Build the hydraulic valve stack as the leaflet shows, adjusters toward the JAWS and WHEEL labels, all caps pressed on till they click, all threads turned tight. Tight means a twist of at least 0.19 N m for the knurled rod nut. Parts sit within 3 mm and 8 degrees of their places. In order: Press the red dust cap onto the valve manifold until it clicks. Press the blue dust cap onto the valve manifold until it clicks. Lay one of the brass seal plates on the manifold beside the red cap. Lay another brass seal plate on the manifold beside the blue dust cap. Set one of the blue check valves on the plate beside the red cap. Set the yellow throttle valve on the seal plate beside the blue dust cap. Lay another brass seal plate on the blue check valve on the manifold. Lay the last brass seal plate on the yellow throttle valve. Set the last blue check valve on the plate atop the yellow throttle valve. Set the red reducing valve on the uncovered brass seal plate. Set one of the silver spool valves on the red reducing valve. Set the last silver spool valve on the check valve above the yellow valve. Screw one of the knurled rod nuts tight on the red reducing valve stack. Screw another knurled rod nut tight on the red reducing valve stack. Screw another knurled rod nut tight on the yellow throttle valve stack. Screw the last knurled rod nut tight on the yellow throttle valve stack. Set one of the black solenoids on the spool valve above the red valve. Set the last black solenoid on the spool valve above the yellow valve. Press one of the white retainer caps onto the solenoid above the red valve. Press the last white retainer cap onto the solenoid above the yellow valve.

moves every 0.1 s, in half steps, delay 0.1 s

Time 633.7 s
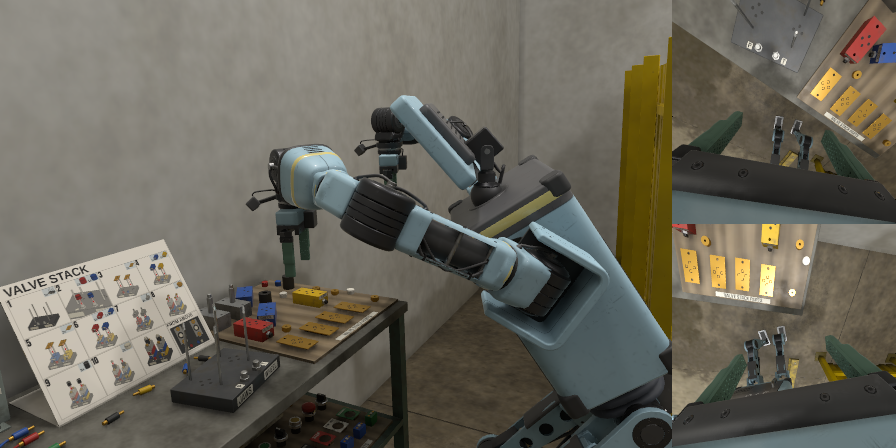C512 R533565609500600500519500598110e587527663 L474582522500600500519500598110e512542458

hold
R500496500 L500494500e494508499
R502482500e511474493 L502482500e484518500
R502468500e518454488 L502468500e482516502
R502454500500500502500e520446487 L502454500500500502500e483508506
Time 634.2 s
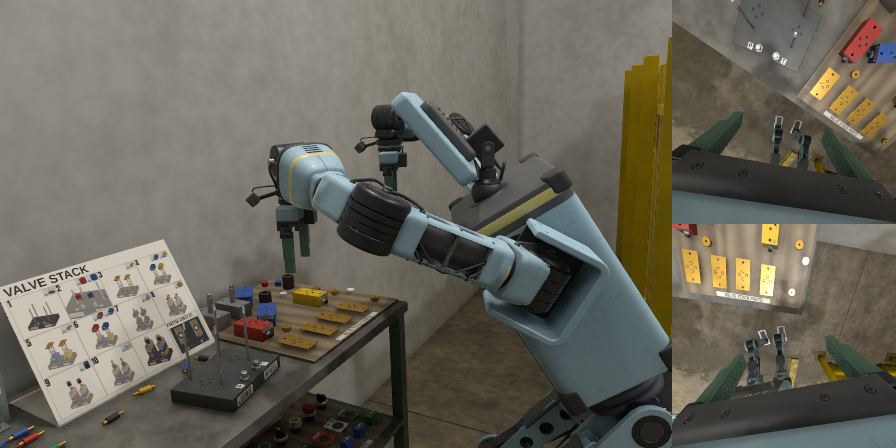C512 R534562610500600500519500598110e588525662 L474579522500600500519500598110e511544458

R502446500e517444486 L500444500e486498512
R502448500e513446487 L500448500e491490513
R500456500e510452491 L500458500e494484510
R500460500e508452492 L500460500e498480511
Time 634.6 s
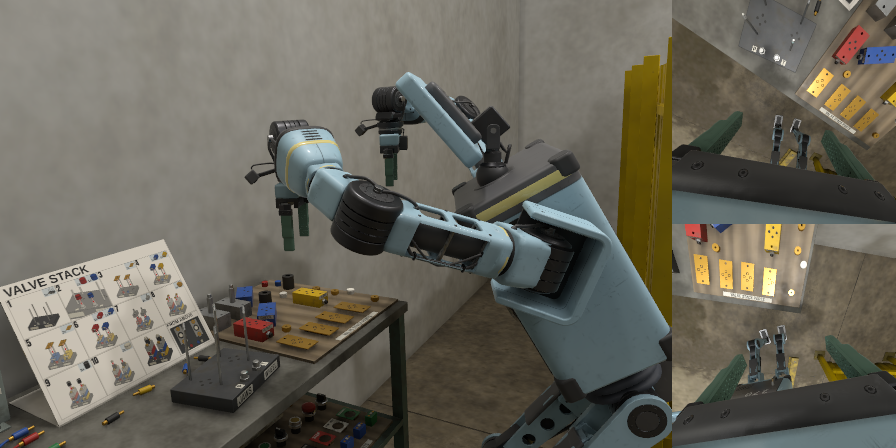C512 R534551609499600500520500598110e591513659 L474567522499600500519500598110e508544460

R500460500e510452491 L500458500e498480511
R500462500e508452492 L500462500e500478508
R500462500e508452492 L500464500e504472507
R498464500e508452492 L500466500e508466506
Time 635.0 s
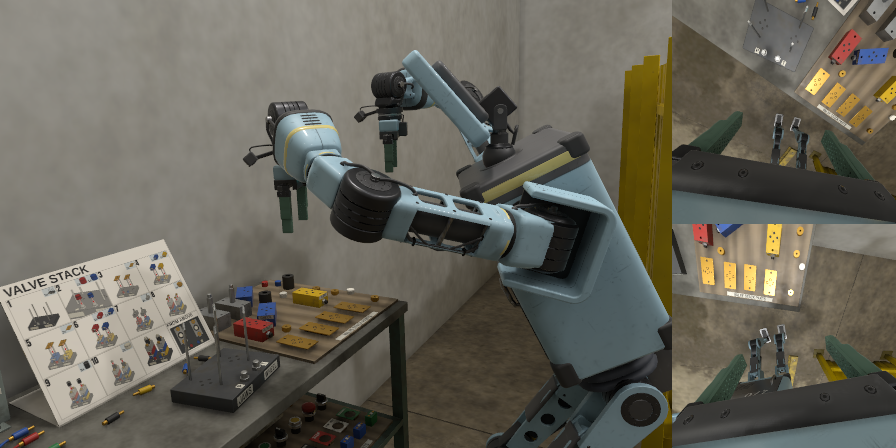C512 R534542609500600500519500598110e593502657 L474558522499600500519500598110e507539462

R498474500e506454492 L498476500e509468502
R496490501500500498500e501466496 L496494501500500498500e506480501
R496502501 L498506500
L498506500
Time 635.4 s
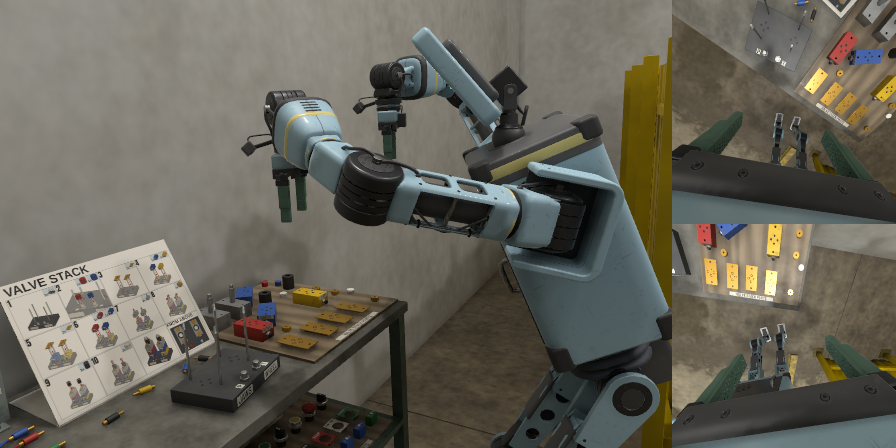C512 R534537609501600500520500598110e595492656 L474554522500600500519500598110e509533463

hold
hold
hold
B501499497
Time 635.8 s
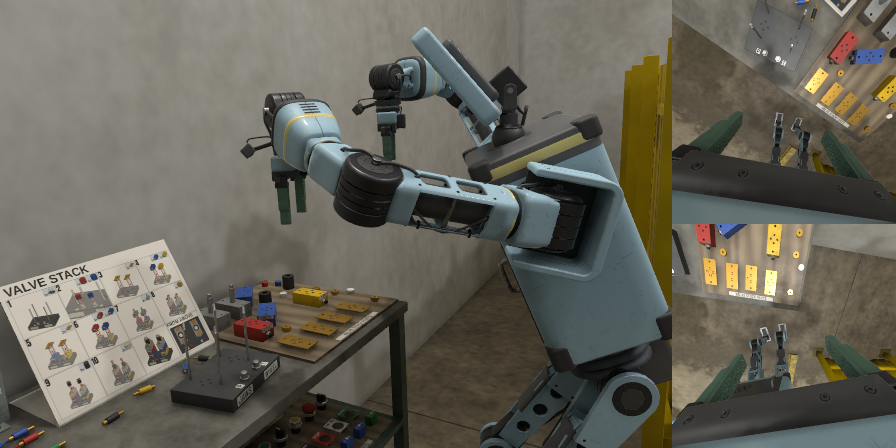C512 R533538610501600500520500598110e594492656 L474555522500600500519500598110e509533463

B503496490
B506491480
B509486469
B512482460
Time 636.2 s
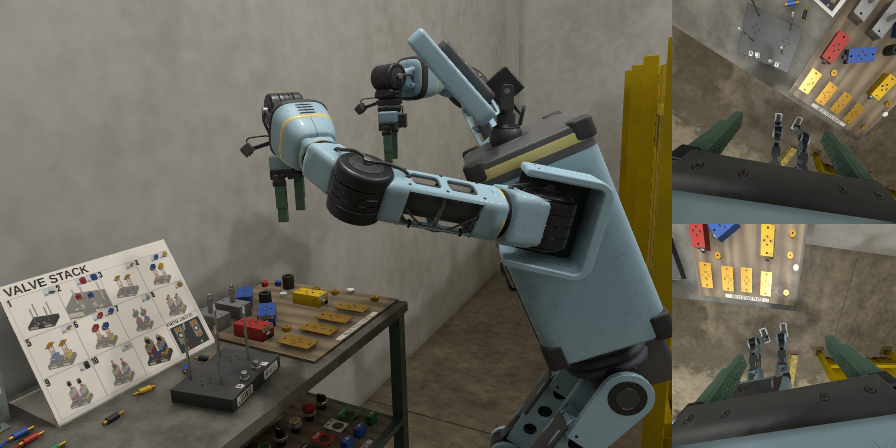C512 R535537615500600500524500597110e597492658 L472554531500600500523500597110e506533468

B515478452
B517475444
B518472437
B519470431
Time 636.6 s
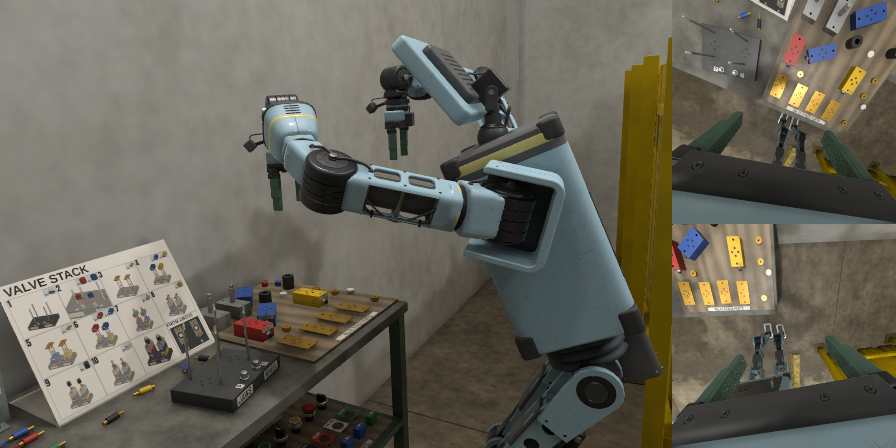C512 R544538638500600500539500592110e611492670 L468555565500600500538500593110e493533495

B521468427
B522466424
B522465422
B522465422
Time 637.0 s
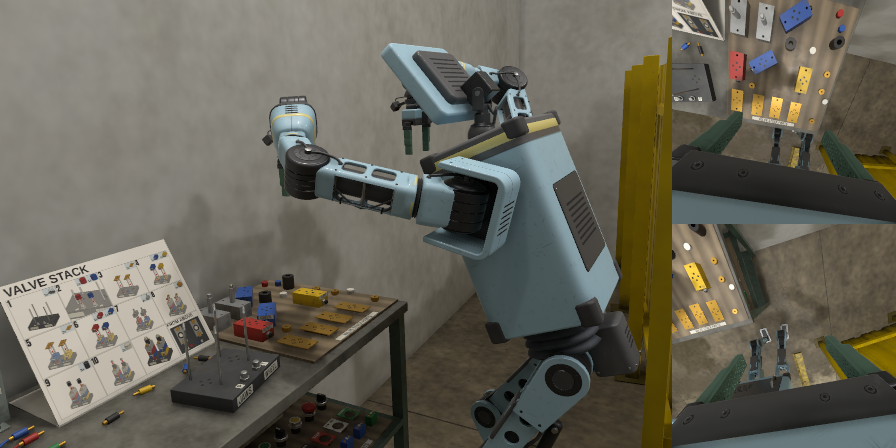C512 R563538668500600499559500581110e635492683 L472555614500600500558500581110e481533539

B522465423
B521466425
B520468429
B519470434
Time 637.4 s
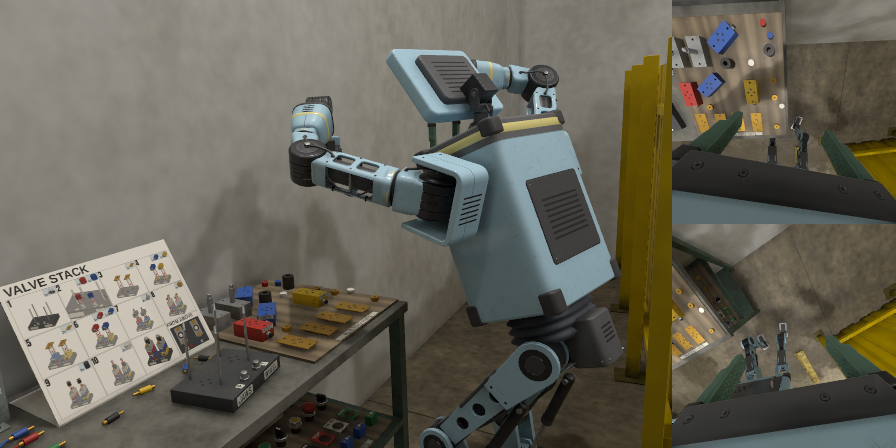C512 R590538694500600499576500565110e663492691 L489554662500600500576500566110e479533588

B517473439
B515477446
B513480455
B511484464
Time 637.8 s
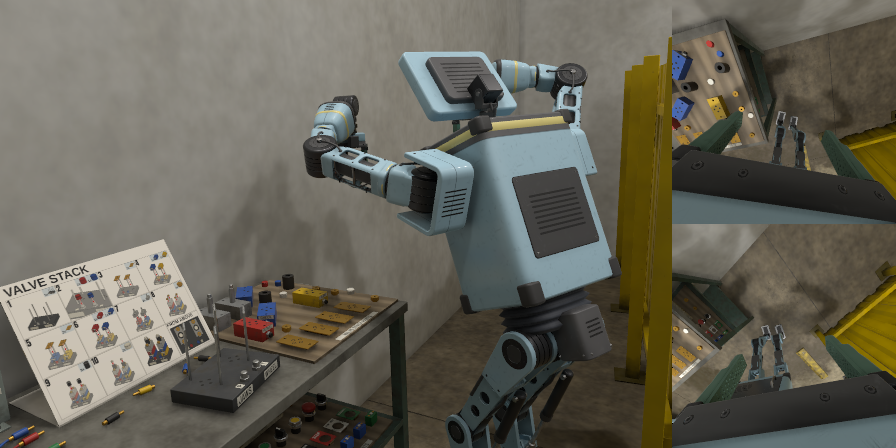C512 R614538708500600499587501550110e687492693 L509554696500600500586500551110e487533626

B508489473
B505493483
B503497493
hold
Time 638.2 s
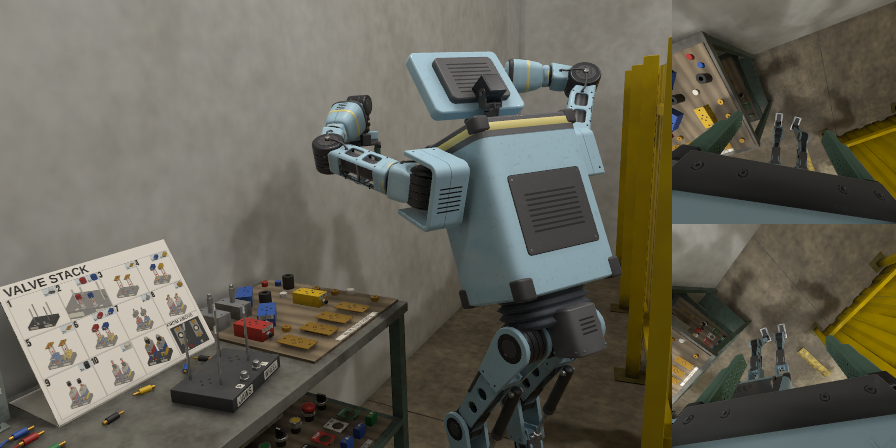C512 R624538713500600499590500544110e697492692 L518554708500600500590500544110e492533643

hold
L500500500
hold
hold
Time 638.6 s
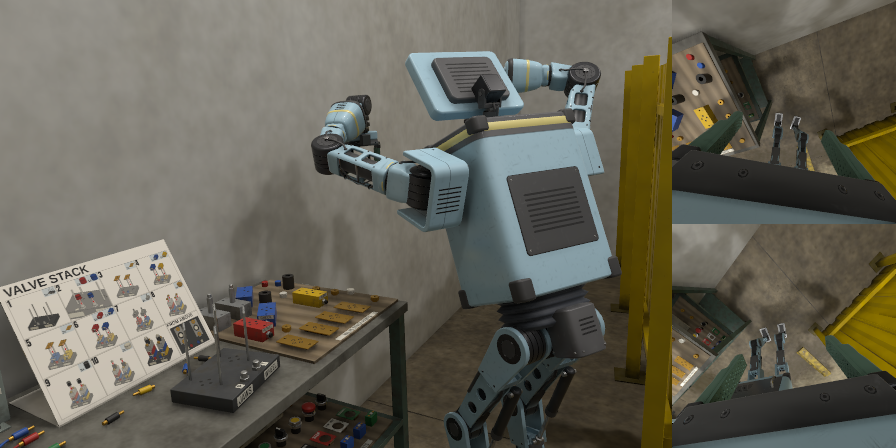C512 R623538712500600499590500544110e697492692 L518554707500600500590500545110e492533643

hold
hold
E501500
E515501
E542503
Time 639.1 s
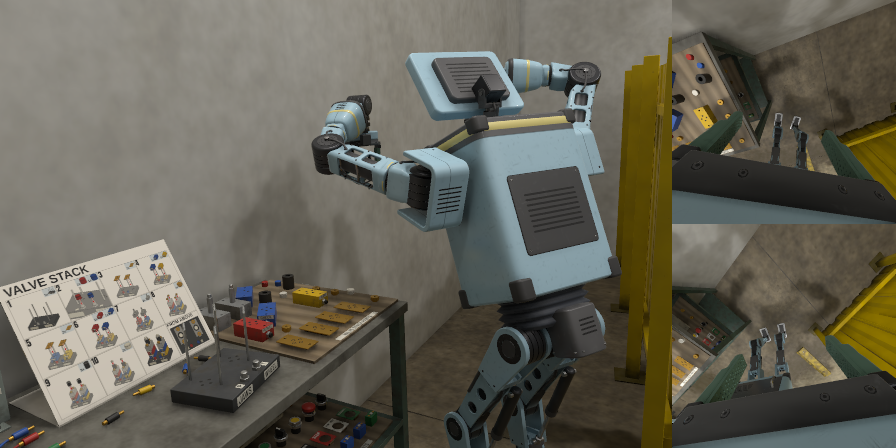C512 R624538713500600499590500544110e697492692 L518554708500600500590500545110e492533644

E576506
E606509
E626510
E632511
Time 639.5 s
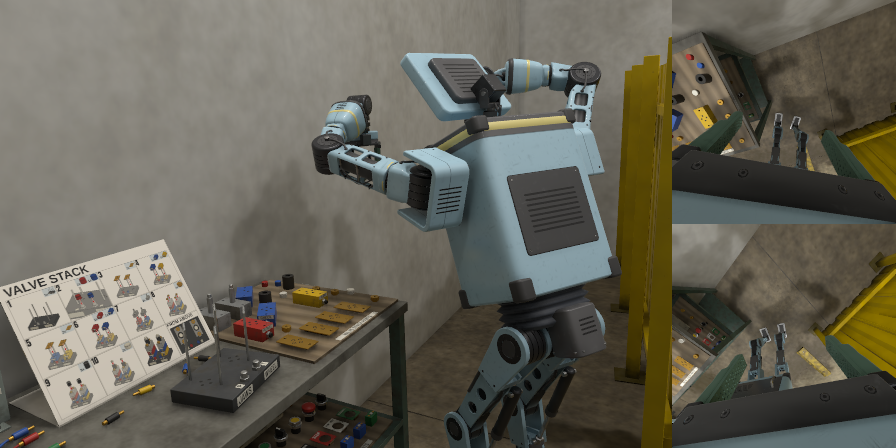C512 R624538713500600499590500544110e697492692 L518554708500600500590500545110e492533644

E622510
E599508
E564505
hold
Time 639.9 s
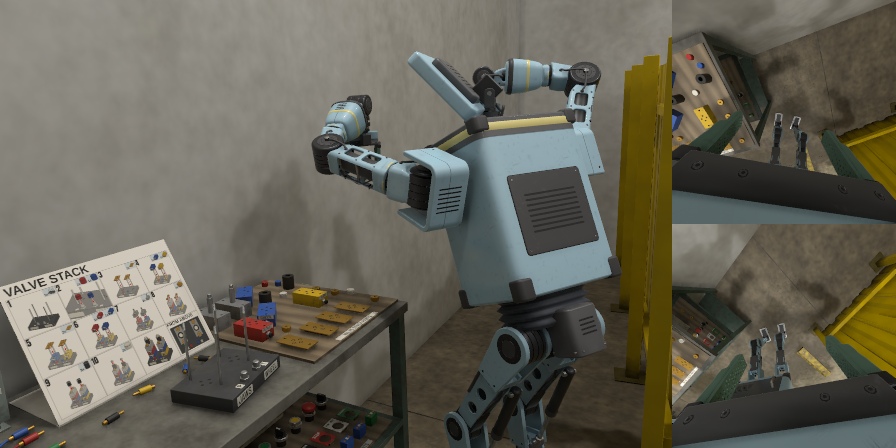C512 R624538713500600499590500544110e697492692 L518554708500600500590500545110e492533644

hold
hold
hold
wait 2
L486512495e489500486
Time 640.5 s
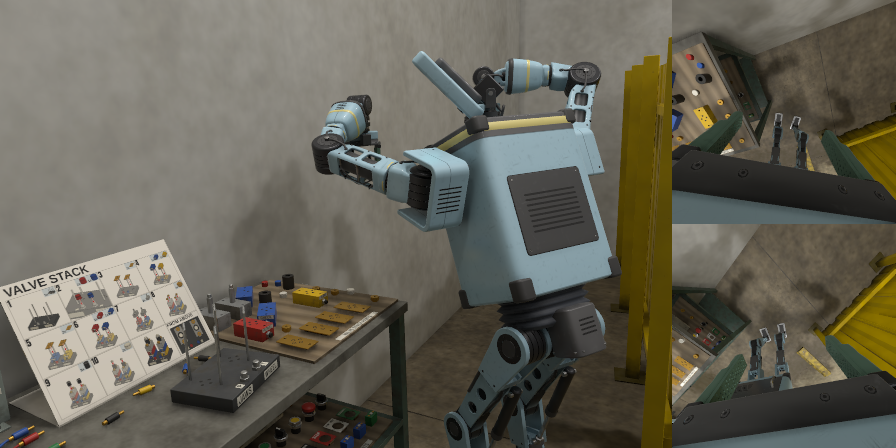C512 R624538713500600499590500544110e697492692 L518554708500600500590500545110e492533644

L471524488e477496471
L450540481500498500500e467490456
L434556474500496500460e460494446
L425562470500496500460e458512442
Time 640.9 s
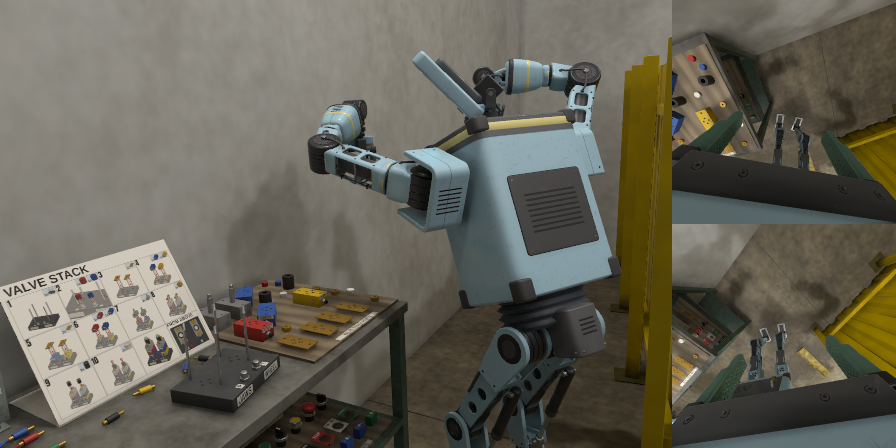C512 R624538713500600499590500544110e697492692 L512560705500600500589500545110e488532638

L423564471500496500460e461528450
L423566471500496500460
L423564471500498500460
L423568471500498500500
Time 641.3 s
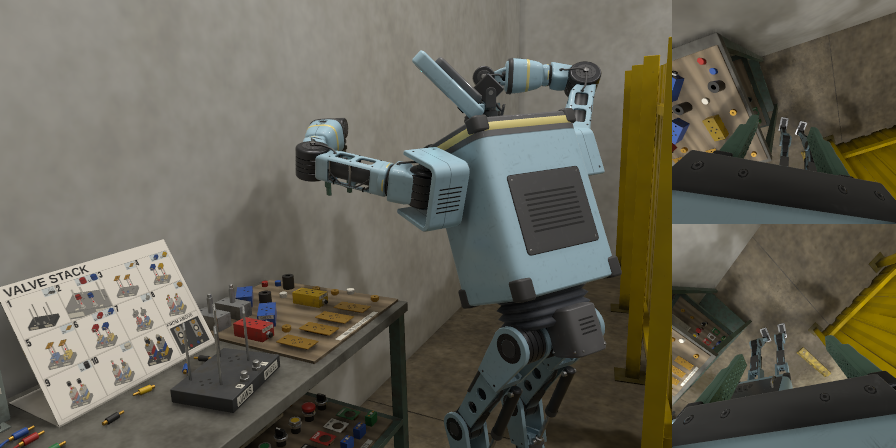C512 R624537713500600500590500544110e698492692 L495574699500600500588500548061e479537626

L423564471500496500500
L423564471
L423564471500496500500e484524459
L423564471e487520462
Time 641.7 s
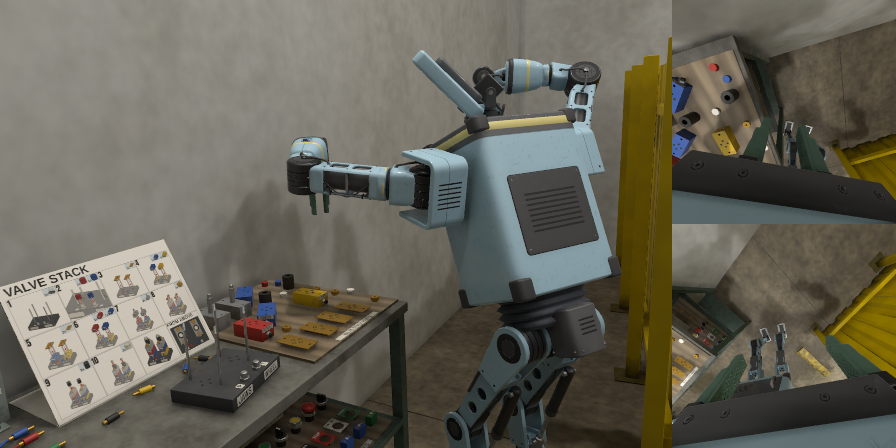C512 R624538713500600499590500544110e698492692 L478588692500600500587500549036e474545616

L423564471500498502500
L423566471500496502500
L423564471500496500500
L423564471500496500500
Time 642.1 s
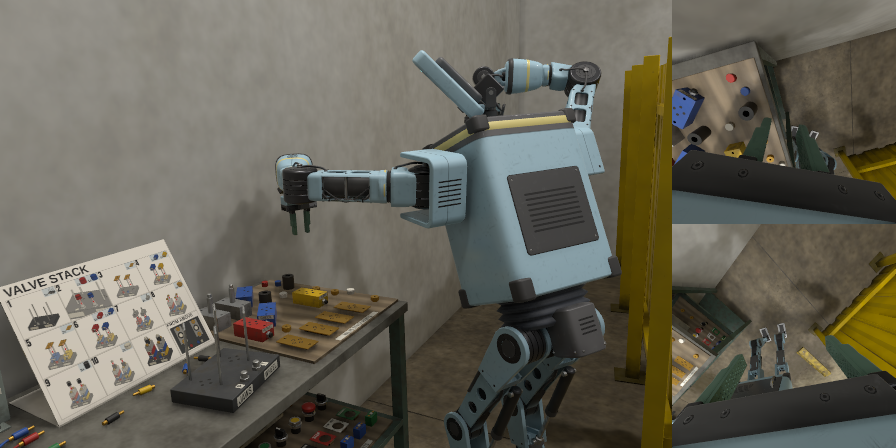C512 R624538713500600499590500544110e698492692 L461603685500600500586500552036e472550609

L425564470
L425564470500498500500
L428562472500496500500
L439552477e501514506
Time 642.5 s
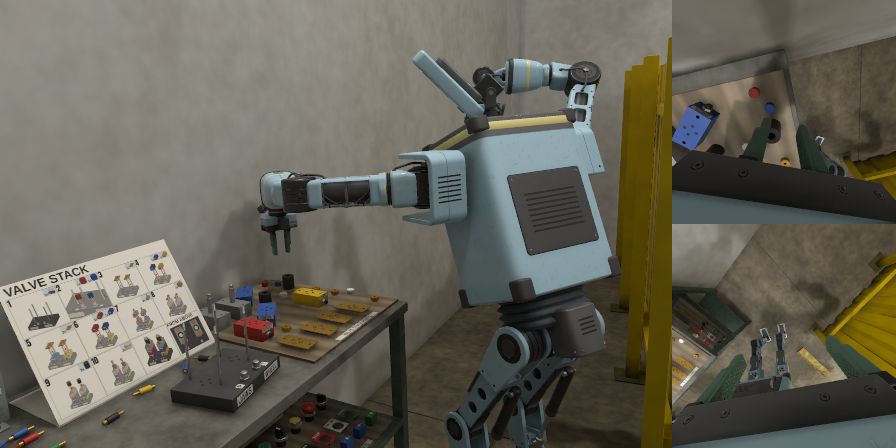C512 R624537713500600500590500544110e698492692 L444617678501600500584500554036e471557607

L453540482500498502500
L469526489
L482518494
L486516495
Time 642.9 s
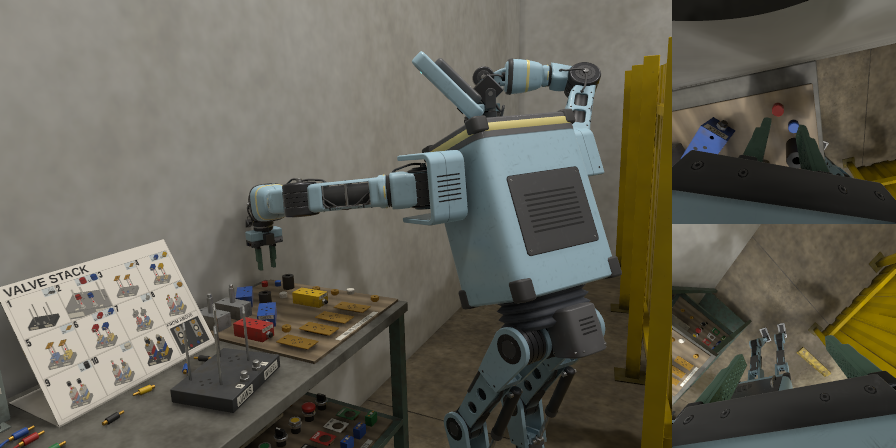C512 R624537713500600499590500544110e697492692 L433627674500600500583500555036e471560608

L488512495
L493512497
L496514499
L498510500
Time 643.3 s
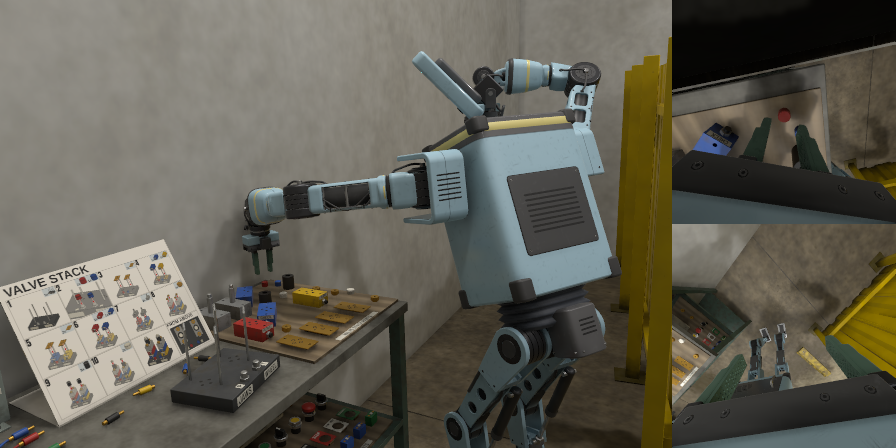C512 R624537713500600499590500544110e697492692 L431630673500600500583500555036e472561609

L500504500
hold
L500502498
hold
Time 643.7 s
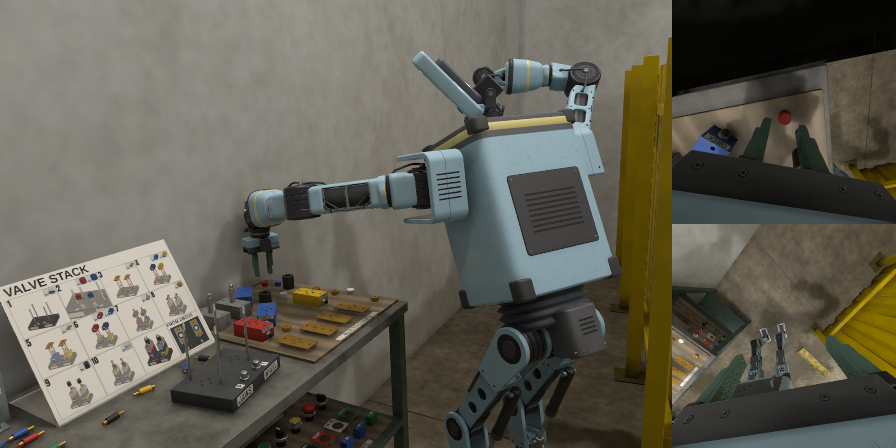C512 R624538713500600499590500544110e697492692 L431631673500600500583500555036e472562610

hold
hold
L500510502
L500522502500498500500
L502532501
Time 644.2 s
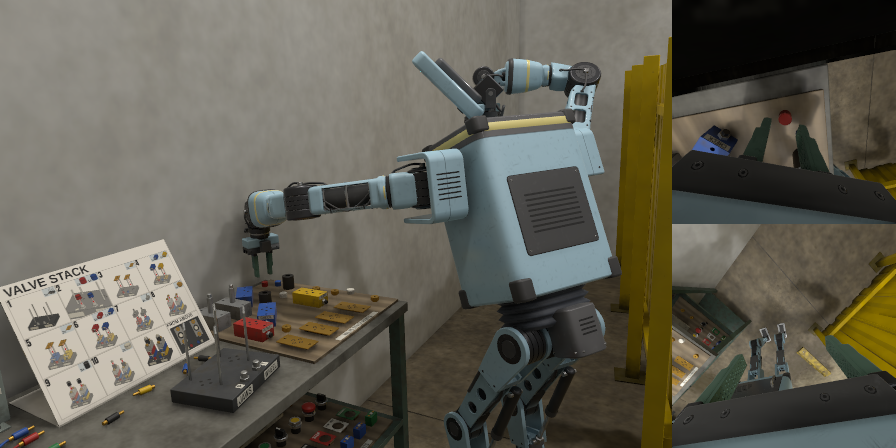C512 R624537713500600499590500544110e697492692 L431632673500600500583500555036e472562610

L502536501
L500528502
L500518500
L500508500
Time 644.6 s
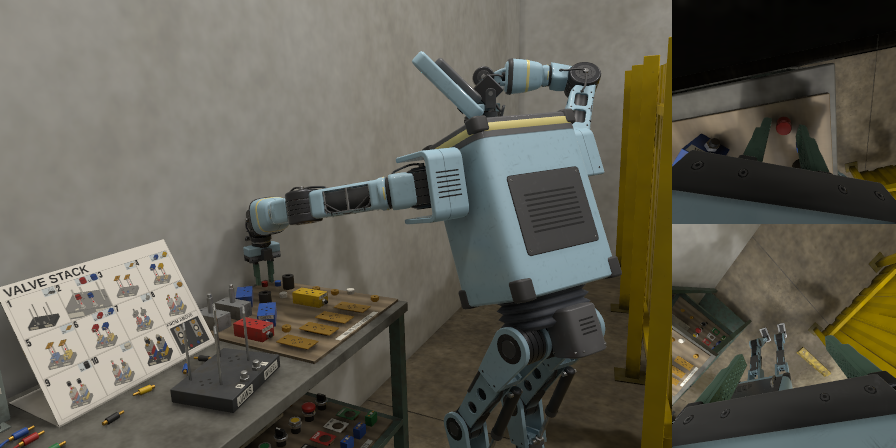C512 R624538713500600499590500544110e697492692 L431639673500600500583500556036e473566612

hold
hold
L500500500500500500464
hold
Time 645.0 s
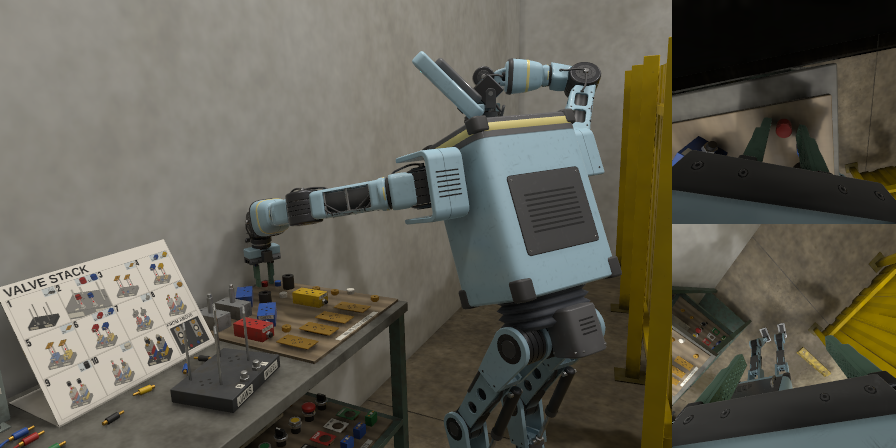C512 R624537713500600499590500544110e697492692 L431640673500600500583500556036e473566612

hold
hold
L501492494
L501474487
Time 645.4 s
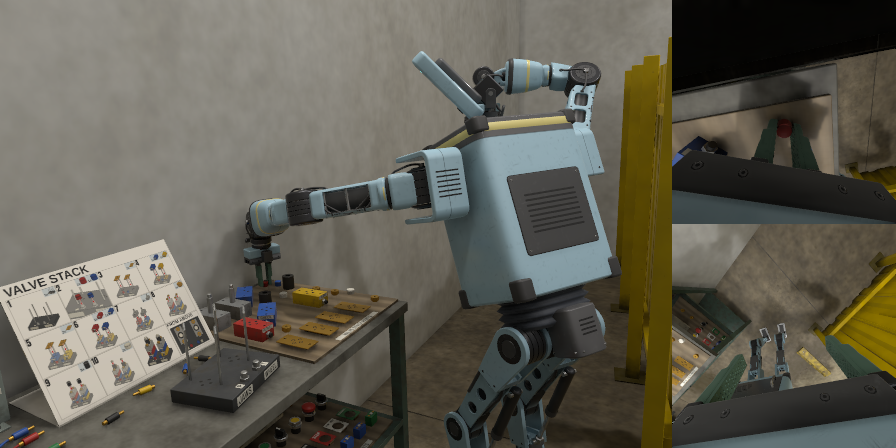C512 R624538713500600499590500544110e697492692 L431640673500600500583500556020e473566612

L502460465500496500500
L507454433500492500500
L511456407500490498500e483466395
L513460398500490498500
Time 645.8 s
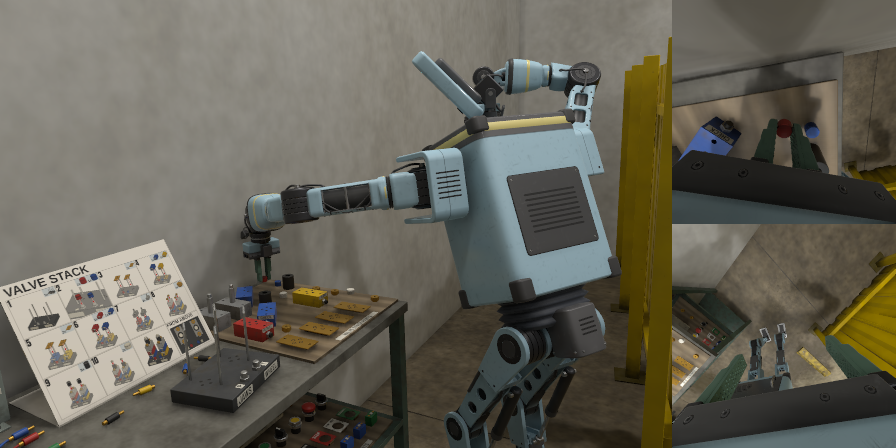C512 R624538713500600499590500544110e697492692 L432633665499600500581501558020e470562600

L512466396500490498500
L512468394500490498500
L512468394500488500500
L512468394500488500500
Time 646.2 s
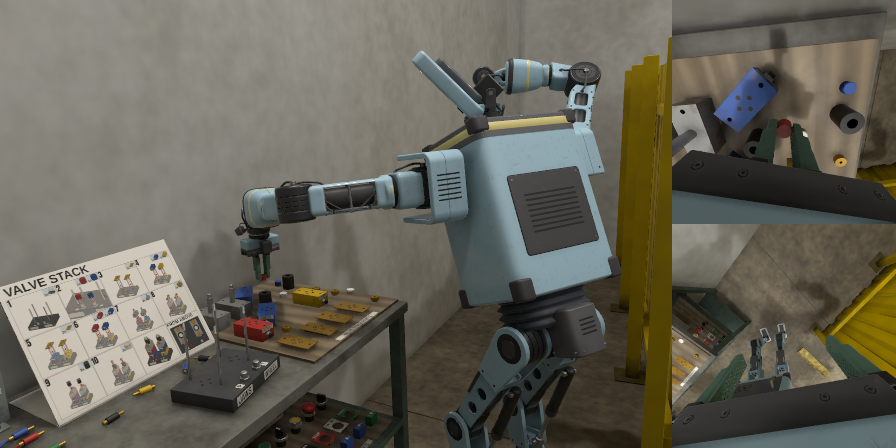C512 R624538713500600499590500544110e697492692 L435625642500600500576500564020e470557575

L512468396500490498500
L512470396500490498500
L512470394498488499500
L512470394498488500500e546496417
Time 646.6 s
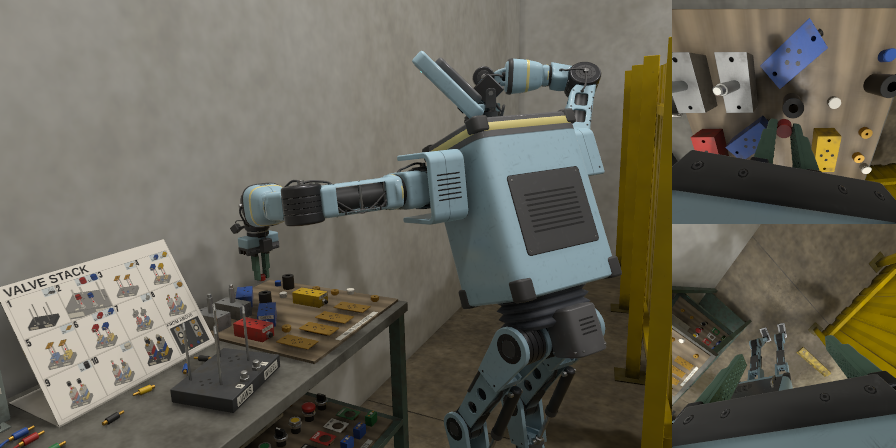C512 R624538713500600499590500544110e698492692 L438618619500600501571500571020e477553553

L512468396500490500500e554500417
L512468396500490498500e553498428
L512468394500490498500e556496433
L512470396500490500500e561496436
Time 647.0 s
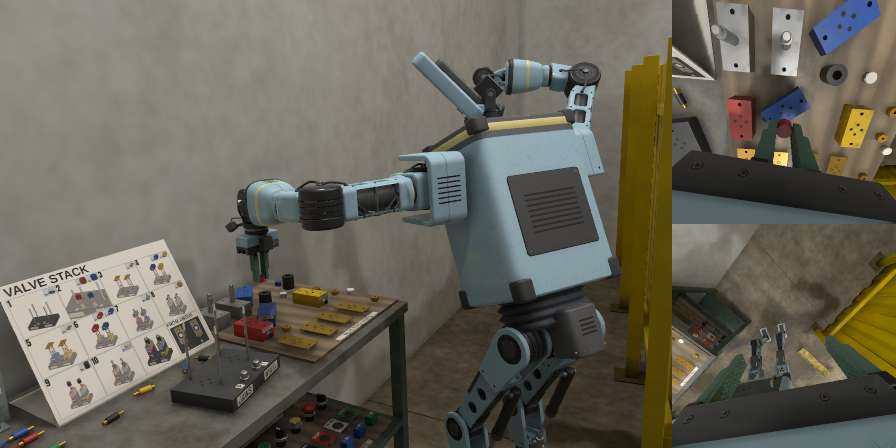C512 R624537713500600499590500544110e697492692 L441611596500600500564500577020e489553536

L514472396498488500500e562498442
L512468394500488500500e562496448
L510470395500490500500e559494455
L510474393498490499500e557494462
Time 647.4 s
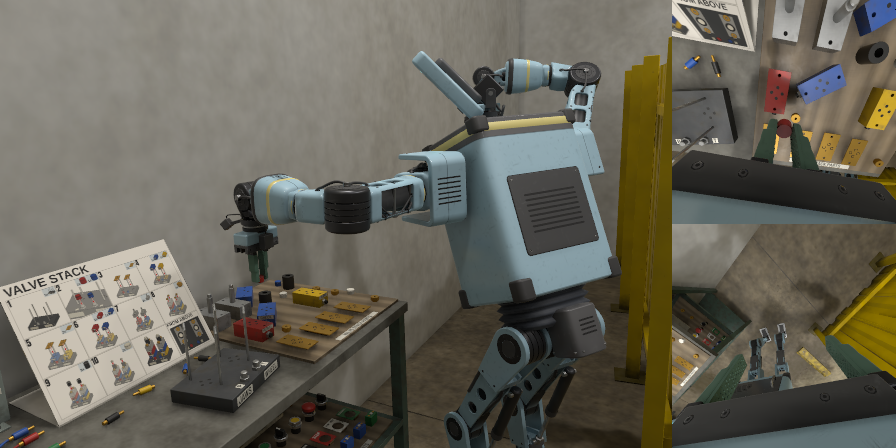C512 R624537713500600499590500544110e698492692 L445604572500600501557500582020e503552523

L508478393498488499500e550496470
L506482394500488500500
L503484390500488500500
L500492389500488500500
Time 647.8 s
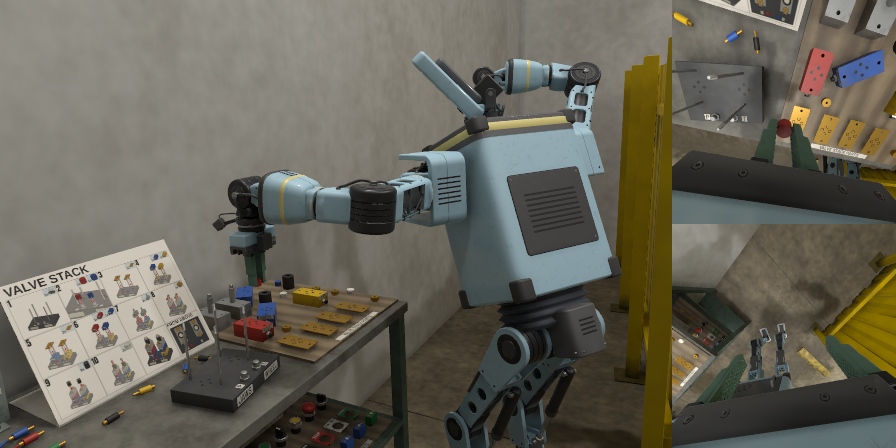C512 R624538713500600499590500544110e697492692 L447599549500600500550500586020e515551515

L495500392498490500500e526502488
L489510394498490500500e515508492
L486526396498488500500
L485542401498490500500
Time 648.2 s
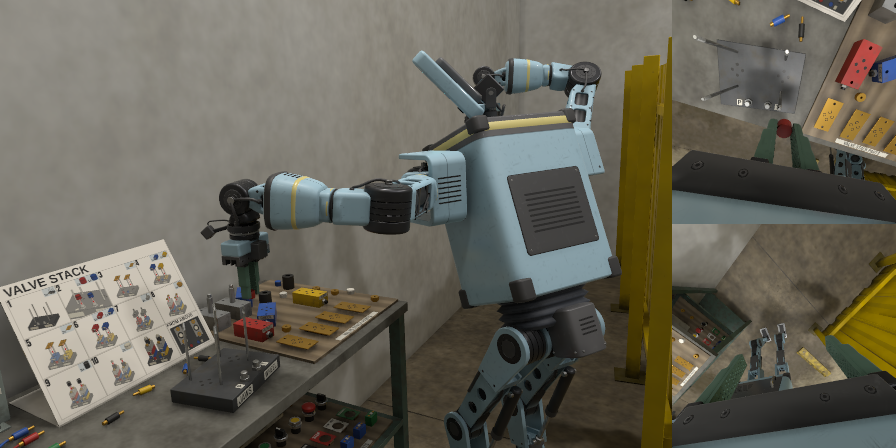C512 R624537713500600500590500544110e698492692 L446599524501600501543499590020e521551512

L486560417498492500500
L490576441500494502500
L492574465
L497560486498498500500
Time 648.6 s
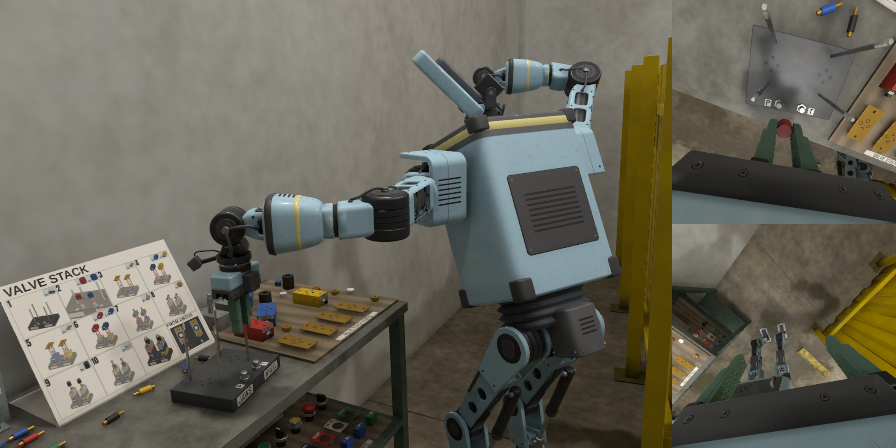C512 R624538713500600499590500544110e698492692 L444611506500600501537499593020e520555513

L500542498
L498526500
L498516500
L500508500
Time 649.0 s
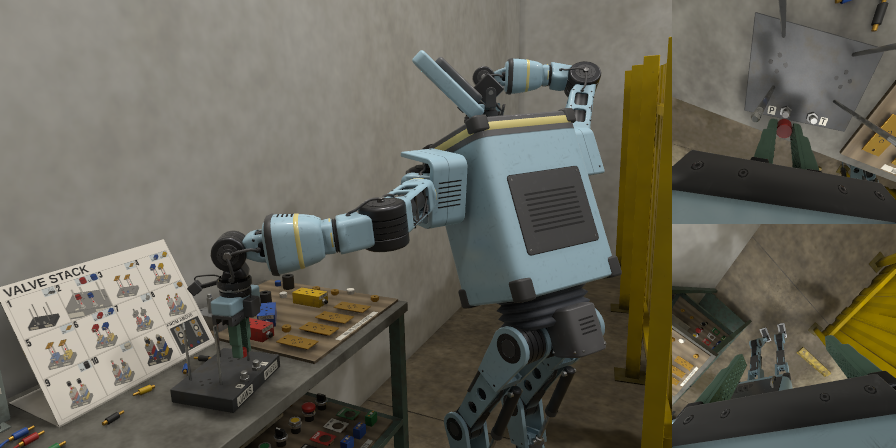C512 R624538713500600499590500544110e698492692 L443622504500600500536500593020e519560513

L500504500
hold
hold
hold
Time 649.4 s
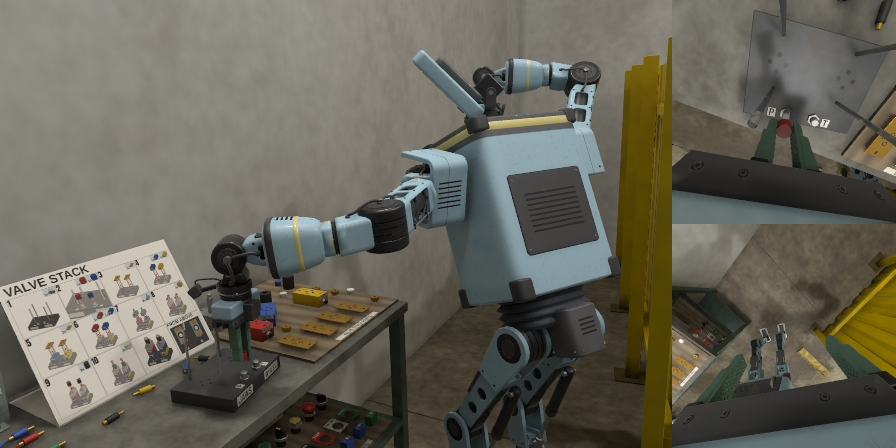C512 R624537713500600499590500544110e698492692 L443623504500600500536500593020e519560514

L500516502
L501530504
L501536504
L500536502
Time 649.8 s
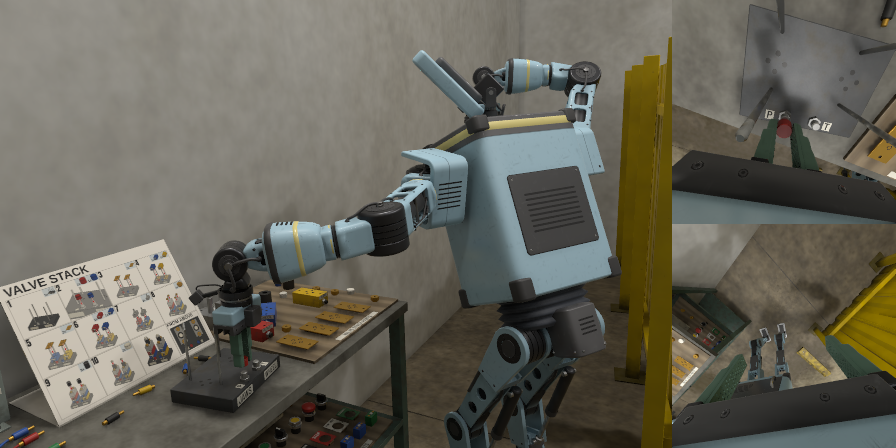C512 R624538713500600499590500544110e698492692 L443627505500600500536500593020e519561514

L500534500
L500532500
L500526500e501520504
L500526500
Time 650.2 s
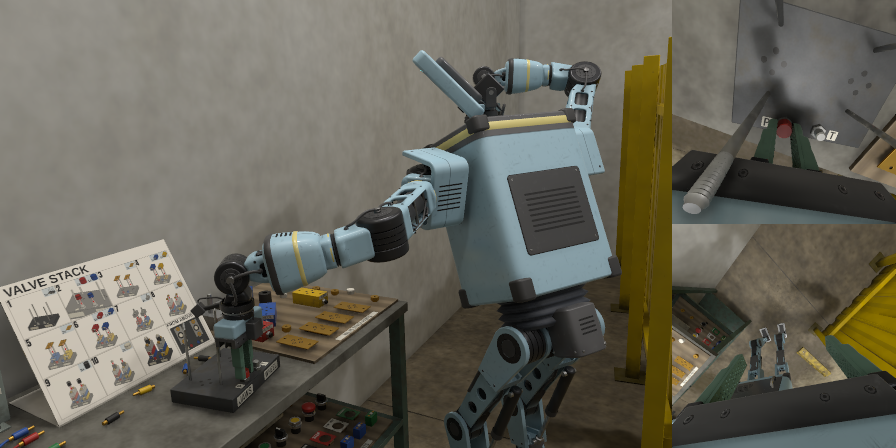C512 R624538713500600499590500544110e698492692 L443633505500600500536500593020e518564514

L500528500502500500500
hold
hold
hold
L500514500
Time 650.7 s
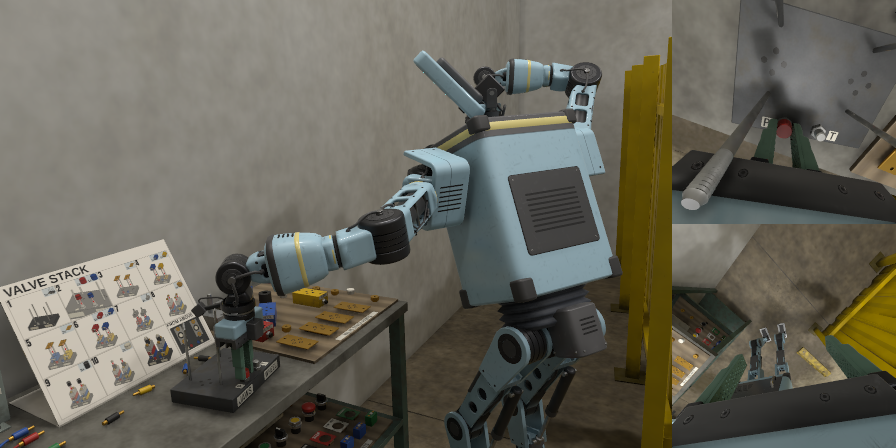C512 R624538713500600499590501544110e697492692 L443633505499600500536500593020e518566515

L500502500501500498511
L500498500
hold
hold
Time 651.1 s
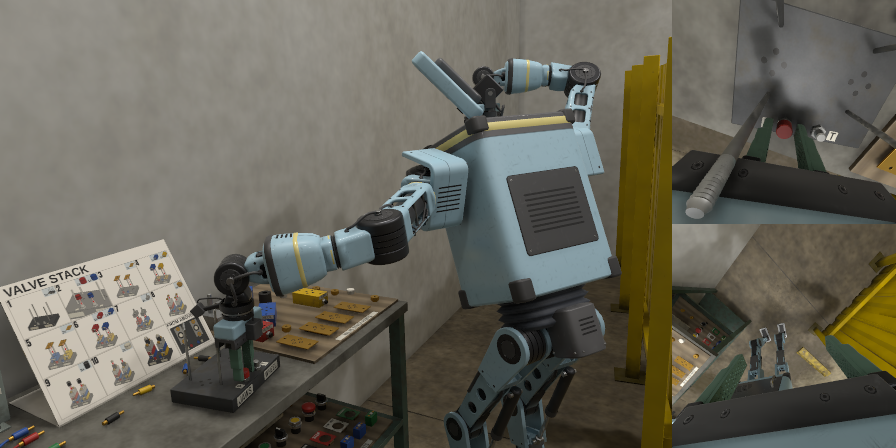C512 R623537713500600499590500544110e697492692 L443633505500600501536499593031e518565514

L502496500
L500482500
L500462500
L501434504
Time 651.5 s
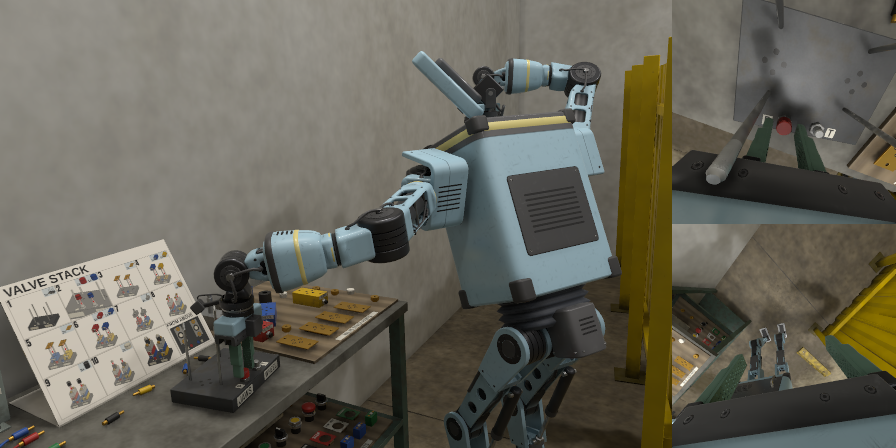C512 R624537713500600500590500544110e698492692 L443630505500600501536499593031e519565514

L503410512
L507406531
L512414551
L517432572500502500500
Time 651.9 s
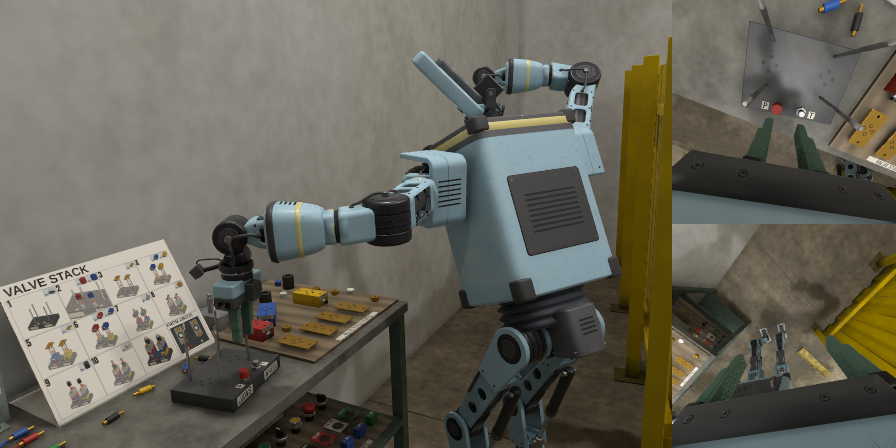C512 R624537713500600500590500544110e697492692 L444611510500600501536500593031e521556513

L520448586500502500504
L521466596e502494500
L518480601501502498500e491500504
L512490604e483500506
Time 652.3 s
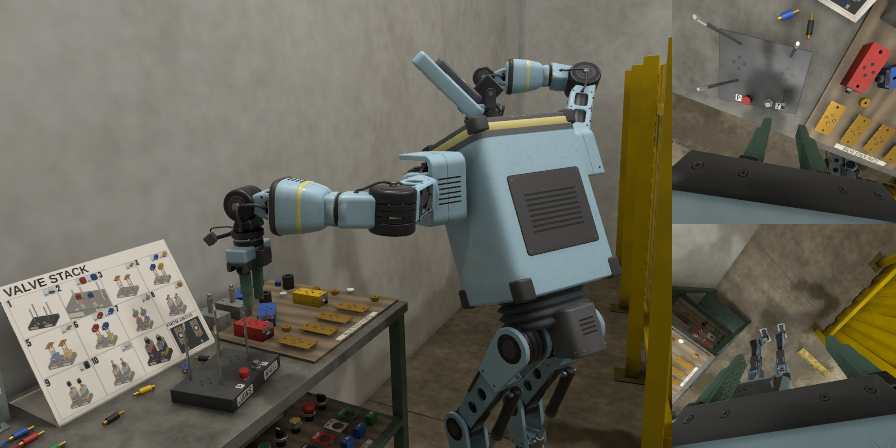C512 R624538713500600499590500544110e697492692 L448601529500600500537500593035e523552512

L509498607500502500500e474500510
L505506606e463502517
L503512606502502500500e458504520
L500514605502502500500e451504526
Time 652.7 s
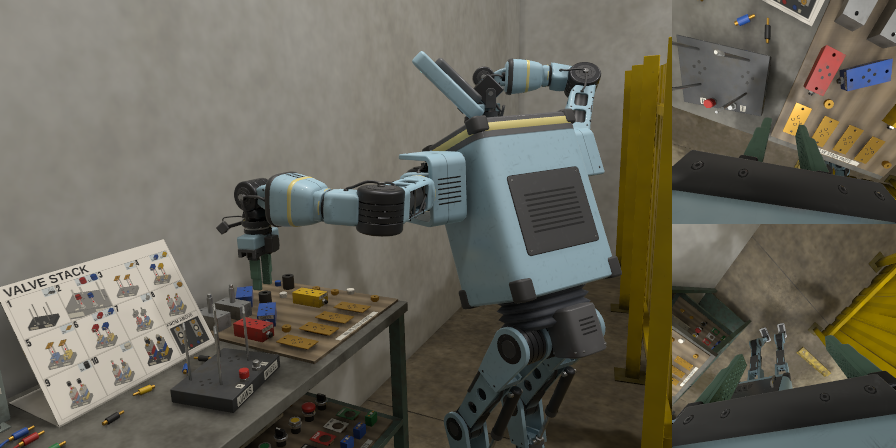C512 R624538713500600499590500544110e697492692 L450601552500600500538500592035e517552514

L498518603e446502531
L496522604502502500500e443504536
L494522604e438504543
L494524604500502500500e436502550
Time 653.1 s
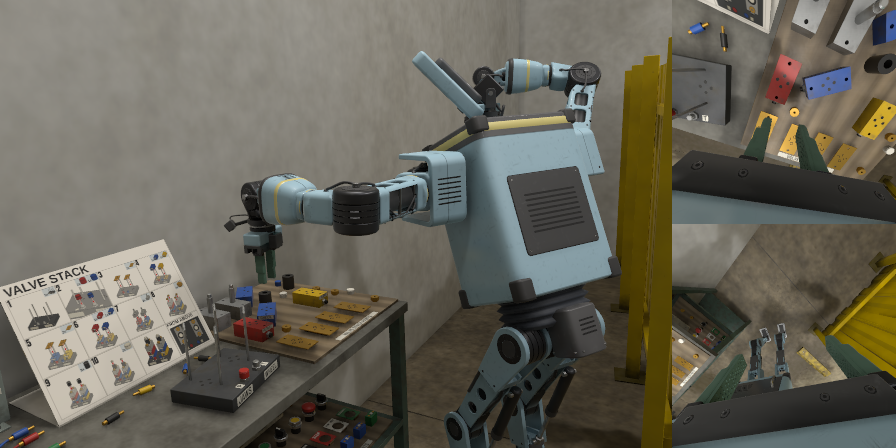C512 R624537713500600500590500544110e697492692 L449605576500600500539500592035e506552521

L493526602500502500500e437502556
L495526602e440504559
L495526602500502500500e441504565
L493524602e444502569
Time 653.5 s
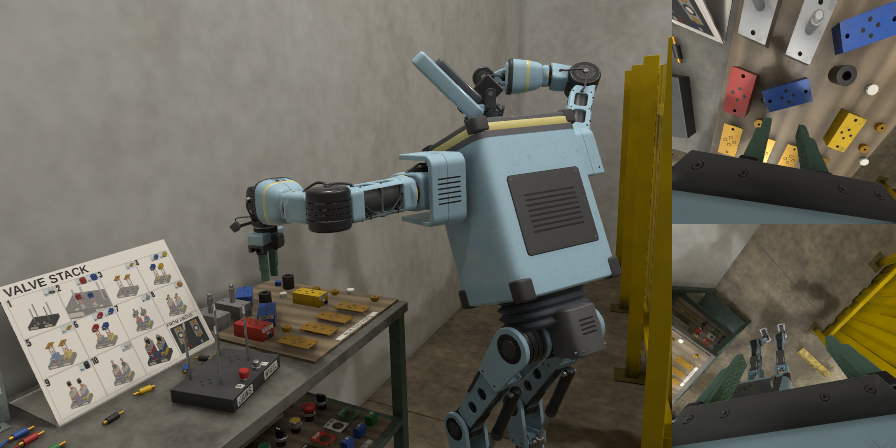C512 R624537713500600500590500544110e697492692 L447610598500600500540500592035e491553533

L495526602500502500500
L494524604
L493528602502502500500
L493526602
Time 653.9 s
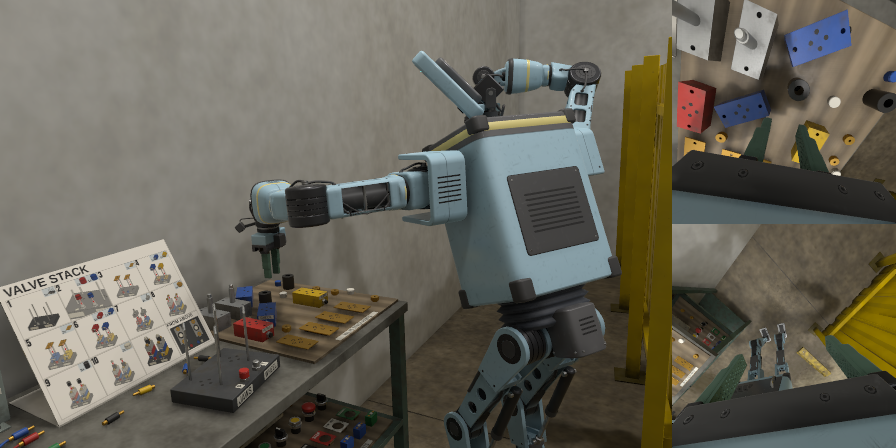C512 R624538713500600500590500544110e697492692 L446616621500600500541500591035e479553550

L495524602500502502500
L495524602500502502500
L493524602500502500500
L493524602e486508598
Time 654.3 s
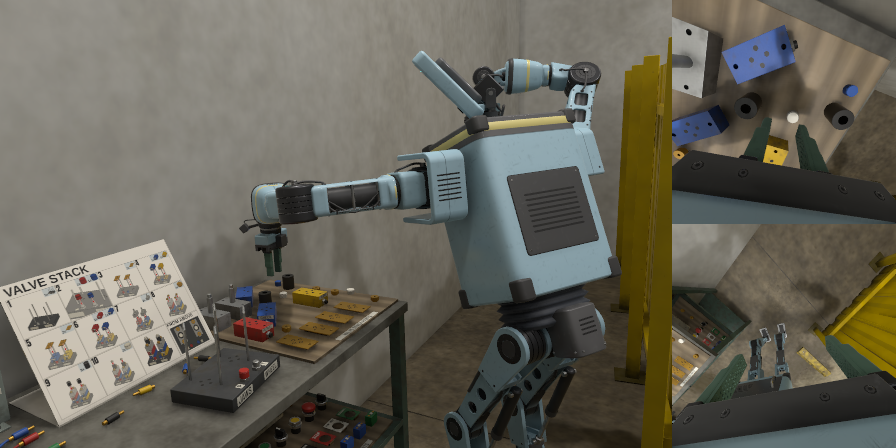C512 R624537713500600500590500544110e697492692 L444622647500600500543500590035e470557576

L494524598e492506598
L496520585502502501500
L496520571
L497514550
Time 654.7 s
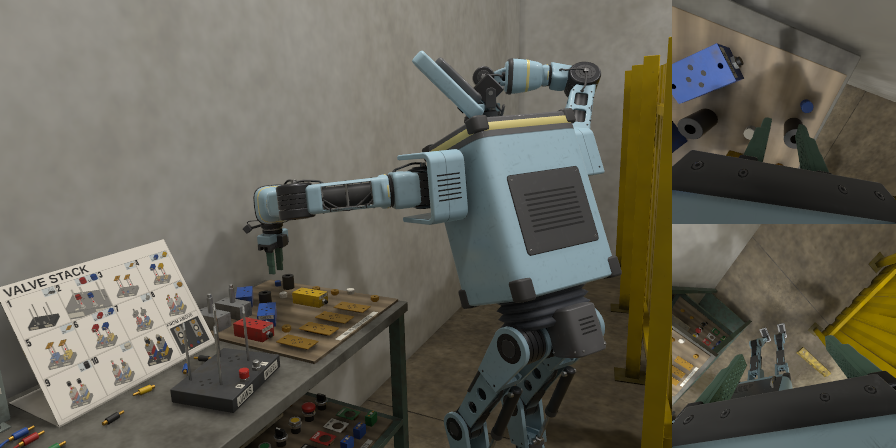C512 R624538713500600500590500544110e697492692 L443627664500600500544500590035e469558592

L500510533
L499508521
L497508515500502500500
L498510511
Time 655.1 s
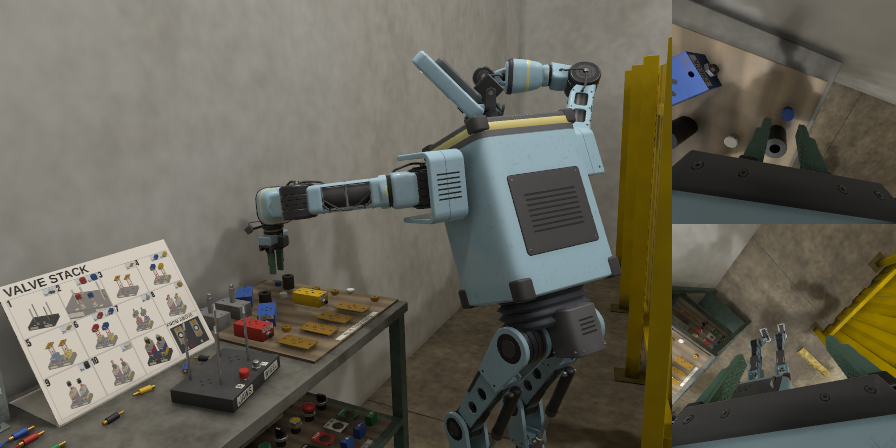C512 R624537713500600500590500544110e697492692 L442629671500600500544500590035e470560601

L499510506
L499508502
hold
L502502500
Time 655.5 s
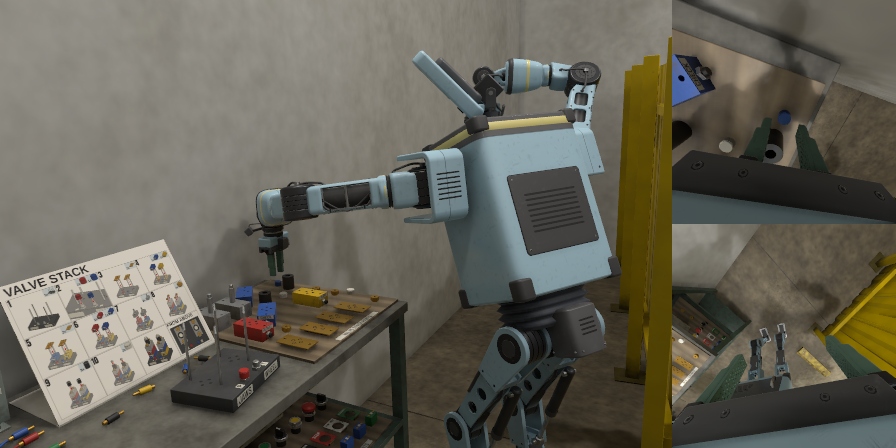C512 R624538713500600499590500544110e698492692 L442631673500600500545500589035e471561603

L502502500
L500502500
hold
hold
L500510500
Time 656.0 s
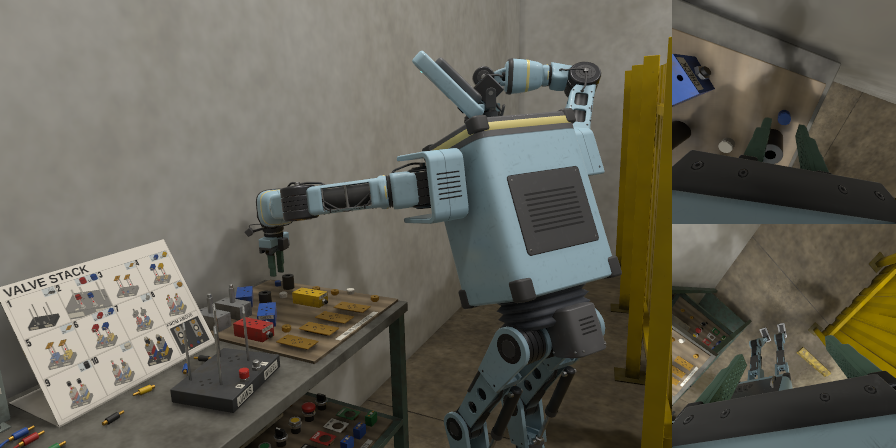C512 R624538713500600499590500544110e698492692 L442631673500600500545500589035e471561603

L500522500
L500532502498498500500
L500536502
L500530500
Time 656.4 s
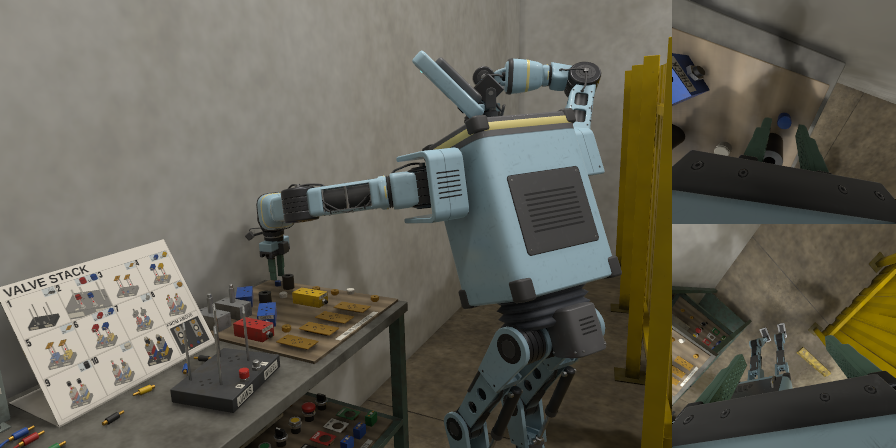C512 R624537713500600499590500544110e698492692 L442635673500600500544500590035e471563604

L500520498
hold
L500502500
L500500500500500500465
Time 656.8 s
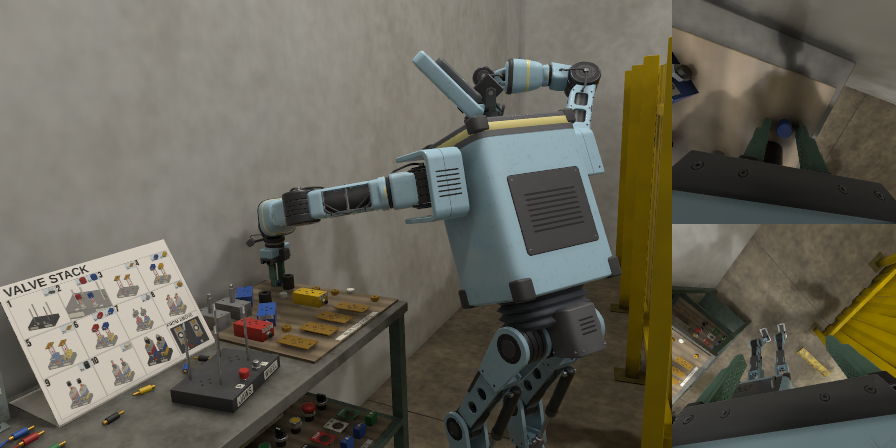C512 R624537713500600499590500544110e698492692 L442640673500600499544500590035e471565605

hold
hold
hold
L500496500
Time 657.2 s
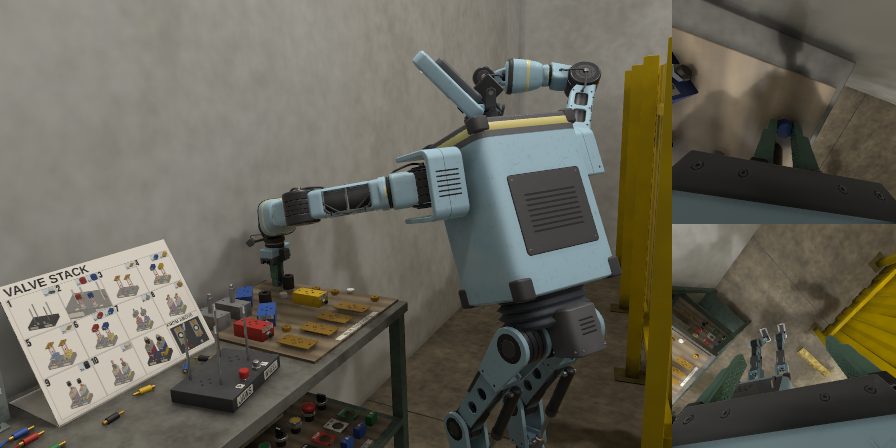C512 R624538713500600499590500544110e698492692 L442640673500600500544500590020e471565605

L500480500
L500458498e495476489
L499432486500504500500
L503414469500506500500
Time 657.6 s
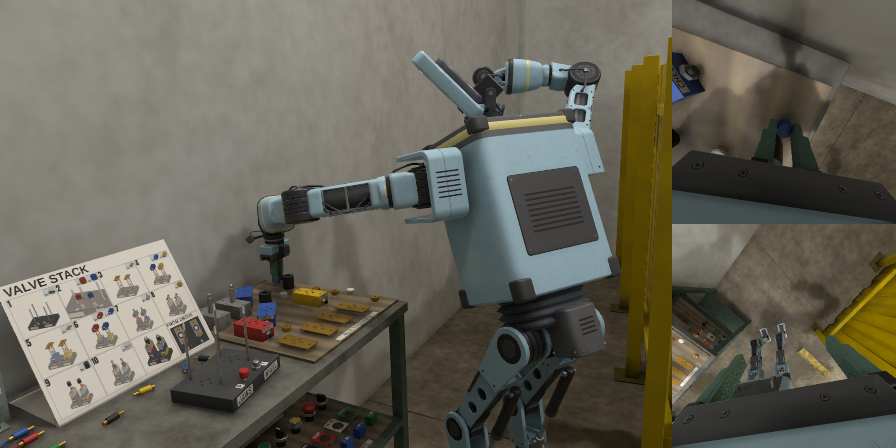C512 R624538713500600499590500544110e697492692 L442636673500600500544500590020e471562604

L518420444502508500500
L533438424500512500500
L546450415500514498500
L552452416500514498500
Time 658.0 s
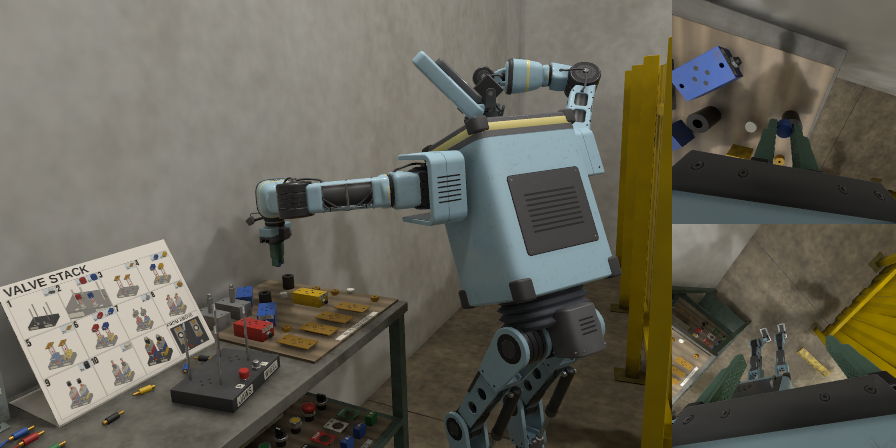C512 R624537713500600499590500544110e697492692 L447618659499600500551500586020e469555583

L556454417500514498500
L556456417498514499500
L558458414498514499500
L556460417500512498500
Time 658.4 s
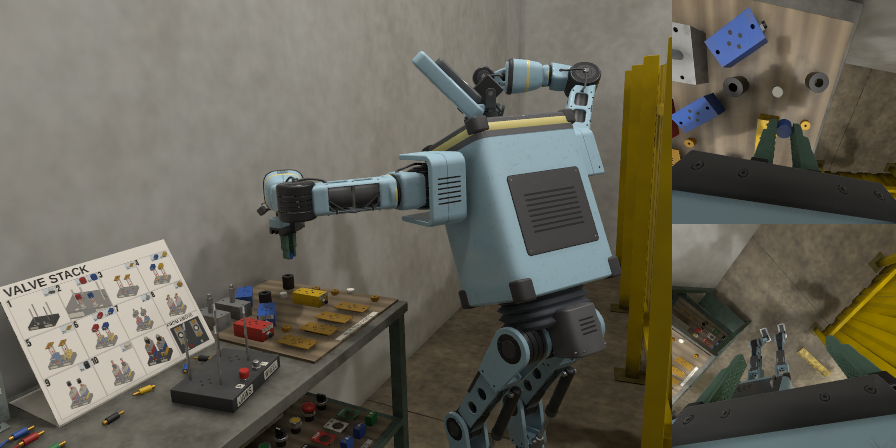C512 R624538713500600499590500544110e697492692 L458609643499600500559500581020e472554567

L552464426500512498500
L544468436500510498500
L533476455500508498500e519506459
L520486473
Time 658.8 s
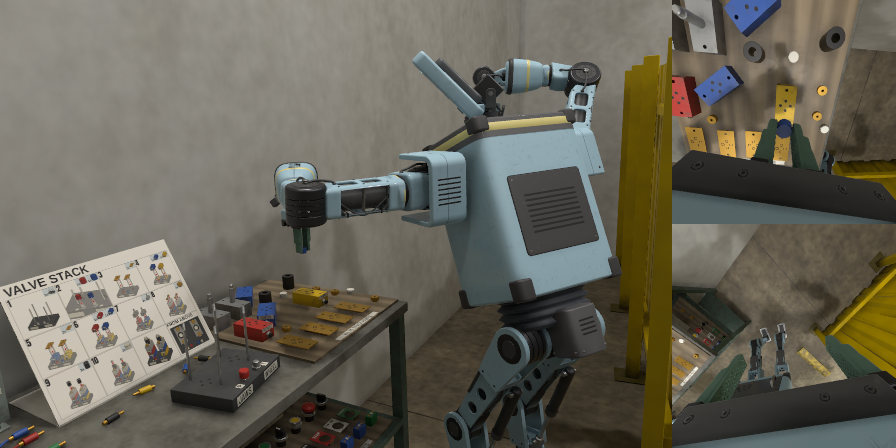C512 R624537713500600499590500544110e697492692 L471600625500600501566500575020e480553548

L509494488
hold
hold
hold
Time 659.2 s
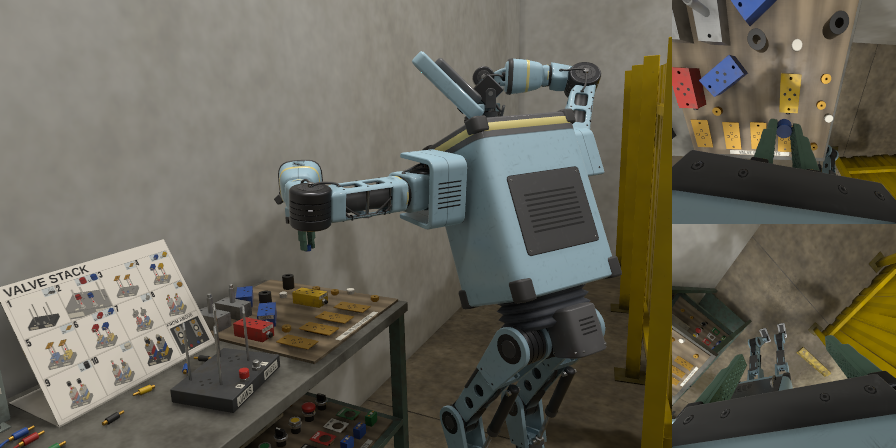C512 R624538713500600499590500544110e697492692 L473599623500600500567499574020e481554547

B499501501
B498505505
B496510510
L498502499500502500500 B493515516
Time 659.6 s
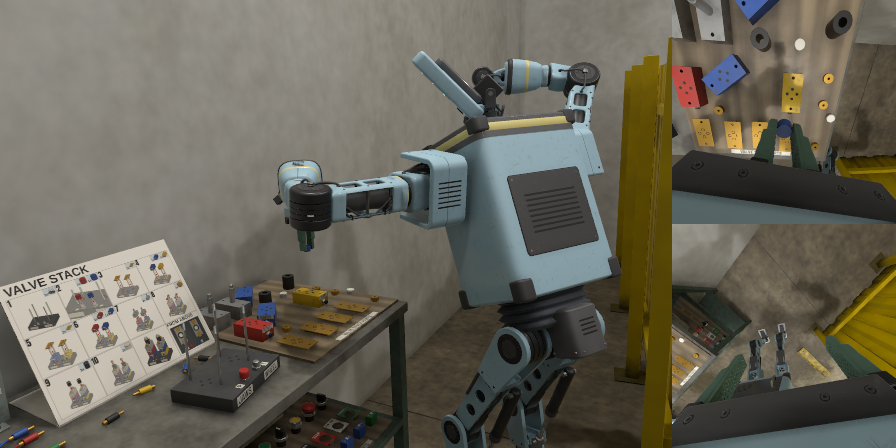C512 R622538712500600499590500544110e696492692 L472598620500600500566500575020e481554545

B490520520
B488524524
B487528528
B486531532
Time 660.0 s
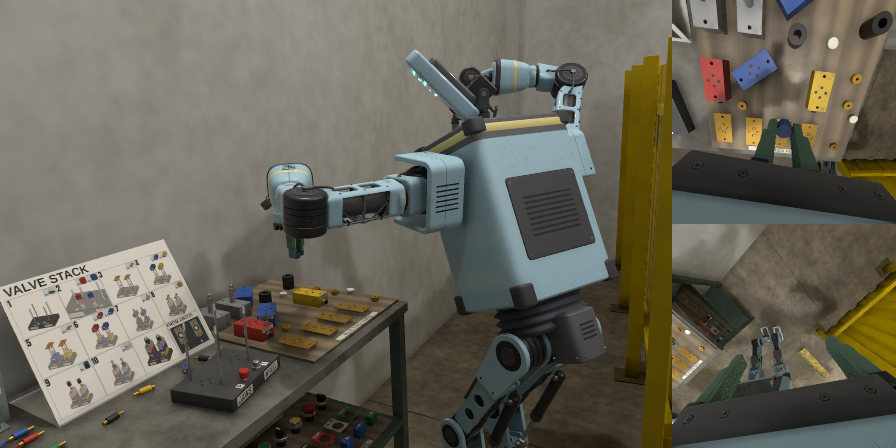C512 R608538704500600499586500550110e685492689 L465599603500600500562500578020e479554530

B485533534
B483534535
B483535536
B483535536
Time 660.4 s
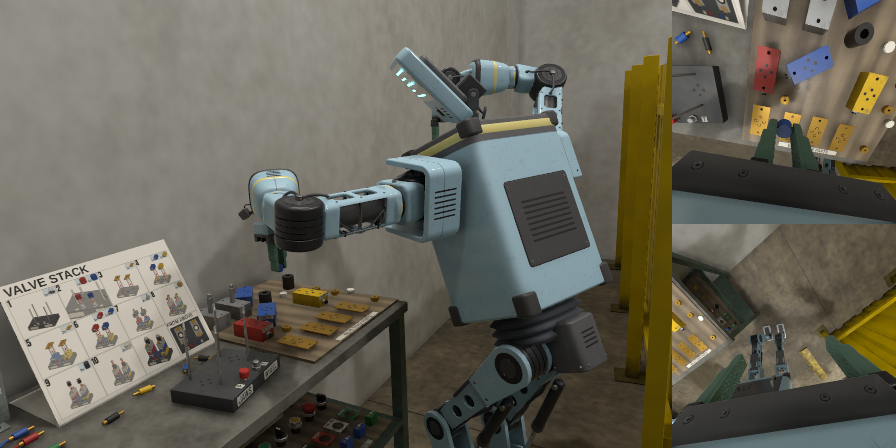C512 R588538689500600499581500559110e667492683 L456599574500600500553500585020e477554504

B483534536
L500500500 B484533534
B485531532
B487528529
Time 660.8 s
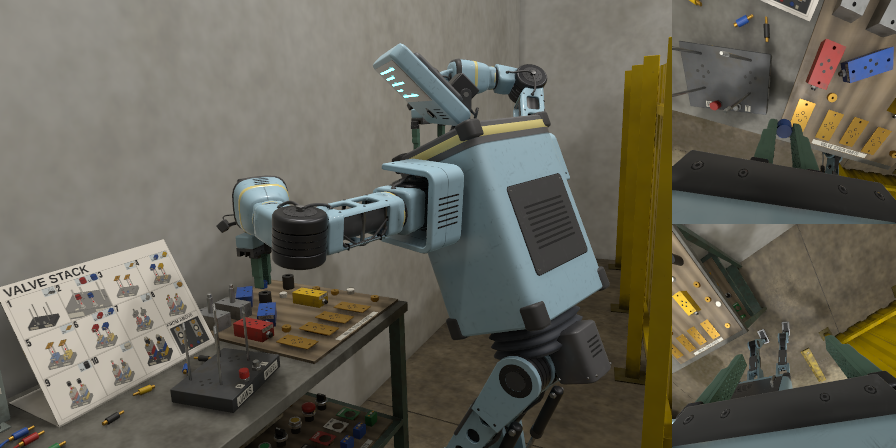C512 R569537672500600500574500568110e647492675 L450599543500600500544499590020e479554476

B489524525
B491520520
B493515516
B495511511
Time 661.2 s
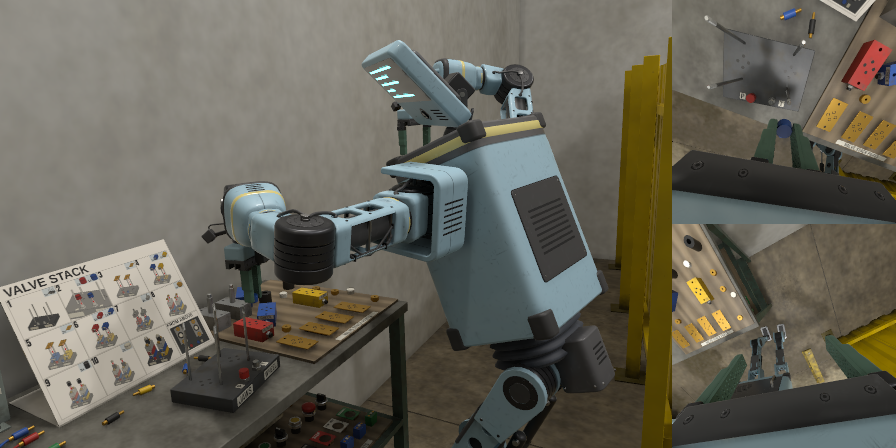C512 R557537660500600500569500573110e634492668 L448599522500600501537499593020e482554456

B497506506
hold
hold
hold
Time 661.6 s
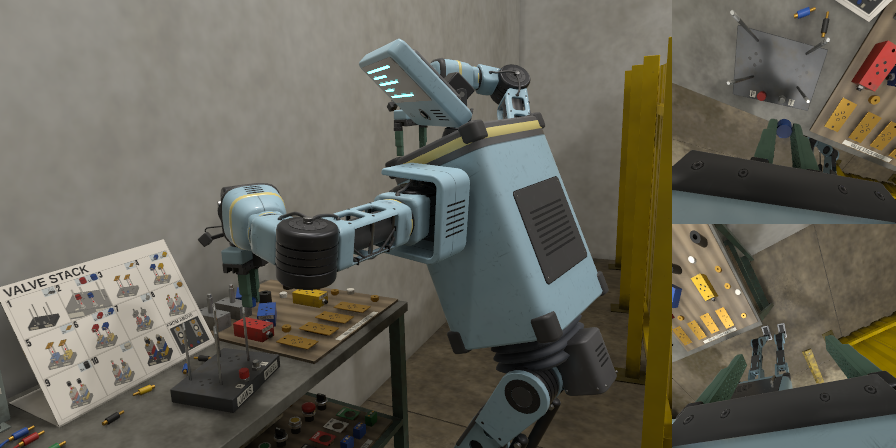C512 R555537657500600500567500574110e631492665 L448599517500600500536499593020e484554450

hold
hold
L500508500
L500514500
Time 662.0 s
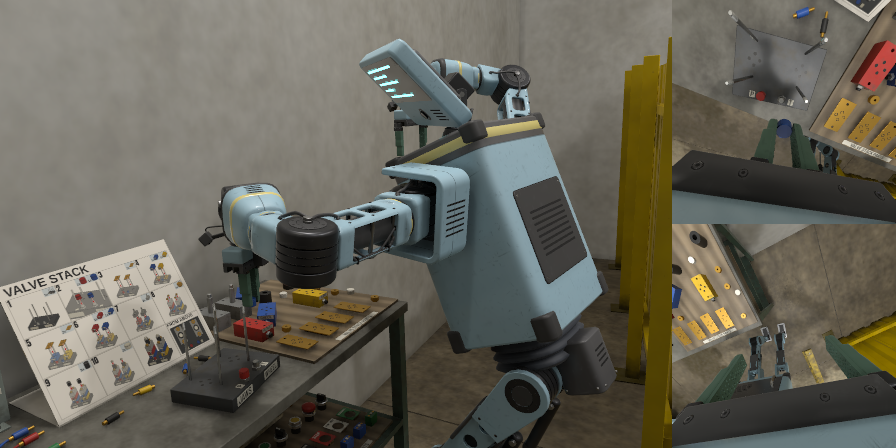C512 R555537657500600500567500574110e631492666 L448599518500600500536500593020e484554451

L500516500
L500518500
L500520500
L500518500
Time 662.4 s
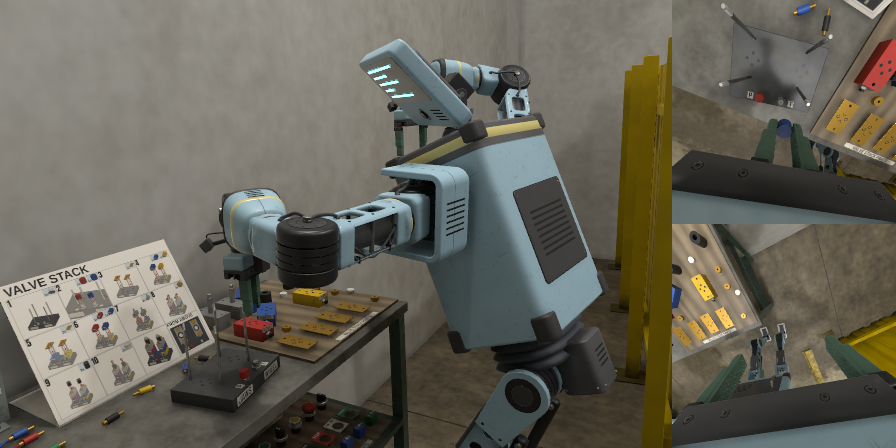C512 R555538657500600499567500574110e631492666 L448603518500600500536500593020e484554450

L500518500
L500518500
L500518500
L500518500
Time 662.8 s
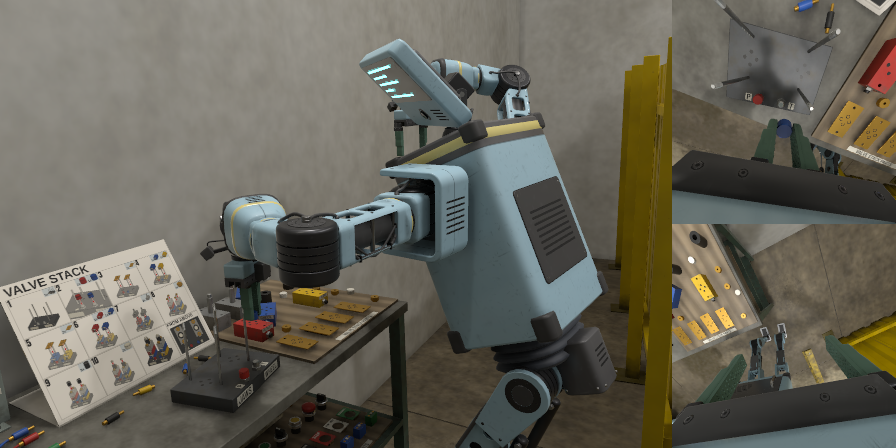C512 R555538657500600500567500574110e631492666 L448607518500600500536500593020e484554450

L500518500
L500518500
L500520500
L500520500
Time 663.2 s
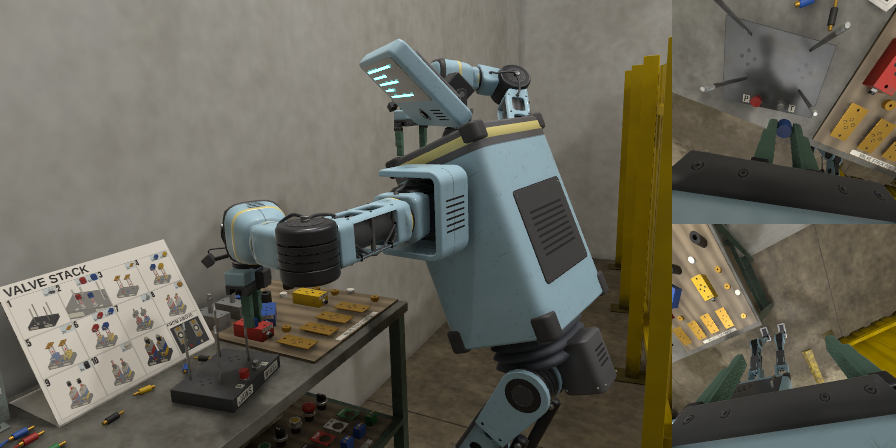C512 R555538657500600500567500574110e631492666 L448611518500600500536500593020e484554450

L500518500
L500518500
L500518500
L500518500
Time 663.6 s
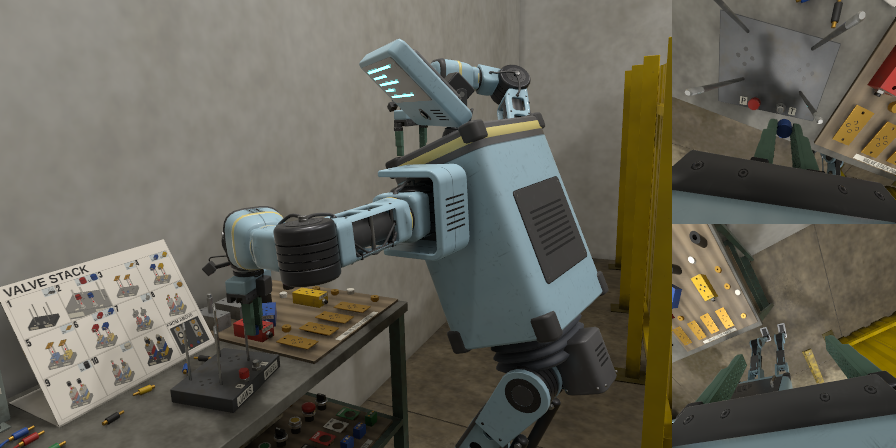C512 R555538657500600500567500574110e631492666 L448615518500600500536500593020e484554450

L500518500
L500518500
L500518500
L500518500
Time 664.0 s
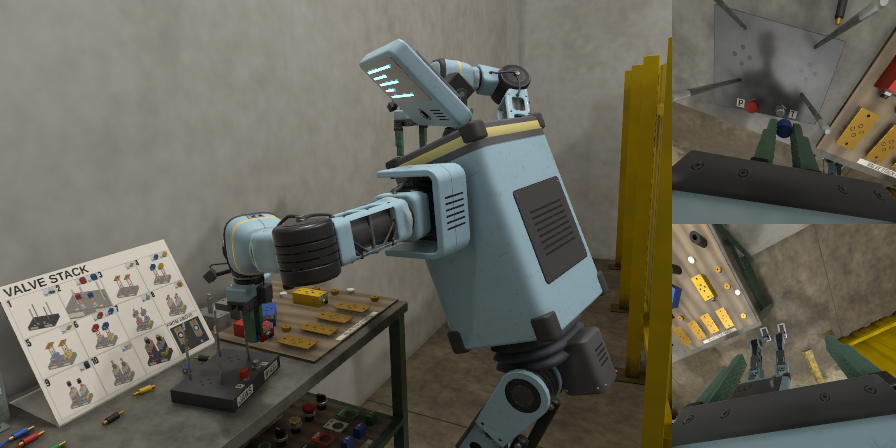C512 R555538657500600500567500574110e631492666 L448619518500600500536500593020e484554450

L500518500
L500516500
L500510500
L500506500
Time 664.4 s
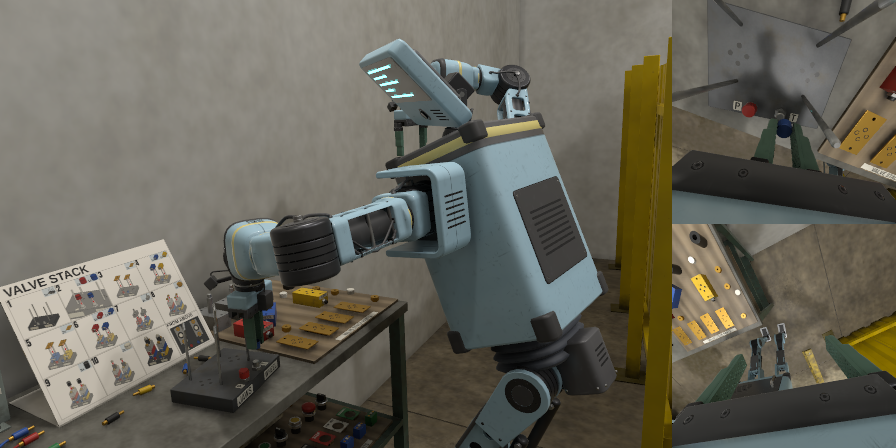C512 R555538657500600500567500574110e631492666 L448623518500600500536500593020e483554451

hold
L500502500
hold
hold
hold
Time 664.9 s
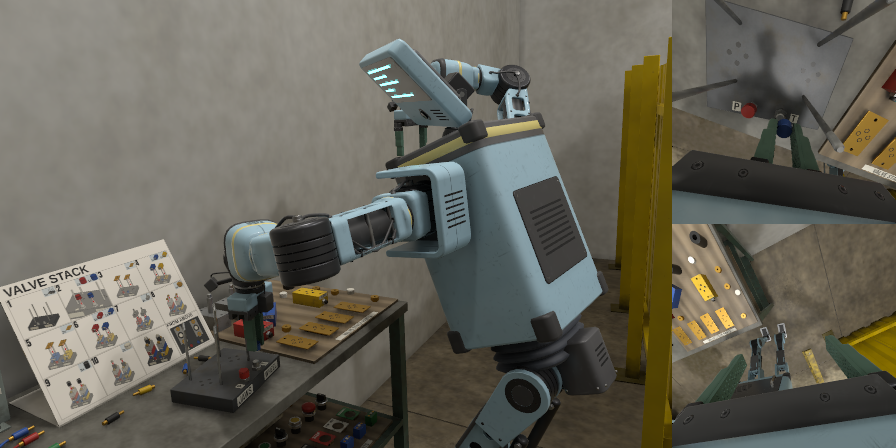C512 R555538657500600500567500574110e631492666 L448624518500600500536500593020e483554451

L499512496
L499524492
L499530492
L499532496
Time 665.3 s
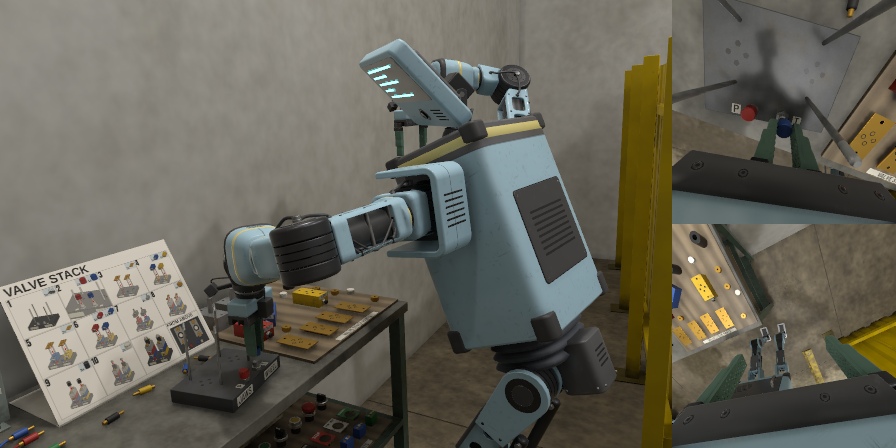C512 R555538657500600499567500574110e631492666 L448627517500600500536500593020e483554451

L500532498
L500530500
L500524500
L502524500
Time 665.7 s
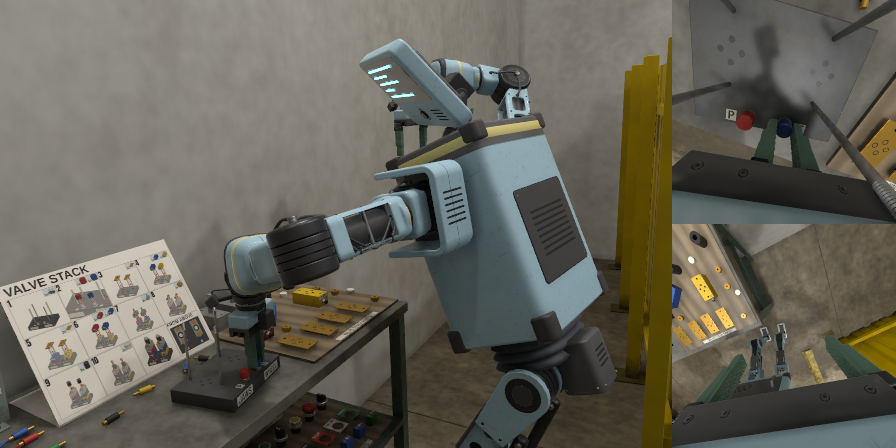C512 R555537657500600500567500574110e631492666 L448633516500600500536500593020e482554452

hold
L502526498
hold
hold
L500512500
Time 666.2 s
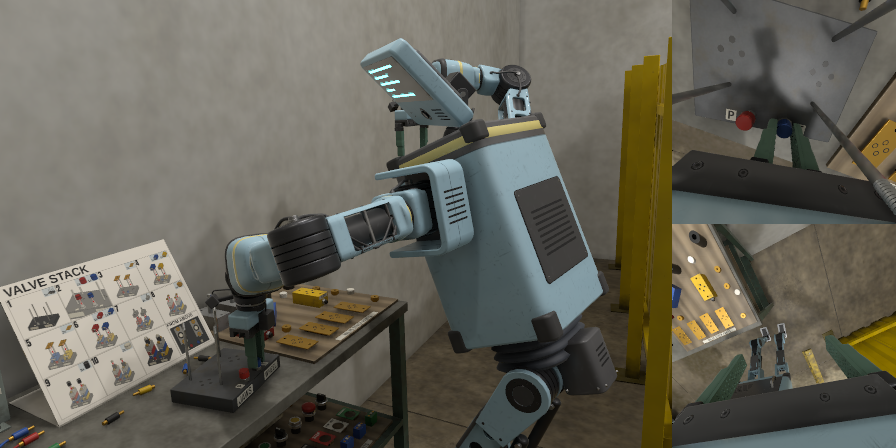C512 R555538657500600499567500574110e631492666 L448633516499600500535500593020e482554452

L500500498498500498510
L500498500
hold
L502498500
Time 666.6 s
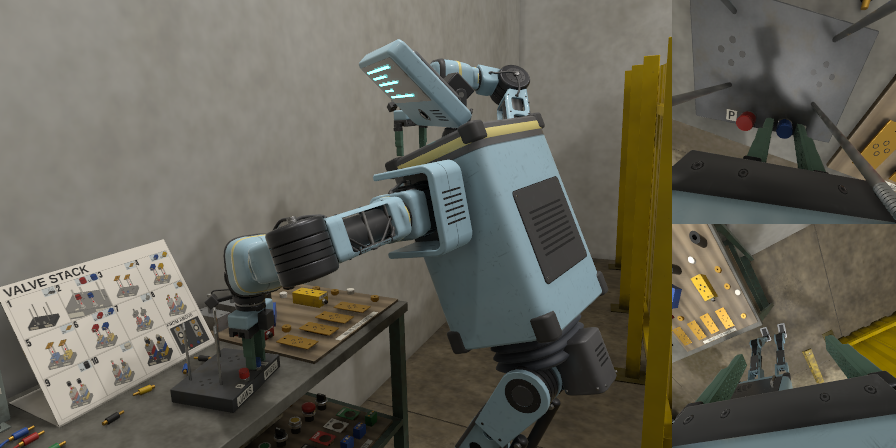C512 R555538657500600499567500574110e631493666 L447633516500600500536500593030e482554452

L500496498
L500480498e507506491
L500460500
L500430502
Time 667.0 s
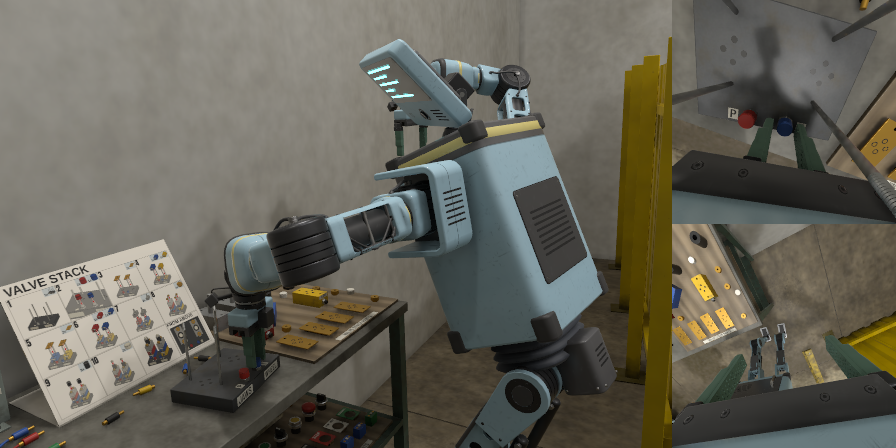C512 R555538657500600500567500574110e631493666 L448631516500600500535500594030e483554451

L499406504500502500500
L504402517502508500500
L507410533502516502500
L510434554502526502500
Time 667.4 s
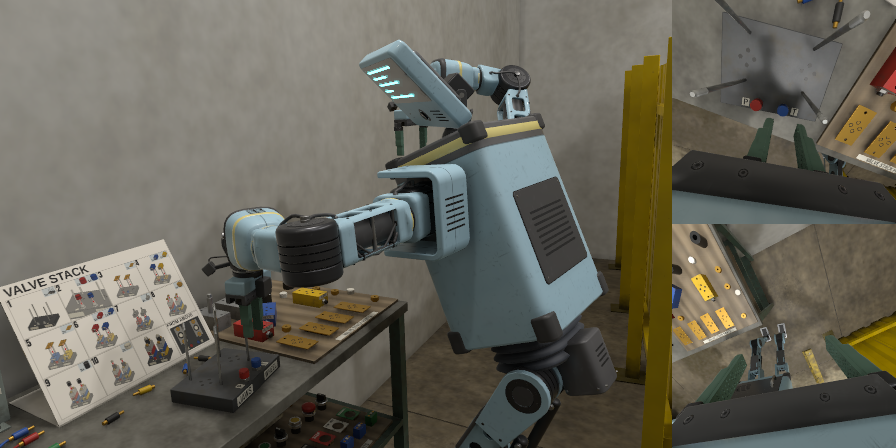C512 R555537657500600500567500574110e631493666 L448612518500600501538500593030e484554450

L514458569501534504540
L517472575501538504540
L519478574504538503540
L524488572504536503540
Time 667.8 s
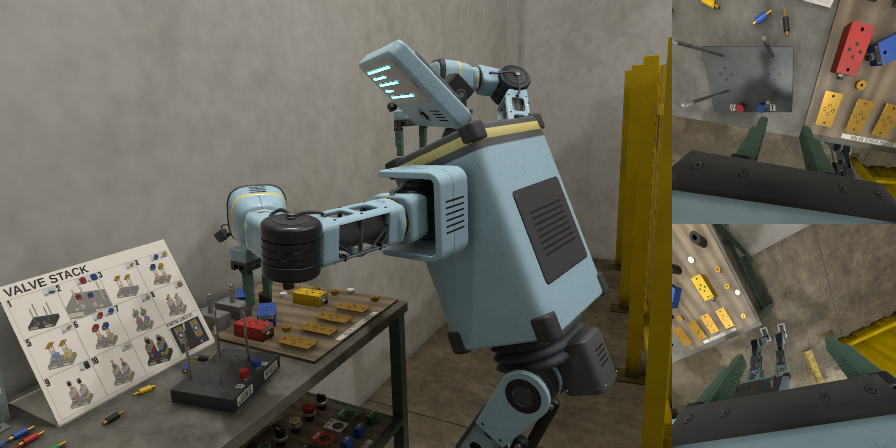C512 R555538657500600500567500574110e631493666 L451600533497600502562500579060e473553460

L528498569503536505540
L532506568505536505529e465492543
L537514564506536503500
L539522562506536503500
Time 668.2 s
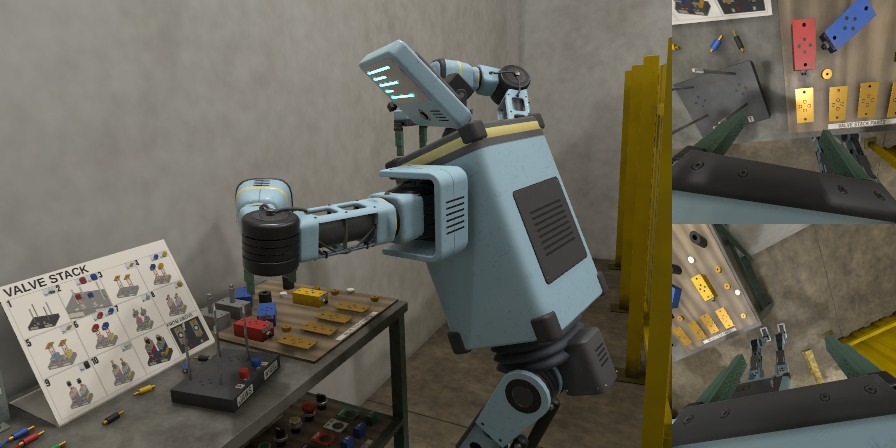C512 R555537657500600500567500574110e631493665 L457600547495600506579500561110e467553468

L543532561506538501500
L546532559506538501500
L546532559506536503500
L546532559506536501500
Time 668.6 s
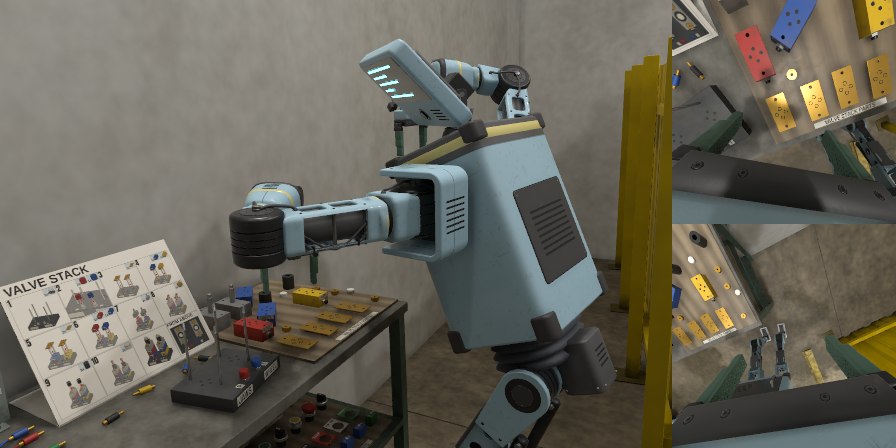C512 R555538657500600500567500574110e631492666 L466606561496599511593500536110e460553478

L548532560506536501500e476508563
L548532560506536501500e478508565
L545532561506536501500e480514566
L546534559506536499500e485518571
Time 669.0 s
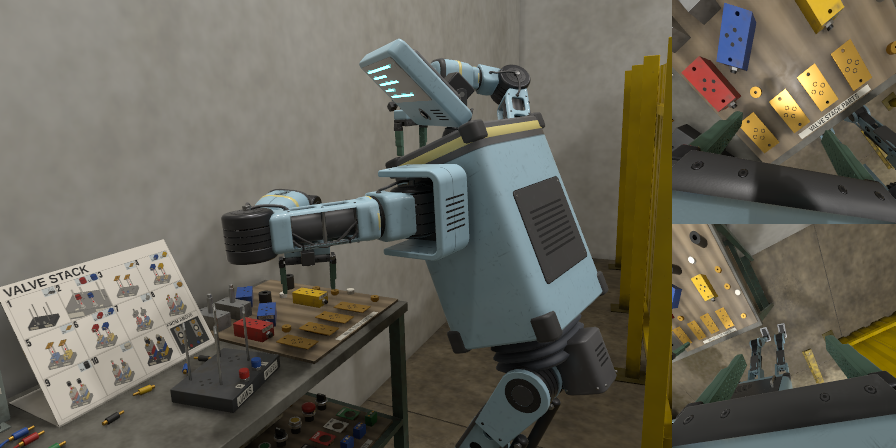C512 R555537657500600500567500574110e631492665 L476613574498599516600500509110e455556492

L548532560506536499500
L548532558506536499500
L548532558506536499500
L548532558506536499500
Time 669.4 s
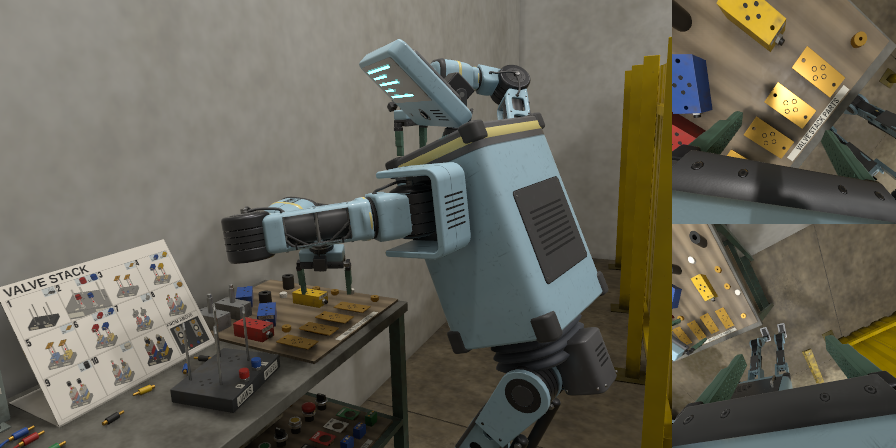C512 R555537657500600500567500574110e631492666 L486620588504598520598500481110e452560507

L546530557506536499500
L541526551504532499500
L534522541505526497500e505512547
L524518530502518498500
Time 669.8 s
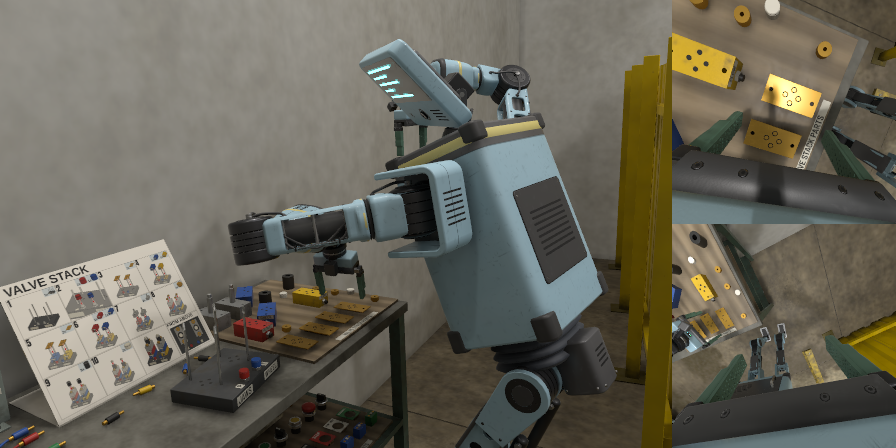C512 R555537657500600500567500574110e631492666 L496627600510597521589500455110e452566522

L513514518502510500500
L507514509502506500500
L503512505
L502508502
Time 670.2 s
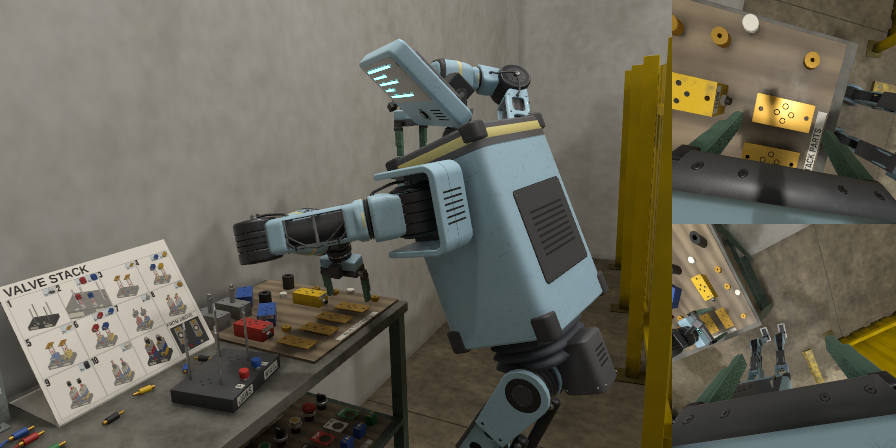C512 R555538657500600500567500574110e631492666 L500631605513597522584501447110e453567528

L502506500
hold
L500502500
hold
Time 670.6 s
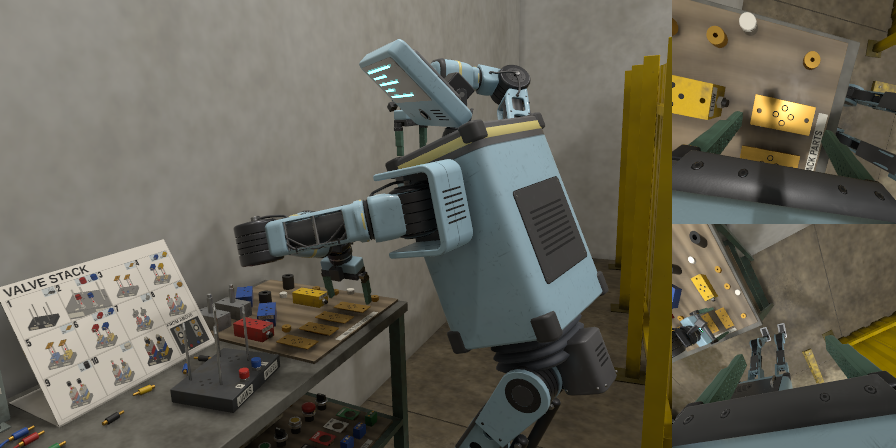C512 R555538657500600500567500574110e631492666 L500632605513597522584501446110e453568528

hold
hold
L496516499500500498500
L494530499
L496534497498500500500
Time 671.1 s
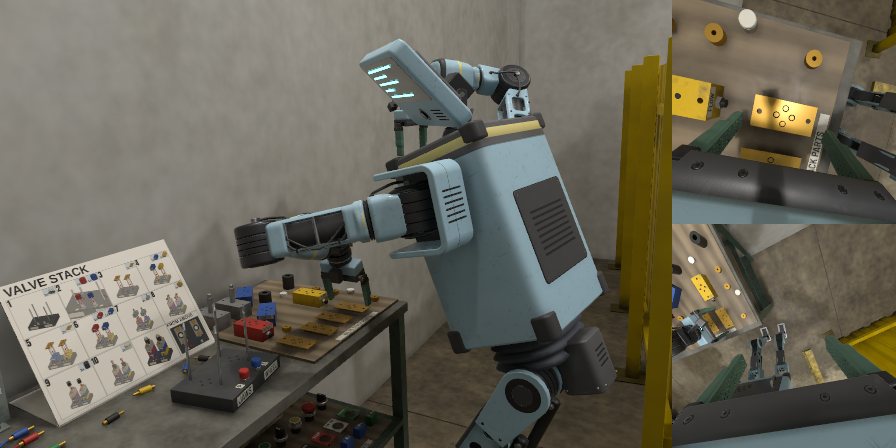C512 R555538657500600499567500574110e631492666 L500635605514597522584500446110e453569528

L498528498
L500516500
hold
L500500500
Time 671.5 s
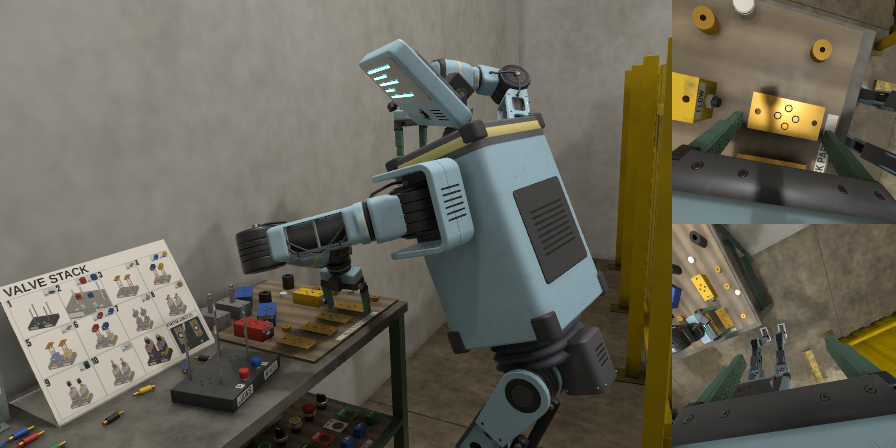C512 R555537657500600500567500574110e631492666 L499639605514597521584499446110e454572528

L500500500500500500460
L500500500500500500460
L500500500500500500460
L500500500500500500460
L498498500500500500490
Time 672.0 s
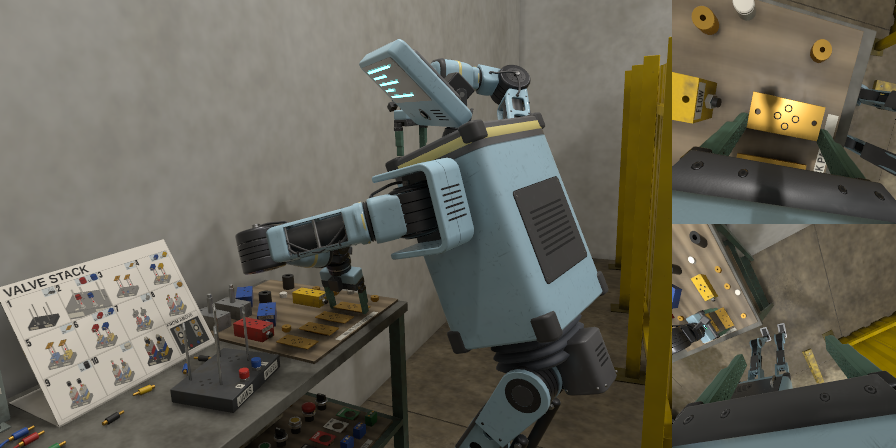C512 R555538657500600500567500574110e631492666 L499639605514597521584499446095e454572528

L495484493500500500490
L488466484500498500490
L471452463
L454444443500496500500e488458419
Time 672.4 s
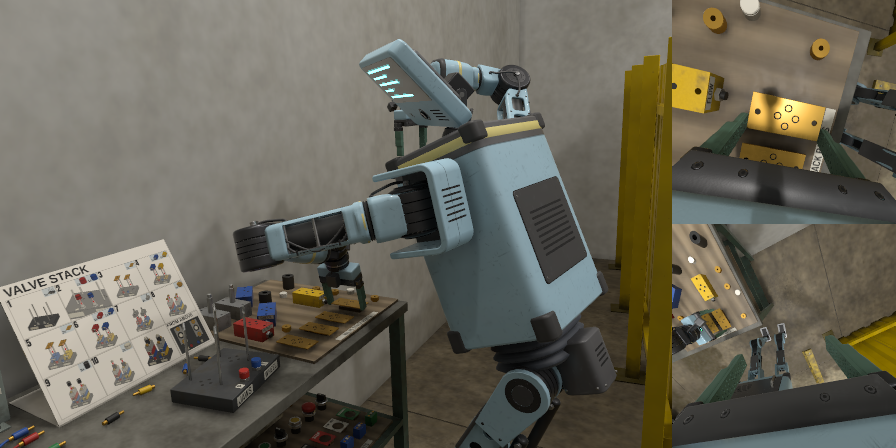C512 R555538657500600499567500574110e631492666 L497635602514597521585499447095e453570526

L444446429e494456402
L443452423500496500500e503464395
L441456422500496500500e512470393
L439458422500496500500e520472394
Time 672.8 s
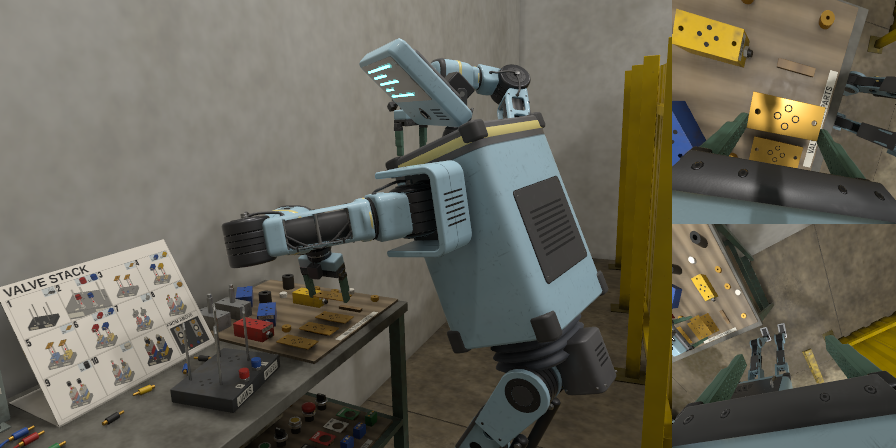C512 R555538657500600499567500574110e631492666 L485623586513597522586500450095e452562505

L439456422500496500500
L439458420498496500500
L437460420498494500500
L437464420
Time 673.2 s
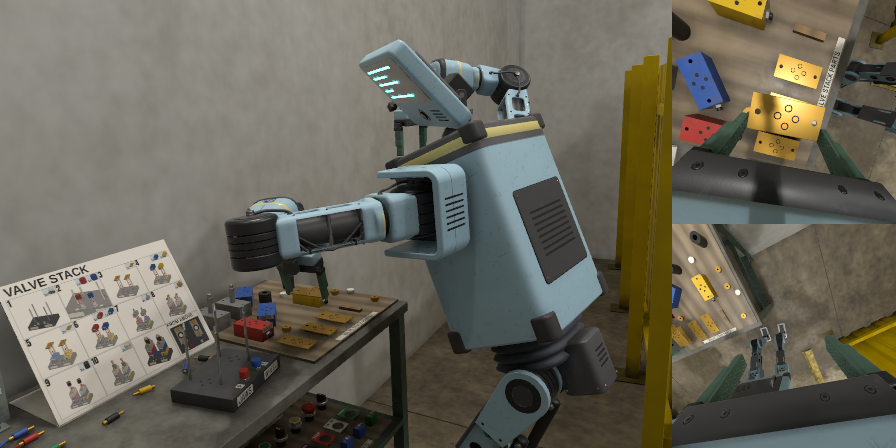C512 R555537657500600499567500574110e631493666 L472614568513597523588500452095e458556482

L437466420500496500500
L437466420500496500500
L437468420500494500500
L437470418
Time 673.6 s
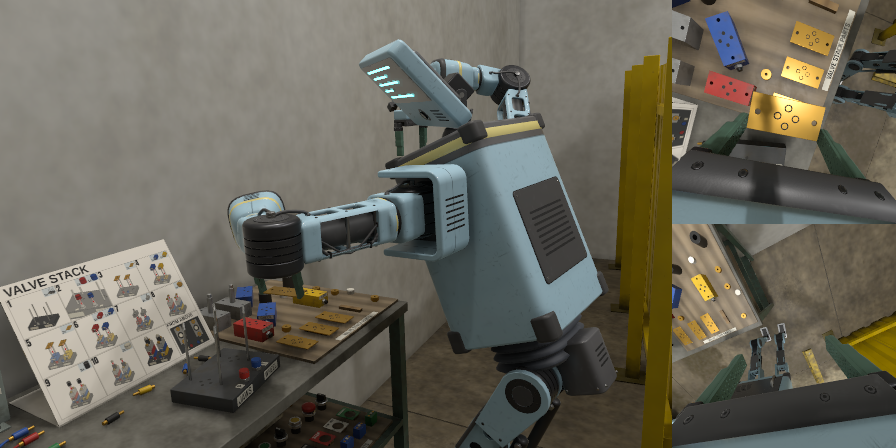C512 R555538657500600499567500574110e631493666 L458606550512596523590499455095e469554465

L435472418498496502500
L435474418498494502500
L435476418500494500500
L436478416500496500500
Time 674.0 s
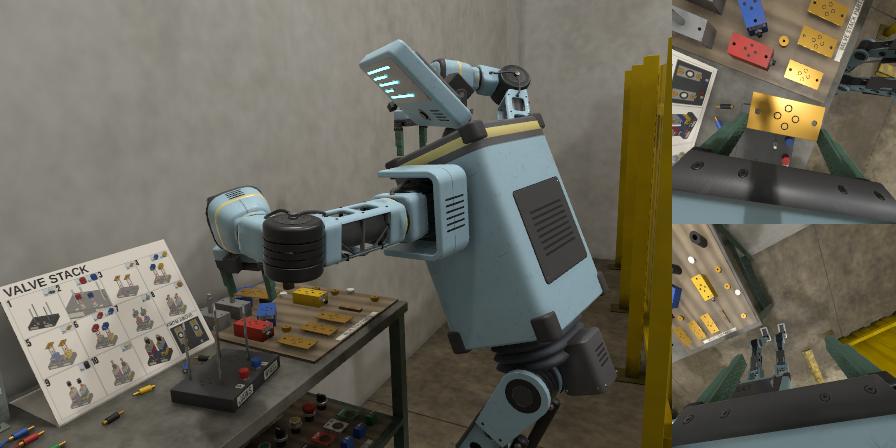C512 R555538657500600499567500574110e631493666 L444600532511597523591499459095e478553455

L436478416500496500500e517504482
L437478418500496500500e512506490
L440482424498496502500e505502497
L449486434498496502500
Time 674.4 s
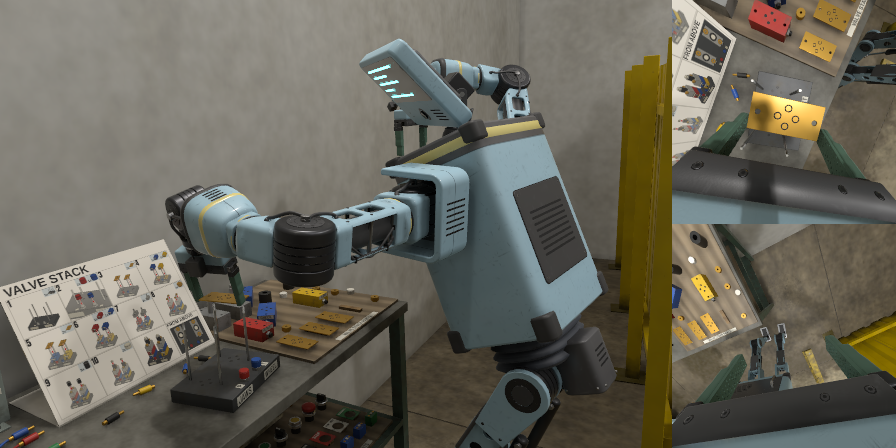C512 R555537657500600500567500574110e631492666 L431595513511596524592499462095e483553451

L463488452
L474492468500498500500
L483496479
L488500486
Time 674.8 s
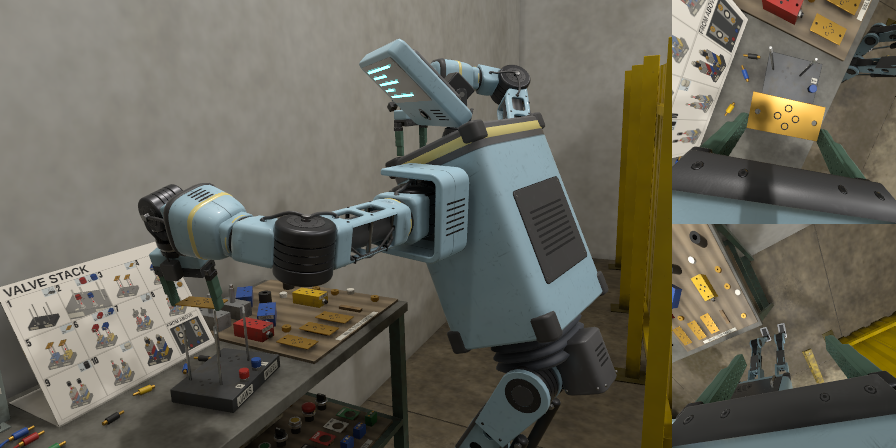C512 R555538657500600499567500574110e631492666 L423593503510596524593499463095e483553451

L491504491
L495508495500498500500
L496506497
L498504498
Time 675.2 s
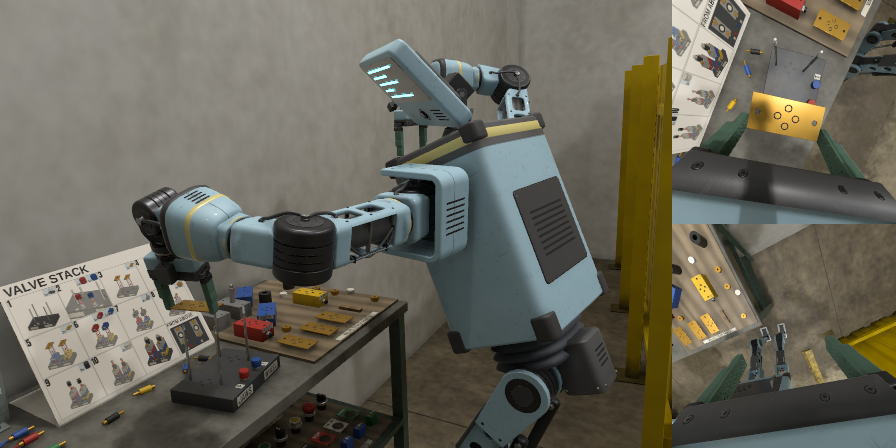C512 R555538657500600500567500574110e631492666 L421594501510597524593499464095e482553451

L500502500
hold
hold
L500500500
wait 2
L500512500
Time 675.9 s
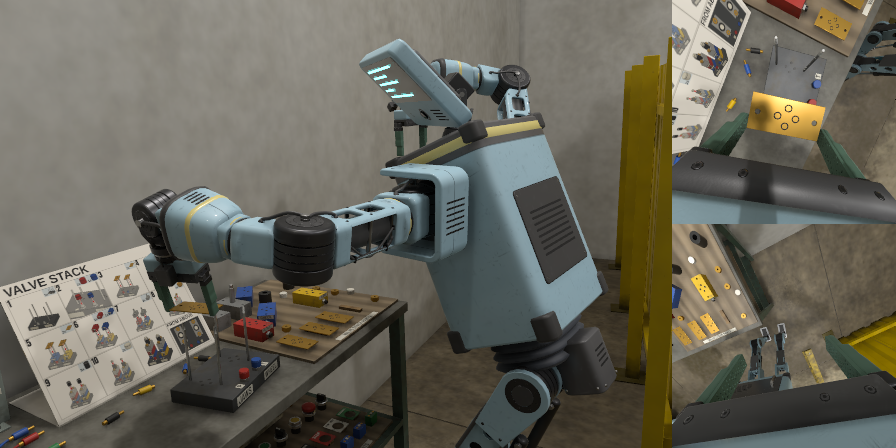C512 R555538657500600500567500574110e631492666 L421595501510597524593499464095e482553451

L500524500
L502530502
L502530502500502500500
L500526500
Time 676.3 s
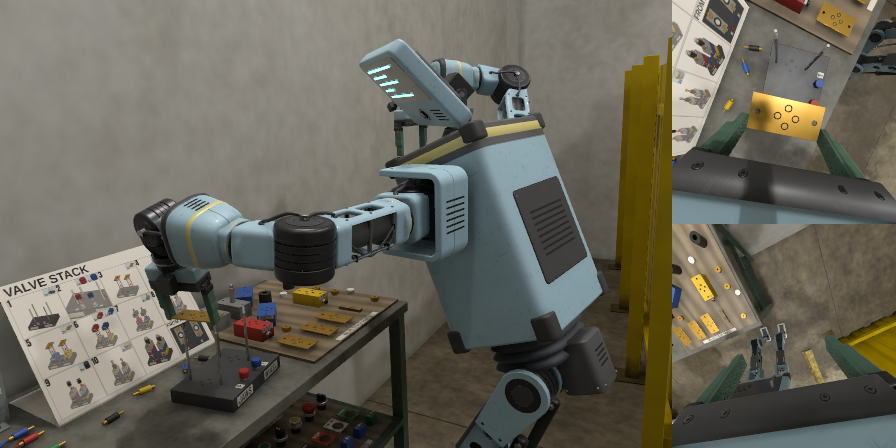C512 R555538657500600500567500574110e631492666 L421600501510597524593499464095e483553451

L500522500
L500516500
L500512500
L500506500
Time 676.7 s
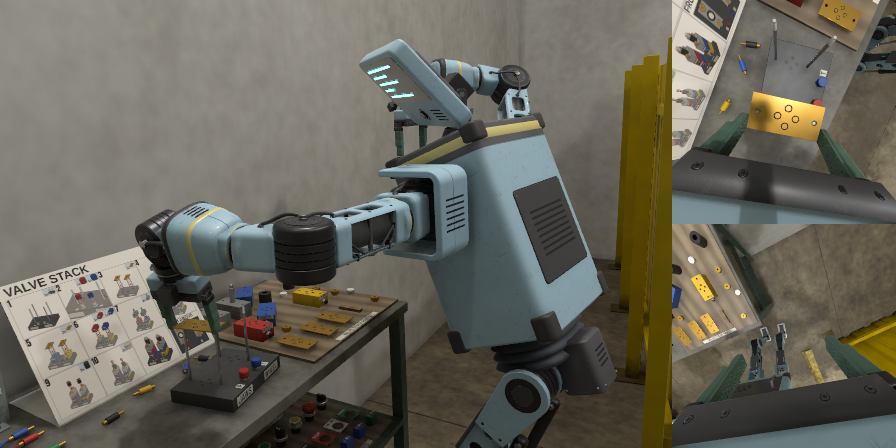C512 R555538657500600500567500574110e631492666 L421605501510597524593499463095e483553451

hold
hold
L500518500
L500538500
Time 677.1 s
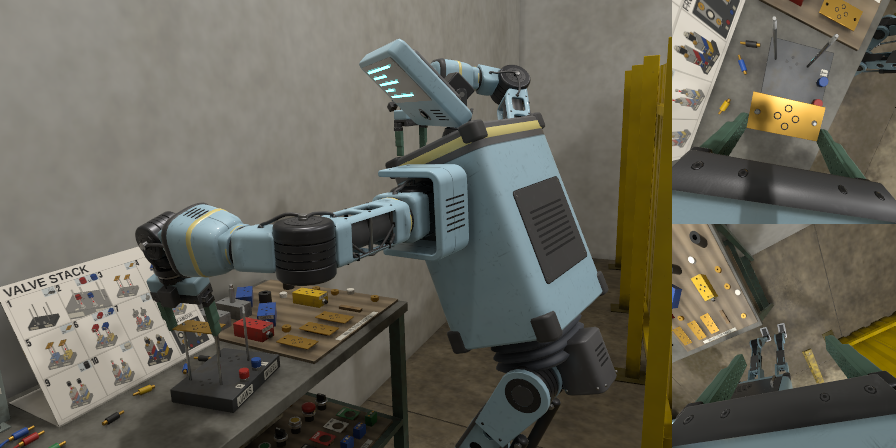C512 R555537657500600500567500574110e631492666 L421606501510597524593500463095e483553451

L500558500
L500570500
L500576500
L500574500
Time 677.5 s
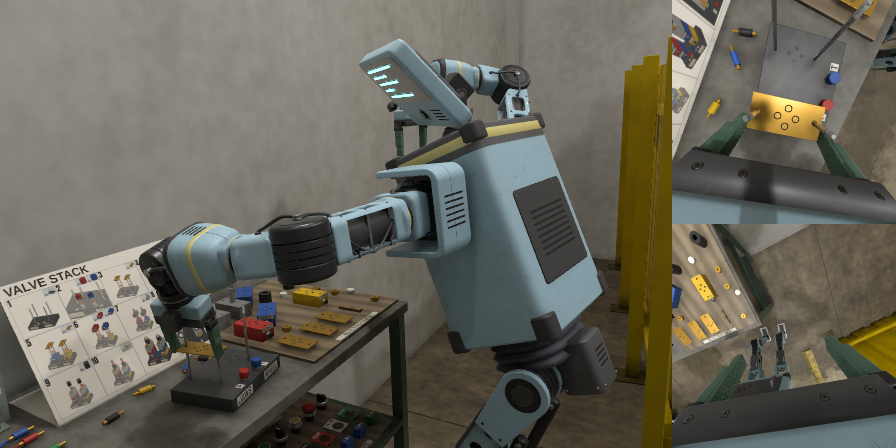C512 R555538657500600500567500574110e631492666 L421619501510597524593499463095e482553452

L502564498
L500552500
L500536500
L502524500
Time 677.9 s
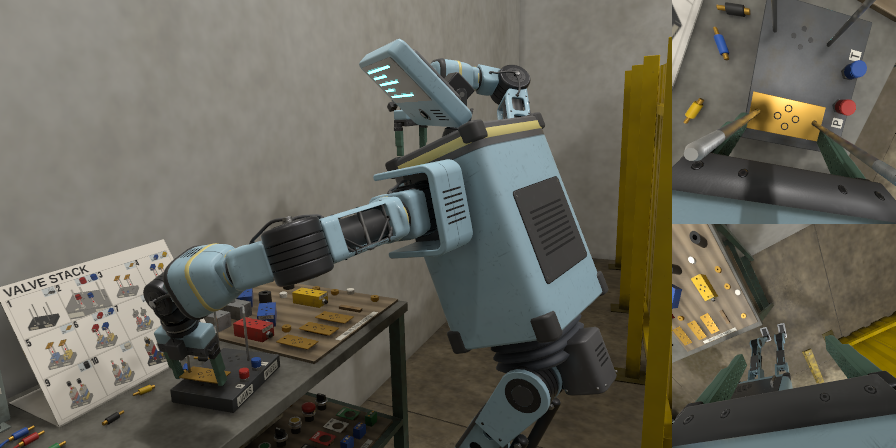C512 R555537657500600500567500574110e631492666 L421633501510597524593499463095e480554454

hold
L500502500
hold
hold
L500500500
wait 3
L500500500500500500510
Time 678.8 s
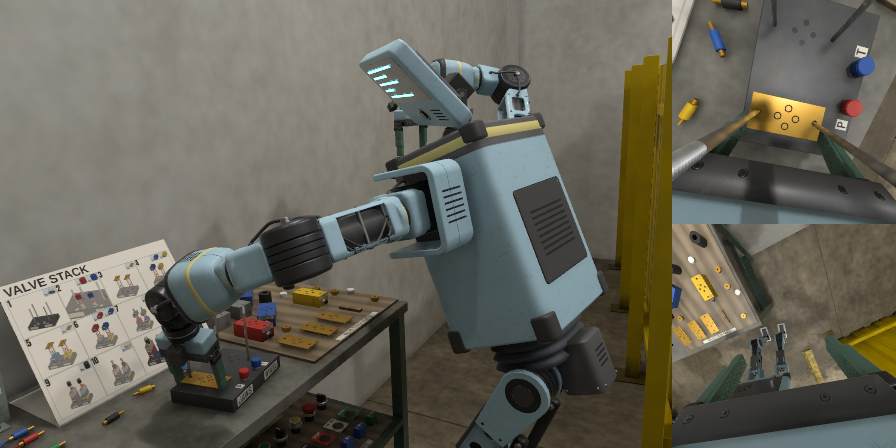C512 R555538657500600499567500574110e631492666 L421635501510597524593500463095e479555454

L500500500500500500508
hold
hold
L500494500
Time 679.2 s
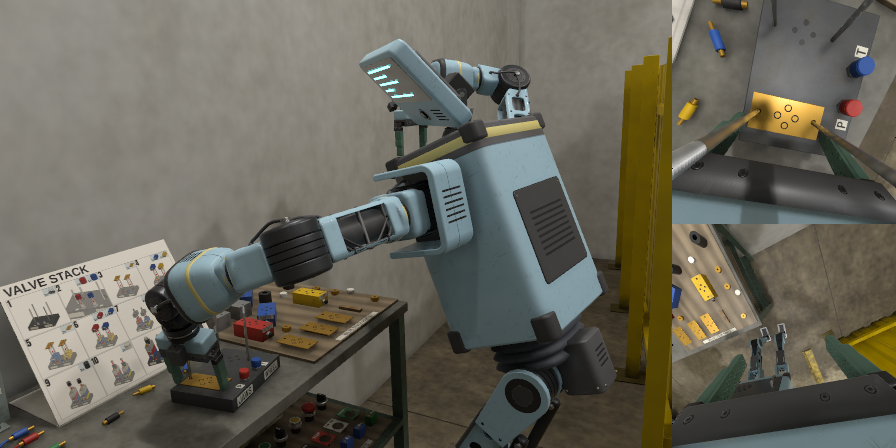C512 R555538657500600500567500574110e631492666 L421635501510597524593500463103e479555454

L500478500
L500452502
L502422502500500498500
L502402500
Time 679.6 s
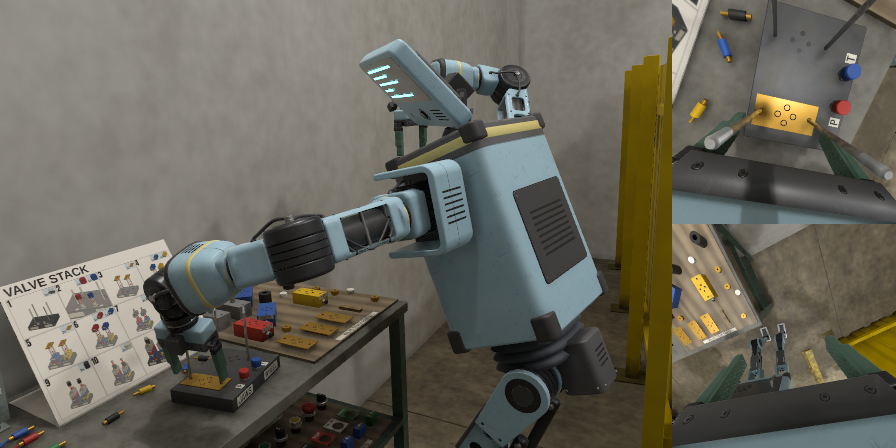C512 R555538657500600500567500574110e631492666 L421627502510597524593500463103e480554453

L502394500
L505394507
L517402525500502500500
L534420545
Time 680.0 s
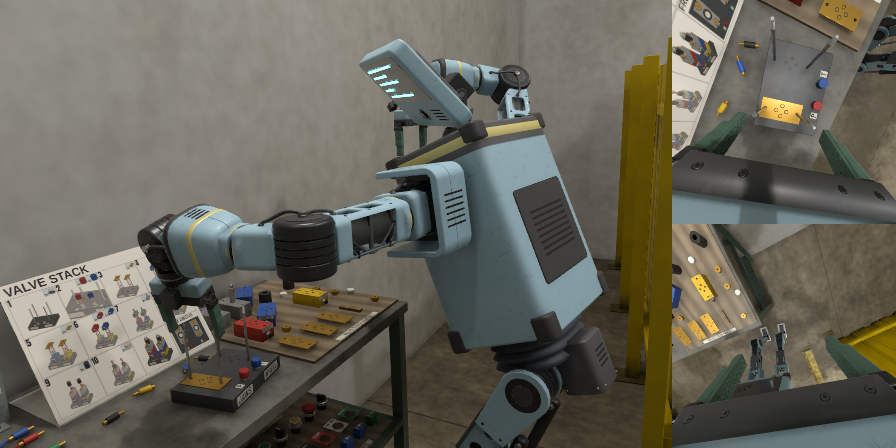C512 R555537657500600500567500574110e631492666 L423601504510596524593499463103e483552451

L551454566500504500500
L561488580500506500507
L564512584500506498500
L564524584502506498500
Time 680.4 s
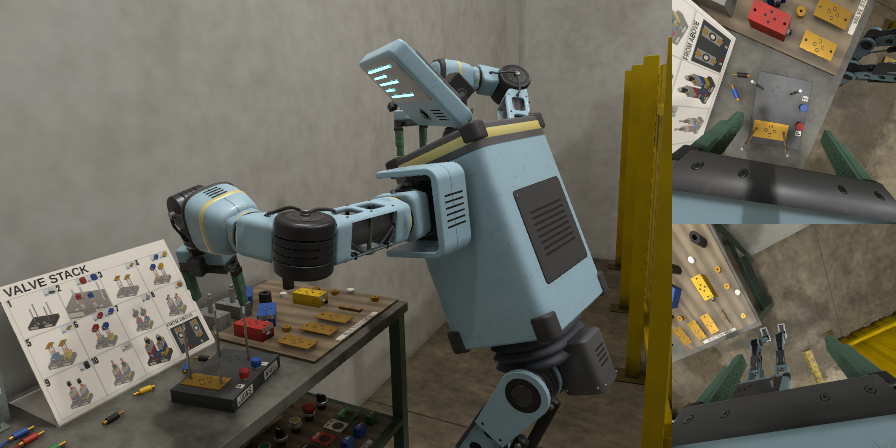C512 R555538657500600500567500574110e631492666 L434596518511597523592500460110e483551451

L563532582502506500500
L563536580500504500500
L563538580500504500500
L563538580500506500500
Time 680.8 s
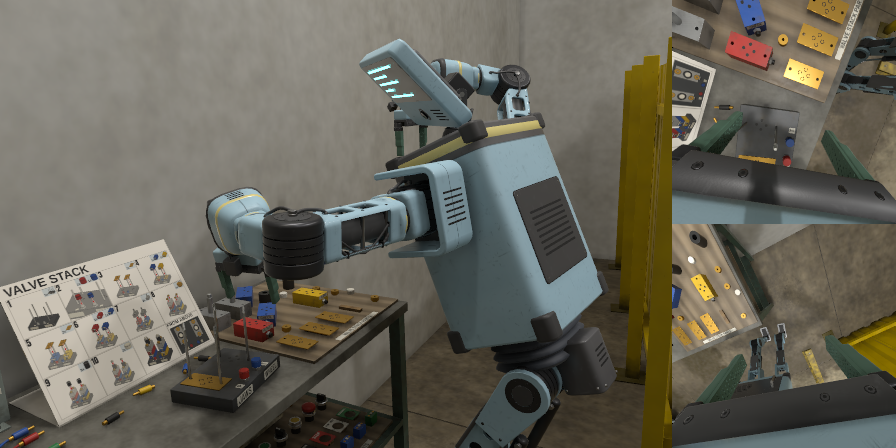C512 R555537657500600500567500574110e631492666 L448603536511597523590500457110e478552455

L561540580500506498500
L561542580502506498500
L561542580502506500500e455512558
L561542578500506500500
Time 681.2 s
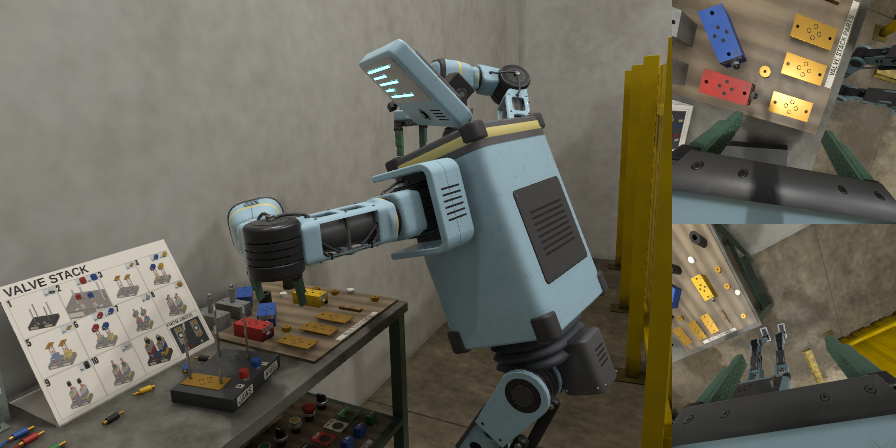C512 R555537657500600500567500574110e631492666 L461612554513597523588499453110e469556465

L561540578500506500500
L563544578500504500500
L561542580502504500500
L558538573502506500500e470526591
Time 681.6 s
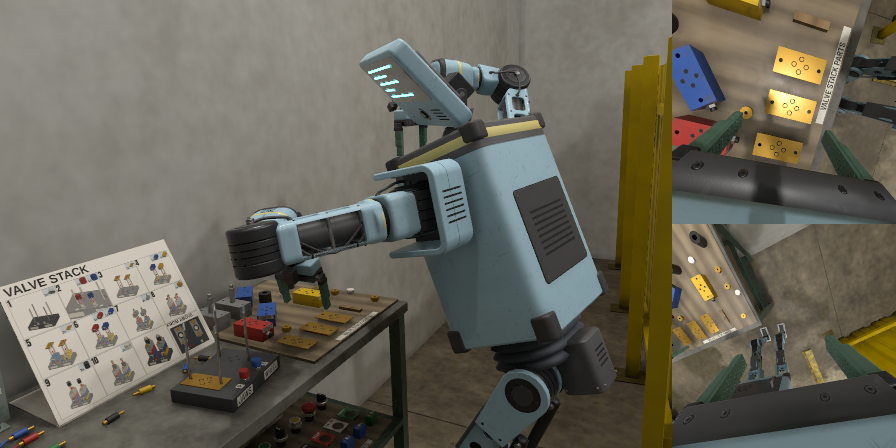C512 R555538657500600500567500574110e631492666 L475622572513597522586500450110e459560482

L549534562e478520582
L537526550500502500500
L524518532500502500500
L515512518
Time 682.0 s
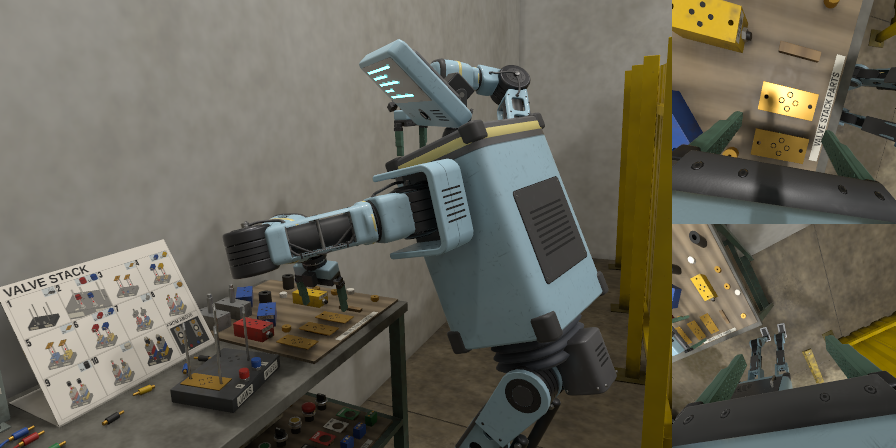C512 R555538657500600500567500574110e631493666 L484629585514597521585500447110e453565499

L512510514500502500500
L508510511
L505512509
L503512505
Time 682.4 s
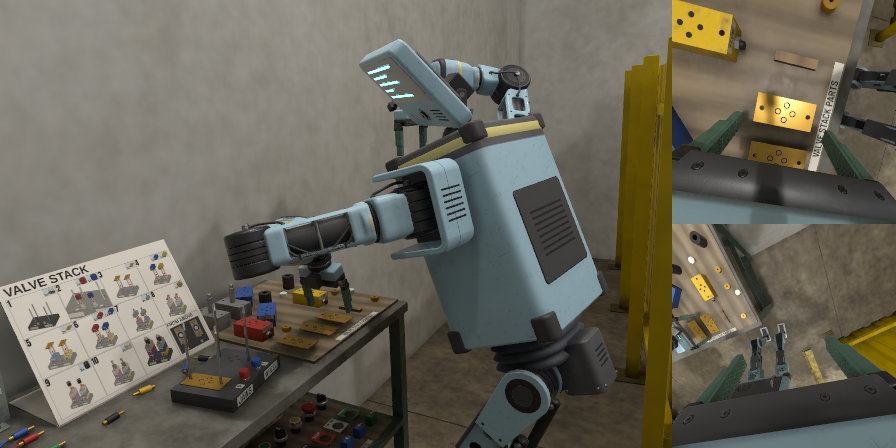C512 R555538657500600500567500574110e631493666 L487631588514597521584500446110e453568505

hold
L500504500
hold
L500502500
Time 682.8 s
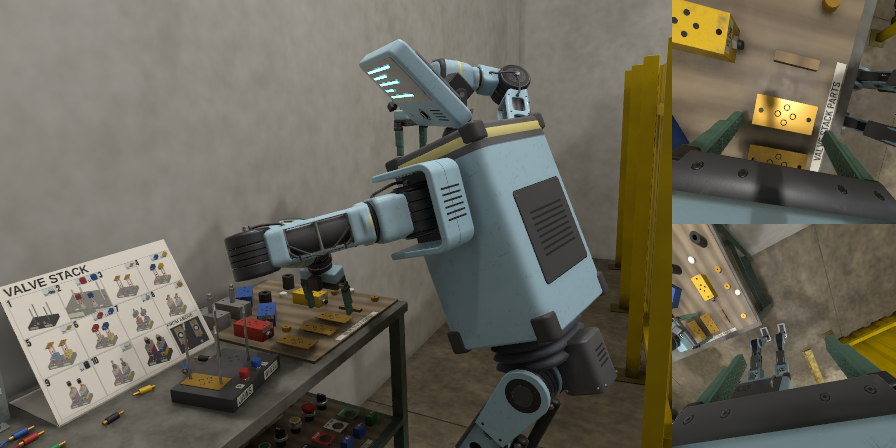C512 R555537657500600500567500574110e631493666 L487633588514597521584500446110e453568505

hold
hold
L500514500
L500530498502500500500
L500532498
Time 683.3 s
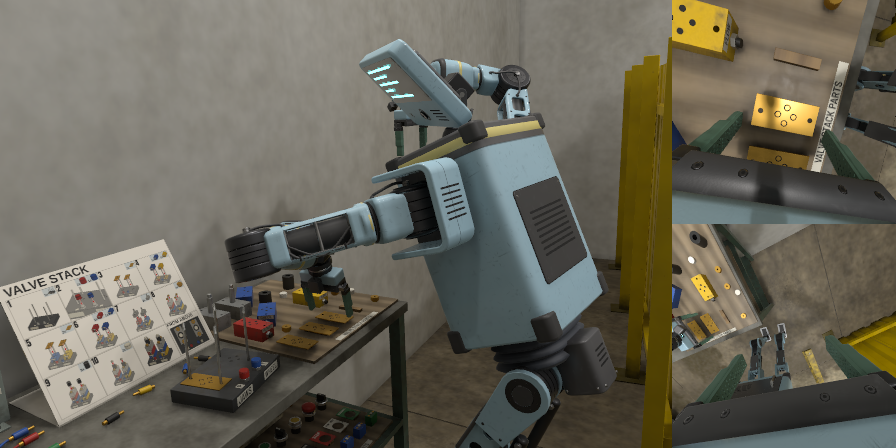C512 R555538657500600499567500574110e631493666 L487635588514597521584500446110e453569505

L500526498
L500514500
hold
hold
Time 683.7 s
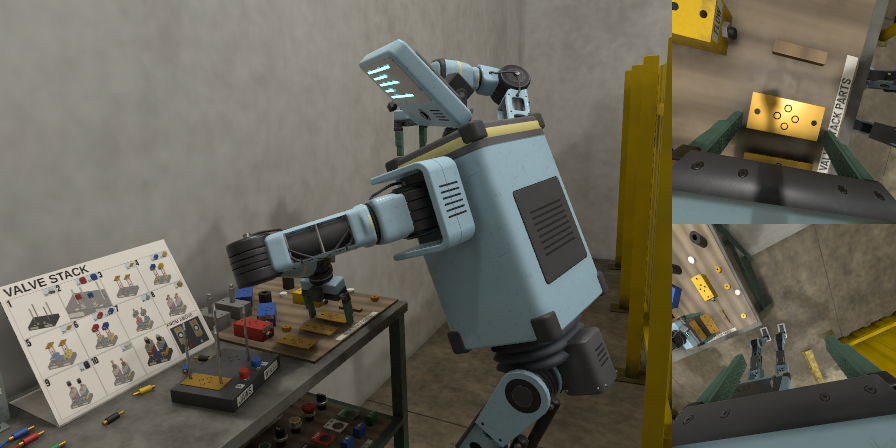C512 R555538657500600499567500574110e631493666 L487639588514597522584500446110e454572505

L500500500500498500460
L500500500500498500460
L500500500500500500460
L500500500500500500490
L500498500500500500490
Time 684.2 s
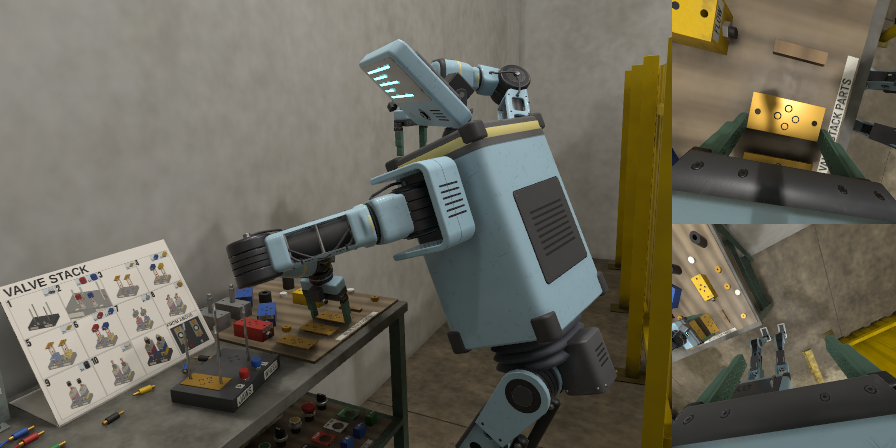C512 R555538657500600500567500574110e631493666 L487639588514597522585500447095e454572505

L495482495500500500490
L486464486
L469450465500496500500
L449440446500494500500
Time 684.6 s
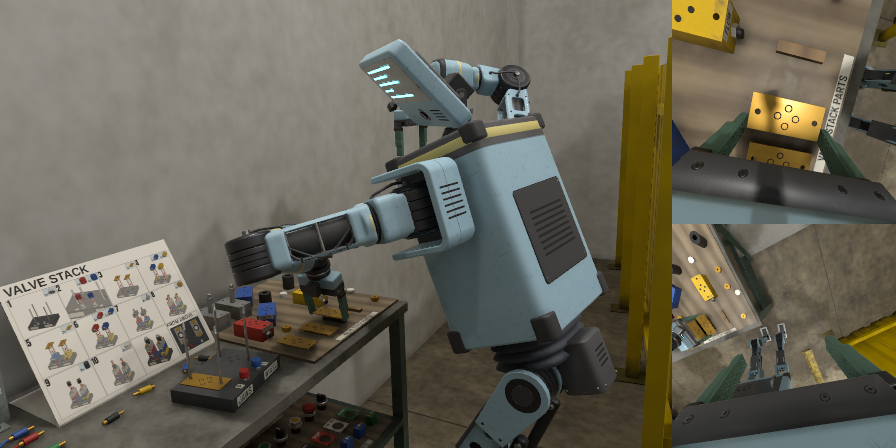C512 R555538657500600499567500574110e631493666 L485634585514597522585500447095e454570503

L437440434500494500500
L435446432500494500500
L434450429500494500500
L432452429500494500500
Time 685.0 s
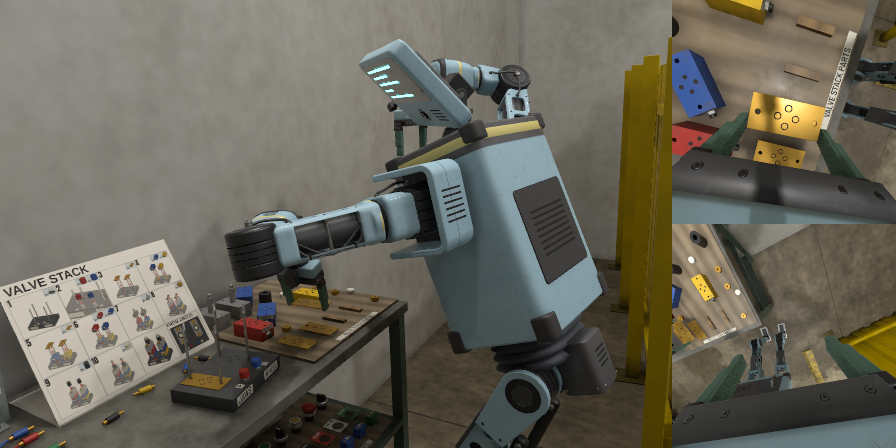C512 R555537657500600499567500574110e631493666 L471622571512597523587500451095e458562484

L432452429498494500500
L432452429500494500500
L432452427500492500500
L432452427500492500500
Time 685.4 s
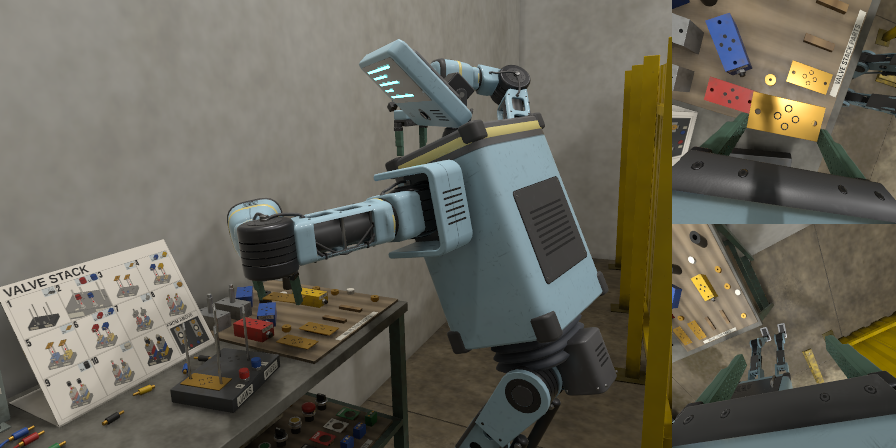C512 R555538657500600499567500574110e631493666 L456611555512596524590500456095e466556468

L432450429500494500500
L434452429498494500500
L437456432498494500500
L442460439500494500500
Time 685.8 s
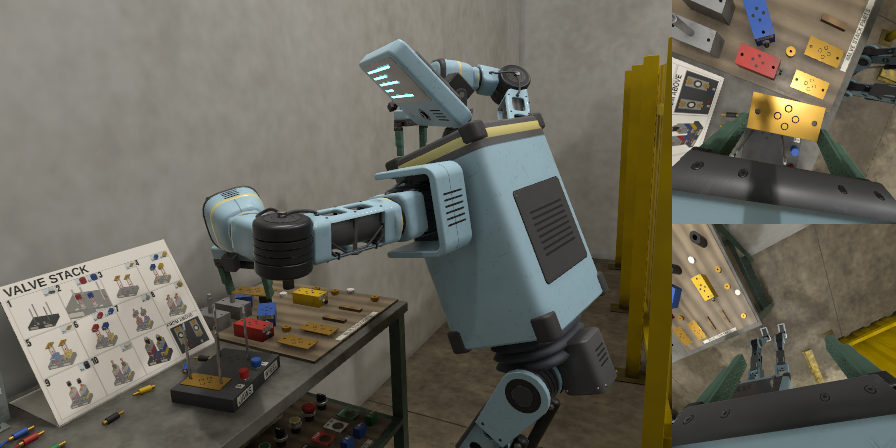C512 R555538657500600499567500574110e631493666 L442600539511596524592500460095e474553460

L454468453500494500500
L469478467
L479486479500498502500
L486492486
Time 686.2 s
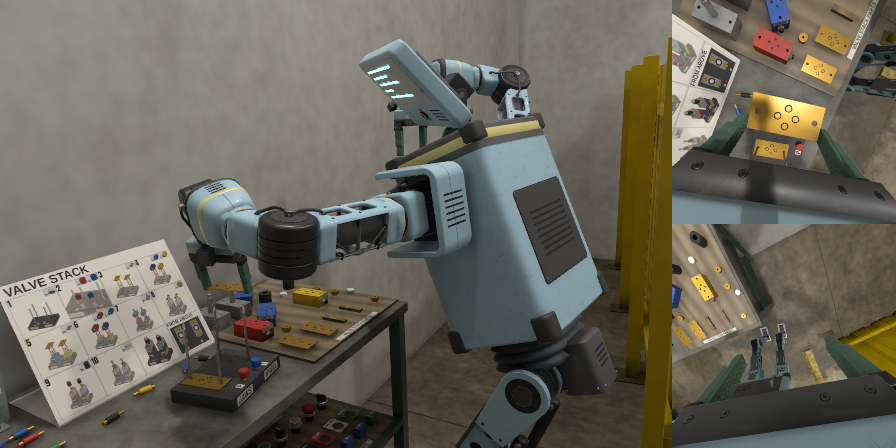C512 R555538657500600499567500574110e631493666 L433594529510596525593500463095e476552457

L491500491
L493506495500498500500
L496506497
L500504500
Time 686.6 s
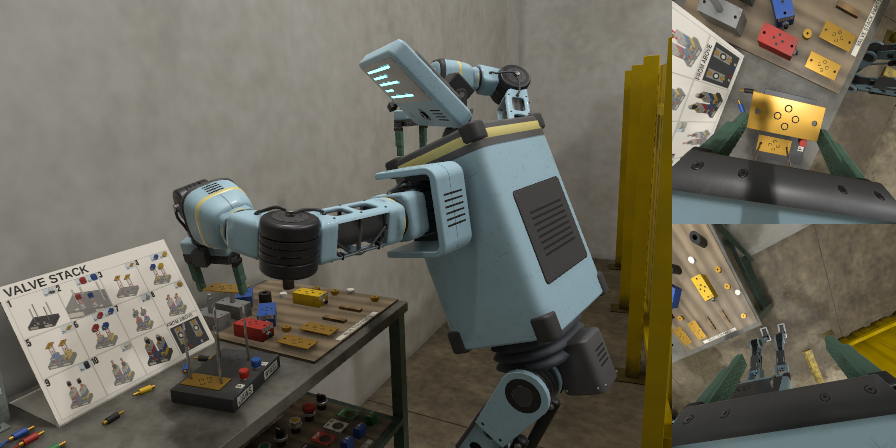C512 R555538657500600500567500574110e631493666 L431594527509596525593500464095e476552457

L500502500
L500502500
hold
hold
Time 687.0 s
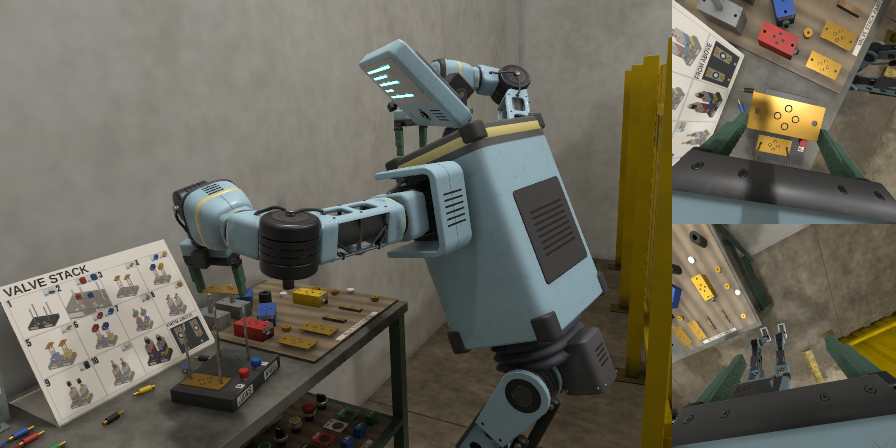C512 R555537657500600500567500574110e631493666 L431595527509596525593500464095e476552457

hold
L500512500
L500524498
L502530498
L502532500
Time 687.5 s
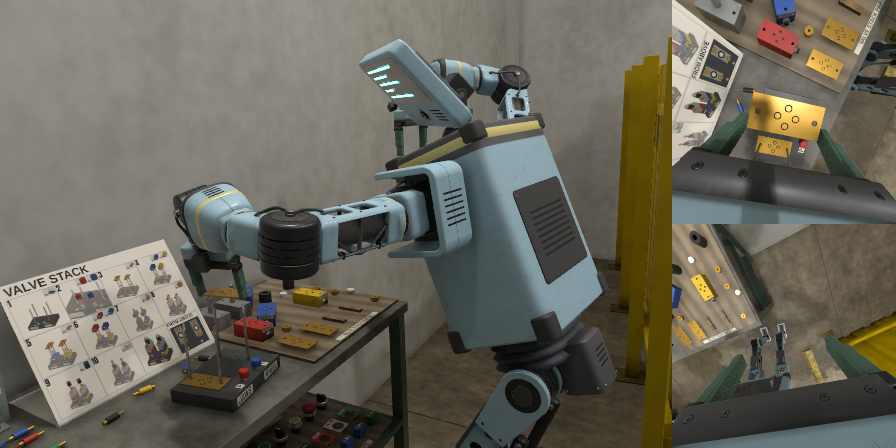C512 R555538657500600500567500574110e631493666 L431597527509596525593500464095e477552456

L500526500502500498500
L500520500
L500516500500500500500
L500512500
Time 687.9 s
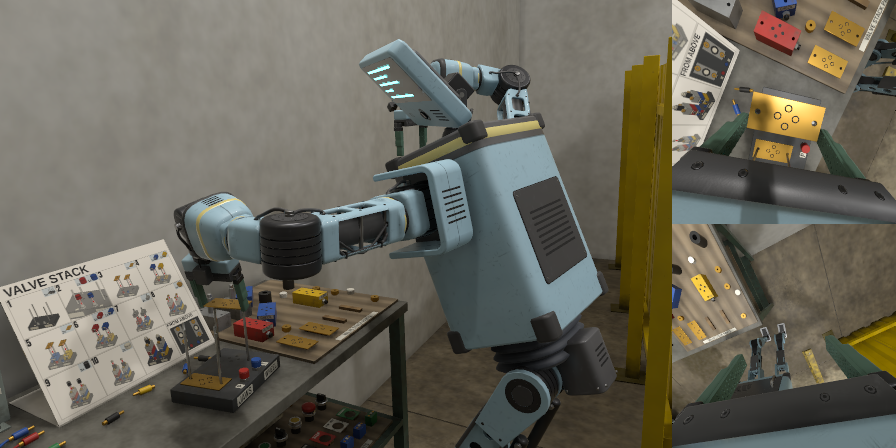C512 R555538657500600500567500574110e631493666 L431604527510596525593500464095e477552456

L500506500
hold
hold
L500518500
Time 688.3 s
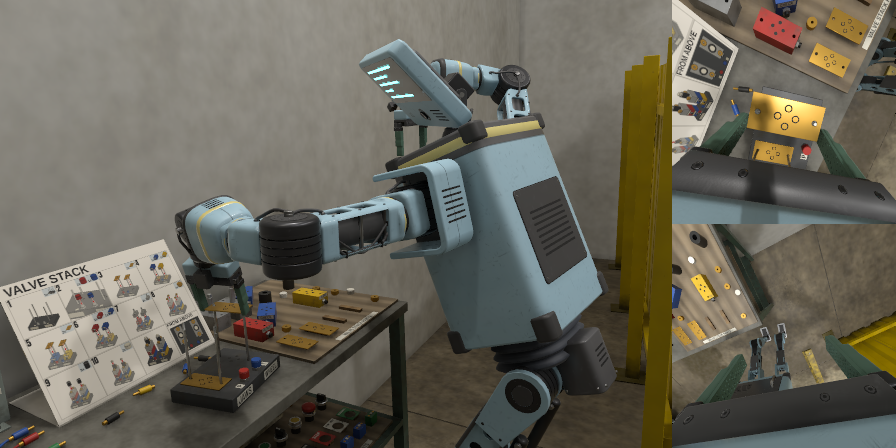C512 R555538657500600500567500574110e631493666 L431605527510596525593500464095e477552456

L500538500
L500558500
L500570500
L502576500
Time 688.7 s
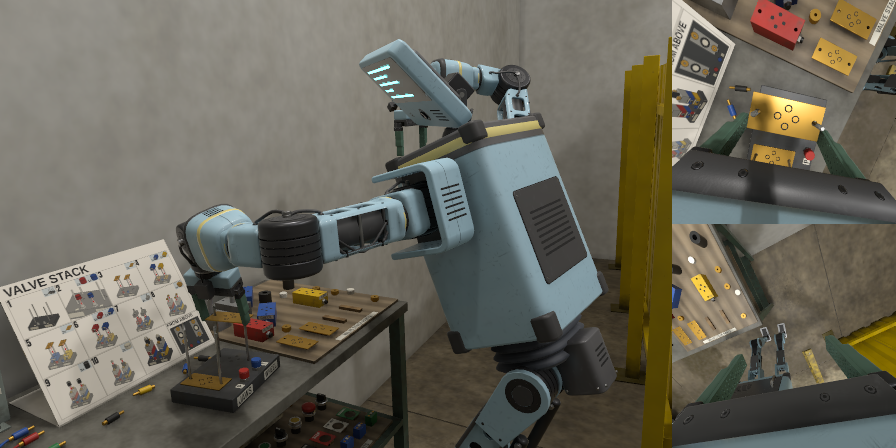C512 R555538657500600500567500574110e631493666 L431613527510596525593500464095e477553456

L502574500
L500564498
L500552498
L502536500
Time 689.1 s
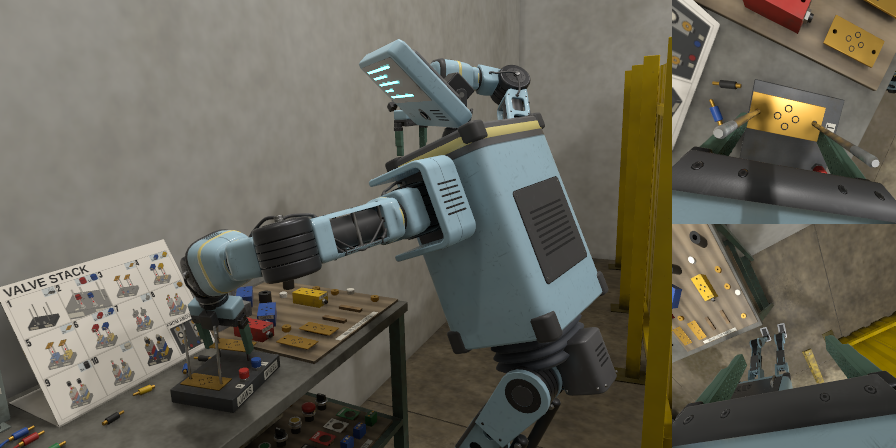C512 R555538657500600500567500574110e631493666 L431629527510596525593500464095e475555458

L502524500
hold
hold
hold
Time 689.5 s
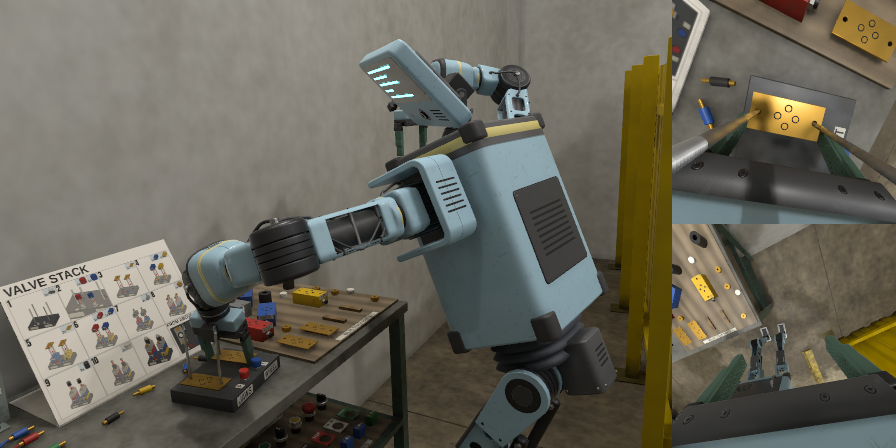C512 R555538657500600499567500574110e631492666 L431635527510596525593500464095e474556459

L500500500
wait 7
L500500500500500500510
L500500500500500500508
hold
hold
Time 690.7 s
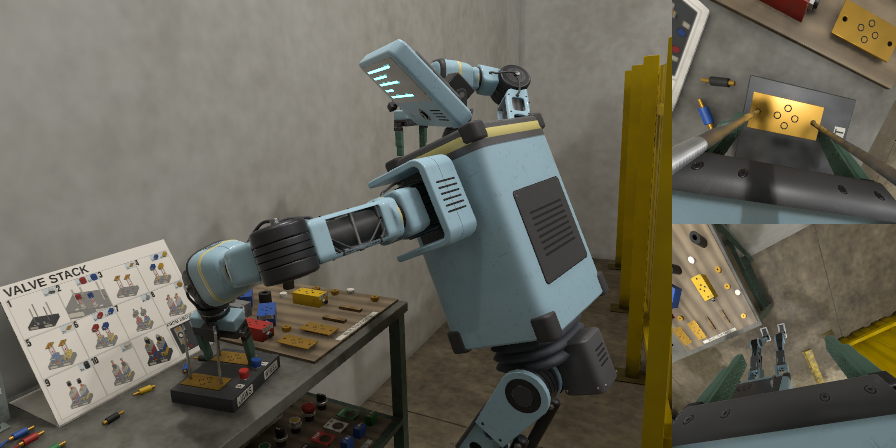C512 R555537657500600500567500574110e631493666 L431635527510596525593500464103e474556459

L500496500
L500480500
L500458500
L500428500
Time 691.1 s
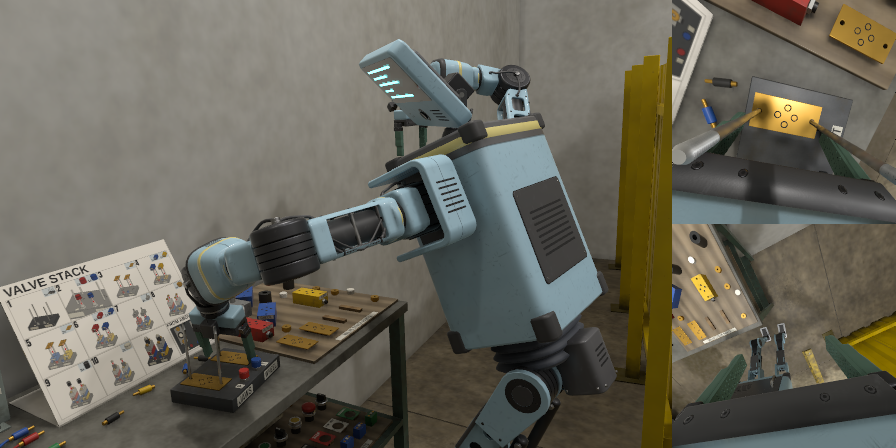C512 R555538657500600500567500574110e631493666 L431631527510596525593500464103e474555459

L502404502
L501394506500498500500
L506398517500492500500
L511412538500480498500
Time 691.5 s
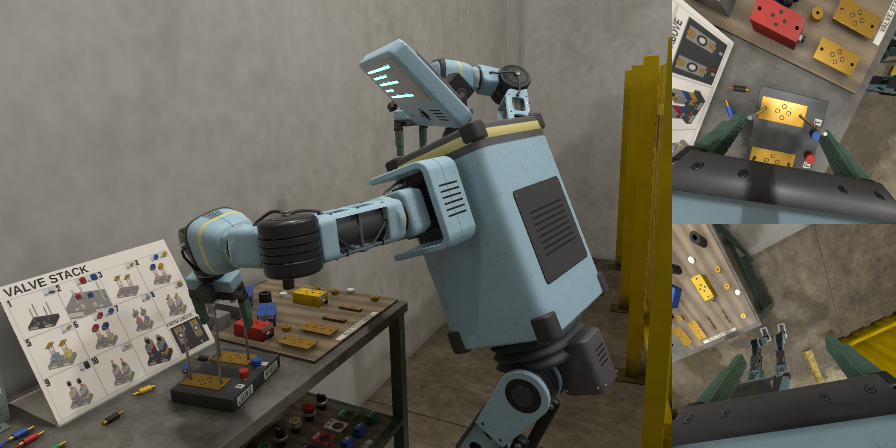C512 R555537657500600500567500574110e631493666 L432610528509596525594500466103e477553456

L514432559502470498500
L514462569502464500500
L514486571502464500507
L509498572502464498500
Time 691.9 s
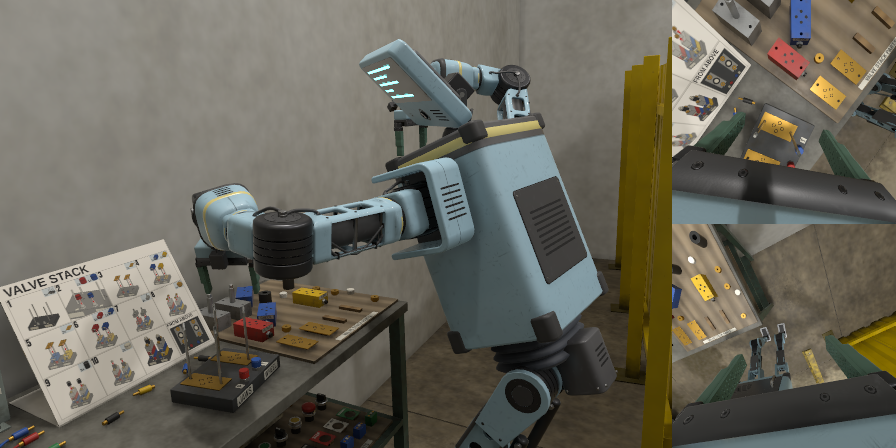C512 R555538657500600500567500574110e631493666 L434598541503596528599500488103e474553460

L504504571502462498500
L497508572502462500500
L495508572502462500500
L495510572502462500500e465508557
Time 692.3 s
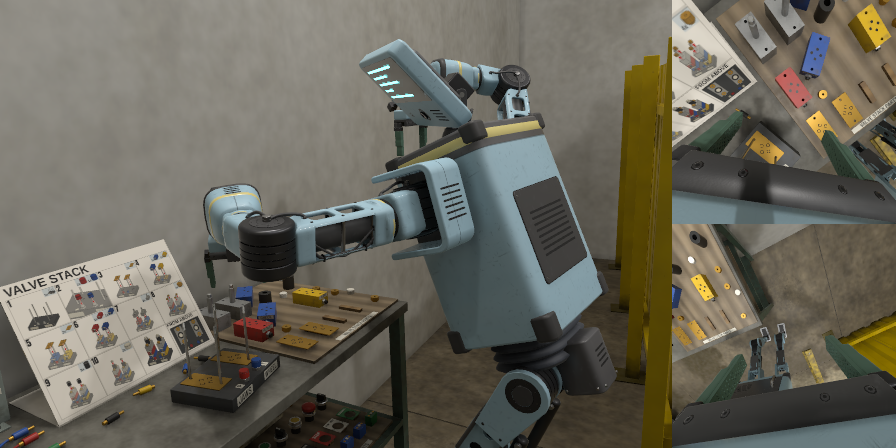C512 R555538657500600500567500574110e631493666 L435599557495596529599500517110e466556469

L493512572502462500500
L492512570502462500500
L490516569502462500500
L490516569502462500500
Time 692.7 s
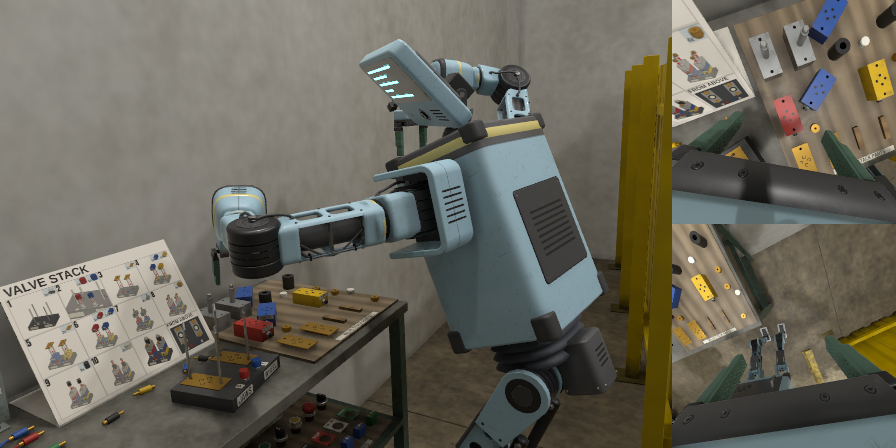C512 R555537657500600500567500574110e631492666 L433602572487595527589500545110e459558482

L490516569500462500500
L487516571500462500500
L487516571502462502500
L488516569502464502500e489506577
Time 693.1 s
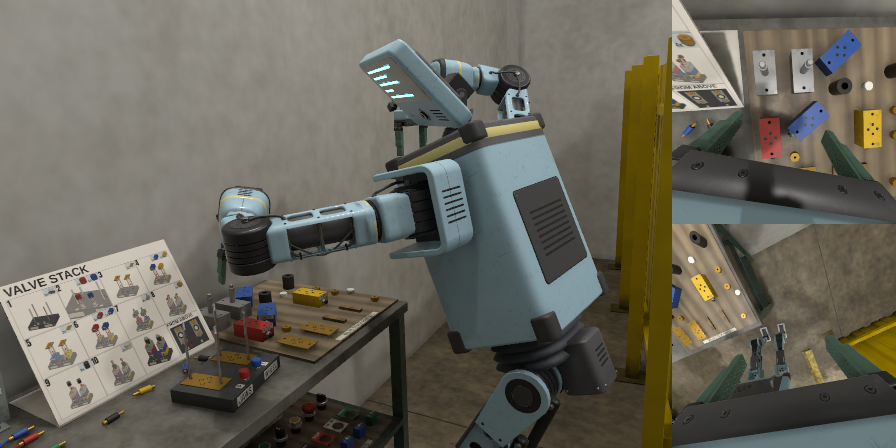C512 R555537657500600500567500574110e631492665 L430605588479595522573500569110e453562498

L490516567502464502500
L490514569502462502500
L490516569502462500500
L488516569502462500500
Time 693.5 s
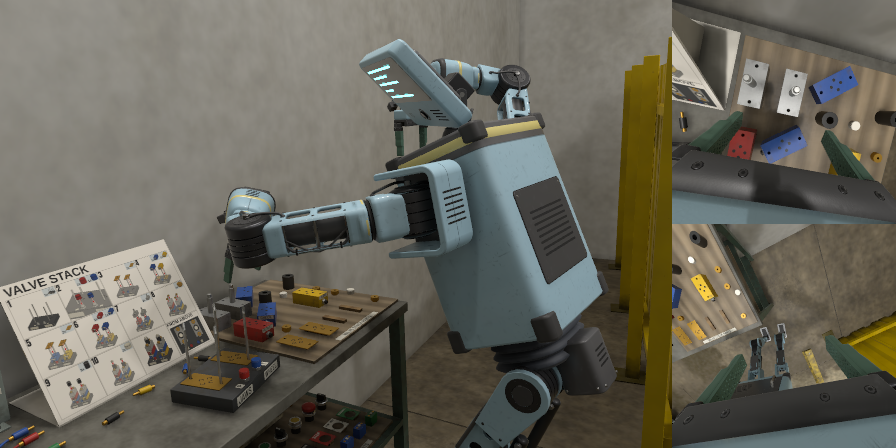C512 R555537657500600500567500574110e631492665 L427609603473595516550500587110e451564516

L488516569500464502500
L490516567500464502500
L490518567502462502500
L490520569502462502500
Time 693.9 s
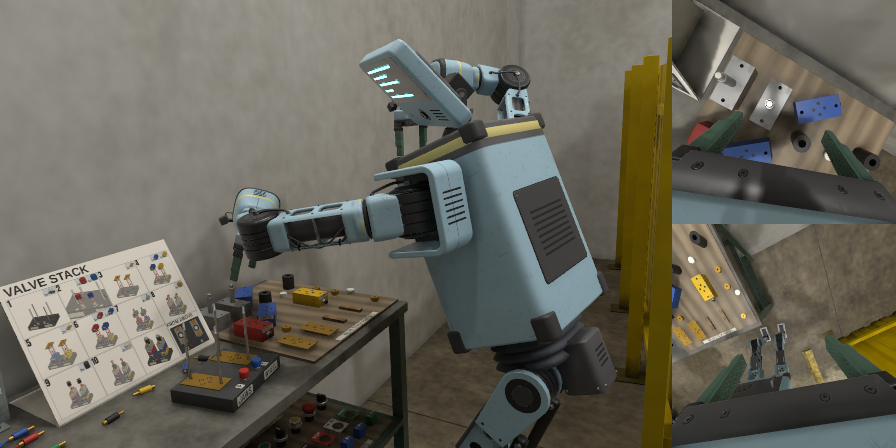C512 R555538657500600500567500574110e631492665 L424612619469595508523500597110e454566536

L490524567500464502500
L491528563500466502500
L492534555500470502500
L494536540500480502500
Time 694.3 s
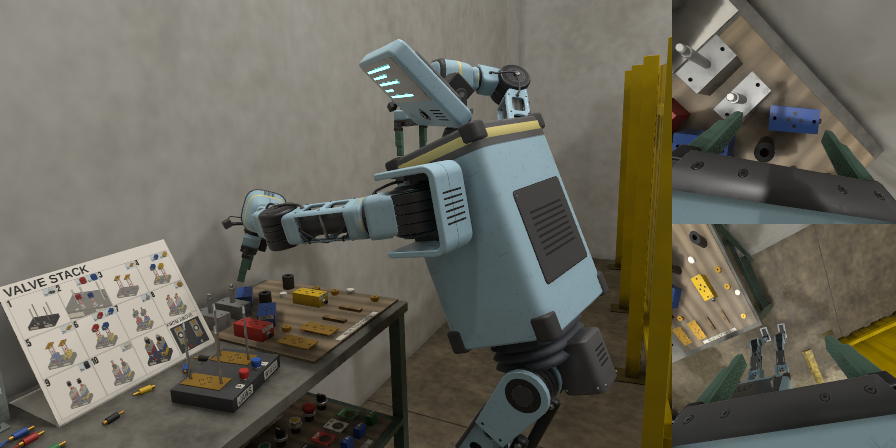C512 R555538657500600500567500574110e631492665 L422618633467594498495500600110e463567558

L497538522500490502500
L497530508502496502500
L498520502
L500512500
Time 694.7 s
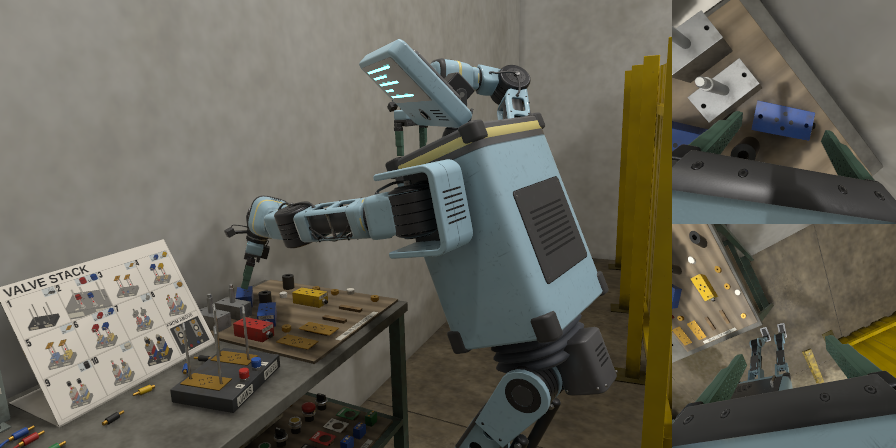C512 R555538657500600500567500574110e631492666 L421625637466594496487500599110e471568569

hold
L500502500
L498502500
hold
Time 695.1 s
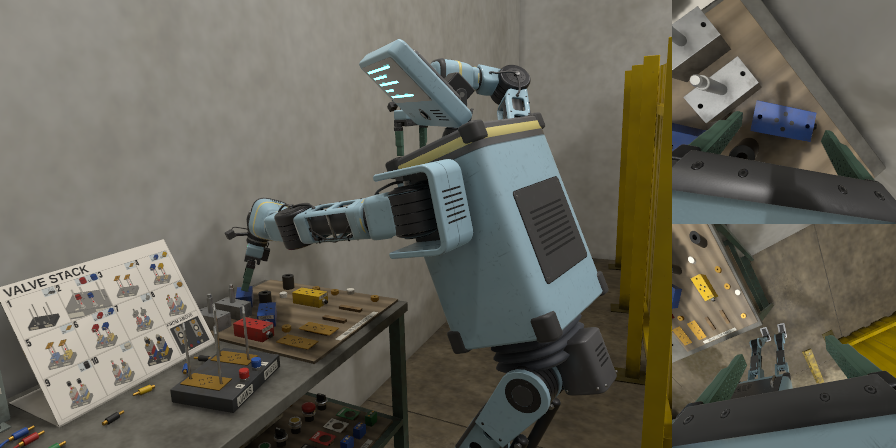C512 R555537657500600500567500574110e631492666 L421627637466594496488500599110e471569569

hold
hold
L500510502
L500520502500498498500
L502530500
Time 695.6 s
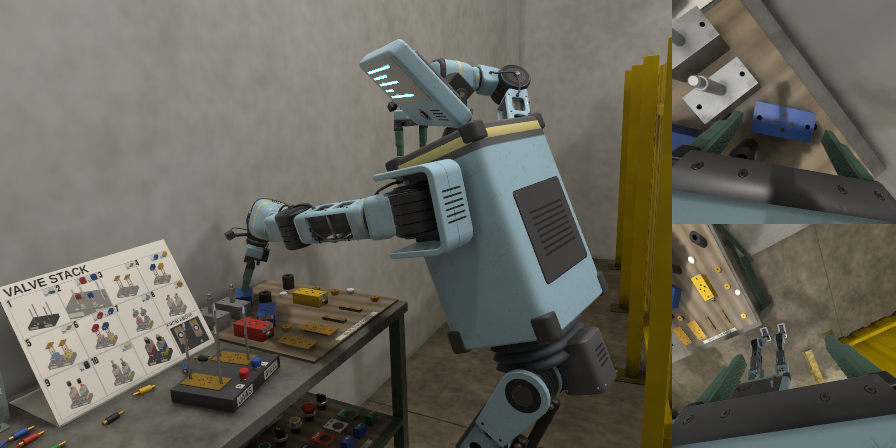C512 R555537657500600500567500574110e631492666 L421628637466594496488500599110e472570570

L500534500498498500500
L500530500
L502518502
L500508500
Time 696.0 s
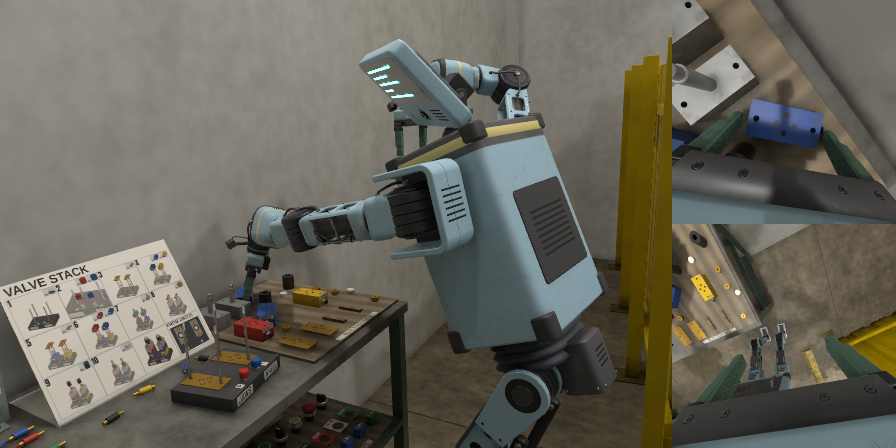C512 R555538657500600499567500574110e631493666 L421634638467594495486501599110e475572573

hold
hold
L500500500500500500460
L500500500500500500460
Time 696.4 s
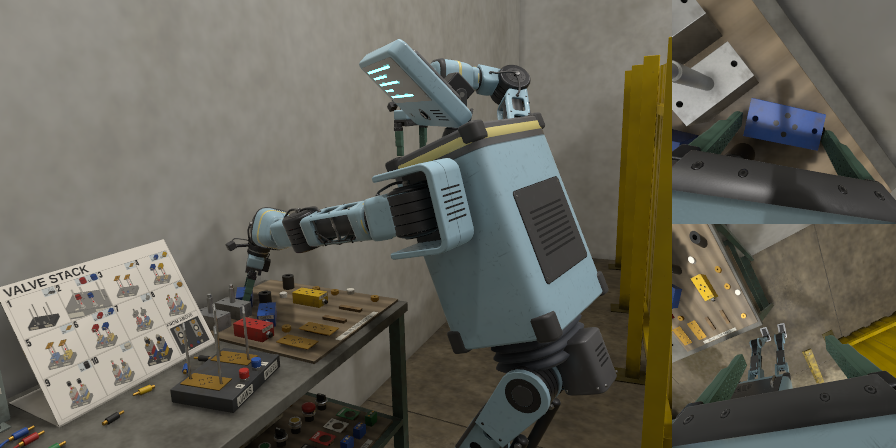C512 R555537657500600500567500574110e631492666 L421635638467594495486500599110e476573573

L500500500500500500460
L500500500500500500460
L500498500500500500490
L500480500500500500490
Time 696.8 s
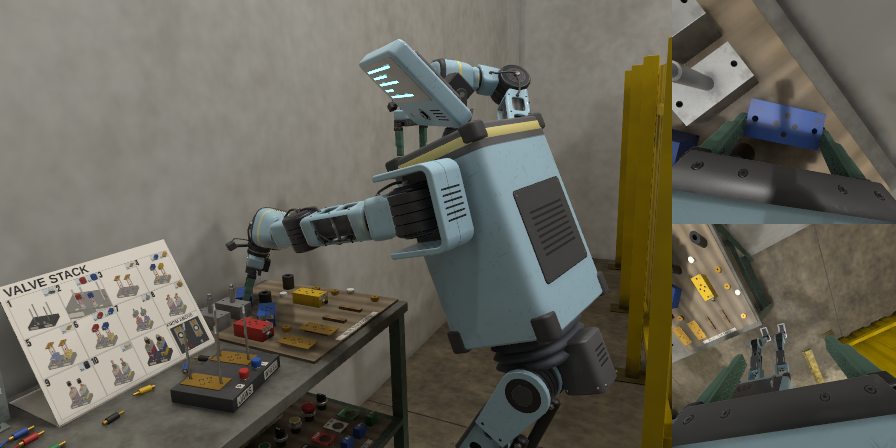C512 R555538657500600499567500574110e631493666 L421635638467594495486500599096e476573573

L500456500500500500490
L498418502e474458482
L501390496502502502500e465448475
L501388478502510502500e451454448
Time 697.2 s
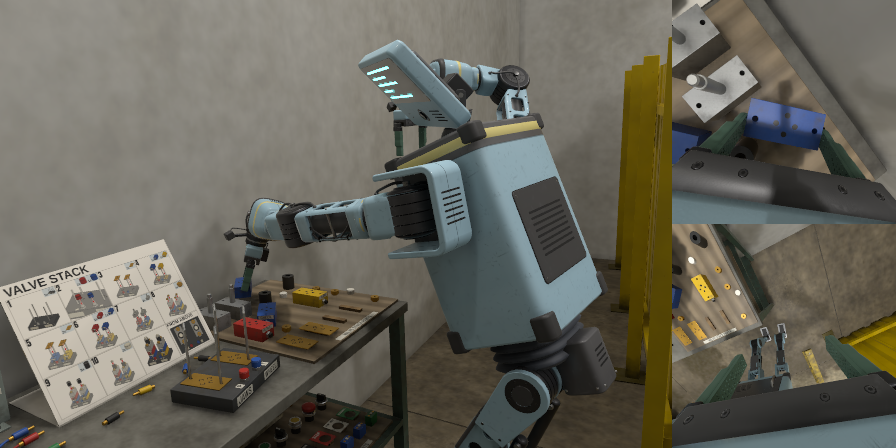C512 R554538657500600499567500574110e631493666 L421624637467594495487501599096e472569571

L498398459502520500500e440464424
L496424435500528500500e437478404
L496442420500534502500e442486390
L497456415500538502500e452490386
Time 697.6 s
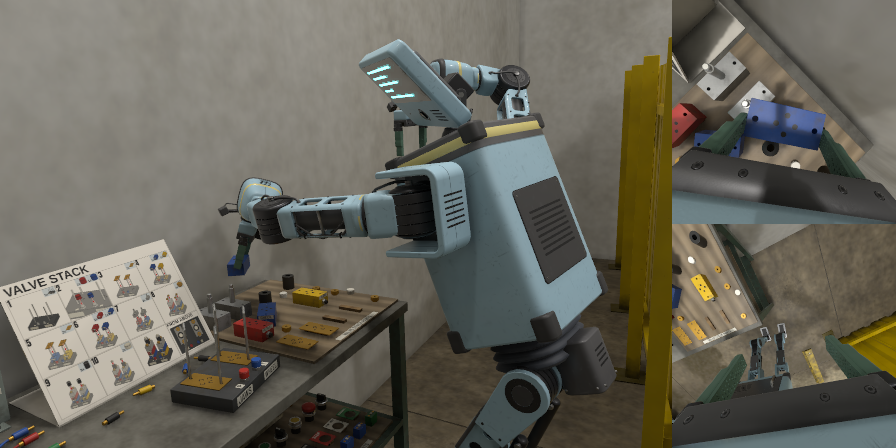C512 R555538657500600499567500574110e631493666 L421606627467594501504500600096e461562555

L499470415500538500500e464496389
L498476417500538500500e474498391
L498480417500538500500e482498392
L499480415502538502500e490496393
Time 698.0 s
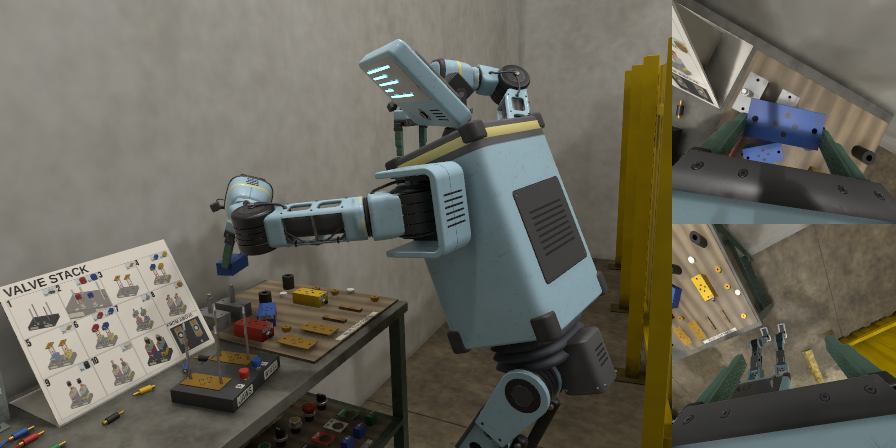C512 R555538657500600499567500574110e631492666 L421601608469594511533500595096e452561530

L499480413502538502500e497496394
L500478415502538500500e503490397
L500480415500538500500e510492402
L501480415500536502500e516490405
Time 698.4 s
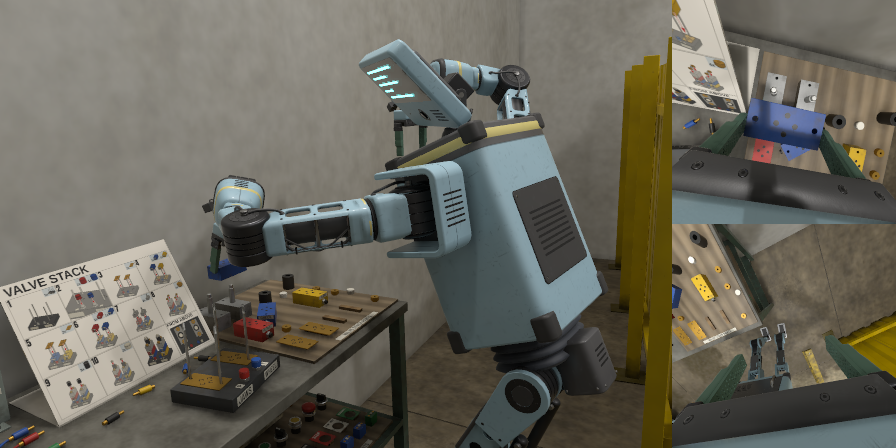C512 R555538657500600499567500574110e631493666 L421598589473594520559499581096e452560507

L498478417502536502500e522486408
L501482413500538500500e527490411
L499478415502538502500e530488418
L500480415502536502500e534486422
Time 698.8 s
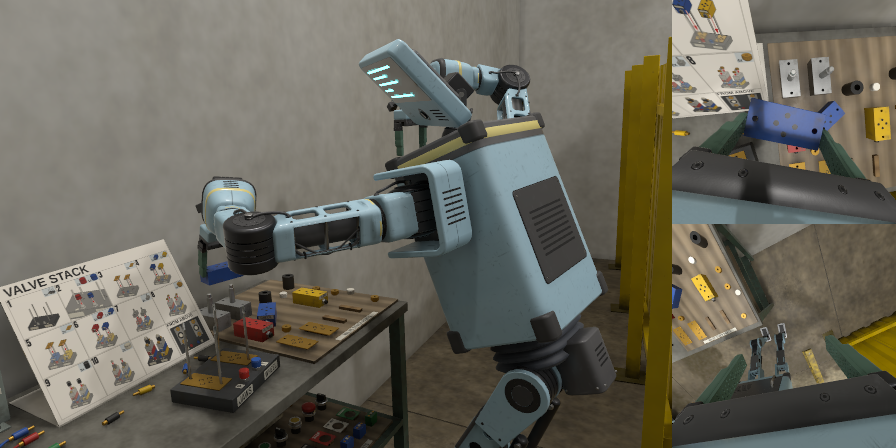C512 R555537657500600500567500574110e631492666 L421595570480594527579500561096e456558487

L501482413500536500500e537486427
L500478415500538502500
L500480415500538502500
L500480415502536500500
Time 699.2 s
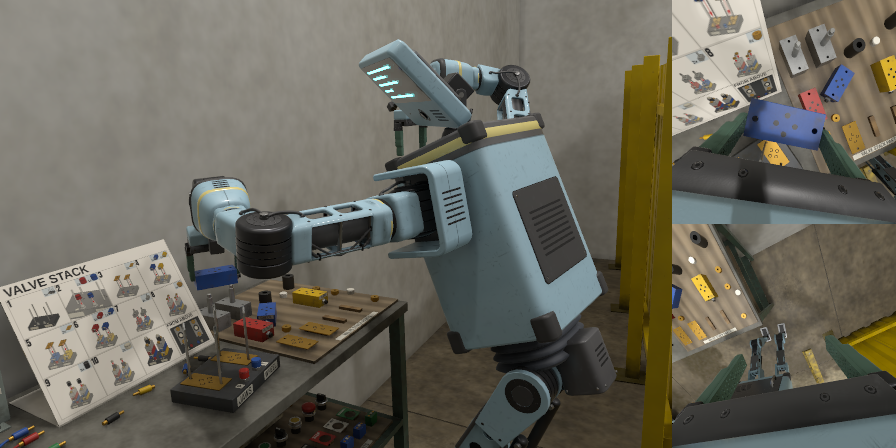C512 R555537657500600499567500574110e631493666 L421593552488594531594500535096e465555471

L501480413502536500500
L501482413500538502500
L501482413500538502500
L501482413500538500500
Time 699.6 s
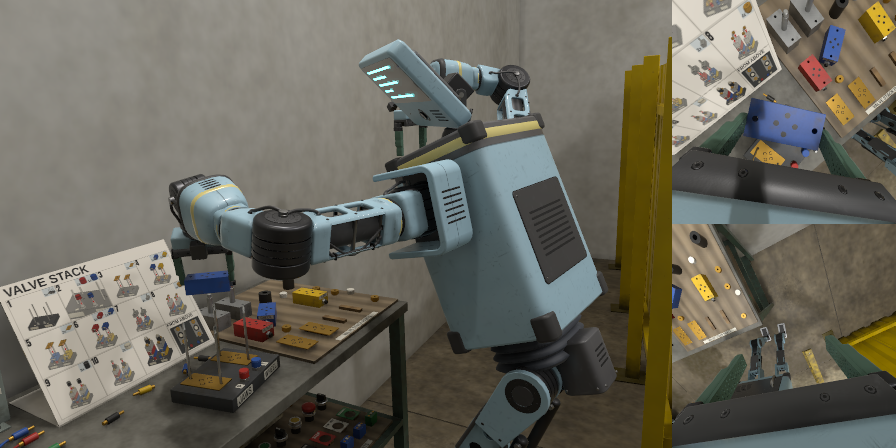C512 R555538657500600499567500574110e631493666 L422590532498594533600500507096e473552460

L501482413500536500500
L502482417502534500500
L501484425502532500500
L501486441500526500500
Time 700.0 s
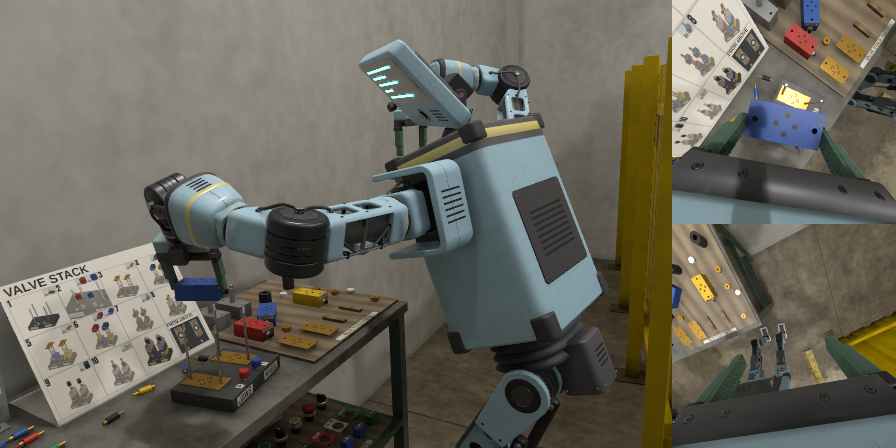C512 R555538657500600499567500574110e631493666 L422587514507594533598500480096e480550454

L502490460500518500500
L502492472500512500500
L501494478500510500500
L500498486
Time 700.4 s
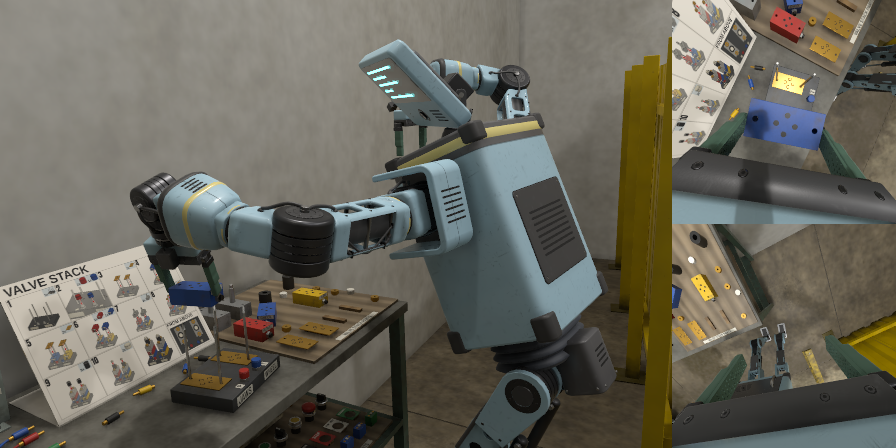C512 R555538657500600499567500574110e631493666 L422586505512594532594499467096e482550452

L501502490500504500500
L501502496
hold
L502496500502500500500
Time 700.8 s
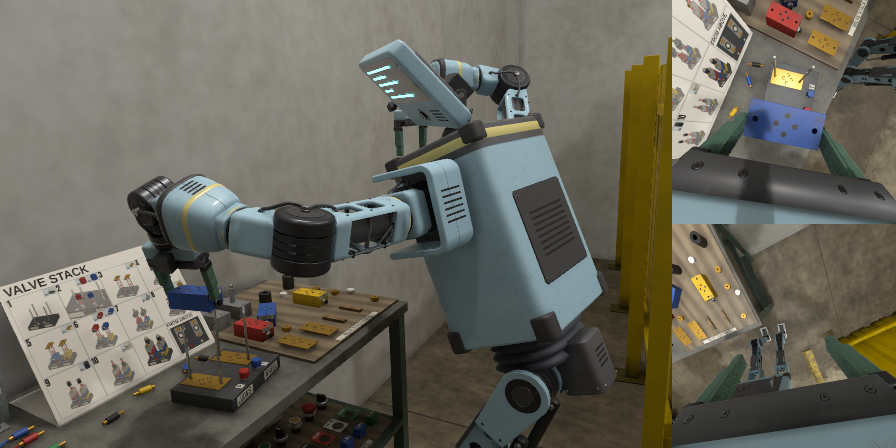C512 R555538657500600500567500574110e631493666 L422588503512594531593500464096e482550452

hold
hold
L500494500
hold
hold
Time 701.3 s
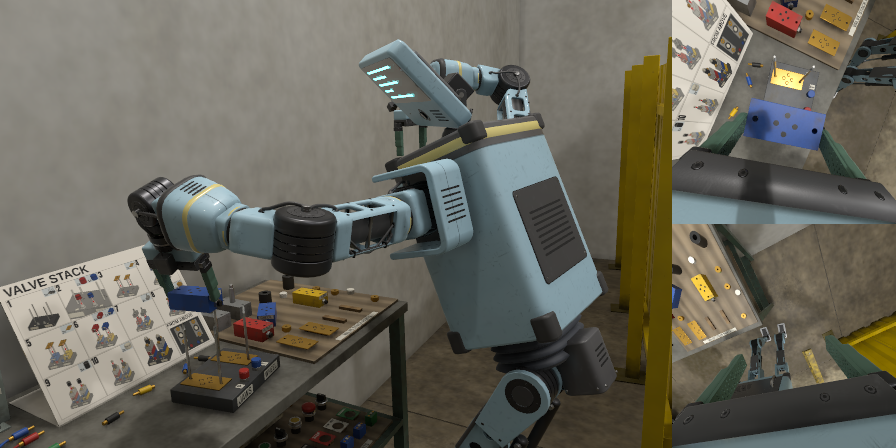C512 R555538657500600500567500574110e631493666 L422588503512594531593500464096e483549451

L502494500
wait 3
L502492500
hold
L502492500
hold
hold
L502506500
L502520500
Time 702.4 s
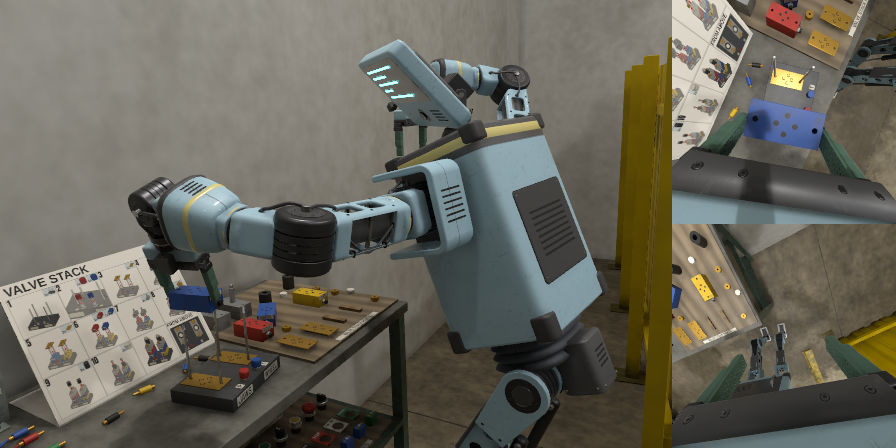C512 R555538657500600500567500574110e631493666 L422588503512594532593500464096e483549451

L500526498
L500526498
L502522500502500500500
L502514500
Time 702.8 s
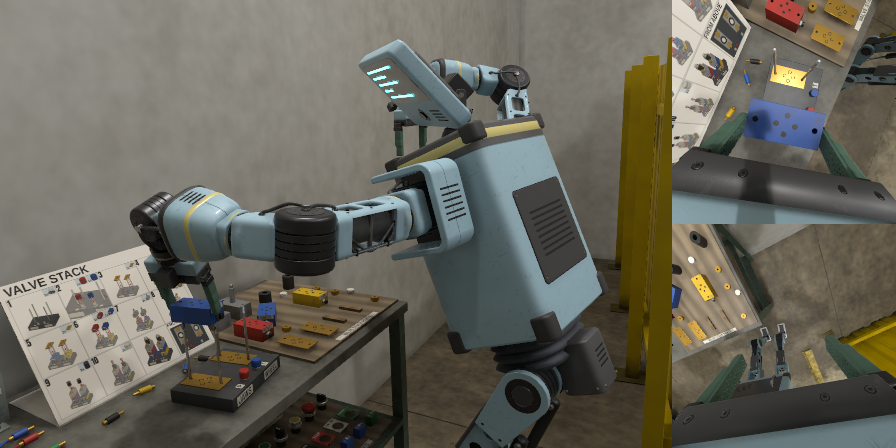C512 R554538657500600500567500574110e631493666 L422595503512594532593500464096e483549451

L502510500
L500506500
L500502500
hold
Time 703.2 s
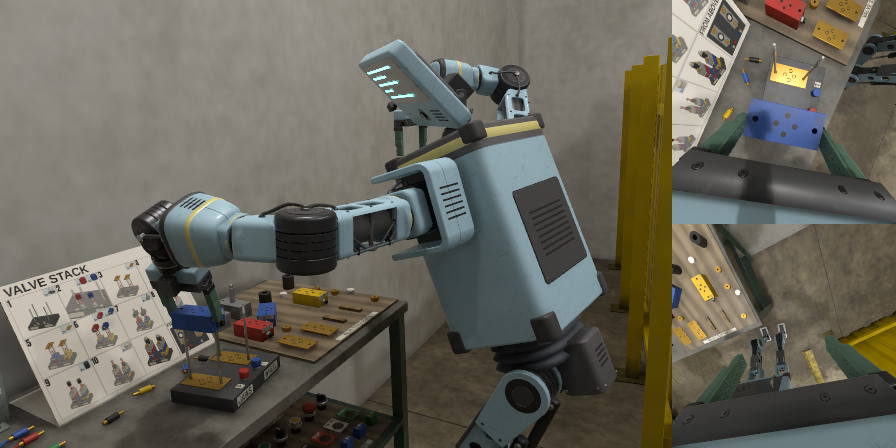C512 R555538657500600500567500574110e631493666 L422599503512594532593500464096e484549450

hold
hold
L502512500
L502534500e498508500
L502554498
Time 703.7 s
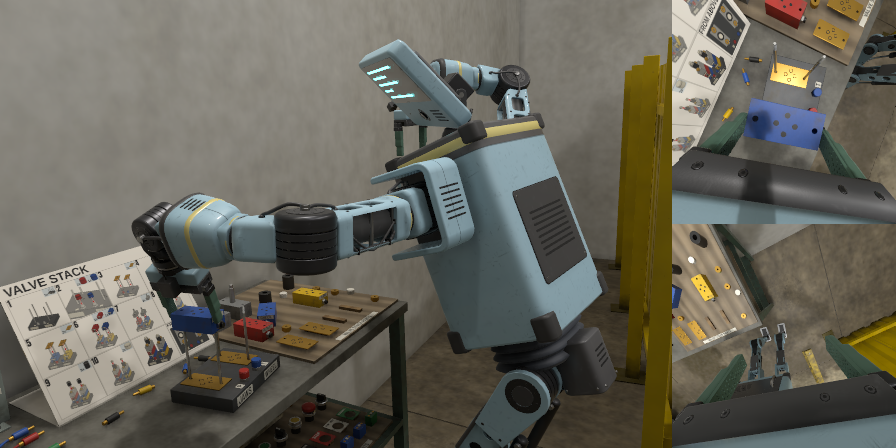C512 R555537657500600500567500574110e631493666 L422600503512594532593500464096e484549450

L502566500
L502574498
L502570498
L502560498
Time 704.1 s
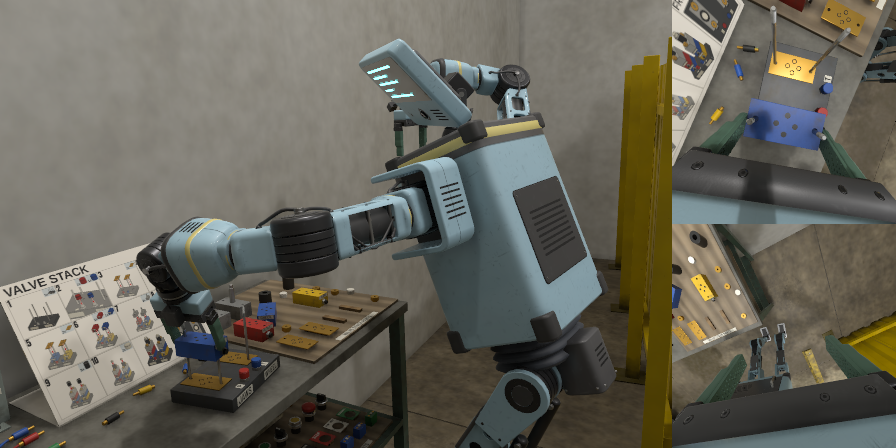C512 R555538657500600500567500574110e631492666 L422616503512594532593500464096e483551451

L502548500
L502532500
L502518498
L502506498
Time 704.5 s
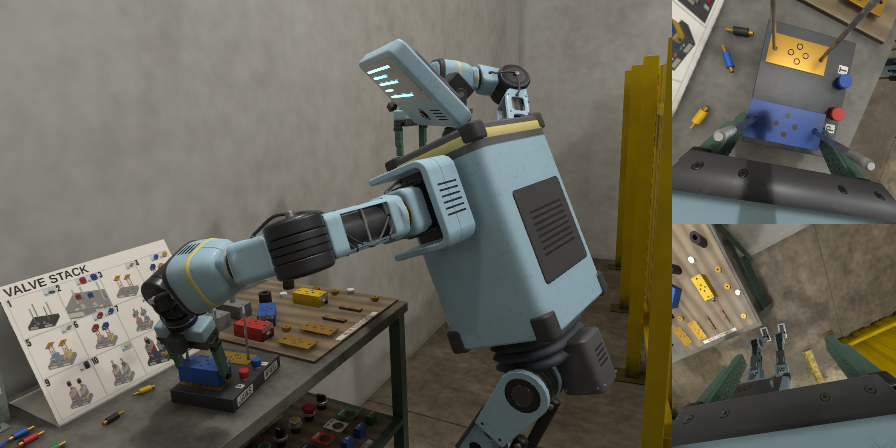C512 R554538657500600500567500574110e631492666 L422628504512594532593500464096e481552453

hold
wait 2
L500494498
hold
hold
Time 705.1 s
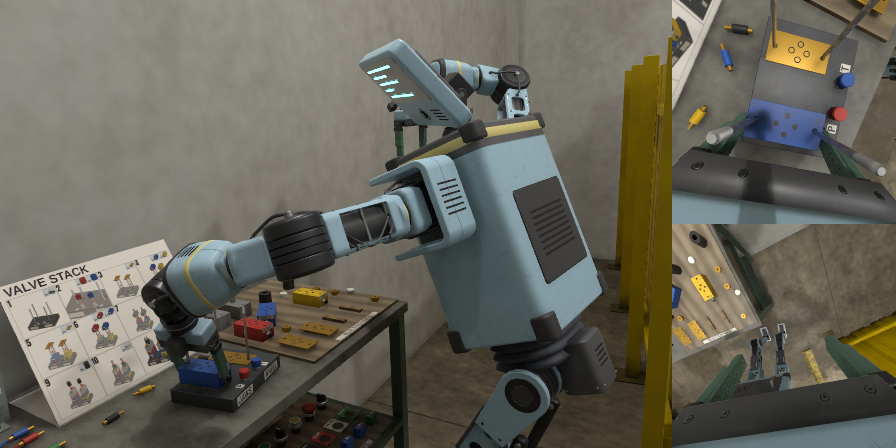C512 R555538657500600499567500574110e631492666 L422629503512594532593500464096e480552453

L500494500
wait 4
L502500500500500500510
L502500500500500500507
hold
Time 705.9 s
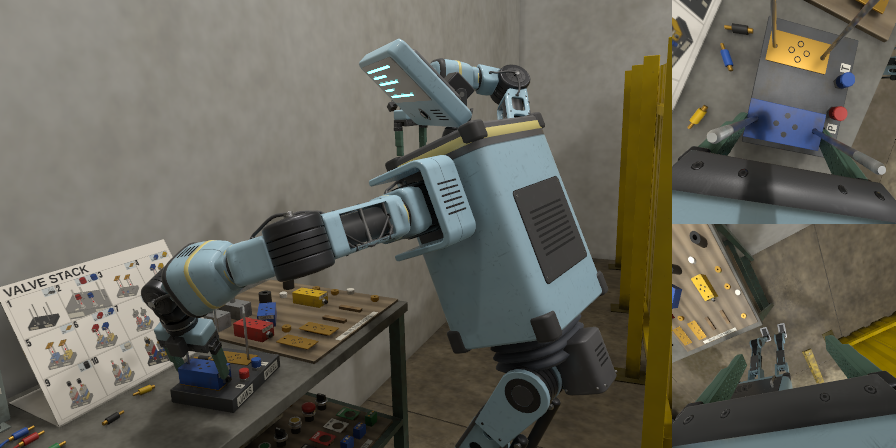C512 R555537657500600500567500574110e631492665 L422629503512594532593501464104e480552453

hold
L500496500
L500482500
L502462500
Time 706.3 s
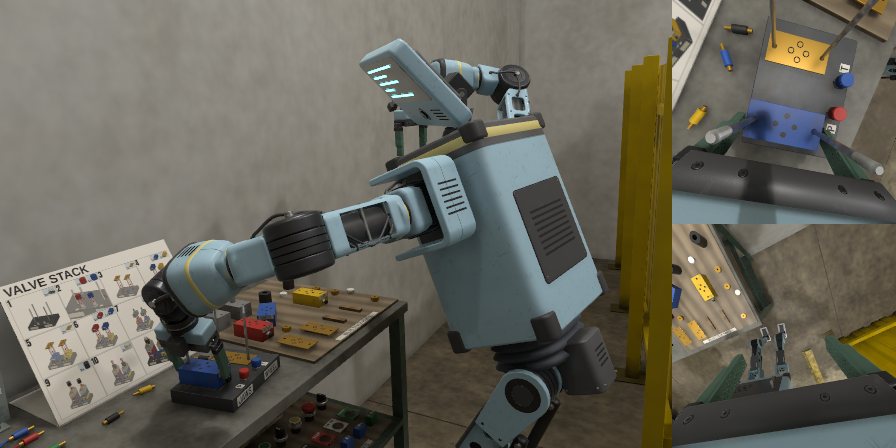C512 R555538657500600499567500574110e631492666 L422628503512594532593500464103e481552453

L502430500
L502406502
L504396513
L510400526
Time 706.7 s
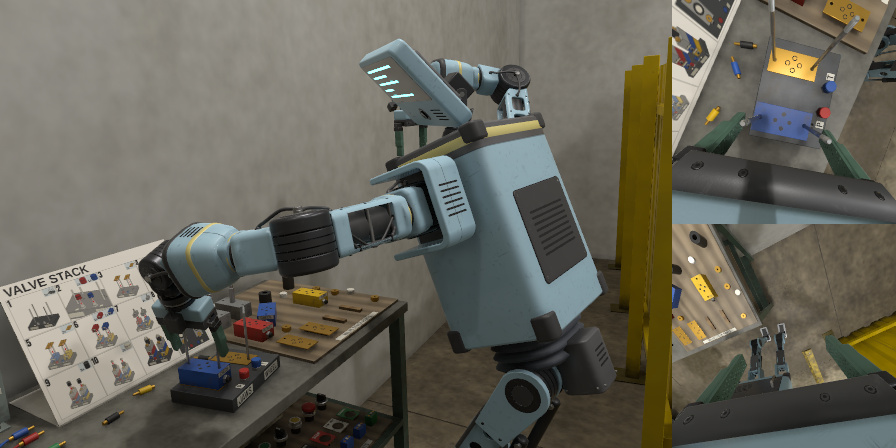C512 R555538657500600499567500574110e631492666 L423614504512594532593501464103e483550451

L521420552500502500500
L529444577500504498500
L535472592500504498500
L538496599500504500507
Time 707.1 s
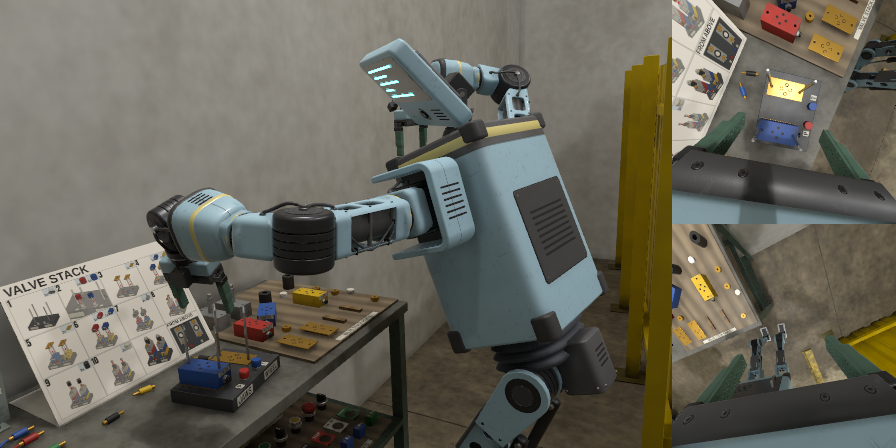C512 R555538657500600500567500574110e631492666 L427596514512594532593500463103e482550452

L540510601500506500500
L542516601502506498500
L540518599502504500500
L540522599500504500500
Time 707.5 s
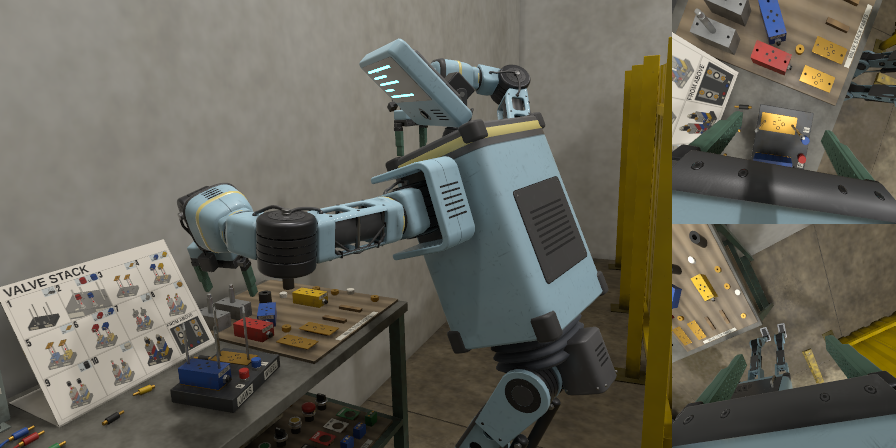C512 R555538657500600500567500574110e631492666 L435597537514594531591500460110e474552459

L540524599500506500500
L538526597e459518559
L538528597502504500500e460516565
L538528597502506500500e461518571
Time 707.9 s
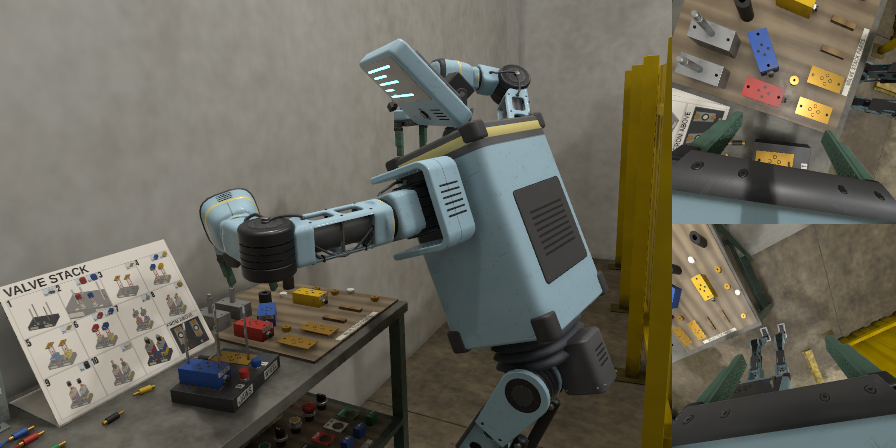C512 R555537657500600500567500574110e631492665 L444603558515594530590500457110e465557471

L540530597500506498500
L538528597500504500500
L538532597500504500500
L538530597500504500500
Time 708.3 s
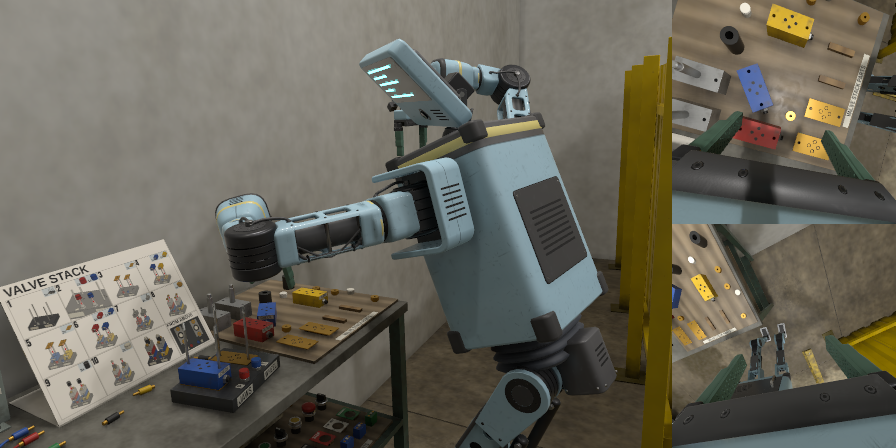C512 R555537657500600500567500574110e631492665 L452609580516594530588500453110e456562488

L538530595502504500500
L538530595502504500500e490518592
L538530595500506500500e496516596
L538528595e502518595
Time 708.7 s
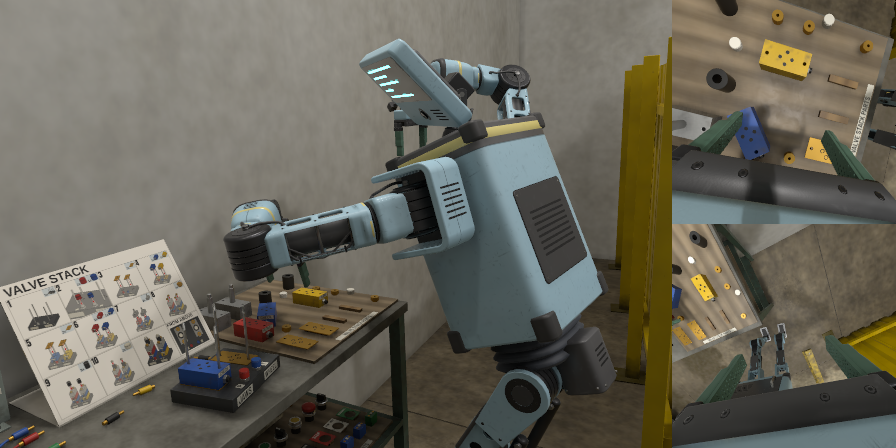C512 R555537657500600500567500574110e631492665 L461617604517594529586500450110e452568514

L534528584500504500500e506518584
L528522569e510514570
L519516549502502500500e509510548
L513510532502502500500
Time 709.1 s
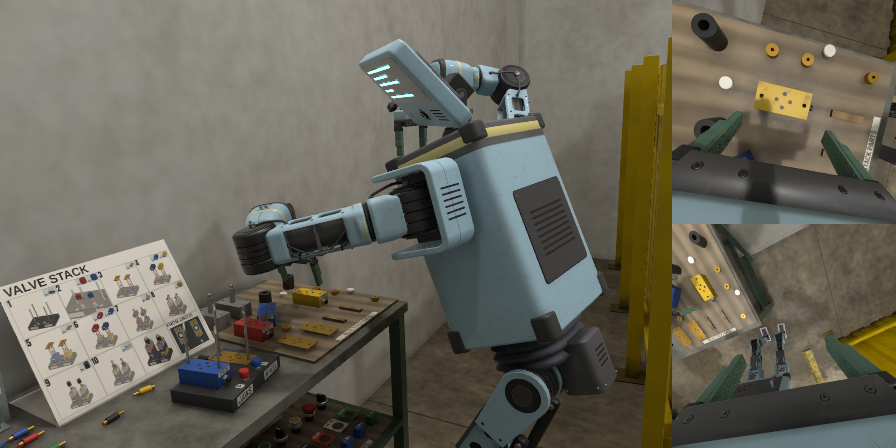C512 R555538657500600499567500574110e631492666 L468622620518594528585499447110e453571528

L509510520
L506508515
L502510510
L503510507
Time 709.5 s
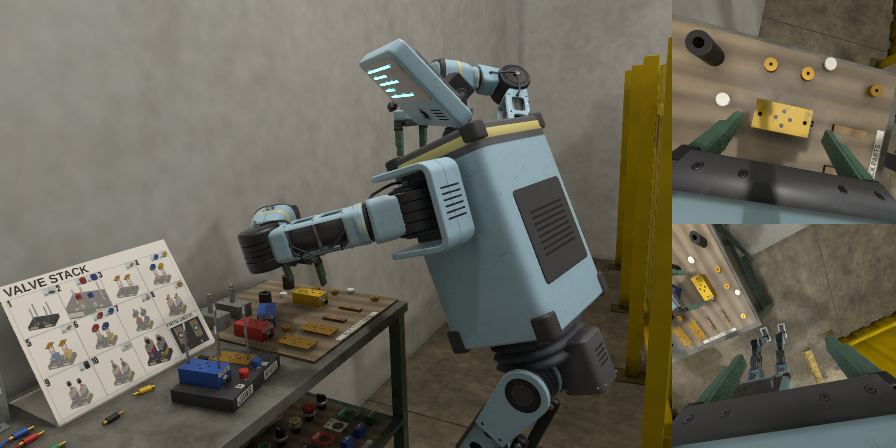C512 R555538657500600500567500574110e631492666 L470624626518594529585500447110e455572533

L502508502
L500506500
hold
L500502500
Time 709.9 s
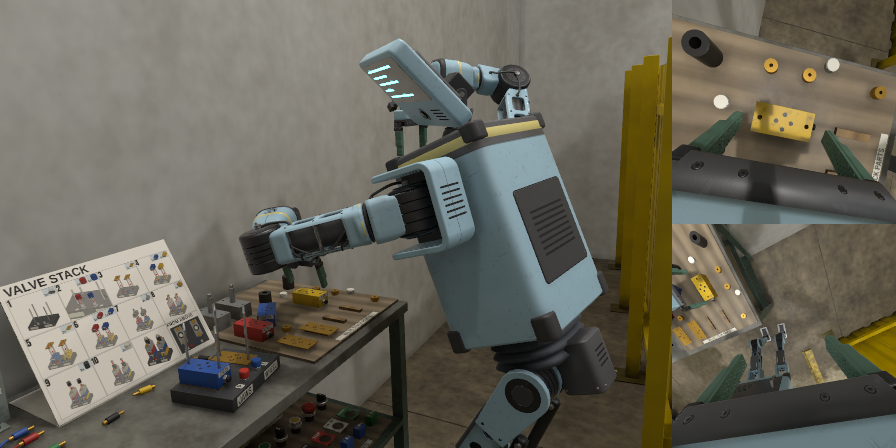C512 R555538657500600500567500574110e631492666 L470626627518594529585500447110e455573534

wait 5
L498500500
hold
hold
L500502500
L500510500
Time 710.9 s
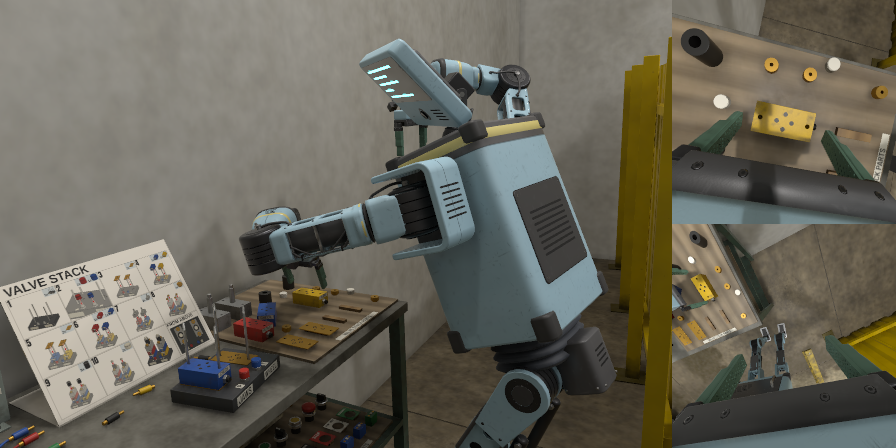C512 R555538657500600499567500574110e631492666 L470626627518594529585500447110e455574534

L500522498
L500532498
L500536500
L500530500
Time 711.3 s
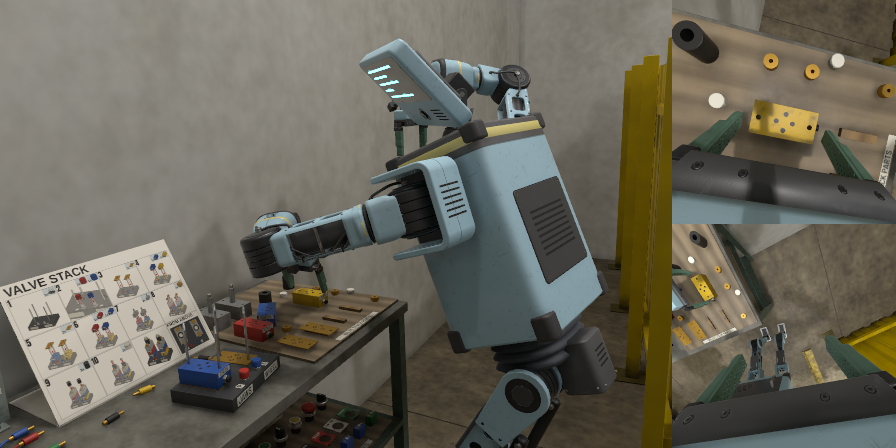C512 R555538657500600500567500574110e631492666 L470632627518594529585500447110e456577534

L500518500
L500510500
hold
hold
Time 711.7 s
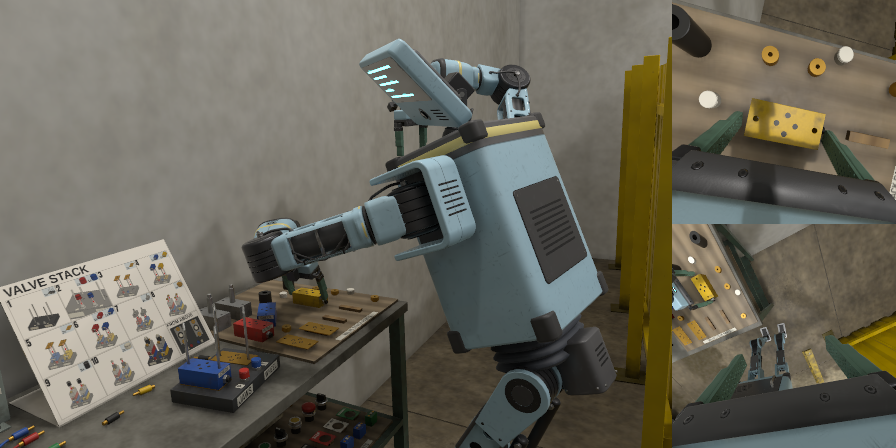C512 R555537657500600500567500574110e631492666 L470635627519594529585500447110e456578534

L500498500500500500460
L500498500500500500460
L498500500500500500460
L498500500500500500490
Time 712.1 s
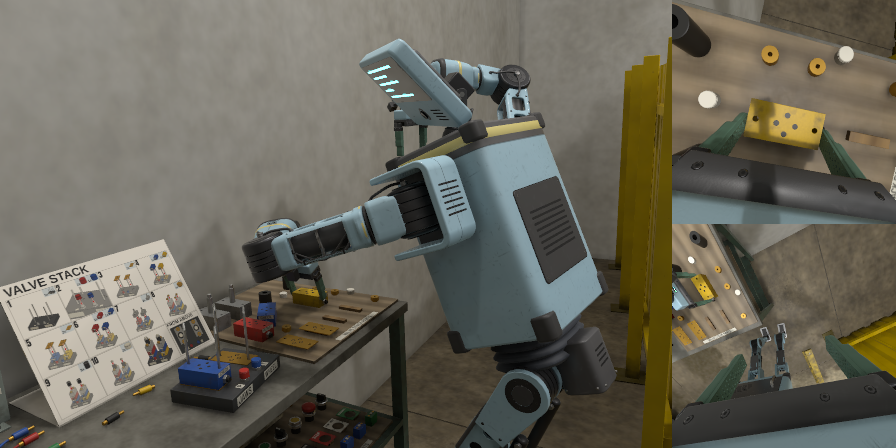C512 R555538657500600500567500574110e631492666 L470635627519594529585500447096e456578534

L498498498500500500490
L495484493500500500490
L491466480
L482442459502498500500
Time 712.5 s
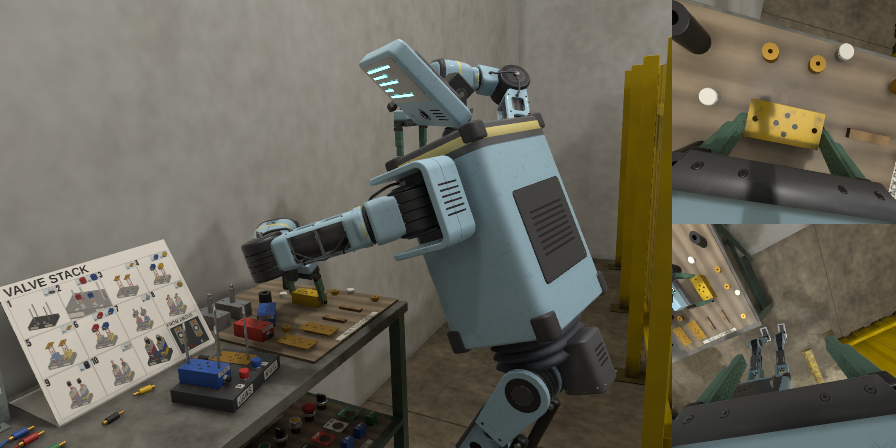C512 R555538658500600499567500574110e631492666 L469634625518594528585499447096e456578533

L474428431502496500500e480462428
L466434414500494500500e483462413
L463444410500494498500e489468407
L463452408500496498500e498472405
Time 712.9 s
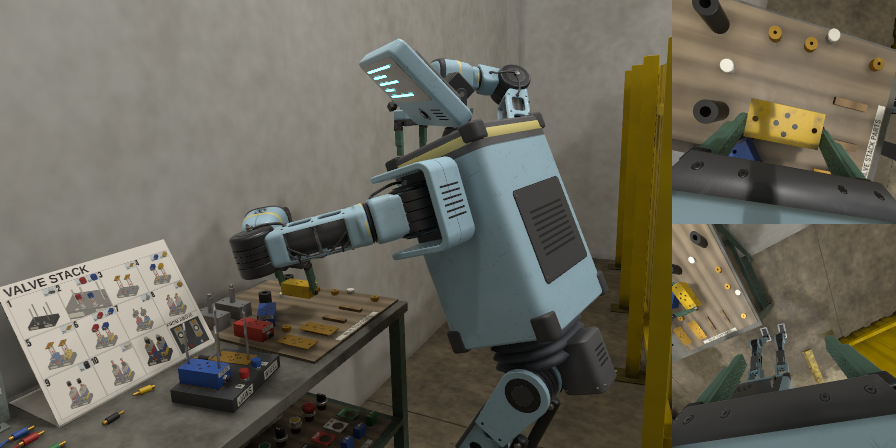C512 R555537657500600499567500574110e631492665 L463622610517594529586500449096e453571520

L463448410502496500500e504470406
L463450408502494500500e510470406
L463452406502494498500e516472409
L461450407502494500500e521470412
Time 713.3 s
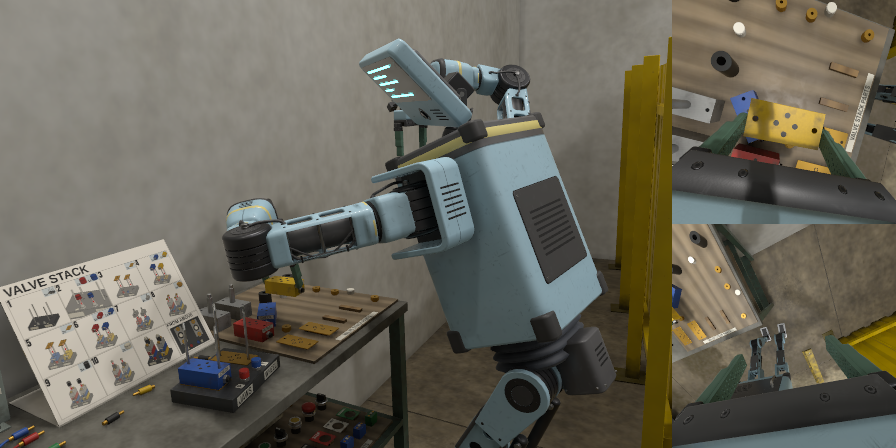C512 R555538657500600499567500574110e631492666 L455612589516594530588500453096e454565499

L461452407500494500500e527472415
L463452408500494500500e530470424
L463452408
L461450407502496500500
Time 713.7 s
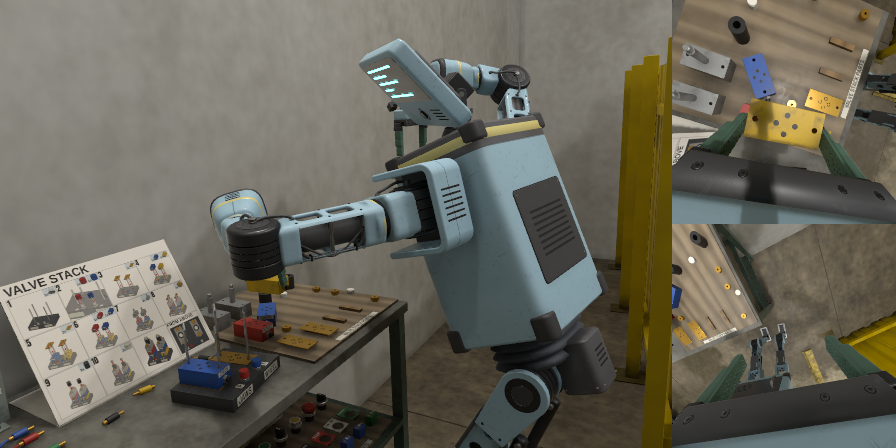C512 R555538657500600499567500574110e631492666 L447603568515594530590500456096e459559481

L461450407502494500500
L463452406500494498500
L463452408500494498500
L464454416502494500500
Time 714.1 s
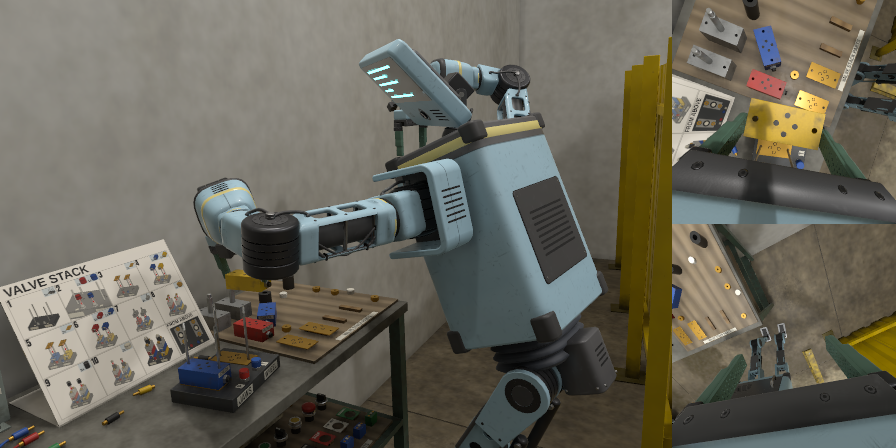C512 R555537657500600499567500574110e631492666 L438592545514594531592499460096e470553464

L469460425502494500500
L478470442
L484478461500498500500
L489484476
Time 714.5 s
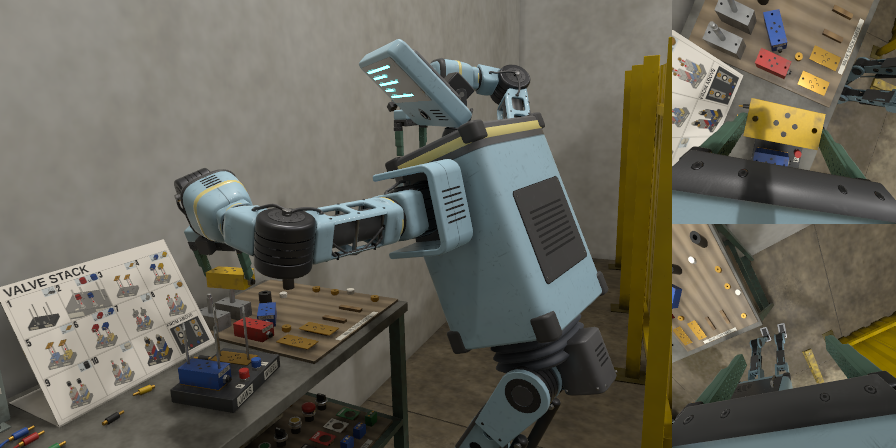C512 R555537657500600500567500574110e631492666 L433587533513594532593499463096e475552459

L492488483
L496494487
L497500491502498500500
L501500496
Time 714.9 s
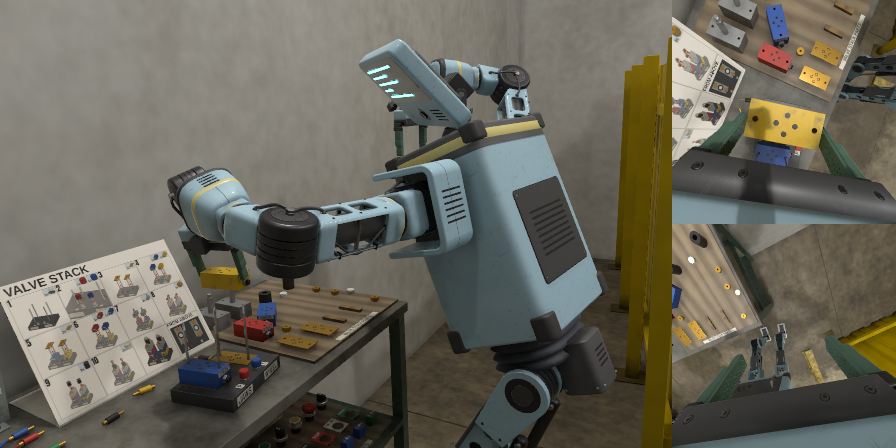C512 R555538657500600499567500574110e631492666 L432586529513594532593499463096e476551457

L502498498
hold
L500496500
hold
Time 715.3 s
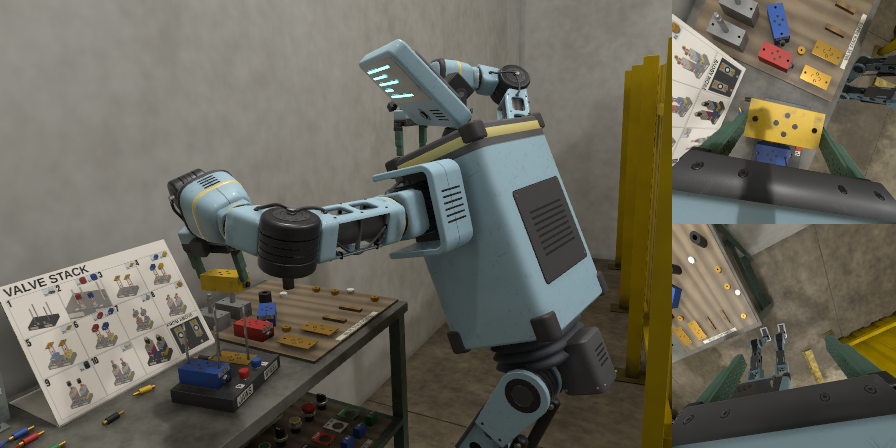C512 R555538657500600500567500574110e631492666 L432587529513594532593500464096e477551457

hold
L502494500
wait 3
L500508500
L502520500
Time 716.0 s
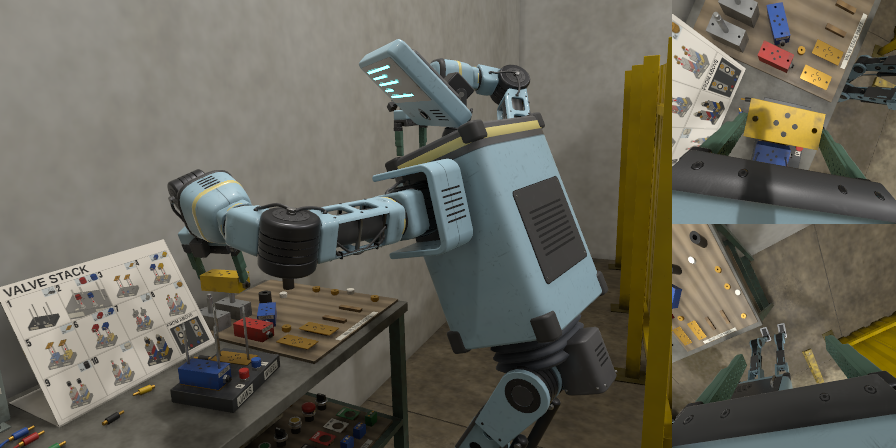C512 R555538657500600500567500574110e631492666 L432587529513594532593500464096e477551457

L504528499
L502528498
L502524500502500498500
L502516500
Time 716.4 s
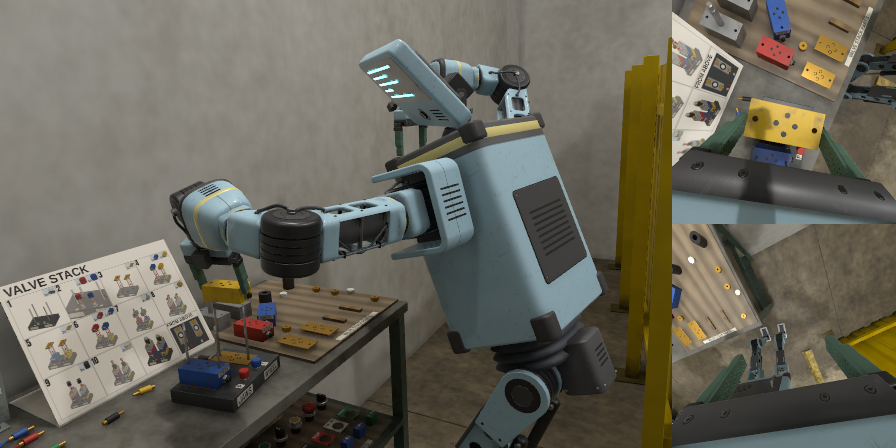C512 R555538657500600500567500574110e631492666 L432594529513594532593500464096e477551456

L500510498
L500506498
L502502500
hold
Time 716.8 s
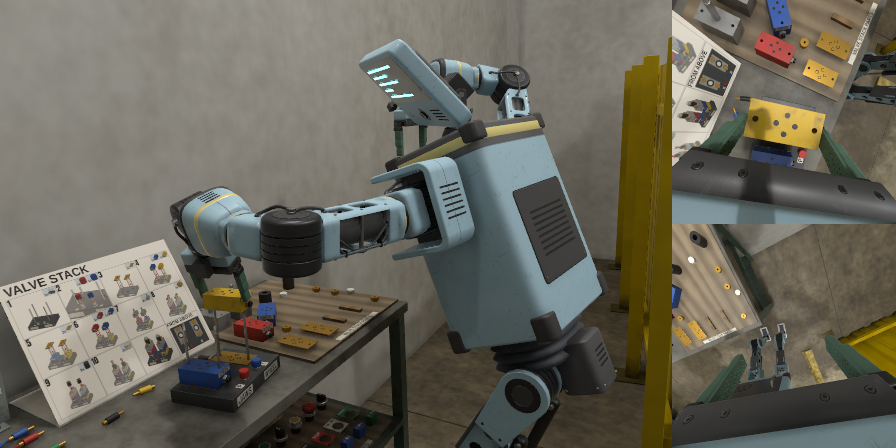C512 R555538657500600500567500574110e631492666 L432599529513594532593499464096e478551455

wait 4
L502492500
hold
hold
L502512500
L502534500
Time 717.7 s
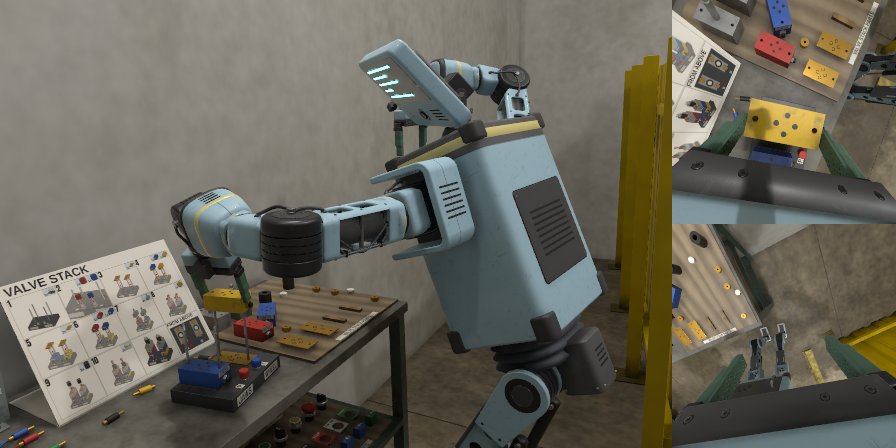C512 R555538657500600500567500574110e631492666 L432599529513594532593500464096e478551455

L502556500
L502570500
L502572498
L502570498
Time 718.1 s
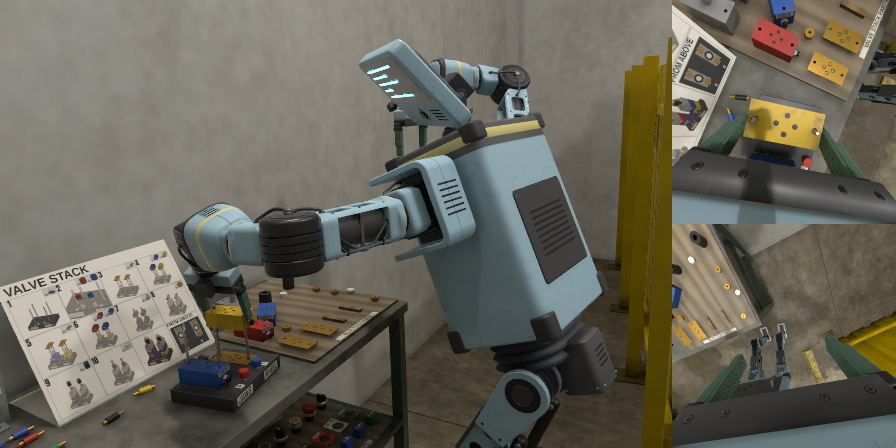C512 R555538657500600500567500574110e631492666 L432611529513594533593500464096e478552456

L502562498
L502550498
L502534500
L502520498
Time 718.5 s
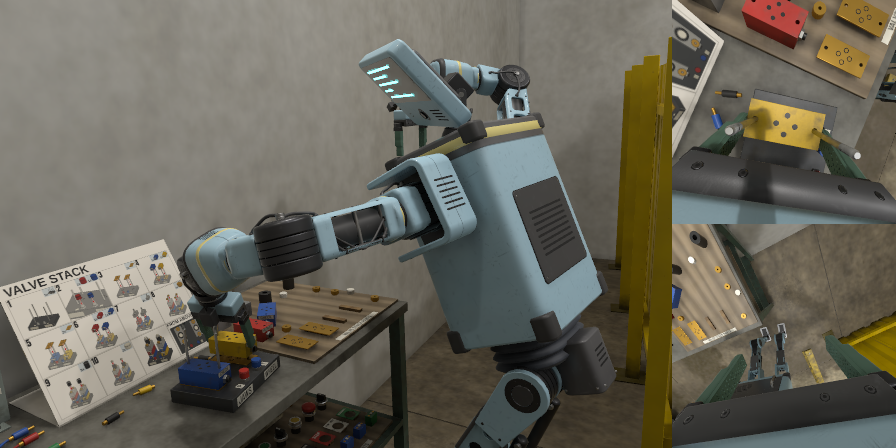C512 R554538657500600500567500574110e631492666 L432626529513594533593500464096e476554457

L502506498
hold
hold
hold
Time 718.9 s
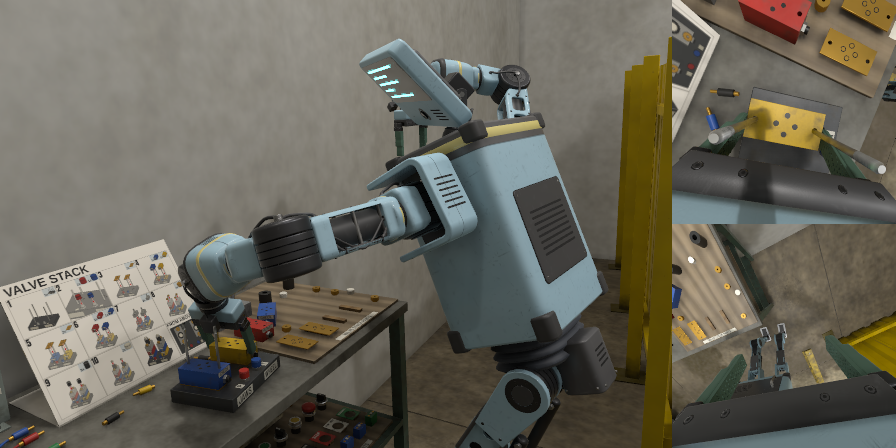C512 R555538657500600499567500574110e631492666 L432629529513594533593500464096e475554458

L500496498
hold
hold
hold
L500494498
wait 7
L502500500500500500510
L502500500500500500507
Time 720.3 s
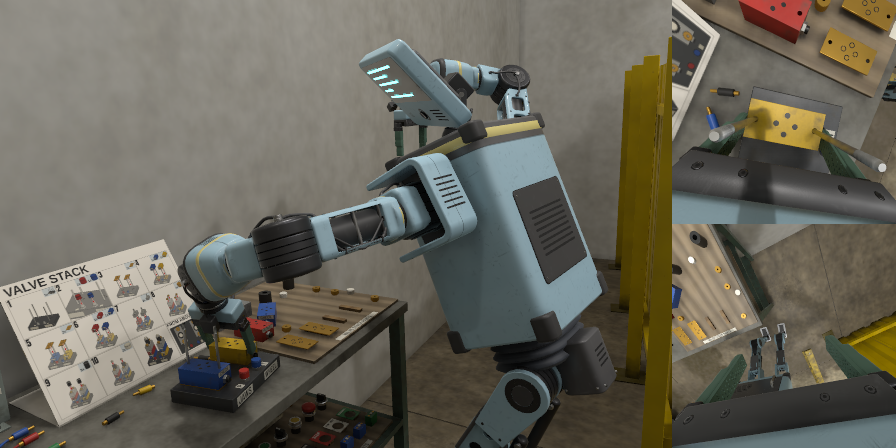C512 R555537657500600500567500574110e631492666 L432629529513594533593500464096e475554458

hold
L500500500
L500498500
L500486500
L502468500
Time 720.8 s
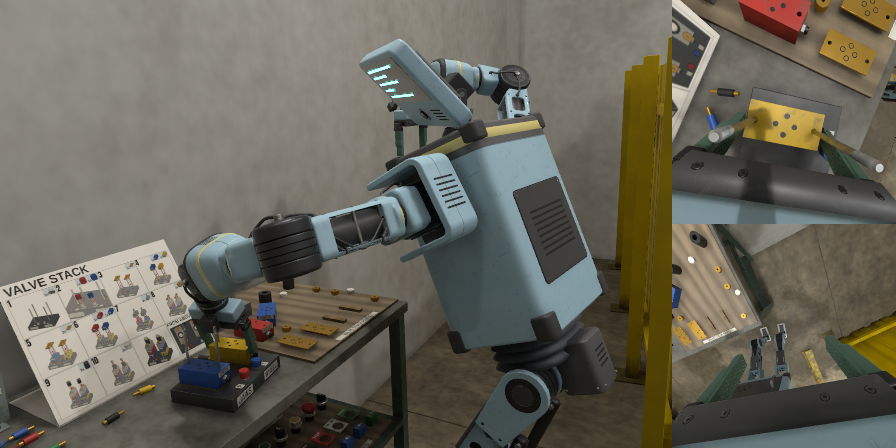C512 R555538657500600499567500574110e631492666 L432628529513594533593500464103e475554458

L502436500
L502408500
L500394502
L503398505
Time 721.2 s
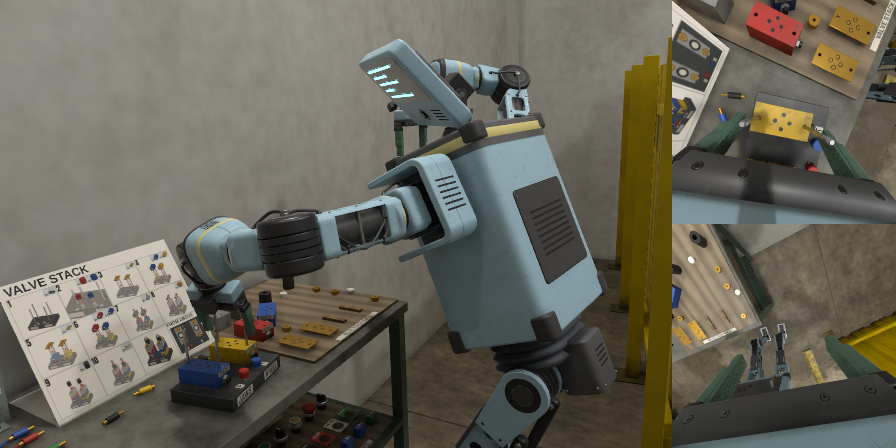C512 R555538657500600499567500574110e631492666 L433615529513594533593500464103e477552456

L527436524498504500500
L553482548496506501500
L568520563496508501500
L569544565498510502506
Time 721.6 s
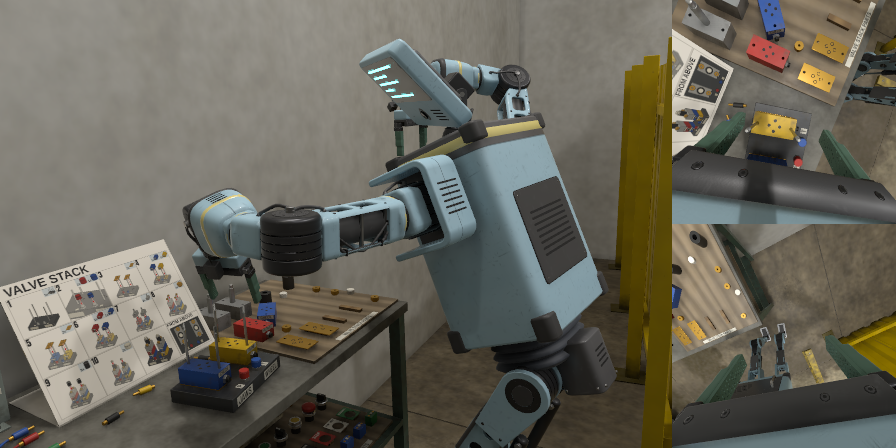C512 R555538657500600500567500574110e631492666 L438601534513594531592500462103e477551456

L569554565498510502500
L571554563496510501500
L571554563496510501500
L570554563498508502500
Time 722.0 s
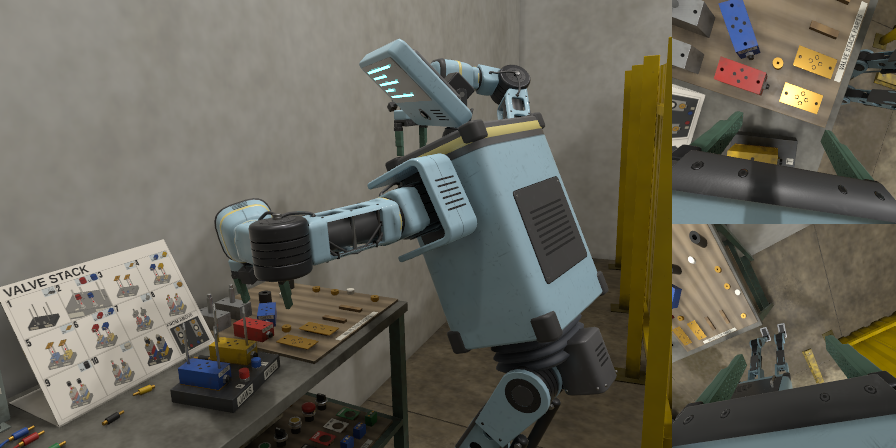C512 R555538657500600500567500574110e631492666 L454612549514595527589500455109e472555462

L569552563498508502500e464534553
L568550561498508502500e465536561
L557542553498508502500e471536558
L546536541498506500500e478532551
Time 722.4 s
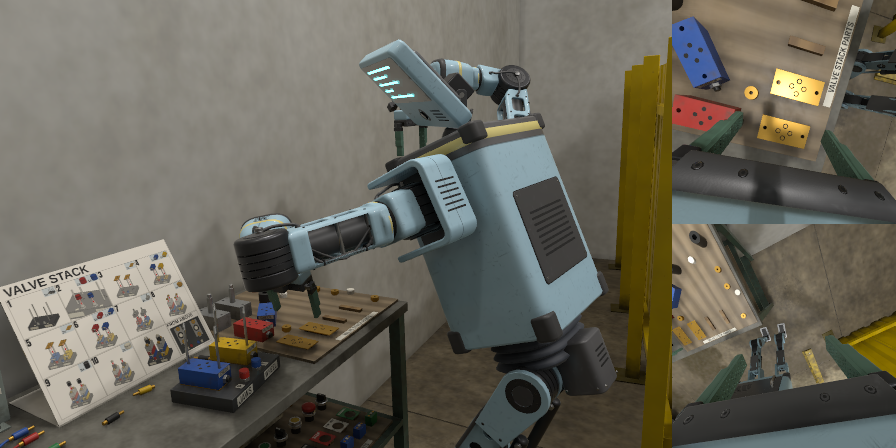C512 R555537657500600500567500574110e631492665 L471625564514596523586500449109e462565477

L532526529498504500500
L520518517
L511514508500502500500
L506514503
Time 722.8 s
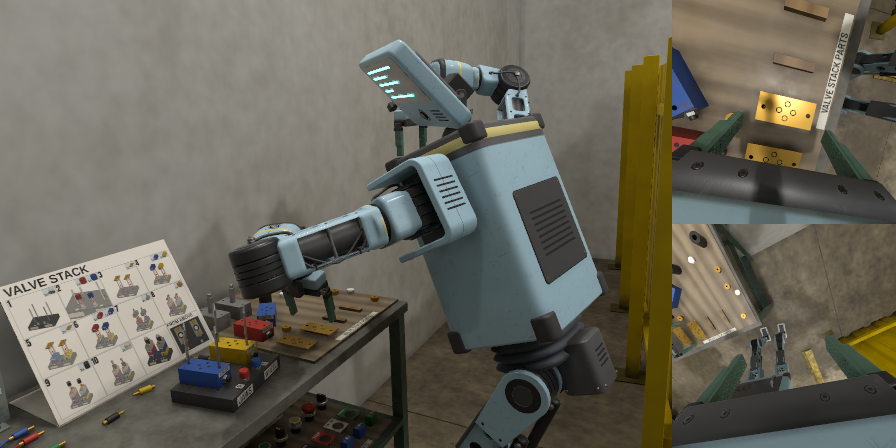C512 R555538657500600500567500574110e631493666 L476630570514597522585500447109e460569482

L500510502
L500506500
L500504500
hold
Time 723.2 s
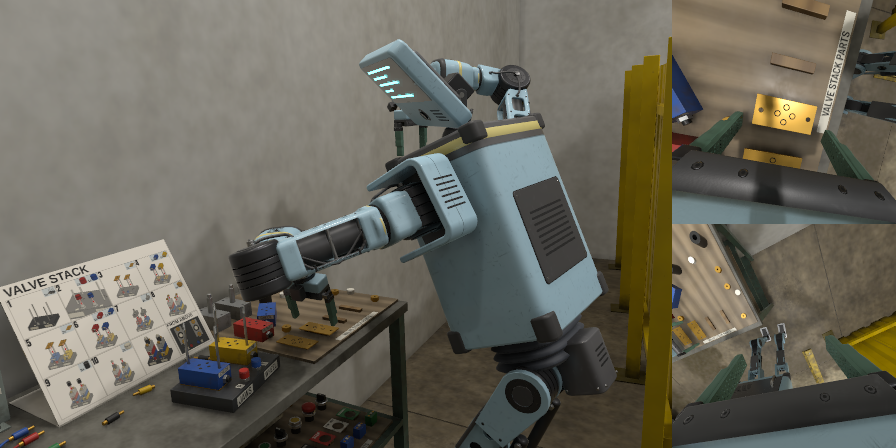C512 R555538657500600500567500574110e631493666 L477632571515597522584499446109e460570483

hold
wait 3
L498502498
hold
hold
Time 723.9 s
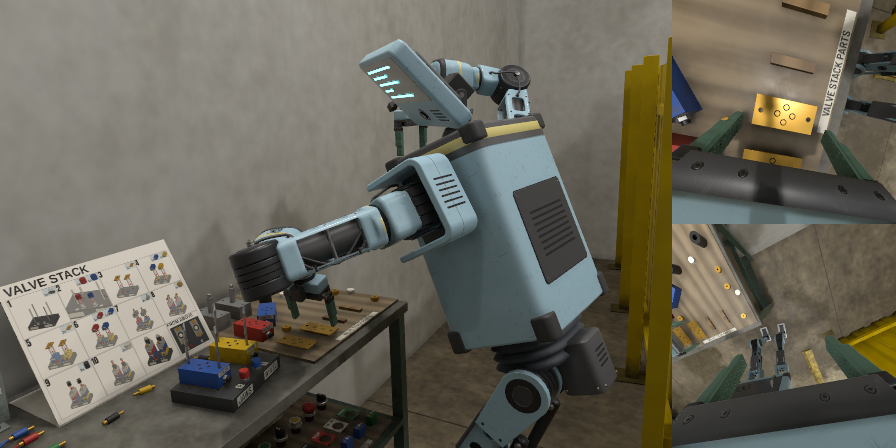C512 R555538657500600499567500574110e631493666 L477632570515597522584499446109e460570483

hold
L500516500500500502500
L500530500500498502500
L500532500
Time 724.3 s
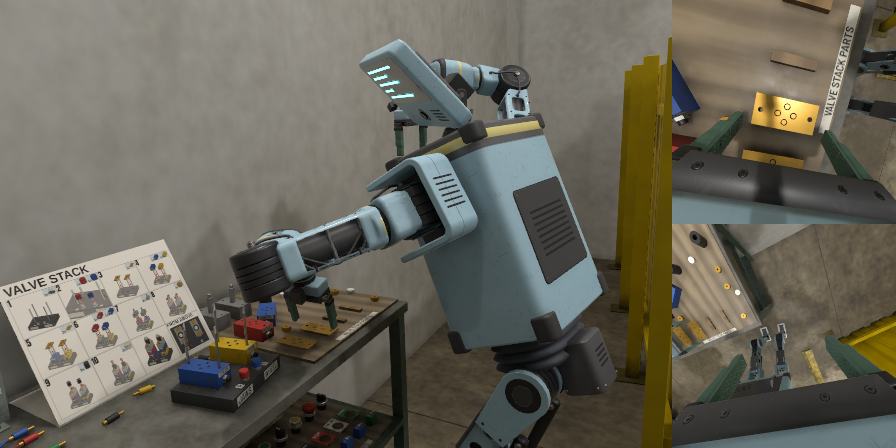C512 R555538657500600499567500574110e631493666 L477635570514597521584500446109e460571483

L500528500
L500516500
hold
hold
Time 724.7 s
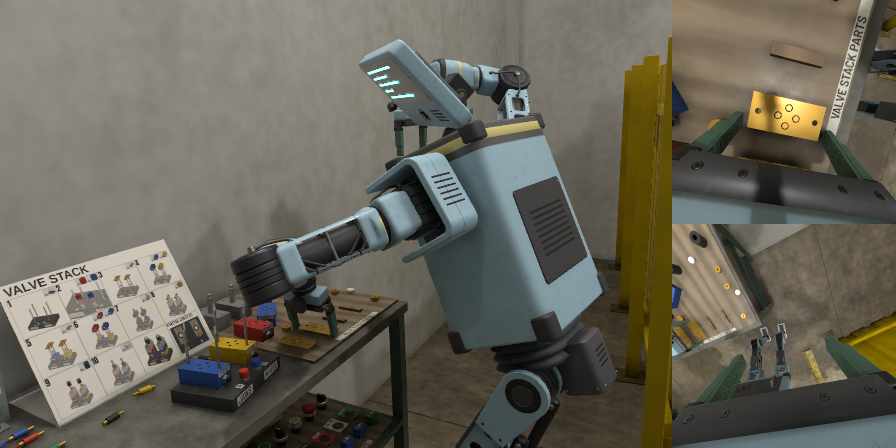C512 R555537657500600500567500574110e631493666 L477640570513597522585500447109e460573483

L502500500500500500460
L502500500500500500460
L500500500500500500460
L500500500500500500460
L500498498500500500490
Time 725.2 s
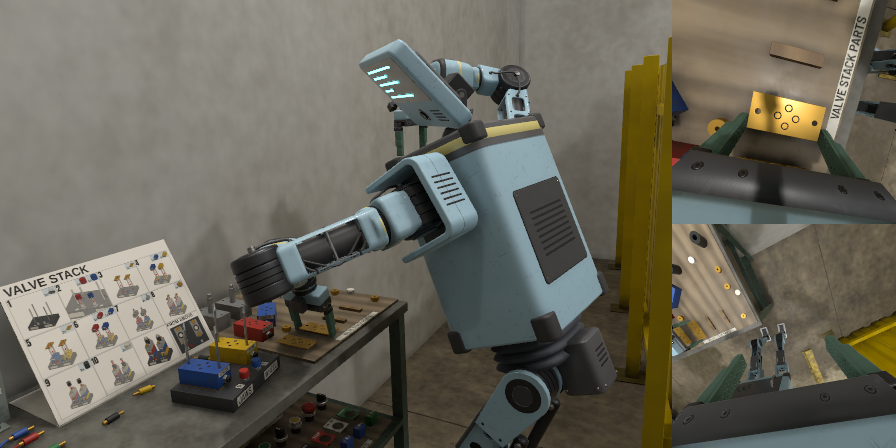C512 R555538657500600500567500574110e631493666 L477640570513597522585500447095e460573483

L499482496500500500490
L493460491500500500490
L484436473500498500500
L475420454500496500500
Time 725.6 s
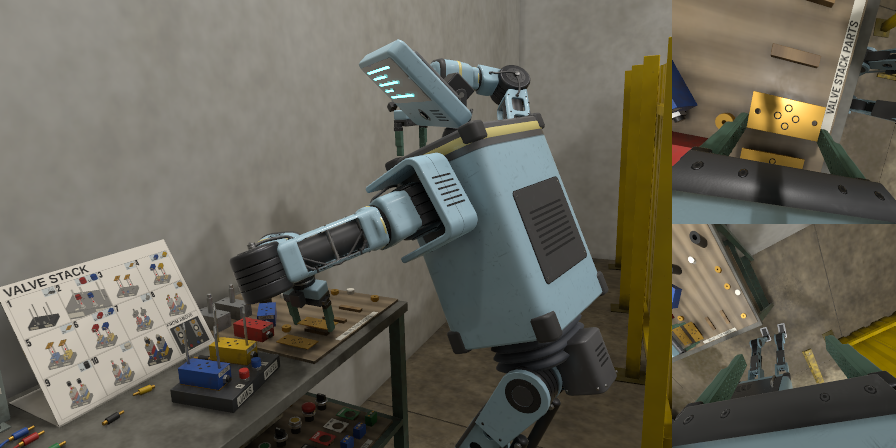C512 R555538657500600499567500574110e631493666 L476634569513597522585500447095e460571482

L469418439500494500500
L466422432500494500500
L458428431500494500500
L452434430500494500500
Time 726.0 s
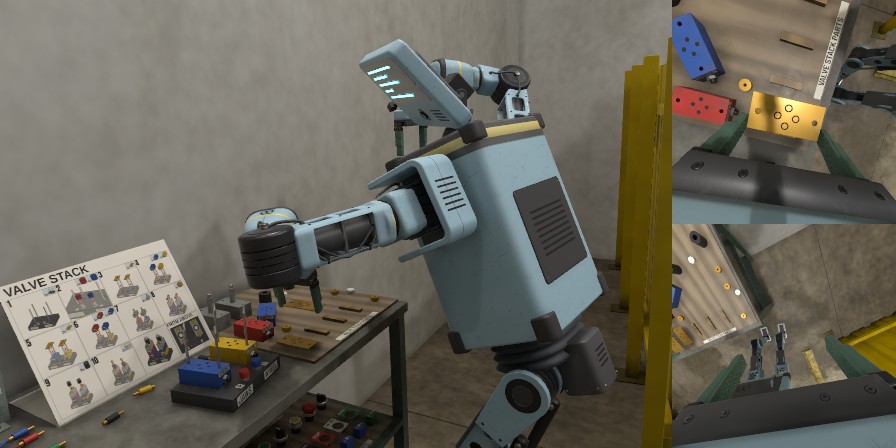C512 R555537657500600499567500574110e631493666 L469616555512597522587501451095e467560468

L444444429500494498500
L436452428500494500500
L430460427500494500500
L428466425498494500500
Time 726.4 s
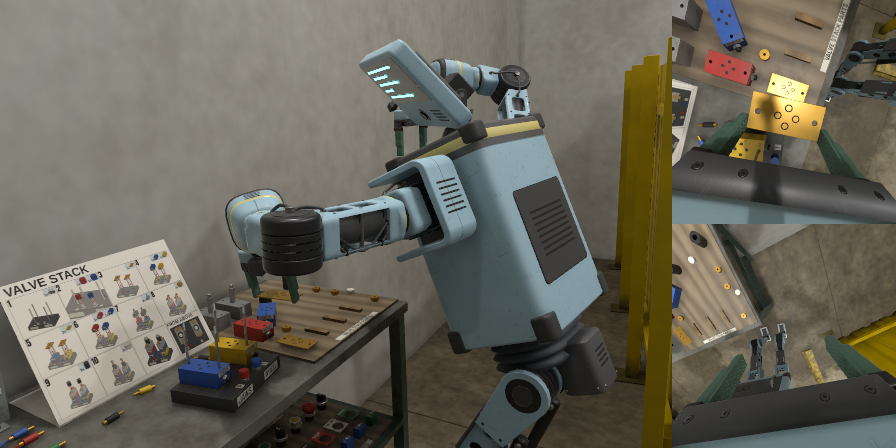C512 R555538657500600499567500574110e631493666 L456604539511597523589500455095e478551456

L426472424498494500500e526494478
L426474424500494500500
L427476422500494500500
L427480422498494502500
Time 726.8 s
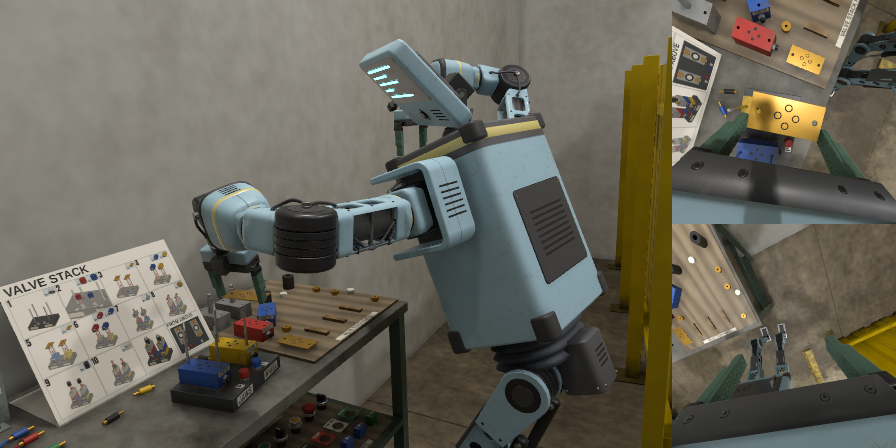C512 R555537657500600499567500574110e631492666 L440597522511596524591500459095e484548451

L432482429500494502500
L441484437500494500500
L456488453
L470494469498498502500
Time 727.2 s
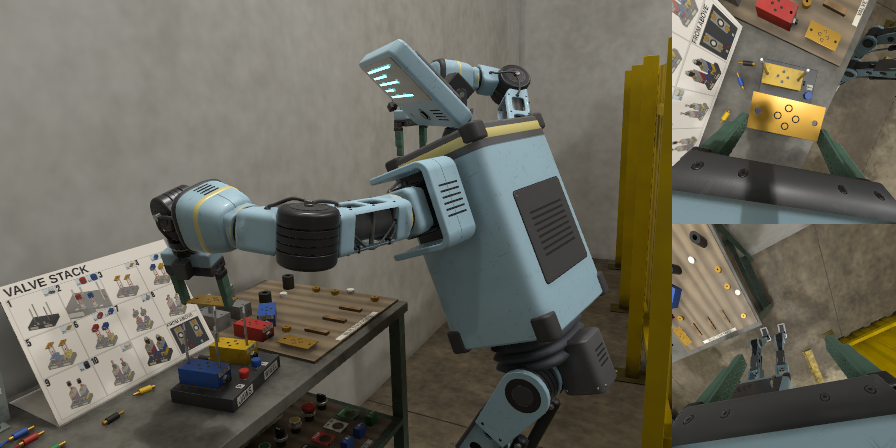C512 R555538657500600499567500574110e631492666 L426593506510596525593500463095e484548450

L479498481498498502500
L486500486500498500500
L491504491
L495508493
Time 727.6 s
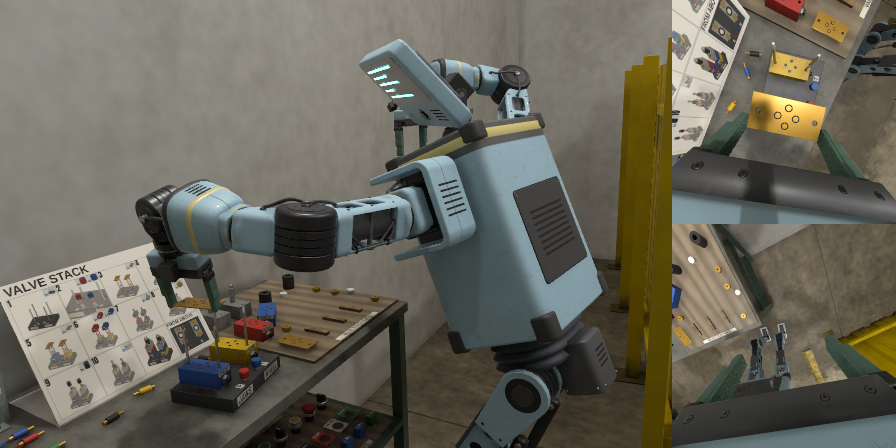C512 R555538657500600499567500574110e631492666 L422593502509597524593500464095e483548451

L496506497
L498504500
hold
L502502500
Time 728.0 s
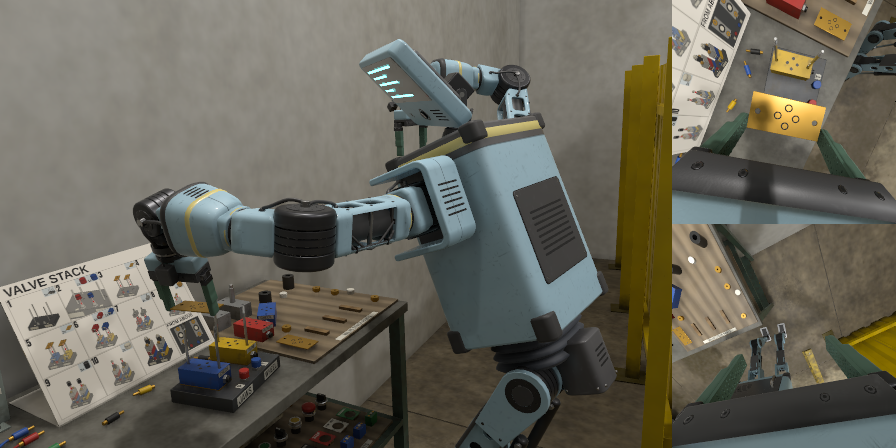C512 R555538657500600500567500574110e631492666 L421595501509597524593500464095e483548451

hold
hold
hold
L498510500
L498524500
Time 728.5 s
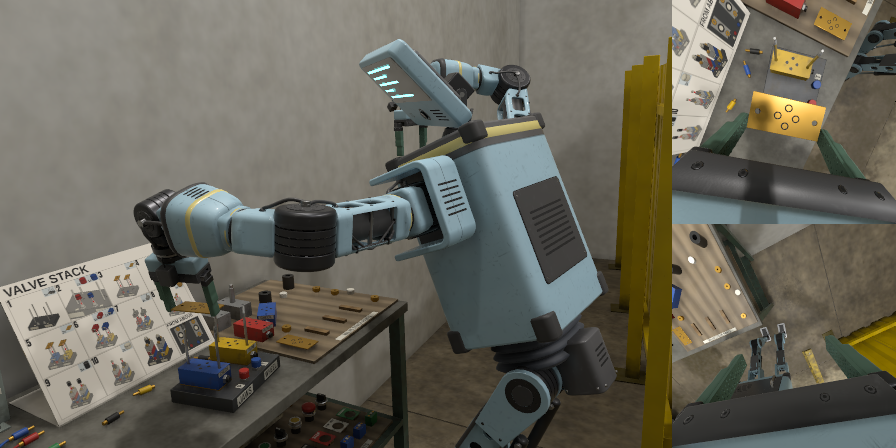C512 R555538657500600500567500574110e631492666 L422595501509597524593500464095e483548451

L498532500
L500530498502498500500
L500526498
L500520498500500500500
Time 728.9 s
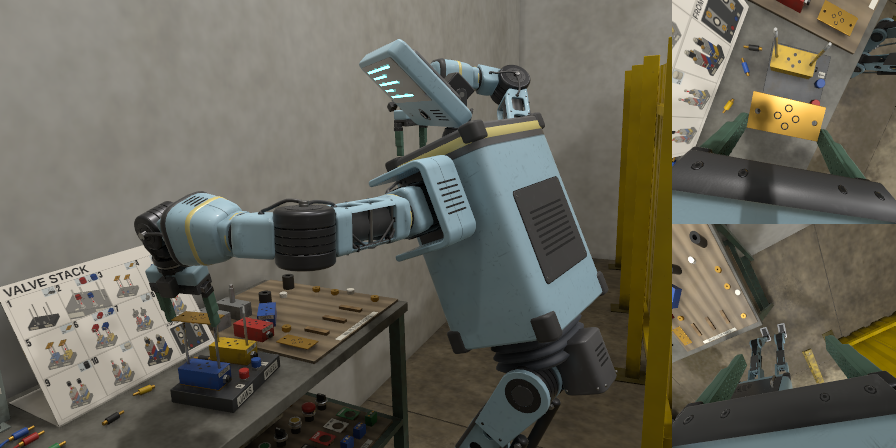C512 R555538657500600499567500574110e631492666 L421601501509596525593500464095e483548451

L500516500
L500512502
L500508500
hold
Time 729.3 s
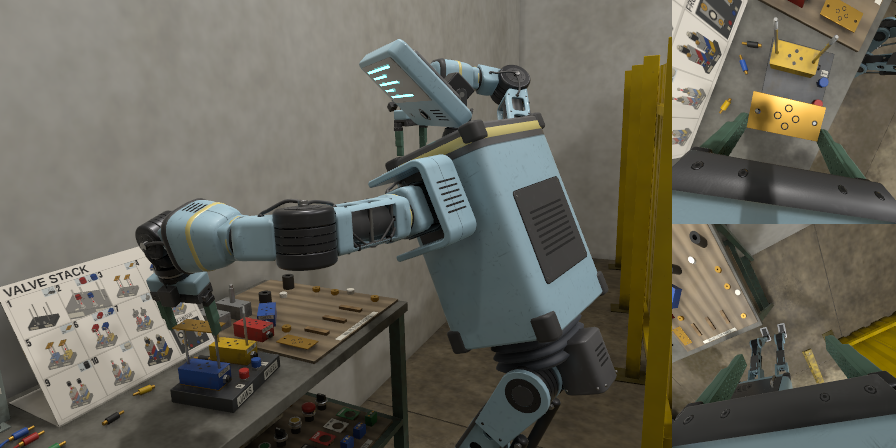C512 R555538657500600500567500574110e631492666 L421605501509596525593500464095e483548451

hold
hold
L500516500
L500536500
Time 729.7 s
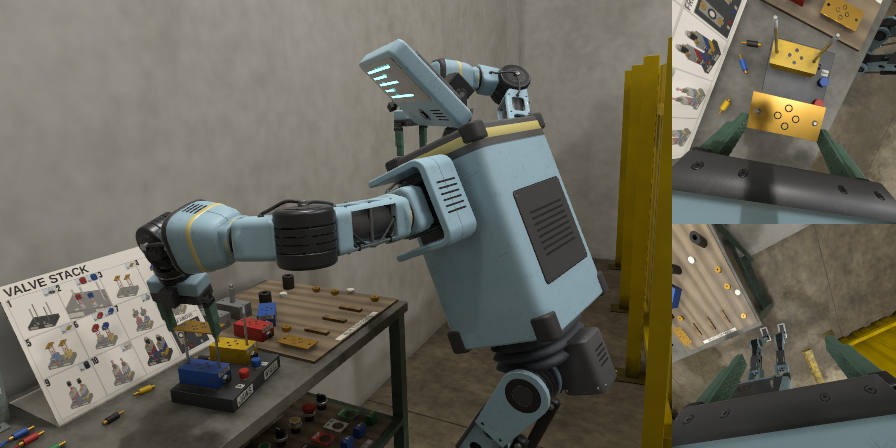C512 R555537657500600500567500574110e631492666 L421606501509596525593500464095e483548451

L502556500
L500566500
L500562500
L500550500
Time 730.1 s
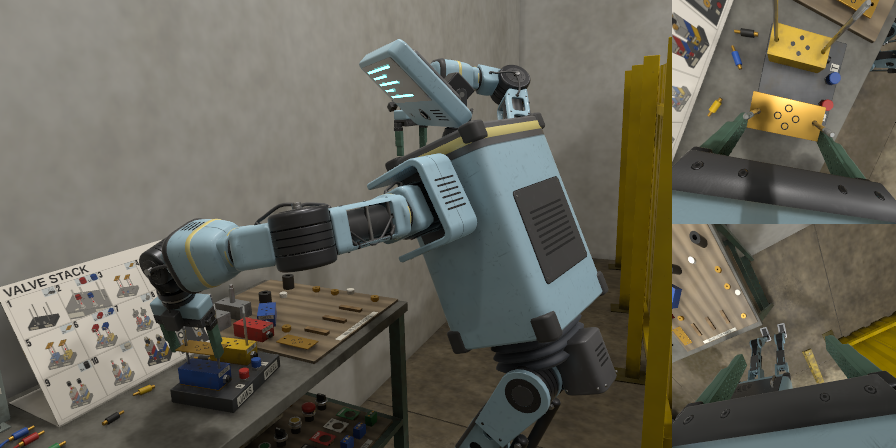C512 R555538657500600499567500574110e631492666 L421618501509596525593500464095e482549452

L502534500
L502522500
hold
hold
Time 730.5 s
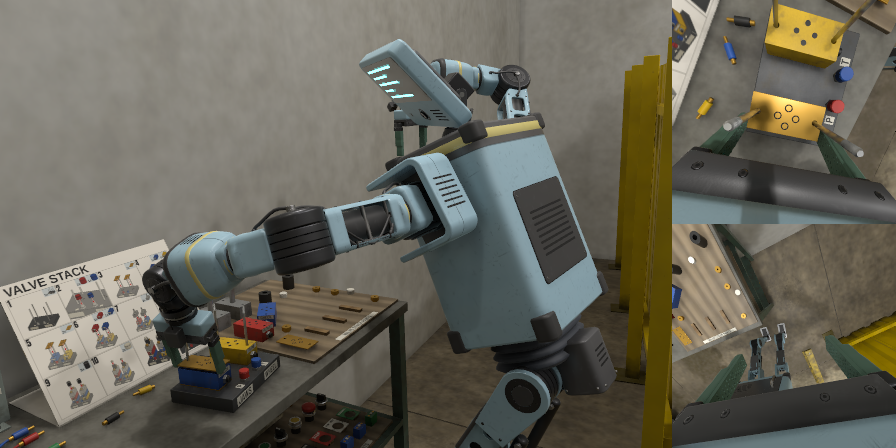C512 R555537657500600500567500574110e631492666 L421625501509596525593500465095e481550453

hold
L500502500500500500510
L500502500500500500508
hold
hold
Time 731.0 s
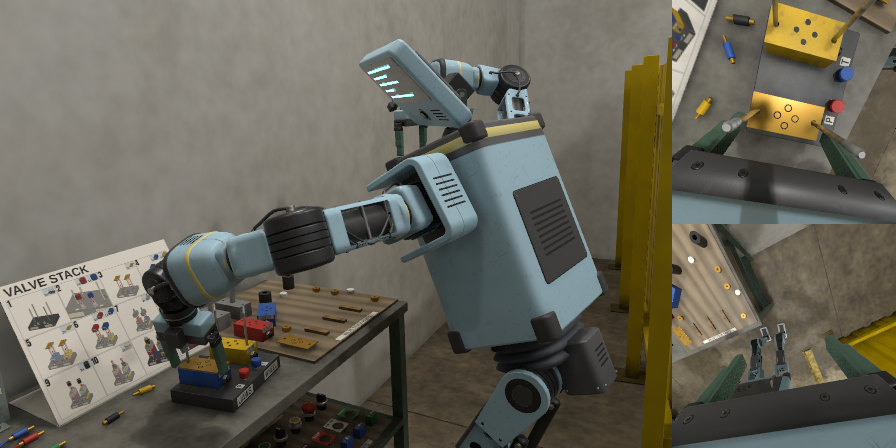C512 R555538657500600499567500574110e631492666 L421625501510597524594500465103e481550453

L500490500
L500474500
L500448500e509500491
L500422500
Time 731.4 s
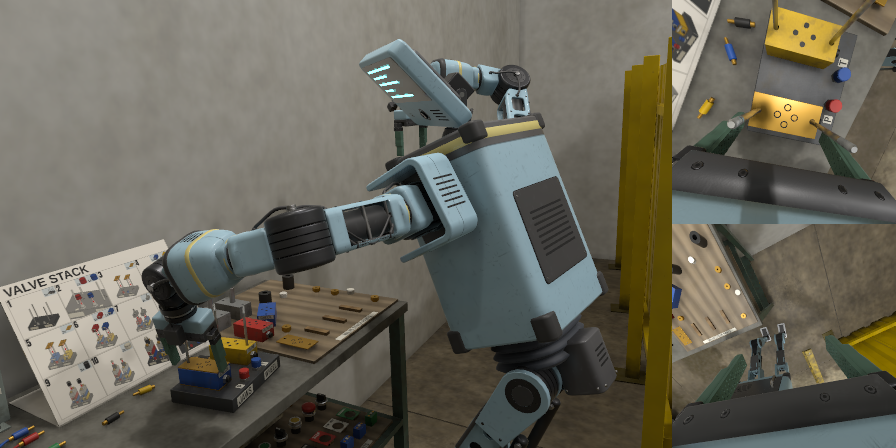C512 R555537657500600500567500574110e631492666 L421621501509596524593500464103e482550452

L504406503
L514402504
L533416511500504500500
L557440523500506500500
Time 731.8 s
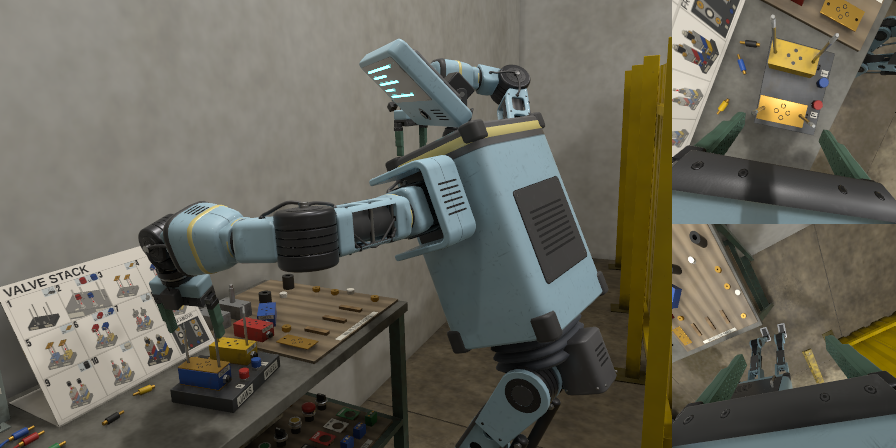C512 R555538657500600500567500574110e631492666 L423601502509597525593500464103e486547449

L573476537500506500500
L577512550500506498500
L570536561500508498507
L559548567500508498500
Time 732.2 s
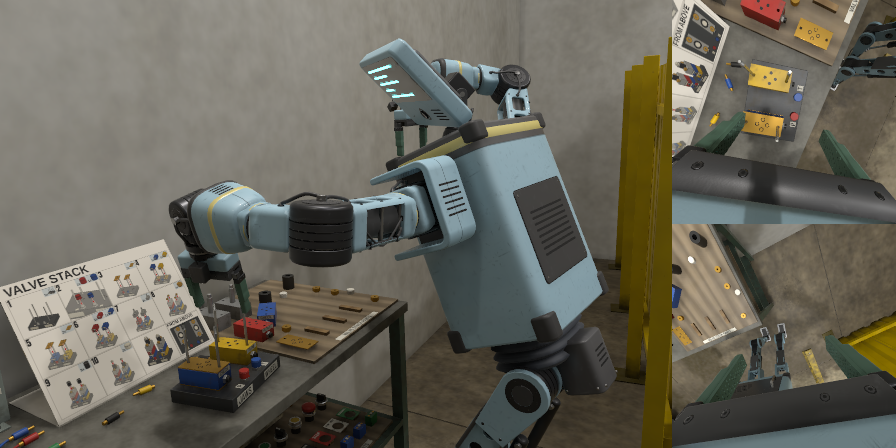C512 R555537657500600500567500574110e631492666 L437597509510597524592500460103e490545446

L552554572500508500500
L548556572500508500500
L546558574502508500500
L544558573502508500500
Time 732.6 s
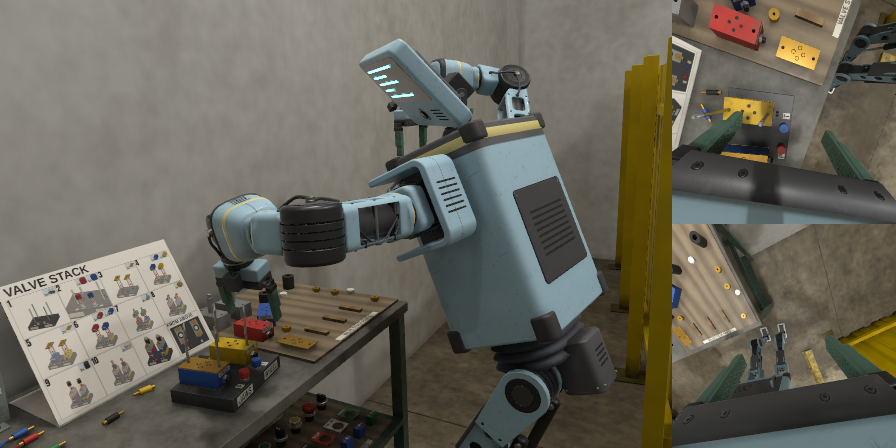C512 R555538657500600500567500574110e631492666 L449609525511597522589500455110e486547449

L542558573500506498500
L538556570500506498500
L535550562500506500500
L529542551500506500500
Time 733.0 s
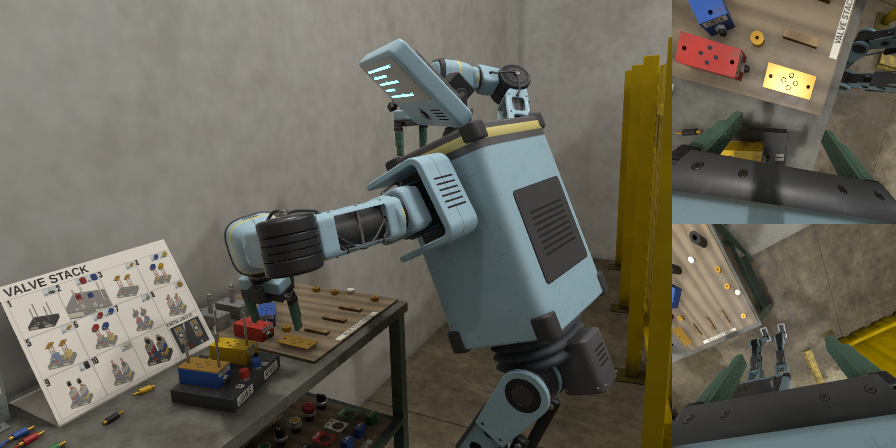C512 R555538657500600500567500574110e631492665 L458622541513597522587500450110e475553458

L521530535
L513520522500502500500
L508512515
L506512513
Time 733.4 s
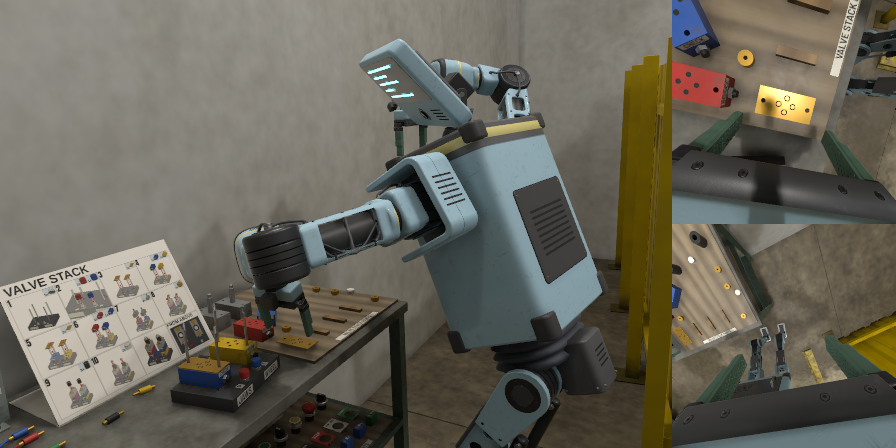C512 R555537657500600500567500574110e631492665 L463629550514597522585499447110e470559464

L505512509
L501512504500502500500
L500510502
L500508500
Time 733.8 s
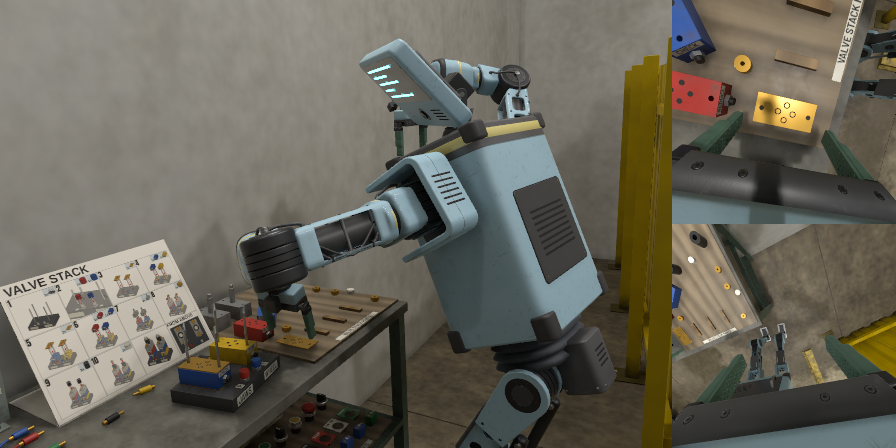C512 R555538657500600500567500574110e631492666 L464631552514597521585499447110e468561466

hold
L500502500
hold
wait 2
L502514500
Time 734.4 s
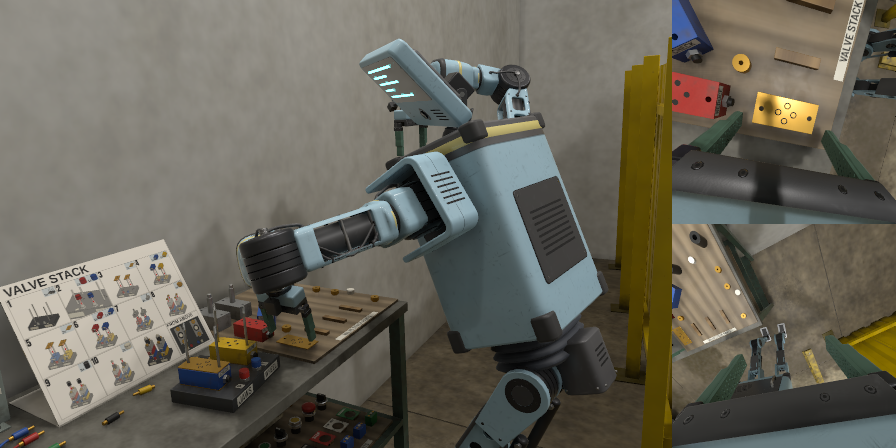C512 R555538657500600499567500574110e631492666 L464633552514597521584499447110e468561466

L504530503502500502500
L504532503
L502526500
L500514500
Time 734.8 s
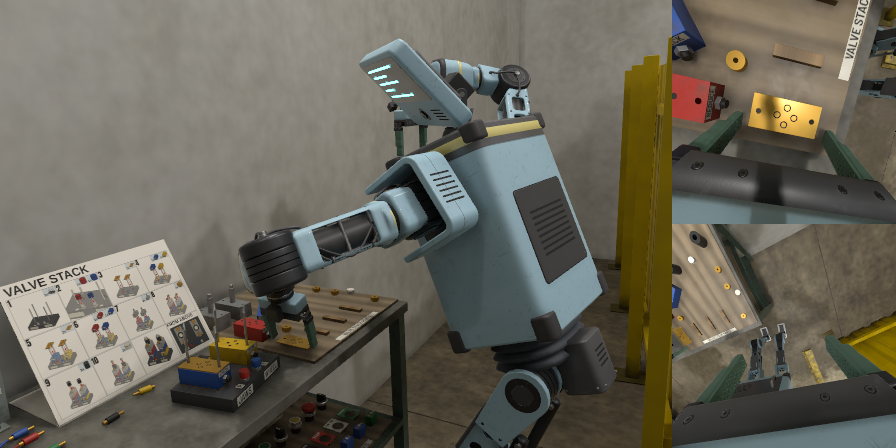C512 R555538657500600499567500574110e631492666 L465638552513597522584500446110e468563467

hold
hold
L500500500500500500460
L500500500500500500460
L500500500500500500460
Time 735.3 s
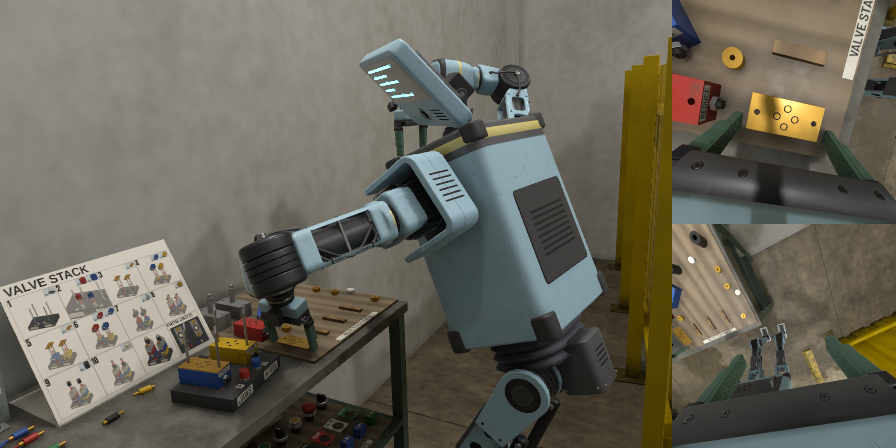C512 R555537657500600500567500574110e631492666 L464639552513597522584501447109e468563467

L500500500500500500460
L500500500500500500490
L500500500500500500490
L498492498500498500490
L496474497
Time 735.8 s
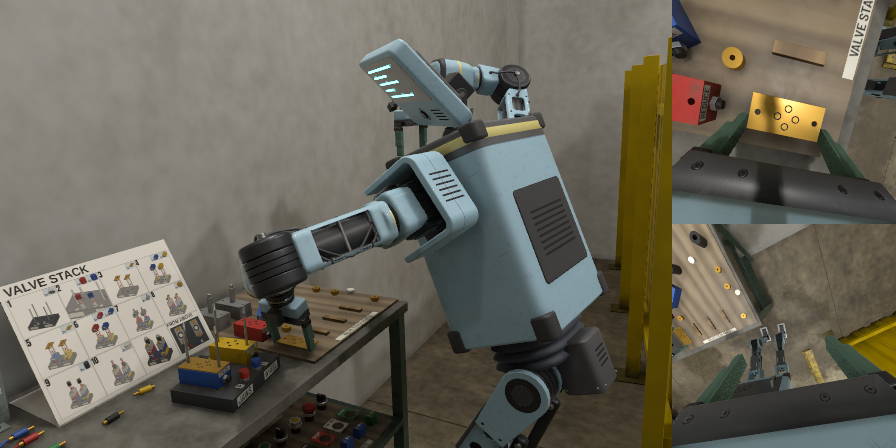C512 R555538657500600499567500574110e631492666 L464639552513597522585501447095e468563467

L487450492500498500500
L473428480500496500500
L462416470500492498500
L454414467500490498500
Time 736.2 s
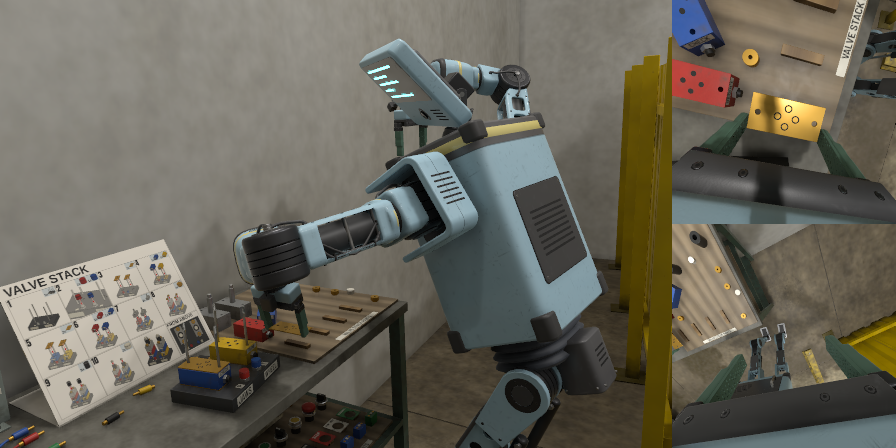C512 R555538657500600499567500574110e631492666 L460627549512597522586501449095e470559464

L449418464500490500500
L445420460500490500500
L442424457500490500500
L440430455500490500500
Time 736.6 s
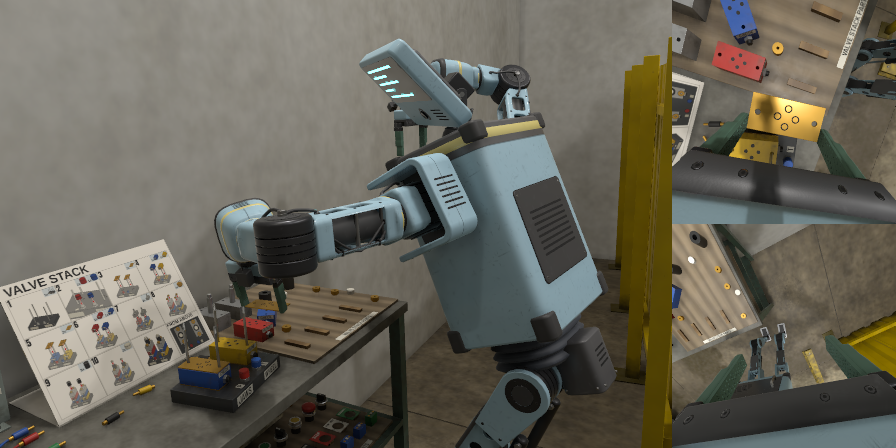C512 R555538657500600499567500574110e631492666 L449608540511597524590500456095e475553458

L440440455500492500500
L445452460500492500500e500502498
L456466467498494500500
L469478477498496500500
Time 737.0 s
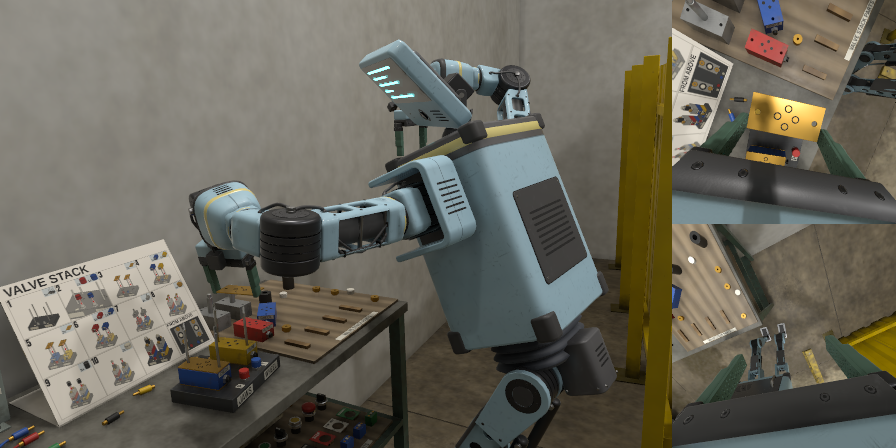C512 R555538657500600499567500574110e631493666 L437596531510596524593500462095e477551456

L480486487
L485492490500498500500
L489496492
L493502495
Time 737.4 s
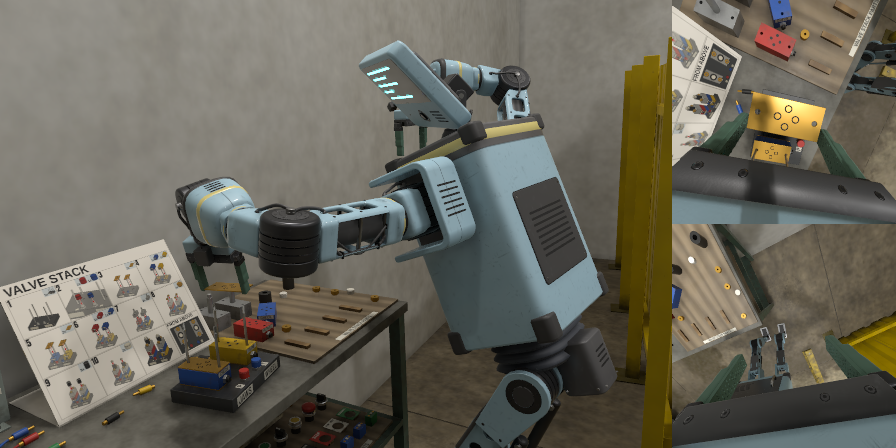C512 R555537657500600500567500574110e631493666 L432593527510597524593500464095e476551457

L496506497
L498506500
hold
L500502500
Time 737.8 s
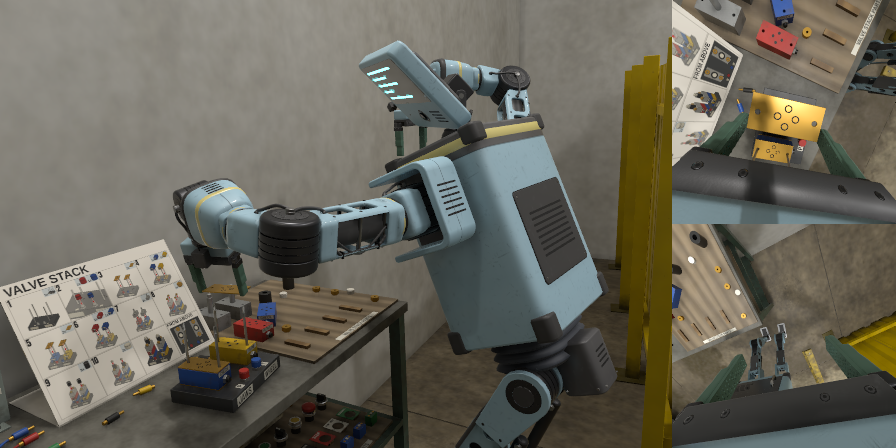C512 R555538657500600499567500574110e631493666 L431595527510597524593500464095e476551457

hold
hold
hold
L500512500502498502500
L500524500
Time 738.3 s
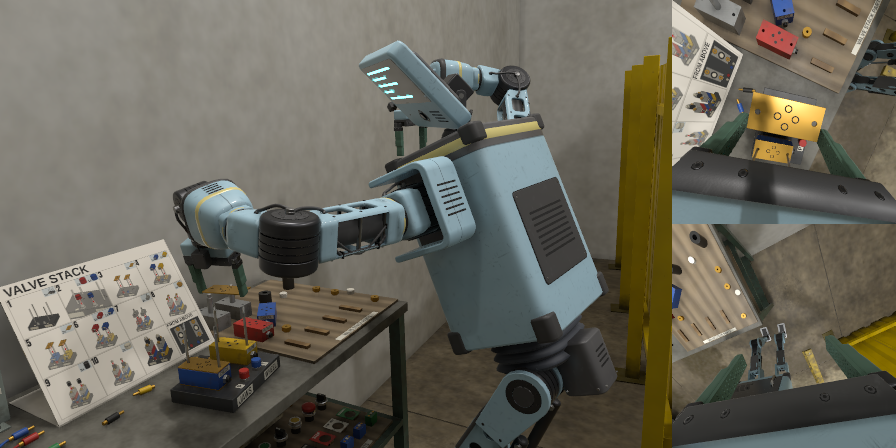C512 R555538657500600500567500574110e631493666 L431595527510597524593500464095e476551457

L500530498
L500530498502500500500
L500526500
L500522500
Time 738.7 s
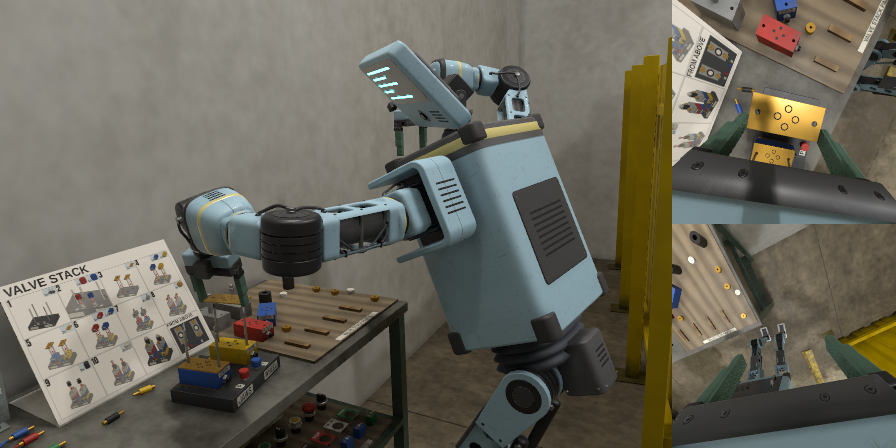C512 R555538657500600499567500574110e631493666 L431601527509596525593501464095e478551456

L500516500
L500512500
L500508500
hold
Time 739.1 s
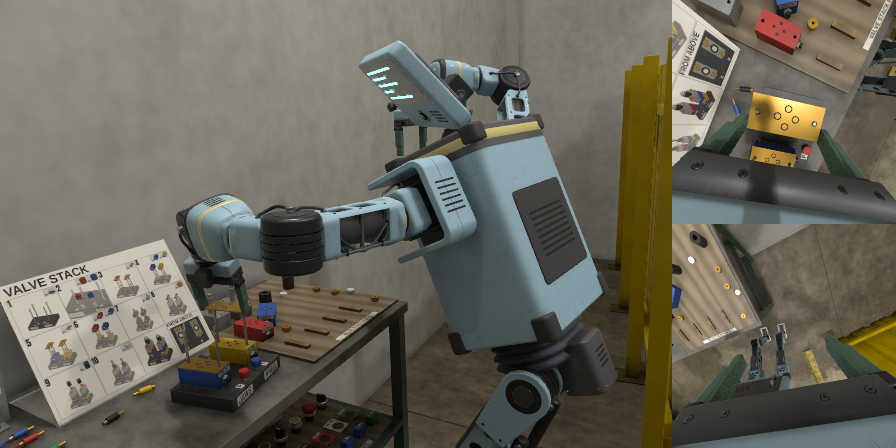C512 R555538657500600500567500574110e631493666 L431605527508596525594501465095e478551455

hold
hold
L500516500
L500536500
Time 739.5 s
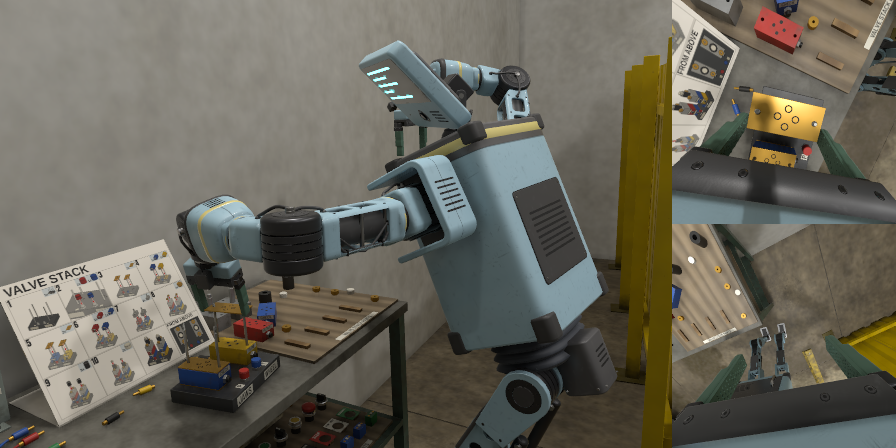C512 R555537657500600500567500574110e631493666 L431607527508596525594501465095e478551456

L502554500
L500566500
L500562500
L500550500
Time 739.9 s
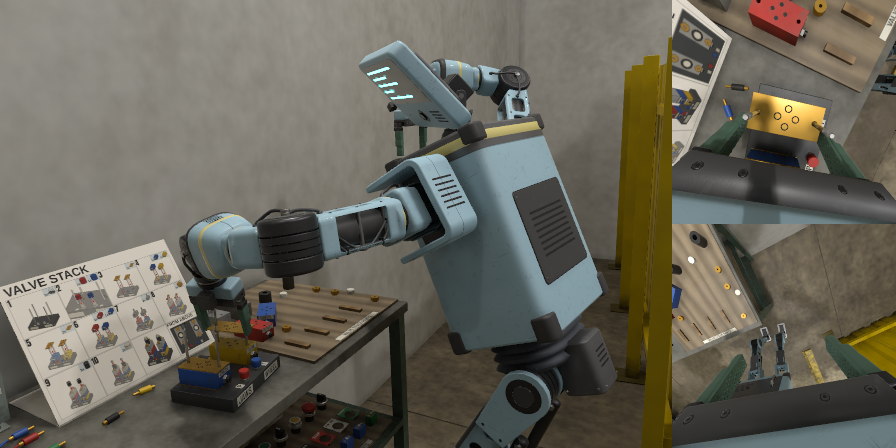C512 R555538657500600499567500574110e631493666 L431619527509596525593501465095e477552456

L500534500
L500522500
L500510498
hold
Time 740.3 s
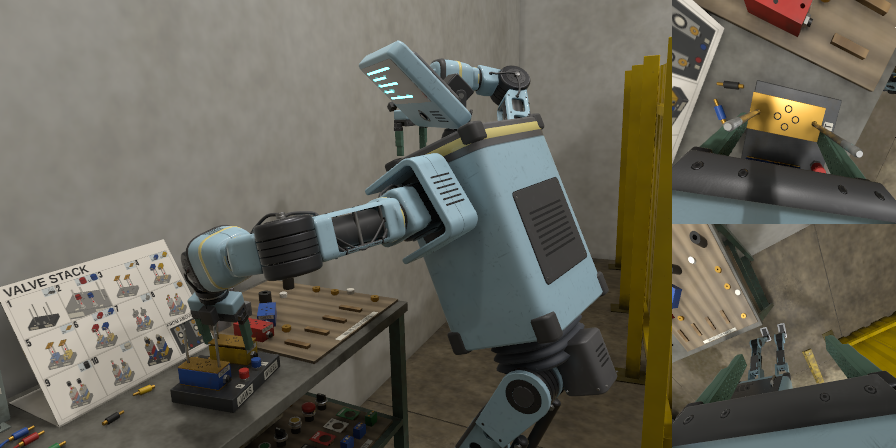C512 R555537657500600500567500574110e631493666 L431625527509596525594501465095e476553457

hold
L500500500500500500500
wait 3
L500500500500500500510
L500500500500500500508
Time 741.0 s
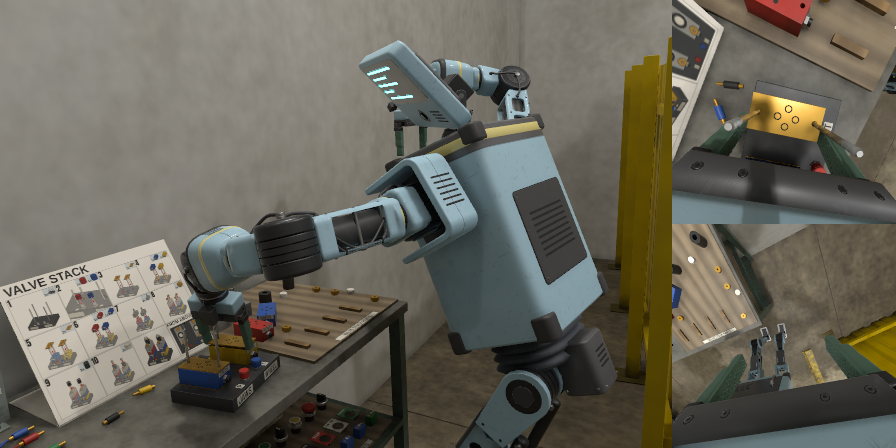C512 R555538657500600499567500574110e631493666 L431625527509596525594501465098e476553457

hold
L500488500500500502500
L500470500
L500442500
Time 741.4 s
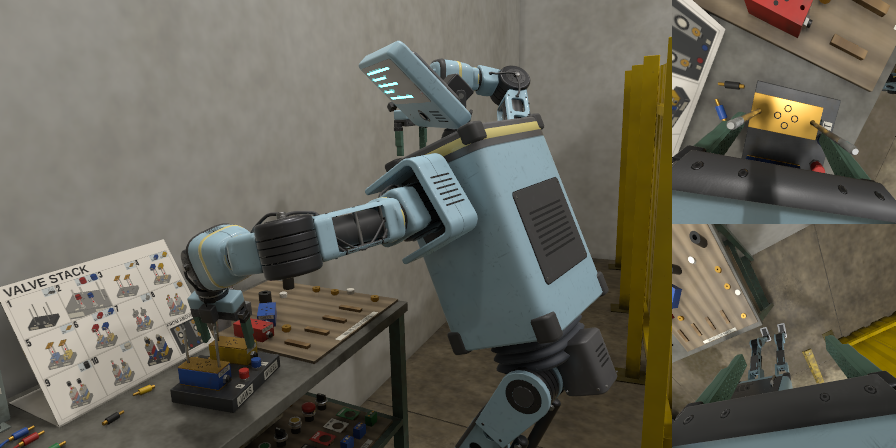C512 R555538657500600500567500574110e631493666 L431623527508596525594501465103e476553457

L500416500
L502406510500504500500
L506412527500512500500
L510440552500522500500
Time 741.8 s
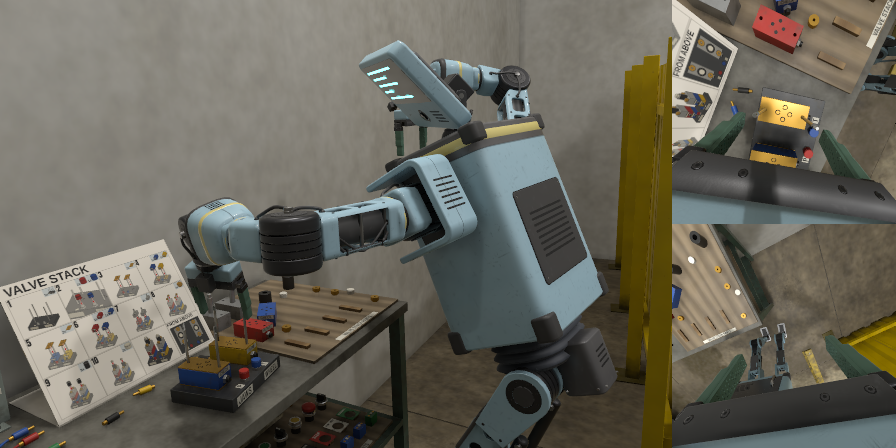C512 R555537657500600500567500574110e631493666 L432605528508596525593502462103e477551456

L511472574498530500507
L514498585498536500500
L514512583500536500500
L515522579500534500500
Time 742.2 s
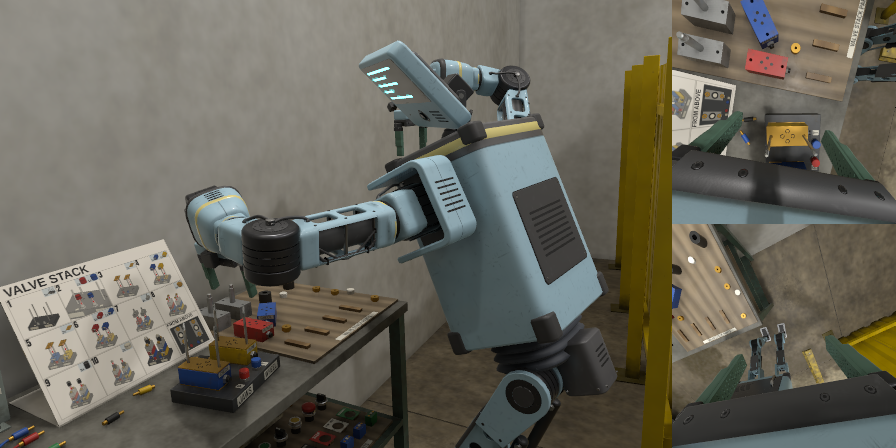C512 R555538657500600500567500574110e631493666 L434600544514597521581501441110e468557466

L515530579498536500500e461528571
L513534579498536502500
L513536577500534502500
L515538577500534500500
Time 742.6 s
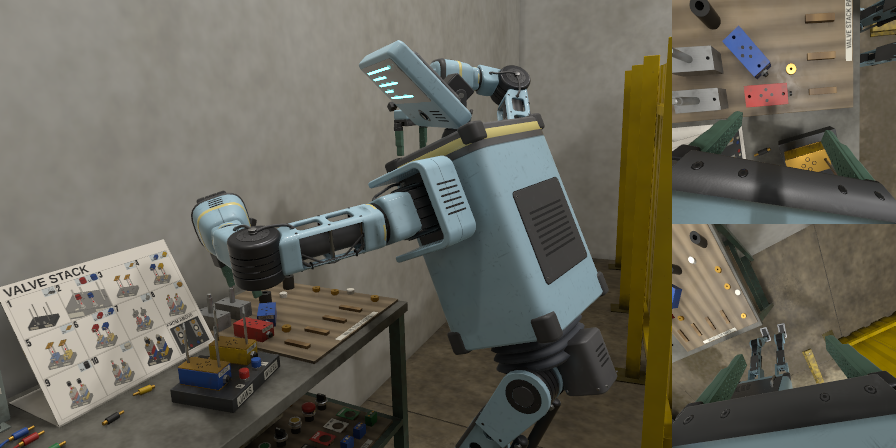C512 R555537657500600500567500574110e631493665 L437606562519597516562501422110e459564482

L513538577500536502500
L513538577500536502500
L513538577500534502500
L513536575500534502500
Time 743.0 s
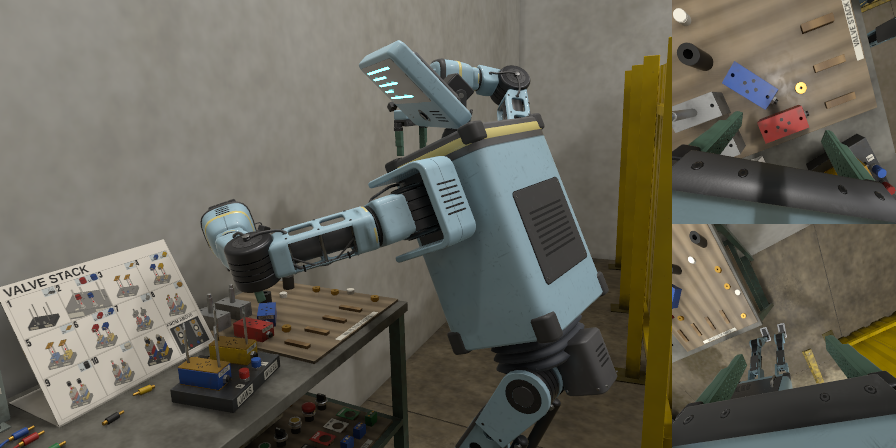C512 R555538657500600500567500574110e631493666 L440615579522597509539500408110e454570500

L511534572500534502500
L511530562500528502500
L509526548500522500500
L505518533502516500500
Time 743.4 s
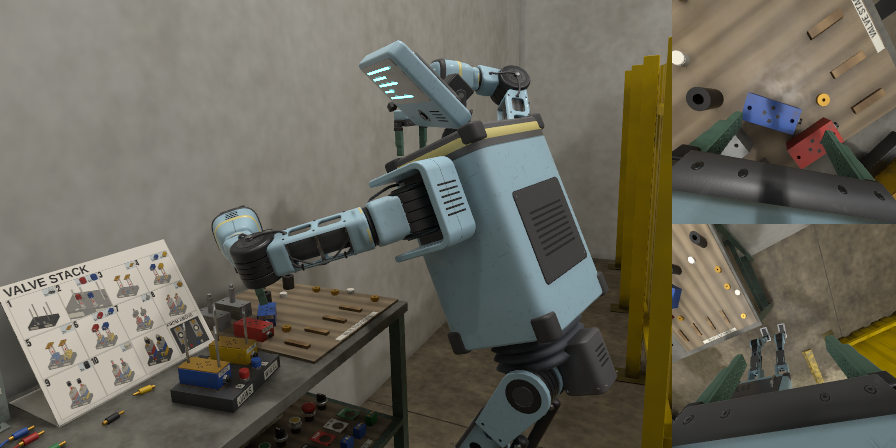C512 R555538657500600500567500574110e631493666 L442622594523597504516500401110e453575518

L503514521502510502500
L501512510
L501514504500502500500
L500510502
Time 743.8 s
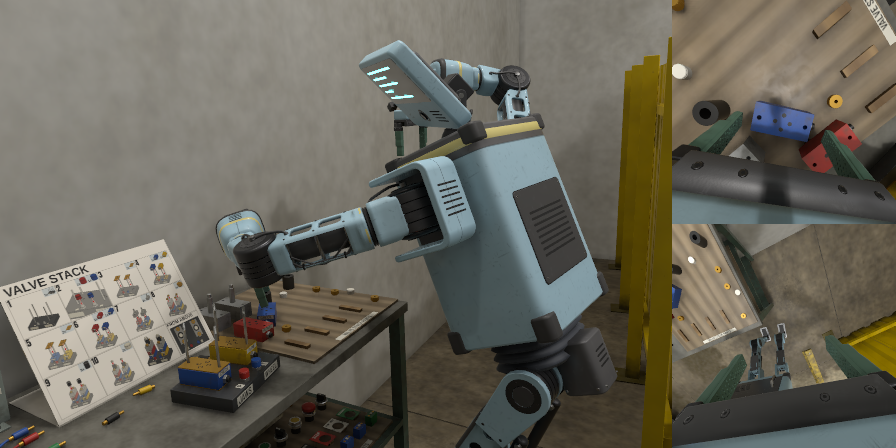C512 R555537657500600500567500574110e631493666 L442625598522597503509501400110e454576524

L500506500e498494500
L500502500
hold
L500502500
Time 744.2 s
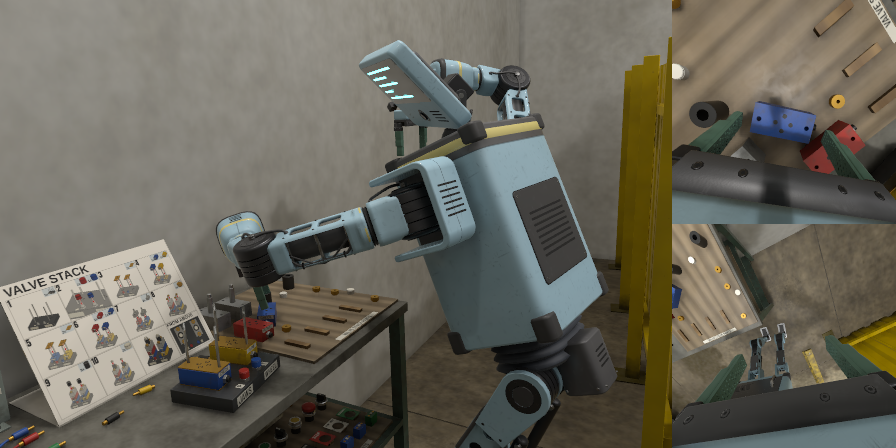C512 R555537657500600500567500574110e631493666 L442627598522597502509500400110e454576524

hold
L500500500
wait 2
L500508500
L498518500
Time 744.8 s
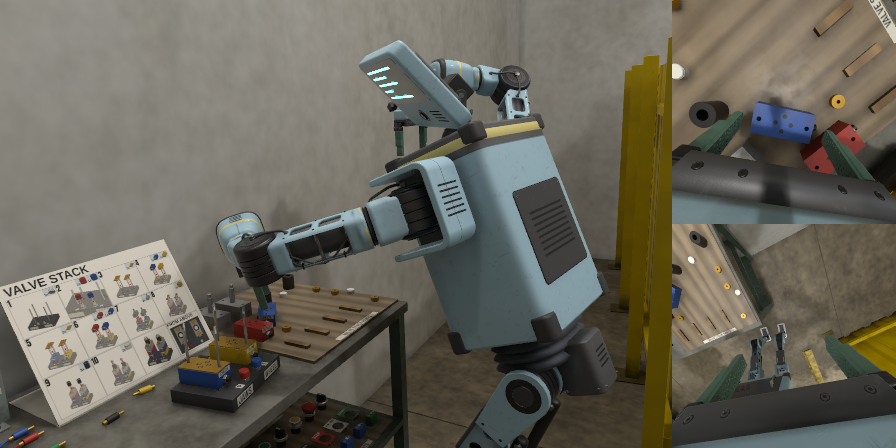C512 R555538657500600499567500574110e631493666 L442627598522597503509501400110e454576524

L498528500
L498534500
L500532500
L500520500
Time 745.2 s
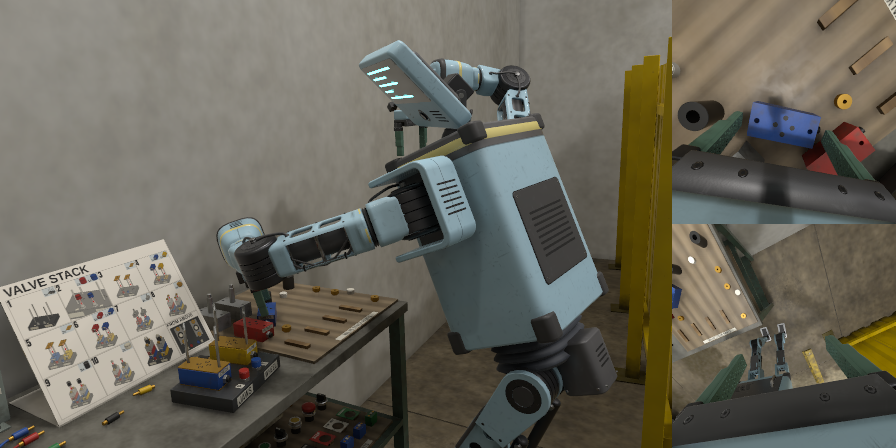C512 R555538657500600499567500574110e631493666 L442632598523597502509500400110e455578524

L500510500
L500504500498500500500
hold
L500500500500500500460
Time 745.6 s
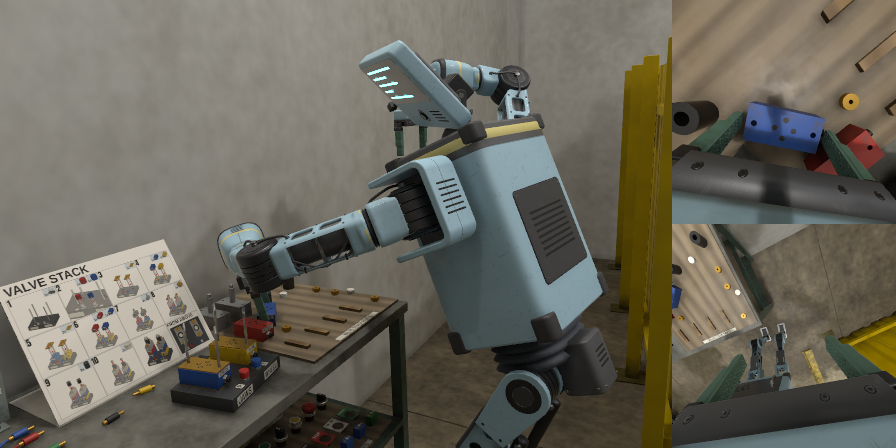C512 R555537657500600500567500574110e631493666 L442635598523597502509500400110e455580525

L500500500500500500460
L500500500500500500460
hold
hold
hold
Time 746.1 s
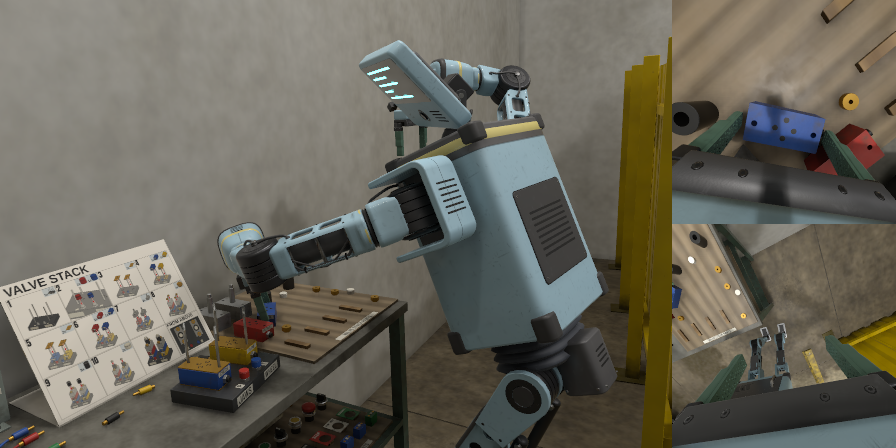C512 R555538657500600500567500574110e631493666 L442635598523597502509500400110e455580525

L500500500500500500460
L500500500500500500490
L500498500500500500490
L500484500500500500490
L500464498
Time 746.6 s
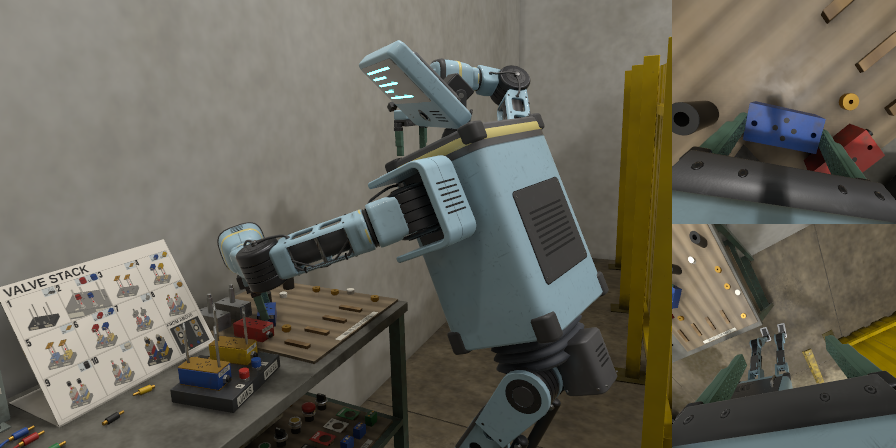C512 R555538657500600499567500574110e631493666 L442635598523597502509500400096e455580525

L498432488502494500500
L494404471502486500500
L490410448500474500500
L490432430500466500500
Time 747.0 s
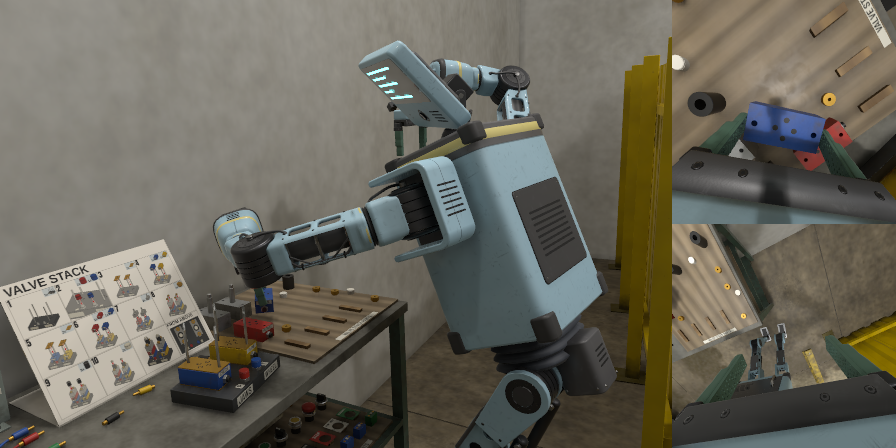C512 R555537657500600499567500574110e631493666 L441621594522597504516500401096e453575520

L487446421500464500500e499472413
L487446421500464498500e505470414
L487444421500462498500e510470417
L487446421500462500500e514470419
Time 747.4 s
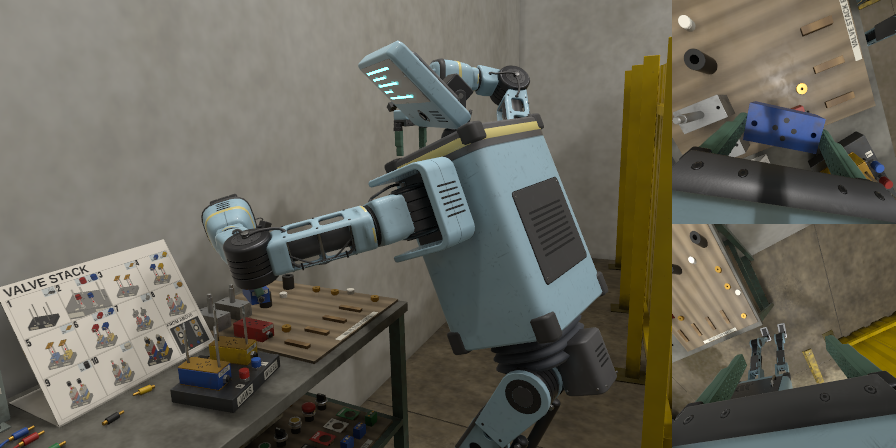C512 R555537657500600499567500574110e631493666 L439610576520597510543500410096e453569502

L487446421500462500500e520472420
L487446421500464500500e523470425
L488446419500464500500e527468429
L488448419500464498500e530470432
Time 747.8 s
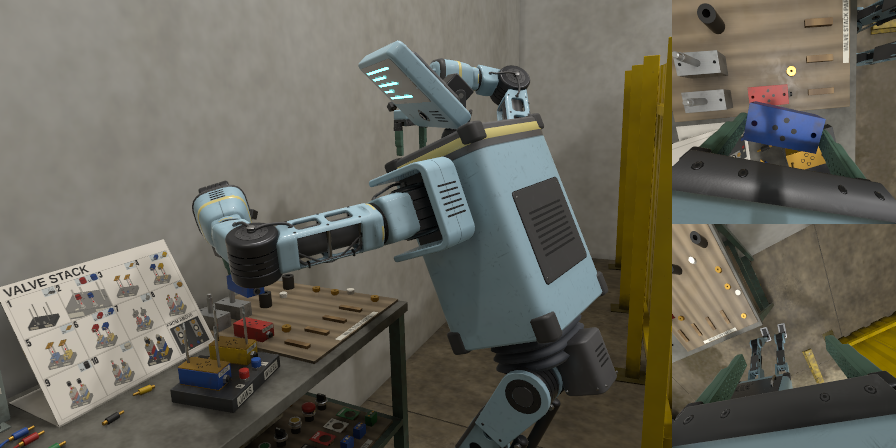C512 R555538657500600499567500574110e631493666 L436599559516598515567500426096e458563484

L487446421500462498500e534468434
L487448421500462500500
L489450426500466500500
L490454434500470500500
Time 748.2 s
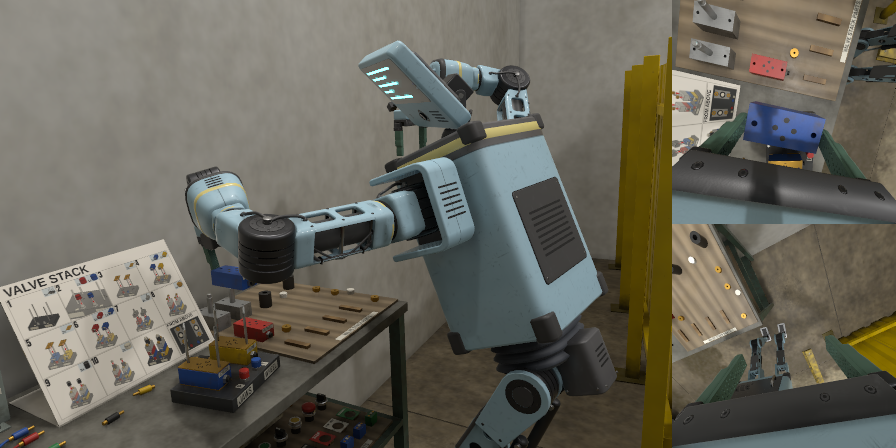C512 R555537657500600499567500574110e631493666 L434589541512597519586500448096e466556469

L492464448500476500500
L493476465500484500500
L497488479500490500500
L499498490
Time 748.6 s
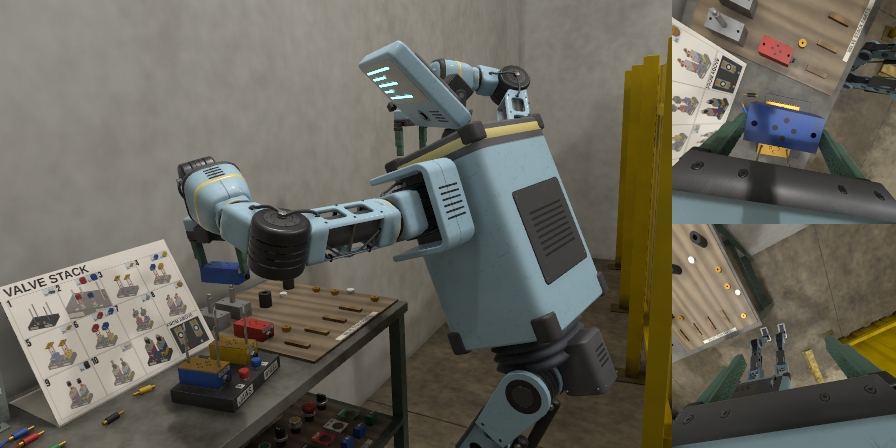C512 R555538657500600499567500574110e631493666 L432583531508597521593500463096e472553461

L501502496
hold
L502496500
L502496500
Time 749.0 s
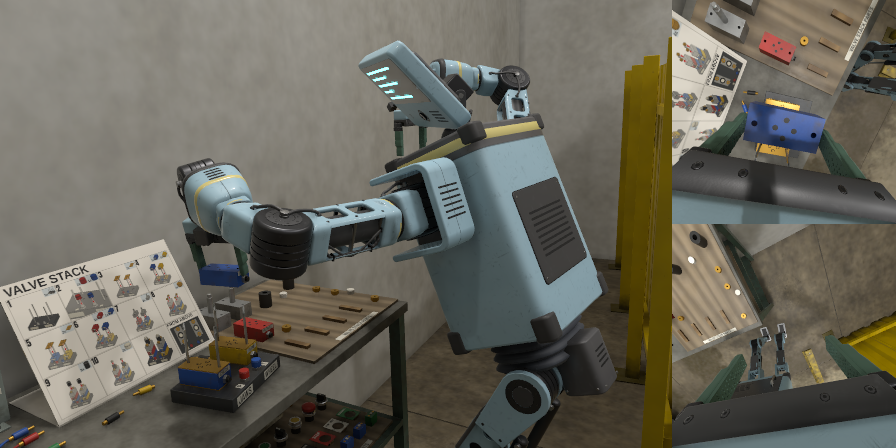C512 R555538657500600499567500574110e631493666 L432584530508597521593500464096e473552460

hold
hold
L500494500
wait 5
L504494501
hold
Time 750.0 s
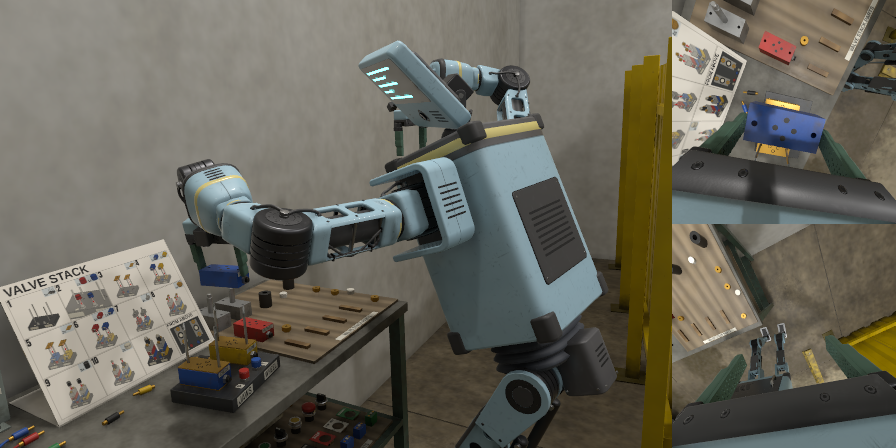C512 R555538657500600500567500574110e631493666 L432585530508597521593500464096e473552460

hold
hold
L500508498
L502526498502498498500
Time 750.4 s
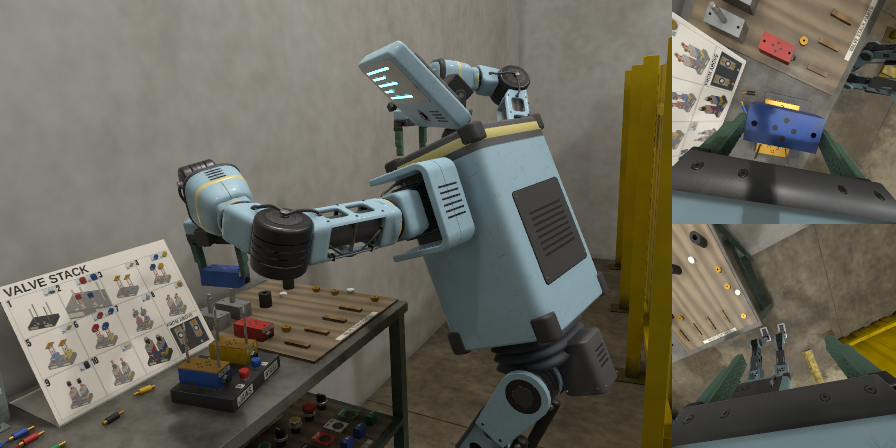C512 R555538657500600500567500574110e631493666 L432585530508597521593500464096e473552460

L502538498
L502540498
L502532500
L502522500
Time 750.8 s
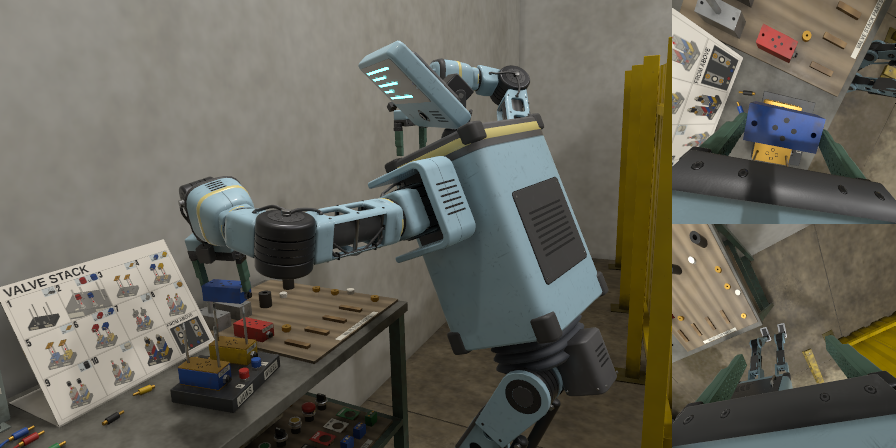C512 R555538657500600500567500574110e631493666 L433595530509597522593499464096e475552458

L502512500
L502508498
L502504500
hold
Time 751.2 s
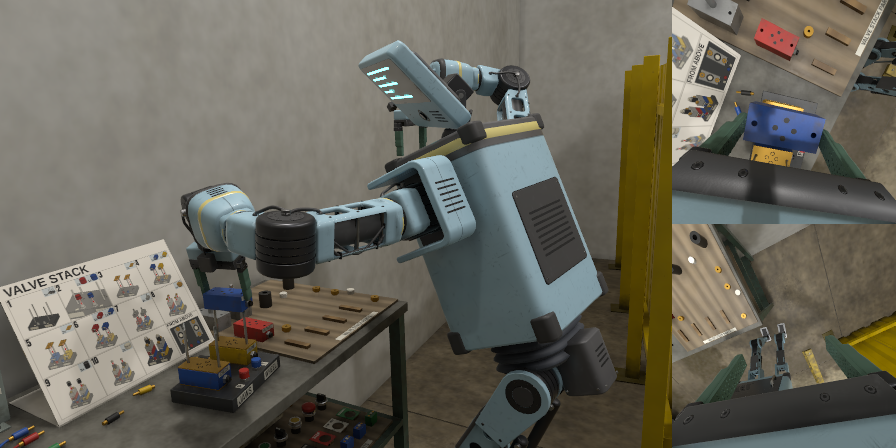C512 R555538657500600500567500574110e631493666 L433599530509597522593500464096e475552458

L502494500
hold
L502496500
L502512500
L502532500
L502552498
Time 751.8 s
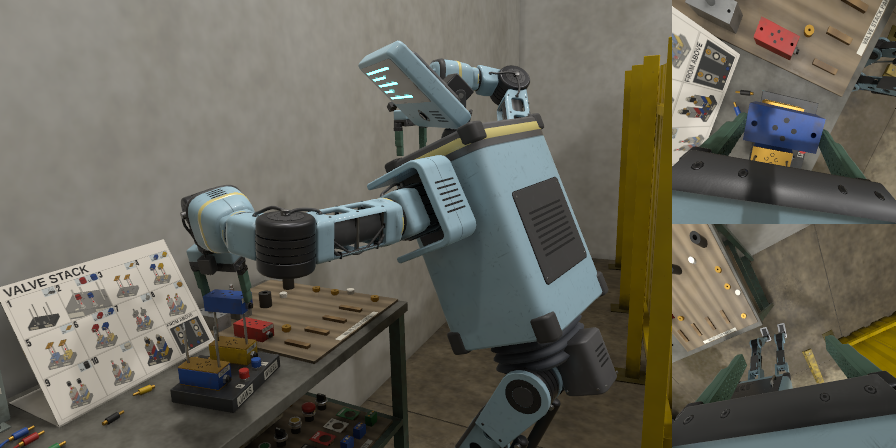C512 R555537657500600500567500574110e631493666 L433601530508597522593500464096e475552458

L502564498
L502560498
L502548498
L502530498
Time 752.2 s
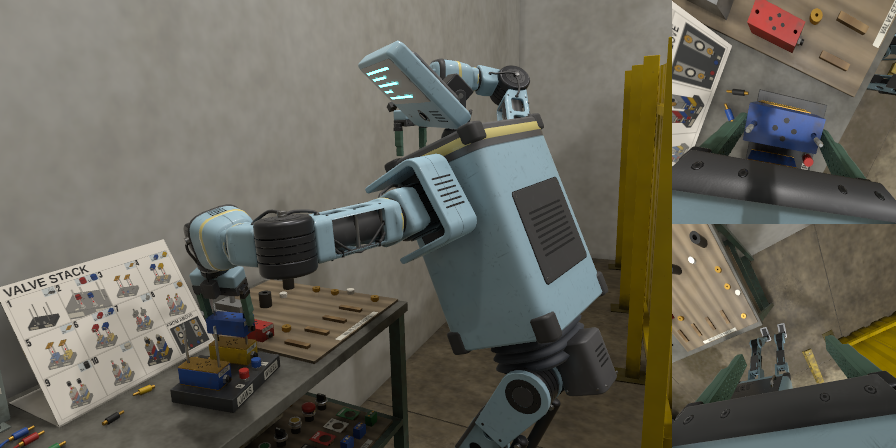C512 R554538657500600499567500574110e631493666 L433614530509597522593500464096e475553458

L502518498
L502506498
hold
hold
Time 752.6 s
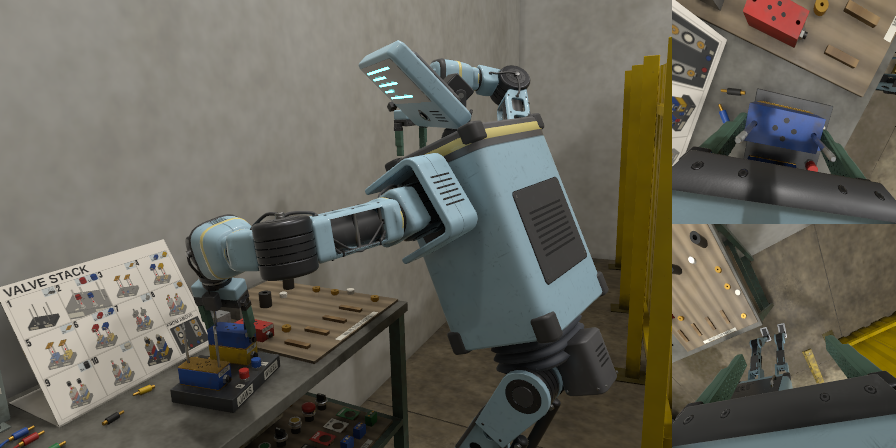C512 R555537657500600500567500574110e631493666 L433619530508597522593500464096e475554458

hold
L500494500500500500500
hold
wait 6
L502500500500500500510
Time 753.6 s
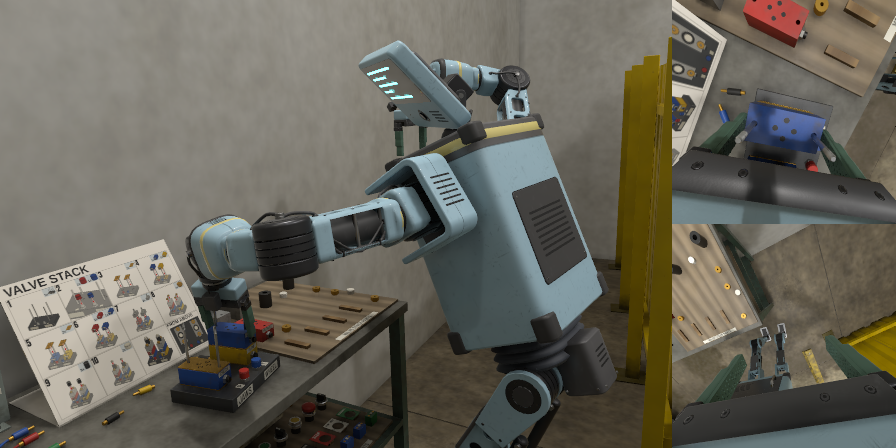C512 R555538657500600500567500574110e631493666 L433619530508597522593500464096e475554458

L502500500500500500507
hold
L500500500
L500498500
L500484500
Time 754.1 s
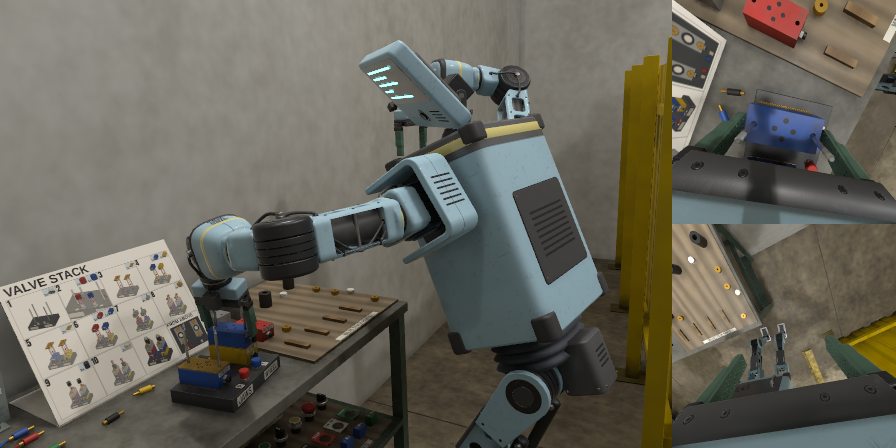C512 R555538657500600499567500574110e631493666 L433619530508597522593500464103e475554458

L502464498
L500432500
L501414506
L504430529500504500500
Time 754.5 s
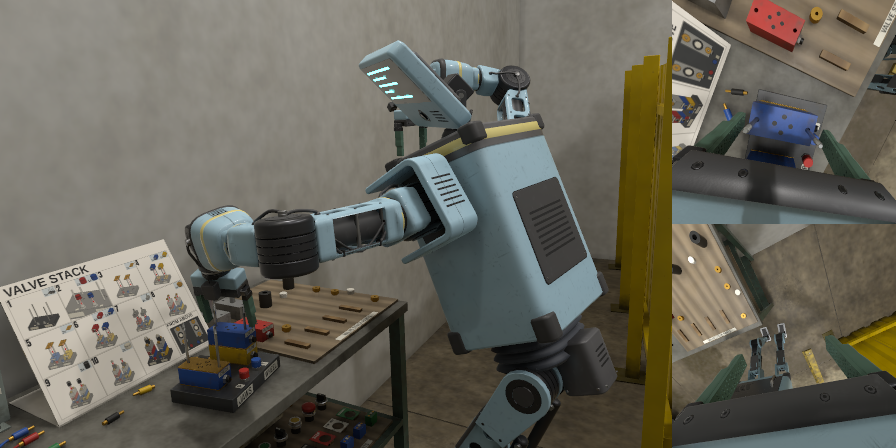C512 R555538657500600499567500574110e631493666 L433611530508597522593500464103e475552458

L506464555498508500500
L507508578498510500500
L507544588500510500507
L509560588500512500500
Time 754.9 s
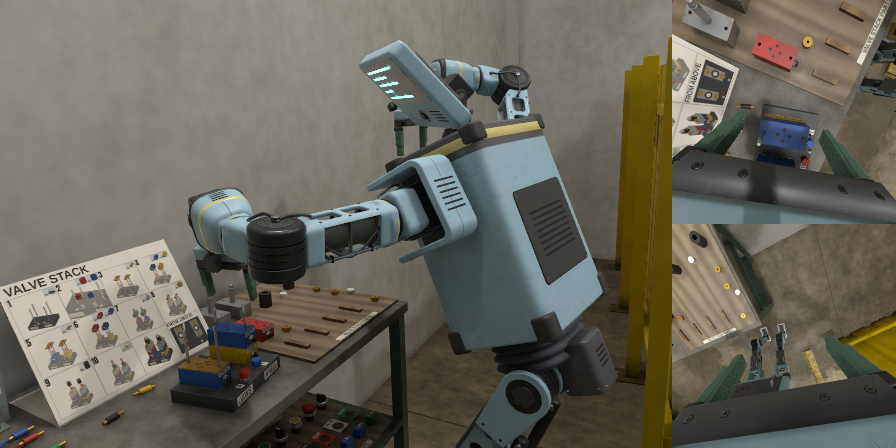C512 R555538657500600500567500574110e631493666 L434602541509597521592500460103e469557465

L509558588500512500500
L509556588500512500500
L508554582500510500500e472534569
L506546568500508500500
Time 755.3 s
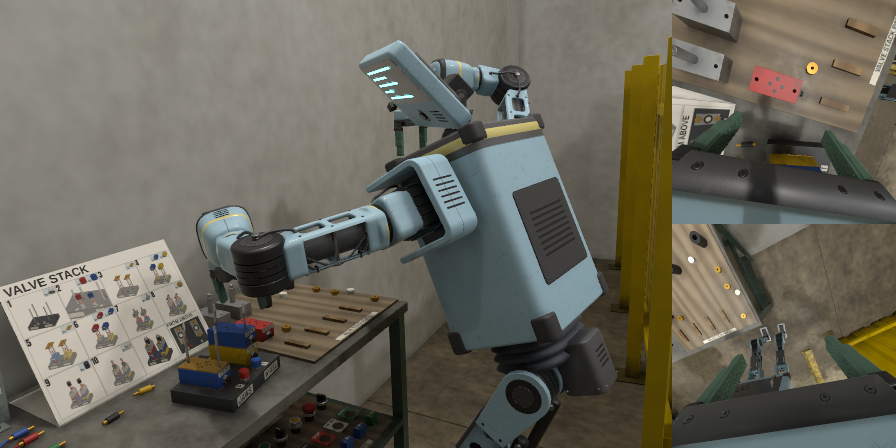C512 R555537657500600500567500574110e631493666 L435615561511597519588499452110e460567480

L505534551502506500500
L505522533502504500500
L504516517
L501514508500502502500
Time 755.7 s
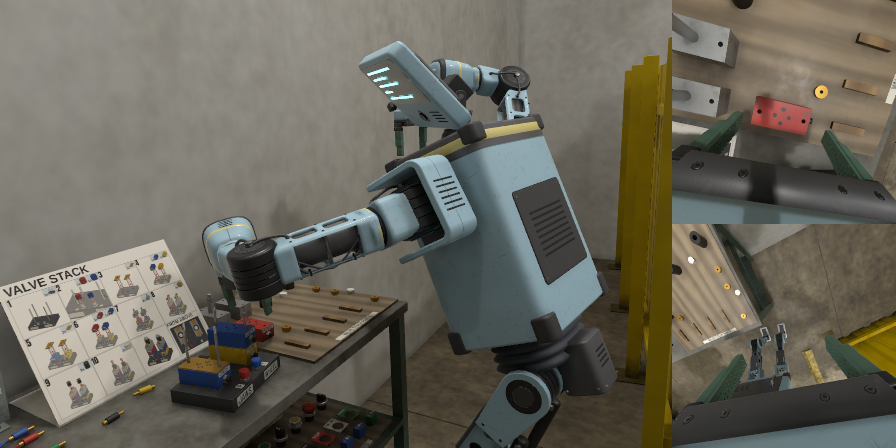C512 R555537657500600500567500574110e631493666 L436623573513597519585499447110e457572490

L499514504
L500508502
L500504500
L500502500
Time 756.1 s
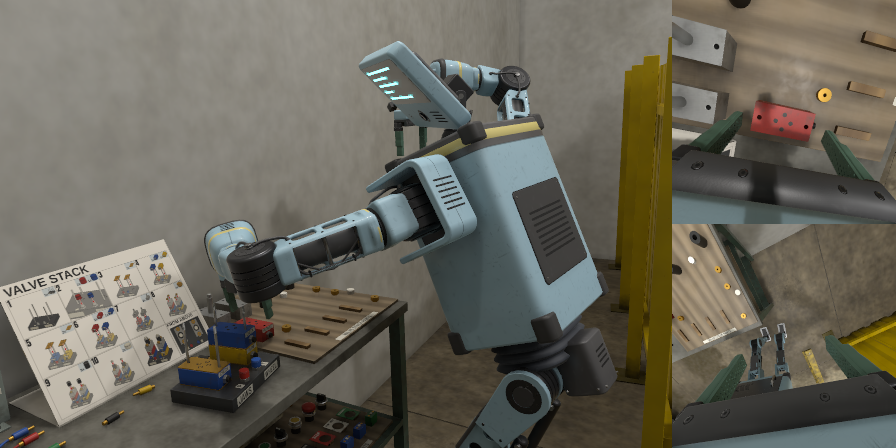C512 R555538657500600500567500574110e631493666 L437626574512597519585500447110e457573492

L500502500
hold
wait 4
L498500500
hold
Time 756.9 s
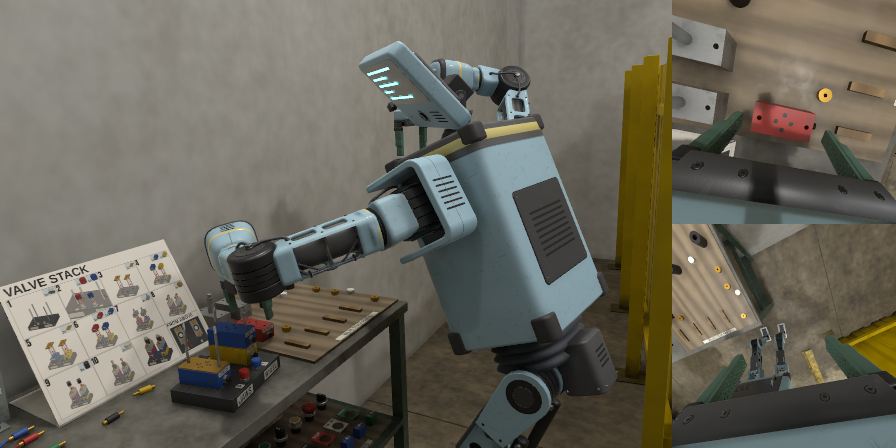C512 R555538657500600499567500574110e631493666 L437626574512597519585500447110e457573492

hold
L500502500
L500510500
L500522498
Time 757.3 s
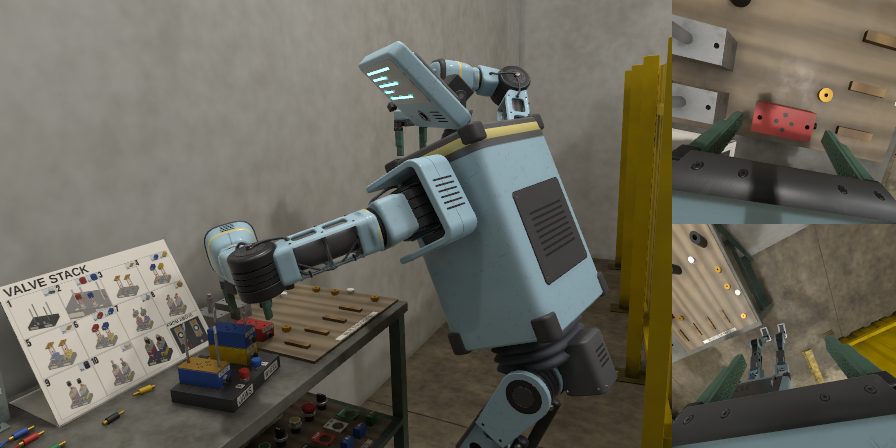C512 R555538657500600499567500574110e631493666 L436627574512597519585500447110e457573492

L500532498
L500534500
L500528500
L500520500
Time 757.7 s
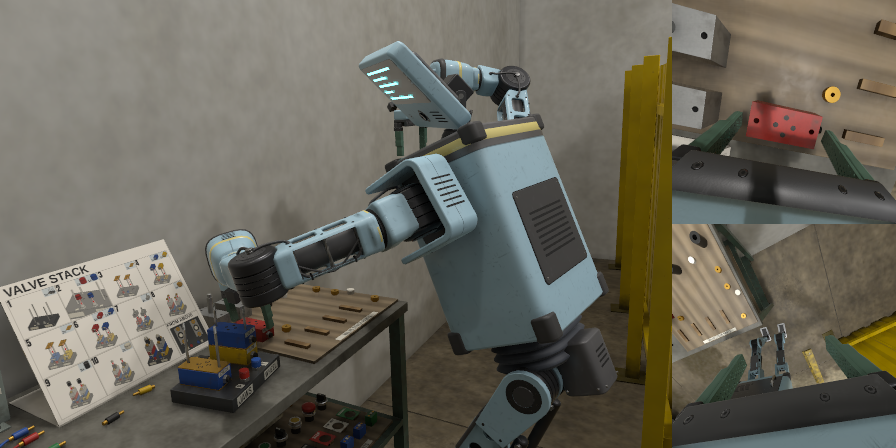C512 R555538657500600499567500574110e631493666 L436633574512597519585500447110e457575492

hold
hold
L500500500500500500460
L500500500500500500460
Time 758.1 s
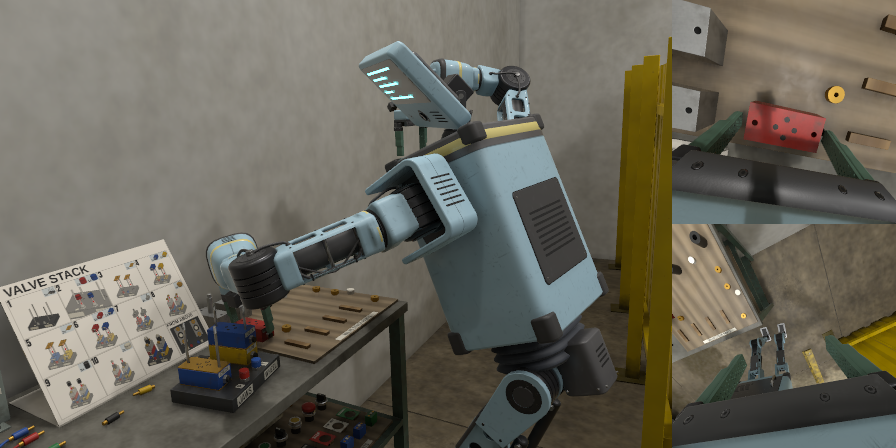C512 R555537657500600500567500574110e631493666 L436635574512597519585500447110e458576492

L500500500500500500460
L500500500500500500460
L500498500500500500490
L499482496500500500490
L498460488500498500490
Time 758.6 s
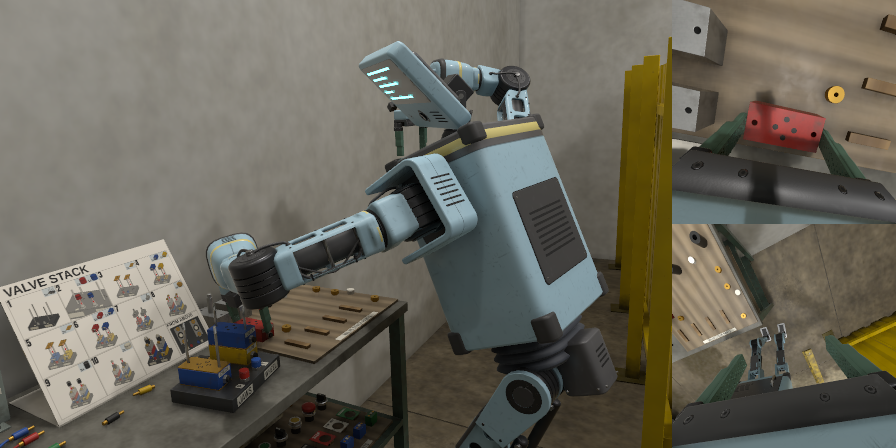C512 R555538657500600499567500574110e631493666 L436635574512597519585500447096e458576492

L492428471502496500500
L489404452502496500500
L487400439502494500500
L486408433500492500500
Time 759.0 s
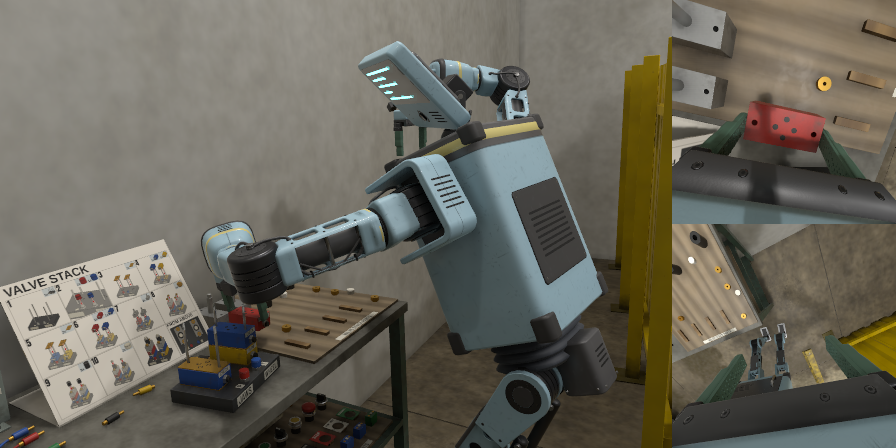C512 R555537657500600499567500574110e631493666 L435623567512597519586500448096e458571486

L484412429500494500500
L485414427500494500500
L485418425502492500500
L483422421502492500500
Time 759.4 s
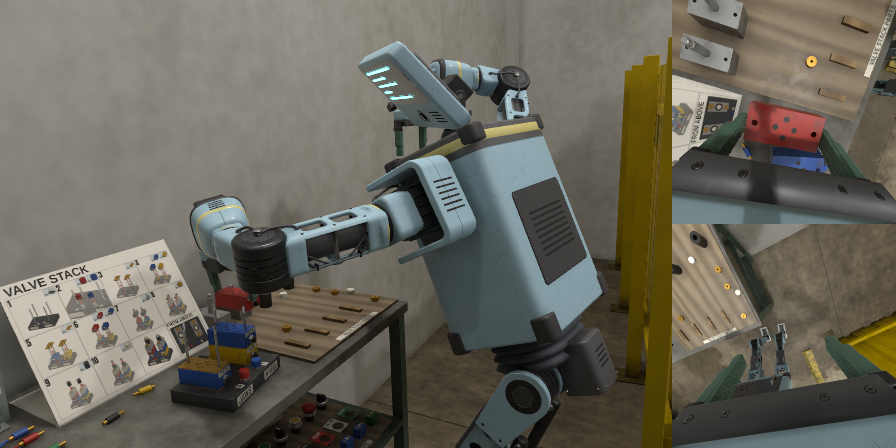C512 R555538657500600499567500574110e631493666 L432604552511598519588499453096e463562474

L482428414500494500500
L481438410500494500500
L480448404500492500500
L481458400500492500500
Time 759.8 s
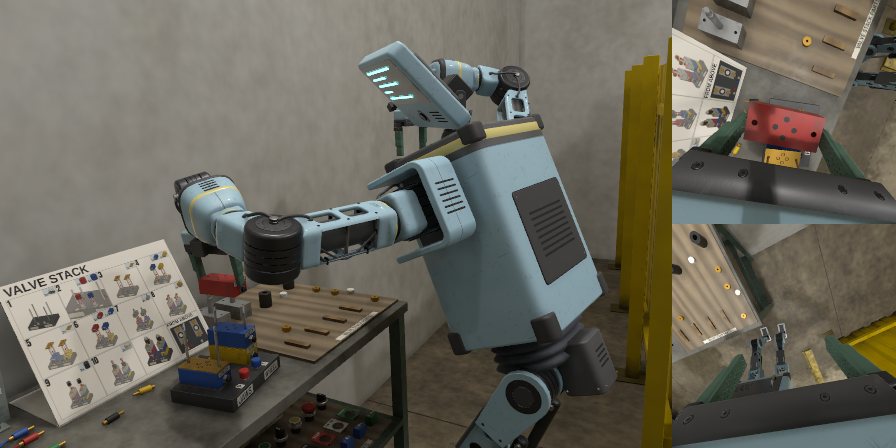C512 R555538657500600499567500574110e631493666 L428589530510597520591500458096e472553461

L482468406500494500500
L484476417500494500500
L487482439
L492488460500498500500
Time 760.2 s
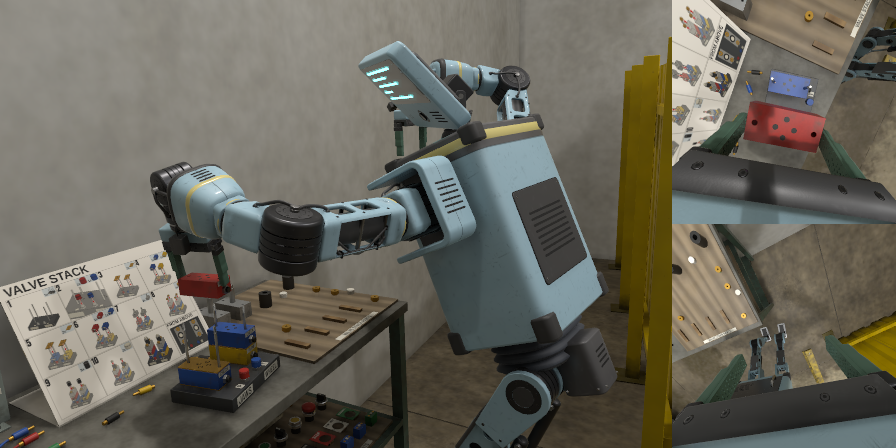C512 R555537657500600499567500574110e631493666 L424584512509597521593500462096e478549455

L496492475500498500500
L499494482
L498498486e503506496
L499502490
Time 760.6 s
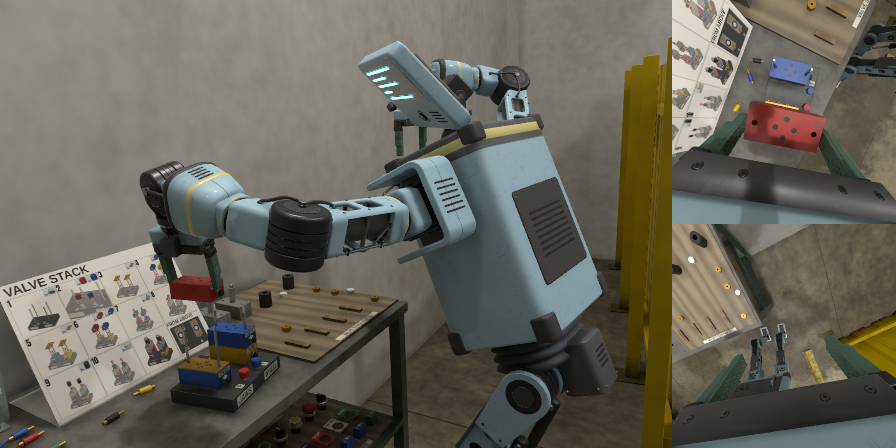C512 R555538657500600499567500574110e631493666 L423583506508597521593500464096e481548453

hold
L502498500500498498500
hold
hold
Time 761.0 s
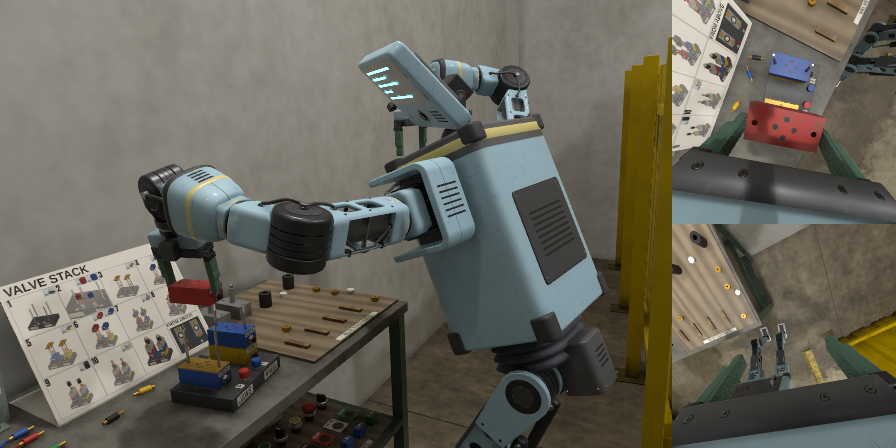C512 R555538657500600500567500574110e631493666 L423584504509597521593499464096e481548453

L500494500
hold
hold
L502494500
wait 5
L504492501
hold
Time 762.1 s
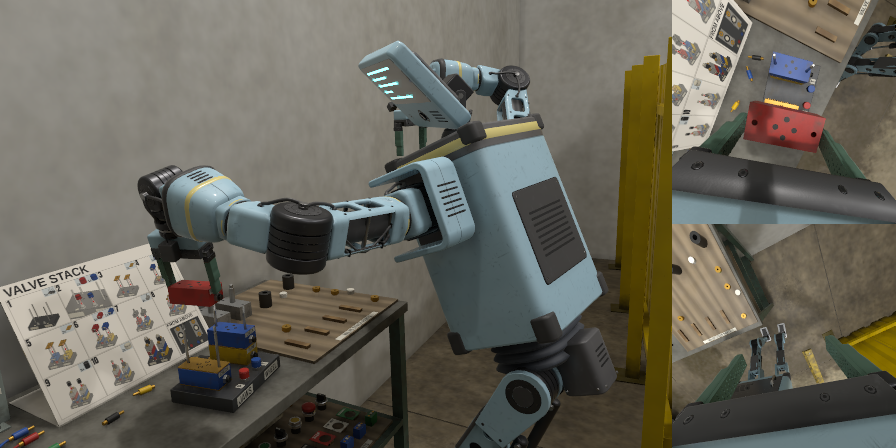C512 R555538657500600500567500574110e631493666 L423585504509597521593499464096e481548453

hold
hold
L500510500
L500526500502502500500
L500538498
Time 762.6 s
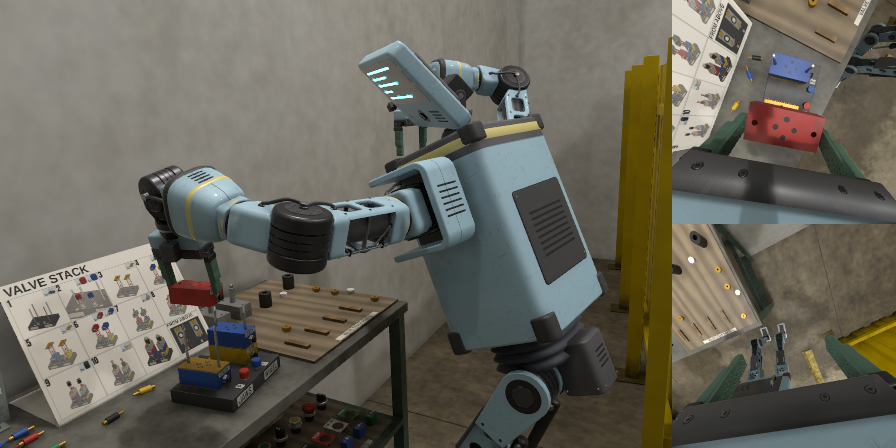C512 R555537657500600500567500574110e631493666 L423586504509597521593499464096e481548452

L500540498502500502500
L500532498
L500518498
L500512500
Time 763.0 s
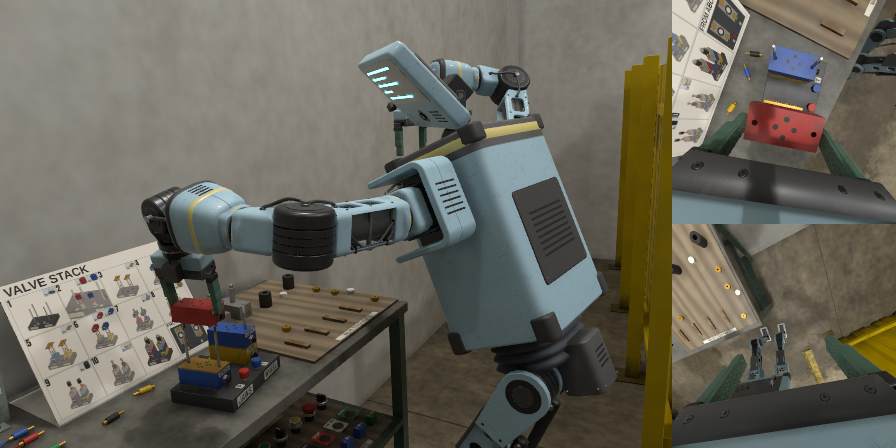C512 R555538657500600500567500574110e631493666 L423595504508597522593501464096e483548451

L502508500
L502504500
hold
hold
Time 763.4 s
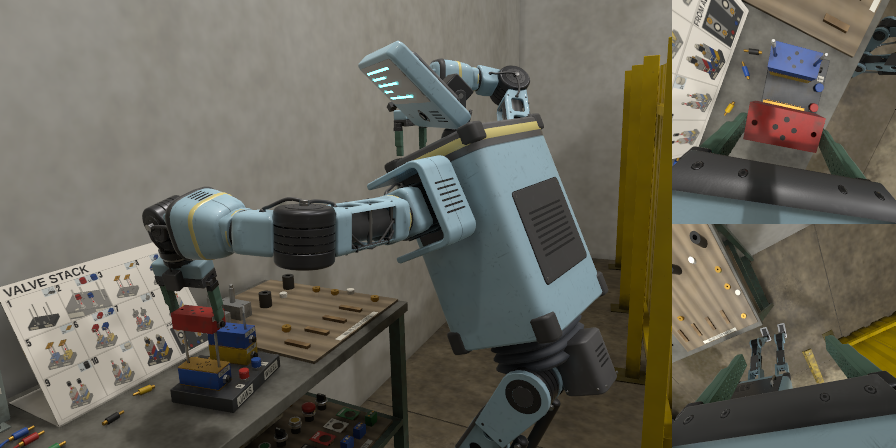C512 R554538657500600500567500574110e631493666 L423599504508597522593501464096e483548451

hold
L502510500
L502532500
L502552500
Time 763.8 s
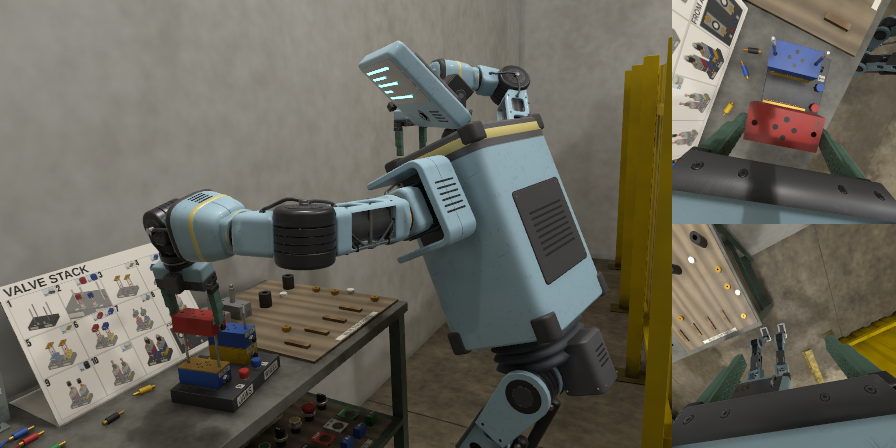C512 R555537657500600500567500574110e631493666 L423601504508597522593501464096e483548451

L502564498
L502560498
L502548498
L502530500
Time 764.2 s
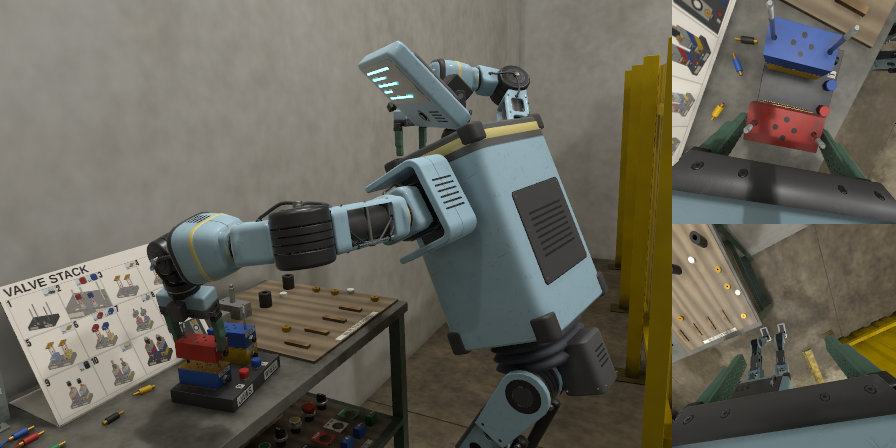C512 R554538657500600500567500574110e631493666 L422615504508597522593501464096e483548452

L502516498
L502504498
hold
hold
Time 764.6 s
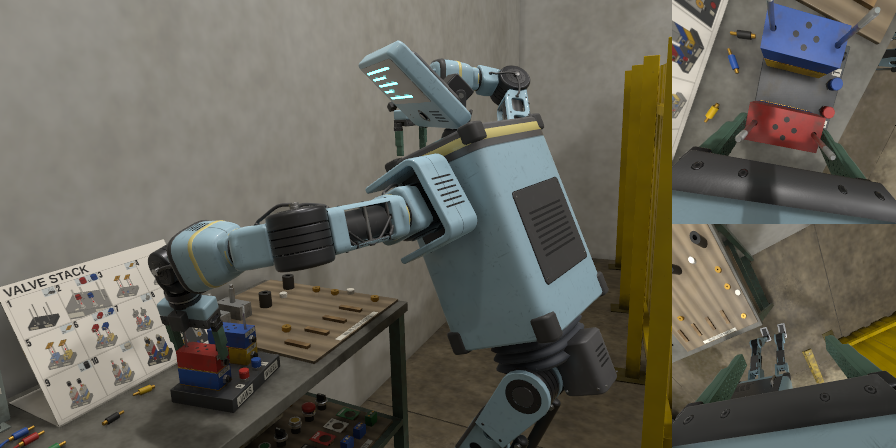C512 R555538657500600499567500574110e631493666 L422619504508597522593500464096e482549452

L500494500
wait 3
L500500500500500500510
L500500500500500500507
hold
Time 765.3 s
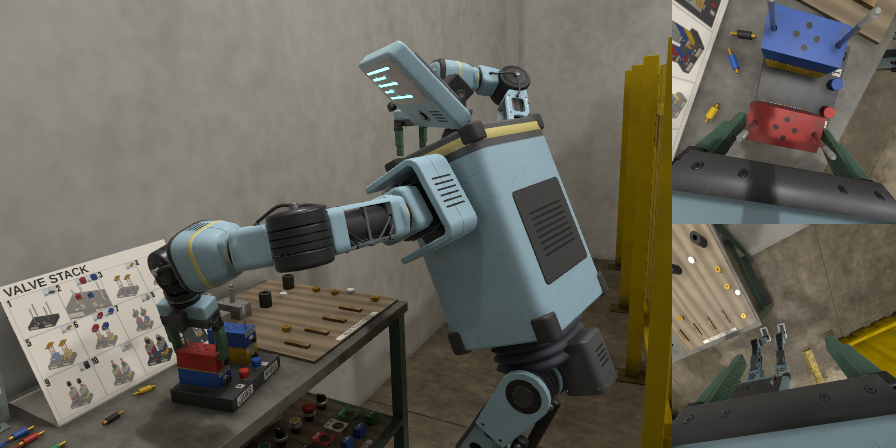C512 R555537657500600500567500574110e631493666 L422619504508597522593500464106e481549452

hold
hold
L502488498
L504470499
L502440500
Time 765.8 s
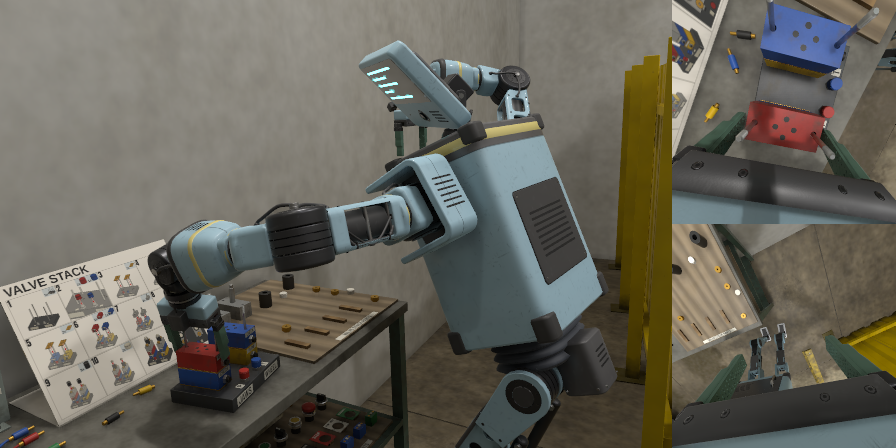C512 R555538657500600499567500574110e631493666 L423618504508597522593500464103e482549452

L500412502
L498410524500502500500
L499428550
L496464578500504500500
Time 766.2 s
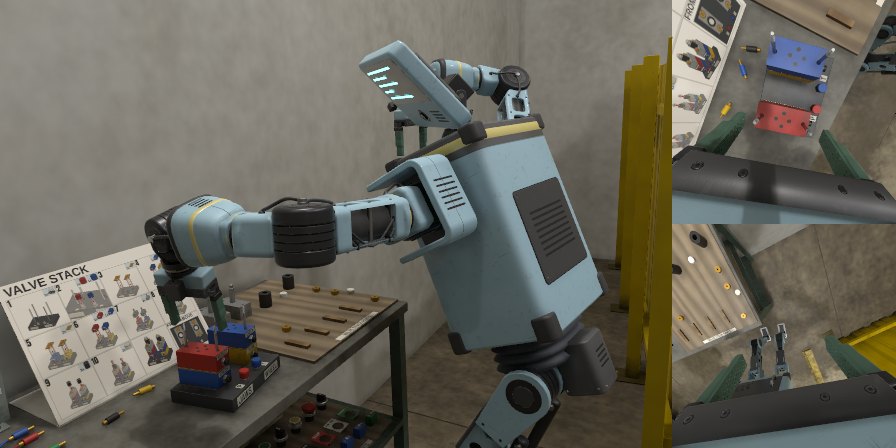C512 R555537657500600500567500574110e631493666 L423602506508597522593501464103e482548452

L495498598500506500507
L494516606500506500500
L494520606500506500500
L494518606500506500500
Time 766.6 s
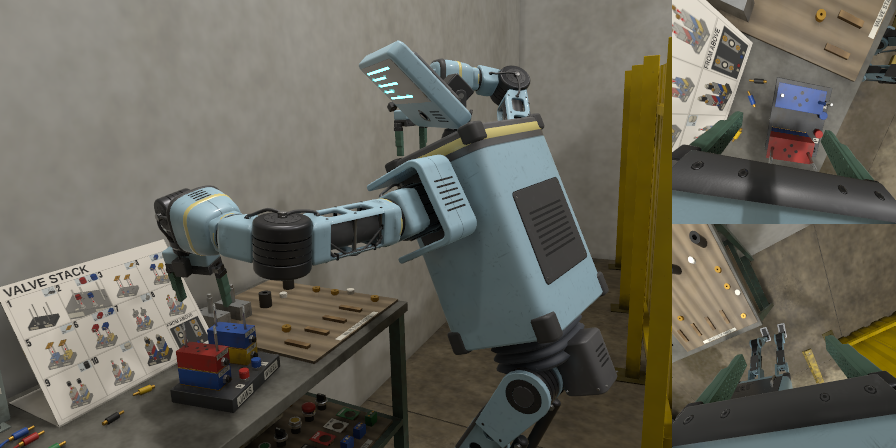C512 R555538657500600500567500574110e631493666 L422599526509597521592500460110e472554461

L494518606500504500500
L494516608500504500500e456528580
L496518607500506500500e462522581
L496518607500506500500
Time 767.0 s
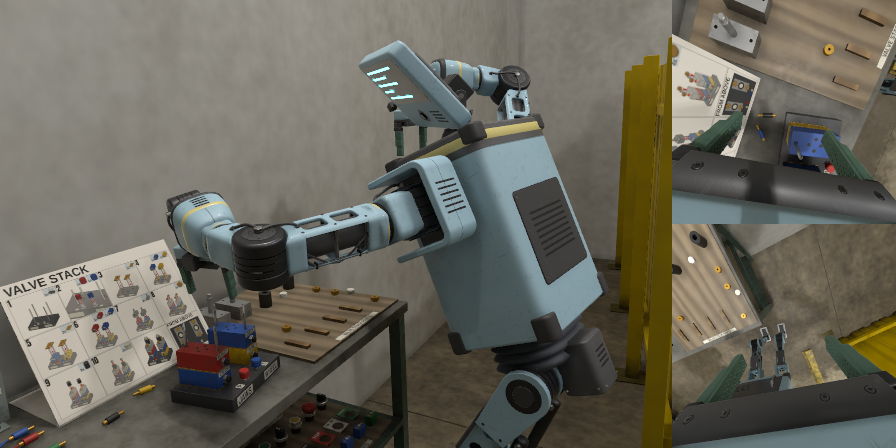C512 R555537657500600500567500574110e631493666 L420603550510597520590500457110e461562478

L494518606500506500500
L495518604502506502500
L497524605502506502500
L495530602500504500500
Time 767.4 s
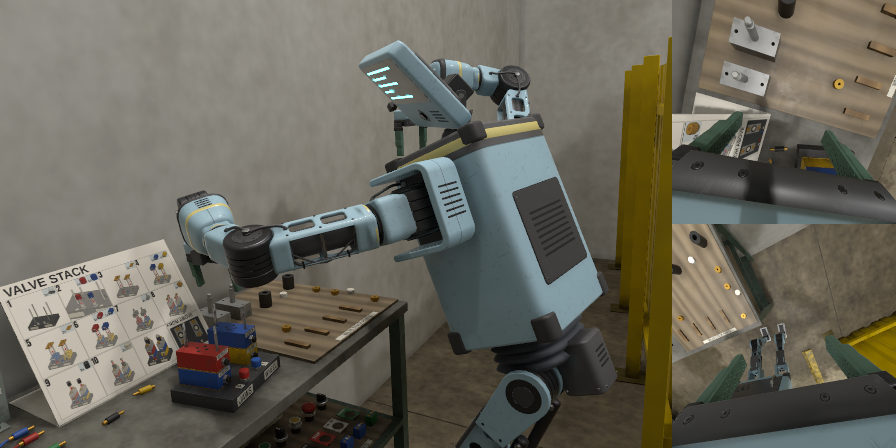C512 R555538657500600500567500574110e631493666 L418607573511597520588500452110e454567499

L495534600500504500500
L495542598500506502500
L496546592500506502500
L496540578
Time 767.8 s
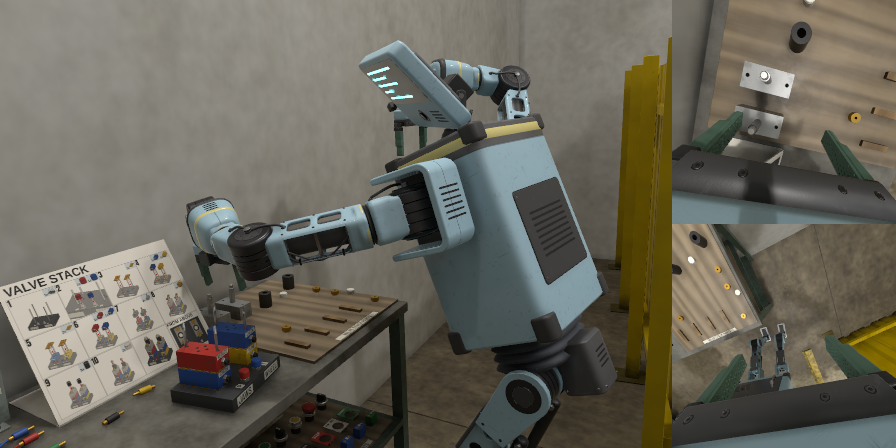C512 R555538657500600500567500574110e631493666 L417614596512597519586500449110e452571521

L495534562502504500500
L496524542
L498518524
L498514512500500502500
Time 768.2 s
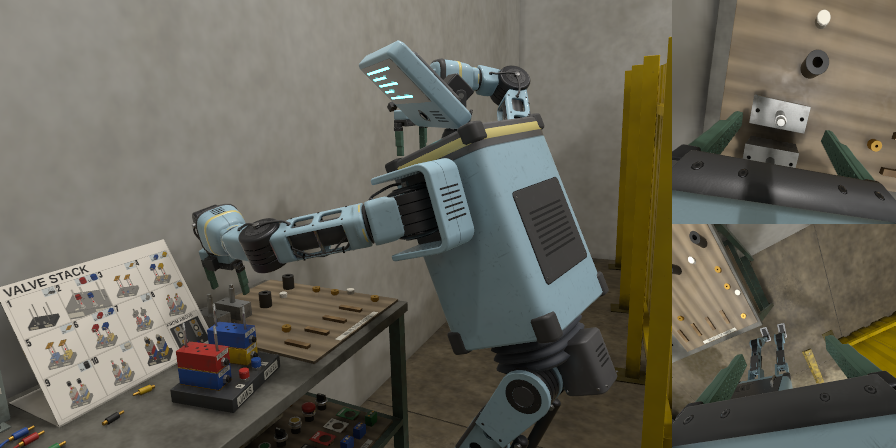C512 R555538657500600500567500574110e631493666 L416622610513597519584500446110e455572538

L499514506
L500510502
L500506500
L500504500
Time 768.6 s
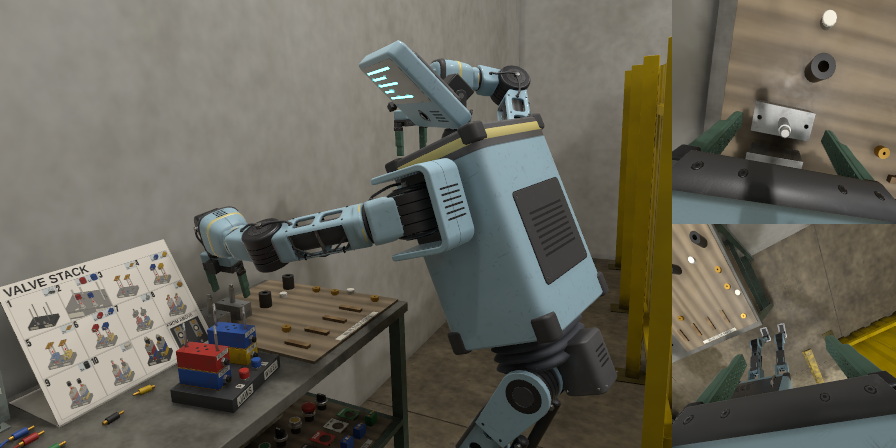C512 R555538657500600500567500574110e631493666 L416625612512597519584500446110e456573540

hold
hold
L500500500
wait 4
L498500500
L498502500
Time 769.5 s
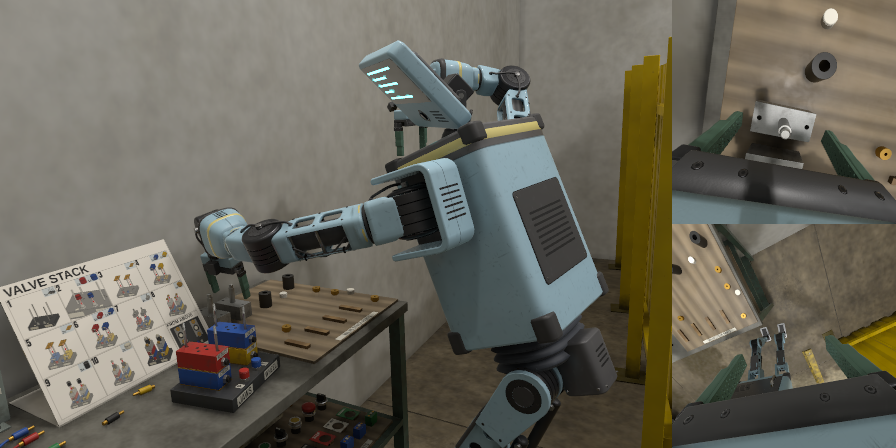C512 R555538657500600499567500574110e631493666 L416625612512597519584501446110e456573540

hold
hold
hold
L502512500
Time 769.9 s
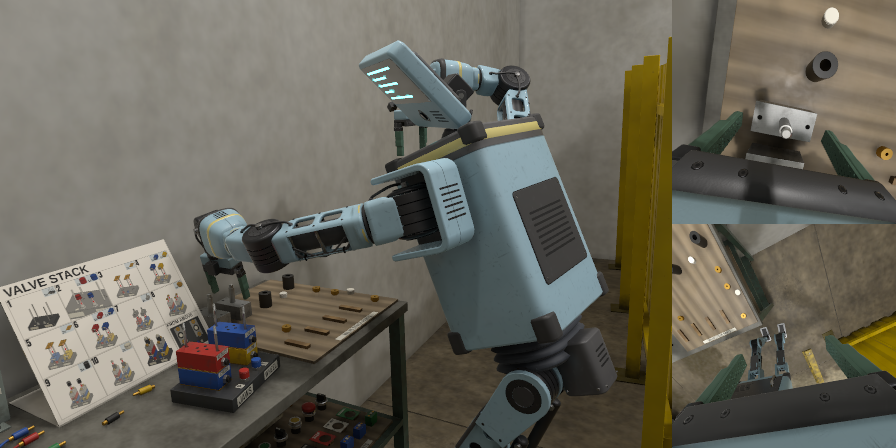C512 R555538657500600499567500574110e631493666 L416625612512597519584501446110e456573540

L502526500
L502536500
L502540502500498498500
L502534500
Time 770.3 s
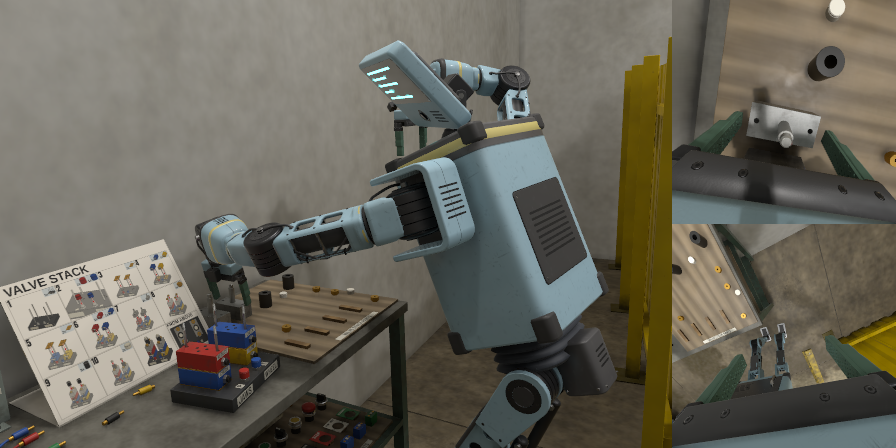C512 R555538657500600500567500574110e631493666 L416633612512597519585500447110e457577541

L500522500500500500500e501502504
L498510500
hold
L500500500
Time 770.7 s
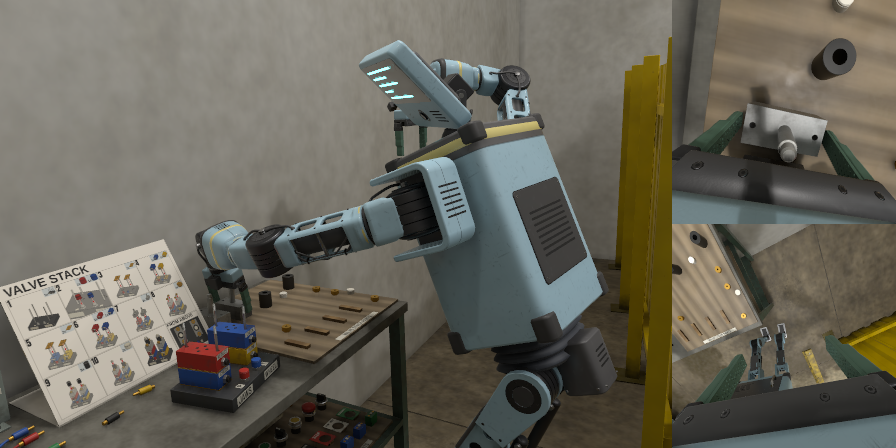C512 R555537657500600500567500574110e631493666 L416636612512597519585500447110e458577542

L500500500500500500460
L500500500500500500460
L500500500500500500460
L500500500500500500460
L500496500500500500490
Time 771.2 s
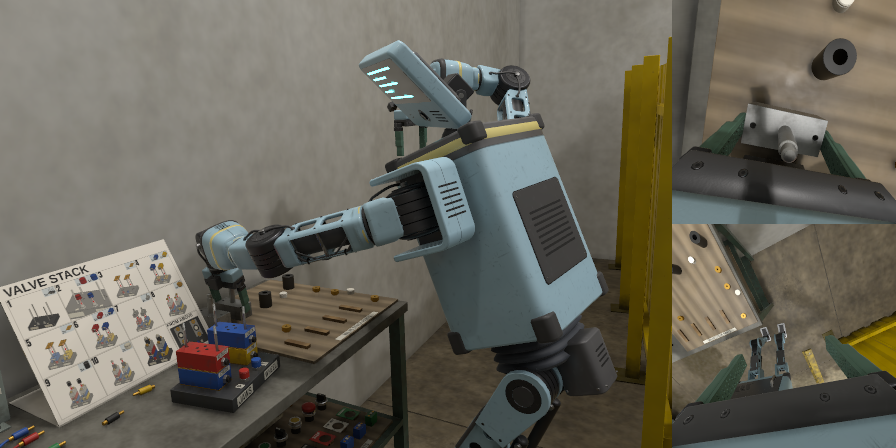C512 R555538657500600499567500574110e631493666 L416636612512597519585500447096e458577542

L500480500500500500490
L500456498500500500490
L499418492
L501388478
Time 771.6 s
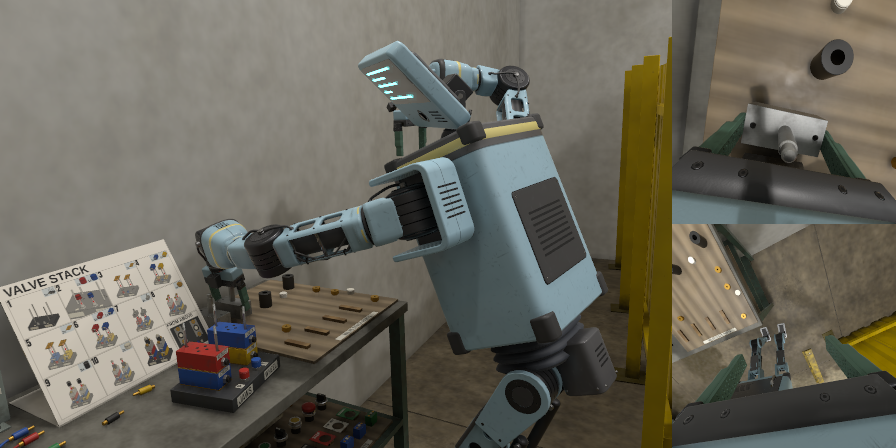C512 R554538657500600499567500574110e631493666 L416633612512597519585499447096e457576541

L503388456500498500500
L503402438500496500500
L504422420502494500500e481474410
L504434408502494498500e488478401
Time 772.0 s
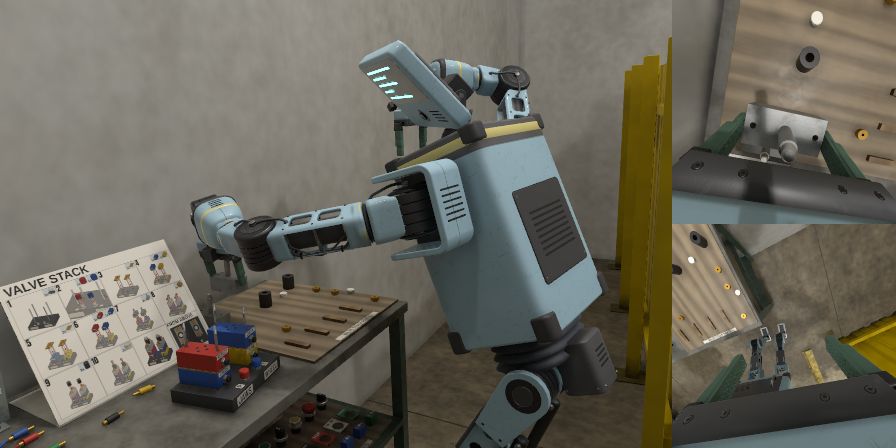C512 R555538657500600499567500574110e631493666 L417610601511598519586500448096e452568524

L505446400500496498500e496484402
L507452398500496500500e503486401
L508458394500494500500e509486400
L506460394500494498500e516484403
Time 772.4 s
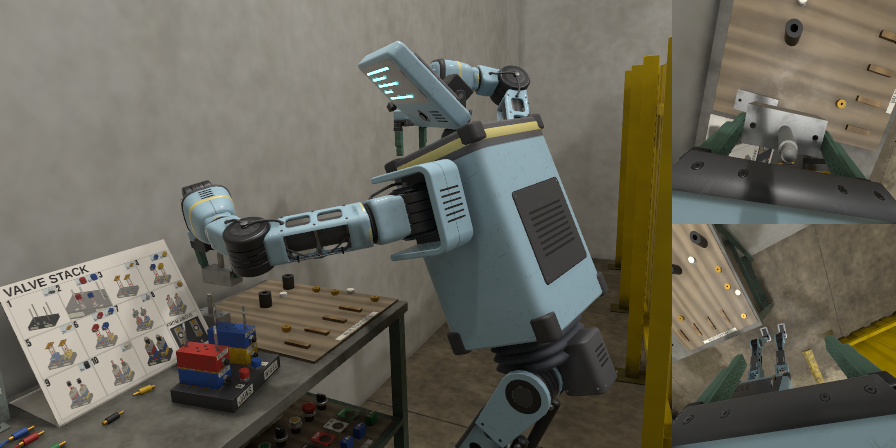C512 R554538657500600499567500574110e631493666 L418601582511598519587500451096e452565508

L504462393502494498500e522480406
L506466392e528480405
L506468392500496500500e531478412
L506468394500494500500e537478416
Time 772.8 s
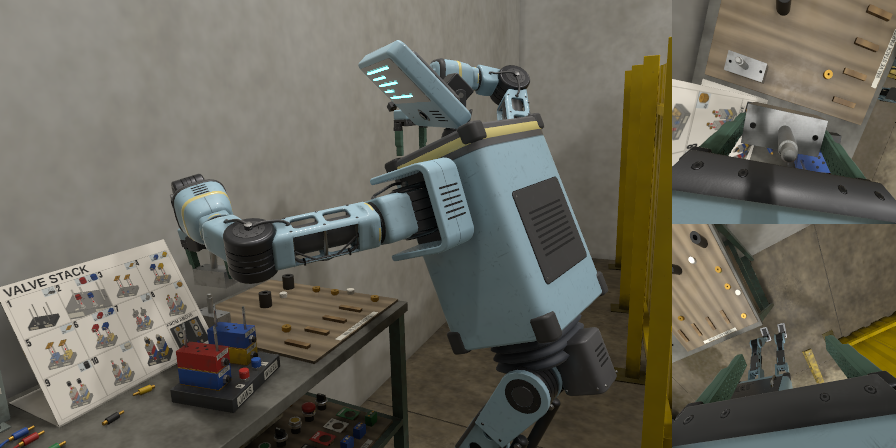C512 R554538657500600499567500574110e631493666 L419594558510597520589500455096e457562487

L506466394500494500500e540474421
L506468392500494500500
L506470392500494498500
L506468394500494500500
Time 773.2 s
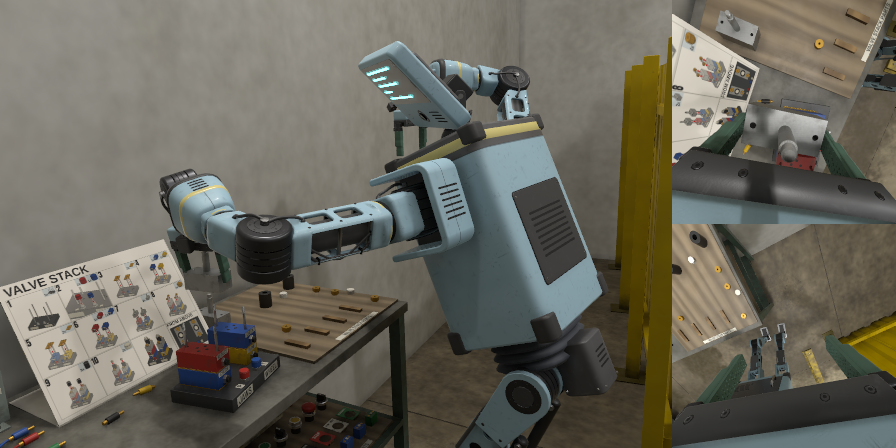C512 R554538657500600499567500574110e631493666 L421588532509597520591500459096e469555465

L505472402500496500500
L505474414500496500500
L503480436500496500500
L503484456
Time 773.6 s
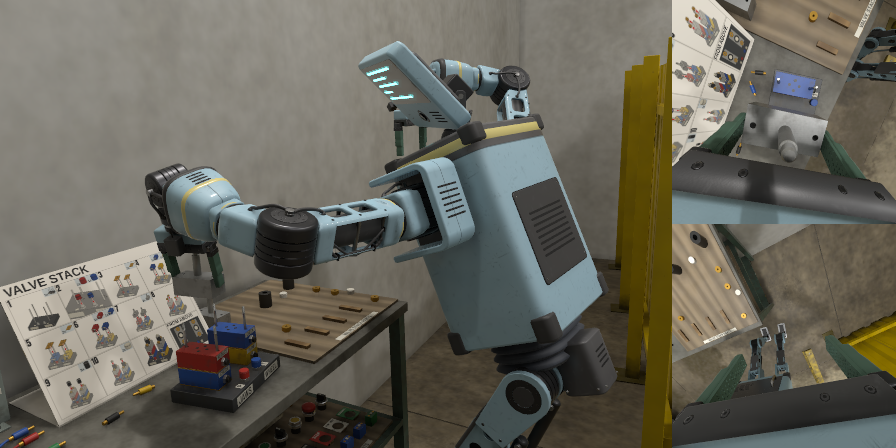C512 R555537657500600500567500574110e631493666 L422584513509597521593500462096e476551457

L502488472
L503492480500498500500
L502496486
L501500490
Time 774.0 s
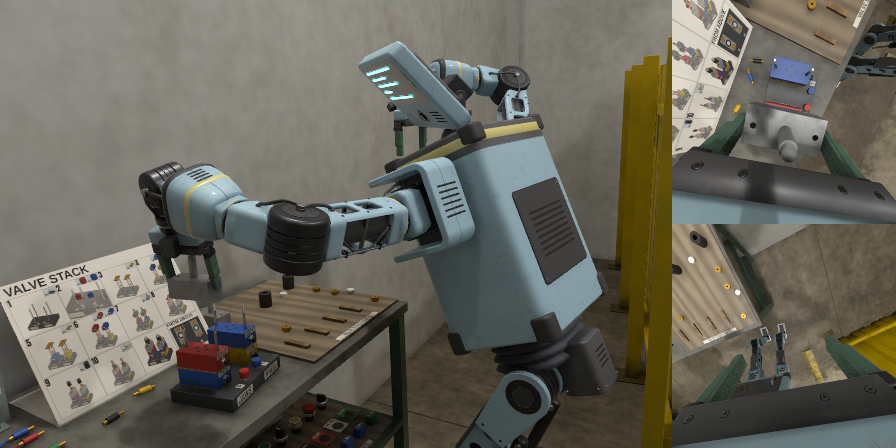C512 R554538657500600499567500574110e631493666 L423583506509597521593500464096e480549453

hold
L502496498
L502494500
L502494500
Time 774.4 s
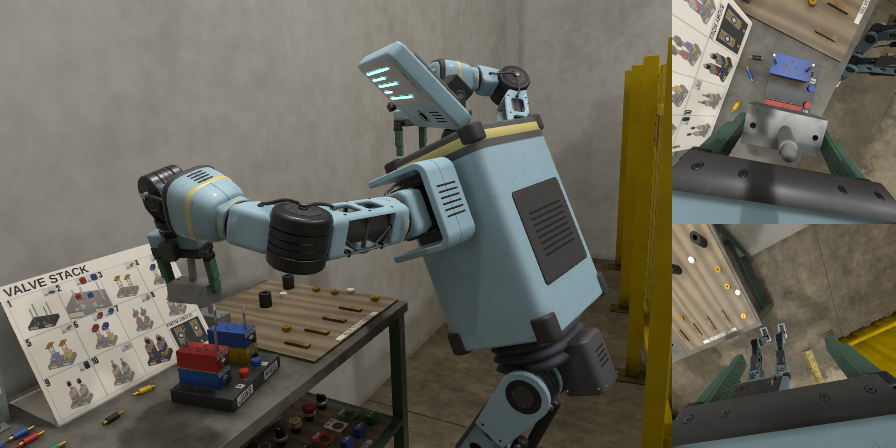C512 R554538657500600500567500574110e631493666 L423585504508597521593500464096e481549453

hold
L502494500
hold
hold
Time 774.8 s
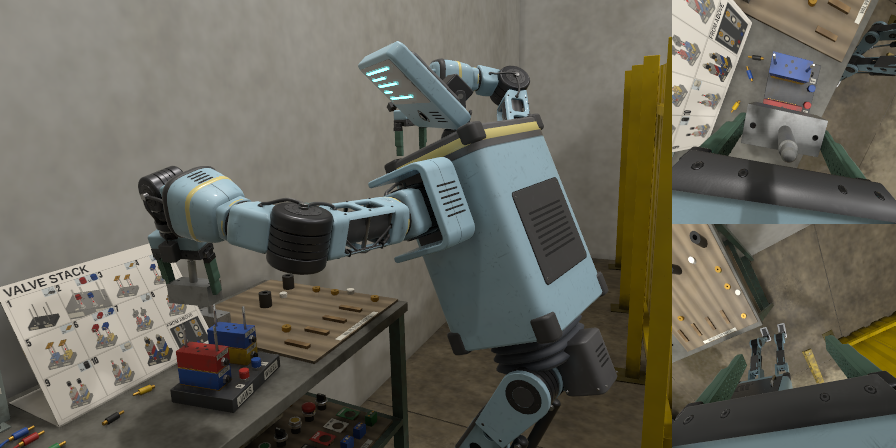C512 R554538657500600500567500574110e631493666 L423585504508597521593500464096e481548453

hold
hold
hold
L502490500
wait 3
L502508500
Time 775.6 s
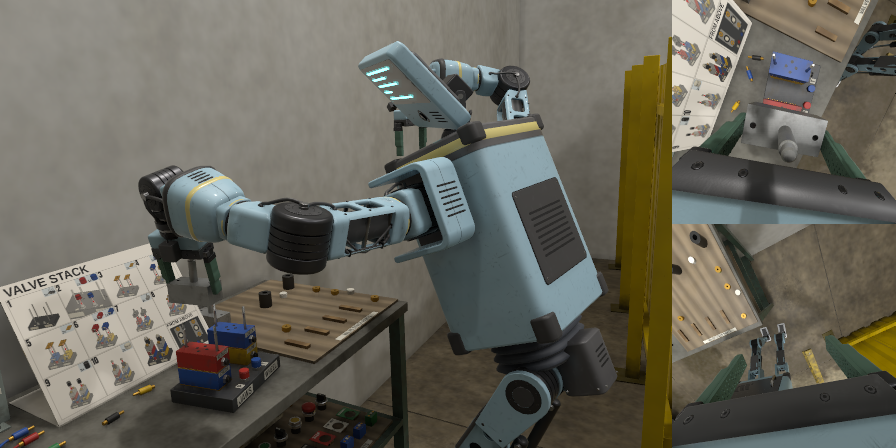C512 R555538657500600500567500574110e631493666 L423585504508597521593500464096e481548453

L502526500502500498500
L500538500
L500540500
L502530500
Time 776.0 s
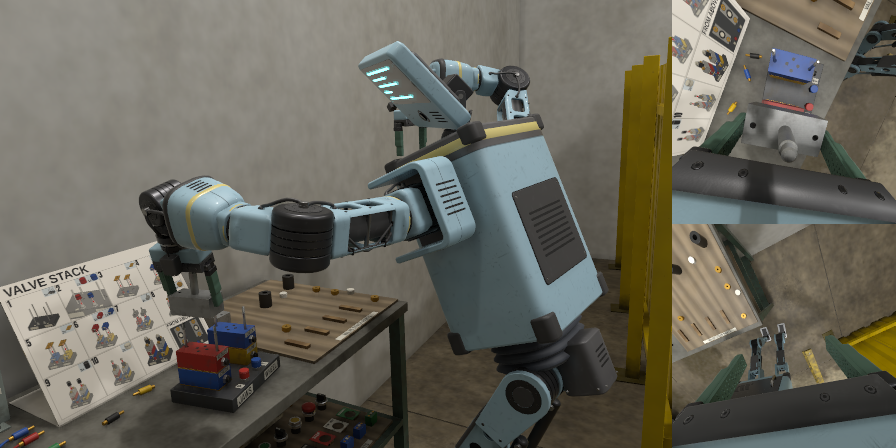C512 R555538657500600500567500574110e631493666 L423593505509597522593499464096e482548452

L502518500502500500500
L502510498
L500506498
L502502500
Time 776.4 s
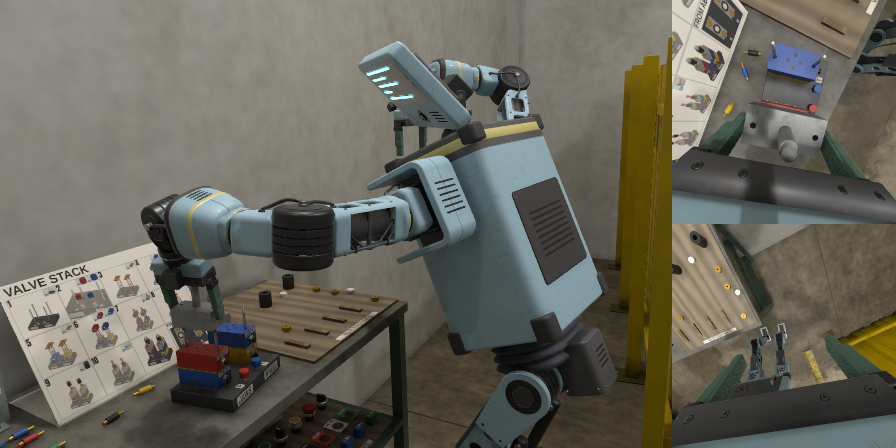C512 R555537657500600500567500574110e631493666 L423598505509597522593500464096e483548451

L502496500
hold
hold
L502510500
L502528500
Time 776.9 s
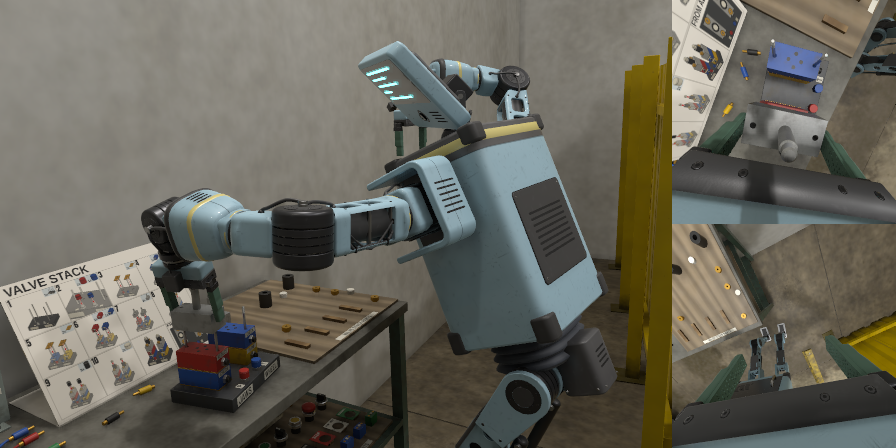C512 R555537657500600500567500574110e631493666 L423599505509597522593500464096e483548451

L502540500
L502540500
L502530500
L502516498
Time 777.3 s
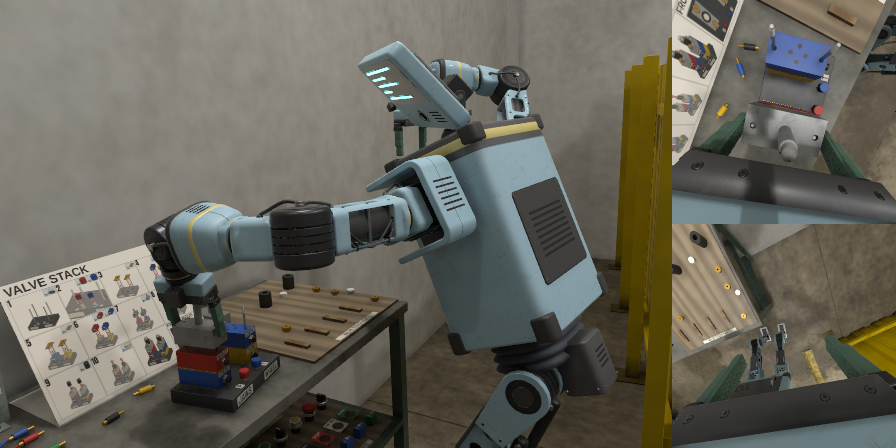C512 R554538657500600500567500574110e631493666 L423609505509597522593500464096e482548452

L502502498
hold
hold
L500492500
hold
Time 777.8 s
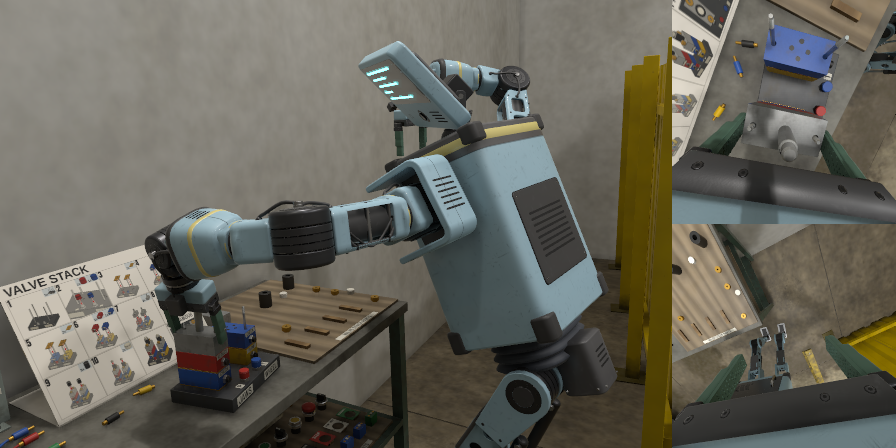C512 R555538657500600499567500574110e631493666 L423611505509597522593500464096e482548452

hold
hold
L502500500500500500510
L502500500500500500507
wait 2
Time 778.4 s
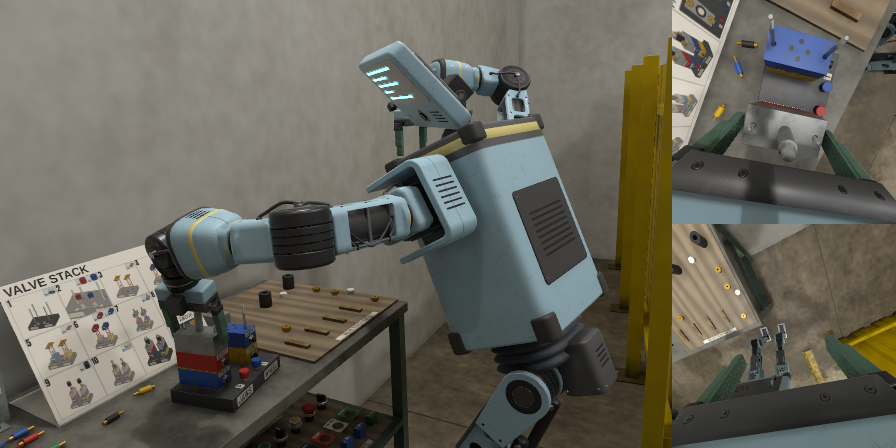C512 R555537657500600500567500574110e631493666 L423611505509597522593500464103e482548452

hold
L500488500
L500472500
L500448512
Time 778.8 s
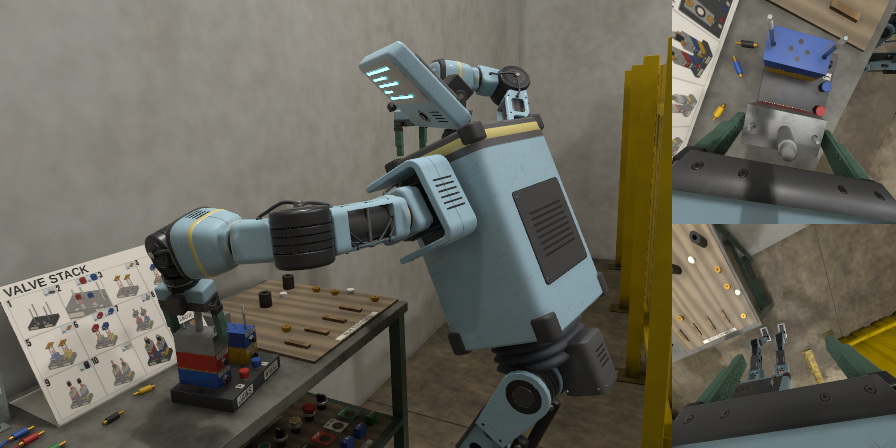C512 R555538657500600499567500574110e631493666 L423610505509597522593499464103e482548452

L500432528498502502500
L498446556496504501500
L495476586494506501507
L493496602493506503500
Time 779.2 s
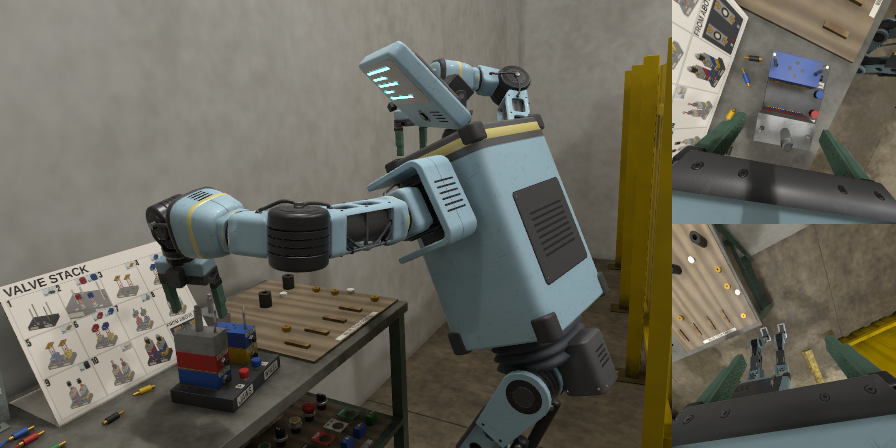C512 R555537657500600500567500574110e631493666 L423598511509597521593500463103e479550454

L493500604493506503500
L493500602493506503500
L493502600493506503500
L493500602493506503500
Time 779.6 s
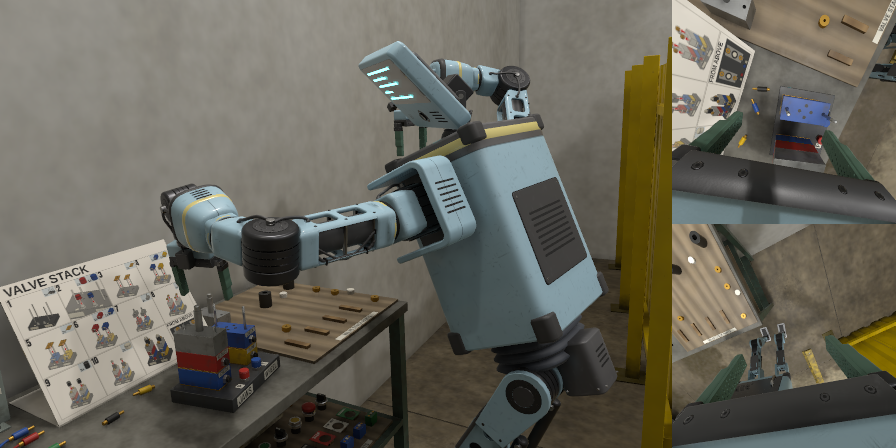C512 R555538657500600500567500574110e631493666 L421598534508599515591499458110e466558469

L493500602493506503500e456518591
L491504602493506505500e462510593
L487506599495506505500
L483514599493506503500
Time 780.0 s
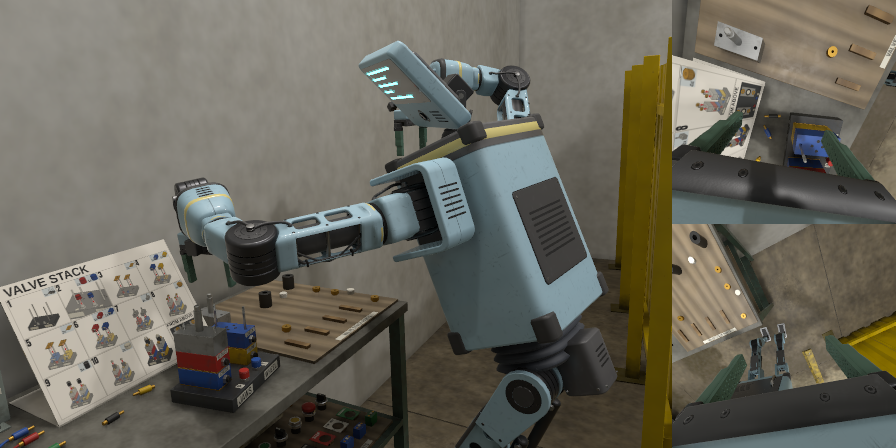C512 R555537657500600500567500574110e631493666 L418598556505599509589499454110e456563489

L475518597493506505500
L468526592495506505500
L462530589495506505500
L463540584493506505500
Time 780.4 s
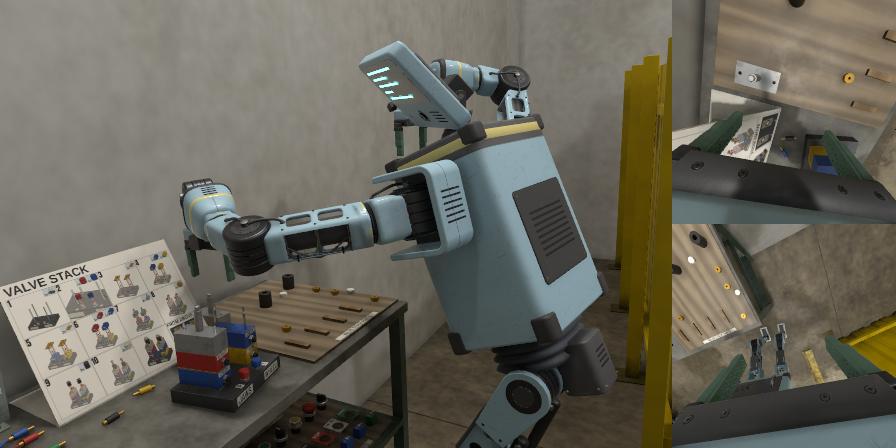C512 R555538657500600500567500574110e631493666 L413602578503600504587499450110e451565512

L464550578495506505500
L474564551497504504500
L489574523
L495566503
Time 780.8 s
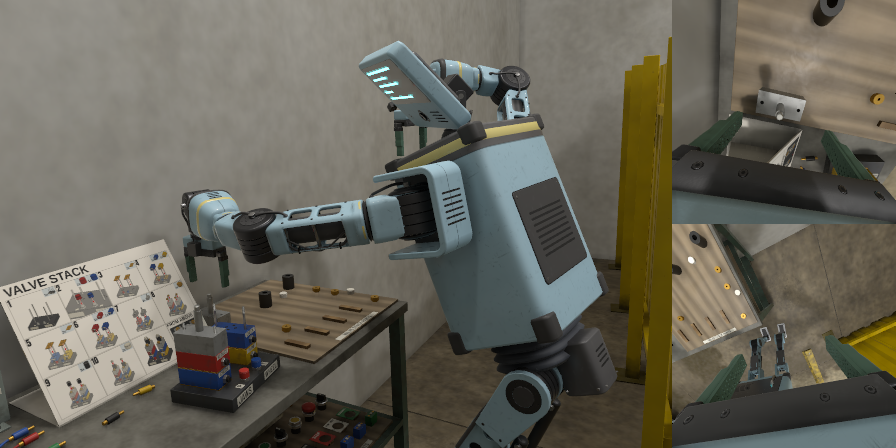C512 R555538658500600500567500574110e631493666 L406612594501600500585499447110e453566534

L496544499
L498528500
L500520500
L500512498
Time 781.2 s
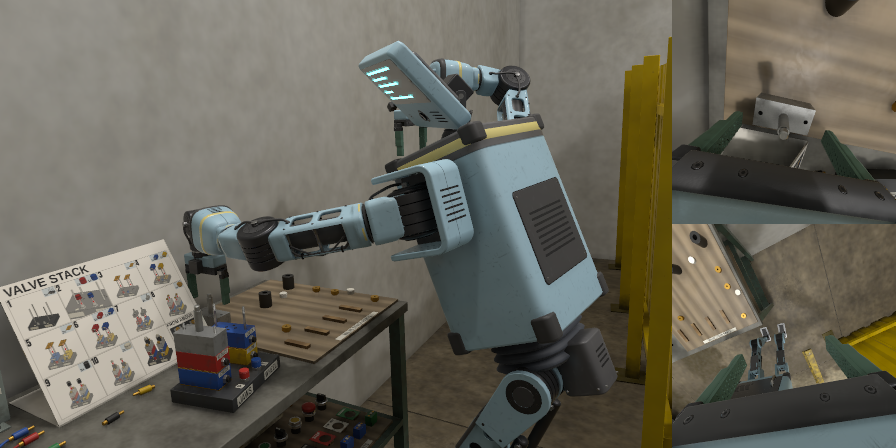C512 R555537657500600500567500574110e631493666 L405623594500600500585500447110e454571535

hold
L500502500
L500502500
L500502500
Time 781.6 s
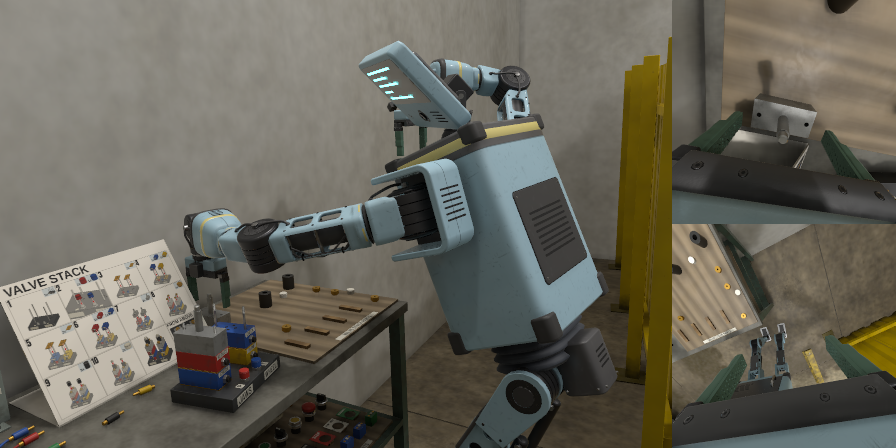C512 R555537657500600500567500574110e631493666 L405625594500600500585500447110e455572535

hold
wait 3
L498500500
hold
hold
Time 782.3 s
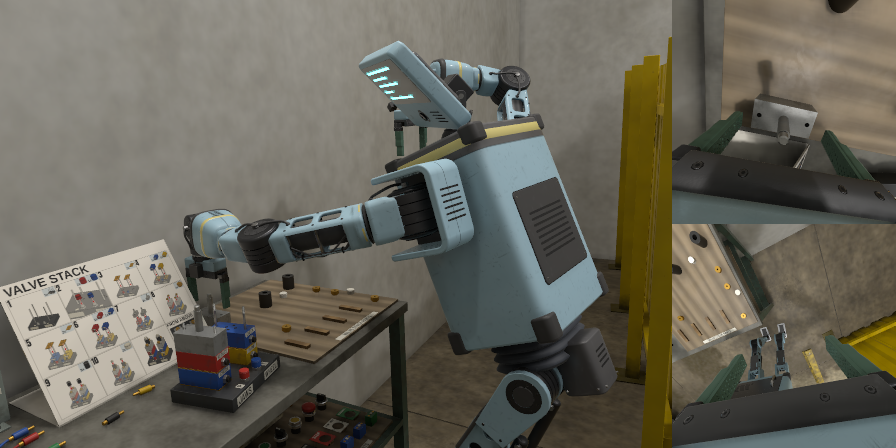C512 R555538657500600499567500574110e631493666 L405625594500600500585500447110e455572535

L500514500
L498528500
L498538500
L500540500498500502500e503508505
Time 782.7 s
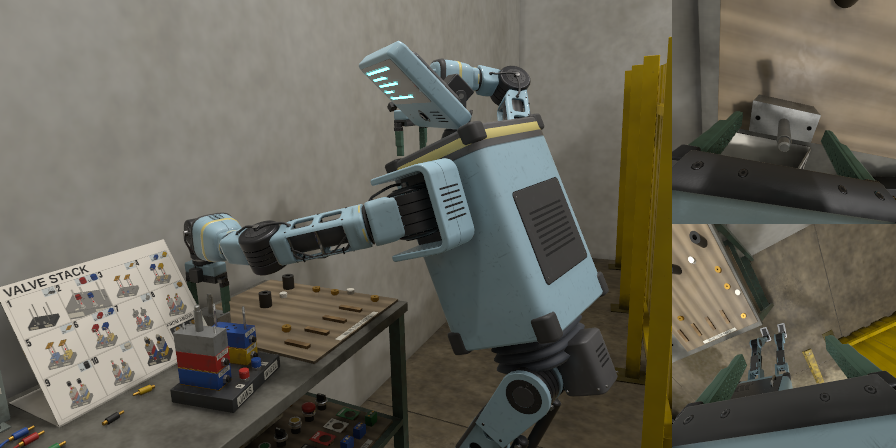C512 R555538657500600500567500574110e631493666 L405629594500600500585500447110e455573536

L500534500
L500520500
L500510500
hold
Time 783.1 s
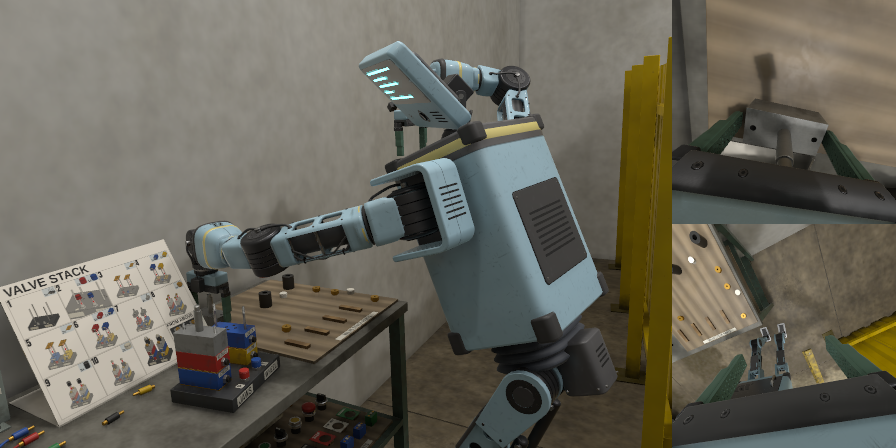C512 R555538657500600500567500574110e631493666 L405636594500600499585500447110e456575537

hold
L500500500500500500460
L500500500500500500460
L500500500500500500460
L500500500500500500490
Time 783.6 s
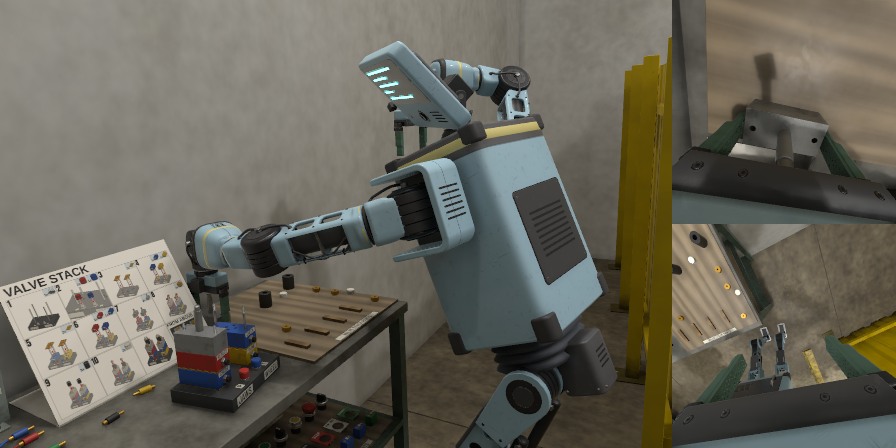C512 R555537657500600500567500574110e631493666 L405636594500600499585500447096e456575537

L500498500500500500490
L500482500500500500490
L500460498
L503422494502498500500
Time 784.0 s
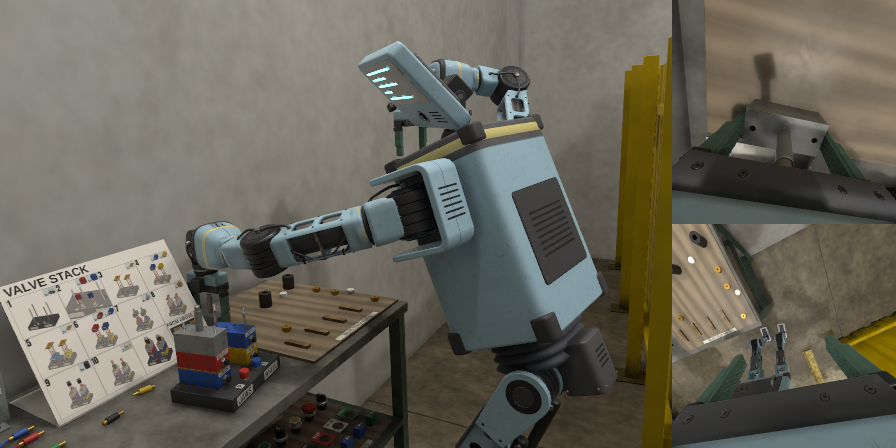C512 R554538657500600499567500574110e631493666 L405635594500600499585499447096e456575537

L510390489
L518386476500498500500
L525394465500496500500
L533406454500494500500
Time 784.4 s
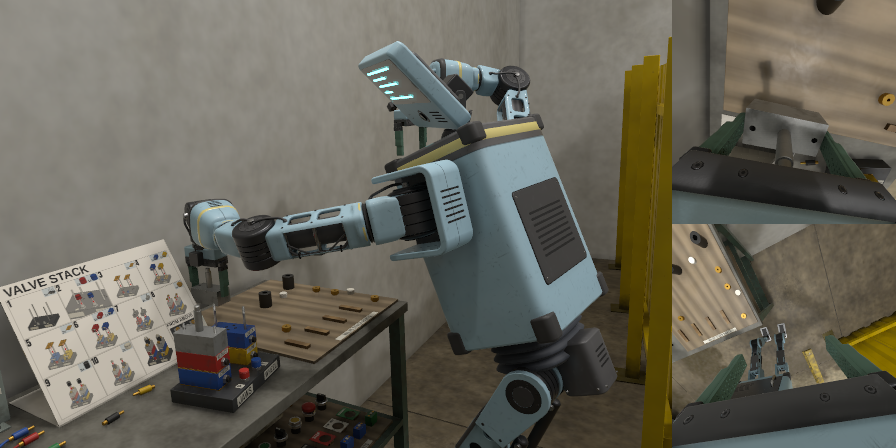C512 R555537657500600499567500574110e631493665 L407614590500600499585500448096e453569530

L539410445502494500500e491472428
L542418435502494498500e495476422
L541424427500492500500e500470419
L538434421500492500500e505464414
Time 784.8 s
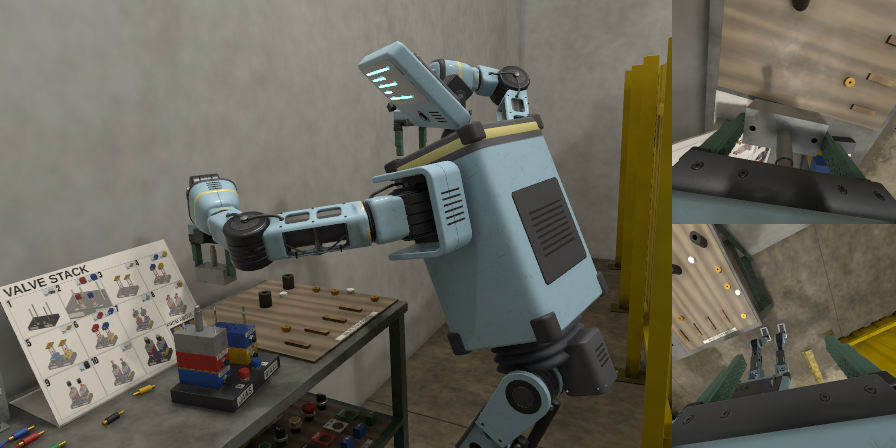C512 R555538657500600499567500574110e631493666 L416597577500600500588500452096e451564514

L537438416500494500500e511462411
L536446410500494498500e517466412
L532452408500492498500e523474412
L531458403500492500500e529484413
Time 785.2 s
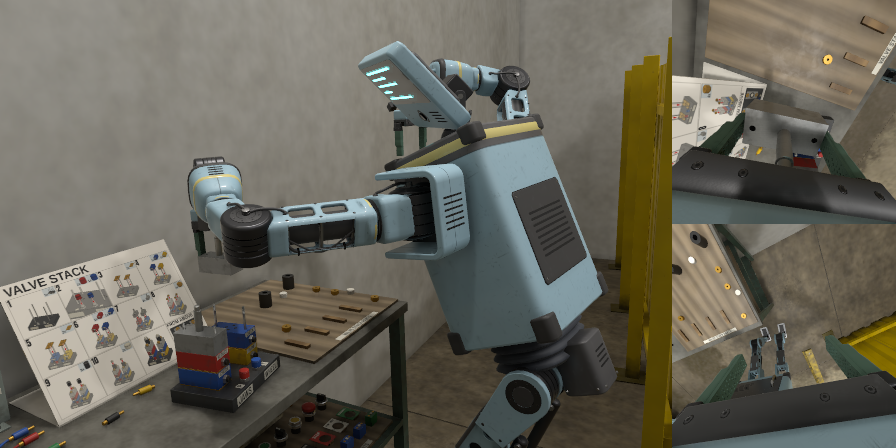C512 R555537657500600499567500574110e631493666 L424586558500600500590500457096e454556495

L529462403500494500500e535488416
L525466415500494500500e535488426
L521472428500494500500
L514478447
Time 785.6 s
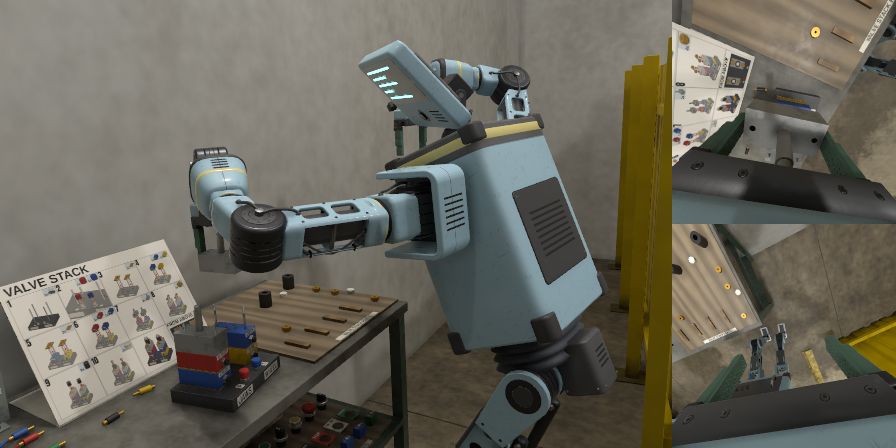C512 R555537657500600500567500574110e631493666 L430580539500600500592500462096e461553477

L509482467500498500500
L507488479500498498500
L507490483
L504496488
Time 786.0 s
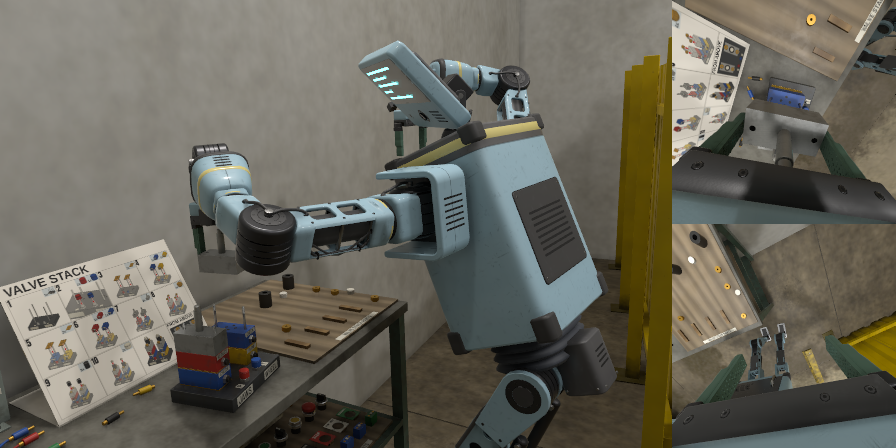C512 R555538657500600499567500574110e631493666 L432578531501600500593499463096e465552470

L503500492
L502500498
hold
L502494500
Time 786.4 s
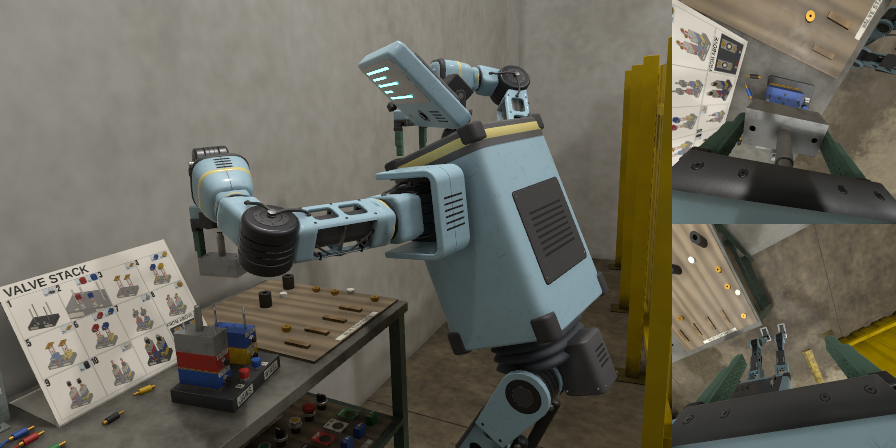C512 R555537657500600500567500574110e631493666 L432579530501600500593499463096e467553468

hold
hold
L500494500
hold
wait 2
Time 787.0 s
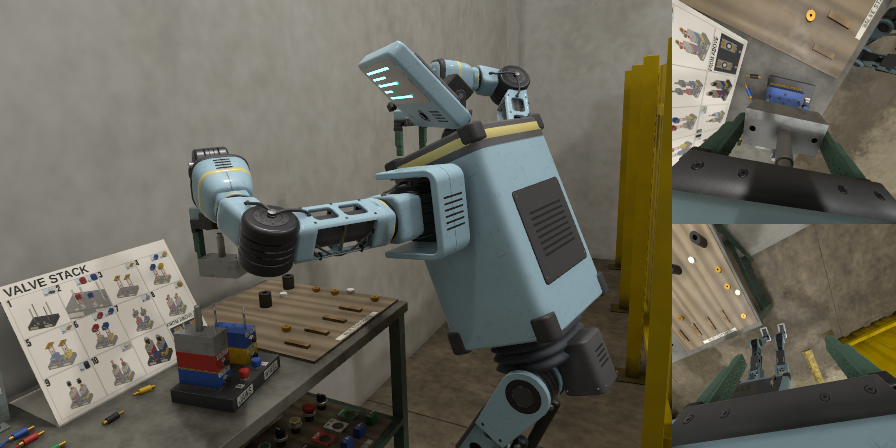C512 R555538657500600500567500574110e631493666 L432580530501600500593499463096e467553468

hold
hold
L504490501
hold
hold
L502492500
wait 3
Le500492498
hold
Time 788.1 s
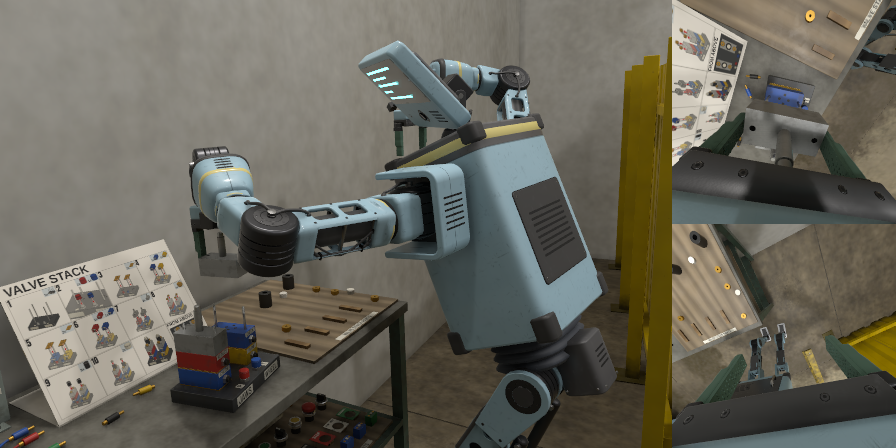C512 R555538657500600500567500574110e631493666 L432580530501600500593499463096e467553468

Re500500500 Le503488496
hold
L500490500500498502500
Re500502500 L502490500e503490496
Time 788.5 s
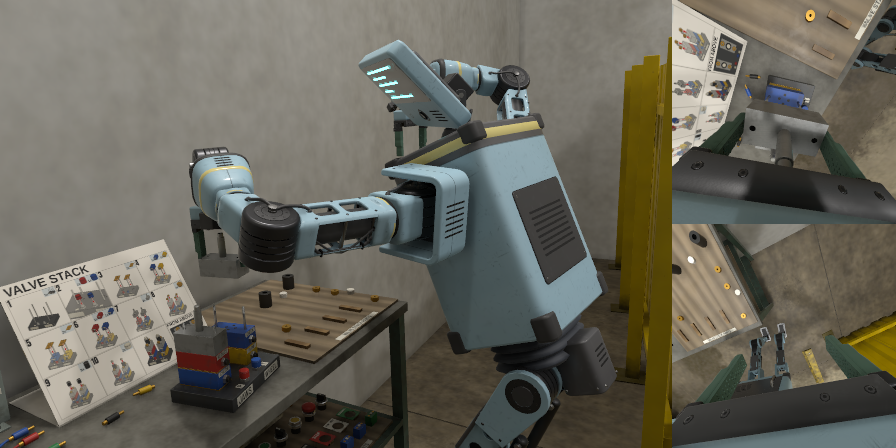C512 R555538657500600499567500574110e631493666 L432580530501600500593499464096e467551467

Le501488496
hold
Le503490496
Le505488497
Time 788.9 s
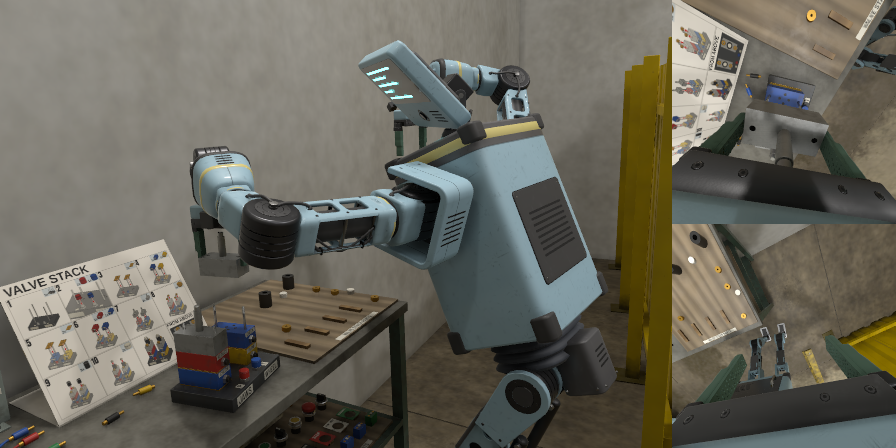C512 R555537657500600500567500574110e631493666 L432580530500600500593500464096e468549467

L500490500
hold
hold
L502492500
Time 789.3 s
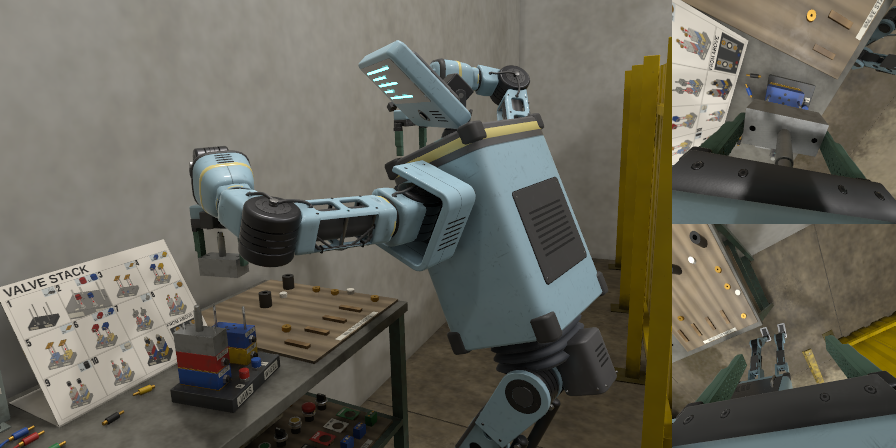C512 R555538657500600500567500574110e631493666 L432580530500600500593499464096e468548467

L502494500
L502496500
L502496500
hold
hold
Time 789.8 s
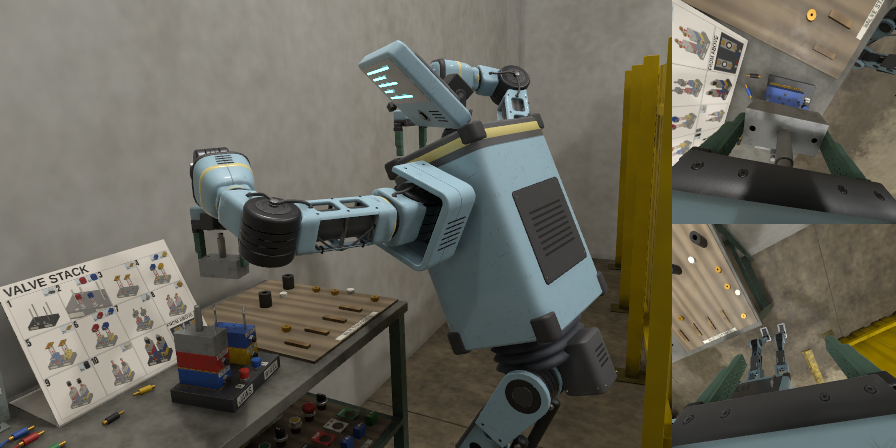C512 R555538657500600500567500574110e631493666 L432580530500600500593500464096e468548466

hold
L502494500
hold
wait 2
L500506500
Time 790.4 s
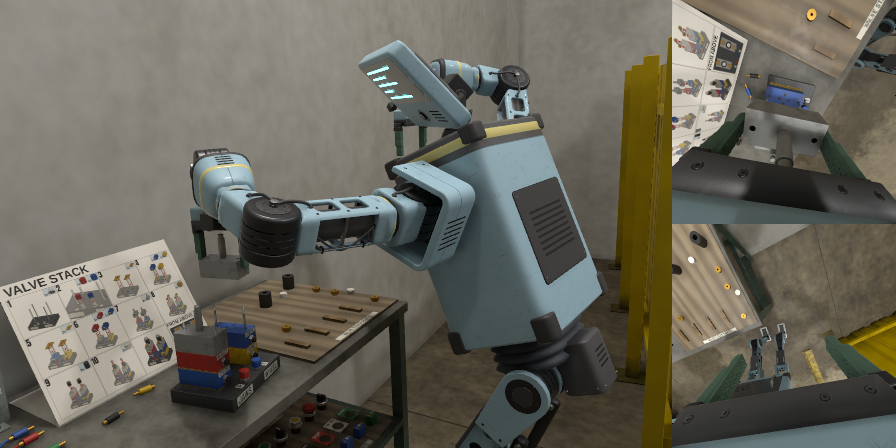C512 R555538657500600500567500574110e631493666 L433581530500600500593499464096e468549466

L500522500
L502540500
L502550500
L502546498500502500500
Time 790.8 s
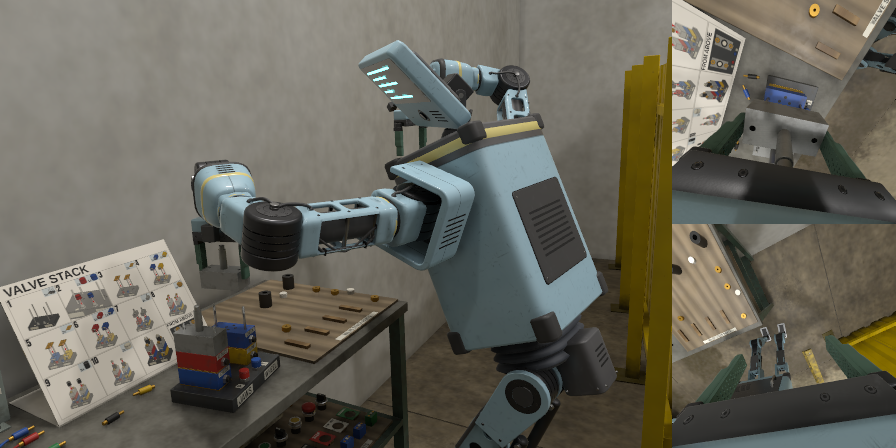C512 R555538657500600500567500574110e631493666 L432589530500600500593500464096e469550465

L502534498
L502522500
L502514502
L502508500
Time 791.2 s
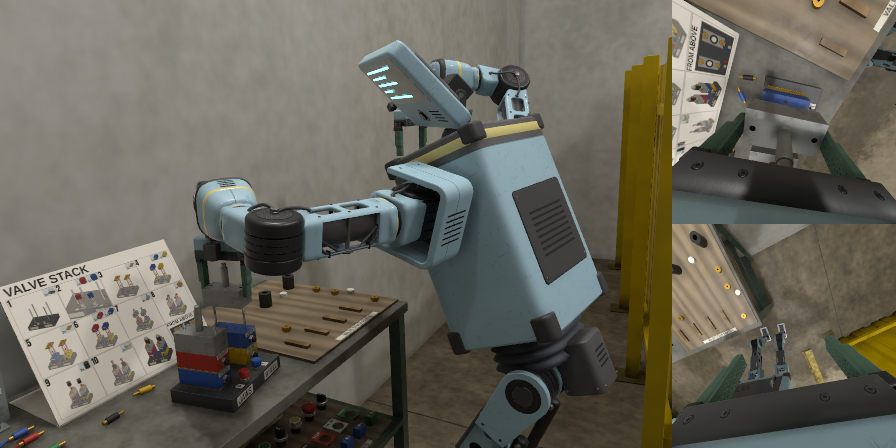C512 R555538657500600500567500574110e631493666 L432598530500600500593500463096e470552464

L502506500
hold
hold
hold
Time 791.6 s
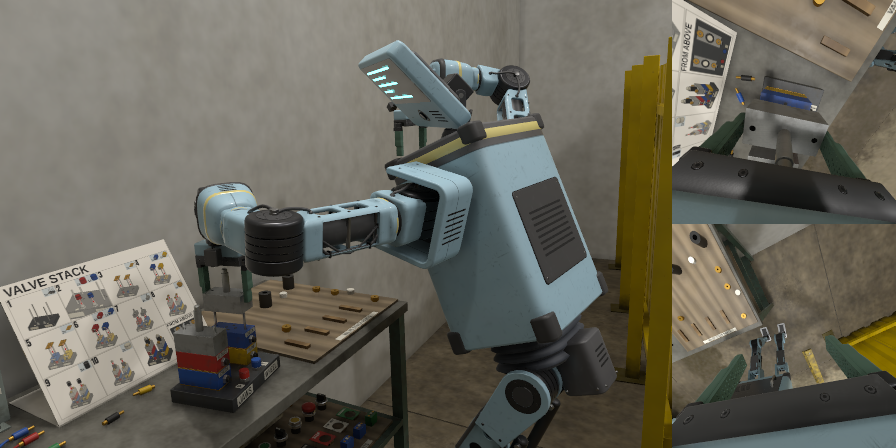C512 R555538657500600500567500574110e631493666 L433600530500600500593499463096e470552464

hold
L502510500
L502530500
L502540500
L500538500
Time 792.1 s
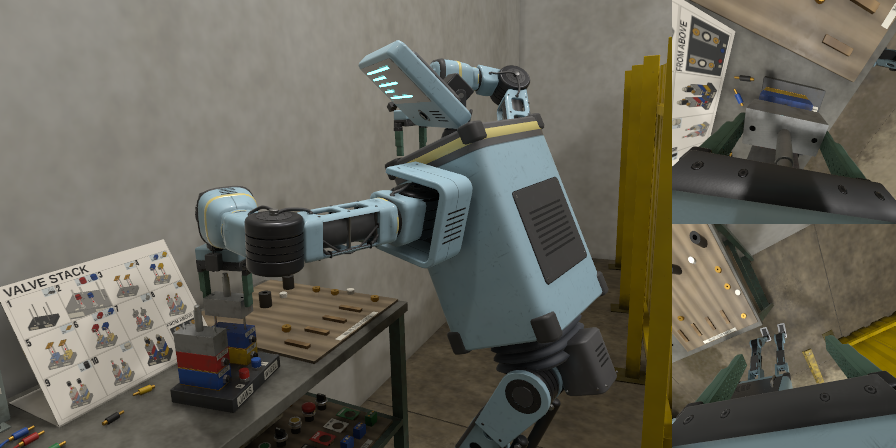C512 R555538657500600500567500574110e631493666 L433604530500600500593500463096e470553463

L502530500
L502516500
L502502500
hold
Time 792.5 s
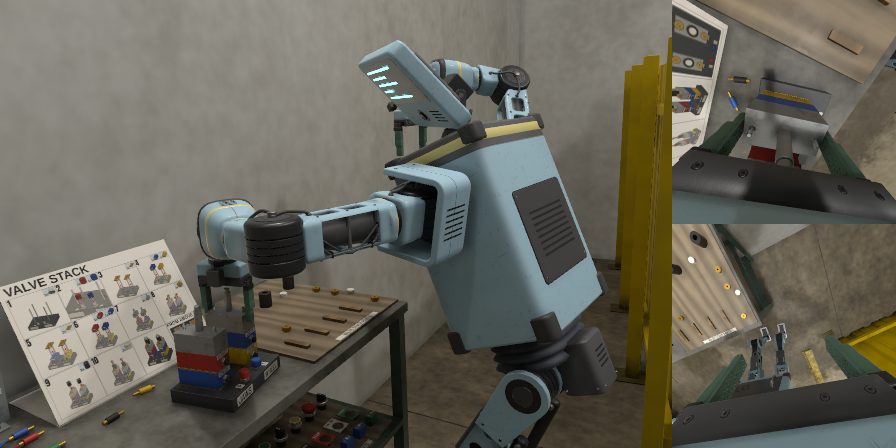C512 R555537657500600500567500574110e631493666 L432611530500600500593500463096e470554463

hold
hold
L500492500
hold
hold
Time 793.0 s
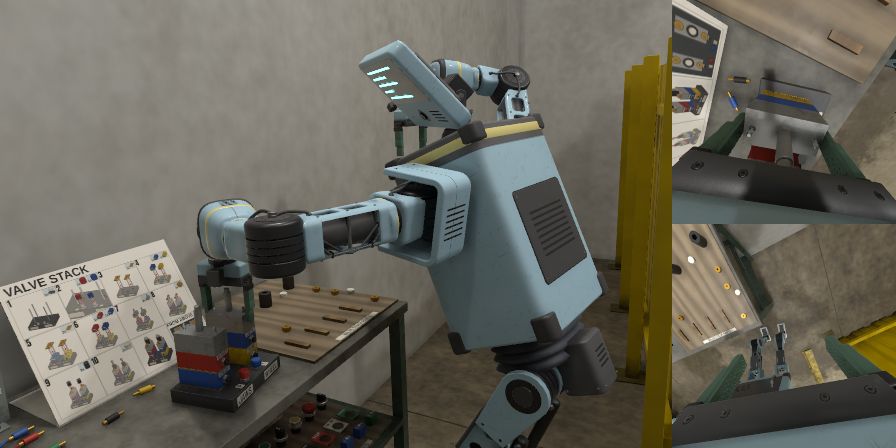C512 R555538657500600499567500574110e631493666 L432611530500600500593499463096e470554463

hold
L500500500500500500510
L500500500500500500507
hold
hold
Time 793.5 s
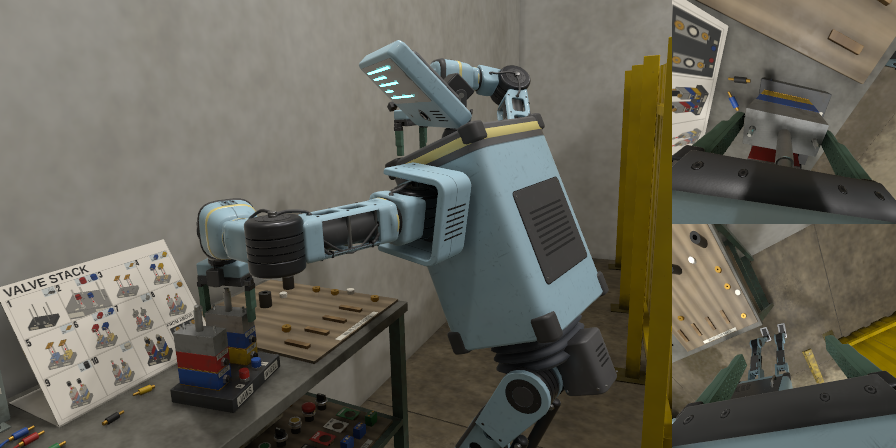C512 R555537657500600500567500574110e631493666 L432611530500600500593500463103e470554464

L500500500
L502490500
L504474501
L507448509
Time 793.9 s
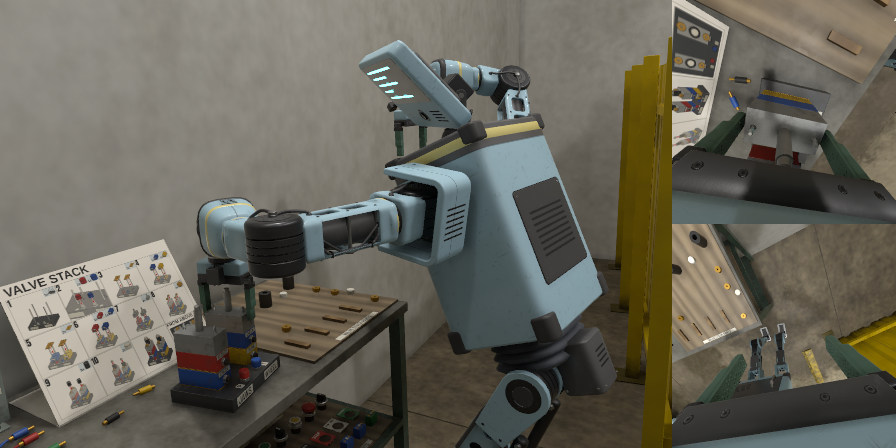C512 R555538657500600499567500574110e631493666 L433609530500600500593500463103e470554464

L511424524502498498500
L523428550
L535450574500498500500
L544478587498496500500
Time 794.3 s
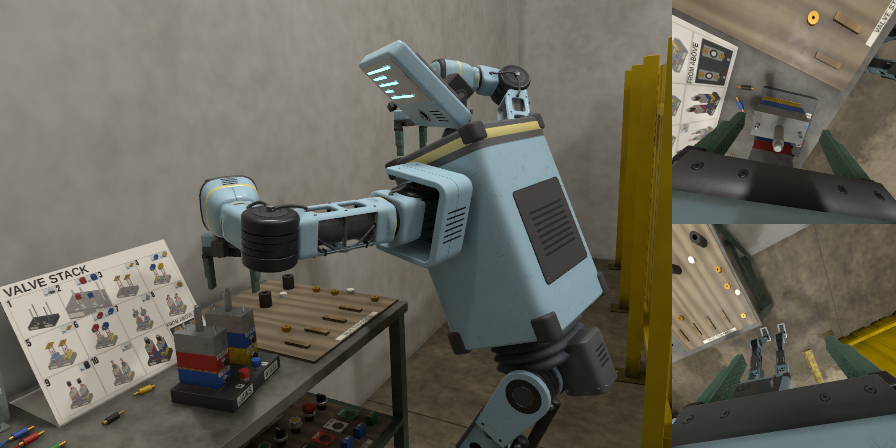C512 R555537657500600500567500574110e631493666 L436595538501600501593500464103e468551467

L545500594500496500460e462480565
L545514594500496500460
L545518594500496500460
L545524594500496500460
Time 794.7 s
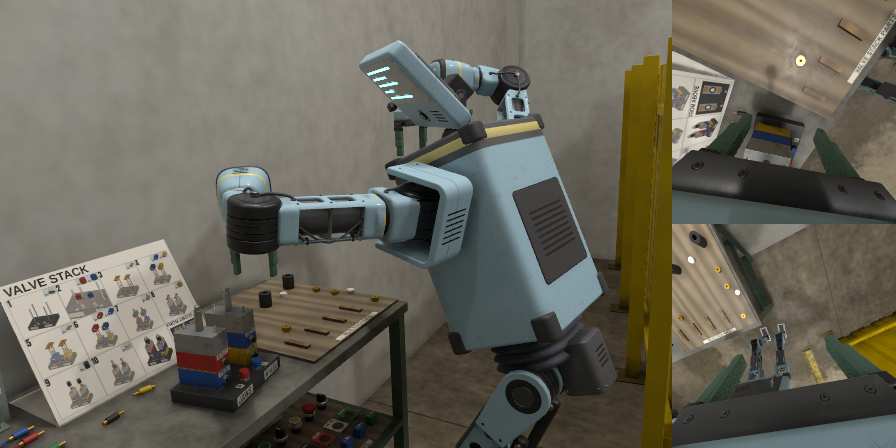C512 R555538657500600500567500574110e631493666 L446596559500600500595500467079e459548481

L543524593502496500466
L543526593502496500500e479494588
L543530591500496500500e484494595
L543532591500496500500e488502593
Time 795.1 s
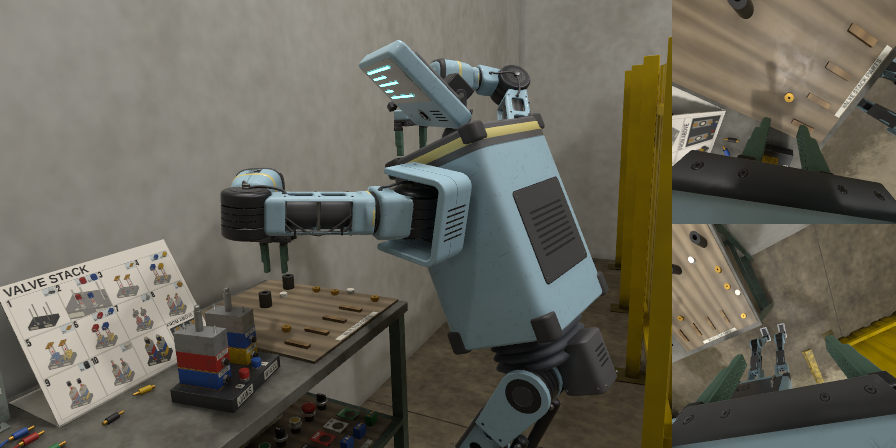C512 R555537657500600500567500574110e631493666 L455601580500600500596500470037e453547500

L543536589e493510590
L544536587502496500500e500512595
L546534588e506512594
L548536586500496500500e512514593
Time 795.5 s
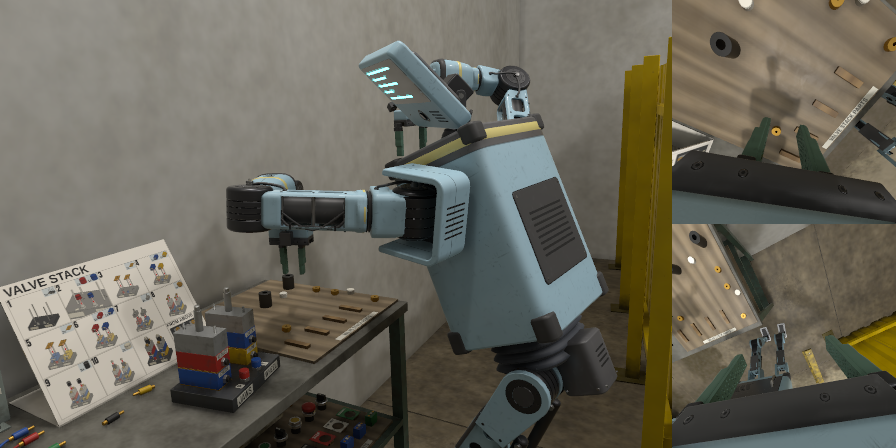C512 R555537657500600500567500574110e631493666 L465609600500600500596500473037e451548522

L548538586500496500500e518518594
L548538586502496500500e523520588
L548540584502496500500e529524587
L548538584502496500500e536524586
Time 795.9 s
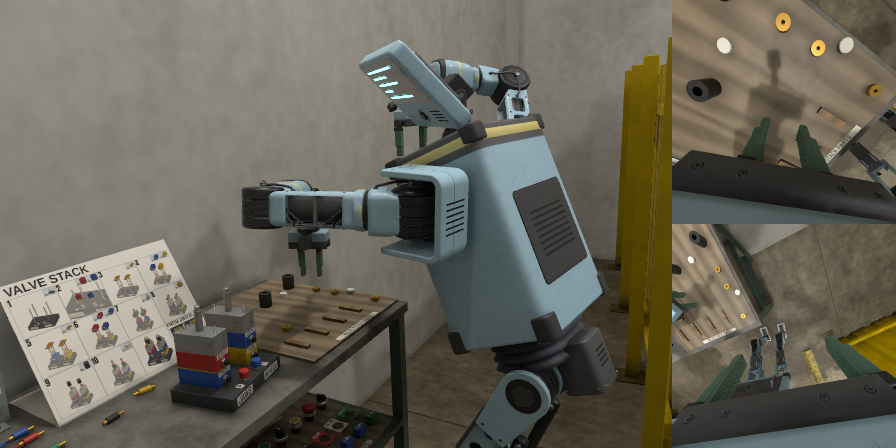C512 R555538657500600500567500574110e631493666 L475618619500600500597500476037e455552543

L548538582500496500500e542524585
L544534571e542522573
L536528558502498500500e538518556
L524520540502498500500
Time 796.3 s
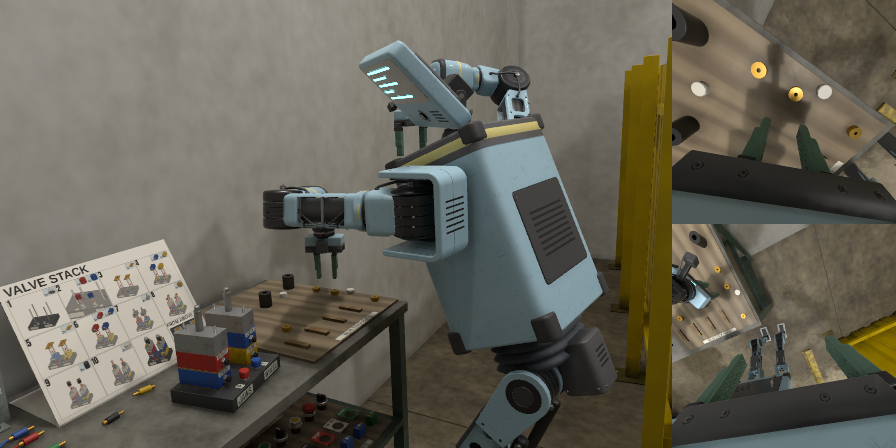C512 R555538657500600500567500574110e631493666 L485626636500600499598500479037e464557562

L516514527
L510512518
L506508515500498500500
L506510511
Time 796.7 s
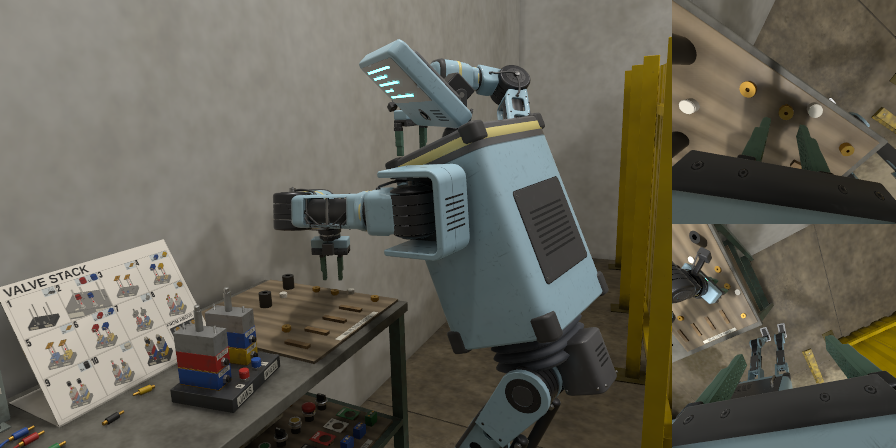C512 R555538657500600500567500574110e631493666 L488629642500600500598500480037e469560568

L505512505
L502510502
hold
L500502500
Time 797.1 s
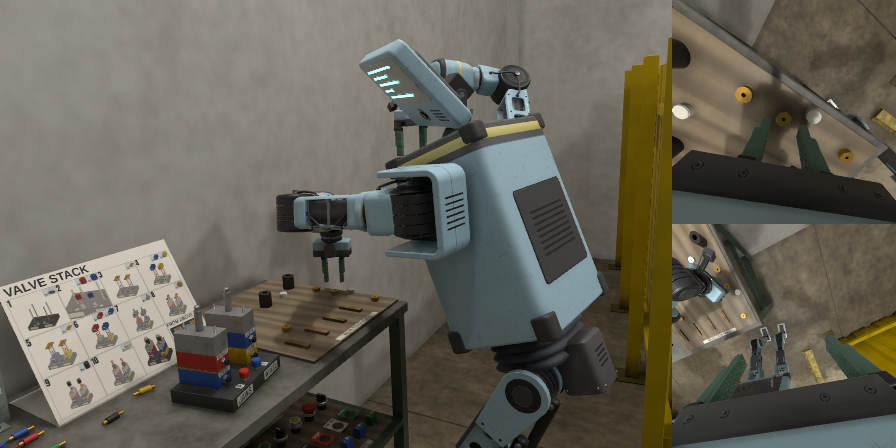C512 R555538657500600500567500574110e631493666 L489631643500600500598500480037e470561570

L500502500
hold
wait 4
L498500498
hold
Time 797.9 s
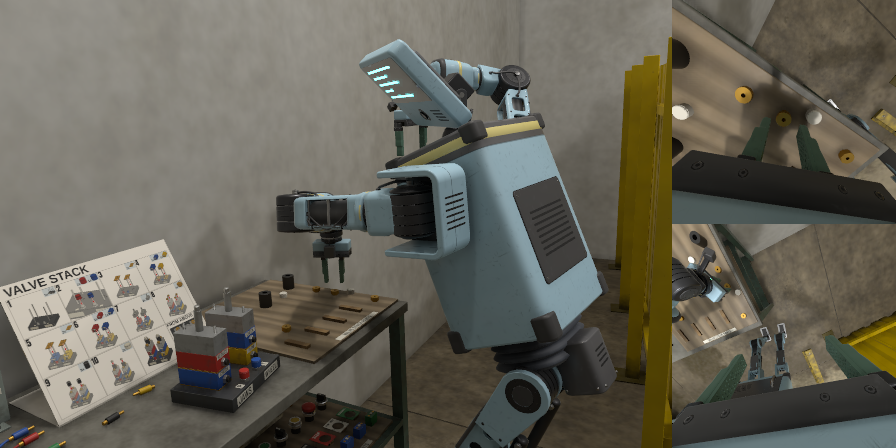C512 R555538657500600499567500574110e631493666 L489631643500600500598500480037e470562570

hold
hold
L500512500
L498524500
L498532500
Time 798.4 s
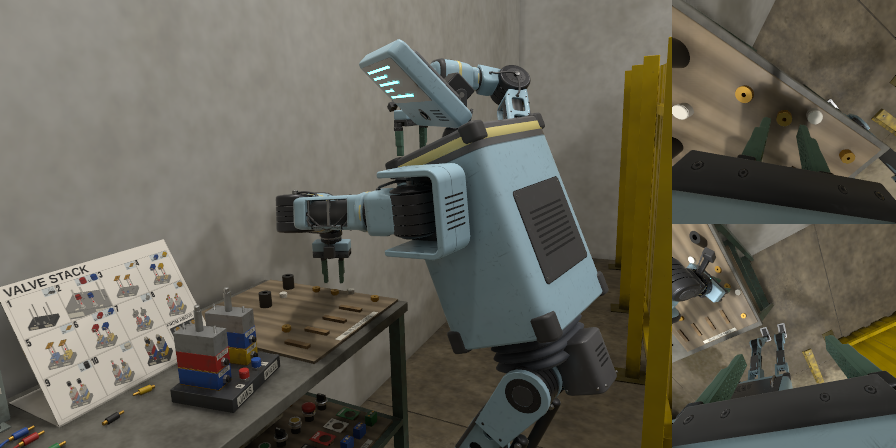C512 R555537657500600500567500574110e631493666 L489632643500600500598500480037e470562570

L500536500502500500500
L502530498
L500518498
L500510500
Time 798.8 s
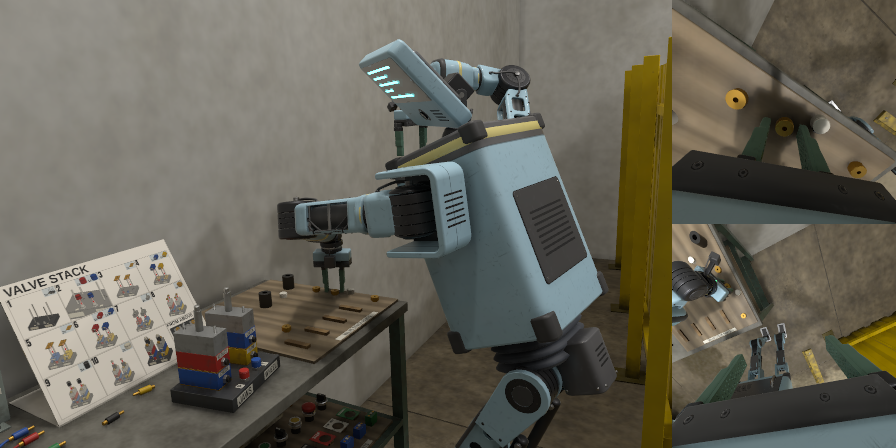C512 R555538657500600499567500574110e631493666 L489639642500600500598500480037e471566570

hold
hold
L498498500500500500463
hold
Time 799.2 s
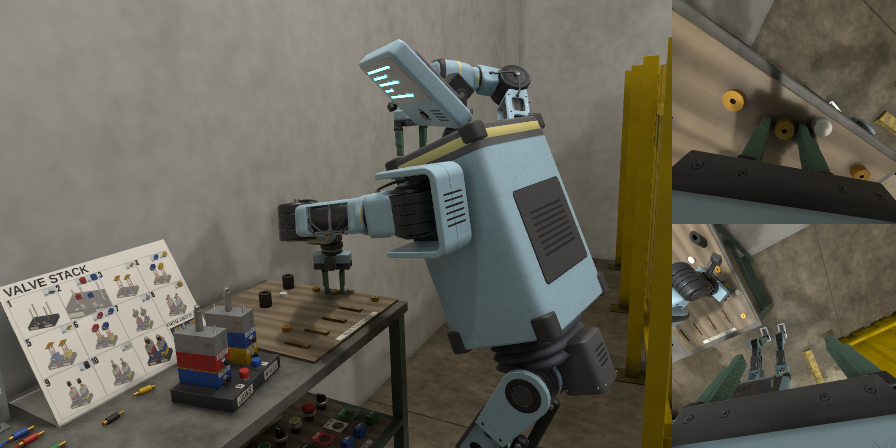C512 R555538657500600500567500574110e631493666 L489640642500600500598500480037e471567570

L500500500
hold
L500498500
L495484493500498500500
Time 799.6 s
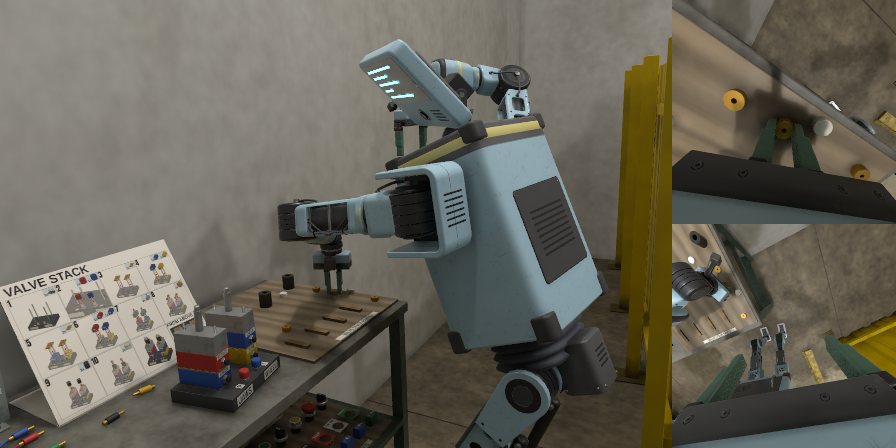C512 R555538657500600500567500574110e631493666 L489640642500600500598500480022e471567570

L489466482500494500500e480474483
L472454459500486500500e463466460
L455450435498480500500e451466436
L445454421498476498500e447468419
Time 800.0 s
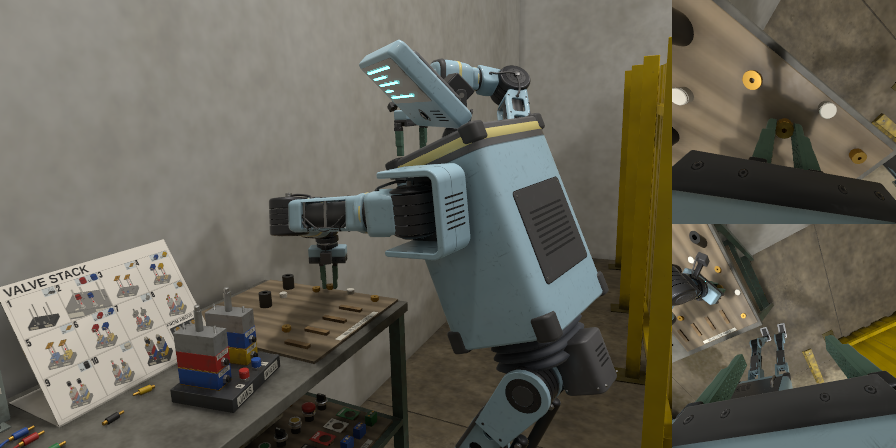C512 R555538657500600499567500574110e631493666 L484633636499600501599501488022e467562565

L444460417500474498500e452472414
L444462417500474500500
L444464417498474500500
L442466415498472500500
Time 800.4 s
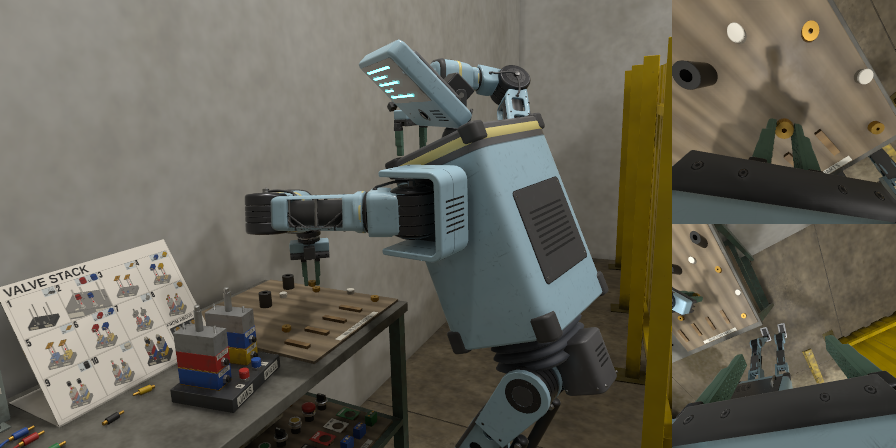C512 R555537657500600499567500574110e631493666 L472623617500600501600500507022e456556546

L442464415498472500500e478478406
L442464417500474500500e485476409
L442464415500474500500e491480408
L442464415498472500500e497484409
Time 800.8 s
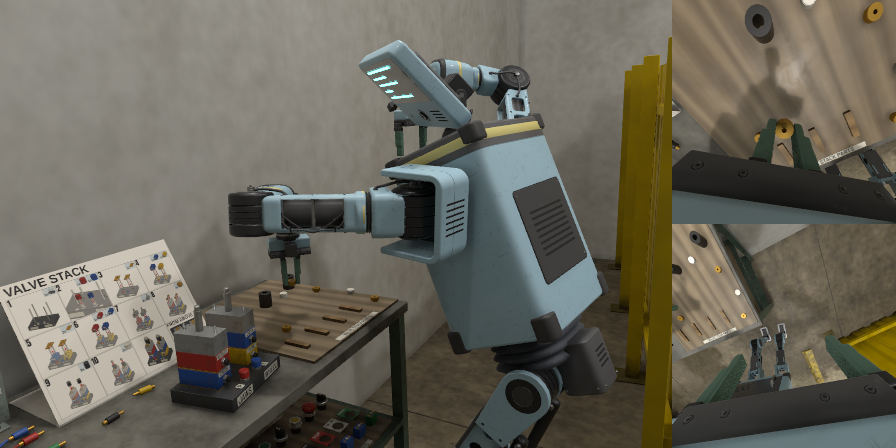C512 R555537657500600499567500574110e631493666 L459616598500600501596500528022e451552525

L442466415498472500500e503488413
L442464417500474500500
L442466417500474500500
L442464415498474500500
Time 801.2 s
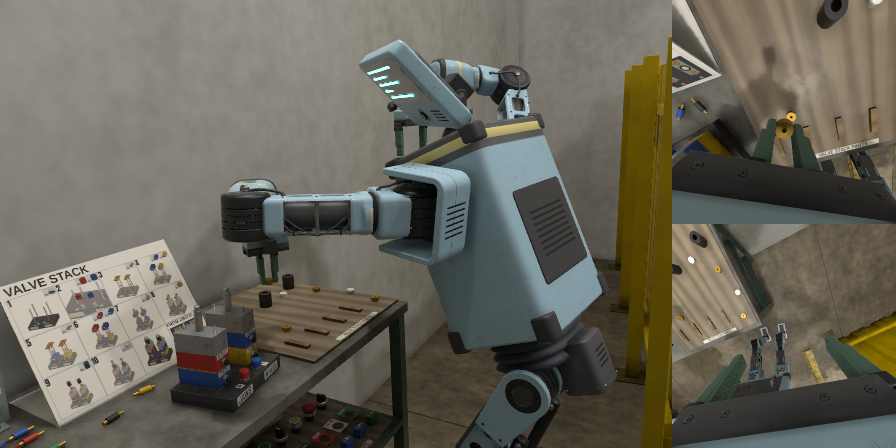C512 R555538657500600499567500574110e631493666 L447608579500600501588499548022e452549505

L444464415498474500500
L444466413500472500500
L446470411500472500500
L446470411498474502500e525496439
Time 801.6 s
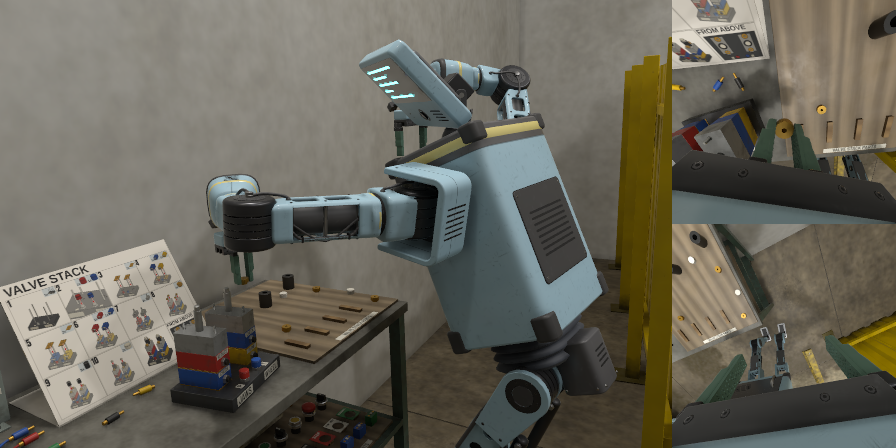C512 R555538657500600499567500574110e631493666 L435600560500600501576499565022e456549488

L449472409498474502500e527496443
L453474406500472500500
L456478404500472500500
L458482401498472500500
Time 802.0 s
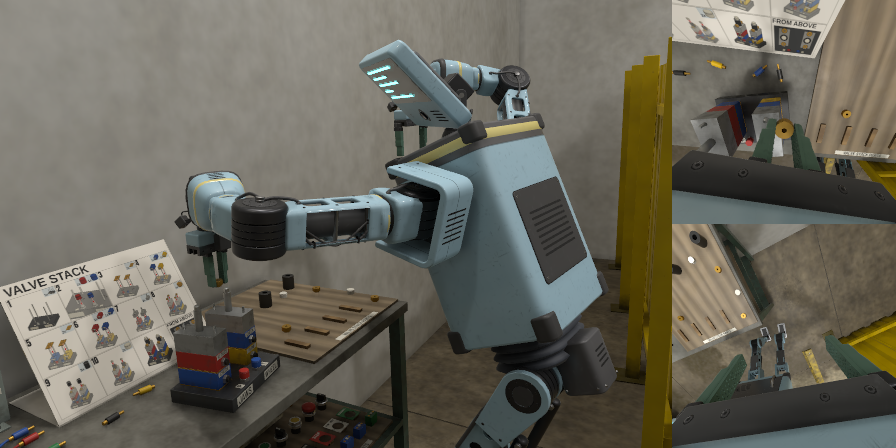C512 R555538657500600499567500574110e631493666 L424594539500600501561499579022e462549475

L464486402498474500500
L469490408500476500500
L474494419500478502500
L481496439498484500500
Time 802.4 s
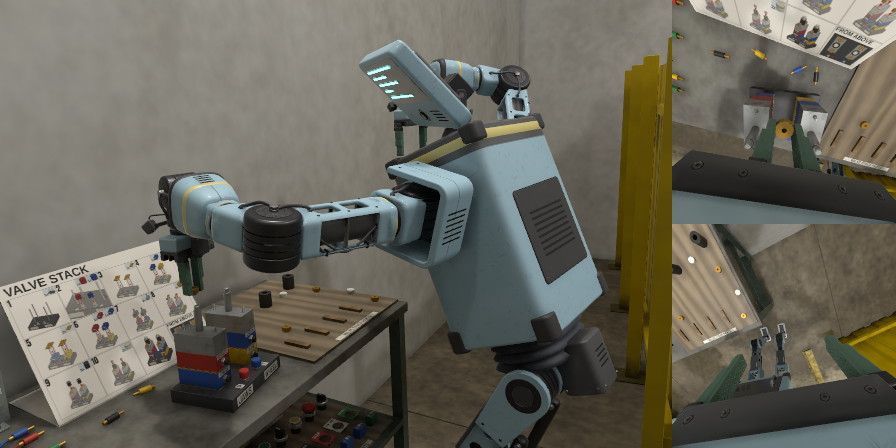C512 R555537657500600499567500574110e631493666 L417591518500600501544499590022e469551465

L488498460498490500500
L492500474500494500500
L495502481500496500500
L496504487500496500500
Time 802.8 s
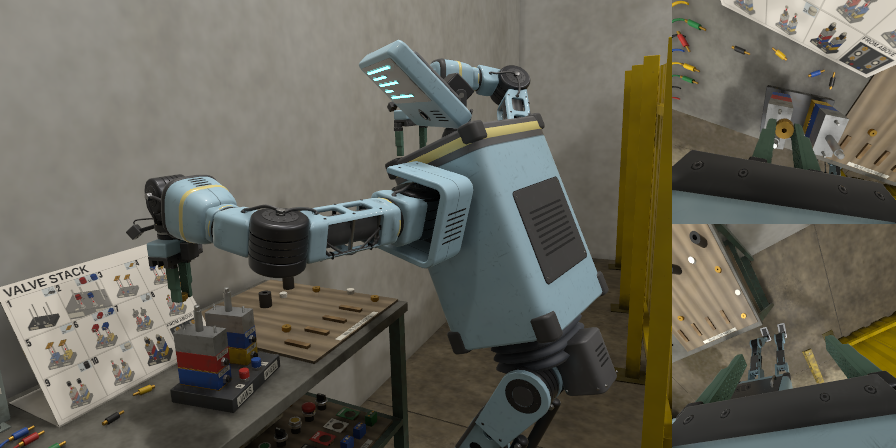C512 R555538657500600499567500574110e631493666 L414591509500600500538499593022e472552462

L497508491
L499508496
hold
L500502502
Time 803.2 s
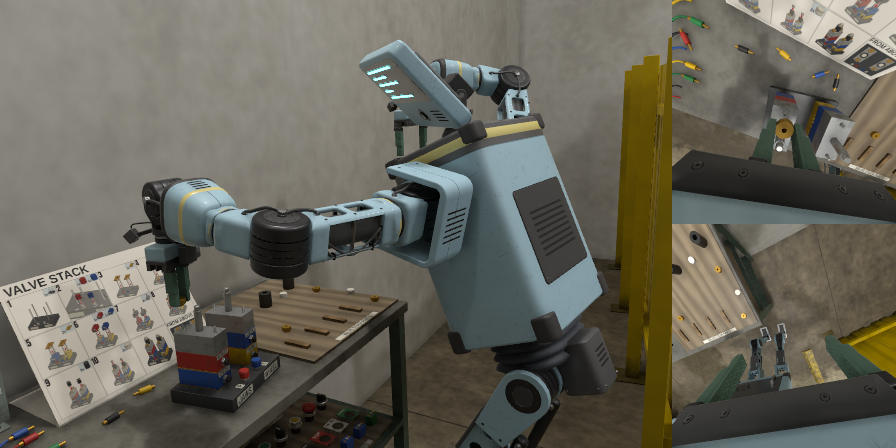C512 R555538657500600500567500574110e631493666 L414593508500600500536500593022e472552461

L500502502
L500502500
hold
hold
hold
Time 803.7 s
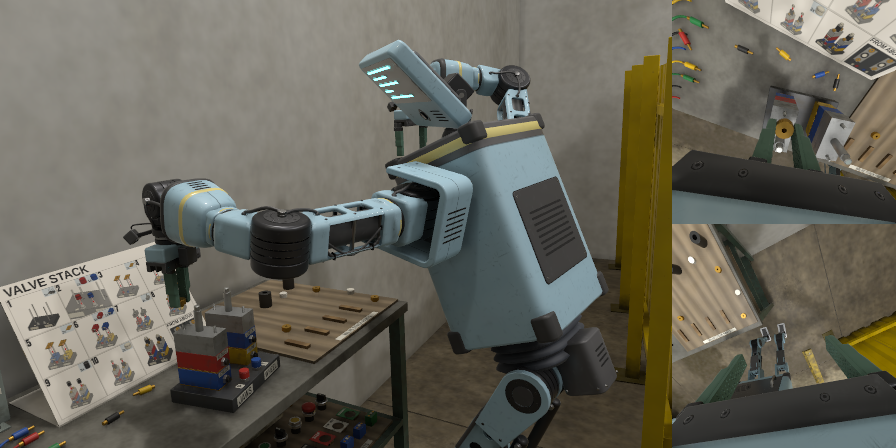C512 R555538657500600500567500574110e631493666 L414593508500600500536500593022e472553461

L502514500
L502528500
L502534500
L502532502500498502500
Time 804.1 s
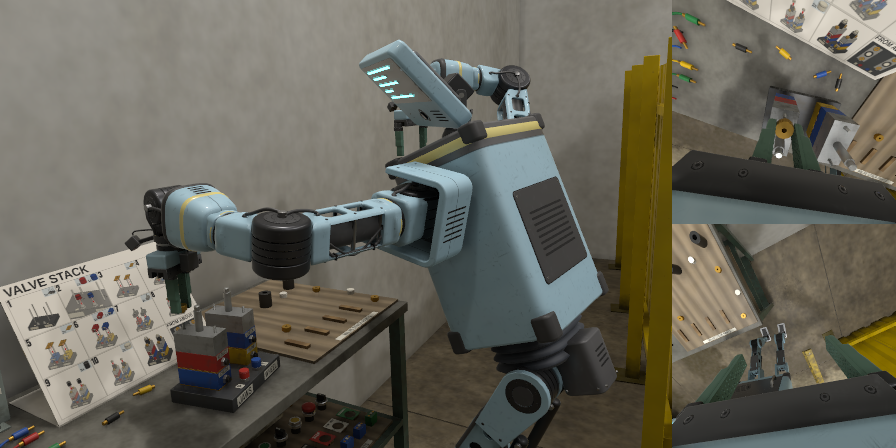C512 R555538657500600500567500574110e631493666 L414597508500600500536500593022e473553460

L502528500
L502524500500500500500
L500520500
L500516500
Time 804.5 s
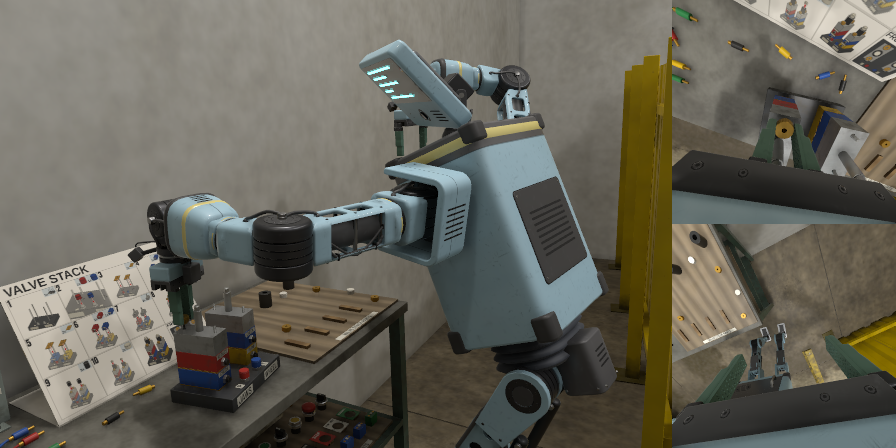C512 R555537657500600500567500574110e631493666 L414603508500600500536500593022e474554460

L500508500
hold
hold
L512502490500500500510
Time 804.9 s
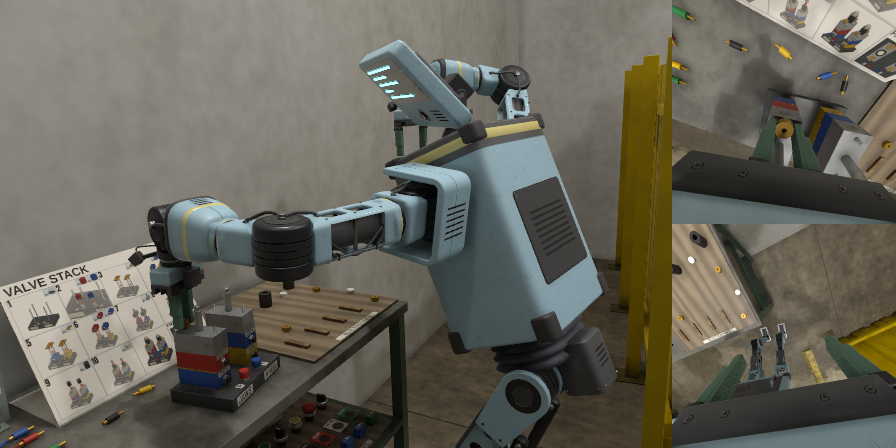C512 R555538657500600500567500574110e631493666 L414605508500600500536500593022e474554459

L521502483500500500504
L521500495
L506498511
L479498521
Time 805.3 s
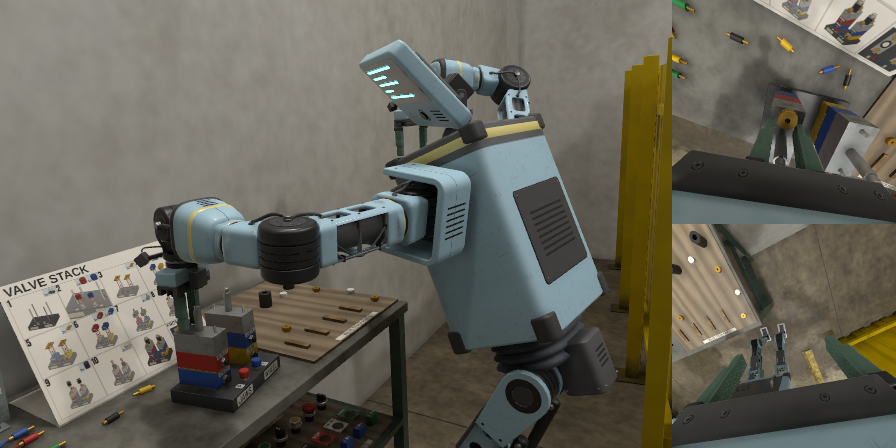C512 R555537657500600500567500574110e631493666 L418605507499600500536500593026e476554457

L456500522
L462500511
L485500494
L519500481
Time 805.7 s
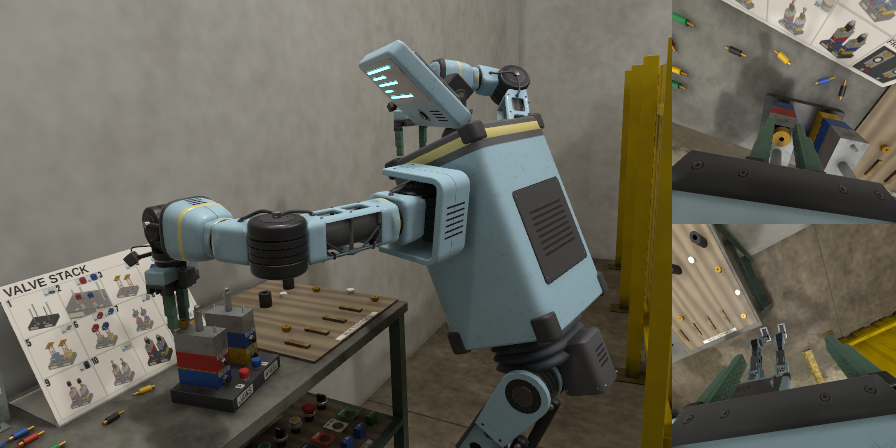C512 R555538657500600499567500574110e631493666 L411605509500600500535500593026e471553462

L544500478
L538500487
L515500506
L481500521
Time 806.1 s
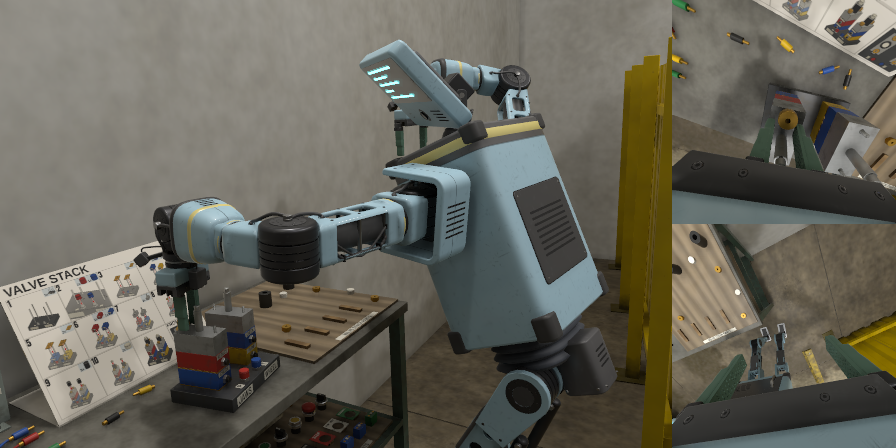C512 R555537657500600500567500574110e631493666 L418605506499600500536500593026e476554457

L456500524
L462500511
L484500496
L519500481
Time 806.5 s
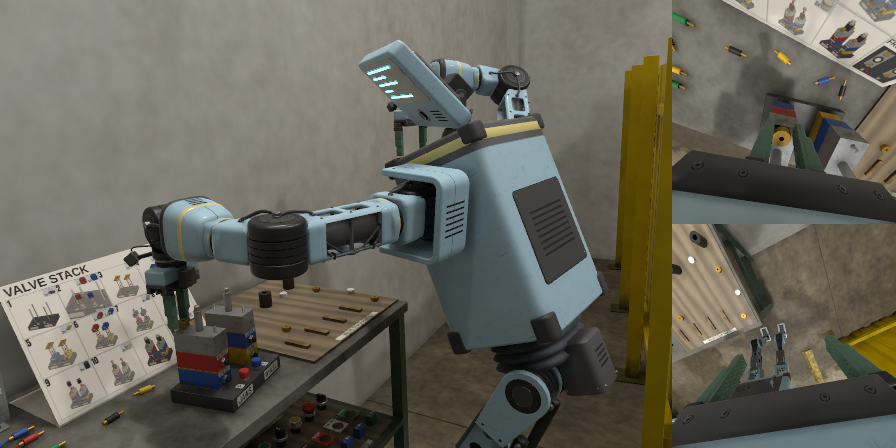C512 R555538657500600499567500574110e631493666 L411605509500600500535500594026e472554462

L544498478
L538500487
L515500506
L481500521
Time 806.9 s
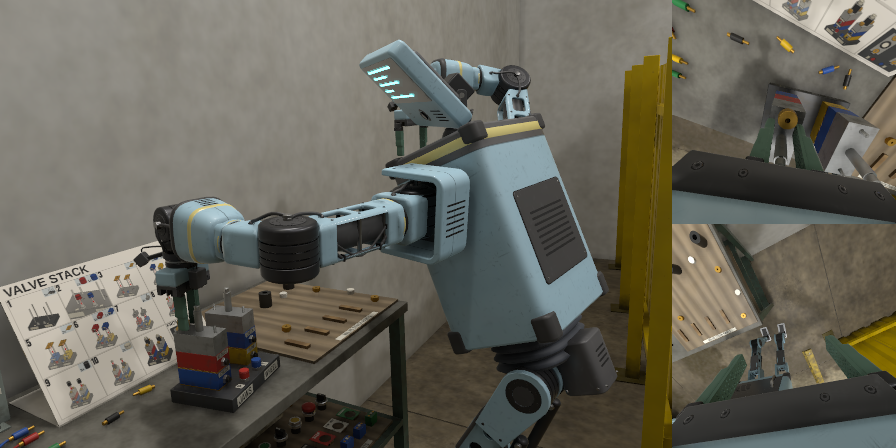C512 R555537657500600500567500574110e631493666 L418605507499600500536500593026e476554457

L456500522
L462500511
L484500496
L519500481
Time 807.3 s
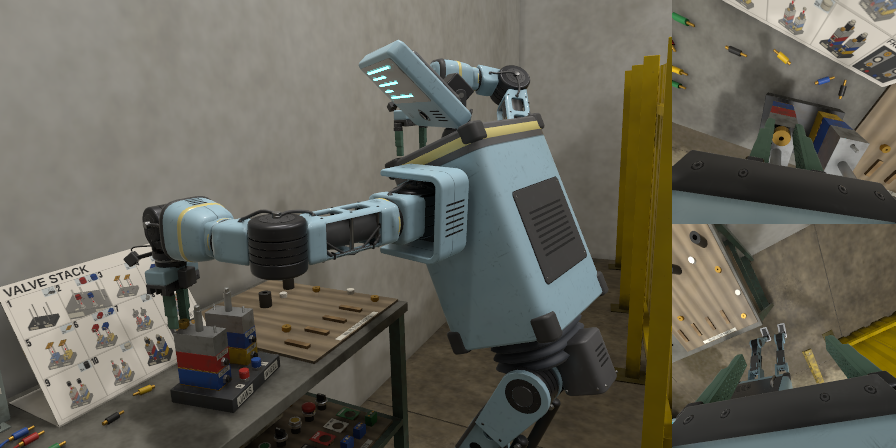C512 R555538658500600499567500574110e631493666 L411605509500600500536500593026e472554462

L544500478
L536500487
L515500508
L481500521
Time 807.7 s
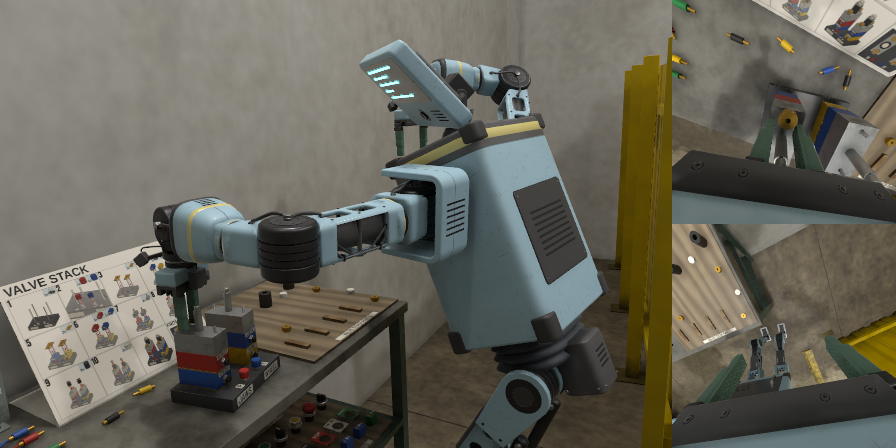C512 R555537657500600500567500574110e631493666 L417605507499600500535500593026e476554457

L456500522
L462500511
L485500494
L519500481
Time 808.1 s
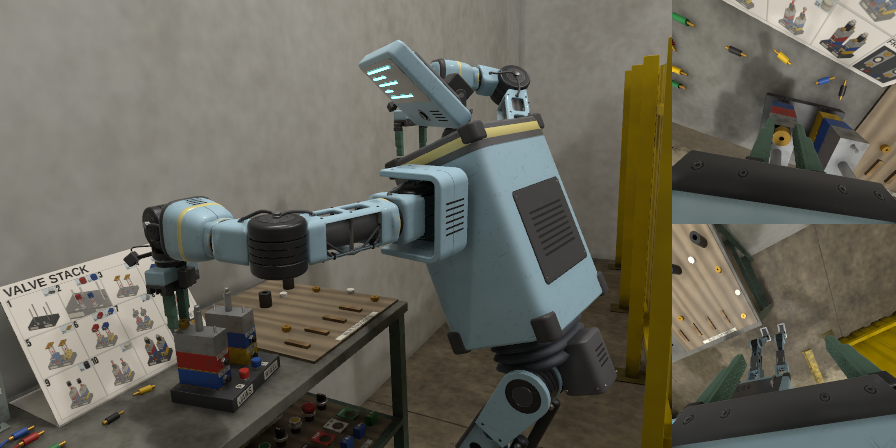C512 R555538657500600499567500574110e631493666 L411605509500600500535500593026e471554462

L544498478
L538500487
L515500506
L481500521
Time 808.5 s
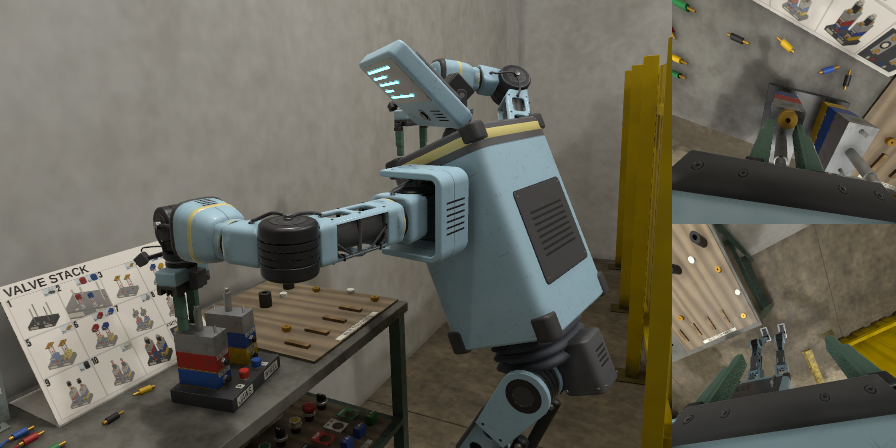C512 R555537657500600500567500574110e631493666 L418605506499600500536500593026e476554457

L456500524
L462500511
L485500494
L519500481
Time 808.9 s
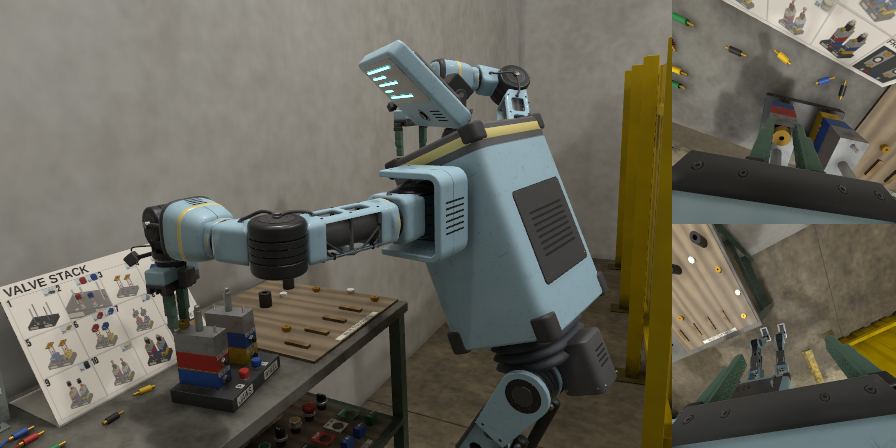C512 R555538657500600499567500574110e631493666 L411605509500600500535500594026e471554462

L544500478
L538500489e522506477
L515500508
L481500521
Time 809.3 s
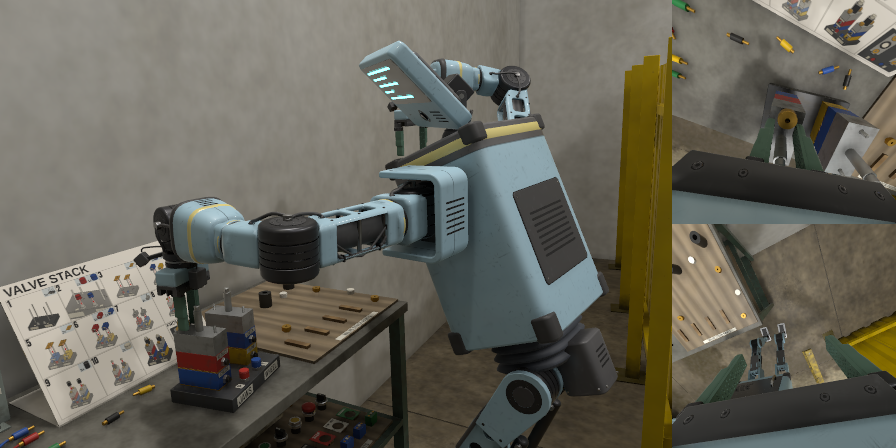C512 R555538657500600499567500574110e631493666 L418605507499600500536500593026e476554457

L456498522e469492534
L462498511e478492525
L485500494
L519502479
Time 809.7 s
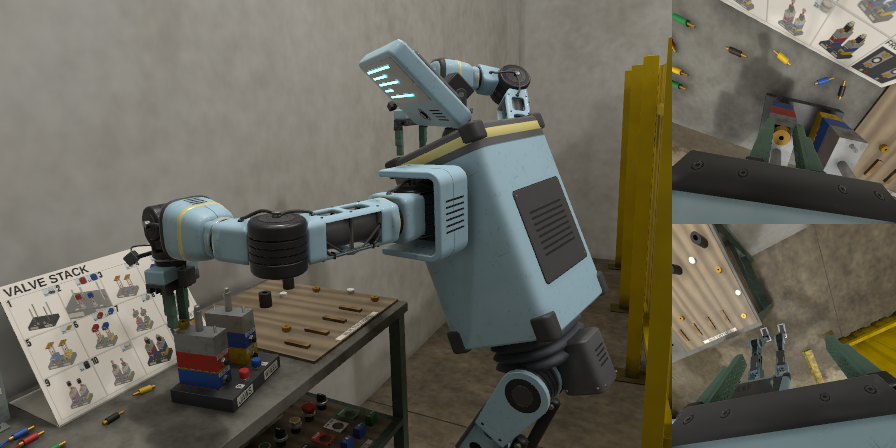C512 R555537657500600500567500574110e631492665 L411605509500600500535500594026e471553462

L544500476e531508466
L538500487e522508477
L515500506
L481498521
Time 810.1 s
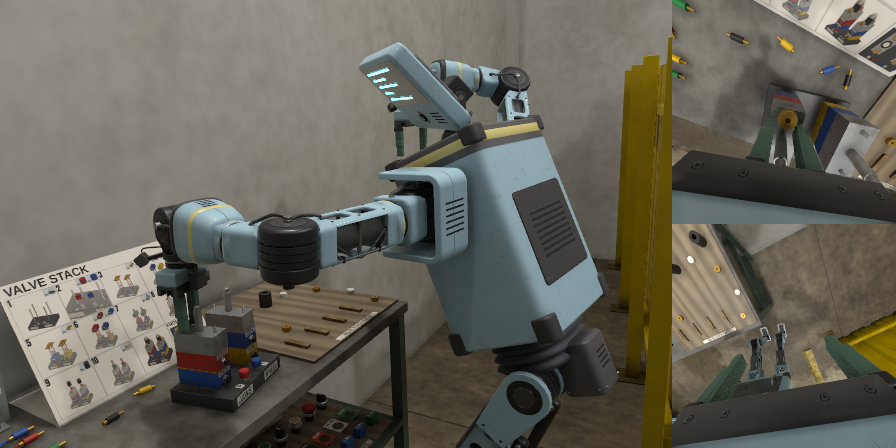C512 R555537657500600500567500574110e631494666 L417605507499600500536500593026e476555457

L456502522e468492536
L462500511e478492525
L482500495
L510502489
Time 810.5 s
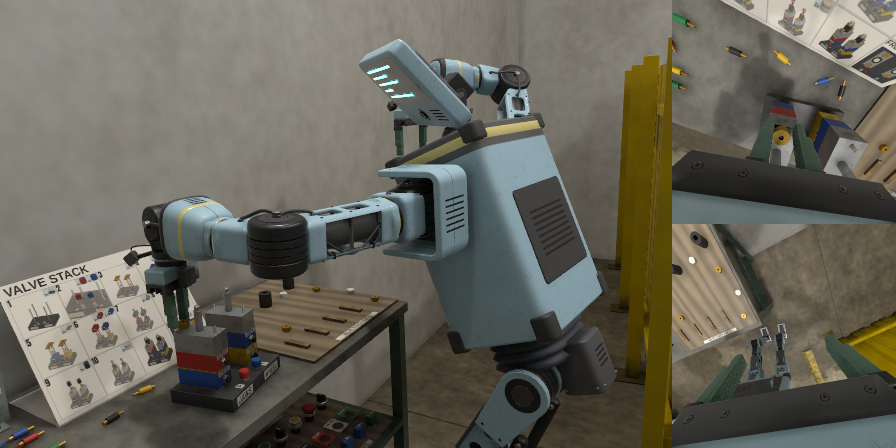C512 R555538657500600500567500574110e631492665 L411605509500600500535500594026e471553462

L523498493
L519500497
hold
L500500500
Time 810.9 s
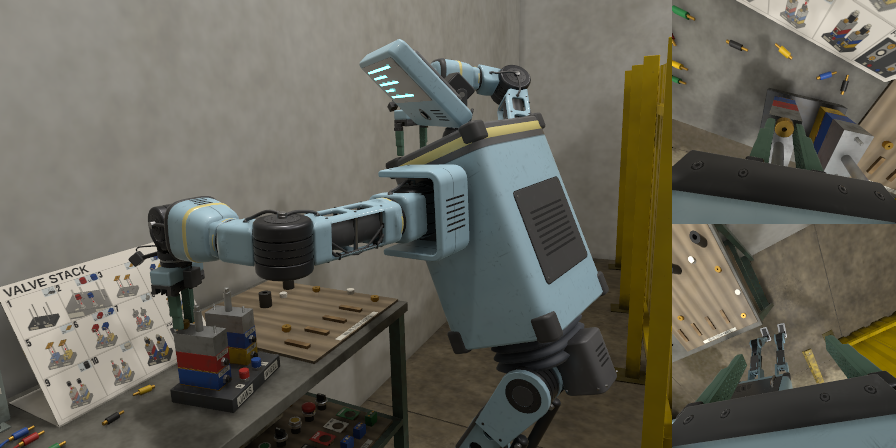C512 R555537657500600500567500574110e631493666 L414605508499600500536500593026e474553459

hold
L502500498
L512500490
L518500485
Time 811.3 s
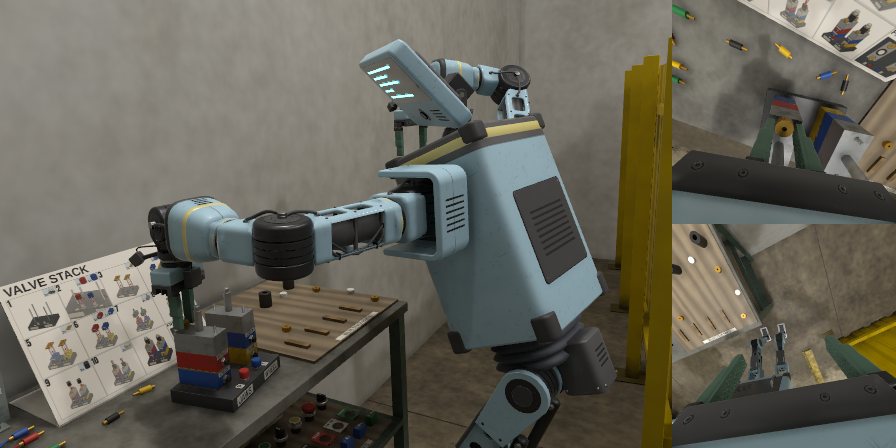C512 R555538657500600499567500574110e631493666 L415605508500600500536500593026e474553459

L517500496
L507500509
L481500521
L458500522
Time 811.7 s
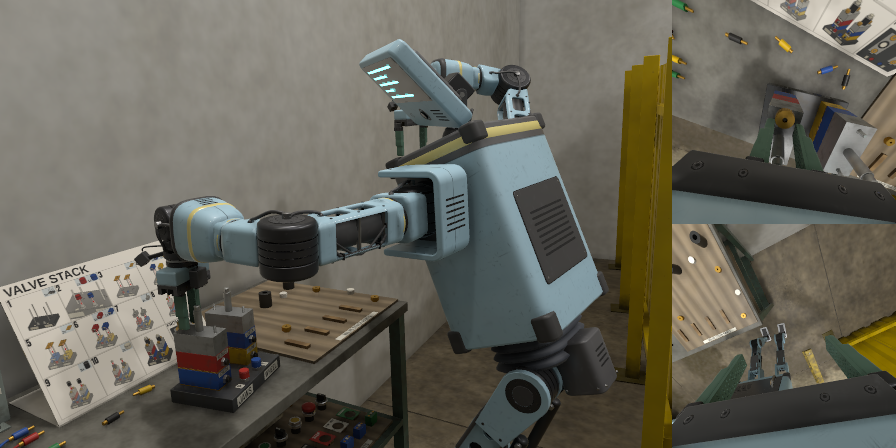C512 R555537657500600500567500574110e631493666 L417605507500600500535500594027e476553457

L462500511
L484500496
L519500481
L544500476
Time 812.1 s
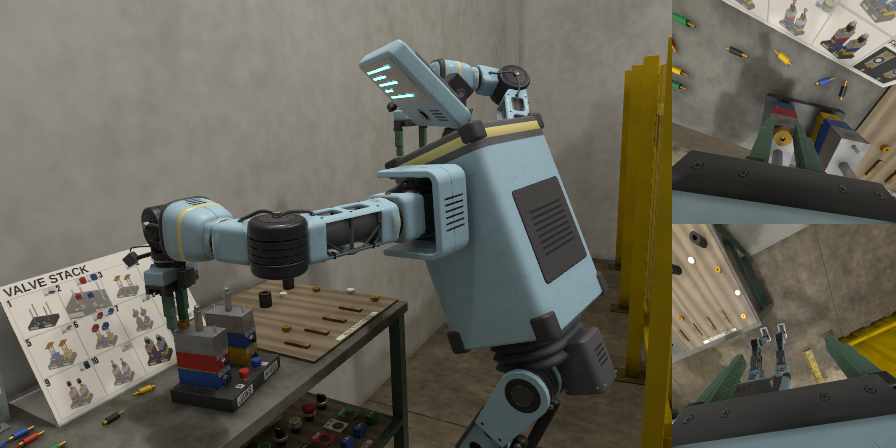C512 R555538658500600499567500574110e631493666 L411605509500600500536500593027e472554462

L536500487
L513500508
L481500521
L456500522
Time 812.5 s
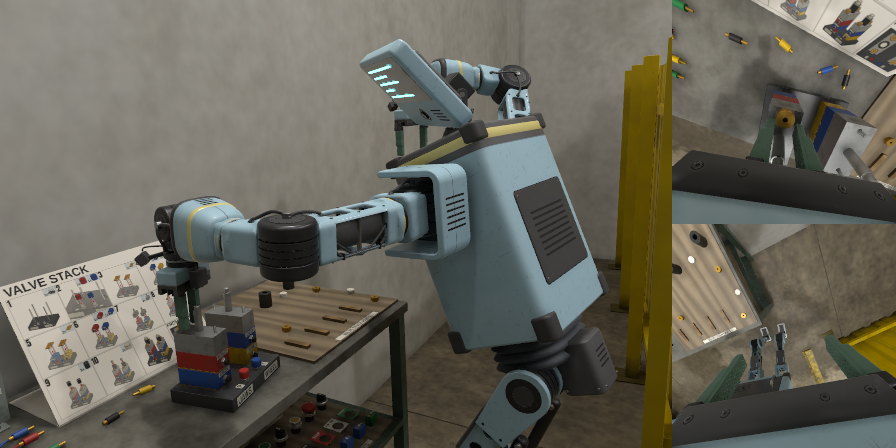C512 R555537657500600500567500574110e631493666 L417605507499600500535500594027e476553457

L464500511
L487500494
L519500481
L542500478
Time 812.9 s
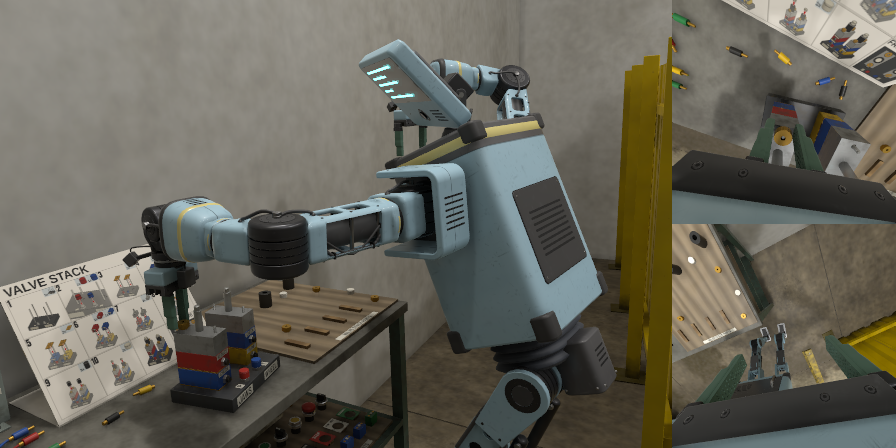C512 R555538658500600499567500574110e631493666 L411605509500600500536500593027e472554462

L536500487
L515500506
L481500521
L456500522
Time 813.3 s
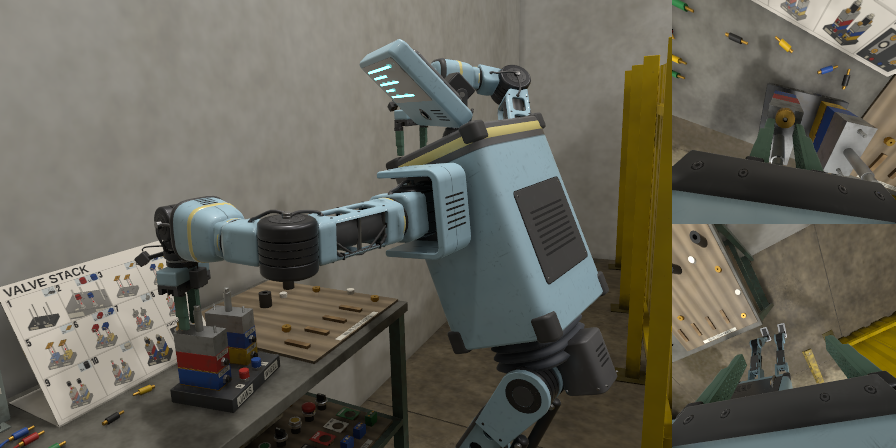C512 R555537657500600500567500574110e631493666 L417605507499600500535500594027e476553457

L462500511
L487500494
L519500481
L544498476
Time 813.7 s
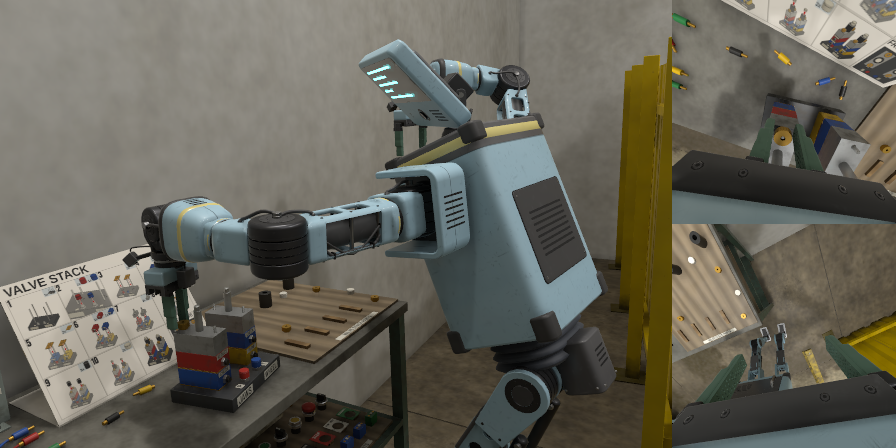C512 R555538658500600499567500574110e631493666 L411605509500600500536500593027e472554462

L538498487
L515500506
L481502521
L456502522
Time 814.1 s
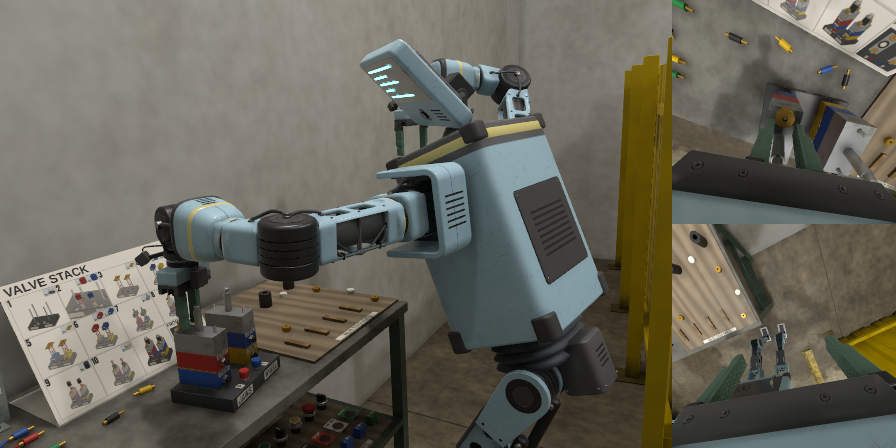C512 R555537657500600500567500574110e631493666 L416605508499600500535501594027e474553459

L462500511
L485500494
L519498481
L544498478
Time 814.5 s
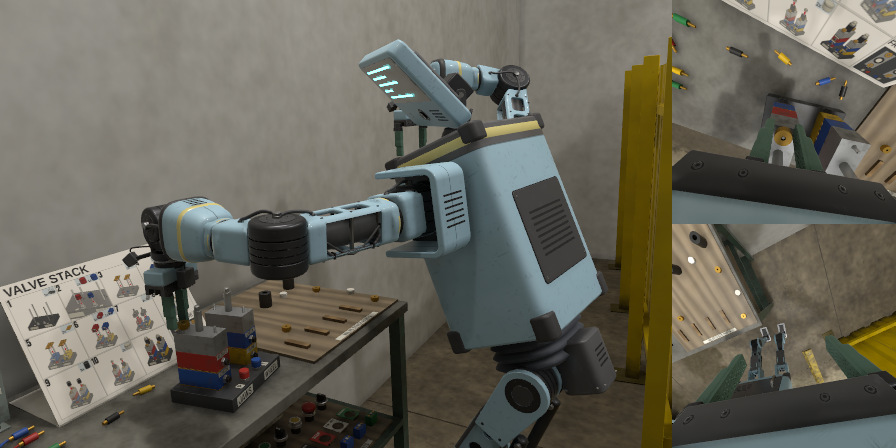C512 R555538658500600499567500574110e631493666 L411605508500600500536500593027e472554462

L538500489
L516500504
L481500519
L456500522
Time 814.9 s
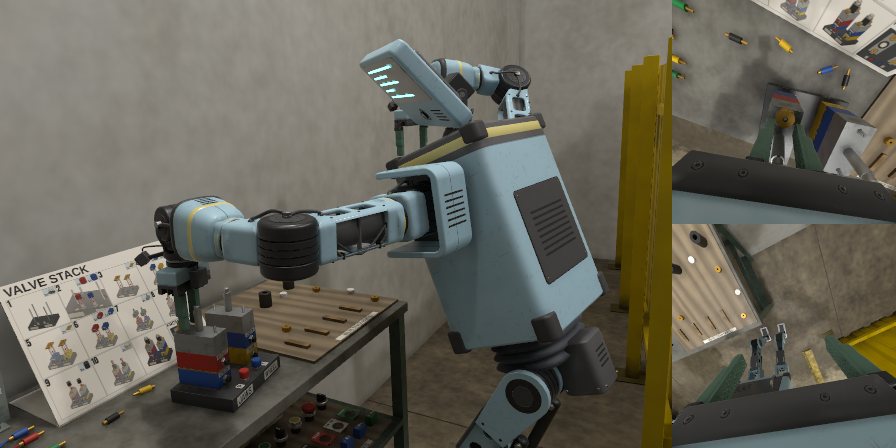C512 R555537657500600500567500574110e631493666 L417605507499600500535500594027e476553457

L462500512
L482500495
L508500489
L525500494
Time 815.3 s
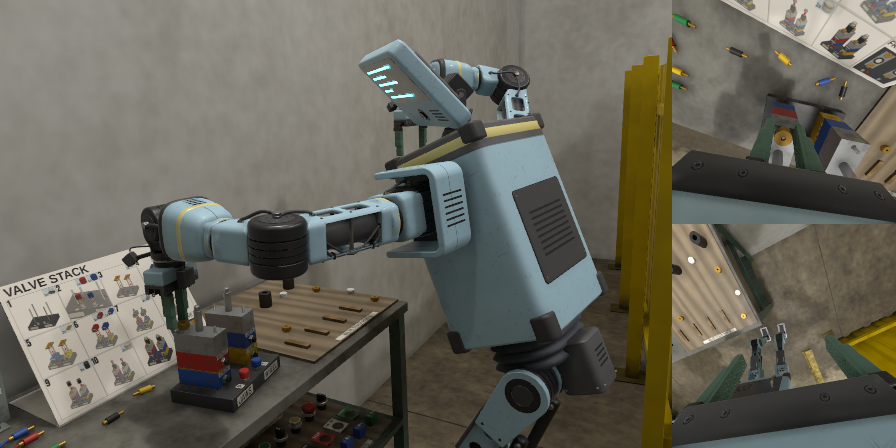C512 R555538658500600499567500574110e631493666 L411605509500600500536500593027e472554462

L521500495
hold
hold
hold
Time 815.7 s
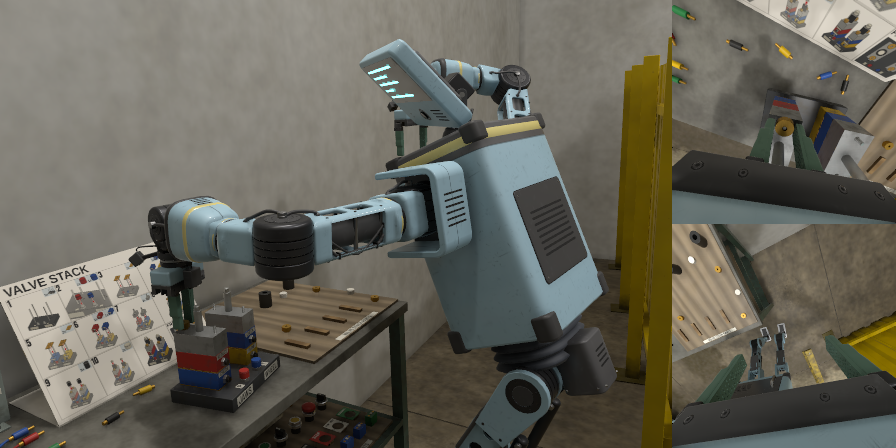C512 R555537657500600500567500574110e631493666 L414605508499600500536500593026e474553459

L500500500500502500474
L500500500500504500500
L500500500500510500500
L500500500500518500500
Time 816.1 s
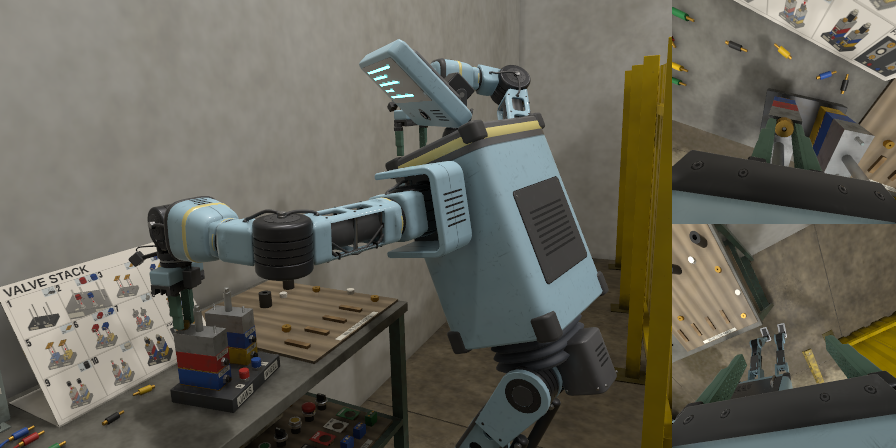C512 R555537657500600500567500574110e631493666 L414605508499600500538500593023e474553459

L500500500500522500500
L500500500500522500500
L500500500500518500500
L500500500500512500500
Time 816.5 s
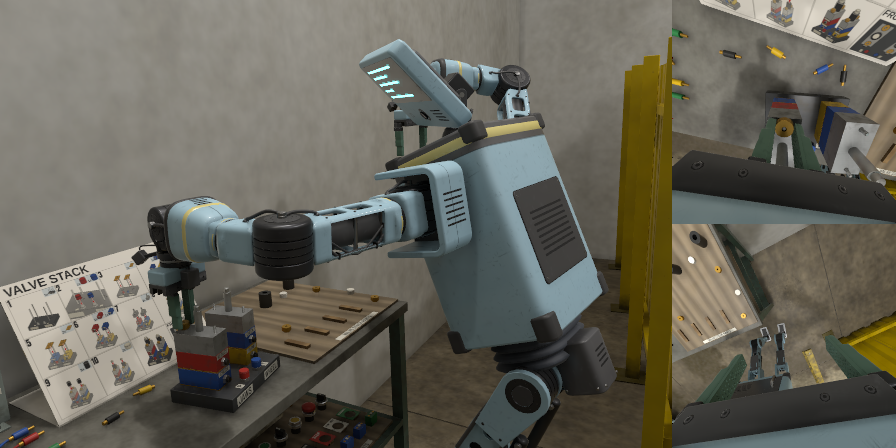C512 R555538657500600500567500574110e631493666 L414605508499600500551500586023e474553459

L500500500500510500500
L500500500500510500500
L500500500500510500500
L500500500500510500500
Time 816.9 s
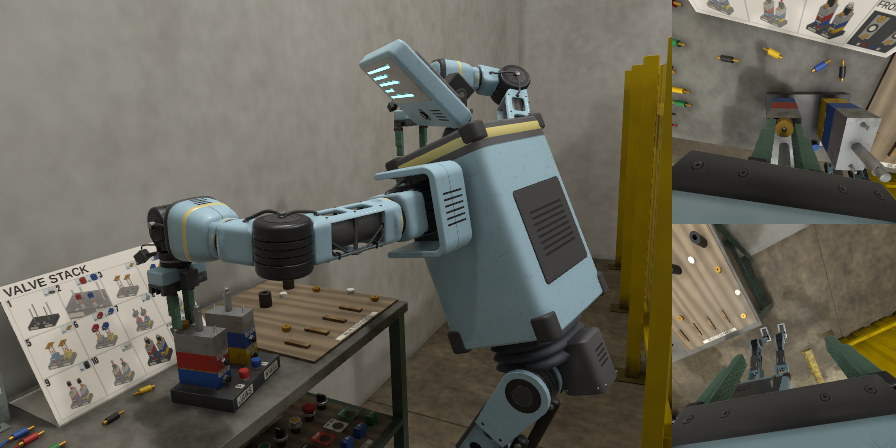C512 R555538657500600500567500574110e631493666 L414605508499600500556500583023e474553459

L500500500500510500500
L500500500500510500500
L500500500500510500500
L500500500500510500500
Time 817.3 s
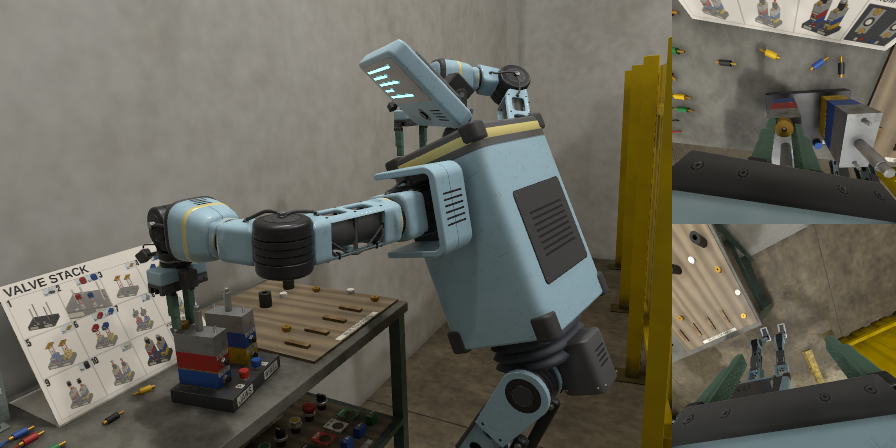C512 R555538657500600500567500574110e631493666 L414605508499600500561500579023e474553459

L500500500500498500500
hold
hold
L500500500500500500500
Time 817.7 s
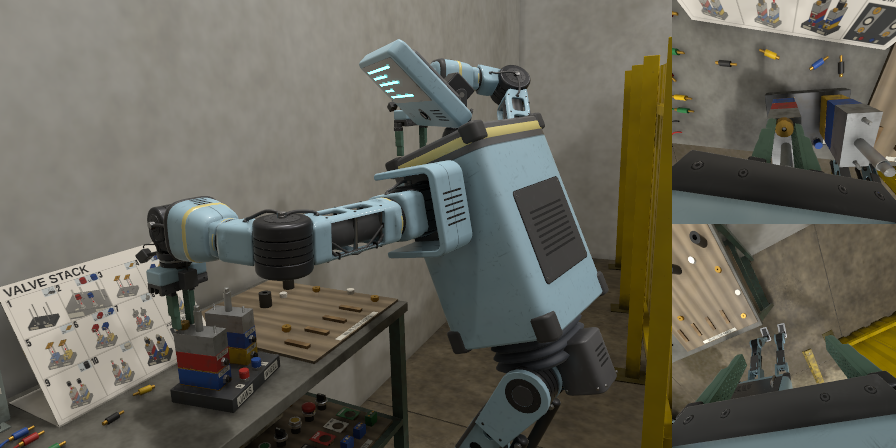C512 R555538657500600500567500574110e631493666 L414605508499600500561500579023e474553459

hold
L500500500500500500511
hold
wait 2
L500498500
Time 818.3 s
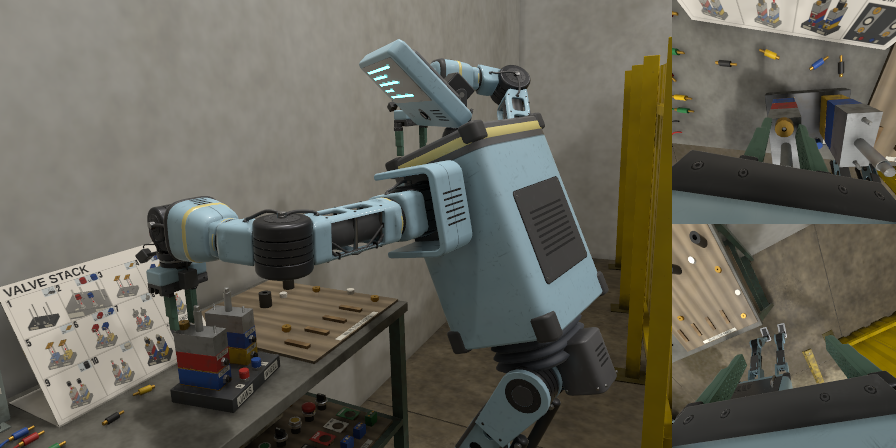C512 R555538657500600500567500574110e631493666 L414605508499600500561500579034e474553459

L499482506
L500468516
L503470549
L504480583
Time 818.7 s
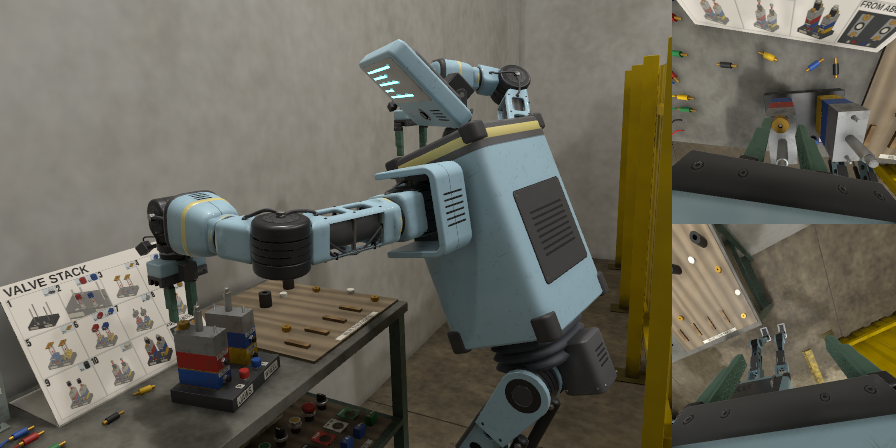C512 R555537657500600500567500574110e631493666 L414600510499600500561500579034e473553460

L503498602500498500500
L504516606500498500505
L513530601
L522538596
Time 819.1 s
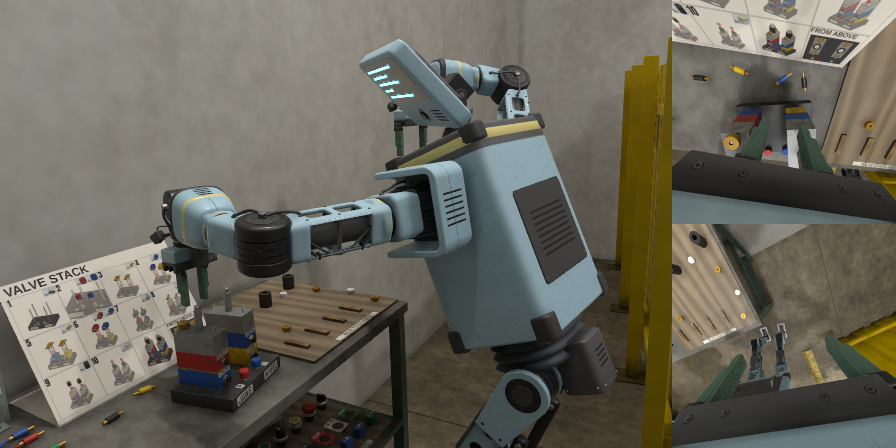C512 R555538657500600500567500574110e631493666 L415601533499600500561500580039e464555472

L531548590500498500500e474510551
L538554583e479514545
L543560575e484520542
L545568567500500498500
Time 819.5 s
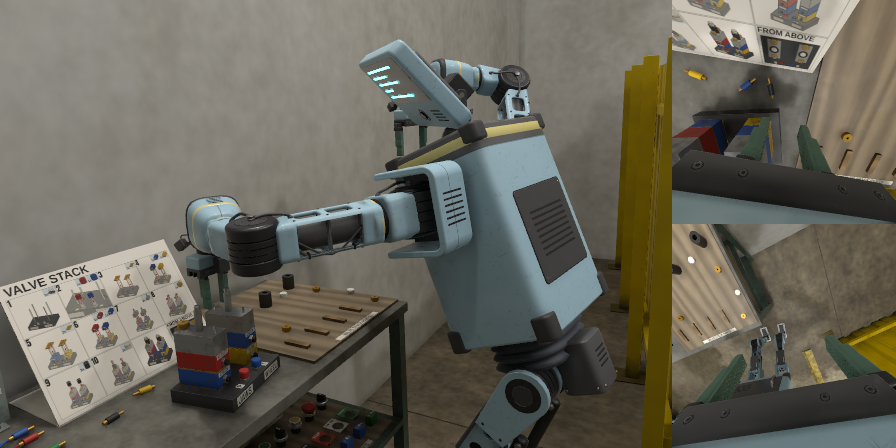C512 R555538657500600500567500574110e631493666 L423614554499600499560501580039e457560485

L536566554
L529564539
L515548522502498500500
L505532509
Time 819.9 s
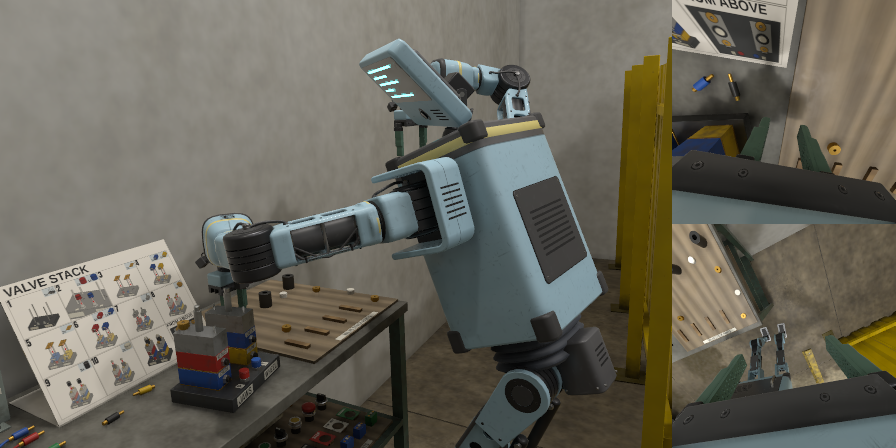C512 R555538657500600499567500574110e631492666 L429626563500600499560500580039e456564491

L500516500
hold
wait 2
B500499501
B501495503
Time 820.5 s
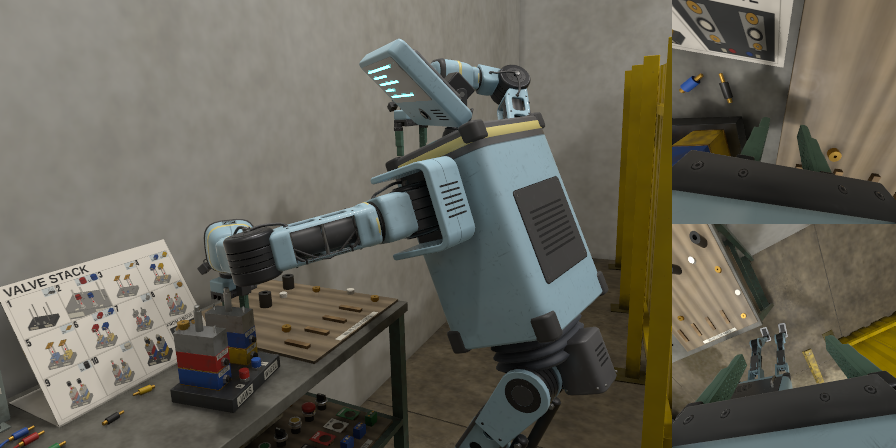C512 R555537657500600500567500574110e631492666 L429629563500600500559500581039e456566492

B501489505
B502484508
B503479511
B503475513
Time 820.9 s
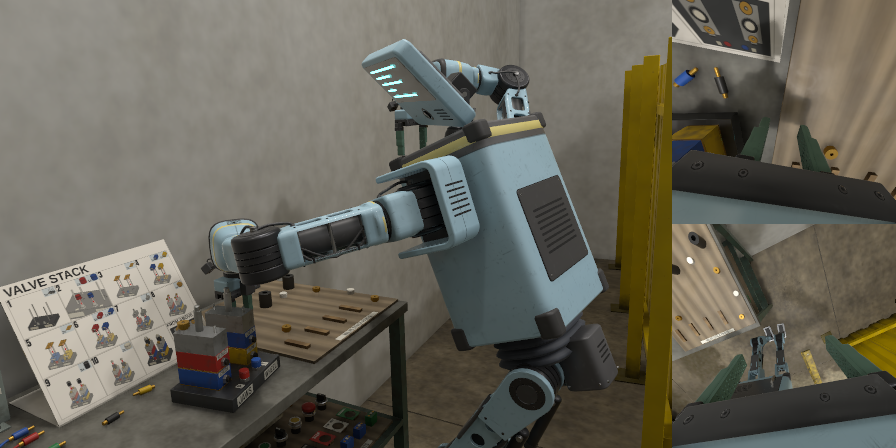C512 R556537661500600500566500575110e632492670 L432629565500600500557500582039e459566493

B503471515
B504468516
B505466518
B505465518
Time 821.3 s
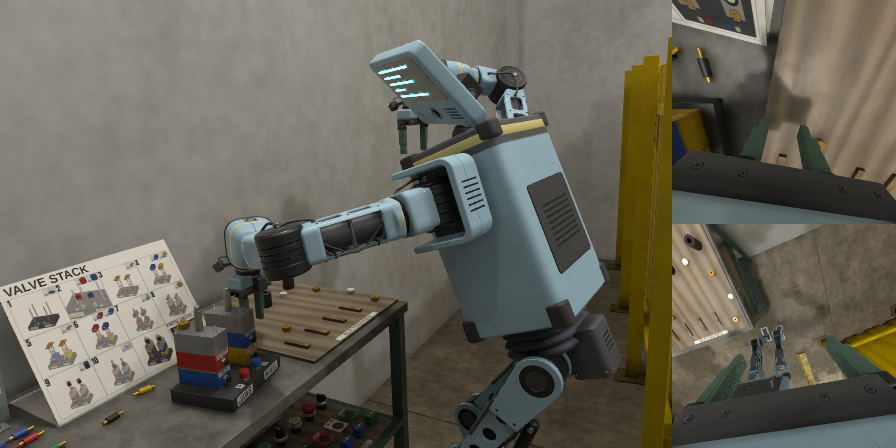C512 R559537670500600500562500578110e634492682 L440629568500600500553500585039e469566498

B505465518
B505465518
B504467518
B504469517
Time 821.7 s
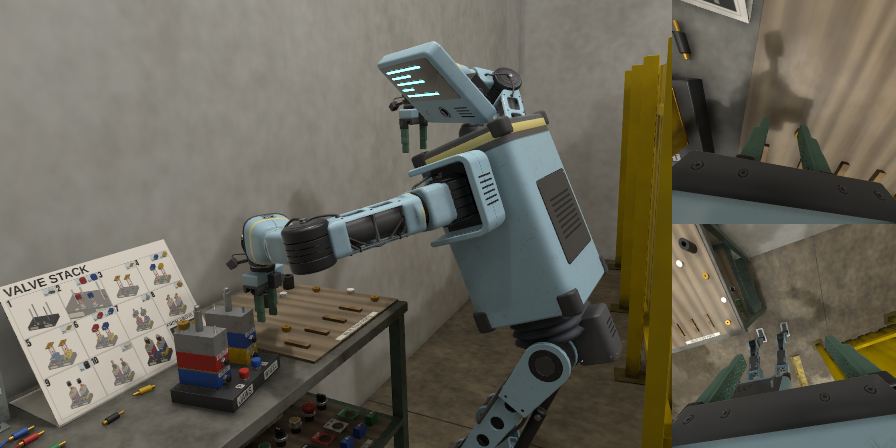C512 R561537682500600500558500582110e635492698 L448629573500600500548500587039e481566505

B504472515
B503475513
B502480510
B502485508
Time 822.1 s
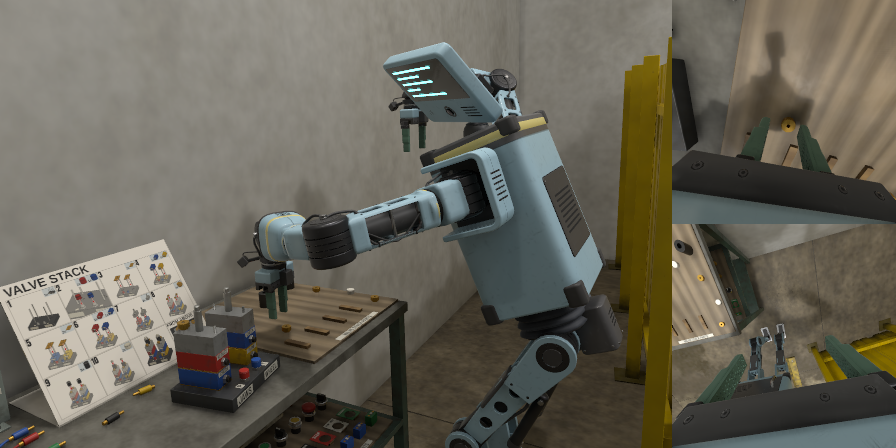C512 R562538691500600499554500584110e636492710 L454629577500600500545500590039e491566510

B501490505
B501495503
hold
hold
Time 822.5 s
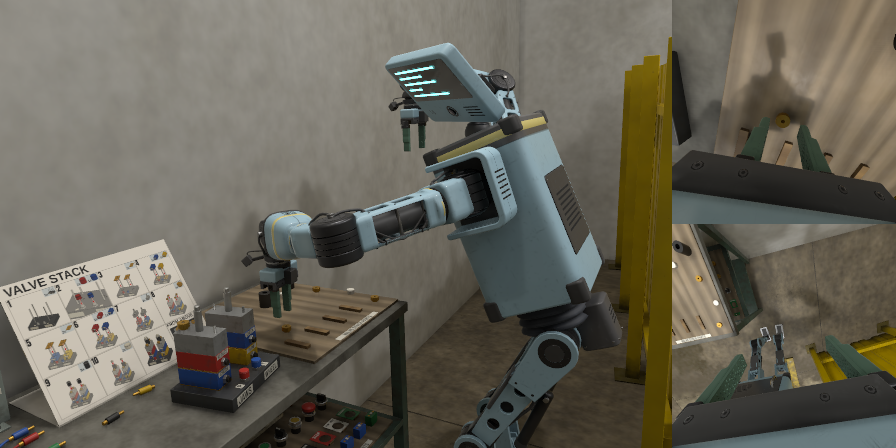C512 R562538694500600499553500585110e636492715 L456629578500600500543500590039e495566513

hold
hold
hold
hold
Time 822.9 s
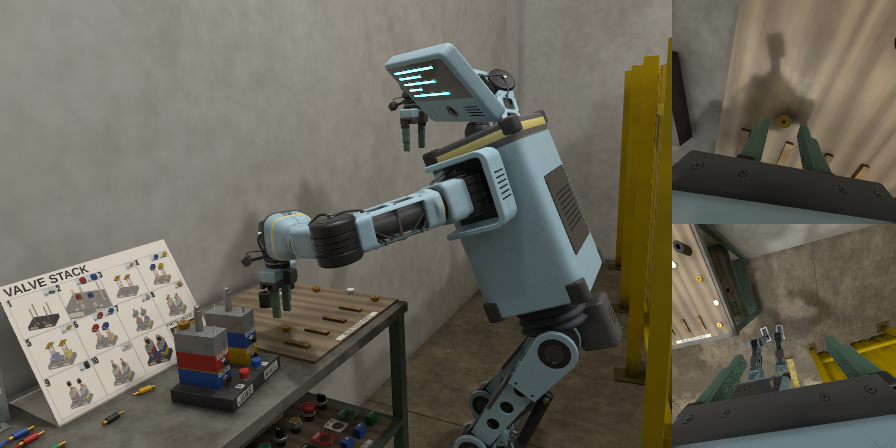C512 R562537693500600500553500585110e636492715 L456629578500600500543500590039e495566513

hold
L507510498
L514524496500502500500
L512538496
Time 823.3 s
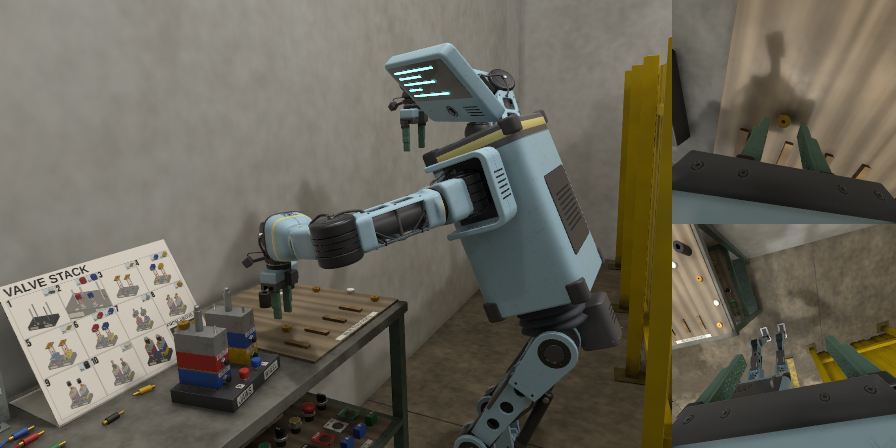C512 R562538693500600500553500585110e636492715 L457631578500600500544500590039e495566512

L504544499
L500538500
L500526500
L500512500
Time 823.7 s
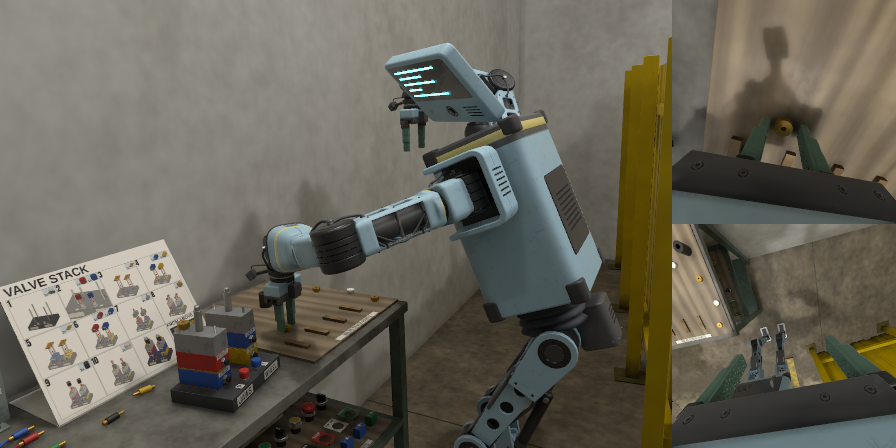C512 R562538693500600500553500585110e636492715 L458639578500600500544500590039e495569513

hold
hold
L500500500500500500461
hold
hold
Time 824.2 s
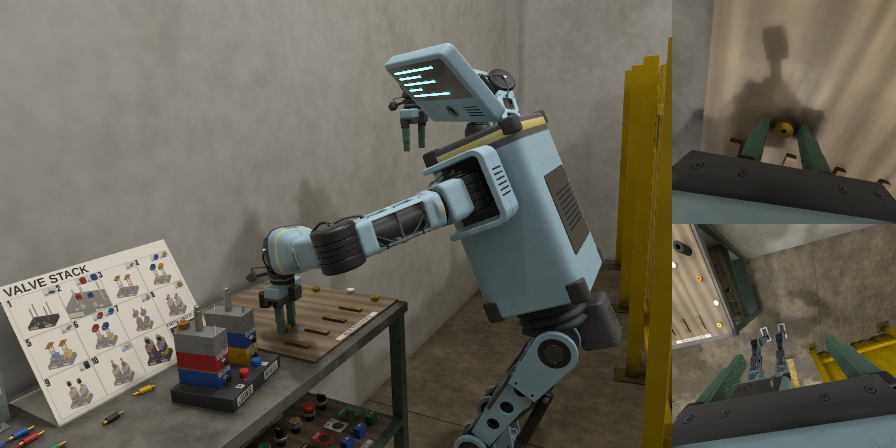C512 R562537693500600500553500585110e636492715 L458640578500600500544500590037e495569513

hold
L500496500
L499482496
L498464487
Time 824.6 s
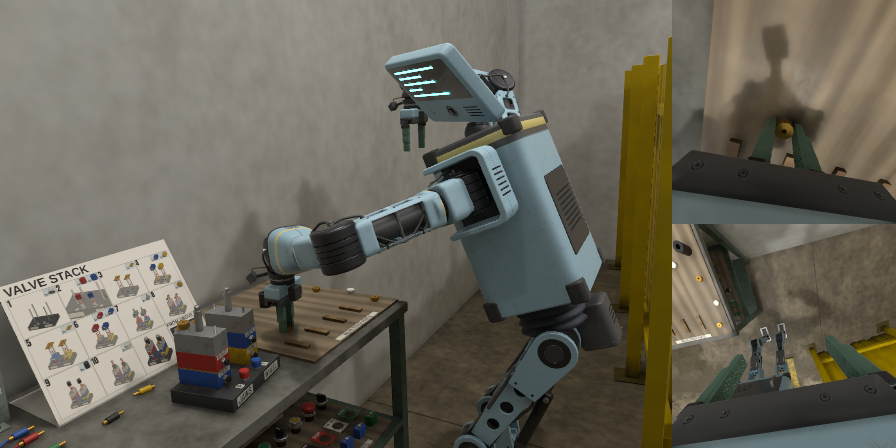C512 R562538693500600500553500585110e636492715 L458640578500600500544500590024e495569513

L495444465
L494430445500498500500
L492424432
L492428423499498497500
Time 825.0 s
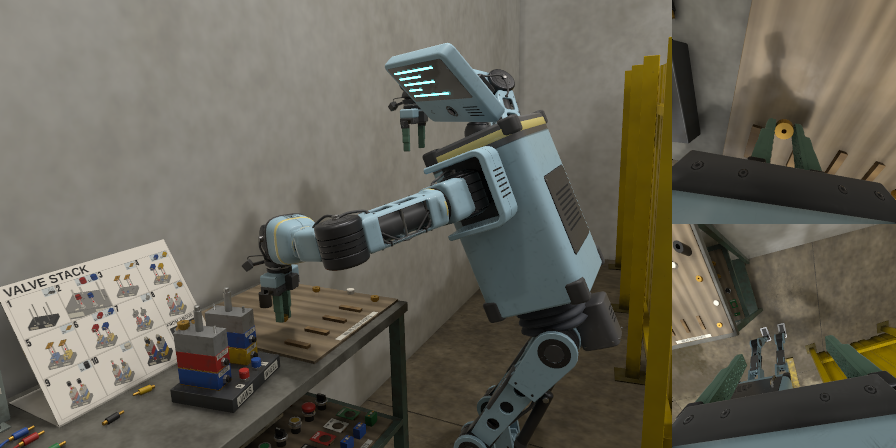C512 R562538693500600500553500585110e636492715 L457628570500600500543500590024e498565506

L489430420501496498500
L489432422500496500500
L486434419
L482436418498498499500
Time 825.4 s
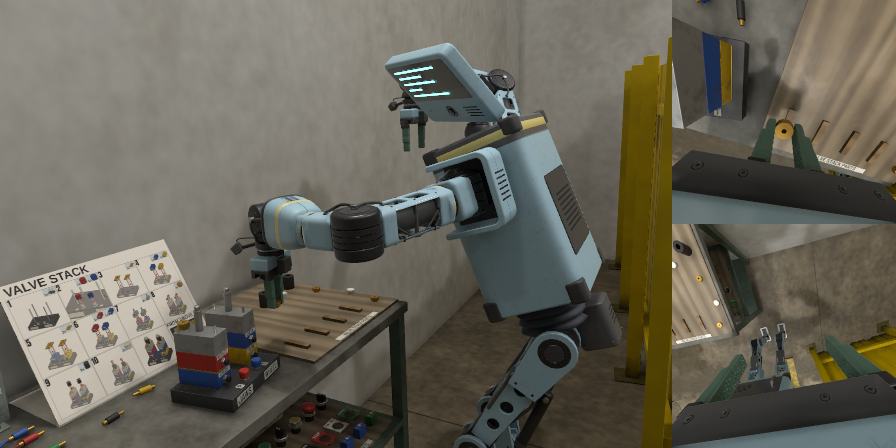C512 R562538693500600499553500585110e636492715 L455613553500600501541499591024e506558495

L478440416500496500500
L472448414500496500500
L465454412
L458462412498498499500
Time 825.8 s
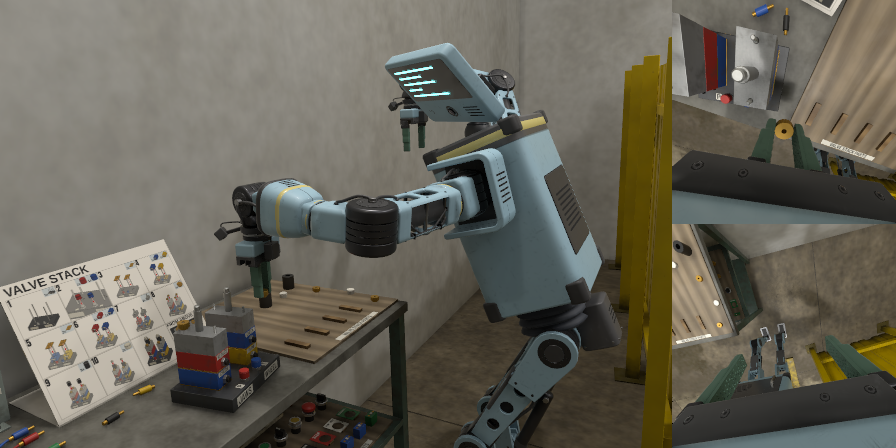C512 R562538693500600499553500585110e636492715 L450599534500600501539499592024e512554489

L452472412497496501500
L447480414
L450486424500498500500
L456490436500498500500e481496519
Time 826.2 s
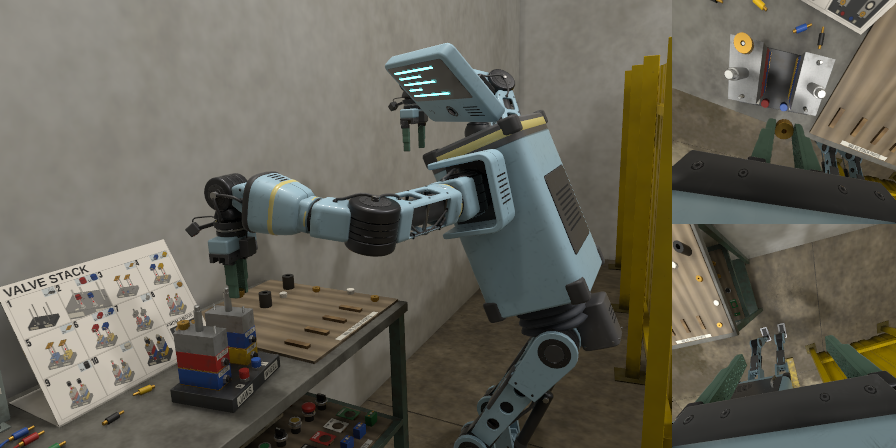C512 R562538693500600500553500585110e636492715 L440593515500600500538499593024e511554490

L467494455497498501500e482490517
L478496471e487492513
L486498480e492502510
L488502485e493502508
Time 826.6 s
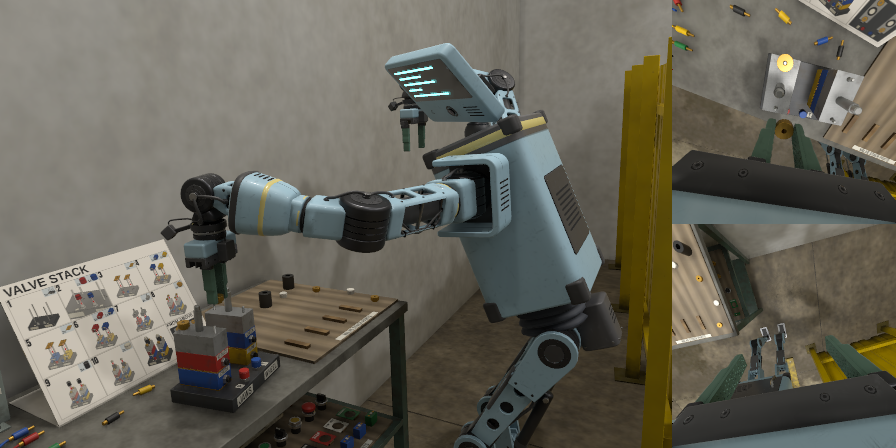C512 R562537693500600500553500585110e636492715 L433591503500600500536500593024e507553494

L491506489500498500500
L494508494
L499508497
L500504500
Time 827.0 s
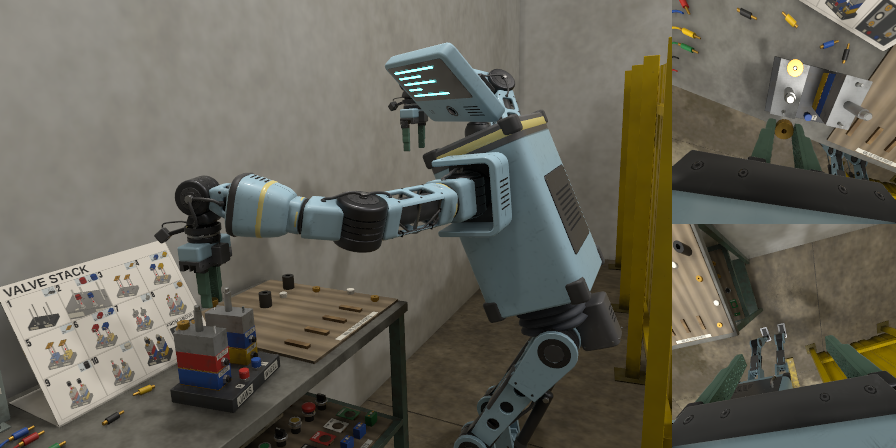C512 R562537693500600500553500585110e636492715 L431592501500600500536499593024e506553495

L500502500
hold
hold
hold
L500516500
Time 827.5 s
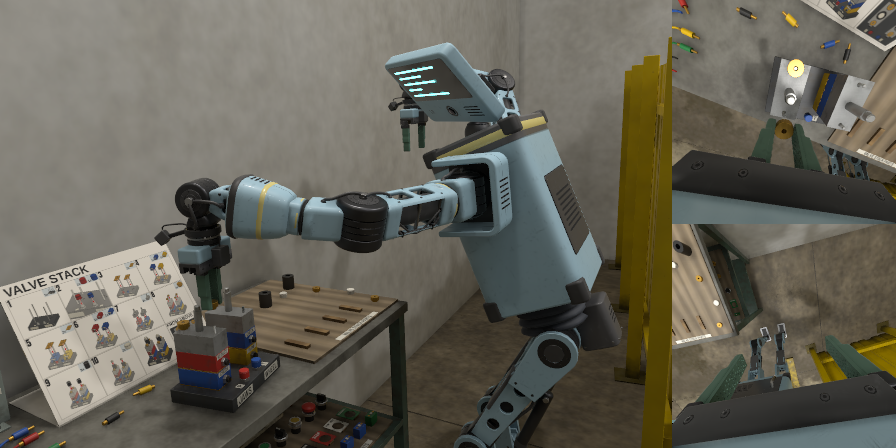C512 R562538693500600500553500585110e636492715 L431593501500600500536500593024e506553495

L500530500
L500536500
L500534500
L500528500
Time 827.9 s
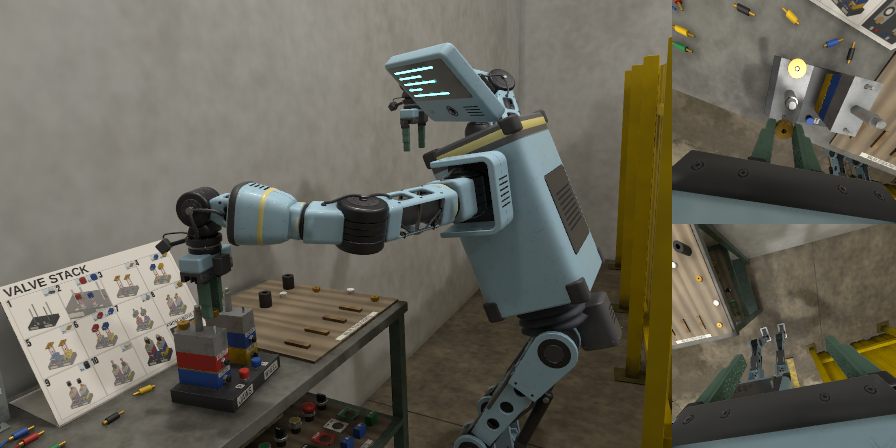C512 R562538693500600500553500585110e636492715 L431598501500600500536500593024e507554494

L500522500
L500518500499500502500
L500516500
L500510500
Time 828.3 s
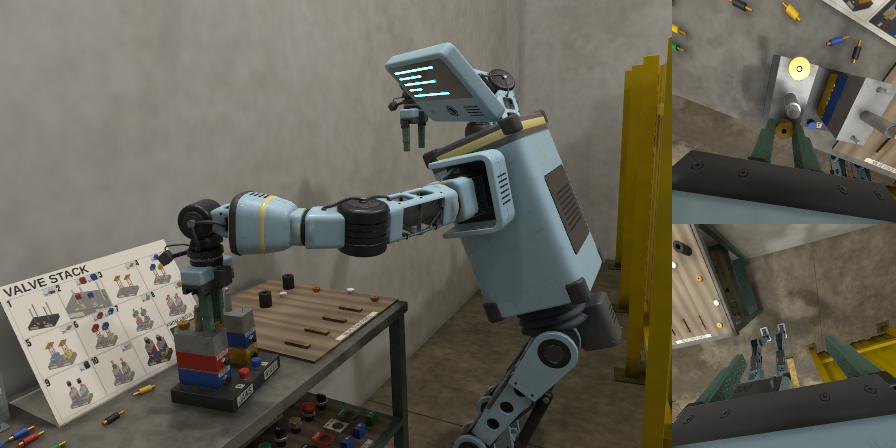C512 R562538693500600500553500585110e636492715 L431603501500600500536500593024e508555493

hold
hold
L511504491500500500510
L520504484500500500503
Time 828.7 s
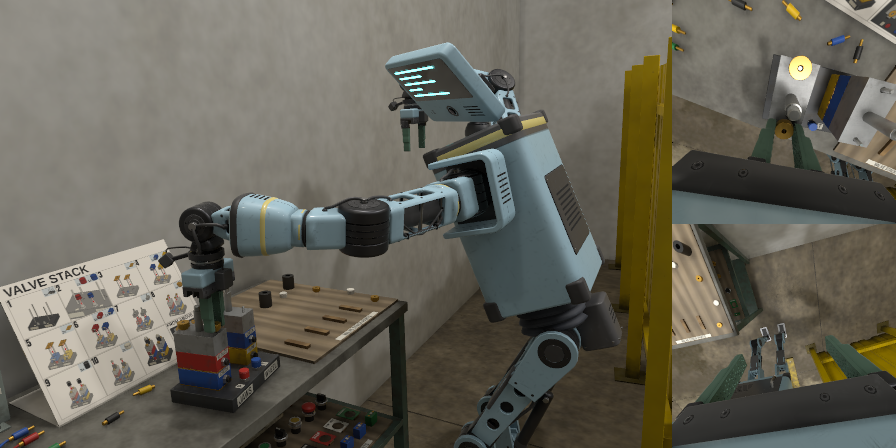C512 R562538693500600500553500585110e636492715 L431604501499600500536500593025e508555493

L519500494
L507498511
L480500521
L456502523
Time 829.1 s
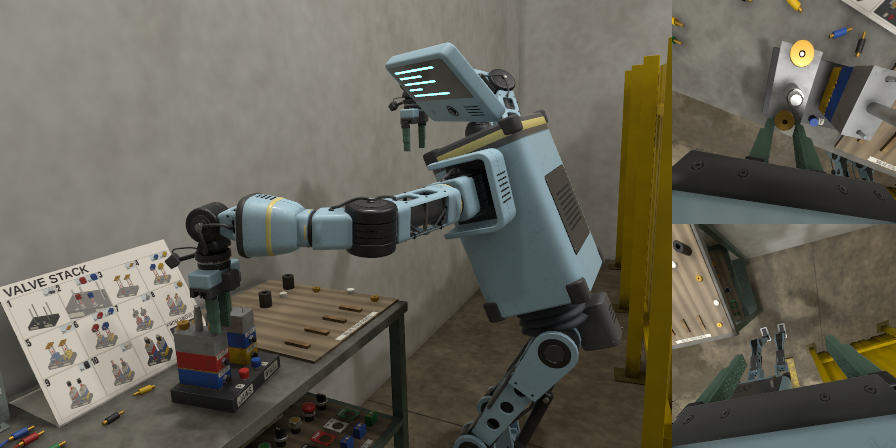C512 R562537693500600500553500585110e636492715 L434605500500600500535500594027e511555490

L460500512
L484500497
L520498479
L544498477
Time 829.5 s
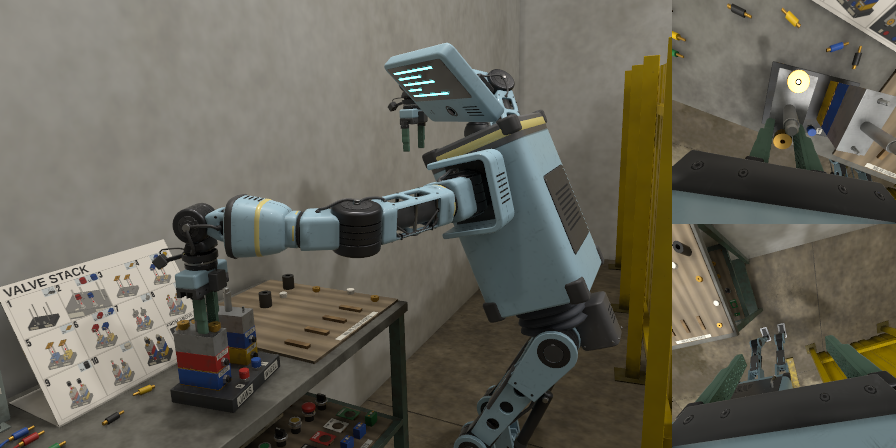C512 R562538694500600499553500585110e636492715 L429605502500600500536500593027e505556496

L537498490
L514500509
L480502523
L456502523
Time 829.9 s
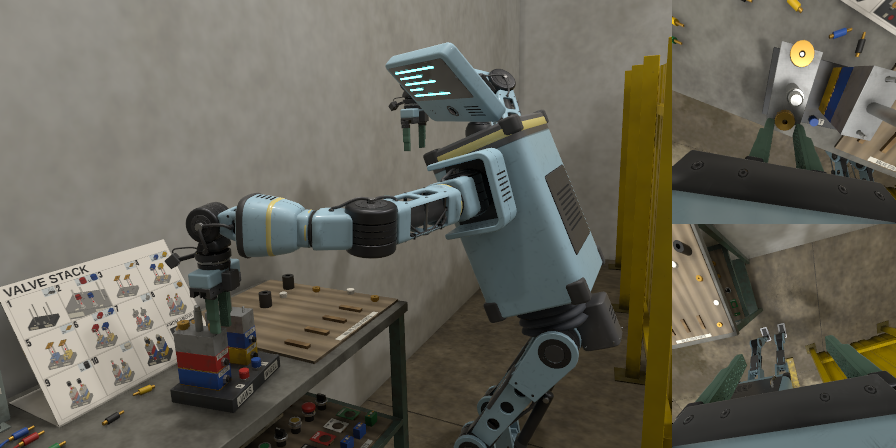C512 R562537693500600500553500585110e636492715 L434605500499600500535500594027e511555490

L462502512
L485500495
L520498479
L543498479
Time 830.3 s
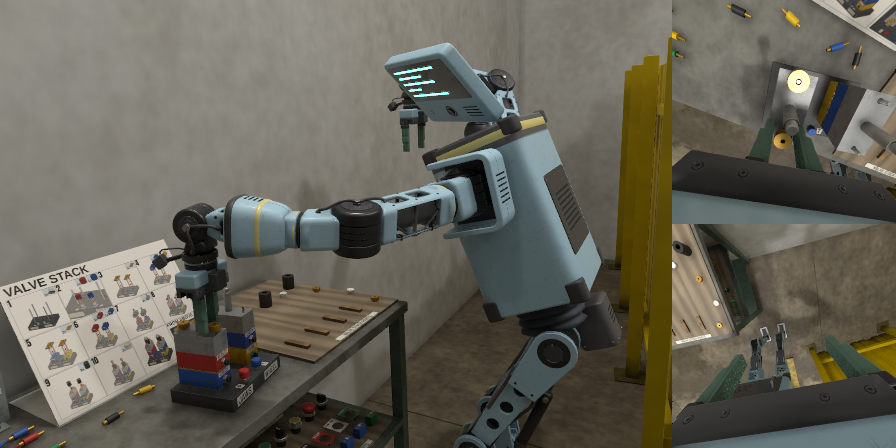C512 R562538694500600499553500585110e636492715 L428605502500600500536500593027e505556496

L538498488
L516500508
L480500521
L456500523
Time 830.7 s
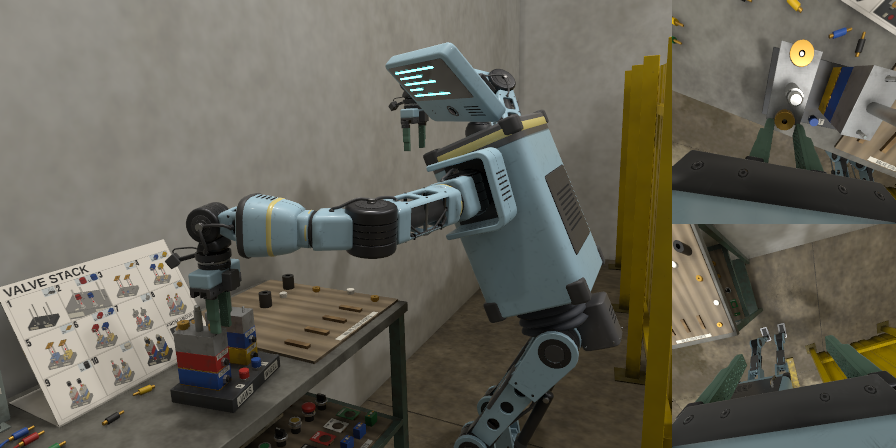C512 R562537693500600500553500585110e636492715 L434605500499600500535500594027e511555490

L462502512
L485502495
L520498479
L543498479500500500500
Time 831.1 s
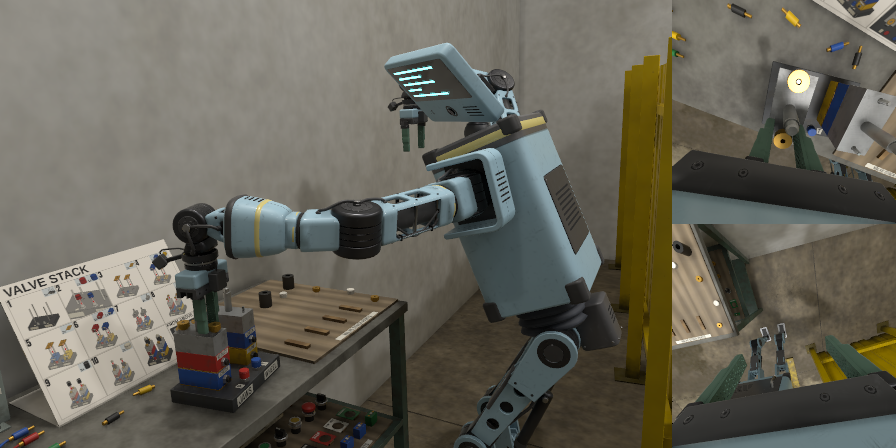C512 R562538694500600499553500585110e636492715 L429605502500600500536500593027e505557496

L538500488
L514500507
L480500523
L456500523e460502541
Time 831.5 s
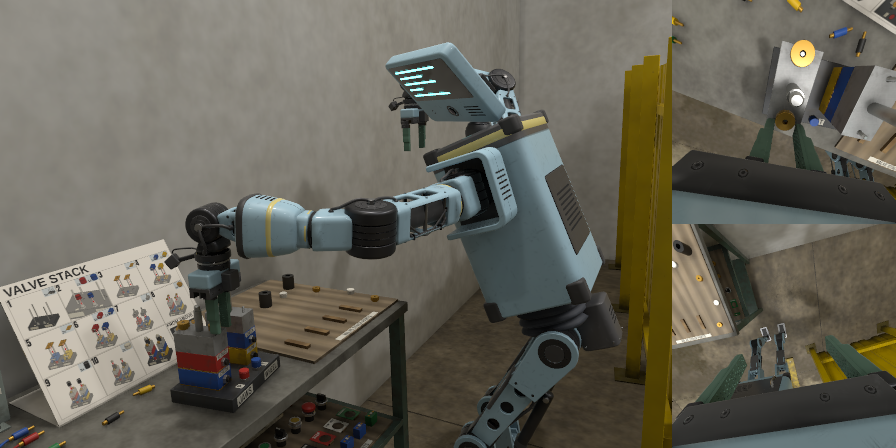C512 R562537693500600500553500585110e636492715 L434605500500600500535500594027e511555490

L462500512
L485500495
L520500479
L544498477
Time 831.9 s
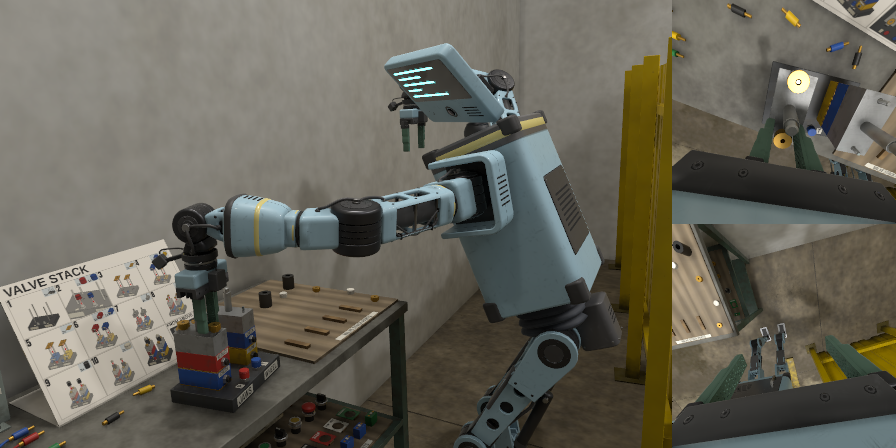C512 R562538694500600499553500585110e636493715 L428605502500600500536500593027e505556497

L538498488
L516500508
L481500523
L456500523
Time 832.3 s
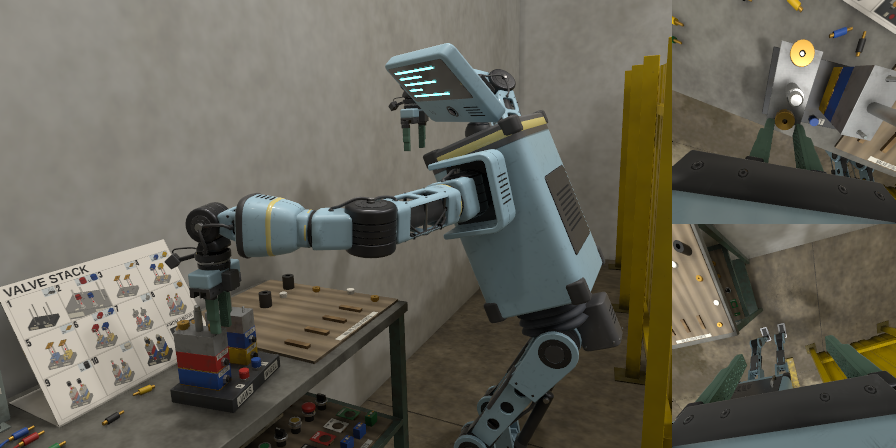C512 R562537693500600500553500585110e636493715 L434605500500600500535500594027e511555490

L460500512
L485500495
L520500479
L544500477
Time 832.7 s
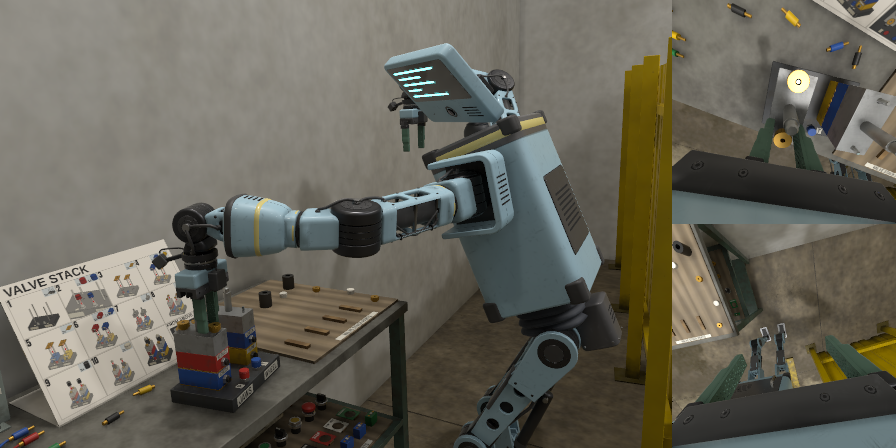C512 R562538694500600499553500585110e635493715 L428605502500600500536500593027e505556497

L538500488
L515500505
L480500523
L456500523
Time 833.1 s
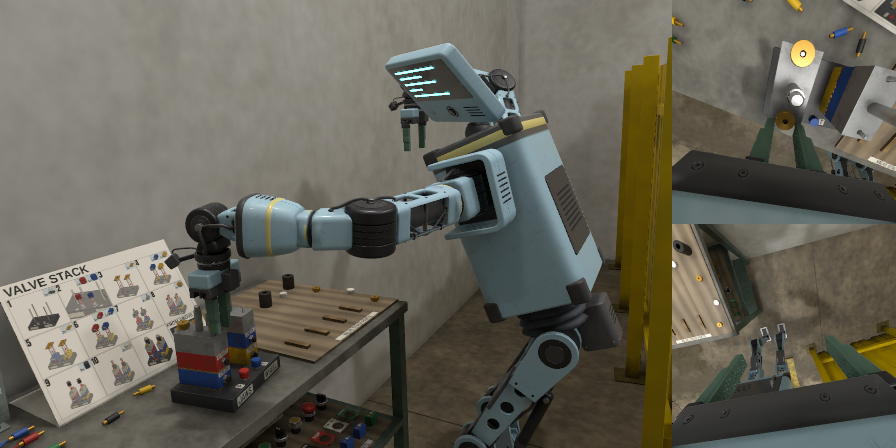C512 R562537693500600500553500585110e635493715 L433605501500600500535500594027e509556492

L462500512
L486500493
L520500479
L543500479
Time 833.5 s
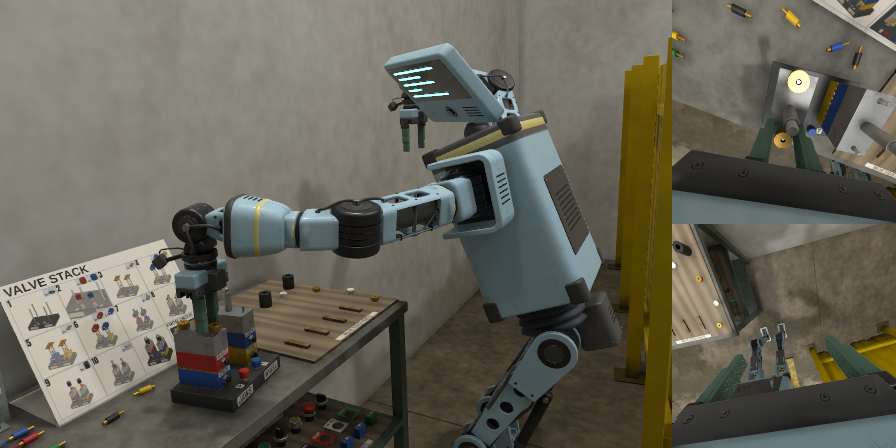C512 R562538694500600499553500585110e635493715 L428605502500600500536500593027e505556497

L540500488
L517500506
L480500521
L457500521
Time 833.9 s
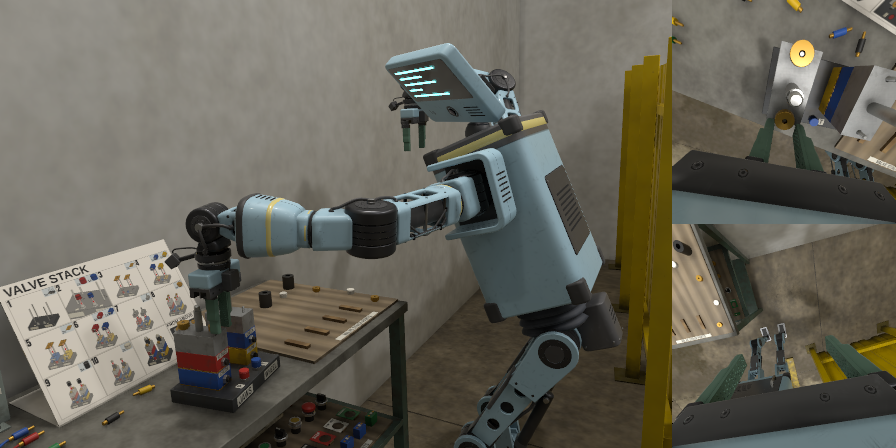C512 R562537693500600500553500585110e636493715 L434605500500600500535500594027e511555490

L462500512
L482500496
L508500490
L523500493
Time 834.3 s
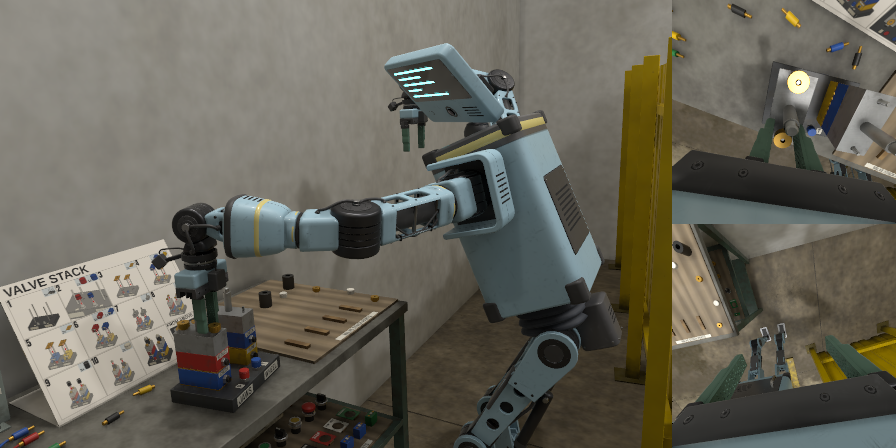C512 R562538694500600499553500585110e636493715 L428605502500600500536500593027e504557497

L521500494
hold
hold
hold
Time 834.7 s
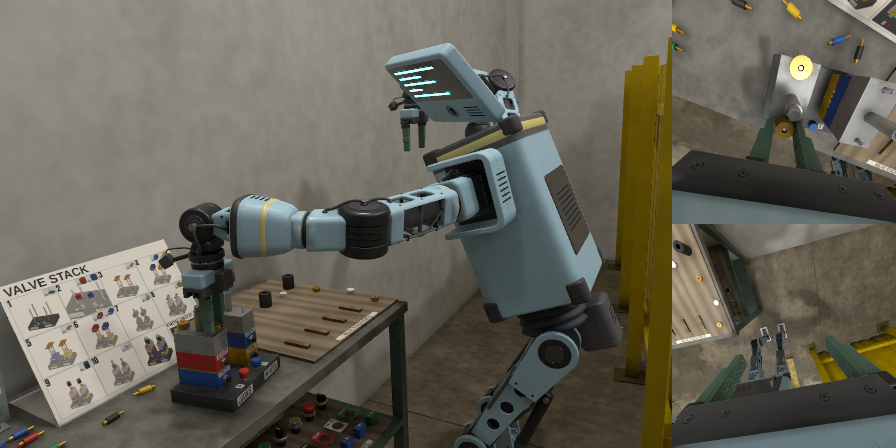C512 R562537693500600500553500585110e636493715 L431605501500600500536500593027e508556493

hold
hold
L511500491
L520500484
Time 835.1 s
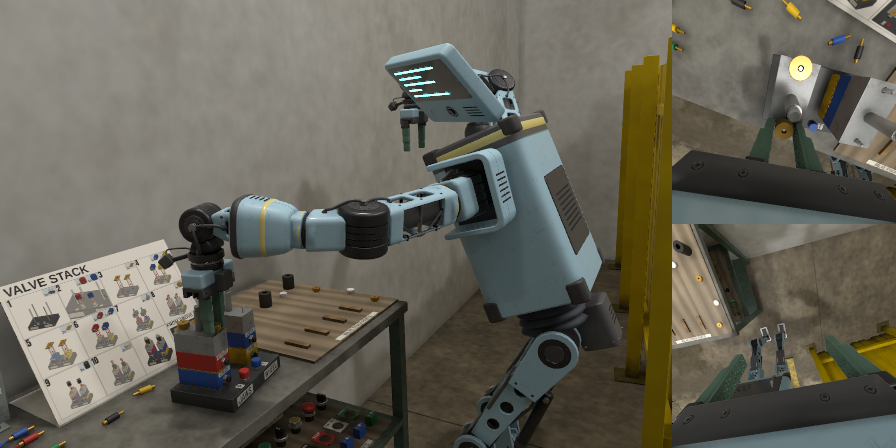C512 R562537693500600500553500585110e636493715 L432605501500600500536500593027e508556493

L518500496
L509500510
L480500521
L456500523e458500543
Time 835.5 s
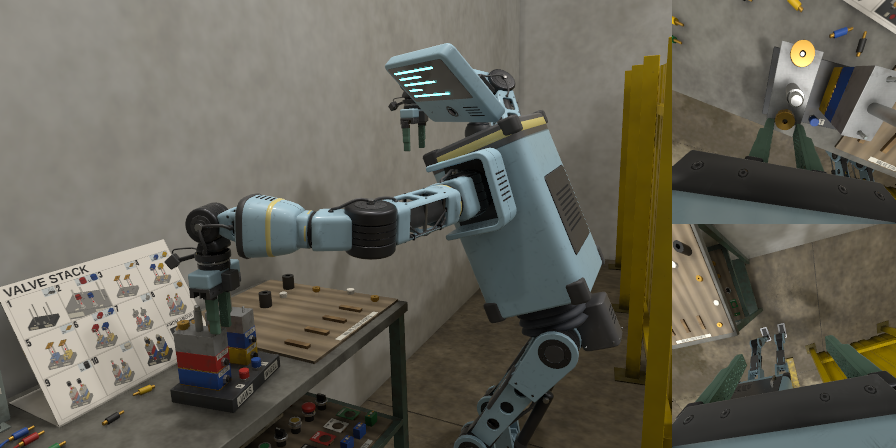C512 R562537693500600500553500585110e636493715 L434605500500600500535500594027e511556490

L461500514e466500537
L483498494
L520500479
L544498477
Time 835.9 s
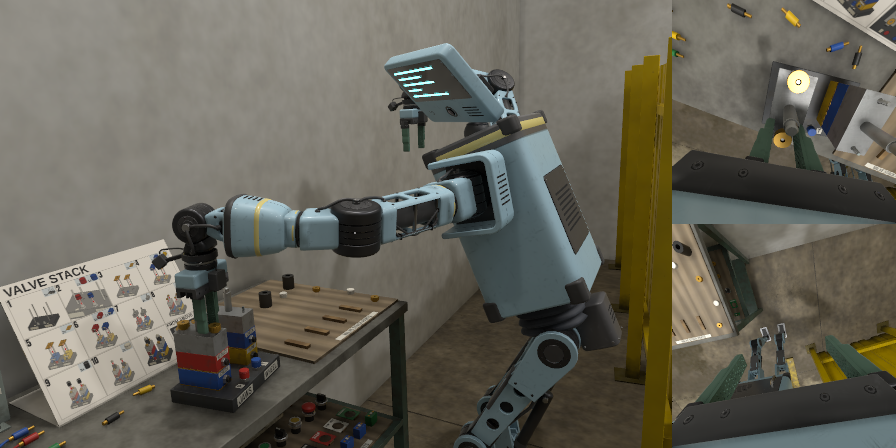C512 R562538694500600499553500585110e636493715 L428605502500600500536500593027e505556497

L539500490
L514500507
L480500521
L456500523
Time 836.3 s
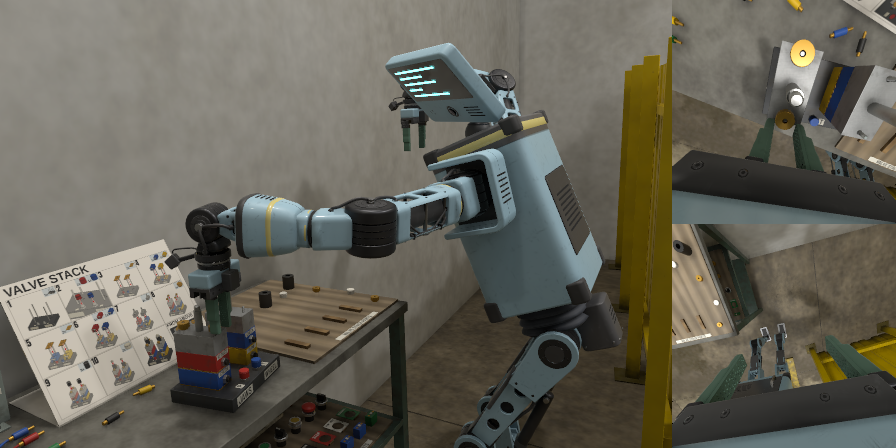C512 R562537693500600500553500585110e636492715 L434605500500600500535500594027e511555490

L462500512
L485500495
L518498479
L543498479
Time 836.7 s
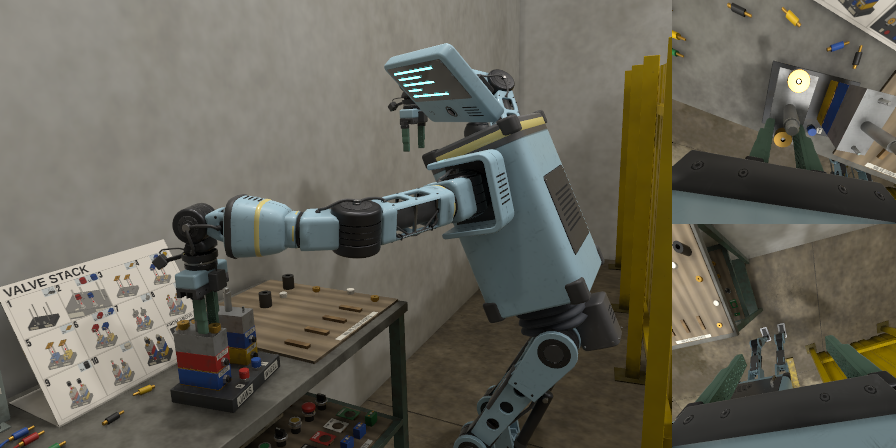C512 R562538694500600499553500585110e636493715 L429605502500600500536500593027e505556497

L538500488
L516500508
L480500523
L456500523
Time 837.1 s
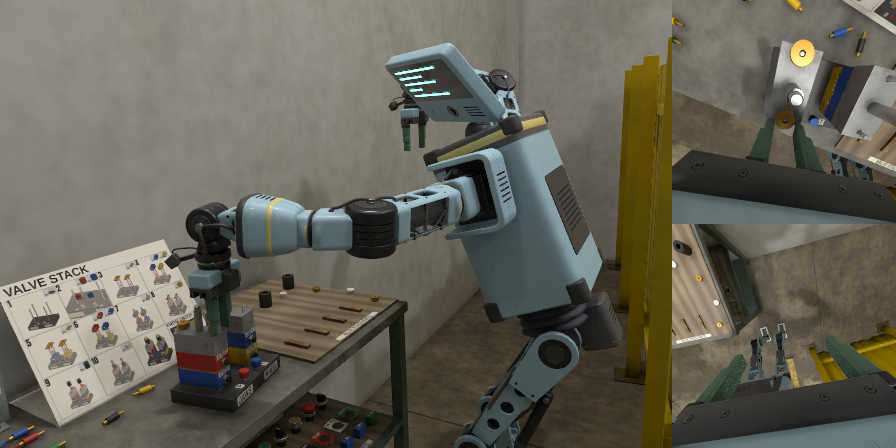C512 R562537693500600500553500585110e636492715 L434605500500600500535500594027e511555490

L462500512
L485500495
L520500479
L543500479
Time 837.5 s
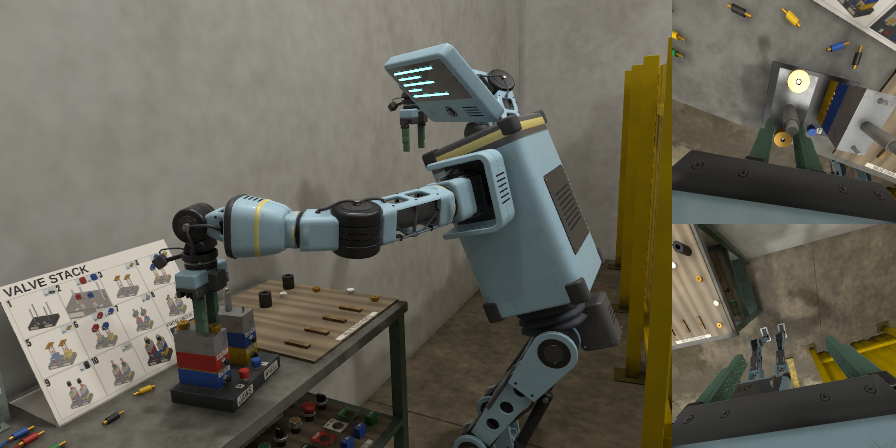C512 R562538694500600499553500585110e635493715 L429605502500600500536500593027e505557497

L538500488
L516500508
L480500523
L456500523
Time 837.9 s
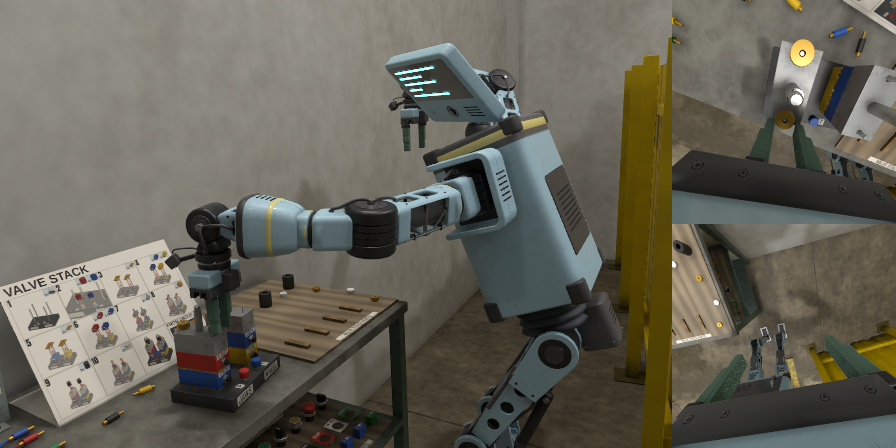C512 R562537693500600500553500585110e636492715 L434605500500600500535500594027e511555490

L462500512
L485500495
L518498479
L543498479
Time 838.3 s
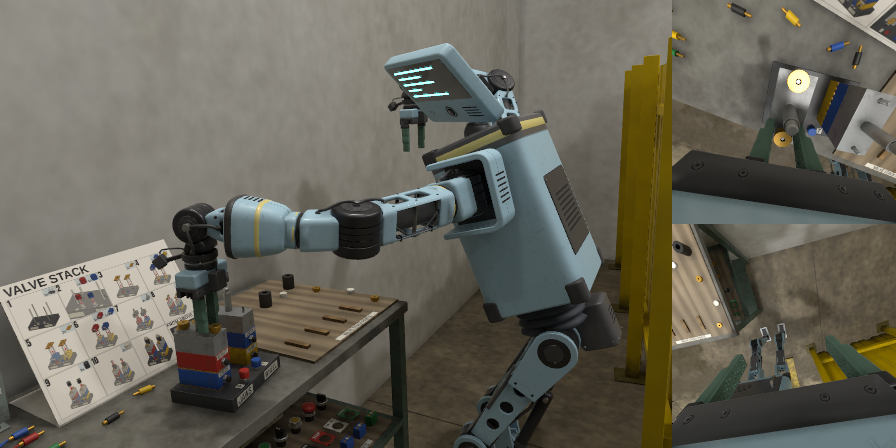C512 R562538694500600499553500585110e636493715 L429605502500600500536500593027e505557497

L539500490
L516500508
L480502521
L456500523e458502543
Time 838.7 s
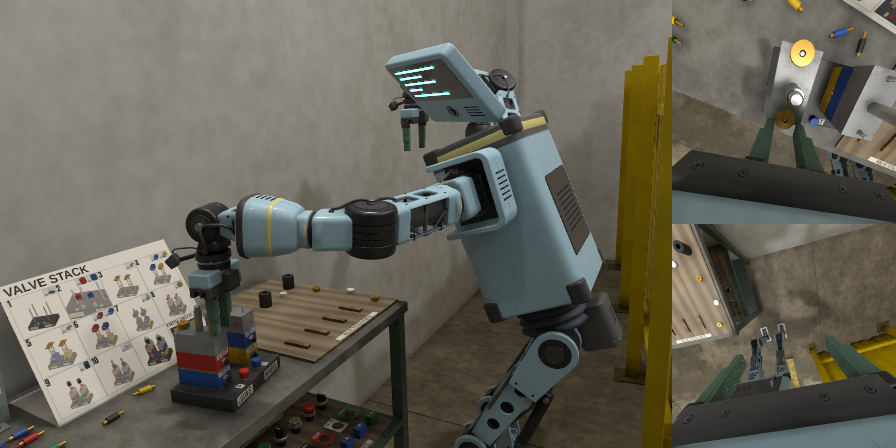C512 R562537693500600500553500585110e636492715 L434605500500600499535501594027e511556490

L462500512
L480500497
L508500490
L523498493
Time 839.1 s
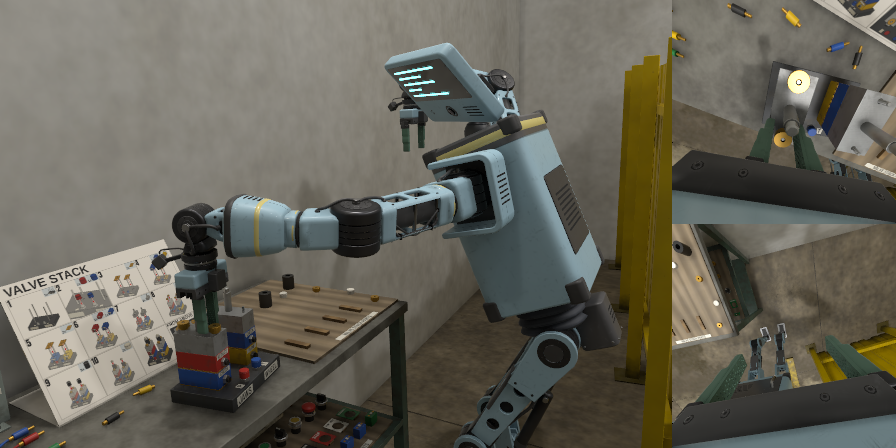C512 R562538694500600499553500585110e636492715 L428605502500600500536500593027e504556497

L521500494
hold
hold
hold
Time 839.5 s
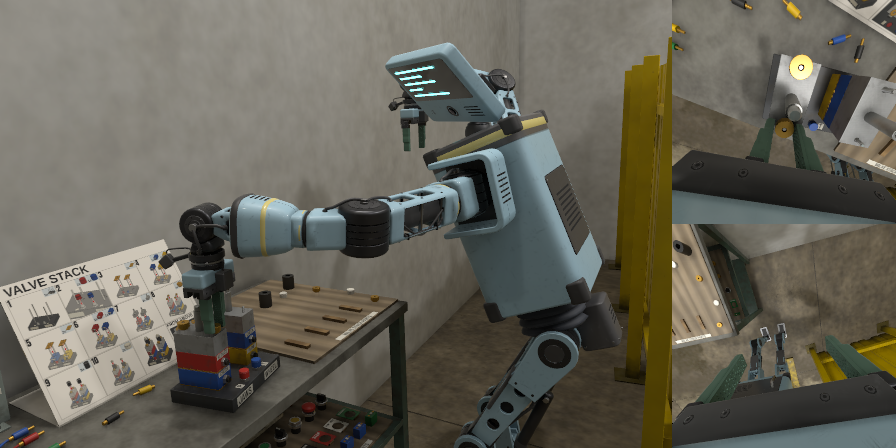C512 R562538693500600500553500585110e636492715 L431605501500600500536500593027e508556493

hold
hold
L500500500500502500473
L500500500500504500500
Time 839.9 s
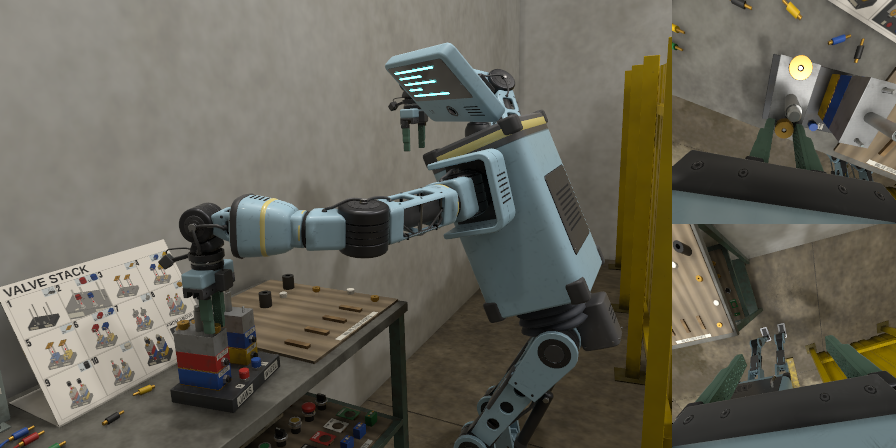C512 R562537693500600500553500585110e636492715 L431605501500600500536500593027e508556493

L500500500500510500500
L500500500500518500500
L500500500500522500500
L500500500500522500500
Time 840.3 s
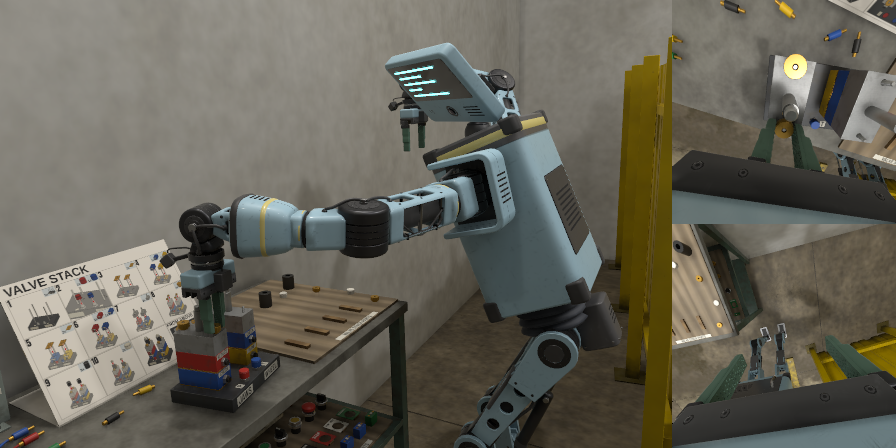C512 R562538693500600500553500585110e636492715 L431605501500600500544500590024e508556493

L499500502500518500500
L499500502500512500500
L500500500500510500500
L500500500500508500500
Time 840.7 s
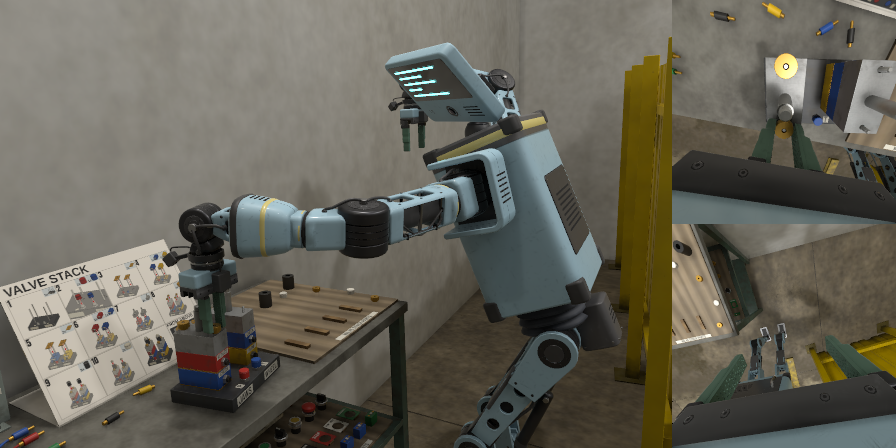C512 R562537693500600500553500585110e636492715 L431605501500600500555500584023e508556493

L500500500500508500500
L500500500500508500500
L500500500500514500500
L500500500500520500500
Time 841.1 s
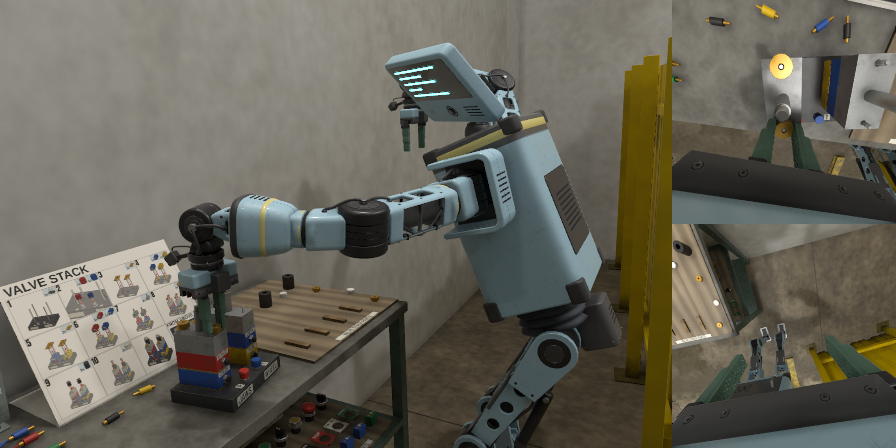C512 R562538693500600500553500585110e636492715 L431605501500600500560500580023e508556493

L500500500500522500500
L500500500500524500500
L500500500500524500500
L500500500500524500500
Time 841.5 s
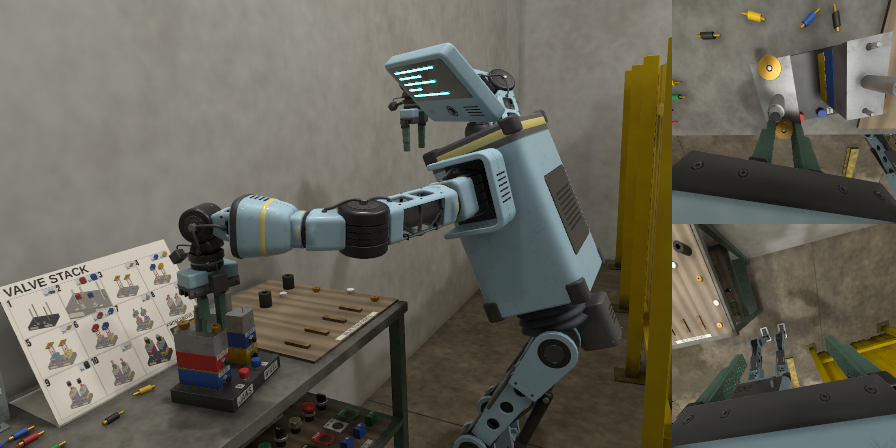C512 R562538693500600500553500585110e636492715 L431605501500600500573500568022e508556493

L500500500500518500500
L500500500500512500500
L500500500500510500500
L500500500500498500500
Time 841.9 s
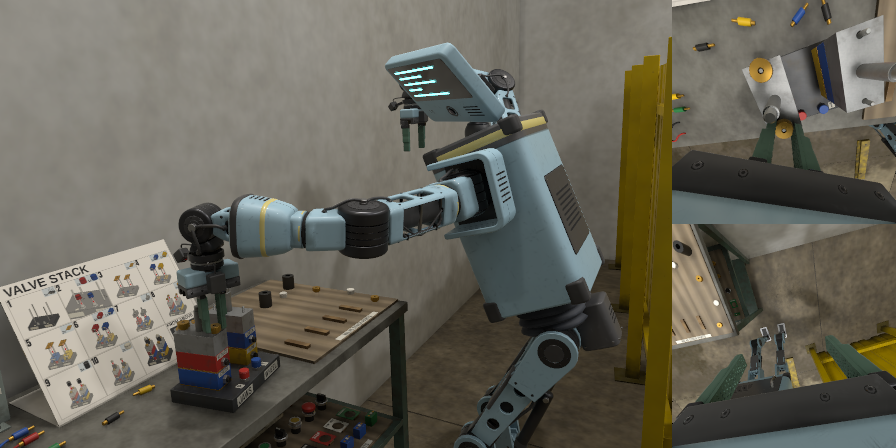C512 R562538693500600500553500585110e636492715 L431605501500600500580500560022e508556493

hold
hold
hold
hold
L500500500500498500512
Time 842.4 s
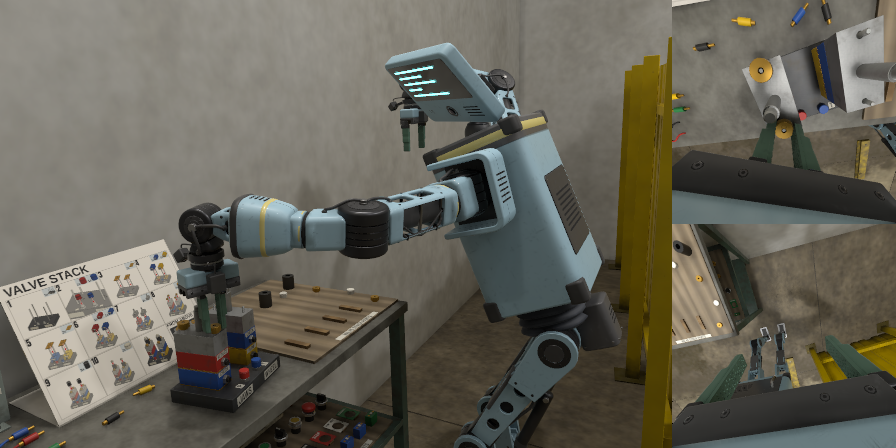C512 R562538693500600500553500585110e636492715 L431605501500600500580500560022e508556493

hold
hold
hold
L502496501
L504480506
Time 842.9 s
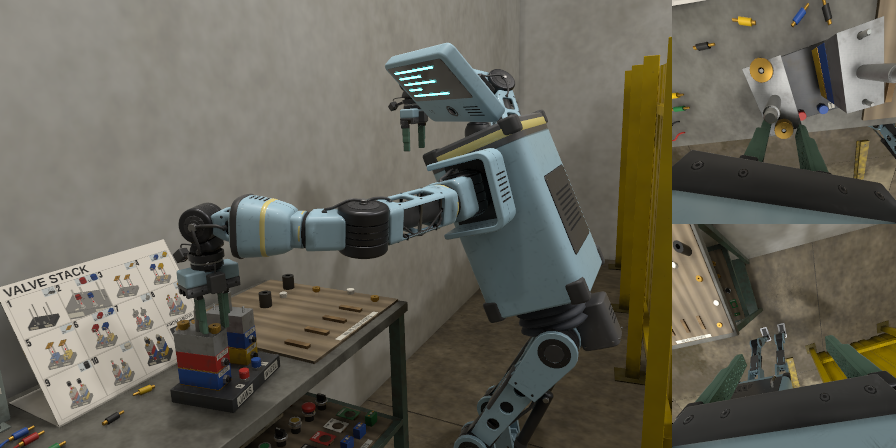C512 R562538693500600500553500585110e636492715 L431605501500600500579500561034e508556493

L512468519
L532470547500498500500
L552480571500496500500
L561494582500496500500
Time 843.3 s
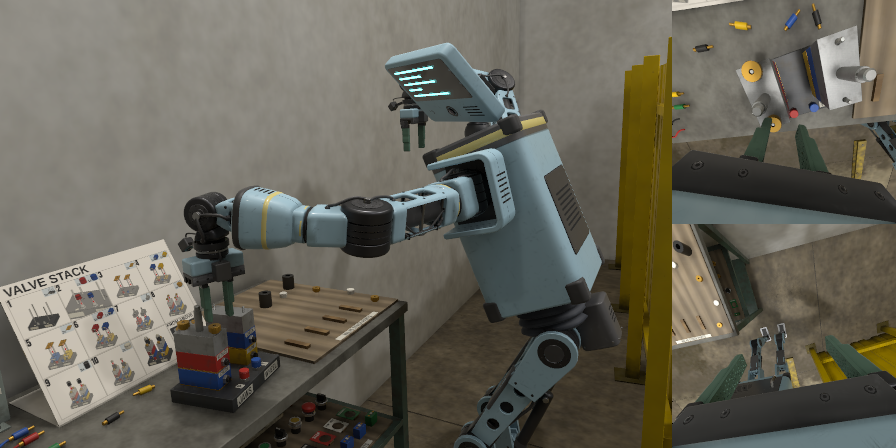C512 R562537693500600500553500585110e636492715 L435600506500600500579500562034e510555491

L562504585501496498505
L564510585501496498500
L563512587502496501500
L563514587503496499500
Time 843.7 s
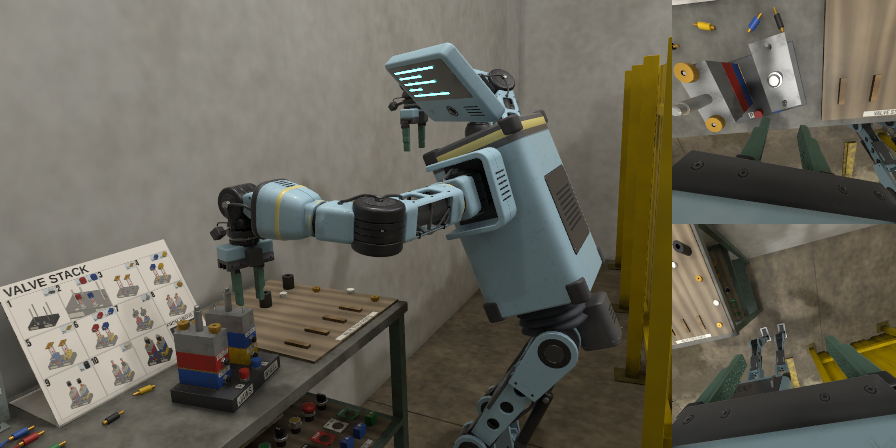C512 R562538693500600500553500585110e636492715 L448599525500600499577501564039e514554487

L562514585501496498500
L561516587501496498500
L561518587501496498500
L564518585503496499500
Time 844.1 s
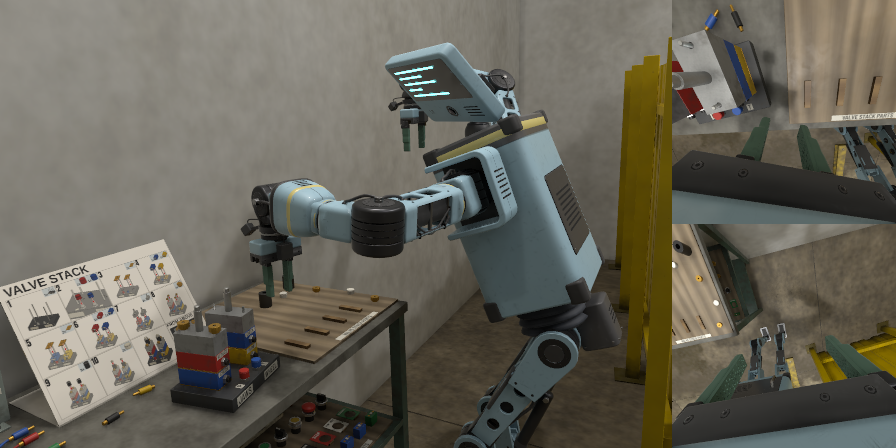C512 R562538693500600500553500585110e636492715 L462603544500600500575501566039e514555488

L562520585502496501500e475508523
L562522585500496500500e467510533
L560522584501496498500e463516540
L560526584501496498500e460522548
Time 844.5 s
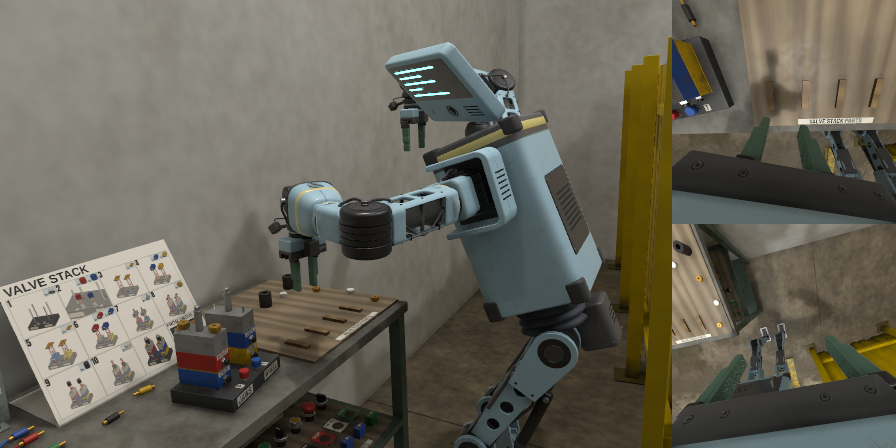C512 R562537693500600500553500585110e636492715 L475607563499600500573501569039e508557493

L560526584500496500500e458524555
L561526582500496500500e458524562
L561528582501496498500
L561528582503496499500
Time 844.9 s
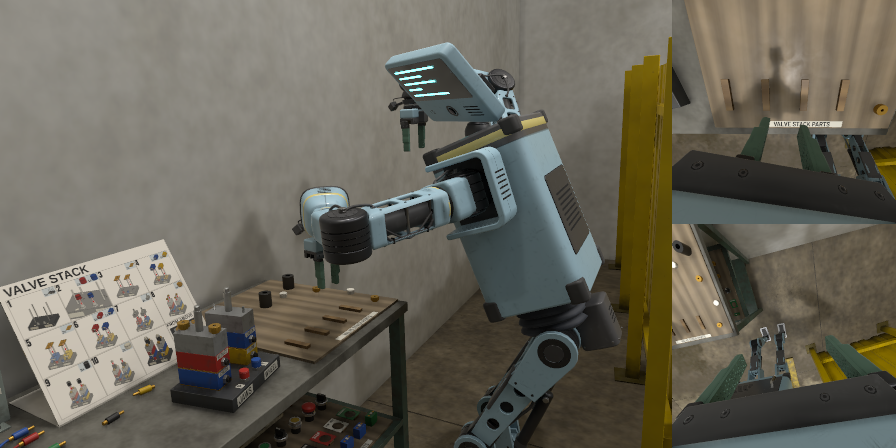C512 R562538693500600500553500585110e635492715 L489613581500600499570501571039e498562506

L561532582
L561532582500496500500
L561532582
L559532580501496498500e482532595
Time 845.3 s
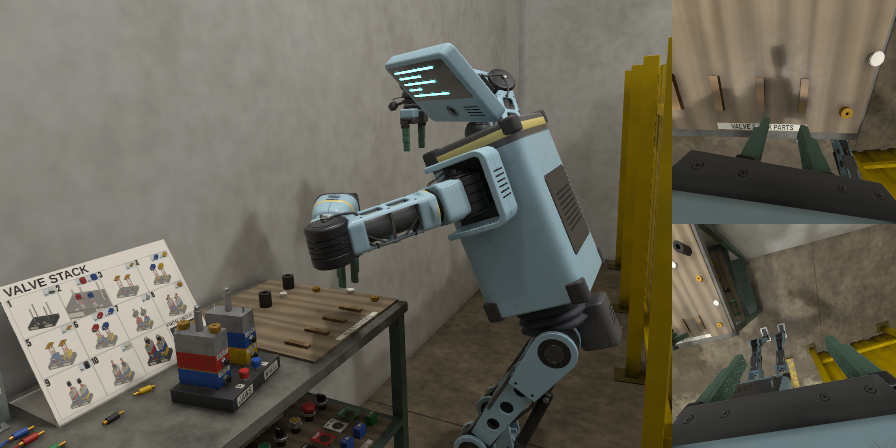C512 R562537693500600500553500585110e636492715 L503620602500600500568501573039e489572530

L556530576501496498500e490528592
L549526567502496501500e497526583
L541522554
L528516537
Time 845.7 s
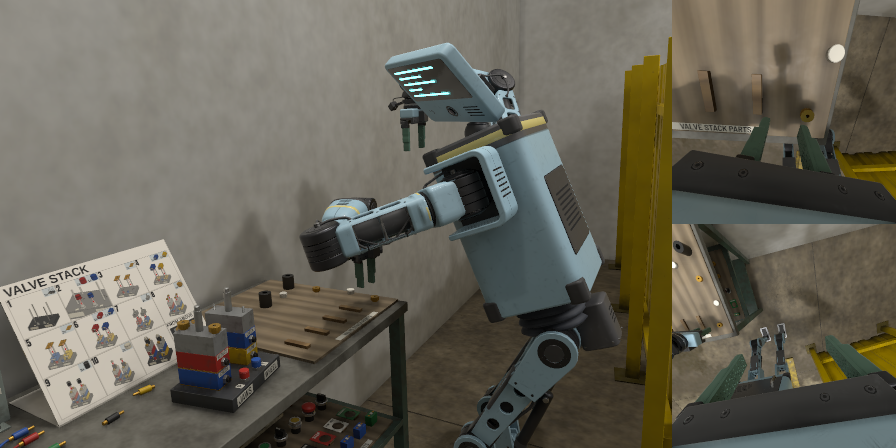C512 R562537693500600500553500585110e636492715 L514626617500600500566500575039e488577545

L516510522500498500500
L512508515
L509508511
L506510508
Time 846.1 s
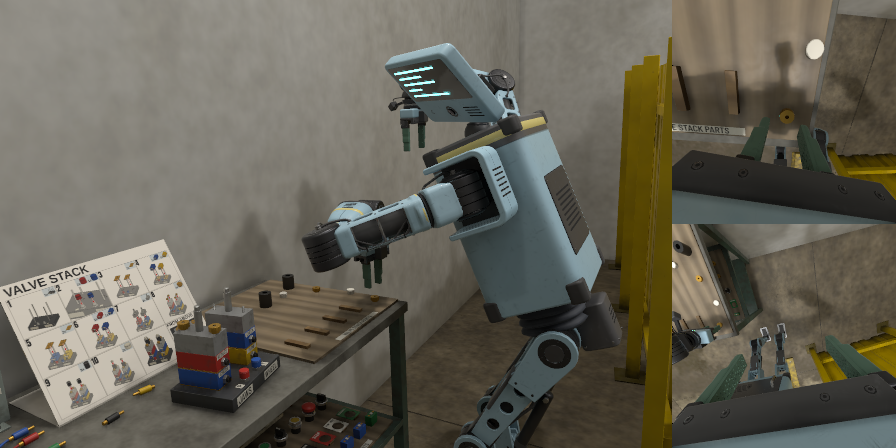C512 R562537693500600500553500585110e635492715 L518629623500600500565500576039e488580553

L502512505
L501508503
L500504500
hold
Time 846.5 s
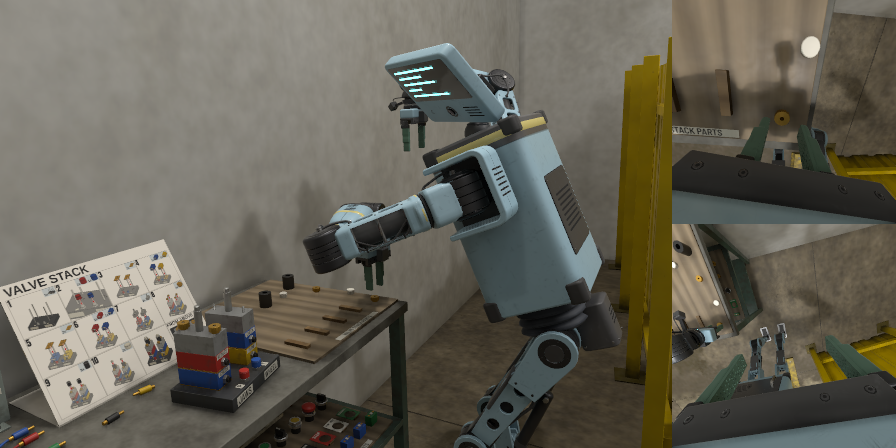C512 R562538693500600500553500585110e636492715 L519631624500600500565500576039e489581554

L500502500
hold
hold
L499510497
L497522497501502498500
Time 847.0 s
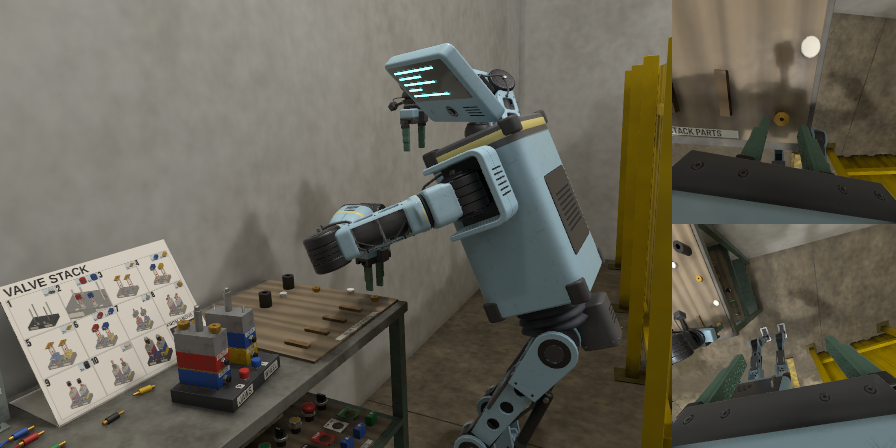C512 R562538693500600500553500585110e636492715 L519632624500600500565500576039e489581554

L497532497
L499536497
L499528497
L500518500
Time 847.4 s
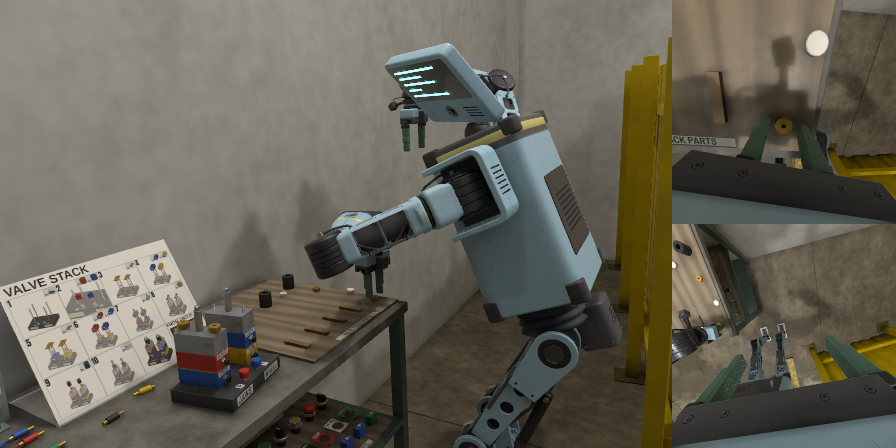C512 R562538693500600500553500585110e636493715 L519638624501600500566499575039e490584552

L500510500
hold
hold
L500498500500500500461
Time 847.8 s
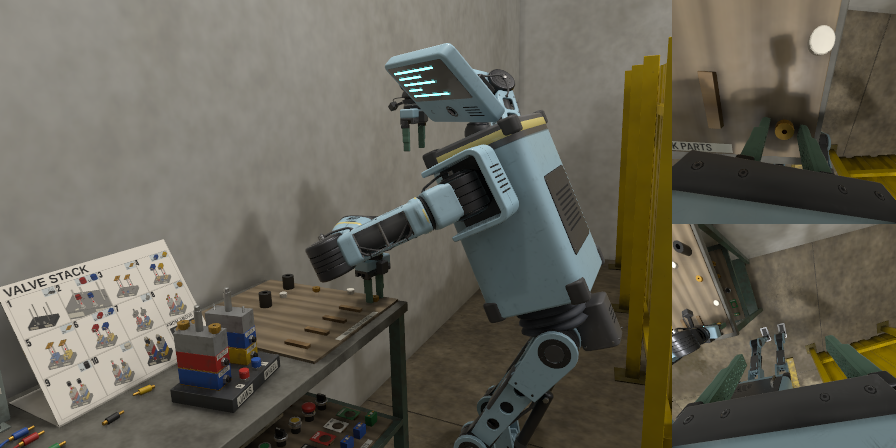C512 R562537693500600500553500585110e636492715 L519641623501600500566500575039e490586552

hold
hold
hold
L500498500
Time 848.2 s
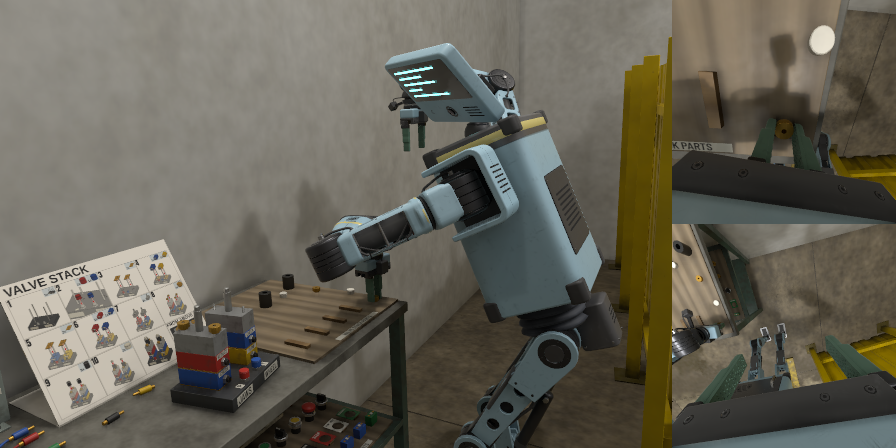C512 R562538693500600500553500585110e636492715 L519640623501600500566500575024e490585552

L496484494
L488468485500498500500
L470458464500496500500
L454452444500494500500e490458431
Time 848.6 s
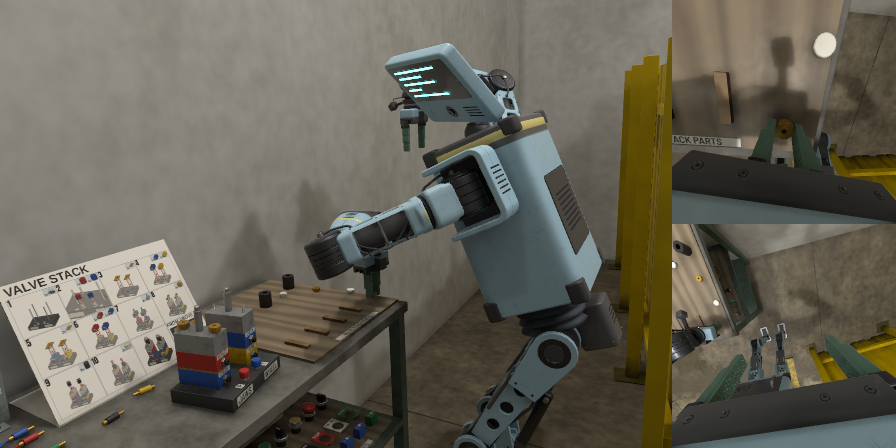C512 R562538693500600500553500585110e636492715 L517636621501600500565499576024e490584550

L444454430500494500500e495454416
L439460426500492500500e504458408
L437464424498492499500
L437464424498492499500
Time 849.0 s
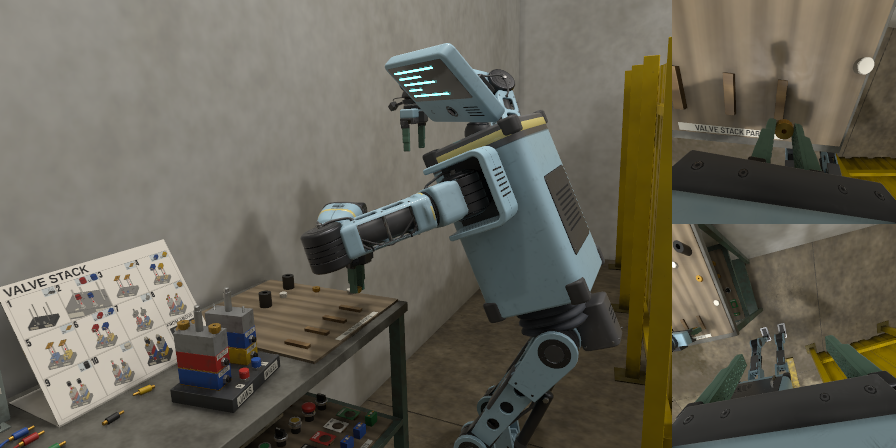C512 R562537693500600500553500585110e636493715 L504626605501600501561499579024e489575532

L436466423499492502500
L436464423499492502500
L437464424500492500500
L437466424500492500500
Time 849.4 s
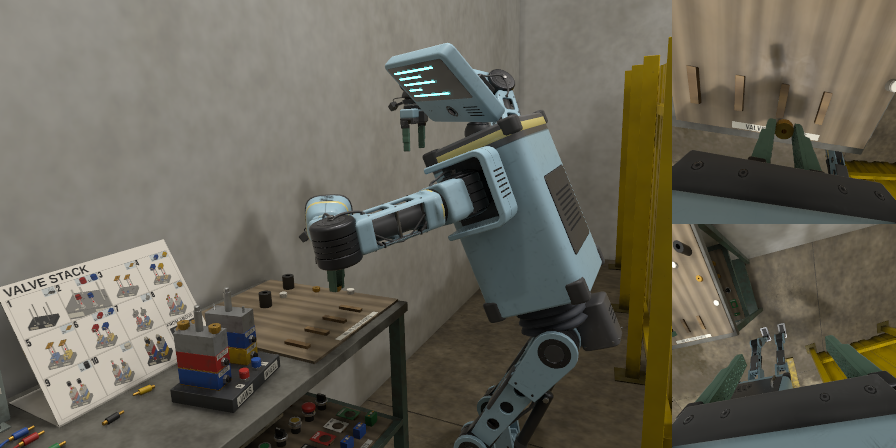C512 R562538693500600499553500585110e636492715 L491618588500600500556499583024e494567513

L437466425500492500500
L437464425497492501500
L437464424497492501500
L437466424500492500500
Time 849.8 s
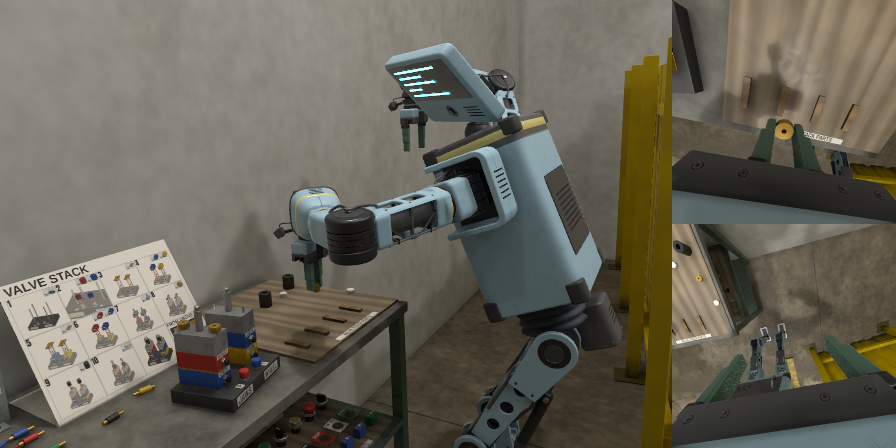C512 R562538693500600499553500585110e636492715 L477610571500600500551500586024e502561500

L437466424500492500500
L437466424500490500500
L436464423499490502500
L437464424499492502500
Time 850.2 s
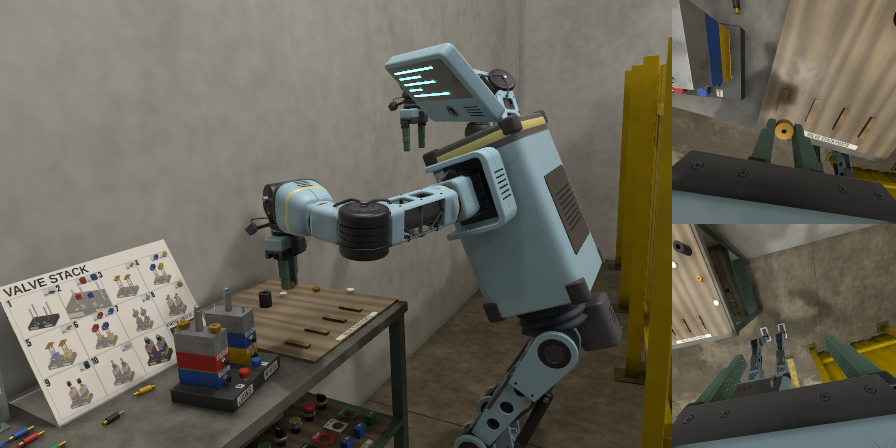C512 R562538693500600500553500585110e636492715 L461601552500600501544499590024e509556492

L437466424498492499500
L439466426498492499500
L444470434499494502500e497488501
L452476443499494502500
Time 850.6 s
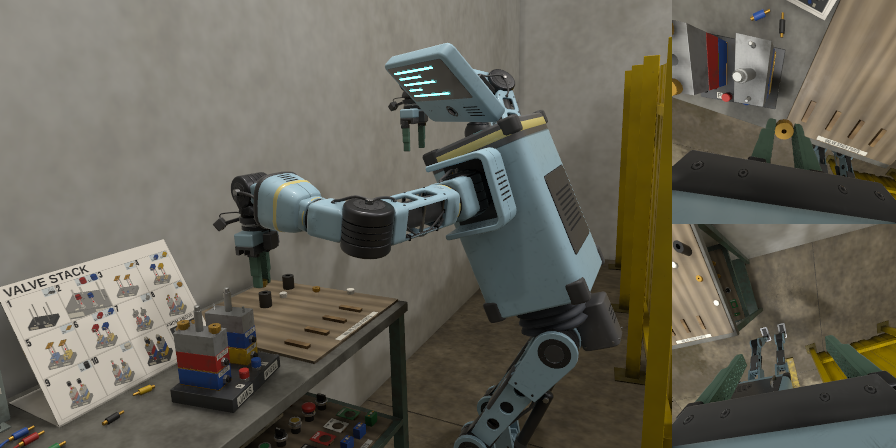C512 R562537693500600500553500585110e636492715 L448594535501600501539499592024e509554492

L464482456
L478490471498496499500
L485492482
L487496487
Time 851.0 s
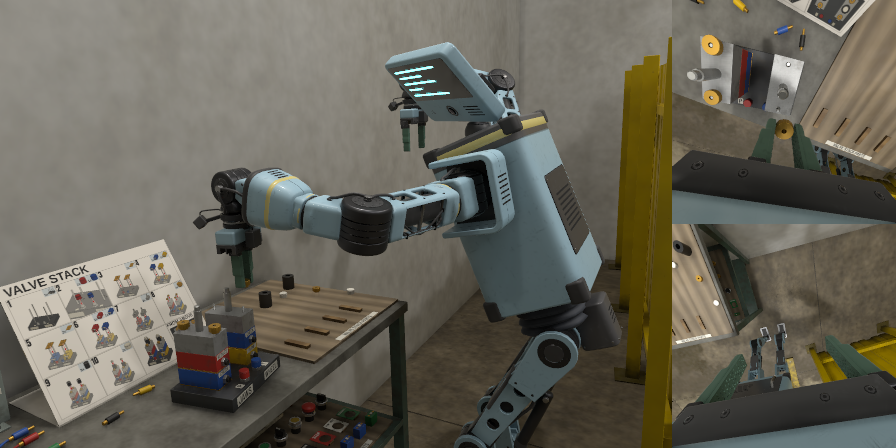C512 R562538693500600500553500585110e636492715 L443591528501600501536499593024e508554493

L492502491
L495506496499500502500
L497506497
L500504500
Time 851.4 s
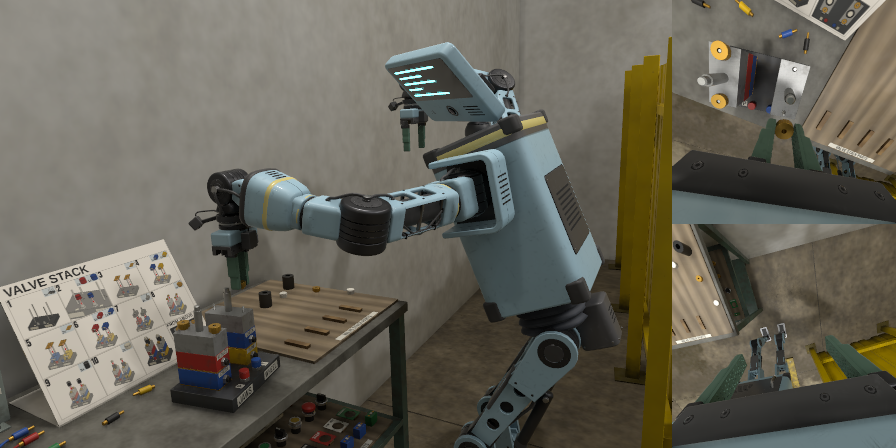C512 R562538693500600500553500585110e636492715 L441592527500600500536500593024e508554493

L500504500
hold
hold
hold
L502516501
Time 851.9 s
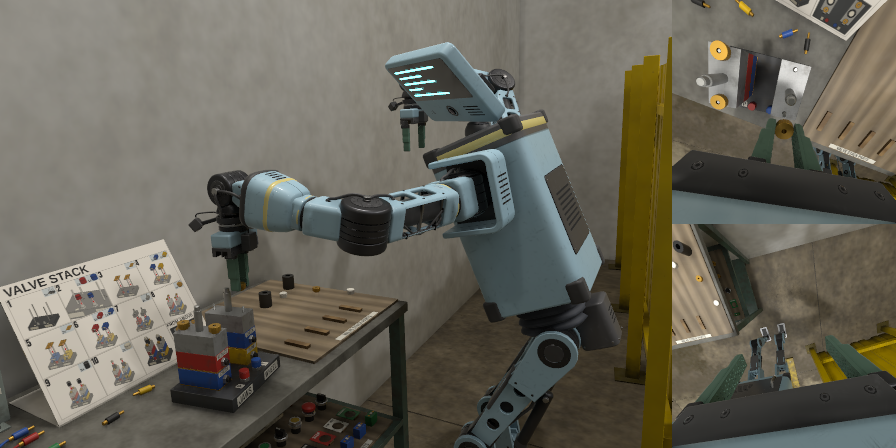C512 R562537693500600500553500585110e636492715 L441593526500600500536500593024e508554493

L502530501500498500500
L502536501
L502536501
L501530498
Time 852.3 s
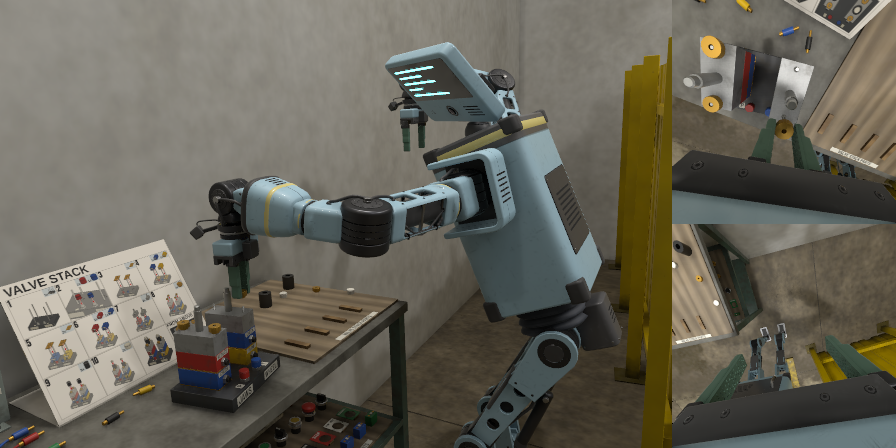C512 R562538693500600500553500585110e636492715 L441598527500600500535500594024e509555492

L501524498
L500520500
L500516500
L500508500
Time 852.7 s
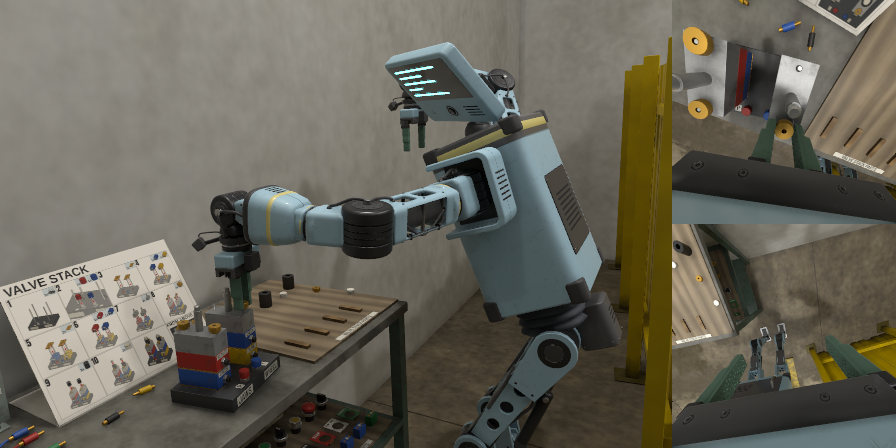C512 R562537693500600500553500585110e636492715 L441604527500600500535500594024e509556492

L500504500
hold
hold
L511504491500500500510
L520504484500500500503
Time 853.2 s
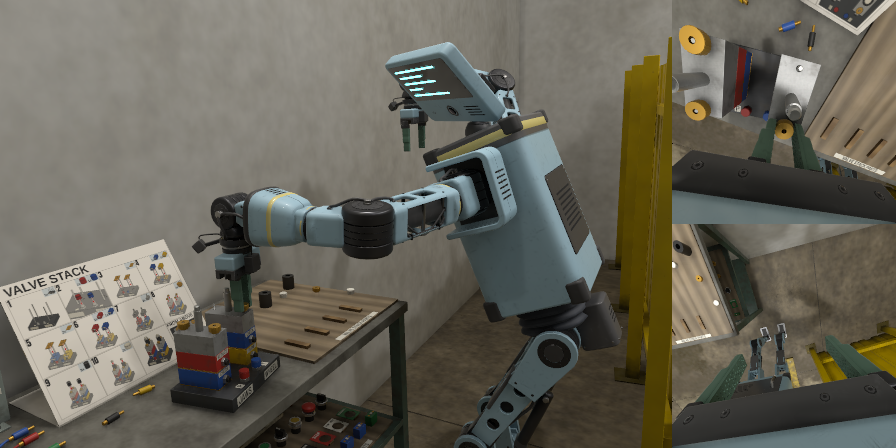C512 R562538693500600500553500585110e636492715 L441604527500600500535500594023e509556492

L522502493
L508500509
L480500523
L457500521
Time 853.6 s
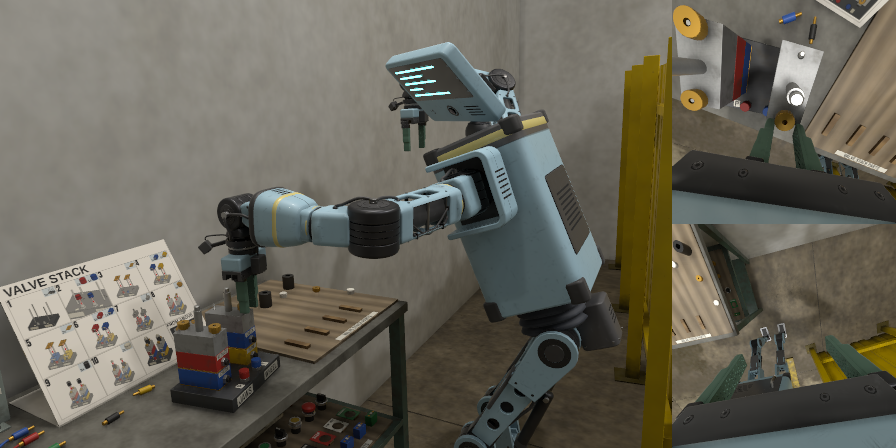C512 R562537693500600500553500585110e636492715 L444605526500600500535500594027e512555489

L463500510
L485500495
L517498481
L543498479
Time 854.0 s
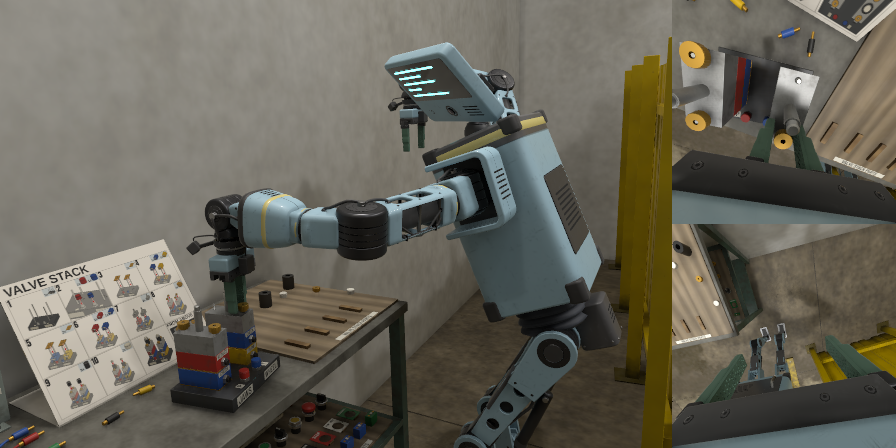C512 R562538694500600499553500585110e636492715 L439605527500600500536500593027e507557494

L538498488
L514500507
L480500523
L456500523
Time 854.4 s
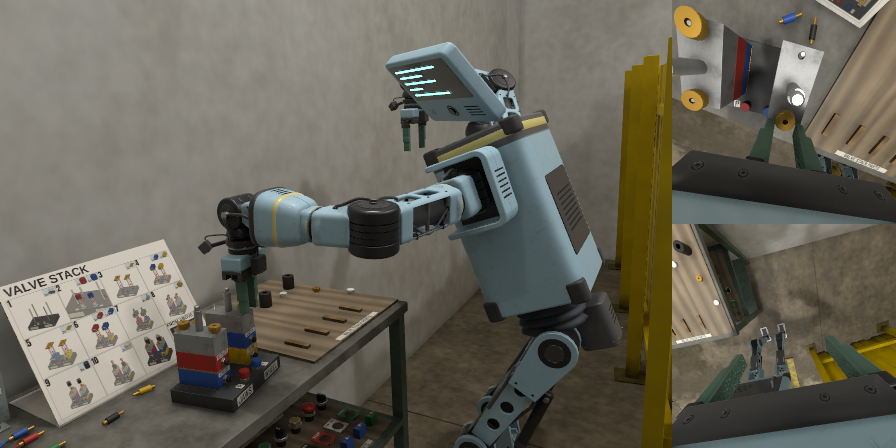C512 R562537693500600500553500585110e636492715 L444605526500600500535500594027e512555489

L463500510
L485500495
L520500479
L544500477
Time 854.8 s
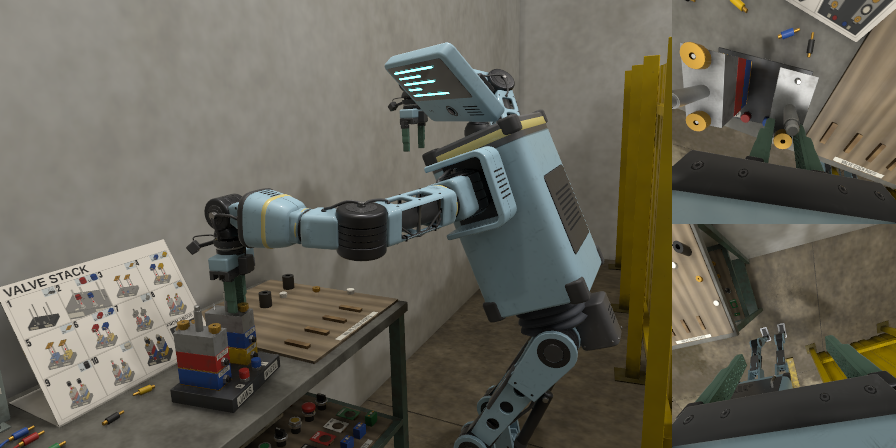C512 R562538694500600499553500585110e636492715 L439605527500600500536500593027e507557494

L538500488
L514500507
L482500521
L456500523
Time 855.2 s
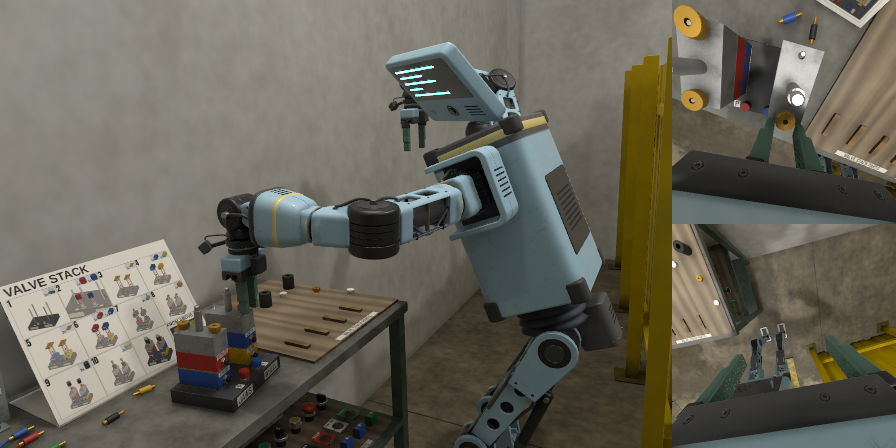C512 R562537693500600500553500585110e636492715 L444605526500600500535500594027e512555489

L463500510
L485500495
L520498479
L544500477
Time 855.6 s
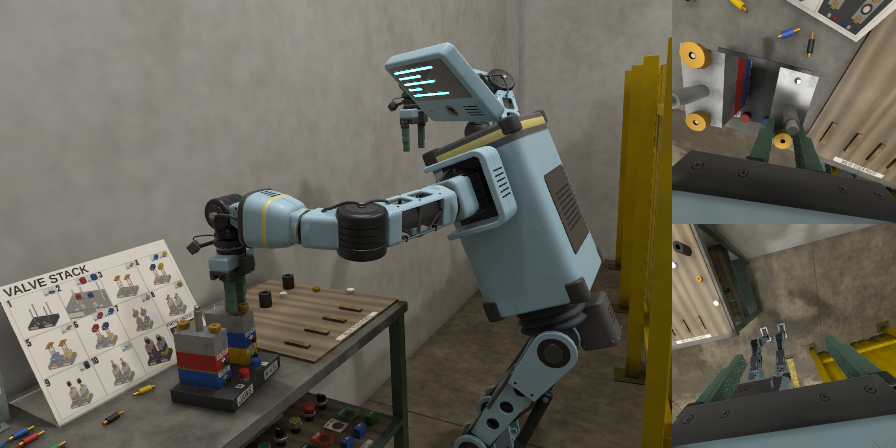C512 R562538694500600499553500585110e636492715 L439605527500600500536500593027e507557494

L538500488
L514500507
L480500523
L456500523e462506536
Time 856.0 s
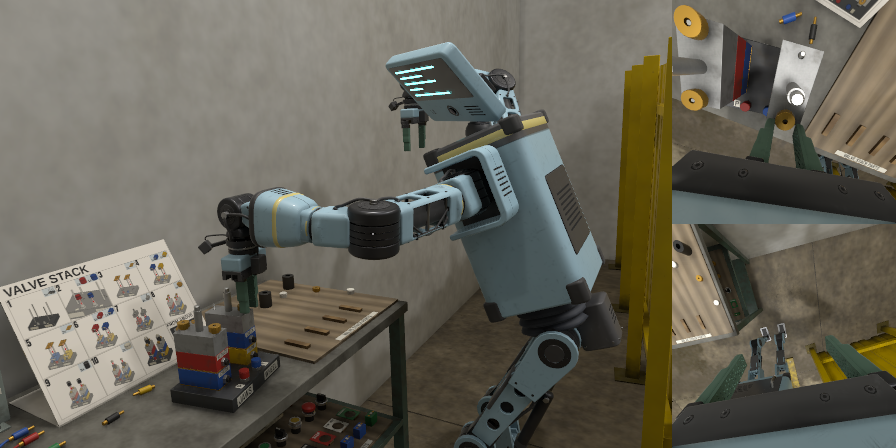C512 R562537693500600500553500585110e636492715 L444605526500600500535500594027e512556489

L463500510
L486500493
L520500479
L544500477
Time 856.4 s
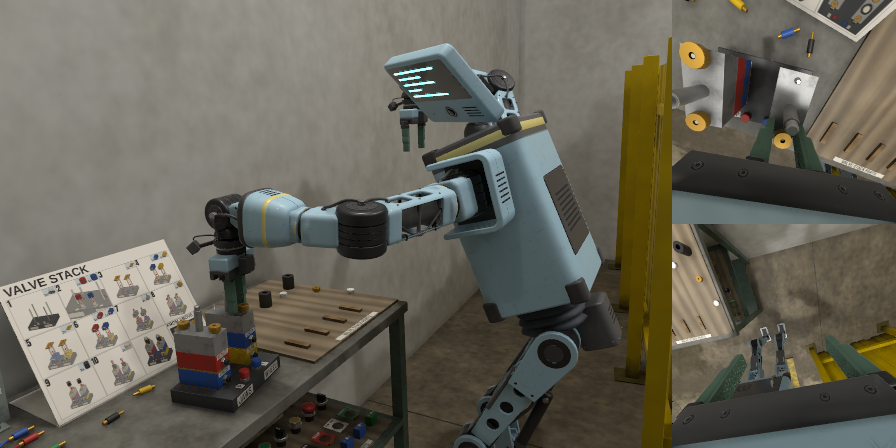C512 R562538694500600499553500585110e636493715 L439605527500600501536500593027e507556494

L537500490
L514498507
L480500521
L456500523
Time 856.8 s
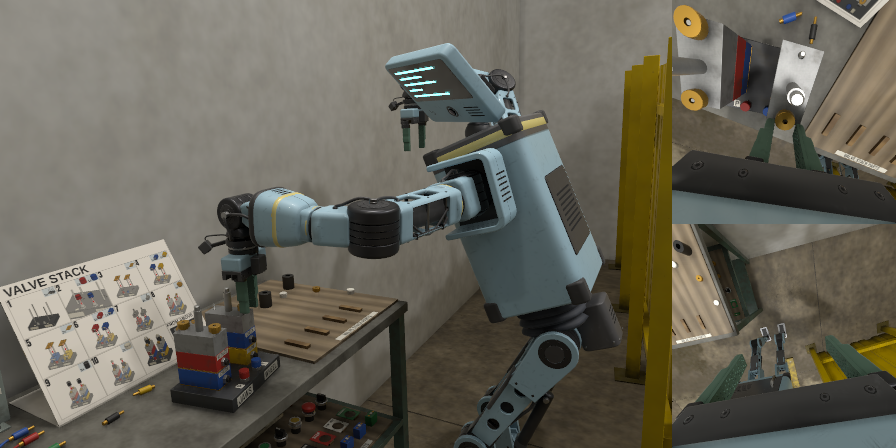C512 R562537693500600500553500585110e636493715 L444605526500600500535500594027e512555489

L463500510
L485500495
L520500479
L544500477
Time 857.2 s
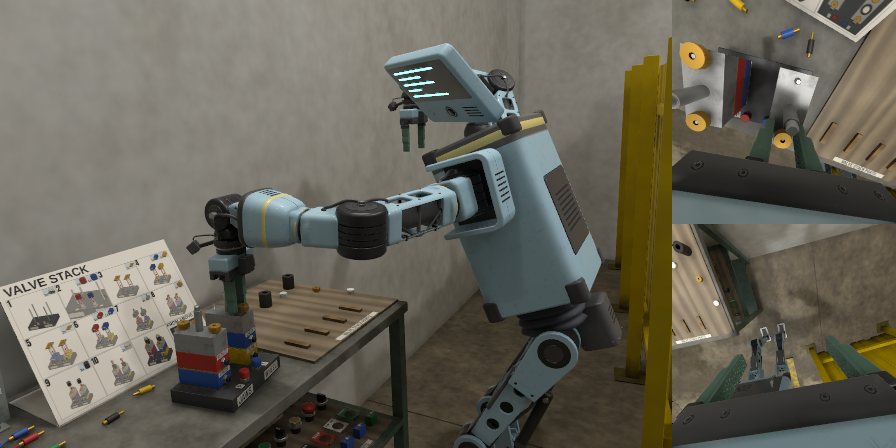C512 R562538694500600499553500585110e635493715 L439605527500600500536500593027e507557494

L538500488
L514500507
L480500521
L457500521
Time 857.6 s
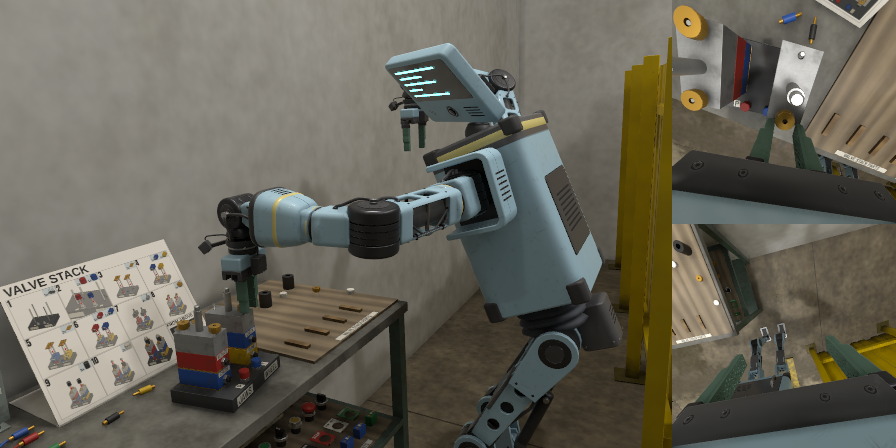C512 R562537693500600500553500585110e636493715 L444605526500600500535500594027e512555489

L463500510
L485500495
L520500479
L544500477
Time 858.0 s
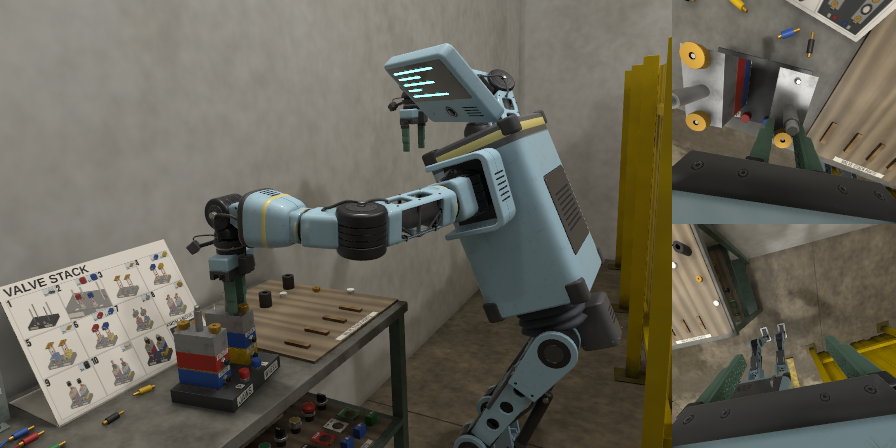C512 R562538694500600499553500585110e635493715 L439605527500600500536500593027e507557494

L538500488
L515500505
L480500521
L456500523
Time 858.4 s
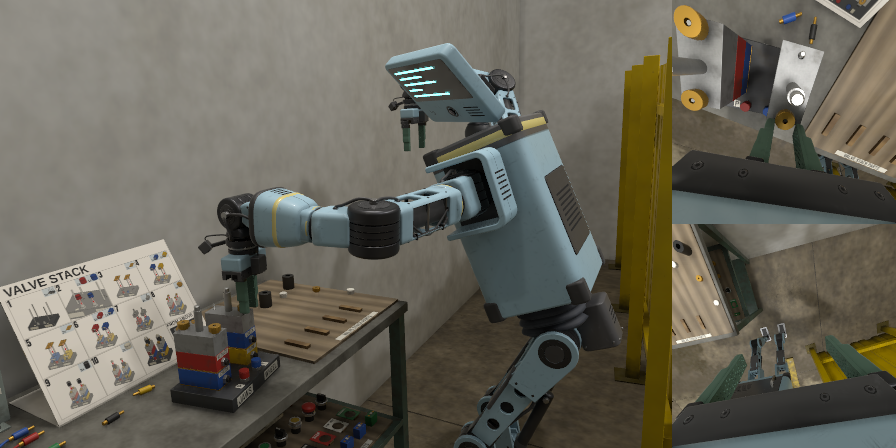C512 R562537693500600500553500585110e636493715 L444605526500600500535500594027e512555489

L463500510
L484500497
L510500489
L524500491
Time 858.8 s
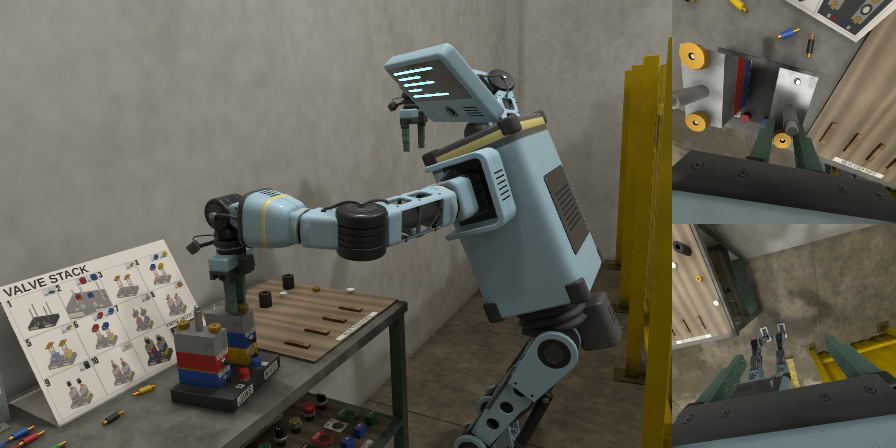C512 R562538694500600499553500585110e635493715 L438605527500600500535500593027e507557494

L518500496
hold
hold
hold
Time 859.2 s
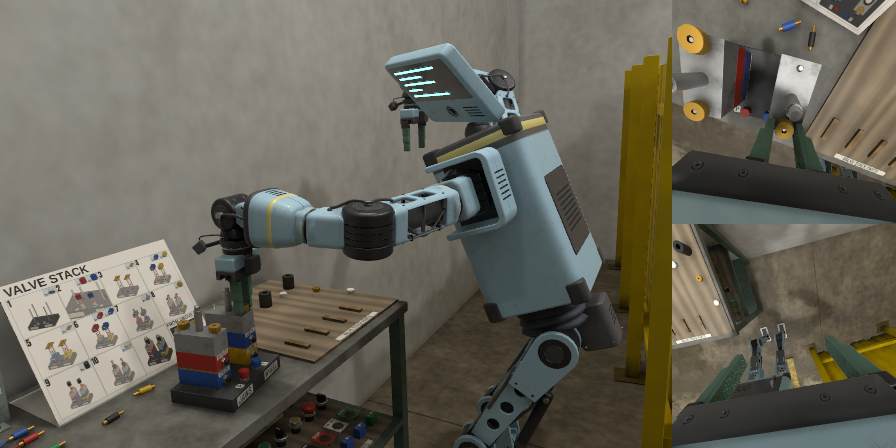C512 R562537693500600500553500585110e636493715 L441605527500600500535500594026e510556491

L511500491
L520500484
L519498494
L508500509
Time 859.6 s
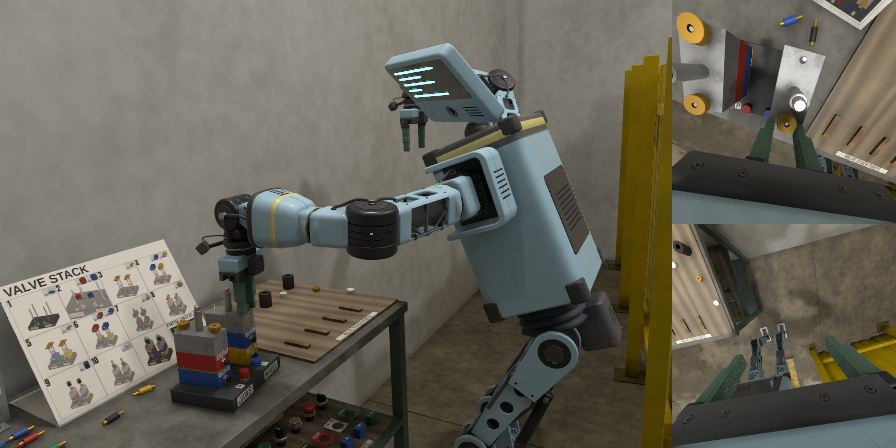C512 R562538693500600499553500585110e636493715 L444605525500600500535500594027e512556490

L480500521
L456500523
L462500512
L485500495
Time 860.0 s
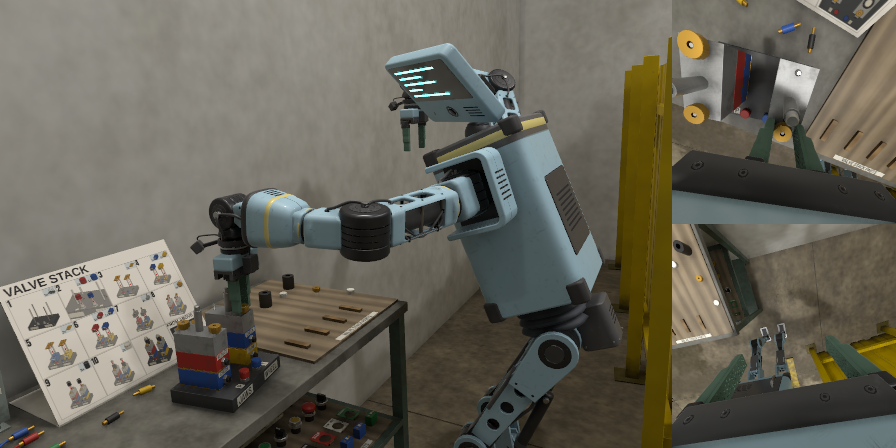C512 R562537693500600500553500585110e635493715 L439605528500600500535500594027e508557493

L520500479
L544500477
L537500490
L514500507
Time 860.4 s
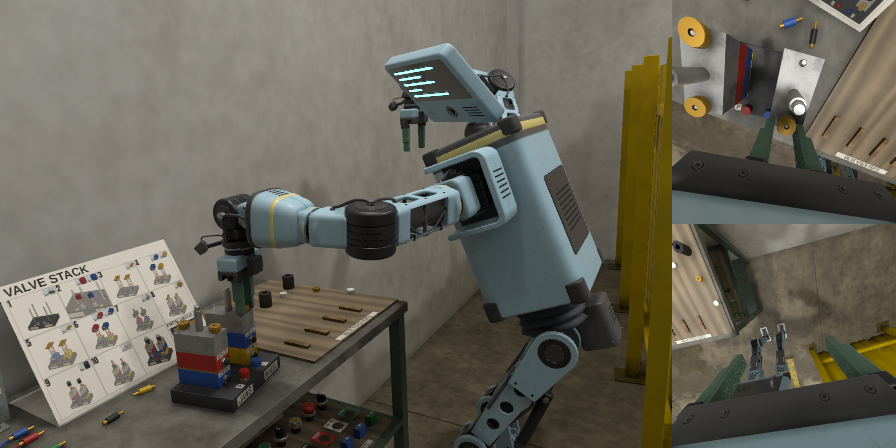C512 R562538693500600499553500585110e636493715 L444605525500600500535500594027e511556490

L480500523
L456500523e459506539
L463500510
L486500493
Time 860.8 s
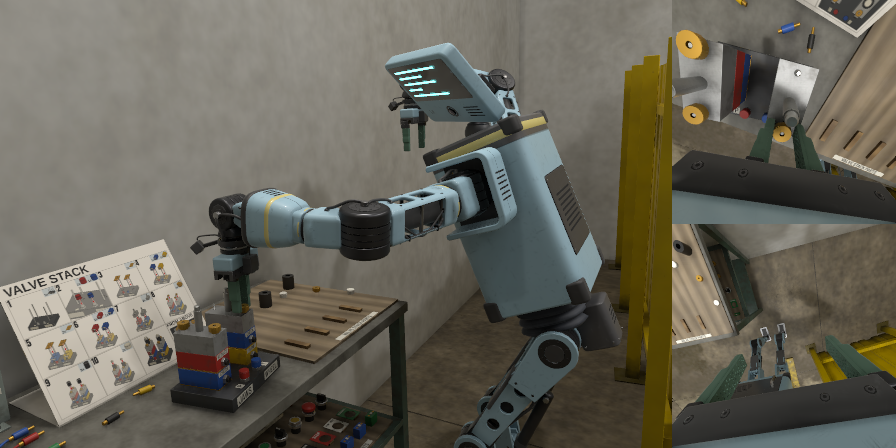C512 R562537693500600500553500585110e635492715 L439605528500600500535500594027e508557493

L520500479
L544498477
L537498490
L515498505
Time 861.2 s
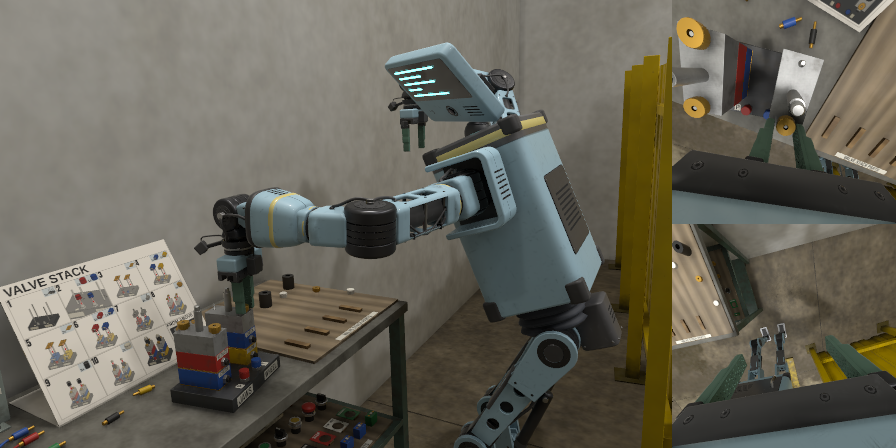C512 R562538693500600499553500585110e636492715 L444605525500600500535500594027e511555490

L480500521
L456502523
L462502512
L485500495
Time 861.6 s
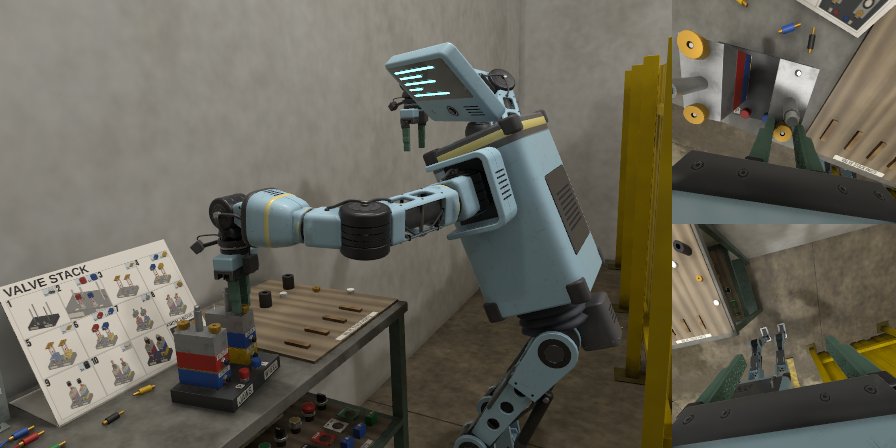C512 R562537693500600500553500585110e635492715 L439605528500600500535500594027e508556493

L520498479
L544498477
L538500488
L515500505
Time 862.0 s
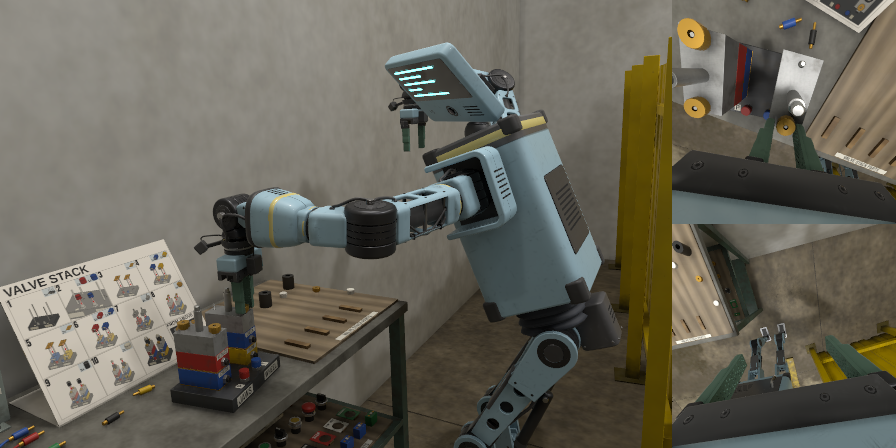C512 R562538694500600499553500585110e636492715 L444605525499600501535500594027e511556490

L482500521
L456500523
L460500512
L485500495
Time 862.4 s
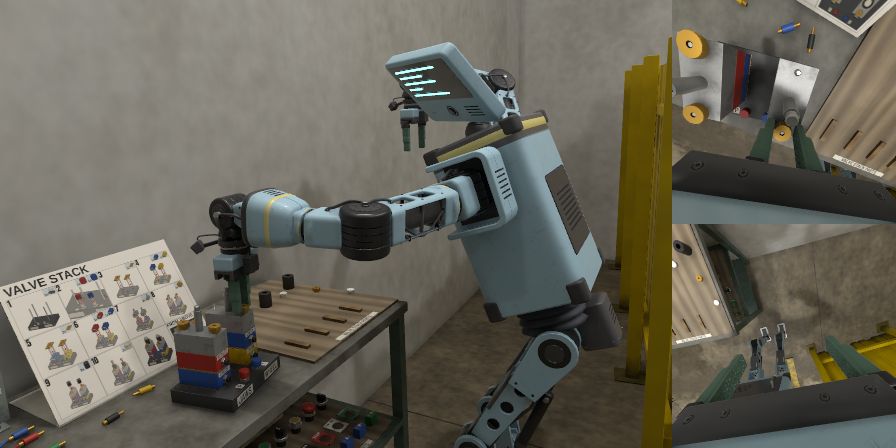C512 R562537693500600500553500585110e635492715 L439605528500600500535500594027e508557493

L520500479
L544500477
L537500490
L517500506
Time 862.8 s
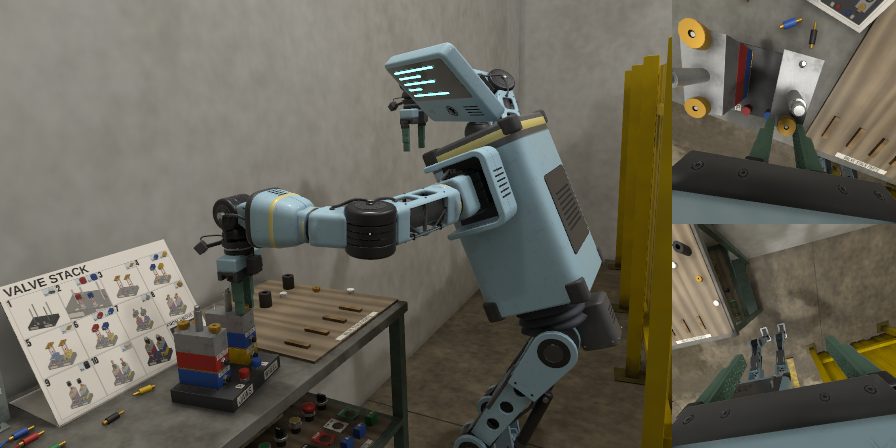C512 R562538693500600500553500585110e636492715 L444605525500600501535500594027e511556490

L492500512
L477502507
L482500504
L494500500
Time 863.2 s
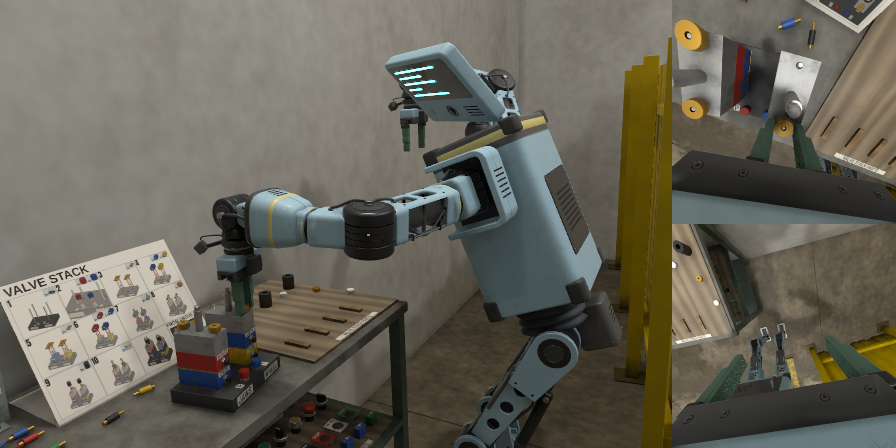C512 R562538693500600500553500585110e636492715 L442605527500600500535500594026e510556491

hold
hold
L500500500500500500474
L500500500500504500500
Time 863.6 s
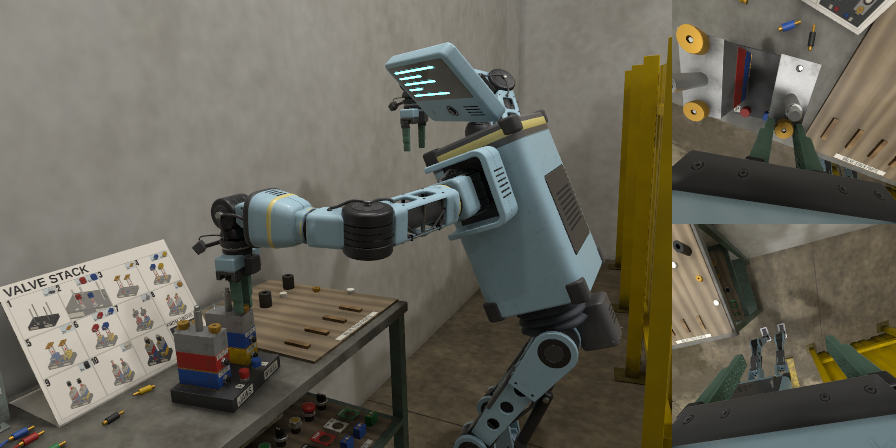C512 R562537693500600500553500585110e636492715 L441605527500600500535500594026e510556492

L500500500500512500500
L500500500500518500500
L500500500500522500500
L500500500500522500500
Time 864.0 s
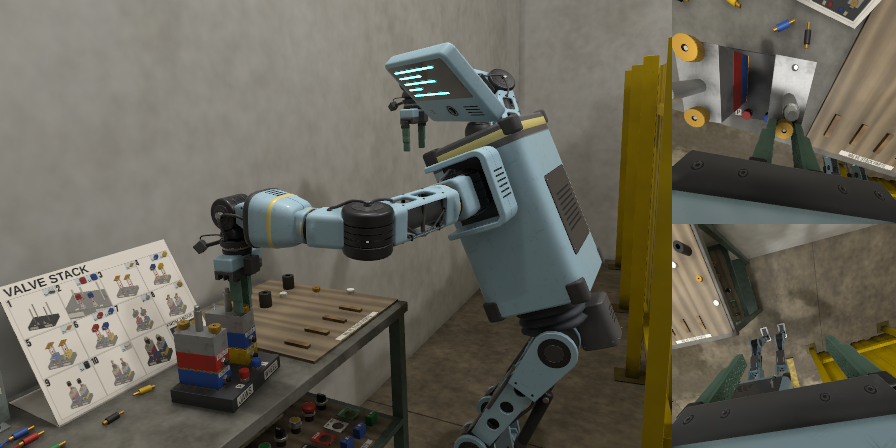C512 R562538693500600500553500585110e636492715 L441605527500600500546500589022e510556492

L500500500500518500500
L500500500500512500500
L500500500500510500500
L500500500500510500500
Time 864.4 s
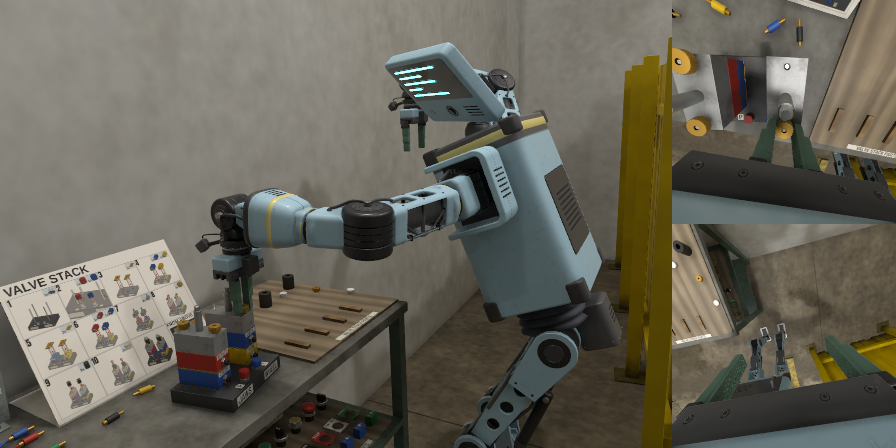C512 R562538693500600500553500585110e636492715 L441605527500600500553500585022e509557492

L500500500500510500500
L500500500500510500500
L500500500500510500500
L500500500500510500500
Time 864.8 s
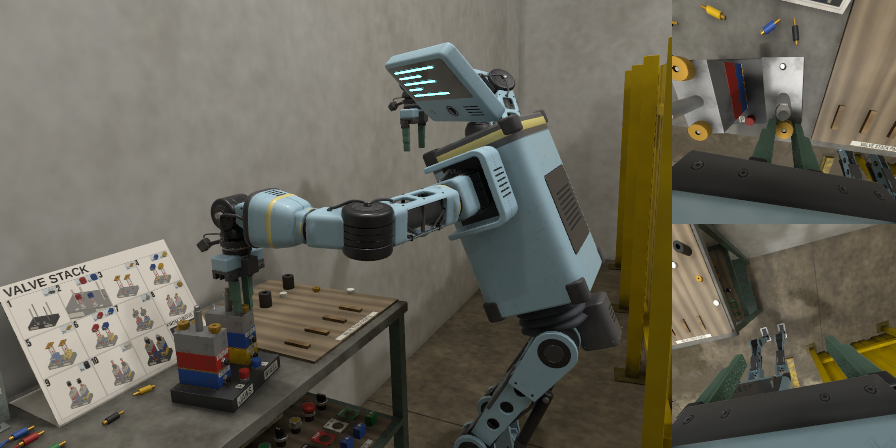C512 R562538693500600500553500585110e636492715 L441605527500600500559500581022e509557492

L500500500500510500500
L500500500500510500500
L500500500500496500500
hold
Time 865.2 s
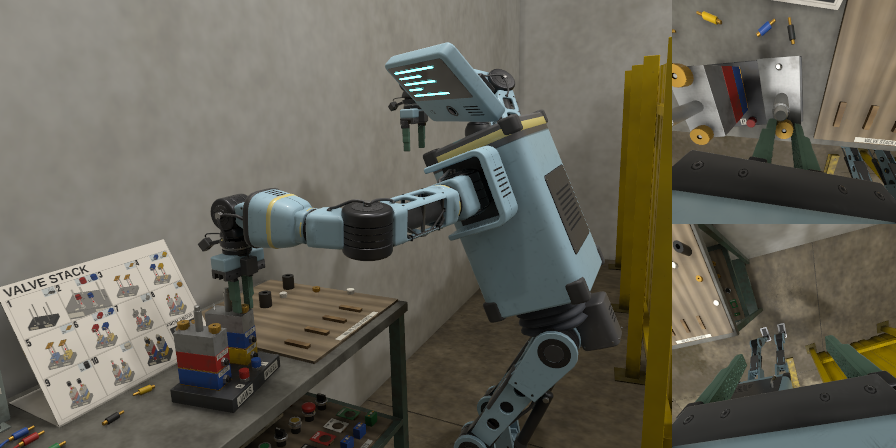C512 R562538693500600500553500585110e636492715 L441605527500600500563500578022e509557492

hold
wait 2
L500500500500498500512
hold
hold
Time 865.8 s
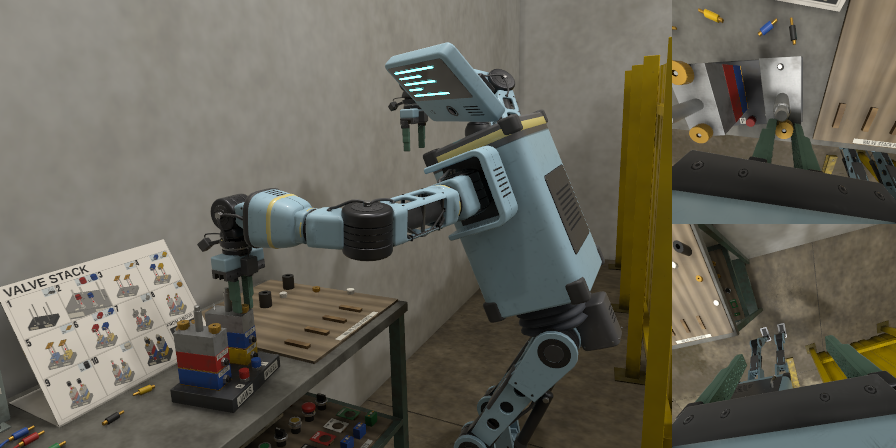C512 R562538693500600500553500585110e636492715 L441605527500600500561500579026e509557492

hold
L501490503
L504474506
L518470527
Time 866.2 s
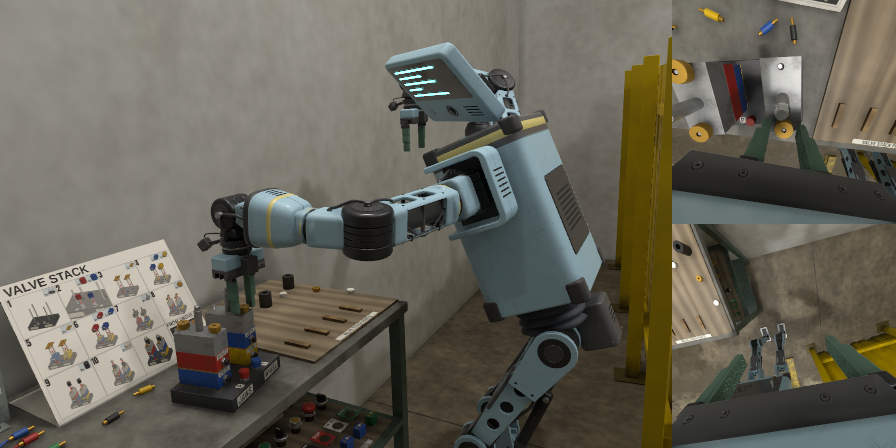C512 R562538693500600500553500585110e636492715 L442604527500600500560500580034e509556492

L539482560500498500500
L551498581500496500500
L552514588500494500500
L547526592500494500505
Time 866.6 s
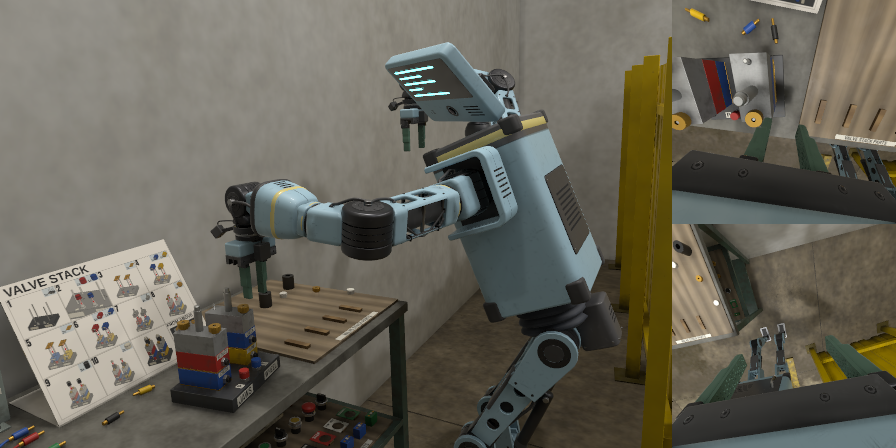C512 R562537693500600500553500585110e636492715 L449600538500600500559500581034e509556492

L541528596501496498500
L534528598501496498500
L529526601501496498500e462516550
L526526602500496500500e462518557
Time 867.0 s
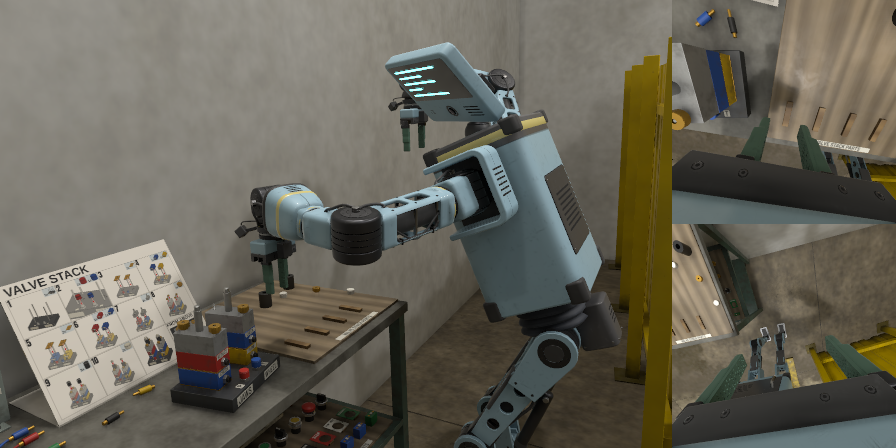C512 R562537693500600500553500585110e636492715 L458606559500600500556500583039e503561498

L524526601502496501500
L524528601501496498500
L520526602500496500500
L517524603502496501500
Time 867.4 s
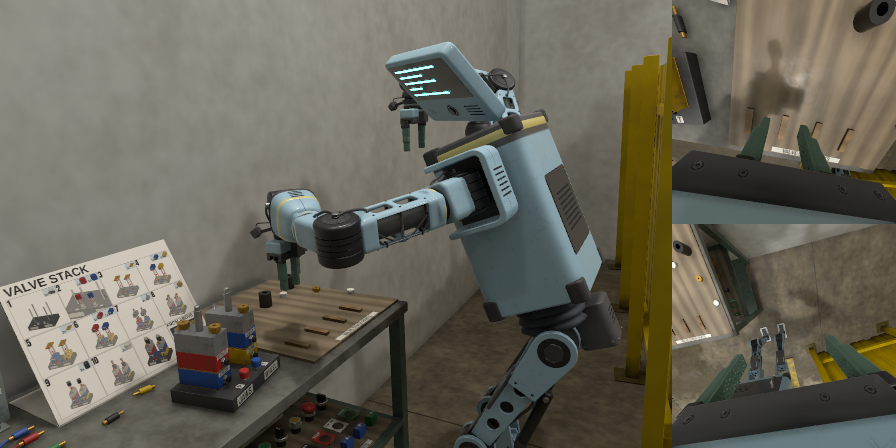C512 R562538693500600500553500585110e636492715 L464613585500600500553500585039e493567517

L517526603500496500500
L517526603500496500500e476518589
L519524604502496501500e482514589
L518524601502494501500e490516592
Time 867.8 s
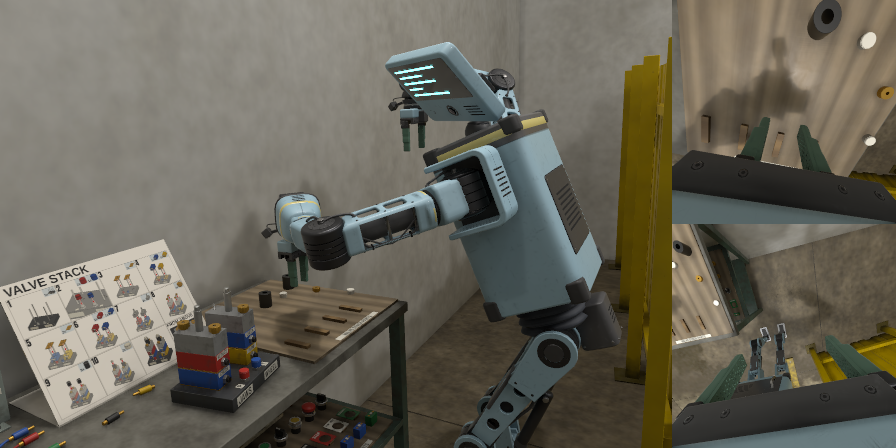C512 R562538693500600500553500585110e636492715 L467618605500600500550500586039e488571532

L518524601e495516594
L518528601500496500500e500516597
L520526602500496500500
L518522597500496500500
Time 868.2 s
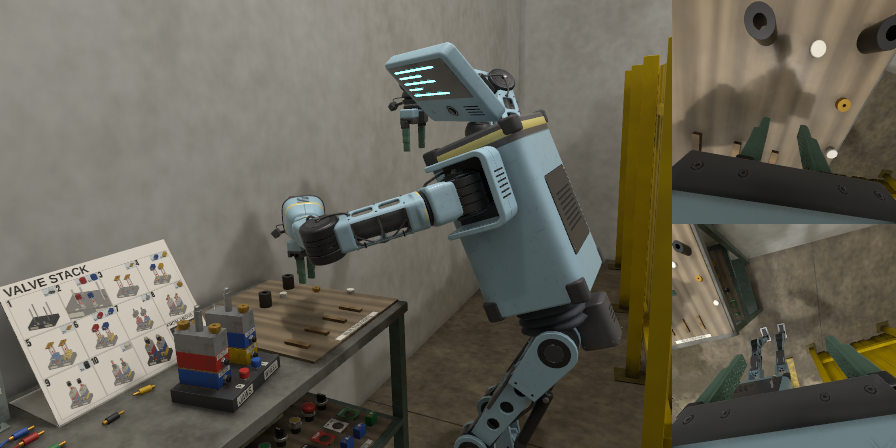C512 R562538693500600500553500585110e635492715 L470624628501600500547500588039e487575553

L516520584502496501500
L512518563
L507514542500498500500
L504510527
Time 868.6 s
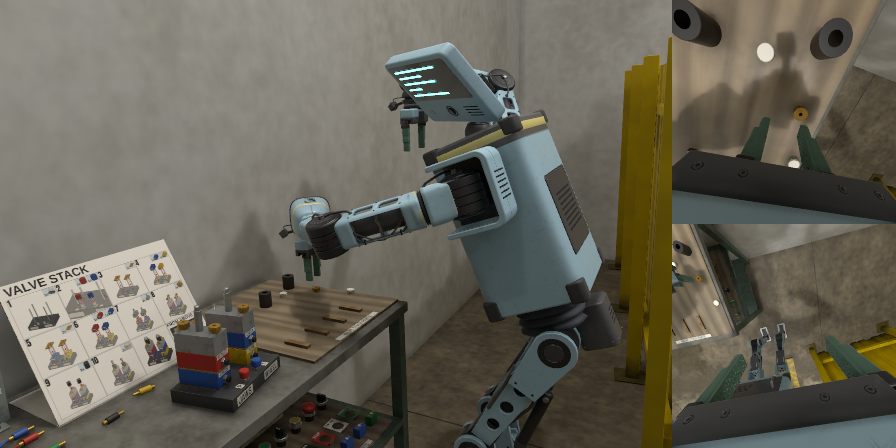C512 R562538693500600500553500585110e636492715 L474628646500600500545500589039e490577571

L504506520
L504508514
L501510509
L501510504
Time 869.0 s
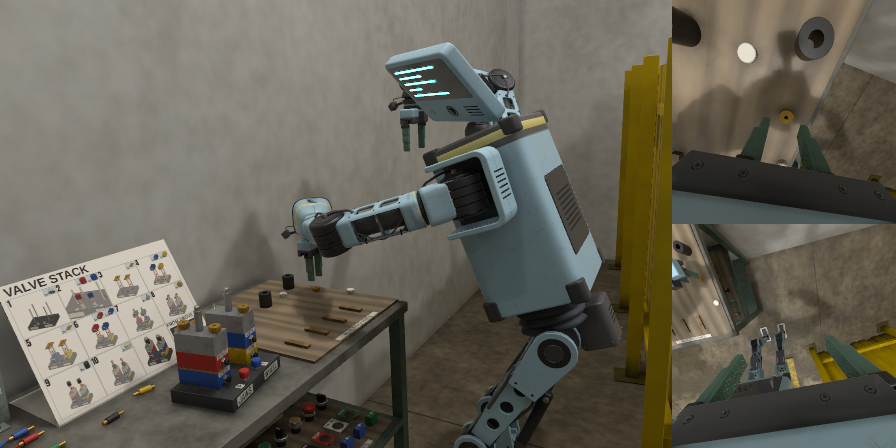C512 R562537693500600500553500585110e636492715 L474630651501600500544500590039e492577577

L501506503
L500504500
hold
L500502500
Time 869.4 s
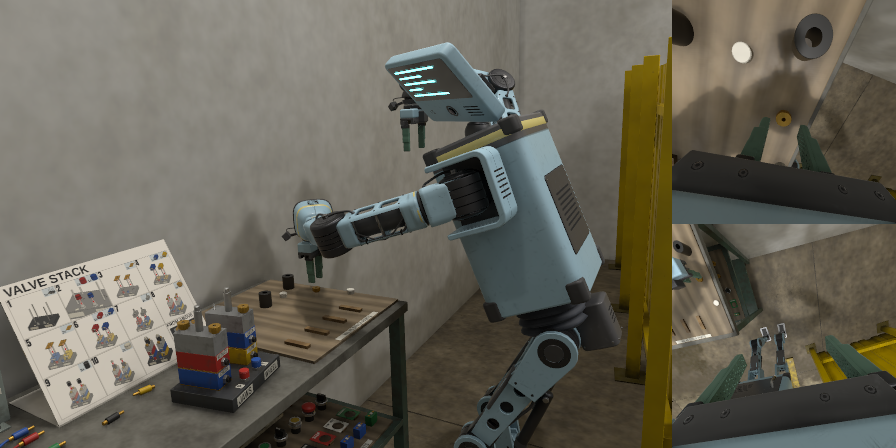C512 R562538693500600500553500585110e636492715 L474632652501600500544500590039e492578578

hold
hold
hold
L500510500
L498520499
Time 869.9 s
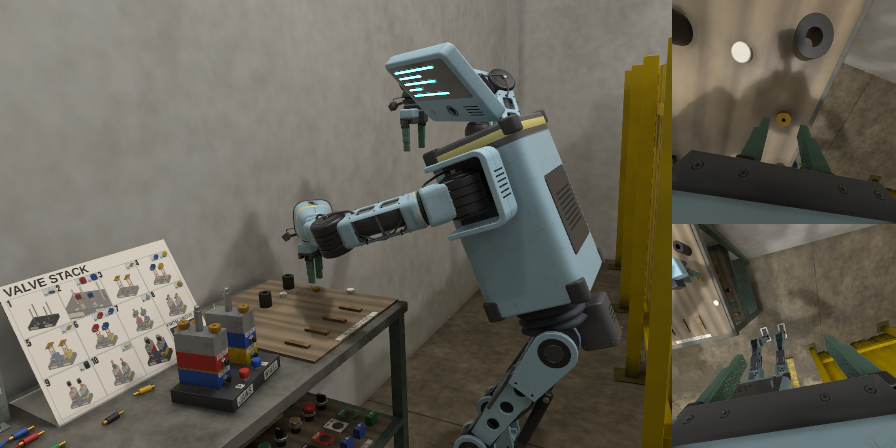C512 R562537693500600500553500585110e636492715 L474632652501600500544500590039e492578578

L498530499501500503500
L500534500
L503528499
L500516500
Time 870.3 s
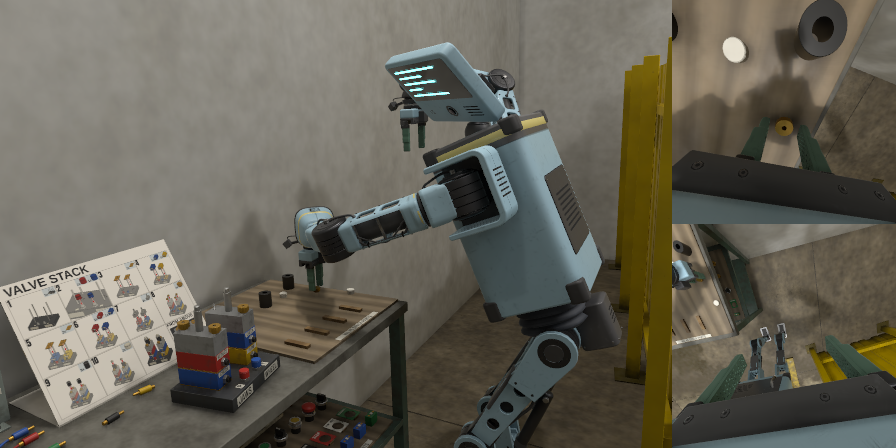C512 R562538693500600500553500585110e636492715 L474639652500600500544500590039e493581577

L500508500
L500504500
hold
L500500500500500500461
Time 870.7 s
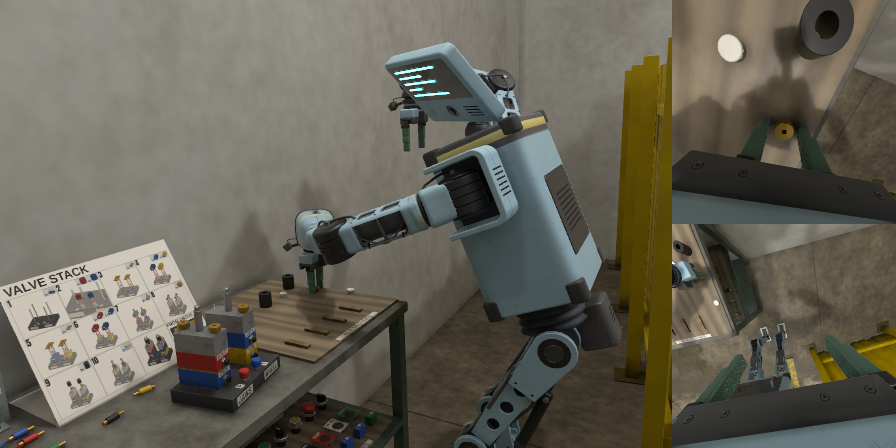C512 R562537693500600500553500585110e636492715 L474640652499600500544500590039e494582577

hold
hold
hold
hold
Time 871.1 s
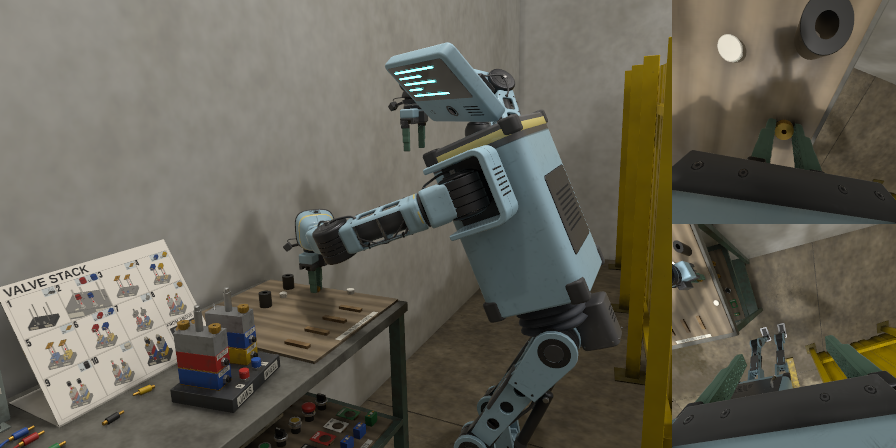C512 R562538693500600500553500585110e636492715 L474640652499600500544500590024e494582577

hold
L499490496e495488496
L495476490e489482490
L485460470500498500500
L474454440
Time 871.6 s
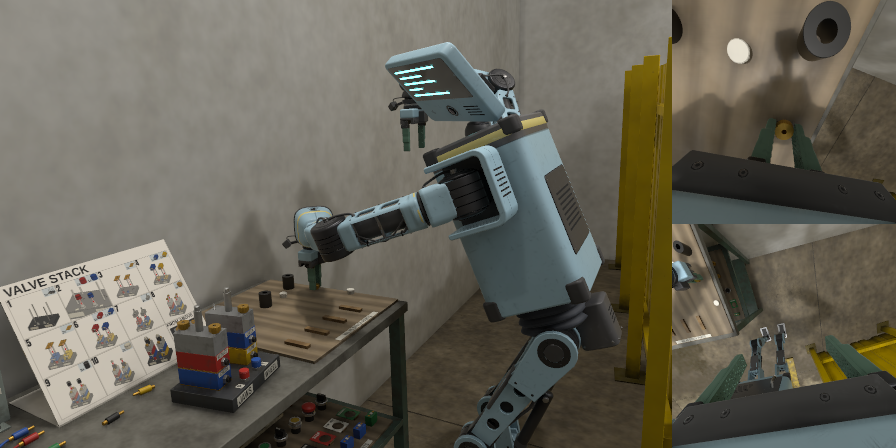C512 R562538693500600499553500585110e635492715 L473636649499600500544500590024e491579574

L463450422
L461458410499498497500
L460462408
L460464408500498500500
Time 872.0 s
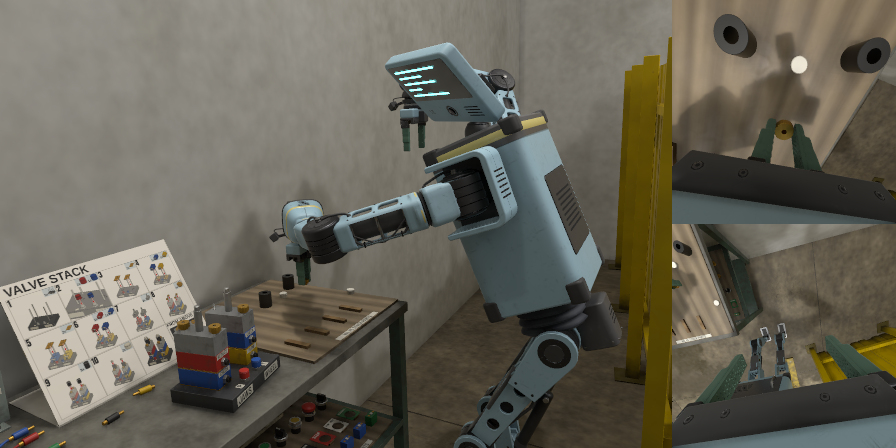C512 R562537693500600500553500585110e636492715 L466627632500600500543500590024e488576561

L458466407e494474420
L458466407500498500500
L458466407
L460468408498498499500
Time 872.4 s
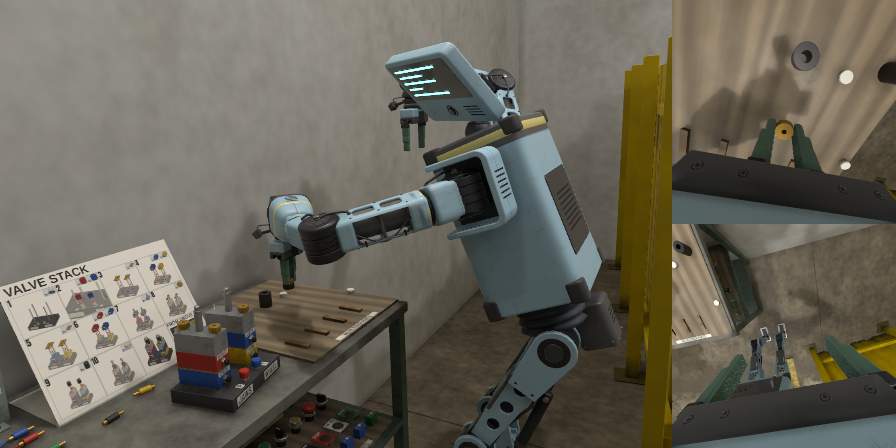C512 R562538693500600500553500585110e636492715 L456618609500600501541500591024e487571539

L458466407498496499500
L458464407
L458466407500498500500
L460466408e512472447
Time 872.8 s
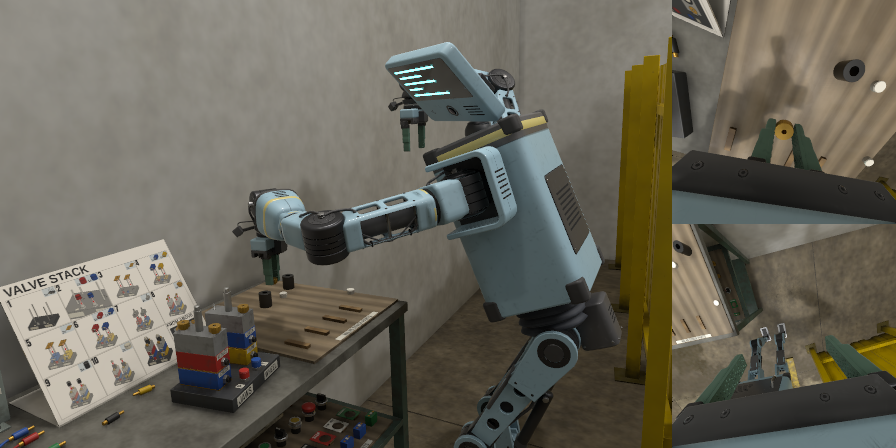C512 R562538693500600499553500585110e636492715 L448611591500600500540500592024e489567528

L460466408500498500500
L458464407
L458464407499498502500
L458466407497496501500
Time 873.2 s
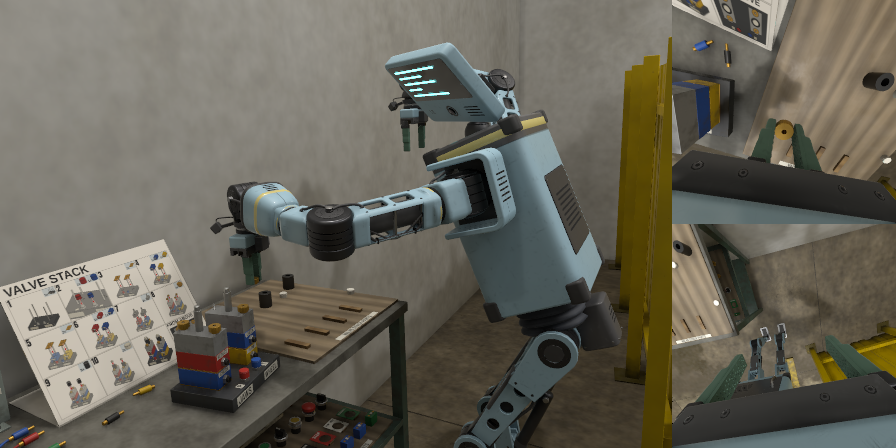C512 R562537693500600500553500585110e636492715 L439604570500600501539499592024e492562517

L460466408
L460466408500498500500
L461468410500498500500
L464472420
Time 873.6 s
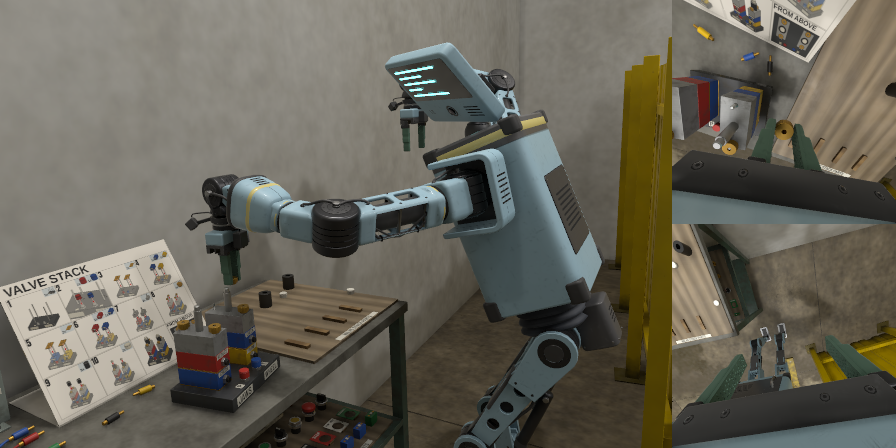C512 R562537693500600500553500585110e636492715 L430596549500600501537499593024e495559511

L471476435497498501500
L480484455
L485490470
L490494480
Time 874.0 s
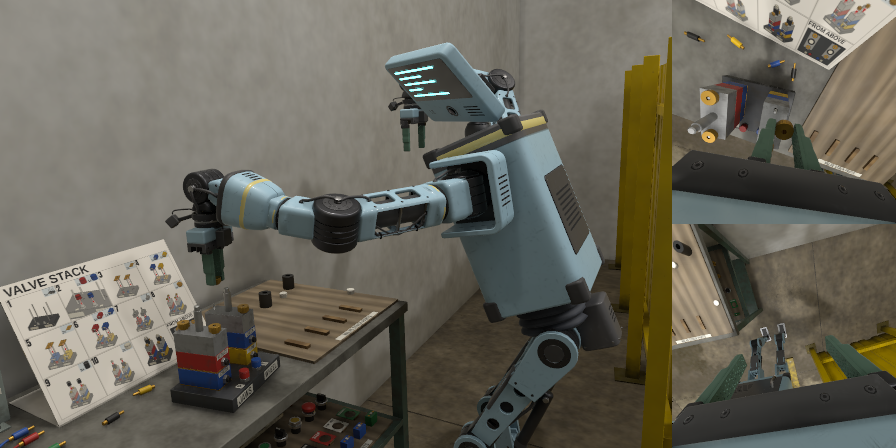C512 R562538693500600500553500585110e636492715 L425592536500600500536500593024e495556510

L494498485
L497504490e501494496
L498508495
L499506497
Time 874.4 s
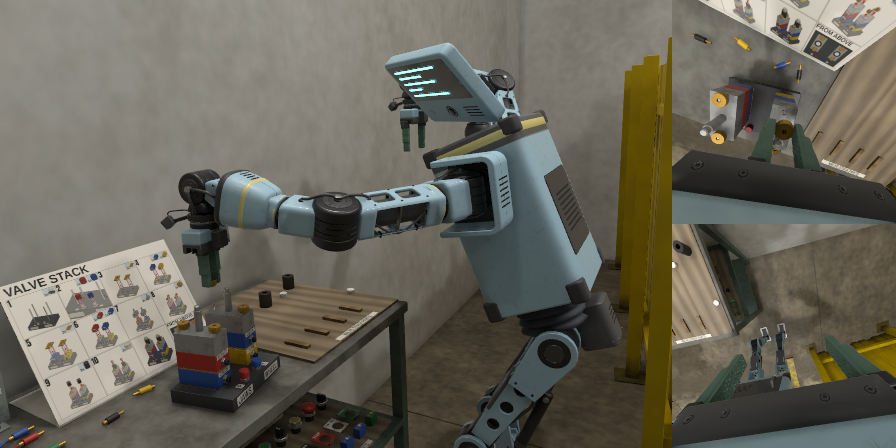C512 R562538693500600500553500585110e636492715 L424592533499600500536501593024e495555510

hold
L500502500
hold
hold
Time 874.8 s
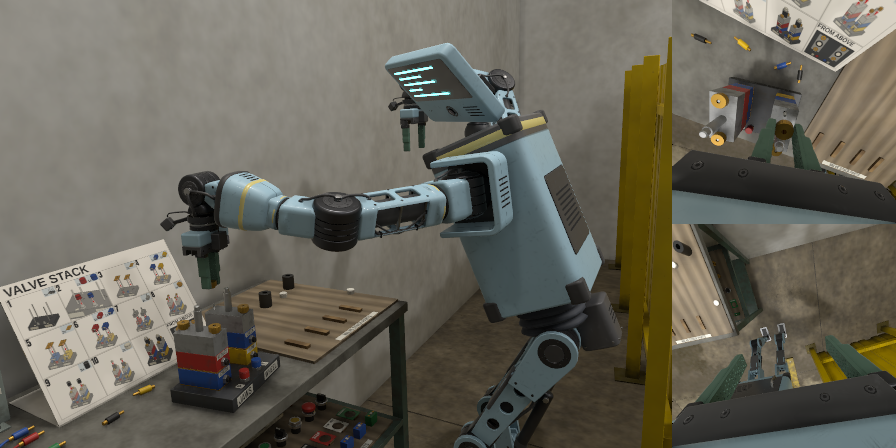C512 R562537693500600500553500585110e636492715 L423593533499600500536501593024e495555510

hold
L500516500
L501530503
L501536503501500498500
L500534500
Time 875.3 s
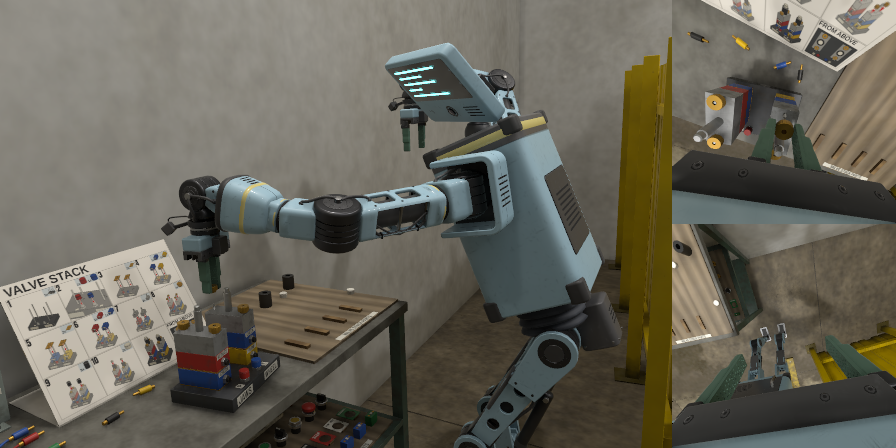C512 R562538693500600500553500585110e636492715 L424596533500600500536501593024e495557510

L500530500
L500524500
L500518500
L500514500
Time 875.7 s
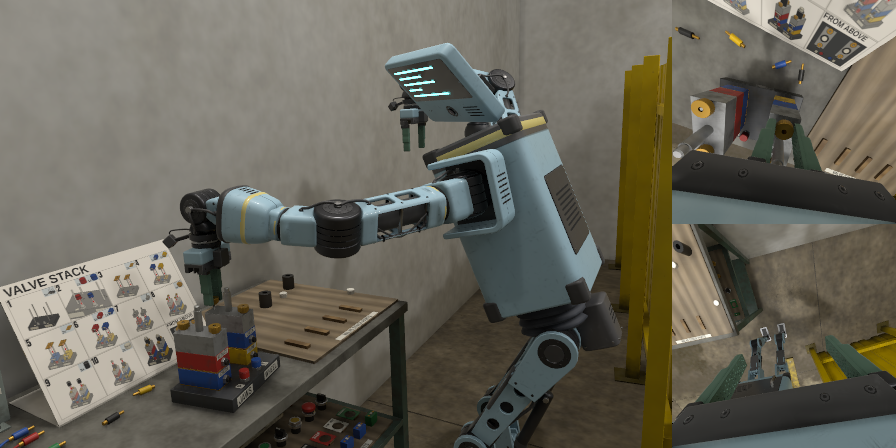C512 R562538693500600500553500585110e636492715 L424603533500600500536500593024e496559509

L500510500
hold
hold
hold
L511504491500500500510
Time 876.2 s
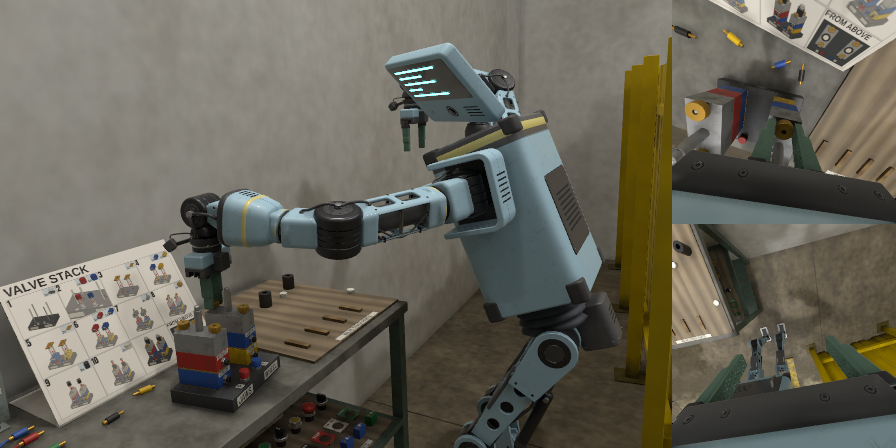C512 R562538693500600500553500585110e636492715 L424604533500600500536500593024e496560509

L520502484500500500503
L519500494
L508500513
L480500521
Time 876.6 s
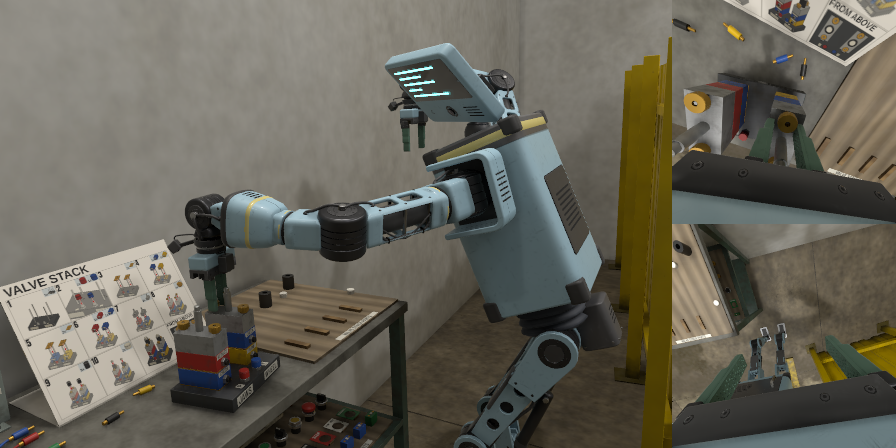C512 R562537693500600500553500585110e636492715 L427605532500600500536500593027e498560505

L457500521
L462500512
L485500495
L520498479
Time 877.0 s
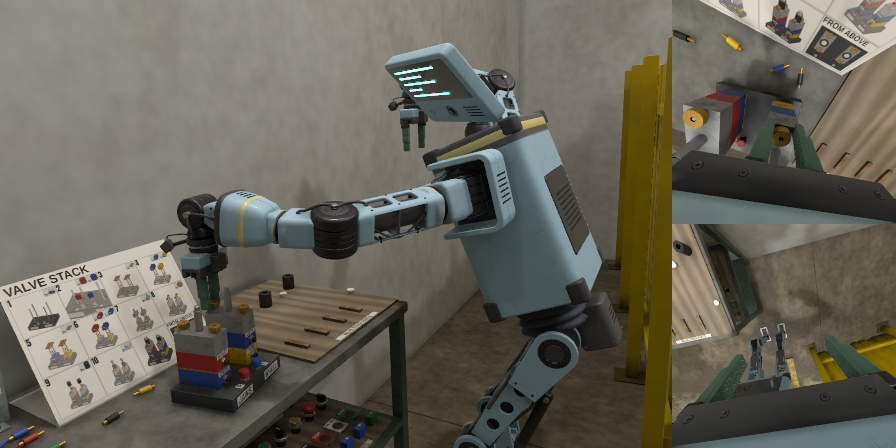C512 R562538693500600500553500585110e636492715 L421605535500600500536500593027e494560513

L543498479
L537500490
L514500507
L480500521e482494528
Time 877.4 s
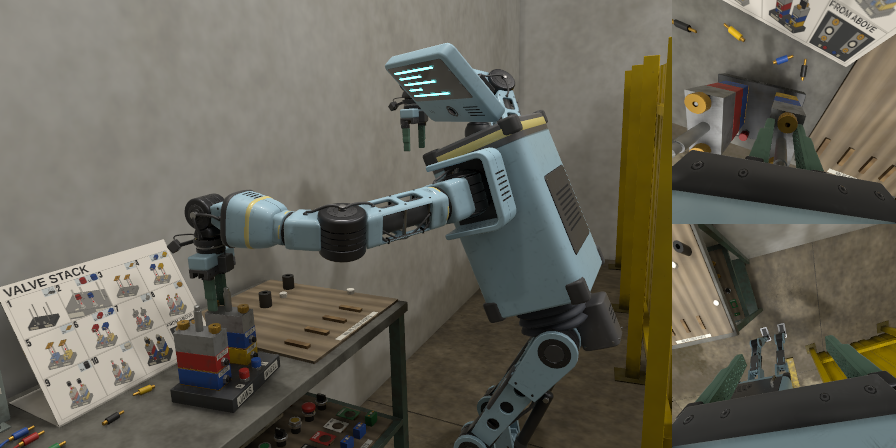C512 R562537693500600500553500585110e636492715 L427605532500600500536500593027e498560506

L456500523
L462500512
L485500495
L520498479
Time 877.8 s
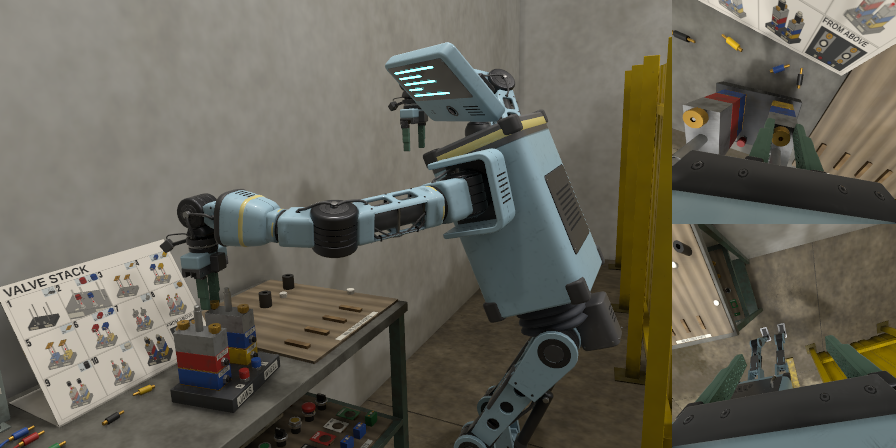C512 R562538693500600500553500585110e636492715 L420605535500600500536500593027e494559513

L544498477
L537500490
L514500507
L480500521
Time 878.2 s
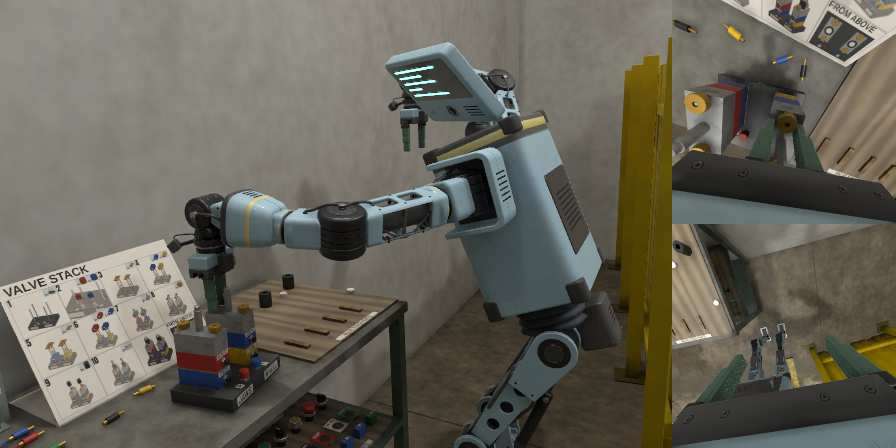C512 R562537693500600500553500585110e636492715 L427605532500600500536500593027e498559506

L456500523
L463502510
L486500493
L520500479
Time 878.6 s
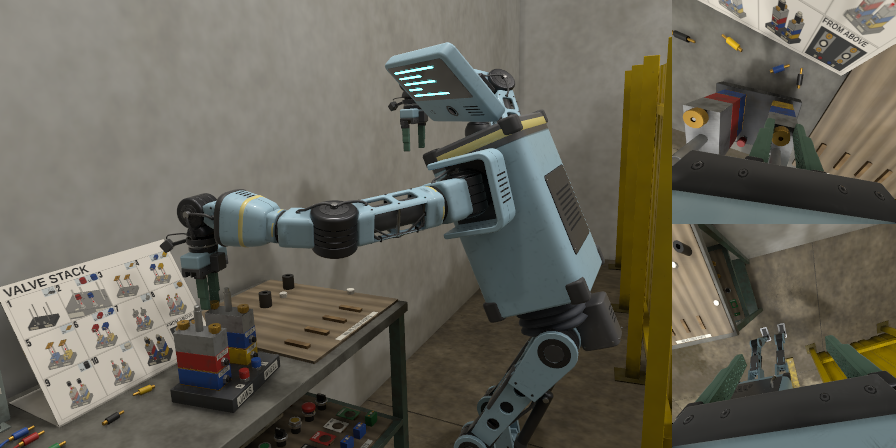C512 R562538693500600500553500585110e636492715 L421605535500600500536500593027e494560513

L544500477
L537500490
L514500507
L482500521
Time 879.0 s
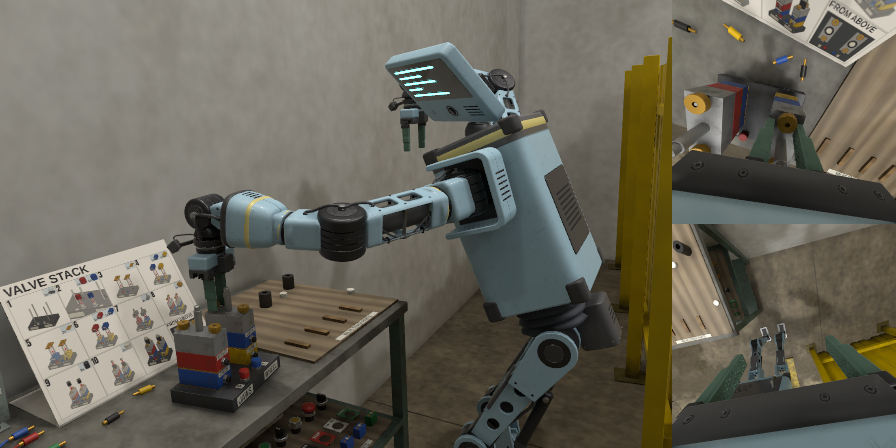C512 R562537693500600500553500585110e636492715 L427605532500600500536500593027e498560506

L459500522
L462500512
L486500493
L520500479
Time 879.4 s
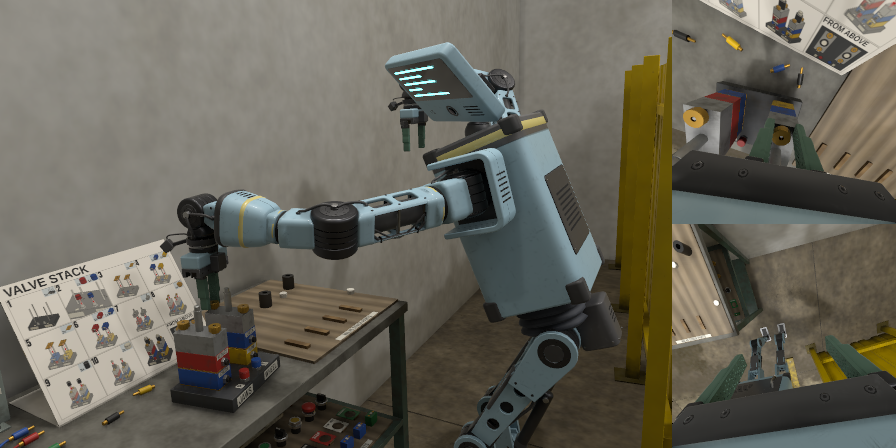C512 R562538693500600500553500585110e636492715 L421605535500600500536500593027e494560513

L543500479
L537500490
L514500507
L480500521e482494528
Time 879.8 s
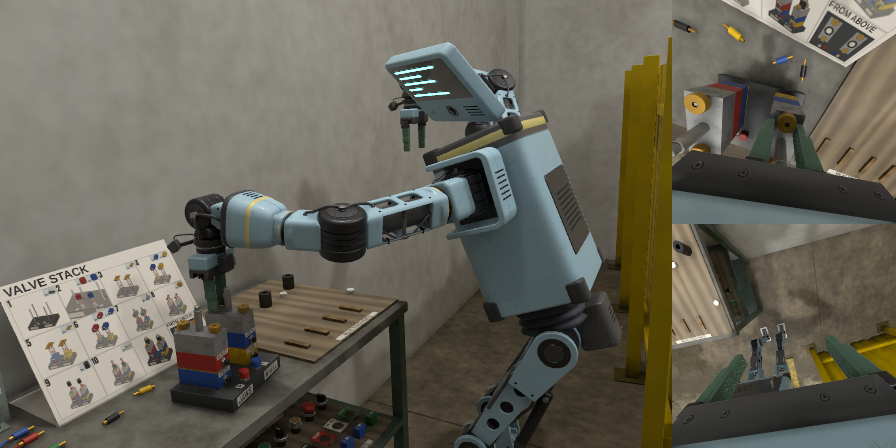C512 R562537693500600500553500585110e636492715 L427605532500600500536500593027e498560506

L456500523
L464500513
L486500493
L518498479
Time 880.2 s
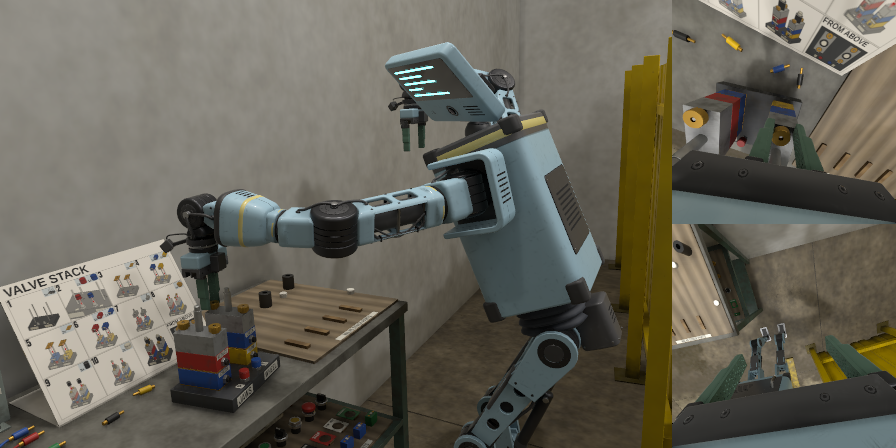C512 R562538693500600500553500585110e636492715 L421605535500600500536500593027e494559513

L544498477
L537500490
L514500507
L482500521
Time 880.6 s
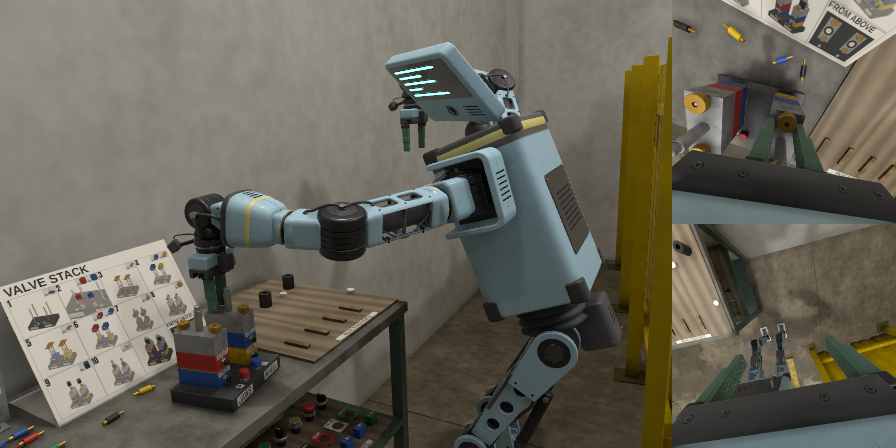C512 R562537693500600500553500585110e636492715 L427605532500600500536500593027e498560506

L457500521
L462500512
L485500495
L520500479
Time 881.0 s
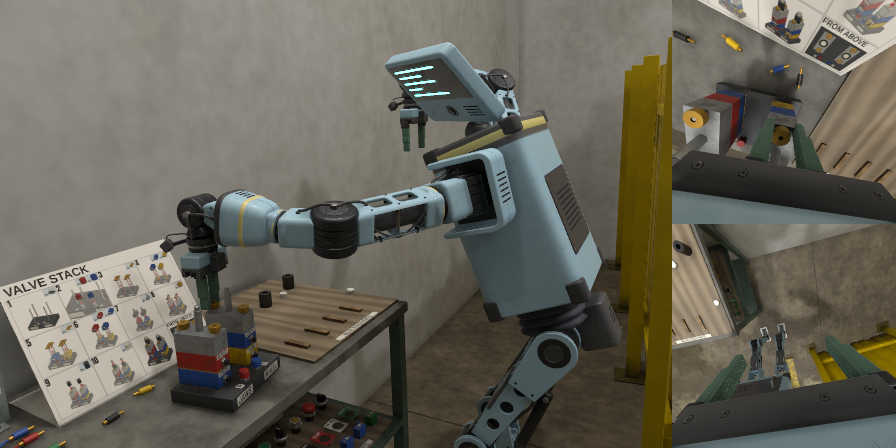C512 R562538693500600500553500585110e636492715 L421605535500600500536500593027e494560513

L544500477
L538500488
L514500507
L482500521
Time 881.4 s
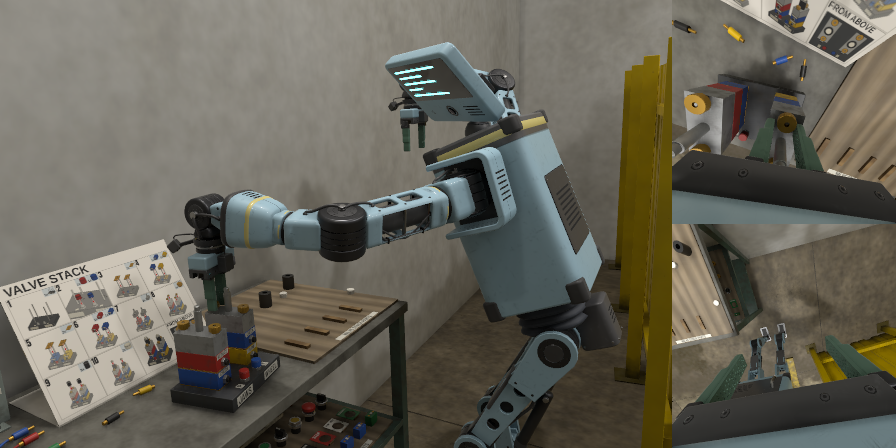C512 R562537693500600500553500585110e636492715 L427605532500600500536500593027e498560506

L459502522
L462502512
L482500496
L508498488
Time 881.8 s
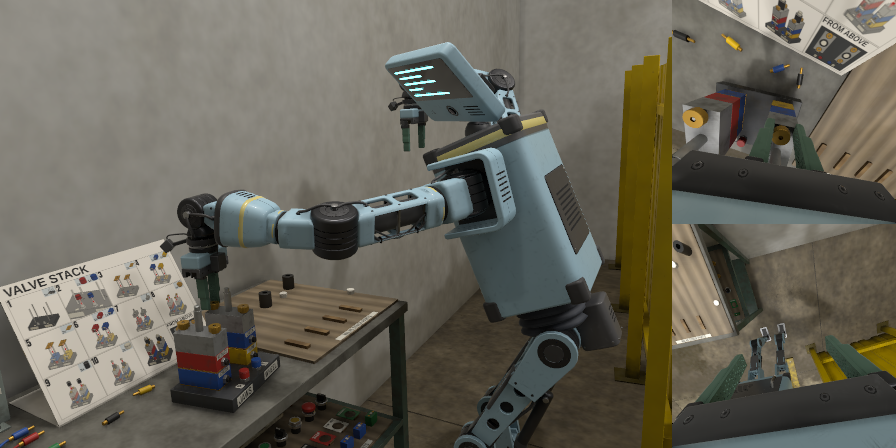C512 R562538693500600500553500585110e636492715 L420605535500600500536500593027e494560514

L523498493
L520500496
hold
L500500500
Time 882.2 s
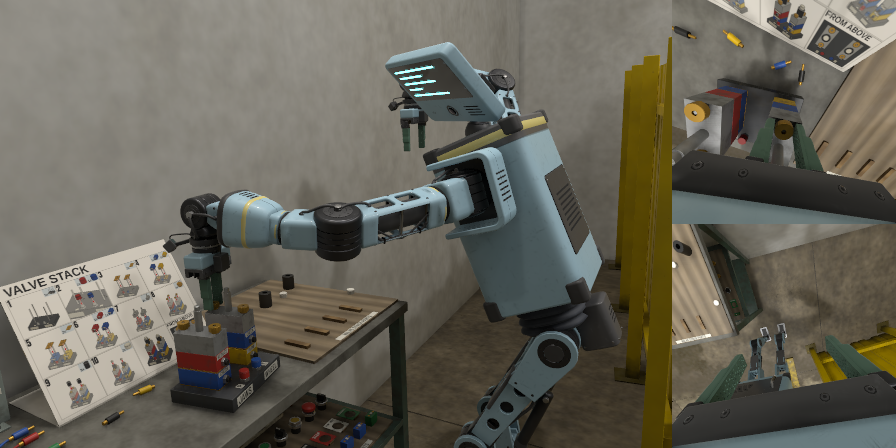C512 R562537693500600500553500585110e636492715 L424605534500600500536500593027e496560509

hold
L503500499
L511500491
L518500485
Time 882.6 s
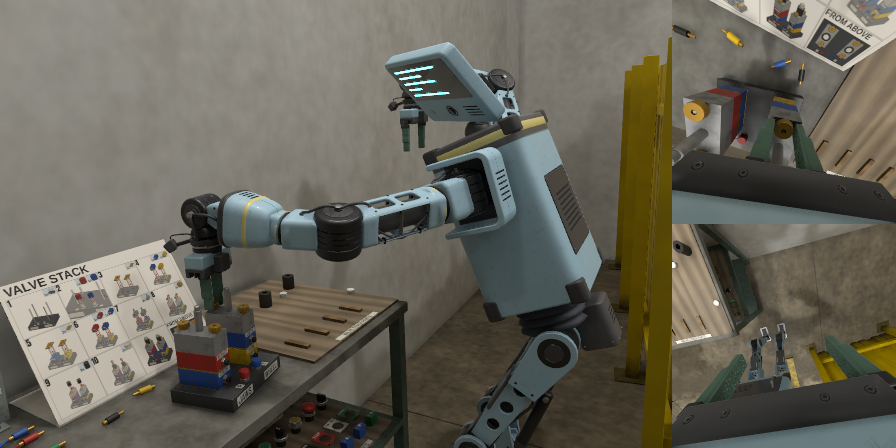C512 R562538693500600500553500585110e636492715 L424605533500600500536500593027e496560509

L516500495
L508500509e501494496
L480500521e482494528
L458500524
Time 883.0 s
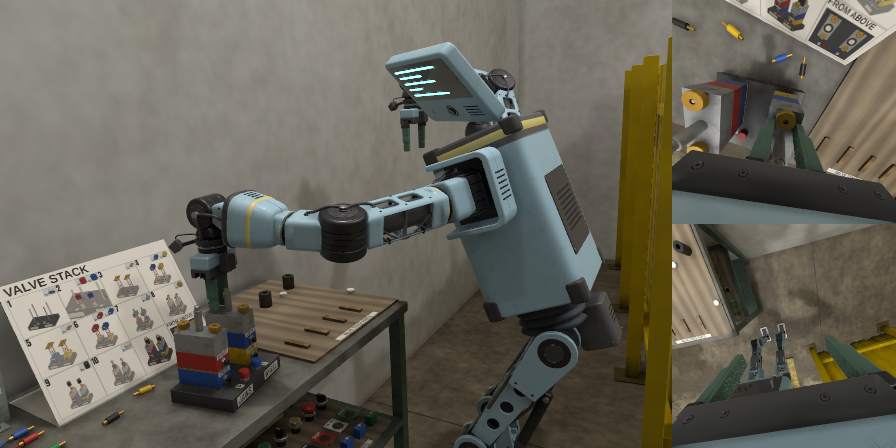C512 R562538693500600500553500585110e636492715 L427605533500600500536500593027e498560506

L464500513
L485500495
L518500479
L542500476
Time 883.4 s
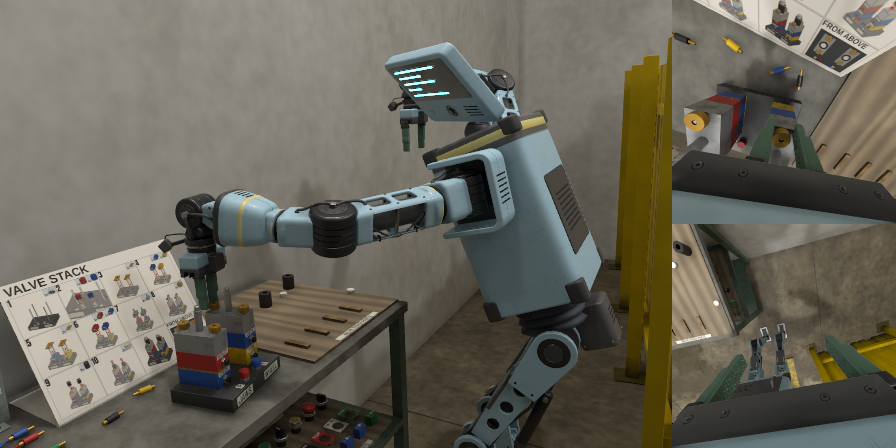C512 R562538694500600499553500585110e636492715 L420605534500600500536500593027e494559513

L537500490
L517500506
L482500521
L456500523
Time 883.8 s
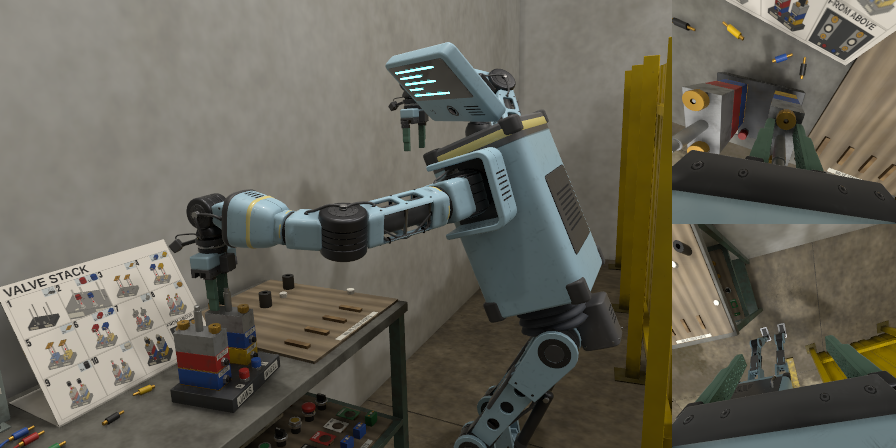C512 R562537693500600500553500585110e636492715 L427605533500600500536500593027e498560506

L462500512
L485500495
L519500481
L543500479
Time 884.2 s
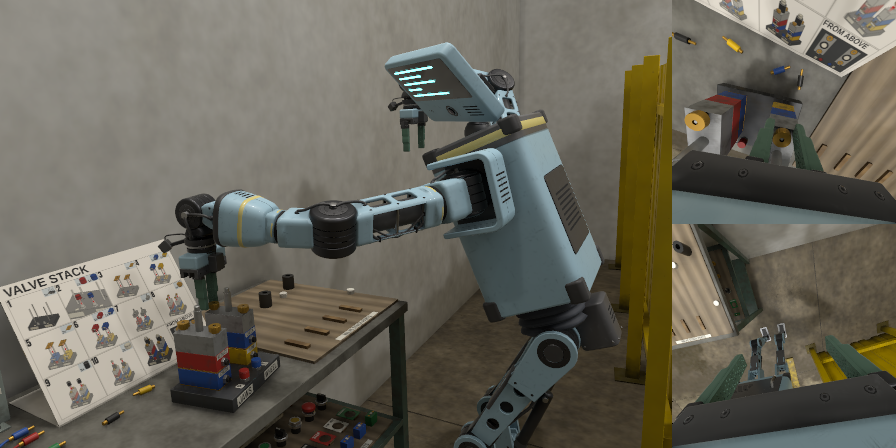C512 R562538694500600499553500585110e636492715 L420605534500600500536500593027e494560513

L537500490
L514500507
L480500521
L456500523
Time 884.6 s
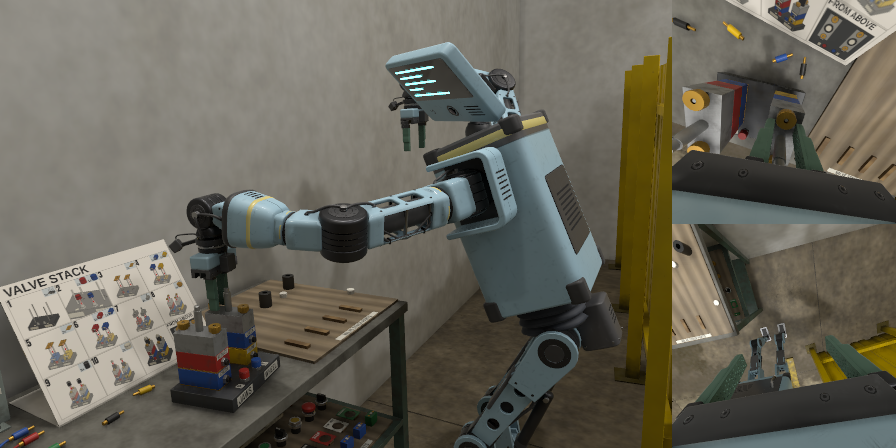C512 R562537693500600500553500585110e636492715 L427605533500600500536500593027e498560506

L464500513
L486500493
L518500479
L543500479
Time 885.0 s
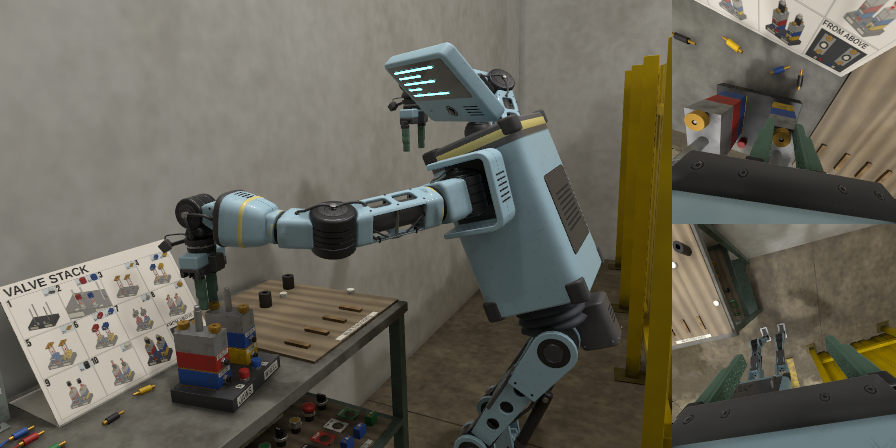C512 R562538694500600499553500585110e636492715 L420605534500600500536500593027e494560513

L537500490
L514500507e506494489
L482500521e483494526
L458500524
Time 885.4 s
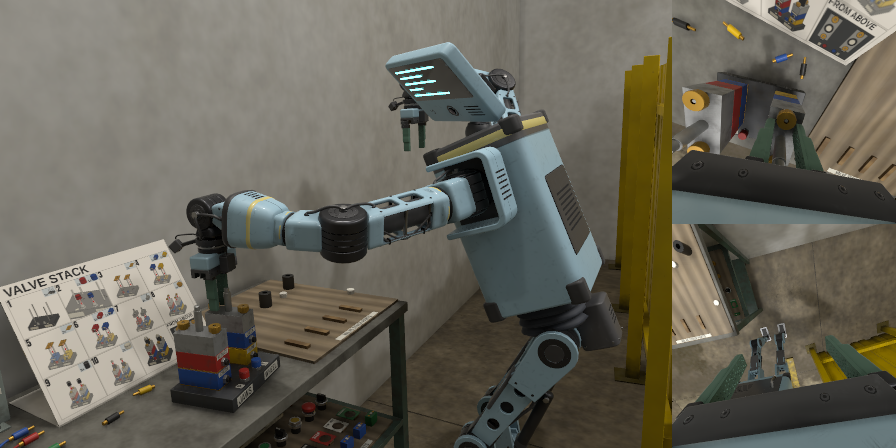C512 R562537693500600500553500585110e636492715 L427605533500600500536500593027e498560506

L464500513
L486500493
L518500479
L543500479
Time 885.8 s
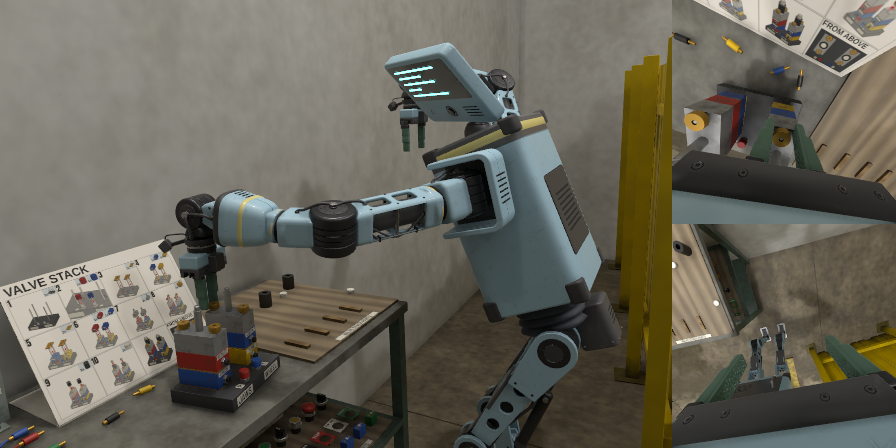C512 R562538694500600499553500585110e636492715 L420605534500600500536500593027e494560513

L537500490
L516500508
L482500521
L456500523
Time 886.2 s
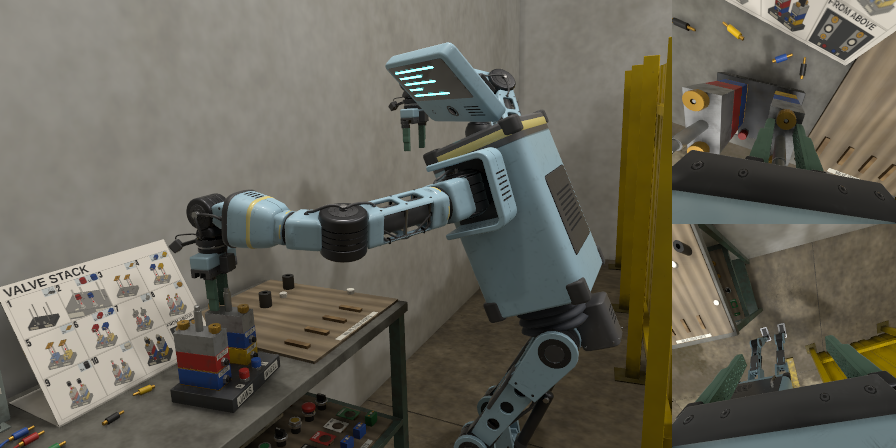C512 R562537693500600500553500585110e636492715 L427605533500600500536500593027e498560506

L461500514
L482500498
L508500490
L524500491
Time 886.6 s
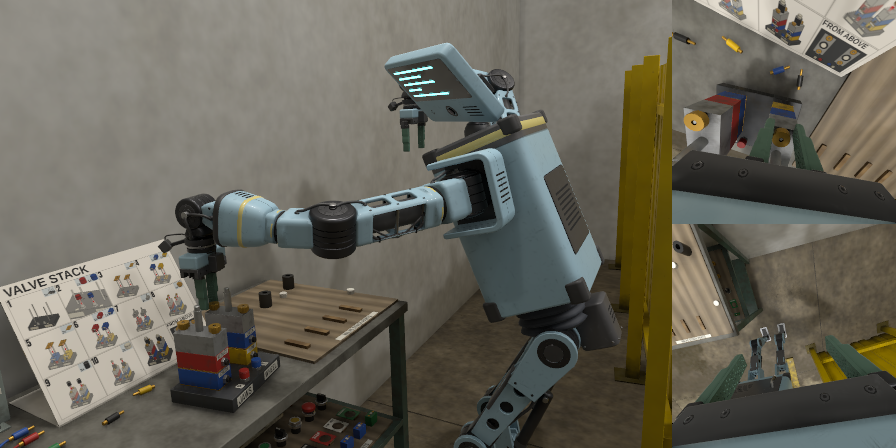C512 R562538694500600499553500585110e636492715 L420605535500600500536500593027e494560513

L518500496
L506500500
hold
hold
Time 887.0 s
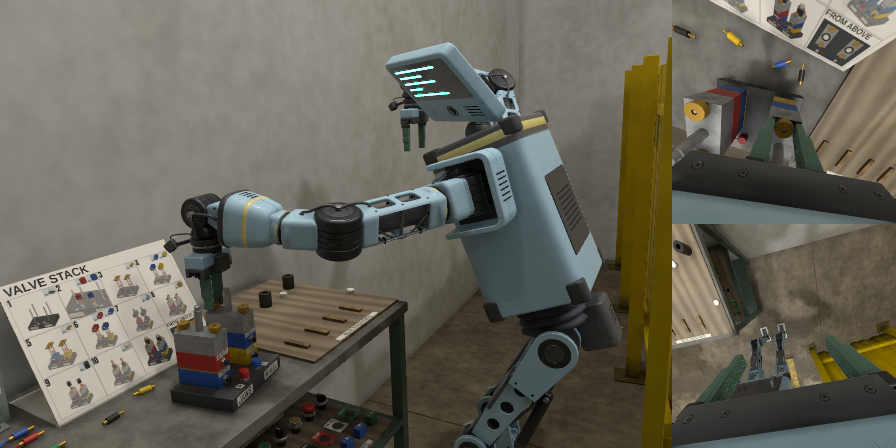C512 R562537693500600500553500585110e636492715 L424605533500600500536500593027e496560509

L500500500500500500473
L500500500500502500500
L499500502500510500500
L500500500500518500500
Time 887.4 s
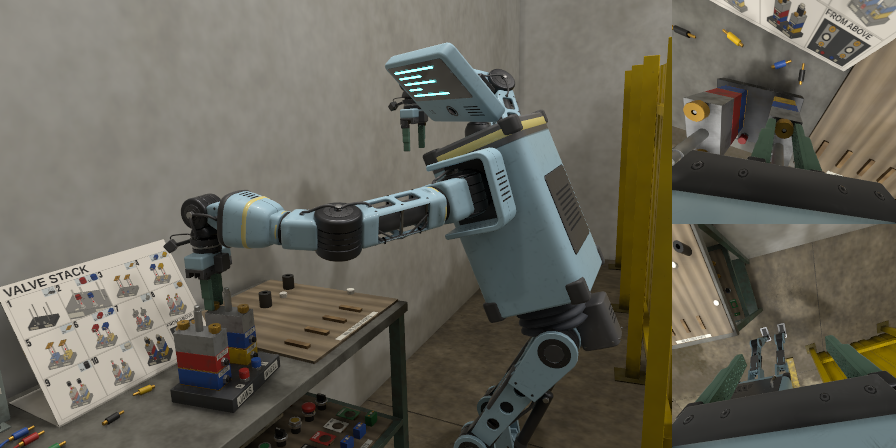C512 R562537693500600500553500585110e636492715 L424605533500600500536500593024e496560509

L500500500500522500500
L500500500500524500500
L500500500500518500500
L500500500500512500500
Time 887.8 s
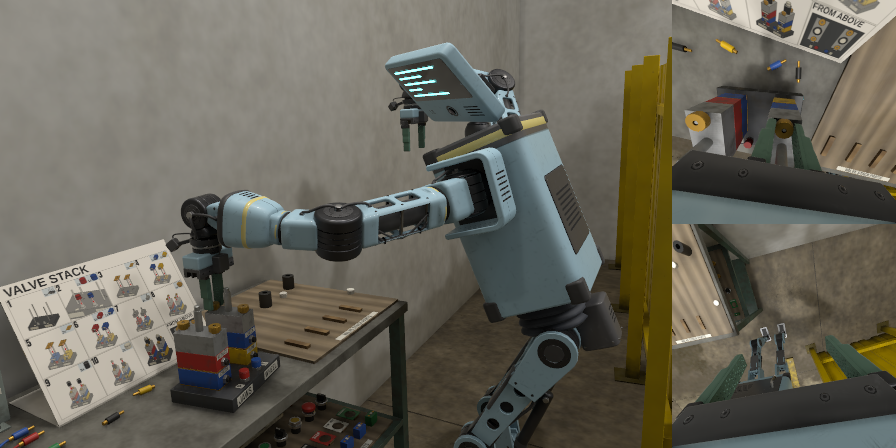C512 R562538693500600500553500585110e636492715 L424605533500600500551500586024e496560509

L500500500500510500500
L499500502500508500500
L499500502500508500500
L500500500500510500500
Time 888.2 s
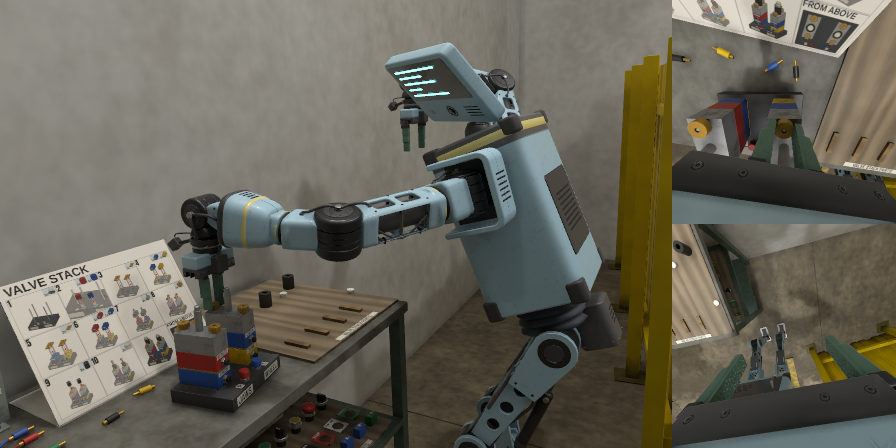C512 R562537693500600500553500585110e636492715 L424605533500600500556500583023e496560509

L500500500500516500500
L500500500500520500500
L500500500500522500500
L500500500500524500500
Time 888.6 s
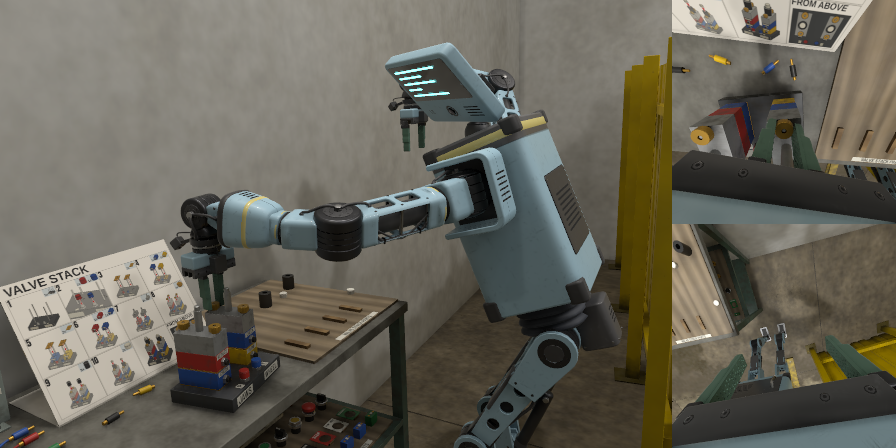C512 R562538693500600500553500585110e636492715 L424605533500600500565500576023e496560509

L500500500500524500500
L500500500500522500500
L500500500500518500500
L500500500500512500500e501492498
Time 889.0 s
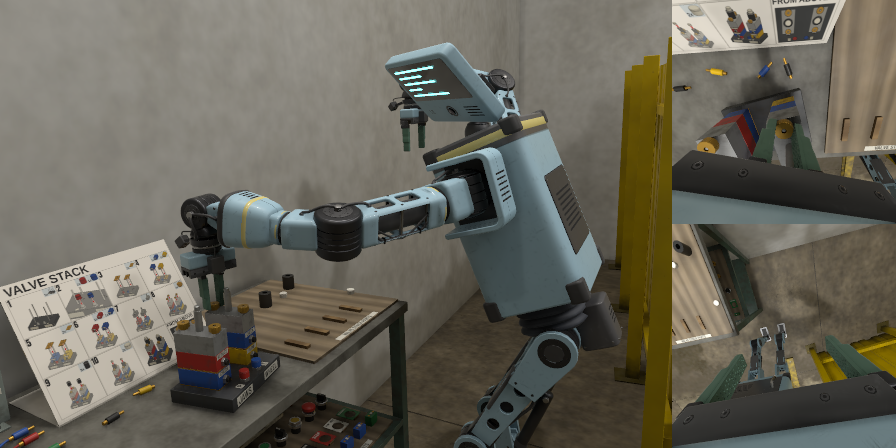C512 R562538693500600500553500585110e636492715 L424605533500600500578500563022e496560509

L500500500500510500500
L500500500500510500500
L500500500500510500500
L500500500500498500500
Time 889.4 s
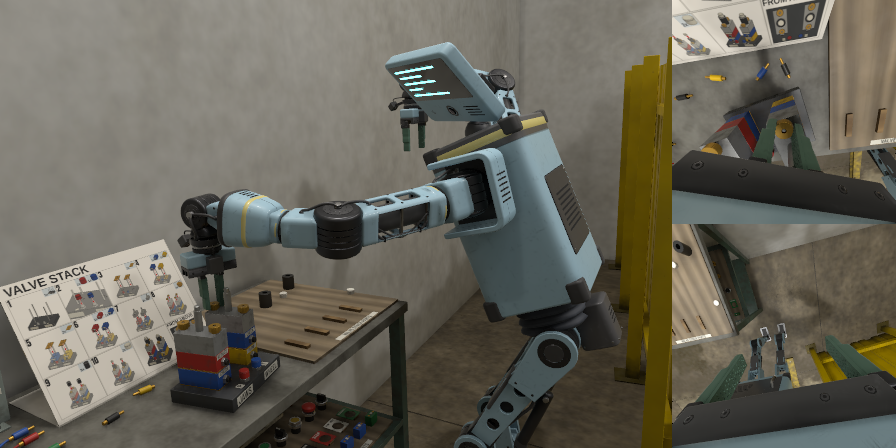C512 R562538693500600500553500585110e636492715 L424605533500600500581500558022e496559509

hold
hold
hold
hold
L500500500500498500512
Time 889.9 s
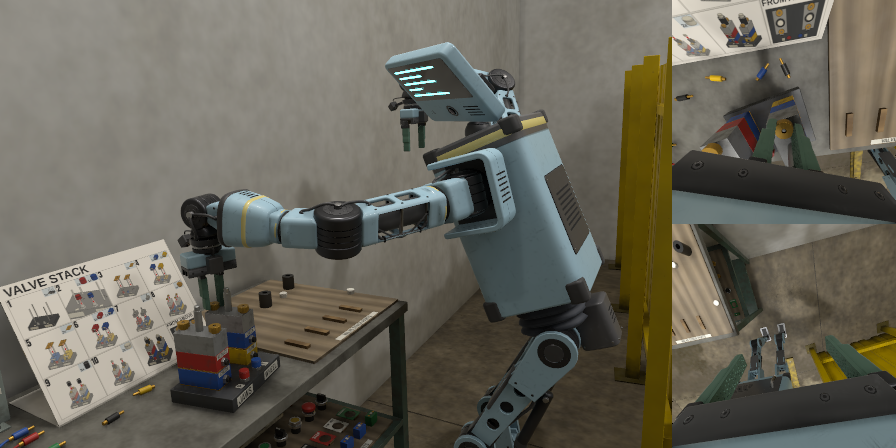C512 R562538693500600500553500585110e636492715 L424605533500600500581500558022e496560509

hold
hold
hold
L499494502
L501478509
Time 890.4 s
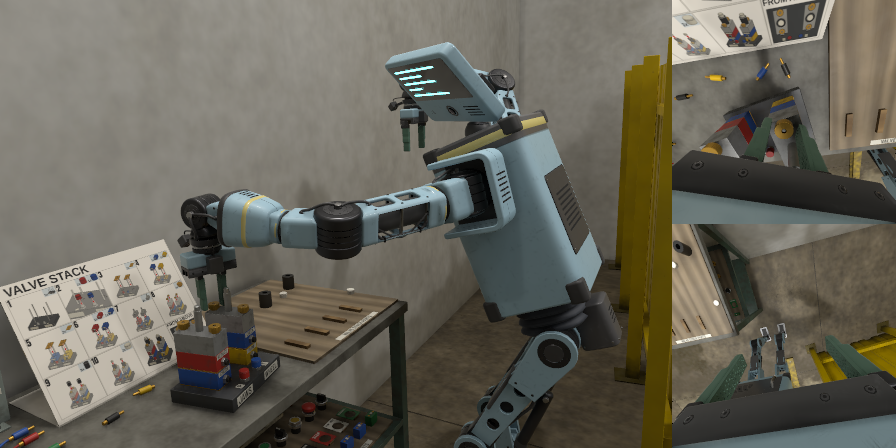C512 R562538693500600500553500585110e636492715 L424605533500600500581500559034e496560509

L505468527500498500500
L510472563500496500500
L513482591500494500500
L516494603500492500500
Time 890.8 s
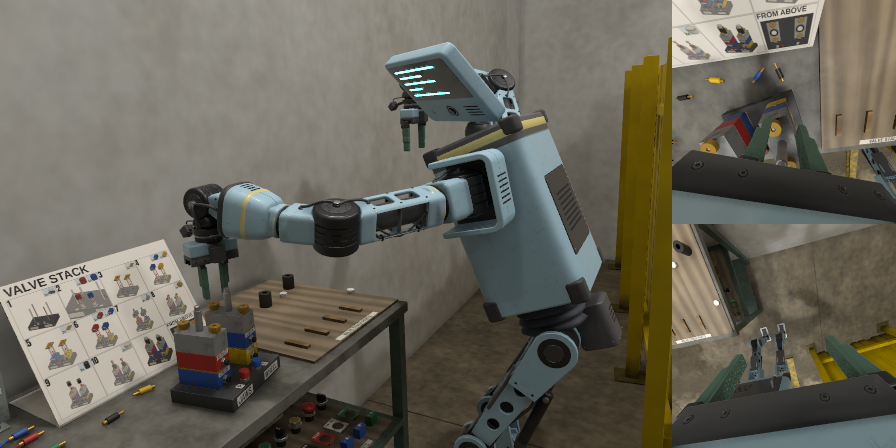C512 R562537693500600500553500585110e636492715 L425600540500600500580500560034e494558512

L517506605500492500518
L517514605500494500500e482506547
L517518605500494500500
L517522603500492500500
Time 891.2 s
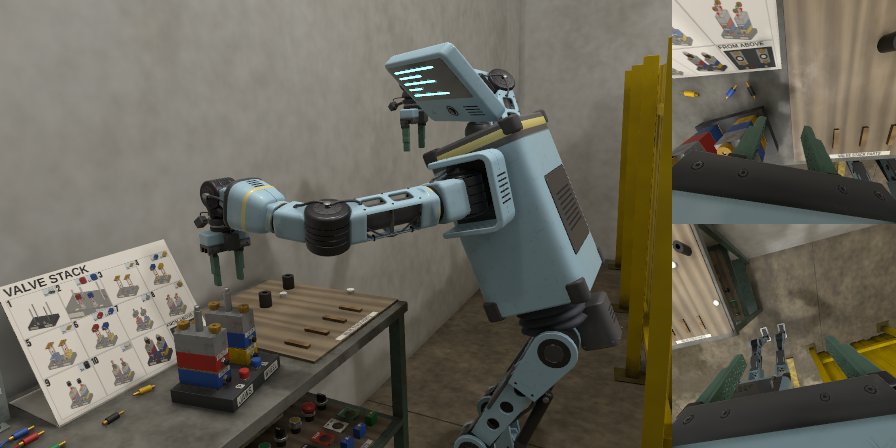C512 R562537693500600500553500585110e636492715 L428600564500600500576500564052e490560521

L517528603501492498500
L517530603503492499500
L516534601500494500500
L515538598500494500500
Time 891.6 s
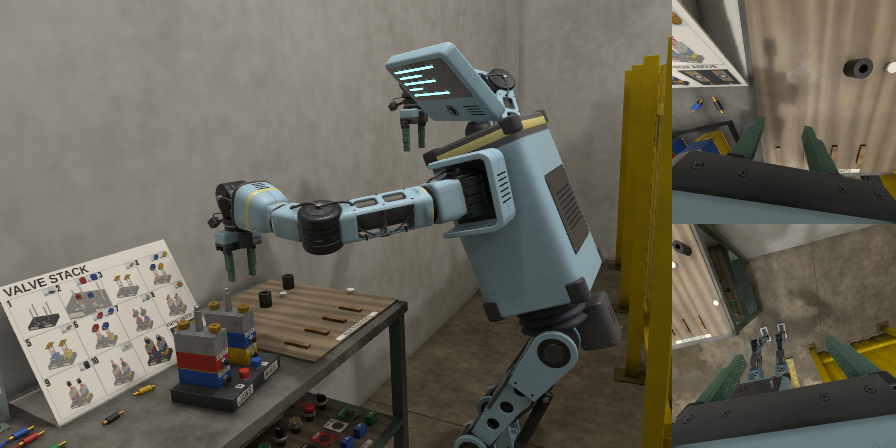C512 R562538693500600500553500585110e636492715 L431606587500600500572500569052e487564535

L517538599500494500500e497512571
L518540597500492500500e500512574
L515538592502492501500e502512575
L513538580502494501500
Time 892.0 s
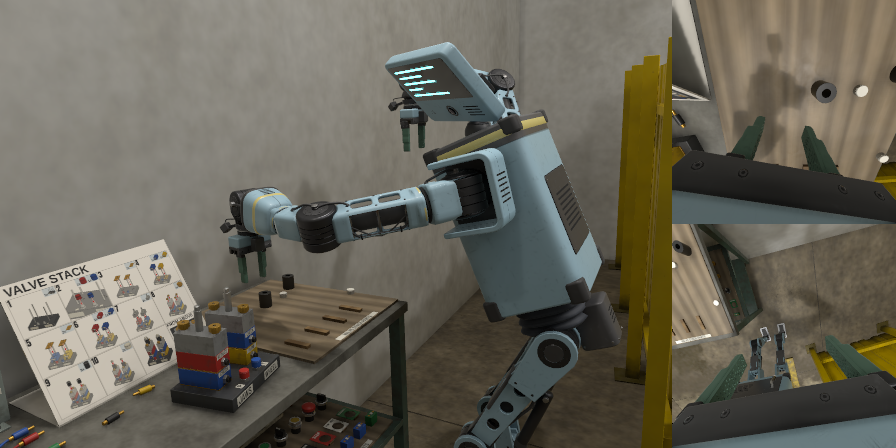C512 R562538693500600500553500585110e636492715 L435614609501600500569500573052e485567552

L510528563499496502500
L507520541
L504514527500498500500
L504512518
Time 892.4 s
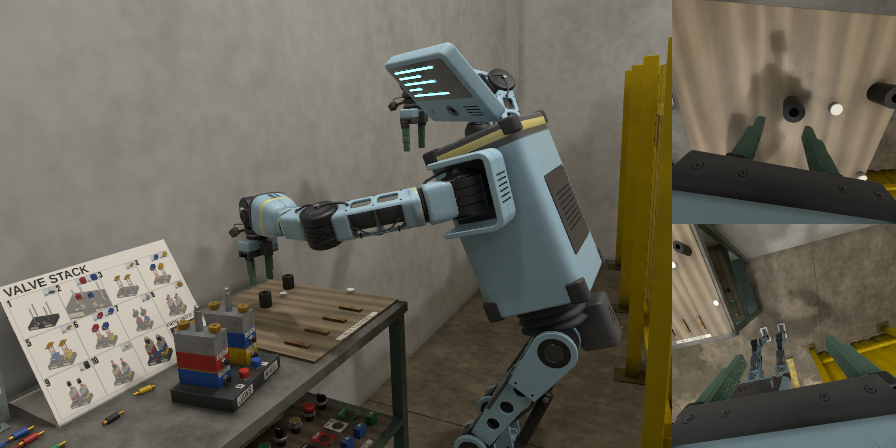C512 R562537693500600500553500585110e636492715 L437621623500600499566501575052e487569565

L503510516
L501512509
L501510504
L500508500
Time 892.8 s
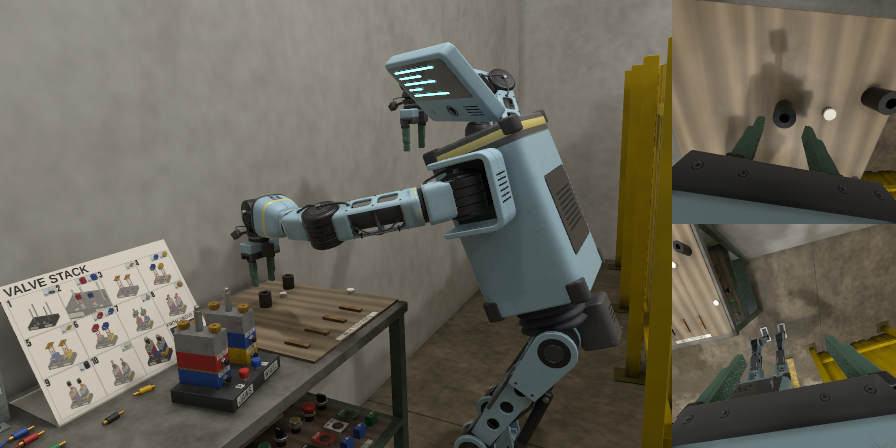C512 R562538693500600500553500585110e636492715 L438624627500600500566500576052e488570569

L500504500
L500504500
hold
hold
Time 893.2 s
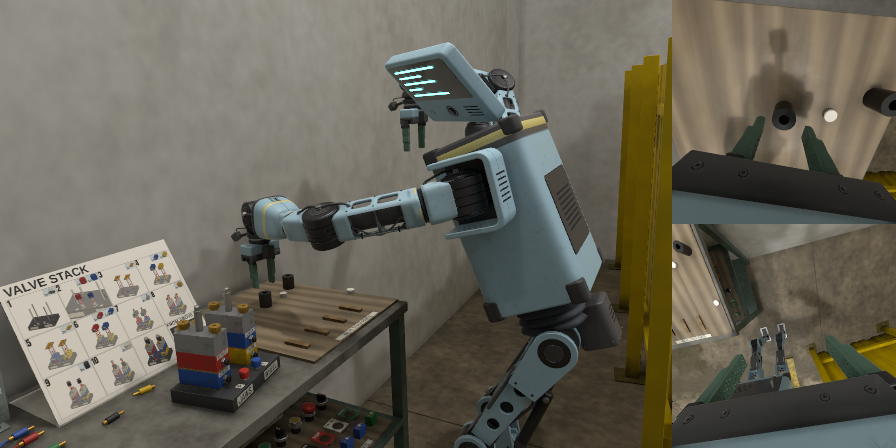C512 R562537693500600500553500585110e636492715 L438625627500600500566500576052e488570569

hold
L500514500
L500528500
L500540500
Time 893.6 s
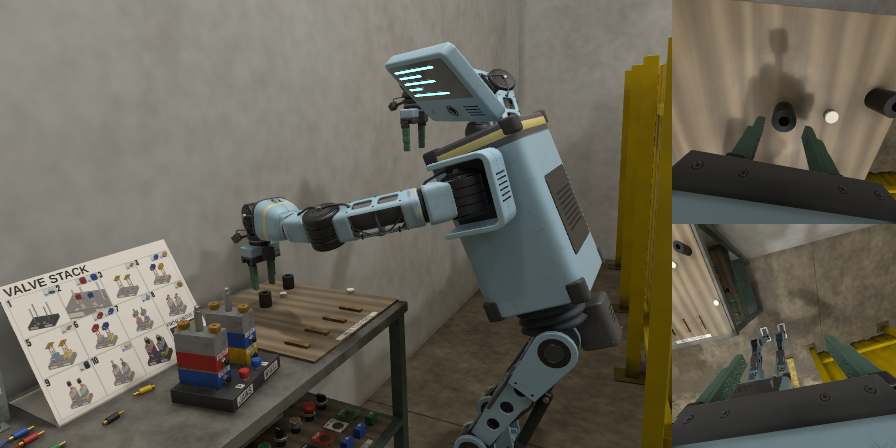C512 R562537693500600500553500585110e636492715 L438627627500600500565500576052e488571569

L500542500
L500536500502500501500
L500524500
L500512500
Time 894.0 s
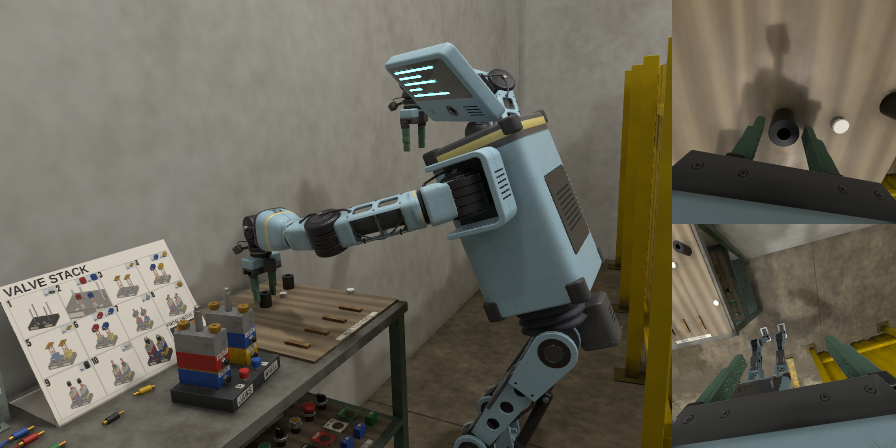C512 R562538693500600500553500585110e636492715 L437635627500600500566500575052e489575570

hold
hold
L500500500500500500460
L500500500500500500460
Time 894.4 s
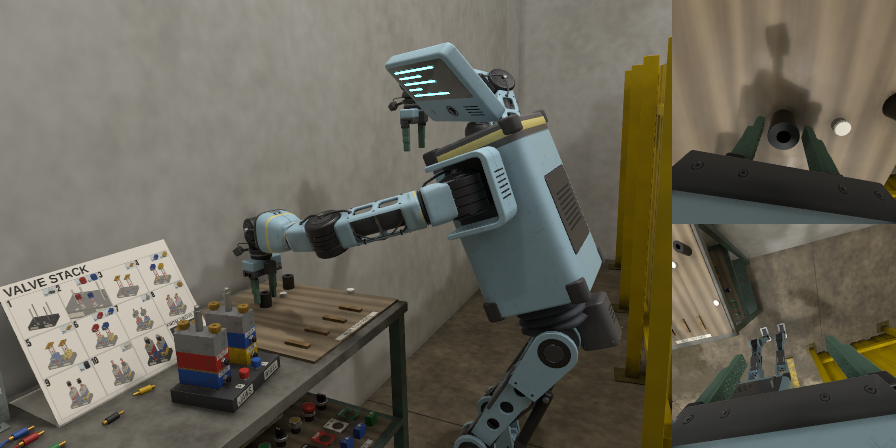C512 R562537693500600500553500585110e636492715 L438636627500600500566500575052e489576570

L500500500500500500460
L500500500500500500490
L501496498500500500490
L500482494500500500490
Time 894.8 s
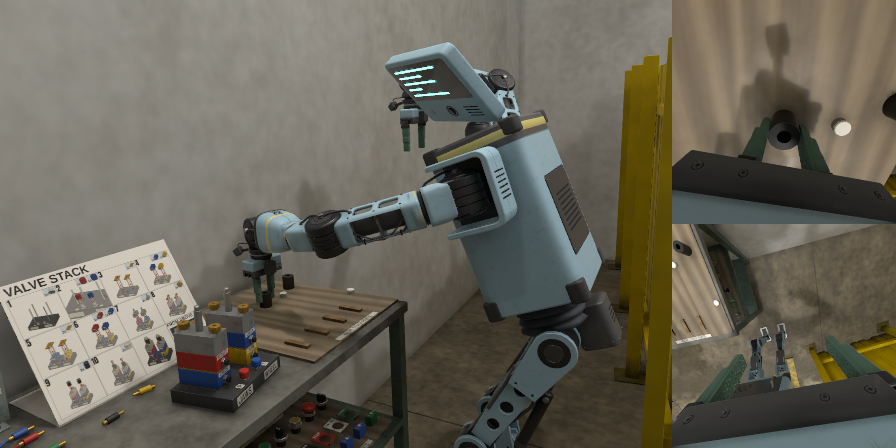C512 R562538693500600500553500585110e636492715 L438636627500600500566500575037e489576570

L497462484
L497442461
L497430435e483472426
L496428420500498500500e484468418
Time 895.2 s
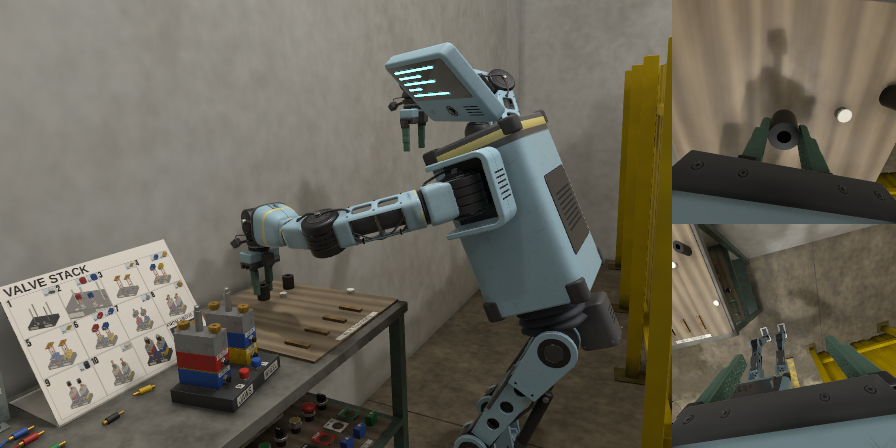C512 R562538693500600499553500585110e636492715 L437627620499600500566500575037e487573563

L496432414
L494436411501498498500
L493436411501498498500
L493438409498498499500
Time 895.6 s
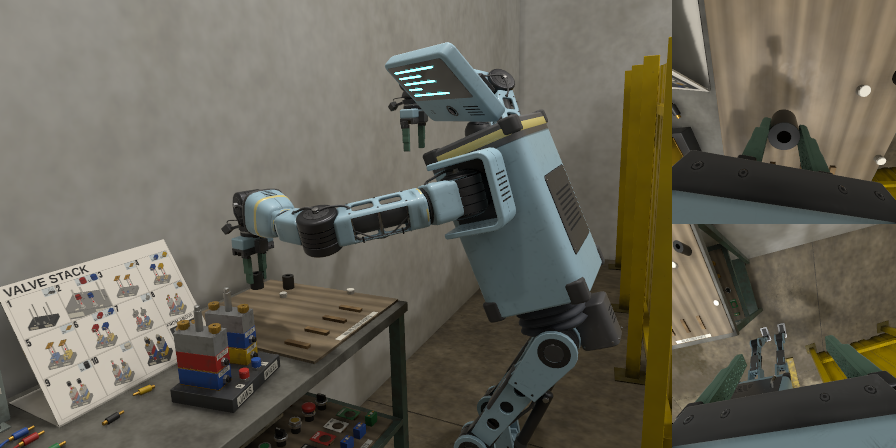C512 R562538693500600499553500585110e636492715 L436612601500600501564500577037e486567545

L493440409498498499500
L491442408500498500500
L492444406500498500500
L490446406500496500500
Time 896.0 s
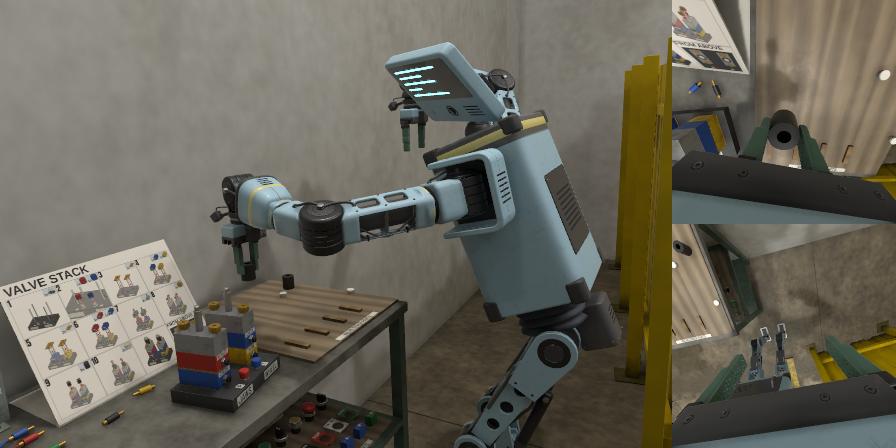C512 R562538693500600499553500585110e636492715 L435599581500600500563500577037e488562529

L488448405e516470446
L486450404
L485454402500498500500
L483458401
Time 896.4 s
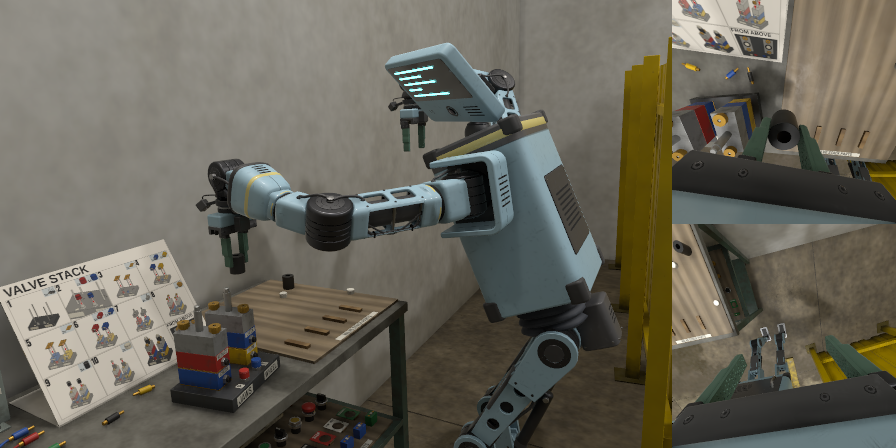C512 R562538693500600499553500585110e636492715 L433588559500600501562500578037e492557517

L483462401498498499500
L482466399
L480470398500498500500
L479474395499496502500
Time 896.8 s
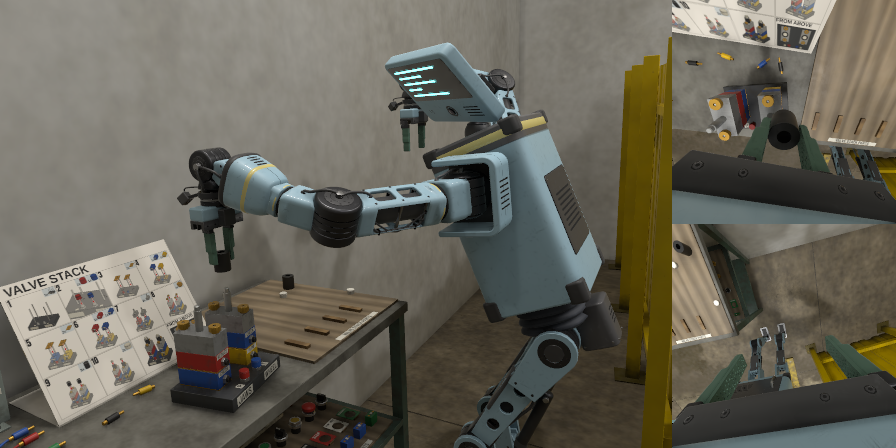C512 R562538693500600500553500585110e636492715 L428579534500600501561499580037e496552509

L480478398
L479480406
L482484418498498499500
L485488438
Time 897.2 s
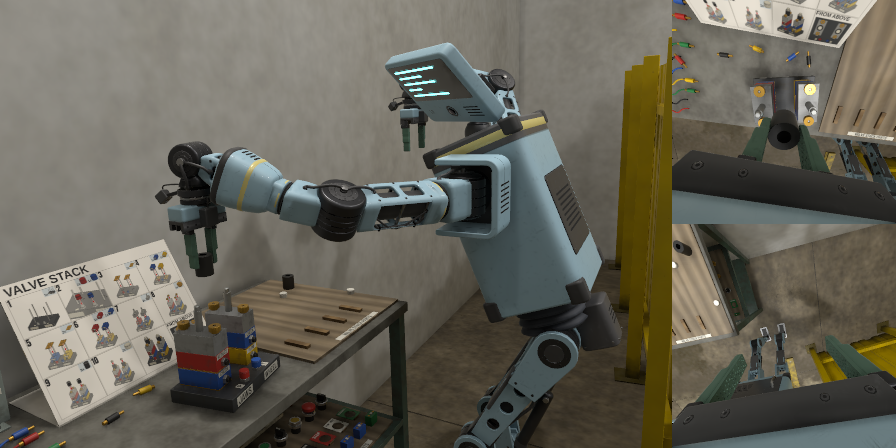C512 R562537693500600500553500585110e636492715 L425575515500600501559499580037e496549508

L491492459
L494496475
L494498481
L496504488
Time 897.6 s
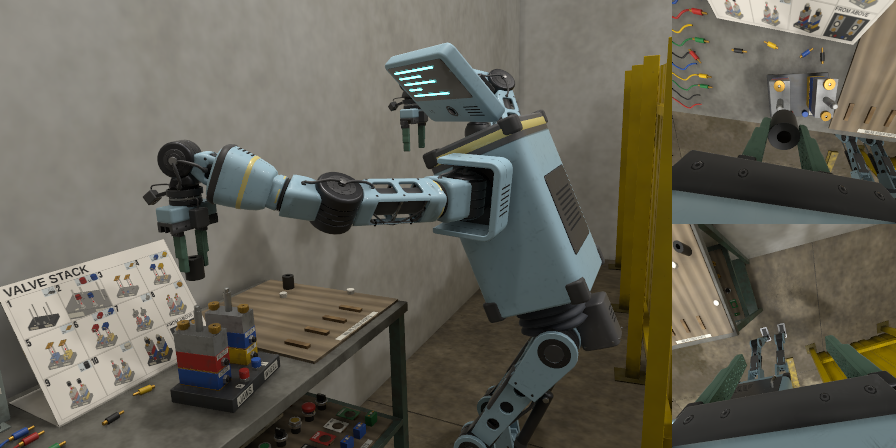C512 R562538693500600500553500585110e636492715 L423574506500600500559500581037e495546511

L498506493
L499506496
hold
hold
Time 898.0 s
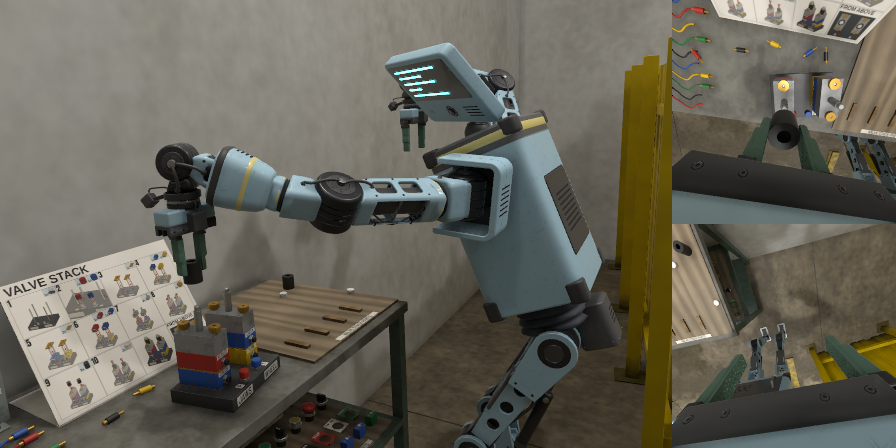C512 R562538693500600500553500585110e636492715 L423575504500600500559500581037e495546511

L499500502
L499502502
hold
hold
hold
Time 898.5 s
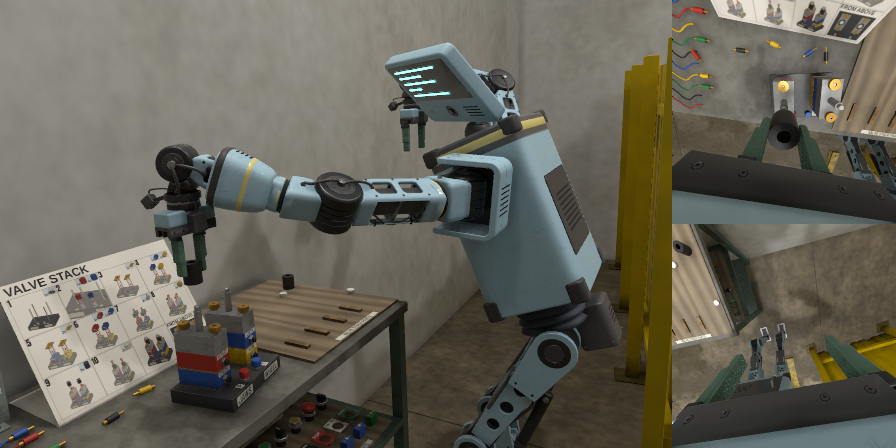C512 R562538693500600500553500585110e636492715 L422576504500600500559500581037e495546511

Le506492496
hold
Le505488491
Le505488491
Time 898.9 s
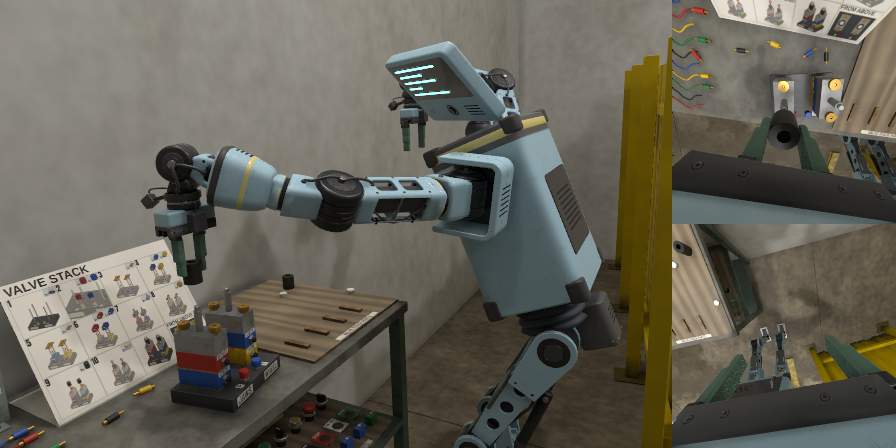C512 R562537693500600500553500585110e636492715 L423576504500600500559500581037e495545511

Le507480492
hold
L501496496e509482492
L501496498e508484494
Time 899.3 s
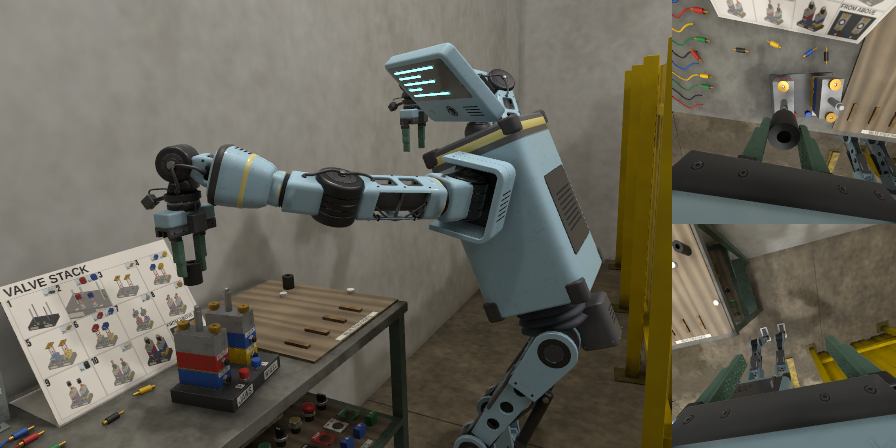C512 R562538693500600500553500585110e635492715 L423576504500600500559500581037e496543510

hold
hold
L499500502500500500500
hold
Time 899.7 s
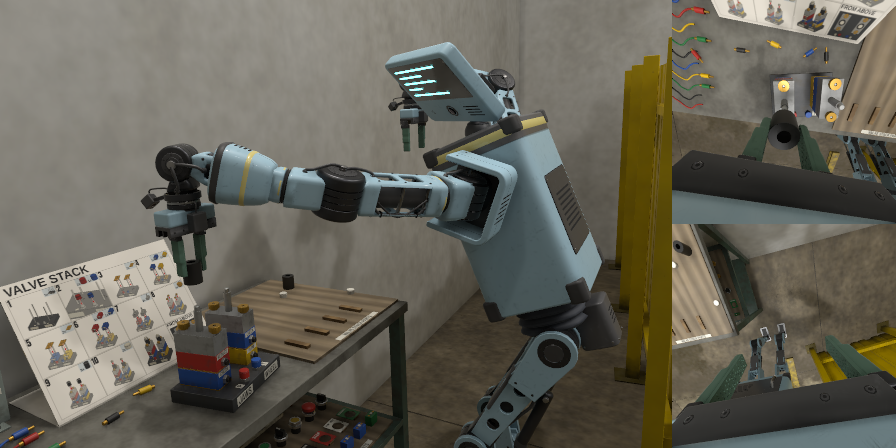C512 R562538693500600500553500585110e636492715 L423576504500600500559500581037e497541509

hold
L500502500
L500504500
hold
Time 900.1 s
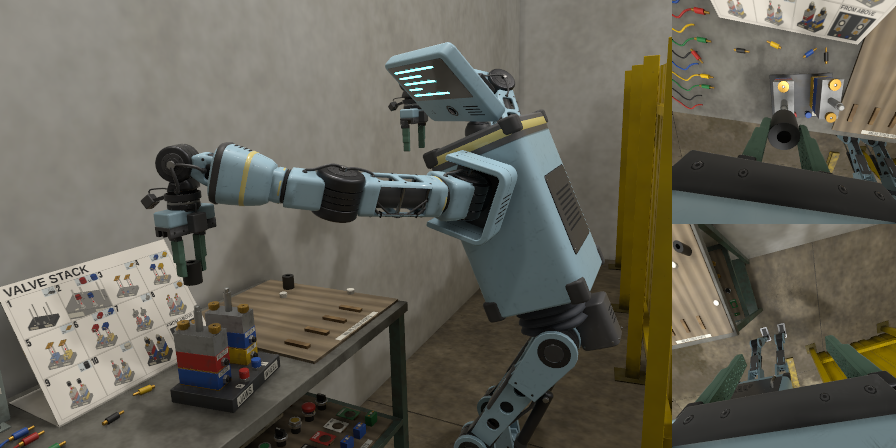C512 R562538693500600500553500585110e636492715 L422576504500600500559500581037e497541509

hold
L502500501
hold
L500500500
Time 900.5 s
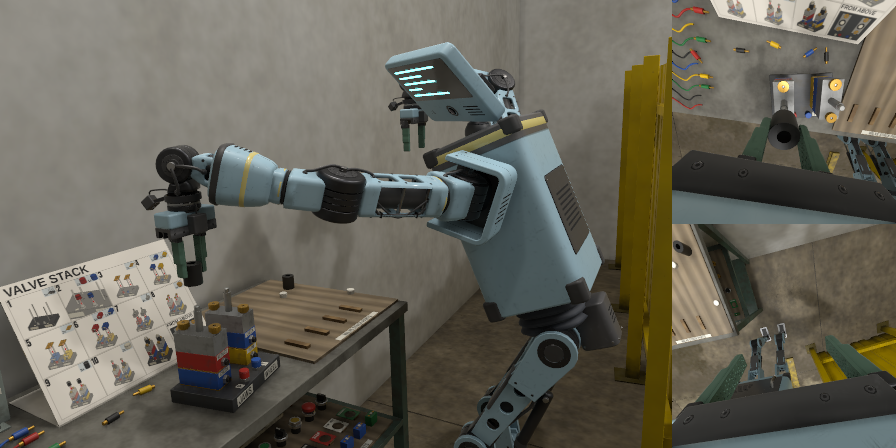C512 R562538693500600500553500585110e636492715 L423577504500600500559500581037e497541509

hold
L500500500
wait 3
L500514500
L500528500
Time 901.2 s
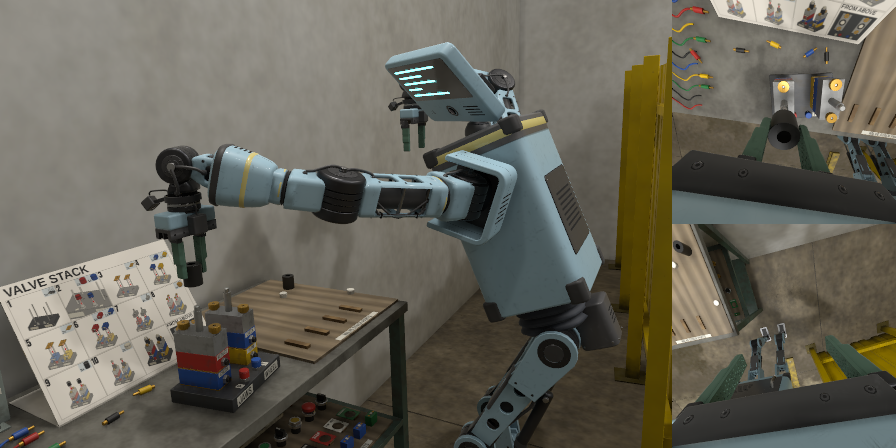C512 R562537693500600500553500585110e636492715 L422577504500600500559500581037e497542509

L500538500
L500542500
L503536499
L503524499
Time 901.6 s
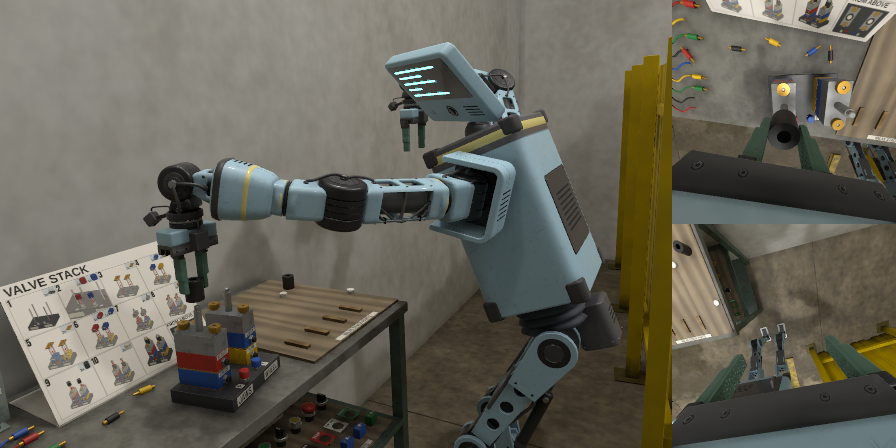C512 R562538693500600500553500585110e636492715 L422586504500600500559500581037e498545506

L500520500
L499520502
L500518500
L500514500
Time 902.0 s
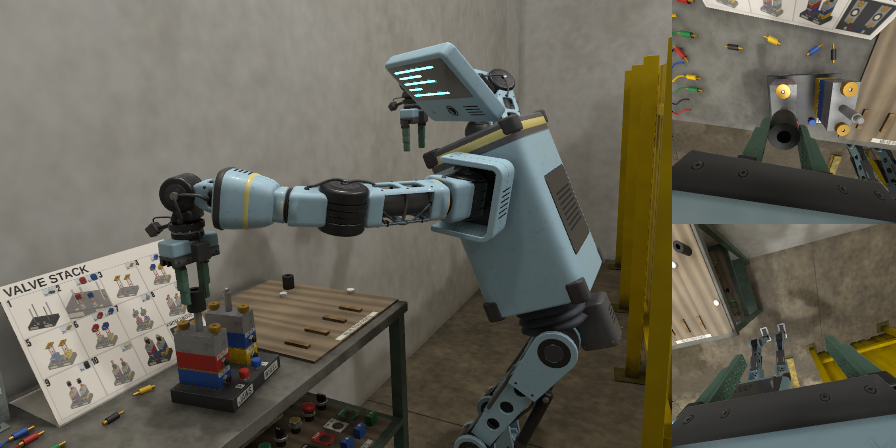C512 R562538693500600500553500585110e636492715 L423591504500600500559500581037e499548505

L500508500
hold
hold
L500512500
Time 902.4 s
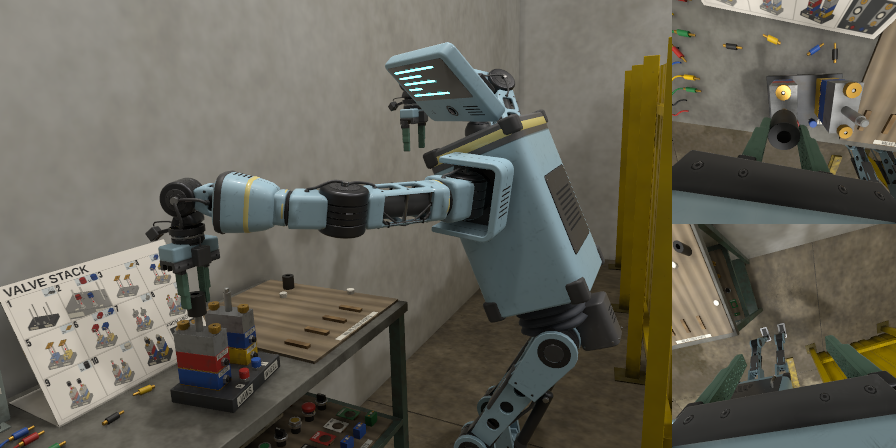C512 R562537693500600500553500585110e636492715 L423593504500600500559500581037e499548504

L500528500
L500536500
L500534500
L502526501
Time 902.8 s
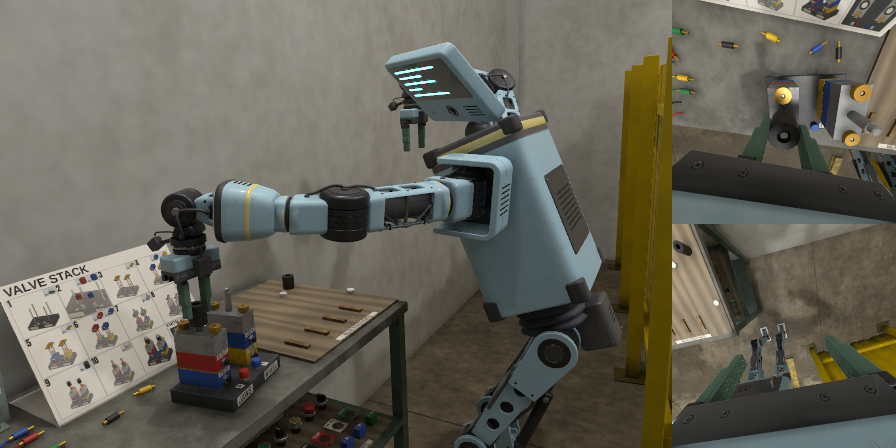C512 R562538693500600500553500585110e636492715 L423599504500600500559500581037e499550504

L502518501
L500508500
hold
hold
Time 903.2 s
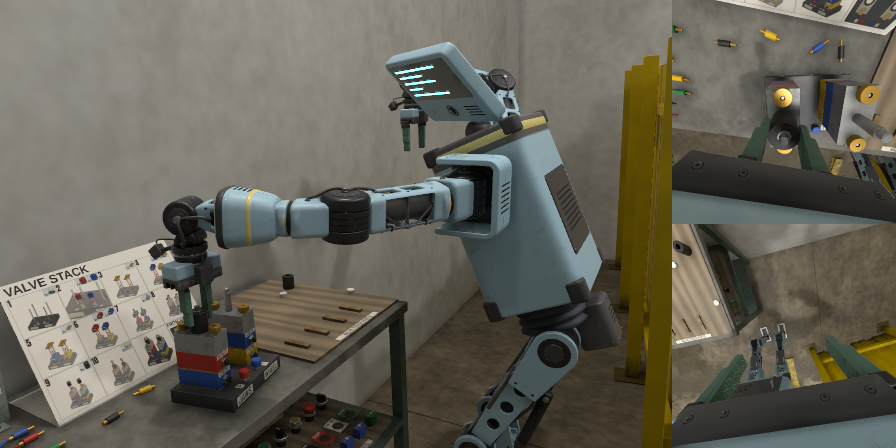C512 R562538693500600500553500585110e636492715 L423602504500600500559500581037e499552503

L500500500
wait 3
L500500500500500500510
hold
hold
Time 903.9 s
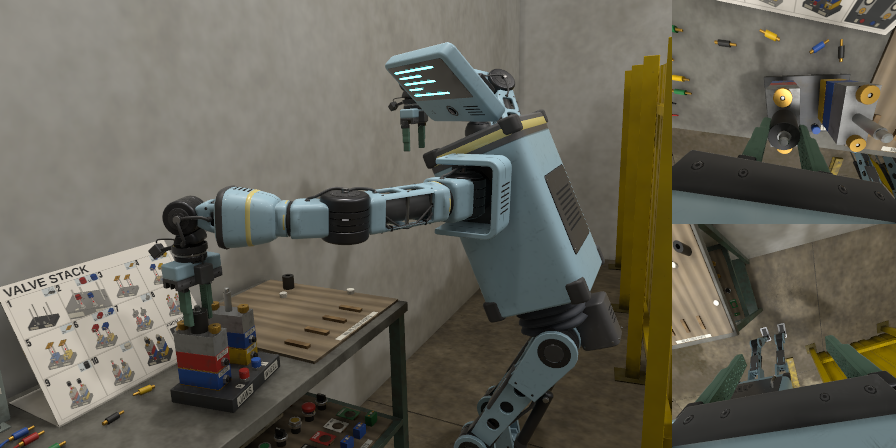C512 R562538693500600500553500585110e636492715 L423602504500600500559500581044e500552503

hold
hold
L500488500
L499470502
L501442509
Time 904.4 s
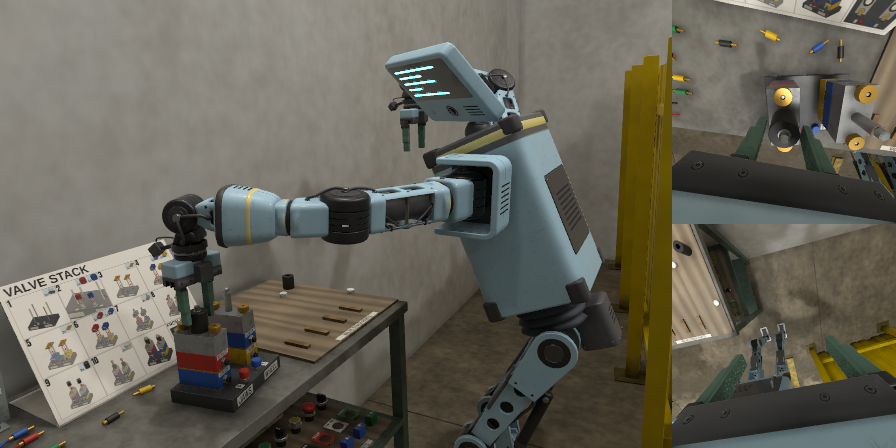C512 R562538693500600500553500585110e636492715 L423600504500600500559500581047e499551503

L504422520
L510442550501500503500
L516480584501500503505
L518504601502502501500
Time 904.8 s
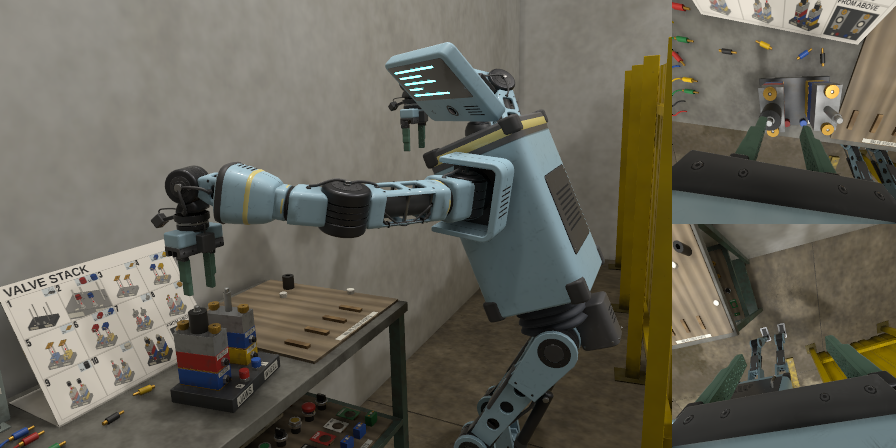C512 R562537693500600500553500585110e636492715 L424587513498600501559500581048e499548504

L520512608504502501500
L521516606503502503500e496502505
L521514605503502503500e492500512
L521514605503502503500e487500519
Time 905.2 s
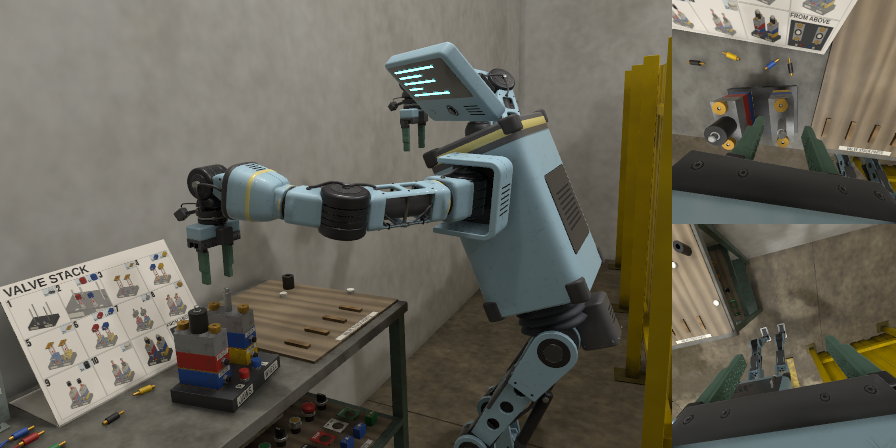C512 R562537693500600500553500585110e636492715 L428589536497600502560500580052e499549504

L521518605504502501500e483502526
L519514606506502502500
L519514604503502503500
L521514606503502503500
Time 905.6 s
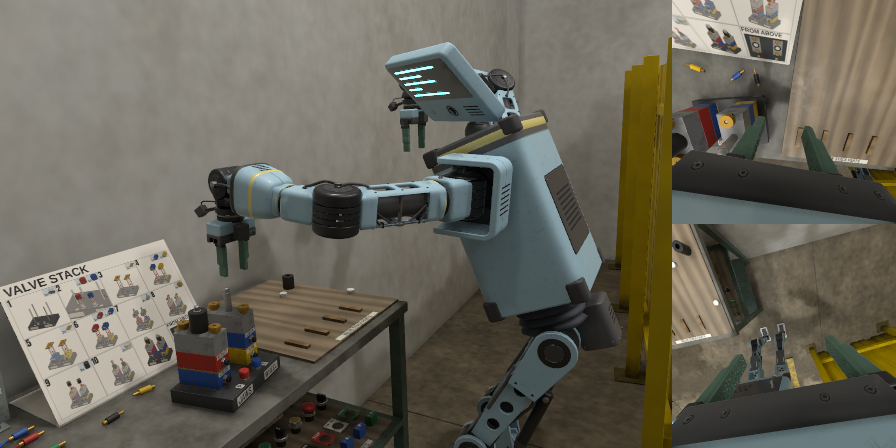C512 R562538693500600500553500585110e635492715 L432593559495600504561500579052e496550509

L521516606503502503500
L519518604503502503500
L520520602e479500554
L520524602503502503500e481500557
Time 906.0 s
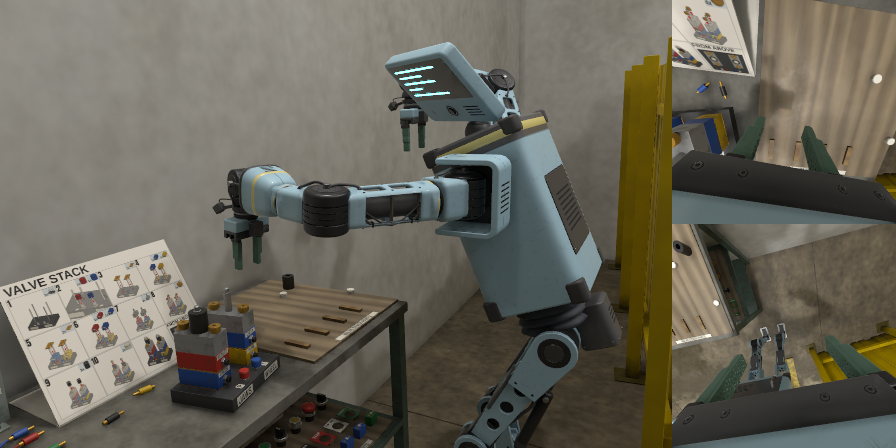C512 R562537693500600500553500585110e636492715 L437597583492600506562500578052e491551520

L520528602e480508563
L520532602503502503500e484512564
L518532601503502503500e487512569
L519530599503502503500e490512573
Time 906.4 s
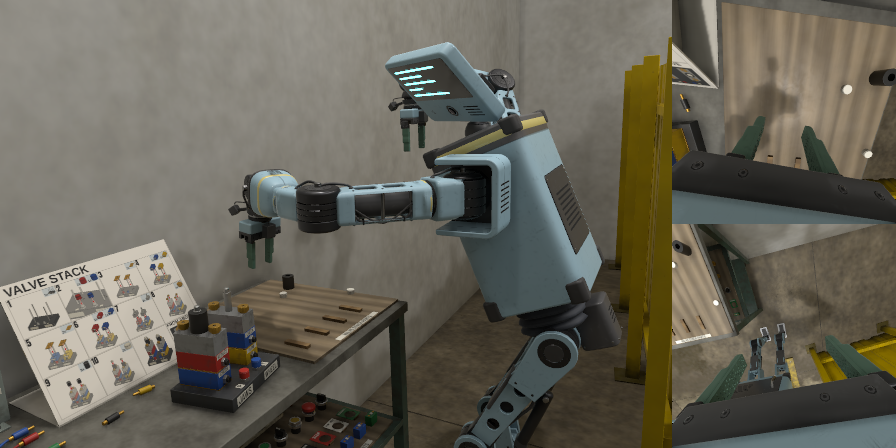C512 R562537693500600500553500585110e636492715 L441603606490599508563500577052e486553534

L521536600503502503500e493516576
L520532602e496514579
L521532600503502503500
L519532599503502503500
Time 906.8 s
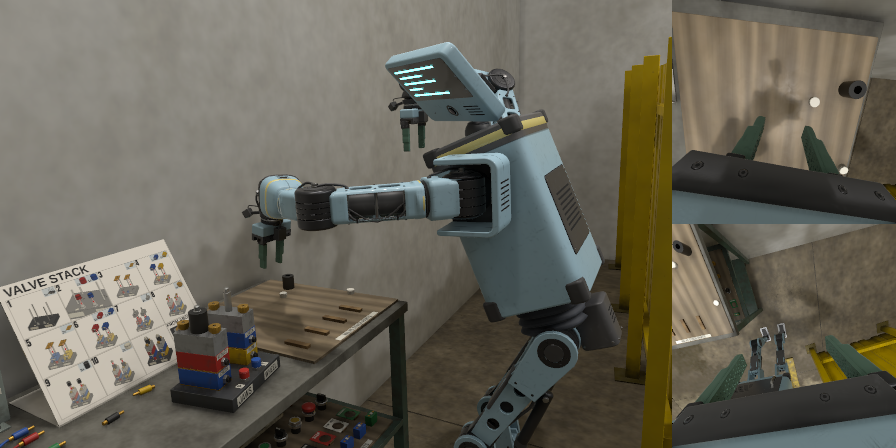C512 R562538693500600500553500585110e636492715 L445610628488599510564500577052e484555551

L519530599503502503500
L521532600503502503500
L519532598503502503500
L516526584503502503500e527508581
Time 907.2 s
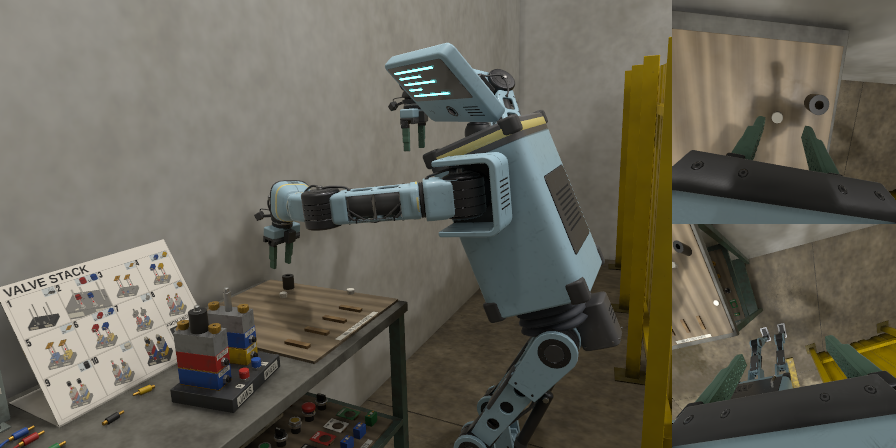C512 R562537693500600500553500585110e636492715 L449617651486598512565500576052e487560571

L513522566503500503500
L508514545
L505514527
L501510515
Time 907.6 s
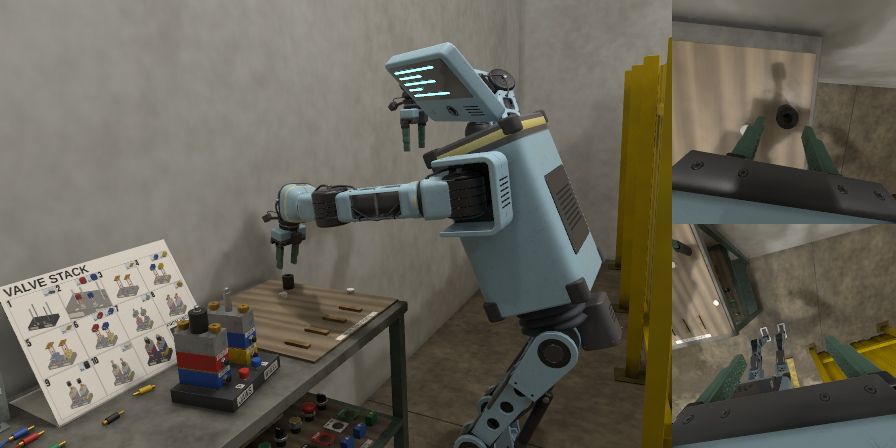C512 R562538693500600500553500585110e636492715 L451622664485598513565500576052e492562586

L501512509
L501510503
L500506500
hold
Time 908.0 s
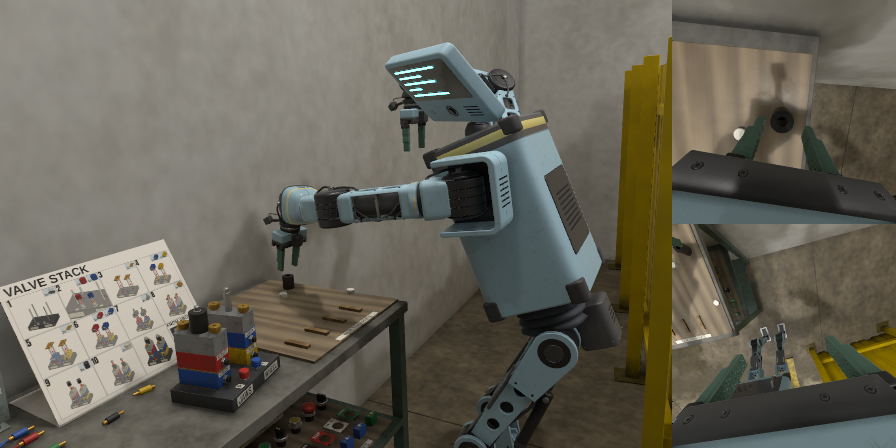C512 R562538693500600500553500585110e636492715 L452624665485598514565500576052e494563589

L500502500
hold
hold
hold
L501514498499502502500
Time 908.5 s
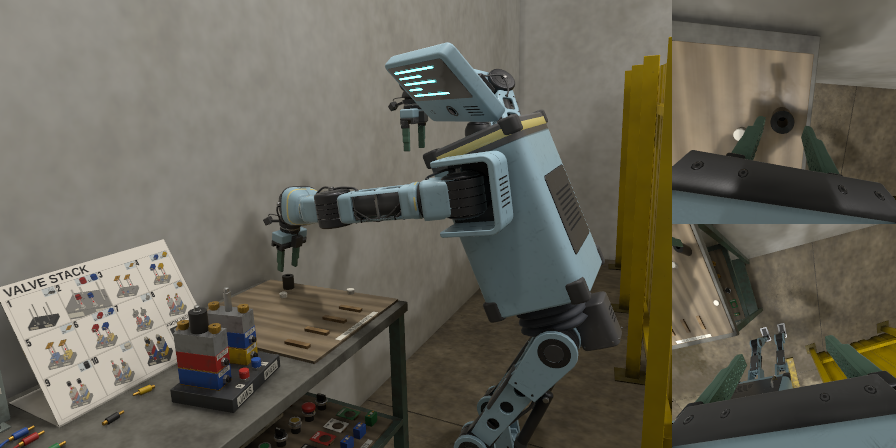C512 R562538693500600500553500585110e636492715 L451624665485598514565500576052e494564589

L499530497
L498542499
L500544500
L500538500
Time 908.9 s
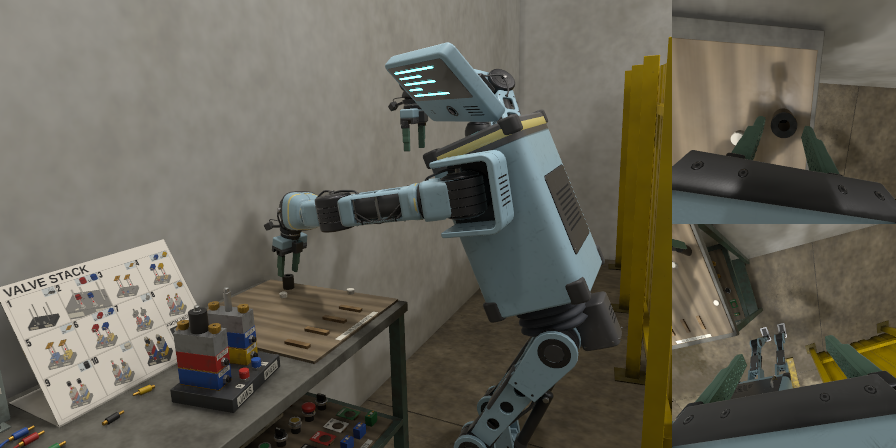C512 R562538693500600500553500585110e636492715 L451630665484598513566500575052e495567590

L500526500
hold
L500504500
hold
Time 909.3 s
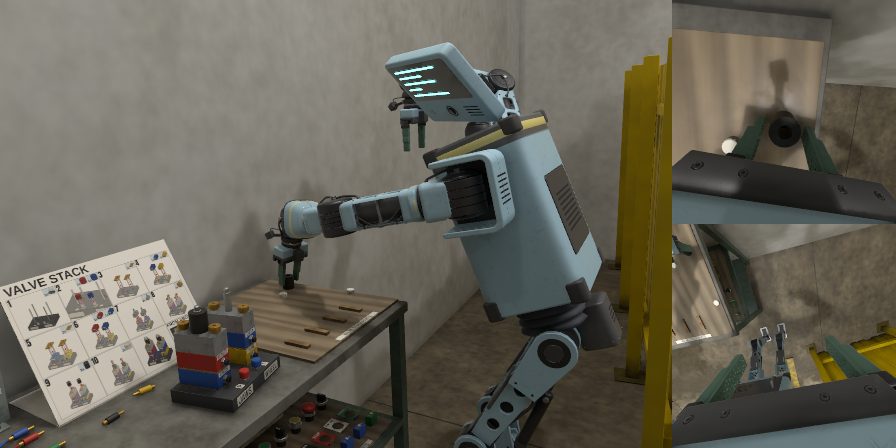C512 R562538693500600500553500585110e636492715 L451636665484598513566500575052e496570591

L500500500500502500460
L500500500500502500460
L500500500500500500460
L500500500500498500462
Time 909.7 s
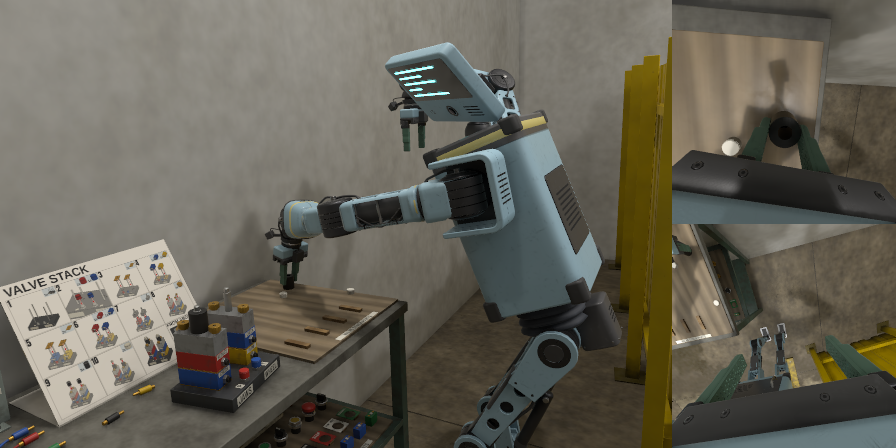C512 R562537693500600500553500585110e636492715 L451636665484598514567500575037e496570591

hold
hold
L499490496
L499476489
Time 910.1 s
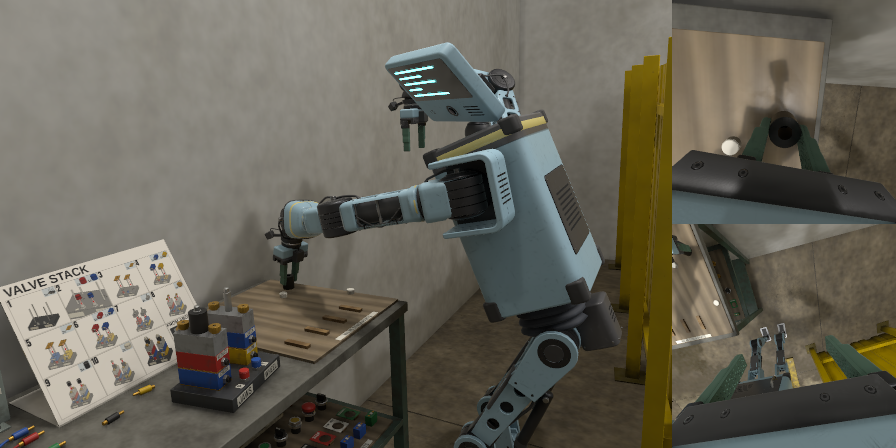C512 R562538693500600500553500585110e636492715 L451636665484598513566501575037e495570590

L494458468
L489448439e461468423
L484446416e459466404
L486454406501498498500e468472396
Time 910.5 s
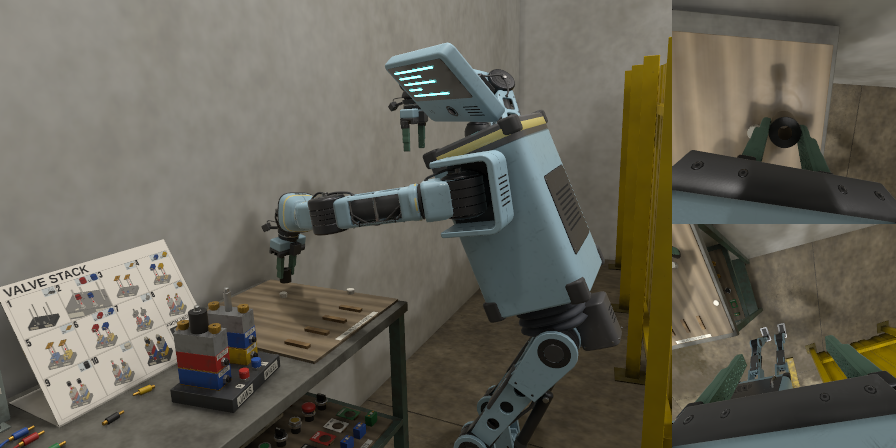C512 R562537693500600499553500585110e636492715 L449626653484598513566501575037e488564575

L485458402e476476397
L486460400500498500500e482480399
L485460402e489480403
L485462402500498500500e498480408
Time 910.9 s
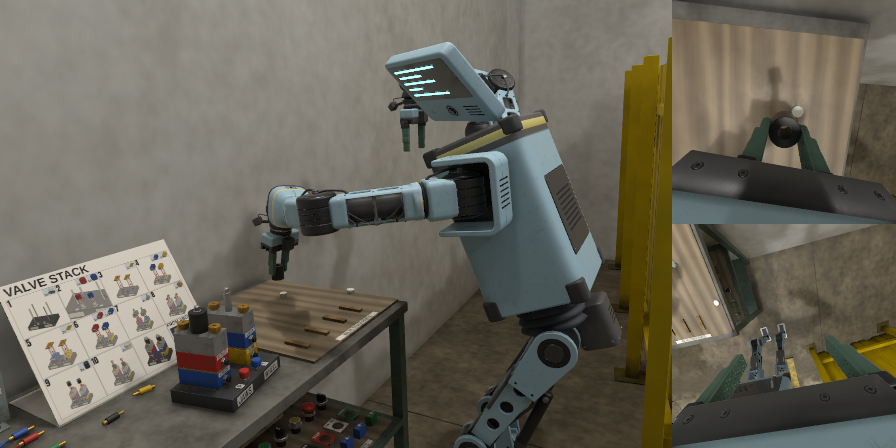C512 R562538693500600499553500585110e636492715 L447618634483598514565500576037e485560558

L483460401e503480410
L483460401498498499500e508482414
L486464400499498497500e513486418
L484458404500498500500e520484418
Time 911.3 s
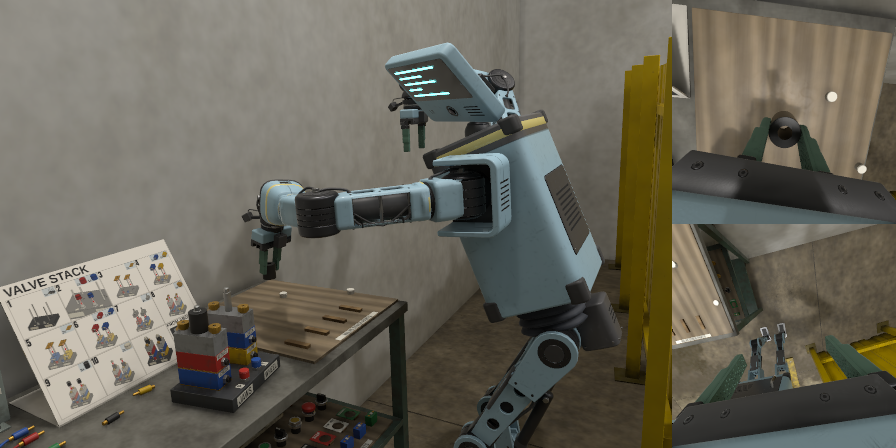C512 R562538693500600499553500585110e635492715 L444610612484598513564500577037e485556537

L485462402500498500500e523484421
L485464402
L483460401500498500500
L485460402500496500500
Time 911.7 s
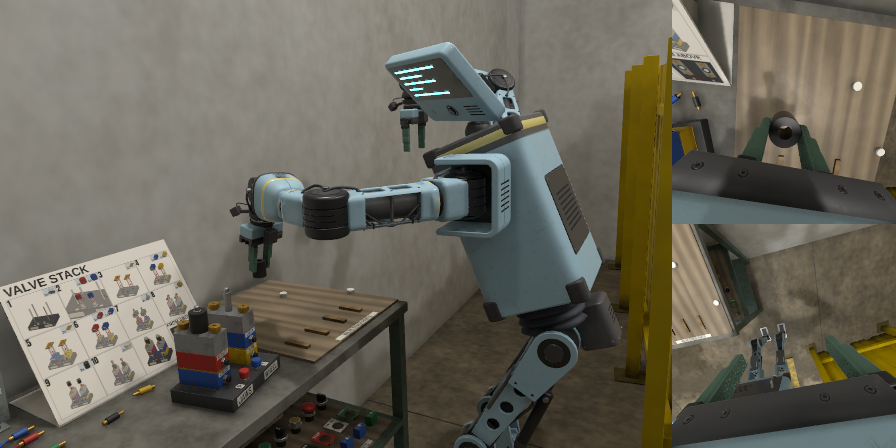C512 R562538693500600499553500585110e636492715 L441601590483598514563500578037e490553520

L485462402
L485462402498498499500
L484460404
L484460404500498500500
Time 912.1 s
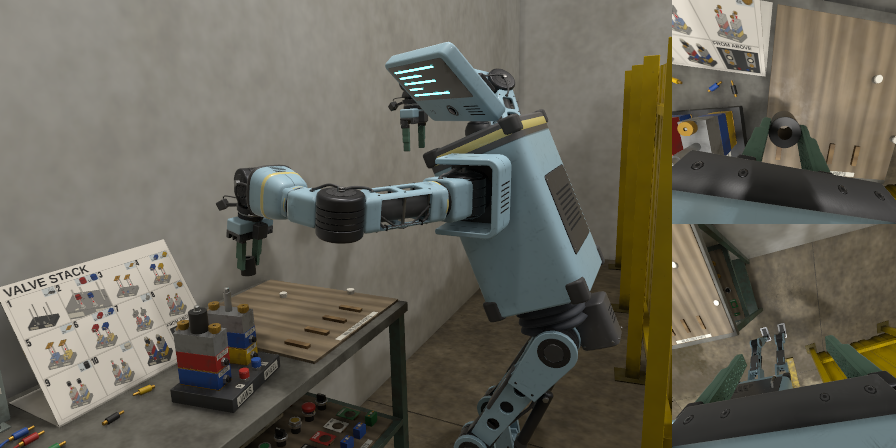C512 R562537693500600499553500585110e636492715 L438592568483598513562500579037e497551506

L485462402500496500500
L485462402
L486464406
L486468417
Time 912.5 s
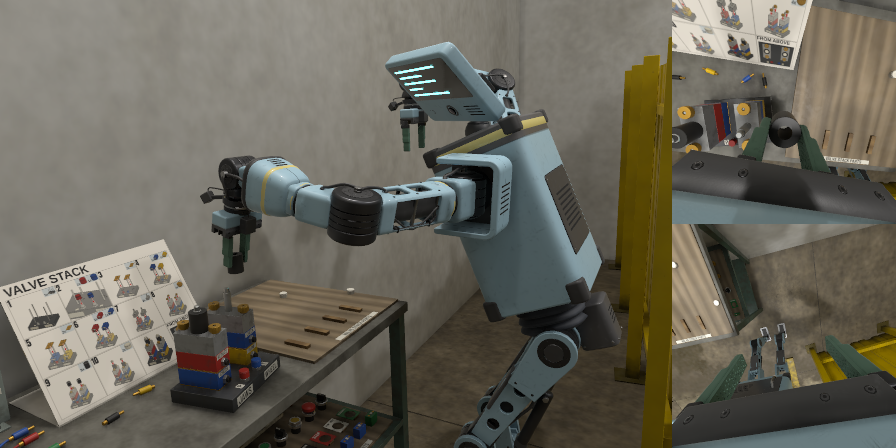C512 R562537693500600500553500585110e636492715 L434583544483598513560499580037e505550496

L489474435500498500500
L492482455
L495490471
L497494478
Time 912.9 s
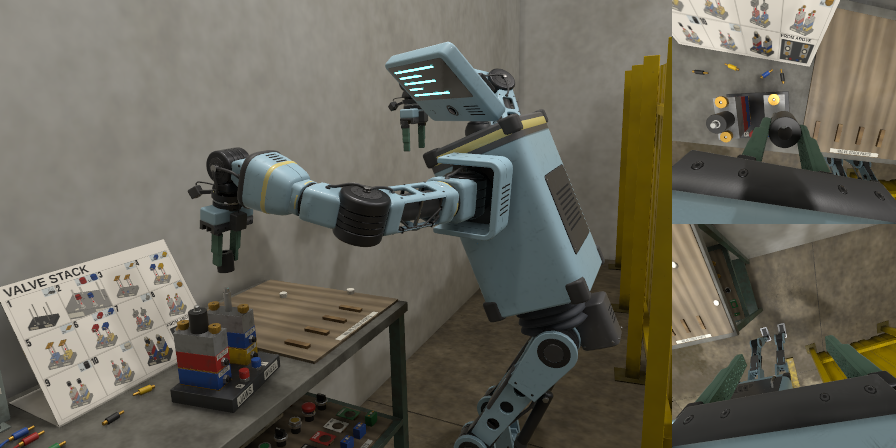C512 R562538693500600500553500585110e636492715 L433579533483598513560499580037e507550494

L499498485
L499502491
L499506496
hold
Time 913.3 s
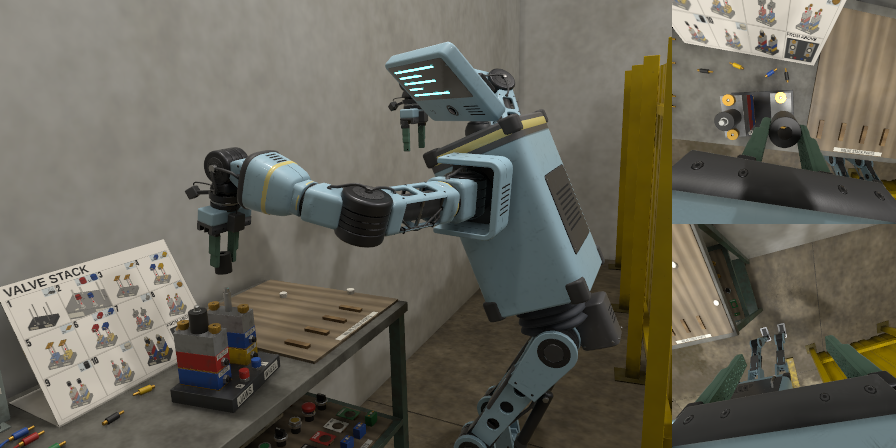C512 R562537693500600500553500585110e636492715 L432579530483598513560499580037e508550493

L500502500
hold
hold
L500500500
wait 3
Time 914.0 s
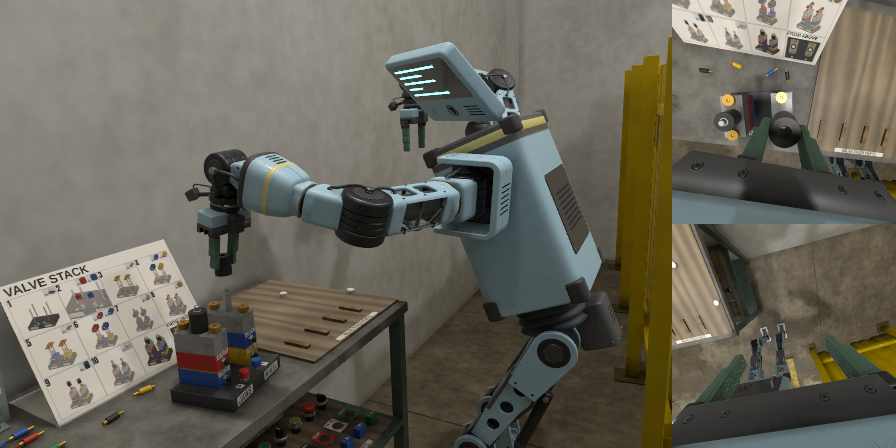C512 R562538693500600500553500585110e636492715 L432580530483598513560499580037e508550493

L502516501499498502500
L504532501
L504534501498498499500
L502528501
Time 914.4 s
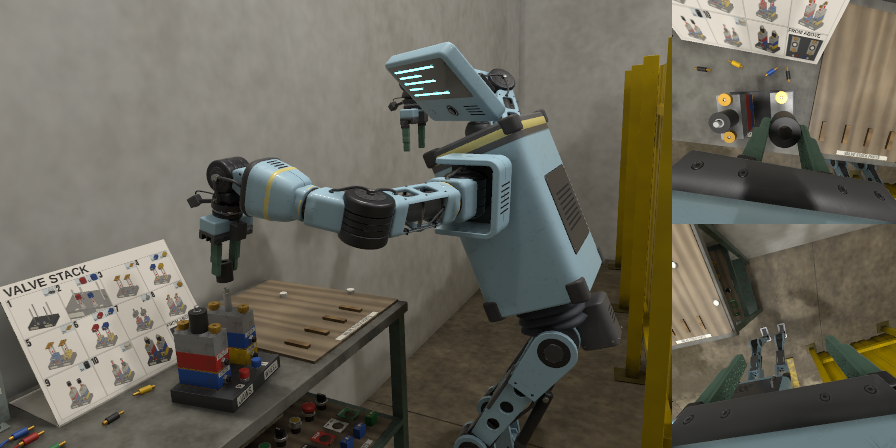C512 R562538693500600500553500585110e636492715 L433585530482598512559500581037e509551492

L500526500
L501522498
L503520499
L500518500
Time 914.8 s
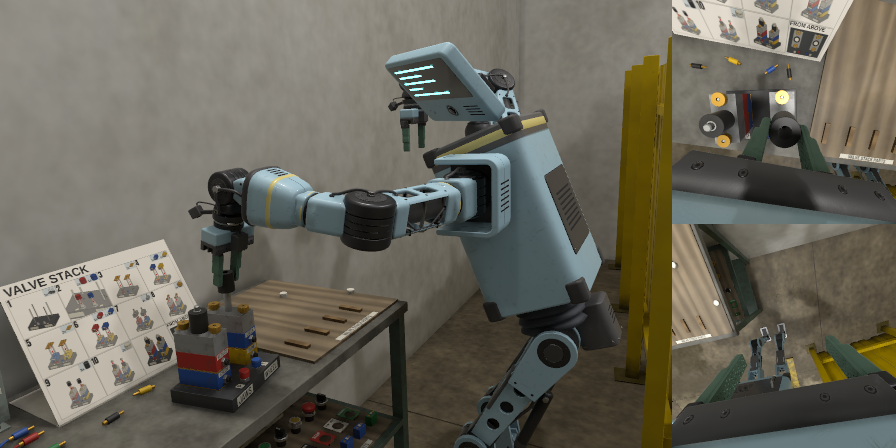C512 R562538693500600500553500585110e636492715 L433591530483598512558501581037e510552491

L499510502
hold
hold
L500514500
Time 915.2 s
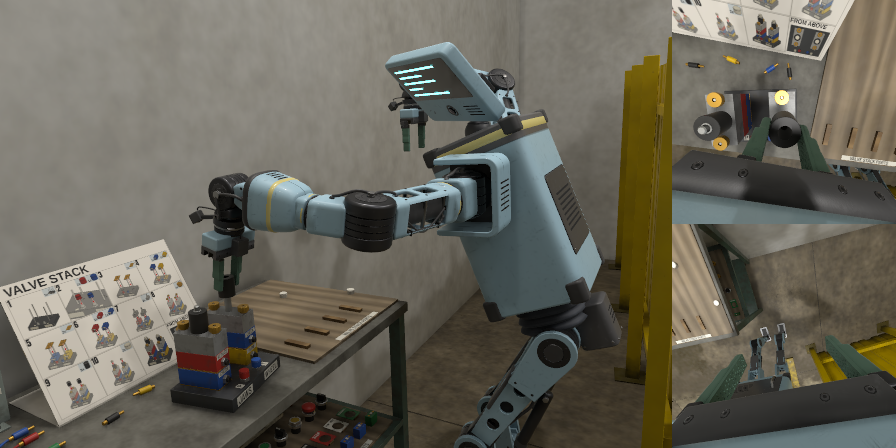C512 R562538693500600500553500585110e636492715 L433593530483598512558501581037e510552491

L500528500
L500534500
L500534500
L502528501
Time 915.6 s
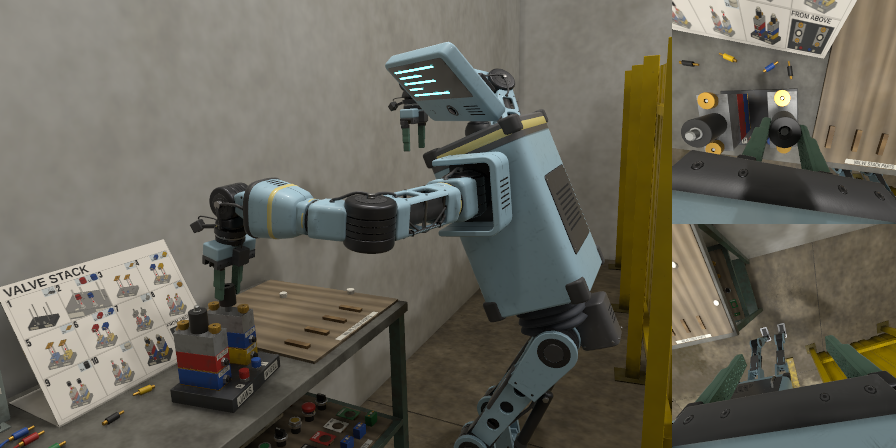C512 R562537693500600500553500585110e636492715 L433599530483598512558500581037e511553490

L502518501
L500510500
hold
hold
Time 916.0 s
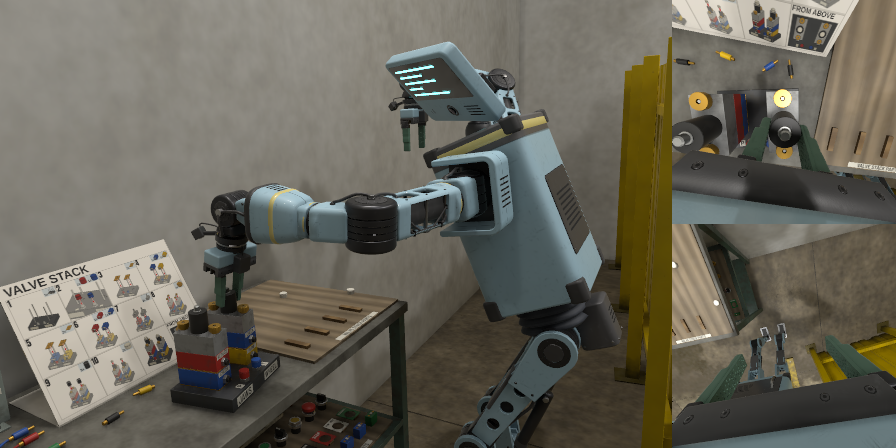C512 R562537693500600500553500585110e636492715 L433602530482598512558500581037e511553490

hold
L498500499500500500500
hold
hold
L500500500
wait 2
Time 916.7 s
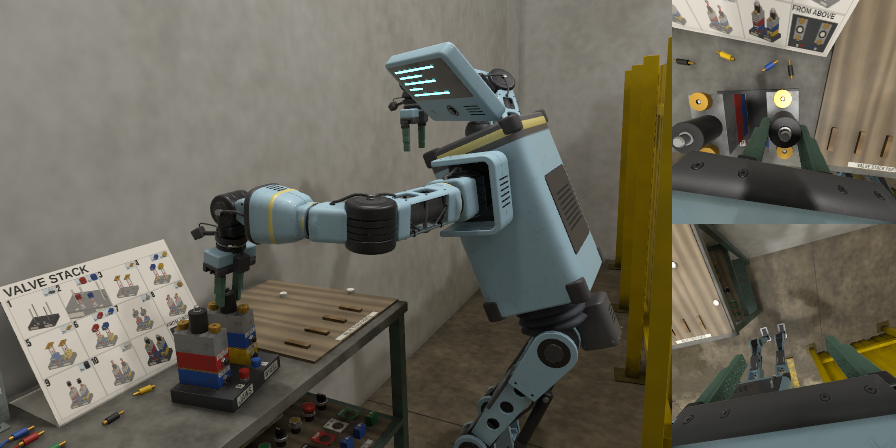C512 R562537693500600500553500585110e636492715 L433602530483598512558500581037e511554490

hold
hold
hold
L500500500500500500510
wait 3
L500492500
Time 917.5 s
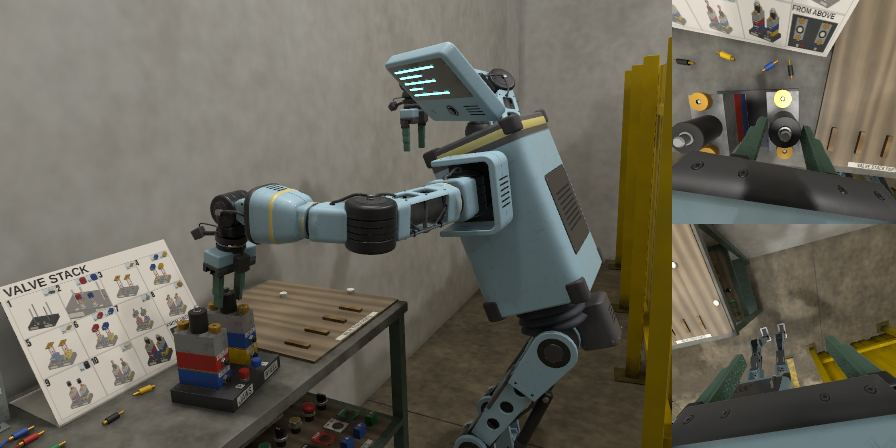C512 R562537693500600500553500585110e636492715 L433602530483598512558500581047e511554490

L502476501
L502452507
L504428520
L508444545499498497500
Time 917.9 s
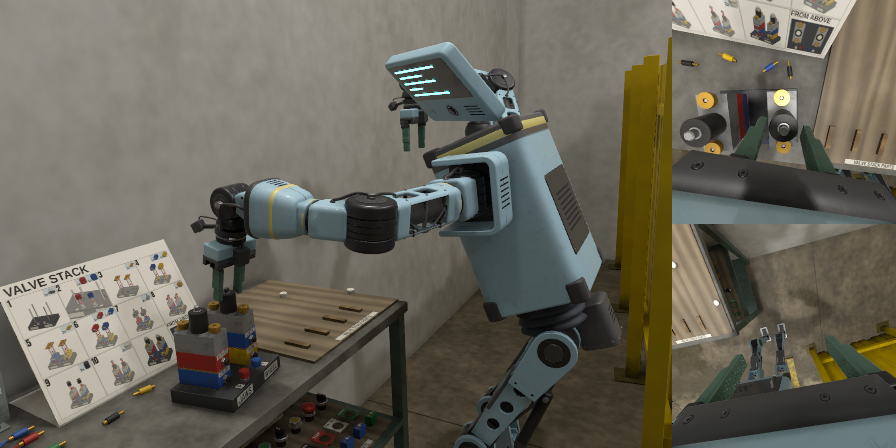C512 R562537693500600500553500585110e636492715 L433596531483598512558500581047e511553490

L511490578498496495500
L512526599496496494491
L515538604496496494500
L516540601498496495500
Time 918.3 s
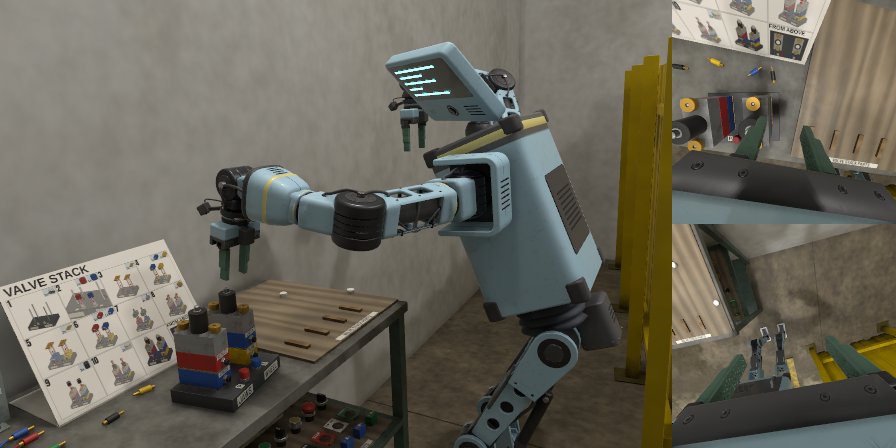C512 R562538693500600500553500585110e636492715 L435591546485598510557500582045e504553497

L516540601497496497500e467506548
L516540601497496497500
L516538601498496495500
L516540601498496495500
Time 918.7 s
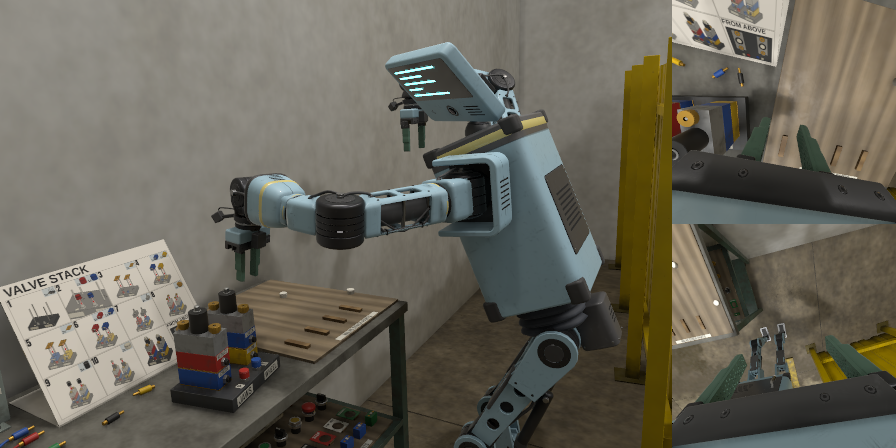C512 R562538693500600500553500585110e636492715 L438600568488599507554501584038e496555508

L516538601499496496500
L516538601499496496500
L516538601498496495500e477510581
L516540601497496497500
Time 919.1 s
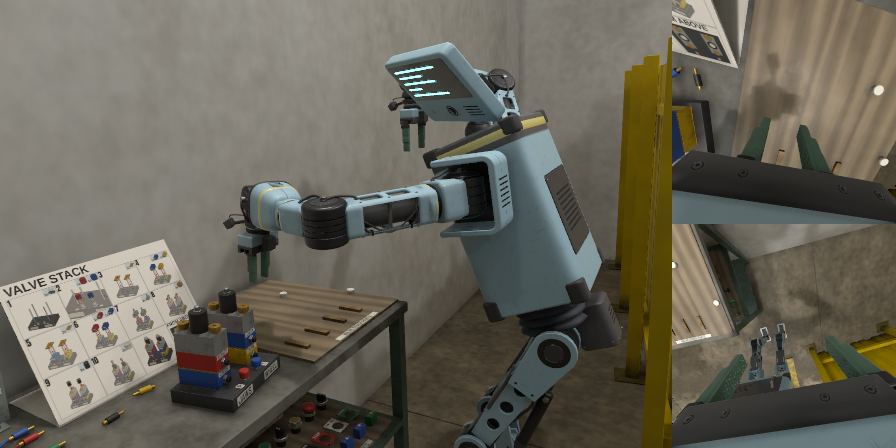C512 R562537693500600500553500585110e636492715 L441609591491600505551500586038e489559525

L516538603497496497500
L516542601498496495500
L516538601499496496500
L517538599499496496500
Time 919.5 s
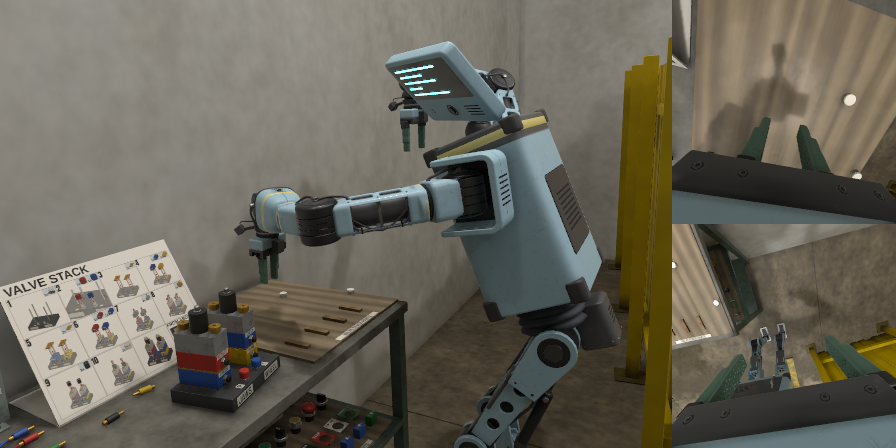C512 R562538693500600500553500585110e636492715 L445618614495600502548501588038e485562546

L517538599497496497500e510512607
L513534591497496497500
L512528576499496497500
L508522556
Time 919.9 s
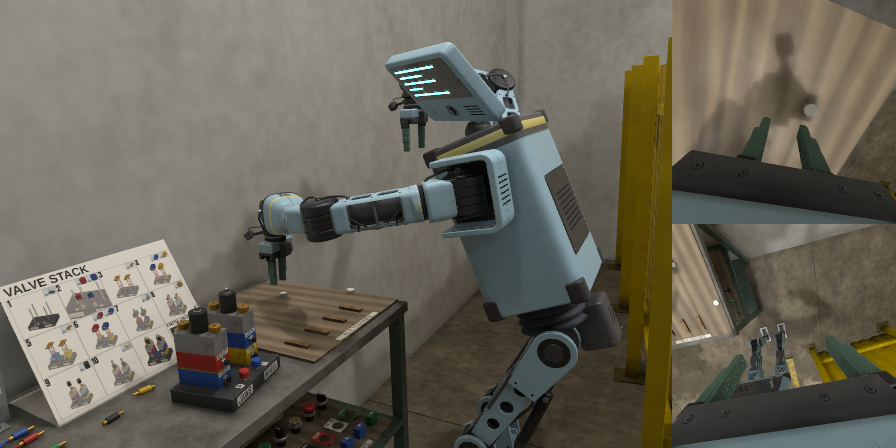C512 R562538693500600500553500585110e636492715 L448626635499600500545501589038e487566569

L505516534500498500500
L504512518
L501512511500500500500
L501512504
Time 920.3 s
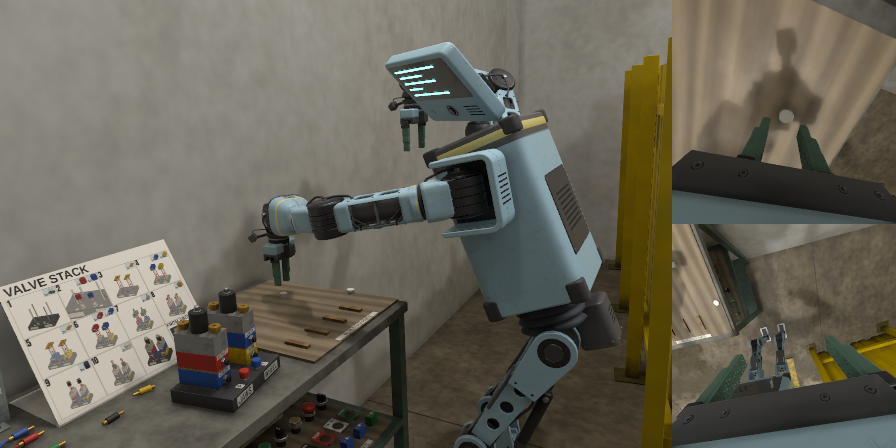C512 R562537693500600500553500585110e636492715 L449630644499600499544501590038e490568580

L501508503
L500504500
hold
L498502499
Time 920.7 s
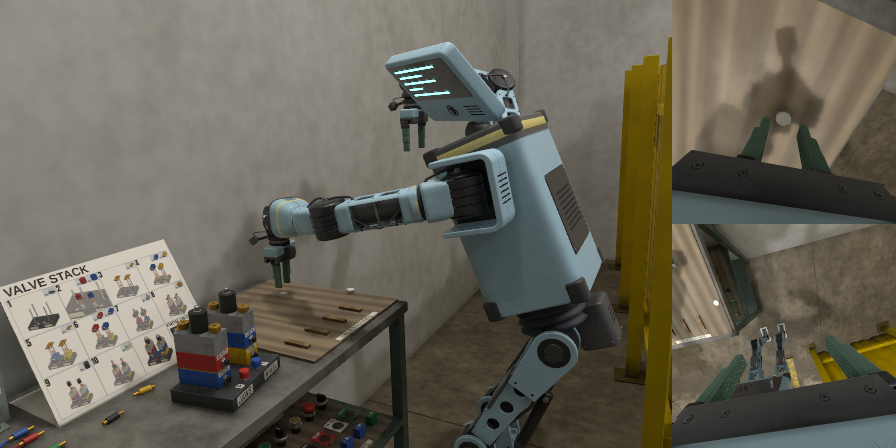C512 R562537693500600500553500585110e636492715 L449632645499600499544501590038e491569581

hold
hold
hold
L500518500501500498500
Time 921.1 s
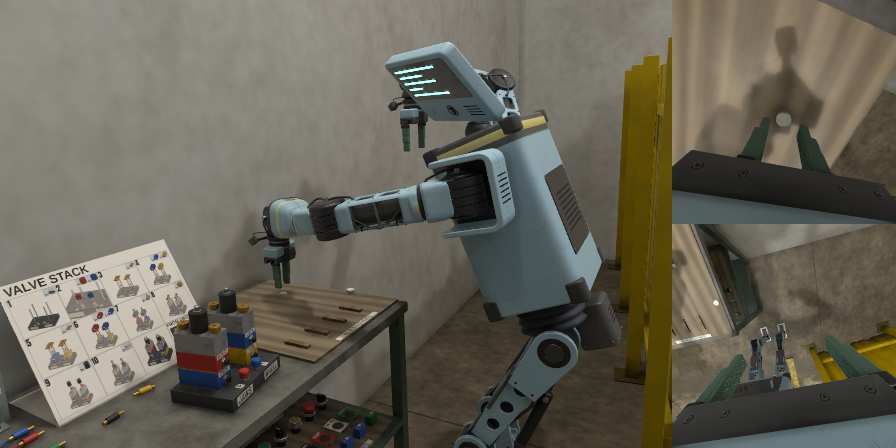C512 R562538693500600500553500585110e636492715 L449632645499600499544501590038e491569581

L500534500
L501538498
L500530500
L500516500
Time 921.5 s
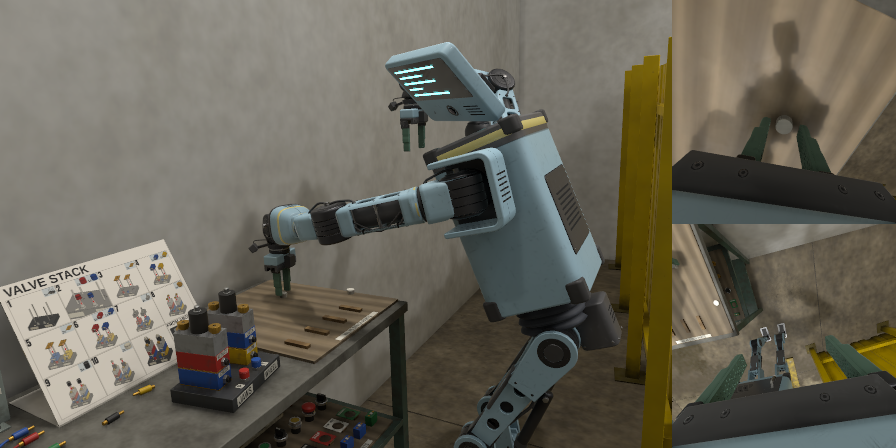C512 R562538693500600500553500585110e636492715 L449639644500600500544500590038e492572582

L500504500
hold
L500500500500500500462
hold
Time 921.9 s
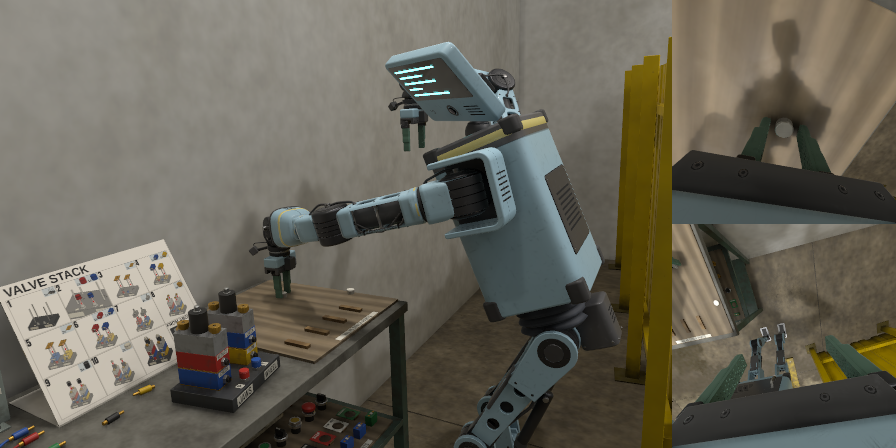C512 R562537693500600500553500585110e636492715 L449640645500600500544500590038e493573583

L500500500
hold
L501498498
L499484491
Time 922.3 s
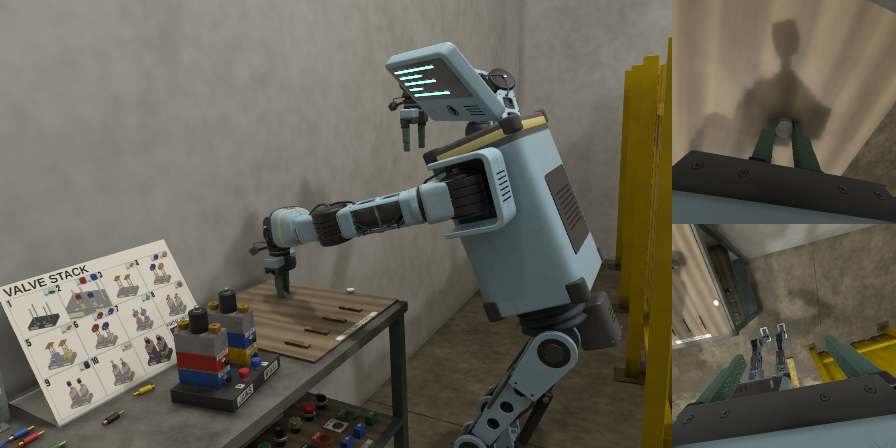C512 R562538693500600500553500585110e636492715 L449640645500600500544500590023e493573583

L496466482
L488450454e474472440
L484444425501498498500e468468413
L481446407
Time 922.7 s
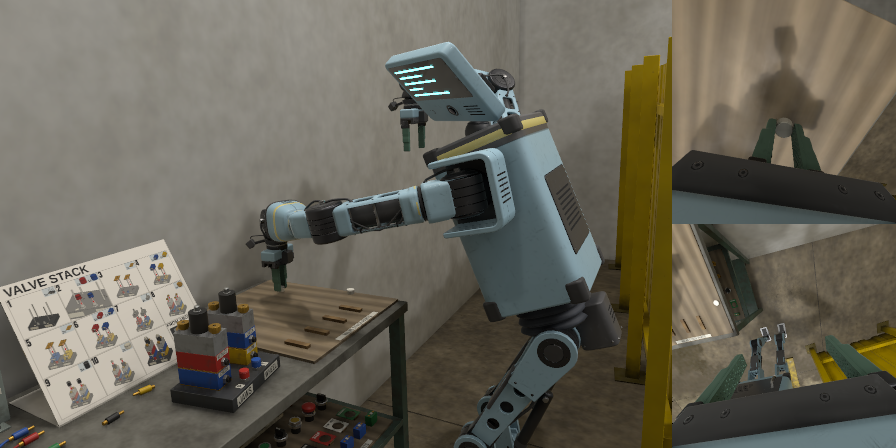C512 R562537694500600499553500585110e636492715 L447631637500600500544500590023e489569575

L482452403
L481456402500498500500
L481456402
L479456402498498499500
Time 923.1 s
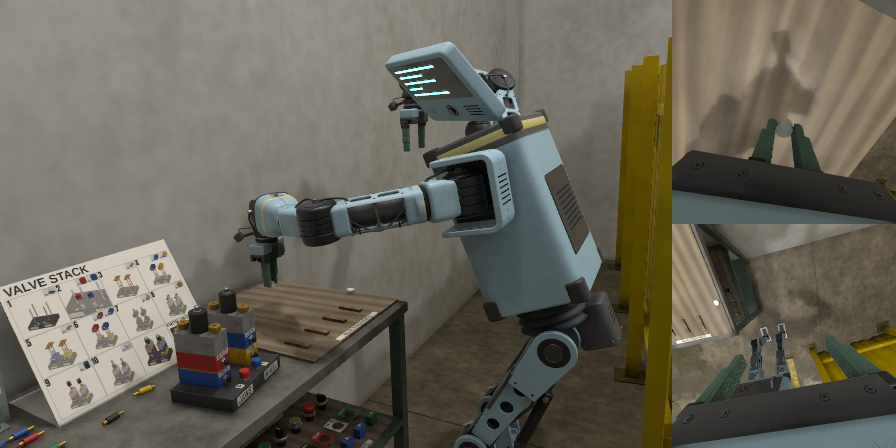C512 R562538693500600499553500585110e636492715 L444621615500600500543500590023e485564553

L479456402e506474420
L481458401500498500500e508474422
L481456401e513480424
L481456402501498498500e514480435
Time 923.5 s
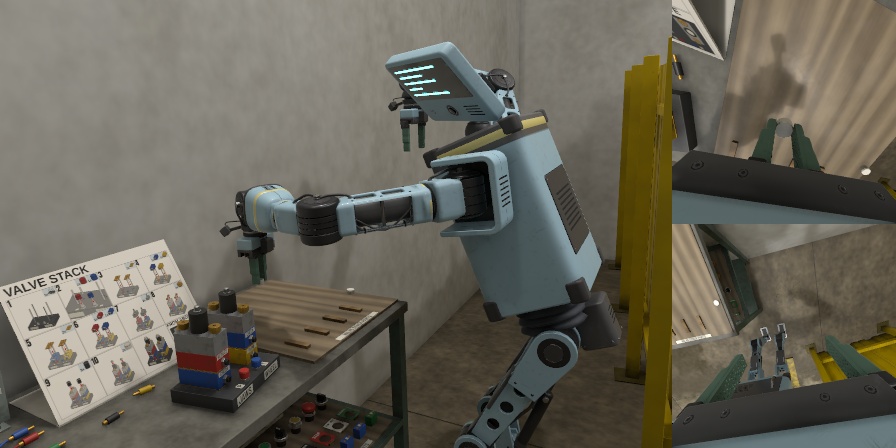C512 R562538693500600499553500585110e636492715 L440611593500600500541500591023e486559535

L479456402
L479458402498498499500
L479458400497496501500
L479458400
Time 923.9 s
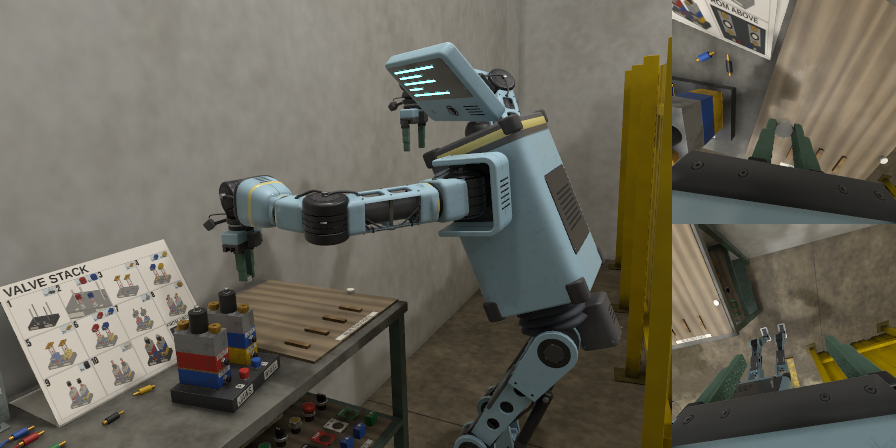C512 R562538693500600499553500585110e636492715 L435601571501600500540500592023e490555521

L481460401500498500500
L481460401
L479462400500498500500
L477464399e515480474
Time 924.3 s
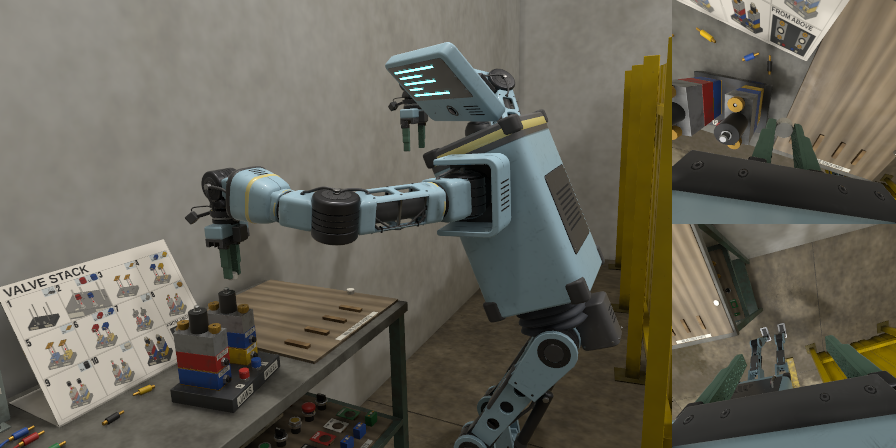C512 R562537693500600500553500585110e636492715 L431592549500600501539499592023e495553510

L478468397498498499500
L481472396
L481476396500498500500
L481480402499498502500
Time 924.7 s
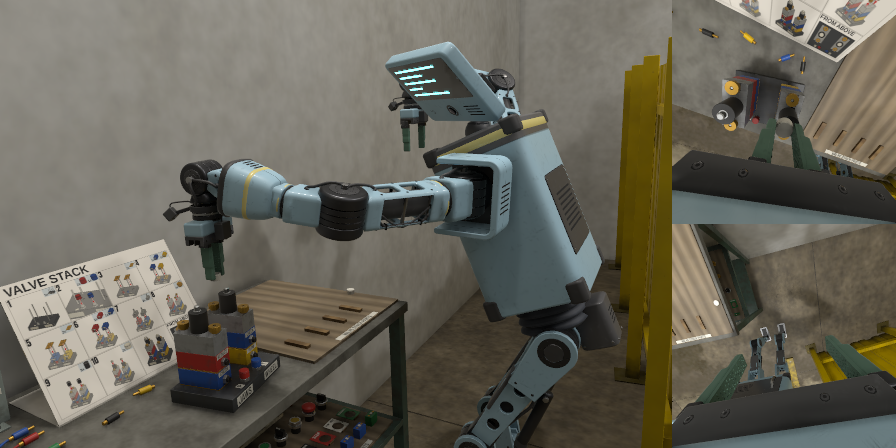C512 R562538693500600500553500585110e636492715 L427585526501600501537499593023e498549506

L481486413497498501500
L486492436
L492496457
L493496472
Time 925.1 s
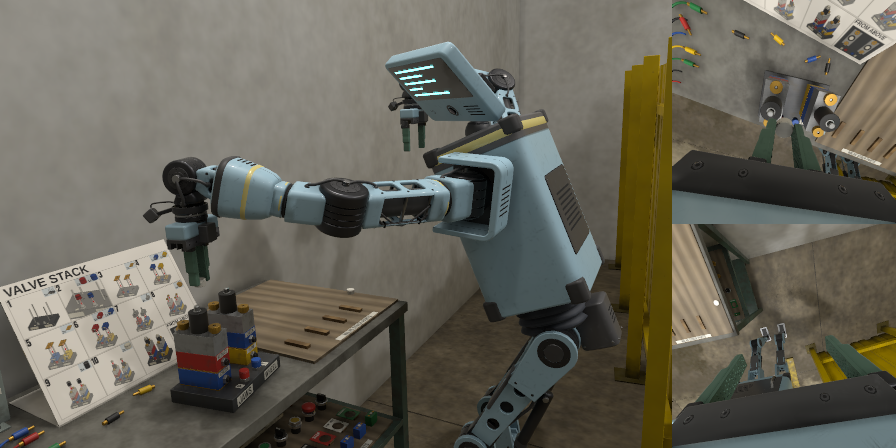C512 R562538693500600500553500585110e636492715 L424583509501600501536499593023e498548506

L494498479500498500500
L496504486
L496510492
L499508497
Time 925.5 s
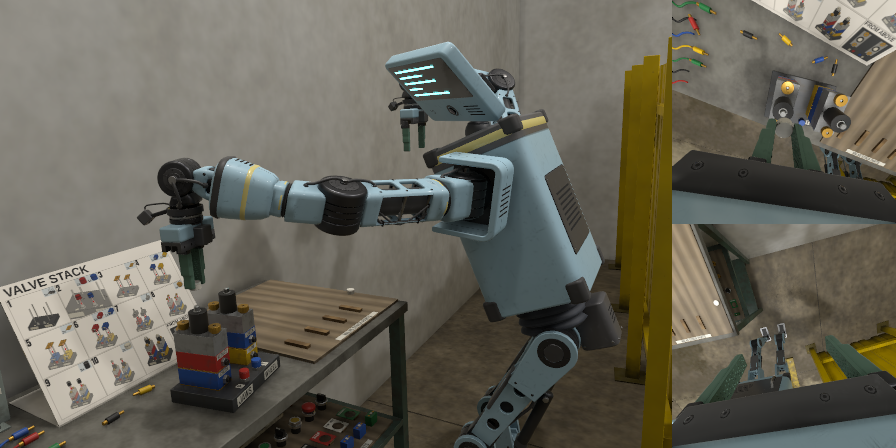C512 R562537693500600500553500585110e636492715 L423583504501600501535499593023e497547507

L500504500
L500502500
L500504500
hold
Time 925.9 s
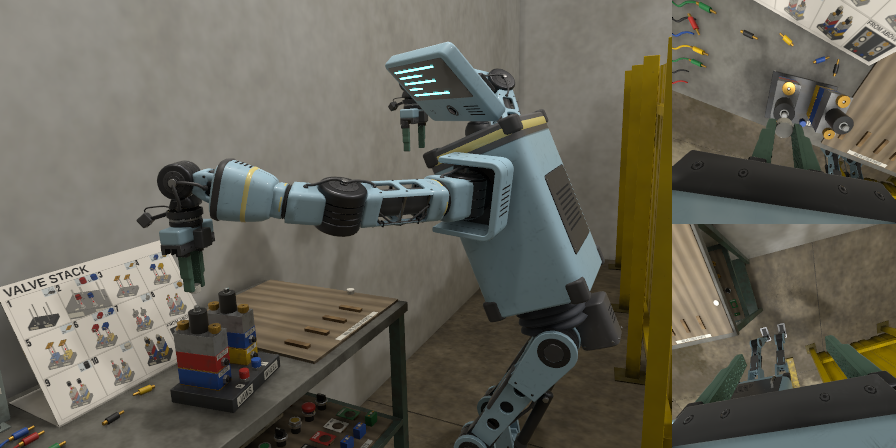C512 R562537693500600500553500585110e636492715 L423584504501600500536499593023e497547507

L500500500
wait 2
L500514500
L500528500
L498534499499500502500
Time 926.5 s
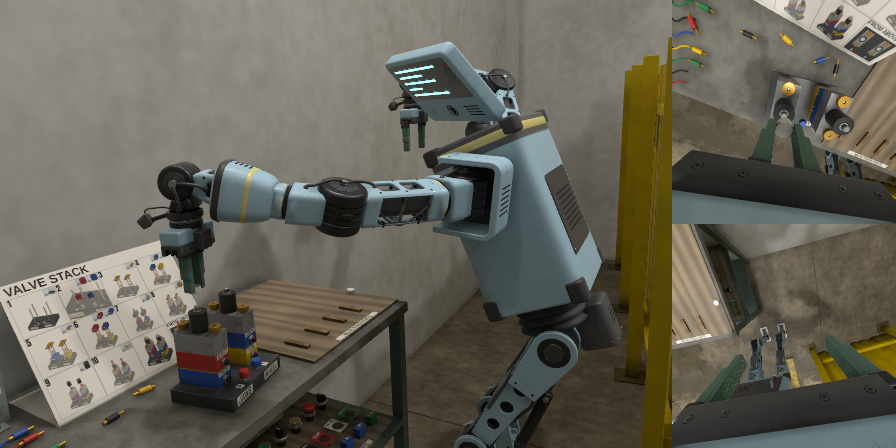C512 R562537693500600500553500585110e636492715 L423585504501600500536499593023e497548507

L498534499
L500534500
L501530503
L500526500
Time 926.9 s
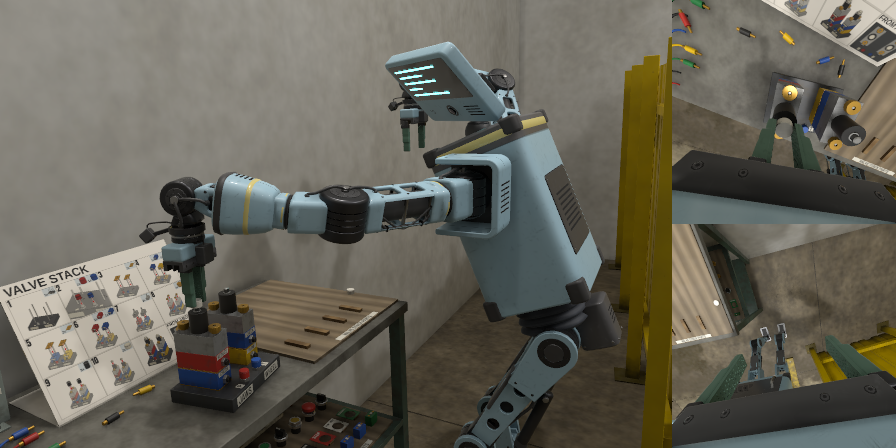C512 R562537693500600500553500585110e636492715 L423593504500600500536500593023e499551505

L500524500
L500526500
hold
hold
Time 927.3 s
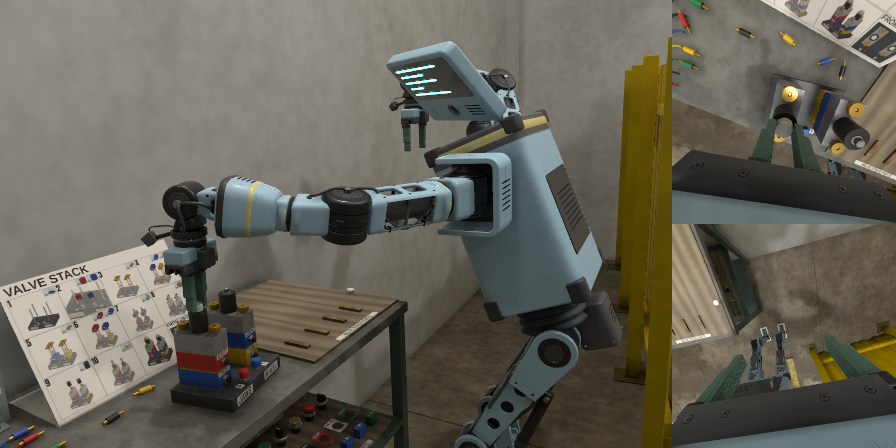C512 R563538694500600499553500585110e636492715 L423594504498600500535501594023e499552504

hold
L500512500
L501502498501502496510
L501498498
hold
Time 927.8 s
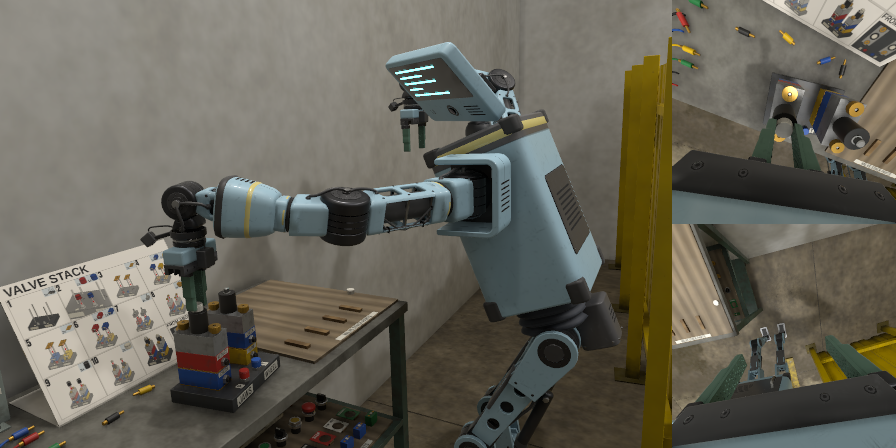C512 R562538693500600499553500585110e636492715 L423594504499600500536500593028e499552504

hold
L502496501
L499480502
L502466505e502484501
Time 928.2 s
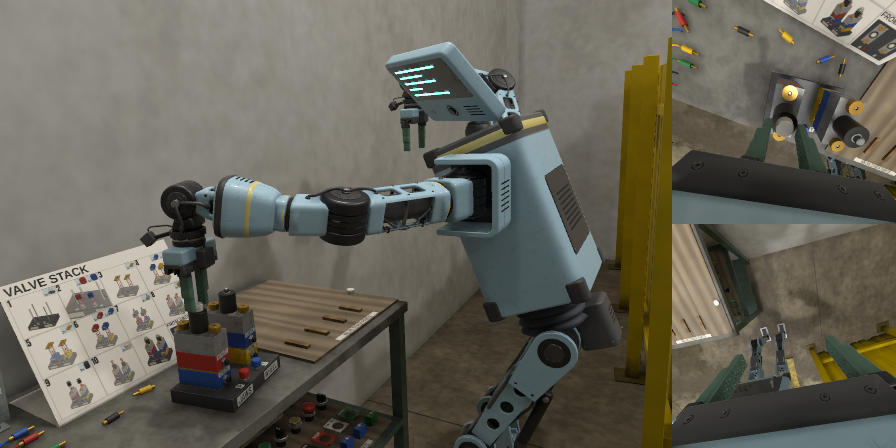C512 R562537693500600500553500585110e636492715 L423594504500600500536500593033e499551504

L521472531e516488478
L544488555
L556502572500502500500
L563512581500502500505
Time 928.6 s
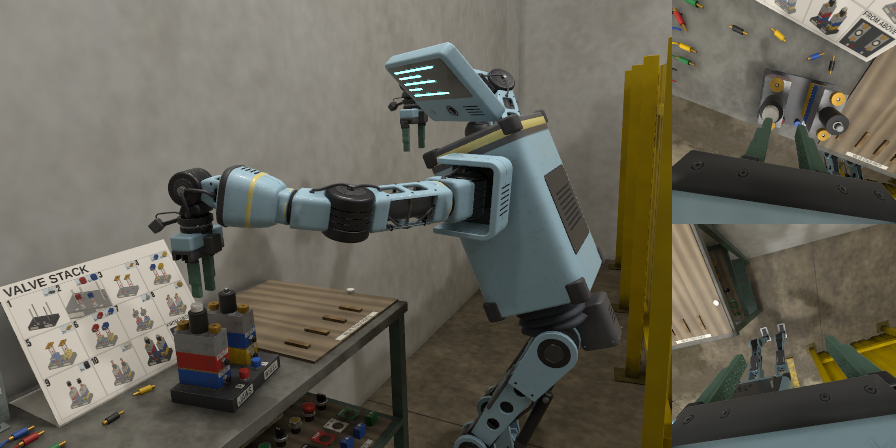C512 R562538693500600500553500585110e636492715 L428588511500600500536500593033e502550500

L566520586
L565520588501502498500
L565520588
L568520587
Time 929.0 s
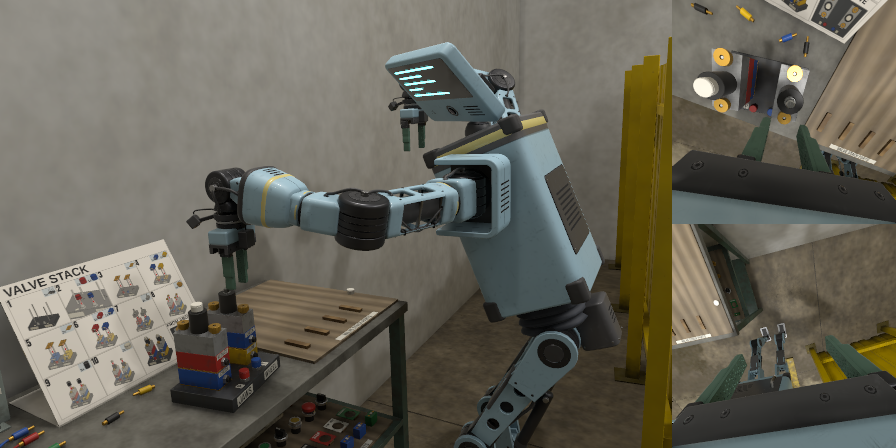C512 R562537693500600500553500585110e636492715 L441592529499600499538501593038e508552493

L567520588503502499500
L565520588
L565520588e487498513
L565520588500502500500
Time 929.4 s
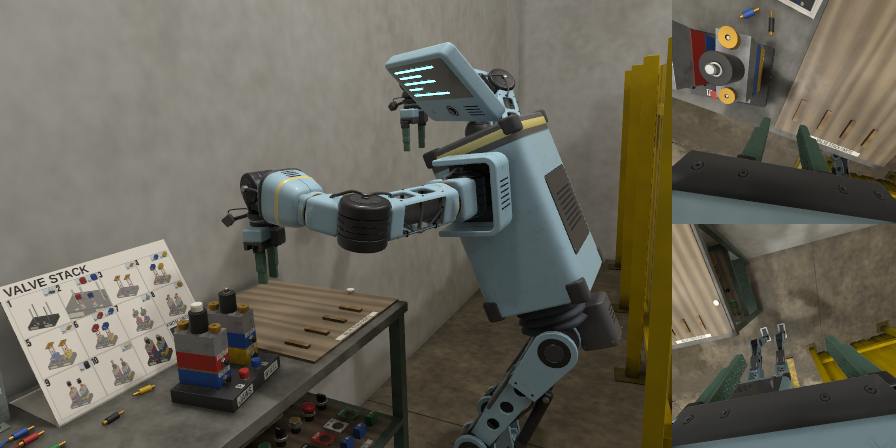C512 R562537693500600500553500585110e636492715 L456596548500600500539500592038e508553493

L562520589
L558526590501502498500
L553530592
L549532593503502499500
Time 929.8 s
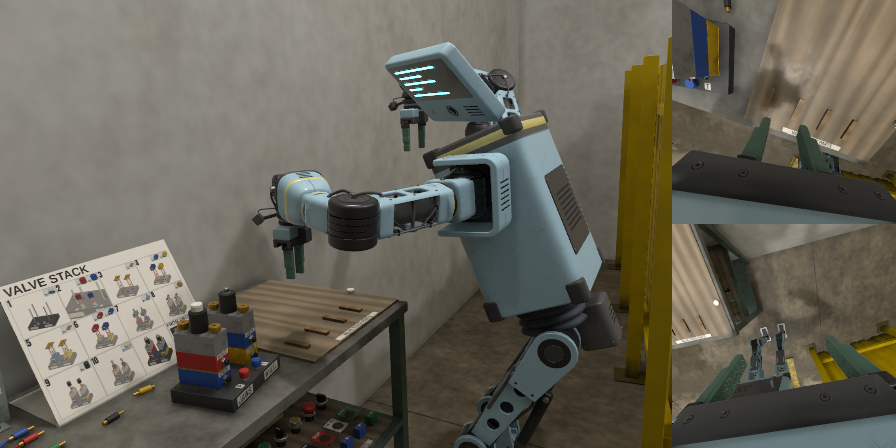C512 R562537693500600500553500585110e636492715 L469601568500600499540501592038e502554500

L544534593
L542536595500502500500e460510573
L539536596500502500500
L539534596500502500500
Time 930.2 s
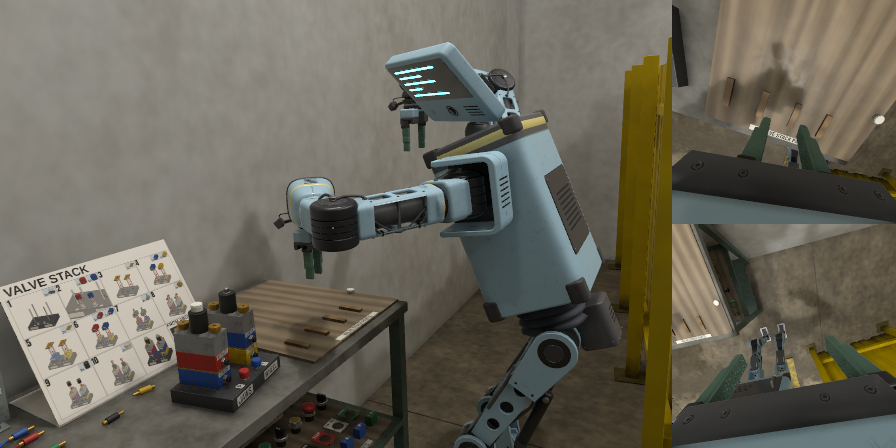C512 R562537693500600500553500585110e636492715 L479608589500600500541500591038e493557514

L542538595500502500500
L542536595
L540536594503502499500e483518592
L540536592
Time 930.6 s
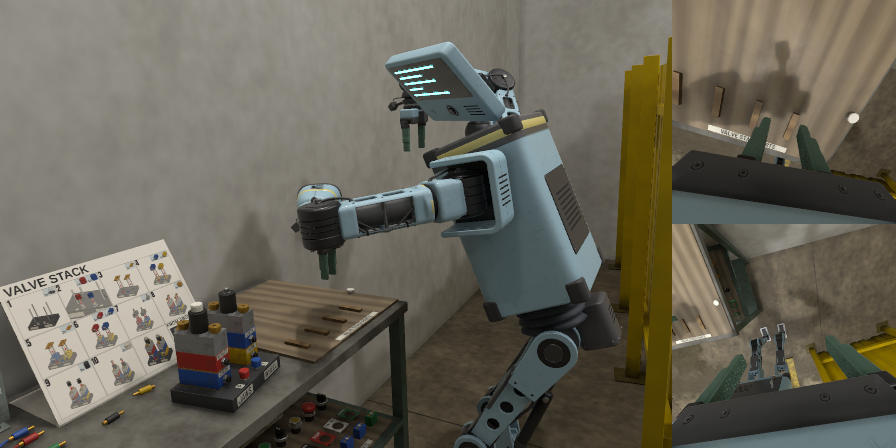C512 R562538693500600500553500585110e636492715 L488616610500600499542501591038e487562534

L540536592502502501500
L540536592500502500500
L535532582500502500500
L528526567
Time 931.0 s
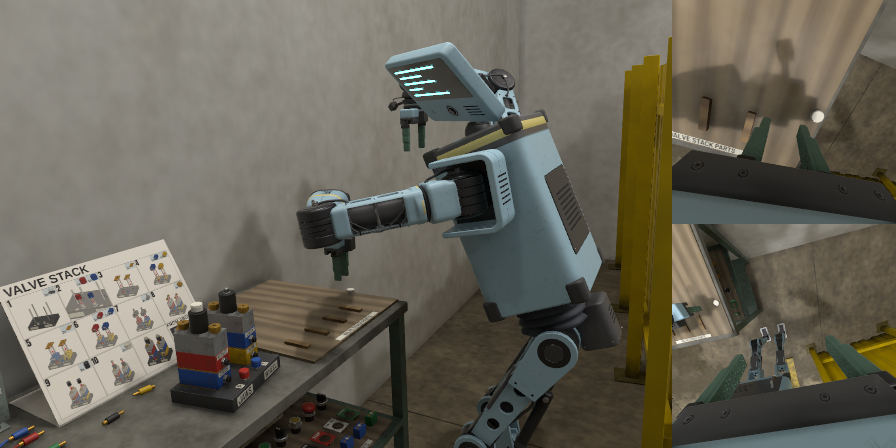C512 R562537693500600500553500585110e636492715 L496624631500600500543500590038e485567555

L520518547502502501500
L513514530e507502530
L506514515
L502512507
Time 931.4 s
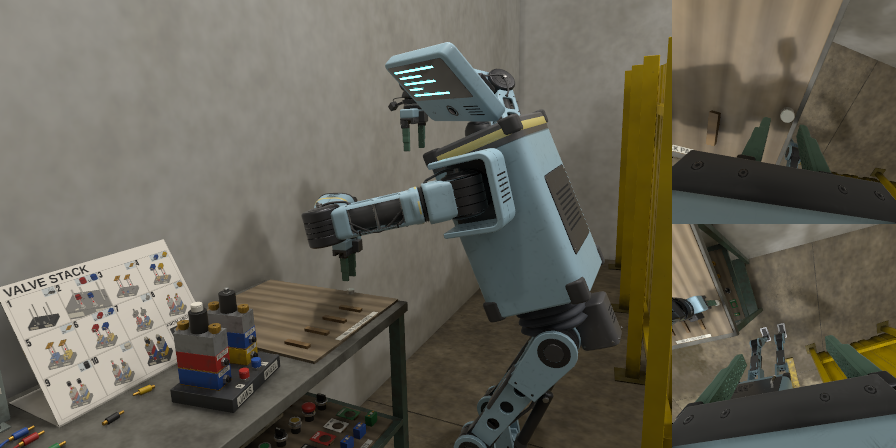C512 R562537693500600500553500585110e636492715 L501629642500600500545500590038e487570567

L501510503
L501506503
L500504500
hold
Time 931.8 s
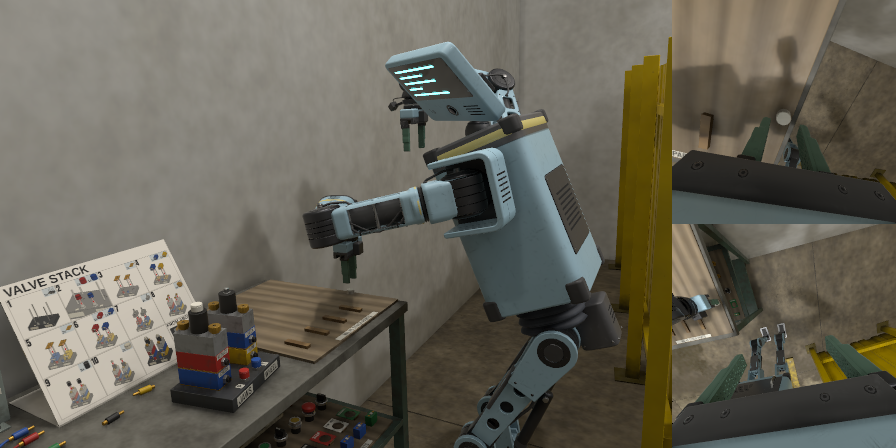C512 R562538693500600500553500585110e636492715 L501631644500600500545500590038e488571568

L500502500
hold
L500500500
hold
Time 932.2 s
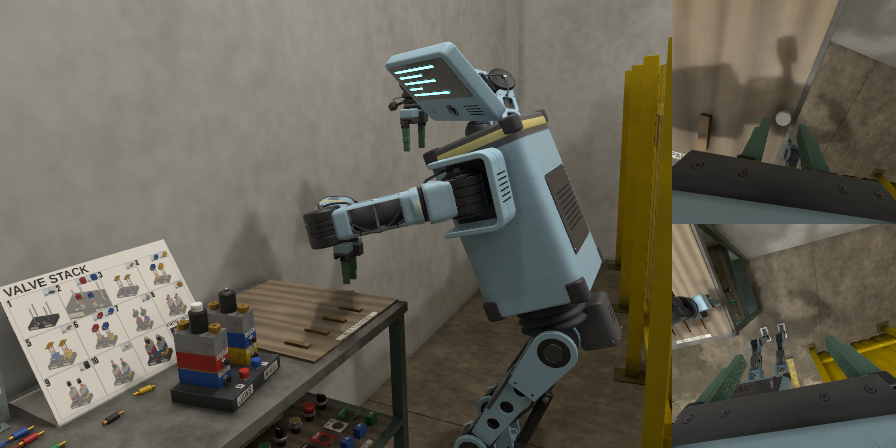C512 R562537693500600500553500585110e636492715 L501632644500600500545500590038e488571568

hold
L500506500
L501516498
L501528498
L499534497
L500530500
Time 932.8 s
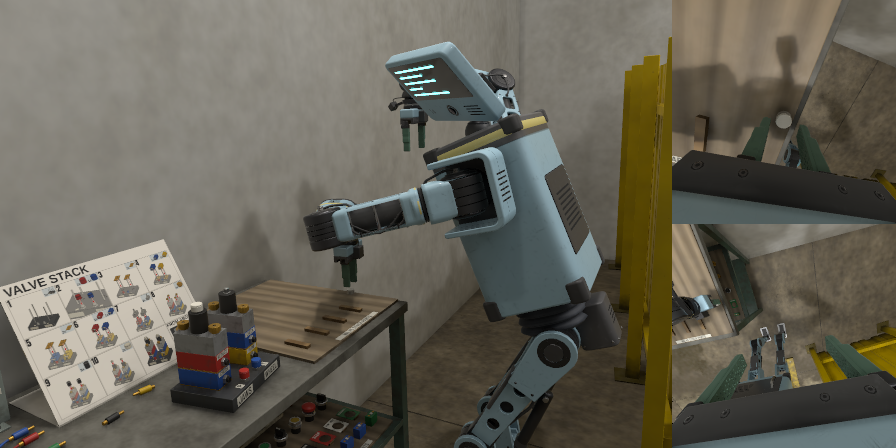C512 R562537693500600500553500585110e636492715 L501635643500600500544500590038e488573568

L500520500
L500510500
hold
hold
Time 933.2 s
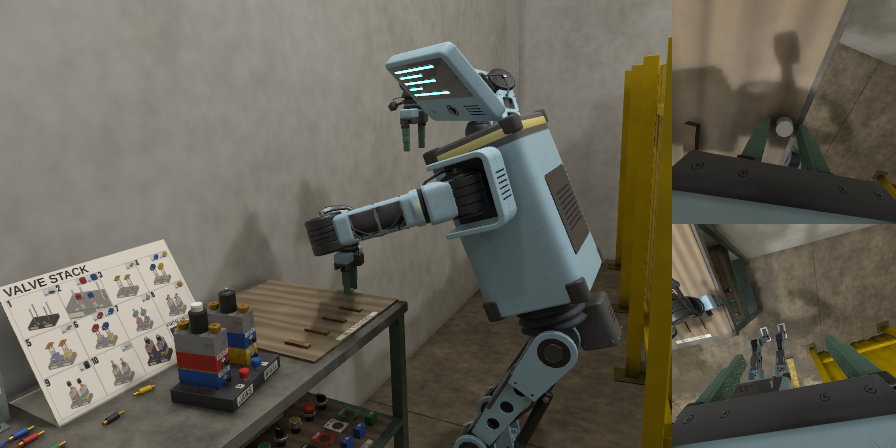C512 R562538693500600500553500585110e636492715 L501640643500600500545500590038e489575568

L500500500498500499462
hold
hold
hold
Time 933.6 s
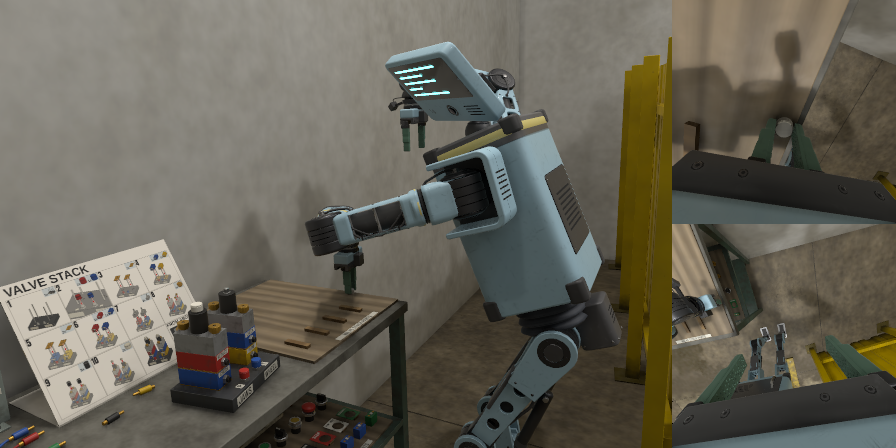C512 R562538693500600500553500585110e636492715 L501640643500600499544500590023e489575568

L498496499
L496482494
L489466482
L473454457500498500500
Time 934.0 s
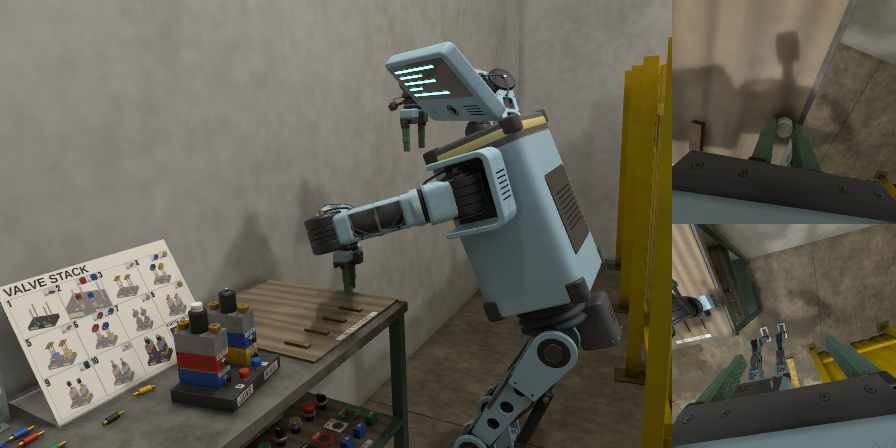C512 R562538693500600500553500585110e636492715 L501637642500600499545500589023e489574568

L459448435500498500500e482464428
L453452422500498500500e486466419
L449458419500498500500e491470415
L448462419e498474415
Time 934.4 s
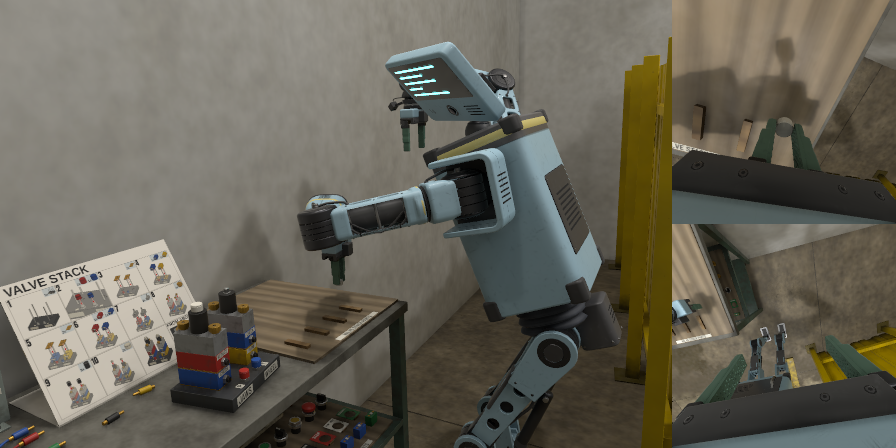C512 R562538693500600499553500585110e636492715 L492627627500600500543500590023e486568554

L448460419500498500500e503474417
L450462417e508476420
L448462417498498499500e513476424
L448462419498498499500
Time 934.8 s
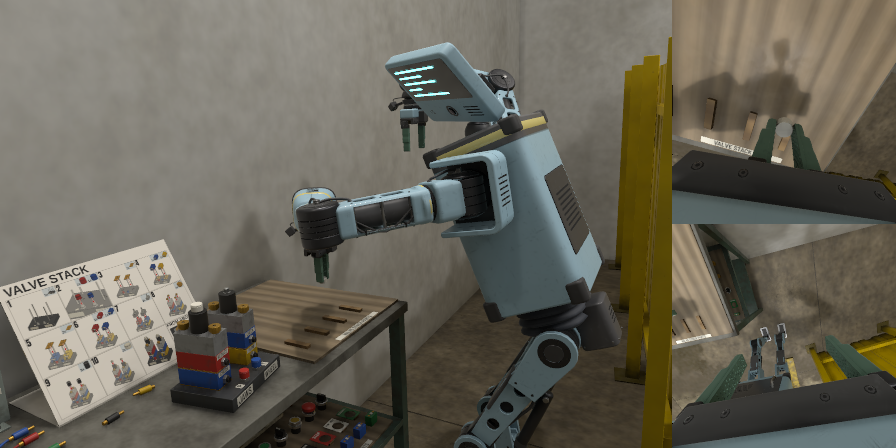C512 R562538693500600499553500585110e636492715 L481618609500600500542500591023e486562535

L448462419
L448464419500498500500
L448462417500496500500
L448462417
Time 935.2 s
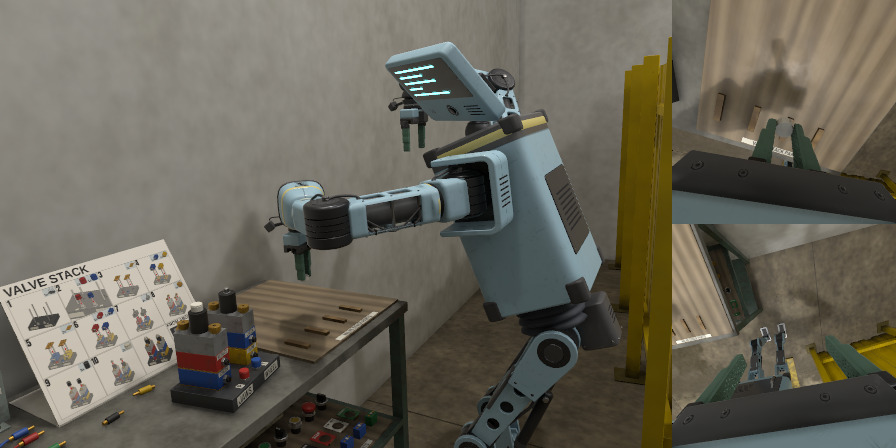C512 R562538693500600499553500585110e636492715 L469609591501600500541499591023e491558519

L448462419
L448462419499498502500
L448462417e521482465
L448462419498498499500e519482470
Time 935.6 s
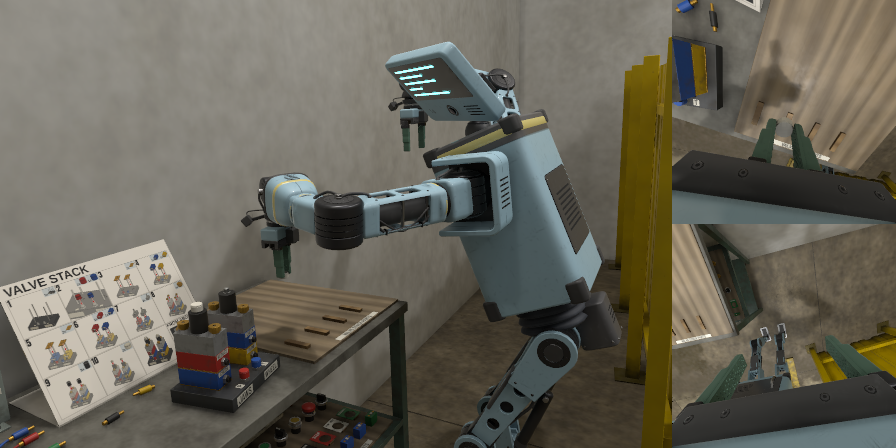C512 R562538693500600499553500585110e636492715 L458601572500600500539500592023e497555508

L448462419498498499500e517486476
L448464419499498502500
L448462417499498502500
L448462417
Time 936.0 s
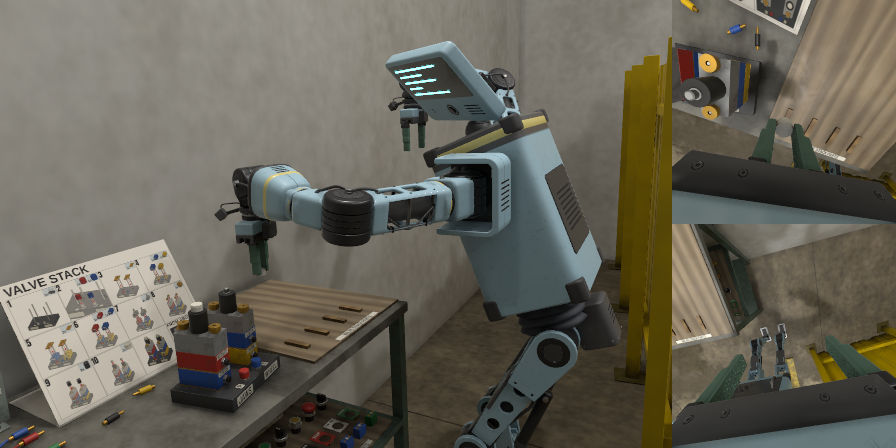C512 R562537693500600500553500585110e636492715 L447592554500600500538500592023e501552502

L451464422500498500500
L456468430
L463474441497498501500
L474482459497498501500
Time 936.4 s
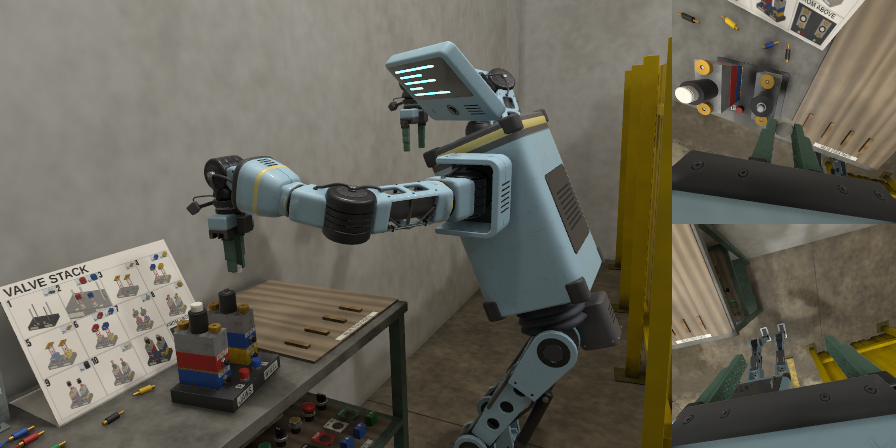C512 R562538693500600500553500585110e636492715 L437585537500600501537499593023e501550501

L481488475
L487492483
L490498486
L495504490
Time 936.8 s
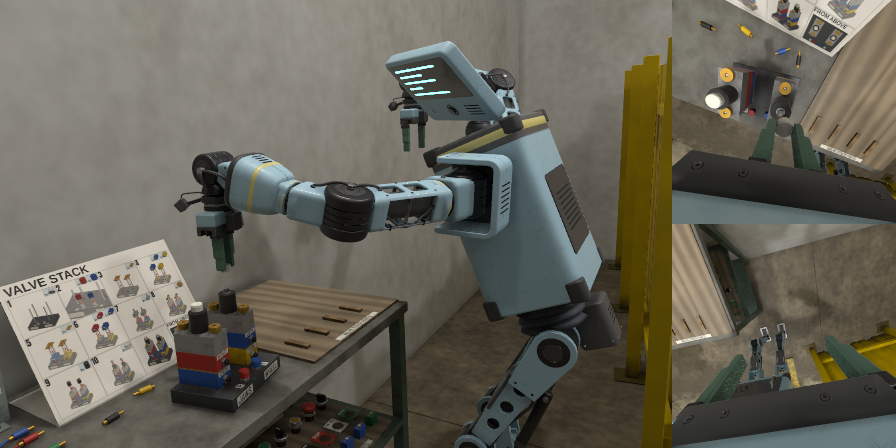C512 R562538693500600500553500585110e636492715 L433582531500600500536500593023e500549502

L498508495
L499506497
L500504500
L500504500
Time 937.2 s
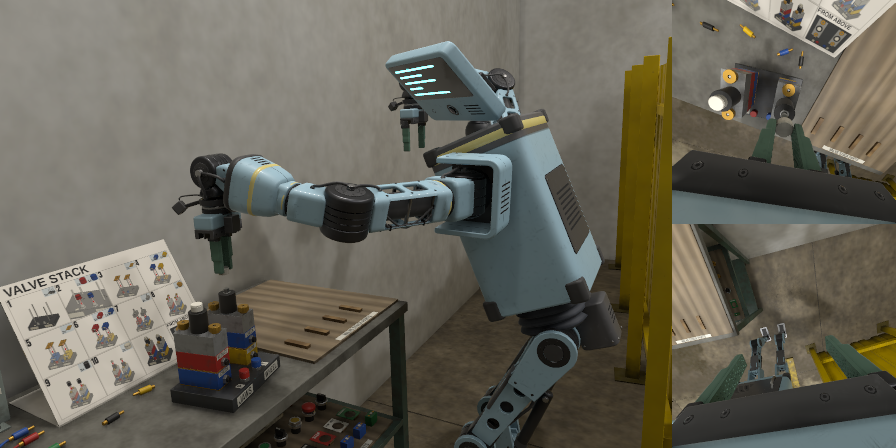C512 R562537693500600500553500585110e636492715 L432583530500600500536500593023e500549502

hold
hold
L500514500
L502530501500498500500
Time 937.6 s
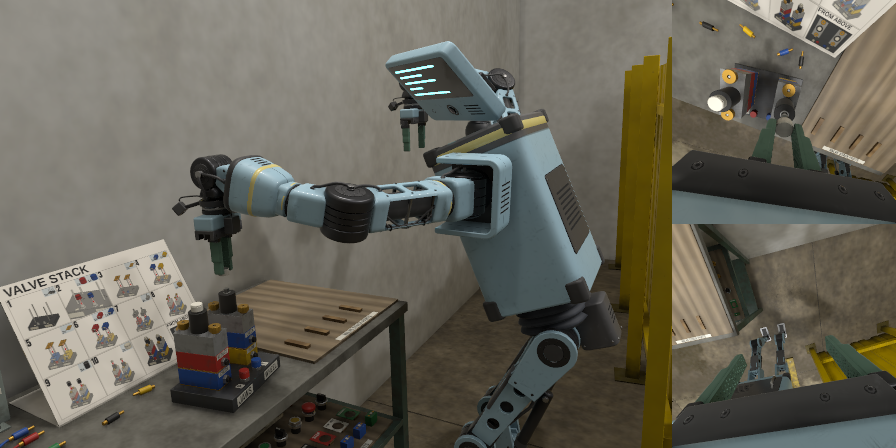C512 R562537693500600500553500585110e636492715 L432584530500600500536500593023e501550502

L503538499
L500538500502500501500
L500536500
L502530501
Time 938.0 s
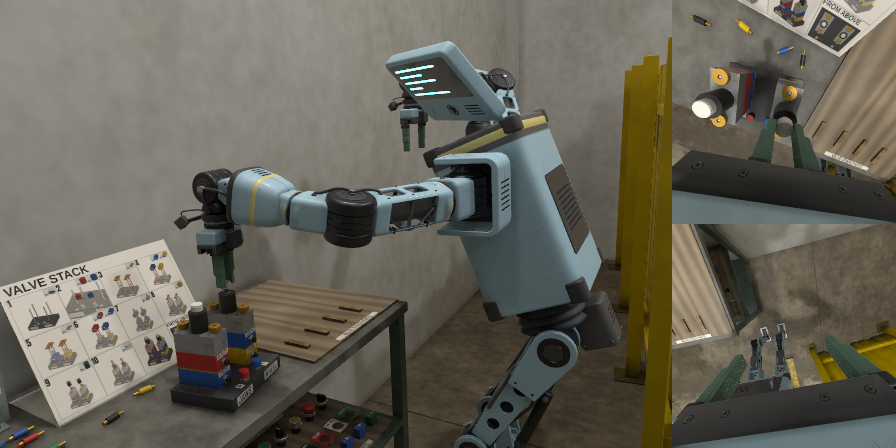C512 R562537693500600500553500585110e636492715 L432592530500600500535500593023e502552500

L500526500
L500530500
L500530500
hold
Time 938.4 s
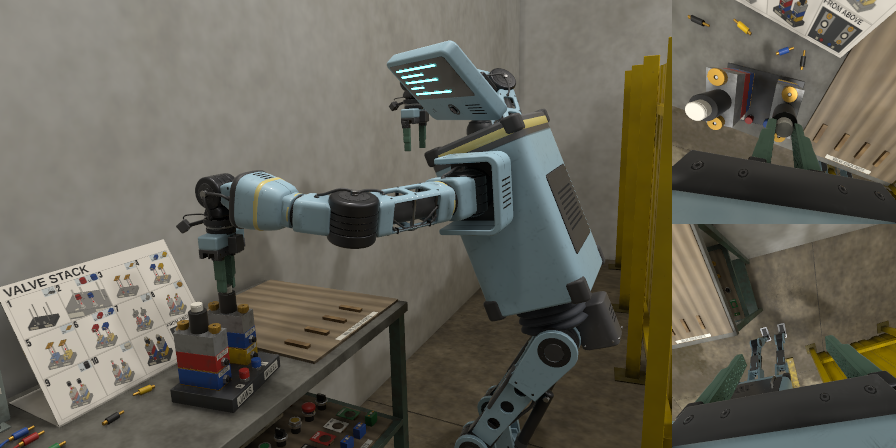C512 R563538693500600499553500585110e636492715 L433594530498600501535500594023e502553499

hold
hold
L500514500e500496500
L501502498499500496510
L501498498
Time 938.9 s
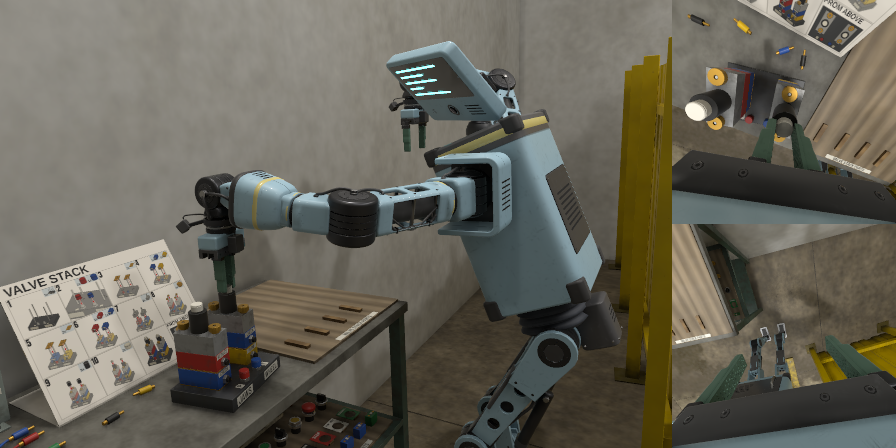C512 R562538693500600499553500585110e636492715 L433594530499600500535500593026e502552499

hold
hold
L502496501
L500482500
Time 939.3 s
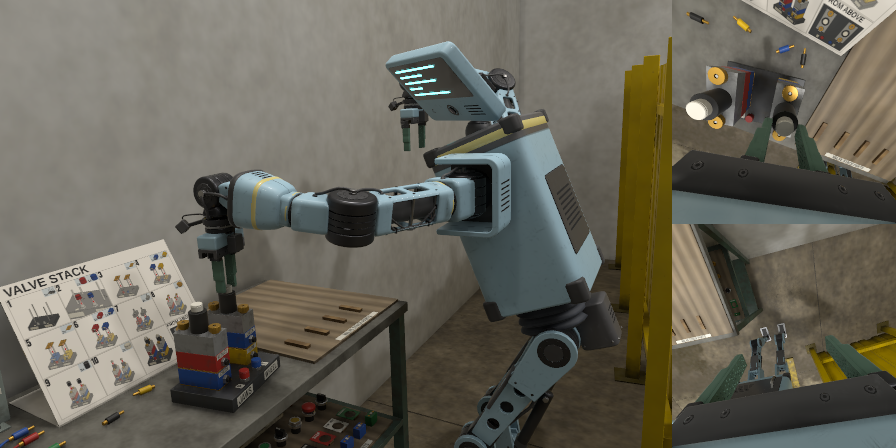C512 R562537693500600500553500585110e636492715 L433594530500600501535499594033e502552500

L501462498
L511436493
L524418485
L546422471
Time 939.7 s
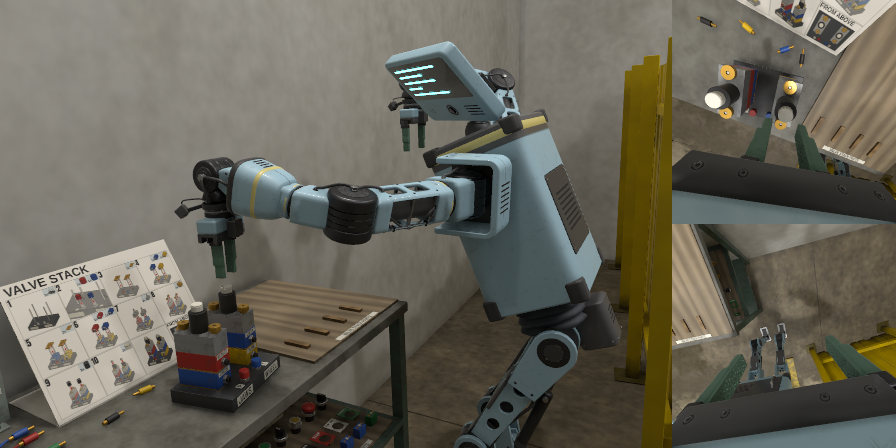C512 R562537693500600500553500585110e636492715 L434583529500600501535499594033e502550500

L560438461500500500537
L547460468
L530478481
Re500502500 L519486488e513492486
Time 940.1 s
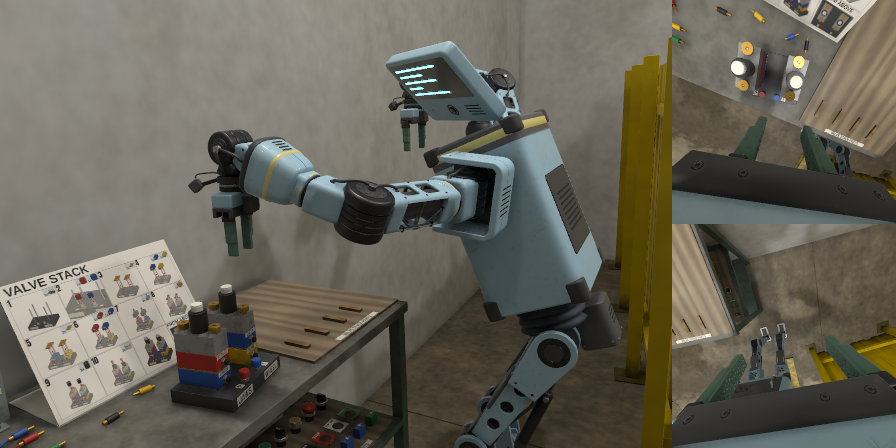C512 R562537693500600500553500585110e636492715 L445571522499600501535499594056e508548493

L519486488498500499500e515490488
Re500500500 L520484486e515488486
L519486488e517486489
Re500498500 L517488489e515488488
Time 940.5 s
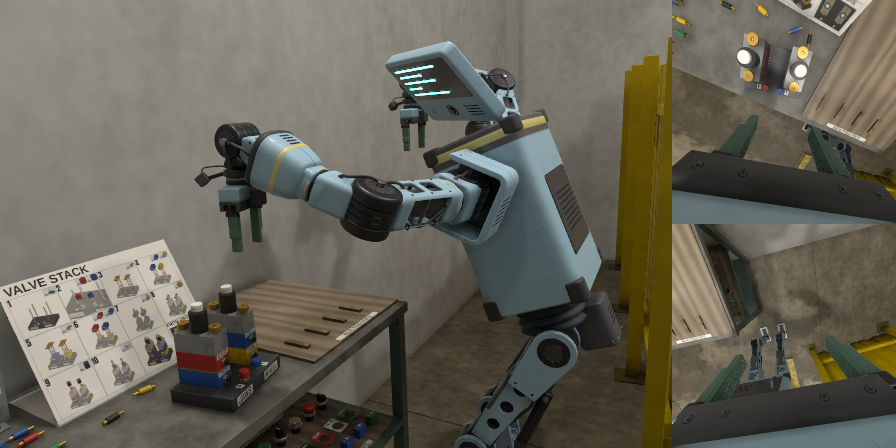C512 R562537693500600500553500585110e636492715 L449568519500600500536500593070e512546490

Re500502500 L514490490e514488490
Le508494494
L503496497
hold
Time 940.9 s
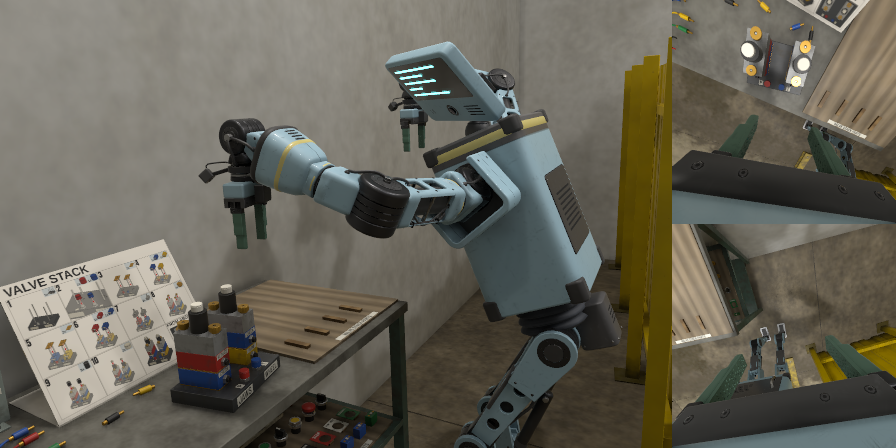C512 R562537693500600500553500585110e636492715 L452566518500600500536500593070e514544488

hold
hold
hold
hold
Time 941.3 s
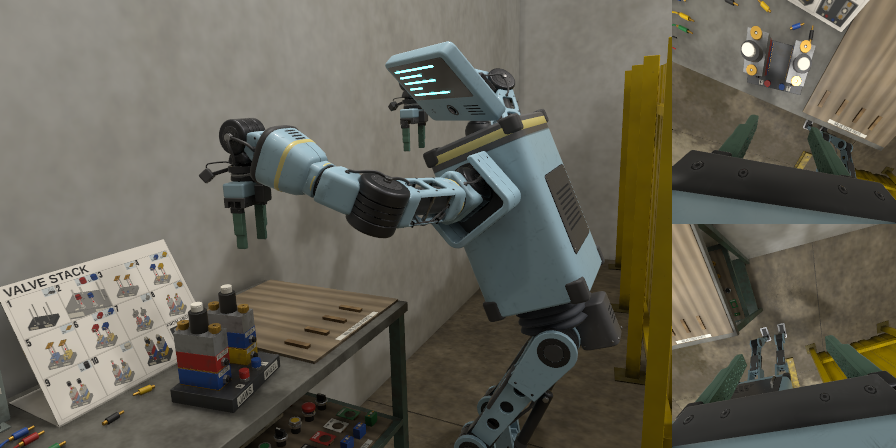C512 R562537693500600500553500585110e636492715 L452566518500600500536500593070e514544488

hold
hold
hold
hold
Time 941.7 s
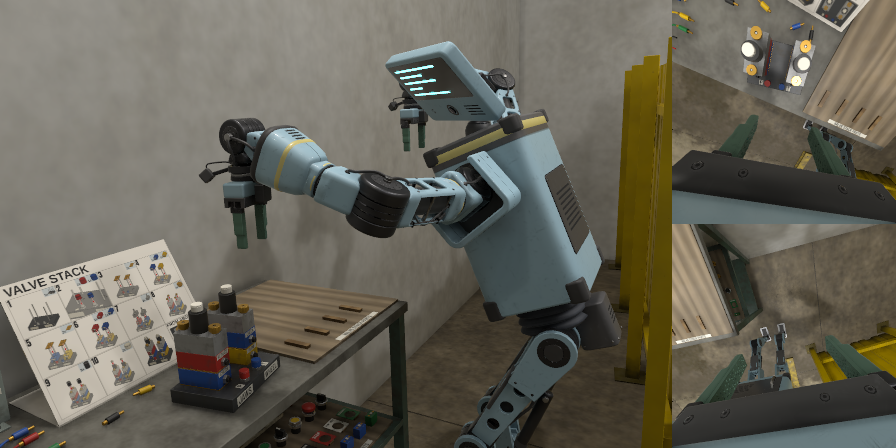C512 R562537693500600500553500585110e636492715 L452566518500600500536500593070e514544488

done
